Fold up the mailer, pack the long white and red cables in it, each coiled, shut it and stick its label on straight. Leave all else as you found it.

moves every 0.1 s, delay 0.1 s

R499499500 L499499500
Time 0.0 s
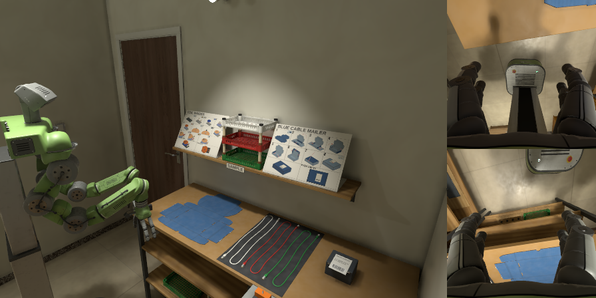C519 R397707536500600500434500576126t518426647i518574647m482574647r482426647e331671506 L360724614500600500565500424126t518574647i518426647m482426647r482574647e289678589

R506499506 L497500505502500499500
R517500514e519496509 L494500514504500499500t500499500i500501500m500501500r500499500
R524500520e525491512 L488500532509500498500e497500501
R526499522e526491513 L482498552515499497500e485507501
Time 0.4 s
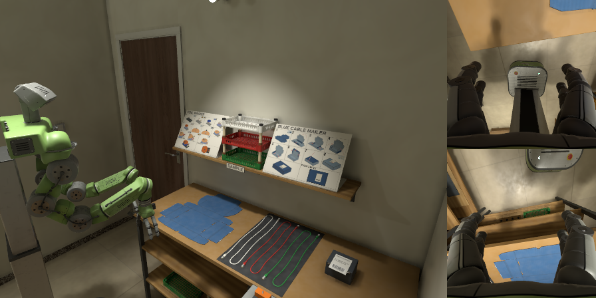C519 R402707540500600500435500576126t518426647i518574647m482574647r482426647e335670508 L358724619501600504565503424126t518573647i518427647m482427647r482573647e288678589

R524500513499498498500t500501500e521495510 L474495568521499497500t500499500i500501500m500501500r500499500
R520501499498495495500e510499505 L467489579526499498500
R528503481494490490500t500502501i500497501m500497501r500503501 L462482583529499500500t500497501i500504501m500504501r500496501
R542505467488484485500t500507502i500489503m500489503r500511503 L459476582530499502500t500499500i500501500m500501500r500499500
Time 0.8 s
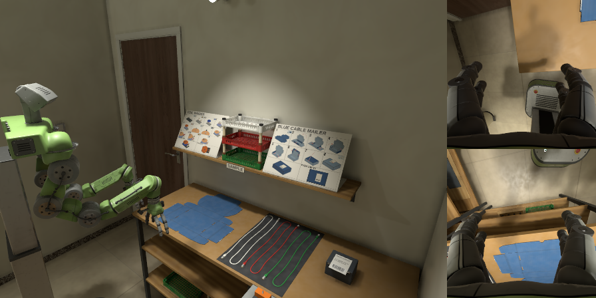C519 R413708544504600497431505572126t518427647i518574647m482574647r482426647e343667512 L346721650503594535567524430126t518572647i518428647m482428647r482572647e281681589

R557501455481478481500t500504500i500496500m500496500r500504500 L459469579531499505500t500498501i500503501m500503501r500497501
R567495447474474478500i500498499m500498499r500502499 L458464575531499508500t500494501i500509502m500509502r500491502
R569485446467472478500t500501498i500500498m500500498r500500498 L457457570532500511500t500499500i500502500m500502500r500498500
R565474449463471479500t500502499i500498499m500498499r500502499 L456449566533501515500t500496501i500506502m500506502r500494502
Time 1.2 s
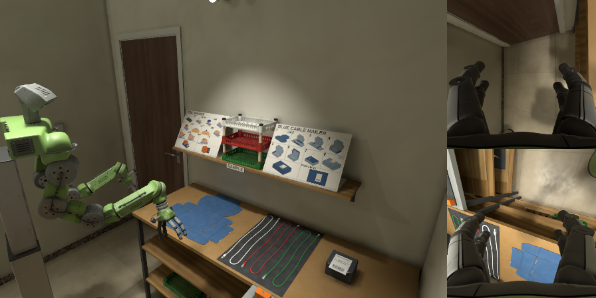C519 R439708524535590475418543538120t518432647i518568647m482568647r482432647e347671513 L328707683495570571563557448117t518568648i518434648m482434648r482566648e276683589

R557464457460472482500t500503499i500496499m500496499r500503499 L458440559534502519500t500501499i500498499m500498499r500502499
R549456464457475484500t500504500i500496500m500496500r500504500 L461433553535503523500t500502499i500496499m500496499r500504499
R542450475455477486500t500504500i500495500m500495500r500505500 L467427542535503529500t500501499i500499499m500499499r500501499
R535447485454478488500t500504500i500495500m500495500r500505500 L474423529535501534500i500497499m500497499r500503499
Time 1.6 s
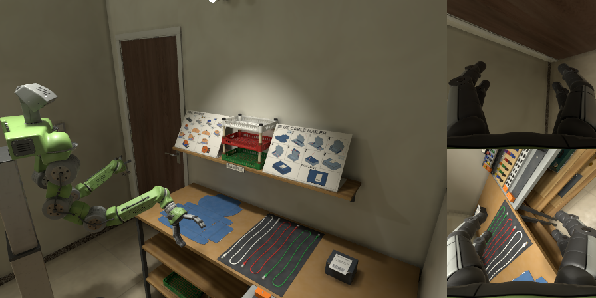C519 R465691507569555453430566474111t518436646i518563647m482563647r482437647e350674513 L310680708483527595538591481120t518568647i518433648m482433648r482567648e274684590

R528444493452481490500i500495500m500495500r500505500 L483424514533498539500i500499499m500499499r500501499
R520442500451485492500t500503500i500496500m500496500r500504500 L491428502530496542500i500498499m500498499r500502499
R511440505450491493500t500503500i500497500m500497500r500503500 L501433494528494543500i500500499m500500499r500500499
R502438506450496492500t500503500r500503500 L510440488526493543500
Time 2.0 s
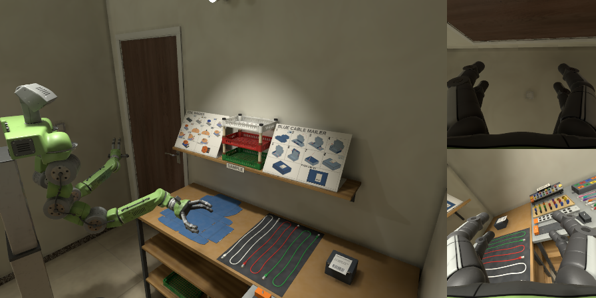C519 R477666505586509450451536421101t518440646i518558647m482558647r482442647e350675512 L303648713481473594480595523120t518568647i518431647m482431647r482568647e273684592

R495439511449501492500t500504500i500498500m500498500 L520449484524492545500t500497500i500504501m500504501r500496501
R490442517448504493500t500502501i500496501m500496501r500504501 L528458482523491545500t500500499i500501500m500501500r500499500
R488446525449506493500t500507501i500487501m500487501r500513501 L535470483521490546500
R488453533449507494500t500501500i500499500m500499500r500501500 L539480485518489547500t500501500
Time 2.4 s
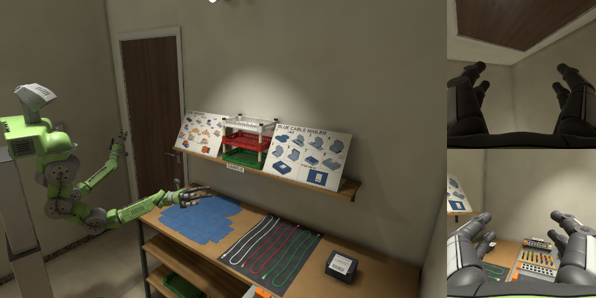C519 R474640511584464459450478416094t518444647i518554647m482554647r482446647e350676512 L314627707501438579425552542117t518566647i518434647m482434647r482566647e274685594

R488461540449508495500t500505500i500494500m500494500r500507500 L540493491515488547500t500499500
R487469544449510495500t500497499i500503499m500503499r500497499 L540506498512488547500t500499500
R489478543454510496500t500499500i500501500m500501500r500499500 L534521509504490543500t500497501i500504501m500504501r500496501
R492488539460509497500t500500499i500503500m500503500r500497500 L524536521494492534500t500494501i500510502m500510502r500490502
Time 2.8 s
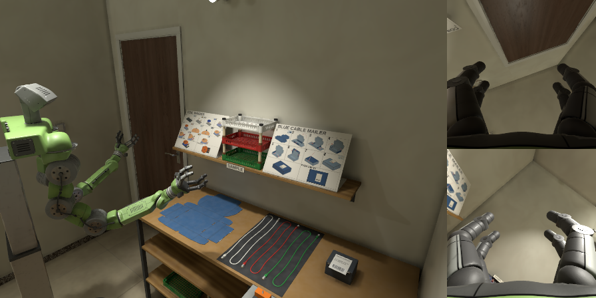C519 R469624529576437486438434458087t518447647i518550647m482550647r482451647e350678513 L332626705533437571406484530117t518566646i518433647m482433647r482567647e274686596

R493493535465508497500t500503500i500500499m500500499r500499500 L518542527487494528500t500498501i500503501m500503501r500497501
R495497528472506498500t500505500i500496500m500496500r500504500 L514538522487496522500t500495501i500507501m500507501r500493501
R497500518481505499500t500508501i500490500m500490500r500510500 L509528512490498514500t500502499i500499499m500499499r500501499
R498502511486504500500t500501500i500501500m500501500r500500499 L506521506491500509500t500497500i500506500m500506500r500494500
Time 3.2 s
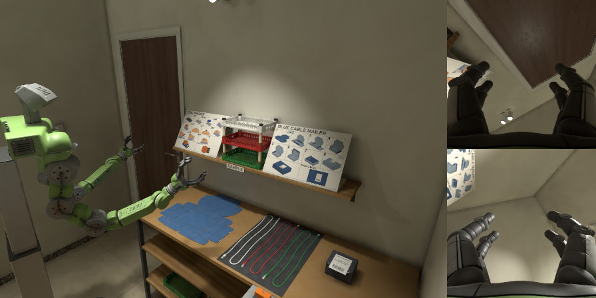C519 R467622543574433508433426497083t518450647i518549647m482549647r482451647e349679513 L339643715545465582415455527105t518561648i518440648m482440648r482560648e275685598

R499503510488503500500t500498500i500503500m500503500 L505518504492500508500t500503499i500495499m500495499r500505499
R499503510489503500500 L505518503493500508500i500495499m500495499r500505499
R499503510489503500500r500497500 L505518504493500507500
R499503510489503500500 L505518505492500507500
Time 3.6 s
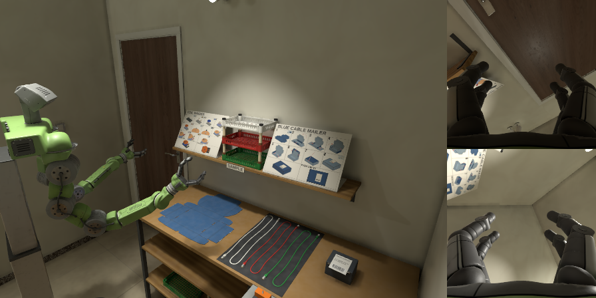C519 R467624548574435516433427514084t518450647i518550647m482550647r482450646e349679513 L342652718548479585420449532110t518563647i518438647m482438647r482562647e275684599

R499502510489503500500 L505518505493500508500
R499502510490503500500 L505518504493500507500
R499502506493502500500 L503512502495500505500
L500504500
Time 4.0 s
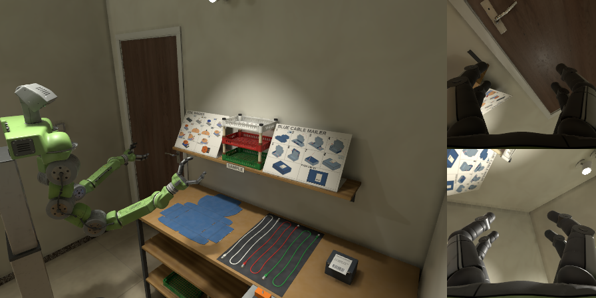C519 R467625553575437522434431528084t518449647i518550647m482550647r482449646e349679513 L344660720549493587425445538112t518564647i518436647m482436647r482564647e276683600

hold
hold
hold
R499500500t500503500i500498500m500498500r500503500 L499500499t500498500i500501500m500501500r500499500
R500504503496501502500t500504500i500496500m500496500r500505500 L502506498497501502500
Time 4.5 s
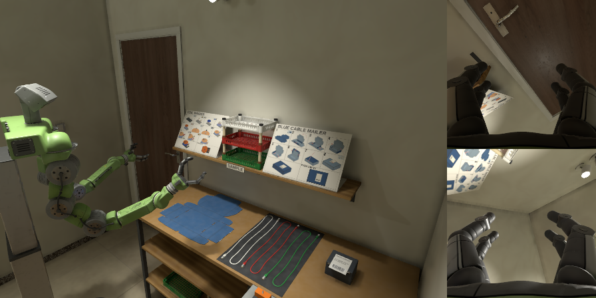C519 R467625553575438523434431529084t518449647i518550647m482550647r482449646e349679512 L344661720549495587426445538112t518564647i518436647m482436647r482564647e276683600

R502509507492502503500t500508500i500491500m500491500r500510500 L504514497494501505500
R502511508490503504500t500499500i500499500m500499500r500502500 L506518495493502507500
R502512509489503504500t500499500r500498500 L507519495493502508500
R502512509489502504500r500496500 L507519495493502508500
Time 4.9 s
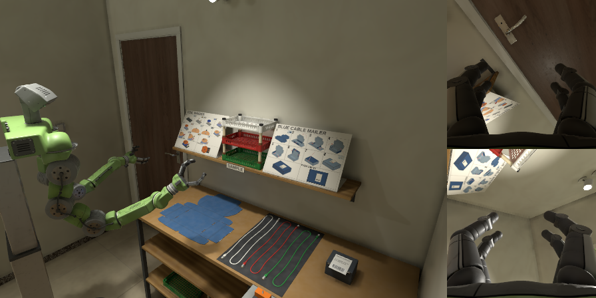C519 R468630556578444527438432539075t518454647i518545647m482545647r482456646e348679512 L347667719551506586431443545109t518562647i518437647m482437647r482563647e277683600

R503512509490502504500 L506519495493502507500
R503512509490503504500 L507518495493502507500
R502512509489503504500 L507518496493502507500
R501518512487502506500t500503500i500497500m500497500r500503500 L508522492491503509500i500501500m500501500r500499500
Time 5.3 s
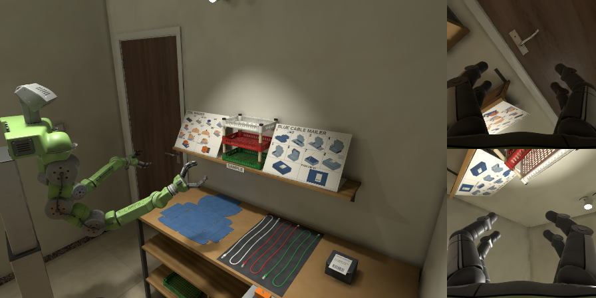C519 R469635561582453532443437552078t518453647i518547647m482547647r482453646e347679512 L350676717552520583439441553109t518562647i518437647m482437647r482563647e278682601

R500530519480502510500t500505500i500494500m500494500r500507500 L513532482487506514500t500496501i500507501m500507501r500493501
R498540524475502513500t500501500i500499500m500499500r500501500 L518539473484509518500t500500501i500501500m500501500r500499500
R497540524475501512500t500502500i500496500m500496500r500504500 L518538472485509517500t500496501i500507501m500507501r500493501
R497524515484500508500t500500499i500500499m500500499r500499500 L511522482491506511500t500501499i500498499m500498499r500502499
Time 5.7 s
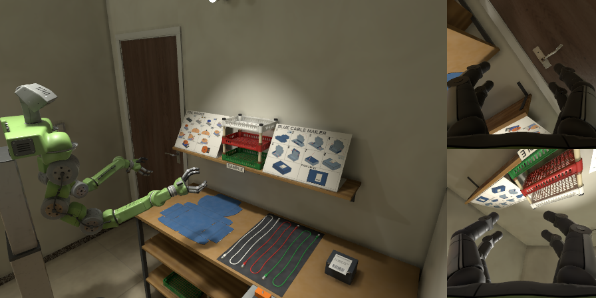C519 R470650569589476540454449572072t518456647i518544647m482544647r482456646e345677512 L357692709552546571457442569104t518561648i518441647m482441647r482559647e280680602

R498508505t500501500i500500499m500500499 L503507494
Ri500501500m500501500r500499500e499478500 Le499475498
Re500481500 Li500498500m500498500e496448495
Lr500501500
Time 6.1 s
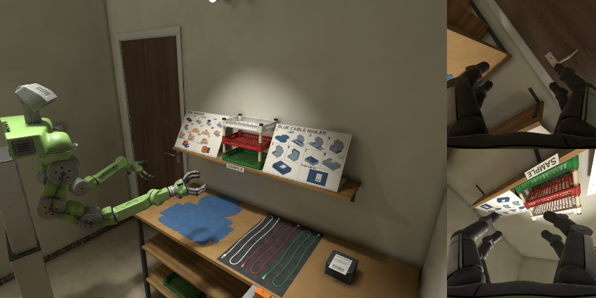C519 R469655572589484542456454577071t518456647i518544646m482544646r482456646e344673512 L359696706552554567463444574106t518561646i518439646m482439646r482560646e281676603

R496505502497499501500t500503500i500496500m500496500r500503500 L501500492498502502500t500499500i500501500m500501500r500499500
R488524515485496506500t500504500i500493500m500493500r500506500 L510516476492508510500
R481542528474494511500t500501500i500499500m500499500r500501500 L518530461487513518500
R472550535467491513500t500504500i500496500m500496500r500504500 L521535449485518523500t500499500i500502500m500502500r500498500
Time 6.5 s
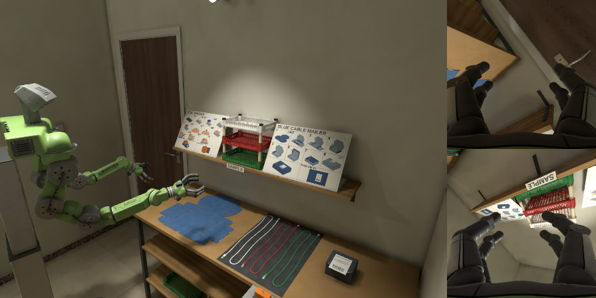C519 R466662576588496547455463581064t518459647i518540646m482540646r482460646e343672512 L361701699551564558474447581104t518560646i518440647m482440647r482560646e281666602

R459555538462486513500t500504500i500494500m500494500r500506500 L523534434483524527500t500494501i500507501m500507501r500492501
R445557539458480513500t500501500i500499500m500499500r500501500 L523530423482530531500t500497500i500502500m500502500r500498500
R435553537458475511500t500504500i500496500m500496500r500505500 L521522421484535532500t500496501i500506501m500506501r500494501
R430548533459471510500t500507499i500492499m500492499r500508499 L519512427487537530500t500502500i500499500m500499500r500501500
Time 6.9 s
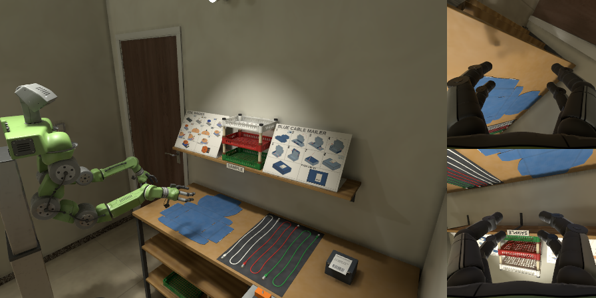C519 R446687592574539555439503580059t518462647i518537647m482537647r482463646e339669512 L372716670533591523525468591096t518556647i518444647m482444647r482556647e291660604

R427541528461468508500t500501500i500499500m500499500r500501500e501494503 L518504440491535527500t500501500i500502500m500502500r500498500e546470506
R426533522463465505500t500504500i500496500m500496500r500504500 L515498457494529521500t500496500i500507500m500507500r500493500e541478504
R425526516464463503500t500504500i500496500m500496500r500504500 L511496472496520514500t500499499i500499499m500499499r500501499e530489502
R427520512465462503500t500505500 L506497485497512507500r500503500e518497502
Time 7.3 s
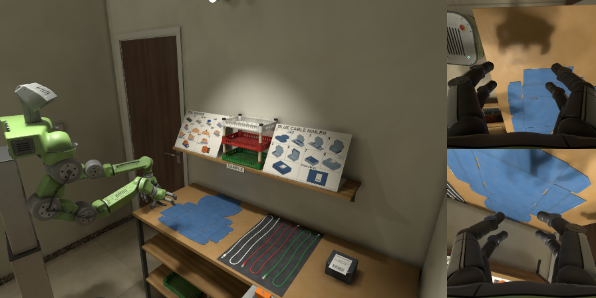C519 R414705602545575549411532532049t518467647i518532646m482532646r482467646e336666513 L379719647504600502570496571091t518555647i518448647m482448647r482551647e308650606

R431512508467460502500t500505500i500495500m500495500r500505500 L502497494499506502500
R437508505470461500500t500505500i500496500m500496500r500504500 Li500498500m500498500
R447503503475464500500t500505500i500496500m500496500r500504500e503496517 L498500500500500500500
R460499502480470500500t500504500i500496500m500496500r500504500e503500518 L499499500
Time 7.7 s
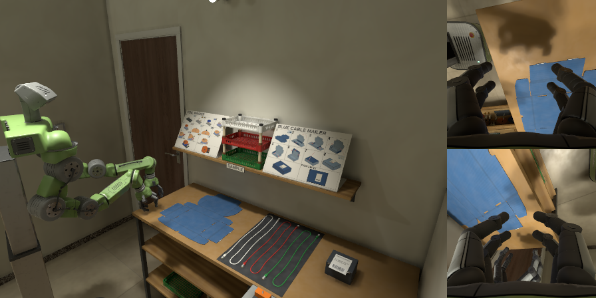C519 R385711604524593528413533464037t518474646i518527646m482527646r482473646e336661517 L380718644500600500576500565096t518556646i518444646m482444646r482556647e312649606

R475498501486479500500t500505499i500493499m500493499r500507499e503499514
R486497500492488500500t500501500i500500501m500500501r500500501e502497510
R494498500t500502500i500497500m500497500r500503500e501498506
Rt500499501i500501501m500501501r500499501e501500503
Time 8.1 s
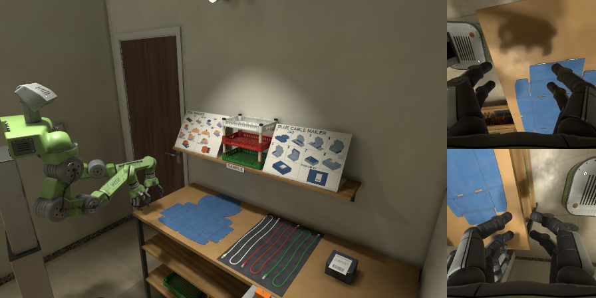C519 R376710603519597516427525436029t518478646i518523646m482523646r482477646e336661522 L380718644500600500576500565096t518556646i518444647m482444647r482556647e312650606

hold
Rt500499500i500501500m500501500
R499499499500500500500
hold
L499499499
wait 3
B502497501
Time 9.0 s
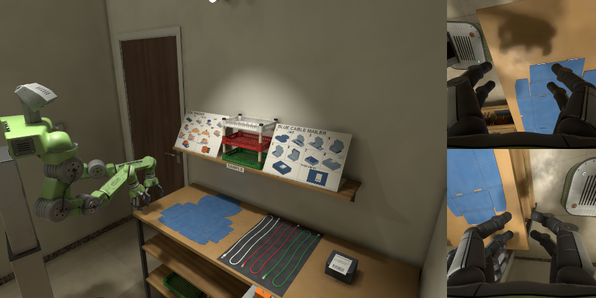C519 R376710603518597516427524436030t518477646i518523647m482523647r482477647e336661522 L380718644500600500576500565096t518556646i518444647m482444647r482556647e312650606

R500500500 B506490503
B511481506
B517472508
B522464510
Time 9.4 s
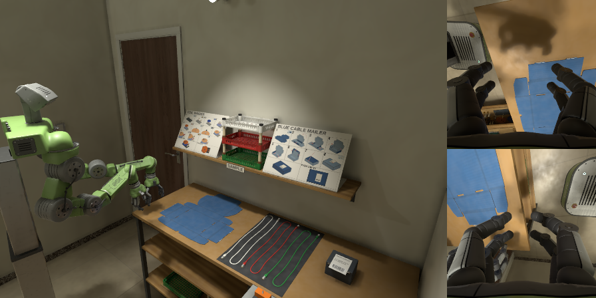C519 R378710604519597516427525436030t518477646i518523647m482523647r482477647e341661521 L382718644501600500575500566096t518556646i518444647m482444647r482556647e316650605

B526457512
B529452514
B532448515
R498499499 B534445517
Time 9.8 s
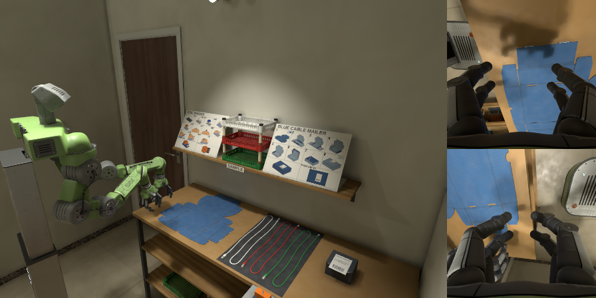C519 R397710600518597517430524433030t518477646i518523647m482523647r482477647e361661517 L399718641500600500573500569096t518556646i518444647m482444647r482556647e333650600

B535443517
B536441517
B536441517
B535443517
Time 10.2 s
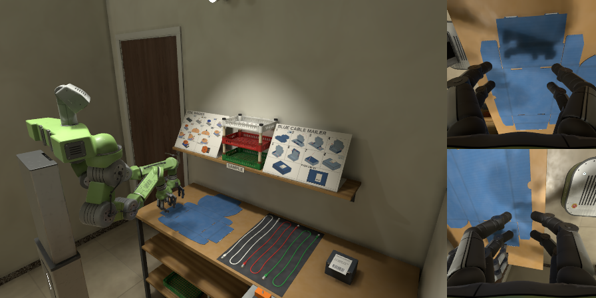C519 R420710597517597518433524430030t518477646i518523647m482523647r482477647e389661513 L420718638500600500569500572096t518556646i518444647m482444647r482556647e357650594

B534446516
B531450515
B527455514
B523462512
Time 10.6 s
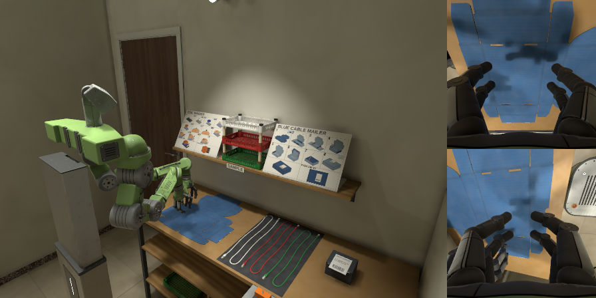C519 R444710596516597519436524427030t518477646i518523647m482523647r482477647e416661510 L442718636500600500566500575096t518556646i518444647m482444647r482556647e380650590

B519469509
B514477506
B509485504
B504493502
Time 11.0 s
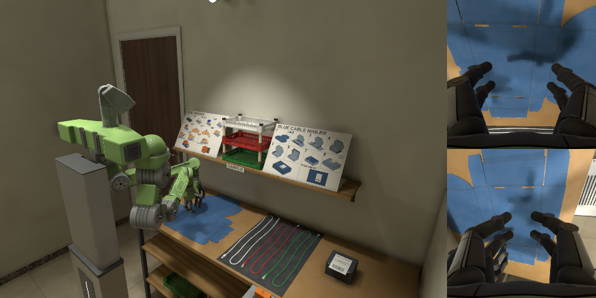C519 R457710595515597519439524425030t518477646i518523647m482523647r482477647e432661509 L455718636500600500563500577096t518556646i518444647m482444647r482556647e394650587

hold
hold
hold
hold
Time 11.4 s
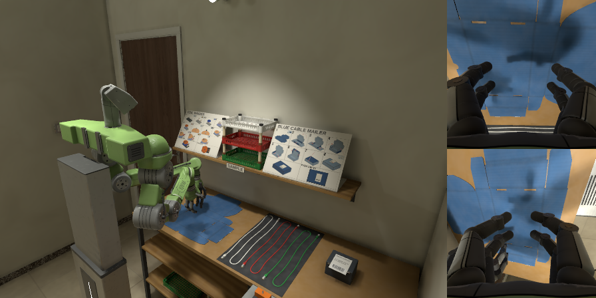C519 R458710595515597519439524425030t518477646i518523647m482523647r482477647e434661508 L455718636500600500563500577096t518556646i518444647m482444647r482556647e395650587

hold
L501500499
R500504499e500504501 L500503499e501504501
R498511499e500512501 L498511499e501512501
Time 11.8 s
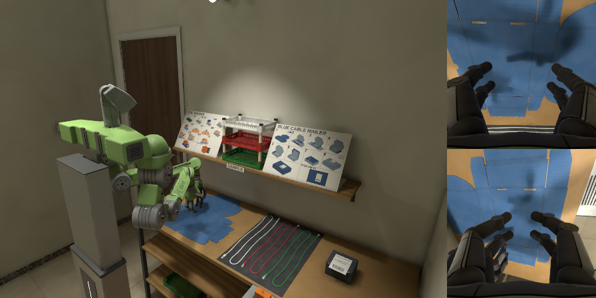C519 R459710596515597519439524425030t518477646i518523647m482523647r482477647e434661509 L456718636500600500563500577096t518556646i518444647m482444647r482556647e396650587

R498519499e500519501 L498519499e501519501
R499524499e500523501 L499524499e501522501
R500526499e500524501 L500526499e501524501
R500524499e500524501 L500525499e501524501
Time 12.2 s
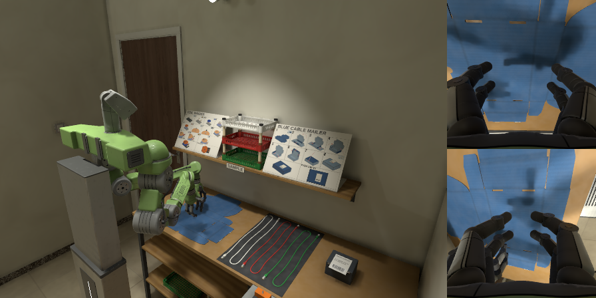C519 R458718595515597519439524425030t518477646i518523647m482523647r482477647e434668508 L455726636500600500563500577096t518556646i518444647m482444647r482556647e396657587

R500521499e500523501 L499521499e501522501
R499516499e500520501 L499516499e500520501
R499508499e500513502 L499508499e501513501
hold
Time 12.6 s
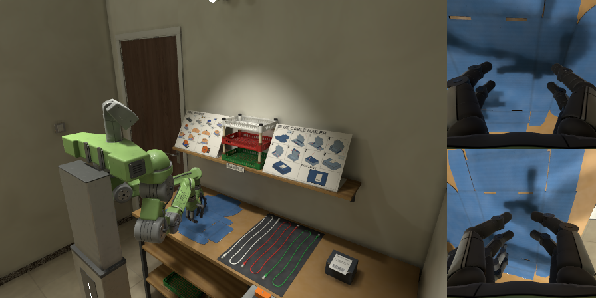C519 R459728595515597519439524425030t518477646i518523647m482523647r482477647e434678508 L456736636500600500563500577096t518556646i518444647m482444647r482556647e396667587

hold
hold
hold
R488502498 L497507500
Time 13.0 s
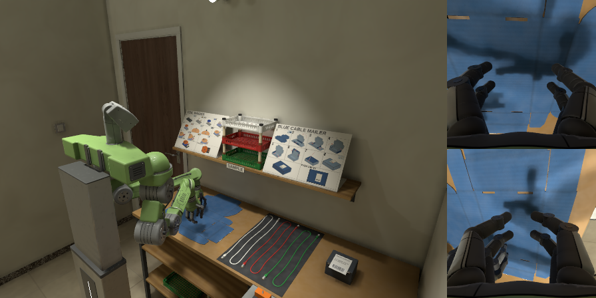C519 R458728595515597519439524425030t518477646i518523647m482523647r482477647e434679509 L455736636500600500563500577096t518556646i518444647m482444647r482556647e396668587

R477503497 L495515500
R472504496 L494519499
R471504495 L494517499
R472504495 L496513499
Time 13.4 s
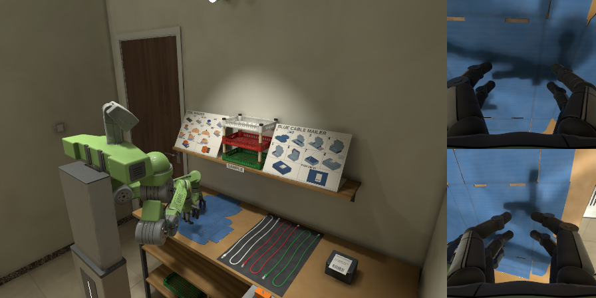C519 R451729594516597519439525425030t518477646i518523647m482523647r482477647e432680506 L454741636500600500563500577096t518556646i518444647m482444647r482556647e395670587

R472504496e496507497 L499508500e500501501
R473503496 L500506500e501502501
R473504496 L499508499
R475507497
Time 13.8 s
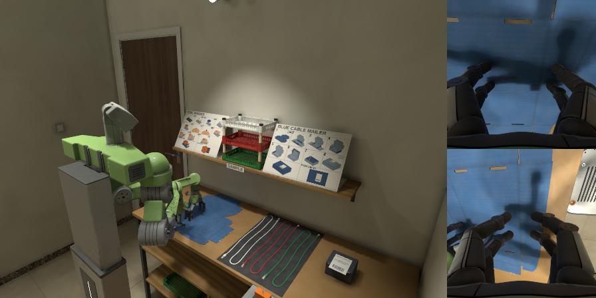C519 R439731592516597519439525425030t518477646i518523647m482523647r482477647e430682504 L454745636500600500563499577097t518556646i518443646m482443646r482555647e395672587

R478512498 L498509498r500502500
R487519499 Lr500503500
R495522499 Li500502501
R499516499 Lm500502501
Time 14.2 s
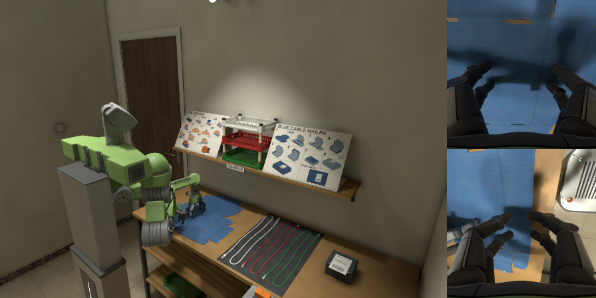C519 R430736591516597519439525425030t518477646i518523647m482523647r482477647e429683503 L454745636501600500563499577097t518556646i518443646m482443646r482554647e395672588

Lr500504500
hold
Li500503501
R501500501
R501504501 L498512498m500503501r500505500
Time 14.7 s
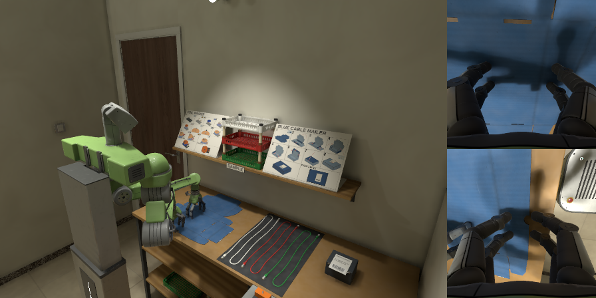C519 R430740591515597519439525425030t518477646i518523647m482523647r482477647e429684503 L454745636500600500563500577097t518556646i518443646m482443646r482555647e395672588

R501508500 L498515499
R501510500 L498516498
R502511501 Li500504501
R504507505 Lr500506499
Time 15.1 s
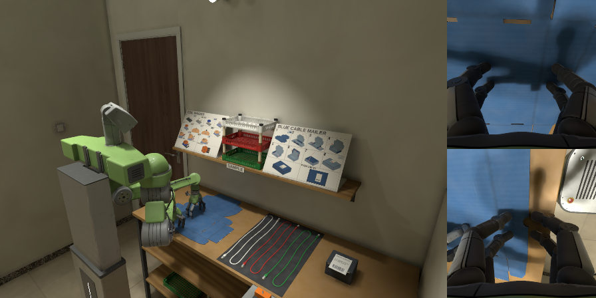C519 R430743590515597519439525425030t518477646i518523647m482523647r482477647e429685503 L454745637501600500563500577098t518556646i518443646m482443646r482554647e395672588

R506503507 Lm500504501r500507499
R507502507
R507502507 Li500504502m500504501r500507500
R505503505
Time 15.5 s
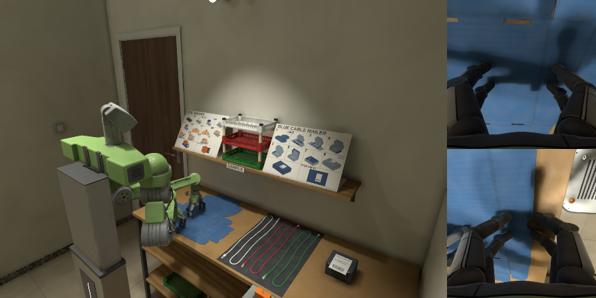C519 R431744592515597519439524425031t518477646i518524646m482524646r482477647e429686504 L454745636500600500563500577097t518556646i518443646m482443646r482555646e395672588

Li500504501
Ri500496500m500496500 Li500504501
Ri500495500m500495500
R503504503i500494500
R504504504m500494500 Li500504502
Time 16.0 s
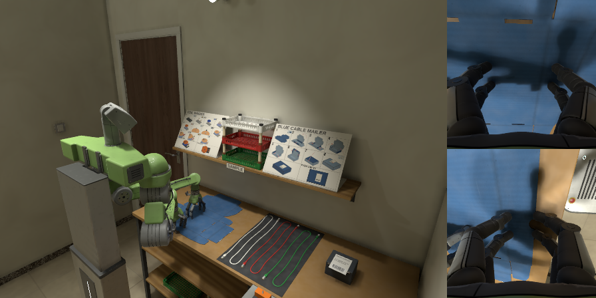C519 R432744593515597519439524425033t518477646i518526647m482526647r482477647e429685505 L453745636500600500563500577096t518556646i518444646m482444646r482557646e396672588

R505504506i500493500m500493500 Lr500505501
R505503505502500498500m500492499
R505501504504501497500i500491499 Li500503502r500504501
R504497504507501494500i500490498m500490498 Lm500502501r500503500
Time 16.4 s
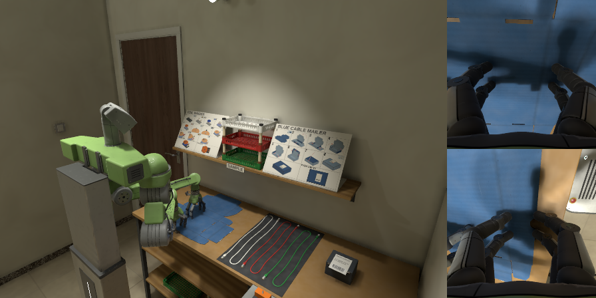C519 R432743593516597520439525425034t518477646i518527648m482527648r482477647e429685506 L453745636500600500563500577096t518556646i518445647m482445647r482558647e396672588

R503493504509500491500i500493498m500493498r500502499 Lr500502500
R502488504512500490500i500492498m500492498r500501500 Li500502501m500501501r500500499
R503485504514500489500i500494498m500494498 Li500501501m500500501r500499500
R504485505514500488500t500504499i500489497m500489497r500505499 Lr500498500
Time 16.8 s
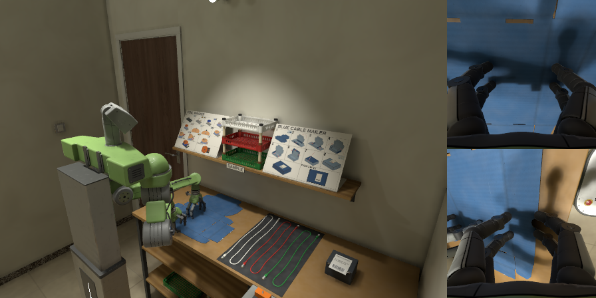C519 R433740594526591532443542430036t518477646i518529648m482530648r482478647e429687499 L454745637499600499563501577094t518556646i518446647m482446647r482561646e396671589

R506486506514500488500t500506498i500484496m500484496r500509497 Li500500501r500496501
R510485509514500489500m500483496 Li500499501m500498501
R510487507511500490500t500504499i500491498m500491498r500507498 Lm500497500r500495501
R501488499507500494500t500497502i500504502m500504502r500494502 Li500499500r500495501
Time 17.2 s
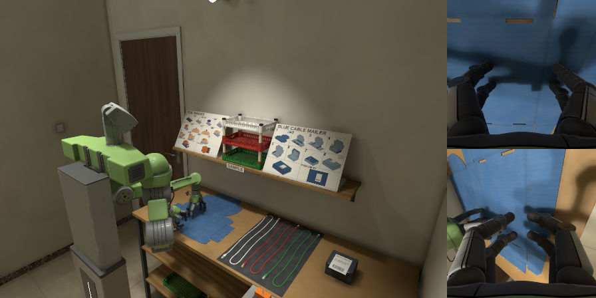C519 R436734597540578549451563440017t518482645i518516644m482516644r482486644e430689492 L454745637500600499563501577095t518556646i518445647m482446647r482560646e396671589

R490491490t500496502i500507502r500492503 Lr500494501
R486497486498500502500 Lm500498500r500494501
R485502486495500504500t500498501m500503501r500496501 Li500499501m500498500r500494501
R485507487492500506500m500502500 Lr500493501
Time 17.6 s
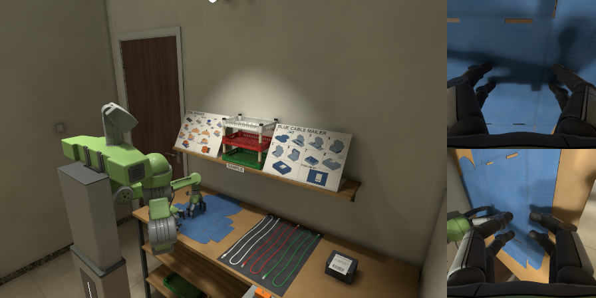C519 R433730592541576551452565441025t518479647i518521646m482521647r482479647e431689488 L454745637500600499563500578096t518556646i518445646m482445646r482559646e396671589

R487509488492500507500t500499500 Lm500497500r500492501
R493506493494500505500
Lr500492501
Lm500497501r500491502
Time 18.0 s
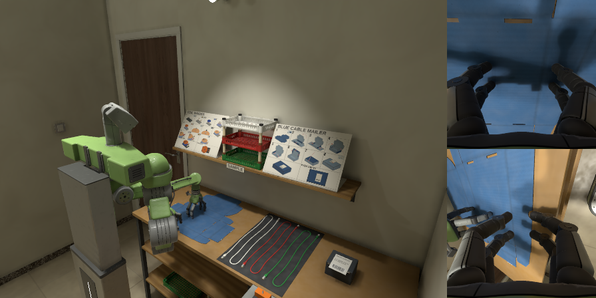C519 R428734588535583543448555435027t518478647i518522646m482522647r482478647e432687488 L454745637500600500563500578096t518556646i518444646m482445646r482558646e396671589

hold
Lr500490502
hold
R501503501497500502500i500501500
R503507504492500507500 Lr500490501
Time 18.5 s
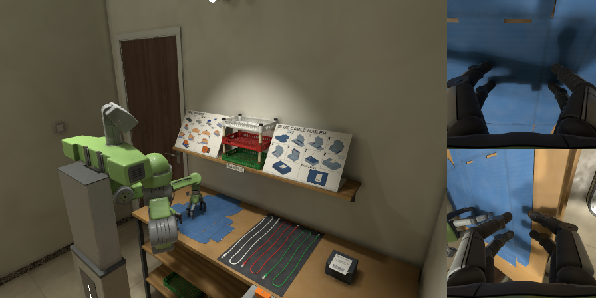C519 R428734588534584542447555435027t518478647i518522646m482522647r482478647e431687489 L454745637500600500563500578096t518556646i518444647m482444647r482558646e396671589

R505511506488500510500t500499500r500499500 Lr500489501
R506512507487500511500
R506512507487499511500
R506512507488499511500 Lm500497500
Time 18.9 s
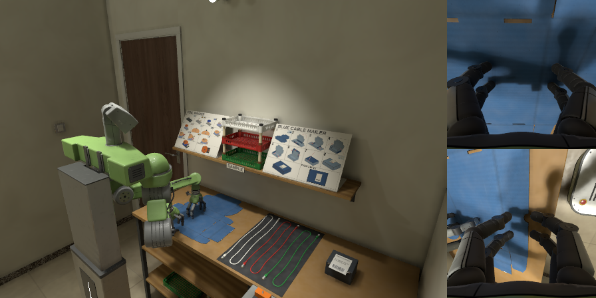C519 R430739590522594527441535427029t518477647i518523646m482522647r482477647e430686496 L454745637500600499563500578096t518556646i518444647m482444647r482556646e396671589

R505513505491500509500 Lr500490502
R503514503494500505500 L494516494
R503511503 L493516493m500497500
R505505505
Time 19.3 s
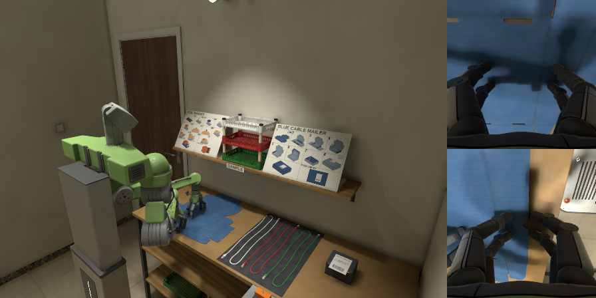C519 R432744592512598515439519423029t518477647i518522646m482522646r482477647e429685505 L454745637500600500563500578096t518556646i518444647m482444647r482556647e396671589

R506502507500500500500 L493517493r500490501
R507502507m500501501
R506503507 L494517494i500497501m500494500
Rm500497500 Lr500492501
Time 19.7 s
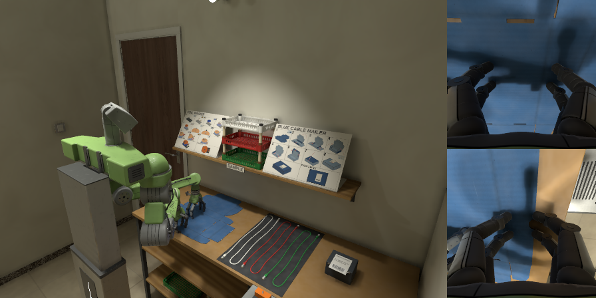C519 R434744594511598515439518423034t518477647i518527647m482527647r482477647e430685508 L454745636500600500563500578093t518556646i518447647m482446647r482554647e395671588

Ri500494500m500494500 Lr500493501
Ri500493500m500493499 Li500493500m500499499
Ri500491500m500492499 Li500492500m500503500r500494501
R502504502503500497500i500490499m500490499 Li500491500
R501503501508500493500i500489499 Li500490500
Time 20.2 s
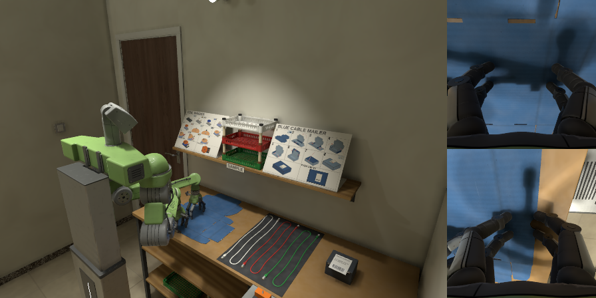C519 R434744594511598514439518423035t518477647i518528647m482528647r482477647e430685509 L454745636500600501563500577092t518556646i518448647m482441646r482554647e395672588

R501503500512501489500m500489498 Lm500503500r500495500
R501503500514501488500i500488498m500489498 Li500489500
R502502501514500489500i500488498m500488498 Li500488500m500503500
R502502502514500489500i500487498m500488498 Li500487500r500496501
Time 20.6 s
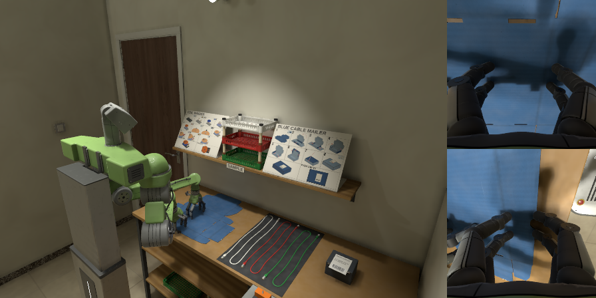C519 R433743594522594527442535427033t518477647i518526647m482526647r482477647e429687501 L454745636500600501563500577092t518556646i518449646m482443646r482554647e395672588

R503501503512500490500m500487498 Li500485499r500497501
R503500504508500493500i500487497m500487497 Li500484499
R504499506505500495500i500487497m500487497 Li500483499r500498501
R504498506505500496500 Li500482499
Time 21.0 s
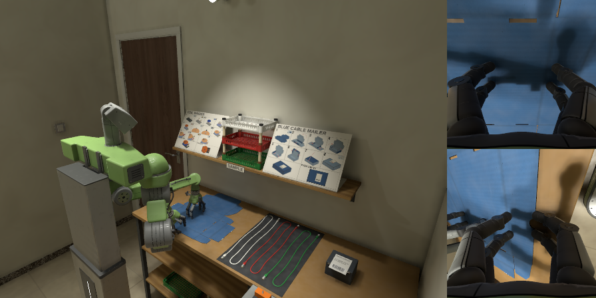C519 R433742593531586540447551432032t518477647i518525648m482525647r482477647e430690493 L454745636500600501563500577091t518556646i518449647m482445646r482554647e395672588

R503496506505501497500i500486497m500486497 Li500482498m500499500
R503494506505501496500i500486496m500486496 Lr500499500
R503494506505500496500i500485496m500485496 Li500484498
R503494505505500497500 Li500502500m500497501
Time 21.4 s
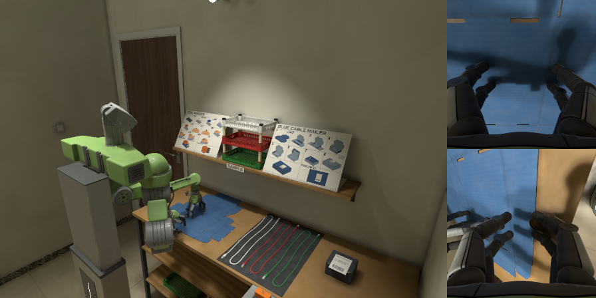C519 R433741593535583543449556435031t518477647i518524648m482525647r482477647e430690492 L454745636500600500563500577105t518556646i518435646m482446646r482557646e395672588

R503494505i500487496m500486496 Li500511501r500495501
R503496505503500498500 Li500512502m500494502
Ri500487496 Li500509501r500494502
Ri500488496m500487496 Lt500499501i500508501m500492502r500493502
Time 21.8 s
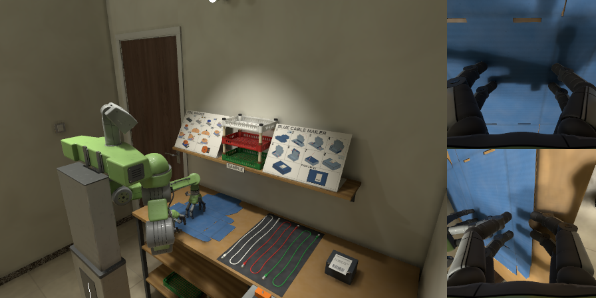C519 R433740593537581546450559436029t518477647i518522647m482523647r482477647e431690490 L454745636501600499563500578103t518557646i518437646m482448645r482558646e395672588

Li500508501m500491502
Ri500489496m500488496 Li500507501m500490501r500493501
R503496505503500499500t500501500i500495499m500494499r500501500 Lm500489501r500493501
R505492504504499497500i500495499 Lm500488501r500493501
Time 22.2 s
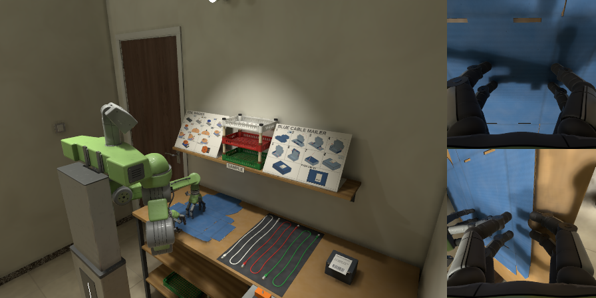C519 R433740593537581546451559436028t518477647i518521646m482521646r482477647e431690490 L454745636501600499563500578096t518556647i518444646m482449647r482557647e395672588

R507489504505499496500 Lm500487500r500493501
R508487506t500501500m500492498 Lm500486500
R507488506503500498500t500501500i500501500m500501500r500501500 Lm500486499
R507487508503500498500i500504501m500504501
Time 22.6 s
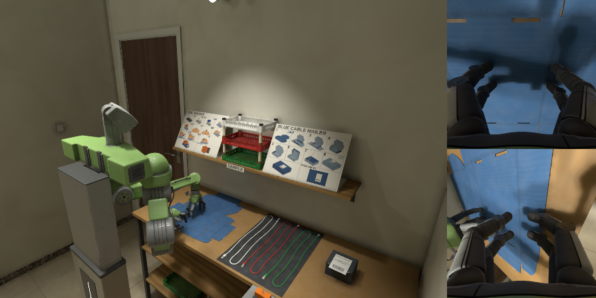C519 R436736595539577550453563438023t518478647i518517645m482517646r482478647e431690489 L454745637501600499563500578094t518556647i518446647m482447647r482554647e395671588

R509489509503500498500t500502500i500503501m500503501r500502500 Li500501500m500486498
R511492510 Lr500497500
R513496511 Lm500485498
R514499512t500504499i500494499m500494499r500507498 Li500500501
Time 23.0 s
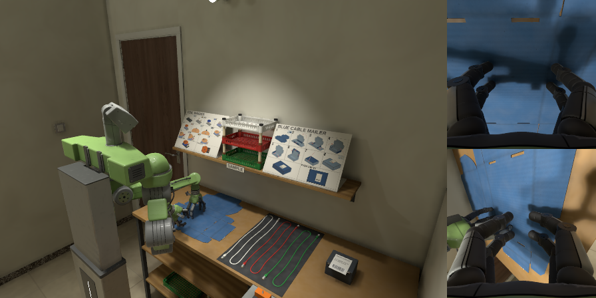C519 R440732599540575553455567441024t518480647i518520646m482520646r482480647e431690490 L454745637501600499563500578094t518556647i518446646m482440647r482555647e395672588

R516501514t500503500i500497500m500497500r500503500 Lm500506500r500496501
R518504516t500504499i500495499m500495499r500506499 Lt500500499i500497502m500510501
R518507517t500500501i500501501m500501501r500499501 Lm500510501
R516512515t500502499i500497499m500497499r500503499 Li500496503m500507501
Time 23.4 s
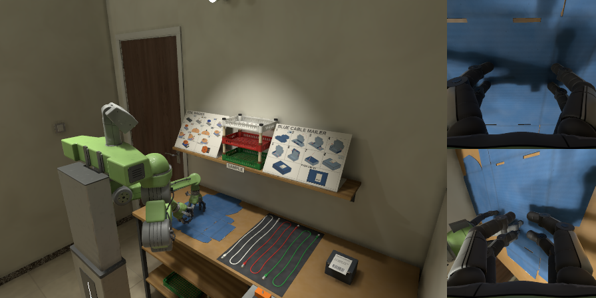C519 R446732605540574553455567441017t518484646i518516646m482516646r482484646e430690495 L454745636500600501563499578093t518556647i518447645m482437646r482556646e395672588

R513514513t500500501i500501501m500501501r500499501 Li500495502m500507501
R510514511i500500501 Lm500507501r500495502
R506511508i500501501 Li500494502
R503507504 Lt500500501
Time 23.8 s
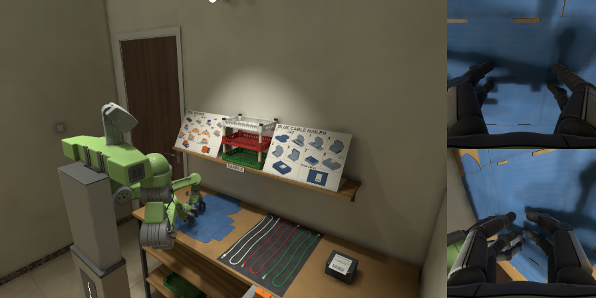C519 R452737611540575553455567441016t518484647i518516647m482516647r482484647e430692501 L454745636500600500563500578093t518556646i518447646m482443646r482556646e395672588

Li500493501m500504500
Li500492501m500503500
Li500492500m500501500
Li500491500m500498500
Lm500497500r500497501
R499500501 Li500491500m500497500
Li500490500m500497500r500498500
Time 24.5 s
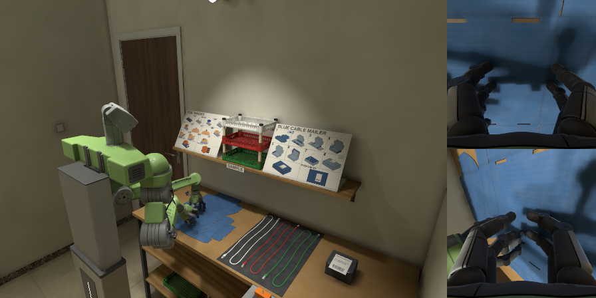C519 R453739612540574553455567441016t518484647i518516647m482516647r482484647e430692501 L454745637500600500563500578094t518556647i518446647m482446647r482555647e395672588

Lm500497500
hold
Li500489499r500499500
R499500500t500499500r500499500
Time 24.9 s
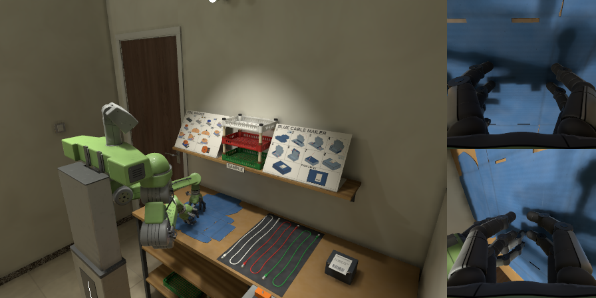C519 R453739612540574553455567441016t518484647i518516647m482516647r482484647e430692502 L454745637500600500563500578094t518556647i518446647m482444647r482554647e396671588

R492497496496500503500t500496500i500504500m500504500r500496500 Li500489499
R483494491490500508500t500499500i500501500m500501500r500499500 Li500488499r500500501
R478493488487500510500t500495500i500506500m500505500r500495500
R478494487486500511500t500500499i500501500m500501500r500499500
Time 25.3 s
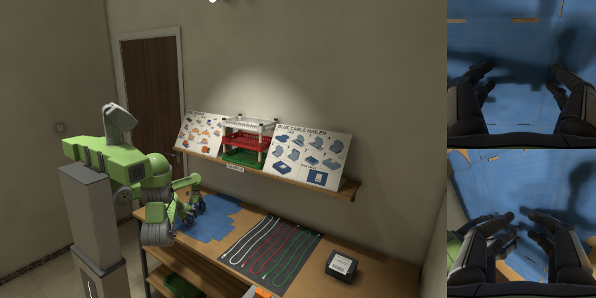C519 R448737609535581546450558435020t518482647i518518647m482518647r482482647e430690503 L454745637500600500563500578094t518556647i518446647m482444647r482554646e395671588

R480498485486500511500t500494500i500506500m500506500r500494500 Li500487499r500501501
R482502484486500511500t500499500i500500499m500501500r500499500
R484505482486500511500t500494500i500506500m500506500r500494500
R485506482487500511500t500492500i500509500m500509500r500492500 Li500486498r500502500
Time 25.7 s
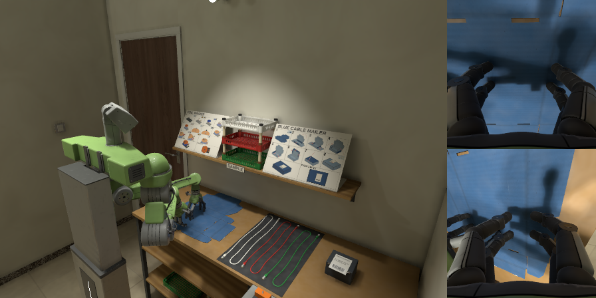C519 R440737601522593529443536426028t518478647i518522647m482522647r482478647e430686507 L454745637500600500563500578094t518556647i518446647m482444647r482554647e395672588

R490504487491500508500
Li500486498
R499501499498500501500i500502500 Li500501500m500498500
R500501501 Li500509502m500497501r500501501
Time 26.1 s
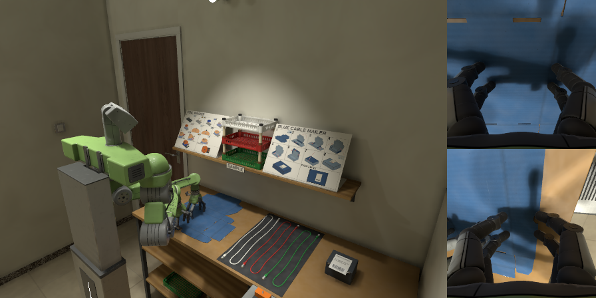C519 R436739597514597519441523423044t518470647i518531647m482531647r482470647e430683508 L454745636501600500563500578108t518557647i518433645m482445646r482556646e395672588

Li500510502
R500502499499500501500t500498500i500501500m500501500r500498500 Lt500499500i500509501
R498508497496500503500 Lt500498500i500506502m500501502r500496501
R497512496494500505500 Lt500494500i500511502m500507502r500490501
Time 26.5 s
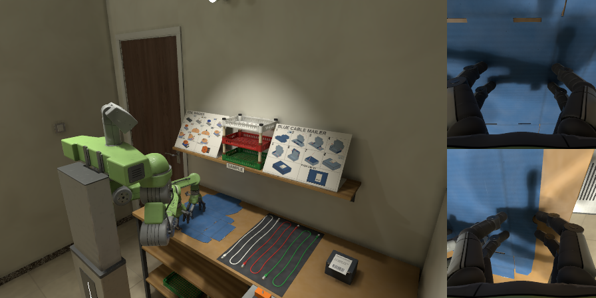C519 R436740596513598517441521422046t518469647i518531647m482531647r482469647e430683509 L454745636501600500563499578103t518557647i518438646m482446646r482557647e395672588

R499514499495500504500 Lt500493501i500512503m500509502r500488501
R502513502497500503500 Li500512502
R504507505 Li500511502m500508502r500490501
R505503506 Lt500496500i500510502m500507501r500492501
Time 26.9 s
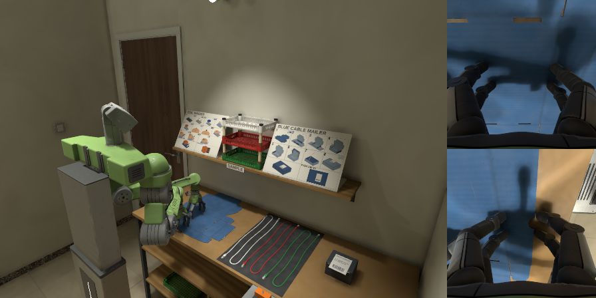C519 R435744596507599510440513421048t518468647i518532647m482532647r482468647e430683512 L454745636501600500563500578100t518554647i518439646m482446646r482555647e395672588

R506503507 Lt500498500i500507501m500504501r500495501
R506503507 Lt500499500i500506501m500502501r500497501
Li500505501m500501501r500498501
Lt500501500i500504501m500500501
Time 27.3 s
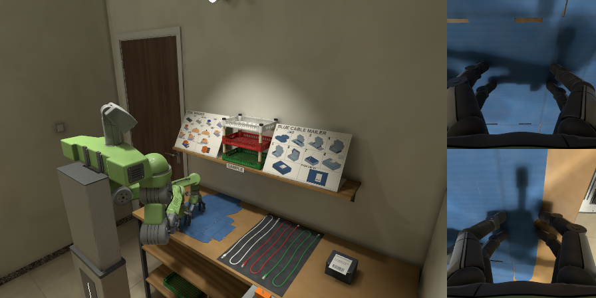C519 R437744598507599510440512421052t518468647i518536647m482536647r482468647e431683515 L453745636501600500563500578098t518553647i518439646m482447646r482554647e395672588

R502504502i500495499m500495499r500500499 Li500503501r500499500
R502504502500500499500i500494499m500494499 Lm500499501
Ri500493500m500493499
Ri500493500m500493499 Lt500502500i500502501m500498501r500500501
R502503502502500498500t500502500i500494500m500494500r500502500
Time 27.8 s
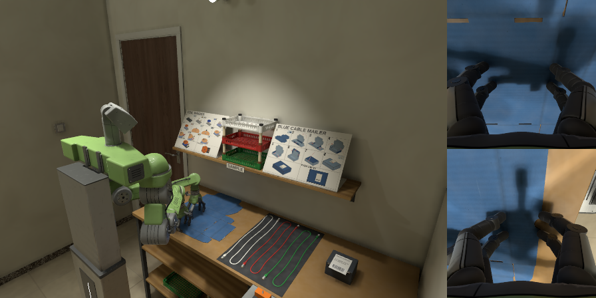C519 R437744598507599509440511421051t518468647i518536647m482535646r482468646e431683516 L453745636501600500563500578098t518553647i518439646m482447646r482555646e395672588

R501502501505500496500
R500502500508500494500t500504500i500495500m500500501r500504501
R499502498509500493500i500495500r500503500
R498502498509500493500t500505500r500504500 Lr500501500
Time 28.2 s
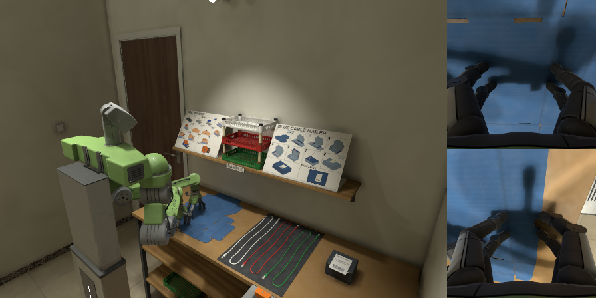C519 R437743598512598516441520422048t518471647i518535647m482534646r482471647e430684512 L453745636501600500563500578100t518555647i518439646m482447646r482554647e395672588

R498502498508500493500i500495500m500501500r500503500
R498503497508500492500t500504500i500491500m500501500r500505500
R498503497509500492500t500503499i500496499m500496499r500504499
R498503497509500493500t500509497i500487497m500487498r500512497
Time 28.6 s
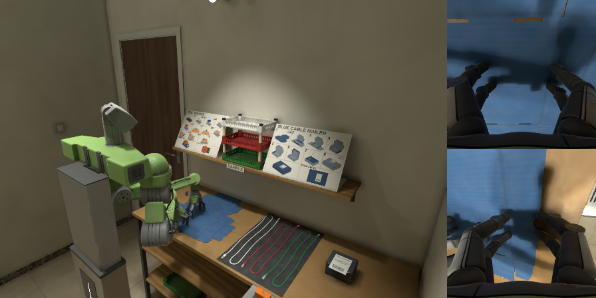C519 R436743596521594528443535425040t518476647i518532647m482532646r482475647e429686504 L453745636501600500563500578100t518555647i518439646m482447646r482554646e395672588

R498503497509500493500t500517494i500477494m500475494r500522492
R499502498509500493500i500478494m500477494
R500500499509500493500t500505499i500486497m500486497r500508498
R500498501509500493500t500494503i500498500m500498500r500492504
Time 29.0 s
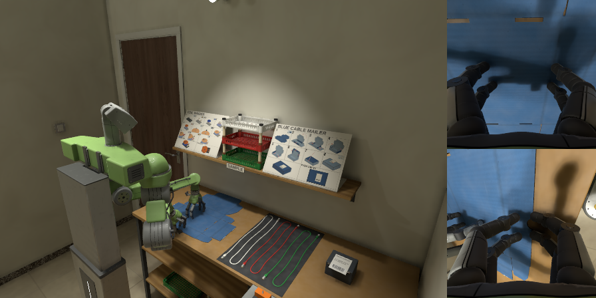C519 R434744594529587539447548430012t518491641i518520644m482520644r482495640e430689495 L453745636500600500563500578099t518556647i518441647m482449646r482556646e395672588

R499499501509500493500t500491503i500502501m500502501r500488505
R498500500509500493500
R498501499509500493500i500501500
R498501498508500494500t500502500i500496499m500496499r500502499
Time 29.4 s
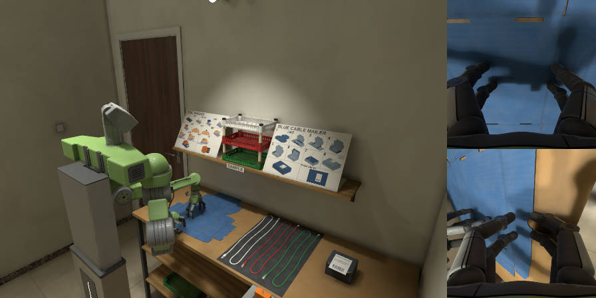C519 R434743594537579549452562437023t518483645i518522645m482522645r482485644e431691490 L454745636500600500563500578099t518556647i518440647m482448646r482556646e395672588

Rt500504500m500496500
Rt500504500m500496500r500504500
Rt500502500i500499500m500498500r500502500
hold
hold
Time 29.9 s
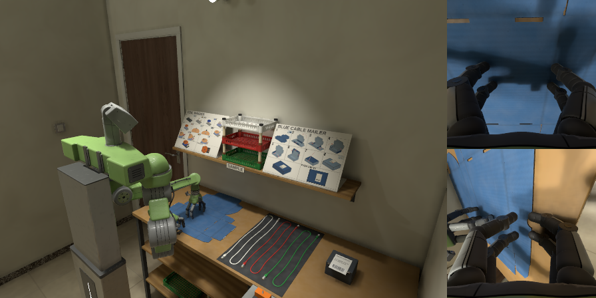C519 R433743593540574553455567441015t518487645i518519644m482520645r482488644e432691487 L454745636500600500563500578099t518556647i518440647m482448646r482556646e395672588

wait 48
R498496498
R497490495
R502483495t500503500i500496500m500496500r500503500
R512477497500502501500t500504499i500495499m500495499r500505499
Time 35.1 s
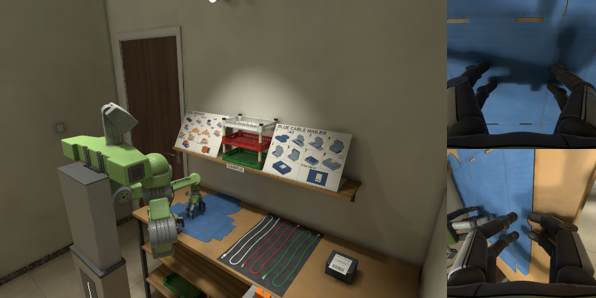C519 R432741592540574554455567441015t518487645i518519644m482518645r482488644e432691486 L454745636500600500563500578099t518555647i518440646m482448646r482556646e395672588

R529473501499509507500t500496502i500501502m500500502r500495503
R543474505498517515500t500493502i500502502m500502502r500492503
R552482508497524521500t500493502
R556490510498528524500t500495501i500502501m500503501r500494501
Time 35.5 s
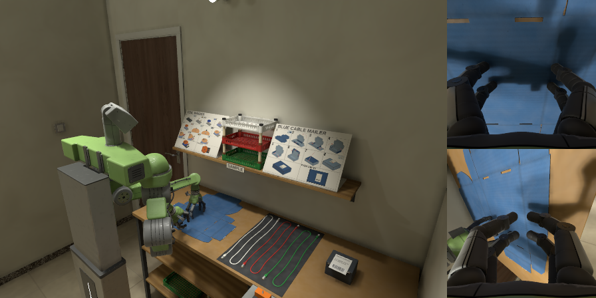C519 R443730592538579547441560447016t518485646i518517646m482517646r482486646e431688487 L454745636500600500563500578100t518555647i518440646m482448646r482556646e395672588

R557495511499530525500
R557496511500531525500t500497500i500503500m500503500r500497500
R556496510502531525500i500503500r500498500
R556496510503531525500t500498500m500502500r500498500
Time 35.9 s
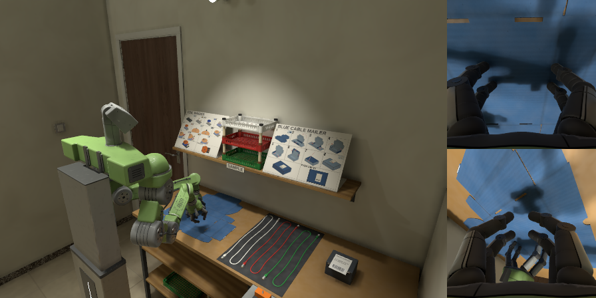C519 R467728596523592532407530479023t518480647i518519646m482520647r482480647e434683503 L454745636500600500563500578100t518555647i518440646m482448646r482555646e395672588

R555497511504531524500t500498500i500503500m500502500r500497500
R553498513505531523500t500497500m500503500r500497500
R550501518507531523500t500497500i500503500m500503500r500497500
R548504523507530522500m500503500
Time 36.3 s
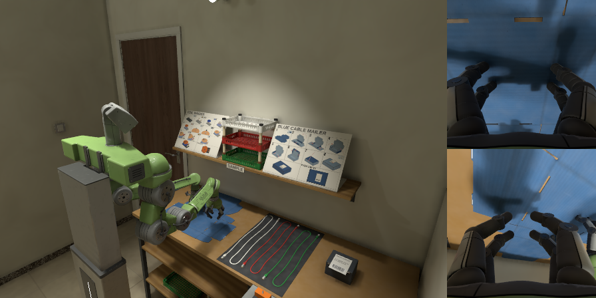C519 R490726601501595530403493525029t518478647i518523646m482522647r482478647e448676518 L454745636500600500563500578100t518555647i518440646m482447646r482555646e395672588

R547507529506524516500r500498500
R544511532505516510500t500499500i500501500
R534520526503508505500
R523527519
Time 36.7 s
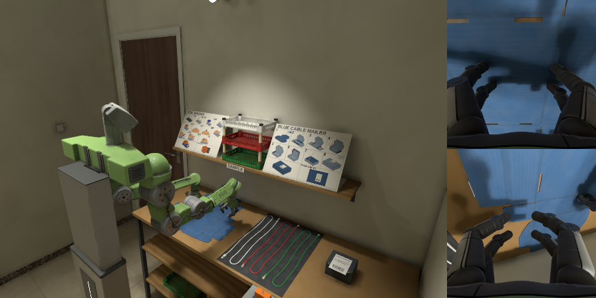C519 R510729613489591539423467555033t518475647i518525646m482525647r482475647e466669531 L454745636500600500563500578100t518555647i518439646m482447646r482555646e395672588

R511526510
R503519504
R498511501
R498504502
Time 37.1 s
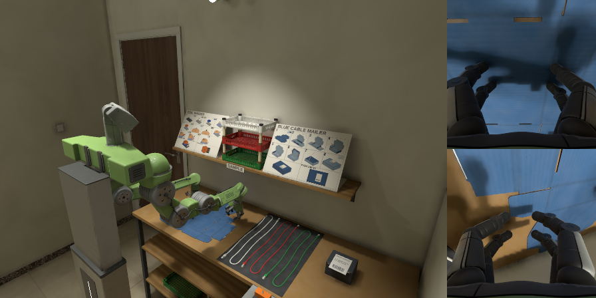C519 R517738618488591540425465556034t518475647i518525646m482525647r482475647e473668537 L454745636500600500563500578100t518555647i518439646m482447646r482555646e395672588

hold
R499501501
R499502500
R499508500
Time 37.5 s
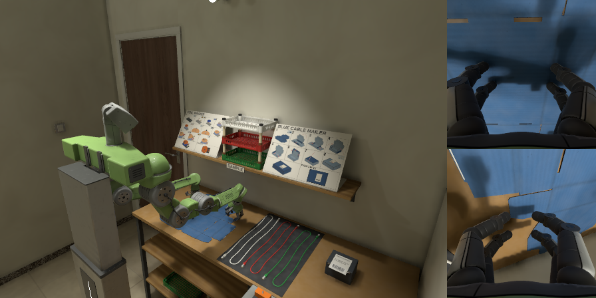C519 R516739618489591541425465556034t518475647i518525646m482525647r482475647e472669537 L454745636500600500563500578100t518555647i518439646m482447646r482555646e395672588

R499513500
R497510502
R495504505
R492503506
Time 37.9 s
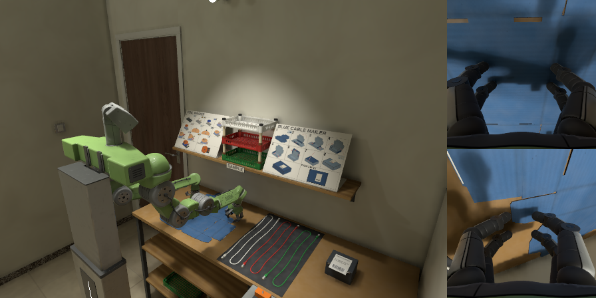C519 R516742618489591541425466556033t518476646i518525646m482525647r482475647e472670537 L454745636500600500563500578100t518555647i518439646m482447646r482555646e395672588

R492503506
R494503504
Rt500499501
R497504502
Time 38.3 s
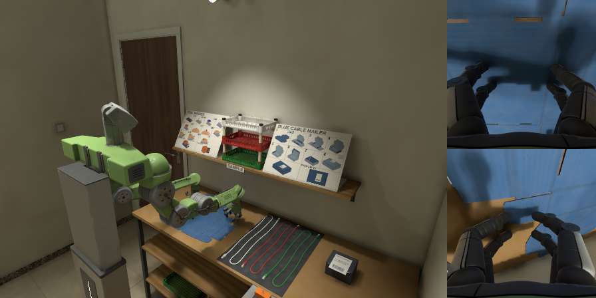C519 R514742620489591540424466556035t518474646i518525646m482525647r482475647e471670538 L454745636500600500563500578100t518555647i518439646m482447646r482555646e395672588

Rt500501501
hold
R495505503
R494505504
R494505504
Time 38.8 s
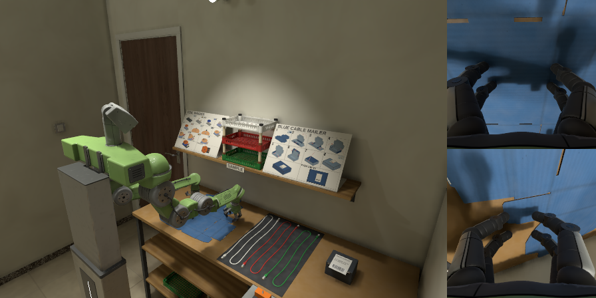C519 R513742620490591540424467556036t518473647i518525646m482525647r482475647e471670538 L454745636500600500563500578100t518555647i518439646m482447646r482555646e395672588

Rt501504500
Rt501505499
Rt501506499
Rt501507499
R494506504501501501500
R493506505t500508499
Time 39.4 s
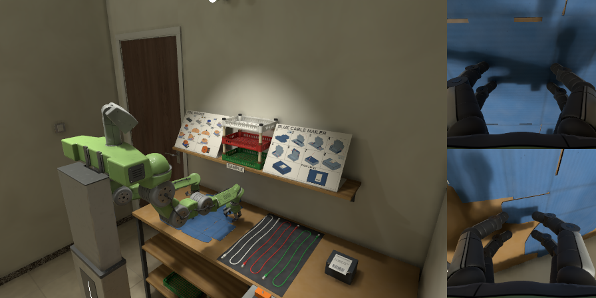C519 R513742621490591540424467556037t519472647i518525646m482525647r482475647e471670538 L454745636500600500563500578100t518555647i518439646m482447646r482555646e395672588

R493504505t500509498
R493502504t500510498
R493498504502500503500t500511498
R494492504503500504500t500513497
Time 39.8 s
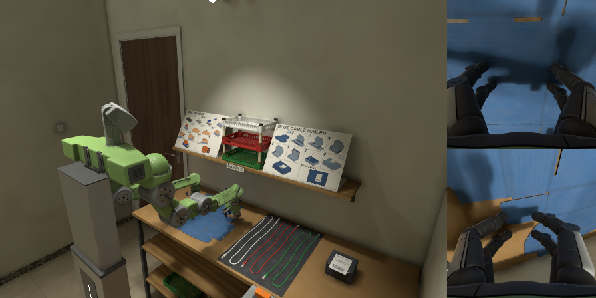C519 R513741621491591540424468557039t518470648i518525646m482525647r482475647e470670538 L454745636500600500563500578100t519555647i518439646m482447646r482555646e395672588

R494486505505500506500t501516496
R493483506506501508500t501511497m500499500r500501500
R490480508508501510500t500510497i500494498m500494498r500507498
R486479510509500512500t500512497i500491498m500491497r500510497
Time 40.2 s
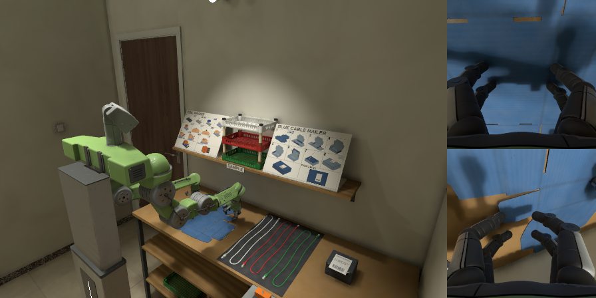C519 R512736621485589544426460555042t518467648i518525646m482525647r482475647e471668537 L454745636500600500563500578100t519555647i518438646m482446646r482555646e395672588

R481480514510500513500m500492498e502501498
R475483520509500513500e498506500 Le498508496
R467493525506500509500
R462505528502500504500t501514498i500498499m500498499r500502499
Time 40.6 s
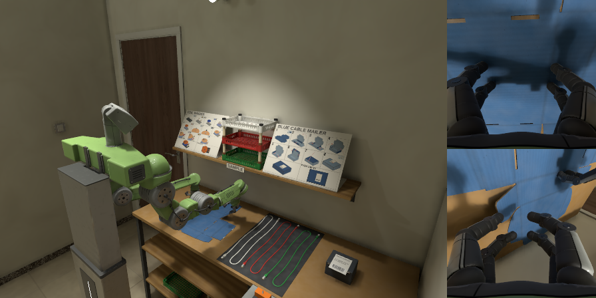C519 R507724625473580553433445549035t517465646i518517645m482516644r482484644e472667536 L453745636500600500563500577102t519555647i518438646m482445646r482555646e394672588

R462519527498501500500t501504501i500494499m500494499r500505499
R466522524495501496500t501494505i500494499r500505499
R472525520494500494500t501485509i500506503m500507503r500493503
R479526515495500493500t501480510i500509503m500509503
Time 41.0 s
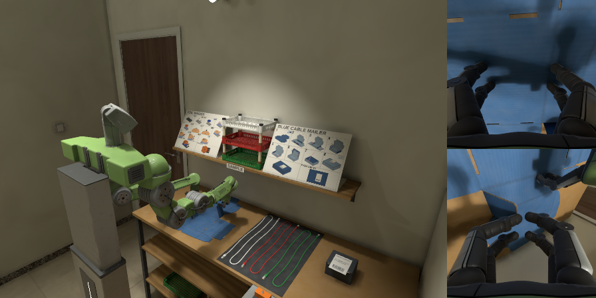C519 R492725636474581552432446551002t518494638i518512644m482512644r482488643e465669541 L453745636501600500563500577102t519555647i518437646m482444646r482555646e395672588

R485519514496500494500t500488505
R487518511496500495500t500492503
R492513507498500497500t500496501
Rt500499500
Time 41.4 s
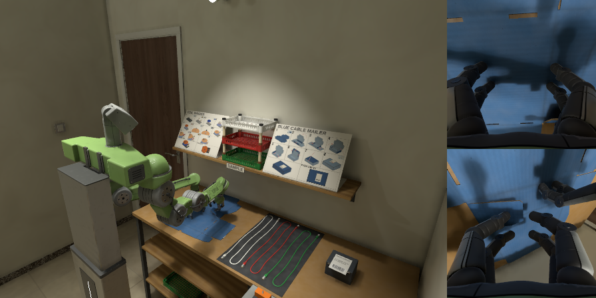C519 R485735641482587546428457554031t519474649i518520647m482520646r482480646e460670546 L453745636501600500563500577102t519554647i518437646m482444646r482555646e394672587

Rt500502499
Rt500503498
Rt500504498
Rt500504498
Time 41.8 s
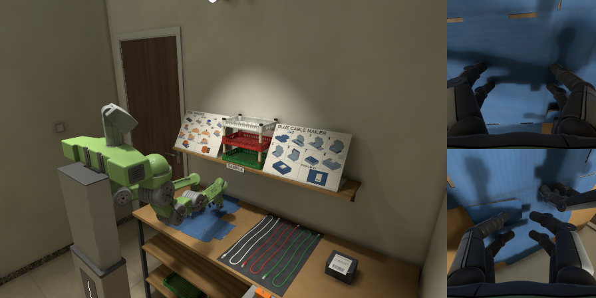C519 R484737642483587545427457554030t519474648i518521647m482521646r482479646e460670546 L453745636501600500563500577102t519554647i518437646m482444646r482555646e394672587

Rt500503499
R501502501t500503499
Rt500502500
hold
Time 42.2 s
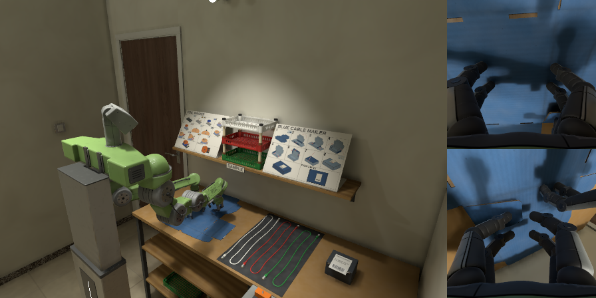C519 R484737642483587545428457554026t519478646i518521647m482521646r482479646e460670546 L453745636501600500563500577102t519554647i518437646m482444646r482555646e394672587

hold
hold
R501488499499500499500
R503475497498500498500t500498500i500502500m500502500r500498500
R509472492494500494500
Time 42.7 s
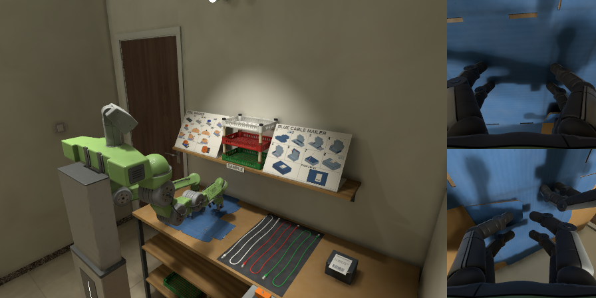C519 R485735642483588545427458554025t519479646i518521647m482521646r482479646e460670546 L453745636501600500563500577102t519554647i518436646m482444646r482554646e394672587

R515478485489500490500t500497500i500503500m500503500r500497500
R519481481487500488500t500497500i500503500m500503500r500497500
R521483480486499487500m500503500r500497500
R521484480485499486500t500497500i500503500m500504500r500496500
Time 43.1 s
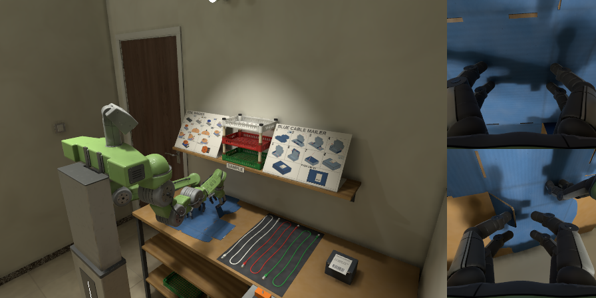C519 R491724636495594534423475558031t519476646i518524647m482523646r482477646e459664546 L453745636501600500563500577102t519554647i518437646m482444646r482554646e394672587

R520485481486500486500
R513490488491500491500i500502500
hold
hold
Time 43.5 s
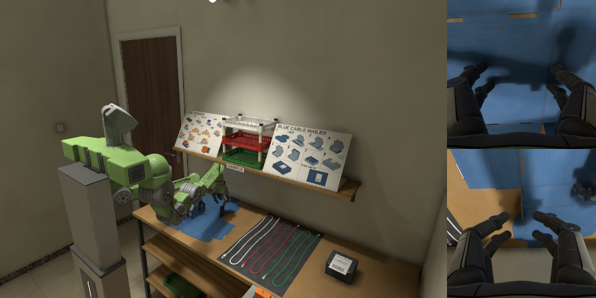C519 R499718628512598518420499560037t519473647i518526647m482527647r482473647e458660548 L453745636501600500563500577102t519554647i518437646m482444646r482555646e394672587

hold
R498513503500498500500t500503500i500497500m500497500r500503500
R497526506500496500500i500496499m500496499r500504499 L497515496
R497531505t500509498i500487497m500487497r500513497 L498509497
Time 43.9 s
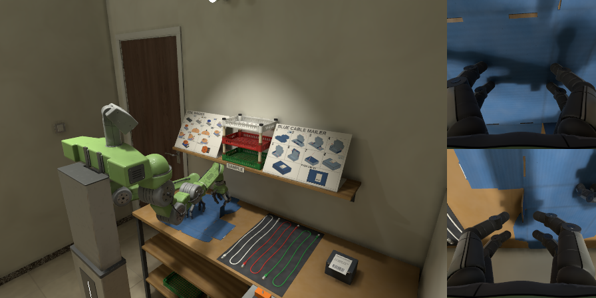C519 R499720628512598517419500559036t519474647i518527647m482527647r482473647e458661548 L453745636501600500563500577102t519554647i518437646m482444646r482555646e394672587

R499527502t500501500i500499500m500499500r500501500 L498502497
R499527500t500506498i500492498m500493498r500507498 L499494498r500500501
R499524499t500497501i500504501m500504501r500496501 L499487499t500499500i500503501m500501501r500499501
R499514498m500503501r500497501 L500482500501500499500t500501500i500504500m500499500r500501500
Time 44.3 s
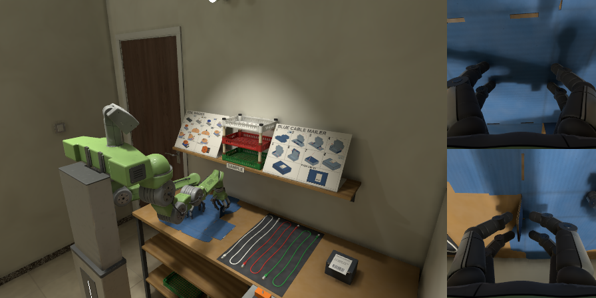C519 R498733630512598517418500557024t519479646i518520646m482520645r482480645e458665549 L453744636500600500563500577099t519555647i518440647m482445647r482556646e394672587

L499483499r500501500
L499489499
L499496500
hold
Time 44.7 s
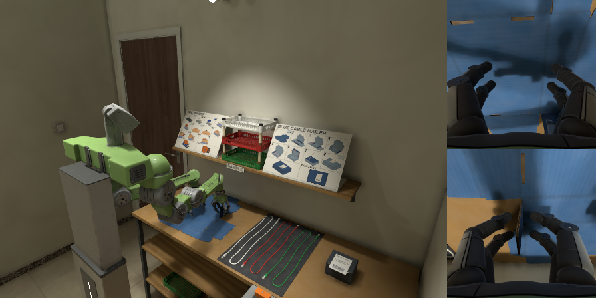C519 R498737630512598517418500557029t519477646i518522646m482523646r482477646e458667549 L453738636501600501563499577096t519556647i518444647m482444647r482556647e393670586

hold
hold
hold
R498498498 L499499498
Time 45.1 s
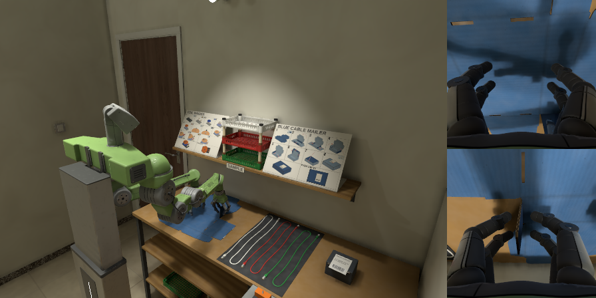C519 R498737630512598517418500557029t519477646i518522646m482523646r482477646e458666549 L453738637501600500563499577096t519556647i518444647m482444647r482556647e393670586

R498498497 L499499498
hold
R499499498
hold
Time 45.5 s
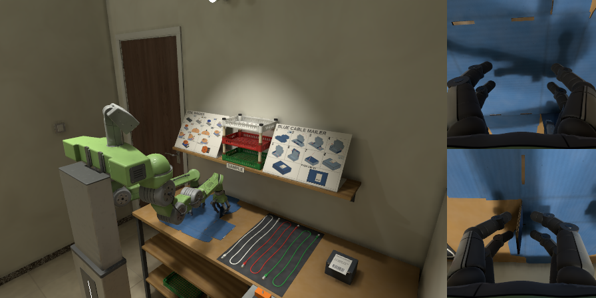C519 R498736629512598517418500557029t519477646i518523646m482523646r482477646e457667549 L453738636501600500563499577096t519556647i518444647m482444647r482556647e393670586

hold
Rt500503500i500498500m500498500r500502500
Rt500505500i500496500m500496500r500504500
hold
Rt500505500i500496500m500496500r500504500
Rt500505500i500496500m500496500r500504500
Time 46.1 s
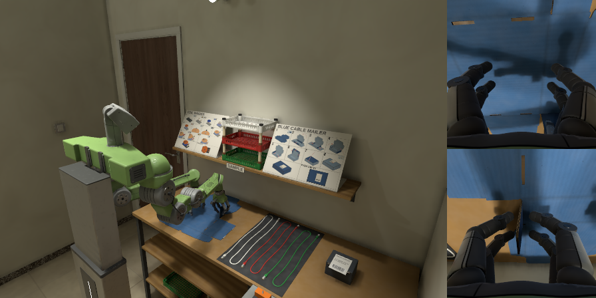C519 R498736629512598517418500557022t519481646i518520646m482520646r482480646e457667548 L453738636501600500563499577096t519556647i518444647m482444647r482556647e393670586

Rt500505500m500496500r500504500
Rt500505500i500496500m500496500r500504500
Rt500505500i500496500m500496500r500504500
Rt500505500m500496500r500504500
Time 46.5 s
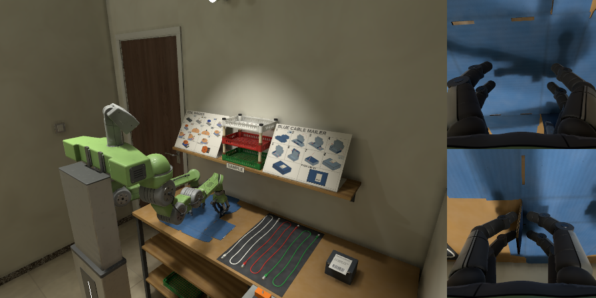C519 R498736629512598517418500557012t519487646i518516646m482516646r482484646e457667549 L453738636501600500563499577096t519556647i518444647m482444647r482556647e393670586

Rt500505500i500496500m500496500r500504500
Rt500505500i500496500m500496500r500504500
Rt500504500i500496500m500496500r500504500
Rt500501500i500496500m500496500r500504500
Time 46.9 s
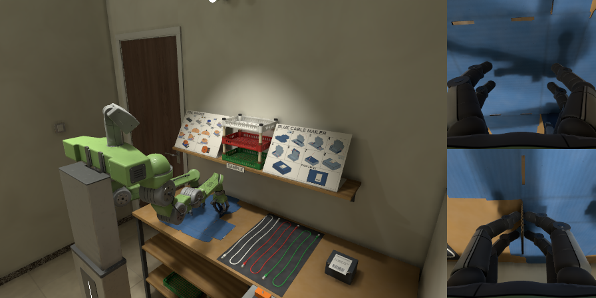C519 R498736629512598517418500557002t519493647i518511646m482511646r482489646e457667549 L453738636501600500563499577096t519556647i518444647m482444647r482556647e393670586

Ri500501500m500501500r500504500
Rt500500499m500501500r500504500
Rt500504498i500495498m500495498r500503498
Rt500510496i500486494m500485494r500511494
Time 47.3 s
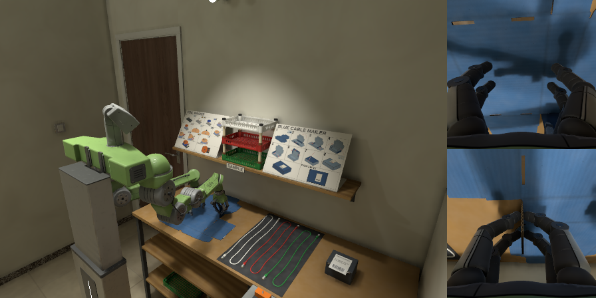C519 R498736629512598517418500557002t519493647i518511647m482511647r482493647e457667549 L453738636501600500563499577096t519556647i518444647m482444647r482556647e393670586

Rt500515493i500478490m500478490r500518490 L499499499
Rt500516492i500478489m500478489r500520489
R499499499
hold
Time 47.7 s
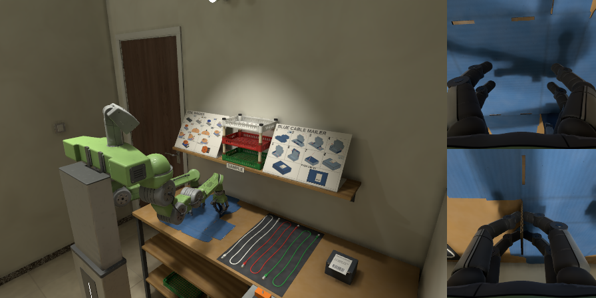C519 R498737629512598517418500557000t519495646i518508646m482508646r482494645e457667549 L453738636501600500563499577096t519556647i518444647m482444647r482556647e393670586

hold
R500499497
R500499494500501500500
R500499490500503500500
R501499488500503500500
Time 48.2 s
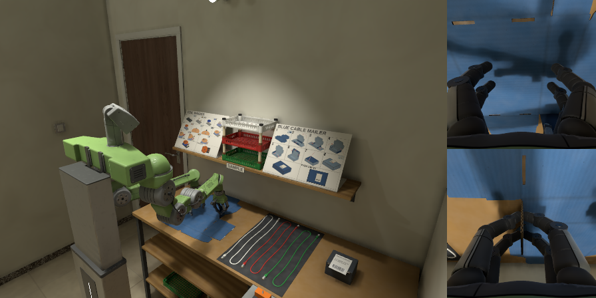C519 R498737628512598517418500558000t519495646i518508646m482508646r482494645e457667548 L453738636501600500563499577096t519556647i518444647m482444647r482556647e393670586

R501499487500503500500
R501499487500503500500
R501499490500503500500
R501499493500502500500
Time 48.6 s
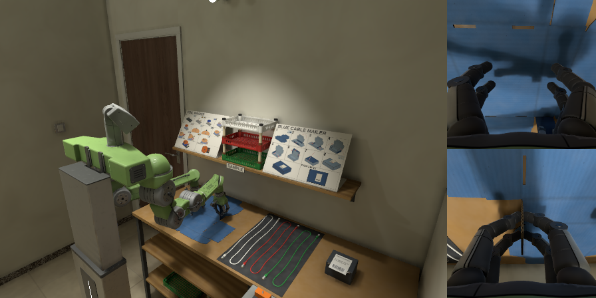C519 R499736623513598517421500562000t519495646i518508646m482508646r482494645e456669544 L453738636501600500563499577096t519556647i518444647m482444647r482556647e393670586

R500499496
hold
hold
B499501500
B490502500
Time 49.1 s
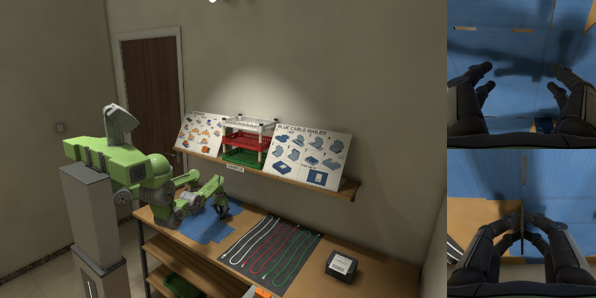C519 R499736622513598516422500563000t519495646i518508646m482508646r482494645e456670542 L453738636501600500563499577096t519556647i518444647m482444647r482556647e393670586

B476504500
B463505500
B460506500
B467505500
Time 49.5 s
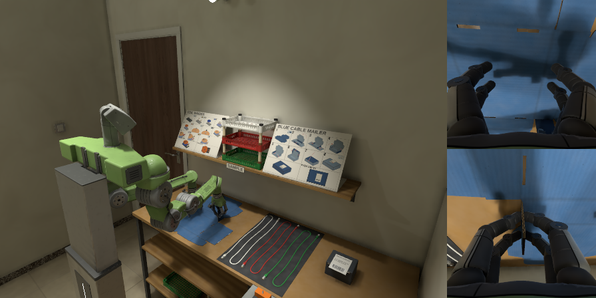C519 R494737617512598516422499563000t519495646i518508646m482507646r482494645e449670536 L447739631500600500563500577096t519556647i518444647m482444647r482556647e386670580

B483502499
hold
hold
Rt500516491r500519490
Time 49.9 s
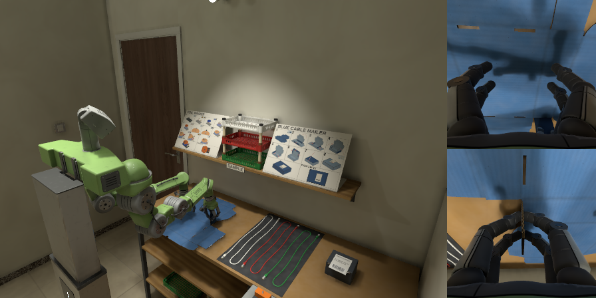C519 R484735608514598517422500563000t519495646i518508646m482508646r482494645e443670530 L438737622502600501563498577096t519556647i518444647m482444647r482556647e380670574

hold
hold
hold
hold
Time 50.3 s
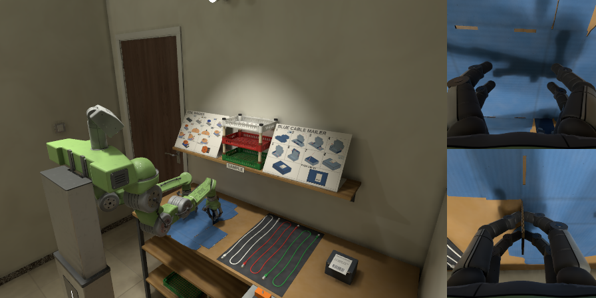C519 R487737610513598516422500563000t519495646i518509646m482508646r482494645e443670530 L441738625501600500563499577096t519556647i518444647m482444647r482556647e380670574

hold
hold
Rt500513493i500481491m500483491r500516492 L503506500
Rt500506497i500492497m500492497r500507497 L505511498500501500500
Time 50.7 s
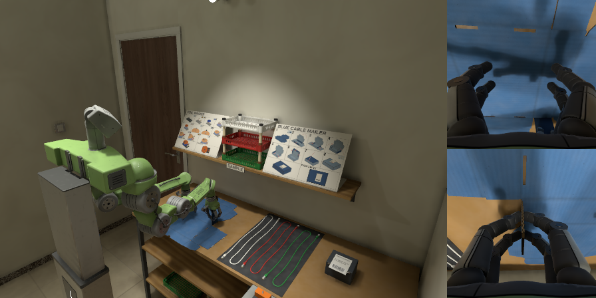C519 R486737610513598516422500563000t519495646i518508646m482508646r482494645e443670531 L440738624501600500563499577096t519556647i518444647m482444647r482556647e380670574

R498499498t500499500i500501500m500501500r500499500 L506513498500502500500
Rt500499500i500501500r500499500 L506513498
Rt500499500i500502500m500502500r500499500 L504510499500501500500
R500497499t500498500i500502500m500502500r500498500 L501507499
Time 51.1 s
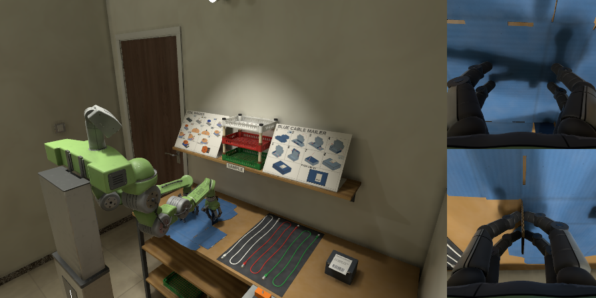C519 R486736610513598516422500563001t519493646i518510646m482509646r482492646e443670530 L443744624500600500565500576096t519556647i518444647m482444647r482556647e383671576

R499486499t500495500i500504500m500504500r500496500 L500506499
R499473499t500488500i500510500m500510500r500489500 L499509498i500501500
R500466500t500488500i500510500m500510500r500489500 L498511498
R499468499i500506500m500507500r500491501 L498514498
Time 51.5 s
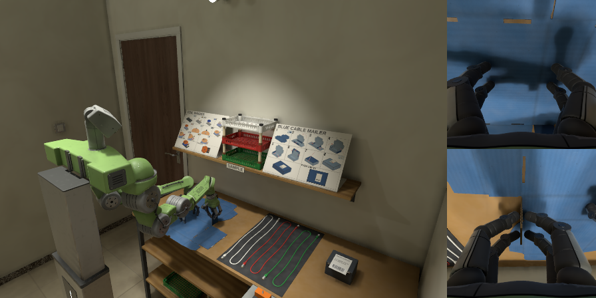C519 R486731609513598517422500563011t519488647i518515646m482514646r482488646e443668530 L444745624500600500565500576098t519556647i518442646m482443646r482555647e384671576

R493479491499498499500 Li500503501
R483490482498493497500 Li500504501m500502501r500503500
R470496473497482492500 Li500505501m500503501
R459499468496471487500 Li500506501m500504501r500504500
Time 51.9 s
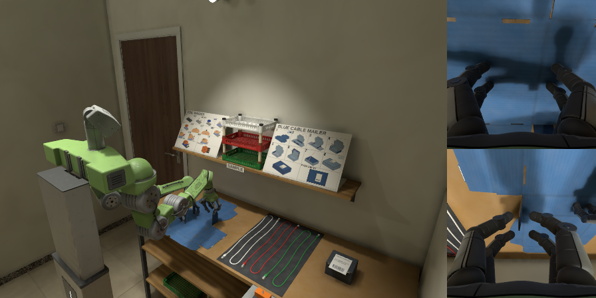C519 R482721605514598516419502559025t519479647i518521646m482520646r482480647e440666526 L444745625501600500565500576099t519556647i518441646m482442646r482554646e384671577

R451507469495466484500 Lr500505500
R448513473494465483500t500499500i500501500m500501500 Li500507501m500505501
R447516477495465483500 Lt500499500i500507502r500505501
R446516479495465483500 Li500507502
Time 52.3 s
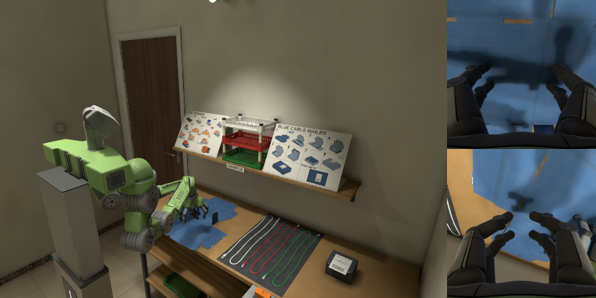C519 R463723592528594521404524517025t519479647i518521646m482521646r482479647e425677506 L444745625501600500565500576100t519557647i518442646m482443646r482555646e385671577

R445515482496465482500 Lt500498500i500508502m500505502r500505501
R445514485496466482500
R445513487497467482500 Li500508502
R446512489498468482500 Lm500505501r500505500
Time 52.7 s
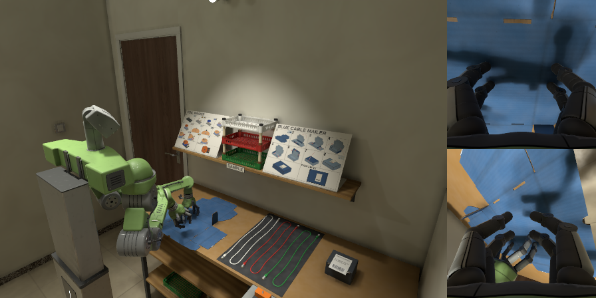C519 R440728583538586534419549468027t519478647i518521647m482521646r482479647e417684486 L444745624501600500565500576097t519556647i518443646m482443646r482555647e385671577

R453516489498475486500
R463519490499484491500 Lt500501500i500508502
R478518493 Lr500505500
R491515496500498500500 Li500508501
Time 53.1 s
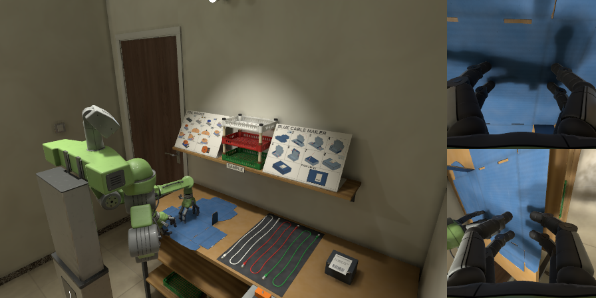C519 R420734578542578547448563442027t519478647i518522647m482521646r482479647e419687476 L444745624500600500565500576097t519556647i518443646m482444647r482556647e385671577

R499509499
Li500509501
Lr500505500
hold
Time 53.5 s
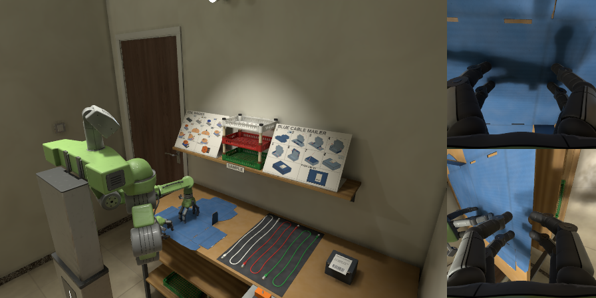C519 R417738576541577548450563441027t519478647i518522647m482521646r482479647e419688475 L444745624500600500565500576097t519556647i518443646m482444646r482556647e385671577

hold
Lr500505500
R501501502
R502502503 Li500509502
R503502503
hold
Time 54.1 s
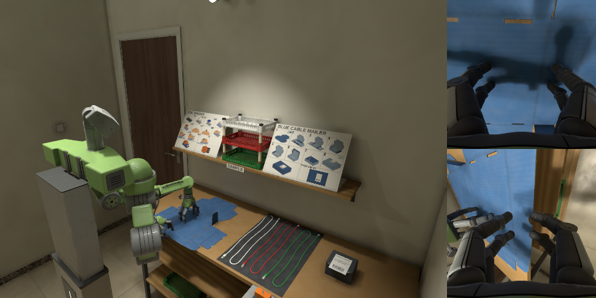C519 R418738577541577548449563441027t519478647i518522647m482521646r482479647e419688475 L444745624500600500565500576097t519556647i518443646m482444646r482556647e385671577

Li500510502
hold
hold
R501506501500500499500
R501515501501500498500
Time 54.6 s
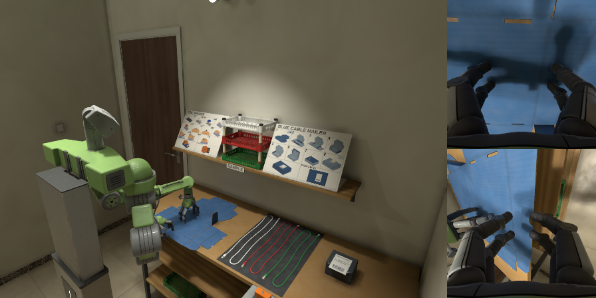C519 R418739577541577548450563441027t519478647i518522647m482521646r482479647e419688475 L444745624500600500565500576097t519556647i518443647m482444647r482556647e385671577

R502521502502500498500
R503521502502500498500
R505514504
R507507508 Li500511502
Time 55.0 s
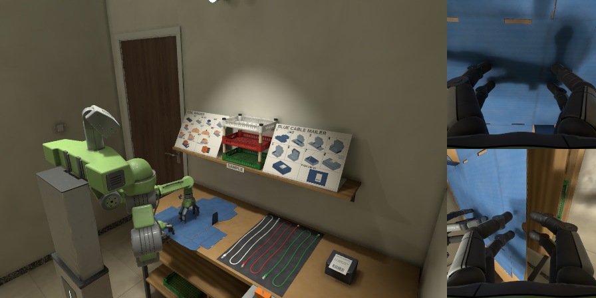C519 R419746577544575550452566443027t519478647i518522647m482521646r482479647e419690475 L444745624500600500565500576097t519556647i518443647m482444647r482556647e385671577

R508500510
R507497508
R505492506
R504488505
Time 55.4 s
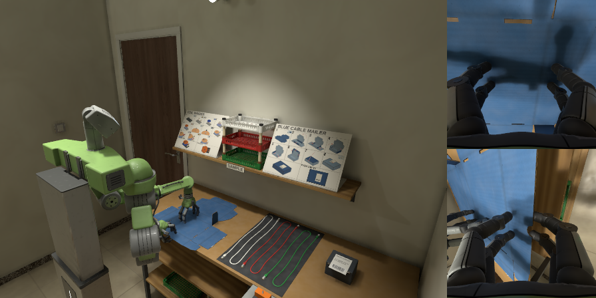C519 R421746580544575550452566443027t519478647i518522647m482522646r482479647e418691477 L444745624500600500565500576097t519556647i518443647m482444647r482556647e385671577

R505483506t500501500i500499500m500499500 Li500511501m500504501
R508479508i500499500m500499500r500501500
R511477512501500500500t500502499i500494498m500494498r500504499
R514477514t500505498i500487496m500487496r500509497 Lm500502502
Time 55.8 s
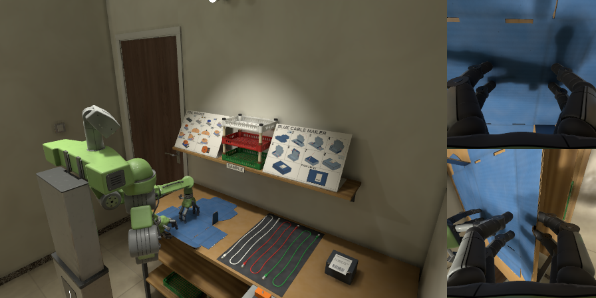C519 R424739583543575550452566443032t519479646i518528648m482528648r482480647e418690477 L444745624500600499565500576095t519556647i518445646m482446647r482559646e385671577

R517481516t500510496i500479493m500479493r500515494 Lr500501500
R520486517t500515494i500471489m500471489r500521490 L497514498501500500500m500499501r500499500
R522493518r500517492 Lt500499500i500506501m500498501
R523499518t500508497i500481492m500480492r500511495 Lm500497501r500497501
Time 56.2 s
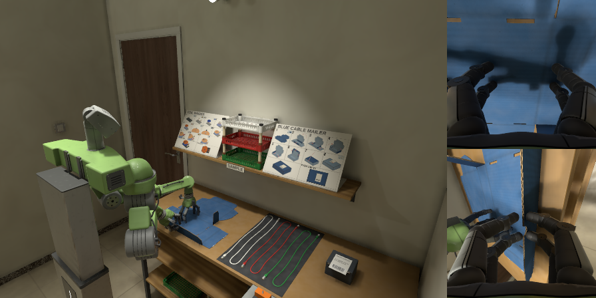C519 R430733589543575550452566443005t519492641i518513643m482514644r482494641e417689481 L444745624500600499565501576093t519557647i518447647m482448647r482561646e385670578

R522506517t500498501i500493497m500491497r500503499 Li500504502
R519512515t500495502i500501501m500498500r500500501 Lm500495501r500496501
R515514512t500493503i500506503m500504502r500496501 Li500503501m500494500r500495500
R511515509t500500502i500500502m500498501r500502501 Li500502501m500493500r500494500
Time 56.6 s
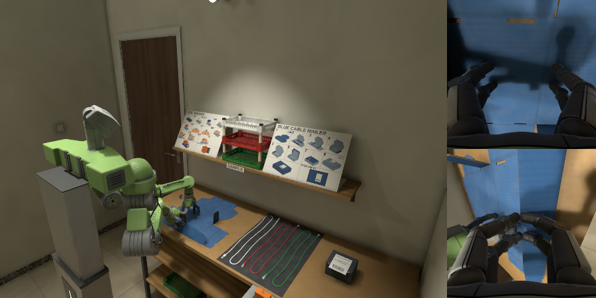C519 R438735596543575551452567443000t519490642i518506641m482508642r482494642e417689487 L444745625500600499565501576092t519556647i518447647m482448647r482560647e386670578

R508512506t500503500i500498500m500497500r500504499 Li500502501m500493500
Rt500505499i500496500m500495500r500506498 Li500501501m500492500r500495501
R505507503t500494503i500511506m500510506r500490504 Li500499501m500492499r500496501
Ri500514507m500512507 Li500497501m500491499
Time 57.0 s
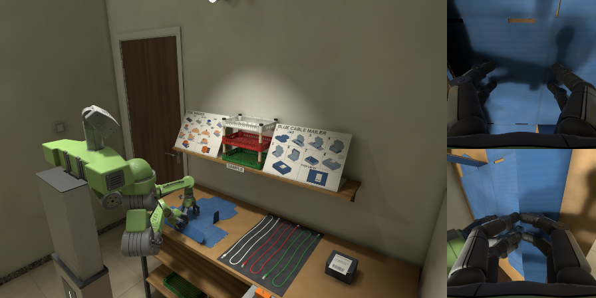C519 R439738597543574551452567443000t519491643i518505641m482507641r482494643e417690489 L444745624500600499565501576091t519556647i518449647m482447647r482556646e386670578

Ri500516508m500514508 Li500496501
R503505501t500495501i500520507m500518507r500493501 Li500495501m500501500
R499497496499502501500i500521506m500519507 Li500494500m500504500
R494489492499507505500t500497500i500522505m500519506 Li500493500m500505500
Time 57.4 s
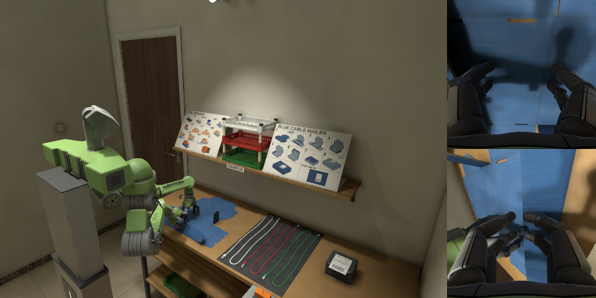C519 R439736597543574552452567444012t519483647i518511645m482512645r482483647e417690489 L444745624500600500565500576091t519556647i518448647m482440647r482555646e386670577

R491486489501520514500t500496500i500524503m500521504r500496500
R490482489503532521500t500498500i500509500r500498500 Li500494500
R492486492503527518500t500495500i500498498m500515500r500495500 Lr500500501
R496493497501513509500i500493498m500507499 Lm500503500r500501501
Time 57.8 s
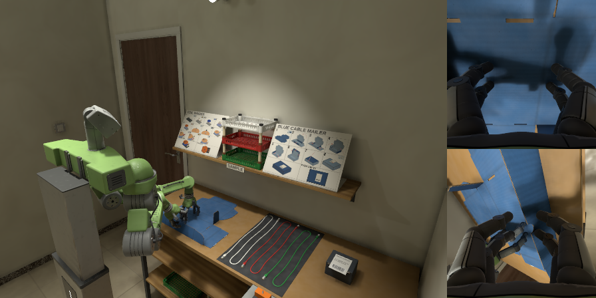C519 R436729592541582541424555466036t519479647i518532649m482533650r482480647e417686490 L445745625500600500565500576093t519556647i518446646m482442646r482554646e385671577

Ri500494498m500501498 Li500493501
R500500501500501500500m500496498
Rm500493499 Li500492501r500502501
Ri500499500m500490499 Lr500503500
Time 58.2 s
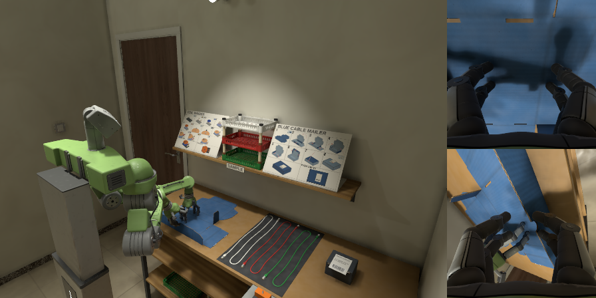C519 R435728592539583538420552471033t519476647i518525646m482538648r482476647e416685492 L445745625500600500565500576094t519556647i518446647m482445646r482553647e385671577

R501499499500501500500t500504500i500496500m500501499r500504500 Li500491500m500499500
R506496493500504502500t500505500i500495500m500501499r500505500 Lr500504500
R510494487501510506500t500502499i500497499m500495498r500503499 Li500490499
R511493485502521512500t500504498i500494498m500486498r500507498 Lr500505500
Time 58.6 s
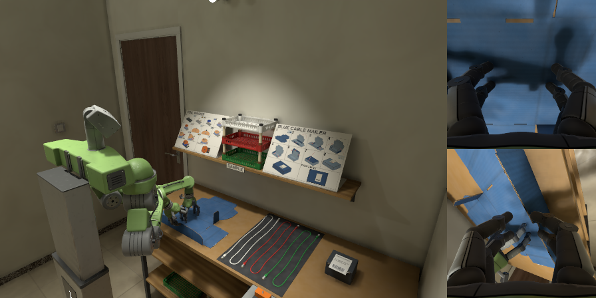C519 R437727590539584537417550474026t519479647i518522646m482538647r482479647e417684491 L445745625500600500565500576094t519556647i518446647m482444646r482553647e385671577

R511493485502532517500r500505498e503493508 Li500489499
R511492485502537519500t500500499i500499499m500493499r500501499e504496512 Lr500506500
R512493485502538518500t500494501i500506501m500500501r500493501e505497512 Li500488500
R512494485501538517500t500489502i500512502m500504501r500487502e506496509 Lr500507500
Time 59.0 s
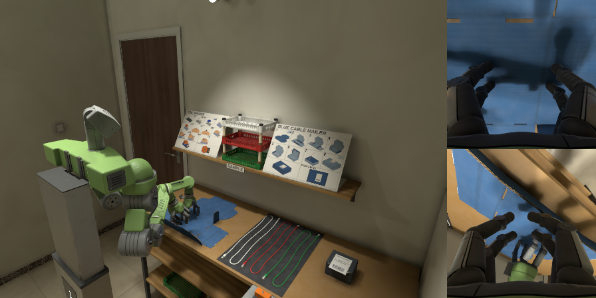C519 R442724583531592523405527518021t519481645i518518645m482525645r482483645e418682493 L445745625500600500565500576094t519556647i518446646m482444646r482554647e385671577

R513495485501538516500t500493502i500508502m500502501r500491502e507496509 Li500488499
R514496484501539515500t500491501i500510501m500506501r500490501e508496507 Li500487499r500506499
R515498483500539514500t500497500i500504500m500503500r500496500e508496506 Lr500506499
R516500483499540513500t500493500i500508500m500508500r500492500e508497505
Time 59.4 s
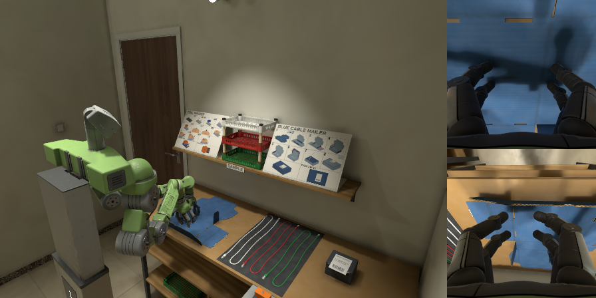C519 R448722575518598511427506568043t519470647i518529647m482529647r482471647e421681496 L445745625500600500565500576094t519556647i518445647m482444646r482557647e385671577

R516502482499540511500t500498500i500502500m500502500r500497500e509498505 Li500487499
R516502482498540510500t500493500i500507500m500507500r500493500e508498503
R516502482498537509500e508499500 Lr500502500
R514503484499528506500 Li500486498
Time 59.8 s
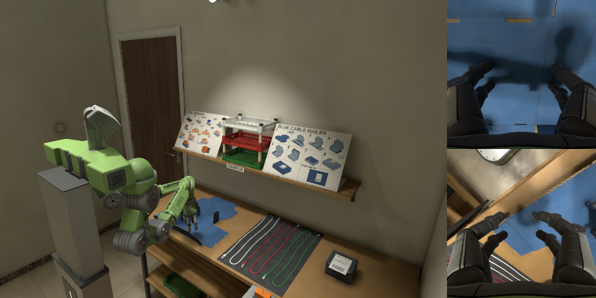C519 R455723568505600502476500597054t519464647i518535647m482535647r482465647e424680497 L445745625499600500565500576095t519556647i518445647m482444646r482558646e386670577

R510503488499517503500t500499500
R505501494499508501500 Lr500501500
Li500503500
Li500510501r500498500
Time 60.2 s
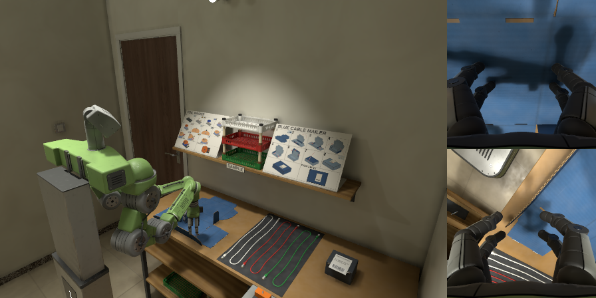C519 R458724563500600500498500600060t519462647i518538647m482538647r482463647e426679496 L444745625501600500565500576109t519557646i518432645m482445645r482560646e385671577

R500500501500499500500 Li500511501m500499502r500498501
Li500508501m500499502r500497501
Li500507501
Lt500498500i500506501r500496501
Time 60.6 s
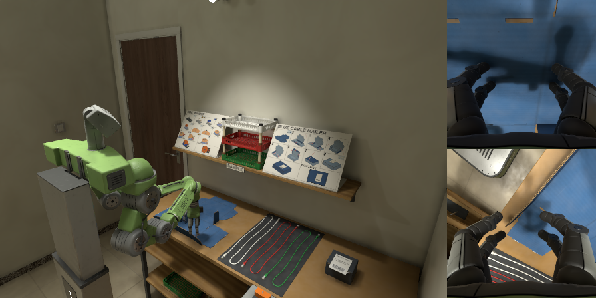C519 R458724563500600500498500600060t519462647i518538647m482538647r482463647e426679496 L445745625501600500565500576100t518557646i518441646m482445646r482559646e385671577

Li500506501m500498502
R499500500 Li500506501r500495501
R498500499 Li500506501
Li500506501r500494501
hold
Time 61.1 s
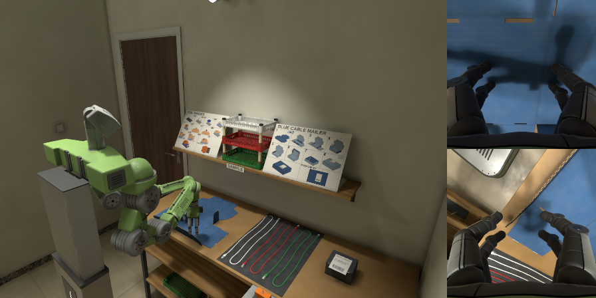C519 R458724563500600500498500600060t519462647i518538647m482538647r482463647e426679496 L445745625501600499565500576096t518555646i518444646m482444647r482558646e385670578

Li500505501r500494501
Lr500493501
R499510501 Lm500498501
R499524501 Li500505501r500492501
R501531502 Lt500500501i500504502
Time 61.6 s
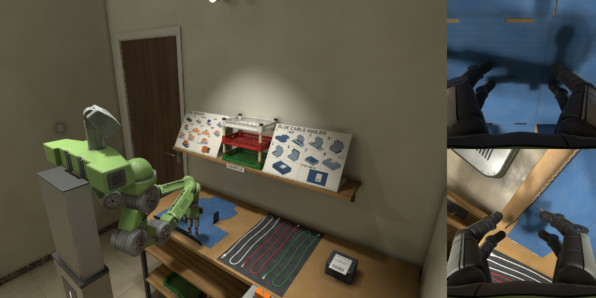C519 R458727563500600500498500600060t519462647i518538647m482538647r482463647e425680496 L445745625500600499565501576095t518555646i518444646m482444647r482558646e385670578

R503530504500498501500t500501500i500499500m500499500r500501500 Lm500498501r500492502
R509519509502491501500t500503500i500496500m500496500r500505500 Lt500501501r500492502
R515507517503482502500t500507499i500490499m500490499r500513499 Lt500501500
R515502523504476504500i500491499 Lm500497500
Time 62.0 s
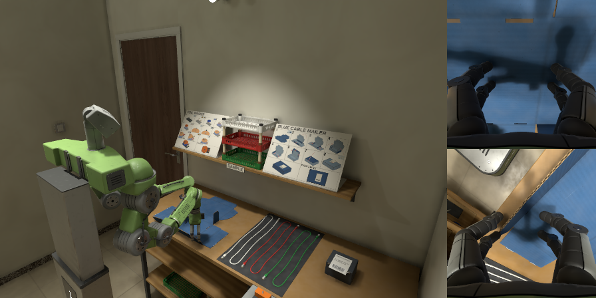C519 R461735566500600500489500599056t519464647i518536647m482536647r482452646e426684497 L444745625500600499565500576094t518556647i518446647m482445647r482556647e385670578

R510503525506473505500
R504502523507472505500t500505499i500494499m500494499r500517499 Li500501500m500495499r500495500
R499495522508472503500t500500501i500501501m500501501r500499501
R494495522508472502500t500500501i500499501m500499501r500500501 Lr500498501
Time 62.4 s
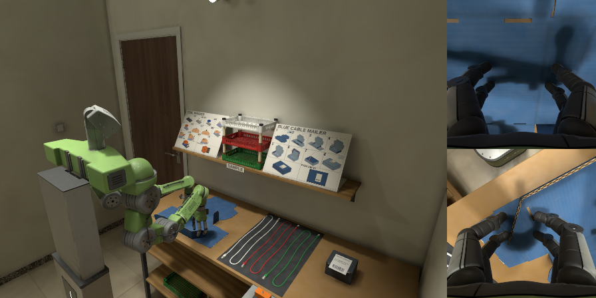C519 R464735576492600505452492587040t519471646i518527645m482527645r482472645e432685505 L445745625500600500565500576097t518556647i518443647m482443647r482552647e385671577

R491496523507473502500t500499501i500501501m500501501r500498501 Lr500499501
R487498526505477501500t500501500 Lr500500501
R485499529504483500500t500507498i500491498m500491498r500510498
R480501524503489500500t500514497i500481495m500481495r500520495e497503513 Lr500500501
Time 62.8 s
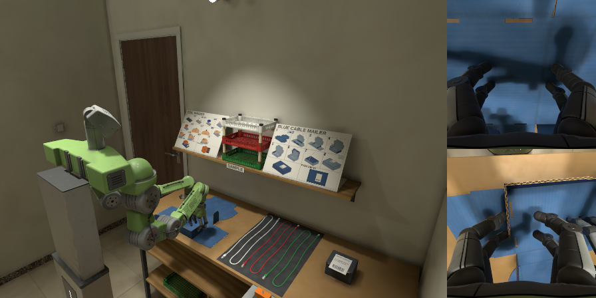C519 R459734586487599510424483563042t519470647i518528646m482528646r482469647e434684511 L445745625501600500565500576096t518556647i518444646m482444647r482553647e385671577

R475502515502492499500t500520494i500473490m500473490r500528491 Lr500501500
R473503506 Lr500502500
R477502500t500509496r500512495 Lr500503500
R484502498500500501500t500510498i500492498m500493499r500507499
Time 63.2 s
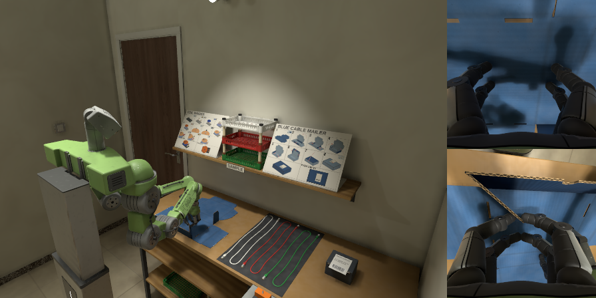C519 R449735591487599511418483555007t518484643i518507640m482505639r482493640e431686514 L444745625500600500565500576096t518556647i518444646m482444647r482553646e385671577

R492501500500500501500t501504500i500500502m500502503r500497503 Lr500504500
R497500501t501503501i500502502m500505504r500495504
Rt501501501i500504502m500507504r500493503
Rt501500500i499504501m500507503r500493502 Lr500505500
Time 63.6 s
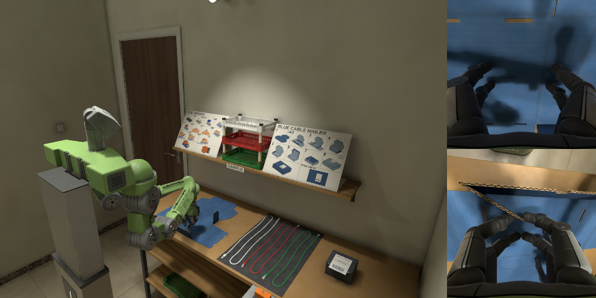C519 R446735591487599511418483554011t518483645i518510644m482508642r482490643e429686513 L444745625500600500565500576096t518556647i518444646m482444646r482553646e385671577

Rt501499500i499504501m500506502r500493502
Rt500501501i499501501m500503502r500497502 Lr500506500
Rt500500501i500504501m500505501r500498501 Lr500507500
Rt500498501i500506501m500506501r500497501 Lr500507501
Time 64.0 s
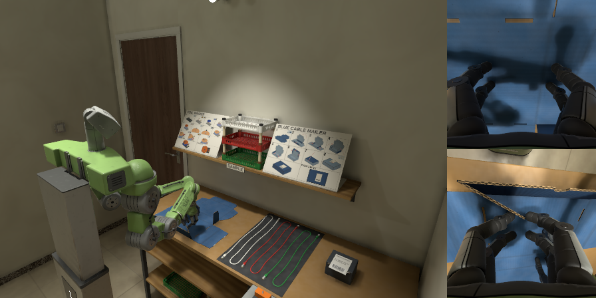C519 R446735591486598511418483555016t518482646i518514645m482514646r482483646e429686513 L444745625500600500565500576096t518556647i518444646m482444647r482553646e385671577

R501501500t500497501i500505501m500505501 Lr500508501
Rt500497501
Lr500509500
hold
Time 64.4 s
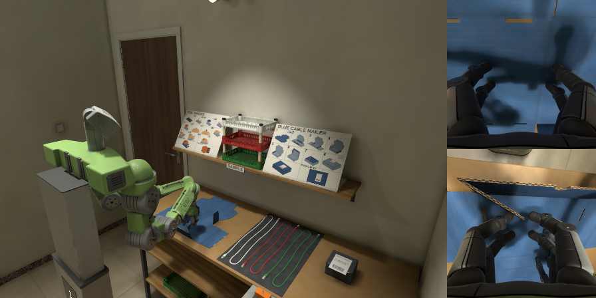C519 R446735591486598511418483555023t518480647i518519646m482519647r482480646e429686513 L444745625501600500565499576095t518556647i518445646m482444647r482553647e385672577

Rt500499500 Li500502501r500510499
R500497500i500501500m500501500r500499500
R500486500
R504474501t500498499i500502500m500502500r500498500 Li500502502m500497500
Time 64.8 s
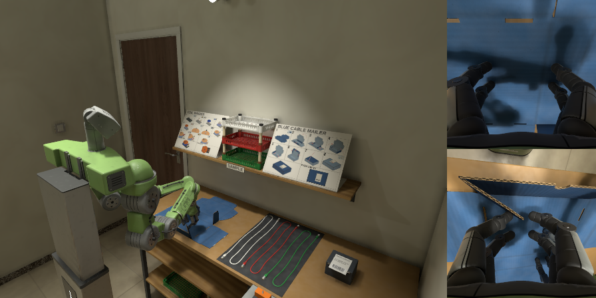C519 R446734590486598511418483555025t518478647i518520646m482520647r482480646e429686513 L444745625500600500565500576096t518556647i518444646m482444647r482558647e385671577

R515465501502501501500 Lr500505499
R530465501504503502500i500502500m500502500r500498500 Lr500504499
R545477502507504502500t500501500 Lr500502499
R554491501508504502500t500500501i500502500m500502500r500498500 Lr500501499
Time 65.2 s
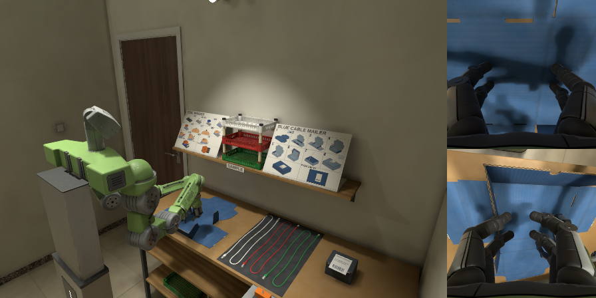C519 R455720591485598516420479556028t518477646i518522646m482522647r482478646e433680514 L444745625500600500565500576096t518556647i518445647m482442647r482560646e385671577

R557499496509505501500
R556503489510505499500t500498500i500502500m500502500r500498500 Lm500501500r500499500
R552509479510505498500 Li500502501r500496500
R547515471509505497500i500502500m500502500 Lm500502500r500496501
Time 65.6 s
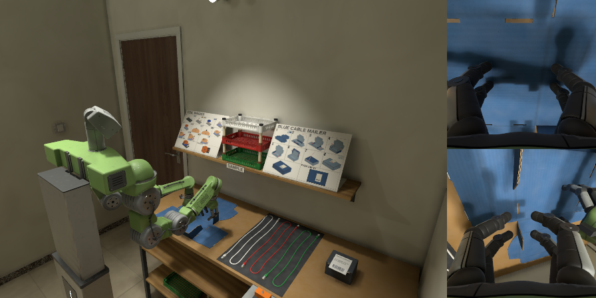C519 R479720589485594530424470558031t518476647i518523646m482524647r482476646e442681513 L444745625499600500565501576096t518556647i518444647m482441646r482561646e385671577

R542520467508505497500t500499500m500501500r500499500 Lt500500499m500503500r500496501
R536524469506504497500 Lr500496501
R524532478503502498500 Lr500495501
R512535490501501499500 Li500501501m500503501r500494501
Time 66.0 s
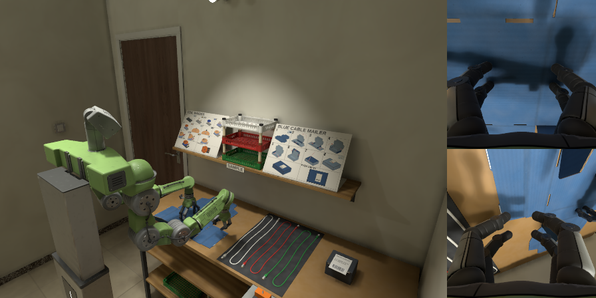C519 R497729577490591541427465559034t518475647i518525646m482525647r482475646e446687504 L444745625499600500565500576095t518556646i518444646m482442646r482560646e385671577

R503528497 Lt500500501m500503501r500493502
R500517500 Lm500504501
Lr500493502
Lm500505501r500492502
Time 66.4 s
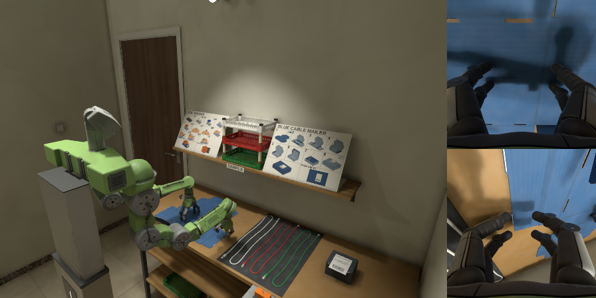C519 R499739575490591541427465559034t518475647i518525646m482525647r482475646e446691502 L444745625500600500565500576096t518556647i518444646m482442646r482559646e385671577

R499500500
Lm500506501r500491502
Li500502502
R499500501 Lr500490501
Lm500507501
R499500501 Lr500489501
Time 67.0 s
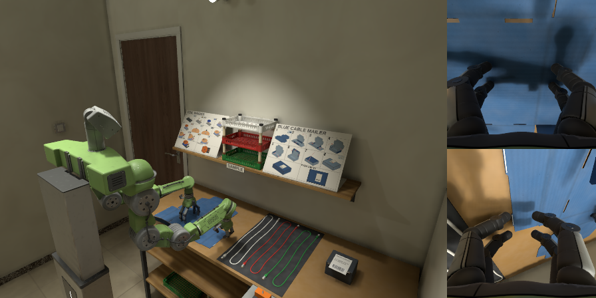C519 R499739575490591541427465559034t518475647i518525646m482525647r482475646e446691502 L444745625500600500565500576096t518556647i518444647m482443646r482558647e385671577

hold
Lm500506501r500489501
Lm500506501
hold
R497505500 Li500503501
R495512498500501500500 Lr500490502
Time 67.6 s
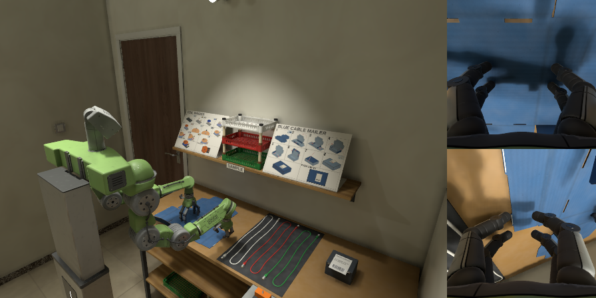C519 R499739575490591541427465559034t518475647i518525646m482525647r482475646e445691502 L444745625500600500565500576096t518556647i518443647m482444647r482556646e385671577

R494511500
R494505504
R492503506
R492503507
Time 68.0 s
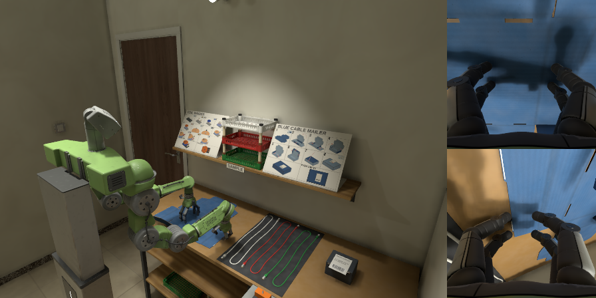C519 R497742575491591541427466560033t518476646i518525646m482525647r482475646e444693501 L444745625500600500565500576096t518556647i518444647m482444647r482556647e385671577

R494503506t500498501
Lr500489501
hold
hold
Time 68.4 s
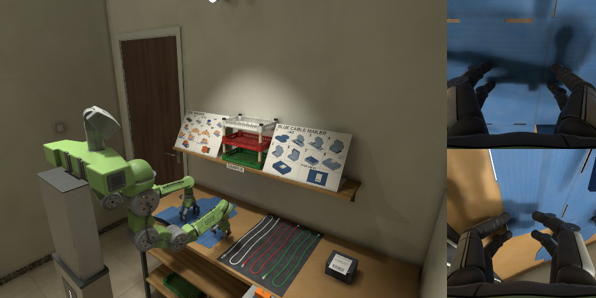C519 R495742577491591540427466560034t518474646i518525646m482525647r482475646e443693501 L444745625500600500565500576096t518556647i518444647m482444647r482556647e385671577

R496504504t501500501
R495504505
R495505504
Lm500504501
Rt500503500
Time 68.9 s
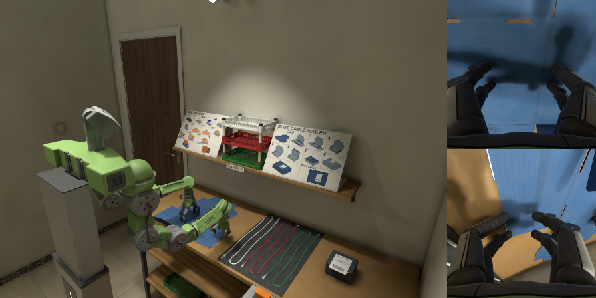C519 R495742577492591540427467560037t519472647i518525646m482525647r482475646e443693502 L444745625500600500565500576096t518556647i518444647m482445647r482556647e385671577

Rt500504500
hold
R495506504t500505500
R493505506
R493504506t500506499 Lr500491502
R494503505t500508499
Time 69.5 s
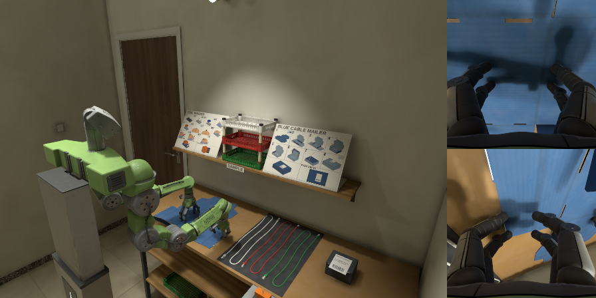C519 R494741577492591540427467560039t518470648i518525646m482525647r482475646e443693502 L444745625500600500565500576096t518556647i518444647m482444647r482555647e385671577

R495499504503501503500t500510498
R495495504505501505500t500512498 Lm500504501r500491501
R495489505507500507500t501514497 Li500504500r500492501
R495485506508500509500t501517496
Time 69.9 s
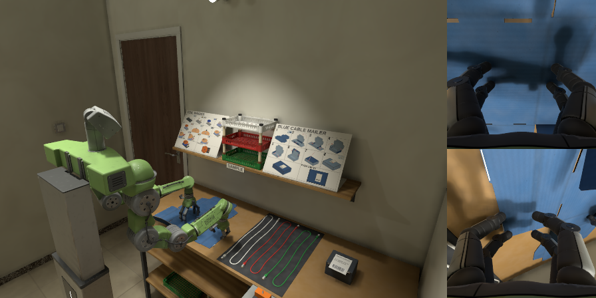C519 R494740578489590543429463559042t518466648i518525646m482525647r482475646e443692501 L444745625500600500565500576097t518556647i518443647m482444647r482555647e385671577

R493483507510500511500t501520495
R490484509511500513500t501522495 Lr500493501
R488486512512501514500t500524494
R488489512511501512500t500524494 Li500503501
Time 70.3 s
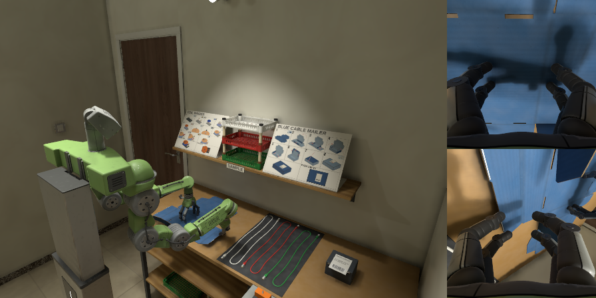C519 R492732579476582553435446553039t519469647i518525646m482525647r482475646e445690501 L444745625500600500565500576095t518556647i518445646m482444646r482553647e384672577

R500490502503500504500t500505499 Lr500495501
R512489490495499497500t500491503 Li500502501r500496501
R515496487488496497500t500488504 Lr500497501
R513504488484493500500t500491502
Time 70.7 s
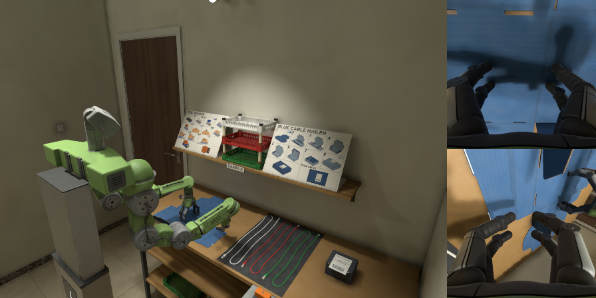C519 R493728579472580553436444553028t519481645i518525646m482525647r482475646e447689501 L444745625501600500565500576095t518556647i518445646m482444646r482553647e385671577

R512508490483492502500 Lr500498501
R510509492484492502500 Li500501502
R506505495490495501500 Lr500499501
hold
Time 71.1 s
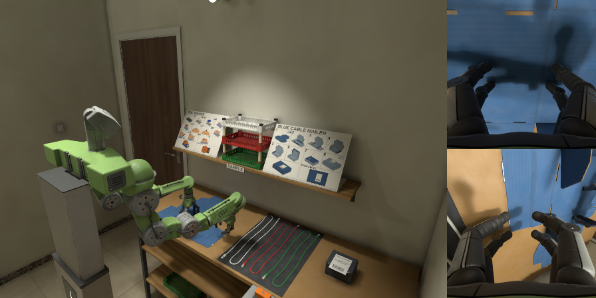C519 R497732574466589530431455557034t519475646i518525646m482525647r482475646e457681508 L444745625500600500565500576095t518556647i518445646m482444647r482553647e385671577

R499500500499500500500 Lm500504501r500501501
hold
R500500501 Li500501501r500501501
R500501501t500498500i500502500m500502500r500498500 L497513497t500497500i500502500m500504500r500498500
R500504500503500503500 L496507500500499500500t500495500i500504500r500497500
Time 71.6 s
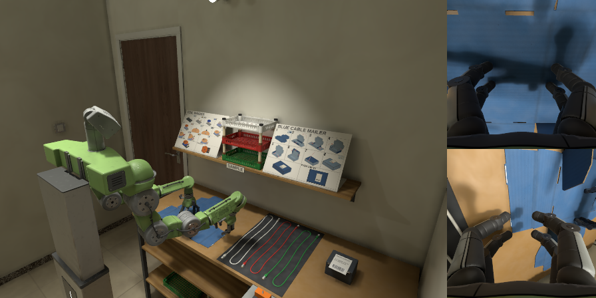C519 R497732573466590528431456557034t519475646i518525646m482525647r482475646e458680510 L444745625500600500565500576095t518556647i518445647m482445647r482553647e385671577

R499506499506500507500t500497500i500503500m500503500r500497500 L494498503t500492500i500506500m500507500r500496500
R498507498508501509500m500503500 L491485500500499500500t500495500i500505500m500510500r500495500
R497506498508501509500t500497500i500503500m500503500r500497500 L488472494t500496500i500506500m500506500r500493500
R495506496508500508500i500503500m500503500r500497500 L484465486t500493500i500510500m500505500r500489500
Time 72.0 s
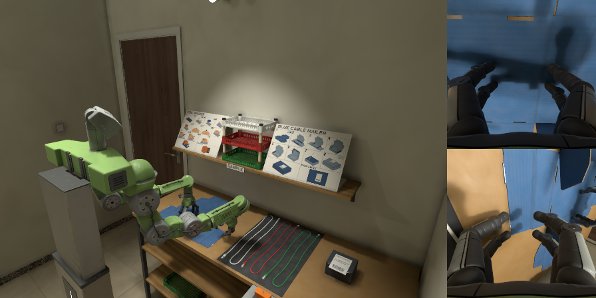C519 R498734574458584534436446554039t519472646i518528646m482528647r482472647e459680508 L443742625500600500565500576083t518549647i518450647m482451647r482550647e383671576

R496507496508500507500t500498500 L481465481t500493500i500512500m500507500r500493500
R496509498505500506500 L478471476t500493500i500511500m500511500r500491500
R498510500503500503500r500499500 L476481471t500494500i500505500m500512500r500493500
R498509501e502501501 L474490467t500491500i500505500m500505500r500495500e474506476
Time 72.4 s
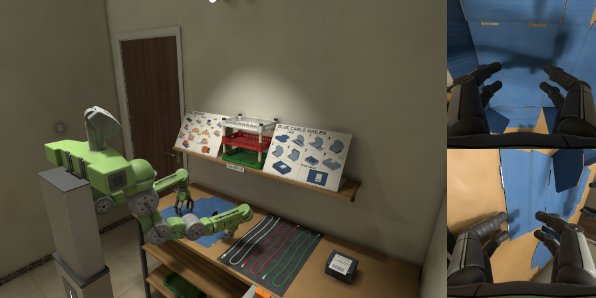C519 R496737573449575542443434548045t519470646i518530646m482530647r482470647e462682506 L436729618501600501564499577064t518542647i518461647m482459647r482541647e375668569

R497509501 L472496465t500494500i500505500m500505500r500493500
L471499464t500495500i500505500m500505500r500495500
R498501500 L473502466t500495500i500507500m500508500r500493500
R499500500500501500500 L481511477t500494500m500505500r500495500
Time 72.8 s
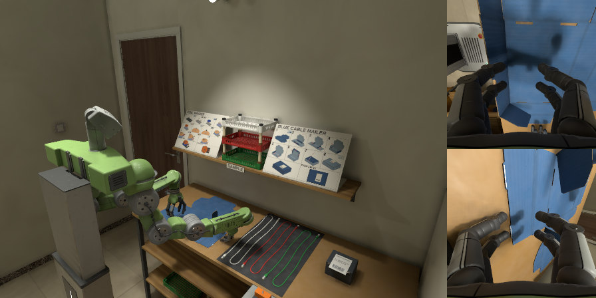C519 R496741573448574543443433547045t519470646i518531646m482530647r482469647e462682507 L425726603501600501564499576051t518534647i518467647m482467647r482534647e362671557

L490521489t500493500i500507500m500506500r500493500
R500500500 L496525496t500494500i500506500m500506500
L499524499t500494500i500506500r500495500
Rt500499500 L499516500t500495500i500500499m500500499r500495500
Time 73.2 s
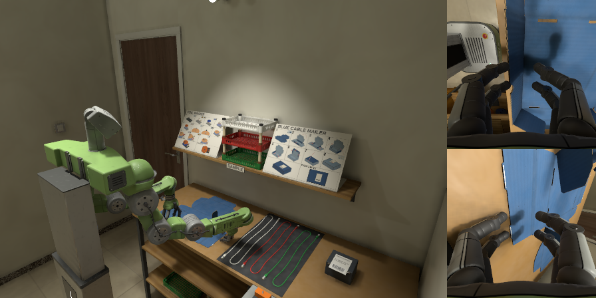C519 R496741573449574543443433548044t519470646i518531646m482530647r482469647e463682507 L420733597500600500564500576036t518526647i518474647m482474647r482527647e357676553

Lt500497499i500504499m500504499r500495499
Rt499498501 L498500499t500493498i500511497m500511497r500489497
Lt500498500i500501500m500501500r500498500
Lt500496499i500504499m500504499r500495499
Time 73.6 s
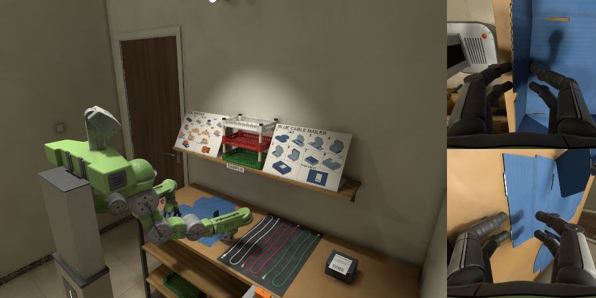C519 R496741573449574543443433548044t519470646i518531646m482530647r482469647e462682506 L420737597500600500564500576025t518520646i518479646m482479646r482520646e357677553

Lt500503501i500497502m500497502r500504502
Rt500498500 Lm500498501r500503501
L500500501i500498501
Rt500497500
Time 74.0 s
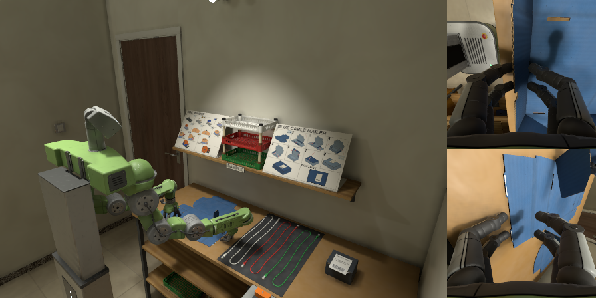C519 R496741573449574543443433548044t518470647i518531646m482530647r482469647e462682506 L420737597500600500564500576024t518520646i518480647m482480646r482520646e357678553

hold
hold
Lt500495500i500505500m500505500r500495500
hold
Rt501497501 Lt500495500i500505500r500495500
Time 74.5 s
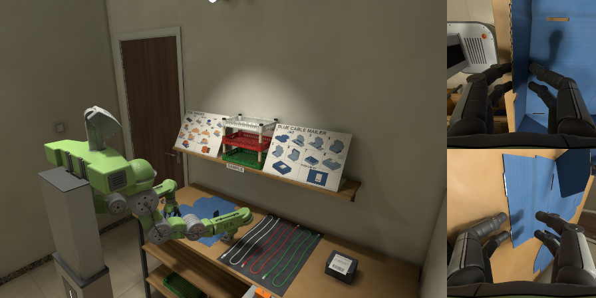C519 R496741573449574543443433548045t518470646i518531646m482530647r482469647e462682507 L420737597500600500564500576021t518518647i518481647m482481647r482519647e357678553

Lt500495500i500505500m500505500r500495500
Lt500495500i500505500m500505500r500495500
Lt500495500i500505500m500505500r500495500
Rt500496501 Lt500495500i500506500m500505500r500495500
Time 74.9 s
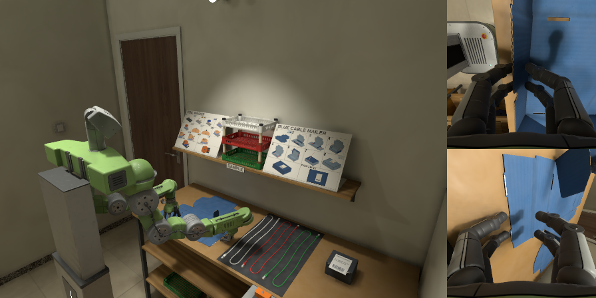C519 R496741573449574543443433548045t519470647i518531646m482530647r482469647e462682507 L420737597500600500564500576009t518512647i518487647m482486647r482513647e357678553

Lt500495500i500506500m500505500r500495500
Lt500495500i500506500m500505500r500495500
Lt500500499i500501500m500501500r500495500
Rt500496500 Lt500493497i500511495m500510496r500491496
Lt500487493i500520489m500519490r500482490
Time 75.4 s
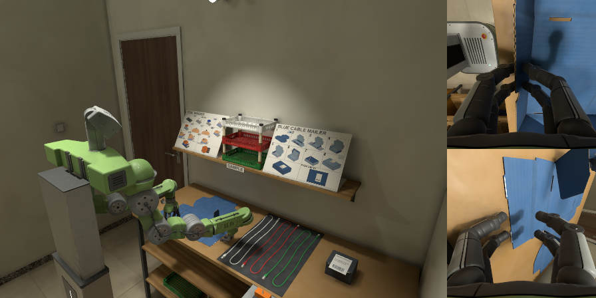C519 R496741573449574543443433548045t519469647i518531646m482530647r482469647e462682507 L420737597500600500564500576002t518508647i518490648m482490647r482508647e357678553

Lt500482491i500528484m500527485r500475485
Lt500483491
Li500526485m500525486
Lm500524486
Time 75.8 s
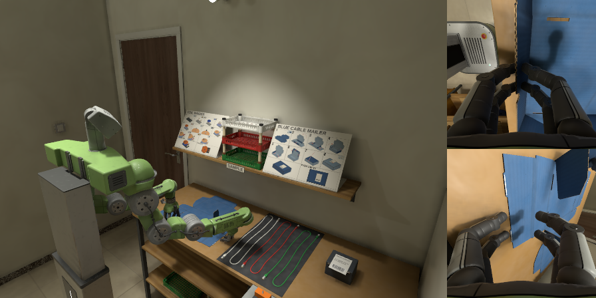C519 R496741573449574543443433548045t519469646i518531646m482530647r482469647e462682507 L420737597500600500564500576000t518506646i518492646m482492646r482506646e357678553

hold
hold
L498496500499499500500
L498492500498499499500
Rt500495501 L499490501497500499500e503499504
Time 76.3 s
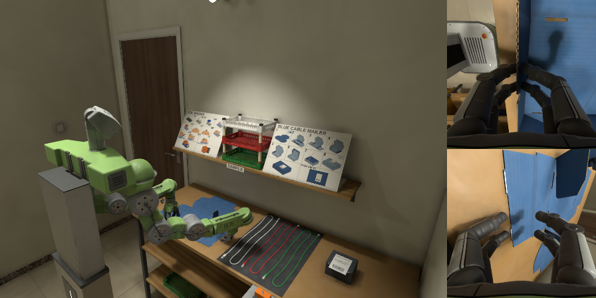C519 R496741573449574543443433548045t519469646i518531646m482530647r482469647e462682507 L420736597500600499564500577000t518506646i518493646m482492646r482506646e357677553

L499490501497500499500e504501505
Re501500500 L499490501497500499500e504501505
L499490501497500499500e503499504
Le503498504
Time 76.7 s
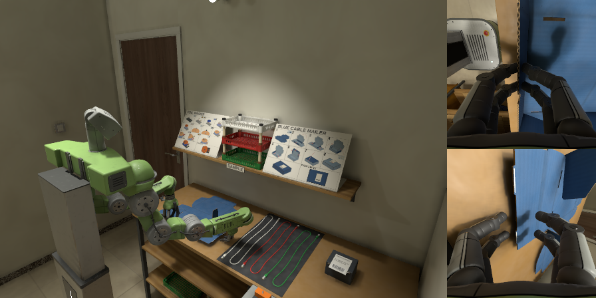C519 R496741573449574543443433548045t519469646i518531646m482530647r482469647e462683506 L420732597502600495564503577000t518506646i518493646m482493646r482506646e357677554

L499498500499500500500
L499499499499500500500
hold
hold
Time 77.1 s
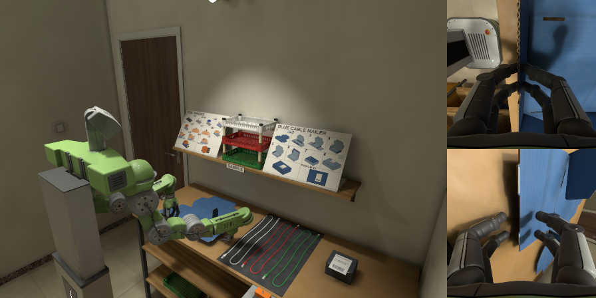C519 R496741573449574543443433548045t519469646i518531646m482530647r482469647e462682507 L420731597502600494564504577000t518506646i518493646m482493646r482506646e358677554

R494500503t499495502 L499500500t500481489i500528483m500527484r500473483
R490500508 Lt500479488i500530481m500529482r500471481
R487501510 Li500531481
R486501510t500496501 Lm500530482r500470481
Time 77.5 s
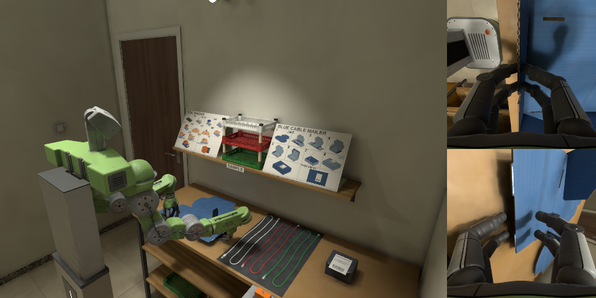C519 R493740575449574543443433548046t518468647i518531646m482530647r482469647e461683507 L420731597502600494564504577000t518506646i518493646m482493646r482506646e358677555

R486501510
R488502510 L499500500
R492502506t500497500 L499503499
R495501502 L499506499501500499500
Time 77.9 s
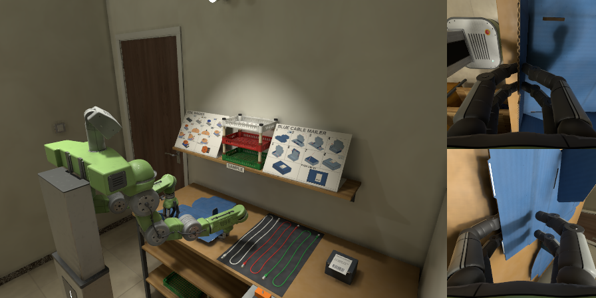C519 R489740579449575543443433548046t518469647i518531646m482530647r482469647e459683508 L420731598502600494564504577000t518506646i518493646m482493646r482506646e358677555

Rt501497500 L499507499
L499506499501500499500t500484491i500524486m500523487r500477486
R498501500 Lt500494497i500509496m500508496r500492496
L499501500t500501500i500499500m500499500r500501500
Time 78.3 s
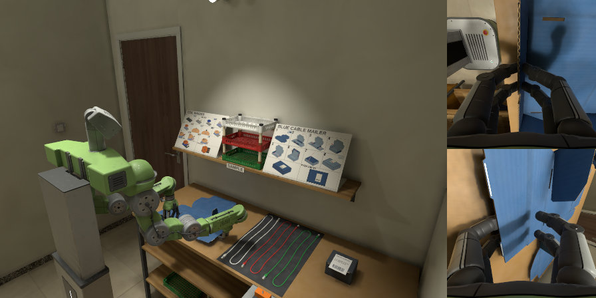C519 R488741579449574543443433548046t519468647i518531646m482530647r482469647e458684508 L420734597502600496564502577000t518506646i518493646m482493646r482506646e357678554

Lt500501500i500499500m500499500r500501500
Lt500502500i500499500m500499500r500501500
Lt500502500i500499500m500499500r500502500
Rt500498500
Li500499499m500499499
Lt500501500i500498500m500498500r500502500
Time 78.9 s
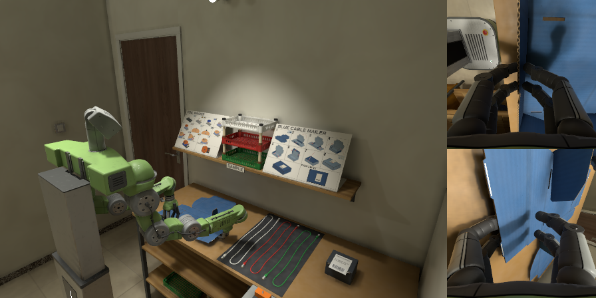C519 R488741579449574543443433548046t519468646i518531646m482530647r482469647e458684508 L420735597503600496564502577004t518509646i518490647m482490646r482510646e357679554

Lt500505500i500495500m500495500r500505500
Lt500506500r500505500
Lr500505500
Li500498500
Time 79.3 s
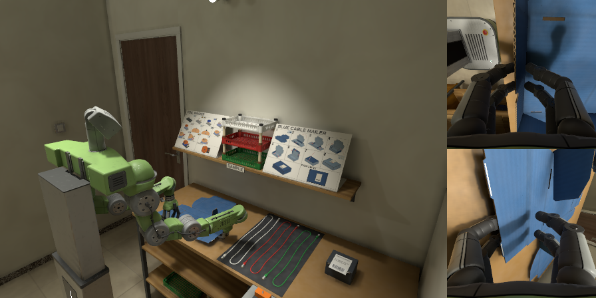C519 R488741579449574543443433548046t519469646i518531646m482530647r482469647e458684508 L420734597503600496564502577013t518514646i518486646m482485646r482514646e357679554

hold
Lt500502500i500497500m500497500r500503500
Rt500498501
hold
Rt499499501
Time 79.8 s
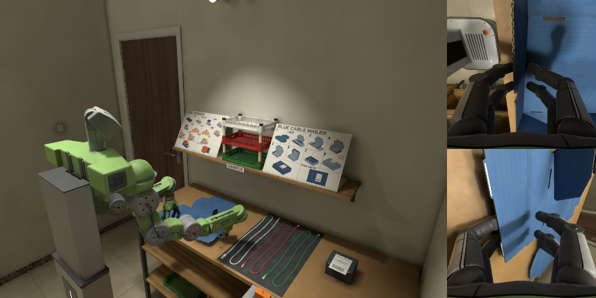C519 R488741579449574543443433548046t519469646i518531646m482530647r482469647e458684508 L420734597503600496564502577018t518517646i518483646m482483646r482517646e357679554

hold
hold
Rt500498501 L499488498501500501500t500503500i500497500m500497500r500502500
L499477498503500502500t500504500r500503500
L502473502503500502500t500506500i500495500m500495500r500505500
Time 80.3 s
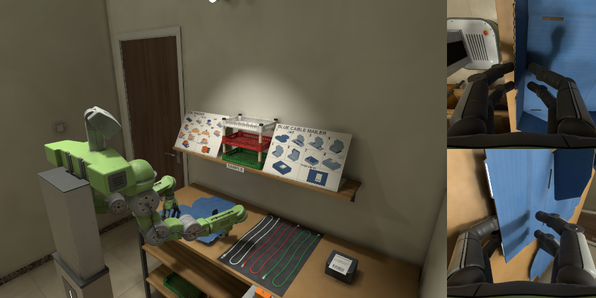C519 R488741579449574543443433548045t518470647i518531646m482530647r482469647e458684508 L420731597502600497564501577022t518519646i518481646m482481646r482519646e357678554

L507477508503500501500t500503500i500497500m500497500r500503500
L516487520502500501500t500506500i500494500m500494500r500506500
Rt501497500 L523497531t500503500i500496500m500497500r500504500
L527502536t500507500i500493500m500493500r500507500
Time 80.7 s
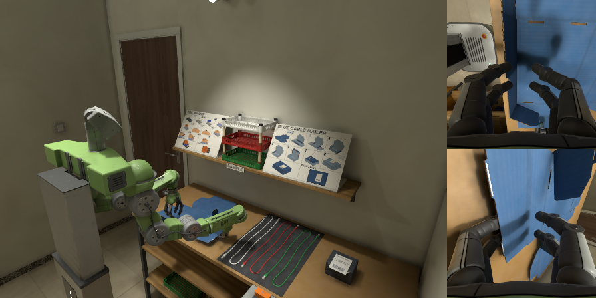C519 R488741579449574543443433548045t518469647i518531646m482530647r482469647e458684508 L425724603500600500564500577033t518525646i518476647m482476646r482524646e362673557

L527504536t500503500i500497500m500497500r500503500
L523511531t500507500i500493500m500492500r500508500
L519519525t500503500i500497500m500497500r500503500
L514528518t500507500i500492500m500492500r500508500
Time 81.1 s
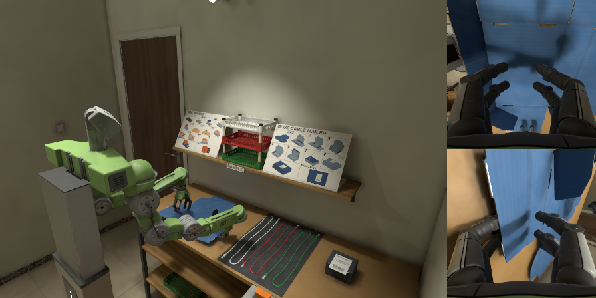C519 R488741579449574543443433548045t519470647i518531646m482530647r482469647e458684508 L435728618499600499564501577046t518531646i518470647m482469646r482531647e375671569

L509533512t500502500i500497500m500497500r500503500
Rt500496500 L504530507t500506500i500493500m500493500r500507500
L502522503t500503500i500497500m500497500r500503500
L500515501t500505500i500495500m500495500r500505500
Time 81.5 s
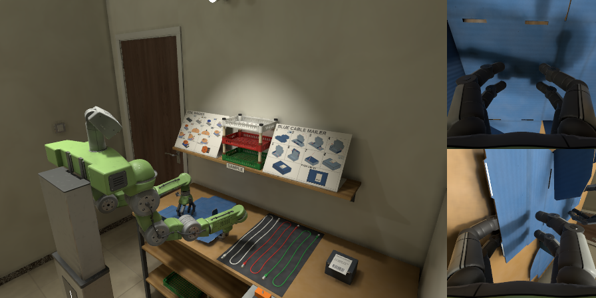C519 R488741579449574543443433548045t519469646i518531646m482530647r482469647e458684508 L439740623499600500564501577057t518537646i518464647m482464646r482536647e380675573

Rt499496501 L499512500t500502500m500497500r500502500
L499511500t500502500r500503500
L499511499t500502500i500498500m500498500
L499511499r500503500
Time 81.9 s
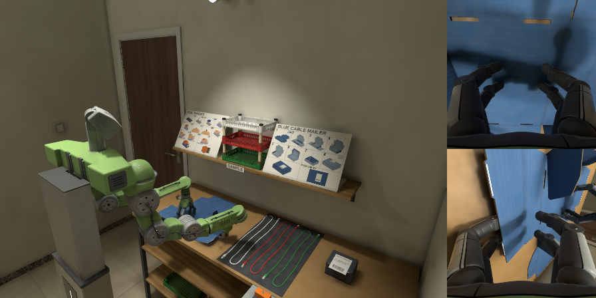C519 R488741579449574543443433548045t518469646i518531646m482530647r482469647e458684508 L439745623500600500564500577064t518540646i518460646m482460646r482539646e380677574

L498514499
L498515499m500499501r500504501
Rt501497501 Li500500501r500505501
hold
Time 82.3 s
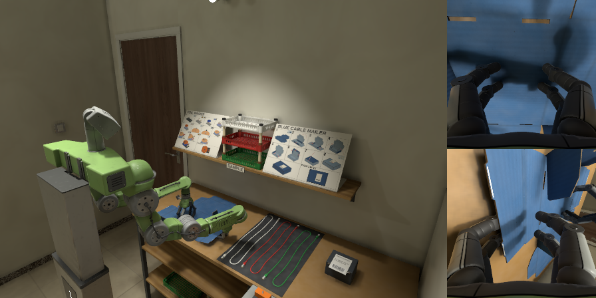C519 R488741579449574543443433548046t518468647i518531646m482530647r482469647e458684508 L440745623500600500564500577067t518541646i518458646m482459646r482538646e381677575

Rt501498501 Lm500500502r500507502
R500500501t500499500i500497500m500497500r500503500 Li500501502
R503496504500500501500i500495500m500495500r500505500 Lm500501502r500508502
R506491507501499501500t500499500m500494500 Lr500510502
R504486507502499502500t500502500i500499500m500498500r500501500 L497515497
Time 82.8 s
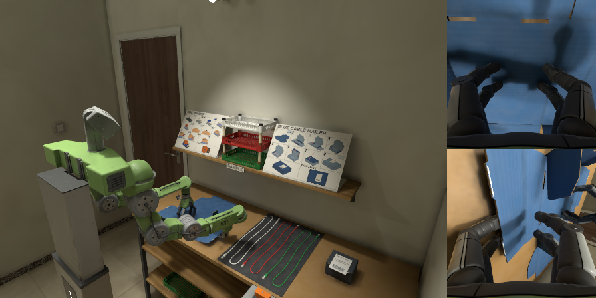C519 R488740579448574543444433548044t518468647i518528646m482528647r482471647e459683509 L440745624500600500564500577067t518541646i518458646m482458646r482537646e381677575

R497483506502500502500t500510498i500491497m500490497r500510497 Lr500511501
R489483508t500519495i500478493m500478492r500524492 Li500501501r500512501
R483484511500500499500t500524491i500469486m500469485r500534485 Li500502501
R478482513498500498500t500516494i500478490m500478490r500525489 Lr500513501
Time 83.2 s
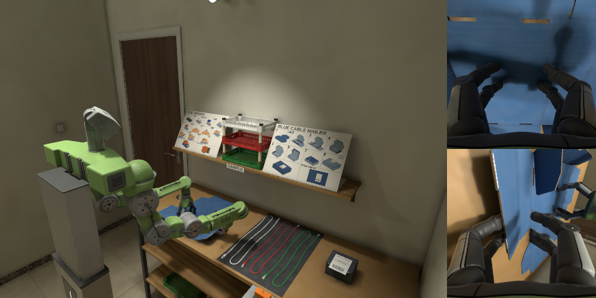C519 R488734582447572545445430546025t518477645i518518644m482517644r482479645e459681509 L440745623500600500564500577067t518541646i518458646m482459646r482538646e381677575

R476479515496500497500t500492505i500515507m500516507r500487506
R472479516495499495500t500486507i500521509m500522509r500484508 Lr500513501
R468480517494499494500t500487506i500523508m500523508r500483507 Lr500514501
R468483520493500493500t500496501i500508502m500508502r500489503
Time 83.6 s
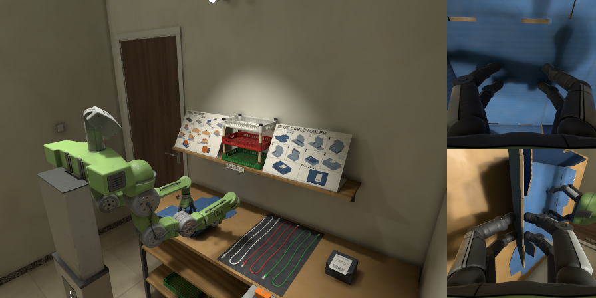C519 R478725587451577541441436549019t518481646i518516645m482516645r482481646e452680510 L440745623500600500564500576067t518541646i518458647m482459647r482539646e381677575

R469489522493500493500t500502499i500498499m500497499r500501500 Lr500513501
R472496521494499493500t500508498i500489497m500489497r500511497
R477500517495499494500t500509498i500488497m500488497r500515496
R486501510497500497500t500508498
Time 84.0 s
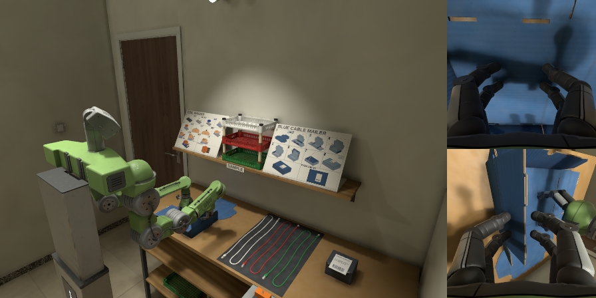C519 R465720595460585533434448555029t518476647i518521646m482521646r482475648e444678514 L440745623500600500564500576066t518541646i518459647m482459647r482542647e381677575

hold
R499501502
Rt501500500i500499500m500499500r500505498
Rt500498501i500502501m500502501r500503499
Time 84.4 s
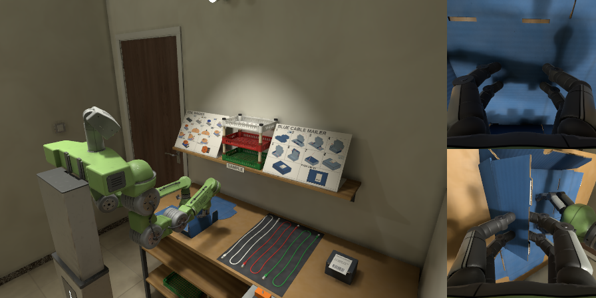C519 R461720597463588531433452556014t518483645i518514644m482514645r482481646e442678515 L440745623500600500564500576066t518541646i518459647m482459647r482542647e381677575

Lr500510500
R501497500t500497501i500504501m500504501r500501500
R503486498r500500501
R506475497t500498500i500503501m500503501 Lr500507501
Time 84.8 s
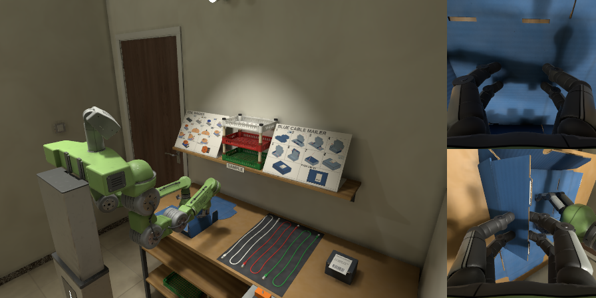C519 R461720597463587531433452556018t518481646i518516645m482516645r482481646e442677515 L440745623500600500564500576066t518541646i518459647m482459647r482544646e381677575

R507471496i500502501m500503501 Lr500506501
R506476498500499500500r500500499 L497510498r500503501
R502488503500496498500t500499500i500503500m500503500r500499499 L497499498m500500501r500498500
R499498510500490495500t500496500i500505500m500505500r500496500 L496486499500493500500t500499500m500500499r500496500
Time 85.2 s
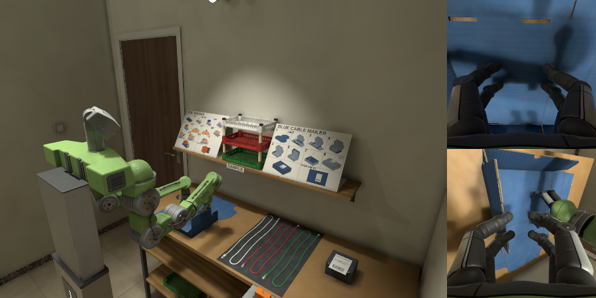C519 R464709595463587531433451556023t518479646i518519646m482519646r482480647e443672515 L440745623500600500564500577066t518541646i518460647m482460647r482545647e381677575

R497502517501483491500t500490500i500511500m500511500r500489500 L493473500501476500500t500496500i500505499m500506499r500494500
R495505521502477488500t500496500i500505500m500505500r500495500 L489467500501463500500t500493499i500510498m500511498r500491499
R493511523503471485500t500494500i500508500m500507500r500492500 L484470499500457500500t500500501i500499499m500499500r500498500
R493518522502468484500i500504500r500496500 L481473500500455500500i500496500
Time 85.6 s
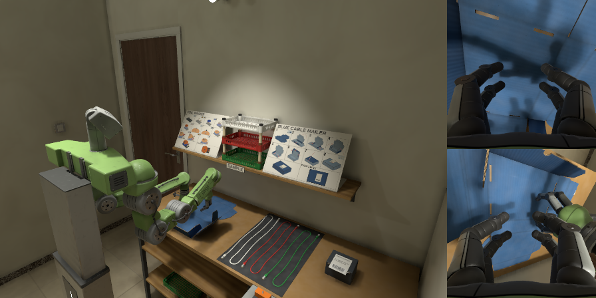C519 R463710602466591524417459537038t518472646i518527646m482527647r482473646e444670523 L437736623500600500538500592057t518537646i518464646m482465646r482540647e378673573

R494524519502467485500t500491500i500509500m500509500r500491500 L480475500500455500500t500503501m500494501
R494528514501466485500t500496500i500504500m500504500r500496500 L478477500499455500500r500501500
R494530511501466486500t500493500i500508500m500508500r500492500e495506510 L475481499499455501500e486495496
R494530509500466487500t500490500i500511500m500511500r500489500e495500507 L472486496499455501500e485507494
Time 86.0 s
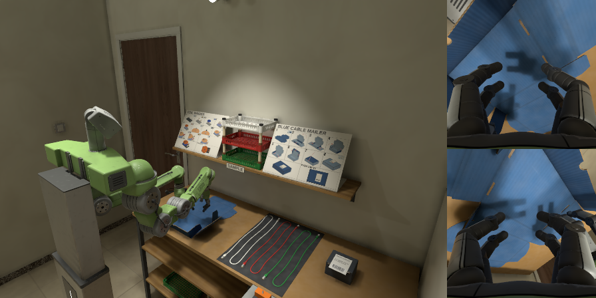C519 R461720610478597513403479491052t518466646i518533646m482534647r482466646e442672533 L429725623501600501473500596063t518539647i518461646m482461647r482539647e372667570

R495531507499465487500t500485500i500516500m500516500r500485500 L470492494499455500500
R496529506498466488500t500483500i500518500m500518500r500482500 L469498492499456500500t500499500i500501500m500501500r500499500
R497526504498470490500 L469502491500456501500
R498522501498476492500t500493500 L469503490500455501500t500498500i500502500m500502500r500498500
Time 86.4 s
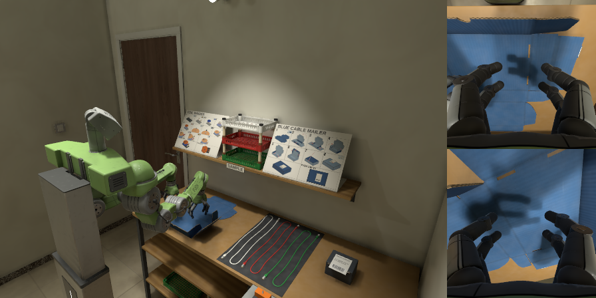C519 R459733614491600503418494444082t518451646i518549647m482549647r482452647e439673539 L417721621501600500419501559063t518539647i518461646m482460647r482539647e363668565

R499516499499483494500 L469503490499455501500t500499500i500501500m500501500r500499500
R499512499500490496500 L468507490499460501500
R500514499500496498500 L466516490500470500500
R500516498 L470523490500481500500
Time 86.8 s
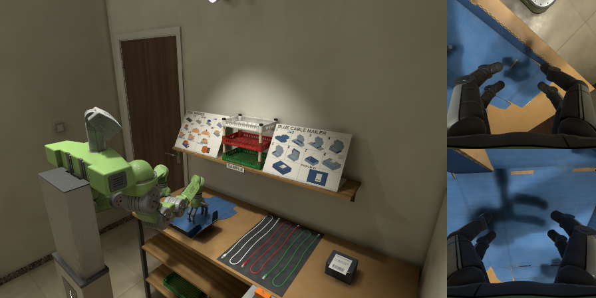C519 R459740614499600500436499424095t519444646i518556647m482556647r482444646e436676540 L403723617500600500400500499060t518538647i518462646m482462647r482538647e355674558

R500512498 L483528494500491501500
R500508499 L495525498
R500508499 L500514499500500500500
R500510498 L502505502500502500500t500499500i500501500m500501500r500499500
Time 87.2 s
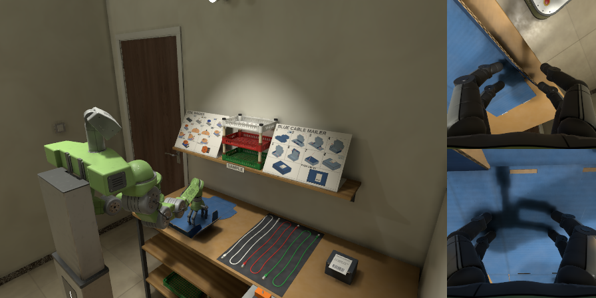C519 R459745614500600500436500423096t519444646i518556646m482557646r482445646e436677541 L395734615500600500402500481060t518538647i518462646m482462647r482538647e349679553

R499513497 L506506509499507499500
R499515497i500498501m500498501 L511507515499513498500
Rr500498501 L516502518498519497500t500495499i500506499m500506499r500493499
Ri500497501m500497501r500497501 L519497516498523496500t500491498i500513498m500513498r500486498
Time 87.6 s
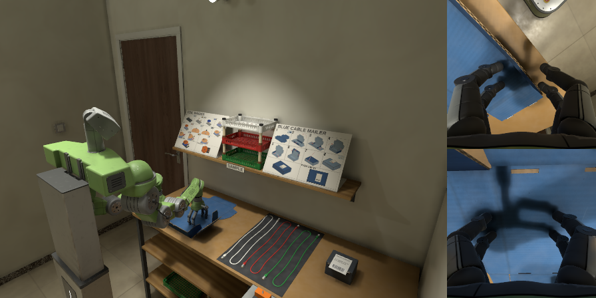C519 R459745615500600500436500423098t519444646i518558646m482558646r482446646e437676542 L397736618501600499400501491059t518537647i518462646m482462647r482538647e352681556

Ri500496501m500496501r500496501 L520495510498525495500t500485496i500521495m500522495r500478495
Rm500495501 L520496504498526494500t500489497i500516496m500517496r500482496
Ri500495502r500495501 L520496501498526494500t500503502i500495502m500495502r500504502
Ri500494502m500494501r500494501 L522497499499525494500t500506503i500490504m500490504r500509504
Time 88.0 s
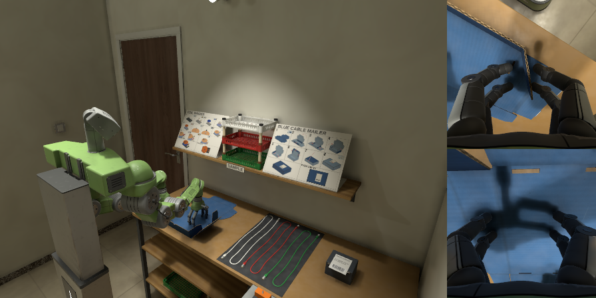C519 R459745615500600501436500423098t519444646i518558646m482558646r482446646e437676541 L405735622507600494404508527027t518524644i518480643m482481643r482521643e357680564

L524498496500525494500r500511504
Ri500494502m500494501 L526499493500523495500t500497501i500501501m500501501r500502501
Rm500493501r500494500 L528500491500516496500t500496499i500507499m500507498r500491498
Ri500493502r500493500 L527501487500510498500t500487496i500519495m500519494r500478494
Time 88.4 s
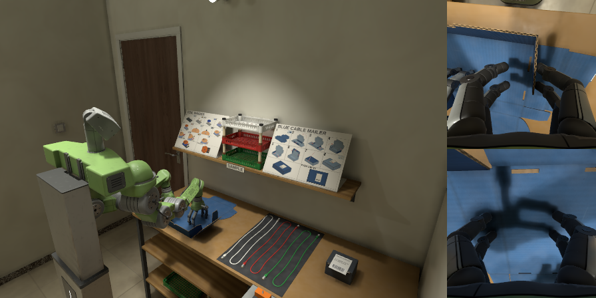C519 R459745615500600501436501423098t519444646i518558646m482558646r482446647e437677541 L415734620512599490421516560042t518530647i518472646m482472647r482531648e361681567

R499516497 L520502480500507499500t500480493i500528489m500529489r500468488
L512503477500505499500t500484495i500521492m500521492r500478491
Ri500492502m500493501r500492500 L504504478t500491497i500512495m500512495r500488495
L501503483t500498499i500501500m500500501r500501501
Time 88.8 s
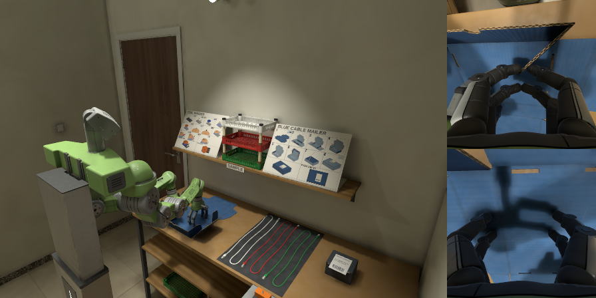C519 R459745615500600501436501423098t519444646i518558646m482557646r482446647e437676542 L424734613513599489430517569008t518516643i518492640m482494640r482506640e363681565

Ri500492502r500491500 L501502491t501504501i500492502m500491504r500510504
Ri500491502m500493502 L502501497t502505502i500489503m500488505r500512505
Rr500491499e499514498 Lt501495500i500501500m500499502r500501502e501519501
Rr500491499 Lt500491499i500508499m500506499r500493499e501519501
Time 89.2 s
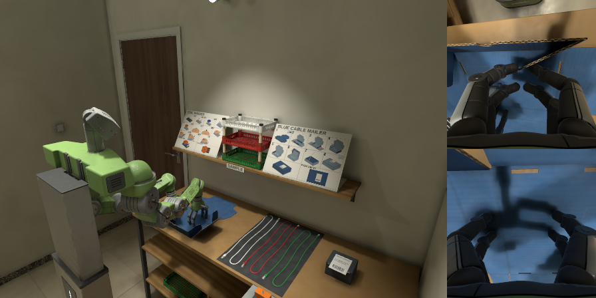C519 R459745615500600501436500423097t519444646i518557646m482556646r482445647e437676542 L424735608513599489430517570019t518521644i518486643m482488643r482513643e361682562

Rm500494501r500491499 Lt500487497i500515495m500515495r500485495
Ri500491501 Lt500493498i500509497m500508497r500492497
Lt500500501i500500501m500498502r500502502
Lt500503502i500498502m500496503r500504503
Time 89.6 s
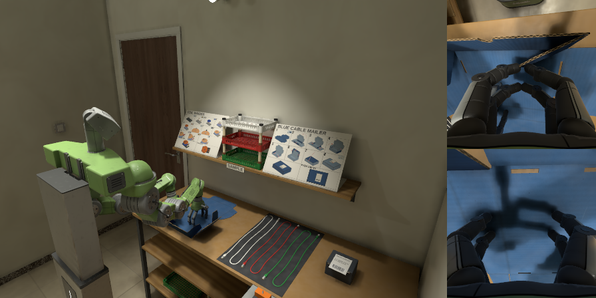C519 R459745615499600500436500423097t519444646i518557647m482556647r482443647e437678542 L424735608514598489430518569004t518511643i518491643m482494642r482507642e362683562

Ri500491501
Rr500494500 Lt500501501
Ri500490502 L501492501t500501501i500499501m500498501r500502501
Rr500495500 L501480501t500502501i500497501m500496501r500504501
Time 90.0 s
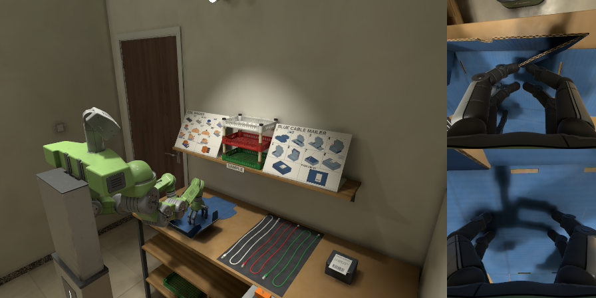C519 R459745615499600500436500423097t519444646i518557646m482556647r482443646e437679542 L424735608514598489430517569009t518514645i518489645m482491645r482510645e362683562

L499469512500500499500t500507501i500491501m500489501r500510501
L497464526499499497500t500502501i500495501m500494501r500505501
Rm500495501 L494473542499497494500t500506501i500492501m500491501r500508501
Rr500496500 L491489554499496492500t500501500i500497501m500497501r500503501
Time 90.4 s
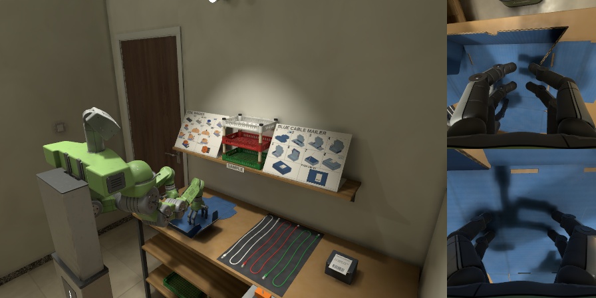C519 R459745615499600500436500423097t519444646i518557647m482556647r482443646e437678542 L423723613516598489430519569019t518518646i518483646m482483646r482517646e362677565

L490500559500496491500t501505500i500494501m500495501r500506501
Ri500489501 L492503560501496491500t501501500i500499500m500499500r500501500
Rr500496500 L496506560503495491500t500504500i500496500m500496500r500504500
L503509560504495491500t500501500i500499500m500499500r500501500
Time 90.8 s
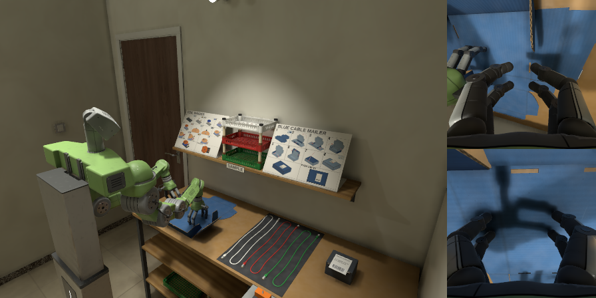C519 R459745615499600500436500423097t519444646i518557647m482556647r482443646e437679542 L419720636529595490429528564028t519522647i518478647m482479647r482522647e363675578

Rm500495501r500497500 L511514558504495491500t500503500i500497500m500497500r500503500
L517519555504495493500
Ri500488502 L516527543504496496500
Rr500498500 L511535527503498498500
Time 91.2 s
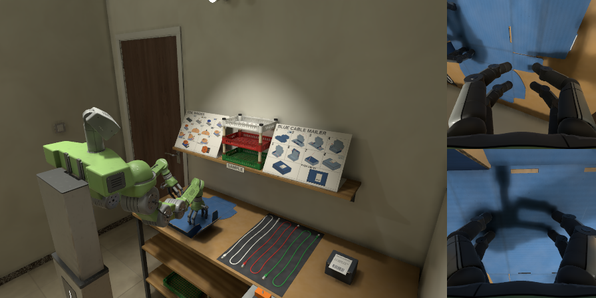C519 R459745615499600500436500423097t519444646i518557646m482556646r482443646e437679542 L421725661540591495429535561033t519525647i518476647m482476647r482524647e365674594

L506534513
Ri500487502 L503524504
Rr500497501 L501514500
Ri500486502r500498501 L501506500
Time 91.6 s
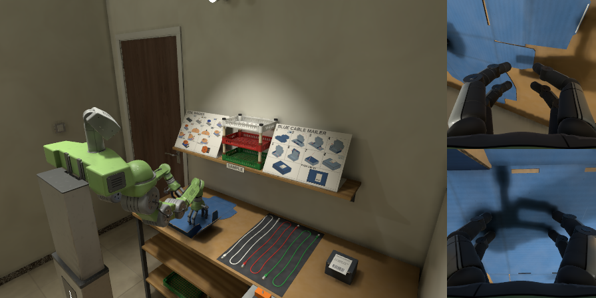C519 R459745615499600500436500423097t519444646i518558646m482556646r482443646e437678542 L424737668542591498428535560034t519525647i518475647m482475647r482525647e367674600

hold
Rr500498501
Ri500485501
hold
L502501500
Ri500485502r500499501 L503502501
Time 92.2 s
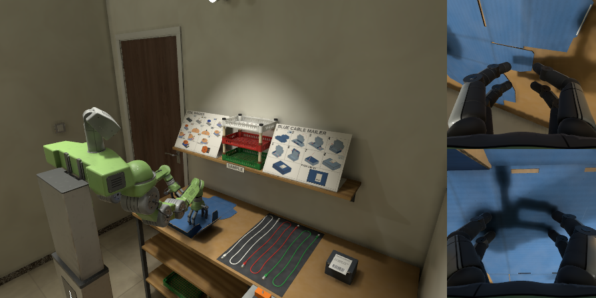C519 R459745615499600500436500423097t519444646i518557646m482556646r482443646e437679542 L424739668542591499428534561034t519525647i518475647m482475647r482525647e367675599

hold
hold
Rm500494502
hold
Rr500499501 L501503500
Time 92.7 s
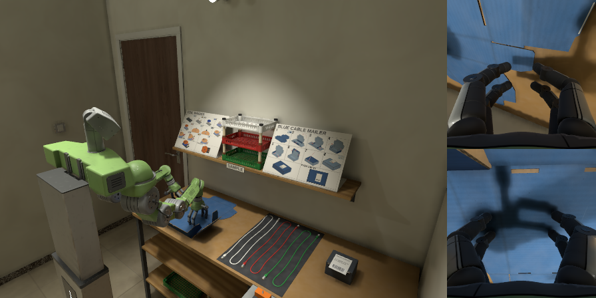C519 R459745615500600500436500423096t519444646i518556646m482556647r482443646e437679542 L424739668542591499428534560034t519525647i518475647m482475647r482525647e367675600

L501509501
L502514502500501500500
Rm500494501r500500501 L505510500
L507505496
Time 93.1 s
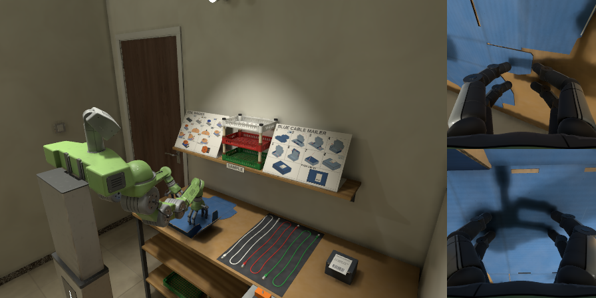C519 R459745615499600500436500423096t519444646i518556647m482556647r482443647e437678542 L425742669542591498429534561032t519524646i518475647m482475647r482525647e367675600

L508504493
L508504493
hold
hold
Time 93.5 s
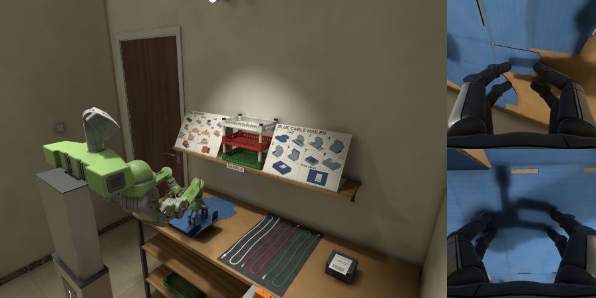C519 R459745615499600500436500423095t519444646i518555647m482556647r482443647e437678542 L427742667542591499428533561036t519527647i518475647m482475647r482525647e368676599

Rr500501501 L503506498
L504506497
L505506496t500498500
L505506496t500497500
Ri500487501m500495500r500502501 Lt500495500
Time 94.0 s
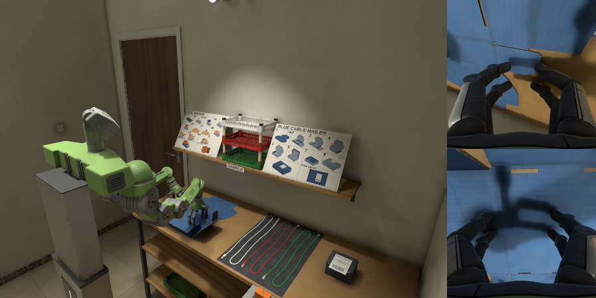C519 R459745615500600500436500423095t519444646i518555647m482556647r482443647e437678542 L427742667541591499428533561037t518528647i518475647m482475647r482525647e369676599

hold
L504507497t500493500
Ri500488502
Rr500503501 L505507496t500492499
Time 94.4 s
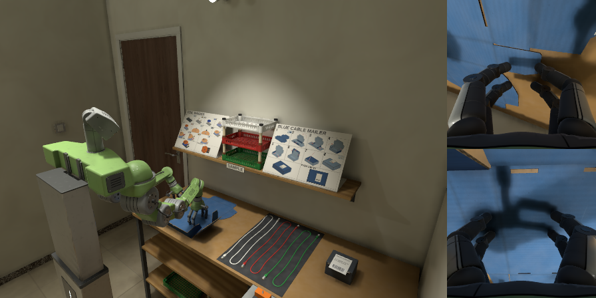C519 R459745615500600500436500423095t519444646i518555646m482555646r482443647e437679542 L427741667541591499428533562037t518528647i518475647m482475647r482525647e369676599

L506507495
Rr500503501 L506505495t500491499
Ri500488502m500496501r500503501 L506502495t500490498
Rr500503501 L506498495497500497500t500489498
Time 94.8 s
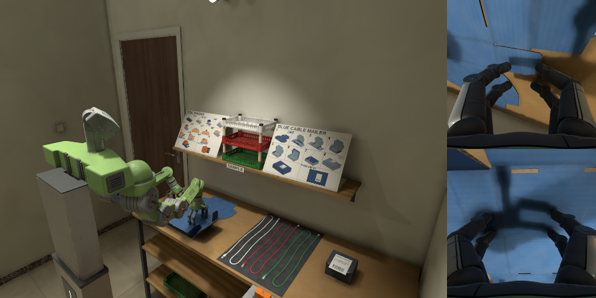C519 R459745615500600500436500423096t519444646i518556646m482556646r482443646e437678542 L427741666541591499428532562038t518530648i518475647m482475647r482525647e369676598

L506492496496499496500t500487497
L507486496495499494500t501484496
L508483494493500492500t501489497i500502499m500502499r500498499
L510481491491500490500i500507498m500507498r500493498
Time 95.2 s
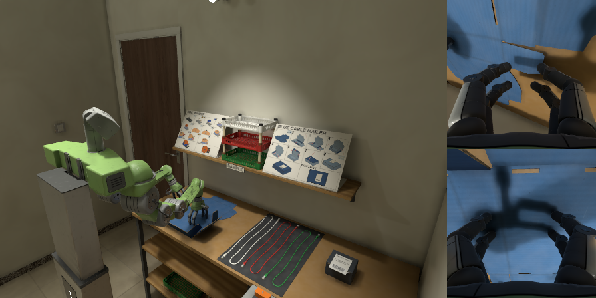C519 R459745615500600500436500423097t519444646i518557647m482556646r482444646e437679542 L428737666545589496430538560042t518533648i518475647m482475647r482525647e368675599

L514479488489499488500t500486497i500509498m500509498r500491498
L520481483489499488500
Ri500487502 L526486477489500489500r500496499
Rm500496501 L530496471i500502499m500502499r500497499
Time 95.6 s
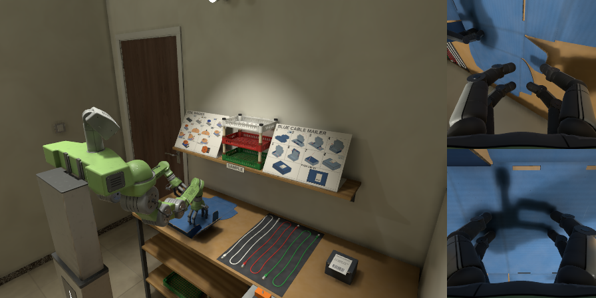C519 R459745615500600500436500423094t519444646i518554647m482555646r482444646e437678542 L433725663557581487436554555037t517537647i518483645m482484645r482516645e367671601

L534508467496500498500t502485498i500503499m500503499r500497499
Ri500491502m500497501 L534520466500500503500t501496500i500506498m500506498r500494498
L531516474504499505500t501499501i500503500m500503500r500497500
Ri500491502m500497501r500503501 L523516479506499506500t500503502i500493503m500492503r500508503
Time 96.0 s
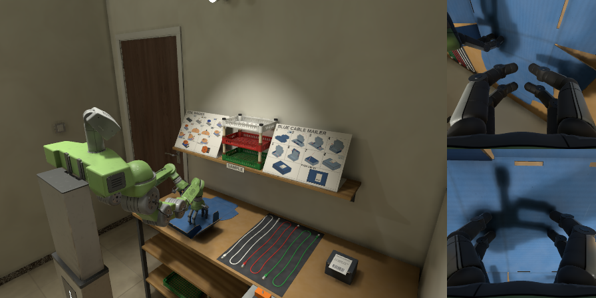C519 R459745615499600500436500423094t519444646i518554647m482555647r482444646e437678542 L447727651556581485436554555014t518518644i518488643m482488643r482512643e371673595

L518518483506500505500i500491503m500491503
Ri500492501 L514519487505500505500
Rm500498500 L511518490504500504500
L507511495
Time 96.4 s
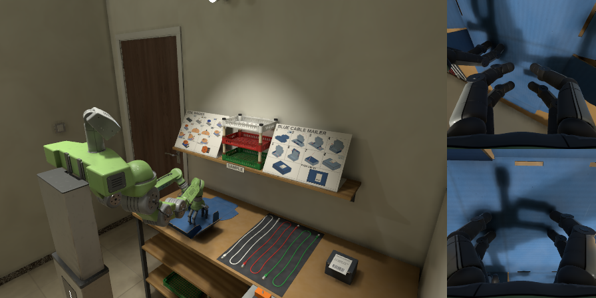C519 R459745615500600500436500423094t519444646i518554647m482555647r482444646e437678542 L454735644549587492432544558025t518521646i518480646m482480646r482520647e376677589

Ri500493501 L503505499501500501500
Ri500493502
Rm500498501
Ri500494502r500502502 L500500500
hold
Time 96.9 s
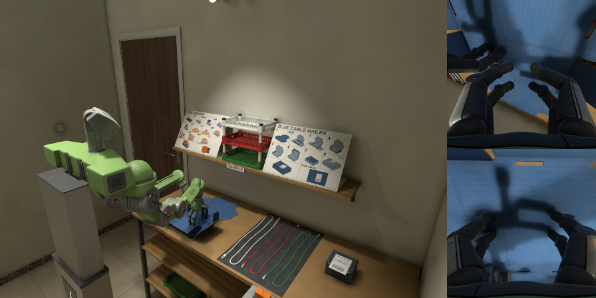C519 R459745615500600500436500423095t519444646i518555647m482555647r482445646e437678542 L455737644548587493431542559026t518521646i518479646m482480646r482521647e377678588

L495494506498500498500t500503500i500497500m500497500r500503500
Ri500494502r500501501 L486482517495502495500
Rm500498500 L478475526495502495500t500503500i500496500m500496500r500503500
Ri500495501m500499500 L472478531496502497500r500502500
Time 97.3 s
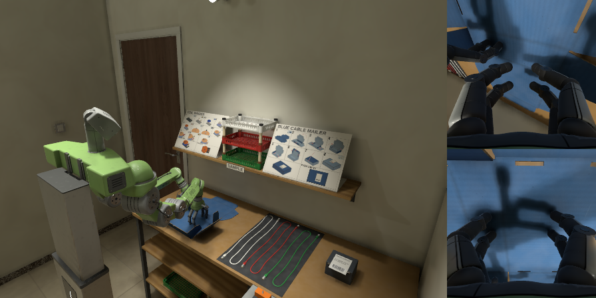C519 R459745615500600500436500423095t519444646i518555647m482556647r482445647e437678542 L451732648552585489434548558030t518524646i518477646m482477646r482523647e375676590

Rr500500501 L468483533
Rr500500501 L467487533500500500500
Ri500496501r500499500 L469496530501500501500
Ri500496502 L472508528
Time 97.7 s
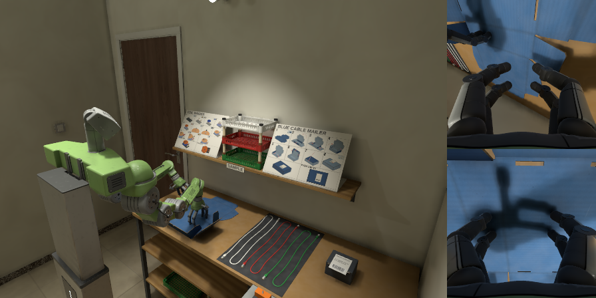C519 R459745615500600500436500423095t519444646i518555646m482556647r482445647e437679542 L437725661553584487436550558034t518525646i518475646m482475646r482525647e370670599

L478519522
L486526515
Ri500497502 L495526505500500500500
L505521495499500499500
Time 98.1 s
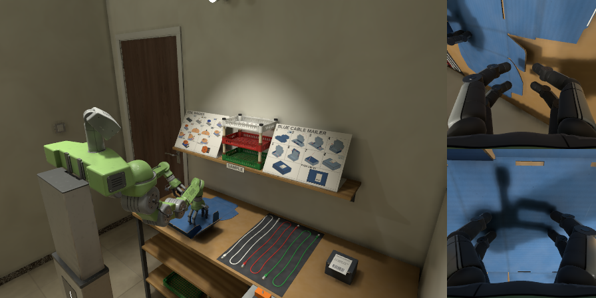C519 R459745615500600500436500423095t519444646i518555647m482556647r482445647e437678542 L428733669553584487436550558034t518525646i518475646m482475646r482525647e367668606

L512513488
Rr500498500 L516505485500499499500
L517494485498499498500t500498500i500503500m500503500r500496499
Ri500498501 L515482486496500496500t500495499i500508498m500508498r500491498
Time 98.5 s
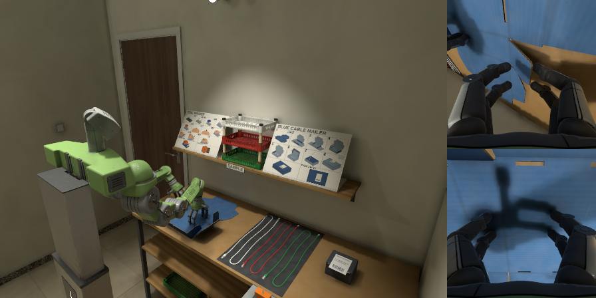C519 R459745615500600500436500423095t519444646i518555647m482556647r482445646e437678542 L433737664555583486436552557034t518525646i518475646m482475646r482525647e368671604

L515477486495500495500t500499500i500501500m500501500r500498500
Rr500498501 L517480483495500495500i500499501r500502501
L521486481t500500501i500498501m500498501r500503501
L523492479501501501500
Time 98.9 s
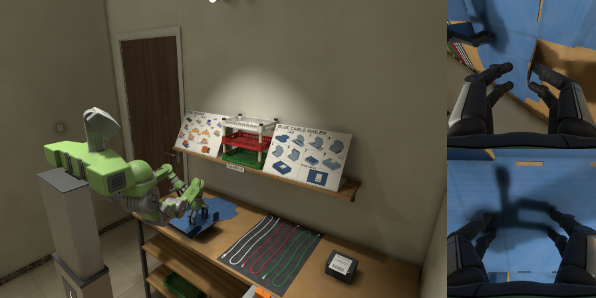C519 R459745615500600500436500423095t519444646i518555647m482556647r482445646e437678542 L440728658560578481440559554030t518524647i518478646m482478646r482522647e369671601

Ri500499502m500499501r500497501 L525499477504501504500t500498499i500502499m500502499r500497499
L524506477505500506500t500495498i500508498m500507498r500492498
L522512479505500506500t500494498i500509498m500508498r500491498
Ri500500501 L519515483506500506500r500493498
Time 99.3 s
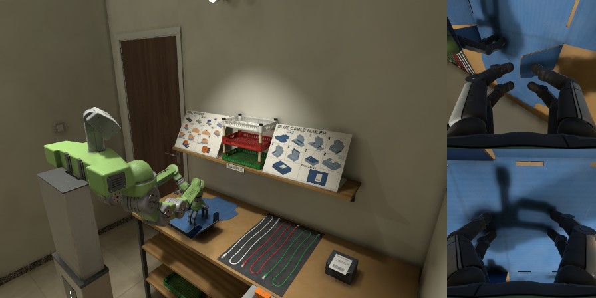C519 R459745615500600500436500423095t519444646i518555647m482556647r482445647e437678542 L450729649555583485437552557024t518521646i518481645m482481645r482518645e374673594

L514518487505500505500t500501501i500496502m500496502r500505502
Rr500496500 L511518490504500504500t500503502r500507502
L507514494503500503500t500504502
Ri500501501 L503507498t500503501i500497500
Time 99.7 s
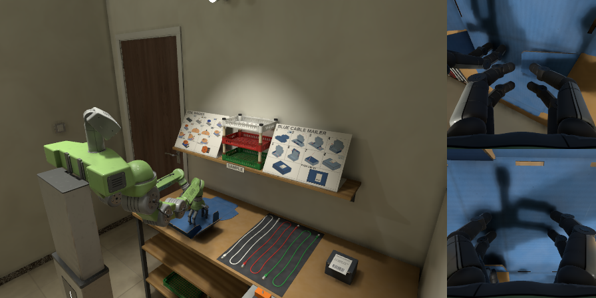C519 R459745615500600500436500423095t519444646i518555647m482556647r482445647e437678542 L456736643548587491433543561024t518520647i518481647m482480646r482519646e378676589

Rm500499500r500495500
hold
hold
Rm500500499
Ri500502500 L501498500
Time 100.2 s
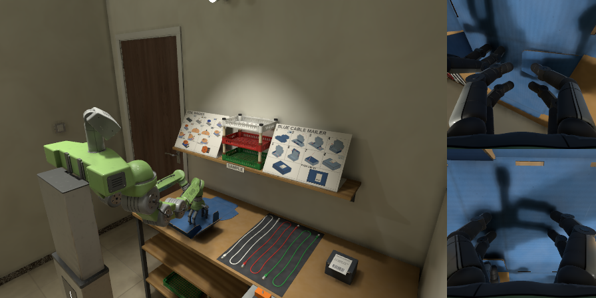C519 R459745615500600500436500423095t519444646i518555647m482556647r482445647e437678542 L456737643548587492433542561027t518522647i518479646m482479647r482521647e378677589

Rr500494500 L501486500
Rm500501500 L501474500499499500500t501502500i500499500m500498500r500502500
Ri500502501 L500475500496496499500t500501500
L500482500491491498500t500501499i500497500m500497500r500503500
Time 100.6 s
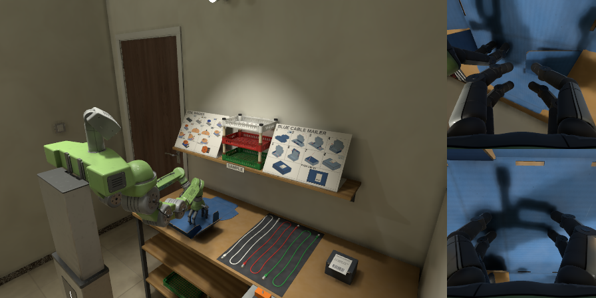C519 R459745615500600500436501423095t519444646i518555646m482555646r482445647e437679542 L456731643548587492433543560028t518523647i518479646m482479647r482521647e378675588

Rm500501501r500493499 L500484502483484497500t500501499r500503500
R498514495 L499483503476478495500i500497500m500498500
R499506494499502500500i500503501 L498485505473475495500t500503500i500497500m500497500r500503500
R500497493500503500500 L497486508471474496500i500497500m500497500r500503500
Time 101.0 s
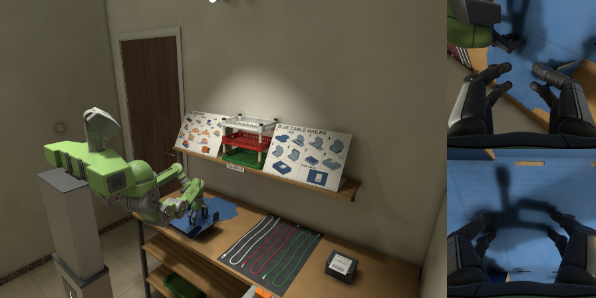C519 R459745615500600500436500423095t519444646i518555646m482555646r482444646e437678542 L456723644555582484425557533033t519524646i518476646m482476647r482524647e377671591

R494491495500504500500r500497500 L497486511471475496500t500504500i500496500m500496500r500504500e494491516
R486486498i500501500r500501500 L495489511471476496500e493499516
R476489499i500499499r500504500 L493492512471476497500t500504500i500496500m500496500r500504500e493500516
R470495500r500505500 L493495514470476497500e493501516
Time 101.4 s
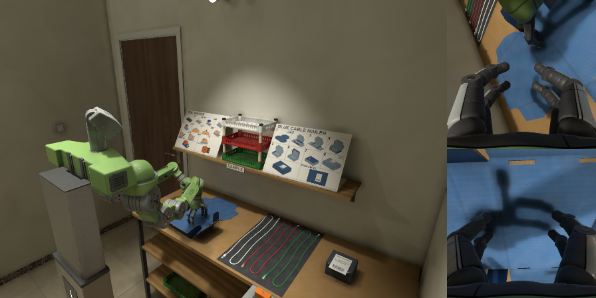C519 R457742614499600499433499426097t519444646i518558647m482556647r482438646e435679540 L456718648568568475427564477040t519528646i518472647m482472647r482528647e373668597

R468498502 L495499514470477497500t500503500i500496500m500496500r500504500e494502515
R470500502r500502501e493500502 L496505513469478498500e494507512
R482499501e492499500 L498510508469478498500t500503500i500496500m500496500r500504500
R494500499e498498501 L500514501469478498500t500503500e494515500
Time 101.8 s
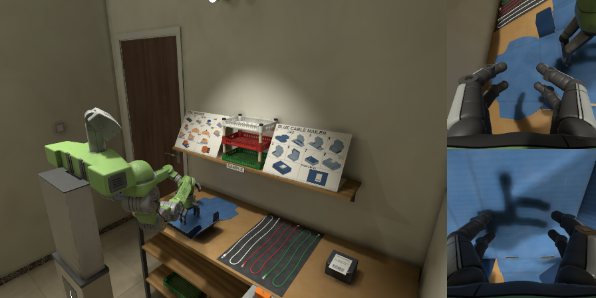C519 R444740615500600500433500426096t519444646i518556646m482556647r482443646e429681539 L453717655581553473446545429048t519532646i518468647m482468647r482532647e370669603

Rr500501500 L501517496469479497500t500503500i500497500m500497500r500503500e494518495
R500499498 L502517493470481497500e495515494
L502520491480488498500e499511496
L503522491492495499500
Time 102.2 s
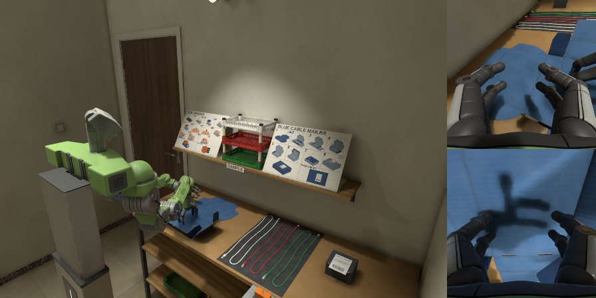C519 R442741615500600499433499426096t519444646i518556646m482556647r482444647e428680539 L454723655590537478474507404054t519535646i518465646m482465647r482535647e367676601

L502521493
L499517495
L498516496500500500500
L498514496
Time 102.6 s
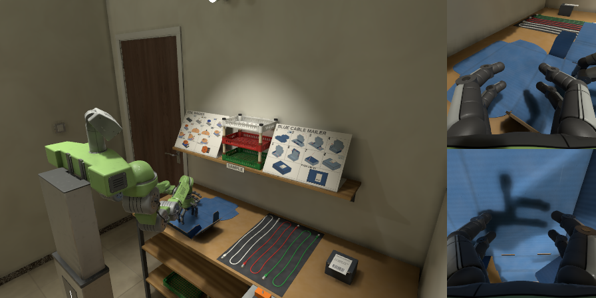C519 R442741615500600499433499426096t519444646i518556646m482556647r482444647e428680539 L455732653592534480478500402054t519535646i518465646m482465647r482535647e368679601

L498508497
hold
hold
hold
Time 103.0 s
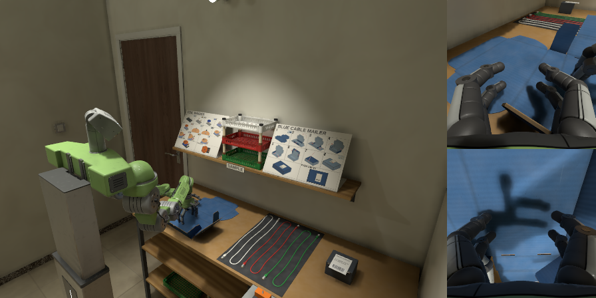C519 R442741615500600499433499426096t519444646i518556646m482556647r482444647e428680539 L454736652592534480479500402054t519535646i518465646m482465647r482535647e368679602

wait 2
R500499497
hold
R501499497
hold
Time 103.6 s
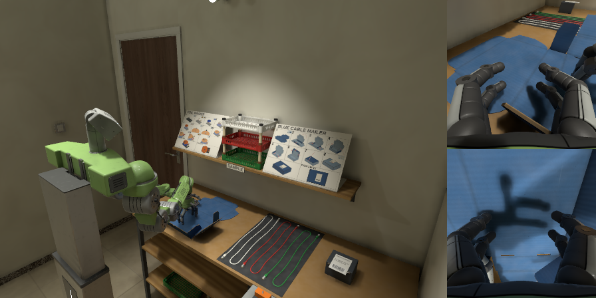C519 R442741615500600499433499426096t519444646i518556646m482556647r482444647e428681539 L454736652592534480479500402054t519535646i518465646m482465647r482535647e368679602

hold
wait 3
B500501499
B501502498
B501503498
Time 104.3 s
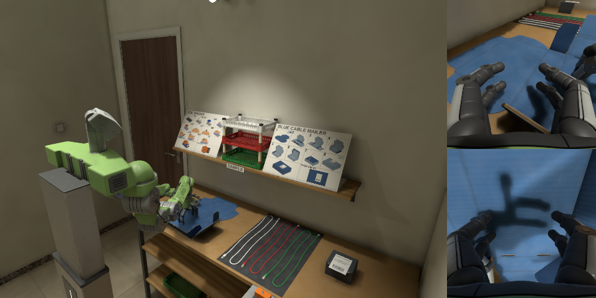C519 R443740614500600499433499426096t519444646i518556646m482556647r482444647e428681539 L454736652592534480478500402054t519535646i518465646m482465647r482535647e368679602

B501503498
B501503498
B501504497
B502504497
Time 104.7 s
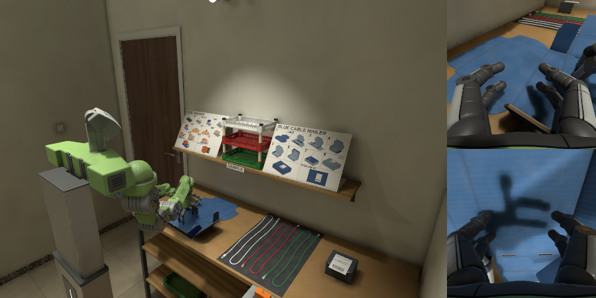C519 R443741615500600499432499426096t519444646i518556646m482556647r482444647e428681539 L455736653592534479478500403054t519535646i518465646m482465647r482535647e368679603

B502504496
B502504496
B502505496
B502505496
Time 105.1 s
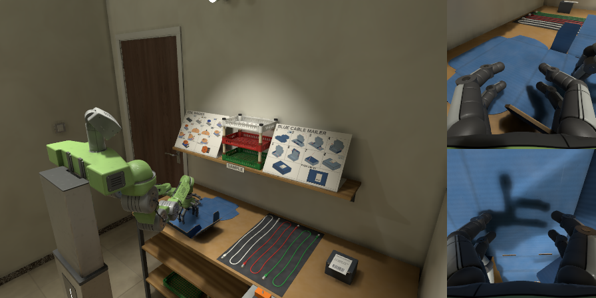C519 R443741616500600499432499427096t519444646i518556646m482556647r482444647e428681540 L456737654591534478477500403054t519535646i518465646m482465647r482535647e369679605

B502505496
B502505496
B502505496
B502505496
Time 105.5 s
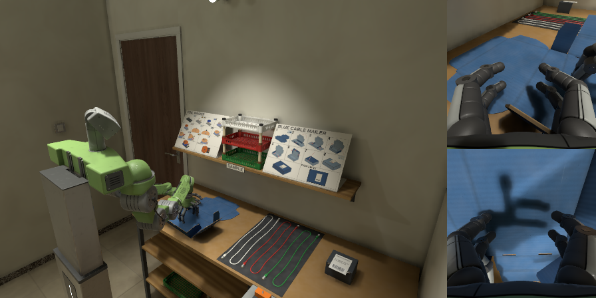C519 R443740617500600499431499428096t519444646i518556646m482556647r482444647e427681542 L456736655591534477476500403054t519535646i518465646m482465647r482535647e369679607

B502505497
B501505497
B501504497
B502503497
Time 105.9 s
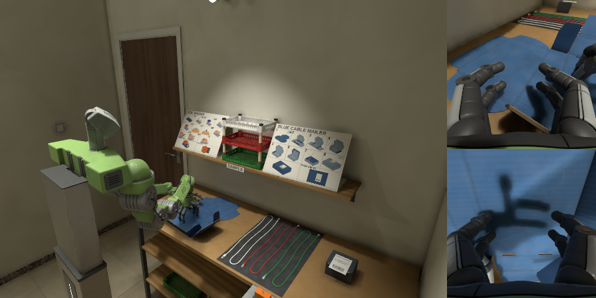C519 R444741618499600499430499429096t519444646i518556646m482556647r482444647e426681543 L457737656591534476475500403054t519535646i518465646m482465647r482535647e369679609

B502503497
B501503497
B501503498
B501502499
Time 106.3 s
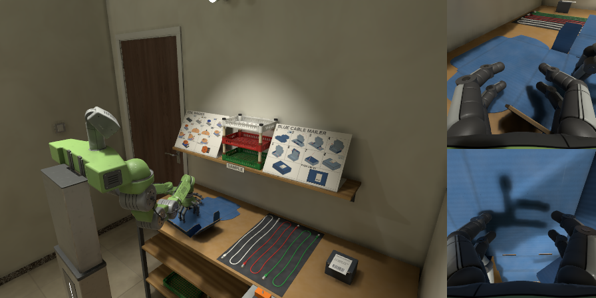C519 R444741619499600499429499429096t519444646i518556646m482556647r482444647e426681544 L458737656591534475474500404054t519535646i518465646m482465647r482535647e369679610

B500502499
hold
hold
hold
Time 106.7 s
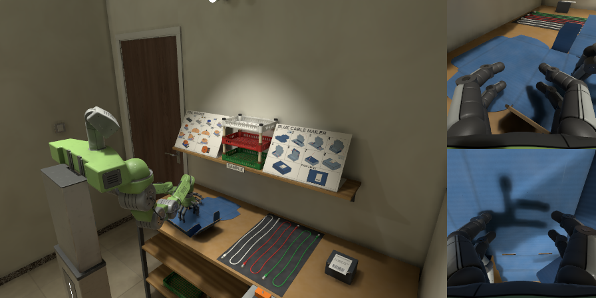C519 R444741619500600499429499429096t519444646i518556646m482556647r482444647e426681544 L457736656591534475473500404054t519535646i518465646m482465647r482535647e369679611

hold
R500506495
R499512492501501500500
R499512492
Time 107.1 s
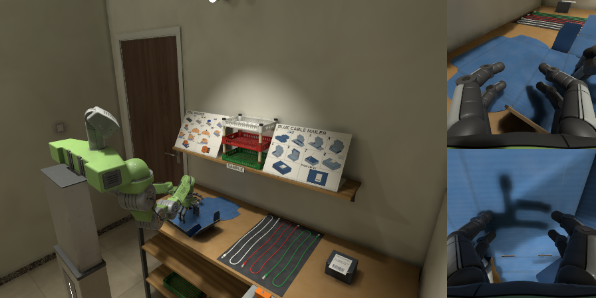C519 R444742618499600499429499429096t519444646i518556646m482556647r482444647e426681544 L457737656591534475473500404054t519535646i518465646m482465647r482535647e369679611

R500507496
R500505498 L499498495
R500506498m500499500 L499498492e496510491
R500506498r500499500 L499498491e495513488
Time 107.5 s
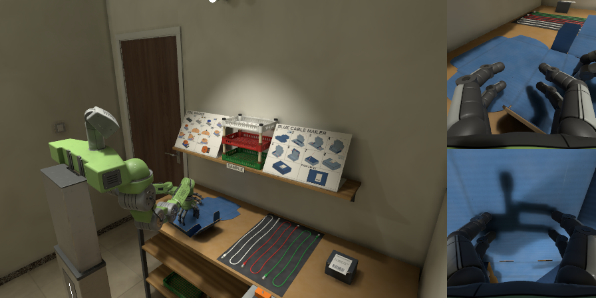C519 R444745617499600501429500430097t519444646i518557646m482557647r482445646e425684542 L457736655591534475473500404054t519535646i518465646m482465647r482535647e369679610

Ri500499501m500498500 L499497492e496511490
Le498506495
Rm500497500 L500499498
Ri500498501
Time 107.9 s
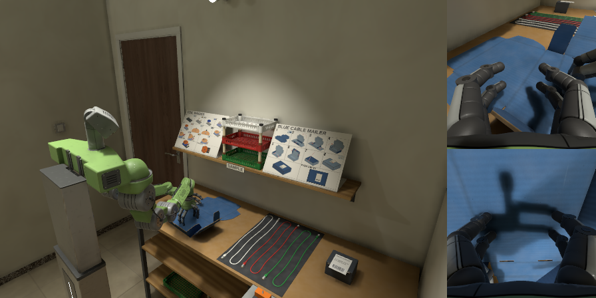C519 R444745617499600500429500430097t519444646i518557646m482557646r482445646e426683542 L457736653591534475473500404054t519535646i518465646m482465647r482535647e367684606

Rr500498501
hold
Ri500497501r500497501
L500499499
Ri500497501m500501500 L500498499
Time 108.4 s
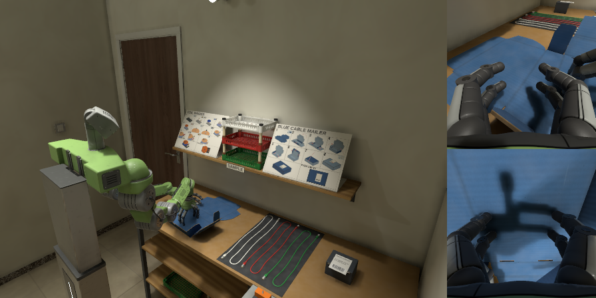C519 R444745617500600501429500430097t519444646i518557646m482555646r482445647e426684542 L457736653591534475473500404054t519535646i518465646m482465647r482535647e367684606

Rr500496500
hold
Ri500496501
L500500499
Rr500495499 L499500498 B500501499
R498506497499499500500 L498500498500499500500 B501504496
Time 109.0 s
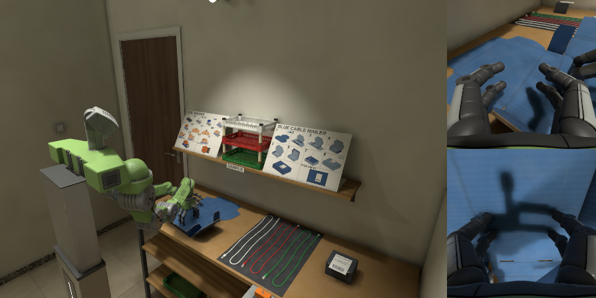C519 R444745617500600501429500430097t519444646i518557646m482556646r482445647e426684542 L457735653591534475473500404054t519535646i518465646m482465647r482535647e367684605

R497506496499498500500i500495501 L496500498500498500500 B502507492
R497506496500498500500 L494499499500498500500 B503510489
R497506495500497500500 L493500498500498500500 B503512487
R496506495 L493499498500498500500 B503512487
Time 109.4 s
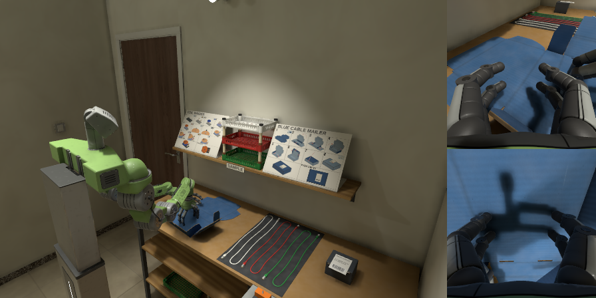C519 R444745617500600500429500430097t519444646i518557646m482556646r482443646e424684543 L457735653591534475474500404054t519535646i518465646m482465647r482535647e365686605

R496506495500498499500 L494500498500498500500 B503510489
R497506495500498500500 L496499498500498500500 B502508492
B501505495
Ri500495501r500500501
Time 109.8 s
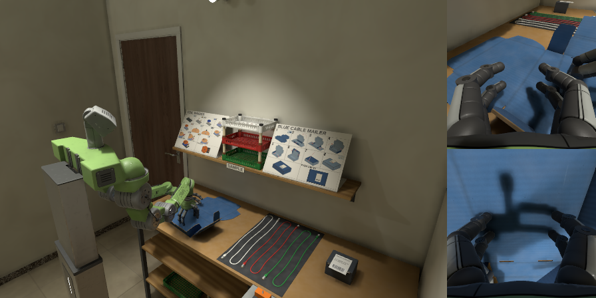C519 R444745618500600500429500430097t519444646i518557646m482556646r482442646e422685543 L457735653590534475473500404054t519535646i518465646m482465647r482535647e363689605

Rm500499501
Ri500494502r500501501
hold
hold
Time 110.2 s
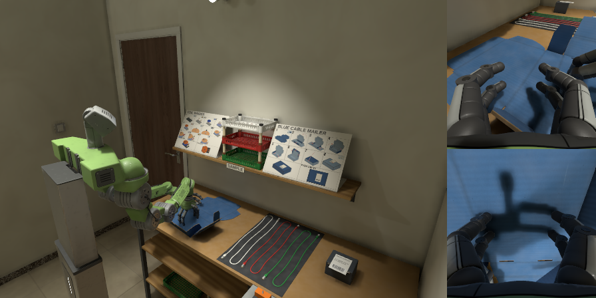C519 R444745618499600500429500430096t519444646i518556646m482556647r482442646e422685543 L457735653591534475473500404054t519535646i518465646m482465647r482535647e363689605

Rr500502500
Ri500494501
Rr500503501
hold
Rm500499500r500504501
R500501499500500500500
R500505499r500505500
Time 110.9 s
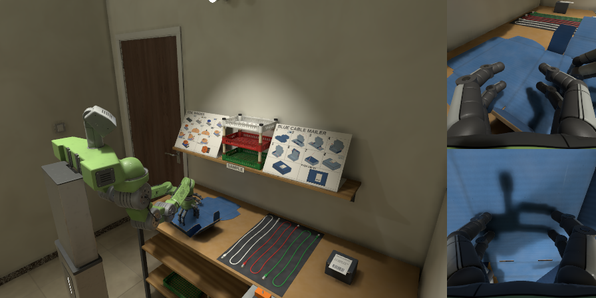C519 R444745618499600500429499430096t519444646i518556647m482556647r482442647e422685544 L457735653591534475473500404054t519535646i518465646m482465647r482535647e363689605

R500509499i500495500r500505501 L499500498
R499512498i500495500 L497501497
R499513497m500500499r500503501 L497501497
L498498498
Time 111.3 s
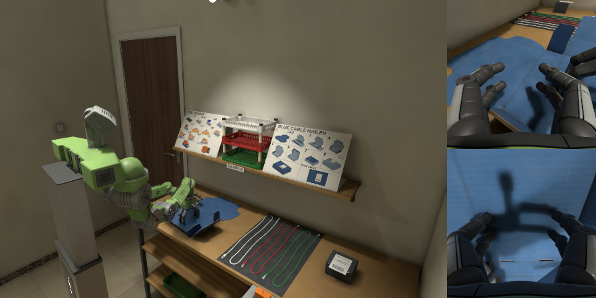C519 R444745618499600500429500430096t519444646i518556646m482556647r482444646e423684544 L456736652590534475473500404054t519535646i518465646m482465647r482535647e363690605

R499513497m500499500 L499495499498501499500
L498493498495503498500
Rm500499501 L495491496492504497500
Ri500493502 L494488495491504497500
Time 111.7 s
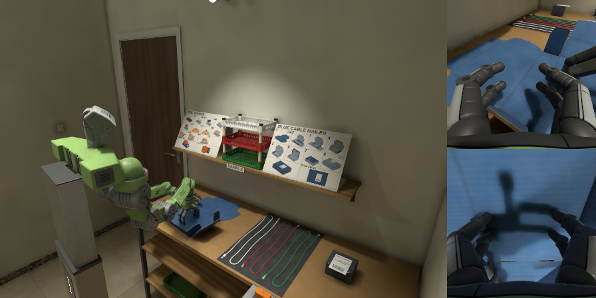C519 R444745618500600501429500430097t519444646i518557646m482557646r482445646e423684544 L455734651591532472471497404054t519535646i518465646m482465647r482535647e363689605

L493488493490504497500
Rm500498501 L493487493490504497500
Ri500492502 L492487494490504497500
Rr500501502 L492488493489504497500
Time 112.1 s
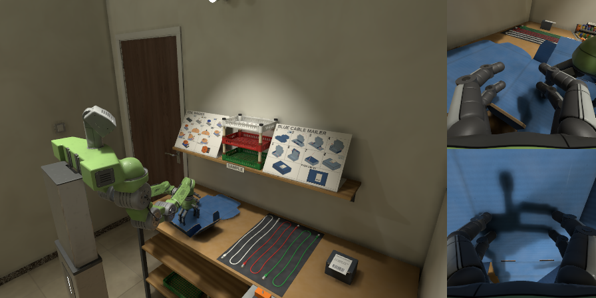C519 R444745618499600501429500430097t519444646i518557646m482557646r482445646e423684544 L452728648590523463466486407054t519535646i518465646m482463647r482535647e362688607

Ri500491502m500497501 L491489492489504497500m500502500
L490491491490503497500
Ri500491502 L489492491492504497500m500504499
Rr500500501 L487494491492505496500m500505499
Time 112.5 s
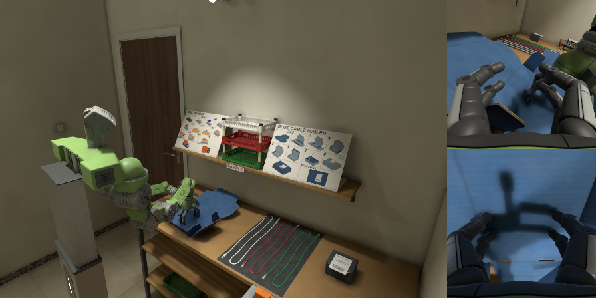C519 R444745618499600501429500430097t519444646i518557646m482557647r482445647e423684544 L449723645589512455459474412055t519535646i518465646m482461647r482535647e362686609

Ri500491502m500497501 L487495492492505496500m500506499
Rr500500501 L486497491492506498500m500506500
Ri500490502m500496501 L486499491493507500500e499500505
L486501490494508501500m500506501
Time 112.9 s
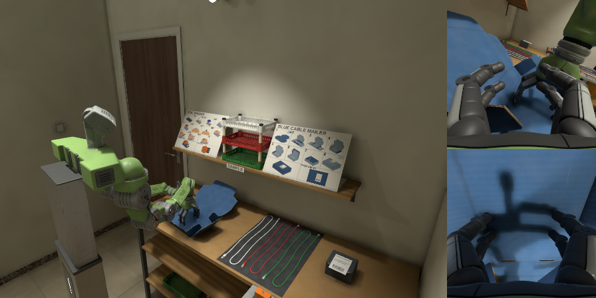C519 R444745618499600501429500430097t519444646i518557646m482557647r482445647e423684544 L444719642585502447450468419055t519535646i518465646m482463646r482535647e361685612

L486502490495509503500
Rr500500501 L486503490495509504500
L486505490495510504500m500503500
Ri500490502 L487507490495510504500
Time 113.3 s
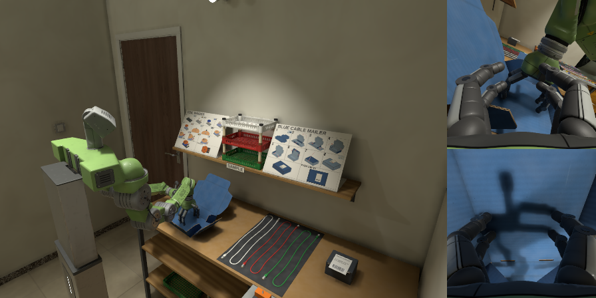C519 R444745618499600501429500430096t519444646i518556647m482556647r482444647e423685544 L438719638577500437441463428055t519535646i518465646m482466647r482535647e361683615

Rm500497500 L488509490495508505500m500501500
L488512490495504505500m500499500
Rr500499500 L491513491498501503500
L496512493503501500500m500495500
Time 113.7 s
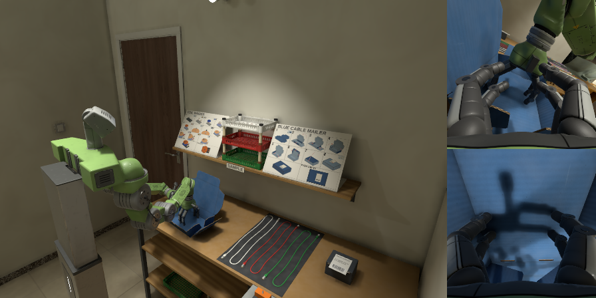C519 R444745618499600501429500430096t519444646i518556647m482555647r482444647e423685544 L432721634570501429436456436055t519535646i518465646m482471647r482535647e362680618

L499510495506501498500m500492500
Rr500501500 L500510497508501497500m500490500
L500511497508501496500m500488500
Ri500492501m500501500 L500512497507501493500m500488500
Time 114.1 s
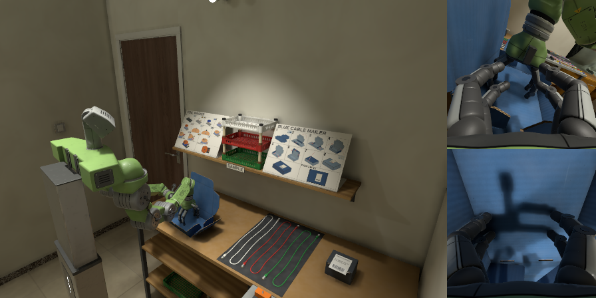C519 R444745618499600500429499430095t519444646i518555647m482554647r482443646e423684545 L431724632570506429435465433055t519535646i518465646m482471647r482535647e360683615

L499513496507501491500m500488499
Rr500502501 L498514496507502491500m500487499
L498514497507502491500
Ri500493501m500502500 L498514497507502491500m500489500
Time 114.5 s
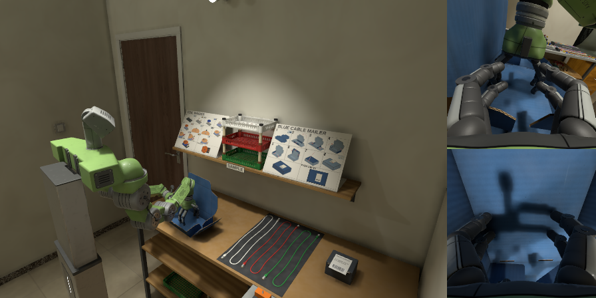C519 R444745618499600500429499430095t519444646i518555647m482554647r482443646e423684545 L430726631571508430431483429055t519535646i518465646m482467646r482535647e359686613

Rr500503501 L498514495504502493500m500491500
Ri500493502m500502500 Lm500492500r500501500
Rm500503500 L501510496497501499500m500494500
Ri500494502r500503502
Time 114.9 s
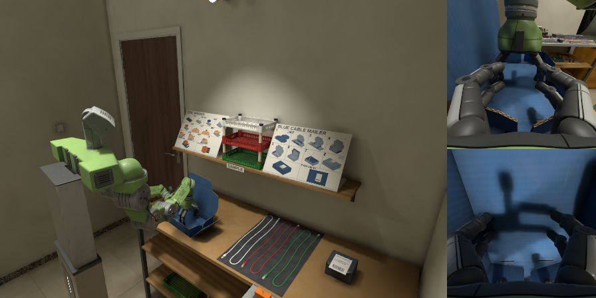C519 R444745618499600500429499430095t519444646i518555646m482554647r482443646e423684545 L429728631570509429429498429055t519535646i518465646m482461646r482535647e359687613

Rm500503500 Lm500496500e499511496
Rr500503502 L500509496m500497500r500502500
Rm500499500 Lm500498500e499507498
Rm500499500 Lm500499500
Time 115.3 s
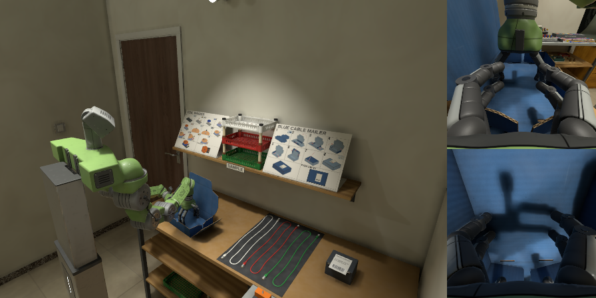C519 R444745618500600500429500430095t519444646i518555647m482557647r482443647e423685545 L429728631570509429429499429055t519535646i518465646m482461646r482535647e359689612

Rr500503501 Lm500499500
Lm500499500
Rr500504500 Lm500499500
Lm500499500
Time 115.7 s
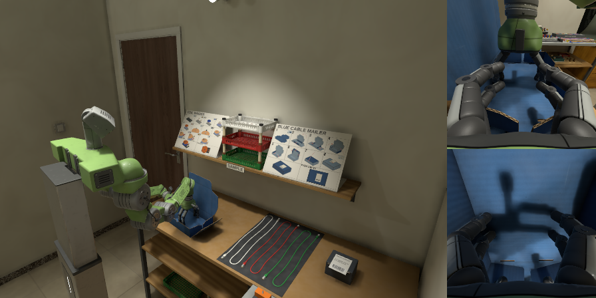C519 R444745618500600500429500430095t519444646i518555647m482556647r482444647e423685544 L429728631570509429429499430055t519535646i518465646m482463647r482535647e359690612

Ri500494501 Lm500499500
Lr500503499
R499505497 Lm500498500
R499493498t500501500m500499500r500505501
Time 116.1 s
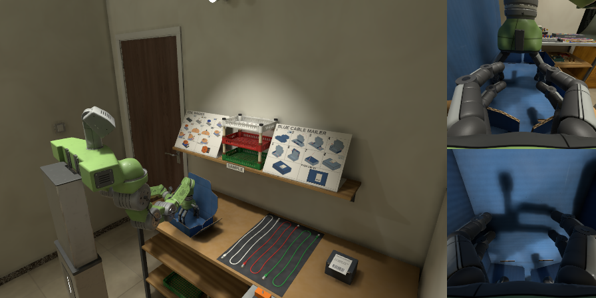C519 R444745618499600500429500430096t519444646i518556646m482556647r482443646e423684545 L429728631570509429429498430055t519535646i518465646m482465647r482535647e359690612

R500480499500504501500t500502500m500496500 Lr500502500
R501470500501509503500t500509501i500490500m500487501r500512501
R502461498500515506500t500516501i500480499m500476500r500521500 Lm500494500
R504450497500520509500t500501500i500501499m500499500r500501499
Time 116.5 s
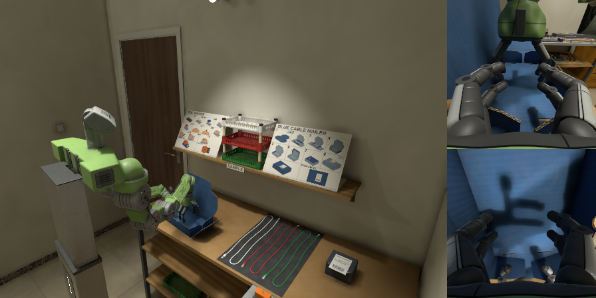C519 R444738617497600500424498435085t519447647i518548648m482552647r482450647e423682544 L429729632570509429429499429055t519535646i518465646m482467647r482537646e359690612

R512448487500523510500t500501499i500502499m500500499r500499499 Lr500500501
R521455474500523510500t500503499i500501499m500500499r500500499 Lm500493500
R529467463500523511500t500510500i500495500m500492500r500506500
R534478456500524511500t500511500i500494500m500489500r500511500 Lm500492500
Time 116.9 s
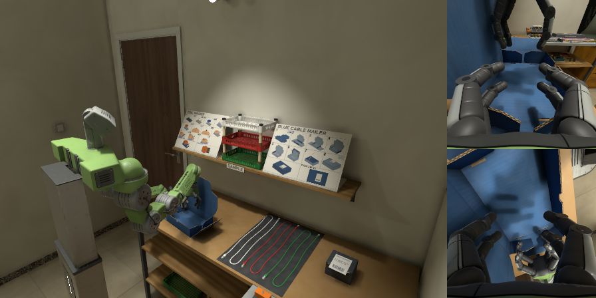C519 R448717612485599504409488461073t518454647i518543647m482544646r482456647e428672541 L429729632570509429429499429055t519535646i518465646m482467647r482536647e359690612

R537485452499524511500t500512500i500491500m500488500r500512500
R538488452499523511500t500512500i500488500m500489500r500512500 Lr500500499
R539495453499523511500t500512500i500488500m500488500r500512500e514486470
R540504455499522511500t500511500i500488500m500495500r500506500 Lm500493499e502501502
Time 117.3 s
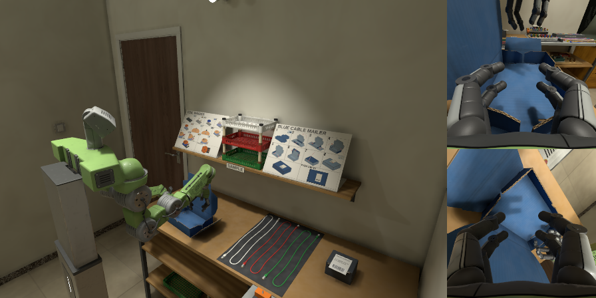C519 R463709593472595512404473494049t518469647i518533647m482531647r482469647e435666527 L429729631570509429429499429055t519535646i518465646m482465647r482536647e359690612

R541514457500522510500t500512500i500488500m500492500r500508500 Lm500493500r500501500
R542521459500522510500t500506500i500488500m500494500r500506500 Lm500493500
R541526462500522510500t500505500i500488500m500489500r500511500 Lr500502500
R538531465501522510500t500505500i500495500m500489500r500510500
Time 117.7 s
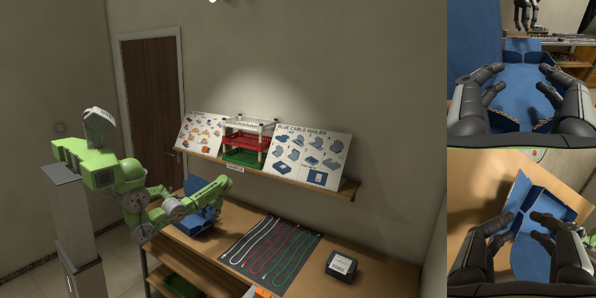C519 R480713576463590522413458525021t518482647i518519647m482522647r482479647e442666516 L429729631570509429429499429055t519535646i518465646m482464647r482535646e359690612

R529540473501521510500t500505500i500495500m500495500r500505500
R517550484501521510500t500502499i500497499m500498499r500502499
R507549494501518508500t500506498i500489497m500492497r500509497
R501540499501513505500t500501500i500499500m500499500r500501500 Lr500502500
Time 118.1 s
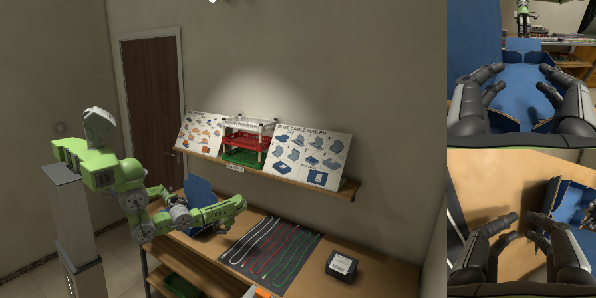C519 R493729565458583536433445550009t518487647i518512647m482513647r482487647e450673510 L430729631570509430429499429055t519535646i518465646m482464647r482535646e359690612

R498523502500508503500t500504499i500495498m500494498r500506498 Lm500495499
R498509501t500498501i500504501m500503501r500498501
R500502501t500499501m500501501
Rt500499501
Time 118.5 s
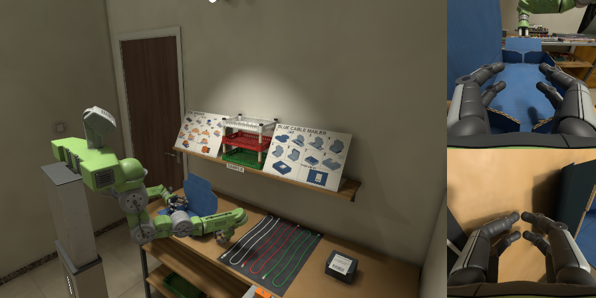C519 R493740564458581542444441558001t518490646i518507645m482509645r482491645e450679508 L430729631570509430429499429055t519535646i518465646m482464646r482535646e359690612

Ri500502501r500499501
R496502505
R490505512501500500500 Lm500495500
R486506516502500501500t500499500
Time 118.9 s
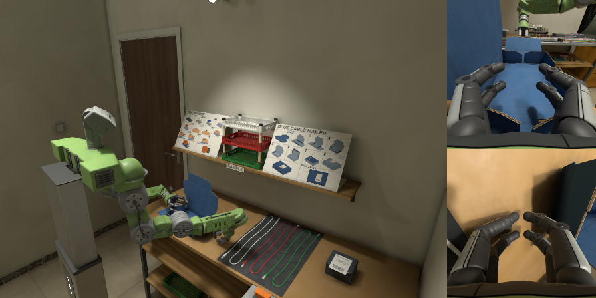C519 R493741565458581542443441558006t518489647i518511646m482511646r482489647e449679508 L430729631570509429429499429055t519535646i518465646m482464646r482535646e359690612

R485506517502500502500
R488504514503500503500t500498500i500502500m500503500r500497500
R491501509504500503500t500498500
R493499506505500504500t500496500i500504500m500504500r500496500 Lm500495501
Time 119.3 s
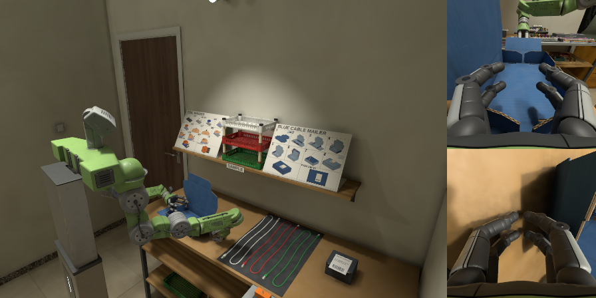C519 R487743571456578544445438556007t518488647i518511647m482511646r482489647e447681510 L429729631570509429429499429055t519535646i518465646m482464646r482535646e359690612

R493499505505500505500m500503500r500497500
R494499505505500505500t500496500i500505500m500504500r500496500
R494498505505500504500
R494498505504500504500t500496500i500505500m500505500r500495500 Lr500502501
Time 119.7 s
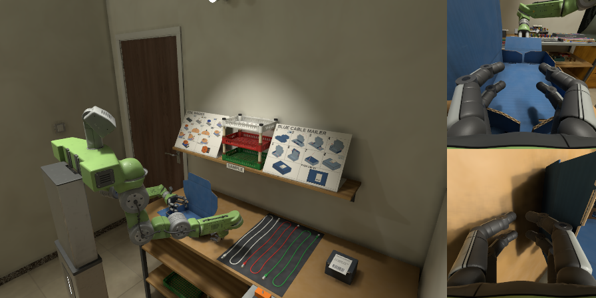C519 R484742574451572550449430551015t518484647i518515647m482515646r482485647e447681509 L430729631570509429429499429055t519535646i518465646m482464647r482536646e359690612

R493497504504500504500 Lm500496500
R493497504504500503500t500496500i500505500m500505500r500495500
R493498503503500503500t500497500i500503500 Lr500501500
R493498503503500503500t500496500i500504500m500505500r500496500
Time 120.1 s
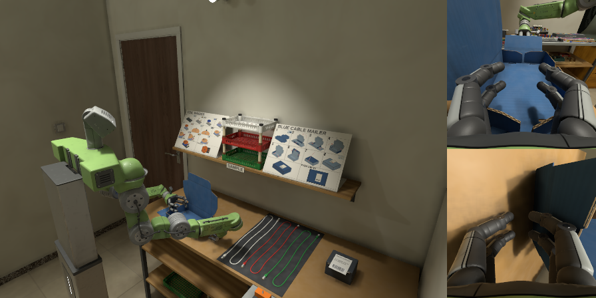C519 R481741575448566554453425547024t518480647i518520647m482520646r482480647e446682509 L430729631570509429429499429055t519535646i518465646m482464647r482537647e359690612

R493497503503500503500t500497500i500503500 Lm500496499r500500499
R494497503503500503500t500496500i500504500m500505500r500496500
R494497503503500503500 Lm500496499
R493497503503500502500t500496500i500504500m500506500r500496500
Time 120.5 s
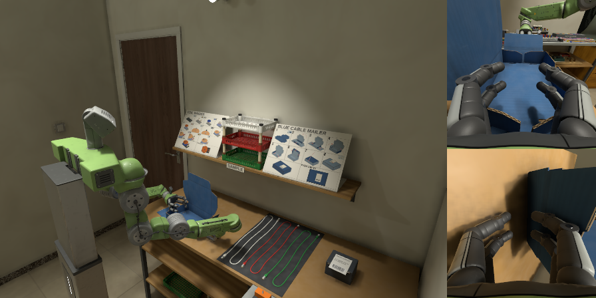C519 R478739577445561557457421544033t518475647i518524647m482524646r482476647e445682508 L430729631570509429429499429055t519535646i518465646m482465647r482536647e359690612

R492497503502500502500m500505500
R492496503502499502500t500496500i500504500m500507500r500496500
R491496503
R488494505501500501500i500503500m500505500r500497500 Lm500494500
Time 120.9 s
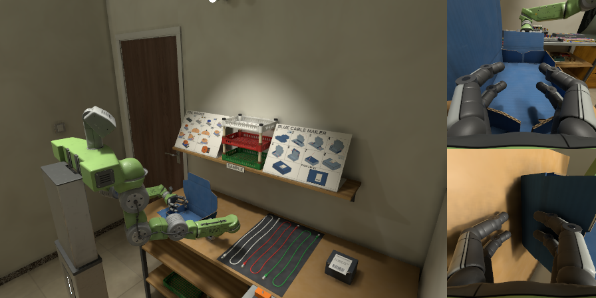C519 R474738578443558558459418541041t518471647i518528647m482529646r482472647e444682508 L429729631570509429429499429055t519535646i518465646m482465646r482535647e359690612

R484490506t500499500
R480488507
R478487508
R479489507t500499500m500503501 Lm500494500
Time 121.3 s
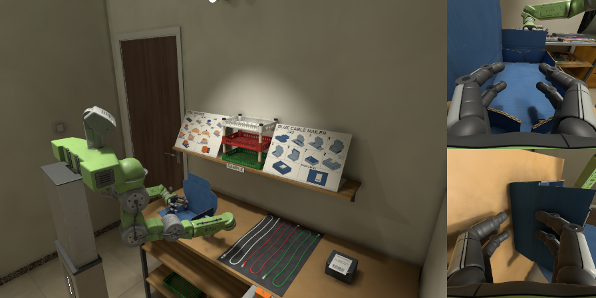C519 R468734580443557559460418540045t518469647i518531647m482532646r482469647e438682507 L429729631570509429429499429055t519535646i518465646m482465646r482535647e359690612

R482491507499500499500i500502500
R484494509497500498500t500499500i500504500m500506502r500499500
R486497510494499496500t500499500i500505500m500508502
R488499509492499494500t500498500i500506501m500511503r500498500
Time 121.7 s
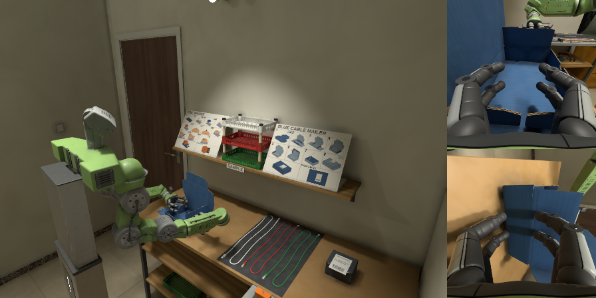C519 R461729581444559559459419542045t518468647i518529646m482528645r482469647e431681505 L430729631570509429429499429055t519535646i518465646m482462646r482535647e359690612

R491501508490500491500i500506501m500513503
R493502507491500492500m500515503 Lm500501501
Ri500506501m500516503 Lm500503501
R498501504m500517503 Lm500505501r500499500
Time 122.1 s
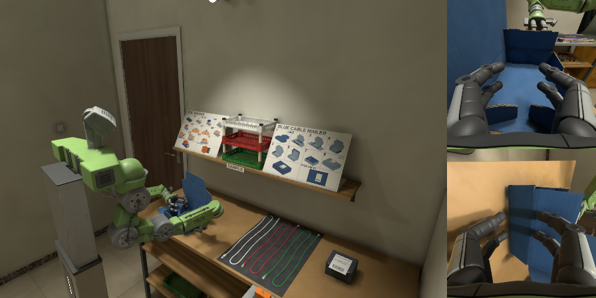C519 R458730583451571551450429551049t518467647i518532646m482528646r482467647e427680505 L430729631570509429429498430055t519535646i518465646m482458646r482537646e359690612

Rm500518502 Lm500507500
Rm500519502 Lm500508500r500498500
Rm500519502 Lm500508500
R497500504m500520502 Lm500508500r500497500
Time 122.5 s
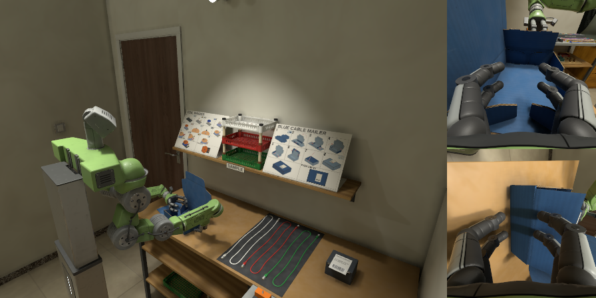C519 R458730583452572550450430551051t518467647i518534647m482529646r482467647e427680505 L430729632570509429429498430055t519535646i518465646m482460647r482537646e359690612

R496497501499501500500m500520502 L498509495
R494493497500503500500m500522502r500499500 L498510495m500507500
R494491495500503500500i500500499m500520501 L497511494
R494491494500503500500i500498500 L497511494r500498500
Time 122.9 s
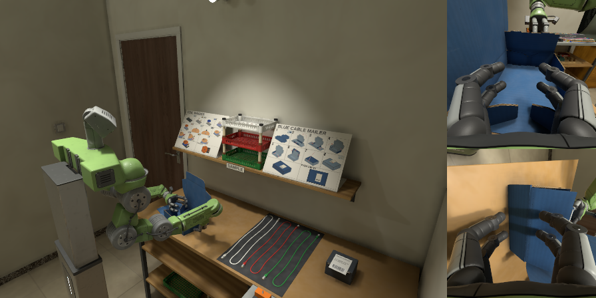C519 R457728582453572551451430552054t518467647i518537647m482537648r482467647e425680504 L430729632570509429429499430055t519535646i518465646m482466647r482536646e359690612

R495492493500504500500i500497500m500508499
R496492494501504501500t500501500i500498500m500507499r500501500 Lm500502499
R495495500t500505499i500493499m500494499r500507499
R494499506i500492498m500490499r500508498 Lm500501500r500501500
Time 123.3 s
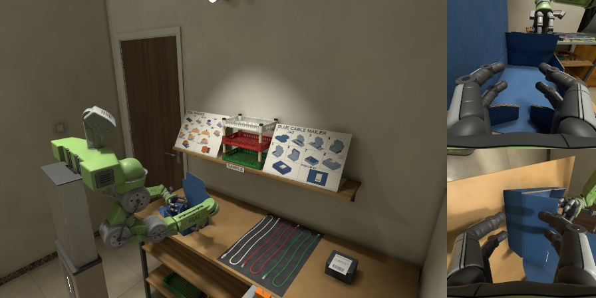C519 R455724579455571555454430554052t518467647i518535647m482549647r482467647e421679500 L430729632570510429429500430055t519535646i518465646m482467647r482534646e359690613

R493501510t500505499i500491498m500487499r500508498 Lm500500501
R492502510t500494501i500505501m500490500r500493501
R492503510t500493501m500493500 Lm500499500r500501500
R493505510499500500500t500495500i500506501m500494500r500493501 Lr500502500
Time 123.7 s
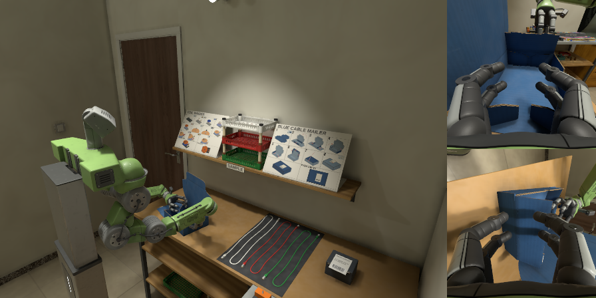C519 R452723582455571555455429554040t518471646i518527645m482537646r482473645e420679500 L430729632570510429429500430055t519535646i518465646m482466647r482534646e359690613

R493507510498500499500t500497500i500504500m500498501r500496500
R493508510498500498500t500498500i500504500m500500501r500497500
R494508509497500498500t500497500i500505500m500502501r500497500
R494508509497500498500m500504501
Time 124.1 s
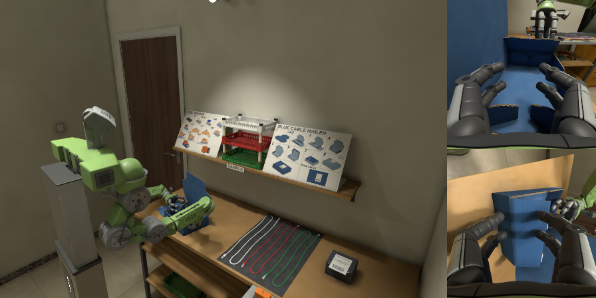C519 R449726586456572554454430555054t518464646i518535646m482532646r482465647e419680501 L430729632570510429429500430055t519535646i518465646m482465647r482535646e359690612

R494509509496500497500i500502500m500505501
R495510508494500495500m500507501r500499500
R495510507493499494500m500507501r500499500
R496510507493499495500m500506500
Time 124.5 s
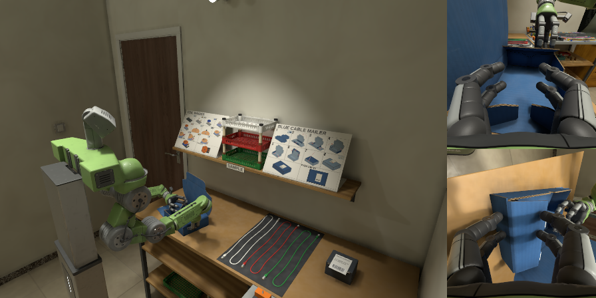C519 R447729588460577550451436559059t518462646i518538646m482535647r482463647e418681502 L430729632570510429429500430055t519535646i518465646m482465646r482535646e359690612

R497507504495500497500m500504500 Lm500499500
Rm500502500
R499502502m500499500 Lr500502501
Rm500498500
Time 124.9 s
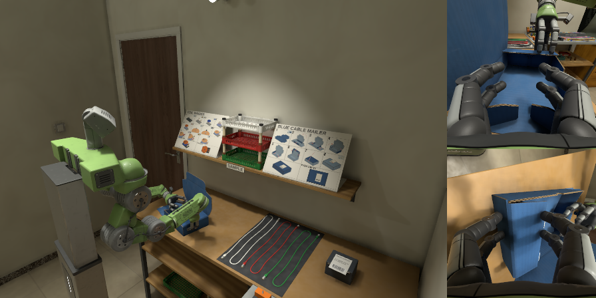C519 R446732589464582545448443563060t518462646i518538646m482541647r482461646e418681503 L430729632570510429429500430055t519535646i518465646m482465646r482535646e359690612

R499502502499500499500i500498500
R499506502497500498500t500503500i500496500m500496499r500504500
R500510502495500497500t500507499i500490499m500491499r500510499
R500512502495500496500 Lr500499499
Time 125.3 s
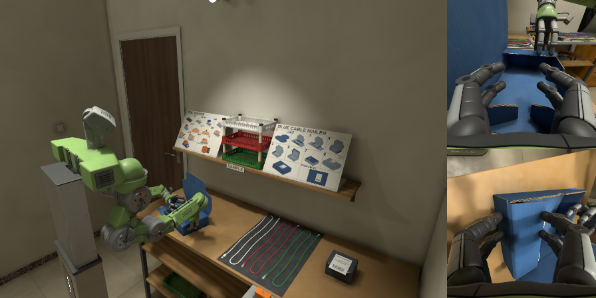C519 R446733589466584542447445565059t518463646i518538646m482538646r482462646e418681504 L430729632570510429429500430055t519535646i518465646m482464646r482537647e359690612

R500512501495500496500
R499513501496500497500t500502500r500505500
R500513501496500498500
R500513501497500498500i500496500m500499500 Lm500501500
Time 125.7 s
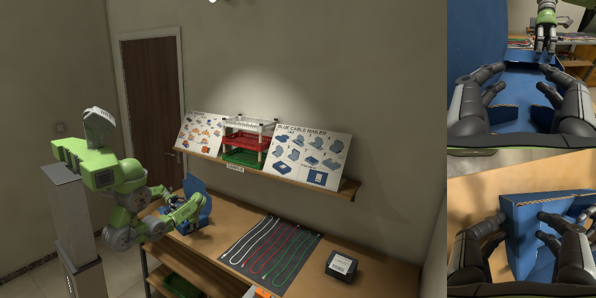C519 R446737589471588537444453568048t519468645i518532646m482532646r482467645e418681505 L430729632570510429429500430055t519535646i518465646m482464646r482535647e359690612

R500512501497500498500t500501500i500498500 Lm500501501
R500509500496500497500
R500506500496500497500i500498500m500499500
R501505500496500497500 Lr500501500
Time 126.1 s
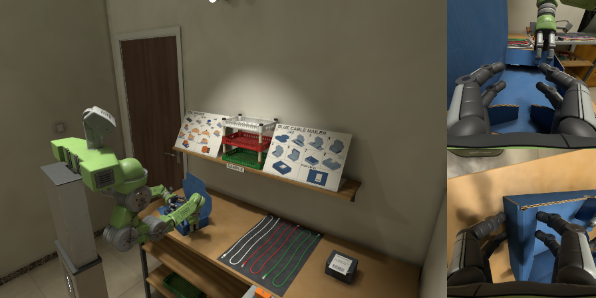C519 R446741589474591532442458570046t519468646i518531646m482531646r482469646e418682506 L430729632570510429429500430055t519535646i518465646m482464647r482535647e359690612

R501504500496499497500t500506500i500492499m500494499r500507499
R501504500496499497500m500494499 Lm500501499
R501503499497500498500t500506500i500491499m500493499r500508499
R501502499497500498500t500506499i500490499m500492499r500510499
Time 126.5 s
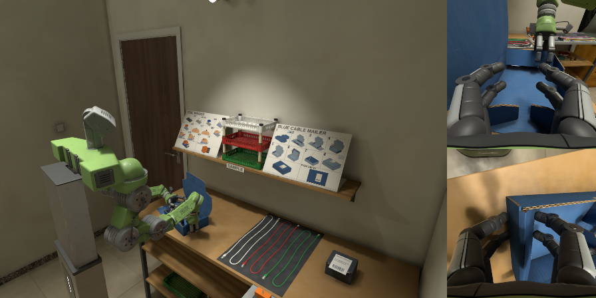C519 R447742588478594527440465572038t519473646i518527645m482527645r482473645e418682507 L430729632570510429429500430055t519535646i518465646m482465647r482535647e359690612

R501502500497500498500t500507498i500489498m500491498r500510498
R501502500497500498500t500508499i500488498m500490498r500511498 Lm500499500r500502500
R500501500498500498500t500508498i500488497m500491498r500513497
R500501501498500498500t500509498i500489497m500492498r500514497
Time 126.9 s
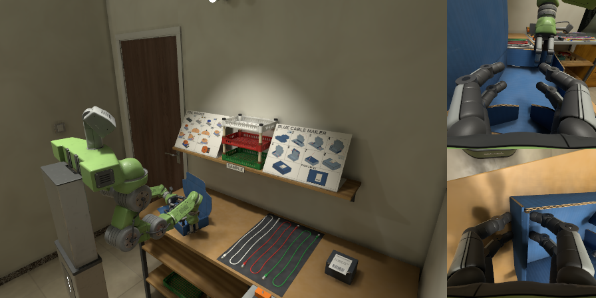C519 R447743588481595523439470574024t519479645i518519645m482519644r482479645e418682508 L430729632570510429429500430055t519535646i518465646m482465646r482536647e359690612

R500501501498500498500t500510498i500488497m500492498r500515496 Lr500501500
R500500501498500498500t500510497i500487496m500491497r500516495 Lm500499500
R500500501498500498500i500486495m500490497r500516495 Lm500499500
R500501502496500497500t500509496i500485494m500489496r500516494
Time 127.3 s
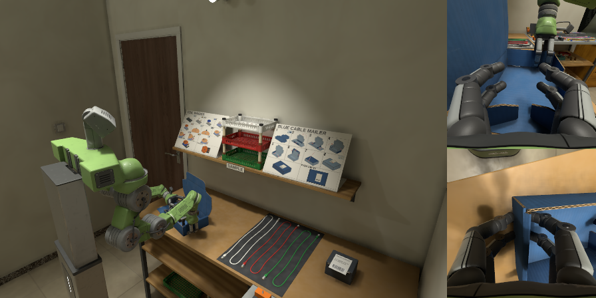C519 R447743587484597521439474575018t519483645i518517645m482516644r482482645e418681508 L430729632570510429429500430055t519535646i518465646m482465646r482536647e359690612

R500501502494499496500t500510497i500484494m500488496r500517494
R500501502493500495500t500510496i500483493m500487495r500518493
R500501502493500495500t500511496i500483493m500487495r500519492
R500501502493500495500t500512495i500483492m500487495r500520491 Lr500500501
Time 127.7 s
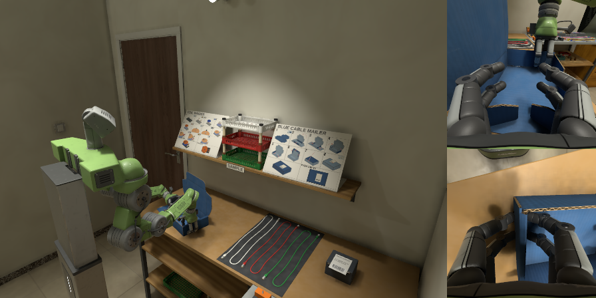C519 R447744587490599512437484576014t519484645i518515644m482514643r482483645e418680511 L430729632570510429429500430055t519535646i518465646m482465646r482536647e359690612

R500501502494500495500t500512495i500483493m500487495r500521491 Lm500499501r500499500
R500500501496500497500t500513494i500482492m500486495r500522490 Lr500500499
Rt500514494i500482492m500486494r500523489 Lr500500499
Rt500514493i500481491r500524488
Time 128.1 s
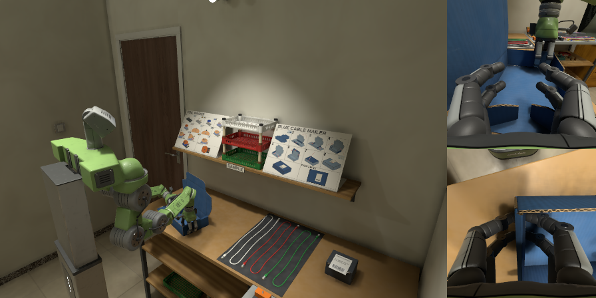C519 R448744587496600505437493577011t519485644i518512643m482512643r482485644e418679514 L430729632570510429429500429055t519535646i518465646m482464647r482535646e359690612

Rt500515493i500481491m500485493r500525487
Ri500480491m500484493r500525487
Rt500515493i500479490r500525487
Rm500484493 Lm500500499
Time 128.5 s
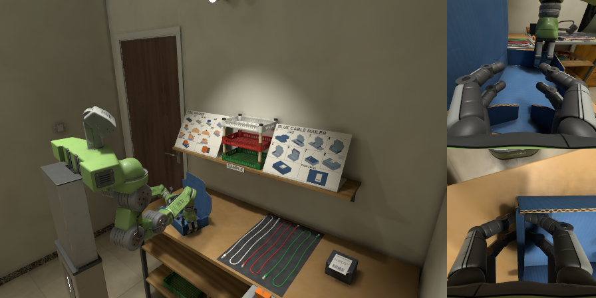C519 R448744587496600505437494577009t518486644i518512643m482511642r482486644e418679514 L430729632570510429429500430055t519535646i518465646m482464647r482535646e359690612

Lr500501501
hold
Re500507500 L497507495495500501500
L498501496496500501500
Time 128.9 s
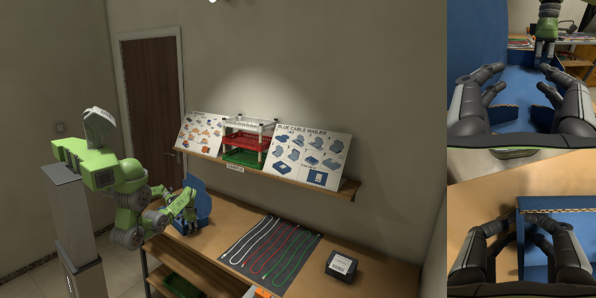C519 R448744587496600505437494577009t518487644i518511643m482511642r482486644e418679514 L430729632570510429429500429055t519535646i518465646m482465646r482536647e359690612

L499494497497501500500
L500488499498500499500
L501482499500500499500
R499499498 L501478496
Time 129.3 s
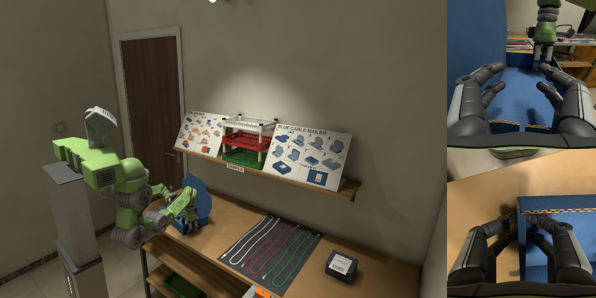C519 R448744588496600505437494577006t518488643i518511643m482511642r482488643e418681514 L430726632570510429429499429055t519535646i518465646m482464646r482536647e358691610

L502475493m500501500
L502474492
L503479492504501498500t500499500i500503500m500502500r500497499
L503490493510504495500t500495499i500508499m500508499r500491498
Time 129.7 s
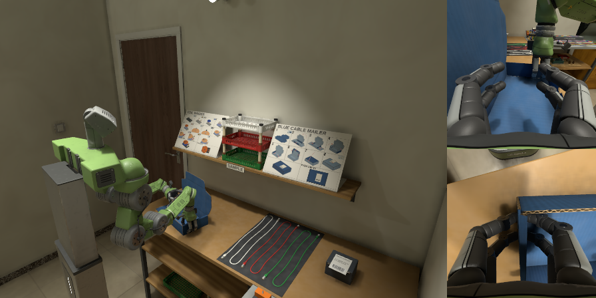C519 R448744588496600505437494577006t518489643i518511643m482511643r482488643e418681514 L431715630570511429429500430055t519535646i518465646m482464646r482536647e357691606

L504500492517507492500t500500501i500501500m500501500r500499499
L506503490525511489500t500495499i500507499m500507499r500493499
L508504488530514487500t500499501i500501501m500501501r500500501
L508504487530515486500t500497500i500504500m500504500r500496500
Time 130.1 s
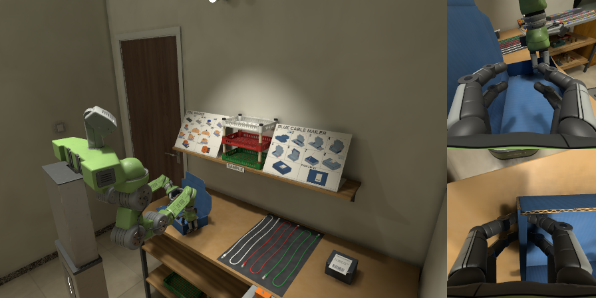C519 R448744588496600505437494577006t518489643i518511643m482511642r482489643e418681514 L433716626563524426423529444045t519531646i518470646m482469646r482530646e359691604

L508504487529517486500t500492499i500511498m500511498r500489498
L508503488528518486500t500499500i500501500m500501500r500499500
L508502489528519486500t500494499i500508499m500508499r500493499
L508503488527520486500t500500501i500497502m500498502r500503502
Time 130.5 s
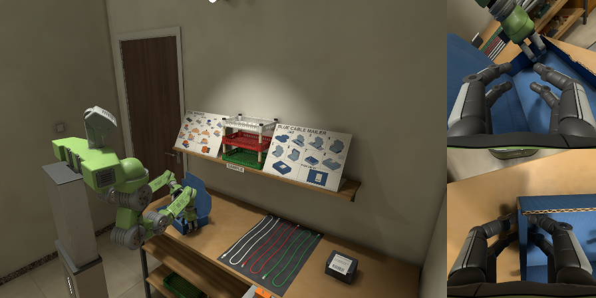C519 R448744588496600505437494577006t518489643i518511643m482511642r482489643e418681514 L437718621551545427423561484035t519527646i518476646m482475645r482524645e363691602

L509502488526522486500t500497500i500504500m500504500r500496500
L509502488525523486500t500500501i500498501m500499501r500501501
L510501489524524486500t500499500i500502500m500501500r500499500
L510501489523524487500t500495499i500508498m500507498r500493498
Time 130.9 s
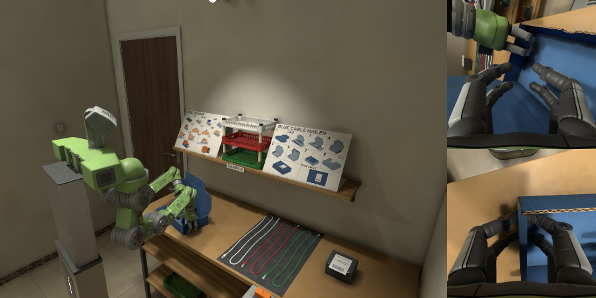C519 R448744588496600505437494577006t518489643i518511643m482511642r482489643e418681514 L440720617539564434439572534032t519525646i518477646m482477646r482523646e368691599

L510500490522525487500t500496500i500502500m500503500r500497500
L510500490522526488500t500495499i500507498m500507498r500493498e512494492
L510500490521527488500t500500501i500500501m500499501r500501501
L510500490520528489500t500499500i500502500m500501500r500499500
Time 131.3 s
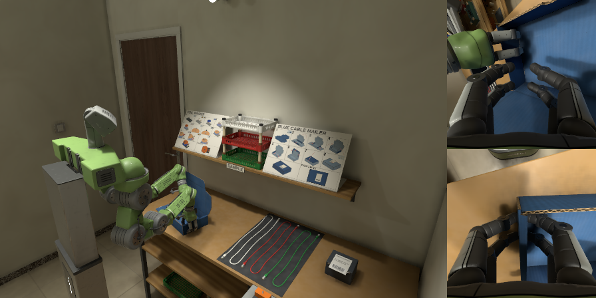C519 R448744588496600505437494577005t518489643i518510643m482511642r482489643e418681514 L445721614528579445473561574021t519520646i518483645m482482645r482518645e373690596

L510500490520529489500t500493498i500509497m500509498r500491498
L511499490520529490500t500496500i500501501m500502501r500498501
L510500490519529491500t500497500i500501501m500502501r500498501
L510499490519530491500i500500501m500500501r500500501
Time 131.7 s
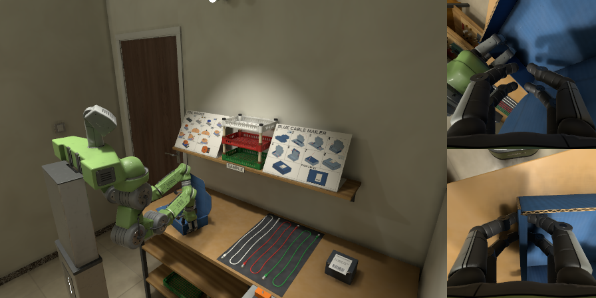C519 R448744588496600505437494577005t518489643i518510643m482511642r482489643e418680514 L450721610520590460518537591013t519516646i518486645m482486645r482514645e378690592

L510500490518531492500t500493498i500511496m500511496r500489496
L510501491518531494500t500497501i500501501m500502501r500498501
L511502491518530495500t500498501i500501501m500502501r500498501
L512503490517529495500i500496502m500497502r500504502
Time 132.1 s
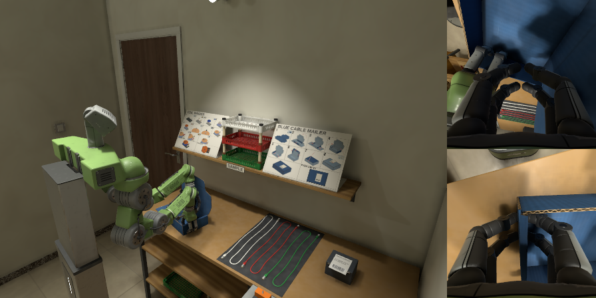C519 R448744587496600505437494577005t518489643i518510643m482511642r482489643e418680514 L454722607514596478560509579006t519512646i518490645m482490645r482510645e383692587

L514506489512522497500t500495498i500507497m500507497r500493497
L515509490506511499500t500498500i500501500m500501500r500499500
L512508493t500497499i500504499m500504499r500496499
L506504497t500494497i500509496m500509496r500491496
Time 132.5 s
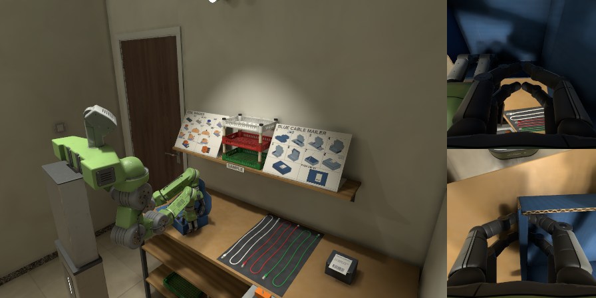C519 R448744587496600505437494577005t518489643i518510643m482511642r482489643e418680514 L461726604513599489579497561002t519510646i518492645m482492645r482508645e387693582

Lt500500501i500500501m500500501r500500501
Lt500498500i500504499m500504499r500496499
Lt500500501i500500501m500501500r500499500
Rt500510494 Lt500502501i500496501m500497501r500503501
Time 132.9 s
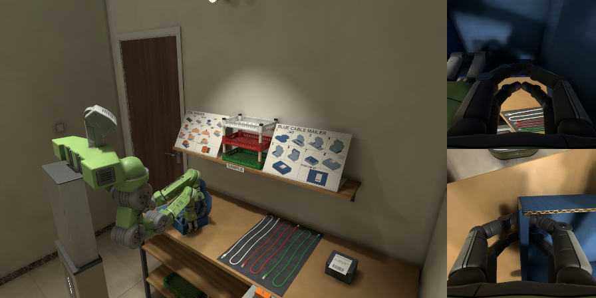C519 R448744587496600505437494577004t518490643i518510643m482510642r482490643e418680514 L462726604513599489579497562000t519508646i518494645m482493645r482507645e388693582

Lt500502501
Rt500510495 L498499499i500497501
hold
hold
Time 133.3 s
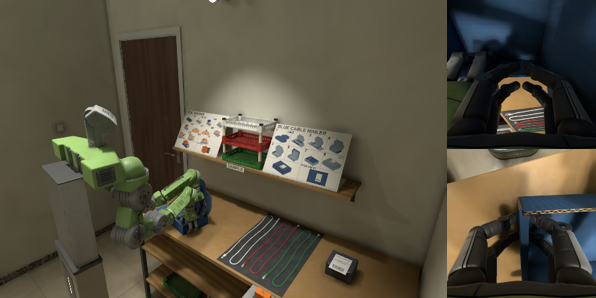C519 R448744587496600505437494577004t518490642i518510643m482510642r482490642e418680514 L462726603513599489579497562004t519510647i518490646m482490646r482510646e388693582

L498499500
hold
L499500500
L498503503500498500500
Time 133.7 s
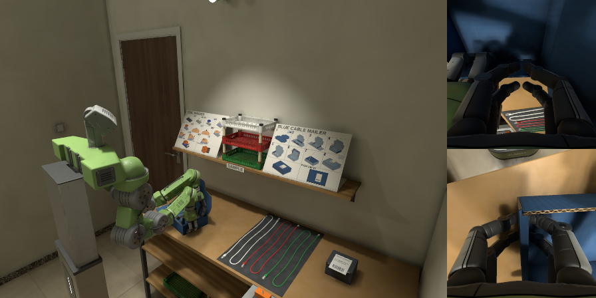C519 R448744587496600505437494577004t518490642i518510643m482510642r482490642e418680514 L462726604513599489579497562004t519510647i518490646m482490646r482510646e388693582

L497506507500497499500
L498507506
Rt500508496i500486493m500489495r500515492 L499507503500499500500
Rt500503499i500495498m500496499r500506498 L498507501
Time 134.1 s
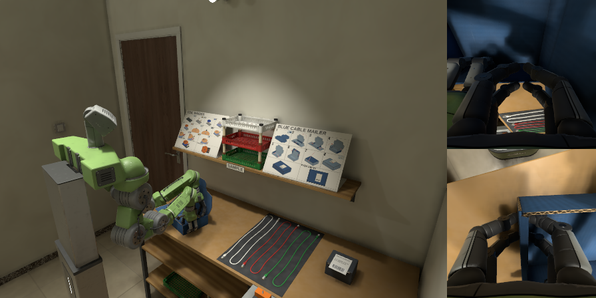C519 R448744587496600505437494577004t518490642i518510642m482510642r482490643e418680514 L461729606514598489577496564003t519510647i518490646m482490646r482510646e387694582

Rt500499500i500501500m500501500r500499500 L498510501m500500501
Rt500499500i500501500m500501500r500499500 L498512501
Rt500499500i500501500m500501500r500499500 L498514501m500500502r500501501
hold
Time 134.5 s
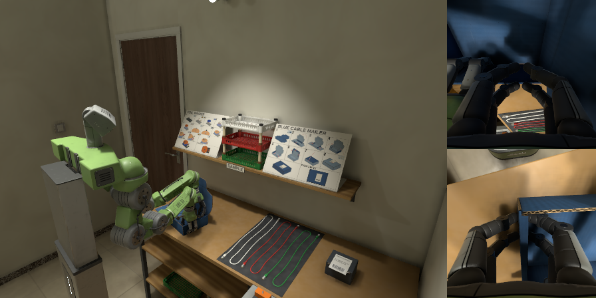C519 R447744587496600505437494577008t518488643i518512643m482512643r482488643e418680514 L461729606515598489577496564004t519510647i518490646m482490645r482509646e386694583

Rm500500499 Lm500500503
Rr500500499 Lr500502502
Rt500500499i500499499
hold
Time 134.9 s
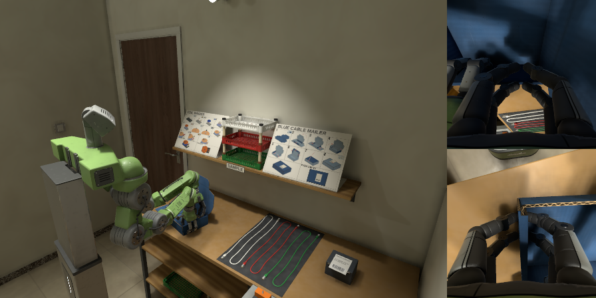C519 R447744587496600505437494577009t518487643i518512643m482513643r482487643e418680514 L461730606515598488577496564004t519510647i518490646m482490645r482509646e386694583

L498512500m500499503r500503502
L498513500
L498515500r500504502
L498517500m500499503
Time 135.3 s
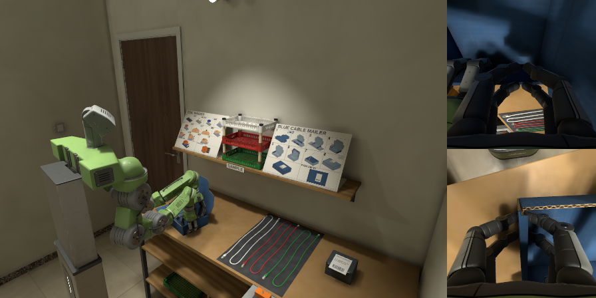C519 R447744587496600505437493577008t518487642i518512643m482512642r482487643e418680514 L461730606516598488577496564004t519510647i518490646m482490646r482508646e386694583

L498518500m500499504
Lr500505502
hold
hold
Rr500501500 Lm500497504r500505502
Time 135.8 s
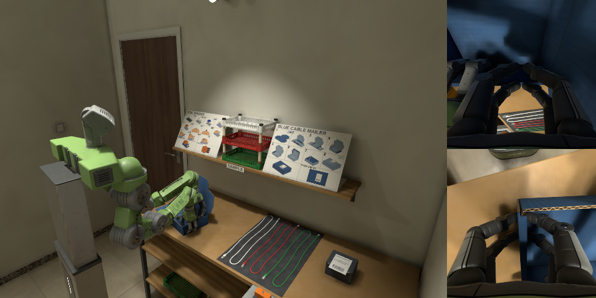C519 R447744587496600505437493577008t518487642i518512643m482512642r482487643e418680514 L461730606516598488577495564004t519510647i518490646m482492646r482509646e386694583

Lm500496504
R502502502
R503502503t500501500
R503502503 Lm500495504
Lm500495505
Rt500501500 Lm500494505r500506503
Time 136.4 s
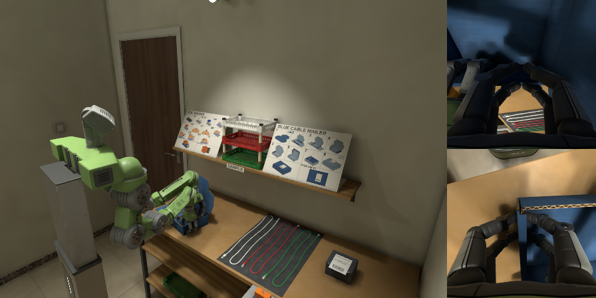C519 R448744587496600505437494577008t518487642i518512642m482512642r482487643e418680515 L461730606516598488577495564004t519510647i518490646m482492646r482509646e386694583

hold
Rr500502500 Lm500493505
L499510500
L499500499501499502500m500492505
L499490499501500501500r500506502
R500500501 L498481498500500499500m500491503r500503500
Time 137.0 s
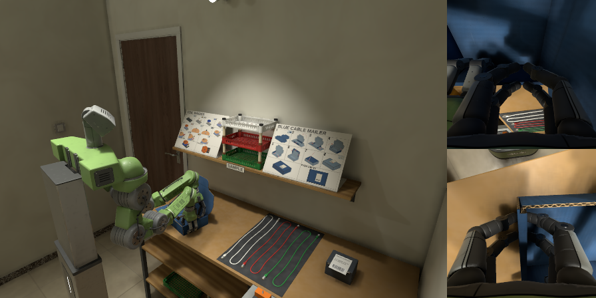C519 R448744588496600505437493577008t518487643i518512642m482512642r482488643e418681515 L461730606515598488577496564004t519510647i518490646m482492648r482512648e386694583

L491477502498495499500t500502500i500498500m500495500r500499498
Rt501500500i500500501 L480483509495488502500t500501500i500500501m500503497r500496498
Rt501498500i500502500m500502500r500499499 L474488514492483503500t500505500i500494500m500500496r500501498
Rt500497500i500502500r500498499 L473490517491481503500t500505500r500503499
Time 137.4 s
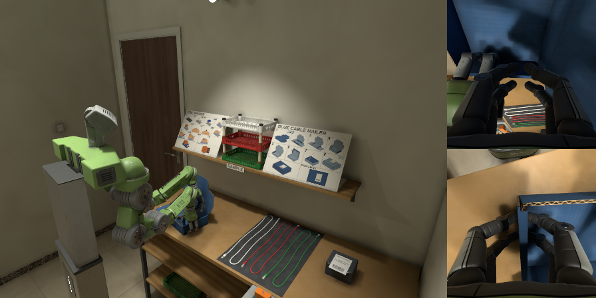C519 R448744588496600505437493577009t518487643i518512643m482513642r482488643e418681515 L458722608516598486571498570006t519511647i518489647m482485649r482513647e385694585

Rt500498500 L472490518490481503500
Ri500502500r500498500 L471490518490480504500
Rt500494502i500507502m500507502r500492502 L465489527488475504500t500505500i500495500m500495500r500505500
Rt500492503i500509503m500508503r500491503 L458489537485469505500t500503500i500497500m500497500r500503500
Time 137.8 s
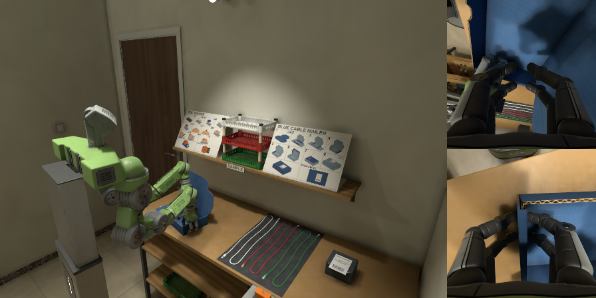C519 R448744588496600505437493577013t519485643i518514643m482515642r482486642e418680515 L445718615518595476548512587016t519516647i518484646m482484646r482516646e377689588

Rt500490503i500511503m500511503r500489503 L456492543483467505500t500507500i500492500m500492500r500507500
R499499500t500493502i500508502m500508502r500492502 L457494545483467505500t500502500i500497500m500497500r500503500
R499494500499500499500t500495501 L458498546483467505500t500507500i500493500m500493500r500507500
R499489499498499498500m500503501r500497501 L458502545482467504500t500502500i500498500m500498500r500503500
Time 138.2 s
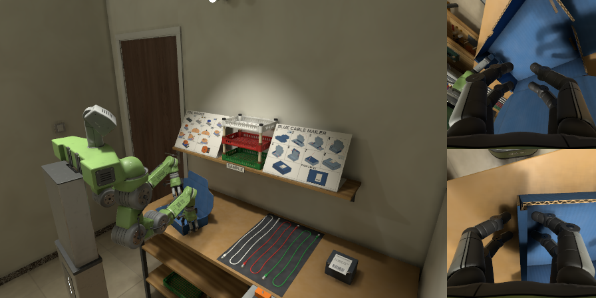C519 R448744588496600505437493577034t519475646i518525646m482525646r482475646e418680515 L427715632526589464502537593028t519522647i518478646m482478646r482521646e365681596

R499487499498499498500i500502500 L458509543483468504500t500507500i500493500m500493500r500507500
R498487499498500498500i500501500 L459515540483469504500t500506500i500493500m500493500r500507500
R498486499498500498500 L463519535485473503500i500494500
R499488499497500498500 L469519529487477502500
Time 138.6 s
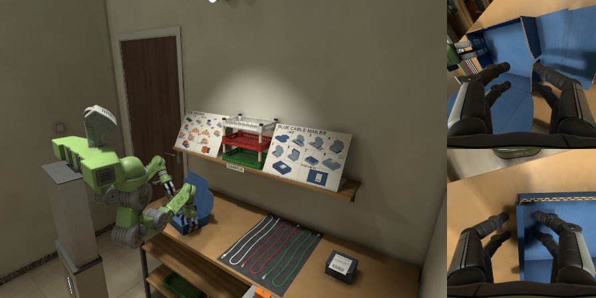C519 R448739588499600503436497577039t519473646i518528646m482527646r482472647e418678516 L409718650541580457459559570040t519528647i518472647m482472647r482528646e355678605

R500492499 L478515520491483501500
L487509511495490501500
Re500504501 L495503504499496501500
R500500498 Le500477501
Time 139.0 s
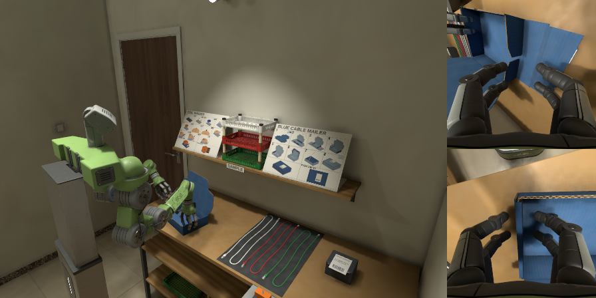C519 R447736588501600500436501577039t519473646i518528646m482528647r482472647e418676517 L399725660552574457443567547045t519531647i518469647m482469647r482531646e349679611

Re500503501 L500499498
L499499498501500500500
hold
Rt500502500i500498500m500497500r500503500
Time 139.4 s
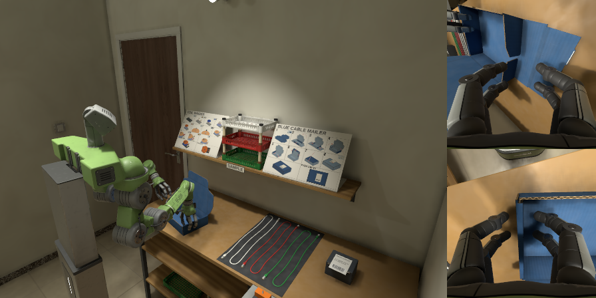C519 R448736588500600500436501577039t519473646i518528646m482528647r482472647e418678517 L399726660552574458442567547046t519531647i518469647m482469647r482531646e349674611

Rt500505500i500495500m500495500r500505500
hold
Rt500504500i500495500m500495500r500505500
Rt500504500i500495500m500495500r500505500
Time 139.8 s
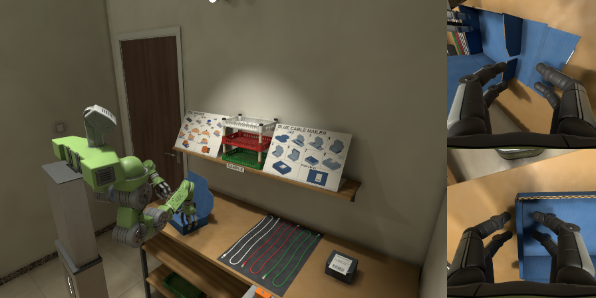C519 R447736588501600500436501577031t519477646i518524646m482524646r482476647e418678517 L399725660552574458442567547046t519531647i518469647m482469647r482531646e349674611

Rt500504500i500495500m500495500r500505500
Rt500504500i500495500m500495500r500505500
Rt500504500i500495500m500495500r500505500
Rt500504500i500495500m500495500r500505500
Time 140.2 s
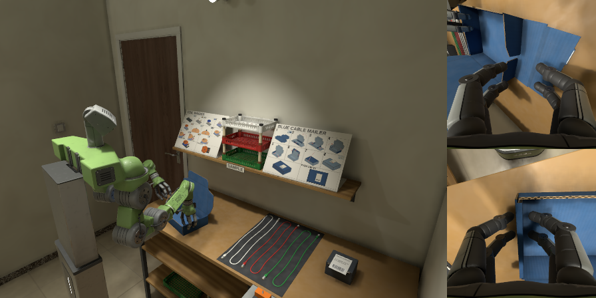C519 R447736588500600500436500577021t519481646i518519646m482518647r482482647e418678517 L399725660552574458442567547046t519531647i518469647m482469647r482531646e349674611

Rt500504500i500495500m500495500r500505500
Rt500504500i500495500m500495500r500505500
Rt500504500i500495500m500495500r500500499
Rt500504500i500495500m500495500r500499500
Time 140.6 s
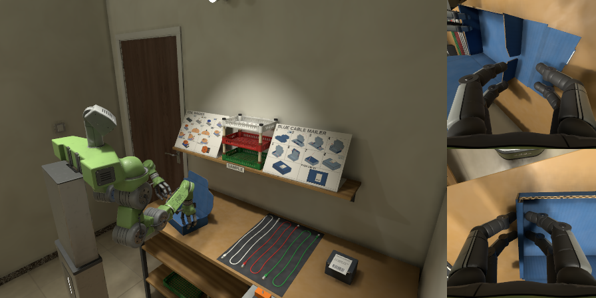C519 R448736588500600500436500577010t519486646i518513647m482513647r482487647e418678517 L399725660552574458442567547046t519531647i518469647m482469647r482531646e349674611

Rt499500500i500499500m500499500r500501500
Rt500508496i500488494m500488494r500514495
Rt500517491i500476486m500476486r500526487
Rt500523487i500468480m500468480r500533480
Ri500470482r500532482
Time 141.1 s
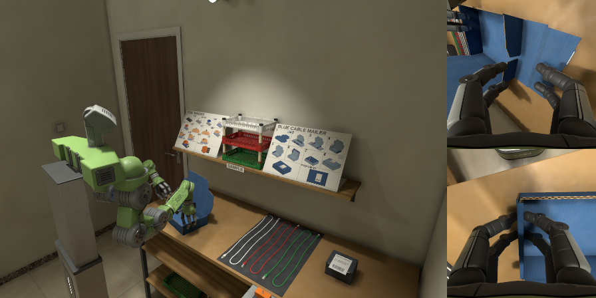C519 R447736588500600500436500577004t519489646i518509646m482509646r482489646e418678517 L399725660552574458442567547046t519531647i518469647m482469647r482531646e349674611

Rt500521489m500470482r500531482
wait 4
R499498497
R498498497
hold
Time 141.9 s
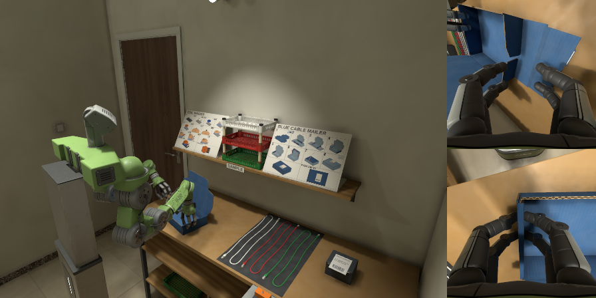C519 R447736588500600500436500577003t519490645i518509645m482509646r482489646e418678517 L399725660552574458442567547046t519531647i518469647m482469647r482531646e349674611

hold
R500499498
hold
R501499498
R502499498500499500500
R506499497500498500500
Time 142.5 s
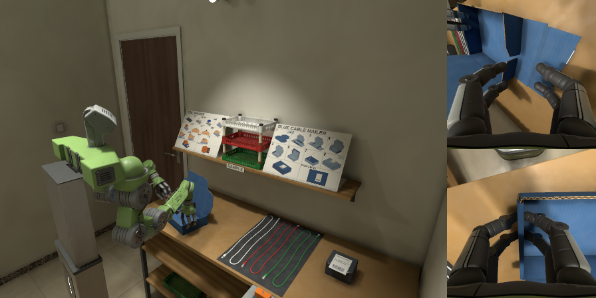C519 R447735588500600500436500577003t519490645i518509645m482509646r482489646e417677516 L399725660552574458442567547046t519531647i518469647m482469647r482531646e349674611

R510500496500496500500
R514500494500495500500
R517499494500494500500
R519499494501493500500
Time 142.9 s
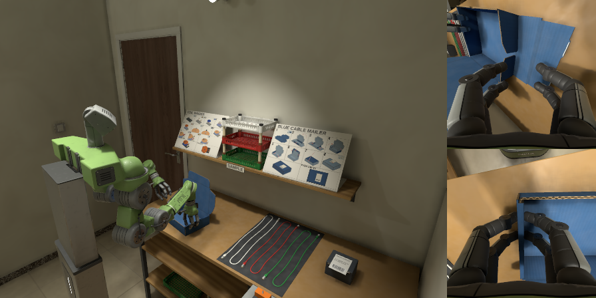C519 R452736586500600499432500573003t519490645i518509645m482509646r482489645e419678517 L399725660552574458442567547046t519531647i518469647m482469647r482531646e349674611

R519499493501493499500
R518499494500494499500
R516499495500495500500
R513499496500496500500 L501503498
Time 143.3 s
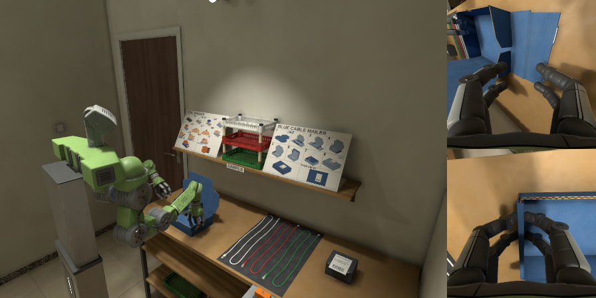C519 R460735585500600500425500566003t519490645i518509645m482509646r482490645e422678517 L399725660552574458442567547046t519531647i518469647m482469647r482531646e349674611

R509499497500497499500 L502512497
R505499497501498500500 L503519497
R502500497502499502500 L503521497500499500500
R501500497502500502500 L502519497
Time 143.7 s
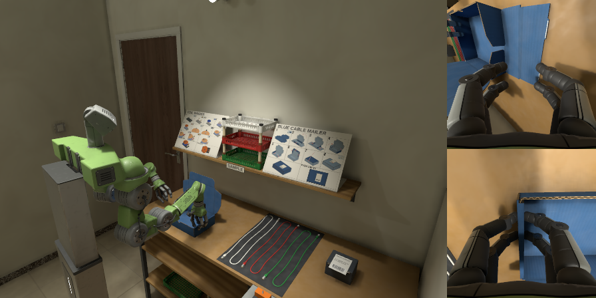C519 R464736584500600501422499563003t519490645i518509645m482509646r482489645e423678518 L400731659552574458442567547046t519531647i518469647m482469647r482531646e349677611

R501500497503500503500 L502516496
R502500497503500503500 L502513497
R502500498503500503500 L502512497
L502509497
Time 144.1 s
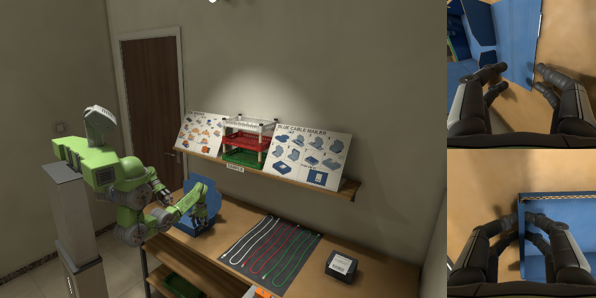C519 R464736583496600504422494563003t519490645i518509645m482509646r482490645e424679516 L401738659552574458442567546046t519531647i518469647m482469647r482531646e350680611

R500499498501500501500 L501504498
R500499498
hold
hold
hold
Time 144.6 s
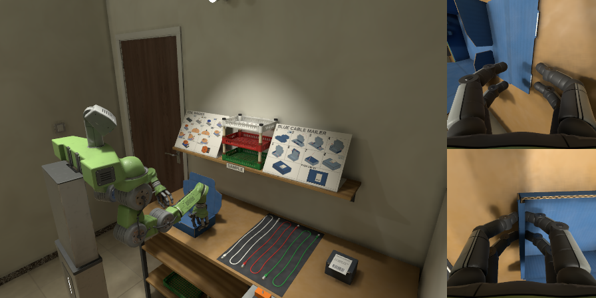C519 R464736583494600505422492563003t519490645i518509646m482509646r482490645e425679516 L401740658552574458442567546046t519531647i518469647m482469647r482531646e350681611

hold
L501499498
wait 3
R501499498505500505500
R502499498509500510500
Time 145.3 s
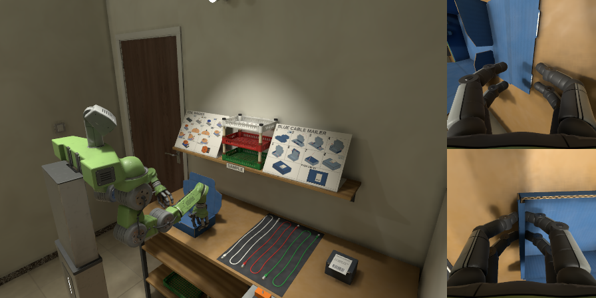C519 R464736583494600505422492563003t519490645i518509646m482509646r482490645e425679516 L401740658552574458442567546046t519531647i518469647m482469647r482531646e350682610

R502499497511500512500i500469481m500469480r500529483
R502500497511500513500
R502500497511500513500
R502500497511500512500
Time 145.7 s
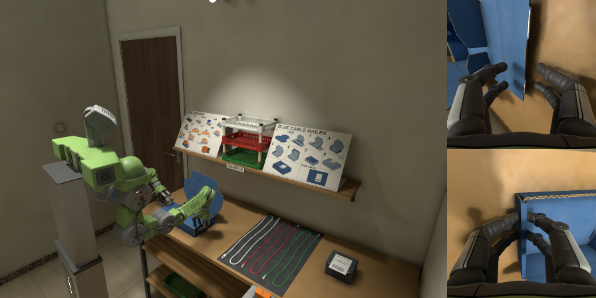C519 R465736583478596518425471560003t519491645i518510646m482510646r482490645e428679513 L401740658552574458442567546046t519531647i518469647m482469647r482531646e350682610

R501500497511500512500t500518490i500467479m500467479r500528484
R501500497510500511500t500518491m500468480r500528485
R501500498506500507500
R500500498503500503500
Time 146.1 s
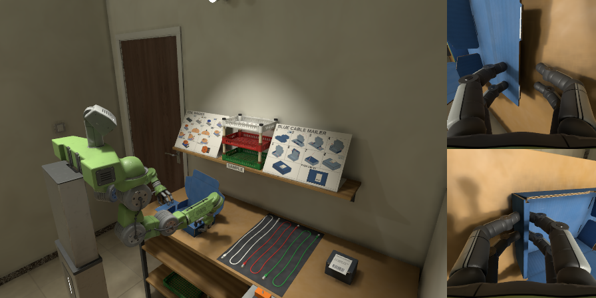C519 R465736583462587531432451555003t519492644i518511647m482511647r482491644e431680511 L401740658552574458442567546046t519531647i518469647m482469647r482531646e350682610

Rt500516492m500466478r500527486
R499499499
hold
hold
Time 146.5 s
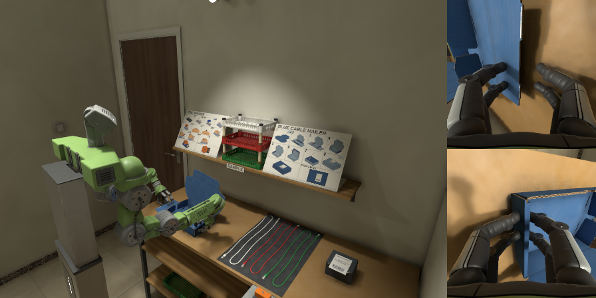C519 R465736583460586533433448554003t519492644i518511647m482511647r482491644e432680511 L401740658552574458442567546046t519531647i518469647m482469647r482531646e350682610

L504498495500500499500
L509498491499500498500i500501500
L511499489499500498500
Rt500514493i499468479m499467479r499524488 L510499490499500498500
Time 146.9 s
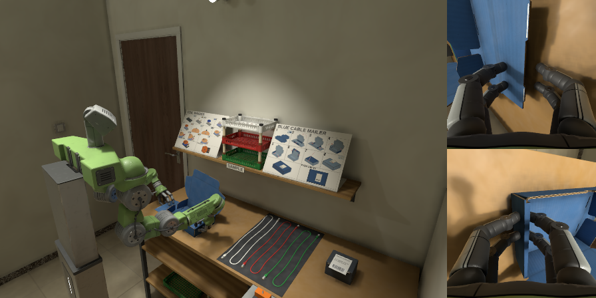C519 R465736583460586533433448554003t519492644i518511647m482511647r482491644e432680511 L404740656553573457443568546046t519531647i518469647m482469647r482531646e350682609

R499498499500500501500t500512495i499471482m499471482r499521491 L510498490498500498500
R498496499500500500500t500508497i500478488m500478488r500515494 L510499490
R498496500499500499500t500503499i500492497m500492497r500505498 L506499493499500499500
R498496500499500499500t500500499i500501500m500501500r500501500
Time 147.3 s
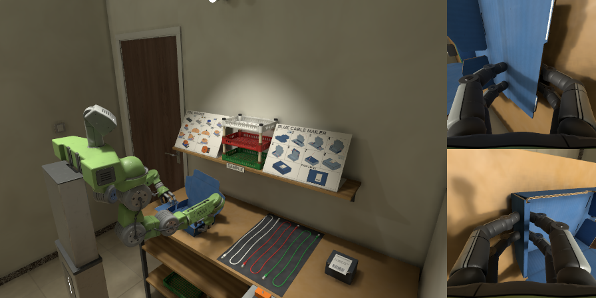C519 R465735583461586532433449554004t519491644i518512647m482511647r482491645e431679511 L409740653555571456445570544045t519531647i518469647m482469647r482531646e351683607

R499496500499500498500t500499500m500501500r500499500
R499498500498500497500t500501500i500498499m500499499r500501500
R499499501497500496500t500499500i500498499m500498499r500500499
R499499502496500496500t500498500i500500499m500500499r500498500
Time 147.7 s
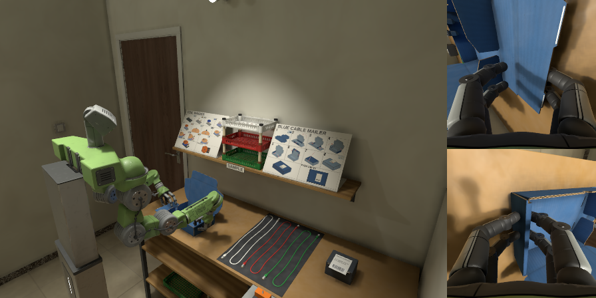C519 R465734583464589529431454556008t519491644i518515648m482514648r482490645e431679512 L409740652555571456445571544045t519531647i518469647m482469647r482531646e351683607

R499499503497500496500t500491501i500507499m500508499r500492501
R499499503497499496500t500493502i500504499m500505499r500494501
R499499502496500496500t500489502i500508499m500508499r500490501
R499499502496500495500t500495501i500503500m500503500r500495501
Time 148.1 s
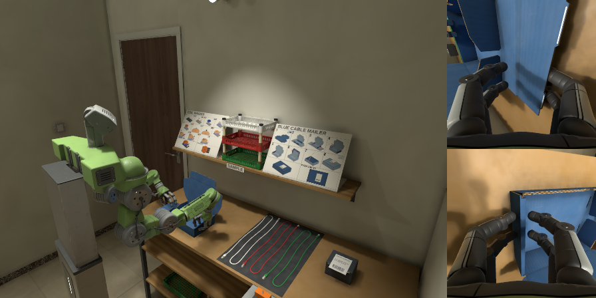C519 R464734585470592524428461558019t519483646i518519647m482519647r482484646e430678513 L409740653555571456445571544045t519531647i518469647m482469647r482531646e351683607

R499500504496500495500t500492501i500506500m500506500r500492501
R500500505496500495500t500497500i500503500m500503500r500497500
R500501506496500495500t500494500i500507500m500507500r500493500
R500501506496500495500t500498500i500502500m500502500r500497500
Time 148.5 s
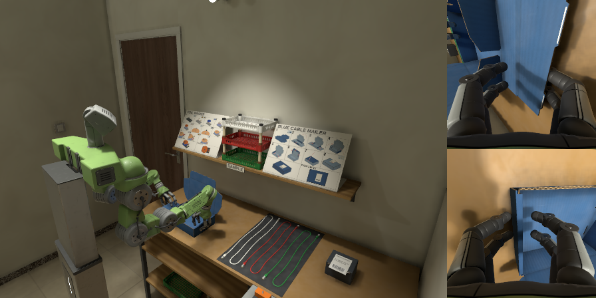C519 R465735587477595519426470560032t519476647i518524647m482524647r482477646e429678515 L409740652555571456445571544045t519531647i518469647m482469647r482531646e351683607

R500501506496500495500t500493500i500507500m500507500r500493500
R500501506496500495500t500498500i500502500m500502500r500497500
R500501506496500494500t500493500i500507500m500507500r500492500
R500501506496500494500t500498500i500502500m500503500r500497500 Lt499500499
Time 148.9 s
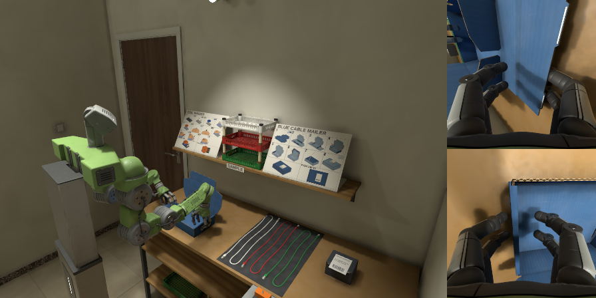C519 R465736590484598513424480561043t519470647i518529647m482529647r482471647e429677519 L409740653555571456445571544045t519531647i518469647m482469647r482531646e351683607

R499502506496500495500t500493500i500507500m500507500r500493500
R499503506496500496500t500498500i500503500m500503500r500498500
R500504506496500496500t500493500i500508500m500507500r500493500
R500504506497500495500t500498500i500503500m500502500r500498500
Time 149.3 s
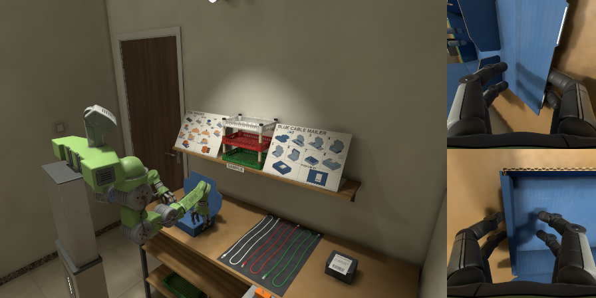C519 R465737593491599507423489562054t519465647i518535647m482535647r482465647e428677523 L409740653555571456445571544046t518531646i518469647m482469647r482531646e351683607

R500504506497500495500t500493500i500507500m500507500r500493500 Lt501500500
R500505506497500496500t500498500i500502500m500503500r500497500 Lt501500501
R500504506497500496500t500493500i500507500m500508500r500492500
R500505505497500495500t500498500i500502500m500503500r500497500
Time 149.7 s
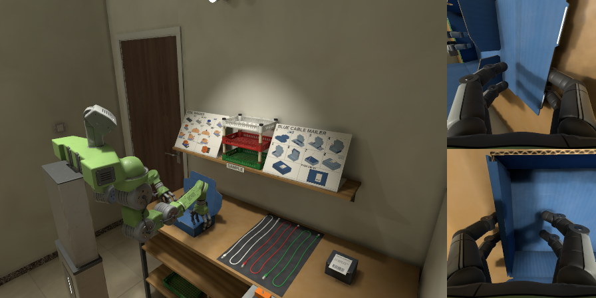C519 R465739596498600502422497563064t519459647i518540647m482540647r482460647e428677527 L409740653555571456445571544046t518531646i518469647m482469647r482531646e351683607

R499507504497500496500t500494500i500507500m500506500r500494500
R499509503t500498500i500503500m500502500r500498500
R499510501499500499500t500496500i500504500m500504500r500496500
R500509500i500503500 Lt500497500i500503500m500503500r500498500
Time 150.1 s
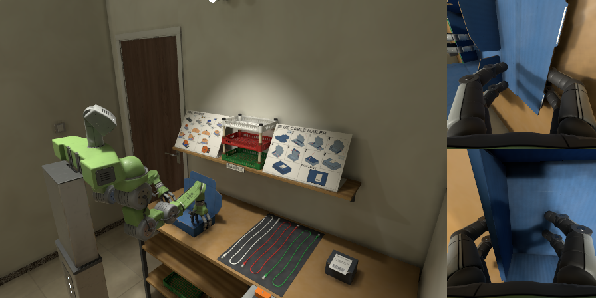C519 R465743598502600498422503563075t519454647i518546647m482545647r482455647e428677530 L409740653555571456445571544046t519531647i518469647m482469647r482531646e351683607

R500510499 L502493500501500501500t500499500i500505500m500505500r500495500
R499510498m500503500 L504486500502500502500i500505500
R499510497i500502500 L505483497501500501500i500504500m500505500r500495500
R499510497m500503500 L507484492t500495499i500505499m500505499r500495499
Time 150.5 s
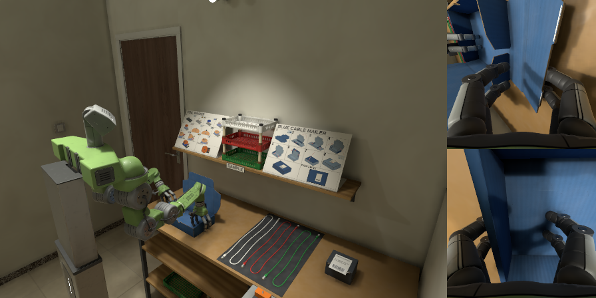C519 R465744598502600499422502563078t519452647i518546646m482546646r482453647e428678531 L409736653554572457444569545041t519531647i518474647m482473647r482528647e352682607

Rm500504500 L511485487t500485496i500518494m500518494r500481494
Ri500503501 L514484483501500502500t500477492i500528488m500528488r500469488
Rm500505501 L516481480503500503500t500479492i500527488m500527488r500470487
L517478477503501504500t500486496i500516494m500516494r500480493
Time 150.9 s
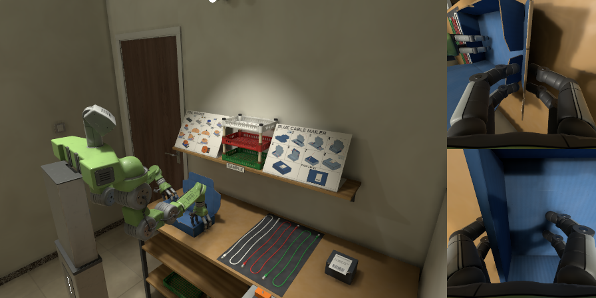C519 R465745598501600500422501562078t519452647i518547646m482546646r482453647e428678530 L414729647553574458442568546002t519513642i518495639m482494639r482511641e353681603

Ri500504501m500506501 L519478475504501505500t500496501i500504501m500504501r500491499
L522479474506500507500t500499501i500501501m500501501r500495500
L524483472506500508500t500500499i500502498m500501499r500498499
Ri500502502m500502501 L521488474505501506500t500497497i500505496m500504496r500496497
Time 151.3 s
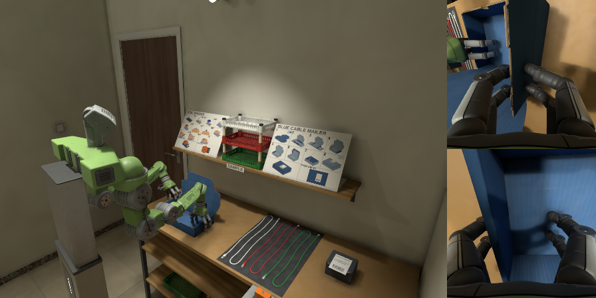C519 R465744599501600500422501562081t519452647i518549646m482550646r482453647e428678530 L423722637546582464436558551003t519512643i518493643m482493642r482513644e356679594

R499510496i500501502m500500501 L499495491500501500500t500497497i500504496m500504496r500494496
L477500508495501494500t500496498m500504497r500490496
L465503517492500492500t500497498i500502497m500502498r500492497
Rm500500501 L460504520492500492500t500501499i500499498m500498499r500497498
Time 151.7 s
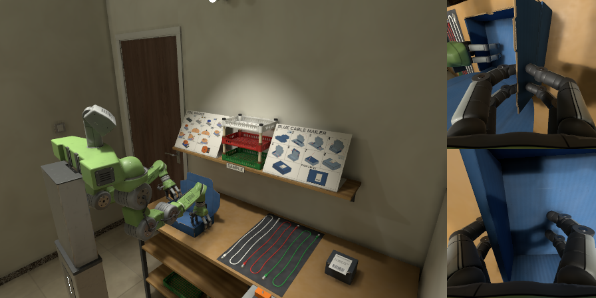C519 R465745598501600500422501562080t519452647i518549646m482551647r482453647e428678530 L420720636546581464437559551003t518513642i518494641m482494640r482515643e355678591

Ri500501501m500499500 L458505519493501492500t500509501i500488502m500487502r500506500
Rm500498500 L459504517494501493500t500509503i500488504m500487504r500505502
L460505515495500494500t500512503i500483505m500484505r500512503
Rm500498501 L461508513496500495500t500507503i500490504m500490504r500508503
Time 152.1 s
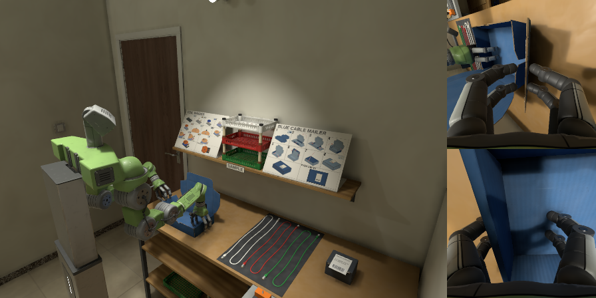C519 R465745598501600500422501562080t519452647i518549646m482550646r482453647e428678530 L402721643555571456445570545021t518521644i518484643m482483642r482518643e348677596

Ri500501502m500497501 L461511511496500496500t500510502i500487503m500488503r500512502
L464514509496500497500t500504502i500493502m500493502r500506502
Rm500496501 L477520505498500498500t500506501i500492501m500491501r500508501
Ri500501501 L491523501
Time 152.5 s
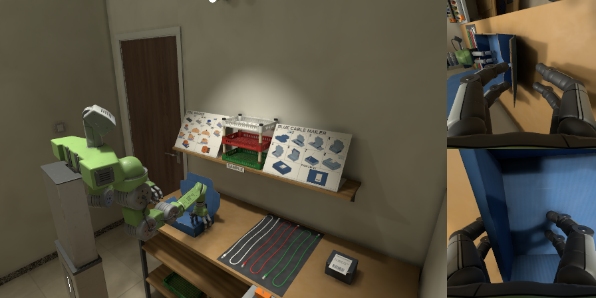C519 R465745598501600500422501562080t519452647i518548647m482550647r482453647e428678531 L386726647560565453450576540043t519530646i518471646m482471646r482529646e342676600

Rm500496500 L499516499500500500500i500496500
L501505499
Rm500496500 Lt500501500
hold
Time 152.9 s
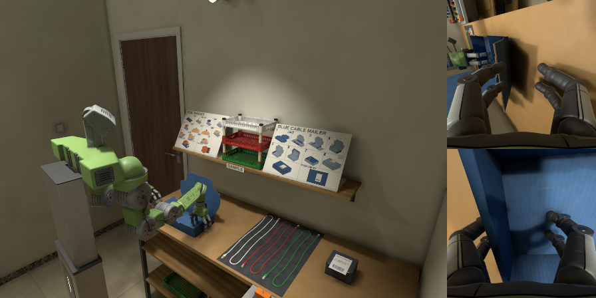C519 R465745598501600500422501562079t519452647i518548646m482549647r482453647e428678531 L385732647560564452450577540051t519533647i518467646m482467646r482533646e341679601

Rm500495500
hold
L501500500
hold
L501500500
Rm500496501
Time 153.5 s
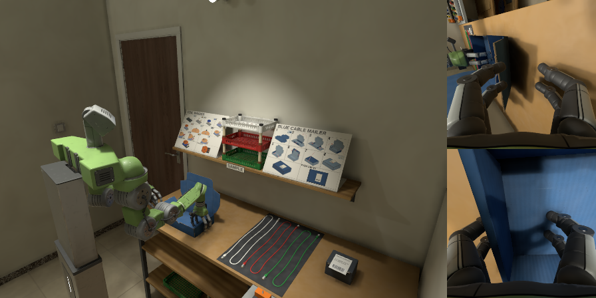C519 R465745598501600500422501562079t519452647i518548646m482548646r482453647e428678531 L385732647560564452450577540051t519534647i518467646m482467646r482533646e341679601

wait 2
L497508493501499502500t500498500i500503500m500503500r500497500
L495515486502498504500t500499500i500501500m500501500r500499500
L502512482502498504500
L511502482i500499500m500499500
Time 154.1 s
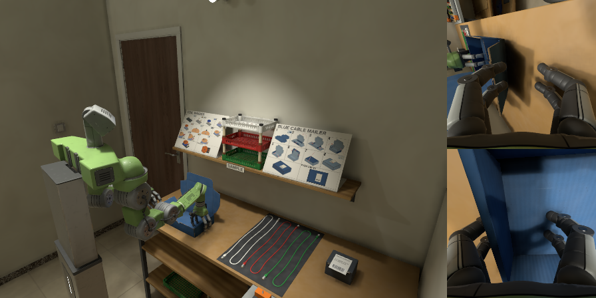C519 R465745598501600500422501562079t519452647i518548646m482548647r482453647e428678531 L384735645559567454447575541049t519533647i518468646m482468646r482532646e340682597

Ri500502502 L516492484501499501500
L516485486
L517482486
L518483486
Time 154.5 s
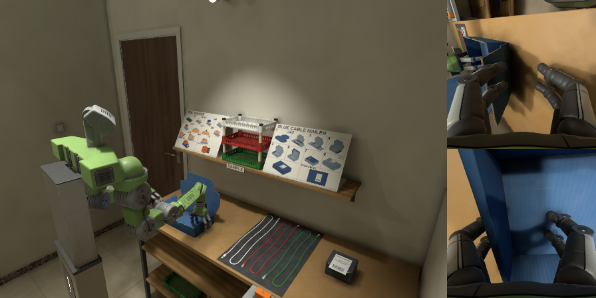C519 R465745598501600500422501562079t519452647i518548647m482548647r482453647e428678531 L390733638558569456445573541050t519533647i518467646m482468646r482532646e342683590

Ri500502501 L518484486
L519486485
L520489484
L520492484t500501500i500499500m500498500r500502500
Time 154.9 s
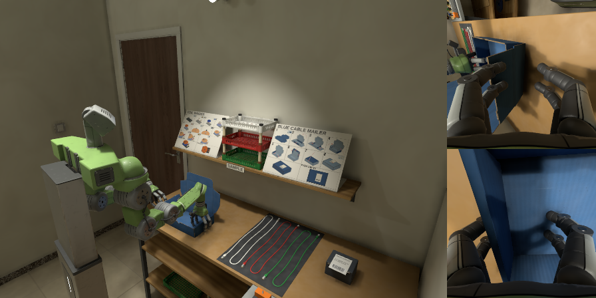C519 R465745598501600500422501562079t519452647i518548647m482548647r482453647e428678531 L397726632558569456445573541050t519533647i518467646m482468646r482532646e343681585

L519494485501501500500i500498500
L517496487501500501500t500502500i500497500m500497500r500502500
L514499488501500502500i500497500
Rm500496500 L513502489t500503500i500495500m500496500r500503500
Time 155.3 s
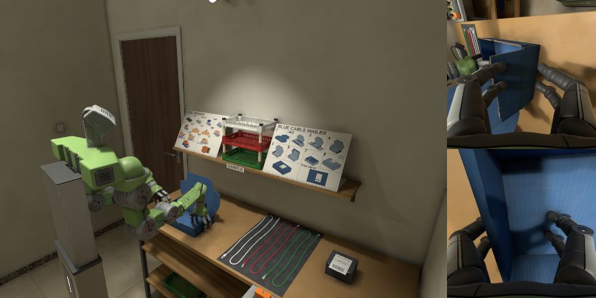C519 R465745598501600500422501562079t519452647i518548647m482548647r482453647e428678531 L405724626557570457444572542051t519534647i518467646m482467646r482534646e344681581

L513505489501500501500t500502500m500496500
L513507490502500502500t500502500i500494501m500494501r500503500
Ri500503501 L512509490503500504500i500493501m500494501
L512511490504500505500t500501500m500494501
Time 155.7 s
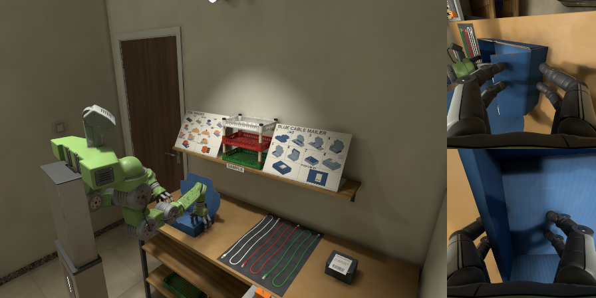C519 R465745598501600500422501562079t519452647i518548647m482548647r482453647e428678531 L410725622555572458442569543055t519536647i518465646m482465646r482536646e345682578

L511513491506500507500t500501500
L508515493507500509500t500499500i500501500m500500501r500499500
L505515496507500509500t500496500i500506500m500506500r500495500
L502515498507500509500t500491499i500514498m500514498r500488499
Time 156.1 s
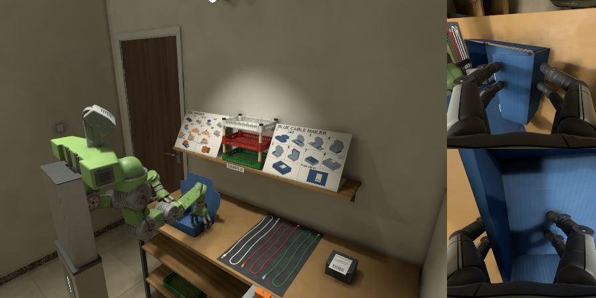C519 R465745598501600500422501562080t519452647i518548647m482548647r482453647e428678531 L415731619548580464436560548061t519537647i518460647m482461647r482537646e346684575

L500514500506500508500t500484496i500524494m500525494r500478495
L499514500505500506500t500481495i500529492m500530492r500474493
L500515500504500505500t500491498i500513497m500515497r500485497
L501515499503500504500t500501501i500498502m500500501r500497501
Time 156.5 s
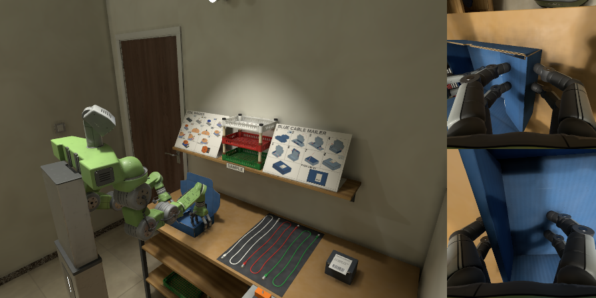C519 R465745598501600500422501562080t519452647i518548646m482548646r482453647e428678531 L414736620538588471430548553030t519524644i518478643m482478644r482523644e347686574

L501513498502500504500t500508503i500492503m500493502r500505503
L501511498502500504500t500506502i500493502m500494502
L501507499503500504500t500502501i500500499m500501500r500501501
L499504501503500504500t500491499i500512498m500512498r500490498
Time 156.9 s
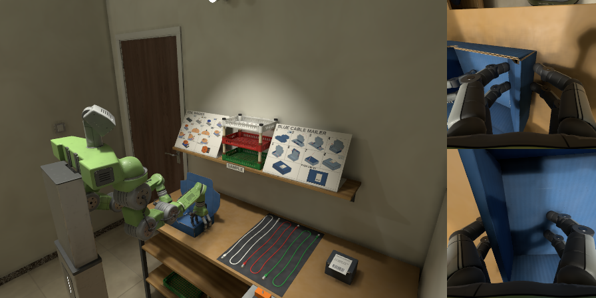C519 R465745598501600500422501562080t519452647i518548646m482548646r482453647e428678531 L414741619533591475427541555038t519527646i518473646m482473645r482524645e348687574

L498503501502500504500t500490498i500513497m500514497r500488497
L499503501502500503500t500491498i500513497m500515497r500488497
L500502501503500503500t500492498i500512497m500513497r500488497
Rm500497501 L500501500502500503500t500493498m500511497r500489497e501503500
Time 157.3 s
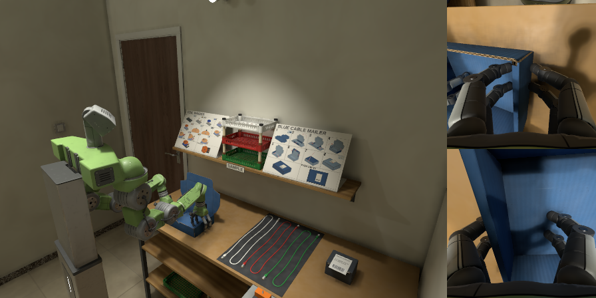C519 R465745598501600500422501562080t519452647i518549646m482548646r482453647e428678531 L414742620528594479425535556023t519520645i518480644m482480645r482519644e348687573

Ri500502501 L499501500502500503500t500493498i500510497m500511496r500488496
L499502500502501502500i500512496m500513495r500487495
Ri500501501 L499502501502501502500t500492497i500513496m500515495r500486495
L498502501501500503500t500492497i500514495m500516494r500485494
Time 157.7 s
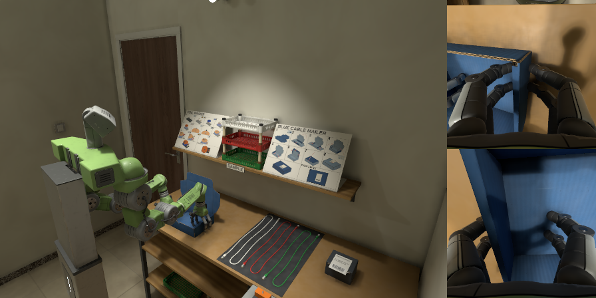C519 R465745598501600500422501562080t519452647i518549646m482548647r482453647e428679531 L413742620524595482424530557020t519518644i518481644m482481644r482517644e349688573

L498503501501500503500t500491497i500516495m500517494r500484494
L498503501502500503500t500491496i500517494m500518493r500483493
L498503501504500505500t500490496i500518493m500519493r500482493
Ri500500501 L498503501505500507500i500519493m500520492r500481492
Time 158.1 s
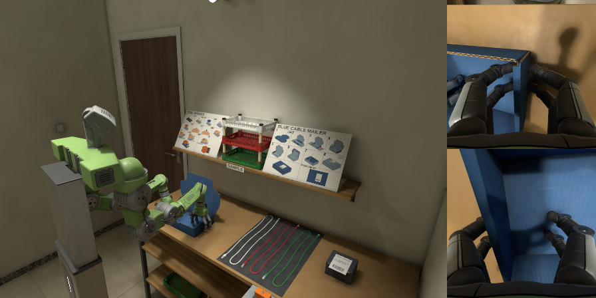C519 R465745598501600500422501562081t519452647i518549646m482548647r482453647e428679531 L413742620521596484423527558019t519516644i518482644m482482644r482516644e349688573

L498504501505500507500t500489495i500520492m500521492r500480491
L498504501505500507500t500488495i500521492m500522491r500479490
L498505501506500508500t500487494i500521491m500523491r500478489
Ri500499501 L498505501506500508500t500486494i500522491m500523490r500477488
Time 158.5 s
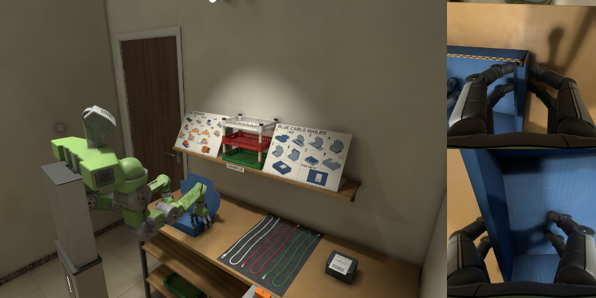C519 R465745598501600500422501562081t519452647i518549646m482548647r482453647e428679531 L413742620513599490421516559017t519516644i518483643m482483643r482516645e351687573

Rm500496500 L497505502t500485493i500522491m500524490r500475487
L496505502501500503500m500523491
Li500521492
Ri500498502 L496505503501500502500
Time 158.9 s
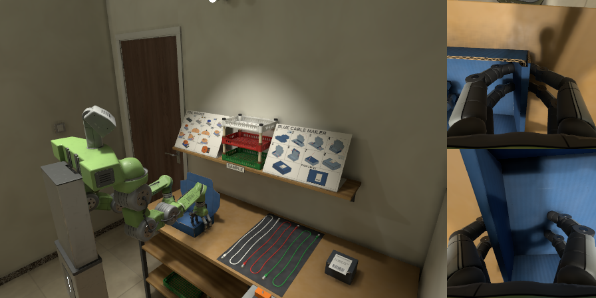C519 R465745598501600500422501562081t519452647i518549646m482549646r482453647e428679531 L414742620507600495420509560017t519516644i518483642m482483643r482516645e352687573

hold
Rm500495501
hold
Ri500497502m500497501 L496503502
Ri500497501 L496501502
Ri500496501m500498500 L496499502
L497497502
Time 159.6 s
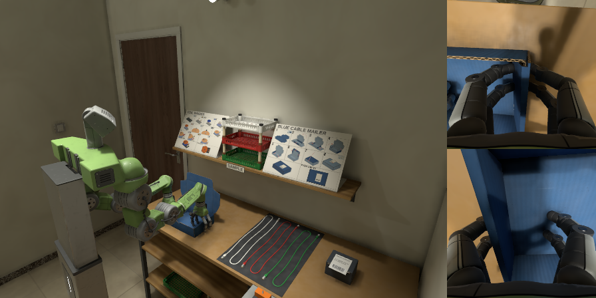C519 R465745598501600500422500562081t519452647i518549647m482547647r482453647e428679531 L413742620507600495420508560017t519516644i518483643m482483643r482516645e352687573

L497497502
R499508497m500499500 Li500522491r500475486
R499501499498499497500i500497500m500500501
R498493500498498497500
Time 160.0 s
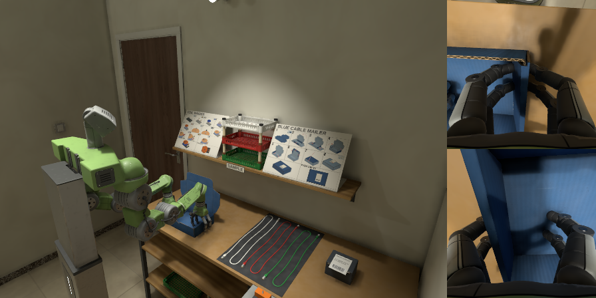C519 R465745598500600500422500562080t519452647i518549647m482546646r482453647e428679531 L413742620506600495420508560017t519515644i518483643m482483644r482515644e352687573

R498482500498498498500i500495500
R497472500i500499500m500501500 Li500521492
R497468498i500501500m500501499
R497468497
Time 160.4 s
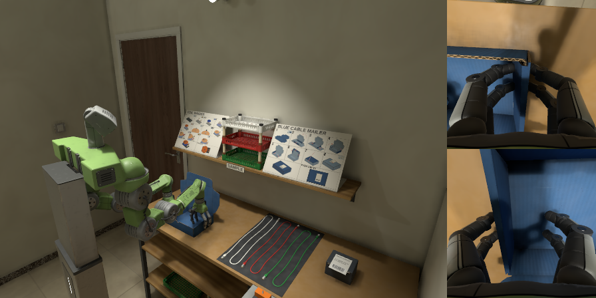C519 R464738599502600498420503560077t519452647i518546647m482546647r482453647e428676531 L413741621506600495420507560016t519516644i518483643m482483643r482515644e352686573

R497468497
R496470498500498500500t500503500i500498500m500498500r500503500
R493481503501493500500i500496500m500496500r500504500
R489492508501486501500t500508500i500487500m500487500r500512500
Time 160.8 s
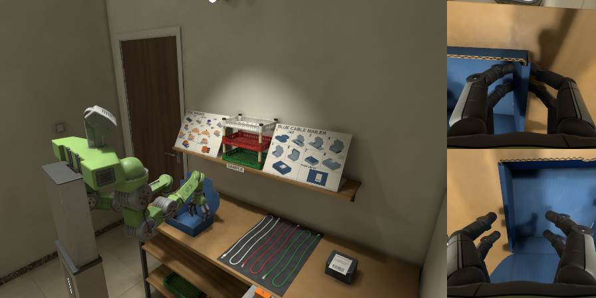C519 R463724598503600499420503559078t519453647i518547647m482547646r482453647e427670530 L413741621505600495420507560016t519516644i518484643m482483643r482516645e352686573

R483496514502476502500t500503500i500496500m500496500r500504500
R478495518503469502500t500505500i500495500m500495500r500506500
R475494520504467502500t500505500i500495500m500495500r500505500
R475495521504466502500t500507500i500492500m500492500r500508500
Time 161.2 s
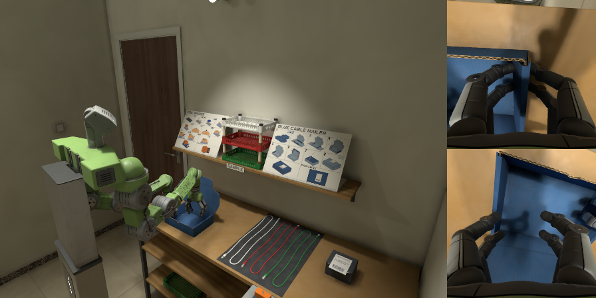C519 R456721604501600502405500531064t519458647i518539647m482539647r482460647e425670532 L413741621505600495420507560016t519516644i518484643m482483643r482516645e352686573

R476495522504466501500t500511500i500490500m500489500r500511500
R477497522504467501500t500512500i500493500m500494500r500507500
R478499523505467501500t500512500i500491500m500491500r500509500 Lt500485492m500522491r500474485
R480500525506466501500t500511500i500493500m500493500r500507500
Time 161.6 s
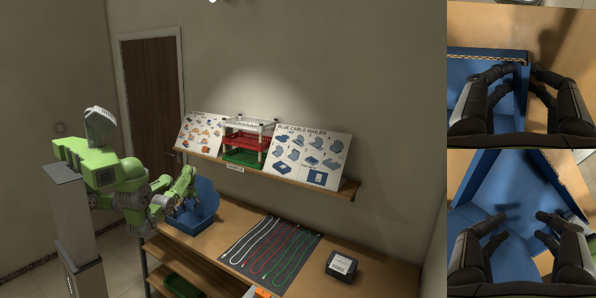C519 R445720613496600506402498481043t519470647i518530647m482530647r482470647e423670537 L413741621505600495420507560016t519516644i518484643m482483643r482516645e352686573

R481502525506466500500i500489500m500489500r500511500
R481503526506467500500t500505500i500495500m500495500r500505500
R482505527506471500500t500505500i500494500m500495500r500506500
R483507528505477500500t500505500i500494500m500495500r500506500
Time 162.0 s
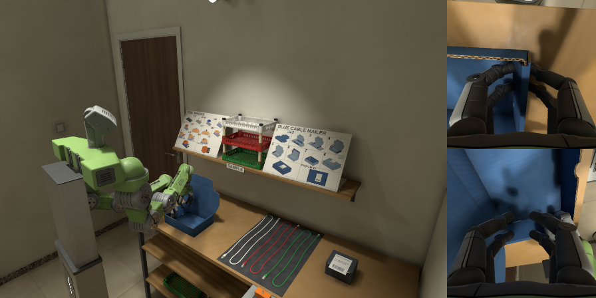C519 R436721625491599511423500436022t519481647i518520647m482520647r482480647e422671544 L413741621506600495420507560016t519516644i518484643m482483643r482516644e352686573

R487510524504486500500t500505500m500495500
R491511517t500505500i500494500m500495500r500506500
R496507508t500504500i500495500m500495500r500506500
Rt500502499i500497499m500497499r500503499
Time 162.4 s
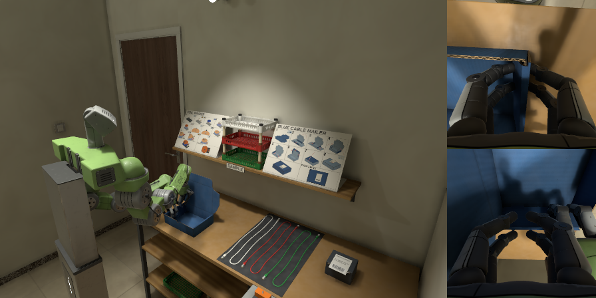C519 R430725635488598513440503420011t519487647i518514647m482515647r482486647e421670552 L413741621506600495420507560016t519516644i518484643m482483643r482516644e352686573

R500499499t500506498i500491497m500492497r500508497
Rt500501500i500499500m500498500r500501500
Rt500501499i500497499m500498499r500503499
Rt500498501i500502501m500501501r500498501
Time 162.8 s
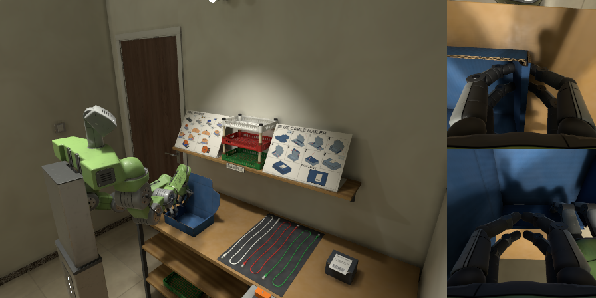C519 R430725636488598513440503420000t519492646i518508645m482509645r482492645e420670552 L413741621506600495420507560016t519516644i518484643m482483643r482516644e352686573

L499500499
Ri500502501m500501501
R500499498
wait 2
L500500499500501499500
L501500500499501498500t500488495i500516495m500516495r500479489
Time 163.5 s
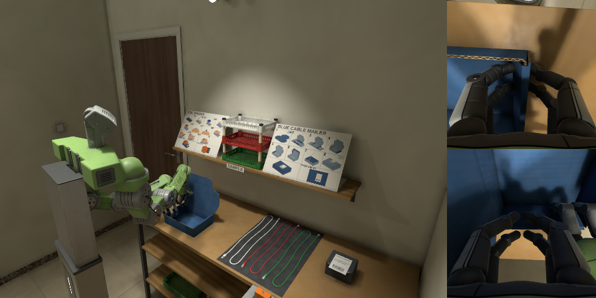C519 R430725636488598514440504420003t519490646i518510647m482510646r482490646e421670552 L412741621506600495420507560016t519516644i518484643m482483643r482516644e351686573

L501500500498501498500t500496499i500506499m500506499r500492497
L501500500498501498500t500501500i500499500m500499500r500501500
L501501499t500501500r500501500
L501503498500500499500t500502500i500499500m500499500r500501500
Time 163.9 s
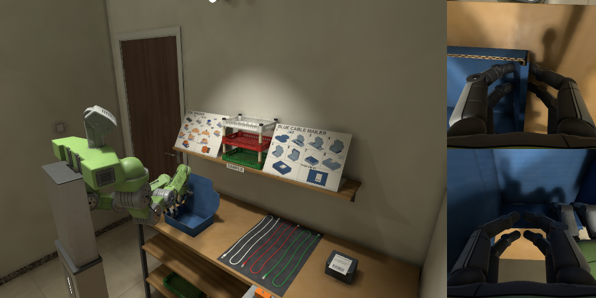C519 R430726636488598514440504420003t519490646i518510647m482510646r482490646e421670552 L413742621509599492421512561019t519517645i518483644m482482644r482517645e351687573

L501504498
L501505498
L501505498499500500500t500499499
L501505498t500502502i500498502m500498502r500500501
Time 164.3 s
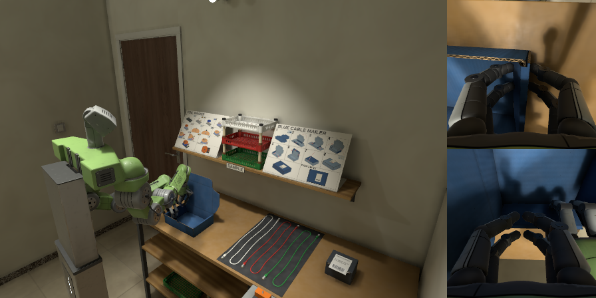C519 R430726636488598514440504420003t519490646i518510647m482510646r482490646e421670552 L413743621510599492422513561023t519520645i518481644m482481644r482519645e351687573

Lt500497500i500505500m500505500r500493499
Lt500491498i500514496m500514496r500484495
L499500499501500500500t500483493i500525489m500526489r500474488
Lt500480491i500528486m500529486r500470485
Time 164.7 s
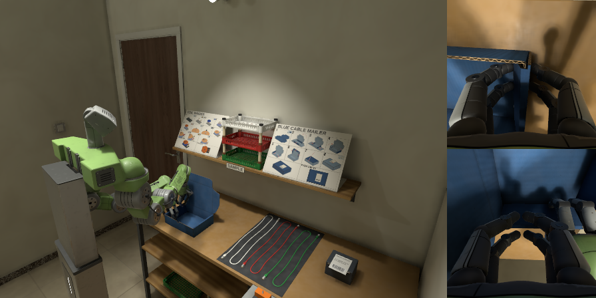C519 R430726636488598513440504420003t519490646i518510647m482510646r482490646e420670552 L414744621510599491422513561022t519519645i518481645m482481645r482519646e351688573

L498500500501500501500i500528486r500470485
Li500526488
L499499500501500501500i500521490m500521489r500475487
Lt500489495i500516493m500517492r500479489
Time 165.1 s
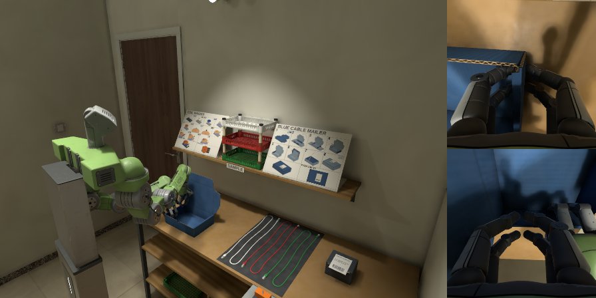C519 R430726636488598513440503420003t519490646i518510647m482510646r482490646e421670552 L413745621509599492421512561004t519511642i518491641m482491642r482511643e351688573

hold
L499499499501500501500
L499499500
L499499500502500501500
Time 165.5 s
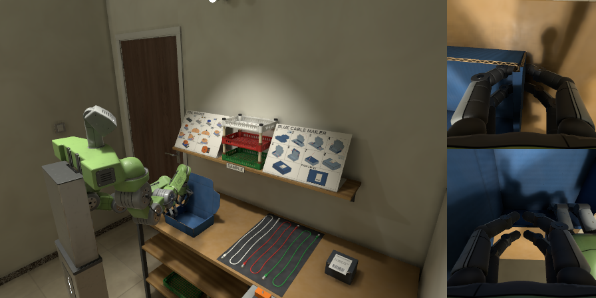C519 R430726636488598513440504420003t519490646i518510647m482510646r482490646e421670552 L413745622508599493421510561004t519511643i518491642m482490642r482510643e351688573

L499499500502500502500i500516492
L499499499502500502500
hold
L499499499501500501500
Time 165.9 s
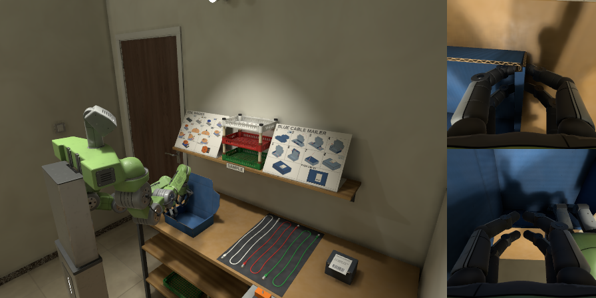C519 R430726636488598513440503420003t519490646i518510647m482510646r482490646e421670552 L412744622505600495421507561004t519511643i518491642m482491642r482510643e352688573

L499499499501500501500
L500499499501500501500
L500499499
hold
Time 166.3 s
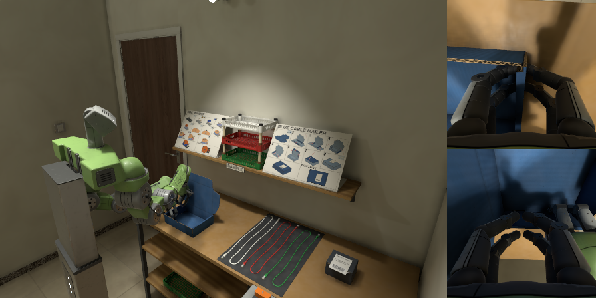C519 R430726636488598513440504420003t519490646i518510647m482510646r482490646e421670552 L412744622504600497421505561004t519511643i518491642m482491642r482510643e352688573

R500500499
R502504500500502499500
R504508502500504499500
R503509502500504500500
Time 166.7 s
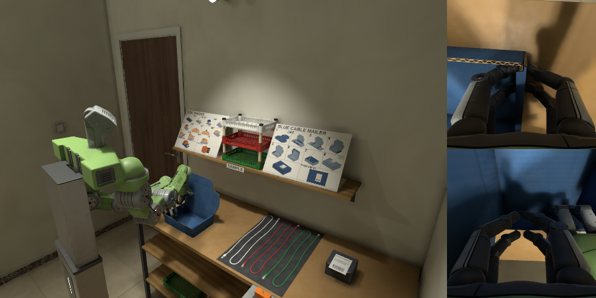C519 R431727636489598514438504421003t519490646i518510647m482510646r482490646e421670552 L412744622504600497421505561004t519512643i518491642m482491642r482510643e352687573

R502508500 Lt500491496i500512495m500513494r500484493
R501507499 Lt500497499i500504499m500505499r500494498
R501508498 Lt500501500i500499500m500499500r500500499
R500510497 Lt500501500i500499500r500501500
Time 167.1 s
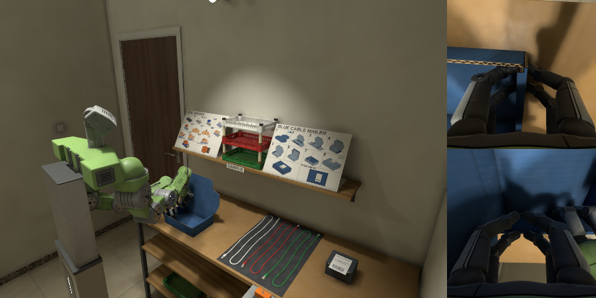C519 R432729637489598514436504423003t519490646i518510647m482511646r482490646e421670553 L412744622504600497421505561006t519512643i518491642m482490643r482511644e352688573

R501512497 Lm500499499
Rm500499502r500499501
hold
R500510498 Lt500500499r500499499
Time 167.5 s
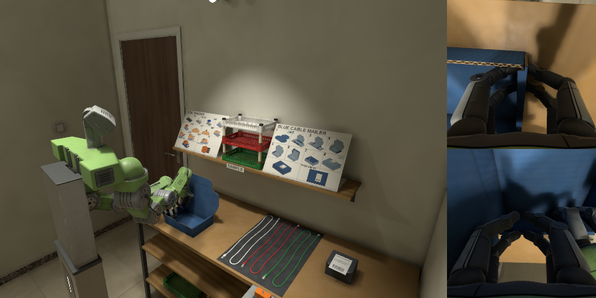C519 R432730637488598515436504423003t519490646i518510647m482510645r482491646e421671553 L412744622504600497421505561008t519514643i518489643m482488642r482513644e352687573

Rm500499502 Li500500499
Rt499499500
Rm500499502 Lr500499499
R500512498
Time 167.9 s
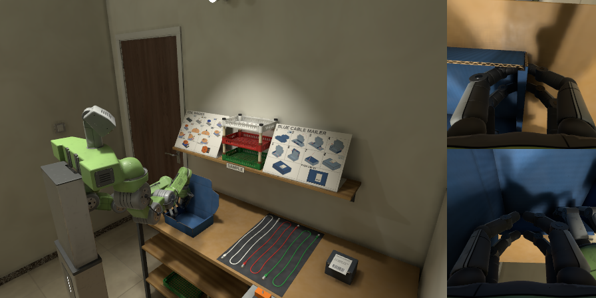C519 R432730637488598515436504423003t518490646i518510647m482510646r482491646e421671553 L412744622504600497421505561009t519514643i518489642m482488642r482513643e352688573

R501513498m500500502r500498501
R501515498m500500503 Lt500499500
R501516498 Lr500498499
R500517498
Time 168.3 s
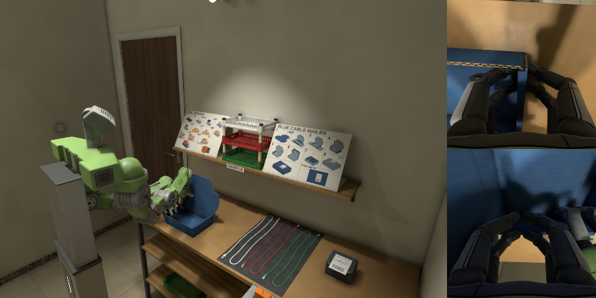C519 R432730637488598516437505423004t518490646i518510647m482510646r482490646e422671553 L412744622504600497421505561009t519514643i518489642m482488642r482513643e352687573

Rt501500500 Lt500499500
Rm500501503
hold
hold
R500507498t500500501m500502504
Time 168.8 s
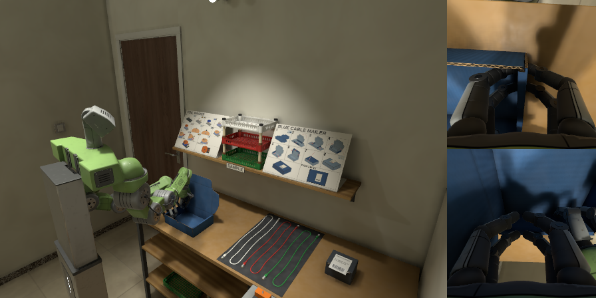C519 R432730637488598516437505423004t519490646i518510647m482509646r482490646e422671553 L412744622504600497421505561008t519514643i518489642m482488642r482513643e352688573

R500498498 Lt500502500i500498500m500498500r500500499
R501488497r500499501 Lr500501500
R503480492t500500499r500501500
R510477479m500501499 Lt500506501i500492502m500492502r500509502
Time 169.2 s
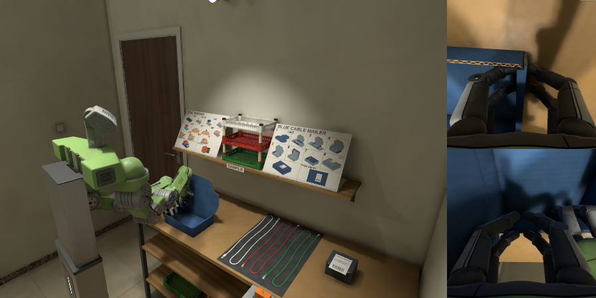C519 R432727637488598514436503423004t519490647i518510647m482511649r482489647e421670553 L412745623504600496421505561012t519515643i518488642m482487642r482513642e352688573

R516481466m500499497 Lt500507502i500491503m500491503r500509503
R520484461r500501499 Lt500511503i500487504m500487503r500513503
R522485461499500500500 L500498499t500506502i500492503m500492502r500507502
R523485462 L500492500t500507502i500492502m500492502r500508502
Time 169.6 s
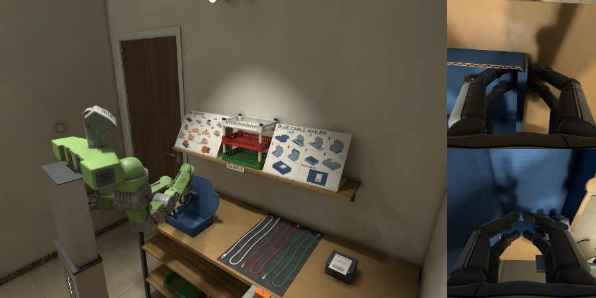C519 R440719623489598515436505423004t519490646i518510647m482510647r482490647e423672544 L412744622504600497421505561031t519525646i518477645m482476645r482524646e352687573

R521486465 L500485500m500496501r500504501
R512491477 L500482499t500504500i500495500m500496500r500505500
R504497490 L500482499m500497500r500503500
L499489499
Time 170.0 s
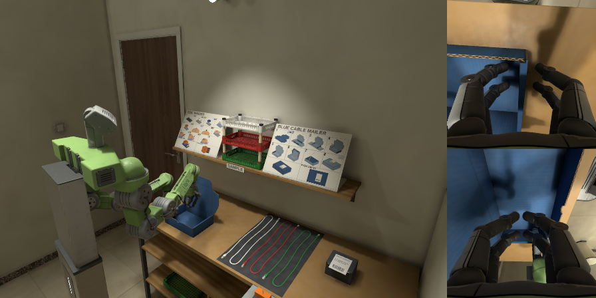C519 R447715612489598514436504423004t519490646i518510647m482510647r482490646e425673534 L412738622504600497421505561043t519530647i518471646m482471646r482530647e352685573

Lt500501500i500499500
hold
hold
hold
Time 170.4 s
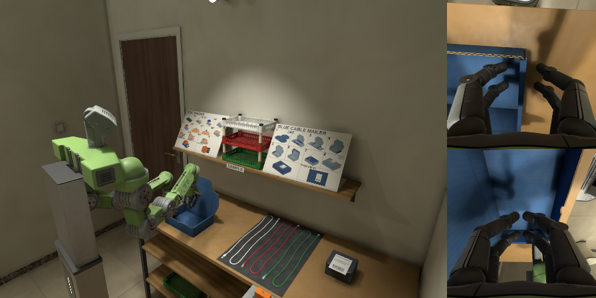C519 R447715612489599513436504423004t519490646i518510647m482510647r482490646e425673534 L412736622504600497421505561045t519531646i518470646m482469646r482531647e352684573

R499495499e500499501 L500496499e501498501
R499489499e501494502 L500489499e501493501
R500484499e501488502 L499484499e501488501
R500483499e501485501 L499483499e500486500
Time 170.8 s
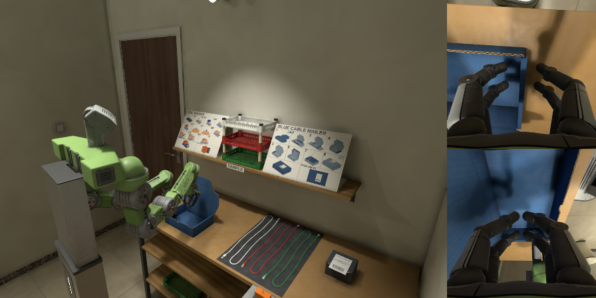C519 R447712612489599513436504423004t519490646i518510647m482510647r482490646e425672535 L412733622504600497421505561045t519531646i518470646m482469646r482531647e353683573

R499485499e500485500 L499485499e501486501
R499486498e500486500 L500486499e501486501
R500485498e501486501 L500485499e501485501
R500485499e501486501 L500485499e500486500
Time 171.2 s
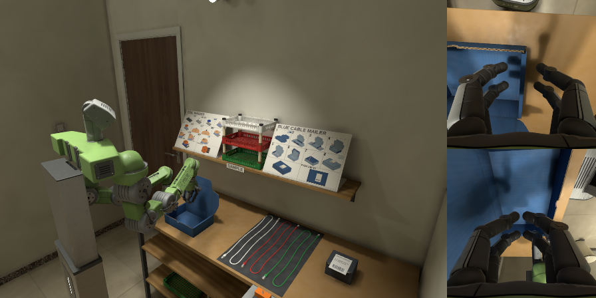C519 R447705612489599513436504423004t519490646i518510647m482510647r482490646e425665535 L412727622504600497421505561045t519531646i518470646m482469646r482531647e353676573

R500486499e500486501 L499486499e500487500
R499487499e500487500 L499486499e500487500
R499486499e500487501 L499486499e501486501
R499486499e500486501 L500486499e501486501
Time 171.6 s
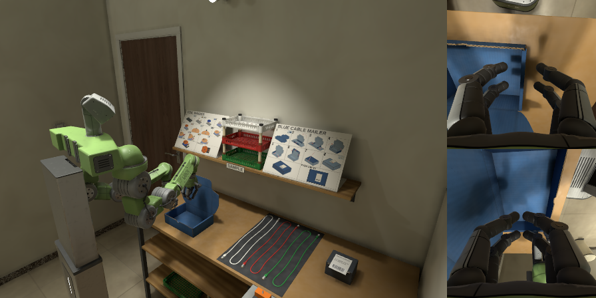C519 R447699612489599513436504423004t519490646i518510647m482510647r482490646e425659535 L412721622504600497421505561045t519531646i518470646m482469646r482531647e352670573

R500486499e500486501 L500486499e501486501
R500486499e500486500 L500486499e501487500
R500485499e501486501 L499485499e501486500
R499485498e500486500 L500485499e501486501
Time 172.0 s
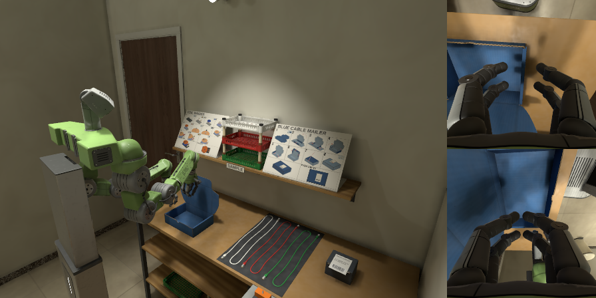C519 R447693612489599514436504423004t519490646i518510647m482510647r482490646e425653535 L412715622504600497421505561045t519531646i518470646m482469646r482531647e353664573

R499485499e500486500 L500485499e501486501
R499485499e500486501 L500485499e501486501
R500486499e501486501 L499486499e500486500
R500486499e500486500 L499486499e500487500
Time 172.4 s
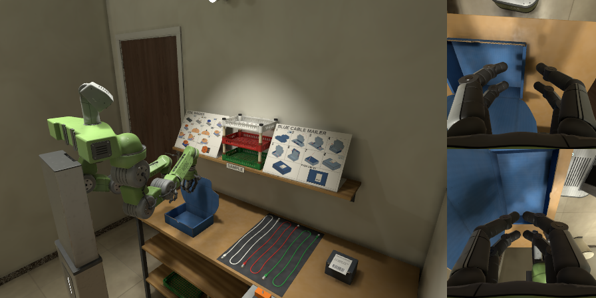C519 R447687612489599514436504423004t519490646i518510647m482510647r482490646e425647535 L412709622504600497421505561045t519531646i518470646m482469646r482531647e353658573

R500486499e500487500 L499486499e500487500
R499487499e500488501 L500487499e501487501
R499490498e500489500 L500490499e501489501
Re500492500 L500494499e500492500
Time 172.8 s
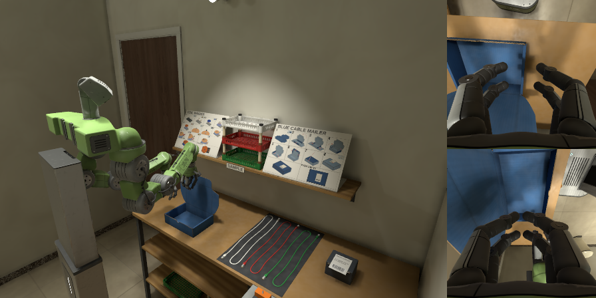C519 R447682612489599514436504423004t519490646i518510647m482510647r482490646e425641535 L412703622504600497421505561045t519531646i518470646m482469646r482531647e352653573

R500498499
R500499499
hold
hold
B501500502
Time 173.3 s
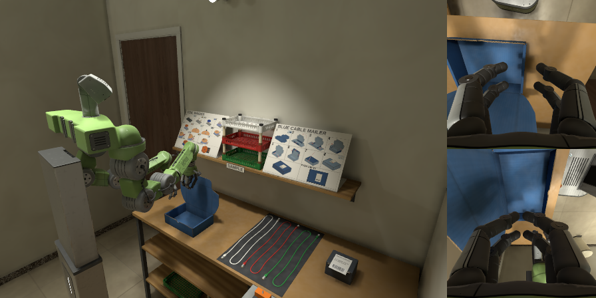C519 R447681612489599513436503423004t519490646i518510647m482510647r482490646e425639535 L412703622504600497421505561045t519531646i518470646m482469646r482531647e352651573

B506497512
B514494527
B520492538
B518493536
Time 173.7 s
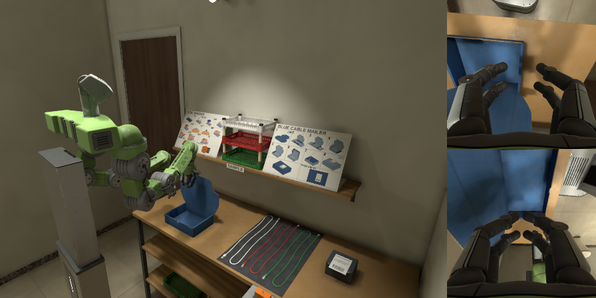C519 R445681616489598513439504421004t519490646i518510647m482510647r482490646e427639538 L410702625504600497419505558045t519531646i518470646m482469646r482531647e353651574

B511496521
hold
hold
hold
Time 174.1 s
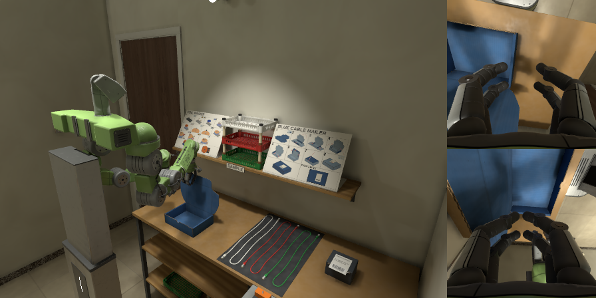C519 R445682626487599512445503417004t519490646i518510647m482510647r482490646e430639545 L409703632504600497415505552045t519531646i518470646m482469646r482531647e354651576

hold
hold
hold
hold
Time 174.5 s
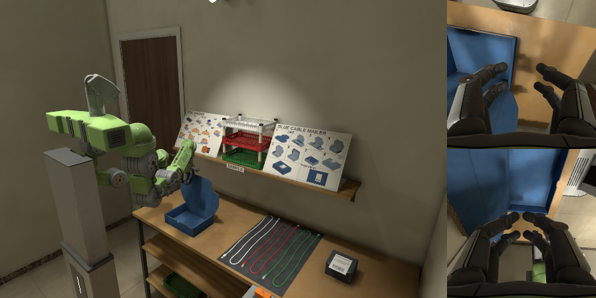C519 R442681624488599513445504417004t519490646i518510647m482510647r482490646e429639545 L407702630504600497415505552045t519531646i518470646m482469646r482531647e353651576

hold
hold
R501500492500503500500m500501500r500499500 L496498499497497499500t500501500i500498500m500499500r500501500
R507503486500506500500t500499500i500502500m500502500r500498500 L495498504493494498500t500503500i500496500m500497500r500503500
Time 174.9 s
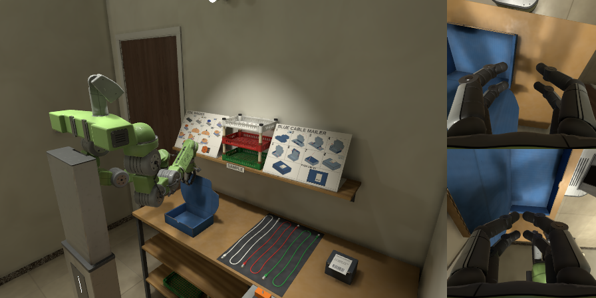C519 R444681625488599512444503417004t519490646i518510647m482510647r482490646e430639545 L408703631504600497415505552045t519531646i518470646m482469646r482531647e353651576

R517508477499511500500 L492498510488488496500t500504500i500495500m500496500r500504500
R526513467498516500500t500497500i500503500m500502500r500498500 L490497515482482494500t500503500i500497500m500497500
R531517458497520500500i500502500 L487497518476477493500t500506500i500494500m500493500r500507500
R534519453497523500500t500497500i500503500m500503500r500497500 L484497520473475492500t500503500i500497500m500497500r500503500
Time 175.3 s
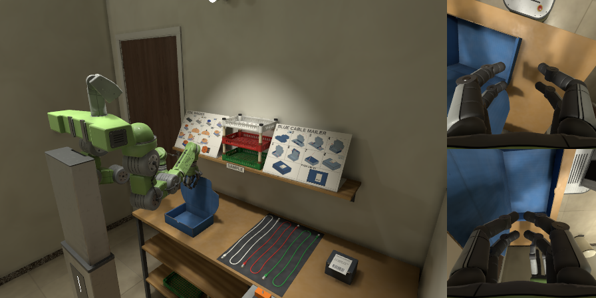C519 R450685616490599513432502427007t519489646i518512647m482511647r482489646e431643538 L405702634512597481408518535053t519534646i518465646m482466646r482534647e354647582

R535519451496524500500i500502500 L482497520473473491500t500507500i500493500m500493500r500507500
R535519450496525500500t500498500i500503500m500503500r500497500 L482497519473473490500t500502500i500497500m500497500r500503500e490491536
R535519450497525500500i500502500e501505486 L482498518472474490500t500507500i500493500m500493500r500508500e486502534
R533518453497523499500e501501488 L484498517474476490500t500508500i500492500m500492500r500508500e485510529
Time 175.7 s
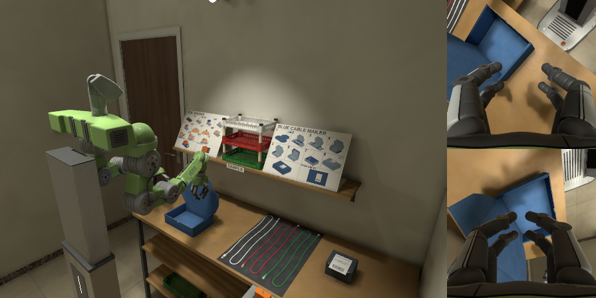C519 R466693596494599511411499455012t519486646i518514647m482514647r482486646e431648524 L398701642538580454408536487065t519540646i518460646m482460646r482540647e351640598

R520511470498514499500e500499490 L490498510484485494500t500507500e490508516
R507503489 L497499502495494498500
hold
R500500499
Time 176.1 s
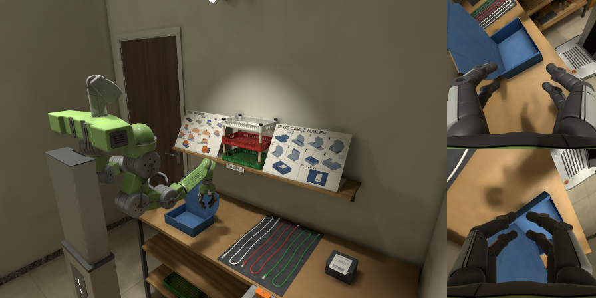C519 R476698584496599509403499475015t519485646i518516647m482515647r482485646e431648517 L394700647557563447418538457079t519548646i518453646m482453646r482547647e347643606

hold
L500499499
Rt500497501i500503501m500503501r500497501
Rt500483505i500517504m500517504r500483504
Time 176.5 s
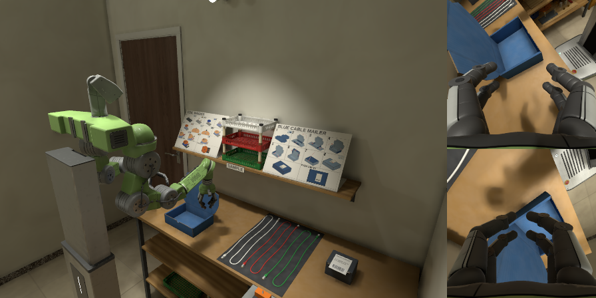C519 R476698584497600509403499475015t519485646i518516647m482515647r482485646e431649518 L394700647557563447418538457080t519548646i518452646m482452646r482547647e347643605

Rt500466506i500537505m500538505r500463505
Rt500453501i500550500m500550500r500450500
Rt500458496i500543496m500543496r500458496
Rt500475494r500474494
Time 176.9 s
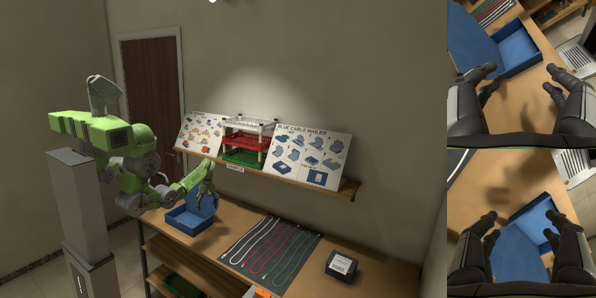C519 R476698584497600509403499475097t519443652i518557651m482557651r482444651e431649518 L394700647557563447418538457080t519548646i518452646m482452646r482547647e347643605

Rt500489496
hold
Ri500501499m500501499
R500500498500501500500t500503500i500497499m500497499r500502500 L499499500499499499500t500501500i500499500m500498500r500502500
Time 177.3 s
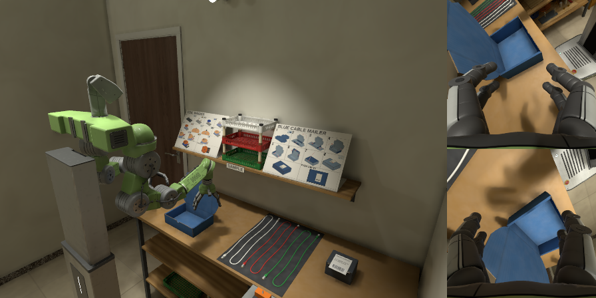C519 R476698584497600509403499475126t519426647i518574647m482574647r482426646e431649518 L394700647557563447418538457080t519548646i518452646m482452646r482547647e347643605

R502501495500502500500 L493499506489491495500t500504500i500496500m500496500r500505500
R506503490500504500500i500499499m500499499r500503500 L487499513478481491500t500501500i500499500m500499500r500502500
R513506482499509500500t500505500i500495500m500495500r500505500 L483499517473476488500t500506500i500494500m500494500r500506500
R519510473498513500500t500506500i500492500m500493500r500507500 L483499517473475486500t500501500i500498500m500499500r500501500
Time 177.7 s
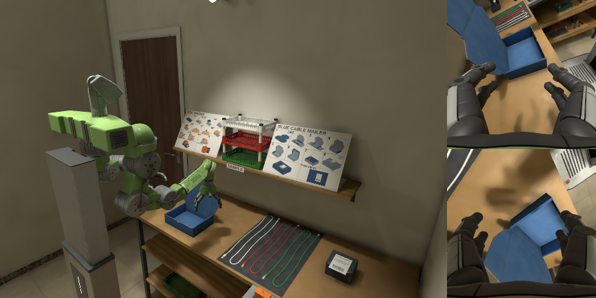C519 R478699581497600509402499480125t519429647i518571646m482571646r482429646e431649517 L391699651572546448432534435084t519550646i518450646m482450646r482551647e343642610

R524513465498517500500t500511500i500488500m500488500r500511500 L483498516473476484500t500506500i500493500m500493500r500506500
R528516460498520500500t500509500i500488500m500488500r500512500 L484498515473477483500t500505500i500494500m500494500r500505500
R531517458497520500500t500508500i500488500m500488500r500512500 L486498513476479483500i500495500
R531516458497520500500t500505500i500488500m500488500r500512500 L489499511480482484500
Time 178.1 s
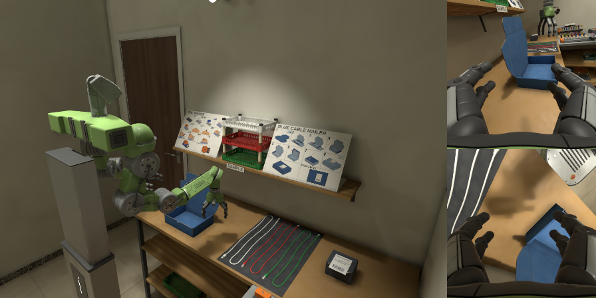C519 R489705566499600507400498506100t519441647i518557647m482557647r482442647e432651512 L384698659594506467466514407097t519557647i518443647m482443647r482556647e334648616

R530517458498521500500t500505500i500488499m500488500r500512500 L492499508486487488500
R527518458498520500500t500506500i500488494m500488495r500512495 L495499505492492493500
R520520456497520500500t500508500i500488489m500488490r500512490 L497499501496496497500
R511522456497520500500t500509500i500487486m500487485r500513485 L499499499
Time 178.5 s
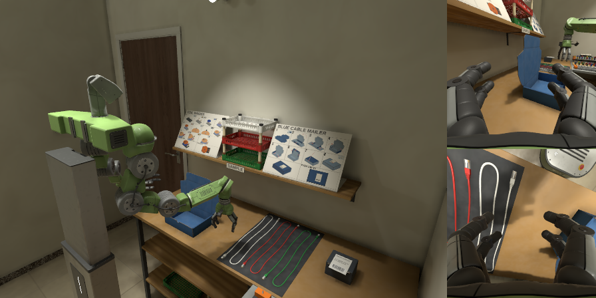C519 R502713549499600504406498535077t519448647i518541643m482542644r482458644e435653509 L381697663598487484484501401099t519558647i518442647m482442647r482557647e330653617

R497522461497519499500t500509496i500489490m500489489r500511489
R486520468498516499500t500509491i500489494m500490493r500511493
R484515478499511500500t500509489i500490498m500490498r500510498
R489509487499507500500t500512487i500494499m500494499r500506499
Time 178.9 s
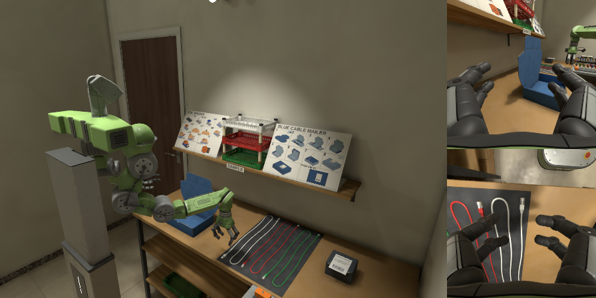C519 R501722534500600501419499558050t519461641i518527631m482528631r482472631e431656504 L381697663598486484484500401099t519558647i518442647m482442647r482557647e330654616

R495504494499504500500t500511492i500495500m500495500r500505500
Rt500508496i500497500m500496500r500504500
Rt500506499m500497500
Rt500505500
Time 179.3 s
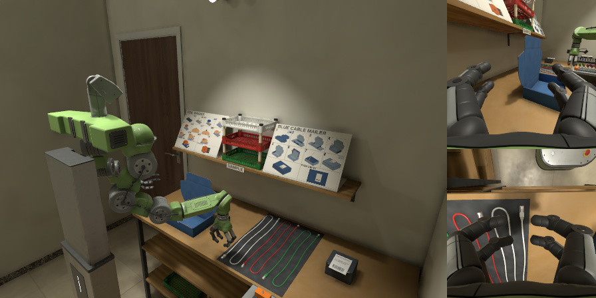C519 R499724532500600500422500562032t519473631i518521631m482521631r482479631e428657503 L381697663598486484484500401099t519558647i518442647m482442647r482557647e330654616

hold
Rt500504499i500497499m500497499r500503499
Rt500502500i500499500m500499500r500501500
Rt500501499i500498499m500498499r500502499 L500498498
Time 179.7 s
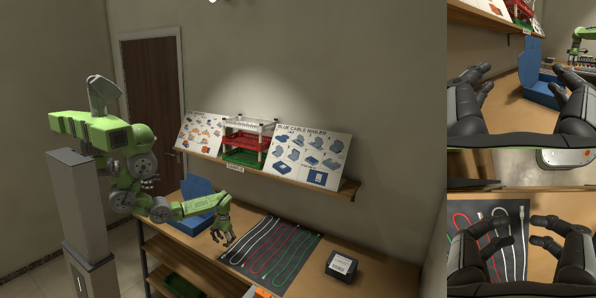C519 R499724532500600500422500562025t519478631i518519630m482519630r482481630e428657503 L381697663598486484484500401099t519558647i518442647m482442647r482557647e330654616

Rt500501500i500501500m500501500r500499500
hold
hold
R502509501
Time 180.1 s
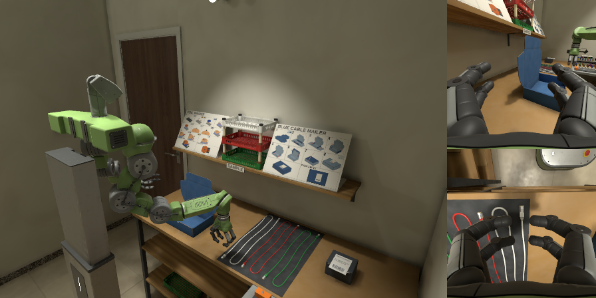C519 R499724532499600500422500562024t519479630i518519630m482519630r482481630e428657503 L381697663598486484484500401099t519558647i518442647m482442647r482557647e330654616

R504520504
R505524505500501500500
R506523505
R505523505
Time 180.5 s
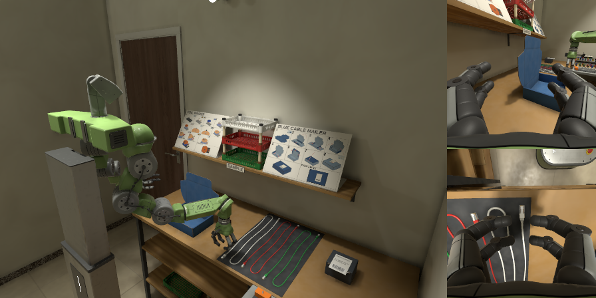C519 R500732534499600500422500563024t519480630i518520630m482519630r482481630e430659504 L381697663598486484484500401099t519558647i518442647m482442647r482557647e330654616

R504523504500501499500
R502520502
R501517500
R500515499
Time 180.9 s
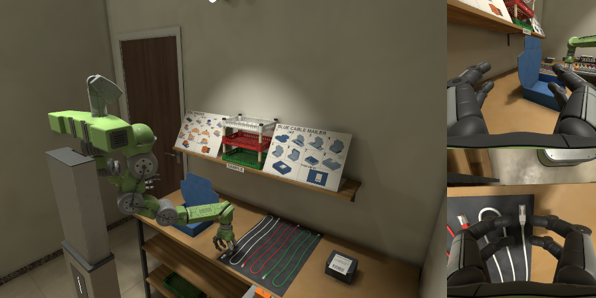C519 R502741535499600499423500564024t519480630i518520630m482519630r482481630e433662505 L381697663598486484484500401099t519558647i518442647m482442647r482557647e330654616

R499514499
R500511499
R500509499
R500508499
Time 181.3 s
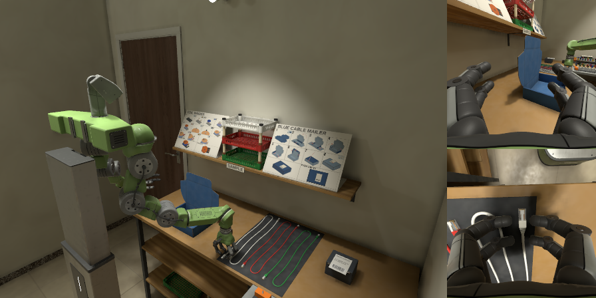C519 R502747535500600500423500564024t519480630i518520630m482519630r482481630e434664506 L381697663598486484484500401099t519558647i518442647m482442647r482557647e330654616

R500506499
R499503499
hold
hold
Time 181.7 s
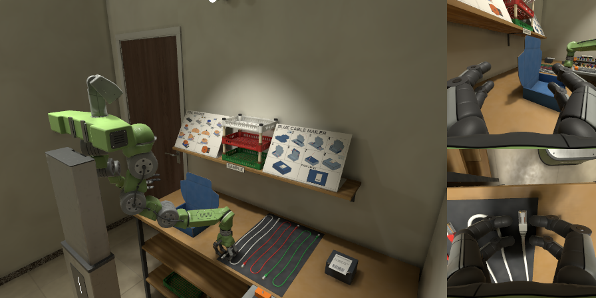C519 R502749535500600500423500564024t519480630i518520630m482519630r482481630e434664506 L381697663598486484484500401099t519558647i518442647m482442647r482557647e330654616

hold
Rt500505500i500496500m500496500r500504500
hold
Rt500505500i500496500m500496500r500504500
Rt500503500i500496500m500496500r500504500
Rt500503500i500496500m500496500r500504500
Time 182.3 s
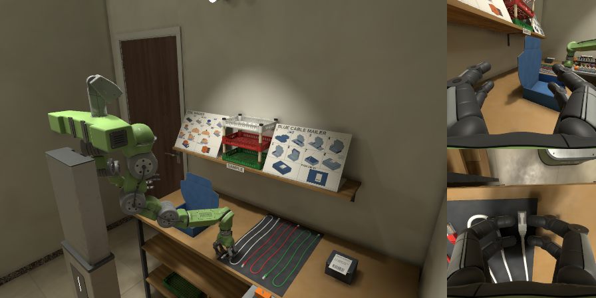C519 R502749535500600500423500564016t519484630i518516630m482516630r482484630e434664506 L381697663598486484484500401099t519558647i518442647m482442647r482557647e330654616

Ri500496500m500496500r500505500
Rt500503500i500496500m500496500
Rt500503500i500498500m500496500r500505500
Rt500499500i500501500m500496500r500505500
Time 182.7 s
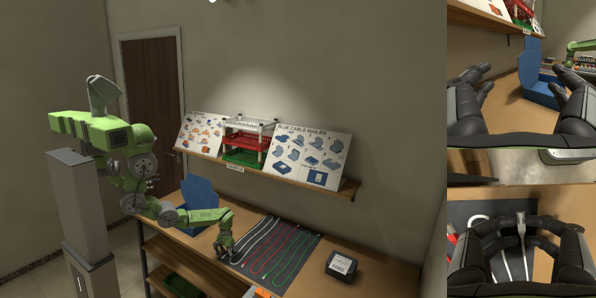C519 R502749535500600500423500564009t519487630i518513630m482512630r482488630e434664506 L381697663598486484484500401099t519558647i518442647m482442647r482557647e330654616

Rm500496500r500505500
Rm500496500r500505500
Rm500495500r500505500
R500501499m500495500r500506500
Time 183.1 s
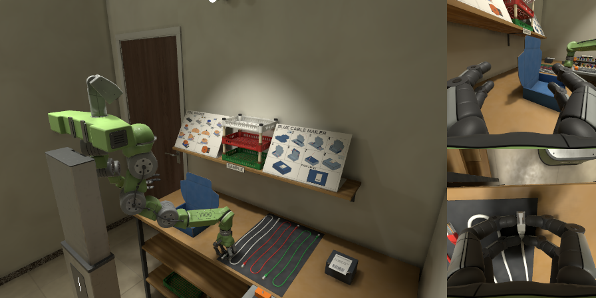C519 R502749535500600500423500564011t519486631i518514630m482509631r482491631e434664506 L381697663598486484484500401099t519558647i518442647m482442647r482557647e330654616

Rm500494499r500506499
Rt500502499i500498499m500496497r500504497
Rt500505498i500494497m500493495r500507495
Rt500505498i500493497m500492495r500508495
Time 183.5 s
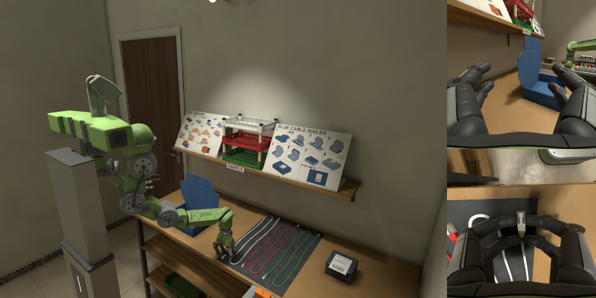C519 R502749535500600500423500564011t519486630i518513630m482508632r482492632e434664506 L381697663598486484484500401099t519558647i518442647m482442647r482557647e330654616

L500499499
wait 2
R500498500
R500494499
R500492499
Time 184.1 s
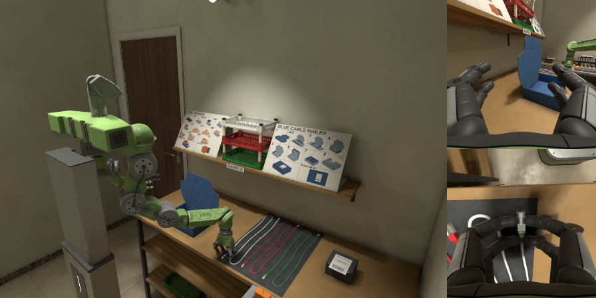C519 R502749535500600500423500564007t519488630i518512630m482508631r482492631e434664506 L381697663598486484484500401099t519558647i518442647m482442647r482557647e330654616

R500491499
R500491499
R500491499
R500492499
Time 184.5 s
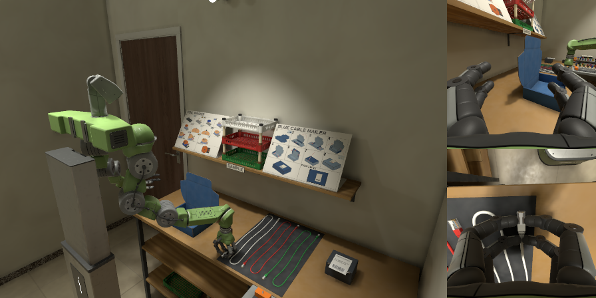C519 R502745536500600500423500563007t519488630i518512630m482508631r482492631e434663506 L381697663598486484484500401099t519558647i518442647m482442647r482557647e330654616

R500492499
R500492499
R499492499
hold
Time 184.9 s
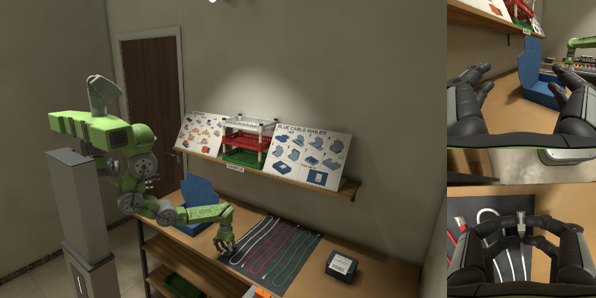C519 R502742535500600500423500564007t519488630i518512630m482508631r482492631e433662505 L381697663598486484484500401099t519558647i518442647m482442647r482557647e330654616

R500498499
hold
hold
R502494501502491496500
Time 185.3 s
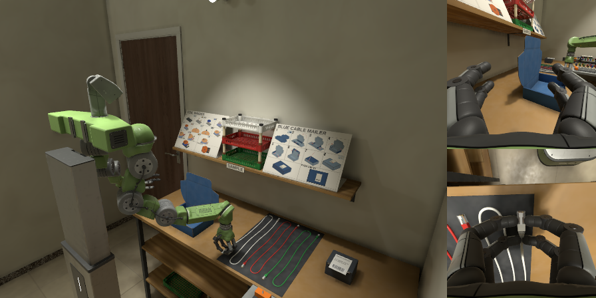C519 R502741536500600500423500564007t519488630i518512630m482508631r482492631e433662505 L381697663598486484484500401099t519558647i518442647m482442647r482557647e330654616

R506487503503483490500
R510481505504481486500
R514476509505482484500
R523473513505485482500
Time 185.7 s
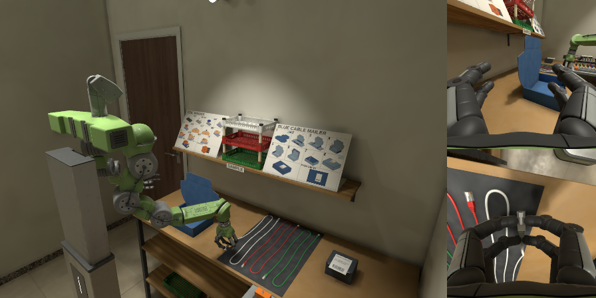C519 R506735538514599506411510545007t519488630i518512630m482508631r482492631e428663503 L381697663598486484484500401099t519558647i518442647m482442647r482557647e330654616

R531470518505487479500
R539464524506488476500
R543457529507488472500
R545446534509489467500
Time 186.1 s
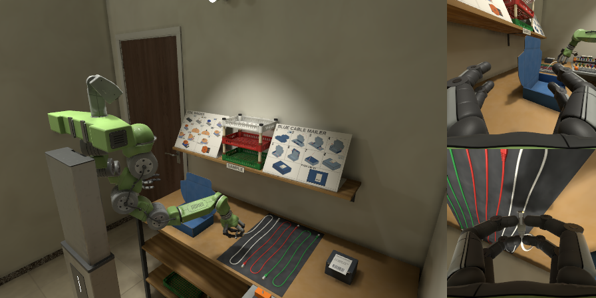C519 R521720548542588520411536529007t519488630i518512630m482508631r482492631e424664502 L381697663598486484484500401099t519558647i518442647m482442647r482557647e330654616

R545437538511490463500
R540430538513491461500
R532428534514492460500
R522428527515495462500
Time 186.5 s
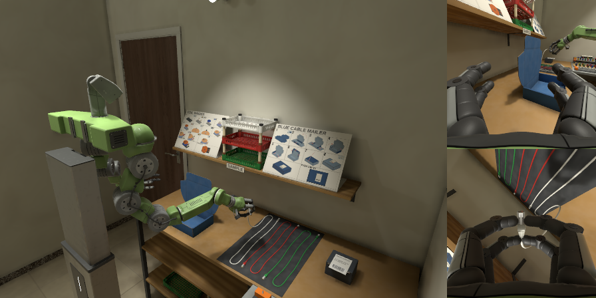C519 R539692565576551541437573527007t519488630i518512630m482508631r482492631e424667503 L381697663598486484484500401099t519558647i518442647m482442647r482557647e330654616

R512432520515497465500
R504438512516498469500
R499443506518498473500
R495446502520498475500e503512502 Le500500501
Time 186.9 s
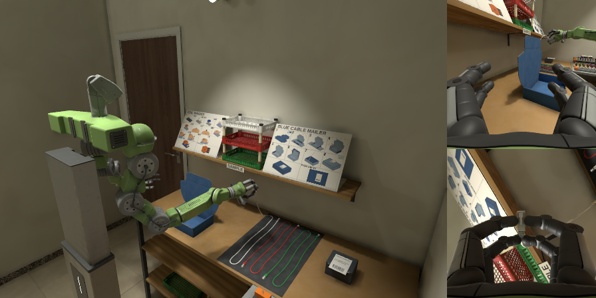C519 R544662574586501551474586543007t519488630i518512630m482508631r482492631e424670503 L381697663598486484484500401099t519558647i518442647m482442647r482557647e330654616

R492449499522498478500e505516503 Le500500501
R491453499523496482500
R493458499522494486500
R494465498520493493500
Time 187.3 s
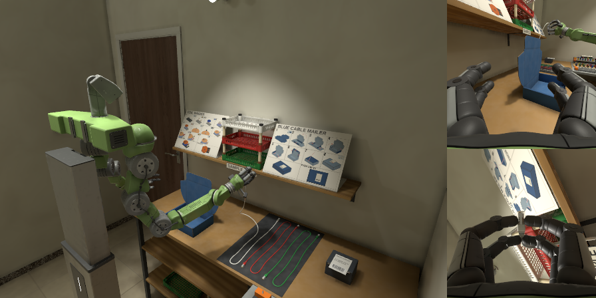C519 R540640574579461548495573569007t519488630i518512630m482508631r482492631e425675504 L381697663598486484484500401099t519558647i518442647m482442647r482557647e330654616

R495472497519491501500
R497476496525486510500
R499482496531482516500
R499485497537479520500
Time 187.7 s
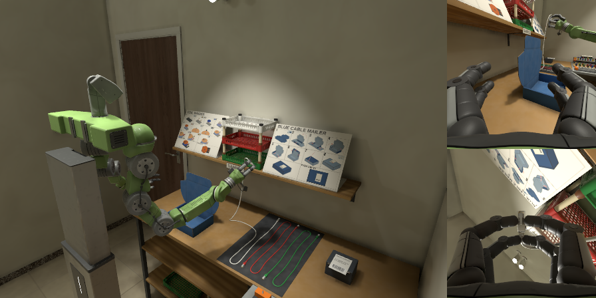C519 R539628573574450545477544587007t519488630i518512630m482508631r482492631e428674505 L381697663598486484484500401099t519558647i518442647m482442647r482557647e330654616

R500489498540477522500
R501490498542476522500
R501491498542476522500
R500491497542477521500
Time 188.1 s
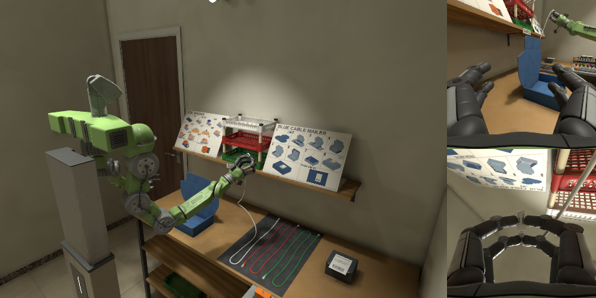C519 R539623573576450541443479580007t519488630i518512630m482508631r482492631e428673506 L381697663598486484484500401099t519558647i518442647m482442647r482557647e330654616

R500491497542477520500
R501490497543478520500
R501488497544478520500
R501486497543479521500
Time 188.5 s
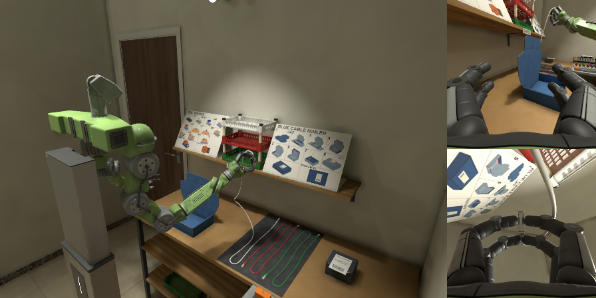C519 R539619572579451536441424527007t519488630i518511630m482508631r482492631e429671507 L381697663598486484484500401099t519558647i518442647m482442647r482557647e330654616

R501484497542481522500
R500486497537486524500
R499489498530490525500
R497488497529493526500e494467498
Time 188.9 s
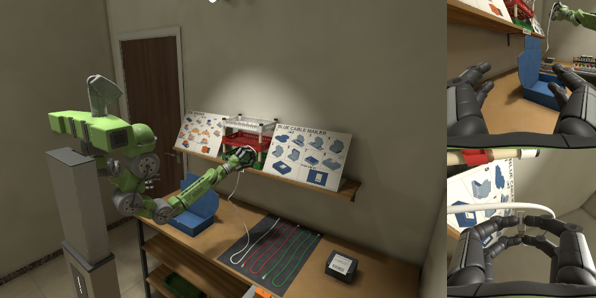C519 R540614572587461531472410466007t519488630i518511630m482508631r482492631e427661507 L381697663598486484484500401099t519558647i518442647m482442647r482557647e330654616

R494484495533495529500e498478502 Le500504498
R492483495538496533500e505487507
R490481496542497531500e513496515
R489476497545499526500e520503520 Le500498502
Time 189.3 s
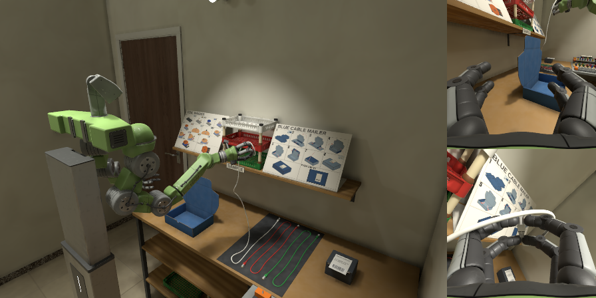C519 R538608570596489525513436425007t519488630i518511630m482508631r482492631e426651507 L381697663598486484484500401099t519558647i518442647m482442647r482557647e330655615

R491470497547500519500e520499521
R492464498548500514500e518492518
R492459497549500511500
R492460496544500509500
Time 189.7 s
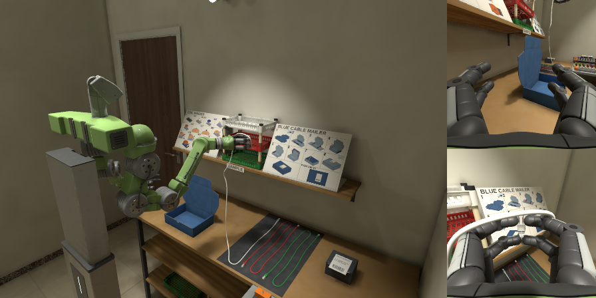C519 R534595570597500524524504403007t519488630i518511630m482508631r482492631e433650515 L381697663598486484484500401099t519558647i518442647m482442647r482557647e330655615

R495476496526500506500
hold
hold
hold
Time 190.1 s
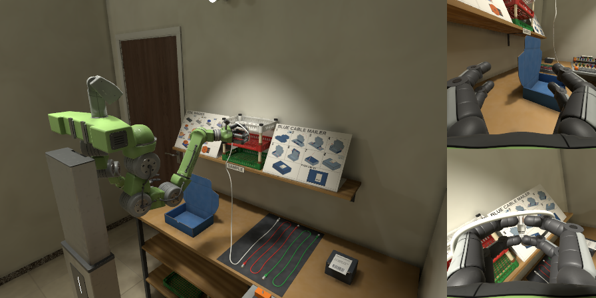C519 R532587569597500524522536410007t519488630i518511630m482508631r482492631e437647519 L381697663598486484484500401099t519558647i518442647m482442647r482557647e330655615

hold
hold
hold
R500500497
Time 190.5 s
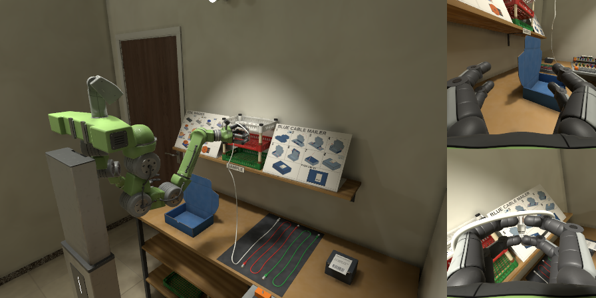C519 R532587569597500524522536409007t519488630i518511630m482508631r482492631e437647519 L381697663598486484484500401099t519558647i518442647m482442647r482557647e330655615

hold
hold
R500496498504500500500
R497478498521500504500
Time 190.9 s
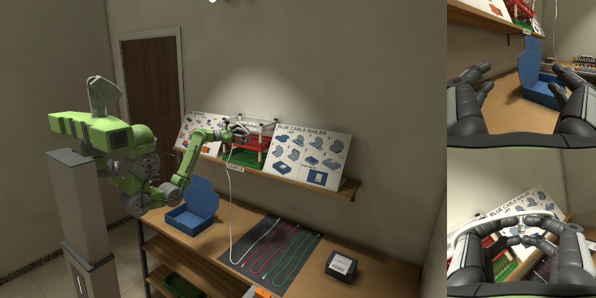C519 R532587569597500524522536409007t519488630i518511630m482508631r482492631e437647519 L381697663598486484484500401099t519558647i518442647m482442647r482557647e330655615

R494457497540501508500
R493445497549500510500
R493443497551500511500
R493441497551500511500
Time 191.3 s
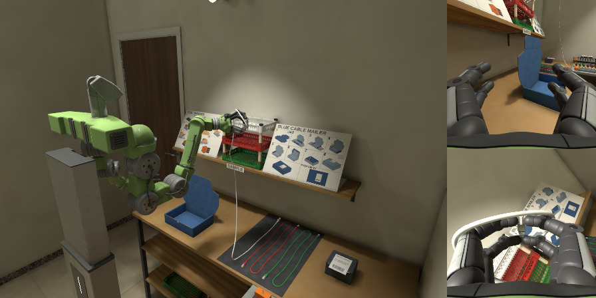C519 R530569568597500523514582444007t519488630i518511630m482508631r482492631e443639526 L381697663598486484484500401099t519558647i518442647m482442647r482557647e330655615

R493439497551500510500
R493438497549499510500
R492437496549499509500
R492437496548499509500
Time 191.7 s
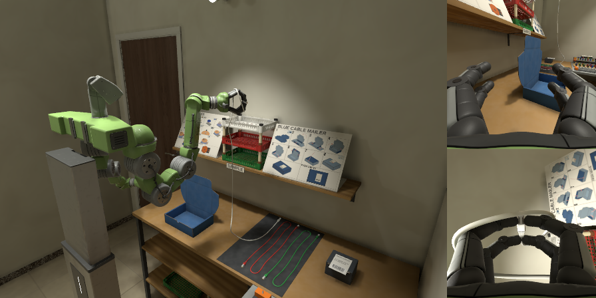C519 R528543568597500523496599515007t519488630i518511630m482508631r482492631e452620536 L381697663598486484484500401099t519558647i518442647m482442647r482557647e330655615

R492437498547499509500
R492437498546499509500
R492439498545498508500
R492441499543498508500
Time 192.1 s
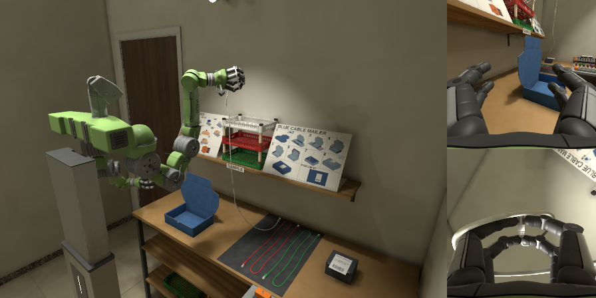C519 R525517568597500524482565574007t519488630i518511630m482508631r482492631e456596543 L381697663598486484484500401099t519558647i518442647m482442647r482557647e330655615

R492443499541498508500
R491445499540498507500
R491449501538497507500
R491453502536496507500
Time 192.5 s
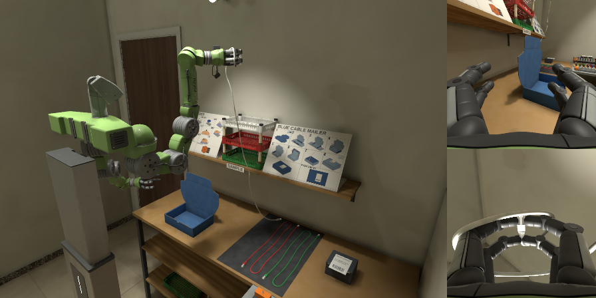C519 R522493569597499526475510596007t519488630i518511630m482508631r482492631e456573546 L381697663598486484484500401099t519558647i518442647m482442647r482557647e330655615

R491456503534496507500
R490459506532496506500
R488461509531494504500
R484462515531491502500
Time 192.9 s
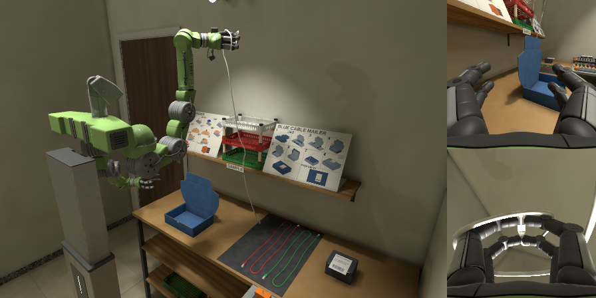C519 R518475572595497530471460587007t519488630i518511630m482508631r482492631e452555545 L381697663598486484484500401099t519558647i518442647m482442647r482557647e330655615

R480461519531489500500
R476460524532486499500
R473461528531484498500
R471465530529483498500
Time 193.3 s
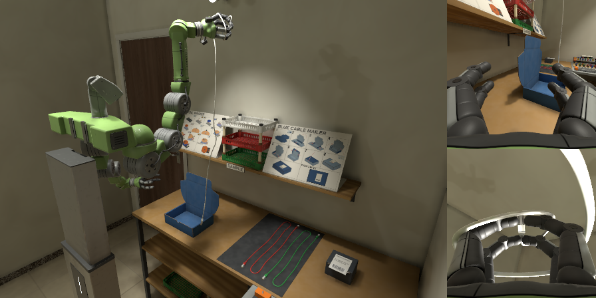C519 R508458583589483542461426555007t519488630i518511630m482508631r482492631e447545547 L381697663598486484484500401099t519558647i518442647m482442647r482557647e330655615

R470468530526482498500
R470474529521482499500
R472481527516484499500
R474489523511486500500
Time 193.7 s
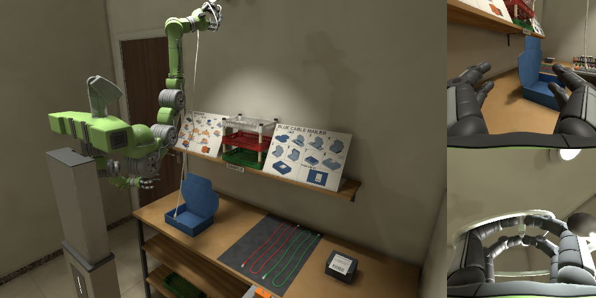C519 R495445596578467554452413515007t519488630i518511630m482508631r482492631e441542550 L381697663598486484484500401099t519558647i518442647m482442647r482557647e330655615

R475496520507488501500
R476499519504489501500
R477499519502490501500
R477499518502490501500
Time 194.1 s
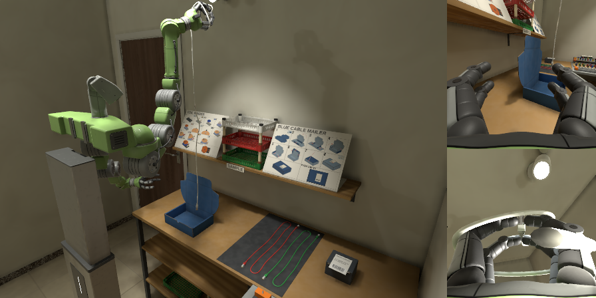C519 R483443607568463563453412499007t519488630i518511630m482508631r482492631e437542553 L381697663598486484484500401099t519558647i518442647m482442647r482557647e330655615

R477499516502490501500
R478500516501491501500
R478500515501491502500
R478500515501491501500
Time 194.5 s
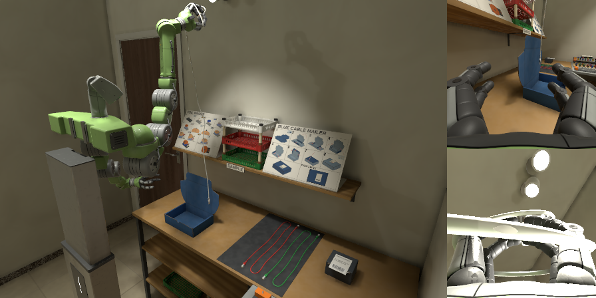C519 R473443615560463571455411491007t519488630i518511630m482508631r482492631e432542555 L381697663598486484484500401099t519558647i518442647m482442647r482557647e330655615

R478499515501492501500
R479499514501492501500
R479499513501492501500
R479500512500492500500
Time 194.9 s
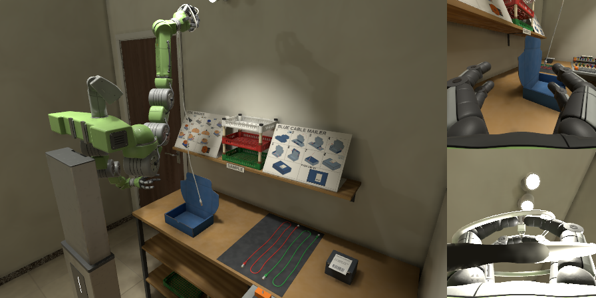C519 R463443622551463577458410484007t519488630i518511630m482508631r482492631e428542556 L381697663598486484484500401099t519558647i518442647m482442647r482557647e330655615

R481500511500493500500
R489499505
R496499500
hold
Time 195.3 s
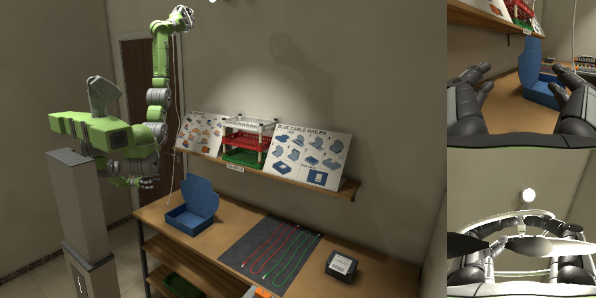C519 R456443627546463581460410481007t519488630i518511630m482508631r482492631e425541557 L381697663598486484484500401099t519558647i518442647m482442647r482557647e330655615

hold
hold
hold
R500499496
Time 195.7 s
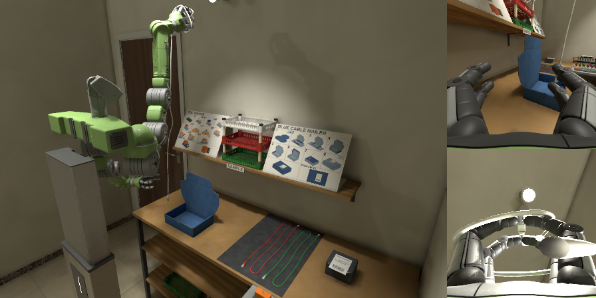C519 R456443627546463581460410481007t519488630i518511630m482508631r482492631e425541557 L381697663598486484484500401099t519558647i518442647m482442647r482557647e330655615

hold
hold
hold
hold
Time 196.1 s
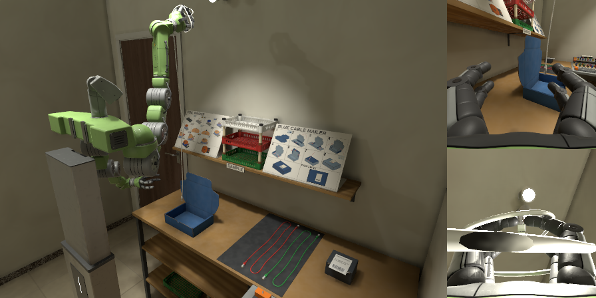C519 R456443627546463581460410481007t519488630i518511630m482508631r482492631e425541557 L381697663598486484484500401099t519558647i518442647m482442647r482557647e330655615

hold
hold
hold
hold
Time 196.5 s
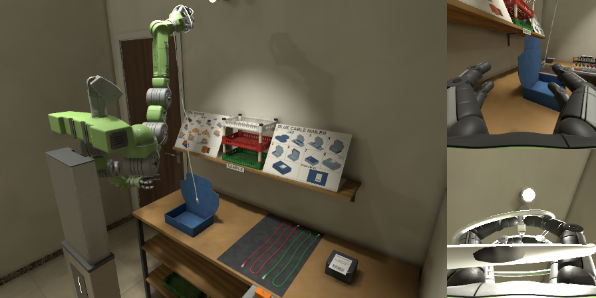C519 R456443627546463581460410481007t519488630i518511630m482508631r482492631e425541557 L381697663598486484484500401099t519558647i518442647m482442647r482557647e330655615

hold
hold
hold
hold
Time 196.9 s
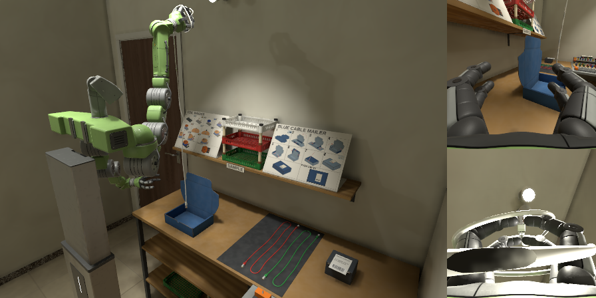C519 R456443627546463581460410481007t519488630i518511630m482508631r482492631e425541557 L381697663598486484484500401099t519558647i518442647m482442647r482557647e330655615

hold
hold
hold
hold
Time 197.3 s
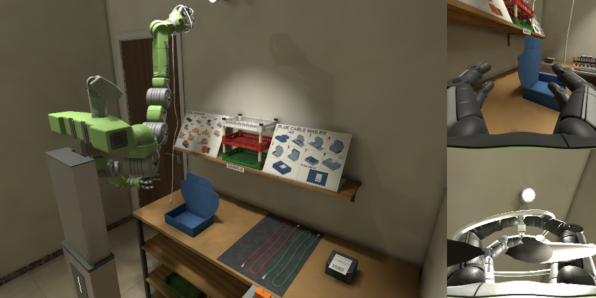C519 R456443627546463581460410481007t519488630i518511630m482508631r482492631e425541557 L381697663598486484484500401099t519558647i518442647m482442647r482557647e330655615

hold
hold
hold
hold
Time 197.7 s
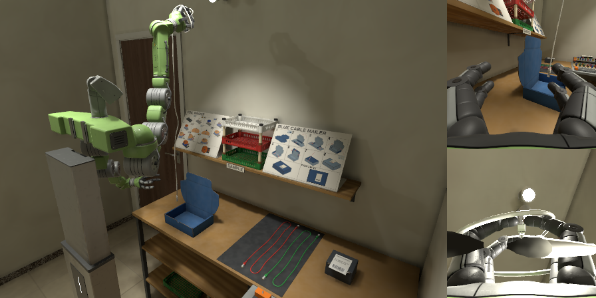C519 R456443627546463581460410481007t519488630i518511630m482508631r482492631e425541557 L381697663598486484484500401099t519558647i518442647m482442647r482557647e330655615

hold
hold
hold
hold
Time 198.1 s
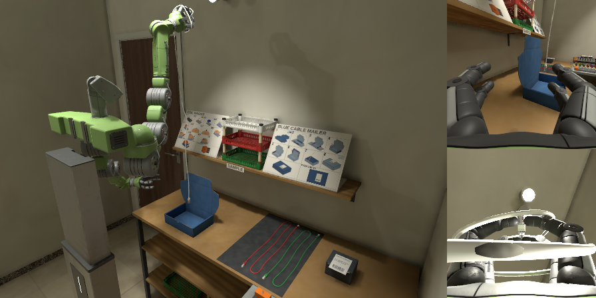C519 R456443627546463581460410481007t519488630i518511630m482508631r482492631e425541557 L381697663598486484484500401099t519558647i518442647m482442647r482557647e330655615

hold
hold
hold
hold
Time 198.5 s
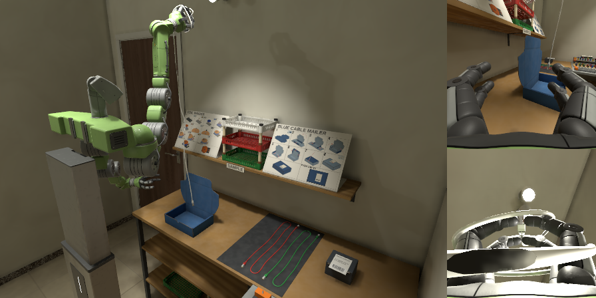C519 R456443627546463581460410481007t519488630i518511630m482508631r482492631e425541557 L381697663598486484484500401099t519558647i518442647m482442647r482557647e330655615

hold
hold
hold
hold
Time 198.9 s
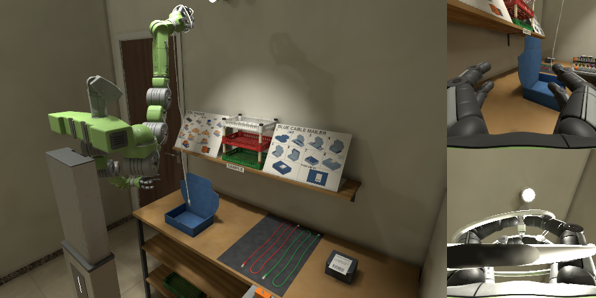C519 R456443627546463581460410481007t519488630i518511630m482508631r482492631e425541557 L381697663598486484484500401099t519558647i518442647m482442647r482557647e330655615

hold
hold
hold
hold
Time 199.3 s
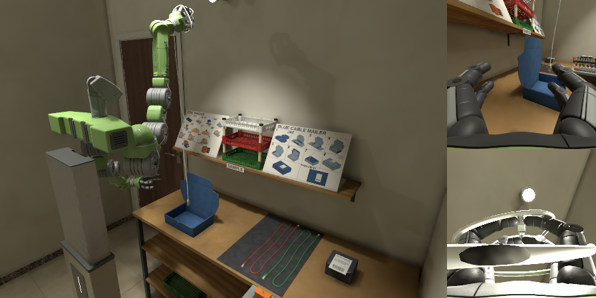C519 R456443627546463581460410481007t519488630i518511630m482508631r482492631e425541557 L381697663598486484484500401099t519558647i518442647m482442647r482557647e330655615

hold
hold
hold
hold
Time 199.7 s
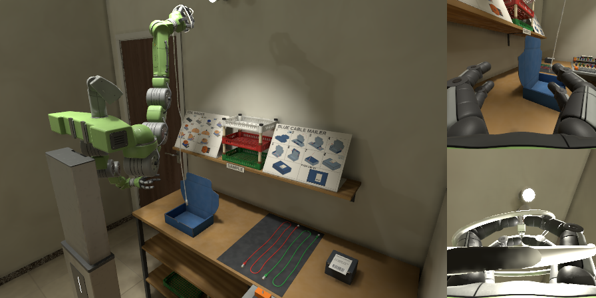C519 R456443627546463581460410481007t519488630i518511630m482508631r482492631e425541557 L381697663598486484484500401099t519558647i518442647m482442647r482557647e330655615

hold
hold
hold
hold
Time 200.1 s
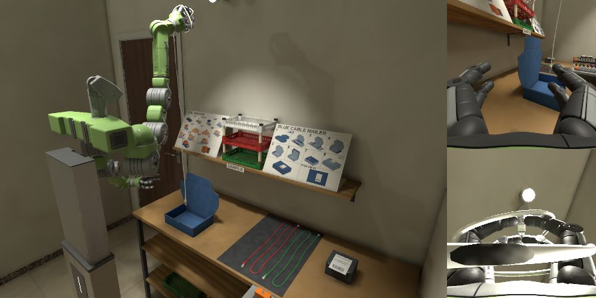C519 R456443627546463581460410481007t519488630i518511630m482508631r482492631e425541557 L381697663598486484484500401099t519558647i518442647m482442647r482557647e330655615

hold
hold
hold
hold
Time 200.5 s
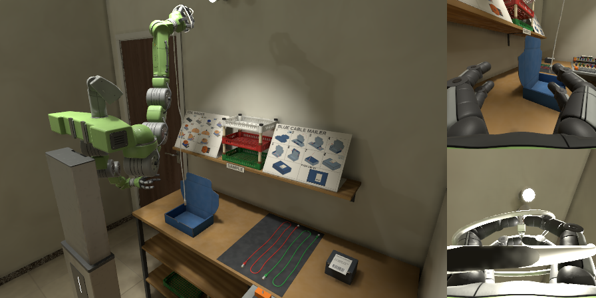C519 R456443627546463581460410481007t519488630i518511630m482508631r482492631e425541557 L381697663598486484484500401099t519558647i518442647m482442647r482557647e330655615

hold
hold
hold
hold
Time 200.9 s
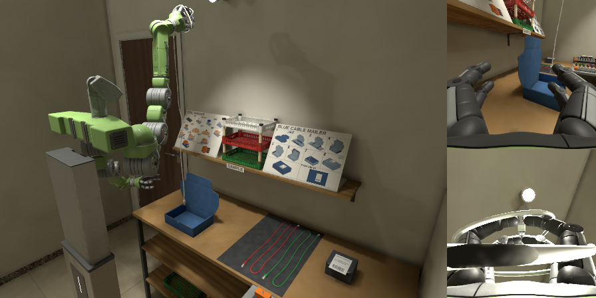C519 R456443627546463581460410481007t519488630i518511630m482508631r482492631e425541557 L381697663598486484484500401099t519558647i518442647m482442647r482557647e330655615

hold
hold
hold
hold
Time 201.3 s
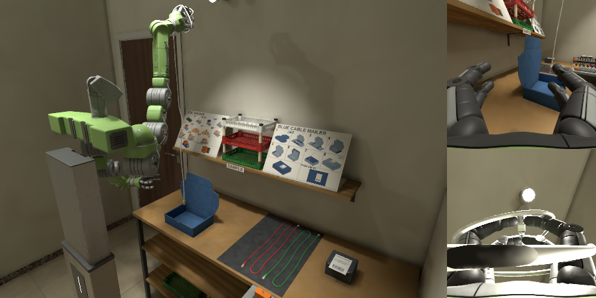C519 R456443627546463581460410481007t519488630i518511630m482508631r482492631e425541557 L381697663598486484484500401099t519558647i518442647m482442647r482557647e330655615

hold
hold
hold
hold
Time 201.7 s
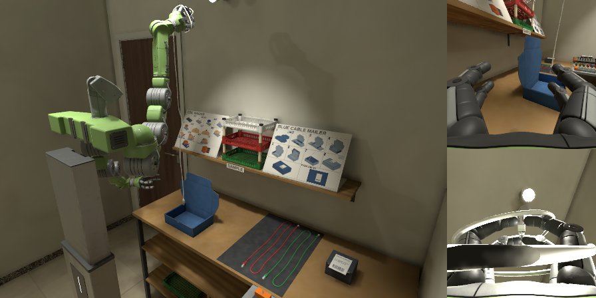C519 R456443627546463581460410481007t519488630i518511630m482508631r482492631e425541557 L381697663598486484484500401099t519558647i518442647m482442647r482557647e330655615

hold
hold
hold
R511515491499502501500
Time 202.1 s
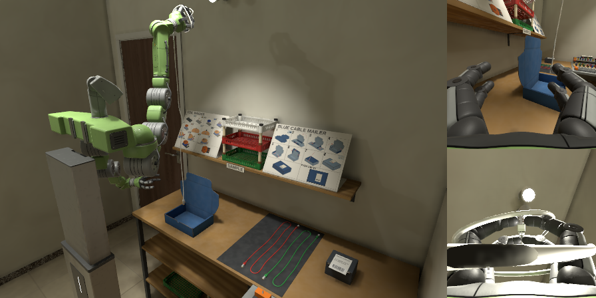C519 R456443627546463581460410481007t519488630i518511630m482508631r482492631e425541557 L381697663598486484484500401099t519558647i518442647m482442647r482557647e330655615

R521530484497504501500
R525536484496504501500
R523534485496504501500
R518532486496503502500
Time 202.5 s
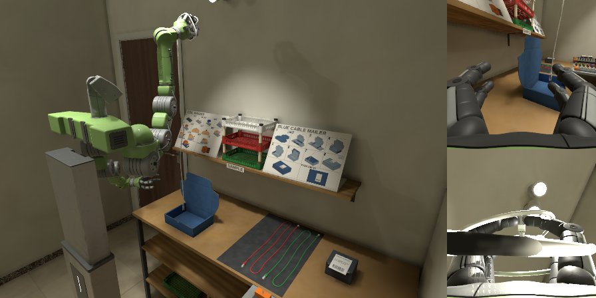C519 R464455622549466580460409487007t519488630i518511630m482508631r482492631e430551562 L381697663598486484484500401099t519558647i518442647m482442647r482557647e330655615

R512530488496503502500
R507527490496502502500
R504525493496501502500
R501523495495499502500
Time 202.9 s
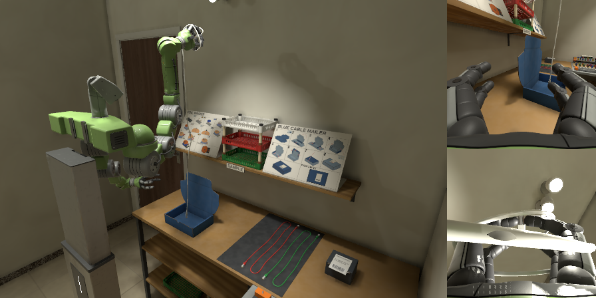C519 R469468619553472580461408493007t519488630i518511630m482508631r482492631e435562565 L381697663598486484484500401099t519558647i518442647m482442647r482557647e330655615

R498522497495498502500
R492519497494497503500
R486518497494495503500
R481516496494494502500
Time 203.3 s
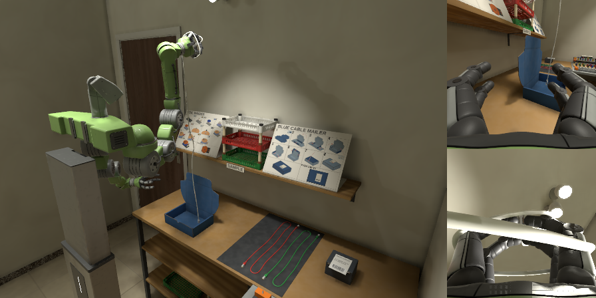C519 R467478618550480584464407499007t519488630i518511630m482508631r482492631e436567566 L381697663598486484484500401099t519558647i518442647m482442647r482557647e330655615

R479515497494494502500
R482515499495495501500
R486515502497495500500
R490515504499495499500
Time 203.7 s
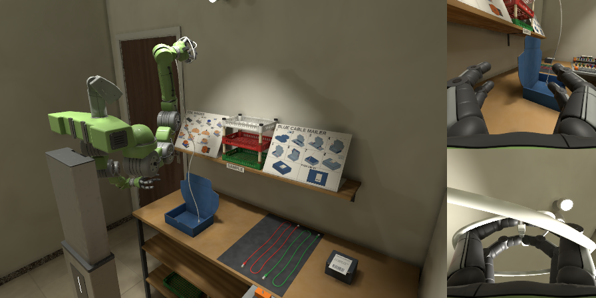C519 R459485618543486589465406503007t519488630i518511630m482508631r482492631e433570566 L381697663598486484484500401099t519558647i518442647m482442647r482557647e330655615

R493515505500496499500
R494515505500496499500
R493514504500496499500
R495515503500497498500
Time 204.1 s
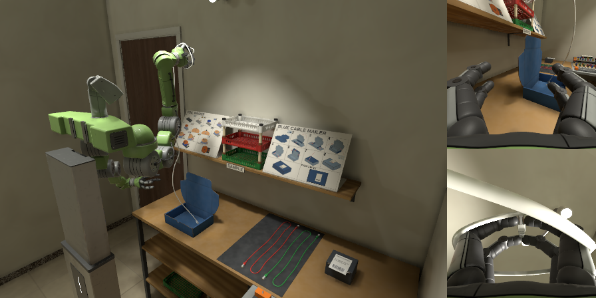C519 R455492621537486592463407501007t519488630i518511630m482508631r482492631e433576568 L381697663598486484484500401099t519558647i518442647m482442647r482557647e330655615

R498517502501499498500
R510521500500502497500
R524525499499506496500
R542530498499511495500
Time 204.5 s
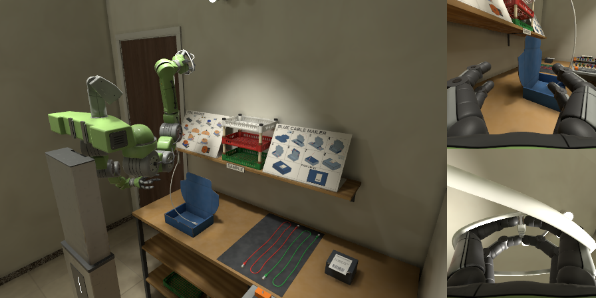C519 R457500623537484591459409501007t519488630i518511630m482508631r482492631e434585569 L381697663598486484484500401099t519558647i518442647m482442647r482557647e330655615

R556533496498515494500
R559535494497516493500
R553536492496515493500
R537535491496512494500e510537490 Le500499501
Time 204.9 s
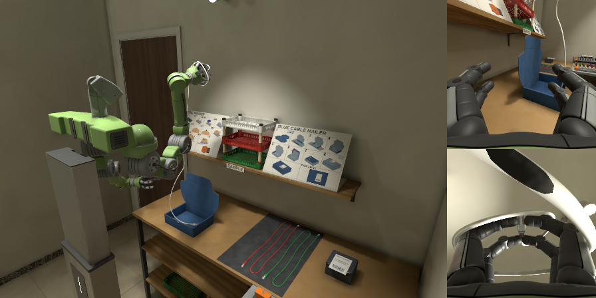C519 R480515623553482583452413513007t519488630i518511630m482508631r482492631e444601568 L381697663598486484484500401099t519558647i518442647m482442647r482557647e330655615

R521533490497510494500
R511531489497508494500
R508532490497507494500
R508532491497506494500
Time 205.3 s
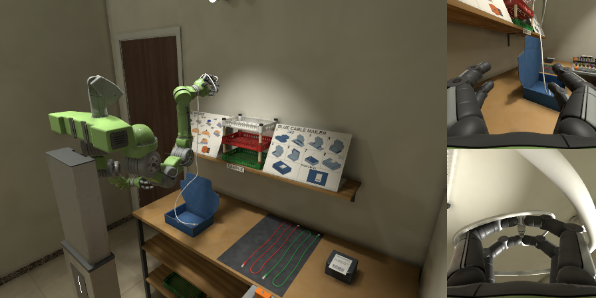C519 R489529619562480576446419524007t519488630i518511630m482508631r482492631e447616564 L381697663598486484484500401099t519558647i518442647m482442647r482557647e330654615

R508533493496506495500
R506533495496505495500
R502534497495504496500
R494534502494502497500
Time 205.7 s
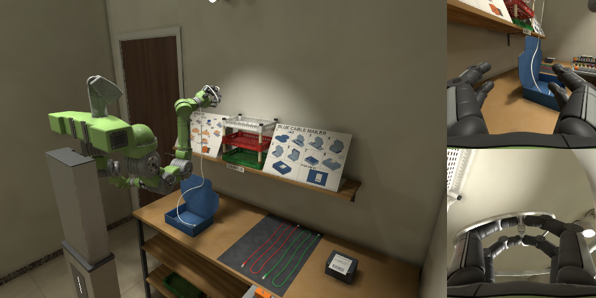C519 R492544617566479572442426532007t519488630i518511630m482508631r482492631e445631560 L381697663598486484484500401099t519558647i518442647m482442647r482557647e330654615

R487534509493500498500
R480535516491498500500
R474536521490497501500
R470537524489496501500
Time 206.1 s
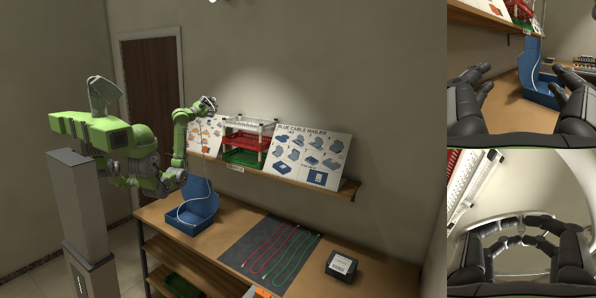C519 R486560622565486574439431540007t519488630i518512630m482508631r482492631e439642557 L381697663598486484484500401099t519558647i518442647m482442647r482557647e330654615

R469537526488495501500
R465535529489495500500
R460534531490496499500
R452535535489496499500
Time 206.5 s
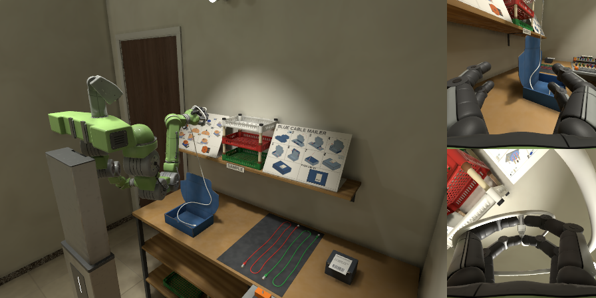C519 R470576635560498580436439547007t519488630i518512630m482508631r482492631e429647556 L381697663598486484484500401099t519558647i518442647m482442647r482557647e330654615

R447534537489497498500
R449534534489498497500
R457531526490500498500
R475519513494500499500
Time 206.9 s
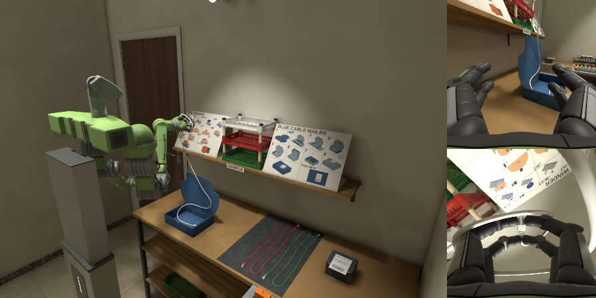C519 R448591650558509581433450554007t519488630i518512630m482508631r482492631e415650557 L381697663598486484484500401099t519558647i518442647m482442647r482557647e330654615

R492506502
hold
hold
hold
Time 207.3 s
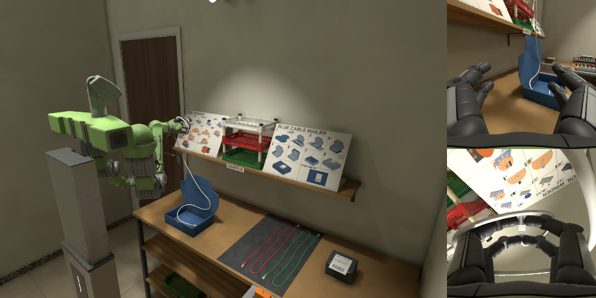C519 R444595652558512581432452556007t519488630i518512630m482508631r482492631e411650557 L381697663598486484484500401099t519558647i518442647m482442647r482557647e330654615

hold
R498499499
R499498500
R500498499
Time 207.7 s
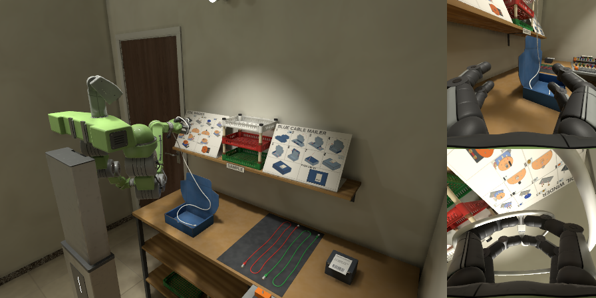C519 R444595652558512581432452556007t519488630i518512630m482508631r482492631e411650557 L381697663598486484484500401099t519558647i518442647m482442647r482557647e330654615

hold
hold
R494514493495503500500
R485529487489505500500
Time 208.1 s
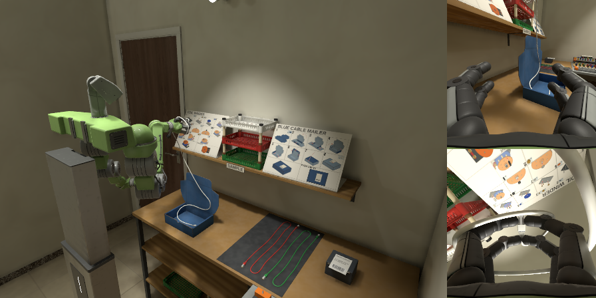C519 R444595652558512580433452556007t519488630i518512630m482508631r482492631e411650557 L381697663598486484484500401099t519558647i518442647m482442647r482557647e330654615

R475536475486504501500
R468536463485502502500
R463537455484500503500
R464537454483499505500
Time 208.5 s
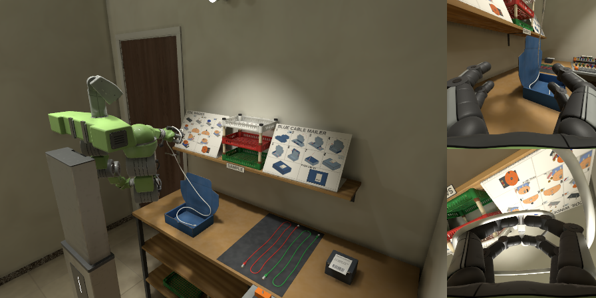C519 R433611640561529574435465568007t519488630i518511630m482508631r482492631e405654550 L381697663598486484484500401099t519558647i518442647m482442647r482557647e330654615

R473537463483502506500
R486538473483506506500
R510540479483512507500
R534540481482519509500
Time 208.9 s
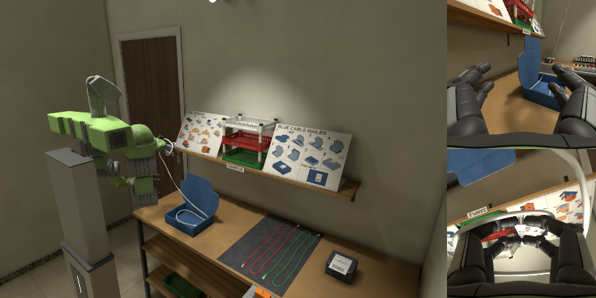C519 R424628625562549561441478577007t519488630i518512630m482508631r482492631e401658542 L381697663598486484484500401099t519558647i518442647m482442647r482557647e330654615

R555540478482525511500
R564539475485527512500
R559536476489525511500
R546532480493521509500e523490501
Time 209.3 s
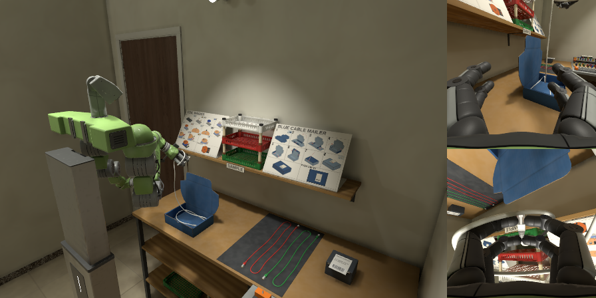C519 R448646616568570523475492596007t519488630i518512630m482508631r482492631e410655544 L381697663598486484484500401099t519558647i518442647m482442647r482557647e330654615

R520526485496513506500e512496495
R495522488499505503500e500505489
R472520487502499501500e490511480
R460517484504495500500e486513473 Le500504498
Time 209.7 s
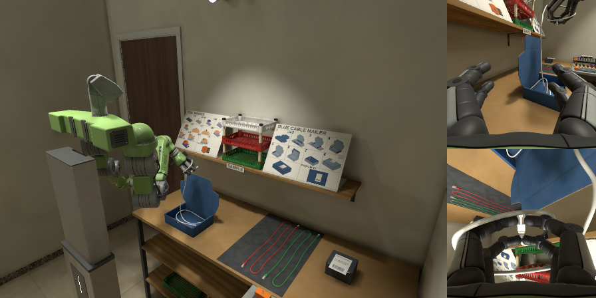C519 R454658610565576509491496599007t519488630i518512630m482508631r482492631e415654542 L381697663598486484484500401099t519558647i518442647m482442647r482557647e330654616

R456516482504494501500e487512470
R460516483504495502500
R475516489504499502500e494509483
R492517497503504501500e498508494
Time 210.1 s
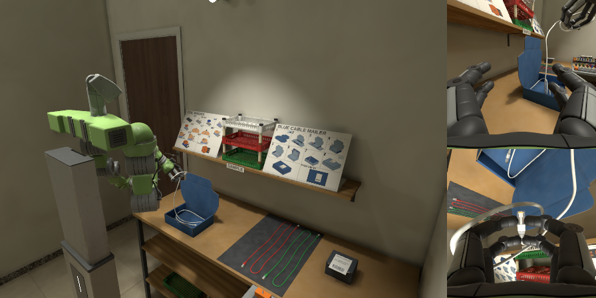C519 R436665603563576519483489598007t519488630i518512630m482508631r482492631e410659529 L381697663598486484484500401099t519558647i518442647m482442647r482557647e330654615

R515517509503511501500e503505510
R533516518504517502500e508501523
R544516524505519502500 Le499497503
R547516525504519501500
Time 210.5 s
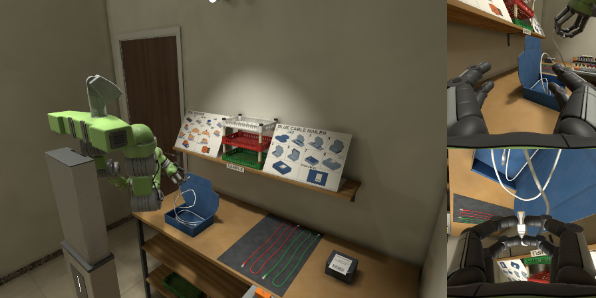C519 R444673609564576511502484599007t519488630i518512630m482508631r482492631e411661532 L381697663598486484484500401099t519558647i518442647m482442647r482557647e330655615

R540517520503515500500
R528518514503509500500
R511521509502504502500
R497524506501500504500
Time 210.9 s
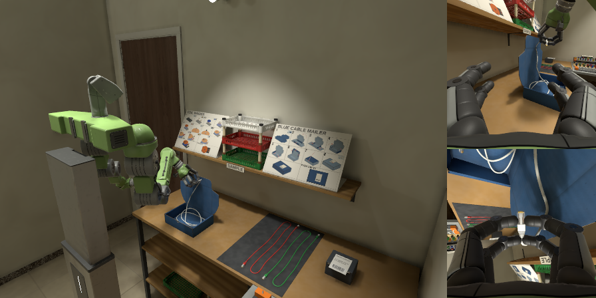C519 R459681617564577500522481596007t519488630i518512630m482508631r482492631e417661544 L381697663598486484484500401099t519558647i518442647m482442647r482557647e330654615

R489527507500498506500
R486530509500498508500
R486532509500498509500
R488532507499498509500
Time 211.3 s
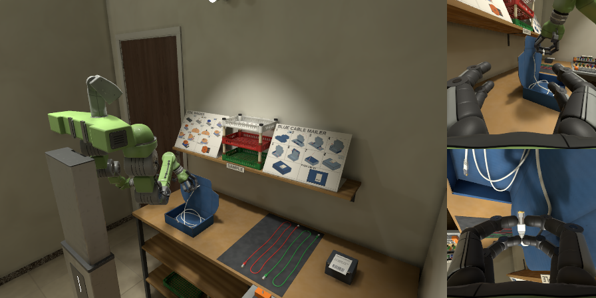C519 R454694621557582500522484596007t519488630i518512630m482508631r482492631e417662546 L381697663598486484484500401099t519558647i518442647m482442647r482557647e330654615

R491530502500499509500
R494529495500500508500
R494528487500500508500
R493528481500499507500
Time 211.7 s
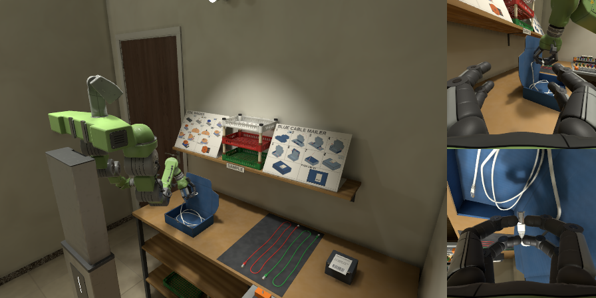C519 R450707622546589499523489597007t519488630i518512630m482508631r482492631e418664546 L381697663598486484484500401099t519558647i518442647m482442647r482557647e330654615

R493528478500500507500
R494527477500501508500
R497526480500502509500
R499526482500503509500
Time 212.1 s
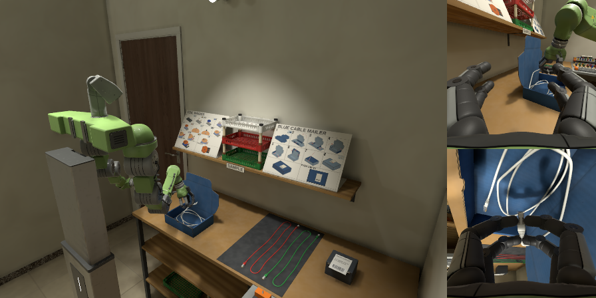C519 R447720613536593499525492597007t519488630i518512630m482508631r482492631e418670538 L381697663598486484484500401099t519558647i518442647m482442647r482557647e330654615

R502525483501504510500
R505524483501505511500
R507522482501507512500
R508521482502508513500
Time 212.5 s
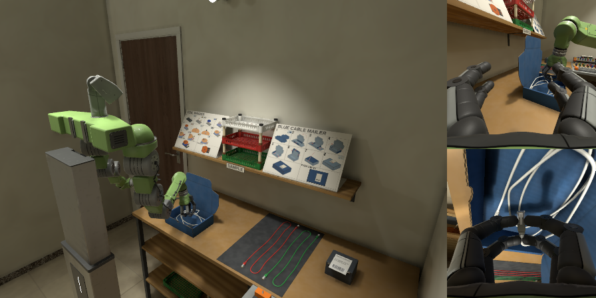C519 R448731606521598497532496595007t519488630i518512630m482508631r482492631e421673532 L381697663598486484484500401099t519558647i518442647m482442647r482557647e330654616

R511521481503509513500
R511519483504510513500
R507511489503506508500
R503503496501502503500
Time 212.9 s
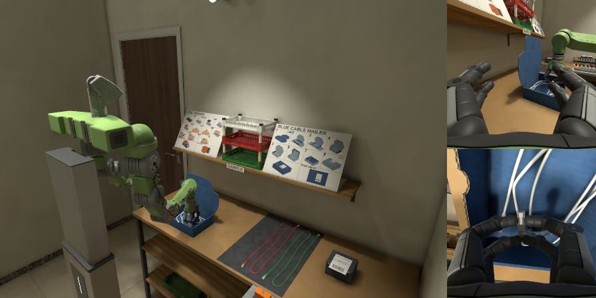C519 R452740599502600499545500589007t519488630i518512630m482508631r482492631e425676527 L381697663598486484484500401099t519558647i518442647m482442647r482557647e330654616

hold
hold
Rt500504498
Rt500503499i500496498m500495496r500505496
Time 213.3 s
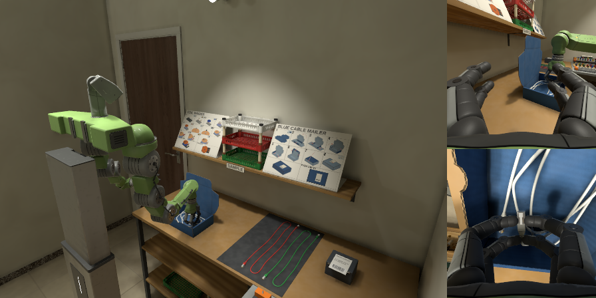C519 R452740599501600499545500589007t519488630i518512630m482508631r482492631e426676526 L381697663598486484484500401099t519558647i518442647m482442647r482557647e330654616

Rt500501500i500499500m500500498r500500498
Rt500499500i500501500m500504499r500496499
Ri500501501m500505500r500495500
Rt500499500
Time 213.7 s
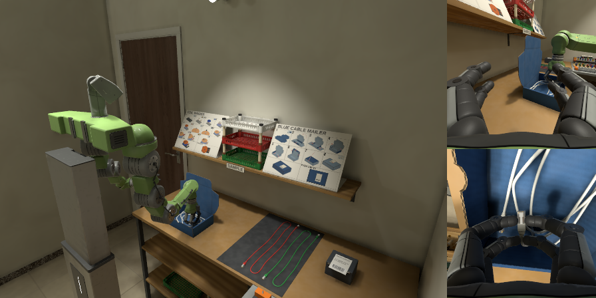C519 R452740599501600499545500589009t519488630i518513630m482510630r482490630e426676526 L381697663598486484484500401099t519558647i518442647m482442647r482557647e330654616

Rt500498500i500502500m500504500r500496500
Rt500496501i500503500m500504500r500496500
Rt500497500m500503500
hold
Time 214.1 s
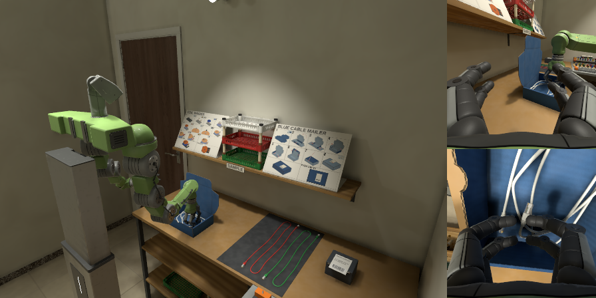C519 R452740599501600499545500589014t519485631i518515631m482515631r482485630e426676526 L381697663598486484484500401099t519558647i518442647m482442647r482557647e330654616

R500498498
R500492498
R500484499
R500480499
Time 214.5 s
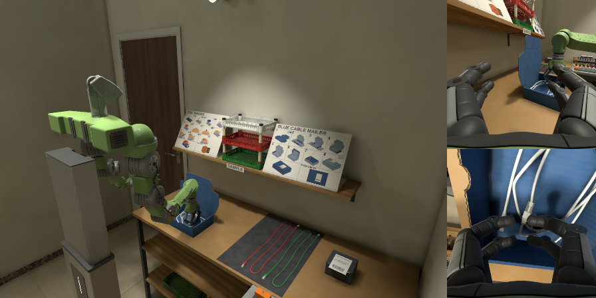C519 R452738599501600499545500589016t519484630i518516631m482516631r482484631e426676526 L381697663598486484484500401099t519558647i518442647m482442647r482557647e330654616

R499480499
R498475503
R496469506
R494464509
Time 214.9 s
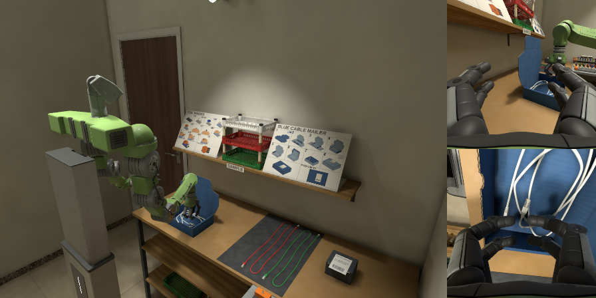C519 R451728600501600500545500589016t519484630i518516631m482516631r482484631e426675527 L381697663598486484484500401099t519558647i518442647m482442647r482557647e330654616

R492461511
R491460513
R492462512
R495476507
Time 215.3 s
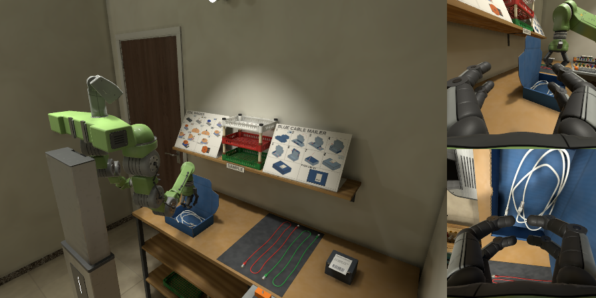C519 R448711605501600500545500589016t519484630i518516631m482516631r482484631e426670533 L381697663598486484484500401099t519558647i518442647m482442647r482557647e330654616

R498491501500500500500
hold
hold
hold
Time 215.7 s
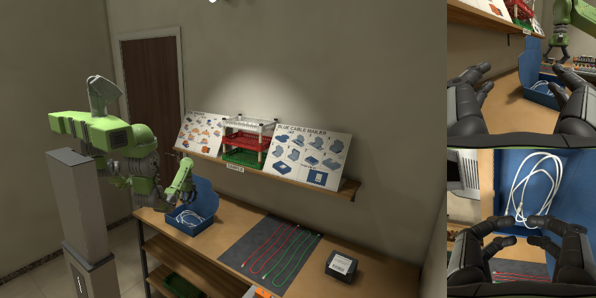C519 R447707607501600499545500589016t519484630i518516631m482516631r482484631e426667536 L381697663598486484484500401099t519558647i518442647m482442647r482557647e330654616

R500500499
R505500497500499498500
R513499493500496496500
R529497485500491491500
R548494477499485485500
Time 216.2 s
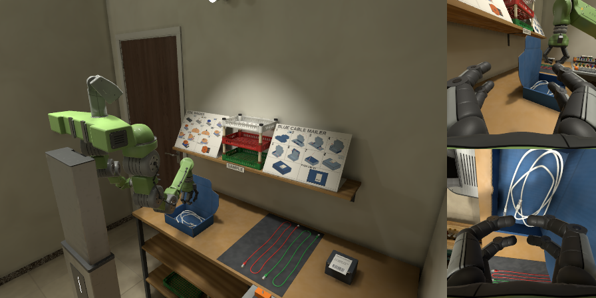C519 R450707606504600499543499590016t519484630i518516631m482516631r482484631e426668535 L381697663598486484484500401099t519558647i518442647m482442647r482557647e330654616

R565490469497480480500
R575484463494477475500
R579479459490476473500
R579473456485477472500
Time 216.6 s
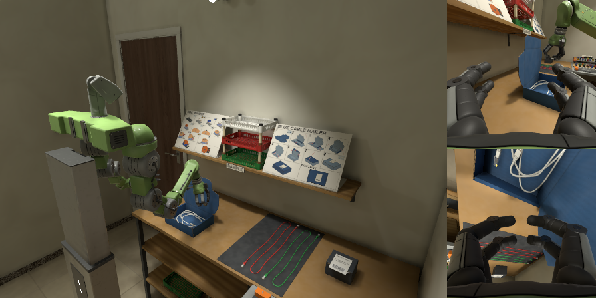C519 R476703595531595501516494599016t519484630i518516631m482516631r482484631e428670527 L381697663598486484484500401099t519558647i518442647m482442647r482557647e330654616

R577467455481478471500t500499500i500501500m500501500r500499500
R573462454478479471500
R569456453473480471500
R565451452468481471500
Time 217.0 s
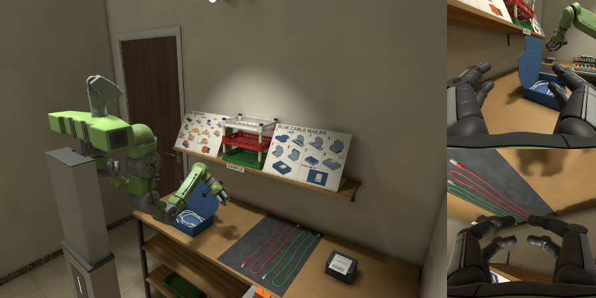C519 R511689577567575497484518597017t519483630i518517631m482517631r482483631e430672519 L381697663598486484484500401099t519558647i518442647m482442647r482557647e330654616

R559447454464483472500
R552444456461485473500
R544442460458488475500
R535443466456491477500
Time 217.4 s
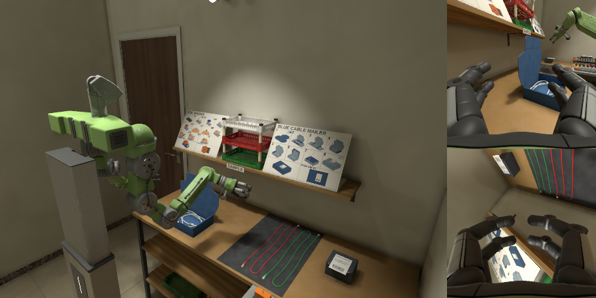C519 R537666559592538490479569569018t519483630i518517631m482517631r482483631e431673514 L381697663598486484484500401099t519558647i518442647m482442647r482557647e330654616

R524442471455496477500
R514441474454501477500
R505441480454506478500
R498443487455508479500
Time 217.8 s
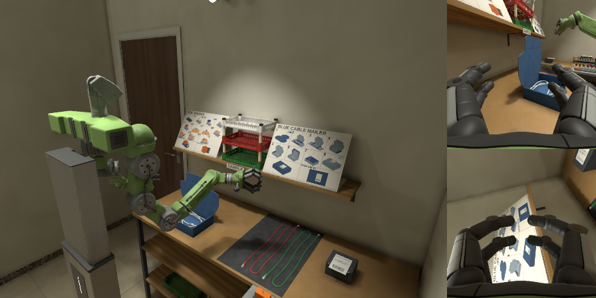C519 R549640546599496485506599510018t519483630i518517631m482517631r482483631e432673511 L381697663598486484484500401099t519558647i518442647m482442647r482557647e330654616

R493447495454510480500i500501500r500499500
R490452502454511481500
R488458510454512482500
R488465515454514483500
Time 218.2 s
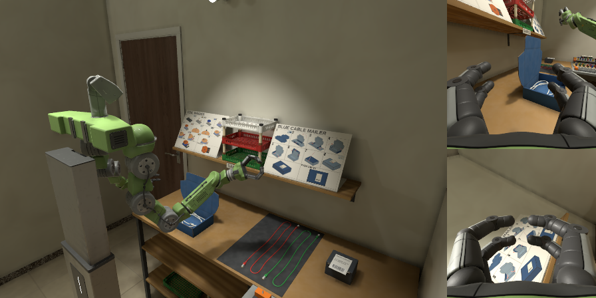C519 R547617544590457488530578445018t519483630i518517631m482517631r482483631e433673510 L381697663598486484484500401099t519558647i518442647m482442647r482557647e330654616

R489472520454515485500
R490480523454515486500
R493488523454516487500
R497496523454517489500
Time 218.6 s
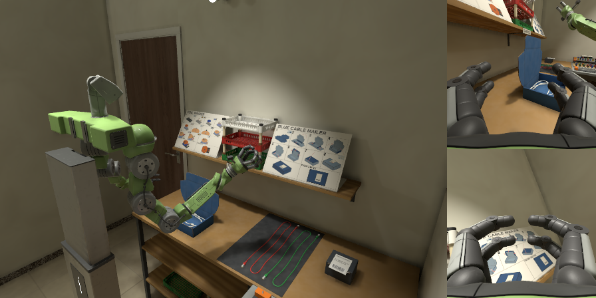C519 R542604552576435508525518405019t519483630i518518631m482517631r482482631e434674509 L381697663598486484484500401099t519558647i518442647m482442647r482557647e330654616

R504505520455519491500t500499501m500501500
R512515515455520494500
R522526505456521499500t500499500
R533538492459521506500
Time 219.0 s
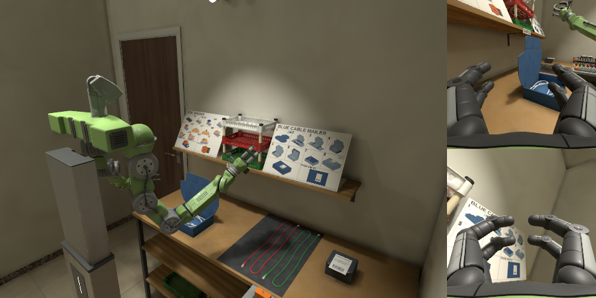C519 R543606562572438531496452413019t519482631i518518631m482518631r482482631e436675509 L381697663598486484484500401099t519558647i518442647m482442647r482557647e330654616

R540547481461521511500
R541557473460520515500
R538564468458518517500
R531570466456514519500e508499496
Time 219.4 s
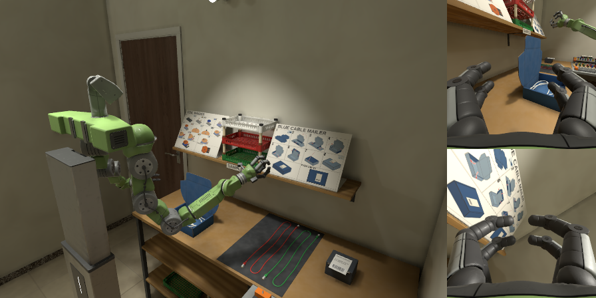C519 R560627557588469536484410460020t519482631i518518631m482518631r482482631e438675507 L381697663598486484484500401099t519558647i518442647m482442647r482557647e330654616

R523573466456509522500i500501500m500501500r500499500e509499497
R513575467456503523500e509497497
R504574469456498524500e509496497
R493573471457492525500e509496497
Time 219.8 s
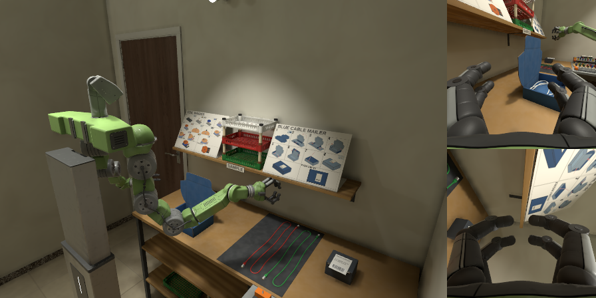C519 R571659543595516528509404526020t519482631i518518631m482518631r482482631e441674505 L381697663598486484484500401099t519558647i518442647m482442647r482557647e330654615

R484569473459487526500t500499500e509496498
R475564476462481526500e508496498
R468559479465476526500e509497498
R462553482468472526500
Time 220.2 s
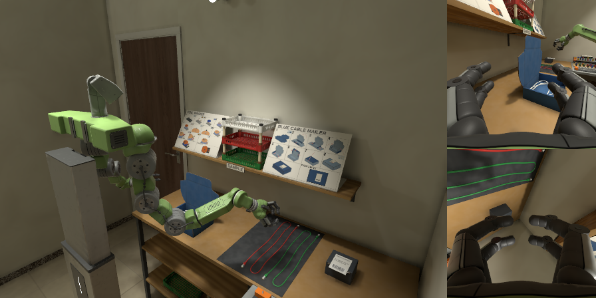C519 R565691531576562520524444579021t519481630i518519631m482519631r482481631e444673504 L381697663598486484484500401099t519558647i518442647m482442647r482557647e330654616

R458546484471467525500i500501500m500501500r500499500
R456539485475464524500
R455532485478461523500
R455526486481459522500
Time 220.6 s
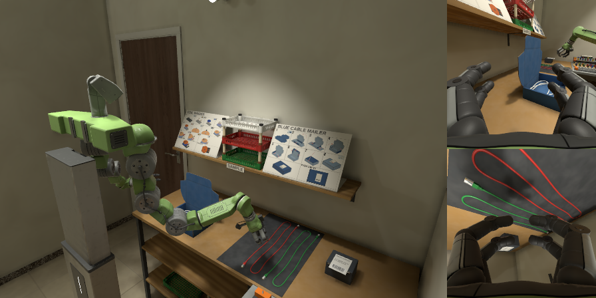C519 R547712523542590513492489599022t519481630i518519631m482519631r482481631e446672503 L381697663598486484484500401099t519558647i518442647m482442647r482557647e330654616

R458521487484459520500t500499500
R464516488488462518500
R472511489492468514500
R481506492495478510500
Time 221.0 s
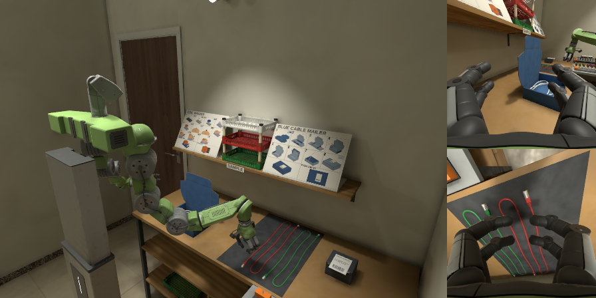C519 R528722517510599504438503578023t519480630i518520631m482520631r482480631e447671503 L381697663598486484484500401099t519558647i518442647m482442647r482557647e330654616

R489503496497487506500
hold
R499500499
hold
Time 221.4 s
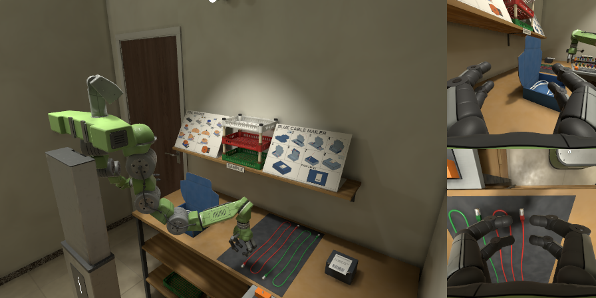C519 R523724514500600500421500562023t519480630i518520631m482520631r482480631e447671503 L381697663598486484484500401099t519558647i518442647m482442647r482557647e330654616

hold
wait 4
R502510504500499500500
R505520508500498500500
R507524509500498500500
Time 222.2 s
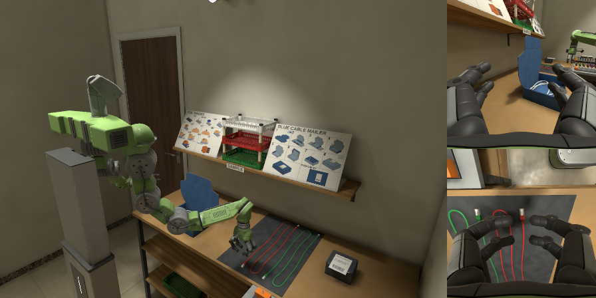C519 R523726515500600500421500562023t519480630i518520631m482520631r482480631e448671503 L381697663598486484484500401099t519558647i518442647m482442647r482557647e330654616

R507523509500498499500
R506523509501498499500
R505522508501498499500
R503519504
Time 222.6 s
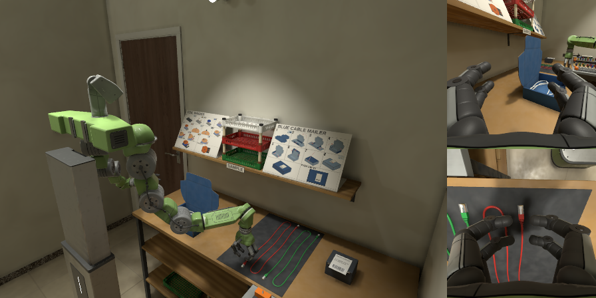C519 R526736520499600500420500559023t519480630i518520631m482520631r482480631e451671505 L381697663598486484484500401099t519558647i518442647m482442647r482557647e330654616

R501517501
R500515499
R499514499
R499512499
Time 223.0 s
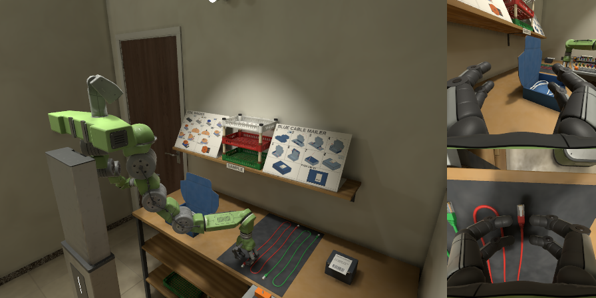C519 R527744521500600500419500558023t519480630i518520631m482520631r482480631e452672505 L381697663598486484484500401099t519558647i518442647m482442647r482557647e330654616

R500508500
R500507500
R499506499
R499503499
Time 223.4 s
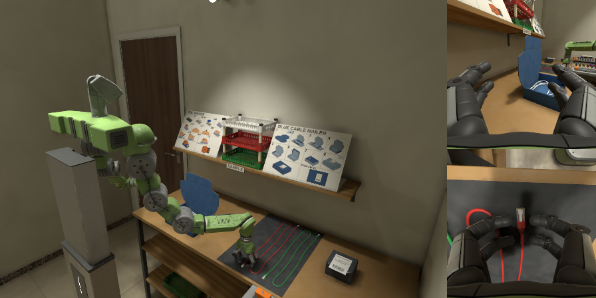C519 R527749521500600500419500559023t519480630i518520631m482520631r482480631e453672505 L381697663598486484484500401099t519558647i518442647m482442647r482557647e330654616

hold
hold
Rt500505500i500495500m500495500r500505500
hold
Rt500505500i500495500m500495500r500505500
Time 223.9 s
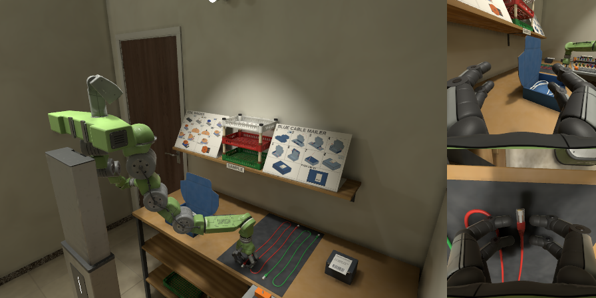C519 R527749521500600500419500559022t519481630i518519631m482519631r482481631e453672505 L381697663598486484484500401099t519558647i518442647m482442647r482557647e330654616

Rt500503500i500495500m500495500r500505500
Rt500503500i500495500m500495500r500505500
Ri500495500m500495500r500505500
Rt500503500i500495500m500495500r500505500
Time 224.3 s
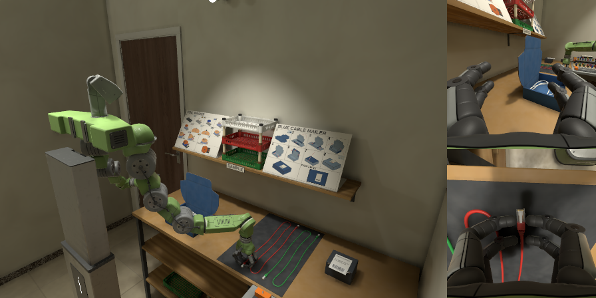C519 R527749521500600500419500559011t519486631i518513631m482513631r482487631e453672505 L381697663598486484484500401099t519558647i518442647m482442647r482557647e330654616

Rt500498500i500500499m500495500r500505500
Ri500501500m500495500r500505500
Rm500494500r500506500
hold
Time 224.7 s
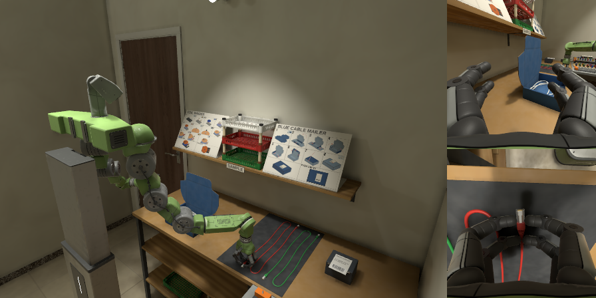C519 R527749521500600500419500559011t519486631i518512631m482509631r482491631e453672505 L381697663598486484484500401099t519558647i518442647m482442647r482557647e330654616

Rm500493499r500507499
Rt500503499i500497499m500495497r500505497
Rt500506498i500493497m500492495r500508495
Rt500506498m500491494r500509494
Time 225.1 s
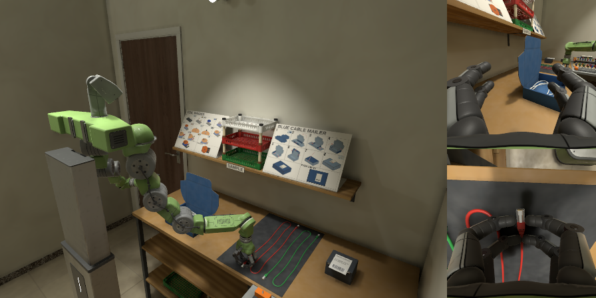C519 R527749521501600501419500559011t519485630i518513631m482508633r482492633e453672505 L381697663598486484484500401099t519558647i518442647m482442647r482557647e330654616

hold
Ri500494497
hold
Ri500493497
Rm500491495
hold
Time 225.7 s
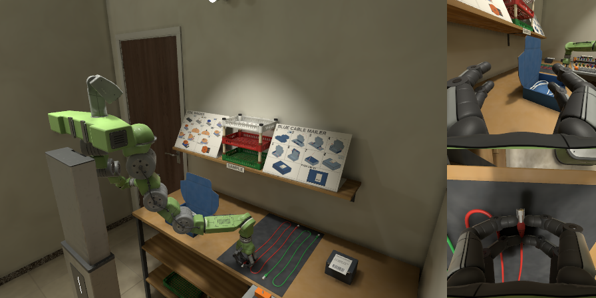C519 R527749521501600500419500559007t519488630i518511631m482508632r482492632e453672505 L381697663598486484484500401099t519558647i518442647m482442647r482557647e330654616

R499500499
R499497499
R499493499
R500491499t500503499i500495498m500493496r500507496
R500491499t500502499i500496498m500494497r500506497
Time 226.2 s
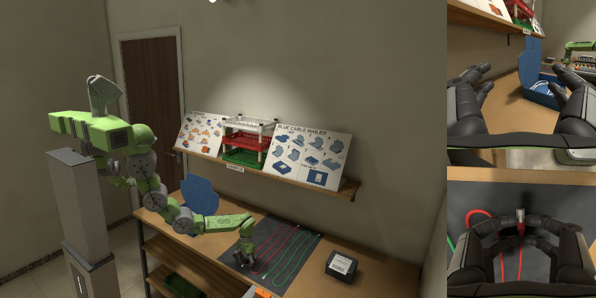C519 R527748521500600500419500559007t519488630i518511631m482508632r482492632e452672505 L381697663598486484484500401099t519558647i518442647m482442647r482557647e330654616

R499491499
R500491500
R500491499
R500491499
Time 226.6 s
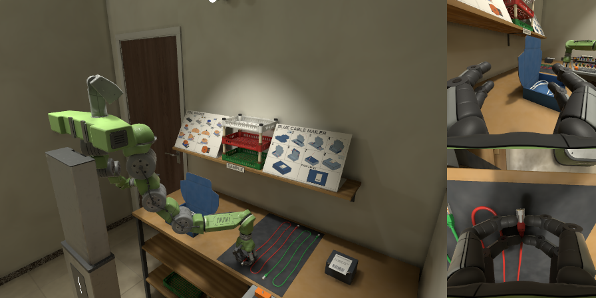C519 R527744521500600500419500559007t519488630i518511631m482508632r482492632e452672505 L381697663598486484484500401099t519558647i518442647m482442647r482557647e330654616

R499492499
R500493500
hold
hold
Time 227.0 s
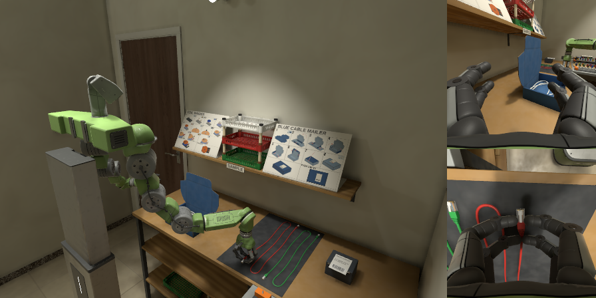C519 R527741521500600500419500559007t519488630i518511631m482508632r482492632e451672505 L381697663598486484484500401099t519558647i518442647m482442647r482557647e330654616

R499500499
hold
hold
Re501505500 Le500499500
hold
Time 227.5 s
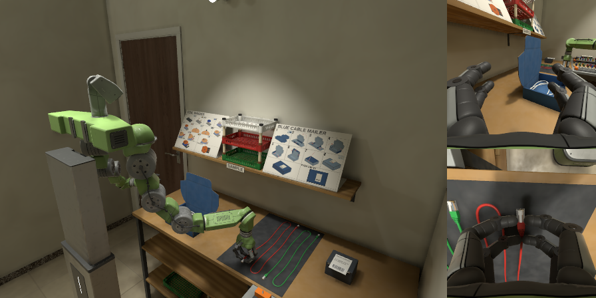C519 R527741521500600500419500559007t519488630i518511631m482508632r482492632e451671505 L381697663598486484484500401099t519558647i518442647m482442647r482557647e330654616

hold
R502493501501498495500e494508500 Le500500502
R505486502502497490500
R509480504502496486500
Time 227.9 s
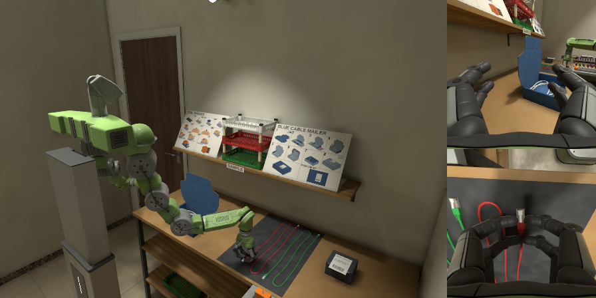C519 R528739521505600501418503557007t519488630i518511631m482508632r482492632e450674505 L381697663598486484484500401099t519558647i518442647m482442647r482557647e330654616

R511477506502494484500
R513473508502494481500
R515469510503494479500
R517463513503492476500
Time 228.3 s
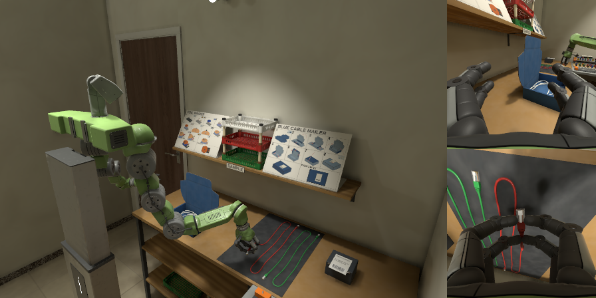C519 R534728525529595506417522551007t519488630i518511631m482508632r482492632e442678504 L381697663598486484484500401099t519558647i518442647m482442647r482557647e330654616

R521456515503491472500
R525447519503491466500t500503499i500495498m500492496r500508496
R528438523504491462500t500504498i500494497m500492495r500508495
R529431525504491459500m500491495r500509495
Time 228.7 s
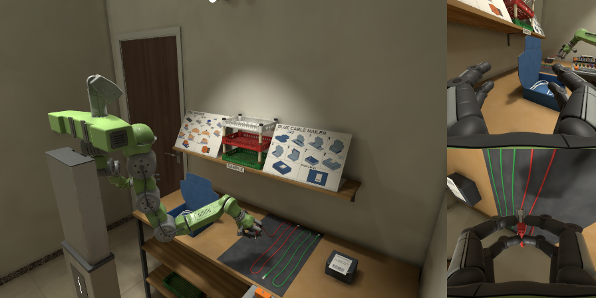C519 R544707533566573517428554543007t519488631i518511631m482508632r482492632e432680502 L381697663598486484484500401099t519558647i518442647m482442647r482557647e330654616

R528428524504492458500i500493496m500490494r500510494
R523429522505494460500
R519433519506496463500
R514438515509498466500
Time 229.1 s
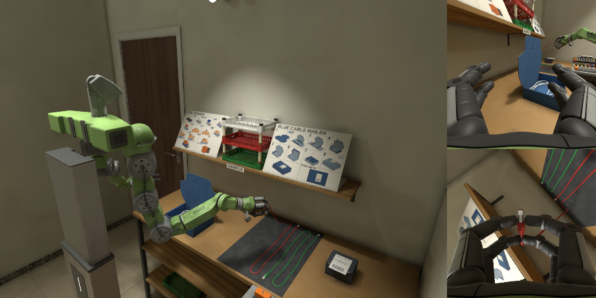C519 R556676544592525529464583542007t519488630i518511631m482508632r482492632e428681502 L381697663598486484484500401099t519558647i518442647m482442647r482557647e330654616

R510446511511498470500
R505463506509498480500
R502479503506499489500
R502487501505499493500
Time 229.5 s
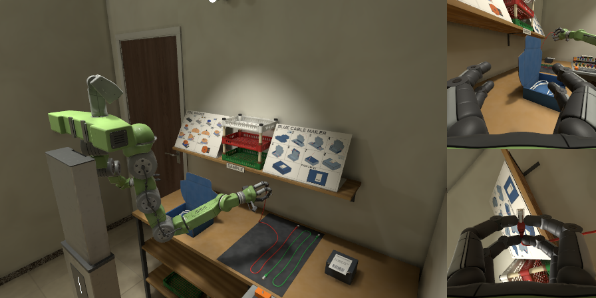C519 R559655549594487532493584553007t519488630i518511631m482508632r482492632e430681503 L381697663598486484484500401099t519558647i518442647m482442647r482557647e330654616

R501489501504499493500
R501489500504500494500
R502489501504500494500t500503499i500495498m500492496r500508496
R501488502504498494500t500502499i500496498m500494497r500507497
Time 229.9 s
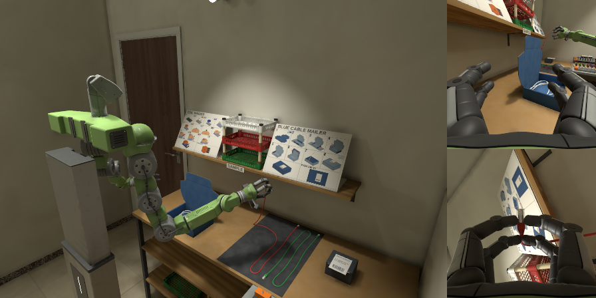C519 R560650550592477532501581558007t519488630i518511631m482508632r482492632e431681504 L381697663598486484484500401099t519558647i518442647m482442647r482557647e330654616

R500488503504498494500
R501486500505499494500
R502482499507499493500
R501478500509498491500
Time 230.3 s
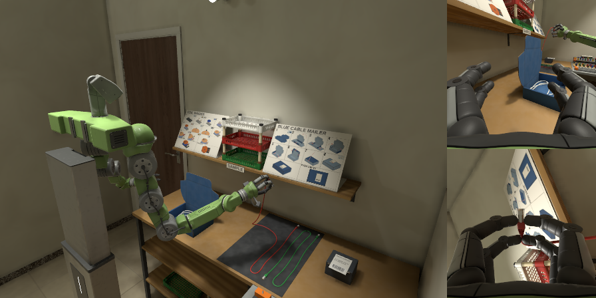C519 R560644551588466532506577564007t519488631i518511631m482508632r482492632e433680504 L381697663598486484484500401099t519558647i518442647m482442647r482557647e330654616

R501478501510498491500
R501477501512496493500
R500475501514493497500
R500476500521489502500
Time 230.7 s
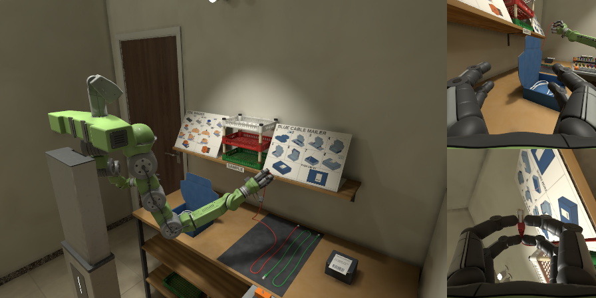C519 R561634552583452530510564576007t519488631i518511631m482508632r482492632e438679506 L381697663598486484484500401099t519558647i518442647m482442647r482557647e330654616

R499479498530484508500
R499483497537480511500
R499487497542477513500m500493496r500507496
R500490498544476513500t500503498i500495497m500492495r500508495
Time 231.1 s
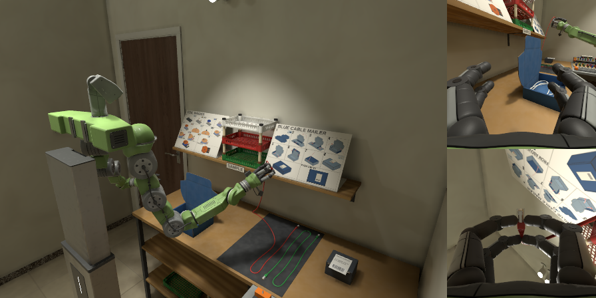C519 R561626552582450527482523596007t519488631i518511631m482508632r482492632e440678507 L381697663598486484484500401099t519558647i518442647m482442647r482557647e330654616

R500490498545476513500t500504498i500494497m500491495r500509495e503500503
R500490498545476513500e503501503
R500490498546476512500i500493496m500490494r500510494e503499503
R500490497546477512500t500504498e503497503
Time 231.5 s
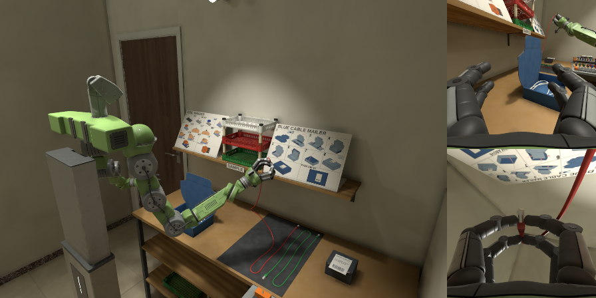C519 R561621551583450524452455575007t519488631i518511631m482508632r482492632e441678508 L381697663598486484484500401099t519558647i518442647m482442647r482557647e330654615

R500489497546477511500e503497503
R500487497547478511500e503497504
R499485496547480513500e504496505
R498484496545483516500
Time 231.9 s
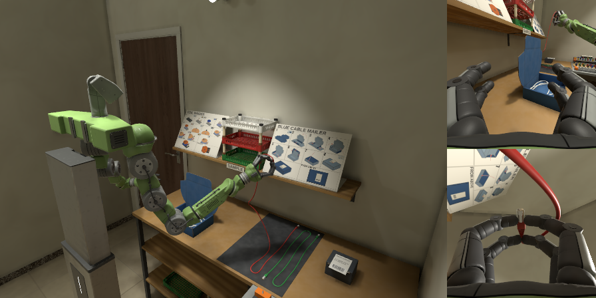C519 R561617550586452518450414510007t519488631i518511631m482508632r482492632e442677509 L381697663598486484484500401099t519558647i518442647m482442647r482557647e330654616

R497486496543487520500
R494487497542490524500
R491486497543493526500
R489484498545496526500
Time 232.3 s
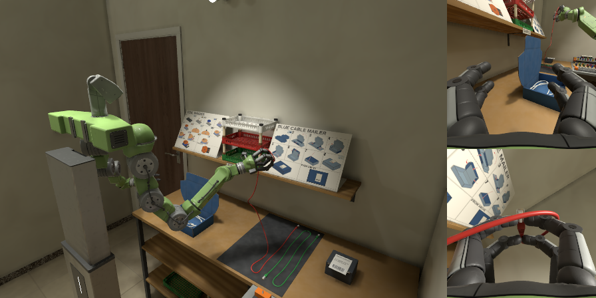C519 R560611549596473510482417448007t519488631i518511631m482508632r482492632e444673512 L381697663598486484484500401099t519558647i518442647m482442647r482557647e330654616

R489481498547499522500
R489476498549500516500
R490470498550500509500
R491463498551500503500
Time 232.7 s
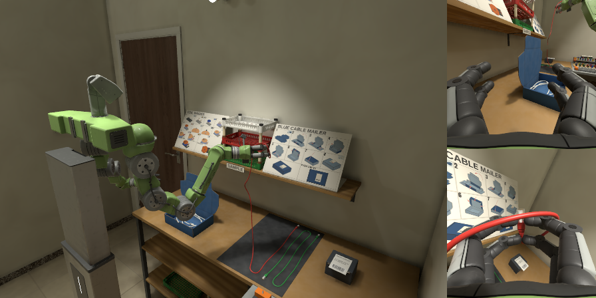C519 R555603548600499504503469405007t519488631i518511631m482508632r482492632e451665520 L381697663598486484484500401099t519558647i518442647m482442647r482557647e330654616

R491458498551501501500
R492462498543501501500
R495479498523500500500
R499494498507500500500
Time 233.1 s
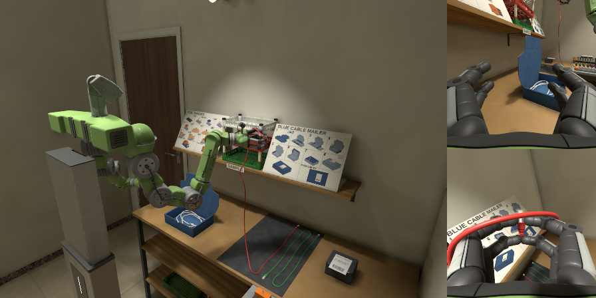C519 R552587548600500503503534406007t519488631i518511631m482508632r482492632e459656526 L381697663598486484484500401099t519558647i518442647m482442647r482557647e330654616

hold
hold
hold
hold
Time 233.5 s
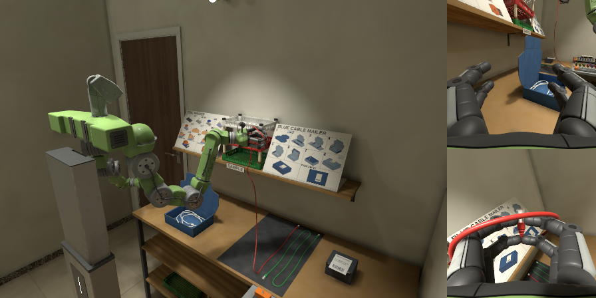C519 R552587548600500503502536407007t519488631i518511631m482508632r482492632e460655527 L381697663598486484484500401099t519558647i518442647m482442647r482557647e330654616

R499500497
hold
hold
hold
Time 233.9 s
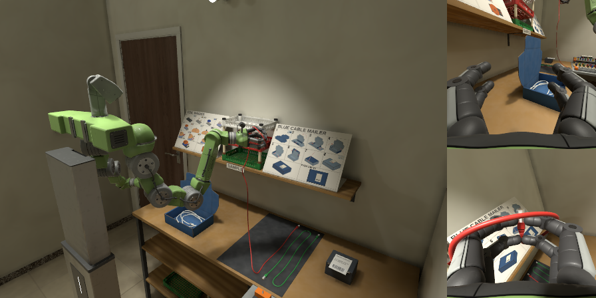C519 R552587548600500503502536407007t519488631i518511631m482508632r482492632e460655527 L381697663598486484484500401099t519558647i518442647m482442647r482557647e330654616

R496477498522500500500
R493455498543500499500
R491444498551500499500
R491444498552500500500
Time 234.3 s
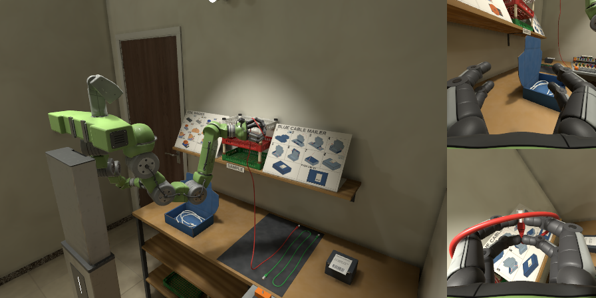C519 R550575547600499503502570428007t519488631i518511631m482508632r482492632e464649530 L381697663598486484484500401099t519558647i518442647m482442647r482557647e330654616

R491441498552500500500
R492440498551499500500
R491438498550499499500
R491437498550499499500
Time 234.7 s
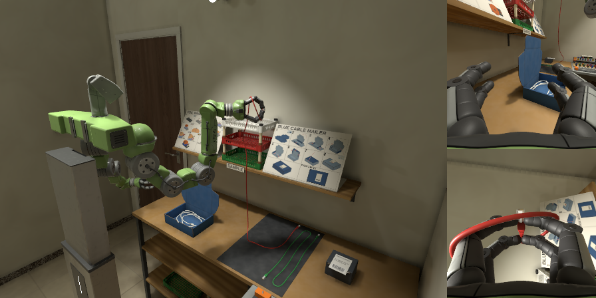C519 R547550547600499503501600497007t519488631i518511631m482508632r482492632e474629538 L381697663598486484484500401099t519558647i518442647m482442647r482557647e330654616

R491437499549499499500
R491437499548499500500
R491439500546498500500
R490440500545498499500
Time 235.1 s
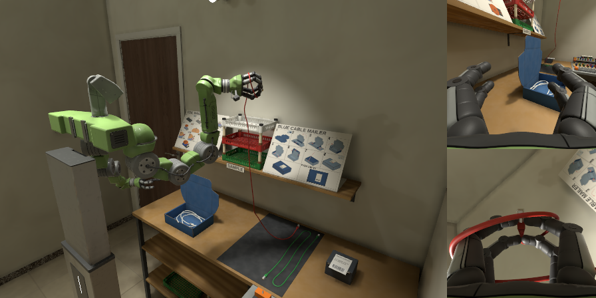C519 R544523547600499503498577563007t519488631i518511631m482507632r482492632e478603543 L381697663598486484484500401099t519558647i518442647m482442647r482557647e330654616

R490442501544498499500
R490444501543498499500
R490446502540497499500
R489449503538497499500
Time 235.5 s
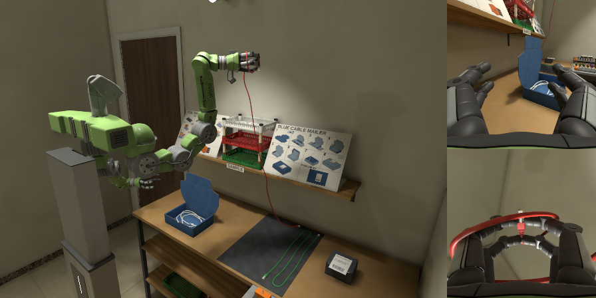C519 R540498549600498505496524597007t519488631i518511631m482507632r482492632e477579545 L381697663598486484484500401099t519558647i518442647m482442647r482557647e330654616

R489453505537496500500
R488457507535496500500
R487460509532495499500
R485463513531493498500
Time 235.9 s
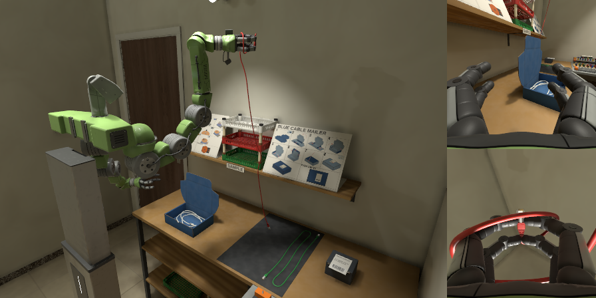C519 R535479552600497508491471595007t519488631i518511631m482507632r482492632e471559544 L381697663598486484484500401099t519558647i518442647m482442647r482557647e330654616

R480462520531490497500
R474461527531486495500
R469461532531483493500e479487508
R465462537530481493500e478491509
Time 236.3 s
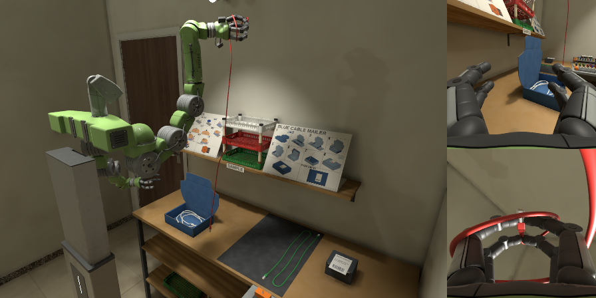C519 R526462563597487521476433570007t519488631i518511631m482507632r482492632e462547544 L381697663598486484484500401099t519558647i518442647m482442647r482557647e330654616

R462464539528479494500e477493510
R461468540525479495500e479496511
R461475538521479496500e478499510 Le500499501
R462482536516480497500e481501510
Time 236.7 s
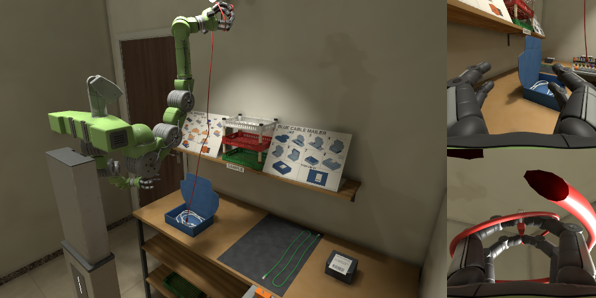C519 R509447580587469540456415530007t519488631i518511631m482507632r482492632e452543548 L381697663598486484484500401099t519558647i518442647m482442647r482557647e330654616

R466490532511483499500
R468496528506485500500
R469498526503486501500
R470499525502487501500
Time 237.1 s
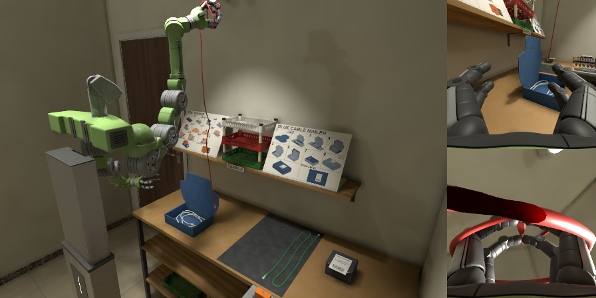C519 R493443595575463555452412506007t519488631i518511631m482507632r482492632e443543552 L381697663598486484484500401099t519558647i518442647m482442647r482557647e330654616

R470500523502488501500
R470500523502488502500
R471500523502488502500
R471500523501488501500
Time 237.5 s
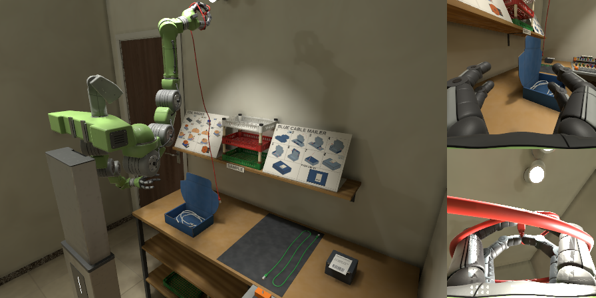C519 R479443606565463566454411495007t519488631i518511631m482507632r482492632e436543555 L381697663598486484484500401099t519558647i518442647m482442647r482557647e330654616

R471500522501489501500
R472499520501490501500
R472499519501490500500
R472499518501490500500
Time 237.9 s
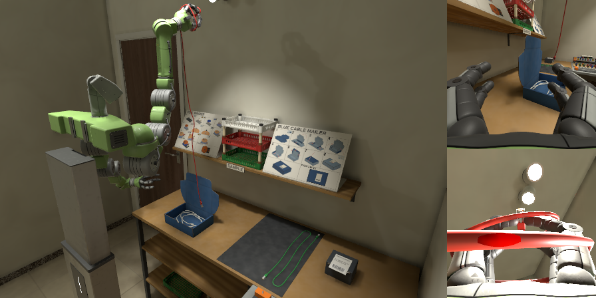C519 R466443617555463575457411487007t519488631i518511631m482507632r482492632e430543557 L381697663598486484484500401099t519558647i518442647m482442647r482557647e330654616

R473499518500491501500
R475499516500492500500
R484500508500494500500
R495500501
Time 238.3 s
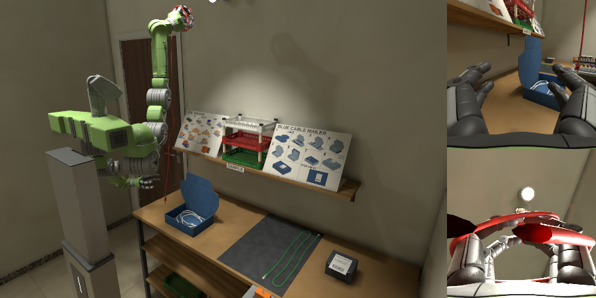C519 R454443625545463581460411481007t519488631i518511631m482507632r482492632e424542558 L381697663598486484484500401099t519558647i518442647m482442647r482557647e330654616

hold
hold
hold
hold
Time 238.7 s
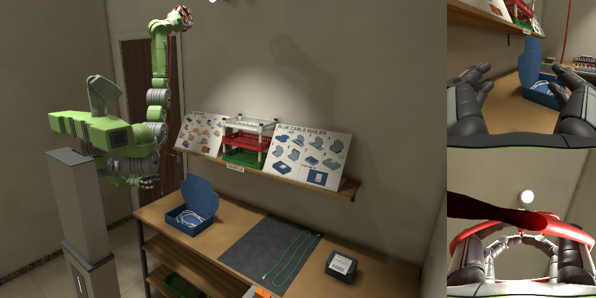C519 R454443625544463582460410481007t519488631i518511631m482507632r482492632e424542558 L381697663598486484484500401099t519558647i518442647m482442647r482557647e330654616

hold
R499499496
R500499496
hold
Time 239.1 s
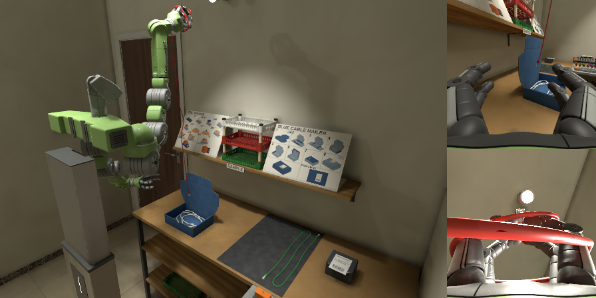C519 R454443625544463582460410481007t519488631i518511631m482507632r482492632e424542558 L381697663598486484484500401099t519558647i518442647m482442647r482557647e330654616

hold
hold
hold
hold
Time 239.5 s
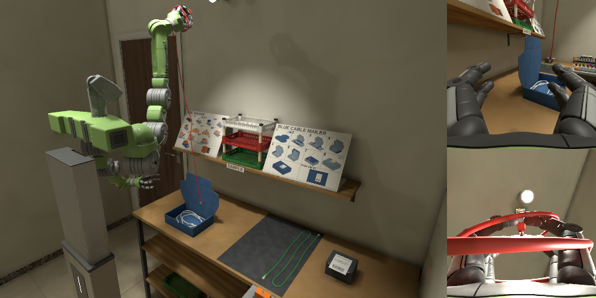C519 R454443625544463582460410481007t519488631i518511631m482507632r482492632e424542558 L381697663598486484484500401099t519558647i518442647m482442647r482557647e330654616

hold
hold
hold
hold
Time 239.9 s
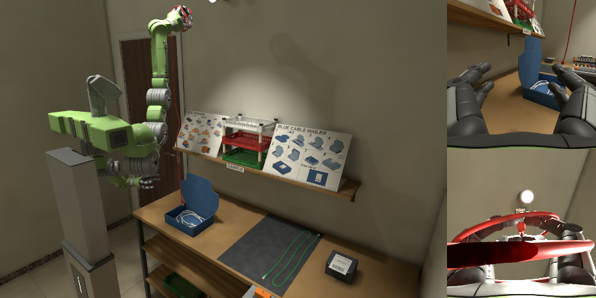C519 R454443625544463582460410481007t519488631i518511631m482507632r482492632e424542558 L381697663598486484484500401099t519558647i518442647m482442647r482557647e330654616

hold
hold
hold
hold
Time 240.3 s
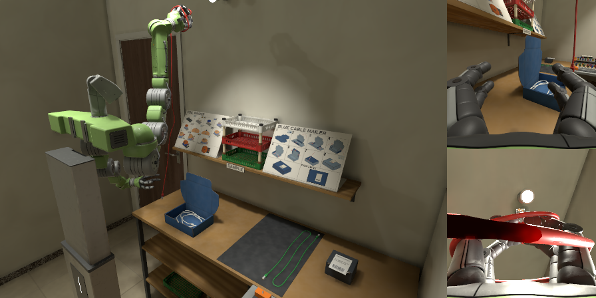C519 R454443625544463582460410481007t519488631i518511631m482507632r482492632e424542558 L381697663598486484484500401099t519558647i518442647m482442647r482557647e330654616

hold
hold
hold
hold
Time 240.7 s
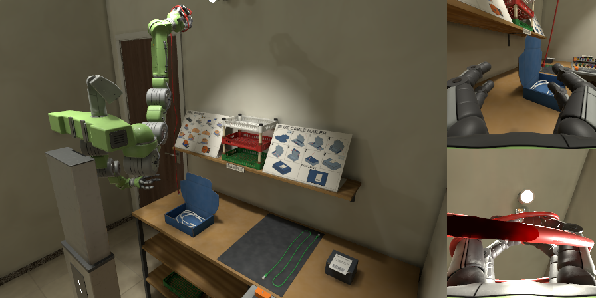C519 R454443625544463582460410481007t519488631i518511631m482507632r482492632e424542558 L381697663598486484484500401099t519558647i518442647m482442647r482557647e330654616

hold
hold
hold
hold
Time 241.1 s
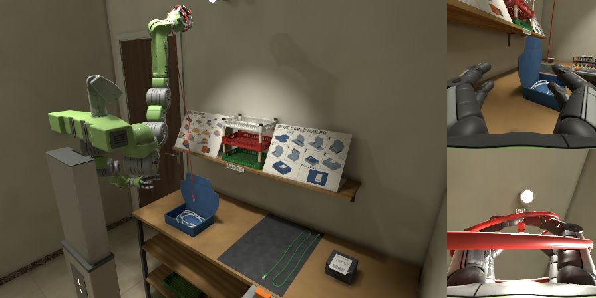C519 R454443625544463582460410481007t519488631i518511631m482507632r482492632e424542558 L381697663598486484484500401099t519558647i518442647m482442647r482557647e330654616

hold
hold
hold
hold
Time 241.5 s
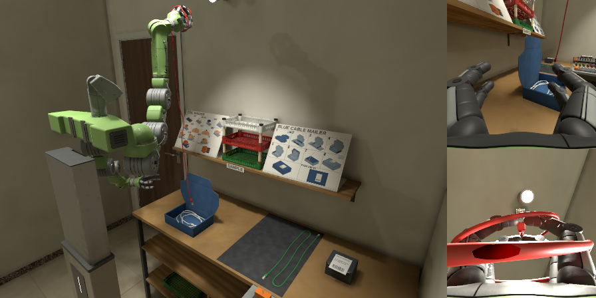C519 R454443625544463582460410481007t519488631i518511631m482507632r482492632e424542558 L381697663598486484484500401099t519558647i518442647m482442647r482557647e330654616

hold
hold
hold
hold
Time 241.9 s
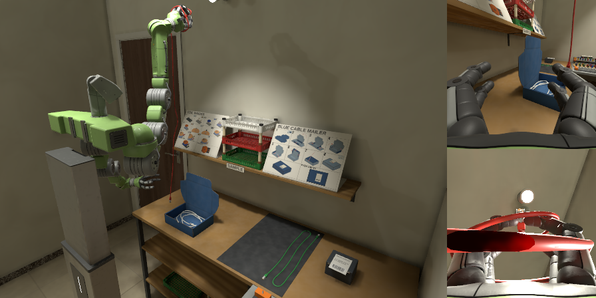C519 R454443625544463582460410481007t519488631i518511631m482507632r482493632e424542558 L381697663598486484484500401099t519558647i518442647m482442647r482557647e330654616

hold
hold
hold
hold
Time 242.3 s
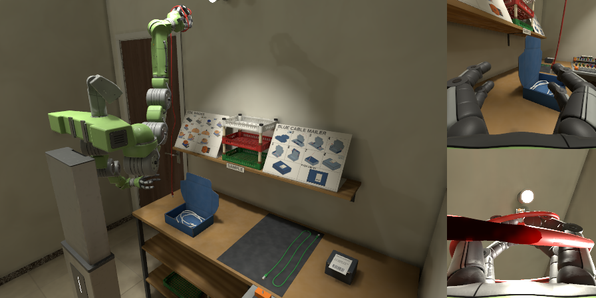C519 R454443625544463582460410481007t519488631i518511631m482507632r482493632e424542558 L381697663598486484484500401099t519558647i518442647m482442647r482557647e330654616

hold
hold
hold
hold
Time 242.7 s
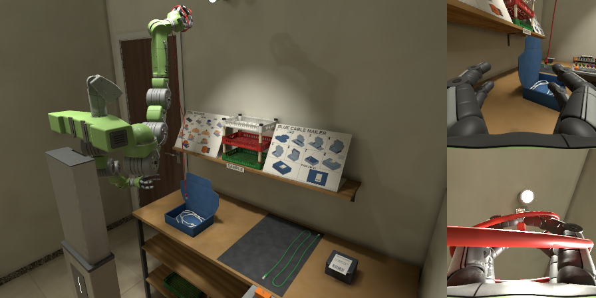C519 R454443625544463582460410481007t519488631i518511631m482507632r482493632e424542558 L381697663598486484484500401099t519558647i518442647m482442647r482557647e330654616

hold
hold
hold
hold
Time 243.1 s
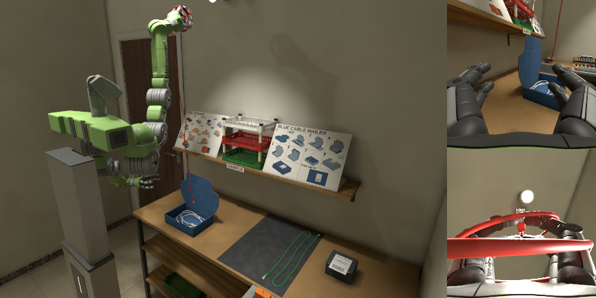C519 R454443625544463582460410481007t519488631i518511631m482507632r482493632e424542558 L381697663598486484484500401099t519558647i518442647m482442647r482557647e330654616

hold
hold
hold
hold
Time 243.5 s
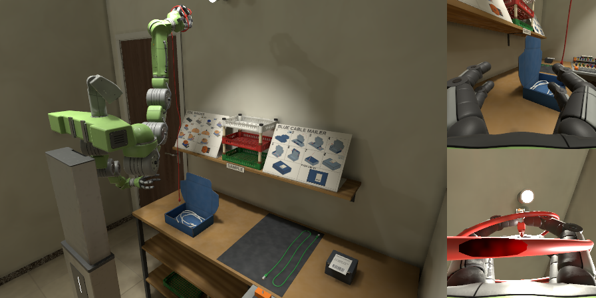C519 R454443625544463582460410481007t519488631i518511631m482507632r482493632e424542558 L381697663598486484484500401099t519558647i518442647m482442647r482557647e330654616

hold
hold
hold
hold
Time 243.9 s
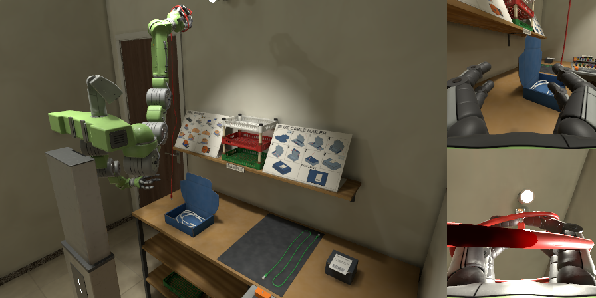C519 R454443625544463582460410481007t519488631i518511631m482507632r482493632e424542558 L381697663598486484484500401099t519558647i518442647m482442647r482557647e330654616

hold
hold
R510520491499502500500
R520540486498504501500
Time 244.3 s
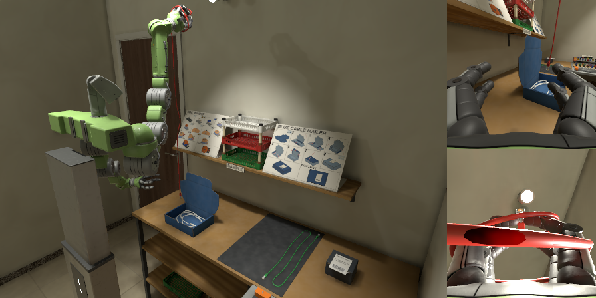C519 R454444625544463582460410481007t519488631i518511631m482508632r482493632e424542558 L381697663598486484484500401099t519558647i518442647m482442647r482557647e330654616

R524548487497505501500
R521545487496504502500
R516541488496503502500
R511537488496502502500
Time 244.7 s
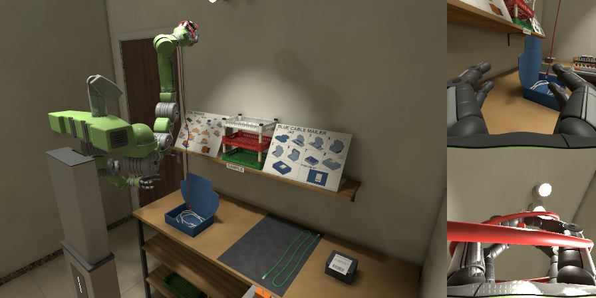C519 R464464620549467580460409487007t519488631i518511631m482507632r482493632e431559567 L381697663598486484484500401099t519558647i518442647m482442647r482557647e330654616

R507534490495501502500
R505530493495501502500
R502527496495500502500
R498524498495498502500
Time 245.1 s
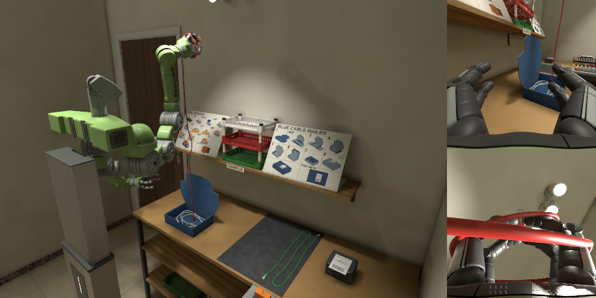C519 R467478618551473582462408494007t519488631i518511631m482508632r482493632e435571569 L381697663598486484484500401099t519558647i518442647m482442647r482557647e330654616

R491520497494497502500
R485518496493496502500
R481516496494494502500
R480515496495494502500
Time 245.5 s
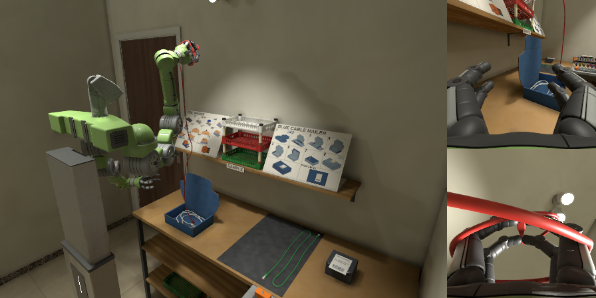C519 R462488617547481586464407500007t519488631i518511631m482508632r482493632e434575569 L381697663598486484484500401099t519558647i518442647m482442647r482557647e330654616

R483514498496495501500
R487514501497495500500
R491513504498495499500
R493512505499496499500
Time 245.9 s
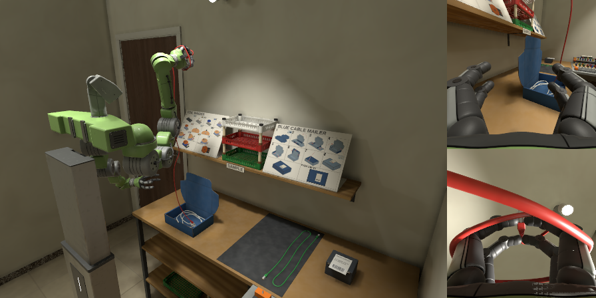C519 R455494618540486591464407501007t519488631i518511631m482508632r482493632e432578570 L381697663598486484484500401099t519558647i518442647m482442647r482557647e330654616

R494512505500496499500
R493511504501496499500
R495512503501497498500
R499514502500499498500
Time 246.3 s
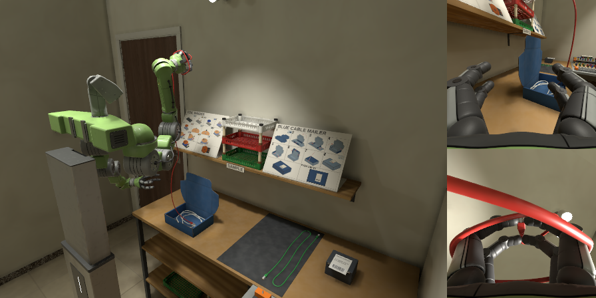C519 R452499621535485593462407499007t519488631i518511631m482508632r482493632e432584571 L381697663598486484484500401099t519558647i518442647m482442647r482557647e330654616

R510518500500502497500
R524522499499506496500
R542528498498511495500
R556532496498515494500
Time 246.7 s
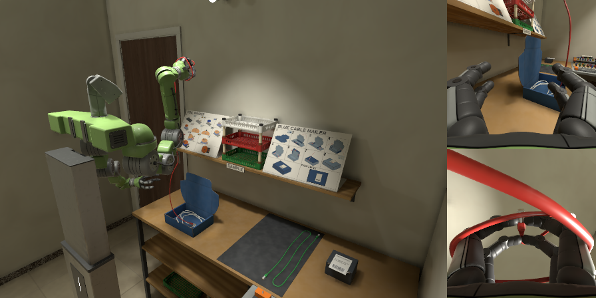C519 R458508622539483591457410502007t519488631i518511631m482508632r482493632e435593571 L381697663598486484484500401099t519558647i518442647m482442647r482557647e330654616

R559535494498516493500
R554535492497516493500
R538533490497513493500
R522532489497510494500
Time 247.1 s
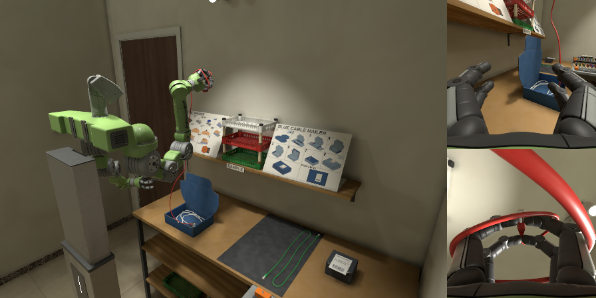C519 R483523621556482581450415516007t519488631i518511631m482508632r482493632e445609568 L382697663598486484484500401099t519558647i518442647m482442647r482557647e330654616

R512532489497508494500
R509531490496507494500
R508531491496506495500
R508532492497506495500
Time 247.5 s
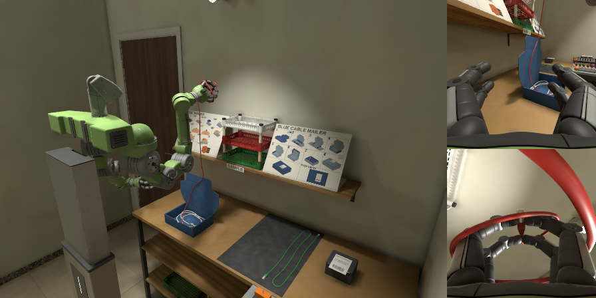C519 R488537617563480575444421526007t519488631i518511631m482508632r482493632e446625564 L381697663598486484484500401099t519558647i518442647m482442647r482557647e330654616

R506532494496505495500
R502532497495504496500
R495532502494502497500
R488534509493500498500
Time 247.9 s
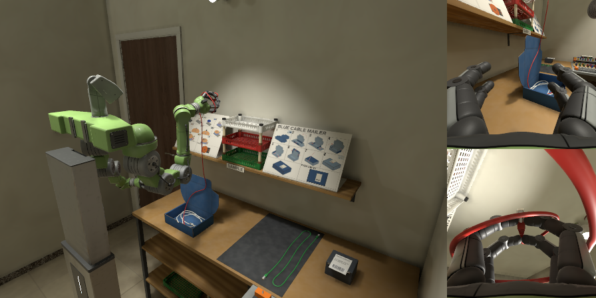C519 R490551616566480572441427534007t519488631i518511631m482508632r482493632e444638559 L381697663598486484484500401099t519558647i518442647m482442647r482557647e330654616

R480535516491498500500
R474535521490497501500
R470536525489496501500
R468536527488495501500
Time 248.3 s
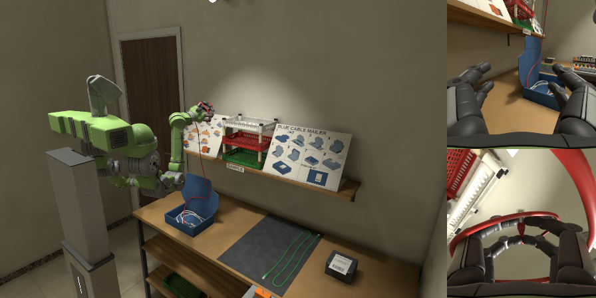C519 R480567624564489576439433542007t519488631i518511631m482508632r482493632e436647556 L381697663598486484484500401099t519558647i518442647m482442647r482557647e330654616

R465535529489495500500
R461534531490495499500
R453533534490496498500
R447533537489497497500
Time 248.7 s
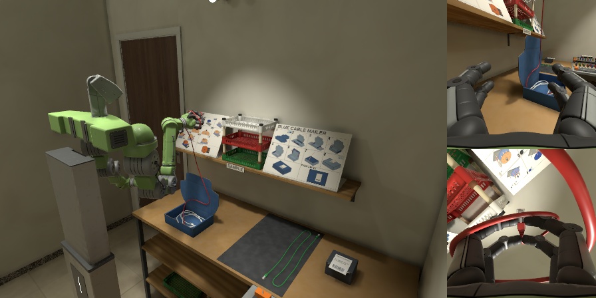C519 R464583637558501581435441548007t519488631i518511631m482508632r482493632e425652555 L381697663598486484484500401099t519558647i518442647m482442647r482557647e330654616

R448533533489498497500
R456530526490500498500
R475518513
R492506502498500500500
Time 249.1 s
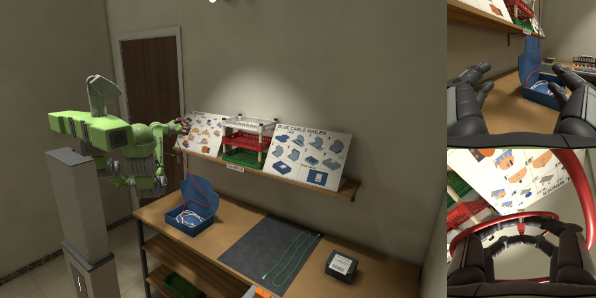C519 R443596650557511581432452555007t519488631i518511631m482508632r482493632e412653556 L381697663598486484484500401099t519558647i518442647m482442647r482557647e330654616

hold
hold
hold
hold
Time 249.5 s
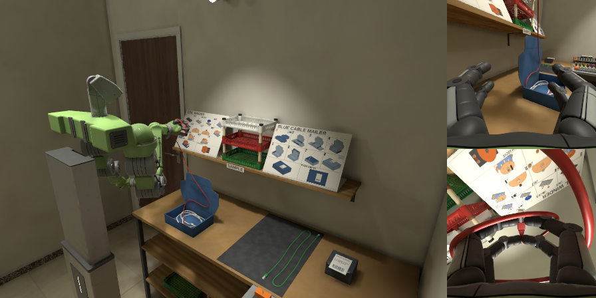C519 R443597650557511581432452555007t519488631i518511631m482508632r482493632e410653556 L381697663598486484484500401099t519558647i518442647m482442647r482557647e330654616

R498498500
R499498500
R500499499
hold
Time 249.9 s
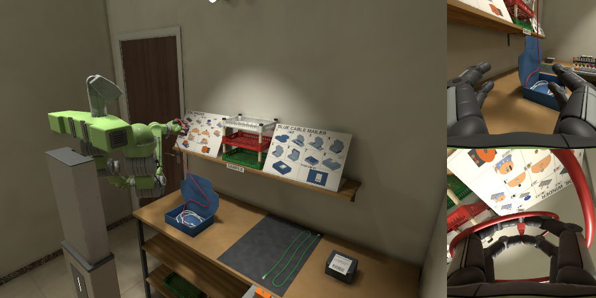C519 R442597651557511581432452555007t519488631i518511631m482508632r482493632e410653556 L381697663598486484484500401099t519558647i518442647m482442647r482557647e330654616

hold
hold
hold
R493513494495503500500
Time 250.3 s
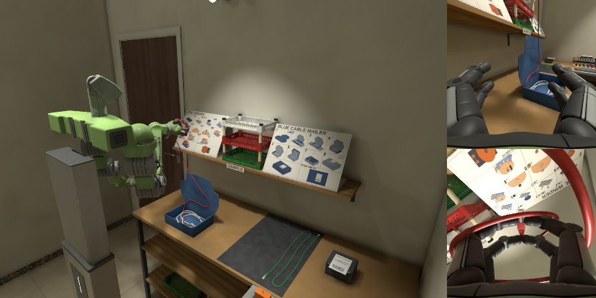C519 R442597651557511581432452555007t519488631i518511631m482508632r482493632e410653556 L381697663598486484484500401099t519558647i518442647m482442647r482557647e330654616

R485528488489505500500
R476535475486503501500
R469535462485501502500
R464536455484500503500
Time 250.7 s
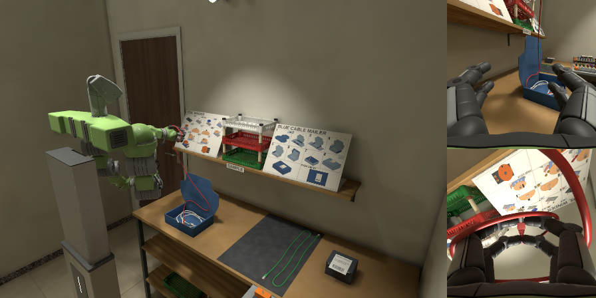C519 R435609644560524576434461565007t519488631i518511631m482508632r482493632e406656552 L381697663598486484484500401099t519558647i518442647m482442647r482557647e330654616

R464536454483500504500
R473537463483502505500
R486537473483505506500
R511538480483512507500
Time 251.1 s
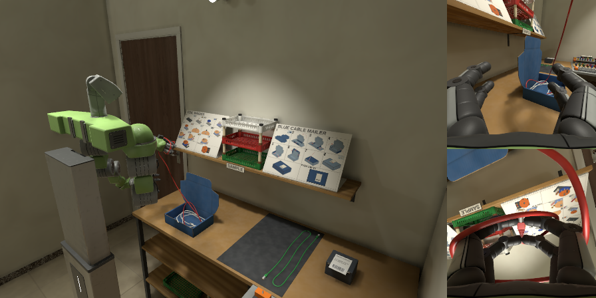C519 R422626626560544567436475573007t519488631i518511631m482508632r482493632e400660542 L381697662598486484484500401099t519558647i518442647m482442647r482557647e330654616

R535539481482519509500
R556539478483525511500
R565538475485528512500
R560535477488526511500
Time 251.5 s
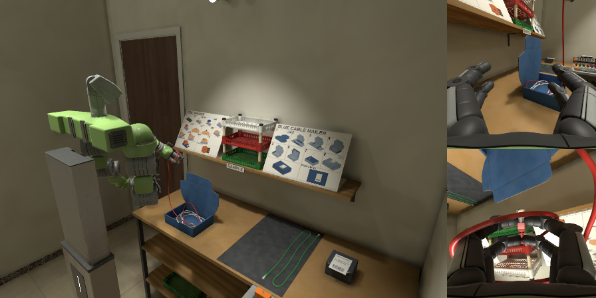C519 R440643617568565534463489592007t519488631i518511631m482508632r482493632e406659543 L381697663598486484484500401099t519558647i518442647m482442647r482557647e330654616

R546530481492521509500e523488500 Le500501501
R520525485497513506500
R494522488500505503500
R472519486502498501500
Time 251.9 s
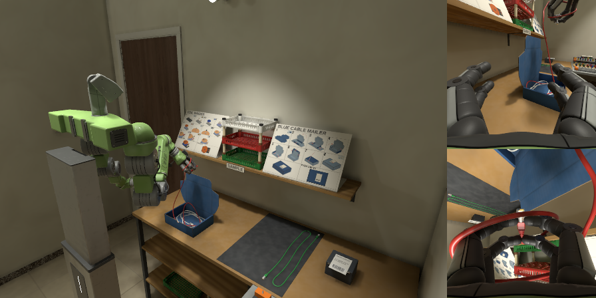C519 R455656610565575510489496599007t519488631i518511631m482508632r482493632e415655543 L382697663598486484484500401099t519558647i518442647m482442647r482557647e330654616

R460516483503495501500
R456515482504494501500
R460515484504495501500
R475515489504499501500
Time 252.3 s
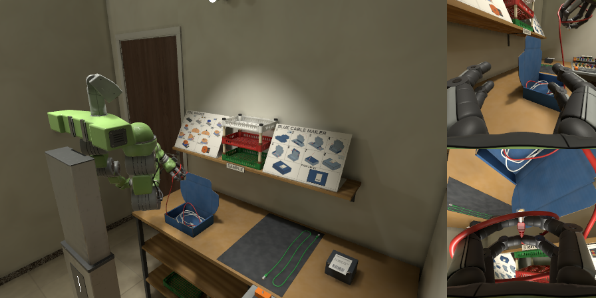C519 R438664604563575518483491598007t519488631i518511631m482508632r482493632e410662532 L381697663598486484484500401099t519558647i518442647m482442647r482557647e330654616

R492516497504504502500
R514517509504511502500
R533516518504517502500
R545516524504519502500
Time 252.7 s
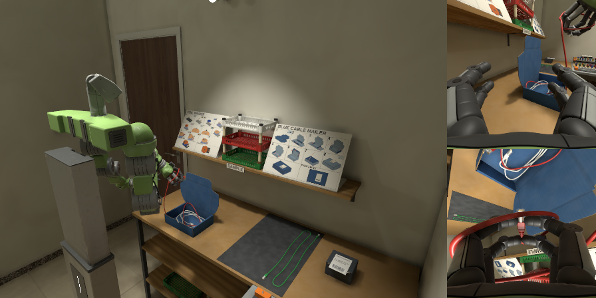C519 R439671605564575516493485599007t519488631i518511631m482508632r482493632e409666530 L381697663598486484484500401099t519558647i518442647m482442647r482557647e330654616

R547516525504519501500
R539517520503515500500
R527518514502510501500
R511521509502504502500
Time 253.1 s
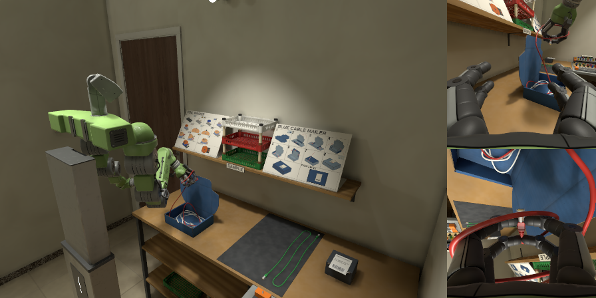C519 R456679615565576502518482597007t519488631i518511631m482508632r482493632e415665543 L381697663598486484484500401099t519558647i518442647m482442647r482557647e330654615

R498524506501500504500
R489528507500498506500
R486530509500498508500
R486532509499498509500
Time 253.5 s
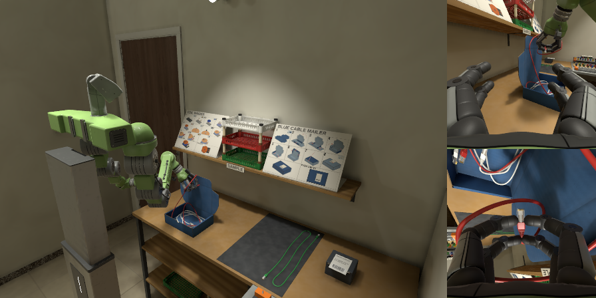C519 R454690619559580501521483596007t519488631i518511631m482508632r482493632e416665545 L381697663598486484484500401099t519558647i518442647m482442647r482557647e330654615

R488532507499498509500
R491530502500499509500
R494529495500499508500
R494528487500500507500
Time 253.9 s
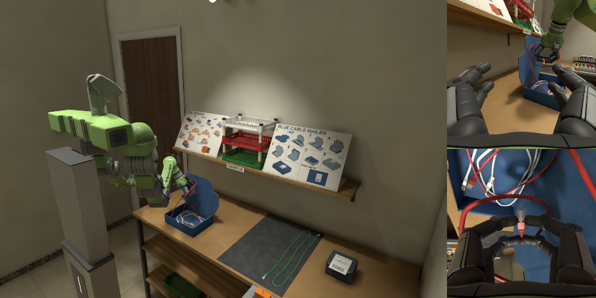C519 R449704621549587500521488597007t519488631i518511631m482508632r482493632e417666546 L381697663598486484484500401099t519558647i518442647m482442647r482557647e330654615

R493528481500500507500i500494497m500491495r500509496
R493527478500500508500t499502499i500496498m500493496r500507497
R494527477500500508500m500494496r500506497
R497526480500502508500
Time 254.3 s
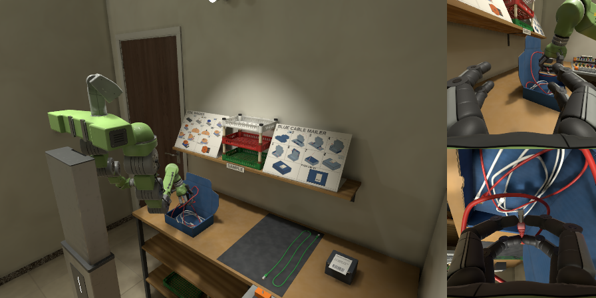C519 R447717614539592500523491597007t518488631i518512631m482508633r482493632e418670539 L381697663598486484484500401099t519558647i518442647m482442647r482557647e330654615

R500526482500503509500t500502499
R502525483501504510500
R505524483501505511500
R507523482501507512500
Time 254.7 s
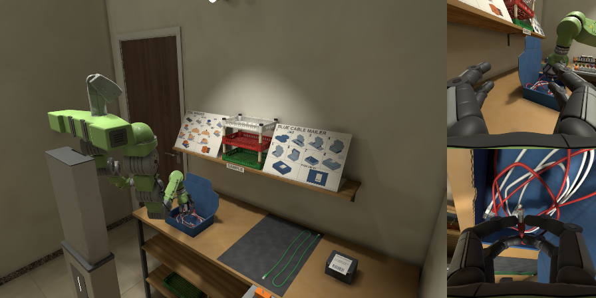C519 R446728606526597498529494596007t518488631i518512631m482508633r482493632e420674532 L381697663598486484484500401099t519558647i518442647m482442647r482557647e330654616

R509522482502508513500
R511521482503510513500
R511518483503510513500
R507511489503506508500
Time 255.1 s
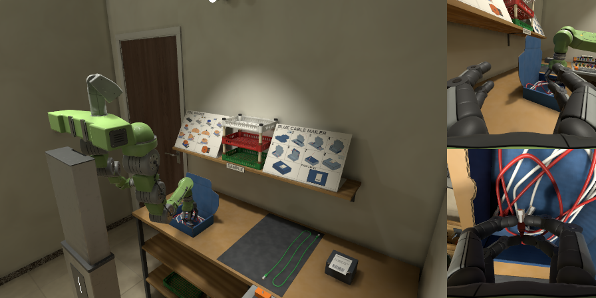C519 R450738599507600498542499591007t518488631i518512631m482508633r482493632e424676527 L381697663598486484484500401099t519558647i518442647m482442647r482557647e330654616

hold
hold
R499499499500500500500
hold
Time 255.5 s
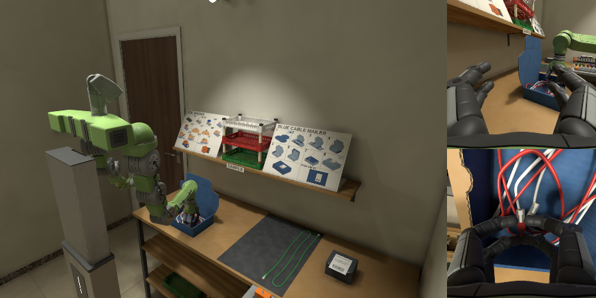C519 R451740598502600500545499589007t518488631i518512631m482508633r482493632e425677525 L381697663598486484484500401099t519558647i518442647m482442647r482557647e330654616

Ri500497498m500496497r500503497
Rt500500499i500499499m500501497r500499498
Rt500499500i500501499m500504498r500495499
Rm500504499
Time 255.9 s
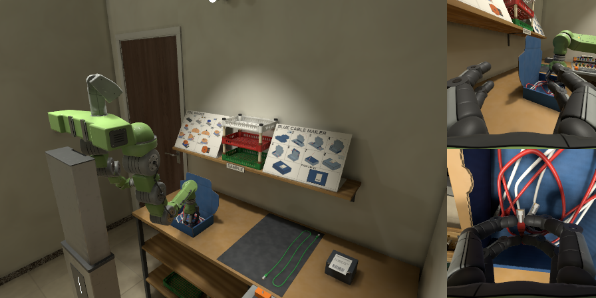C519 R451740598502600500545499589008t518488631i518512631m482509631r482492631e425677525 L381697663598486484484500401099t519558647i518442647m482442647r482557647e330654616

Rm500504500r500495500
Rt500499500i500502500m500504500r500496500
Rt500497500i500504500m500504500r500496500
Ri500503500
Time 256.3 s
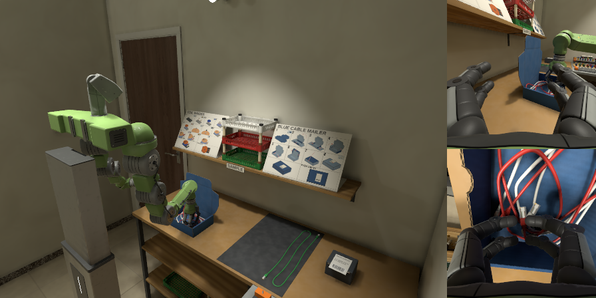C519 R451740598502600500545499589011t518487631i518513630m482514631r482486631e425677525 L381697663598486484484500401099t519558647i518442647m482442647r482557647e330654616

hold
R501498498
R500491498
R500484499
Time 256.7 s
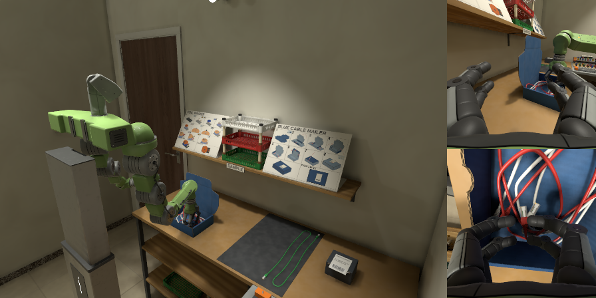C519 R451739598502600500545499589015t518484631i518516630m482516631r482484631e425677525 L381697663598486484484500401099t519558647i518442647m482442647r482557647e330654616

R500481499
R500479500
R498474503
R495469506
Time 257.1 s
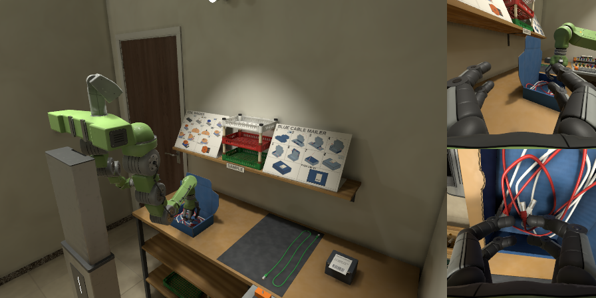C519 R451731598502600500545499589015t518484631i518516630m482516631r482484631e425676525 L381697663598486484484500401099t519558647i518442647m482442647r482557647e330654616

R493464509
R492461511
R491460512
R492463512
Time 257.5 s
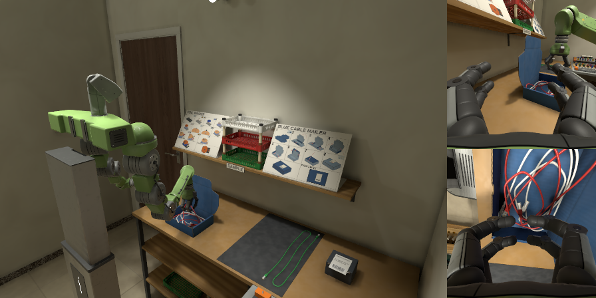C519 R448715603502600500545499589016t518484631i518516630m482516631r482484631e425674530 L381697663598486484484500401099t519558647i518442647m482442647r482557647e330654616

R495477507
R498492501
R500499498
hold
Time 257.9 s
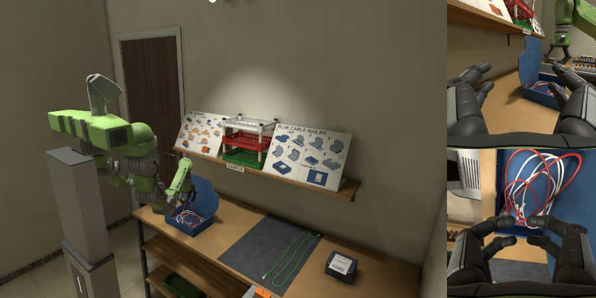C519 R446707606502600500545499589016t518484631i518516630m482516631r482484631e426670535 L381697663598486484484500401099t519558647i518442647m482442647r482557647e330654616

hold
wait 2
R501500498
hold
hold
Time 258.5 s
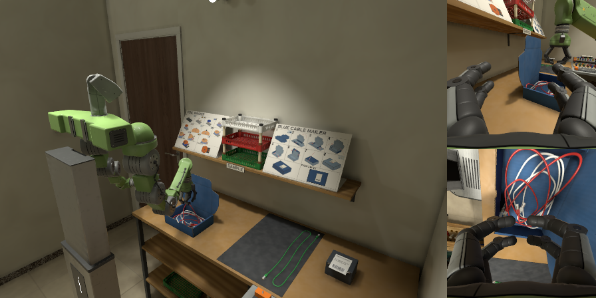C519 R446707605502600500545499589016t518484631i518516630m482516631r482484631e426670535 L381697663598486484484500401099t519558647i518442647m482442647r482557647e330654616

hold
Rt500498502i500502502m500502502r500498502
Rt500487511i500514512m500514511r500486511
Rt500466518i500535518m500535518r500465518
Rt500453514i500547514m500547514r500452514
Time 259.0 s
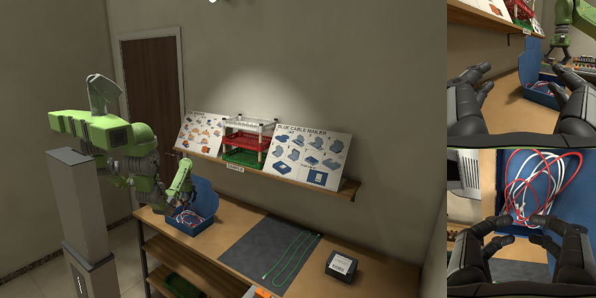C519 R446708605502600500545499589031t518476638i518524638m482524638r482477638e426670535 L381697663598486484484500401099t519558647i518442647m482442647r482557647e330654616

Rt500461505i500543505m500543505r500457505
Rt500476498i500526498m500527498r500473498
Rt500488497i500512497
hold
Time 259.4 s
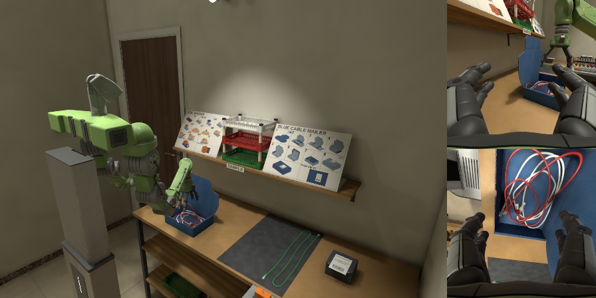C519 R446708605502600500545499589125t518430648i518571648m482572648r482428647e426670535 L381697663598486484484500401099t519558647i518442647m482442647r482557647e330654616

hold
Ri500501500
R505499496500499499500m500499500r500501500
R513500491500497497500
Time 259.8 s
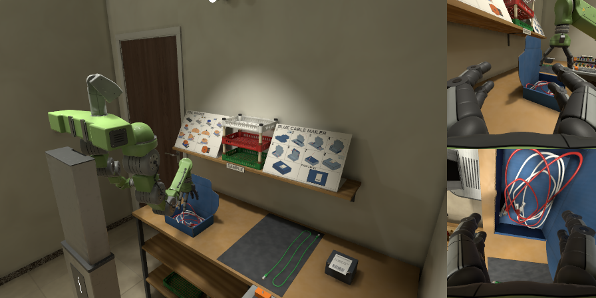C519 R446708605502600500545499590126t518426646i518574646m482574647r482426647e426670535 L381697663598486484484500401099t519558647i518442647m482442647r482557647e330654616

R527500482499494493500t500503501i500496501m500497501r500503501
R545500471498490488500t500507502i500490503m500492502r500508502
R561499460496486484500t500503501i500498501m500499500r500501500
R572496451493483481500t500505501i500494502m500494502r500506502
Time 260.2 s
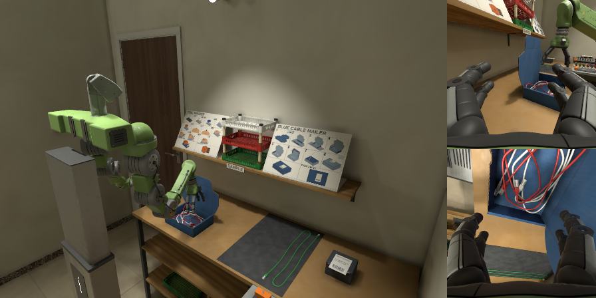C519 R462708597515599499534496594122t518430647i518569648m482569648r482431648e427672530 L381697663598486484484500401099t519558647i518442647m482442647r482557647e330654616

R577492446490481479500t500499499i500502498m500502498r500498498
R577488444487481478500t500501500i500498500m500497500r500503500
R574483443483482478500t500508502i500488503m500487503r500513503
R572478442479482479500t500503499i500499499m500499499r500501499
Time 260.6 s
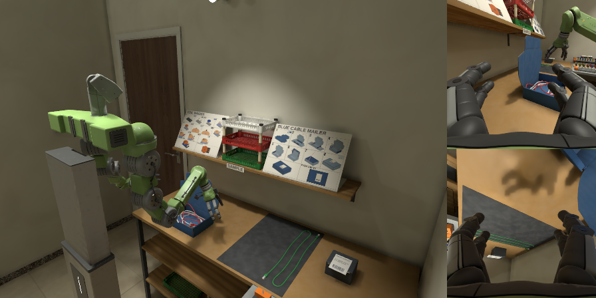C519 R496704575544589493506504600120t518432647i518568648m482567648r482433648e429675519 L381697663598486484484500401099t519558647i518442647m482442647r482557647e330654616

R569472441475482480500t500502499i500500498m500500498r500500498
R567466440471482480500t500499498i500504497r500497497
R563461441466482481500t500502499i500499498m500499498r500501498
R559454443461482482500t500503500i500497500m500497500r500503500
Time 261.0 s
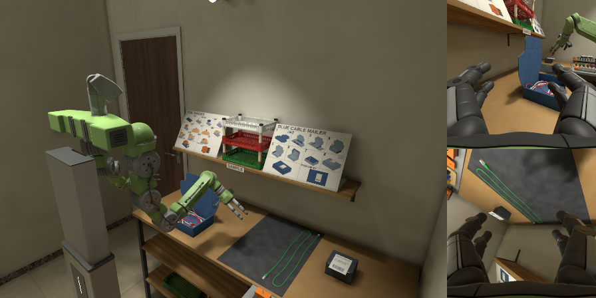C519 R526691551571568480486542590113t518436647i518565647m482564647r482436647e430676513 L381697663598486484484500401099t519558647i518442647m482442647r482557647e330654616

R554449449457482483500t500508501i500489502m500489502r500511502
R547447457455483485500t500502500i500498500m500498500r500502500
R539446466453485487500t500502500i500497500m500497500r500503500
R531445474451488488500t500501500i500499499r500500499
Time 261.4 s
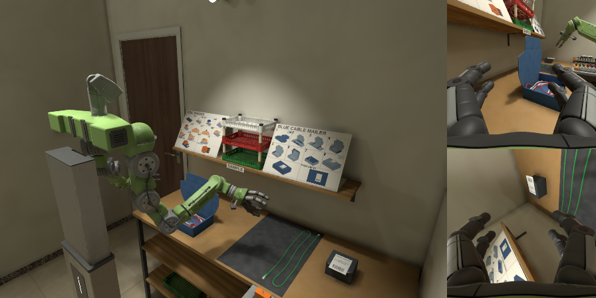C519 R549669531590532470483589543101t518441647i518558648m482558648r482443647e433676510 L381697663598486484484500401099t519558647i518442647m482442647r482557647e330654616

R521443481451493488500i500497499m500497499r500502499
R511440485451498488500t500502500i500501500m500500499r500500499
R503440490451503488500t500507501i500490501m500489501r500511501
R497441496450506487500t500501500i500498500m500499500r500502500
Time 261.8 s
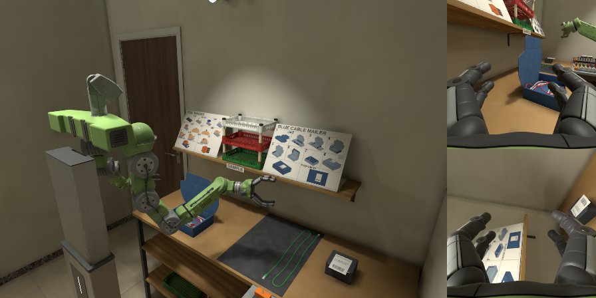C519 R558643523595492468499596473098t518443647i518557647m482556647r482444646e435675509 L381697663598486484484500401099t519558647i518442647m482442647r482557647e330654616

R493444504451508487500m500498500r500503500
R490448511451510488500t500505500i500494500m500492500r500508500
R489453518451511489500t500502499i500500499m500500499r500499499
R488459524451512490500t500504500i500495500m500495500r500504500
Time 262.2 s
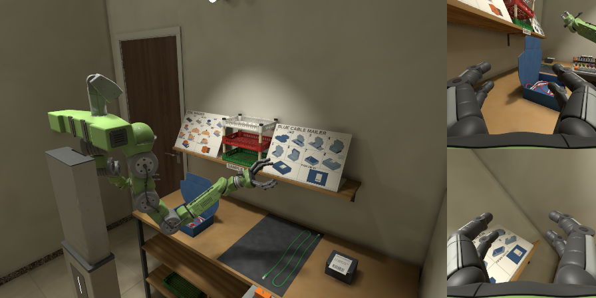C519 R554619526586454477506553416087t518447647i518551647m482549647r482452647e436675508 L381697663598486484484500401099t519558647i518442647m482442647r482557647e330654616

R489467529452513491500t500499500i500502500m500504500r500496500
R490475532452514492500
R492484534452515492500t500501500i500501500m500502500r500498500
R494491535452516493500
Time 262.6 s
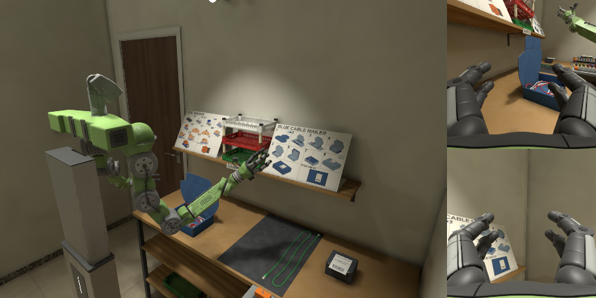C519 R549606540575434501489486402087t518448647i518551647m482551647r482449647e437675508 L381697663598486484484500401099t519558647i518442647m482442647r482557647e330654616

R498499534453517494500t500503500i500499500m500499500r500502500
R502505531453518495500t500506500i500493500m500493500r500508500
R508514526453518499500t500503500i500496500m500496500r500503500
R516524520454519505500t500505500i500492500m500492500r500508500
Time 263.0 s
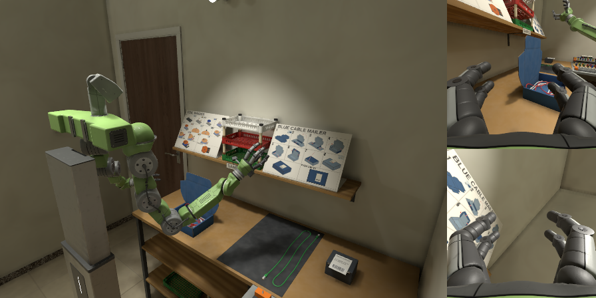C519 R549607554573437527463430439079t518452647i518548647m482548647r482453647e438676508 L381697663598486484484500401099t519558647i518442647m482442647r482557647e330654616

R518533517454519508500t500499500i500499500m500499500r500502500 L500500497501501501500t500499500i500501500m500501500r500499500
R514539519453516510500t500501500i500499500m500498500 L501500494504503503500e503506492
R506542523452510511500t500502500i500497500m500497500r500502500e501499504 L504502488509507508500t500496500i500504500m500504500r500496500e506512483
R496543526451504511500e501500505 L507504481515512513500t500493501i500507501m500507501r500494501e509512479
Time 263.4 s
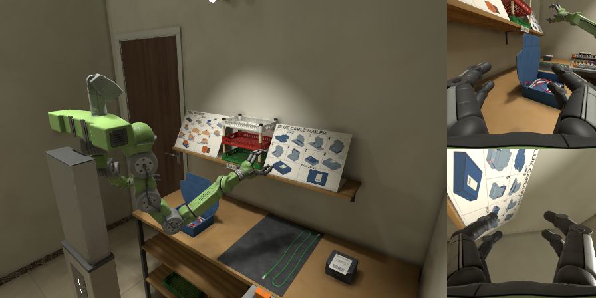C519 R556622563586470540463407509075t518454647i518545647m482544647r482456647e438675508 L382697661598491480481504402098t519557646i518443646m482443647r482557647e330655614

R485543531451498509500t500504500i500496500m500495500r500505500e500499507 L510504476521516516500t500499500i500502500m500502500r500499500e512507478
R475541535451492507500t500504500i500496500 L511505473527518518500t500498500i500505500m500505500r500496500
R465538538452486505500t500504500i500495500m500495500r500505500 L512506471531519518500t500494499r500492499
R456535539453482504500t500504500i500495500m500496500r500504500 L512506471532520517500t500492500i500504500m500504500r500497500
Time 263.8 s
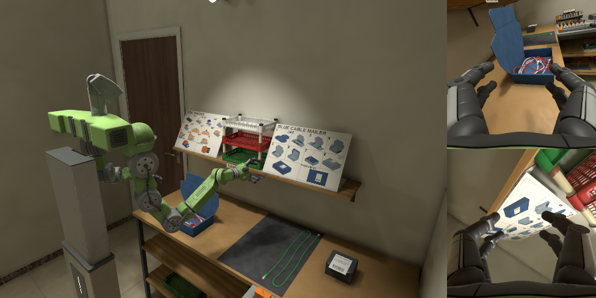C519 R547642578585511551468434568066t518458647i518540647m482540647r482460647e438675511 L386701651589525461455526415088t519553647i518448647m482448647r482552647e335659604

R449531539455478501500t500505500i500495500m500495500r500505500 L511506471533520514500t500491500i500505500m500505500r500494500
R444527539456473499500t500505500i500496500m500496500r500504500 L511506472533521512500t500494500i500505500m500505500r500495500
R440523537459470498500t500505500i500495500m500495500r500505500 L511506473531523510500t500494500i500509500m500509500r500490500
R437519536461467496500t500506500 L511505474528525509500t500495500i500505500m500505500r500496500
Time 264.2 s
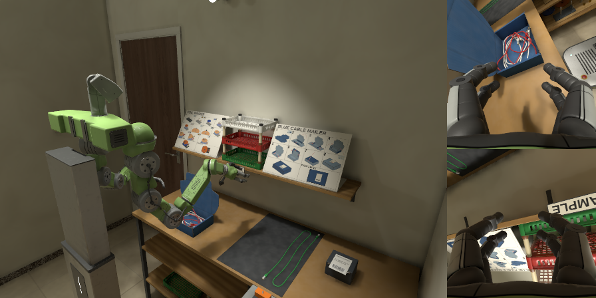C519 R524656594567547558441487579055t518464647i518535647m482535647r482465647e436673515 L391705639566563459426546451072t519542647i518454647m482454647r482545647e341663589

R436515534463465495500t500508498i500489498m500489498r500510498 L511506475526526508500i500508500m500508500r500495500
R436511531465464494500t500503500i500497500m500497500r500502500 L510507475525527506500t500496500i500505500m500505500r500495500
R437507528467462492500t500502500i500497500m500497500r500502500 L510507475525527505500t500495500i500509500m500509500r500490500
R438504527469461491500t500506499i500493499m500493499r500507499e499490516 L510507474524526505500t500495500i500505500m500505500r500495500e499517474
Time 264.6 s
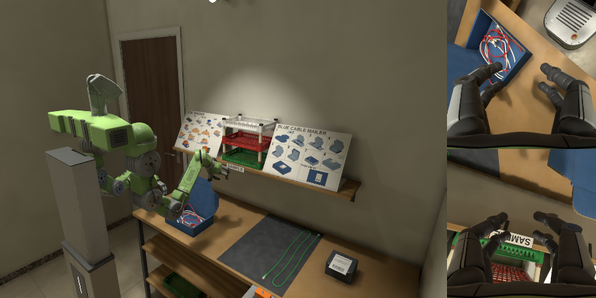C519 R496663607544571554411528536041t518470647i518528646m482528646r482471646e435668524 L395709629542585468411545503059t519537647i518462647m482462647r482538647e345667578

R441501525471460491500t500502500i500498500m500498500r500502500 L510508474527523504500t500495500i500505500m500505500r500495500
R444497524471459490500t500503499i500495499m500495499r500504499 L510510475532521502500t500495500i500505500m500505500r500494500
R450493523474461490500t500508498i500489497m500489497r500510497 L513516480535516498500t500495500i500505500m500505500
R457492521478465490500t500501500i500500501m500500501r500499500 L516527488534511493500t500495500i500505500m500505500r500494500
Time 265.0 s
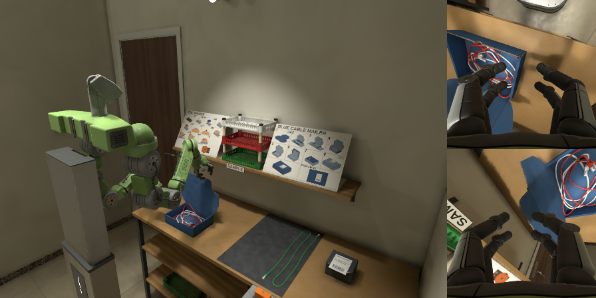C519 R471663617529586541417544465033t518474646i518523646m482524646r482475646e432661535 L400714619529596496417527548047t519531647i518468647m482468647r482531647e341675563

R467492516483472492500t500503499i500495499m500495499r500505499 L516531497528506490500t500499500i500502500m500502500r500498500
R479494511489482495500t500499502i500504502m500504502r500497503 L514529505520501488500t500494499i500509498m500509498r500490498
R491502508495490498500t500502500i500497499m500497499r500503500 L511524508512499490500t500498500i500503500m500503500r500499500
R501514507t500505499i500493498m500492498r500508498 L509519506t500496499i500505499m500505499r500494499
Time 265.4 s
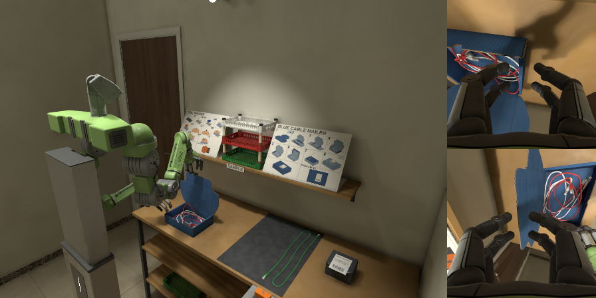C519 R458661623526591532441541430026t518478646i518520646m482520646r482478646e428653545 L407726619541587527424517562035t519526646i518475646m482474646r482524646e328678549

R507523506500500500500t500499501i500503501m500503501r500499501 L509515505t500501501i500498501m500499501r500503501
R508525506t500498501 L508514505500499499500t500501500
R507524507r500494502 L507514505r500503500
R506523507 L507514504t500501500
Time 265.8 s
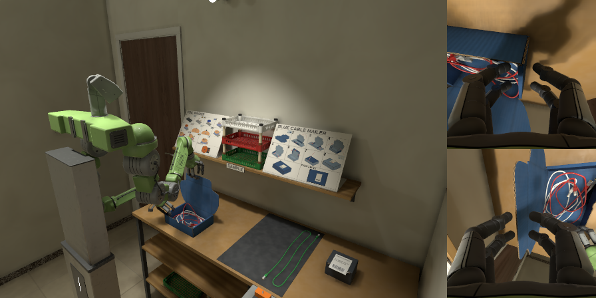C519 R461670627526592531442540429027t518478647i518521647m482521646r482479647e428656546 L411733622543585529424517562035t519525646i518474647m482475647r482525647e328679549

R505517505i500501500 L505510503
R503508501 L502505501
hold
hold
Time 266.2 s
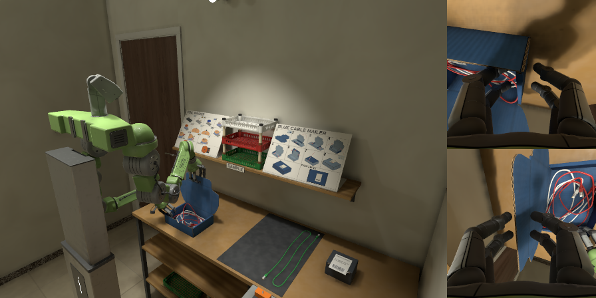C519 R463677629526591531442540429029t518477647i518523647m482523647r482477647e429659546 L413737623543585529424517562036t519526647i518474647m482474647r482526646e330680551

hold
hold
R499500499
L500500500
R499499499
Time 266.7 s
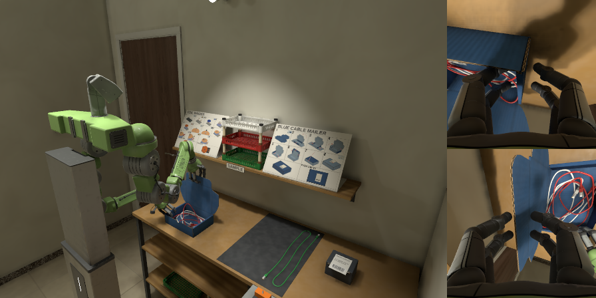C519 R462677629526591531442541429029t518477647i518523647m482523647r482477647e429659545 L413737623543585529424517562036t519526647i518474647m482474647r482526646e330680551

R499499499
L500499499
hold
L501497500i500501500m500501500
L503489503501500504500t500496499i500506498m500506498r500495499
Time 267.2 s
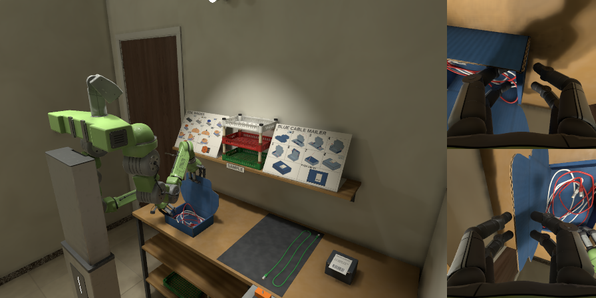C519 R462677629526591531442541429029t518477647i518523647m482523647r482477647e429659545 L413737624543585529424517562036t519526647i518474647m482474647r482526646e330680551

L507479506501500507500t500498500i500503500m500503500r500498500
L510475509501501509500t500497499i500504499m500504499r500496499
L512476511500501510500t500493498i500510497m500510497r500490497
L516484517498501509500t500499500i500500501m500500501r500501500
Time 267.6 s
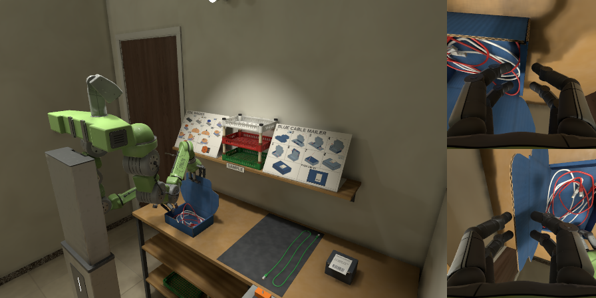C519 R462677629526591531442541429029t518477647i518523647m482523647r482477647e429659545 L416729627535589530423509563029t519523646i518478646m482479646r482522646e335680556

L521492524495500508500t500496500i500506499m500506499r500494499
L524496527493500507500t500502502i500498502m500498502r500502502
L524498527492501506500t500500501i500502500m500502500r500499501
L519502522494501505500t500493498i500510497m500510497r500491498
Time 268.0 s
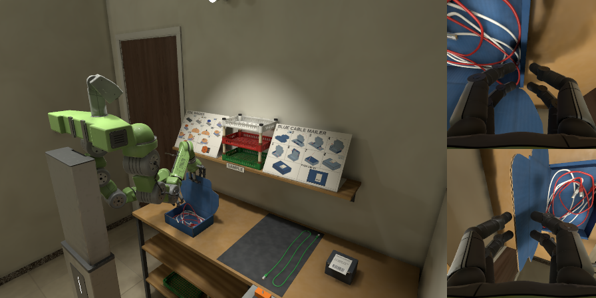C519 R462677629526591531442541429029t518477647i518523647m482523647r482477647e429659545 L424726637525594522422505563022t519520646i518482646m482483646r482519646e350679570

R499499499 L514506516496500504500t500499500i500501500m500501500r500500501
L508511509t500494498i500507498m500507498r500493498
L503514503t500502501i500494502m500494502r500504501
L500515500t500501501r500503501
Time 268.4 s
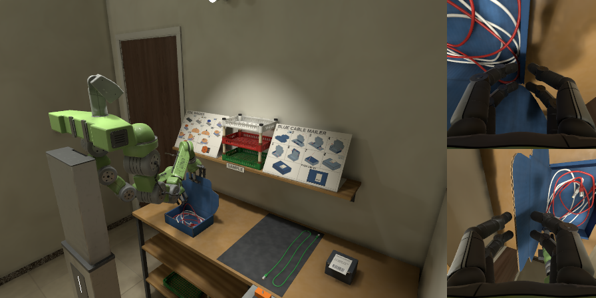C519 R462677629526591531442541429029t518477647i518523647m482523647r482477647e429659545 L429730644520597517422505563012t519516645i518488645m482488645r482514645e360675580

L500513500
L499513499i500498501
L499513499
L500514499m500498501
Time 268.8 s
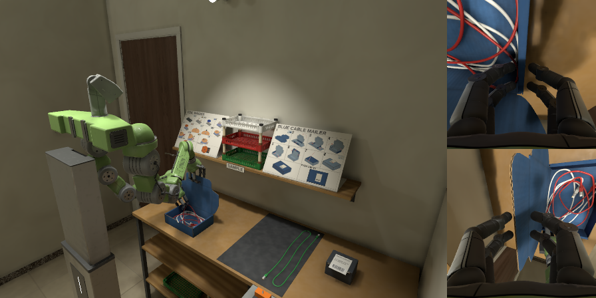C519 R462677629526591531442541429029t518477647i518523647m482523647r482477647e429659545 L429736644520596517422505563020t519518646i518482646m482483646r482518646e360675580

L500513499
L500507499
hold
Lm500498500
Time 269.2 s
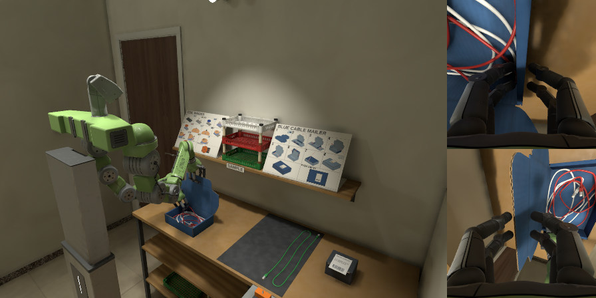C519 R462677629526591531442541429029t518477647i518523647m482523647r482477647e429659545 L429740644520596517422505563020t519518647i518482647m482482647r482518646e360676580

hold
Rt500503500i500497500m500497500r500503500 Lt500497500i500503500m500502500r500498500
Rt500505500i500495500m500495500r500506500 Lt500495500i500505500m500505500r500495500
Rt500505500i500495500m500494500 Lt500495500i500505500
Rt500505500i500495500m500494500r500506500 Lt500495500i500505500m500505500r500495500
Rt500505500i500495500m500494500r500506500 Lt500495500i500505500m500505500r500495500
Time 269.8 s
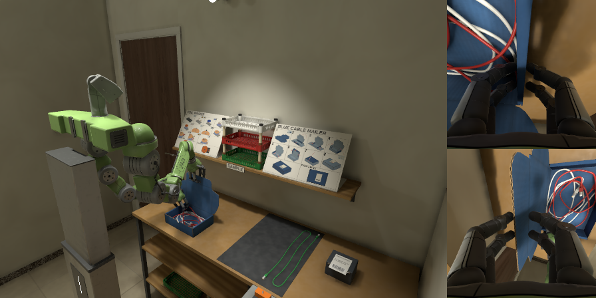C519 R462677629526591531442541429021t518482647i518519647m482519647r482481647e429659545 L430740644520596517422505563012t519514647i518486647m482485647r482514647e360676580

Rt500505500i500495500m500494500r500506500 Lt499500500i500505500m500506500r500495500
Rt500505500i500494500m500494500r500506500 Lt500501500i500501500m500506500r500495500
Rt500505500i500494500m500494500r500506500 Lm500507499r500500499
Rt500505500i500494500m500494500r500506500 Lt500490496i500514494m500513494r500487494
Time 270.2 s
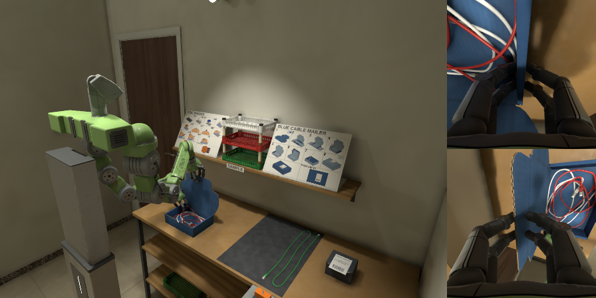C519 R462677629526591531442541429009t518488647i518513647m482512647r482488647e429659545 L430740644520596517422505563008t518513647i518489647m482488648r482511647e360676580

Rt500505500i500494500m500494500r500506500 Lt500481491i500526486m500525486r500475486
Rt500501500i500497500m500499500r500501500 Lt500475486i500534479m500533478r500466479
Rt500509496i500487494m500486493r500514493 Lt500476487m500532479r500467480
Rt500517491i500476486m500474485r500526485 Li500532480
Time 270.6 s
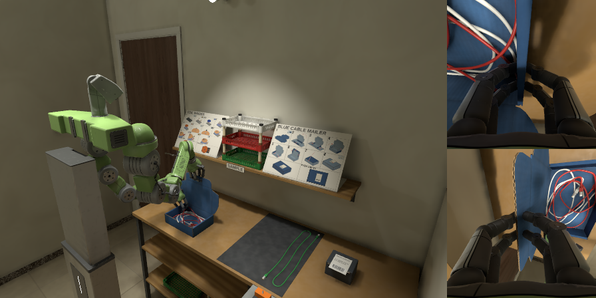C519 R462676629526591531442541429002t518491647i518509648m482509648r482491648e429659545 L430740644520596517422505563003t518510646i518491646m482490647r482510646e360676580

Rt500523486i500468478m500466478r500534477 Lm500532480
Ri500469480m500468479r500533478
Ri500470481r500532479
hold
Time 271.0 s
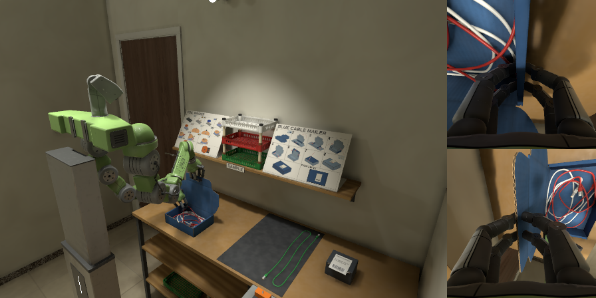C519 R462677629525592531442540429000t518493646i518507646m482507646r482493646e429659545 L430740644520596517422505563003t518510646i518491646m482490647r482510646e360676580

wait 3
R500498499
hold
R500498498
hold
hold
R497499496504500496500
R495500494509500493500
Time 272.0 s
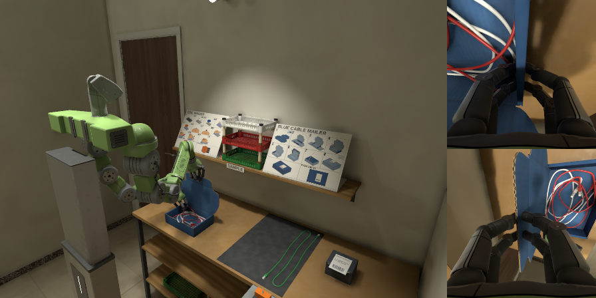C519 R462677629525592531442540429000t518493646i518507646m482507646r482493646e429659545 L430740644521596517422505563003t518510646i518491646m482490647r482510646e360676580

R492502491514500489500
R490504488517500485500
R489508487519500483500
R491511487519500483500
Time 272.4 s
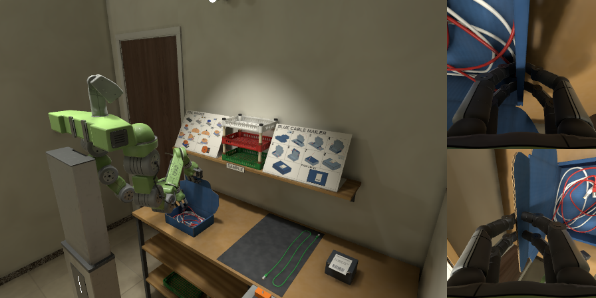C519 R460677626538580547450560438000t518493646i518506646m482507646r482493646e423669533 L429740644520596517422505563003t518510646i518491646m482490647r482510646e360676580

R492515489519501483500
R494518491519501483500
R496522493519500484500i500472482m500470481
R498524494518500484500
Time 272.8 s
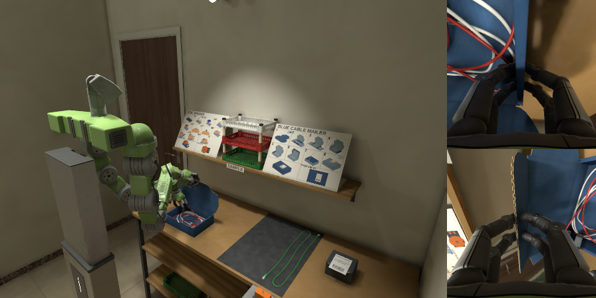C519 R457680622554552566467585459000t518492646i518505645m482506645r482493646e417678511 L429740644520596517422505563003t518510646i518491646m482490647r482510646e361676581

R499526495518501483500
R500526497517500484500
R500523499514499487500
R501517499509500492500
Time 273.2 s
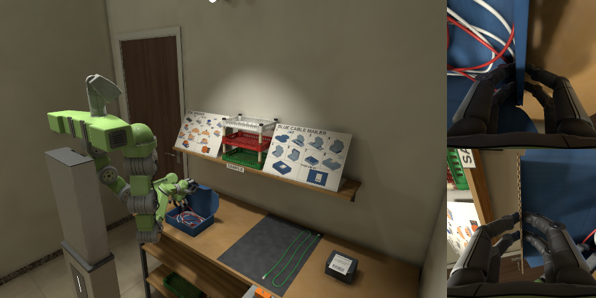C519 R456686621562519576488598486000t518494645i518506646m482506646r482494646e416681497 L429740644520596517422505563003t518510646i518491646m482490647r482510646e361676581

R501504498497501502500
R501493498486501512500i500470481m500469480r500530481
R502486499481500517500
R502483501479500518500
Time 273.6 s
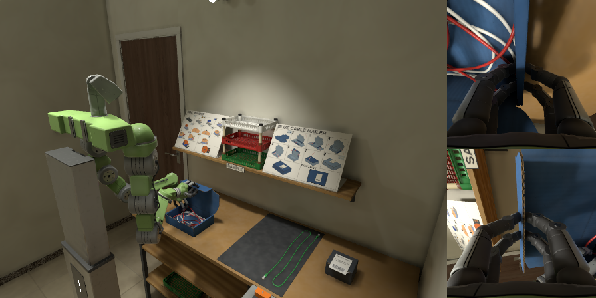C519 R456687621562519576487598485000t518495644i518507646m482507646r482495645e416681497 L430740644520596517422505563003t518510646i518491646m482490647r482510646e361676581

R503483504478500518500
R505483507479500518500t500519489i500469479m500468479r500529482
R504487506485499513500
R501492502
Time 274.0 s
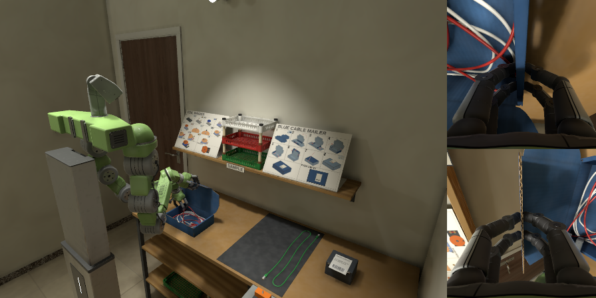C519 R457682622552556564464583457000t518494645i518507646m482507646r482495645e417678512 L430740644520596517422505563003t518510646i518491646m482490647r482510646e361676580

hold
hold
hold
hold
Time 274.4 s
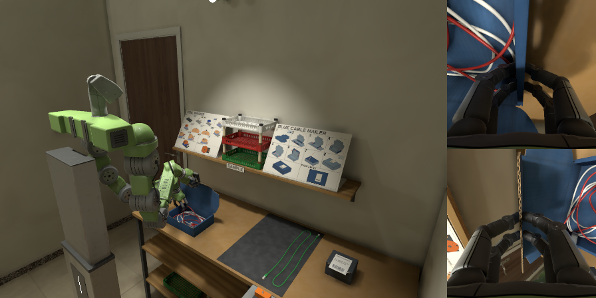C519 R458680623549563561461578451000t518494645i518507646m482507646r482494645e418676517 L430740644521596517422505563003t518510646i518491646m482490646r482510646e360676580

Rt500512494i500480489m500479489r500519490 Lt500479489i500530482m500530482r500470483
Rt500502499i500496499m500496499r500504499 Lt500490494i500517490m500516490r500483491
Rt500499500i500501500m500501500r500499500 Lt500506499i500496498m500496498r500504499
Rt500499500i500501500m500501500 Lt500514501i500486500m500486500r500514501
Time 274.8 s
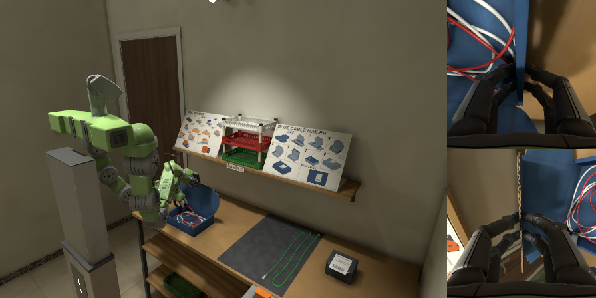C519 R458680623549563561461578451000t518493645i518507646m482508647r482494646e418676517 L430740644520596517422505563003t518510646i518491646m482490646r482510646e360676580

Rt500499499i500501499m500501499r500499499 Lt500515501i500484501m500485501r500516501
Rt500498499i500502499m500502499r500498499 Lt500510501
Rt500492500i500509500m500509500r500491500 Lt500503500i500495500m500495500r500505500
Rt500487501i500513500m500513500r500487501 Lm500499500
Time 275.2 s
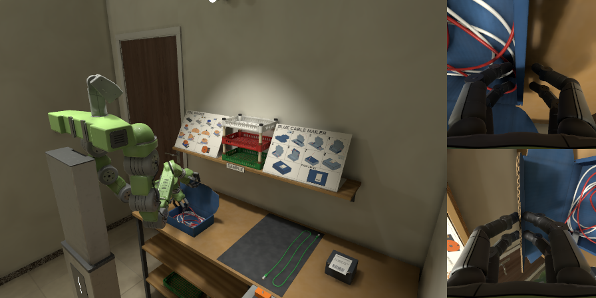C519 R458680623549562561461578452003t518491645i518510646m482510646r482491646e418676517 L429740644520596517422505563032t518525646i518476646m482477646r482524647e360676580

Rt500490501i500511500m500511500 Lt500499500i500501500r500499500
Rt500494501i500506500m500506500
hold
hold
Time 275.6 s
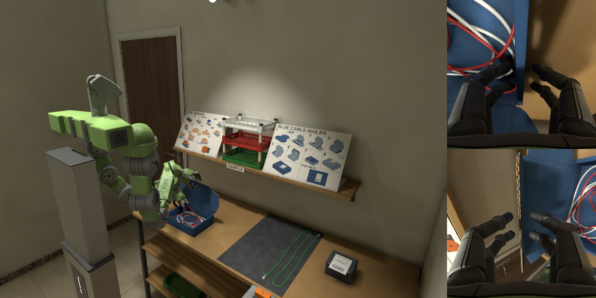C519 R458680623549562561461578452027t518479646i518522646m482522646r482479647e418676517 L430740644520596517422505563032t518524646i518476646m482475646r482524646e361676580

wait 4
R499500499
R499501499
hold
hold
R500499499
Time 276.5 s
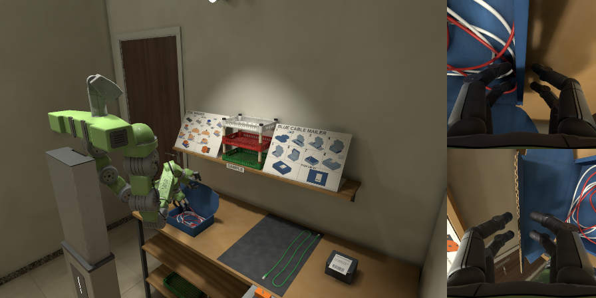C519 R457680623549562561461578452027t518478646i518522646m482522646r482478647e418676517 L430740644520596517422505563032t518524646i518476646m482476646r482524646e360676580

R499498498 L499499499
R494492493 L497489497
R488485485 L495476495
R484480480 L493469494
R483480479 L492469494500501500500
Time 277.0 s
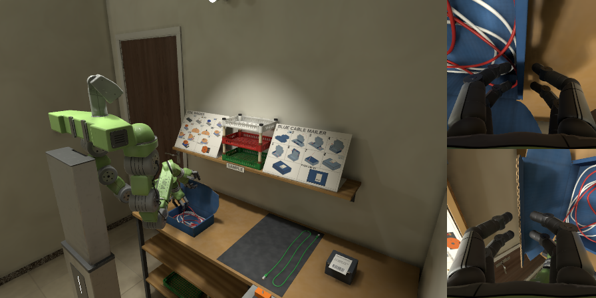C519 R455677620549562561461578452027t518478646i518522646m482522646r482478647e417676515 L429735643520596517422505563032t518524646i518476646m482476646r482524646e359676579

R494483479493504505500 L488473497499507499500
R508487478484507512500t500499500i500501500r500499500 L483479501499515499500
R520487472483506519500 L476479504499524497500
R528485464486502523500 L470475506500530495500
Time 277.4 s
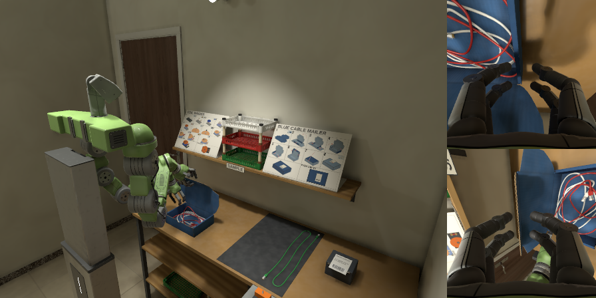C519 R453671611547572552453570446028t518478646i518522646m482522646r482478647e418673518 L423724642524596515430506571032t518524646i518476646m482476646r482524646e356676578

R532482456491499525500m500501500r500499500e525467498 L465470505502534492500e492501501
R535480449497497526500 L463466505505537490500e485501503
R538488453504497525500t500499500i500501500r500499500 L470463507508537488500
R543502467508497522500m500501500 L483459511510537487500
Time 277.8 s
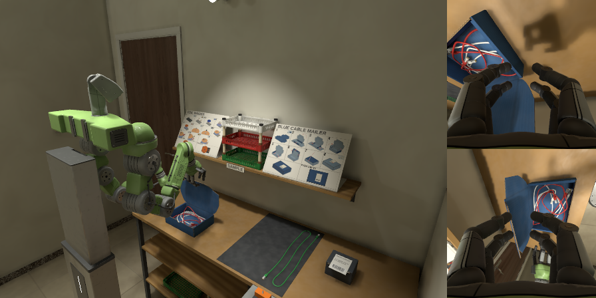C519 R466664594517590540434541437029t518477646i518523646m482523647r482477647e427660519 L410712644538592503472509596032t518524646i518476646m482476646r482524646e349676578

R545517488511496520500r500499500 L499459516512536486500
R544531509513495519500e532502501 L513461520514534484500
R539540523513496515500e528505506 L524465520514529485500
R533544529510498509500e525510509 L531468519512521488500e513487528
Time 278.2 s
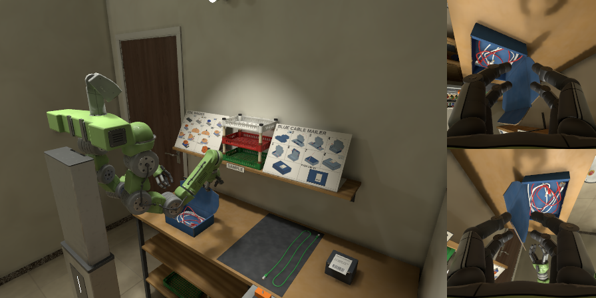C519 R483670588486584552427527437031t518477646i518523646m482523647r482476647e439657516 L408694650556583494525490596032t518524646i518476646m482476646r482524646e349673587

R520539527506499504500 L531480512508513493500
R504529522 L525500503504505496500
R494524517 L519516496
R491520516 L515520495
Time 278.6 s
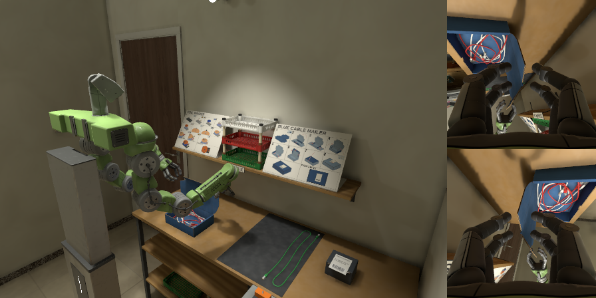C519 R493687600475577559426524438031t518476646i518524646m482524647r482476647e447661520 L422687656563577491544474586032t518524646i518476646m482476646r482524646e354669596

R492520516 L515520496
R493520517 L516520497
R495516513 L513516498
hold
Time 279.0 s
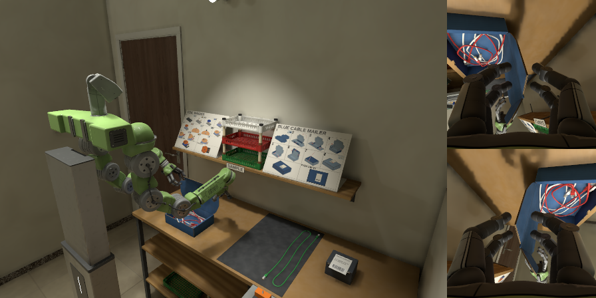C519 R489696607476577559426525438031t518476646i518524646m482524647r482476647e445663522 L428696655564576491543474587032t518524646i518476646m482476646r482524646e356671594

R499500500
L498499498501500500500
hold
hold
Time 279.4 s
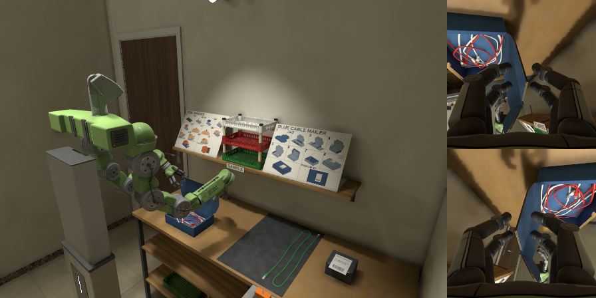C519 R489698608477577560426525438031t518476646i518524646m482524647r482476647e445664522 L430698655564576492543474586032t518524646i518476646m482476646r482524646e356671594

R500501500
R500501500e500497500 L500500500e500496500
Re500493500 Le500492499
Re499490499 Le499489498
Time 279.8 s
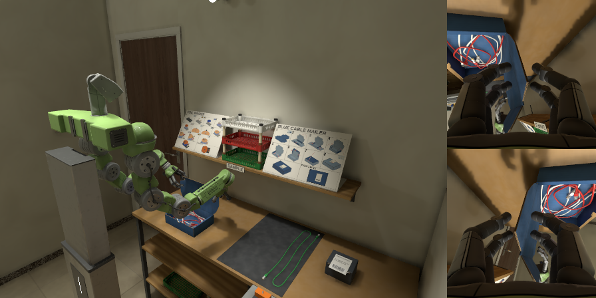C519 R489698608477577559426525438031t518476646i518524646m482524647r482476647e445663522 L430698655564577492543474586032t518524646i518476646m482476646r482524646e356671593

Re499491500 L498499498e499490498
R499498499 Le500492499
hold
R499500499
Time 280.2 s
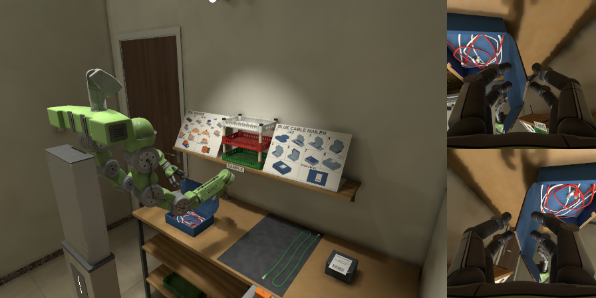C519 R489698608477577560426526438031t518476646i518524646m482524647r482476647e444660522 L430697654564576492543474586032t518524646i518476646m482476646r482524646e356667592

R499500499
hold
hold
hold
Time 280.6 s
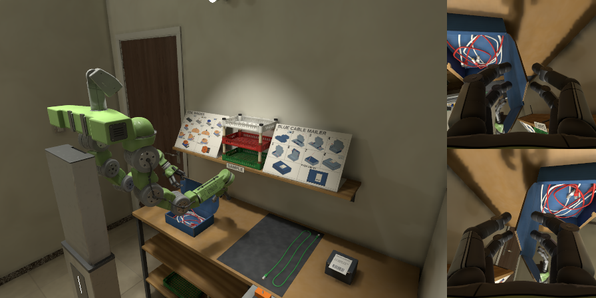C519 R489698608477577560426526438031t518476646i518524646m482524647r482476647e444660522 L430698655564577492543474586032t518524646i518476646m482476646r482524646e356667592

Re502506501 Le501498501
Re502510502 Le501497501
Re502510502 Le501497501
hold
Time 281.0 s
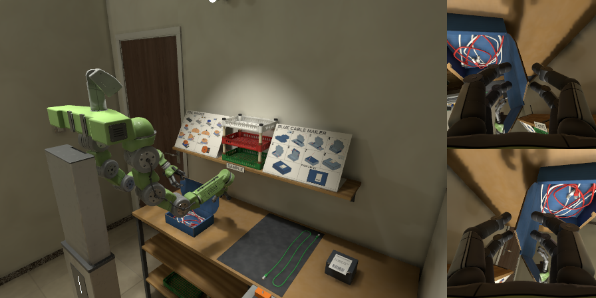C519 R489698608477577560426526438031t518476646i518524646m482524647r482476647e445662522 L430698655564577492543474586032t518524646i518476646m482476646r482524646e356666592

hold
hold
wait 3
Rt500503500i500497500m500497500r500504500 Lt500497500i500503500m500503500r500497500
Rt500504500i500496500m500495500r500506500 Lt500496500i500504500m500504500r500495500
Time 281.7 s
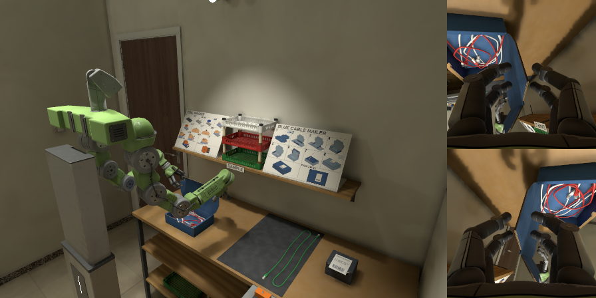C519 R489698608477577560426526438031t518477646i518524646m482524647r482476647e445663522 L430698655564577492543474586032t518524646i518476646m482476646r482524646e355666592

Rt500504500i500496500 Lt500496500i500504500m500504500
Rt500504500i500496500m500495500r500506500 Lt500496500i500504500m500504500r500495500
Rt500504500i500496500m500495500r500506500 Lt500496500i500504500m500504500r500495500
Rt500504500i500496500m500495500r500506500 Lt500496500i500504500m500504500r500495500
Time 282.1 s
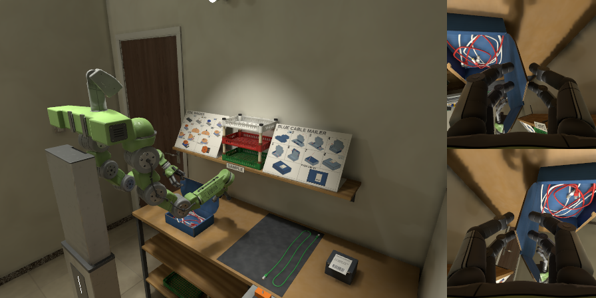C519 R489698608477577560426526438021t518482646i518519646m482518647r482483647e445663522 L430698655564577492543474586022t518519646i518481646m482480646r482519646e355666592

Rt500504500i500496500m500495500r500506500 Lt500496500i500504500m500504500r500495500
Rt500504500i500496500m500495500r500506500 Lt500496500i500504500m500504500r500495500
Rt500504500i500496500m500495500r500506500 Lt500496500i500504500m500504500r500495500
Rt500504500i500496500m500495500r500506500 Lt500496500i500504500m500504500r500495500
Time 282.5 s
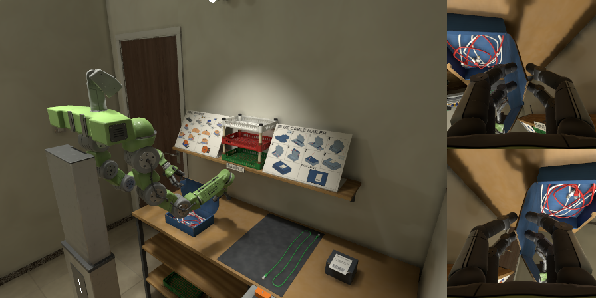C519 R489698608477577560426526438011t518487646i518514646m482512647r482490647e445663522 L430698655564577492543474586012t518514646i518485646m482485646r482513647e355666592

Rt500504500i500496500m500495499r500505499 Lt500496500i500504500m500504500r500495500
Rt500504500i500496500m500499499r500502499 Lt500496500i500504500m500504500r500495500
Rt500504500i500496500r500501499 Lt500496500i500504500m500505500r500495500
Rt500504500i500495500 Lt500496500i500504500m500505500r500500499
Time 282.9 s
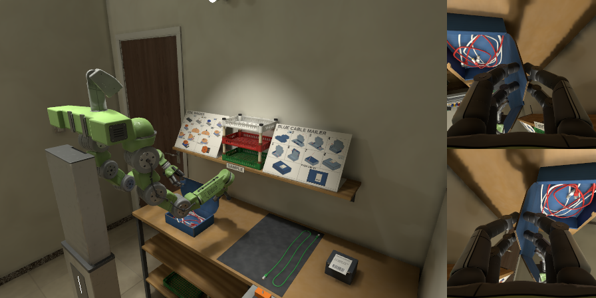C519 R489698608477577560426526438002t518492646i518510647m482511647r482493647e445663522 L430698655564577492543474586003t518509646i518490646m482489646r482508647e356666592

Rt500504498i500493497m500492497r500509496 Lt500500501i500499500m500505500r500501499
Rt500512493i500481490m500479490r500521489 Lt500495497i500509496m500508496r500489495
Rt500520487i500470481m500469482r500531480 Lt500486492i500521489m500519489r500476488
Rt500521487i500469480m500469481r500533478 Lt500478487i500531482m500529481r500466480
Ri500470481m500470482 Lt500479487i500531481m500530480r500467479
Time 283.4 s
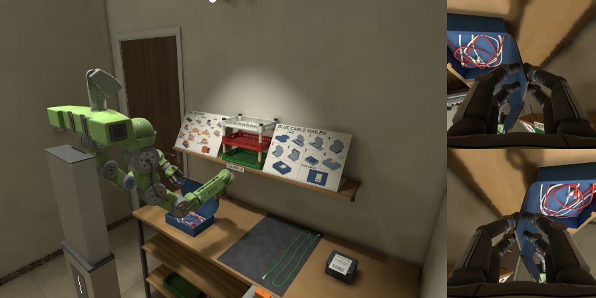C519 R489698608477577559426525438000t518494646i518508646m482508645r482494646e445663522 L430698654564577492543474586000t518507646i518492646m482492646r482507646e356666592

Rr500532479 Li500530482m500530481r500468480
Li500529482
hold
hold
R498500497501504499500 L497499497501496500500
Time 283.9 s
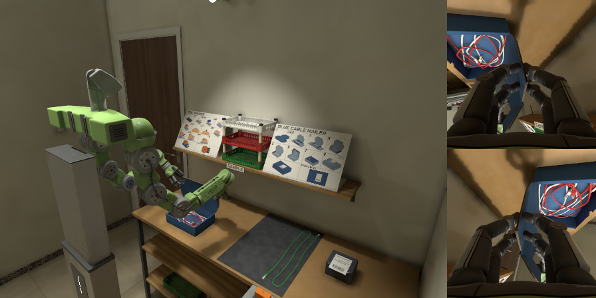C519 R489698608477577560426525438000t518494645i518507645m482508645r482495646e445663522 L430698654564577491543474586000t518506645i518493645m482493645r482506646e356666592

R495500494502508499500 L495499494501491499500
R493499492502513499500 L494499491500486499500
R491499491501517500500 L494499490499482499500
R491499492500519501500 L494499490499481500500
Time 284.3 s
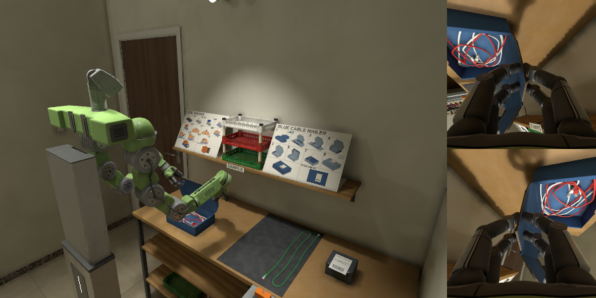C519 R488698607484576563420527447000t518494645i518507645m482508645r482495646e440666518 L429698653565576499532473591000t518506645i518493645m482493645r482505646e353668587

R491500493500520502500 L495500490499481500500
R491501495501520503500 L496500491498480499500
R491501495502519503500 L497501490498480498500
R490501495502519502500 L497500489498481497500
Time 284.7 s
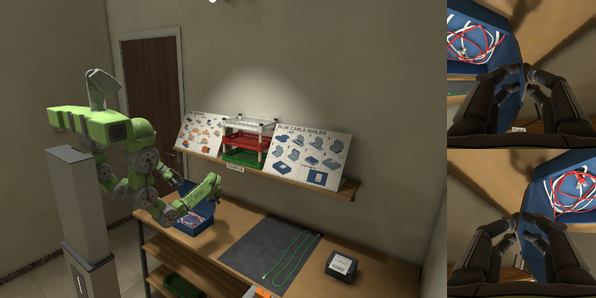C519 R484698604500576566407525472000t518494645i518507645m482508645r482495646e430669511 L427698649563576516505476597000t518506645i518493645m482492645r482505646e349671576

R489501495503519502500 L497500488499481496500
R488501495504519502500 L497501488499481496500
R488502495505519503500 L498502488498481495500
R488502496506519504500 L499502487497482494500
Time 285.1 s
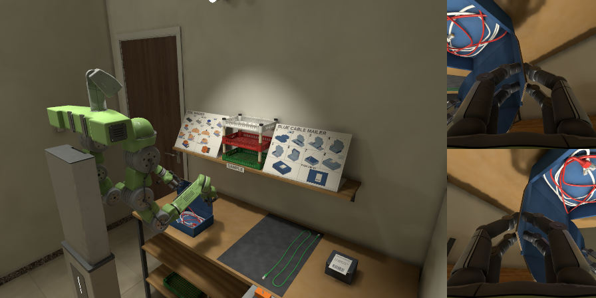C519 R481698602517573566402522500000t518494645i518507645m482508645r482495646e421671504 L426698646560574532477478595000t518506645i518493645m482492646r482505646e343673566

R488503497506518505500 L499502487496482493500
R488503498507517506500 L499502488496482492500
R488503498508517506500 L500503488496483491500
R488504498509517505500 L500504487497484490500r500470481
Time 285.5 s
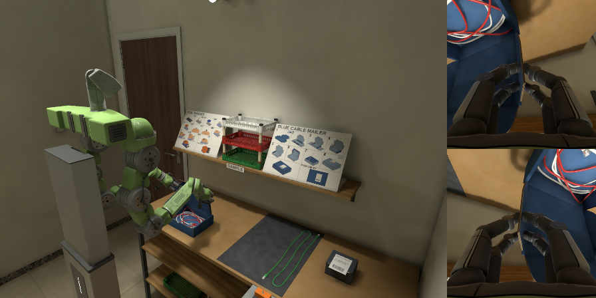C519 R477699600529570565405514528000t518494645i518507645m482508646r482495646e415672497 L425699641556570544450486586000t518506645i518493645m482492646r482505646e338673559

R488505498510516504500 L500504487497484489500
R488505498511515504500 L500505487498484488500
R488505498512515504500 L501505488498485488500
R488505499512515504500 L502505489499485488500
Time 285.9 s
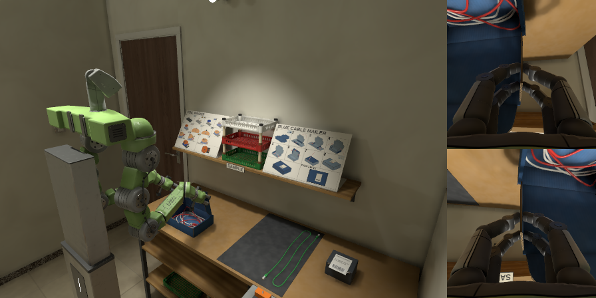C519 R473701599541563566414503551000t518494645i518507645m482508646r482495646e412672490 L425701637554563556430498571000t518506645i518493645m482492646r482505646e332673554

R489506499512515503500 L501506489500486488500m500531480
R489510495513510498500 L497509488504490488500
R488513491513505493500 L492512486509495488500
R488516488513501489500 L490515485513499489500
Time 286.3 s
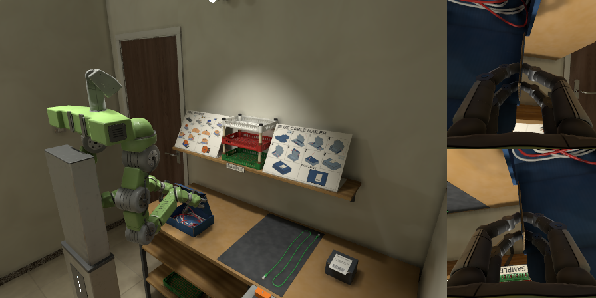C519 R469703597553553566426490567000t518495644i518507645m482508646r482496646e411672483 L424703633552553567418510556000t518505645i518493645m482492646r482505645e325673552

R489517487513498488500t501519489m500468480r500530480 L489517486514502489500
R490517488511496488500 L490516489514504491500
R493515490509495488500 L492515491513505494500
R495515492507494488500 L493514493513506496500
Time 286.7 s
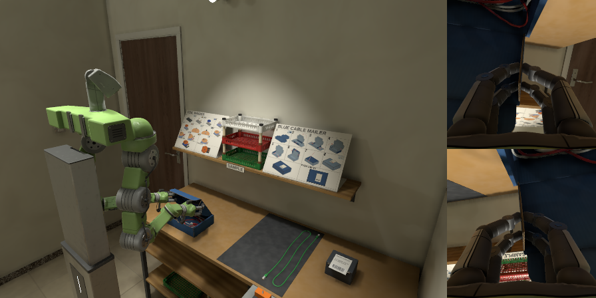C519 R465708592559531574424490564000t518495644i518507645m482508646r482496646e409672473 L420708628558532575420510558000t518505645i518493646m482492646r482505645e315672550

R496514492504494487500 L493513495513506498500
R497513493502495488500 L494512496513506500500
R498510496501496491500 L496508497510504501500t500481489m500532479r500471482
R498506498500498494500 L498505498506502501500
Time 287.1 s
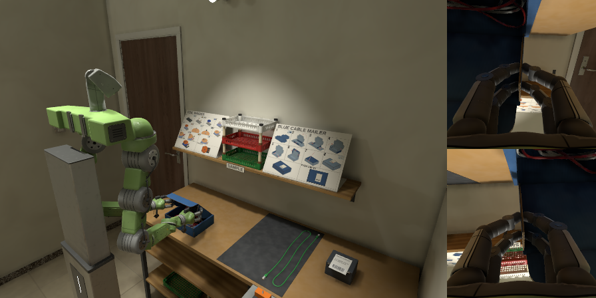C519 R464713589557516581418499558000t518495644i518507646m482508646r482495646e407672471 L417713625565516574425501566000t518505645i518493646m482492646r482505645e313672548

R499503500500499497500
R500502501
Rt500518490m500470481
hold
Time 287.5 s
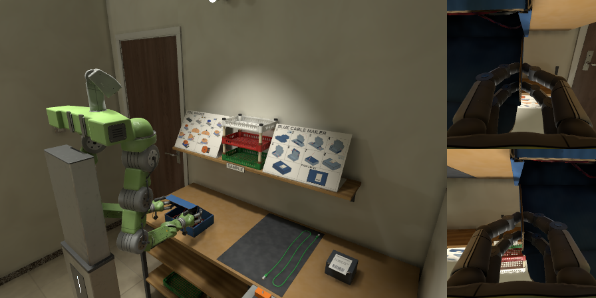C519 R463714588556512582417502556000t518495644i518507646m482507646r482495646e407672471 L416714625567513574426497567000t518505645i518493646m482493646r482505646e313672547

Rt500512494i500479489m500479489r500522488
Rt500503499i500495498m500495498r500506498
Rt500499500i500501500m500501500r500499500
Rt500499500i500501500m500501500r500499500
Rt500499499i500502499m500502499r500499499
Rt500499499m500502499r500499499
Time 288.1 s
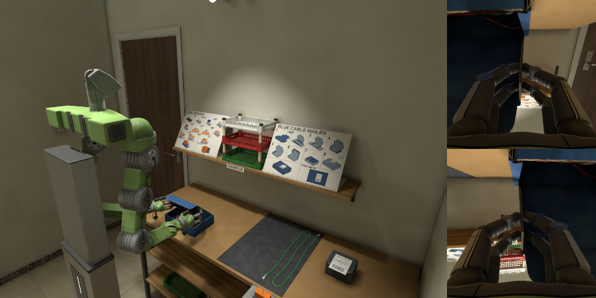C519 R463715588556512582417502556001t518492645i518509646m482509646r482492647e407672471 L416714625567513573426497567000t518505645i518493646m482493646r482505646e314672547

Rt500493500i500507500m500508500r500492499
Rt500488501i500509501m500510501r500488500
Rt501487501i500509501r500488500
Rt500494501r500494501
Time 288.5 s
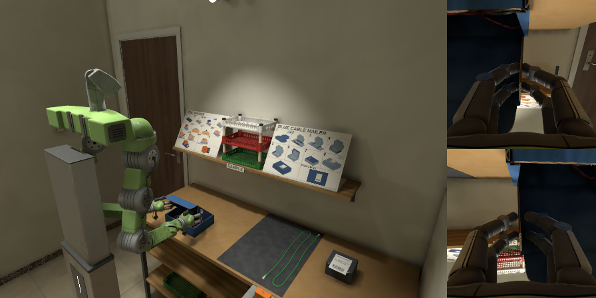C519 R463715588556512582417503556013t518485646i518514646m482515646r482485646e407672472 L417714625567513573426497567000t518505645i518493646m482493646r482505646e314672548

Rt500500501m500502500r500499500 Lt500481490i500530481r500471483
hold
Rm500501500r500501500
hold
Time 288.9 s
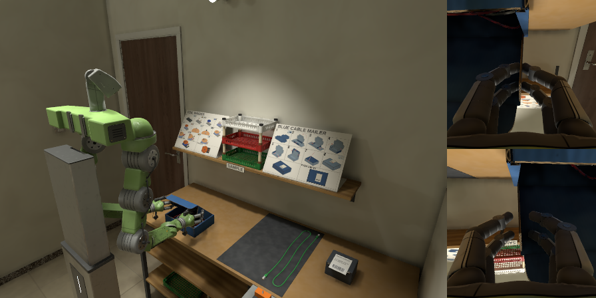C519 R463715588556512582417503556024t518480647i518520646m482520646r482479646e407672472 L417714625567513574426497567000t518505645i518493646m482493646r482505646e314672548

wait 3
Lm500532478
R500500501
hold
hold
R494503493
R488506486
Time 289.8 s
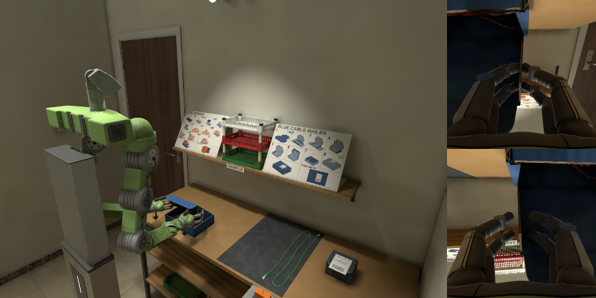C519 R463715588556512582417503556024t518480647i518520646m482520647r482480646e407672472 L417714625566513574426496567000t518505645i518493646m482493646r482505646e314672548

R486507483
R487506483
R490505482500502500500
R496505480499506502500
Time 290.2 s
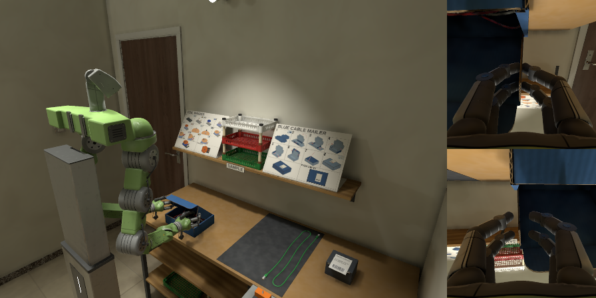C519 R458717582556512582417503556024t518480647i518520646m482520647r482480646e408670466 L417714625566513574426496567000t518505645i518493646m482493646r482505646e314672548

R508503480498511504500
R519501480497515505500
R524499481496517506500
R523497481495517505500t500498500i500502500m500502500r500498500
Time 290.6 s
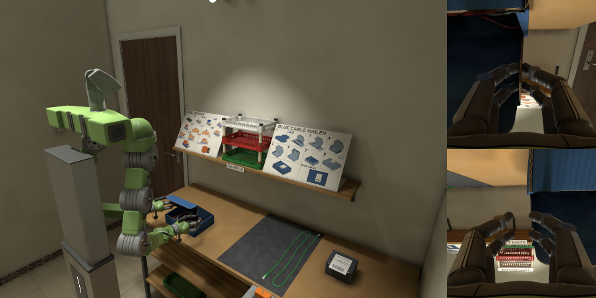C519 R461719573566517573426501567024t518480647i518520646m482520647r482480646e411669462 L417714625566513574426496567000t518505645i518493646m482493646r482505646e314672548

R514487486491513500500
R504476491484508494500t500498500i500502500m500502500
R499462491473504491500t500495500i500505500m500505500r500495500 Li500530480m500533477r500472484
R497452490465501492500t500498500i500502500m500502500r500498500
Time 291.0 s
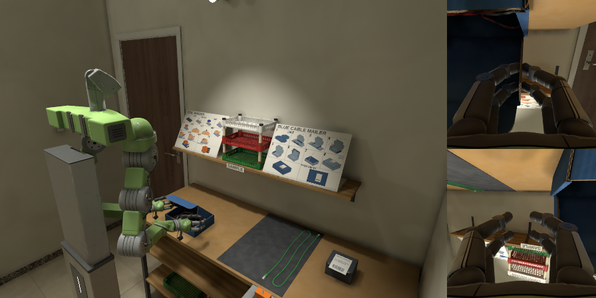C519 R468714566578526557439512579027t518478647i518522647m482522647r482478646e412668460 L417714625566513574426496567000t518505645i518493646m482493646r482505646e314672548

R492450495461496496500t500493500i500507500m500507500r500493500
R487454503461491499500t500498500i500502500m500502500r500498500
R482465515463485501500t500493500i500507500m500507500r500493500
R478476525465480503500t500499500i500502500m500502500r500498500
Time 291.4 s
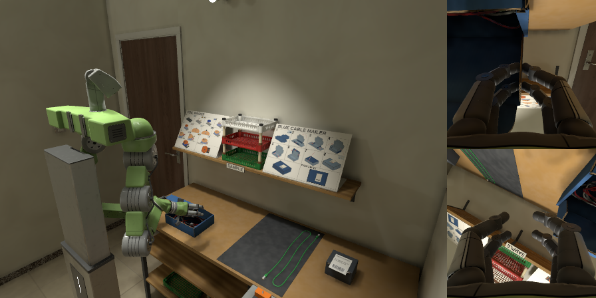C519 R465695563578546542438554556038t518472647i518527647m482527647r482473647e416667460 L417714625566513574426496567000t518505645i518493646m482493646r482505646e314672548

R477483529468476503500t500494500i500507500m500507500r500493500e501515546
R477487529470473504500t500499500i500502500m500502500r500498500e499513546
R478490528473470504500t500493500i500507500m500507500r500493500e498508542
R479491527477467504500t500498500i500502500m500502500r500498500e498503539
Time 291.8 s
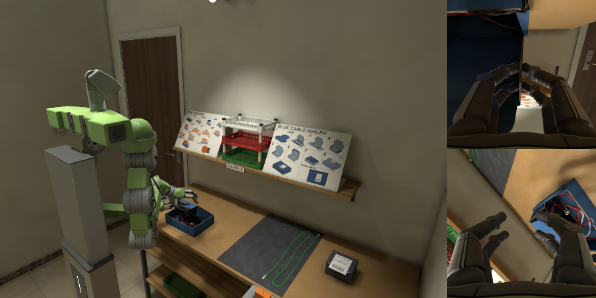C519 R454688574563568539426568502048t518468647i518532647m482532647r482468647e416672478 L417714625566513574426496567000t518505645i518493646m482493646r482505646e313672547

R481492525480465503500t500493500i500507500m500507500r500493500e499503536
R481492525483465502500t500498500i500502500m500502500r500498500
R477493530488473502500t500495500i500506500m500506500r500494500
R475496535493483501500
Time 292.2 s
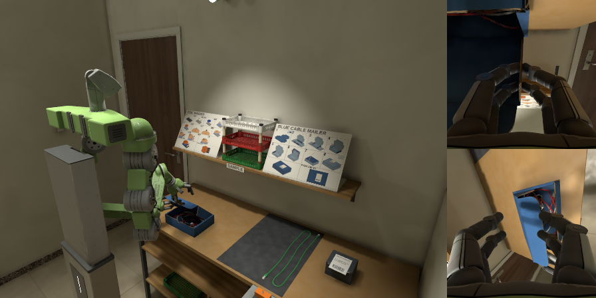C519 R445685585540582541438558446058t518462647i518537647m482537647r482463647e416673493 L417714625566513574426496567000t518505645i518493646m482493646r482505646e314672548

R484506531497491500500
R497516522
R504519513501500501500
R506517507
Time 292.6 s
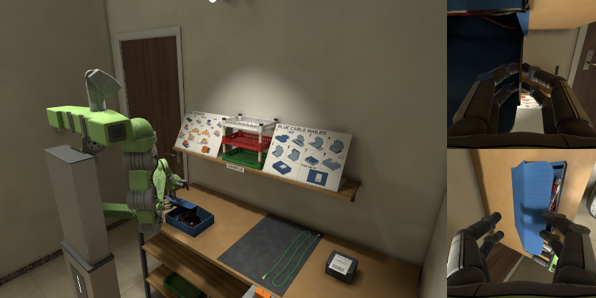C519 R437687598533585541448553433065t518460647i518541647m482541647r482459647e416673505 L417714625566513574426497567000t518505645i518493646m482493646r482505646e314672548

R507515506
R506513506
R503508503
hold
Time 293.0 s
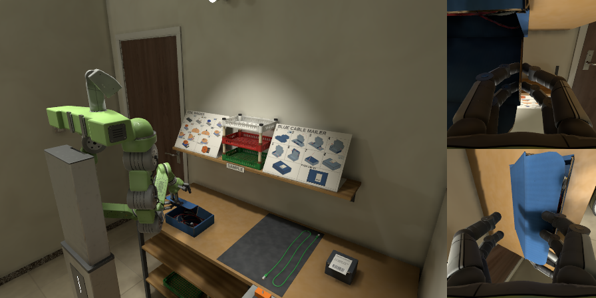C519 R440694601533585542448553433065t518460647i518541647m482541647r482459647e416674505 L417714625566513574426496567000t518505645i518493646m482493646r482505646e314672548

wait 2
Lt500490495i500517491m500518490r500485493
Lt500499500i500501500m500501500r500499500
Lt500501500i500499500m500499500r500501500
Lt500502500i500499500m500499500r500501500
Lt500502499i500499499m500499499r500502499
Lt500502499i500498499m500498499r500502499
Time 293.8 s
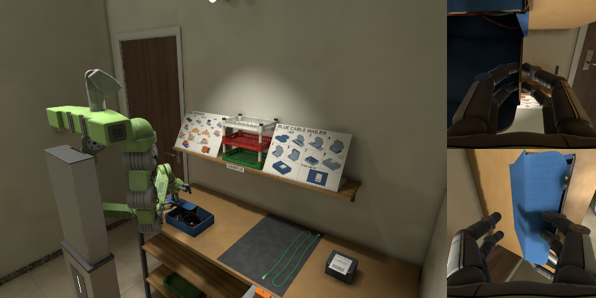C519 R440694601533585542448553434065t518460647i518541647m482541647r482459647e416674505 L416715625566513574426497567002t518508646i518490646m482490647r482507646e314672548

Lt500509501i500491500m500491500r500511500
Lt500510502i500490501r500512501
Lt500509501m500493501
L500500499
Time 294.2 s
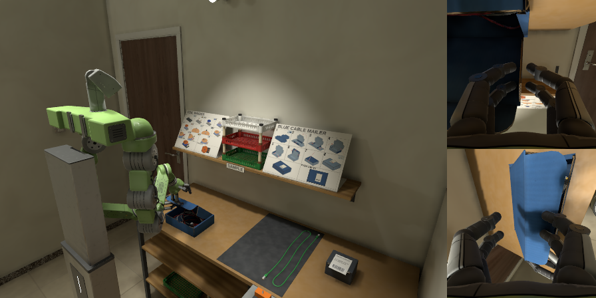C519 R440694601533585542447553434065t518460647i518541647m482541647r482459647e416674505 L417715625566513574426497567018t518517646i518482646m482483646r482517646e314672548

Ri500501500 Lt500502500i500499500m500498500
hold
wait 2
L494502493
L488505486
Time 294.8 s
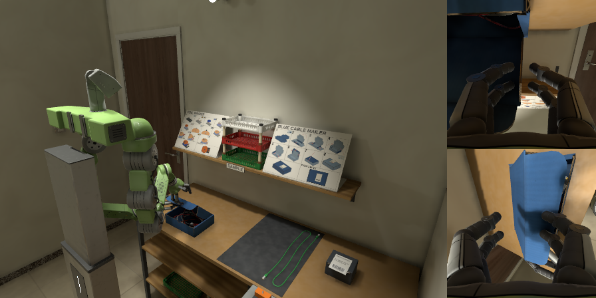C519 R440694601533585542447553434065t518460647i518541647m482541647r482459647e416674505 L417715625566513574426497567023t518520646i518480647m482480647r482520647e314672548

L485506482
L485506482
L484506487500498499500
L482505494500494499500
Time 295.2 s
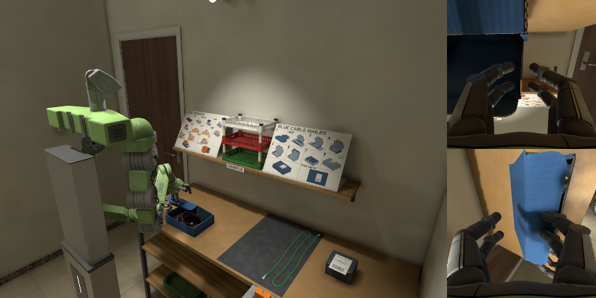C519 R440694601533585542448553434065t518460647i518541647m482541647r482459647e416674505 L411717618566513574426497567023t518520646i518480647m482480647r482520647e308670549

L480503506499489500500
L479501517498485500500
L479499523497483499500
L481499524497482500500t500503500i500497500m500498500r500502500
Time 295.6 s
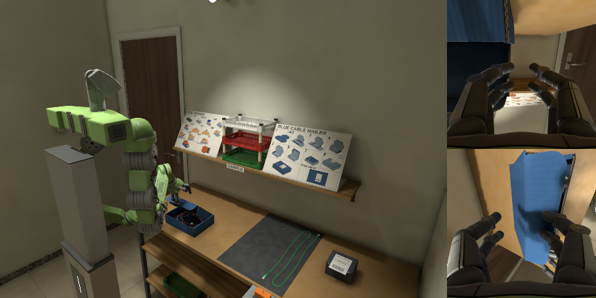C519 R440694601533585542448553434065t518460647i518541647m482541647r482459647e416674505 L402719620555514582417498556023t518520646i518480647m482480647r482520647e305669551

L490498527496483504500
L502498532493483509500m500497500r500503500
L510497545486480515500t500505500i500494500m500494500r500506500
L516496556479479520500t500503500i500497500m500497500r500503500
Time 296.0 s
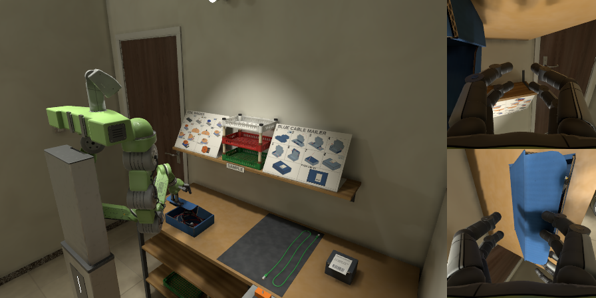C519 R440694601533585542448553434065t518460647i518541647m482541647r482459647e416674505 L397719632532522592406496534029t518522646i518478647m482478647r482522647e312672550

R500504498 L525494559471483522500t500507500i500493500m500493500r500507500
R499508497 L534493556465490521500t500502500i500498500m500497500r500503500
R498510497 L544491549462500517500t500507500i500493500m500493500r500507500
R497510496 L549490541461508512500t500502500i500497500m500497500r500503500
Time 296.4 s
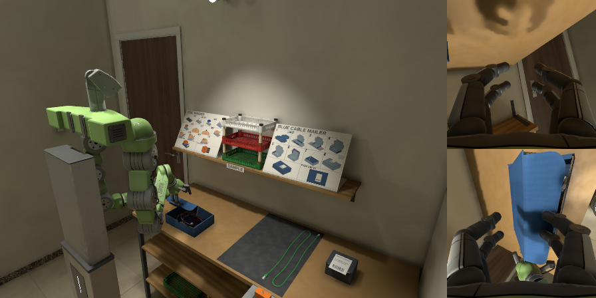C519 R440696601533585542447553434065t518460647i518541646m482540647r482459647e416674504 L405719656499561579404477517040t518528647i518472647m482472647r482528647e342676562

R496509496 L551494523461515507500t500507500i500492500m500493500r500507500
R496509496 L552500504464519501500t500502500i500497500m500498500r500502500
R496509496m500501500 L550507487470520497500t500507500i500493500m500493500r500507500
R496509495i500502501 L547512475478517495500t500502500i500498500m500497500r500503500
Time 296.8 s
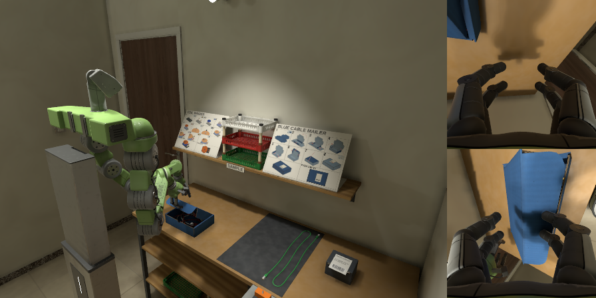C519 R439700600533585542447553434065t518460647i518541646m482540647r482459647e416674501 L426718667502593536413484546052t518534647i518466647m482467647r482533647e370664590

R497509495 L547515468488510496500t500507500i500493500m500492500r500508500
R497508496 L548516466t500509500i500490500m500490500r500510500
R498505497i500502500 L540514471
L529512478t500505500
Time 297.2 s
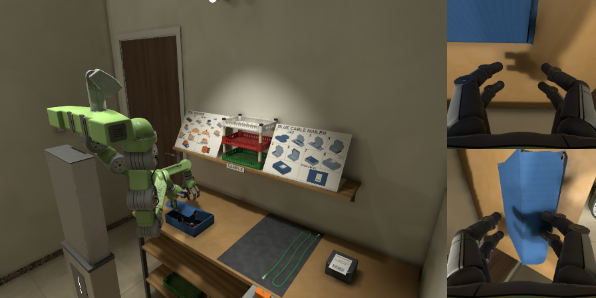C519 R438704598533585542448553433065t518460647i518541647m482541647r482459647e416675498 L447724655511598515422499562065t518541647i518460647m482459647r482541647e382655596

L514513483
L501515485
L494518485
L495516487500500499500
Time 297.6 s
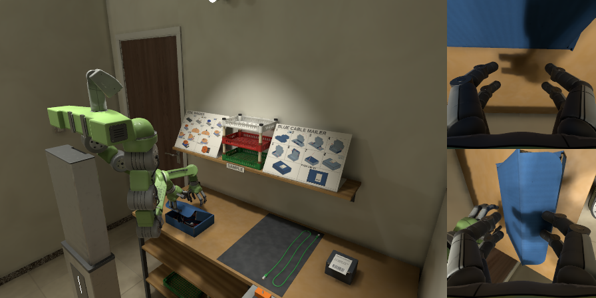C519 R438704598533585542447553434066t518460647i518541647m482541647r482459647e416675498 L455730648511598515421499562076t518546647i518454647m482454647r482546647e387654594

L497510491
hold
hold
R500500500
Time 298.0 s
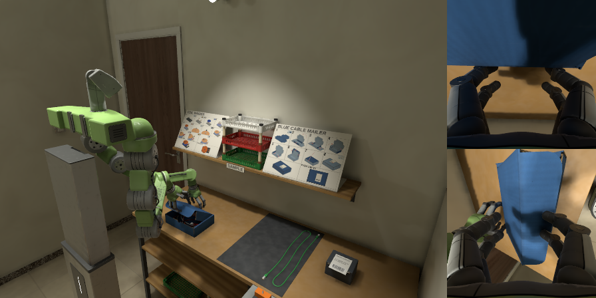C519 R438704598533585542447553434066t518460647i518542647m482541647r482459647e416675498 L455735644511598515421500562076t518546647i518454647m482454647r482546647e385656592

R500501500
R502505500
R504511499
R504514500
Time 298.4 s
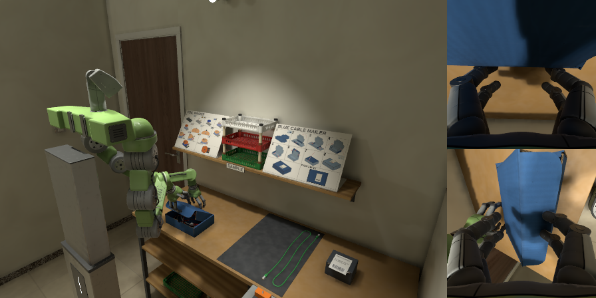C519 R438705598532585542447553434066t518460647i518542647m482541647r482459647e416675498 L454735644511598515421500562076t518546647i518454647m482454647r482546647e385656592

R503515501i500499500
R502514503m500499500
R503513503
R503514503i500498500
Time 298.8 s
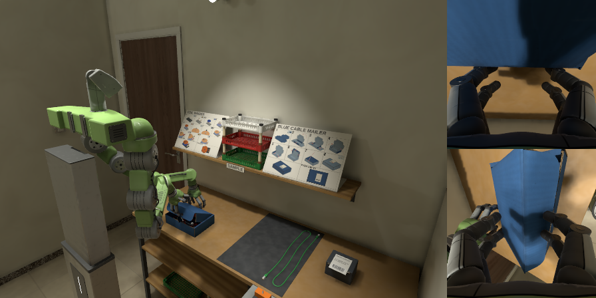C519 R439711599532585542447553433067t518460647i518543647m482542646r482459647e416675497 L455735644511598515421500562076t518546647i518454647m482454647r482546647e385656592

R503514504m500498500
R503514504i500497500
R503513504500499500500m500497501
R502513503498499501500i500496500m500496501
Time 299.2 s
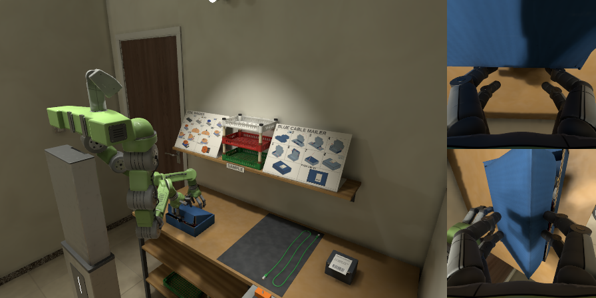C519 R441717600532585541447552433067t518460647i518543647m482543646r482459647e416676498 L455735644511598515421500561076t518546647i518454647m482454647r482546647e385656592

R501513502497500502500
R500509501i500495500m500495500
hold
Ri500495500
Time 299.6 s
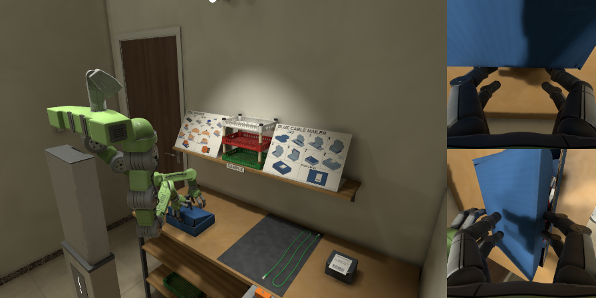C519 R441722600530587538446548431067t518460647i518542646m482543647r482459647e416676500 L455735644511598515421500561076t518546647i518454647m482454647r482546647e385656592

Ri500495500 Lt500501500
R500500501501500500500m500495500
R501503502498500502500
R502507503495500505500i500495500
R502507504492500507500m500495501
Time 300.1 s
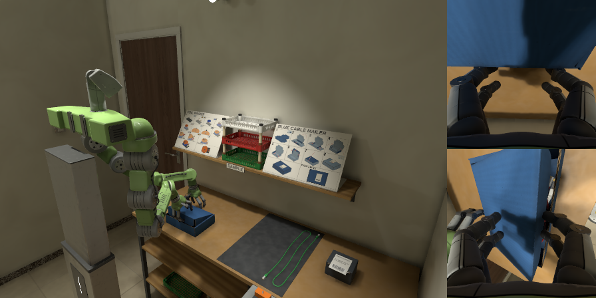C519 R441723600528589536445545430066t518460647i518541646m482541646r482459647e416676501 L455735644511598515421500561076t518546647i518454647m482454647r482546647e385656592

R502505504491500507500
R501503502490500508500
R500503501490500508500
R499502499490500508500
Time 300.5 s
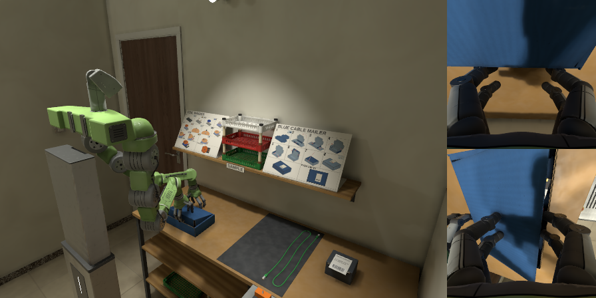C519 R441726601517596522441528424065t518459647i518541646m482541647r482459647e418675510 L455735645511598515421500561076t518546647i518454647m482454647r482546647e385656592

R498503498490500509500r500501500 L498500498
R498504497489500509500t500500499i500495500m500494499 Li500499499
R497505497488500509500t500503499i500494500m500495499r500505500 Lt500499500
R498504498488500509500t500508499i500491499m500491498r500511500
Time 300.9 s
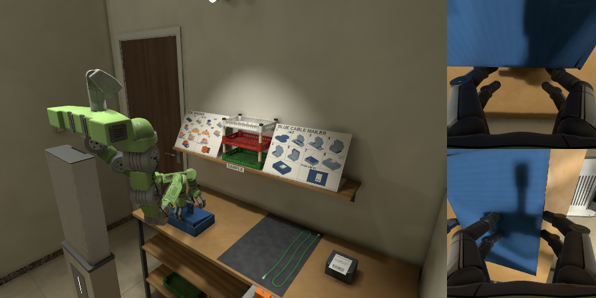C519 R440726600506599509439510421066t518458647i518540647m482540647r482455646e420673518 L455735644511598515421500561076t518546647i518454646m482454647r482546647e385656592

R499503499488500510500t500506500m500494499 Li500499500
R499504499488500510500t500503500i500495499m500496499r500509500
R500504499489500509500t500496500i500505500m500505500r500501500
Rr500499501
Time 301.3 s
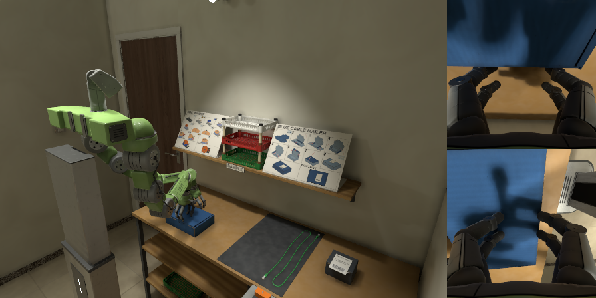C519 R440727600494600493439490422053t518464646i518534646m482535646r482461646e424669528 L454735644511598515421500562076t518546647i518454646m482454647r482546647e385656592

Rt500494501r500498502
Rt500493501
Rr500498502 Li500500501
R499505498t500494501
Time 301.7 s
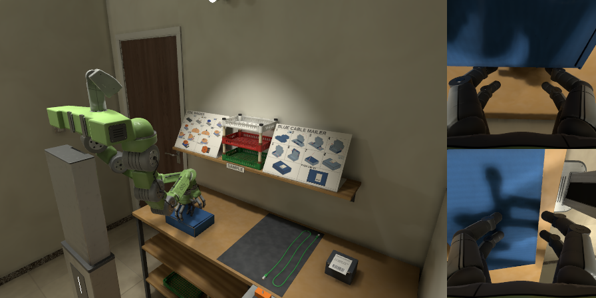C519 R440727600492599491439487422063t518461646i518540646m482541646r482459646e425667531 L454735644511598515421500562076t518546647i518454646m482454647r482546647e385656592

R501502499500499499500
R503499501502499497500
R504495503504499496500
R504492504507499495500t500502499
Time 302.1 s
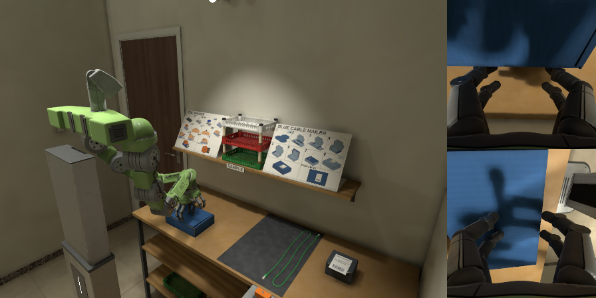C519 R441726601495600493439491421068t518456647i518540646m482541646r482459647e425668530 L454735644511598515421500562076t518546647i518453647m482454647r482546647e385656592

R504493504510499492500r500500499
R503496503511500491500t500503499
R502500502509500492500t500501500r500501499
R501503502507500494500 Li500501499
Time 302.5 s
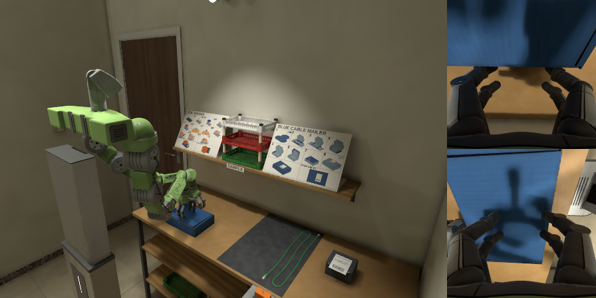C519 R443724603505600507440509421066t518458646i518540646m482541646r482459647e422670525 L454735644511598515421500562076t518546647i518454647m482454647r482546647e385656592

R500505501504500497500
R500505501502500498500
R500505500501500499500
R499506499m500499501
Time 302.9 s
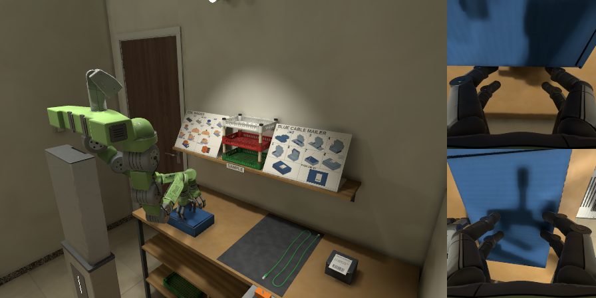C519 R444726604510599512440516421067t518459646i518542646m482542646r482459646e421672521 L454735644511598515421500562075t518546647i518455646m482454647r482546647e385656592

R499508499i500499501 Li500499500
R500509499
R500511499
R499512499 Li500499501
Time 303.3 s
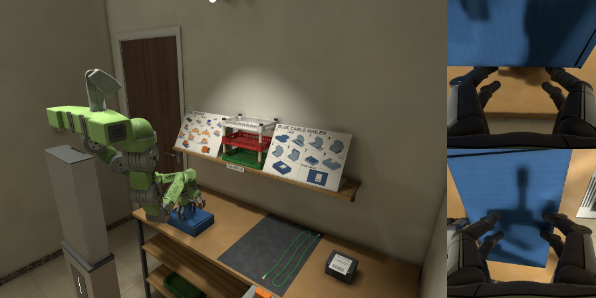C519 R444726604509599512441515421067t518459646i518541646m482542646r482459646e421671522 L454735644511598515421500562075t518546647i518455646m482454647r482546647e385656592

R499513499i500499502
Rm500499502
Rm500498502
hold
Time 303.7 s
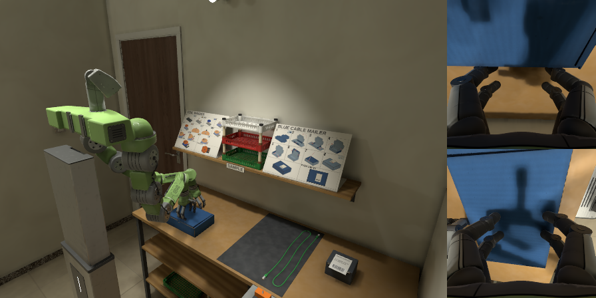C519 R444726604508599511441514421067t518459646i518542646m482542646r482459646e422671523 L454735644511598515421500562076t518546647i518454647m482454647r482546647e385656592

Rm500498502
Ri500498502
R499511498 L499499501i500499499
R498507497m500497502 L498494505
R497501496i500498502m500497502 L498489509i500500499
R496495496m500498502 L498485510
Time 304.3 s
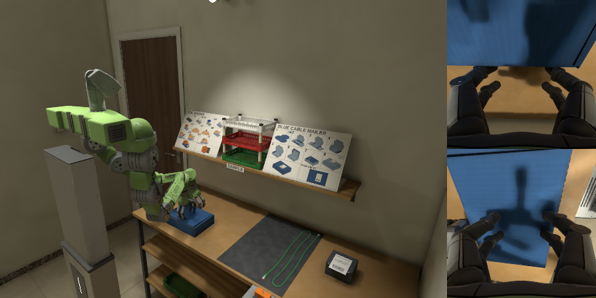C519 R444726604508599511441514421066t518459646i518541647m482541647r482459646e421671523 L454734645511598515421500562076t518546647i518453647m482454647r482546647e385656592

R493490496504500498500 L495484509
R485488495507496495500i500501500m500501500 L489485506500503500500
R477490493510493493500i500501499m500502499 L483485503499509501500
R473491493511491492500m500502498 L476485502497519502500
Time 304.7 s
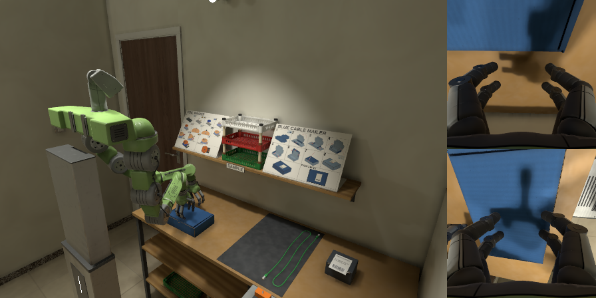C519 R441723603511598516443519421065t518459646i518540648m482539648r482459646e419673517 L452728649512598515422500563076t518546647i518454646m482454647r482546647e383657593

R473493493512491492500i500501499 L472482505496529503500
R476500493512491493500 L470482505496534503500
R481508493512491494500 L471484504496535501500
R487514492511492494500 L471488499497535500500
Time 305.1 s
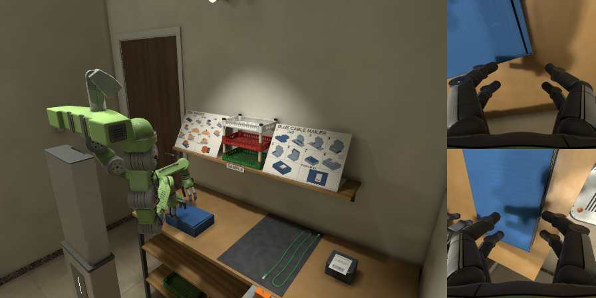C519 R430720600518592535456539419066t518459646i518541647m482541647r482459646e416675502 L441721650512599505451501587076t518546647i518454646m482454647r482546647e376659594

R491517491510493495500e500500481 L470491493498535499500e483512498
R494511493507496497500e500501480 L471494487499535498500
R497504496 L472498484499535497500
L474501483500535497500
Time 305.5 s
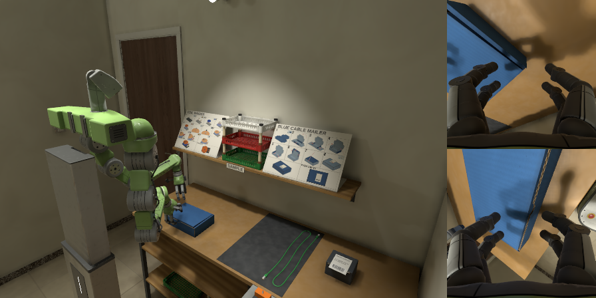C519 R426726598520585548467552421066t518459646i518541647m482541646r482459646e416676490 L428716647515599496502504600076t518546647i518454646m482454647r482546647e368664593

R500500500500500500500 L475503482500535496500
L477507479501531496500
R500500499 L480511477501525497500
L486514478501514498500
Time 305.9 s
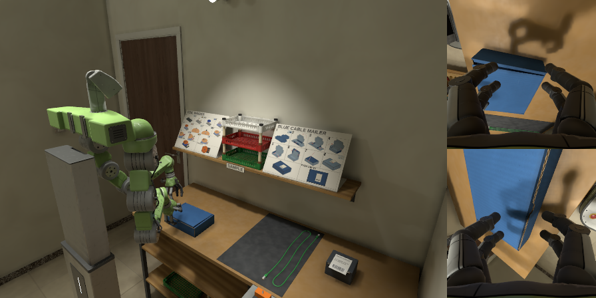C519 R426726598520585549468553422066t518459646i518541647m482541646r482459646e416676490 L418718639516598489550502587076t518546647i518454646m482454647r482546647e360669586

L492514482500505499500
L497509489
hold
L500500499
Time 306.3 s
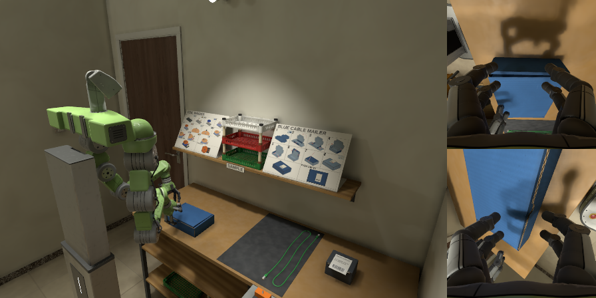C519 R426726597520585549467553422066t518459646i518541647m482541646r482459646e416676490 L414723632517598487561500579076t518546647i518454646m482454647r482546647e355672580

hold
hold
hold
R499499498
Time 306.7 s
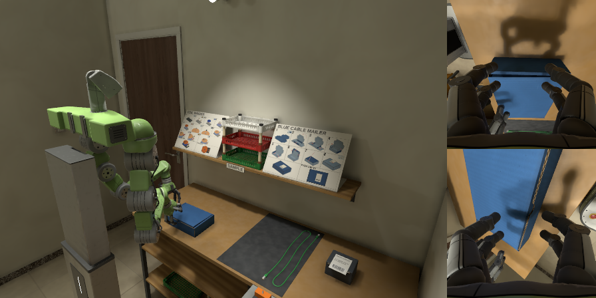C519 R426726598520585549467553422066t518459646i518541647m482541646r482459646e416676490 L414723632517598487561500580076t518546647i518454646m482454647r482546647e355672580

R499499498
hold
hold
L500507500
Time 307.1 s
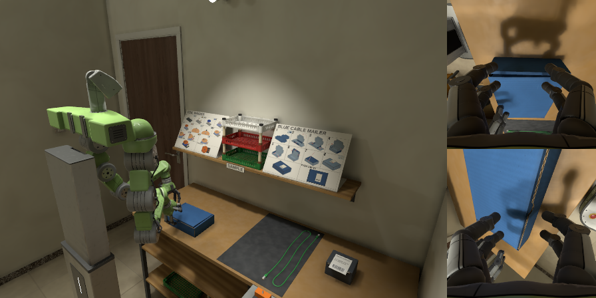C519 R426726597520585549467553422066t518459646i518541647m482541646r482459646e416676489 L414723632517598487561500580076t518546647i518454646m482454647r482546647e355672580

L501514500
L501514500
R500500500 L500510500
R503501504 L500507500
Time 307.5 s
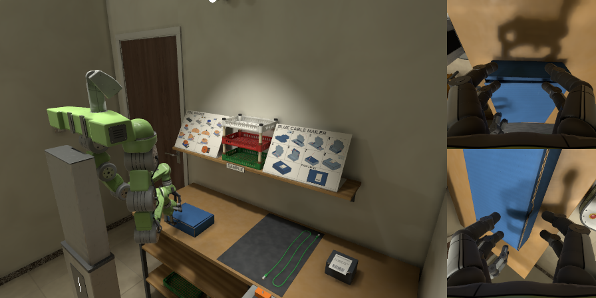C519 R426726597520585549467553422066t518459646i518541647m482541646r482459646e416676489 L415728632516598487561500580076t518546647i518454646m482454647r482546647e356672580

R507502509 L500506499
R508501510 L499506499
R507501509 L499507499
R505501507
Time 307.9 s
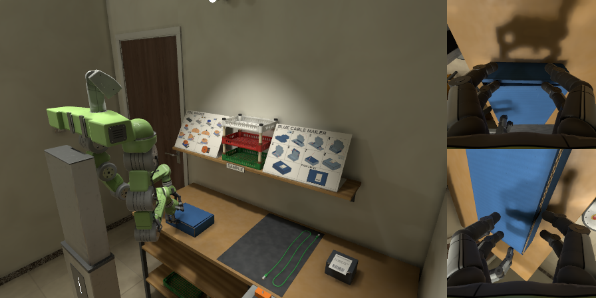C519 R429727601520585549467553422066t518459646i518541647m482541646r482459646e416676493 L415730632517598487561500580076t518546647i518454646m482453646r482545646e356672581

R504501506 L498507498m500502501
R504500505
R504499505 Lr500502501
R503500504i500497500 Lm500502501
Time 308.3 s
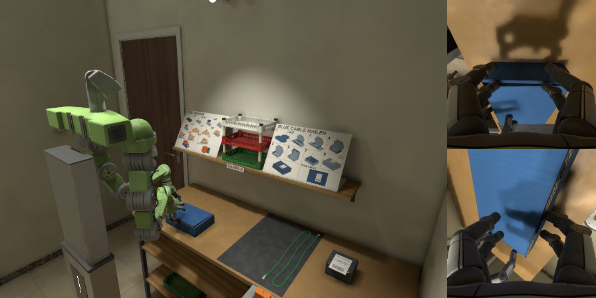C519 R430727603520585549467553422070t518459646i518544647m482541646r482459646e416676495 L415730632518598487560500580076t518546647i518454646m482453646r482546646e356672581

Ri500495500
R501500501i500494500 Lr500501501
Ri500493500 Lm500501501
hold
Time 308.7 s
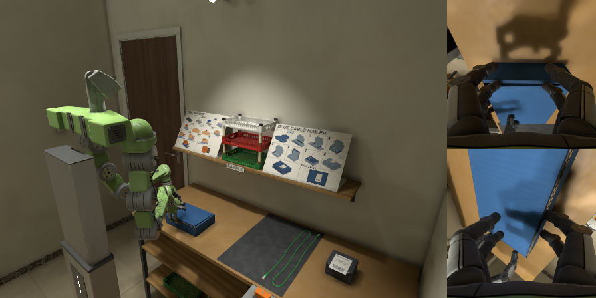C519 R431727604520585549467553422070t518459646i518544647m482541646r482459646e416676496 L415730632518598487560499580076t518546647i518454646m482455646r482547646e356672581

Ri500493499
Ri500492499
Lm500500501
Lm500499501r500499500
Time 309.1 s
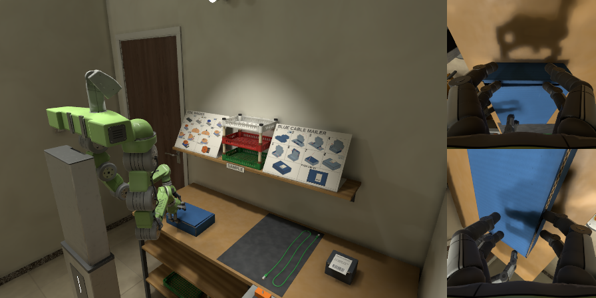C519 R431727604520585549467553422068t518459646i518542646m482541646r482459646e416676496 L415730633518598487560499580076t518546647i518454646m482455646r482548647e356672581

Ri500493500
hold
Ri500492500 Lm500498502r500498501
R500498500
R500495501 Lm500497502r500497501
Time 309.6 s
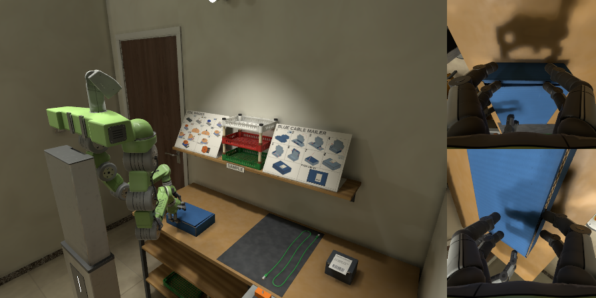C519 R431727604520585549467553422067t518459646i518542647m482541646r482459646e416676496 L415730633518598487560500580076t518546647i518454646m482455647r482548646e356672581

R500493501 Lm500497501
R500493500
R500492500
R500492501 Lr500497500
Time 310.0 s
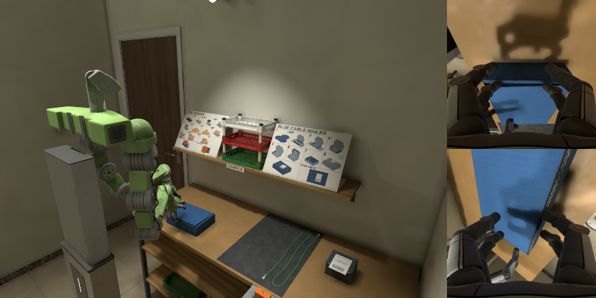C519 R431724604520585549467553422065t518459646i518540647m482541646r482459646e416676496 L415730633518598487560500580076t518546647i518454646m482455647r482547647e356672581

R500492501i500496500 Lm500497500
R501491501 Lm500496500
R501491500i500501500 Lr500496501
R500491500i500504500
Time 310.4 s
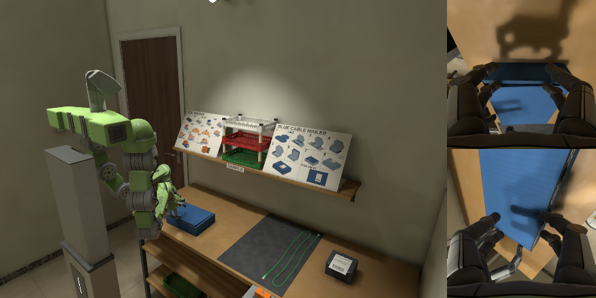C519 R431721604520585549467553422061t518459646i518536647m482541646r482459646e416676497 L415730633518598487560500580076t518546647i518454646m482454646r482546646e356672581

R500492500i500505500 Lm500497501
hold
hold
hold
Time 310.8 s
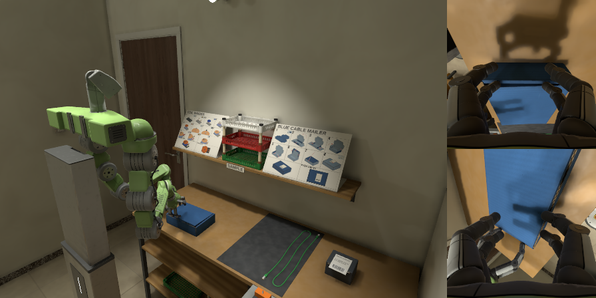C519 R431718604520585549467553422066t518459646i518540647m482541646r482459646e416676497 L415730633518598487560499580076t518546647i518454646m482454646r482546647e356672581

hold
hold
R500500500 Lr500497500
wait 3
R491503503500508500500
R484507506500515500500 Lm500496501
R482508508500516500500 Lr500496501
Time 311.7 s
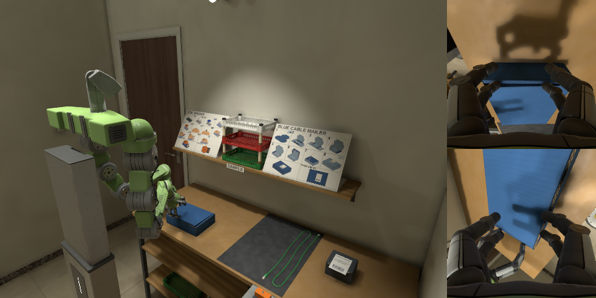C519 R430719605522585548464553423066t518459646i518540647m482541646r482459646e416676498 L415730633518598487560500580076t518546647i518454646m482454647r482546646e356672581

R483509508500513500500
R487509509500508500500 L497508496
R492508509 L497509496
R498505508 L497510496
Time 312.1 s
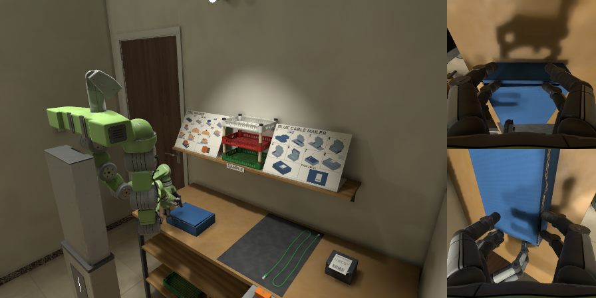C519 R424723609531585543450553432066t518459646i518540647m482541646r482459646e415675505 L415730633518598487560500580076t518546647i518454646m482454647r482546647e356672581

R502502506 L497511496
R503499505 Lm500497501
R504499505
R504499505 Lm500498501
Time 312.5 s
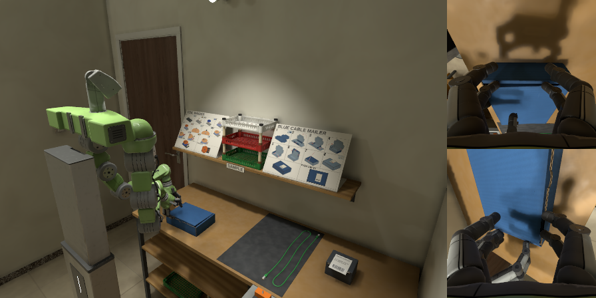C519 R423724611531585543450553432067t518459646i518541647m482542646r482459646e414675508 L415730633518597487560499580076t518546647i518454646m482453646r482545647e356672581

R504499505m500498500
R504497505m500496500 Lr500497500
R503495504i500496500
R502494503i500494500m500494500
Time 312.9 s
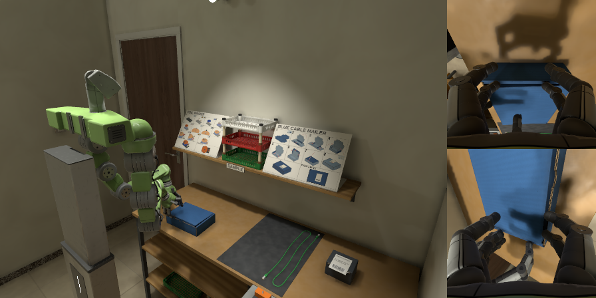C519 R424724613531585543450553431070t518459646i518545646m482545646r482459646e414675510 L415730633519597487560499580076t518546647i518454646m482453646r482546647e356672581

R501493502i500493500m500493500 Lr500497501
R501493502m500493500
R502492502i500494500
R502491501i500499500m500499500 Lm500499502
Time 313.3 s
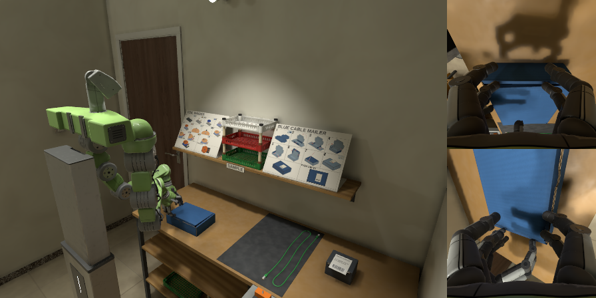C519 R425721613531585543450553432066t518459646i518540646m482540646r482459646e414675510 L415730633518597487560499580076t518546647i518454646m482453646r482546646e356672581

R501490501i500502500m500502500
R501490501 Lr500498501
R501491501m500502500
R501494501
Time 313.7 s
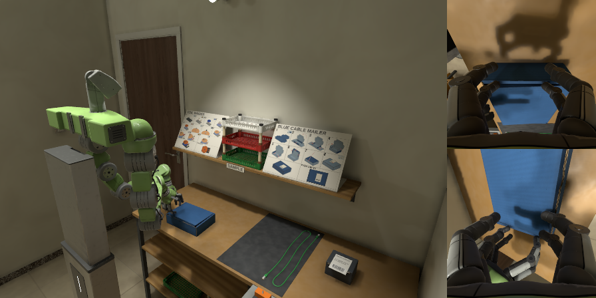C519 R425717614531585543450553432065t518459646i518540646m482539646r482459646e414674511 L415730633518597487560500580076t518546647i518454646m482453647r482546646e356672581

hold
Lr500498501
hold
R501500499t500499500i500502500m500502500r500498500 Lm500500501
R508500495497500502500 L498507496
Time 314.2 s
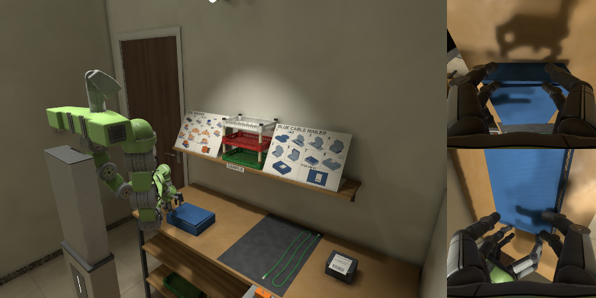C519 R426715614531585543450553432066t518459646i518541646m482540646r482459646e414674512 L415730633518597487560500580076t518546647i518454646m482453647r482546646e356672581

R517499489493501504500t500498500i500503500m500503500r500497500 L498503497500500501500
R529499482489502507500t500496500i500504500m500504500r500496500 L499499498r500498501
R536499477487501510500t500498500i500503500m500503500r500498500 L500495499500500500500t500503500i500498500m500496500r500500501
R539499475488500513500t500495500i500505500m500506500r500495500 L501492499r500501501
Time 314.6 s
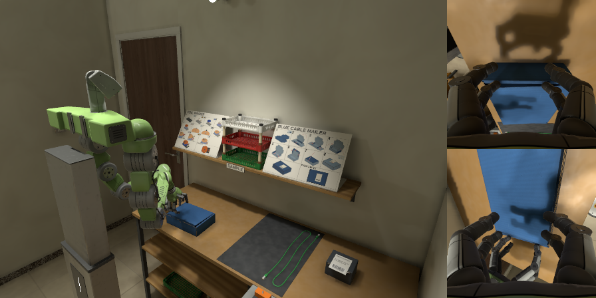C519 R435715609525591532445541427072t518456646i518544647m482544646r482456646e416674513 L415730633518597486560500580076t518546647i518454646m482453648r482545647e356672581

R540500474489500514500t500498500i500502500m500503500r500498500 L500491499500500499500t500503500i500497501r500504500
R541503476491500514500t500493500i500507500m500507500r500493500 L499495499498499497500t500504500i500496500m500497499r500505499
R542506479494499514500t500498500i500502500m500502500r500498500 L499498500497499496500t500503500i500497500
R543509481496498515500t500493500i500507500m500506500r500493500 L499500500497499496500t500505500i500496500m500496499r500505499
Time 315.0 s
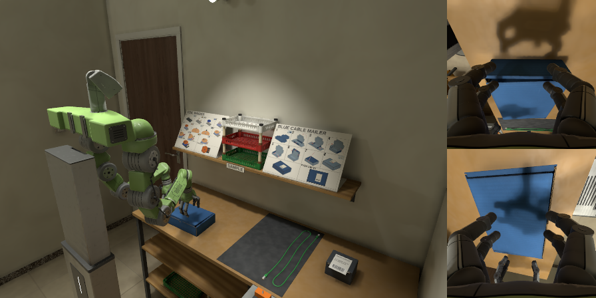C519 R452716599505598518440517422082t518451647i518549647m482549646r482451647e422672516 L415727633521596485559500580084t518550647i518450646m482450647r482549647e355672581

R543512483499498515500t500499500i500502500m500501500r500498500 L499501500497499497500t500502500i500498500m500498500r500502500
R543514483502498515500t500495500i500506500m500506500r500494500 L499501500497499497500t500504500i500495500m500495500r500505500
R539515483503498514500 L500500500497499496500t500503500
R527517488504498511500
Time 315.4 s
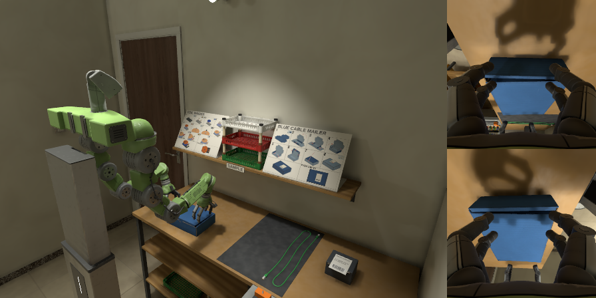C519 R470722592481597517441502420091t518446647i518554647m482553646r482447647e432669521 L415727633526594481558500581092t518554647i518446647m482446647r482554647e354672582

R513518493504499507500 Lm500499500
R504511497
R500503499501500500500
hold
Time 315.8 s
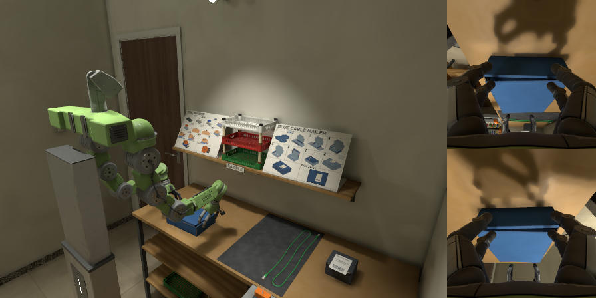C519 R476728590472594520442500419095t518445647i518556647m482556646r482444647e439668522 L416727633528594480558500581096t518556647i518444646m482444647r482556647e354672582

hold
R499503500499500500500 L499504499499500501500
R498507500498500501500 L499507498
R498508500 L499508498499500501500
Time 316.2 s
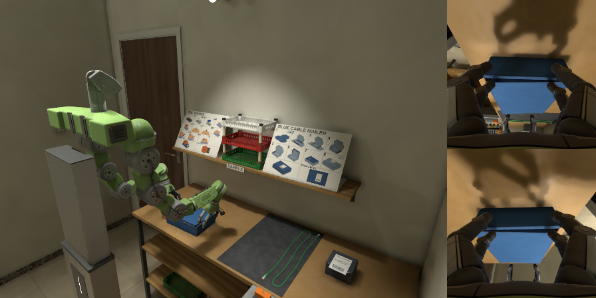C519 R475729590472594519442499419095t518445647i518556647m482556646r482444647e439668522 L415728633527594479558501581096t518556647i518444646m482444647r482556647e354672582

R498507500499500501500 L499507498499499501500
R497506500499501501500 L500506498499498501500
R496507499499503501500 L500506497499498501500
R496507500499504501500 L501507496499496501500
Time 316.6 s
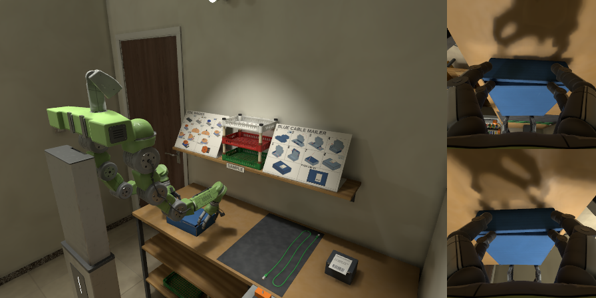C519 R475731590471594519441498419095t518445647i518556647m482556646r482444646e440668523 L415730633527594479557502582096t518556647i518444646m482444646r482556646e355672583

R496507501498505501500 L503506496499494501500
R495506501498504501500r500500501
Rm500499501 L504505495
Lm500501501r500499501
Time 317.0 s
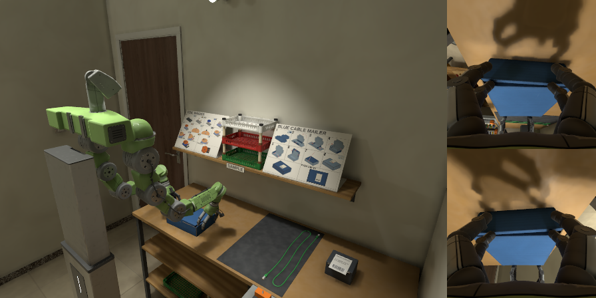C519 R475731590472594520438499421095t518445647i518556647m482557646r482443646e439668522 L415731633528594480555502584096t518556647i518444646m482443646r482557646e354672582

hold
Rm500499501
R495505502497503502500 L504504495497497502500m500502501
R495504502496503503500m500499501r500501501 L504503495496497503500r500498501
R495504502495503504500 L505503495495497504500m500501501
R495503502495502505500m500498501r500502502 L505502496494496504500
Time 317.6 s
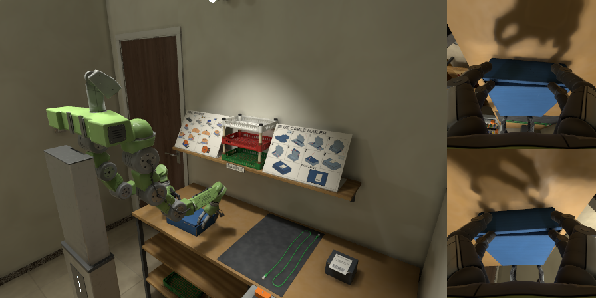C519 R475731590471594519438497421095t518445647i518556647m482557646r482443646e440668523 L415730633526594478555504584096t518556647i518444646m482444646r482557646e355672583

R495503503494502505500 L505502496494496504500r500497501
R495503503493503505500t500499500m500499501 L505502496493497505500m500501501
R495503502493503506500 L505502495492497505500
R495503502492503507500 L505501495492496506500
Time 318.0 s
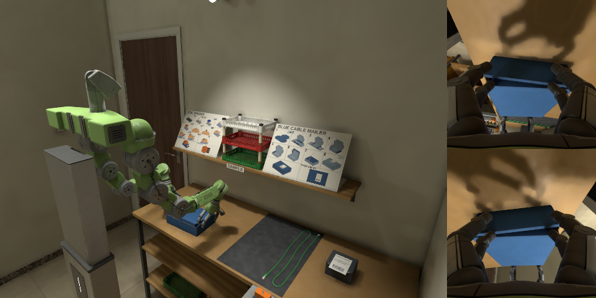C519 R475729590468594513439490422095t518444647i518556647m482557647r482444647e443665526 L415729633522594473554511583096t518556647i518444646m482443647r482557646e357670587

R495503503491503507500 L505501495492496506500r500497502
R495502502491503507500i500501500r500501501 L505501495491497506500t500501500i500499500r500498502
R494503502491503508500r500500501 L505501495491496506500
R494503502491503507500 L505502495491496507500
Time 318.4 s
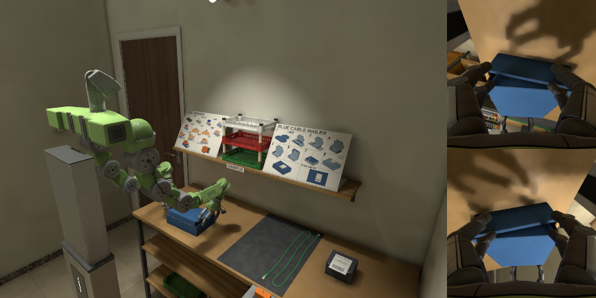C519 R476728591462592506439480423096t518444647i518556647m482557647r482444647e447661532 L415728633517592464554522582096t518556647i518444646m482443647r482557646e361667592

R494503502490503507500m500498500 L505502495491497507500r500498501
R494503501491502507500 L504502494492497507500
R493504501493502505500
Rr500499500
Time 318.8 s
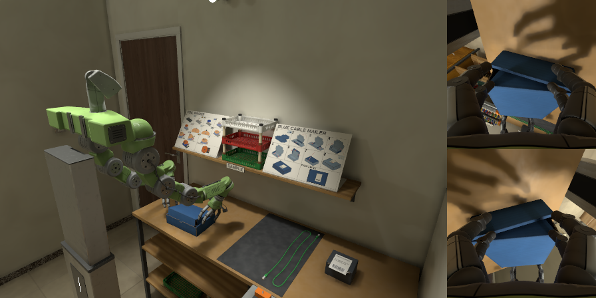C519 R476726591455589498441468425096t518444647i518556647m482557647r482444647e453656538 L416726634511589456552533579097t518557647i518444647m482443647r482556647e365663598

L503505493497497503500
Rm500497500
Rr500499501 Lm500503500r500499501
Rt500499500i500501500r500499501 L503505493i500499500m500502500
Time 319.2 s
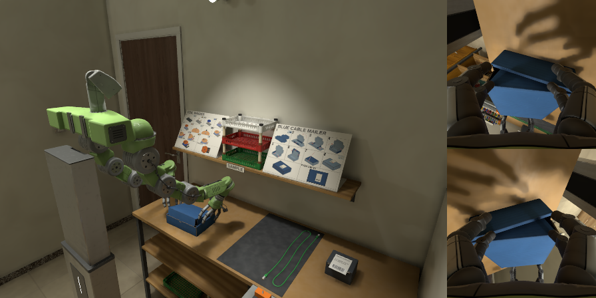C519 R476726591454589496442466426096t518444647i518556647m482557646r482443646e454655539 L416726634511589455551534579097t518557647i518444647m482442647r482556647e366662599

R493505500495503503500m500498501 L503504493496497504500r500500501
R493504501493503505500m500499501 L503503494494497505500t500501500
R494503502492502505500r500499501 L504503495493497506500r500500501
R494503502492502505500 L504502495493497507500
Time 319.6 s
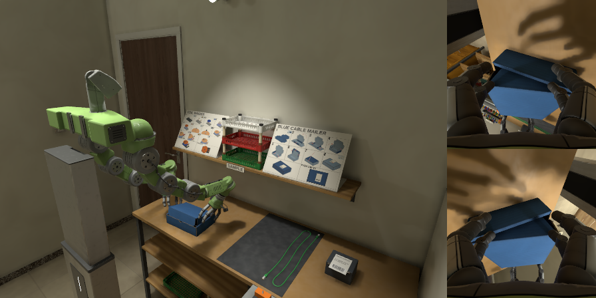C519 R476725591451587493443462427098t518443647i518557647m482557647r482443646e455653540 L416725634509587452550538578098t518557647i518443647m482443646r482557647e367661601

R493503501492502505500r500498501 L504502494493497507500m500502501
R493503500492502505500 L503503494493497506500
Rr500497501 L503503493m500503501
Lr500501501
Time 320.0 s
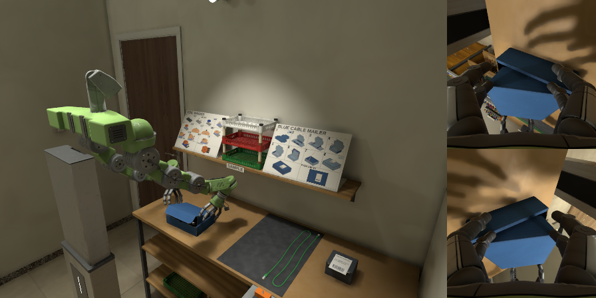C519 R477724592447584487445454430098t518443647i518557647m482559647r482444647e461645547 L416724635505584445548546575098t518557647i518443647m482441646r482556647e370656606

Rr500496501 L502504492498498503500m500504501
Rm500495501r500495501 Lm500505501r500502500
Rr500495501
R491505498t500501500i500499500r500497500 L502505493i500501500m500503501r500501500
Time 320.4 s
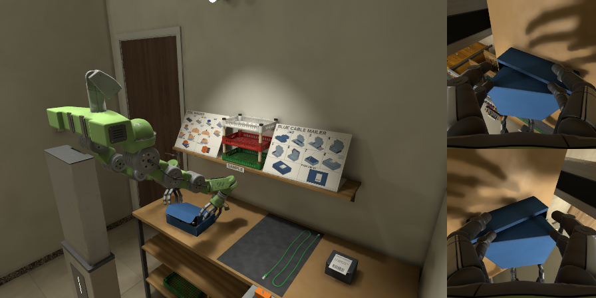C519 R477724592447584487445454430098t518443647i518557647m482559646r482444647e461644547 L416724634504583445548547574099t518557647i518443647m482442646r482557647e371656606

R493504497497501501500 L501503495499499502500t500499500m500503501r500499500
R495502497499499501500t500502500i500498500m500496500r500500499 L500502496500500501500t500497500i500502500m500504500r500498500
R497501496500498500500t500503500i500496500m500495500r500502500 L498500498502501499500t500496500i500505501m500506501r500494501
R499499495502497498500t500508501i500489501m500490501r500510501 L497498500503502498500t500492500i500513501m500514501r500487501
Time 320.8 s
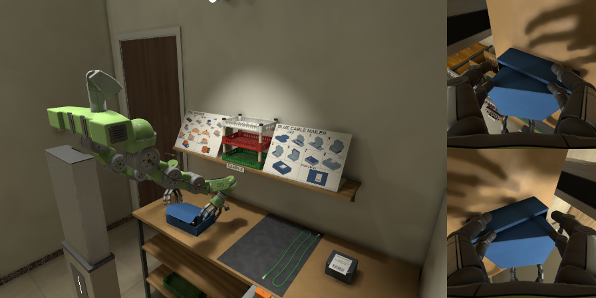C519 R477725592447584488445455429095t518444647i518556647m482556647r482445647e461645546 L416724634504584445549546574096t518556647i518444647m482443647r482556646e371656606

R500498495504497495500t500516500i500477500m500478500r500523500 L496498501506503497500t500484500i500525500m500524500r500475500
R500498496507498493500t500517499i500476499m500476499r500525499 L496499501509503495500t500482499i500526498m500525498r500474498
R499500497509498491500t500521497i500471495m500471495r500529495 L497501499511502493500t500506499i500495499m500496499r500505499
R498502498510499490500t500491500i500510500m500509500r500490500 L499502498513501493500t500506500i500488500m500489500r500512500
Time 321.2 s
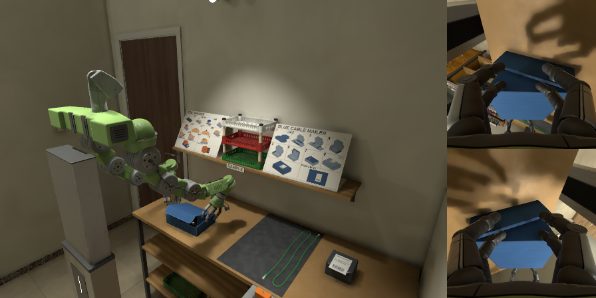C519 R478725591455589493445466424055t518461646i518533647m482534646r482467646e455652541 L415724636508589454554535577055t518539646i518468646m482467646r482532646e367660601

R498504499510499489500t500491501i500514501m500513501r500486501 L499503498513500493500t500506500
R498505499510499489500t500500501i500508502m500507502r500492502 L500504499513500493500t500496500i500498500m500498500r500502500
R499505499511500489500t500503500i500503500m500502500r500497500 L500505499514501493500
R499504499510500490500t500498500i500504500m500504500r500496500 L500505498513501493500
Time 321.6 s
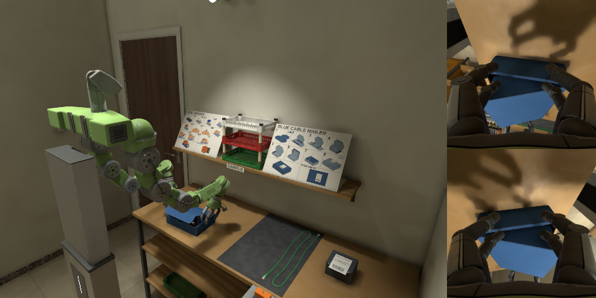C519 R478727592469595507442487419062t518460647i518539647m482539647r482461647e446662531 L415726636517595473557513581075t518545646i518455647m482455647r482545647e361667591

R499502499506500494500 L499502498508500496500
Rt500496500
L500500500
R500500500500500500500
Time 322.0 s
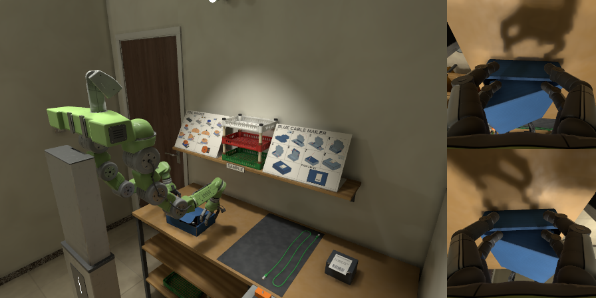C519 R478727592476596515442498419071t518456647i518543647m482543647r482457647e441666525 L415727635521596482558502581072t518544647i518456647m482456647r482544647e357671584

hold
hold
R498499498
L498499498
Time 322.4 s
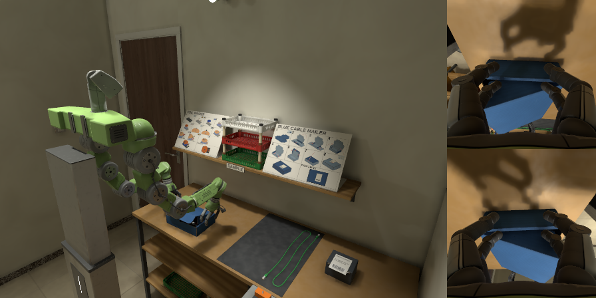C519 R478728592476596515442498419071t518456647i518543647m482544647r482456647e441666525 L416727636521596482558503581072t518544647i518456647m482456647r482544647e357671584

hold
hold
hold
R498499499500503500500 L501501498500494499500
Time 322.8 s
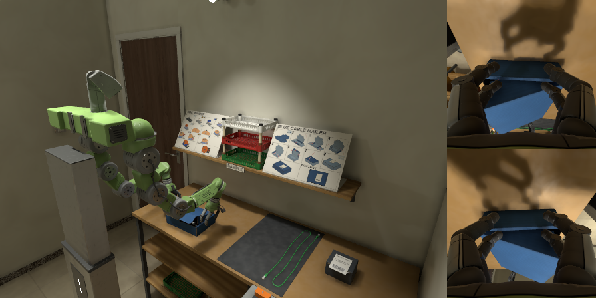C519 R478727592476596515442498419071t518456647i518543647m482544647r482456647e440666525 L415727635521596482558503582072t518544647i518456647m482456647r482544647e357671584

R496499500500506500500 L503500496500489499500
R495499500500507500500 L502497496500491500500
R496499500500507500500e496505497 L501494498
R497497500500505500500 L501493500
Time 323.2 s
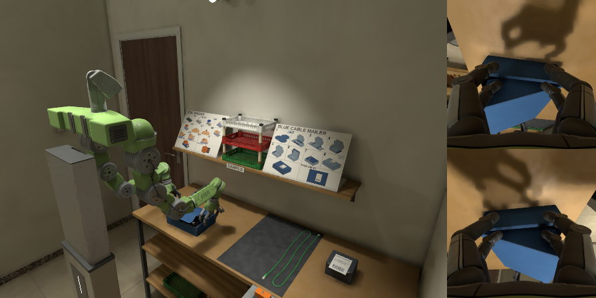C519 R477727592477596516435498424071t518456647i518543647m482544647r482456647e439667524 L416727635523596485548502587072t518544647i518456647m482456647r482544647e356672582

R498495501 L502492501
R499494501m500501500 L502489502m500500499
R499493501 L502488502
R500491501 L502488502m500499499
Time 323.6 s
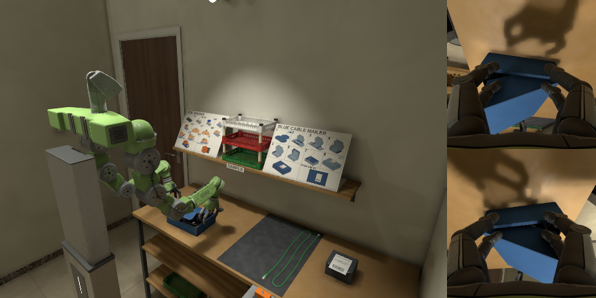C519 R477725592478596517433498426071t518456647i518543647m482543647r482456647e439668524 L417723636523596485548502587072t518544647i518456647m482457647r482544647e356672583

R500489502 L503488501m500499500
R501489502 L503489502
R501489503 L503490502
R501489503m500502500 L501493501
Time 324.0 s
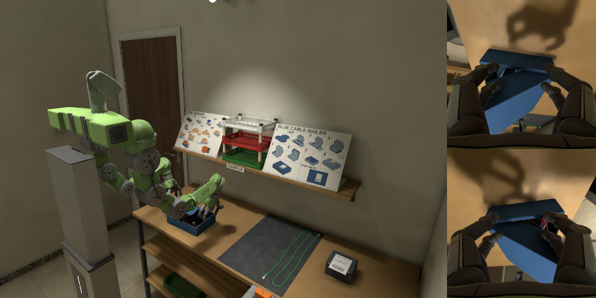C519 R477721593478596517433498426071t518456647i518543647m482543647r482456647e440667525 L418719637523596485548502587072t518544646i518456647m482456646r482544647e358670585

R501490503
hold
R499497500
Lm500498501
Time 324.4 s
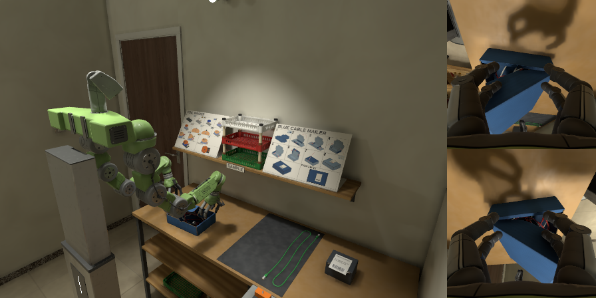C519 R478718594478596517433498426071t518456647i518543647m482544647r482456647e441665526 L418718637523596484549503587072t518544646i518456647m482456646r482544647e358670586

hold
hold
R500499499500499500500 L499501499500501500500
R501499499500498500500 L498501500500503500500
R502500498500497500500 L497501501500503499500
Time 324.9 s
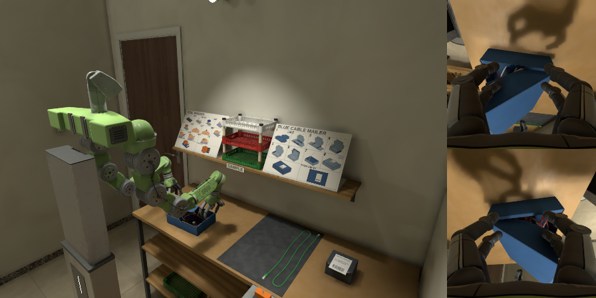C519 R478718594478596517434498425071t518456647i518543647m482545647r482456647e441665526 L418718637523596484550503587072t518544646i518456647m482456647r482544647e358670586

R502500497500497500500m500500499 L497500501501503499500m500498500
R504499497500496500500 L496500502501504500500
R505499496500495500500m500499500 L495499504500505500500m500500499
hold
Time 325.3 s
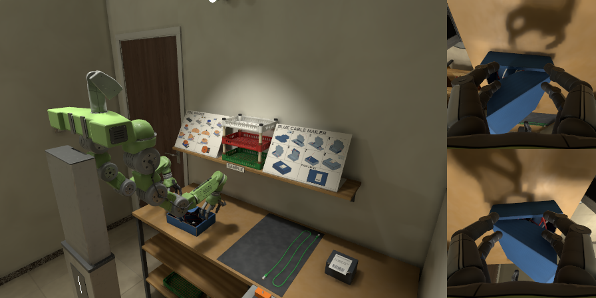C519 R480718593477596515439498421071t518456647i518543647m482544646r482456647e442665527 L417718638522596483555502584072t518544646i518456647m482455647r482544647e358670586

L498500500500501500500m500501500
L499500499
hold
hold
hold
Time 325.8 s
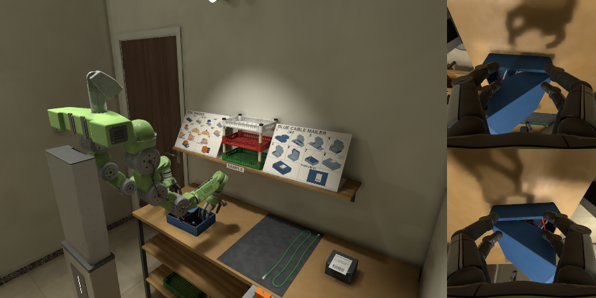C519 R480718593477596515440498420071t518456647i518543647m482544646r482456647e442664527 L416718639522596483556502583072t518544646i518456647m482456647r482544647e358669587

R495493491498499496500t500499500i500501500m500501500r500499500 L491502488500501500500m500501500
R490488484495498493500t500498500i500502500m500502500r500498500 L483504478
R486487480494498492500 L478505473500502500500t500496500i500506500m500506500r500494500
R484489480494499492500t500498500i500503500m500502500r500497500 L479505474t500499500i500501500m500501500r500498500
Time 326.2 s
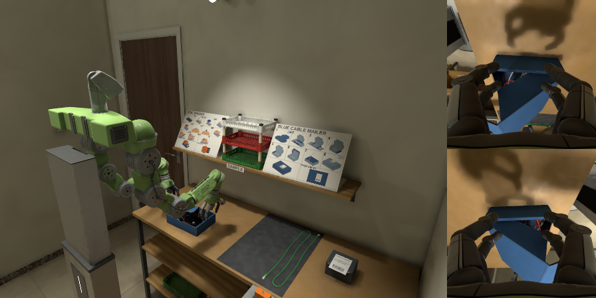C519 R478715589483598510441498419073t518455647i518544647m482545646r482455647e439665525 L412719633522596482557502582072t518544646i518456647m482456647r482544647e355671583

R483491480495500492500m500502500 L483508476501501500500t500496500i500505500m500505500r500495500
R482492482495500493500t500498500i500503500m500502500r500497500 L489510480501501500500t500501500i500499500m500499500r500501500
R482494482495500493500m500502500 L493512483501501500500t500501500
R484495483495500493500e485506488 L496513486t500501500e495501492
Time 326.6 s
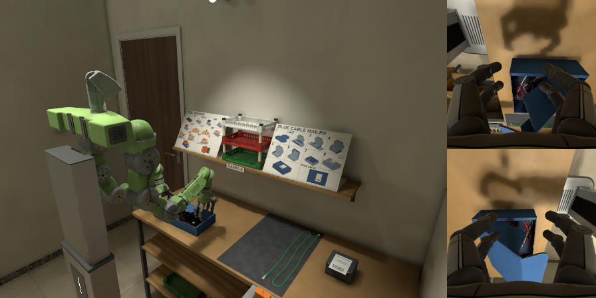C519 R471711580495600504441500419078t518453647i518547647m482547646r482453647e431667518 L406723623522596483559501581066t518541647i518459647m482459647r482541647e348674573

R489496489 L498513489
L501512494501500499500
L502510497
L501508498
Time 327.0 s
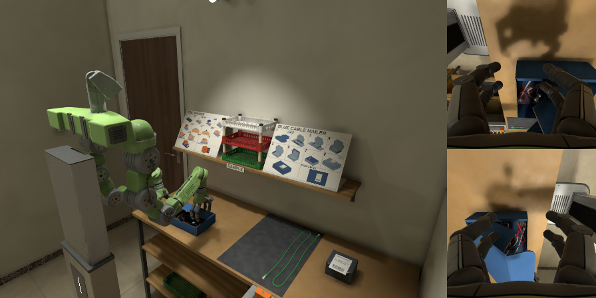C519 R468710576500600501441501419079t518452647i518548647m482548646r482452647e427669514 L406729620522596484559500581068t518542647i518458647m482458647r482542647e346675569

L500508499
L500507499
L499507497
hold
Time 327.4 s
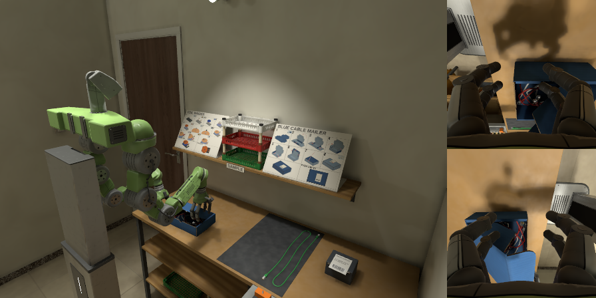C519 R468710576500600501441500419079t518452647i518548647m482548646r482452647e427669515 L406730620523596485559498581068t518542647i518458647m482458647r482540645e345675568

Lr500502502
Lr500502502
hold
Lr500503502
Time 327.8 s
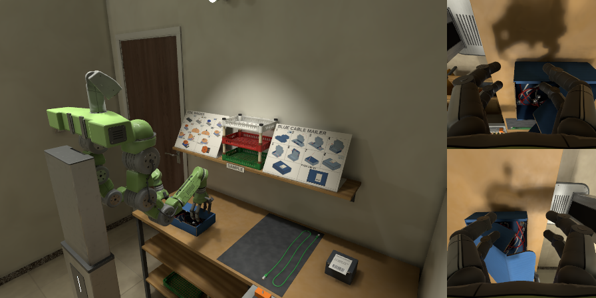C519 R468710576500600500441500419079t518452647i518548647m482548646r482452647e427669515 L406731620524596486559497581068t518542647i518458647m482458647r482541645e345676568

R500500500
hold
Lr500504503
R501500500
L499506498
R500500500 Lr500505502
R497506497505500499500t500504500i500496500m500496500r500504500
R492516490514501498500t500506500i500492500m500491500r500508500 L499507498498500503500r500506502
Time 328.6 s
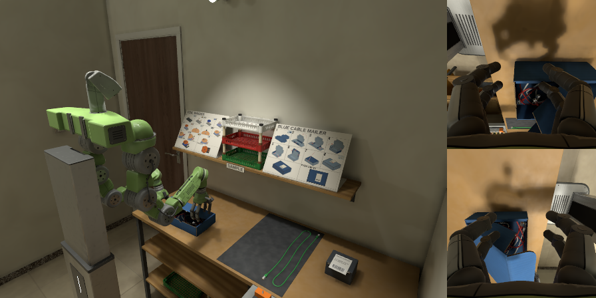C519 R468710576500600501441501419079t518452647i518548647m482548646r482452647e427669515 L406730620524596486559497581068t518542647i518458647m482458647r482540647e345676568

R488522485520502498500t500502500i500499500m500498500r500501500
R487523484522502498500t500503500i500496500m500495500r500504500 Lr500508502
R486522487522503498500t500504500i500495500m500495500r500505500 L499507497r500508501
R485519492523504499500i500496500m500495500r500505500 Lr500508501
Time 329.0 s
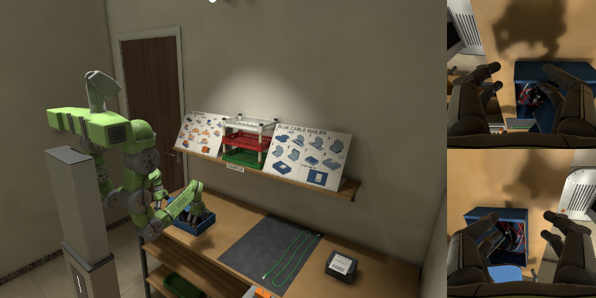C519 R463719571502596529439524424070t518457647i518543647m482542647r482457647e416675498 L406730620524596486558497581068t518542647i518458647m482458647r482541647e345676568

R484517498523504501500t500508500i500492500m500495500r500508500
R484515503522505503500t500505500i500495500m500495500r500505500
R487511504517504503500t500505500i500495500m500495500r500505500 Lr500507501
R494505503509502501500t500501500m500498500r500501500
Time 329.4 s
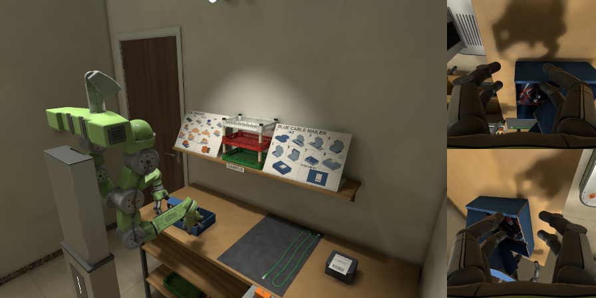C519 R456726571502582557434544439055t518464647i518536647m482536647r482464647e401674483 L406730620524596486558497581068t518542647i518458647m482458647r482542647e345676568

Rt500507499i500490498m500492499r500509498
Rt500503500i500497500m500498500r500503500 Lr500507501
Rt500505499i500494499m500494499r500507499
Rt500499500i500502500m500501500r500499500
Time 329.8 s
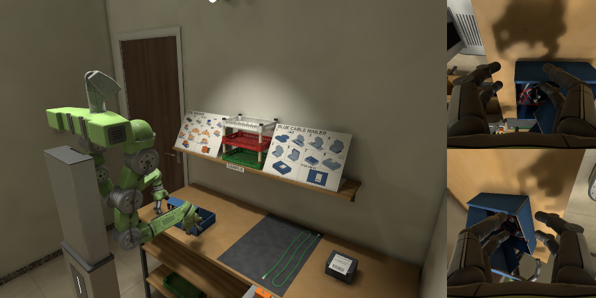C519 R455726572503579561433547442044t518470647i518530646m482530646r482470646e398673481 L406730620524596486558497581068t518542647i518458647m482458647r482542646e345676568

Ri500502500
R500501501t500500501i500500501m500500501r500500501 Lr500508502
R495504505505502501500t500503500i500496500m500497500r500504500
R487507511512504503500t500501500i500499500m500500501r500500501
R484508515513505502500t500502500i500498500m500498500r500502500
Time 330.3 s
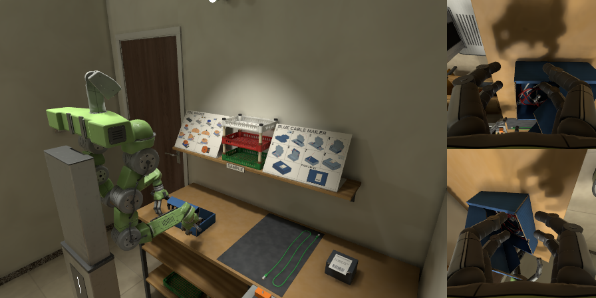C519 R454727573503576565432549446042t518471647i518529647m482529646r482472647e397673480 L406730620524596486559497581068t518542647i518458647m482458647r482541646e345676568

R486506518510504501500t500506499i500493499m500493499r500507499
R488507518507502501500t500501500i500499500m500499500r500501500 Lr500509501
R491509516503499503500t500501500m500499500r500501500
R493511512497496506500r500498500
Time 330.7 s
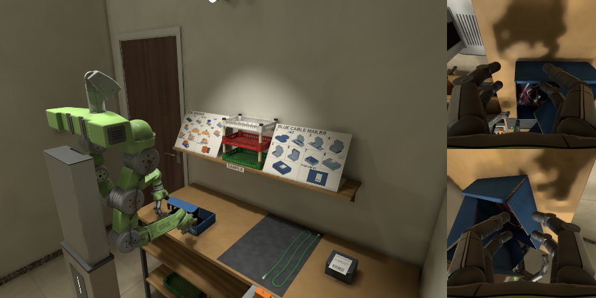C519 R447730580504567574428553456035t518474646i518525646m482526646r482475646e397672476 L406730620524596486559497581068t518542647i518458647m482458647r482542647e345676568

R496513510492493508500i500501500r500499500
R497513506489491509500
R498512504488491509500
R499512502489492508500
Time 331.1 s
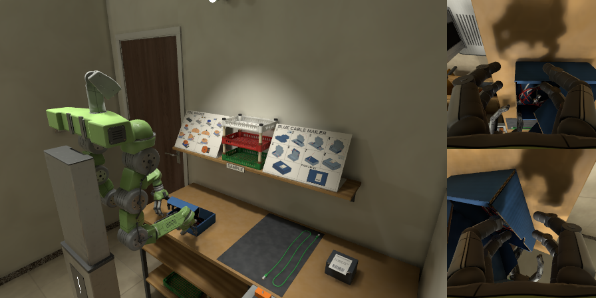C519 R445736583489575565428539443037t518473647i518527646m482527646r482473646e403675482 L406730620524596486559497581068t518542647i518458647m482458647r482542646e345676568

R500511501491492507500
R500509501493494505500
R499507501496497503500
R499506500498499501500
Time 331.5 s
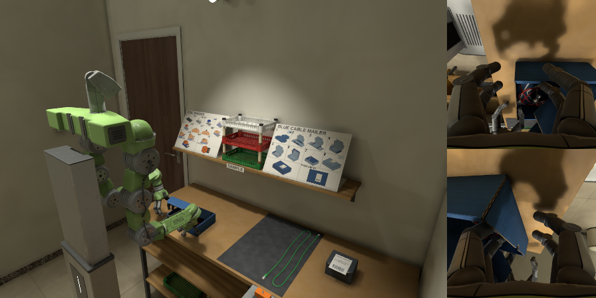C519 R444740584476580555431526432037t518473647i518527646m482527646r482473646e410677491 L406730620524596486559497581068t518542647i518458647m482458647r482542646e345676568

R500505500498499501500
R500504500 Lr500508502
hold
Rt500499500 Lr500505502
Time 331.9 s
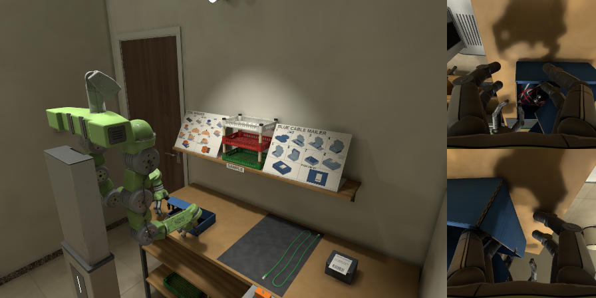C519 R444741583475581553432524431037t518473647i518527646m482527646r482473646e411677492 L406730620524596486559497581068t518542647i518458647m482458647r482544647e345676568

hold
Ri500501501
Lr500502501
hold
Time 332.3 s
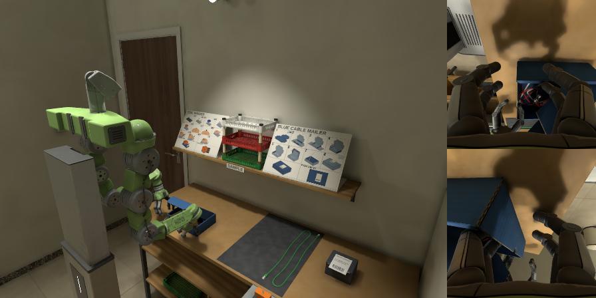C519 R444741583475581553432524431038t518473647i518526646m482527646r482473647e411677492 L406730620524596486559497581068t518542647i518458647m482458647r482546647e345676568

Lr500500501
hold
R501502502 Lr500498501
R502502503t500501500
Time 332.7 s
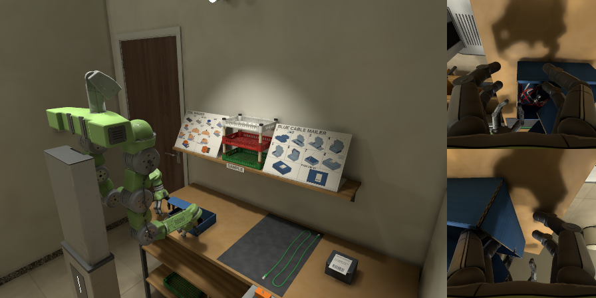C519 R444741583475581552432523431038t518473647i518527646m482527646r482473647e411677492 L407730620524596486559497581068t518542647i518458647m482458647r482546647e345676568

R503502504501500499500i500501501 Lr500497500
R503503505i500501501 Lr500496500
R504503505 Lr500495500
R504503506t500499500 Lr500494501
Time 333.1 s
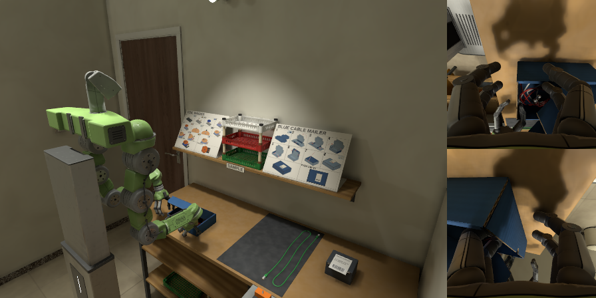C519 R445741585475581553432524431037t518474646i518527646m482527646r482473647e412677493 L407731620524596486559497581068t518542647i518458647m482458647r482546646e345676568

R504503506 Lr500493501
R503503506
R502503504 Lr500492501
Rt500499501 Lr500491501
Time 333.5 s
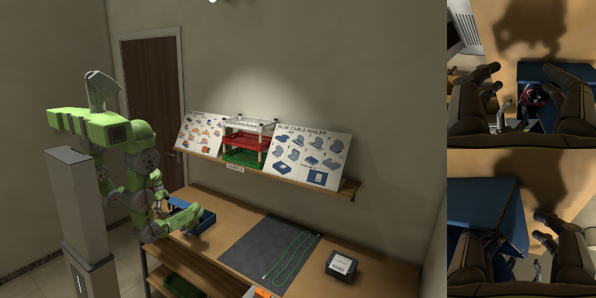C519 R446741587475581553432524431038t518473646i518527646m482527646r482473647e414677495 L407731620524596486559497581068t518542647i518458647m482458647r482546646e345676568

hold
Lr500490501
hold
R500501500 Lr500489501
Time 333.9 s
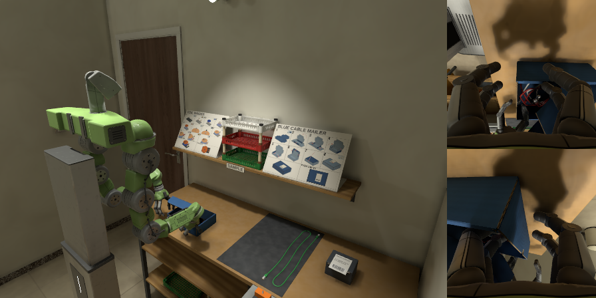C519 R446741587475581553432524431038t518474647i518527646m482527646r482473647e414677496 L407731620524596486558497581068t518542647i518458647m482458647r482545646e345676568

R500499500502501499500t500498500 Lr500488501
R500496499503502498500
R499493497503502498500t500500499
R497492495504502497500i500499500 Lr500489501
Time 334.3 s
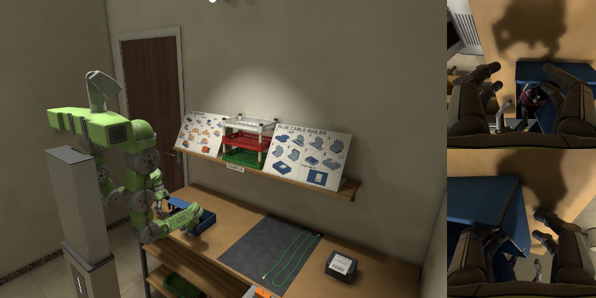C519 R447740587477580555431526433040t518472647i518528647m482527646r482473647e413677494 L407730621524596486558497581068t518542647i518458647m482458647r482543647e345676568

R496491494504503497500t500501500i500499499
R496493495503502498500 Lr500489500
hold
R500499500 Lr500488500
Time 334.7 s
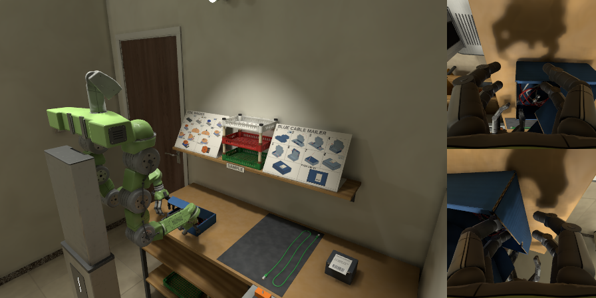C519 R446737585482578559430532436038t518473647i518527647m482527646r482473647e409677489 L407730620524596486558497581068t518542647i518458647m482458647r482543647e345676568

hold
hold
R498500500502500503500
R496501501504500507500 Lr500489500
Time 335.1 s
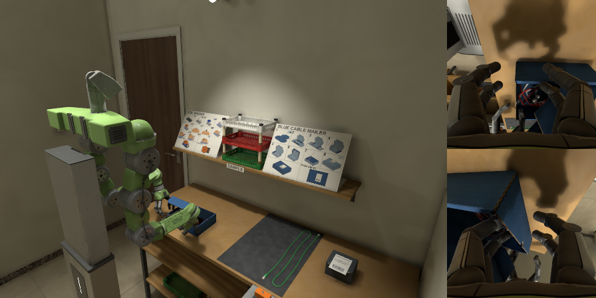C519 R446737585481578559430532436038t518473647i518527646m482527646r482473647e409677489 L407730621524596486558497581068t518542647i518458647m482458647r482542647e345676568

R495502502504499510500
R494501502505499511500
R493502502503497511500 L497506496
R493504503500495510500
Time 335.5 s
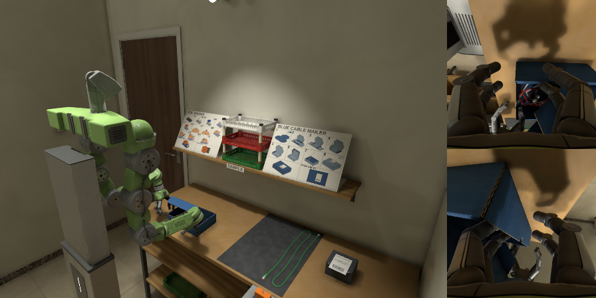C519 R443738586469571564426525437038t518473647i518527646m482527646r482473647e410677492 L407730621524596486558497581068t518542647i518458647m482458647r482542646e345676568

R495505503499494508500
R496505502498495506500
R497504501497496504500
R497503500497496502500
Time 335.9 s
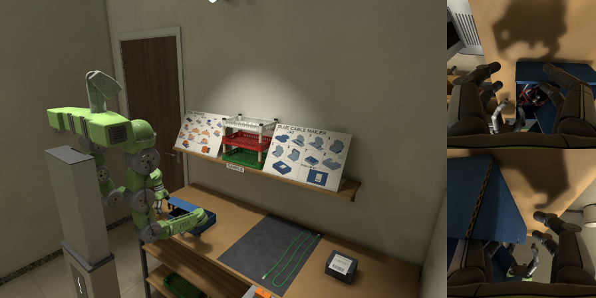C519 R441740587457568559429515431038t518473647i518527646m482527646r482473647e415678497 L407730621524596486558497581068t518542647i518458647m482458647r482542646e345676568

R498502500498497501500
hold
hold
R500502499
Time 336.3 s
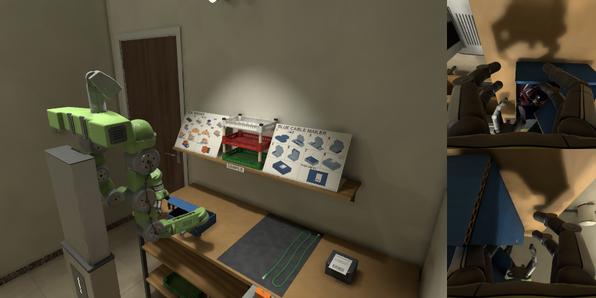C519 R440740587454569556431513428038t518473647i518527646m482527646r482473647e417678499 L407730620524596486558497581068t518542647i518458647m482458647r482542646e345676568

R500503500499500501500
R500502501
R501502502499501501500
R501502503500503500500t501499500
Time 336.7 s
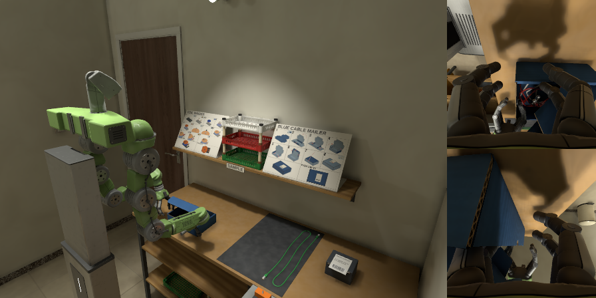C519 R441740588454569556431512428037t518474646i518527646m482527646r482473647e417678500 L407730620524596486558498581068t518542647i518458647m482458647r482542646e345676568

R501502503500503500500
R501503503499503500500
R501502504499504500500 Lr500490501
R501502504500504501500t501499501
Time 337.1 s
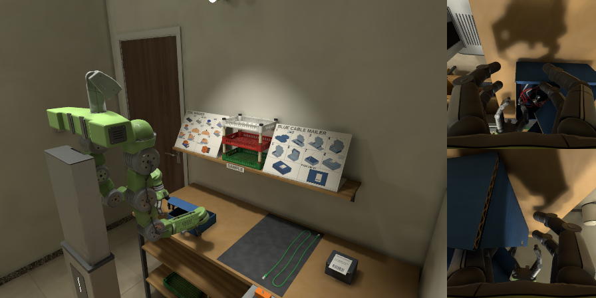C519 R442741590457569558428512432038t518473646i518527646m482527646r482473647e417678500 L407730620524596486558498581068t518542647i518458647m482458647r482542646e345676568

R501501504500505501500
R501500504500505500500 Lr500491500
R501500505500504499500
R502500505501504500500
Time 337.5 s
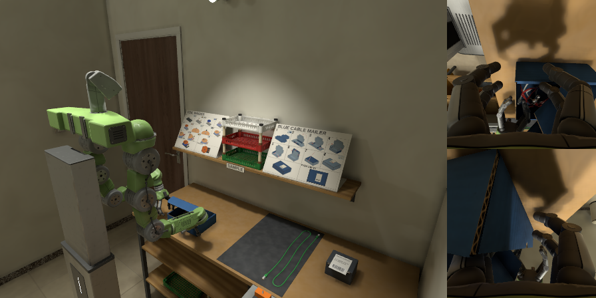C519 R442741592460569560424512436038t519473647i518527646m482527646r482473647e417678499 L407730621524596486558497581068t518542647i518458647m482458647r482541647e345676568

R502500504501504500500
R501500502t499500500
R500499501500501500500
R500499500 Lr500492501
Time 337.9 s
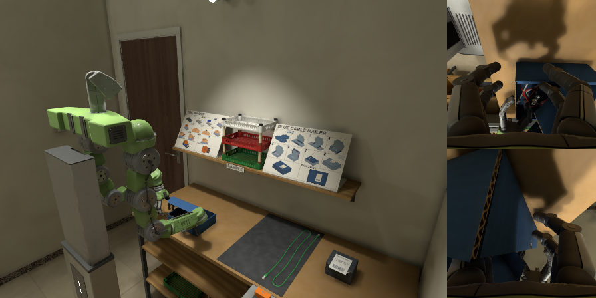C519 R443741594463569562421512440038t519473647i518527646m482527646r482473647e417678499 L407730621524596486558497581068t518542647i518458647m482458647r482541646e345676568

hold
hold
R500497498501502498500
R500495496502503497500 Lr500492500
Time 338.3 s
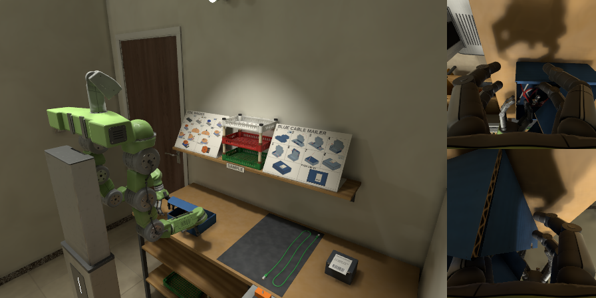C519 R443741594464569563421513440038t518473647i518527646m482527646r482473647e417678499 L407730620524596486558497581068t518542647i518458647m482458647r482542647e345676568

R500493493503502496500
R501493490503500496500
R502493488503499495500
R502493489503498495500
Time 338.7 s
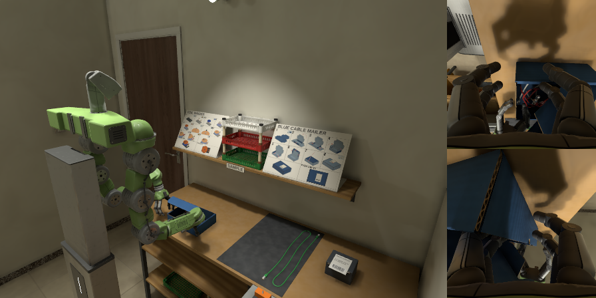C519 R444738590469568566421519442038t518473647i518527646m482527646r482473647e413677495 L407730620524596486558498581068t518542647i518458647m482458647r482542646e345676568

R500496493
hold
Lr500492501
hold
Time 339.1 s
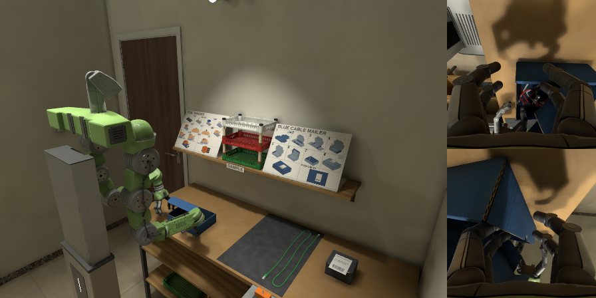C519 R444737588470568567422523442038t518473647i518527646m482527646r482473647e410677492 L407731620524596486558498581068t518542647i518458647m482458647r482542646e345676568

hold
Lr500493501
hold
hold
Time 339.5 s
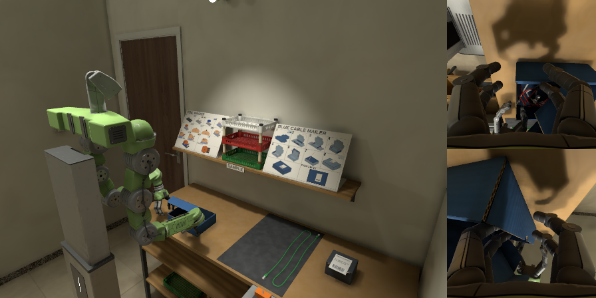C519 R444737588470568567422523442038t518473647i518527646m482527646r482473647e410677493 L407730620524596486558498581068t518542647i518458647m482458647r482542647e345676568

R496502499499496502500
R492505498498492504500
R491506498497491505500
R492505500497492505500
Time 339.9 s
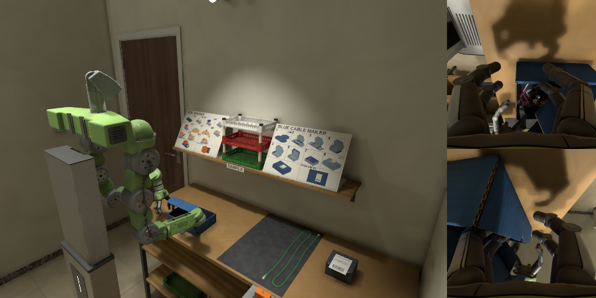C519 R442738588463568563426519436038t518473647i518527646m482527646r482473647e412677494 L407730620524596486558497581068t518542647i518458647m482458647r482542647e345676568

R492505502498494505500
R493505503498495504500
R494503503498496503500
R494502503498497502500
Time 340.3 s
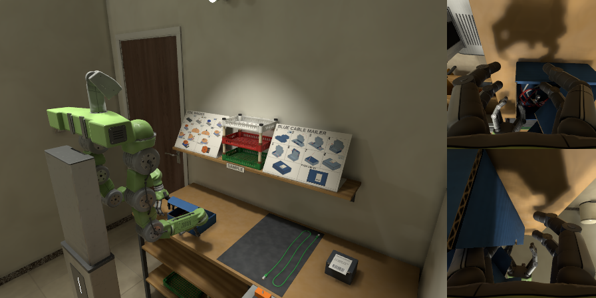C519 R438740588453567557431512429038t518473647i518527646m482527646r482473647e416678498 L407730620524596486558497581068t518542647i518458647m482458647r482542647e345676568

R494502504498497502500
R494503504498497502500
R495502503
R495502503499499501500
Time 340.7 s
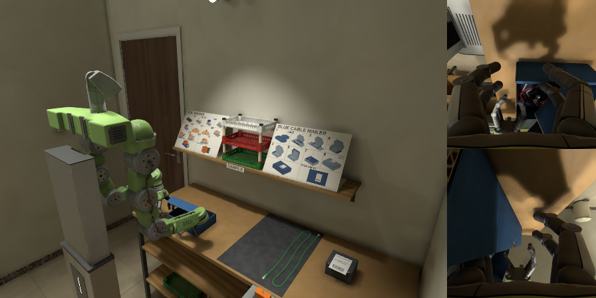C519 R436741590449568553433508426038t518473647i518527646m482527646r482473647e419677501 L407730620524596486558497581068t518542647i518458647m482458647r482542647e345676568

hold
hold
hold
hold
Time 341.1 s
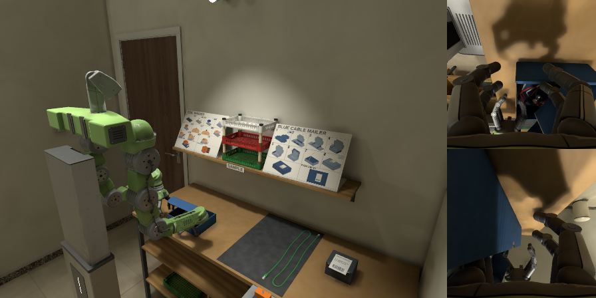C519 R435742591449568553434508425038t518473647i518527646m482527646r482473647e419677502 L407730620524596486558497581068t518542647i518458647m482458647r482542647e345676568

R498500500500500500500
R498498500501501500500t501500500
R499497499501501499500
R500497499501501499500
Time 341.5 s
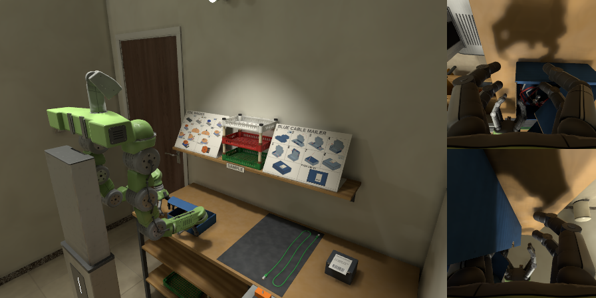C519 R435741591449568554433509426038t519473647i518527646m482527646r482473647e419677501 L407730620524596486558497581068t518542647i518458647m482458647r482542647e345676568

Lr500494501
Rt499500500
R500499500
hold
hold
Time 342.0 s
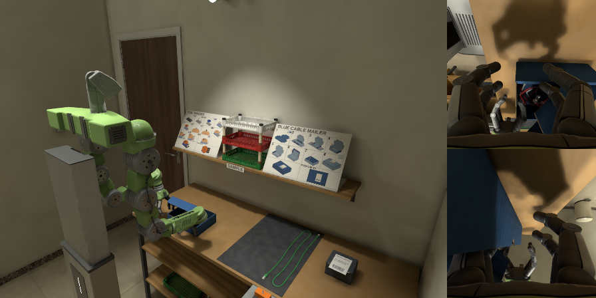C519 R435740591450568554433509427038t518473647i518527646m482527646r482473647e418678500 L407730620524596486558497581068t518542647i518458647m482458647r482542647e345676568

hold
R500502499499499501500 Lr500494500
R501504499498498501500
R503503499
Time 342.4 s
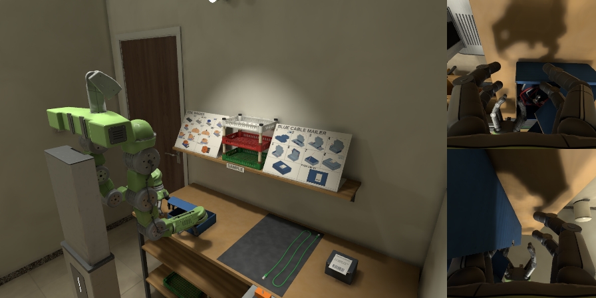C519 R435741590449568553434508426038t518473647i518527646m482527646r482473647e418677501 L407730620524596486558498581068t518542647i518458647m482458647r482542646e345676568

R505501497
R506500496 Lr500494501
R506500496t501500500
R506500496499500500500
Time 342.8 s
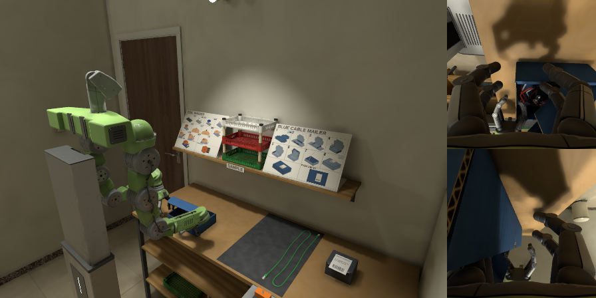C519 R437742590449568552434508425038t518473647i518527646m482527646r482473647e420677502 L407731620524596486558498581068t518542647i518458647m482458647r482542646e345676568

R506500496
R506500496499500499500
R505500497
R503498498501501499500
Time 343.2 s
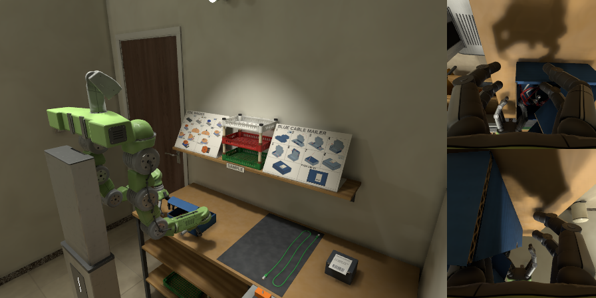C519 R440742588449569551434507425038t518473647i518527646m482527646r482473647e420677503 L407731620524596486558498581068t518542647i518458647m482458647r482542646e345676568

R500496499502502499500
R496496500502502499500 Lr500494502
R493498501
R492499502501500501500
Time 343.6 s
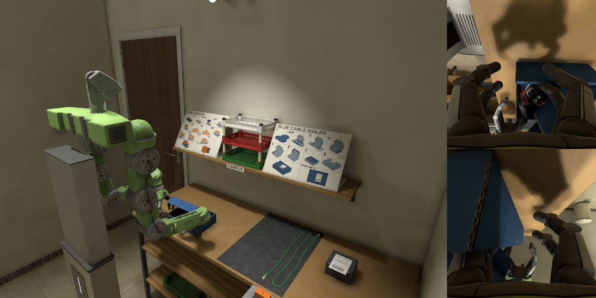C519 R440740588451569554433510427038t519473647i518527646m482527646r482473647e419677501 L407730620524596486558498581068t518542647i518458647m482458647r482542646e345676568

R492500503 Lr500495501
R494500502
hold
hold
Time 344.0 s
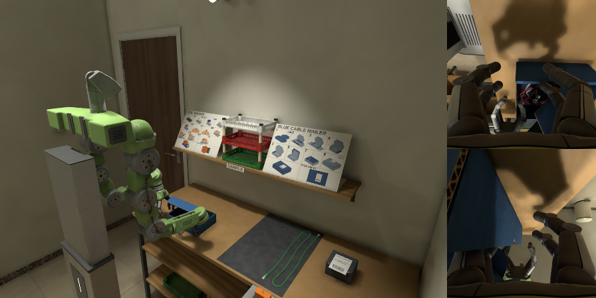C519 R437740589450568554433510427038t519473647i518527646m482527646r482473647e418677500 L407730620524596486558497581068t518542647i518458647m482458647r482542647e345676568

hold
R500501499499499501500
R501503499499498501500
R502504499498498501500
R502503500498498501500t500499500i500501500m500501500r500499500
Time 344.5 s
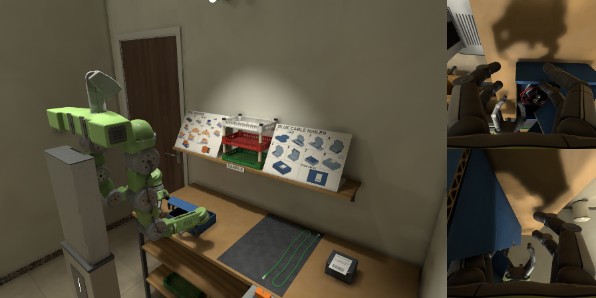C519 R437741589449568553434508425038t519473647i518527646m482527646r482473647e419677501 L407730620524596486558497581068t518542647i518458647m482458647r482542647e345676568

R502502502499501501500
R503500504500505500500t500498500i500502500m500503500r500498500
R503500504500506500500i500502500 Lr500496500
R502500505500507500500t500497500i500503500m500503500r500497500
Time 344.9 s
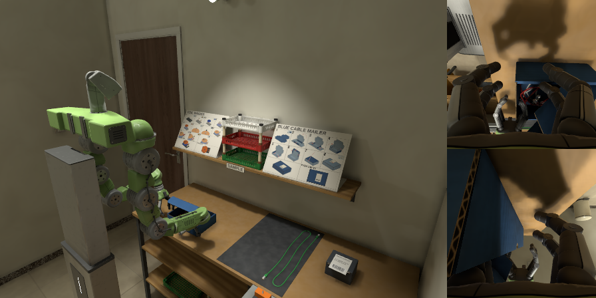C519 R438742590450568553431506427041t519472647i518529646m482528646r482472647e420677503 L407730620524596486558497581068t518542647i518458647m482458647r482542647e345676568

R502501505500507500500i500503500
R503501505501507500500t500497500i500503500m500502500r500497500
R502501505501507500500t500497500i500504500m500503500r500497500
R502501506501508500500t500497500i500503501m500503500 Lr500495501
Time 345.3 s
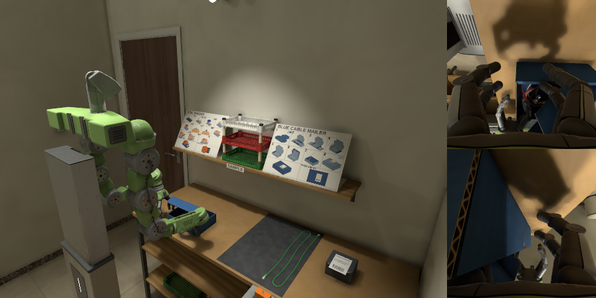C519 R440742592455568558424506435048t519469647i518533646m482531647r482469647e419677501 L407731620524596486558498581068t518542647i518458647m482458647r482542646e345676568

R502501506501508500500t500495500i500504501m500504500r500497500
R502501505500507500500
R501501503t499496500r500498500
R500501502501502499500t499497500
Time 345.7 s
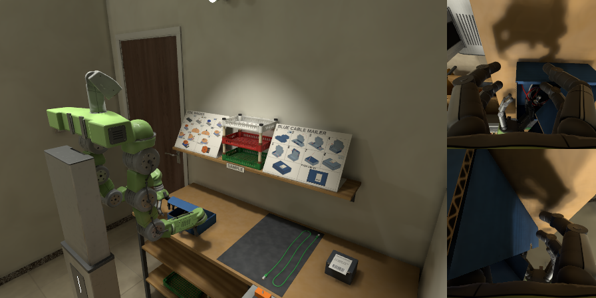C519 R441742595461568562418505443055t519465646i518537647m482534646r482466647e417678500 L407731620524596486558498581068t518542647i518458647m482458647r482543646e345676568

hold
Ri500499500 Lr500494502
hold
R499501500500500500500i500498500
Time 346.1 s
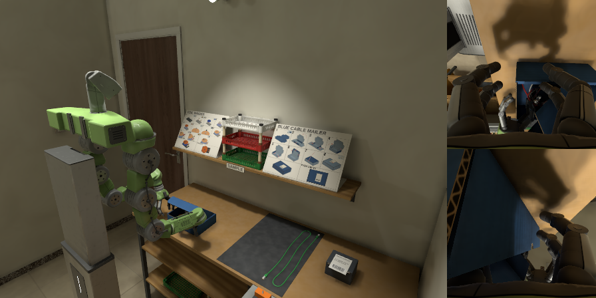C519 R441742595462567563418506444057t518464646i518537647m482535646r482465647e417678499 L407730620524596486558498581068t518542647i518458647m482458647r482542646e345676568

hold
R500501500t501500500i500498500
Rm500499500r500501500
R499501498501499500500t500502500i500497500m500497500r500503500
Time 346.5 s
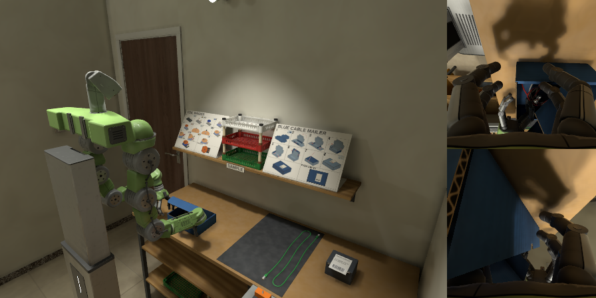C519 R441742595461568563418506443057t518464646i518537646m482535646r482465647e417678500 L407730620524596486558497581068t518542647i518458647m482458647r482542647e345676568

R499501497501497499500t500506500i500491499m500491499r500509499
R498501495500496499500t500510498i500486497m500486497r500514497
R498501495500496499500t500510498i500486497m500487497r500513497 Lr500495500
R499500495500496499500t500498501i500503501m500505501r500495501
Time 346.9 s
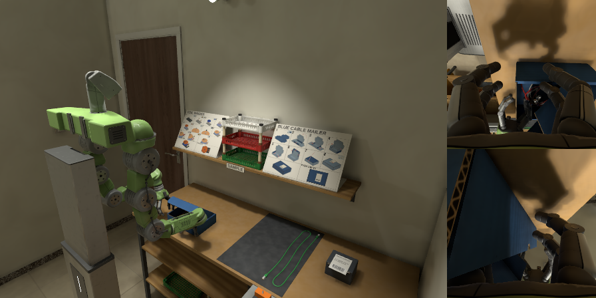C519 R440742593459568562420506440039t518472645i518527645m482525645r482476645e417678500 L407730620524596486558497581068t518542647i518458647m482458647r482542647e345676568

R499499494500495499500t500497501i500506502m500508502r500492502
R498499493500495498500t500496501
R498499492500494498500t500500501i500502501m500501501r500498501
R498499492500494498500t500503500i500497500m500495500r500505500
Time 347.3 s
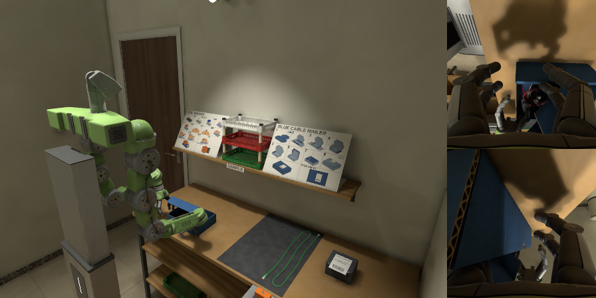C519 R440742591457568559425508435042t518470646i518529646m482530646r482470646e417678499 L407731620524596486558498581068t518542647i518458647m482458647r482542646e345676568

R499499492501495498500t500507499i500491499m500490498r500511498
R500497493502497497500t500509498i500487497m500486497r500514497 Lr500495501
R503493494503501495500t500500501i500501501m500502501r500498501
R505491495504504493500t500497501m500506502
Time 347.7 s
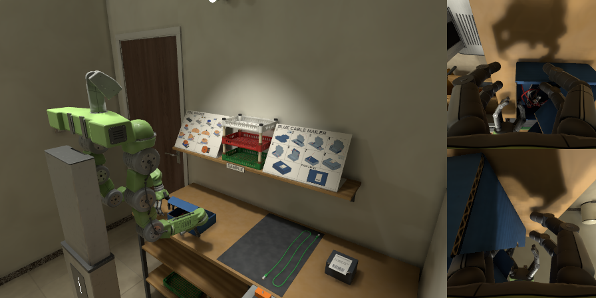C519 R440741588456569558429513431026t518477645i518520644m482519644r482480645e416677499 L407731620524596486558498581068t518542647i518458647m482458647r482542646e345676568

R505491494505506493500r500492502
R504493496504505495500r500497500
hold
hold
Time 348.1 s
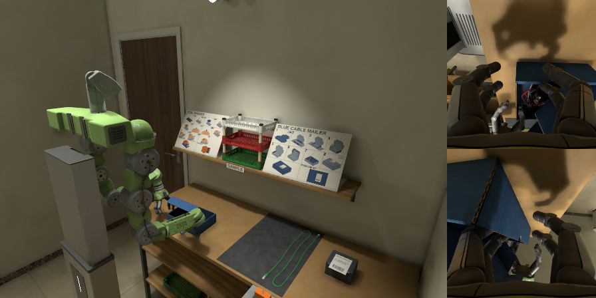C519 R442738586466569564426522437037t518473647i518527647m482527647r482473647e411677493 L407730620524596486558498581068t518542647i518458647m482458647r482543646e345676568

Lr500495501
hold
R500499499500501499500
R502497497501504493500
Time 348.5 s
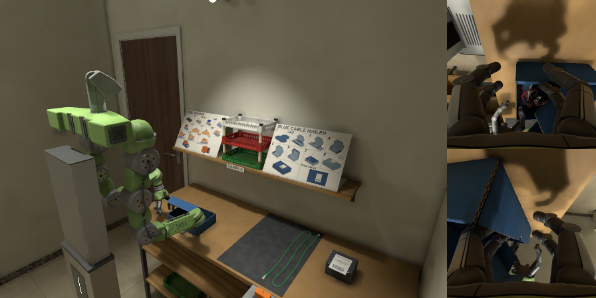C519 R442738586466569564426523437037t518473647i518527647m482527647r482473647e411677493 L407731620524596486558498581068t518542647i518458647m482458647r482542646e345676568

R503494495502507488500
R504492494503509487500 Lr500495502
R505490493504509487500
R506489492506510486500
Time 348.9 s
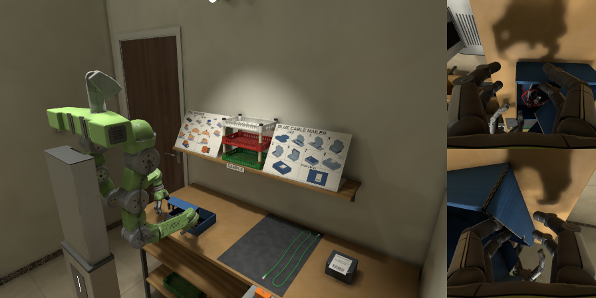C519 R445735585484570569424537446037t518473647i518527647m482527647r482473647e405676486 L407730620524596486558498581068t518542647i518458647m482458647r482542647e345676568

R507487490506509486500t500499500i500501500m500501500r500499500 Lr500495501
R507487484503507488500
R506488478499504489500t500497500i500503500m500503500r500497500
R505489474494501491500
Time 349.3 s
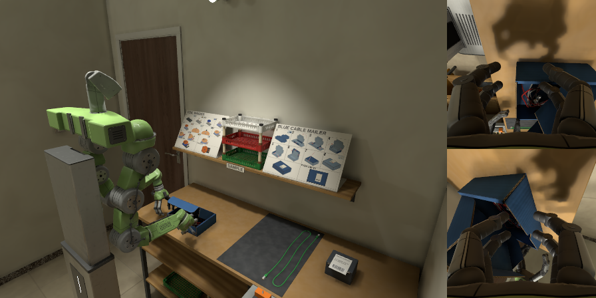C519 R448730579505567574427554457039t518472647i518527647m482528647r482472647e397672476 L407730620524596486558497581068t518542647i518458647m482458647r482542647e345676568

R504486474489499492500t500497500i500504500m500504500r500497500
R501477481485497491500t500496500i500504500m500504500r500496500e500497489
R498467488482497491500e513501489 Lr500495500
R497461493481498491500t500495500i500505500m500505500r500495500e523503495
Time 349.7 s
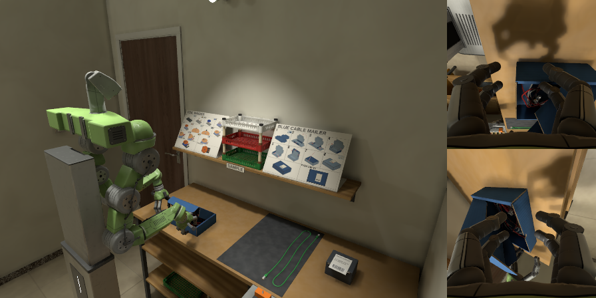C519 R450722569514577562436555446047t518468647i518532647m482532647r482468647e393669471 L407730620524596486558497581068t518542647i518458647m482458647r482542647e345676568

R497465495483498492500e525504502
R499479498490499495500e516503505
Re507502504
hold
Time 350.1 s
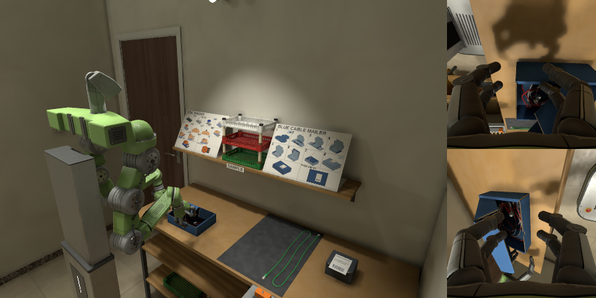C519 R449710567521585548443550435055t518464647i518536647m482536647r482464647e401670470 L407731620524596486558498581068t518542647i518458647m482458647r482542646e345676568

hold
R499500500
Rt500499500i500501500m500501500r500499500
R497500501493500497500t500498500i500502500m500502500r500498500 L497502498r500494501
R495500502483500491500t500499500i500501500m500501500r500499500 L496497499499500501500
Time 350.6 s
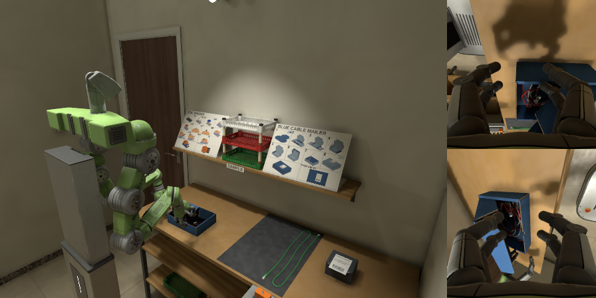C519 R449710567521586546443549434056t518464647i518536647m482536647r482464646e401671470 L406730620524596485558498581068t518542647i518458647m482458647r482543646e345676568

R495498505478501487500t500498500i500503500m500503500r500497500 L497491501
R494496507476501487500t500499500i500501500m500501500r500499500 L498487504501500500500r500500501
R495486516481501491500t500497500i500503500m500503500r500497500 L499487510500494501500r500504500
R496473527487502497500t500499500i500501500m500501500r500499500 L501488517498486503500r500505499
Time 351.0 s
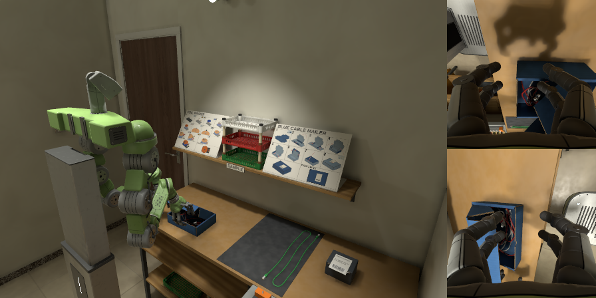C519 R447709569537591519450537421060t518462647i518538647m482538647r482462646e413674481 L405727621524596486557498582068t518542647i518458647m482458647r482538648e345676568

R497465533492502501500t500498500i500502500m500502500r500497500e508497562 L505485528497475506500t500501500i500499500m500499500r500504499
R498463535495501503500r500498500 L508481538496466508500
R498470534502500503500t500498500i500502500m500502500r500498500 L514482544497461508500i500498500m500498500r500502500
R495480533510499503500 L520486546499459507500t500501500
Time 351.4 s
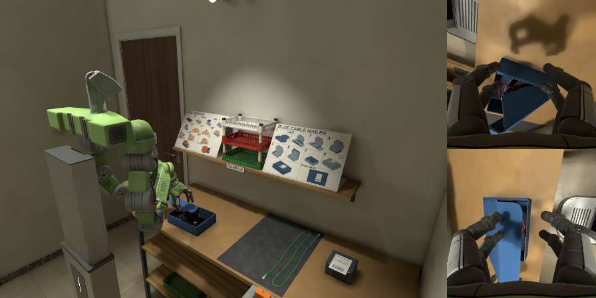C519 R446695583537592509448529419063t518460647i518540647m482540647r482460646e416672506 L408720635520597490520506598069t518543647i518458647m482458647r482542647e351673577

R492492528517499502500 L527490545501458506500t500501500r500502500
R492502523521498502500 L531493544502458505500t500501500
R495508518519498501500 L537497541504458503500t500502500i500498500m500498500r500502500
R498511514515498500500 L543500537506459501500t500501500i500499500m500499500r500501500
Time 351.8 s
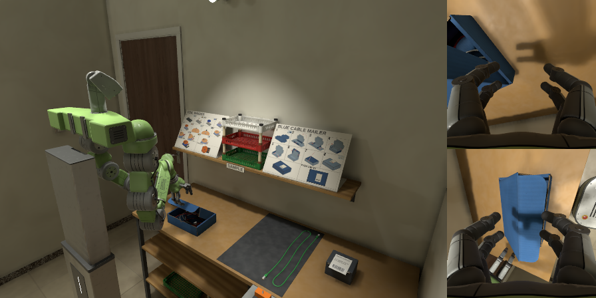C519 R442693596533589532448545427065t518459647i518541647m482541647r482459646e417673509 L419717656514599500459506591071t518544647i518456647m482456647r482544647e362665592

R501514511510498500500 L549506519507465499500t500502500i500498500m500498500r500502500
R505515508505499500500 L554512497506472498500
R504510504 L555518479504483498500r500501500
R501504500 L554519471
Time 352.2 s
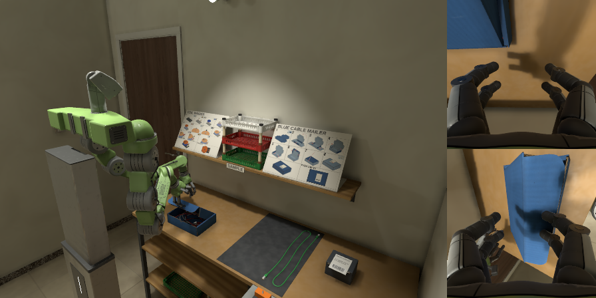C519 R443699601532585542449553432065t518459647i518541647m482541647r482459646e416675504 L440721662511599513422500562075t518546647i518455647m482455647r482546647e377657599

L545516472502499499500
L534512478
L519513482
L505515485
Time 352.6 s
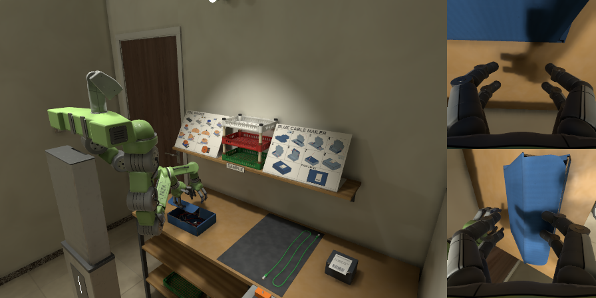C519 R443699601532585542449553432065t518459646i518541647m482541647r482459646e416676503 L458727653511598516420499560075t518546647i518455647m482454647r482546647e389650598

L497517486
L496516487
L496512490
hold
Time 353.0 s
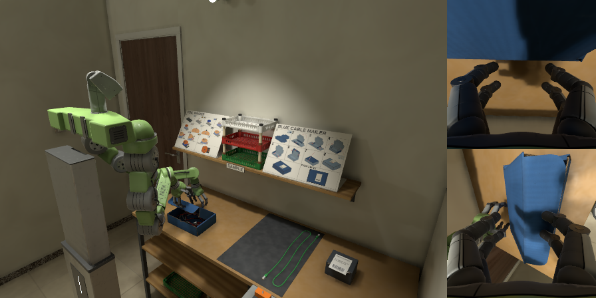C519 R443699601532585542449553432066t518459647i518541647m482541647r482459646e416676503 L458734648511598516420499560075t518546647i518455647m482454647r482546647e390652596

hold
L499500499
hold
R499504499
R498510498 L498499498
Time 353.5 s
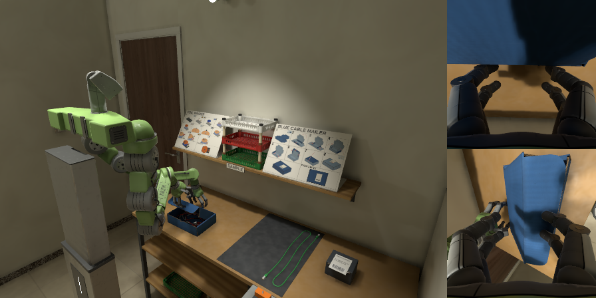C519 R443699601532585542449553432066t518459647i518541647m482541647r482459646e416676503 L458735647511598516420500560075t518546647i518455647m482454647r482546647e389652595

R498513497
R498514498
R499515499
R500515500
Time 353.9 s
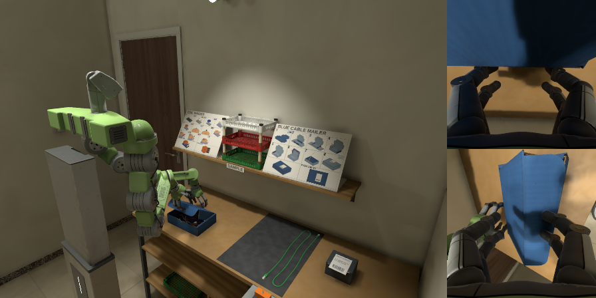C519 R443704600532585542449553432066t518459647i518541647m482541647r482459646e416676501 L457735647511598516420500560075t518546647i518455647m482454647r482546647e389653595

R501514501
R502514502 L499499499
R502513503 Li500499499
R503513504m500498500
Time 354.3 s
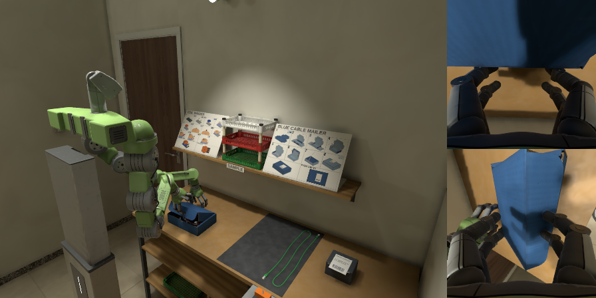C519 R443710601532585542449553432067t518459647i518542647m482542647r482459646e416677500 L458735647511598516420500560075t518546647i518455647m482454647r482546647e389653595

R503513504i500498500
R503513504m500497500
R502514504500500500500i500497500m500496500
R502514503499500501500i500496500
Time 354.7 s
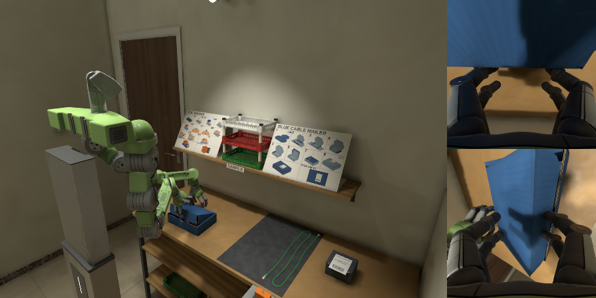C519 R444716602531585542449552432068t518459647i518543647m482543646r482459646e416677500 L458735647511598516420500560075t518546647i518455646m482454647r482546647e389653595

R501513502498500502500m500495500 Li500498500
R501513502497500503500i500495500m500494500
R500509501498500502500
R500504501i500494500 Li500498500
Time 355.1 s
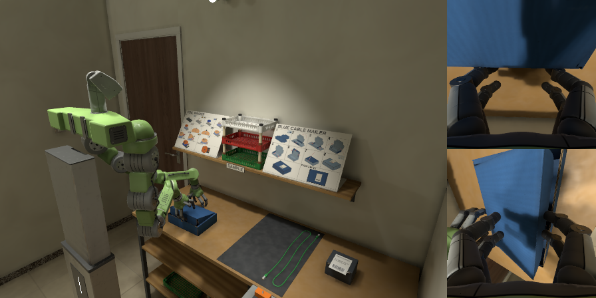C519 R445722603529588538447548430068t518459647i518543647m482543646r482459646e416677503 L458735647511598516420500559075t518546647i518455646m482454647r482546647e389653595

Rm500493500
Ri500494500
Li500498500
R500499501498500502500i500494500m500493500
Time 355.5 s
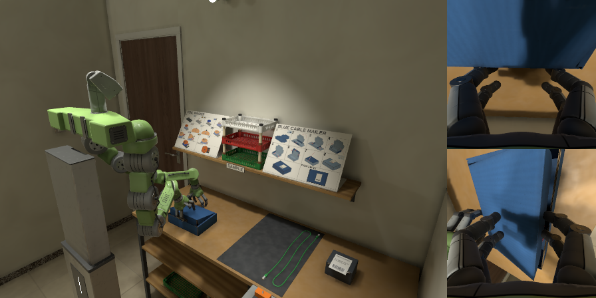C519 R444724603528589537447546429067t518459647i518542646m482542646r482459646e416677503 L458735647511598516420500559075t518546647i518455646m482454647r482546647e389653595

R500501501494500505500i500494500m500493500
R500502502492501507500 Li500498500
R500502501491501507500i500495500m500494500
R499502500490500507500
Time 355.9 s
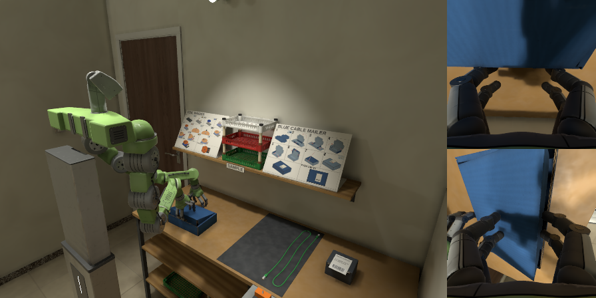C519 R444725602521594528444535425065t518459647i518540646m482540646r482459646e417676508 L458735647511598516420500559076t518546647i518454647m482454647r482546647e389653595

R499501499490500508500 Li500498500
R498501499491500508500i500497500 Lt501500500
R497502497491500508500m500496500
R497504496490500508500i500499500m500498500
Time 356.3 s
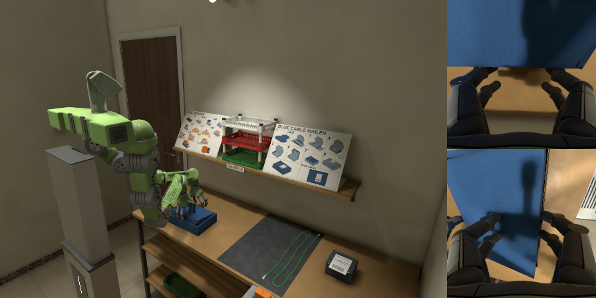C519 R444726602511598515441518421063t518459646i518538647m482538647r482458646e420674517 L458735647511598516420500560076t519546647i518454647m482454647r482546647e389653595

R497503496489500508500i500502500
R497503496489500508500i500503500m500503500r500503501
R498502497490500508500i500503500m500504500 Lt499500500
R498503497490500508500r500505501
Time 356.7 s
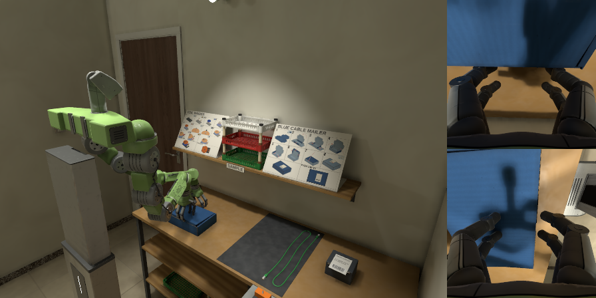C519 R442727600500600500440500420064t518459647i518539647m482538647r482456647e423672525 L458735647511598516420500560077t519546647i518453647m482454647r482546647e389653595

R498504498490500508500r500505500 Li500501500
R499504498493500505500i500501500r500506500
R499502498496500502500m500501500
Rr500505500 Li500501500
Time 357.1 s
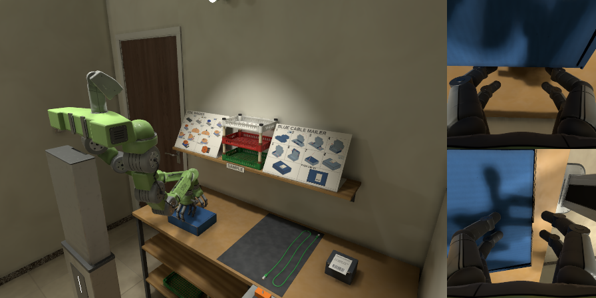C519 R442728600491599489440486421065t518459647i518540647m482540647r482458647e426668532 L458735647511598516420500560077t518546647i518453647m482454647r482546647e389653594

hold
hold
R499495496 L499496502
R500485492t500501500i500499500m500499500 L499492506
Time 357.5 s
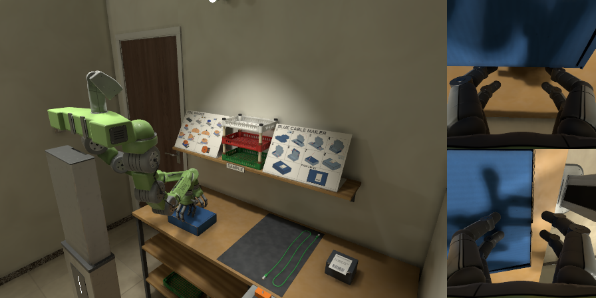C519 R442728599491599488440485421066t518459647i518541647m482541647r482461646e426668533 L458735647511598516420500560076t518546647i518454647m482454647r482546647e389653594

R504477489r500499500 L498486507
R509475485r500501500 L496481505
R514471480500502501500t500502500i500497500m500497500r500503500 L495479503
R518464476501505502500t500506499i500492499m500492499r500509499 L495480503
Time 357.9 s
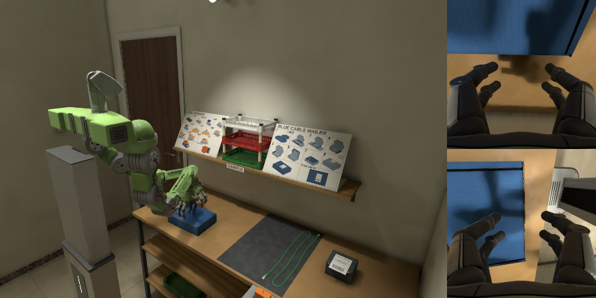C519 R445719594491599488440485421064t518459647i518540647m482540647r482462647e426668529 L457729650512598516420500560076t518546647i518454647m482454647r482546647e388653595

R523461472502513503500t500504500i500497500m500497500r500501500 L494482503499500501500
R529460467505525507500t500505499i500494499m500494499r500506499 L490483504498499501500t500495500i500507500m500506500r500494500
R534462463507535510500t500500501i500499500m500499500r500499500e507469471 L485481506497499502500t500499500i500501500m500501500r500499500e498500503
R539468460508539511500t500501500i500498500m500497500r500502500e505467470 L478476510495498503500t500495500i500505500m500505500r500495500e498501504
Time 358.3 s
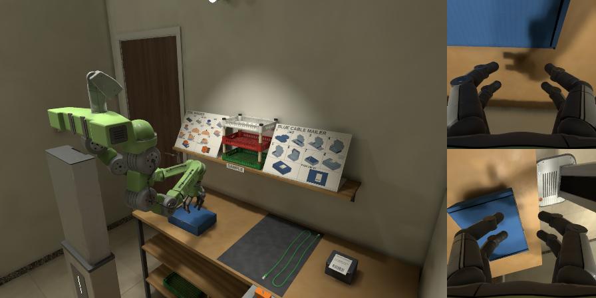C519 R456702582481598498422484439053t518465646i518534646m482534646r482468646e428662521 L453721652510598514420500559071t518544647i518457647m482457647r482543647e386653596

R543475459508540510500t500505499i500492499m500492499r500508499 L473470511494498503500t500492500i500508500m500508500r500492500
R546483459508540510500t500504500i500498500m500498500r500500501e505480478 L471468508494499503500t500495500i500504500m500504500r500496500e496499507
R547487460508539511500t500505499i500493499m500494499r500506499 L473466502495500503500t500493500i500511499m500511499r500489499
R548490460509538511500t500499501i500501501m500501501r500498501 L477465494495500504500t500497500i500503500m500503500r500497500
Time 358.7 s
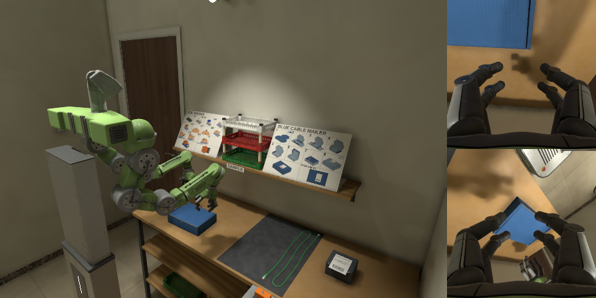C519 R475692566471593524404473490045t518469646i518530646m482530646r482471646e430651509 L442708655507600507418502558059t518537647i518462647m482462647r482538647e382654599

R548491459510538510500t500500501r500500501 L480465486495500504500t500492500i500507500m500507500r500493500
R548491458510539510500t500504500i500495499m500494499r500506499 L482464483496501504500t500489500i500510500m500510500r500490500
R547491459511538511500t500501500i500500501m500499500r500501500 L482466482497501504500t500488500i500512500m500512500r500488500
R547490460512538511500t500504500i500497500m500497500r500502500 L484469484498501503500t500498500i500503500m500503500r500497500
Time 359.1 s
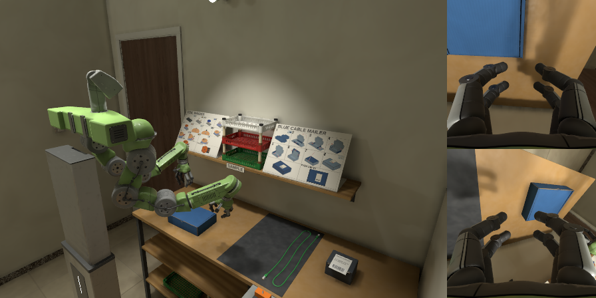C519 R497688550478582553419455537040t518471646i518527646m482527646r482474646e434648503 L434693649502600501419501559039t518527647i518472647m482472647r482528647e379654598

R547490460512537510500t500506499i500493499m500493499r500508499 L486475487498501503500t500491497i500513496m500513496r500487496
R546491460513537510500t500500501i500499500m500500501r500500501 L490483491t500496500i500503500m500503500r500497500
R546491461515536510500t500504500i500496500m500497500r500503500 L494490494499501502500t500494498i500507498m500508498r500493498
R546491462516536509500i500497500m500497500r500504500 L497496497499501501500t500502502i500497502m500497502r500503502
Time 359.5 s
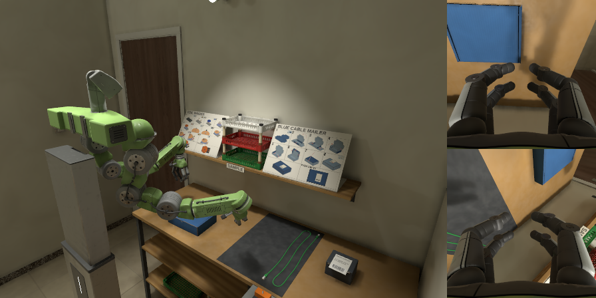C519 R518684534500568574456434561034t518474646i518524646m482524646r482477646e441647496 L429684644499600500420500559023t518519646i518481645m482481645r482519645e377649596

R546491462516536509500t500509498i500488497m500488497r500513496 Lt500498500i500503500m500503500r500497500
R546491462517535508500t500503500i500498500m500498500r500501500 Lt500492497i500512496m500512496r500488496
R545490463519534507500t500505499i500495499m500495499r500506499 Lt500500501i500500501m500499501r500501501
R545490463520534506500t500499501i500504502m500504502r500494502
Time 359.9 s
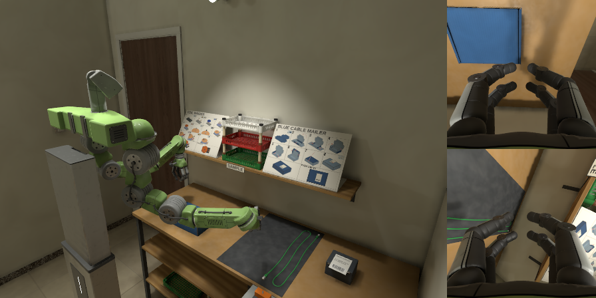C519 R540680518532550580498416554021t518480646i518517645m482518645r482483645e445648490 L429684644499600499420500560012t518515644i518487644m482487644r482513644e377648595

R544491464518530505500r500496501 Lt500506502
R540492469513522503500 Lt500502500r500503501
R533493475508514501500
R523495484504507500500 Li500499500
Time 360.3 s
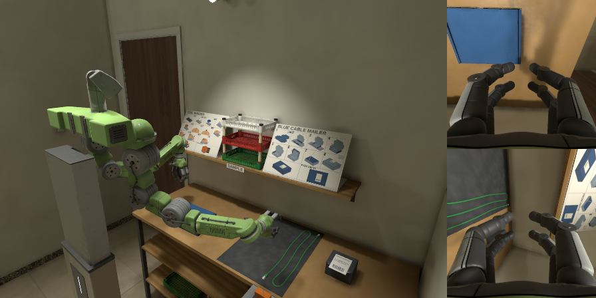C519 R560676504558536573521407529025t518479646i518520646m482520647r482480646e450649485 L429684644499600499420500560023t518520646i518481647m482480647r482520647e377648595

R513496491
hold
hold
hold
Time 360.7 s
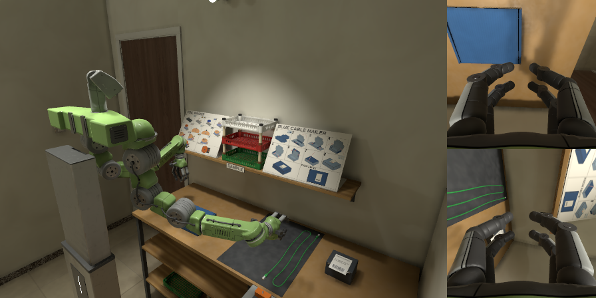C519 R565675500561534572522406526025t518479646i518520646m482521647r482479646e455648483 L430684644499600499420500560024t518520646i518480647m482480647r482520647e377648595

hold
hold
hold
hold
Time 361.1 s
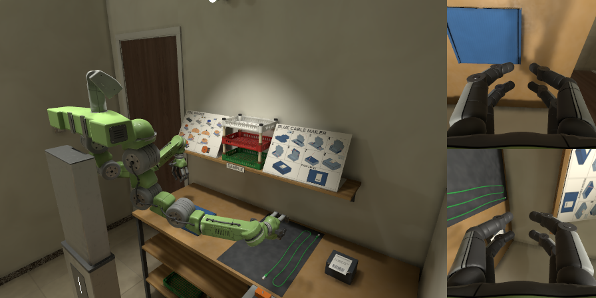C519 R565675500561534572522406526025t518479646i518520646m482521647r482479646e455648483 L429684644499600499420500560024t518520646i518480647m482480647r482520647e377648595

hold
hold
B500498500
B500492500
R499499500 L499499499 B501482500
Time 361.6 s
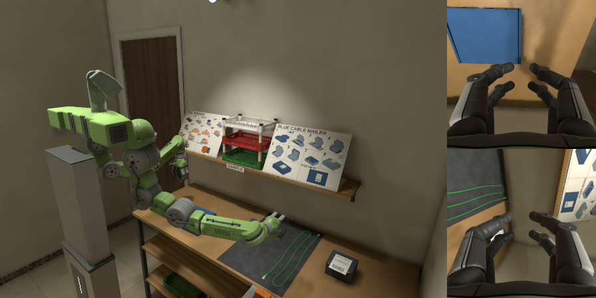C519 R565675500561534572522406526025t518479646i518520646m482521647r482479646e455648483 L429684644499600499420500560024t518520646i518480647m482480647r482520647e377648595

B502472500
B502462500
B502455500
B502449500
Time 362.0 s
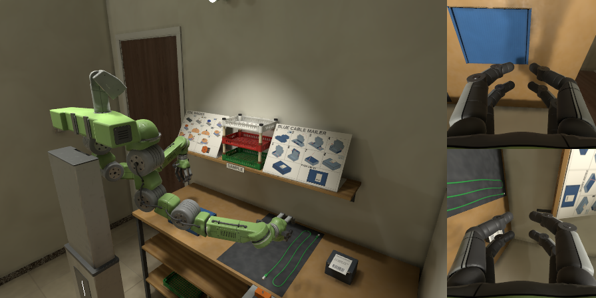C519 R573674495561534572522406526025t518479646i518520646m482521647r482479646e464648476 L437684638499600499420500560024t518520646i518480647m482480647r482520647e386648589

B502446500
B502445500
B503448499
B503451499
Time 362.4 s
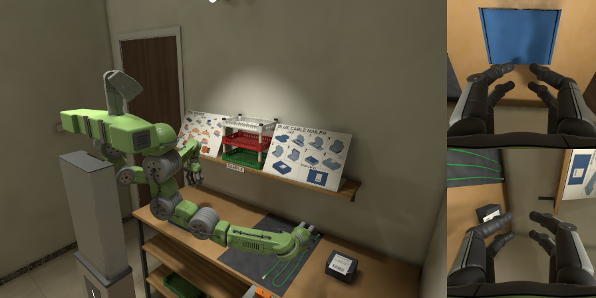C519 R593675480561534572522406526025t518479646i518520646m482521647r482479646e482648462 L457684623499600499420499560024t518520646i518480647m482480647r482520647e404648575

B502456500
B501464501
B501473500
B501483499
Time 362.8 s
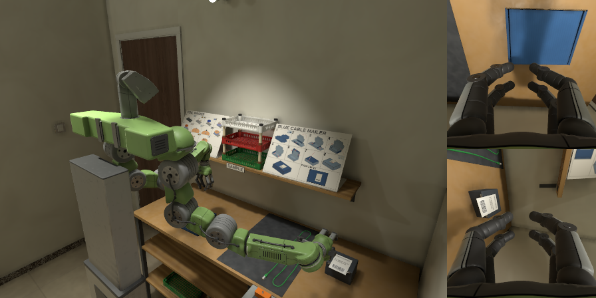C519 R608675468561534572522406526025t518479646i518520646m482521647r482479646e497648451 L473684612498600499420499560024t518520646i518480647m482480647r482520647e419648563

B501492500
hold
hold
hold
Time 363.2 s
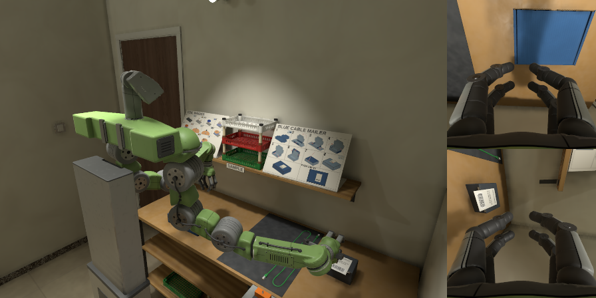C519 R611675465561534572522406526025t518479646i518520646m482521647r482479646e501648449 L476684609499600499420499560024t518520646i518480647m482480647r482520647e423648561

hold
hold
hold
hold
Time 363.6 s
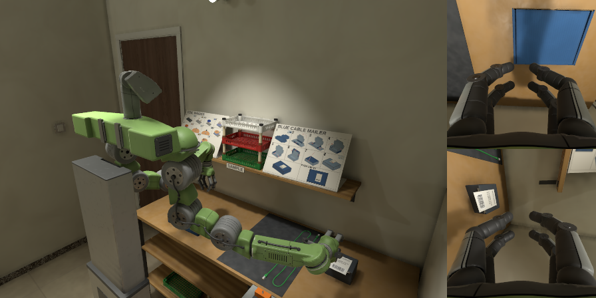C519 R611675466561534572522406526025t518479646i518520646m482521647r482479646e501648448 L476684609499600499420500560024t518520646i518480647m482480647r482520647e423648561

R497498501
hold
R498499501
R499503500e502504500 L499503499e501504500
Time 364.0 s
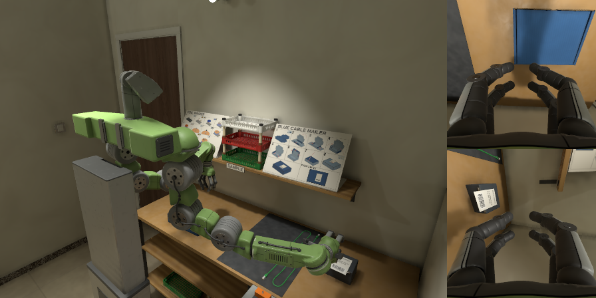C519 R611675466561534572522406526025t518479646i518520646m482521647r482479646e501648448 L476684609499600499420500560024t518520646i518480647m482480647r482520647e423648561

R499510499e501511500 L499510499e501511500
R499518499e501518500 L499518499e501518501
R499523499e501522500 L499524500e501523501
R498526500e501524500 L499527500e501526500
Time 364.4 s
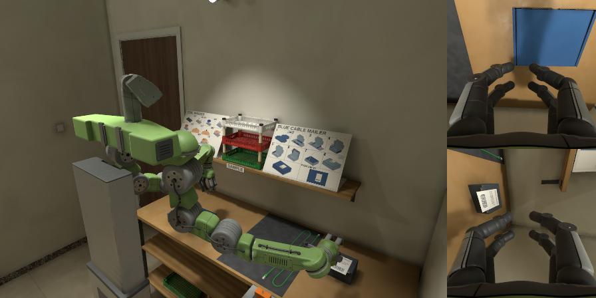C519 R611679466561534572522406526025t518479646i518520646m482521647r482479646e501652448 L476688609499600499420500560024t518520646i518480647m482480647r482520647e423652561

R498524500e501523500 L498524500e501525500
R498521500e501523500 L498522500e501523500
R498521500e501523500 L498522500e501523501
R498522500e501523500 L498522500e501523501
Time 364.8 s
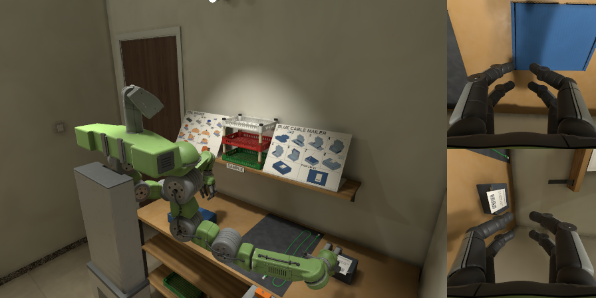C519 R611690466561534572522406526025t518479646i518520646m482521647r482479646e501662448 L476699609499600499420500560024t518520646i518480647m482480647r482520647e423663561

R499521500e501523500 L499521500e501522501
R499518500e501522500 L499519500e501520501
R499514500e500519500 L499514499e501516501
R498506500 L498507500
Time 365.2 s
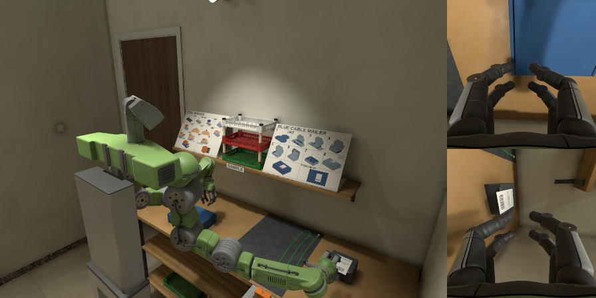C519 R611700466561534572522406526025t518479646i518520646m482521647r482479646e501672448 L476709609499600499420500560024t518520646i518480647m482480647r482520647e423673561

Re501503500 L498501500e500503500
hold
L498500499
hold
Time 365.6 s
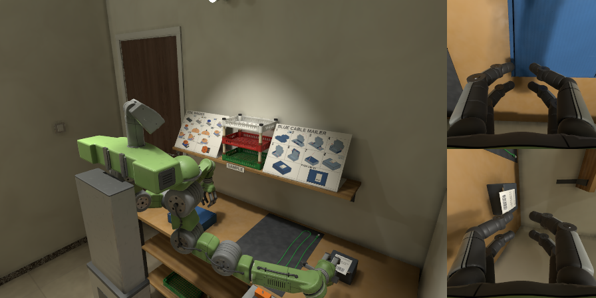C519 R611702466561534572522406526025t518479646i518520646m482521647r482479646e501675448 L476710609499600499420500560024t518520646i518480647m482480647r482520647e423675561

R499500501
R503508505
R508518510
R510524514
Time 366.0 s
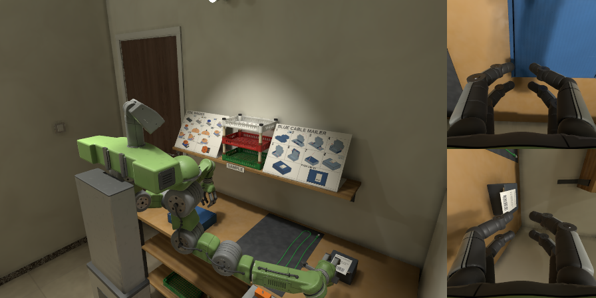C519 R612704467561534572522406526025t518479646i518520646m482521647r482479646e502675448 L476711609499600499420500560024t518520646i518480647m482480647r482520647e423675561

R511525515
R510524514
R510524514
R510524514
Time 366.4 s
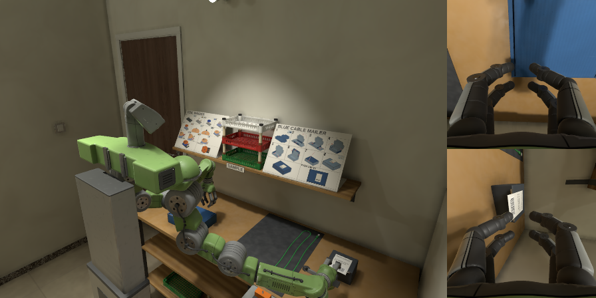C519 R618715474561534572522406526025t518479646i518520646m482521647r482479646e506677450 L476711609499600499420500560024t518520646i518480647m482480647r482520647e423675561

R510523514
R506515509
R501506503
hold
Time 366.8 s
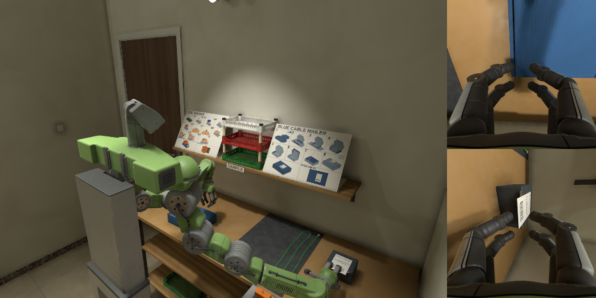C519 R621724478561534572522406526025t518479646i518520646m482521647r482479646e512677451 L476711609499600499420500560024t518520646i518480647m482480647r482520647e423675561

R498498500
hold
hold
R505502506
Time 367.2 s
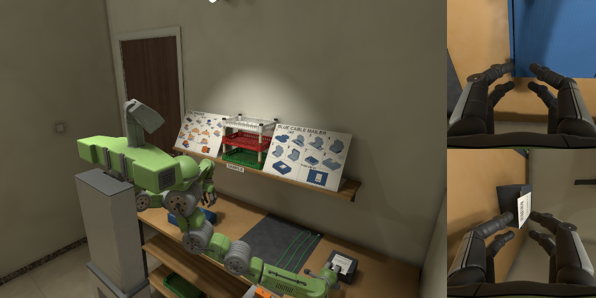C519 R621724478561534572522406526025t518479646i518520646m482521647r482479646e512677451 L476711609499600499420500560024t518520646i518480647m482480647r482520647e423675561

R511506513
R513508516
R512507515
R509505511
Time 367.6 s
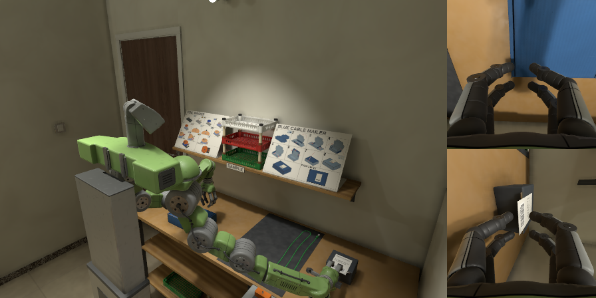C519 R626727484561534572522406526025t518479646i518520646m482521647r482479646e517676452 L476711609499600499420500560024t518520646i518480647m482480647r482520647e423675561

R506503509
R504502507
R504501507
R505502507
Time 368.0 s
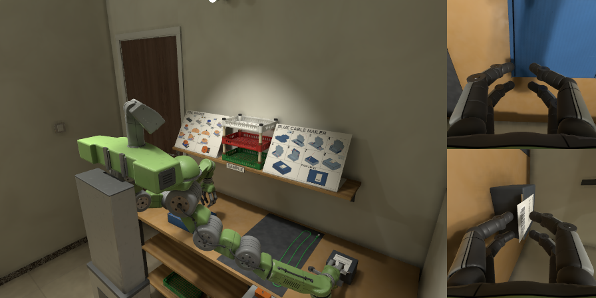C519 R629729488561534572522406526025t518479646i518520646m482521647r482479646e522674454 L476711609499600499420500560024t518520646i518480647m482480647r482520647e423675561

R505502507
hold
R499499501
hold
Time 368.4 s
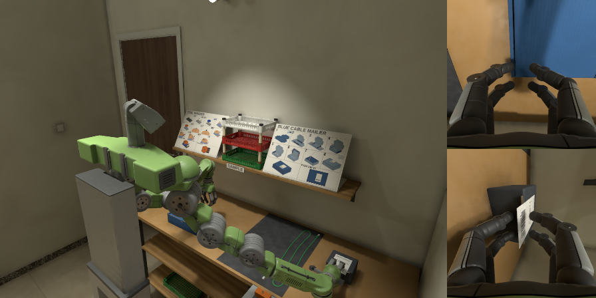C519 R631730490561534572522406526025t518479646i518520646m482521647r482479646e525672454 L476711609499600499420500560024t518520646i518480647m482480647r482520647e423675561

hold
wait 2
R499498499
hold
hold
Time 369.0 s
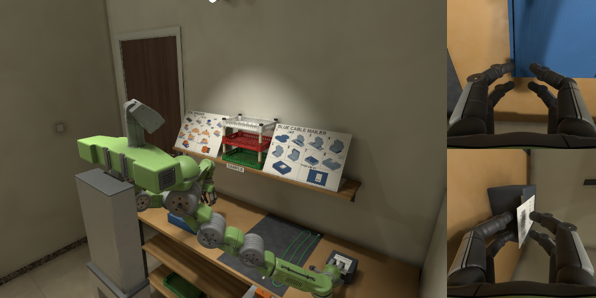C519 R631730490561534572522406526025t518479646i518520646m482521647r482479646e525672454 L476711609499600499420500560024t518520646i518480647m482480647r482520647e423675561

R497498500
hold
Rt500502500i500498500m500497500r500502500
Rt500505500i500495500m500495500r500504500
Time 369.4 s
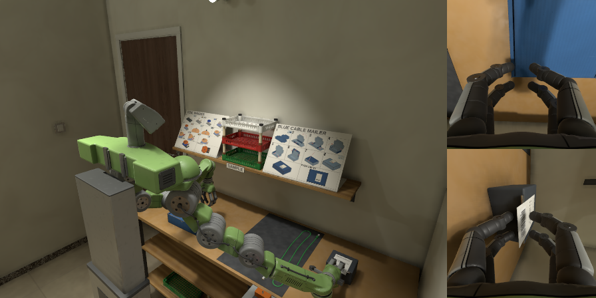C519 R631730490561534572522406526025t518479646i518520646m482521647r482479646e525672454 L476711609499600499420500560024t518520646i518480647m482480647r482520647e423675561

Rm500495500
Rt500505500i500495500m500495500r500504500
Rt500505500i500495500m500495500r500504500
Rt500505500i500495500m500495500r500504500
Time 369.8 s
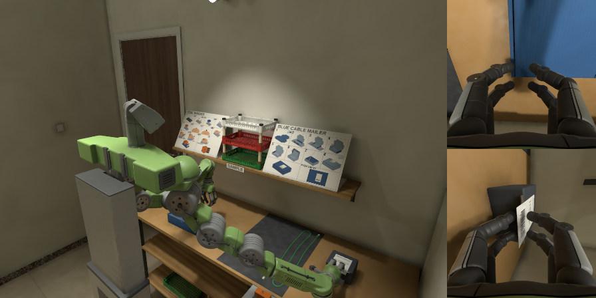C519 R631730490561534572522406526015t518485646i518516647m482516647r482483646e525672454 L476711609499600499420500560024t518520646i518480647m482480647r482520647e423675561

Rt500505500i500495500m500495500r500504500
Rt500505500i500495500m500495500r500504500
Rt500505500i500495500m500495500r500504500
Rt500505500i500495500m500494500r500504500
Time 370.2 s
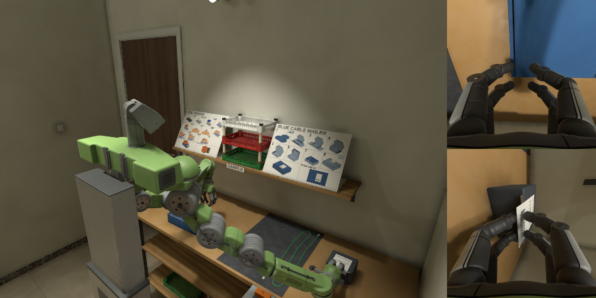C519 R631730490561534572522406526003t518491646i518510647m482510647r482488646e525672454 L476711609499600499420500560024t518520646i518480647m482480647r482520647e423675561

Ri500495500r500504500
Rt500501499i500500499m500499499r500505500
Rt500501499i500500499r500505500
Rt500504498i500494498m500493497r500503499
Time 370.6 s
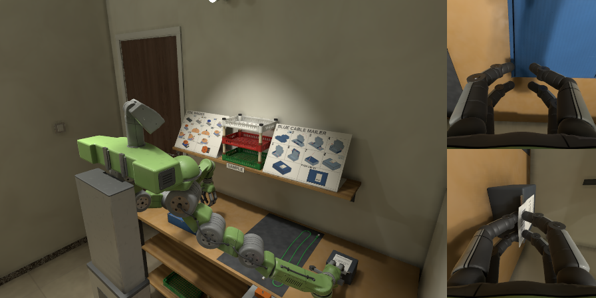C519 R631730490561534572522406526000t518493647i518508648m482507648r482492647e525672454 L476711609499600499420500560024t518520646i518480647m482480647r482520647e423675561

Rt500508497i500487495m500486494r500507496
Rt500512495i500481492m500480491r500513493
R497496498t500513494i500481491m500480491r500515492
R495494496m500481491
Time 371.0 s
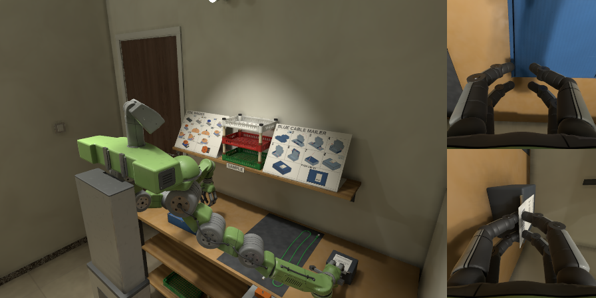C519 R631729490561534572522406526000t518494647i518507647m482506647r482493646e525672454 L476711609499600499420500560024t518520646i518480647m482480647r482520647e423675561

R492492493
R490489491
R488486491
R488483489m500483491
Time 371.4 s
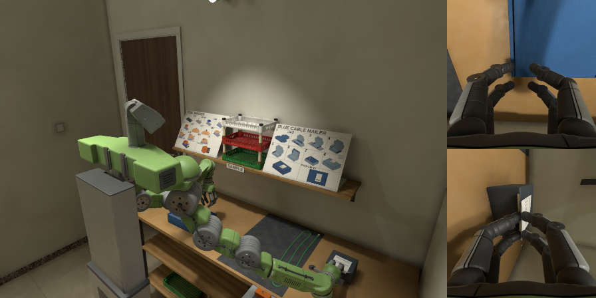C519 R629727487561534572522406526000t519495646i518506647m482505647r482494645e521674454 L476711609499600499420500560024t518520646i518480647m482480647r482520647e423675561

R488483488
R488481488
R487478488
R487474487
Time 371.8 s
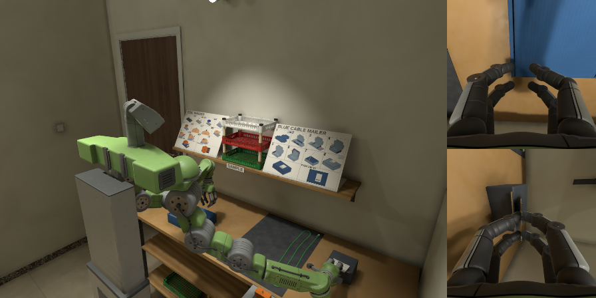C519 R625720482561534572522406526000t519495646i518506647m482505647r482494645e514676453 L476711609499600499420500560024t518520646i518480647m482480647r482520647e423675561

R486471486
R486472486
R491482492
hold
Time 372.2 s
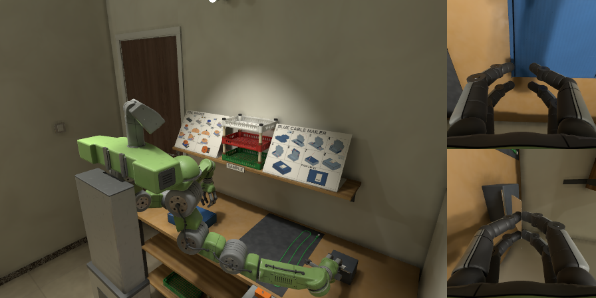C519 R619708476561534571522406526000t519495646i518506647m482505647r482494645e507676451 L476711609499600499420500560024t518520646i518480647m482480647r482520647e423675561

R499499500
hold
hold
hold
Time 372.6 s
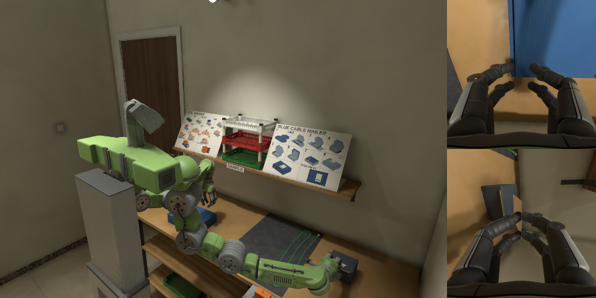C519 R619707476561534572522406526000t519495646i518506647m482505647r482494645e507676451 L476711609499600499420500560024t518520646i518480647m482480647r482520647e423675561

B500503500
B499513500
B498527500
B498541500
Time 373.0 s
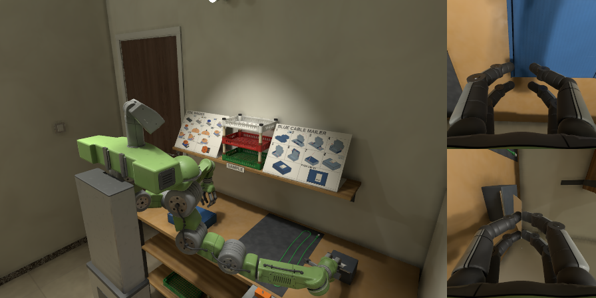C519 R618708476561534572522406526000t519495646i518506647m482505647r482494645e505676452 L475711610498600499420499560024t518520646i518480647m482480647r482520647e421675562

B498551500
B497558500
B497562501
B497561501
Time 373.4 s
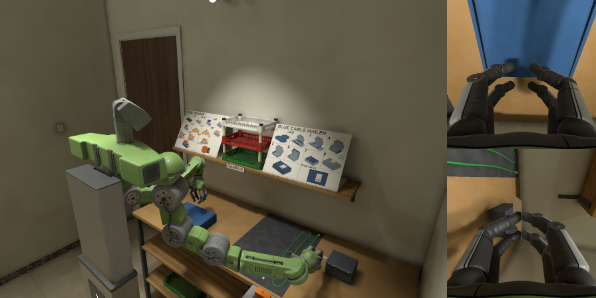C519 R600707489561534572522406526000t519495646i518506647m482505647r482494645e488676465 L457711623499600499420500560024t518520646i518480647m482480647r482520647e405675574

B497557500
B497549500
B498539500
R501500498 B499526500
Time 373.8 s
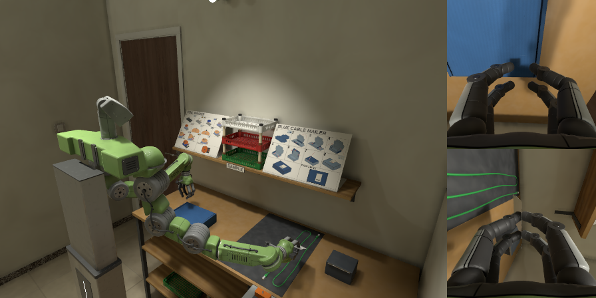C519 R580707504561534572522406526000t519495646i518506647m482505647r482494645e469676479 L437711638499600499420500560024t518520646i518480647m482480647r482520647e385675589

B499512500
hold
hold
hold
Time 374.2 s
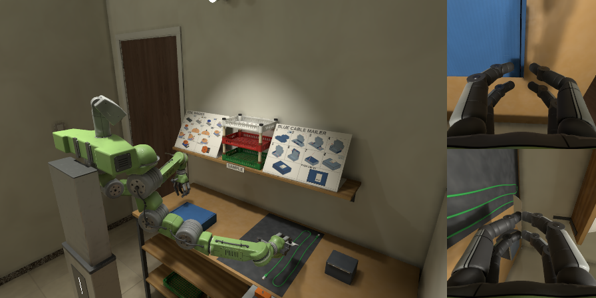C519 R575706509561534572522406526000t519495646i518506647m482505647r482494645e463676483 L431711642499600499420500560024t518520646i518480647m482480647r482520647e379675593

hold
hold
R492496505499499501500 B500500500
R488498508498498504500
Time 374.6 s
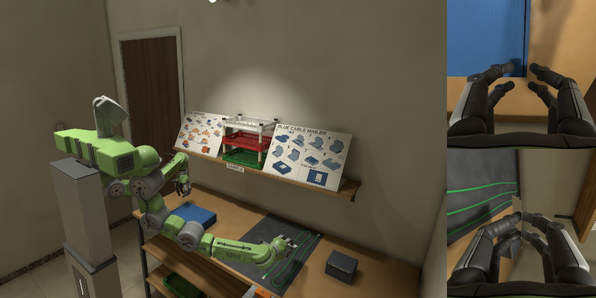C519 R576707508561534572522406526000t519495646i518506647m482505647r482494645e463676483 L432711641499600499420499560024t518520646i518480647m482480647r482520647e379675593

R481499514497496508500
R473498521496495511500
R464496528493495513500 L499499499
R459495533492494514500
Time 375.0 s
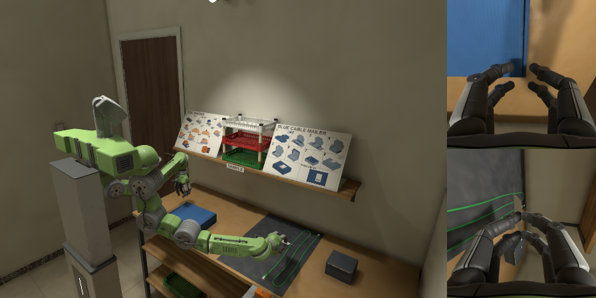C519 R568707513553543573530410532000t519495646i518506647m482505647r482494645e459675486 L432711641499600499420499560024t518520646i518480647m482480647r482520647e380675593

R456495535491495513500
R456496534490496512500
R457497534490496511500
R458497534490495511500
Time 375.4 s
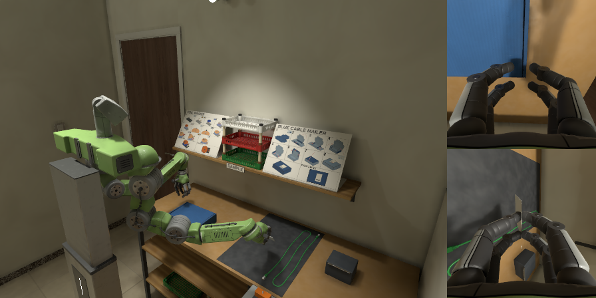C519 R549706527539562568544422546000t519495646i518506647m482505647r482494645e448674492 L432711641499600499420500560024t518520646i518480647m482480647r482520647e380675593

R457497534489494512500
R457497535489493512500e491494511
R457497535489493512500e493500511
R457498535488495510500e494503512
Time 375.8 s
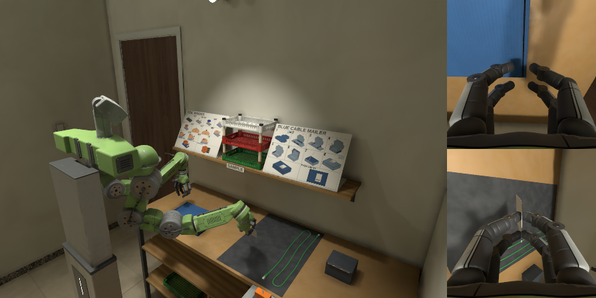C519 R531706541524578558551439561000t519495646i518506647m482505647r482494645e440671497 L432711641499600499420500560024t518520646i518480647m482480647r482520647e380675593

R457498535487497508500e492504512 Le501499501
R457499536486498507500
R457500536486500505500
R456501535485502502500
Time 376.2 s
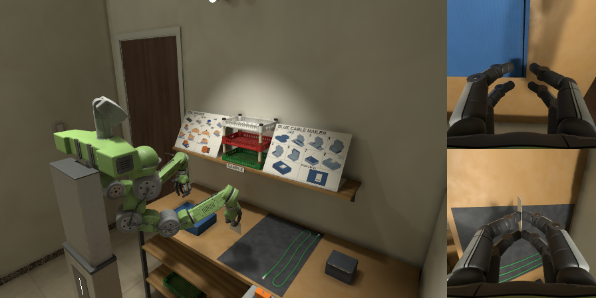C519 R512706555512590543554458573000t519495646i518506647m482505647r482494645e436672502 L432711641499600499420500560024t518520646i518480647m482480647r482520647e380675592

R456502535484504498500
R456503536484506494500
R456504536486508489500
R456505535490510484500
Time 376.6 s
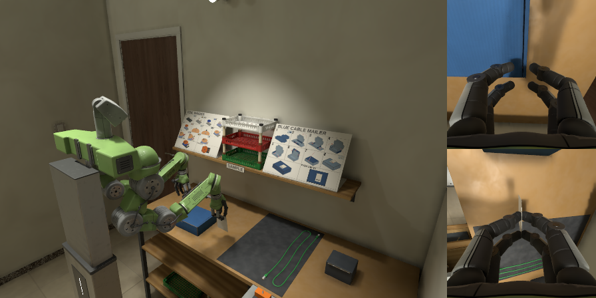C519 R494707569517597519558474577000t519495646i518506647m482505647r482494645e430670506 L432711641499600499420500560024t518520646i518480647m482480647r482520647e380675592

R455506534497510479500t500510495i500481490
R455506534505508475500
R455507532515504473500
R456507531523498474500
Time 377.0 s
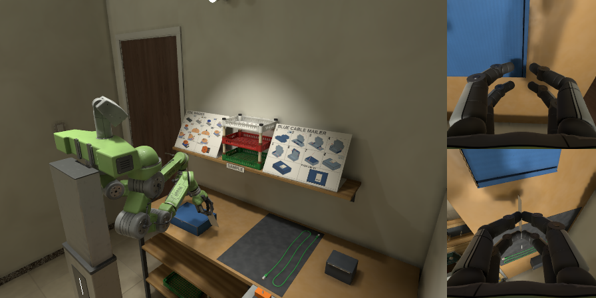C519 R476709583547588510559460570000t519495646i518506647m482505647r482494645e422673506 L432711641499600499420500560024t518520646i518480647m482480647r482520647e380675592

R457507530528493478500
R459507530530489482500
R463506528529485488500
R469506524526483492500
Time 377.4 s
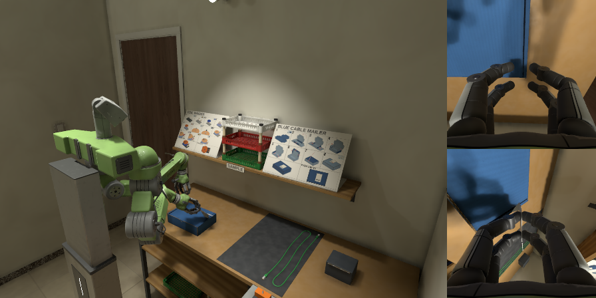C519 R457711597569558542536421550000t519495646i518506647m482505647r482494645e419683494 L432711641499600499420500560024t518520646i518480647m482480647r482520647e380675592

R478505516521483496500
R487503509515484499500
R494501503508489500500
hold
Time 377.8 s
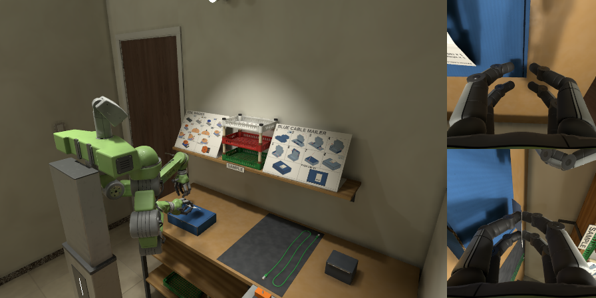C519 R447713605559536572521407529000t519495646i518506647m482505647r482494645e420687484 L432711641499600499420500560024t518520646i518480647m482480647r482520647e380675593

hold
hold
hold
hold
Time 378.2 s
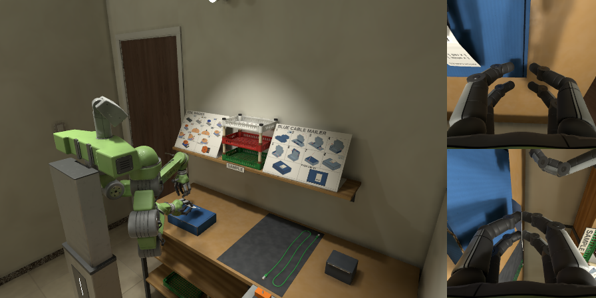C519 R446713606555535576520406528000t519495646i518506647m482505647r482494645e420687482 L432711641499600499420500560024t518520646i518480647m482480647r482520647e380675593

R501500499
Rt499511495r500513494
R500500499
hold
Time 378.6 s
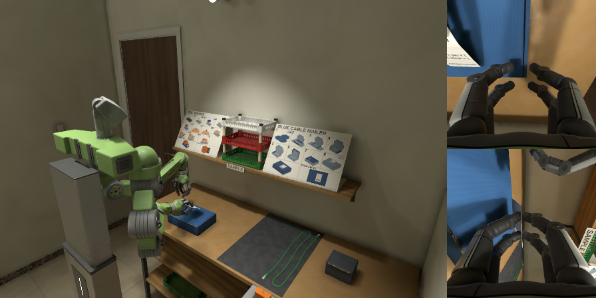C519 R447713606556535576520406528000t519495646i518506647m482505647r482494645e420687482 L432711641499600499420500560024t518520646i518480647m482480647r482520647e380675593

hold
R499504500
R499508500500499500500
R498509499
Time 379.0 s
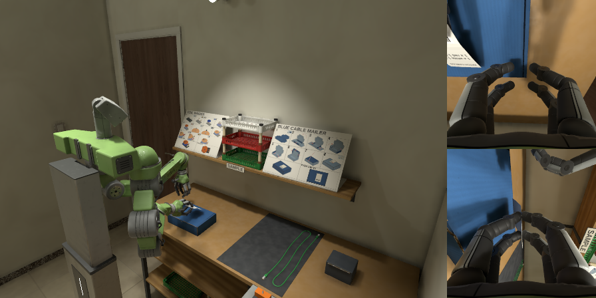C519 R447714606555535576520406528000t518495646i518506647m482505647r482494645e420687482 L432711641499600499420500560024t518520646i518480647m482480647r482520647e380675593

R498509498498499502500 L501500498
R497508498497499503500 L512503492
R497507497496499503500e500500500 L523506485e511495496
R497508496495500504500e500497502 L528507481
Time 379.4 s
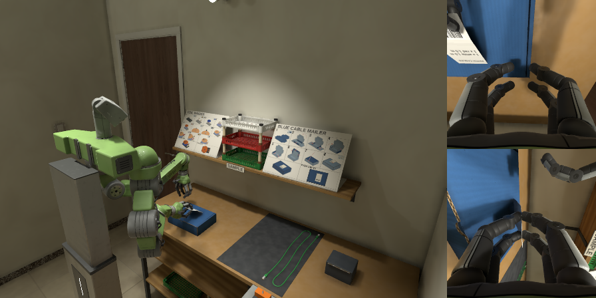C519 R446719605553538575522408531000t518495646i518506647m482505647r482494645e420687482 L436712639499600499420500560024t518520646i518480647m482480647r482520647e381675592

R498508496494500504500 L529507481
R498509496494500504500 L528509481
R498507497494500505500 L528508482500499499500
R498506498493500505500 L526508483
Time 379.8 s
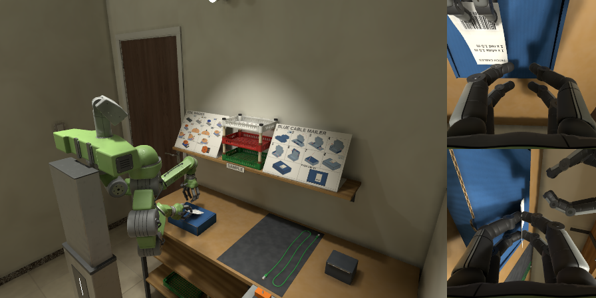C519 R445723604551548572527412539000t518495646i518506647m482505647r482494645e420686482 L448716632498600499420499560024t518520646i518480647m482480647r482520647e387673590

R498504500493500505500 L523508484
R499504500493500505500 L517510486
R499502500493500505500 L513511490
L510512491
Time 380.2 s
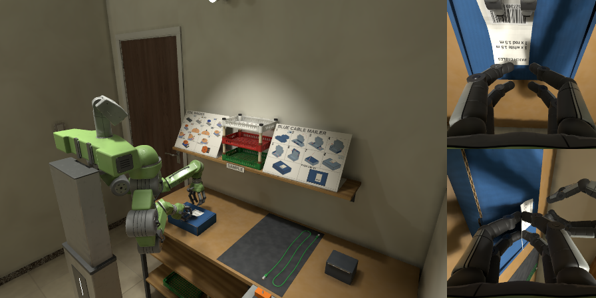C519 R445725604547559566534419548000t518495646i518506647m482505647r482494645e419685485 L458720626499600499420500559024t518520646i518480647m482480647r482520647e393672588

R499500499 L507511493
R499500499500500501500 L503507495
hold
hold
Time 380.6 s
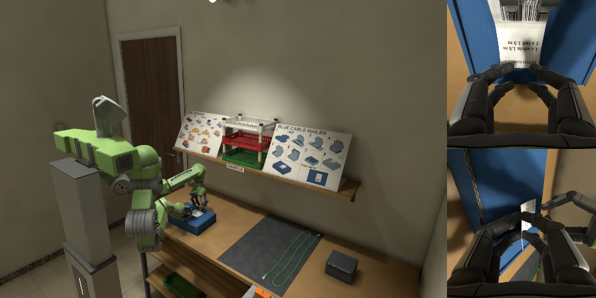C519 R445725603545561565535421550000t518494647i518506647m482505647r482494645e419684486 L461724624499600499420500559024t518520646i518480647m482480647r482520647e395673587

L499499500
hold
hold
hold
R498499500 L499499500
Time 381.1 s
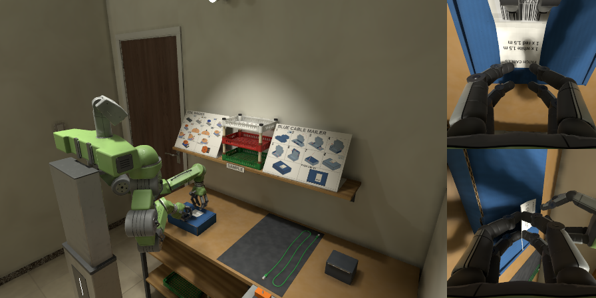C519 R445725603545561565535421550000t518494647i518506647m482505647r482494645e419684486 L461724624499600499420500559024t518520646i518480647m482480647r482520647e395673587

hold
hold
hold
L500506499
L500512499
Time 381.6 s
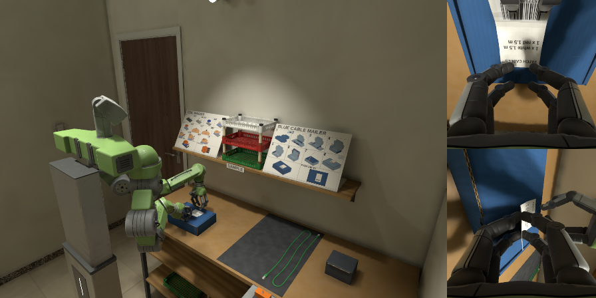C519 R445725604546561565535421550000t518494647i518506647m482505647r482494645e419684486 L461724624499600499420500559024t518520646i518480647m482480647r482520647e395673587

L500511499
L499508499
L499507499
L499506500
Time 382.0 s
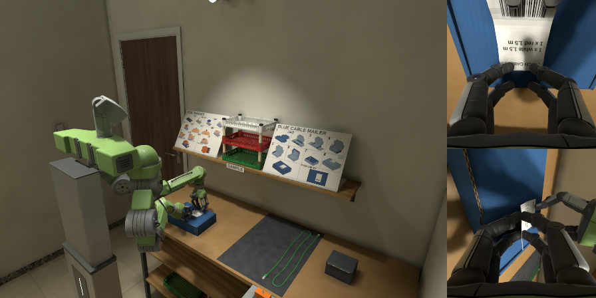C519 R444725604546561565536421550000t518494647i518506647m482505647r482494645e419684486 L462729624499600499420500559024t518520646i518480647m482480647r482520647e395674587

L498506500
Lm500499500
hold
hold
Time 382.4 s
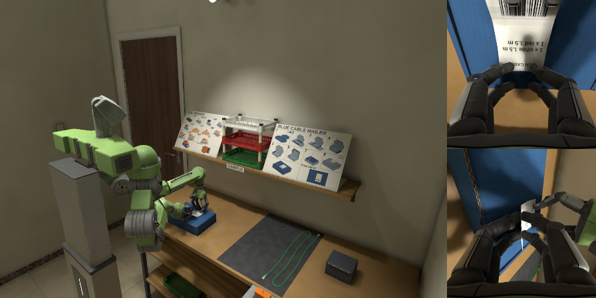C519 R444725603546561565535421550000t518494647i518506647m482505647r482494645e419684486 L462729624500600499420500559024t518520646i518480647m482481646r482520646e395674587

Rt500506498i500491496m500491496r500506498 Lm500499501
Rt500499500i500499500m500499500r500501500 Lr500501501
Ri500501500m500501500r500499500
R500499500t500498500i500502500m500502500r500498500
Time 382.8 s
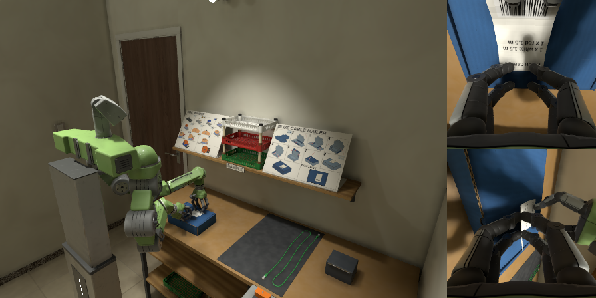C519 R444725603546561565535421550000t518494647i518506647m482505647r482493646e419684486 L462729624500600500420500559023t518520646i518480646m482480646r482520646e395674587

Rt500498500i500502500m500502500r500498500
Rt500497500i500503500m500503500r500497500
Rt500491499i500508499m500509499r500490500 Li500499500
Rt500490499r500488500
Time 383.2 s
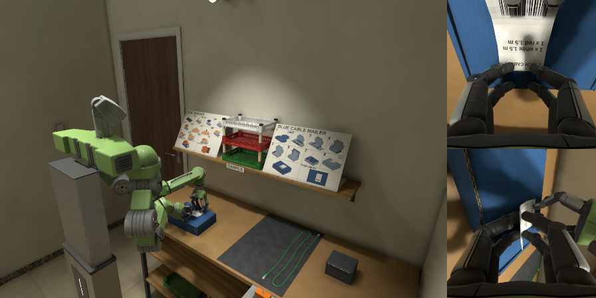C519 R444725603545561565535421550001t518491647i518508647m482508647r482491646e419684486 L462729624500600500420500559023t518520646i518480646m482480646r482520646e395674587

Rt500492499i500506500r500488501 Lm500498501
Rt500496499r500491501
Ri500499500m500499500r500497501 Lm500498502r500502502
Rt500504499i500493498m500493498r500508498
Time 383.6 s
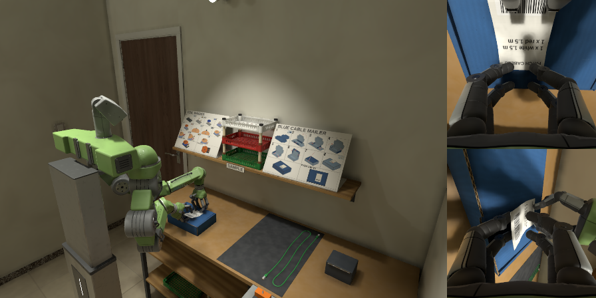C519 R444725603546561565535421550018t518481646i518515646m482516646r482479646e419684486 L462729624500600500420500559024t518520646i518480646m482480646r482520646e395674587

Rt500509498i500487495m500487495r500516495
Ri500490496m500490496r500514496
Rr500508498
Rt500502500i500499500m500499500r500502500
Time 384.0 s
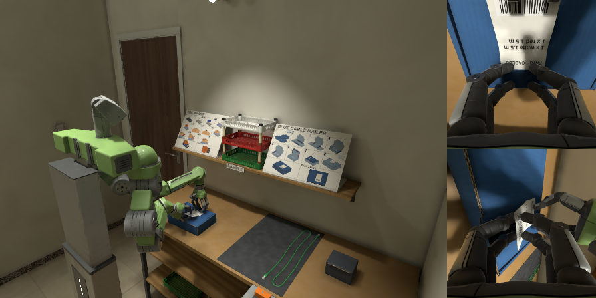C519 R444725603545561565535421550001t518488644i518505643m482505643r482489643e419684486 L462729624500600500420500559024t518520646i518480646m482481647r482520647e395674587

Rt500499501i500501501m500501501r500498501 Lm500497501
Rt500498502i500503502m500502502r500497502
R500501501
Rm500502502 Lm500497501
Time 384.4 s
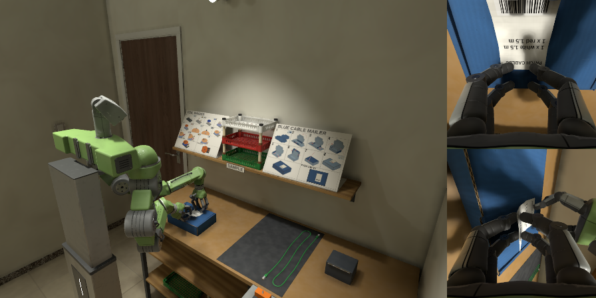C519 R444725603545561565535421550001t518488645i518505643m482506643r482489644e419684486 L462729624500600500420500559024t518520646i518480646m482481647r482520647e395674587

Ri500502501 Lr500503501
Ri500502501m500501501r500499500
R499499500m500501501
R497499496t500499501m500502501r500498501 Lm500496501
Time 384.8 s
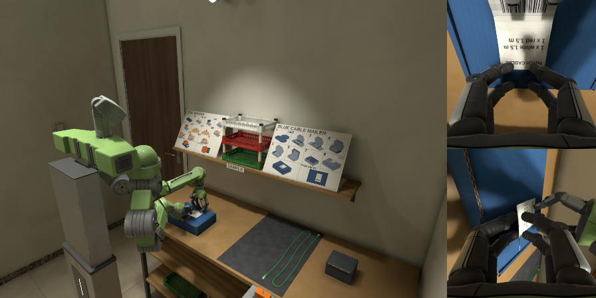C519 R444725603545561565535421550004t518487646i518508645m482508645r482487645e419684486 L462729624500600500420500559024t518520646i518480646m482481647r482520647e395674587

R494499493i500502501
R492500491
R492500491
R493500491
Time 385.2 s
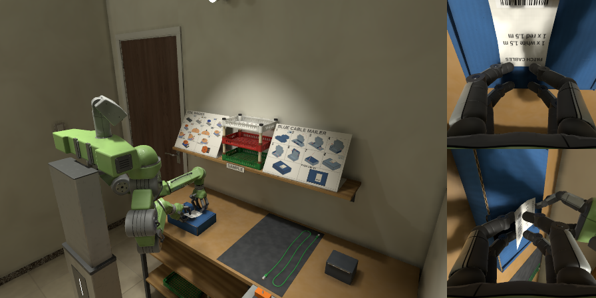C519 R442725601546561565535421550007t518486647i518510646m482510646r482486646e420684484 L462729624500600500420500559024t518520646i518480646m482480646r482519646e395674587

R492499490
R490498488e504503490 Lr500504501
R489497487e505507489 Le500499501
R488497485r500499500e506506488 Lm500496502r500504502
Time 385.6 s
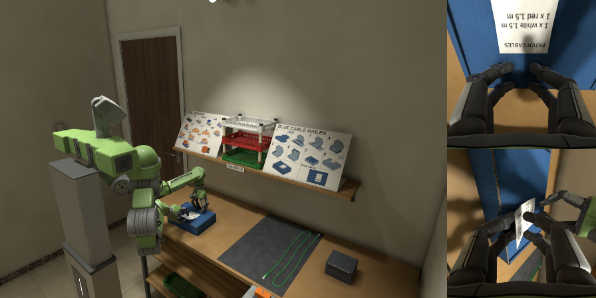C519 R439725596545561565535421550008t518486647i518510646m482510646r482486646e421684480 L462729624500600500420500559024t518520646i518480646m482480646r482519646e395675587

R488496486e507502489
R492498490e505502493 L498505499
hold
Lr500504502
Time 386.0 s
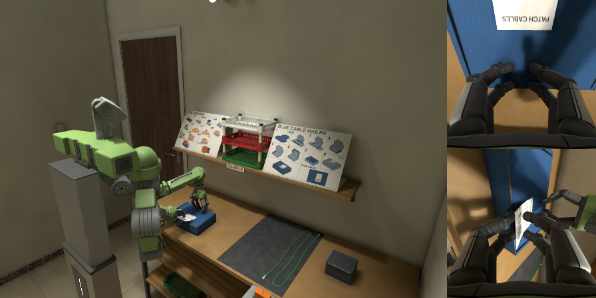C519 R435723590545561565535421550008t518486647i518510646m482510646r482485646e423685475 L462729624500600500420500559024t518520646i518480646m482480646r482520646e395675587

Lm500495502
Rt500501499i500499499m500499499r500503499 L498504499
Rt500505498i500493497m500493497r500508497 L498496499
Rt500508497i500488495m500488495r500513495 L498487499
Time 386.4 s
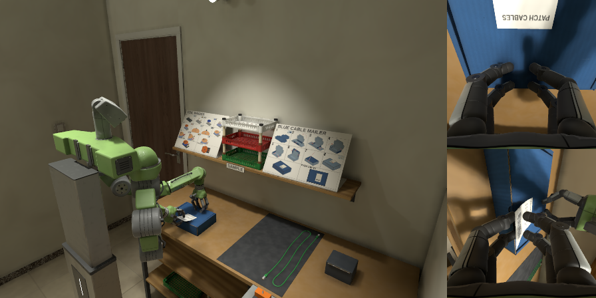C519 R435723591545561565535421550007t518486647i518510646m482510646r482485646e423685475 L462729624500600500420500559024t518520646i518480646m482481647r482520647e395675587

Rt500509496i500486494m500486494r500514494 L499479501501500499500m500499500r500501500
R499498499501500499500i500490496m500490495r500509496 L500476502503500498500m500503498r500498498
R500493501505500495500t500508497i500490496m500489495r500510496 L500475503505500496500r500497498
R501488504510500492500 L501476504506500495500r500498499
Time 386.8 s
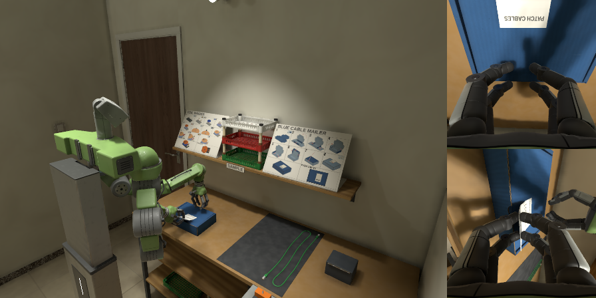C519 R435723591546561565535421550000t518491645i518504643m482504644r482492644e424685475 L462722624501600501420500559024t518520646i518480646m482478648r482522648e395673587

R503485507513500491500t500507497 L501486502504500497500m500501500
R504485509513500491500
R508489512509500493500i500490495
R511494516506500495500 L499500500
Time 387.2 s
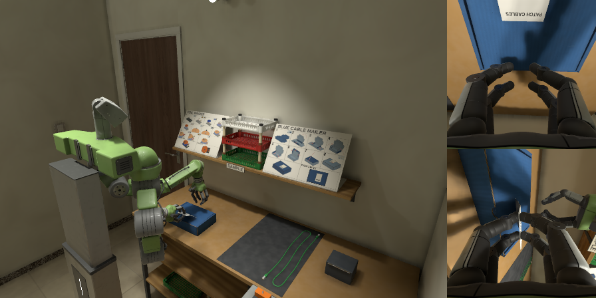C519 R437717594552543574525410535000t518491645i518503644m482504644r482492644e425687474 L463715625505600507419500559024t518520646i518480646m482480647r482520647e394673586

R513497518
R514500518
R514501518
R512503516
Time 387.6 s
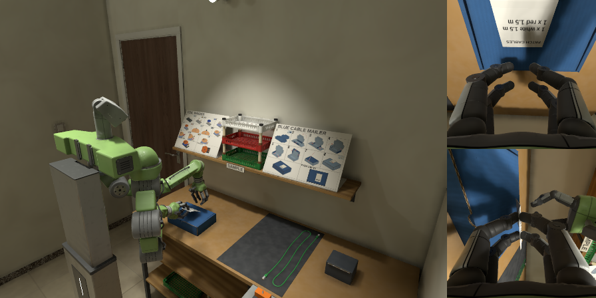C519 R443715602554537576522407530000t518491645i518503644m482504644r482492644e422689478 L463716626505600507419500559024t518520646i518480646m482480647r482520647e394673586

R506506508498500501500
R500508500497500502500
R497509496497500503500
R496510496496500503500
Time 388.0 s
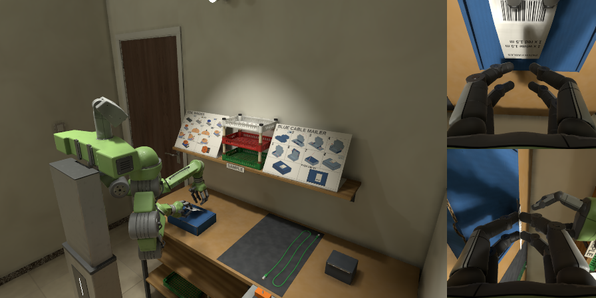C519 R446718606553540575523408532000t518491645i518503644m482504644r482492644e420690482 L463716626505600507419500559024t518520646i518480646m482480647r482520647e394673586

R496510496494500504500
R496510497493500505500 L499500500
R497508498493500506500 L498505499
R499506499493500506500 L497511498
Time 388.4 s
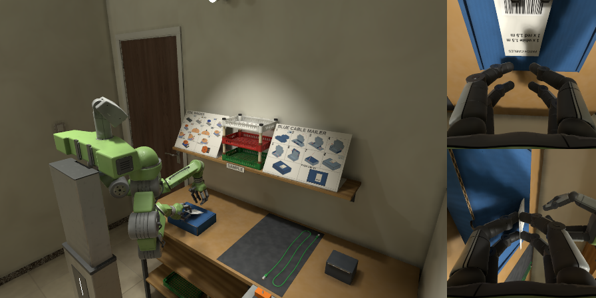C519 R444723604551548571528413540000t518491645i518503644m482504644r482492644e420690483 L463716625505600507420500559024t518520646i518480646m482480647r482520647e394673586

R499504499492500505500 L497513497
R499504499493500505500 L498513497
R499502500496500503500t500506498i500489495r500509497 L497513497
L497513497
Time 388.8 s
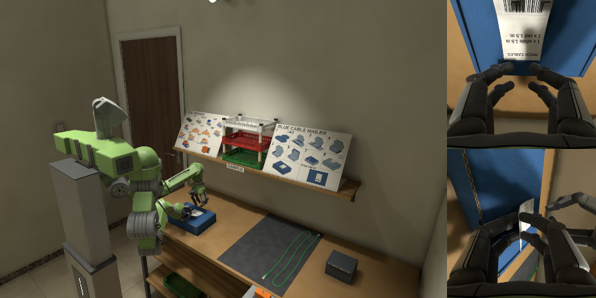C519 R444725604547560565534420549000t518491645i518503644m482504644r482492644e419688486 L462721625505600507419500559024t518520646i518480646m482480647r482520647e392675585

R499499500 L498507498
hold
hold
hold
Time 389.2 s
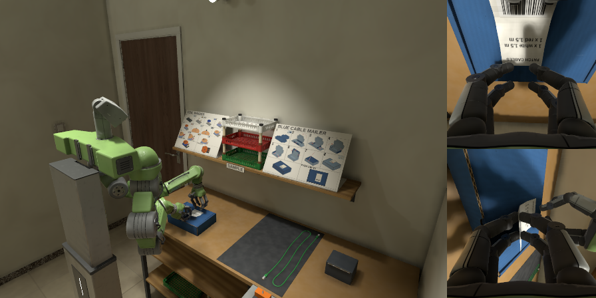C519 R444726604546561565535421550000t518491645i518503644m482504644r482492645e419688486 L462724624505600507419500559024t518520646i518480646m482480647r482520647e392677584

L498505499
L498510498
L498510498
L499507499
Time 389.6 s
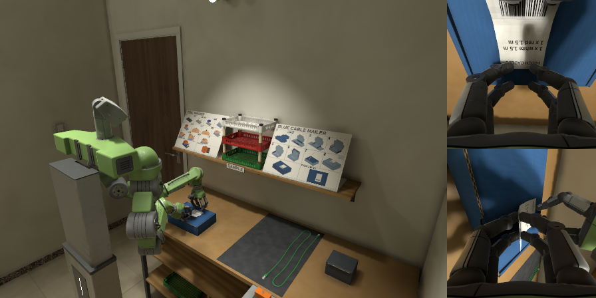C519 R444726604546561565535421550000t518491645i518503644m482504644r482492645e419688486 L461727624505600507420500559024t518520646i518480646m482480647r482520647e391678584

L499506499
Ri500489493m500489494 L499506500
Li500500501
L498505500
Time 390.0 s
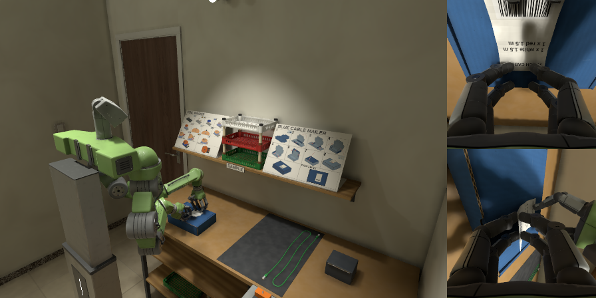C519 R444726604546561565535421550000t518491646i518503644m482504644r482492645e419688486 L461729624505600507420500559024t518520646i518480646m482480647r482520647e391679584

hold
hold
Rt500503498i500494497m500495497r500504498 Lt500500501
Rt500501500i500500501m500500501r500501500
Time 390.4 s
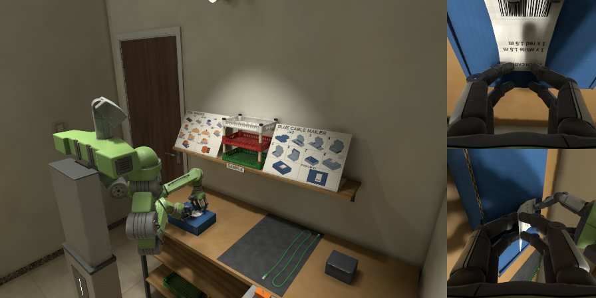C519 R444726604546561565535421550000t518491645i518503643m482504644r482492645e419688487 L462729623505600507420500559024t518520646i518480646m482480647r482520647e391679584

Rt500499500i500501500m500501500r500499500 Li500499501
Rt500498500i500502500m500502500r500498500 Lt500501501
Rt500497500i500502500m500502500r500497500
Rt500497500i500503500m500503500r500497500 Li500499501
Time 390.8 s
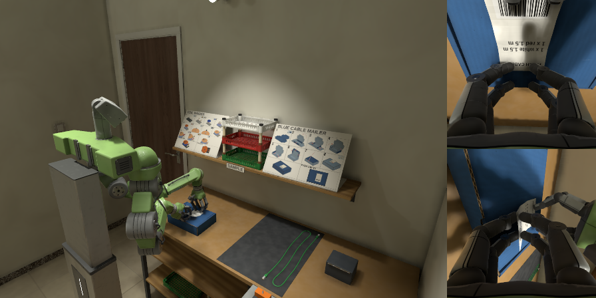C519 R444726604546561565535421550000t518489646i518504644m482505644r482490645e419688487 L461729624505600507420500559023t518519647i518480646m482480647r482520647e391678584

Rt500497500i500503500m500503500r500496500
Rt500497500
hold
hold
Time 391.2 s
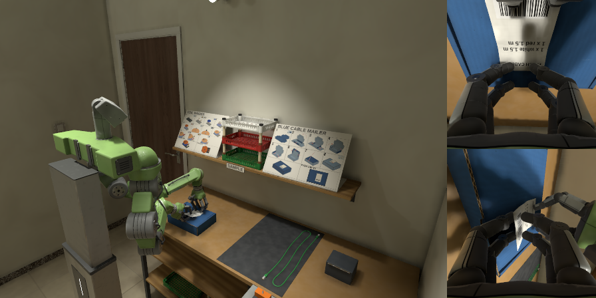C519 R444726604546561565535421550006t518485646i518507644m482508644r482486645e419688487 L461729624505600507420500559023t519519647i518480646m482480647r482520647e391678584

Rr500499500 Lt500502501
hold
Rt500501499
Rr500501500
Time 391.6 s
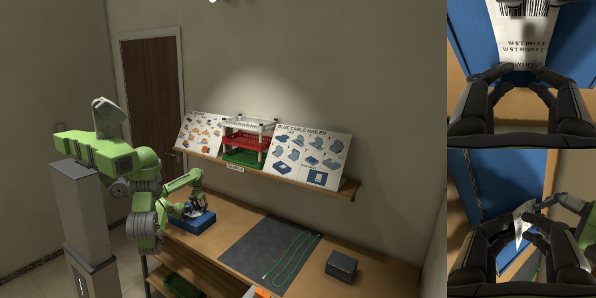C519 R444726604546561565535421550007t518484646i518508644m482508644r482485645e419688487 L462729624505600507420500559023t519520647i518480646m482480647r482520647e391678584

hold
R498499498t500501500 Li500499502
R496499496
R495499493
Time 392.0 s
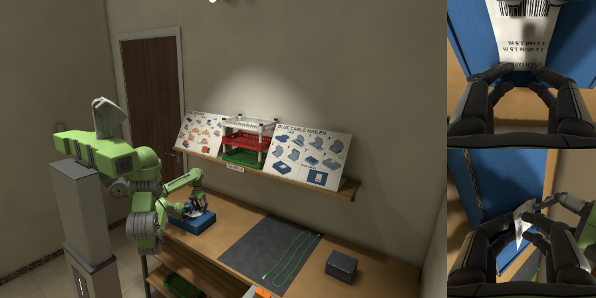C519 R444726604546561565535421550006t518485646i518508644m482508644r482486645e419688486 L462729624505600507420500559023t519520647i518481647m482480647r482520647e391678584

R493499492t500502499 Li500498501
R492498492r500501499 Lt499502500i500497501
R492498491 Li500496501
R493499492r500501499
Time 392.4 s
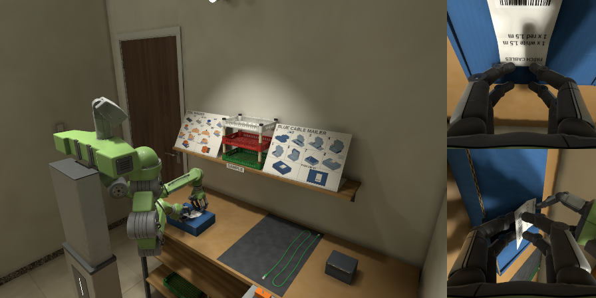C519 R442726601546561565535421550006t518486646i518508644m482508644r482486646e420688484 L461729623505600506420500559022t519520646i518482646m482480647r482520647e391678584

R493499492 Li500495502
R494499493r500501499 Lt500501501i500495502
R495500494t500500501 Li500495502
R496500496 Lt500501501i500494502
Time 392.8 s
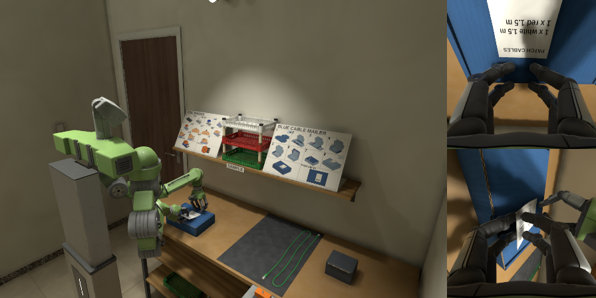C519 R440725598546561565535421550005t518487645i518508644m482508644r482487645e421687481 L461729624505600507419500559023t518520646i518482646m482480647r482520647e391679584

hold
Rr500499500 Li500494502
hold
Li500493502
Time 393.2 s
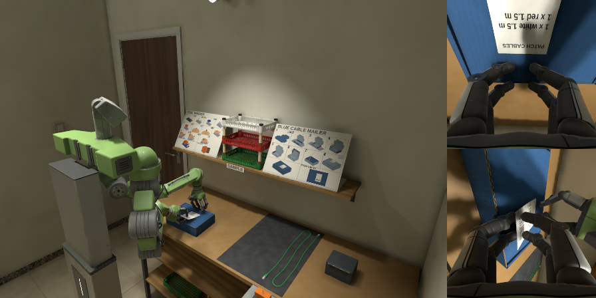C519 R439725597546561565535421550005t518487646i518508644m482508644r482487644e421687480 L461729624505600507420500559023t518520647i518481646m482480647r482520647e391678584

L498501499
L498493499
R500497500 L498487497
R500493501502500499500 L496485494t500499500i500500499
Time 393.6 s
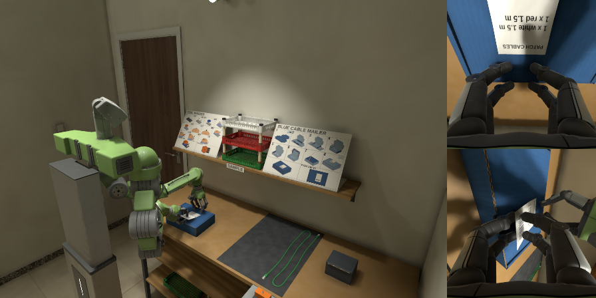C519 R439726597546561565535421550005t518487646i518508644m482508644r482487644e421687480 L461727624505600507420500559029t518521647i518476648m482480647r482520647e391678584

R500492502504500497500r500500501 L492489492i500504499
R501494504505500496500 L489494490
R502497505505500496500 L489497489i500503499
R502502505504500497500 L489499489499499501500
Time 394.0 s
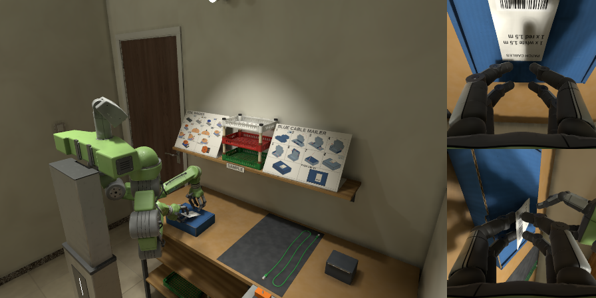C519 R440723599548555568532417545005t518487646i518508644m482508644r482486645e421687480 L458723620505600507420500559026t518520647i518478647m482480647r482520647e389679582

R502504505503500498500 L489499489
R502505505503500498500 L489499488
R501504504502500498500 L491501491
L496506495
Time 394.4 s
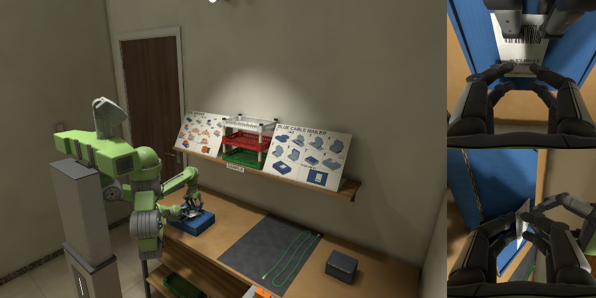C519 R441724601550551570529414541005t518487646i518508644m482508644r482487645e421689481 L454723615505600507419500559024t518520647i518480646m482480647r482520647e385681579

L498508498
Rr500500499
hold
hold
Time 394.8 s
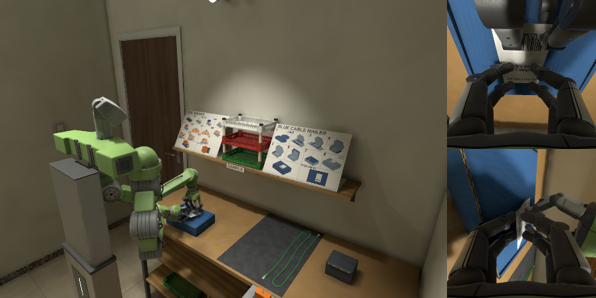C519 R441725602550550570529414541005t518487646i518508644m482508644r482487645e421689481 L453725614504600506419500559024t518520647i518480646m482480647r482520647e383682578

hold
hold
hold
R499499499
hold
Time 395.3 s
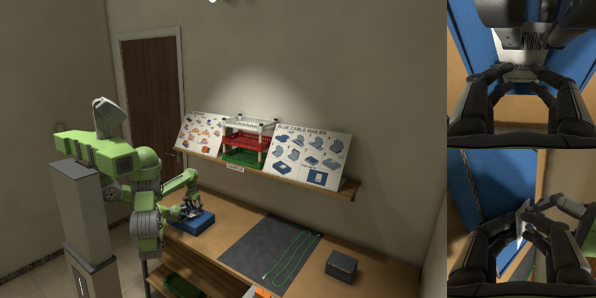C519 R441725602550550570529414541005t518487646i518508644m482508644r482487644e421689481 L453725614504600506419500559024t518520647i518480646m482480647r482520647e383682578

hold
R499500499
Rr500500501
L500500501
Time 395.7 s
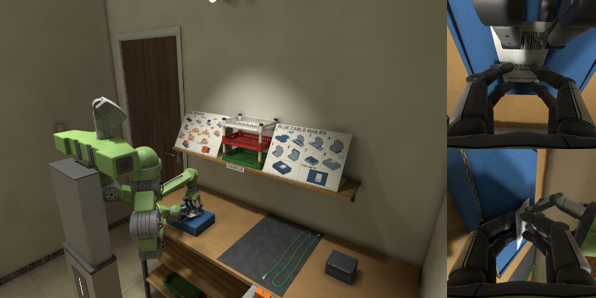C519 R441724601550550570529414541005t518487646i518508644m482508644r482487644e421689481 L453725614504600506419500559024t518520647i518480646m482480647r482520647e383682578

L504499505
L508499510
L509499513
L509500513
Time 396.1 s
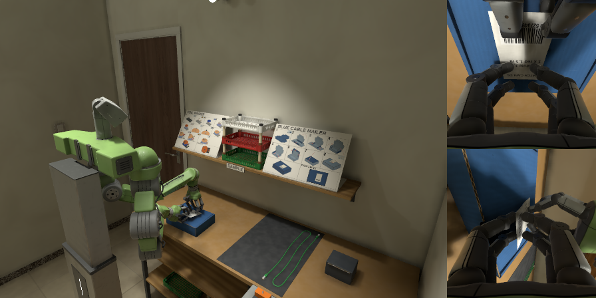C519 R441725601550550570529414541005t518487646i518508644m482508644r482486645e421689481 L455725617504600506419500559024t518520647i518480646m482480647r482520647e385681579

L506503509
L503506506
L501507502
Rr500500499 L500507500
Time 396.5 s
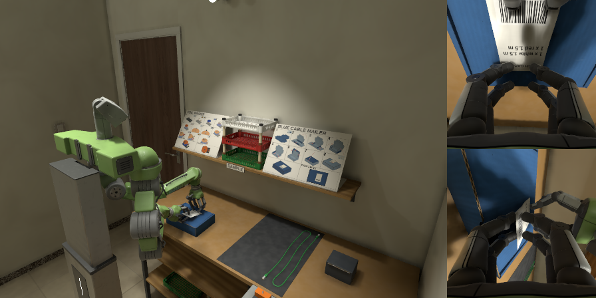C519 R441725601550550570529414541005t518487646i518508644m482508644r482486645e421689481 L458727621504600506419500559024t518520647i518480646m482480647r482520647e389679582

L499506499
L499505499
L499505499
hold
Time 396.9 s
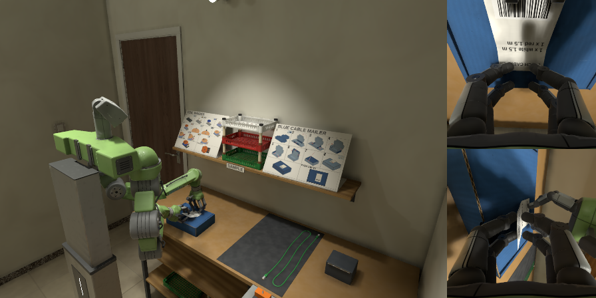C519 R441724601550550570529413541005t518487646i518508644m482508644r482486645e421689481 L459729622504600506419500559024t518520647i518480646m482480647r482520647e389680582

hold
R501498501t500495500i500509501m500508501r500495500 Li500500501
R501496502t500490501i500514502m500514502r500489501
R501495502i500514502r500486501
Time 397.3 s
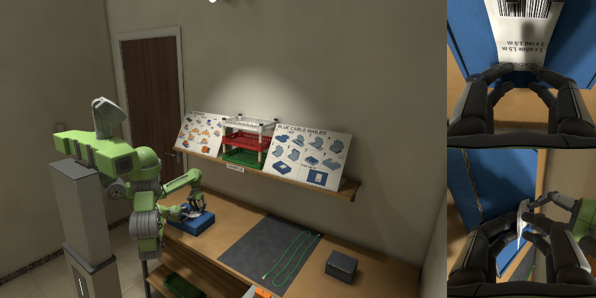C519 R441724602550550571529413541007t518486646i518509644m482510645r482485645e421689481 L459729622504600506419500559024t518520647i518480646m482480647r482520647e389679582

R501495502m500509501r500488501
R501495501t500498500i500505501r500491501 Lt500500499
R501496501
hold
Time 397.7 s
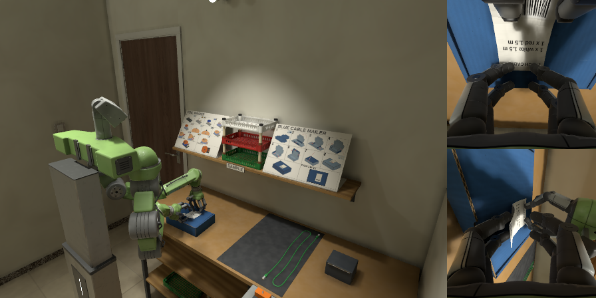C519 R442722602550550570529414541029t518477647i518522646m482523646r482471646e421689482 L459729622504600506419500559024t518520647i518481646m482480647r482520647e389679582

Rr500500501
Rr500502501 Li500500501m500502500r500499500
Rr500504500 Lt500497499i500505499m500507498r500493498
Rr500506500 Lt500495499i500508498m500509497r500491497
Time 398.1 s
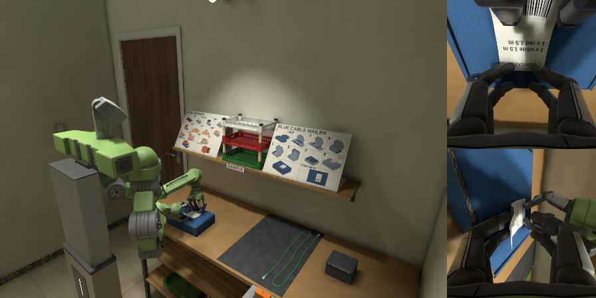C519 R442722602550550570529414541031t518477647i518523646m482523646r482469647e420689482 L459729621505600506419500559023t518521646i518481646m482480647r482520647e389680582

R497500498
R496500496r500504500 Li500504499m500502499r500497499
R496499495 Lt500499501i500499501m500498501r500502501
R496499495 Lt500504502i500492502m500492502r500508502
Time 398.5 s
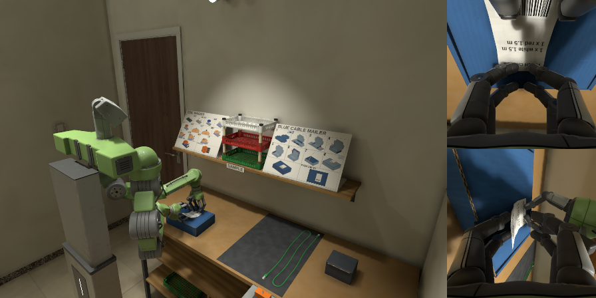C519 R442722602550550570529414541031t518477647i518523646m482523646r482475647e421689481 L459729622504600506419500559013t518517645i518488644m482488644r482512644e389680582

R496499495501500500500 Lt500505502m500492502r500508502
R496500495 Lt500505503i500492502
L498504499t500505502i500493502
Lt500505502i500494502
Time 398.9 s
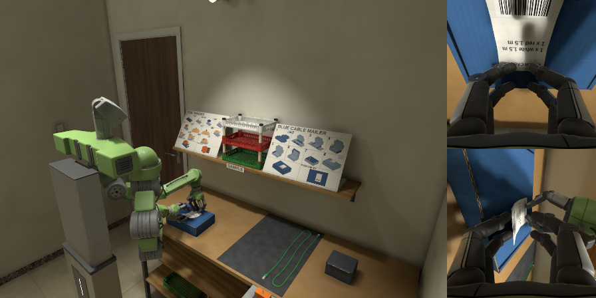C519 R440722600550550571529413540031t518477647i518523646m482523646r482476647e422689479 L459729622504600506419500559019t518518646i518483645m482481646r482519646e389680582

Lt500506502i500495502
Li500494502
hold
R497500497 Lt500507502
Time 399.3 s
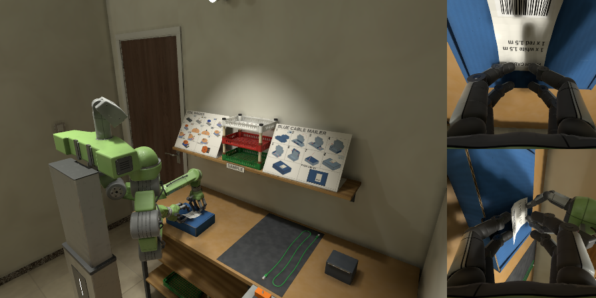C519 R440722599550550571529413540031t518477647i518523646m482523646r482476647e422689479 L459729621505600506419500559021t519518646i518482646m482480646r482520646e389680582

R495500495 Li500493502
R495499494
R495499493 Lt500507502
R493499492 Lt500507502
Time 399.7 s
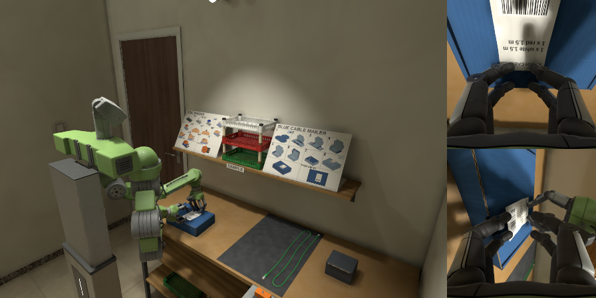C519 R439722598550550571529413540031t518477647i518523646m482523646r482476647e422688478 L459729621505600506419500559022t519519646i518481646m482480646r482520646e389680582

R492499490 Li500493502
R491498489 Lt500507502
R491498489
R493499493
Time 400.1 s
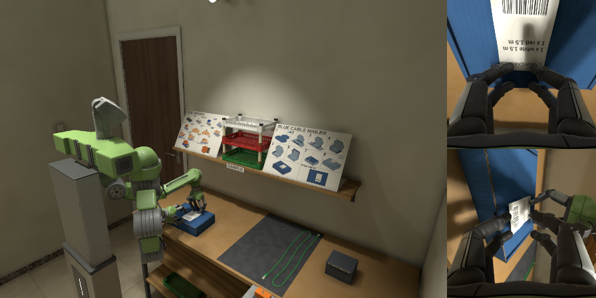C519 R436722593550550571529413540031t518477647i518523646m482523646r482476647e424687475 L459729622505600506419500559024t519520646i518480646m482480646r482520646e389680582

hold
Lt499507502
Li500494503
hold
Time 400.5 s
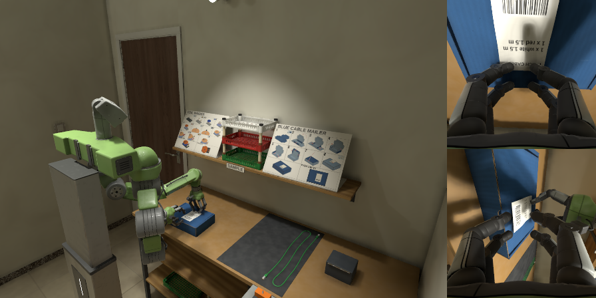C519 R434721592550550571529413540031t518477647i518523646m482523646r482476647e425687474 L459729621505600506419500559025t518521647i518480646m482480646r482520646e389680582

Lt500506502
hold
R500500501 Lt500504502i500494502
Lt500503502
Lt500503501
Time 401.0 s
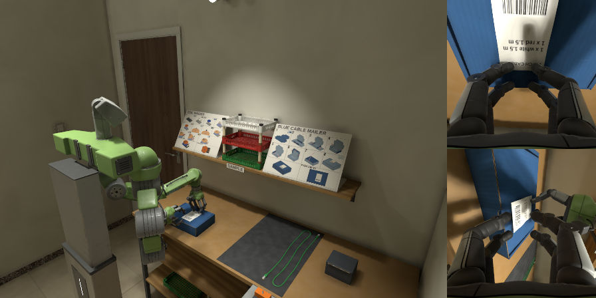C519 R435721592550550571529413540031t518477647i518523646m482523646r482476647e425687474 L459728622505600506419500559027t518522647i518480647m482480646r482520646e389680583

R499500500 Lt500503501
Li500495501
R504496496500501499500 L498503499t501505501i500492501m500497501r500503501
R511488488501504498500 L498497499i500491501
R517482482502506498500 L497493497499500500500t501508500i500489500m500495500r500505500
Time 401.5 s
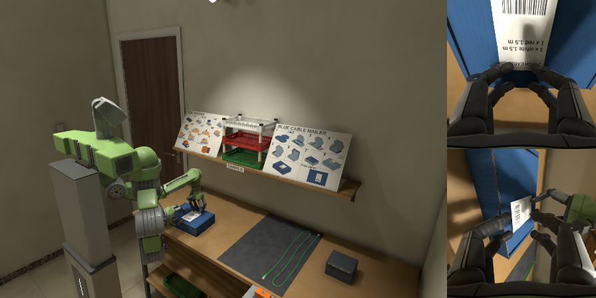C519 R435721591551549571529413540031t518477647i518523646m482523646r482476647e425687473 L459728622504600506419500559028t518522648i518478647m482479646r482521646e389679583

R518480480503507498500 L495491494498500501500t500504499i500493500r500504500
R519480479503507497500 L493493492497500503500t500501499i500500499m500496500r500504500
R522480479502507496500 L492497490495500504500t500500499i500502499m500496500r500504500
R526481479502508496500 L492500490495500504500t500502499i500500499m500494500r500506500
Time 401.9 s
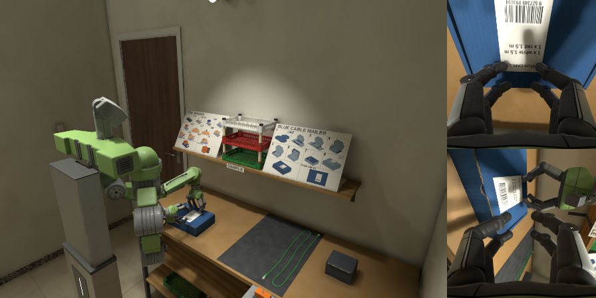C519 R444713583558546567530411535031t518477647i518523646m482523646r482476647e426684467 L457726620502600503419500559044t519529647i518469648m482475647r482525647e389678582

R529481479503509497500 L492503491495500504500
R530481479504510497500 L494505494496500503500r500503500
R530481479503510496500 L497506497
R530481479503509496500 L498507499
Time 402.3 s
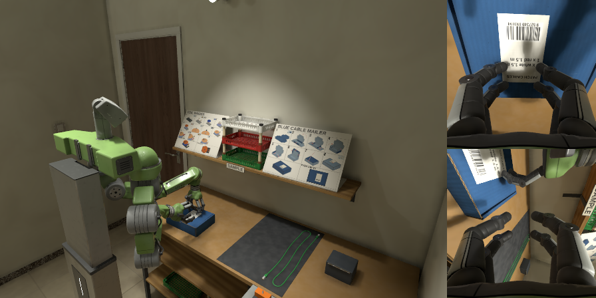C519 R457705574568540561530409527031t518477647i518523646m482523646r482476647e423681460 L455727616497600496419500559045t519531646i518469647m482469647r482531647e389677583

R531481478503509496500 L499507500
R524485483503508497500 L499505500
R511493492
R502498499500501499500 L498505500501500499500
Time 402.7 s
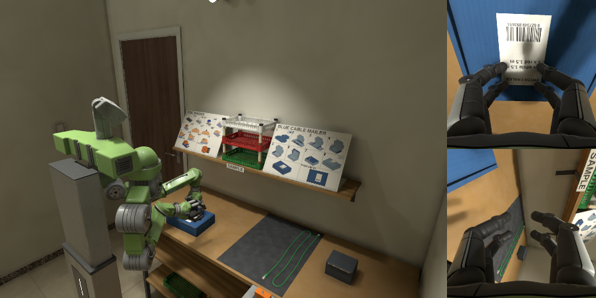C519 R470697566577535554529406519031t518477647i518523646m482523646r482476647e416680456 L455729615497600496419500559046t519531646i518469647m482469646r482531646e389678583

L498505499504500497500
L498505499506500496500
L498504499506500495500
L498503499505500496500m500499501
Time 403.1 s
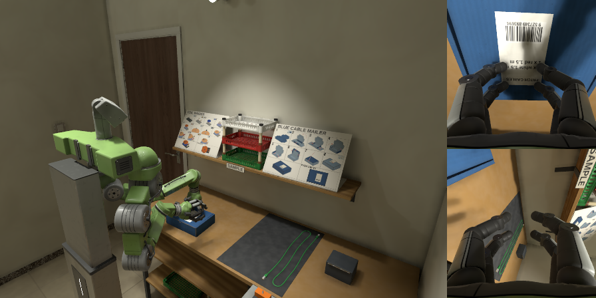C519 R470697565578534553528406519031t518477647i518523646m482523646r482476647e416680456 L455729615501600502419500559046t519531646i518469646m482469646r482531646e386681580

L498504500
L498500501m500501500r500499500
R500500501 L498494501t500492498i500510498m500512497r500489497
L497490498499500501500t500484496i500523494m500524493r500477493
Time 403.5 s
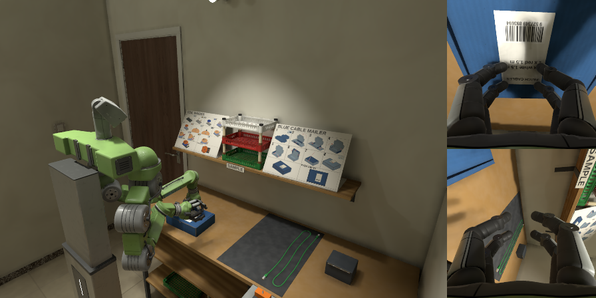C519 R470697565578534553528406519031t518477647i518523646m482523646r482476647e416680456 L454729615505600506419500559046t519531646i518469646m482468647r482531647e384683578

L495491493498500501500t500476492i500534487m500534487r500466487
L491495490498500502500t500484495i500523492m500522492r500478492
L490498488497500503500t500508504i500489506m500488506r500512506
L490499488496500503500t500511507i500482510m500485508r500515508
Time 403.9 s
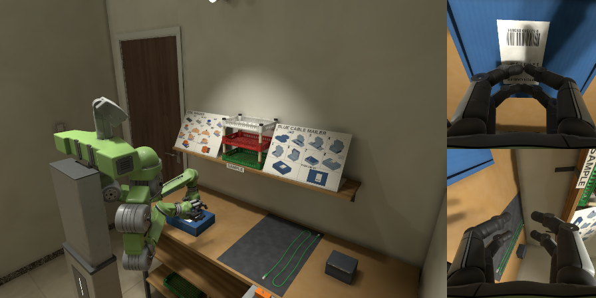C519 R471697566578534553528406519031t518477647i518523646m482523646r482476647e416680456 L453726613503600504419500559000t519510640i518497637m482494639r482506639e383681578

L491500489496500503500i500484507
L491500489496500503500t500502501i500497501m500498501r500502501
L491501489496500503500t500499500i500499500m500500501r500500501
L492503492m500501500
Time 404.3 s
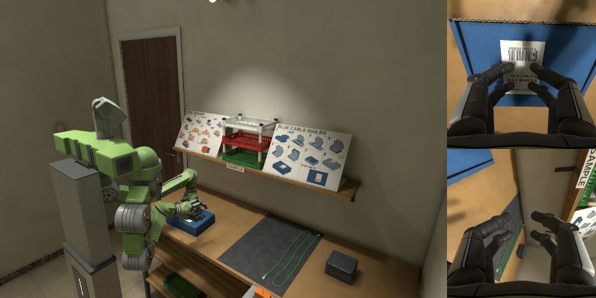C519 R471697566578534553528406519031t518477647i518523646m482523646r482476647e416680456 L449726608499600498419500559024t519521647i518481646m482480647r482520646e382680577

L495507496499500501500
L498509498
L499508500
L499505500
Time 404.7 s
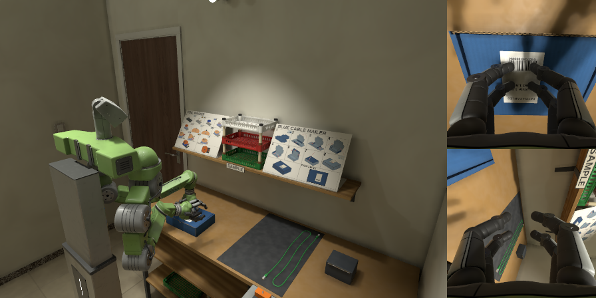C519 R471697566578534553528406519031t518477647i518523646m482523646r482476647e416680456 L447729605497600496419500559023t519520647i518481646m482481647r482519647e381681576

Lm500499500
L499505499501500499500
L499505499503500497500
L498504499505500495500
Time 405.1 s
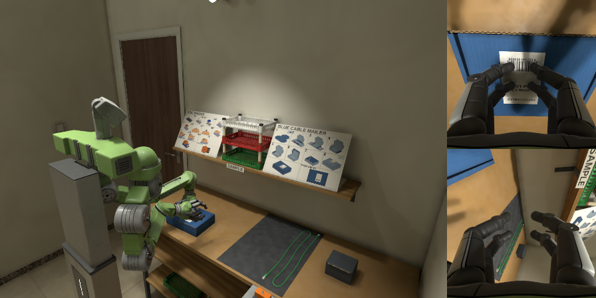C519 R470697566578534553528406519031t518477647i518523646m482523646r482476647e416680456 L447729605498600498419500559023t519520647i518481646m482482646r482519646e380682575

L498504499506500495500
Re500499500 L498503499505500496500m500499501e491513494
Lt499499500i500500501
L499500500t499503500i500496501m500497500r500503500
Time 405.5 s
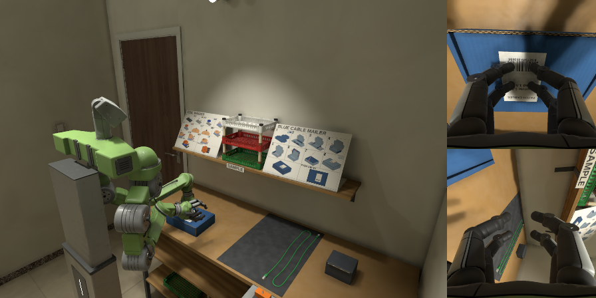C519 R470697566578534553528406519031t518477647i518523646m482523646r482476647e416680456 L447729605504600506419500558023t519520646i518481646m482481646r482519647e376686572

L499494500
L498490498497500502500t500506500i500492500m500495499r500505499
L495492494492500506500t500509500i500490500m500491500r500509500
L495498494491500507500t500504500i500496500m500495500r500505500
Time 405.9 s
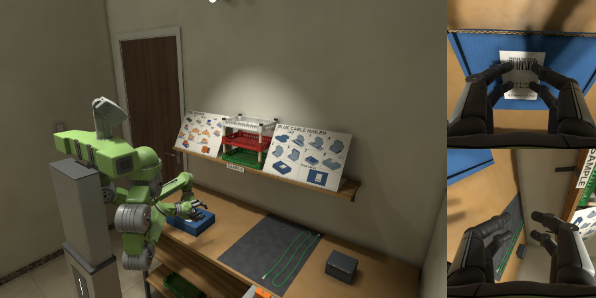C519 R471697566578534553528406519031t518477647i518523646m482523646r482476647e416680456 L447727605503600504419500558030t518523647i518477647m482478646r482522647e376686573

L496505497t500505500i500495500m500494500r500507500
L498509499498500501500m500496500r500504500
L499508499
L499505500
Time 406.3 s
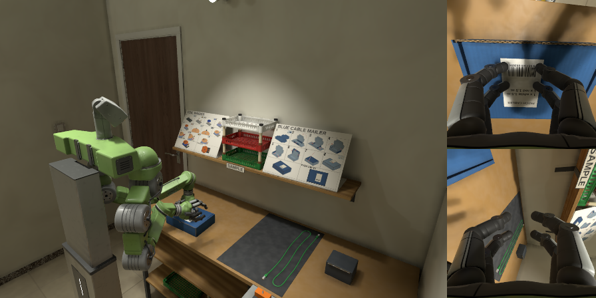C519 R471697566578534553528406519031t518477647i518523646m482523646r482476647e416680456 L445729603497600496419500558044t518530647i518470647m482471646r482530647e379683575

hold
L498504499501500499500
L498504499504500497500m500498501r500502501
L498504499506500496500
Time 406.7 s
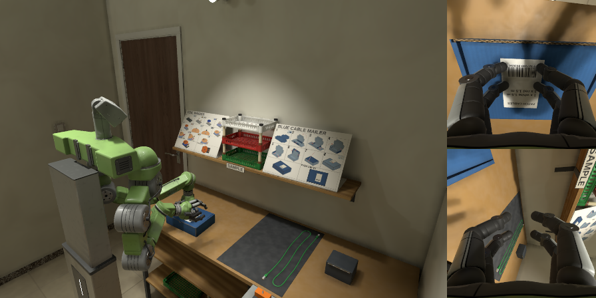C519 R470697566578534553528406519031t518477647i518523646m482523646r482476647e416680456 L445729603498600497419500558046t518531647i518469647m482470646r482530646e378684574

L498504498506500495500
L498503499505500496500
hold
L498499500m500501500
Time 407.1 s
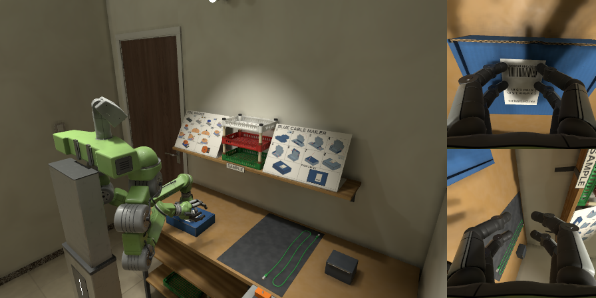C519 R470697566578534553528406519031t518477647i518523646m482523646r482476647e416680456 L445729603504600506419500558045t518531646i518470646m482468647r482531647e374687571

L498491500r500499500
L497483503
L495478509
L491478517499500501500
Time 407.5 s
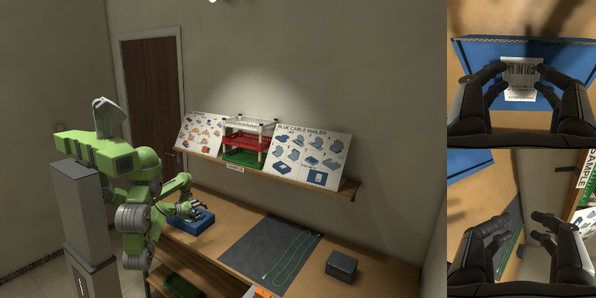C519 R471697566578534553528406519031t518477647i518523646m482523646r482476647e416680456 L445726603504600506419500558046t518531647i518469647m482469647r482531647e374686571

L486480527
L483481533498500501500
L482482534498500502500
L483482534498500502500
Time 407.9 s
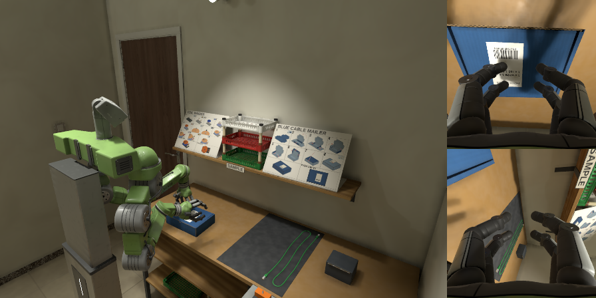C519 R471697566578534553528406519031t518477647i518523646m482523646r482476647e416680456 L440717613503600504419500558046t518531647i518469647m482469647r482531647e374681576

L483482534
L483482534499500501500
L482482533498500502500
L486485525
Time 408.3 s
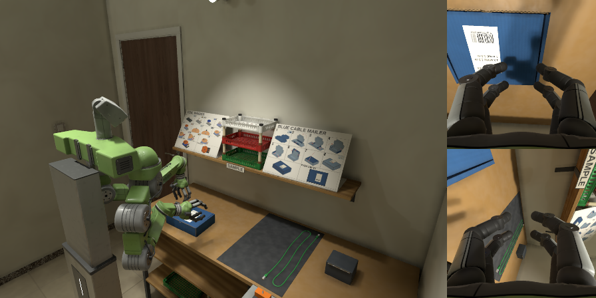C519 R471697566578534553528406519031t518477647i518523646m482523646r482476647e416680456 L432710628501600501419500558046t518531647i518469647m482469647r482531647e374674583

L493492512
hold
hold
hold
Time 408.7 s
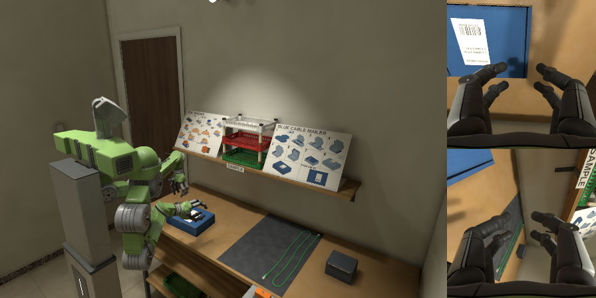C519 R471697566578534553528406519031t518477647i518523646m482523646r482476647e416680456 L428706635500600500419500558046t518531647i518469647m482469647r482531647e374670587

hold
hold
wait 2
L500500499
hold
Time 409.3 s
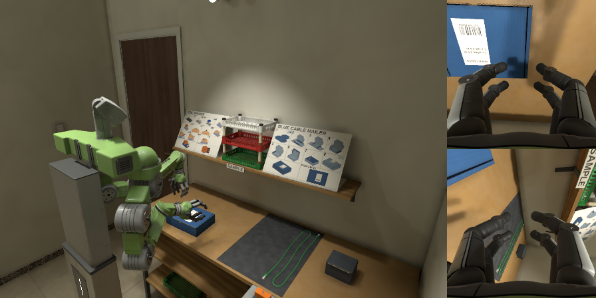C519 R471697566578534553528406519031t518477647i518523646m482523646r482476647e416680456 L428706635500600500419500558046t518531647i518469647m482469647r482531647e374670587

hold
hold
hold
hold
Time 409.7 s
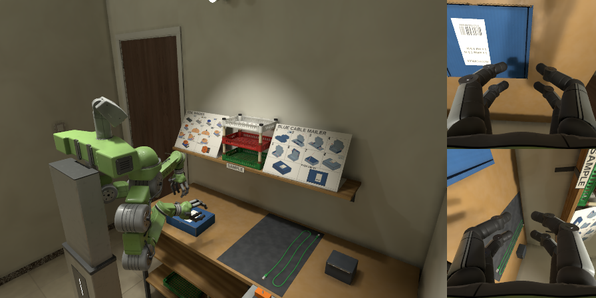C519 R471697566578534553528406519031t518477647i518523646m482523646r482476647e416680456 L429706635500600500419500558046t518531647i518469647m482469647r482531647e375671587

hold
hold
hold
hold
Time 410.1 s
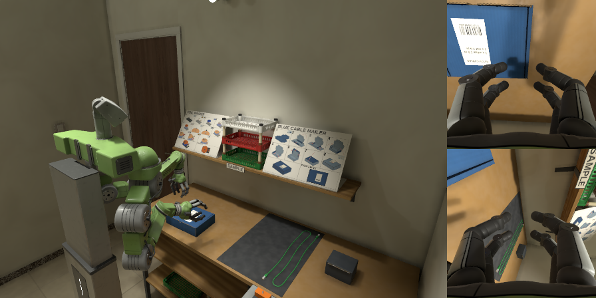C519 R471697566578534553528406519031t518477647i518523646m482523646r482476647e416680456 L429706635500600500419500558046t518531647i518469647m482469647r482531647e375671587

done
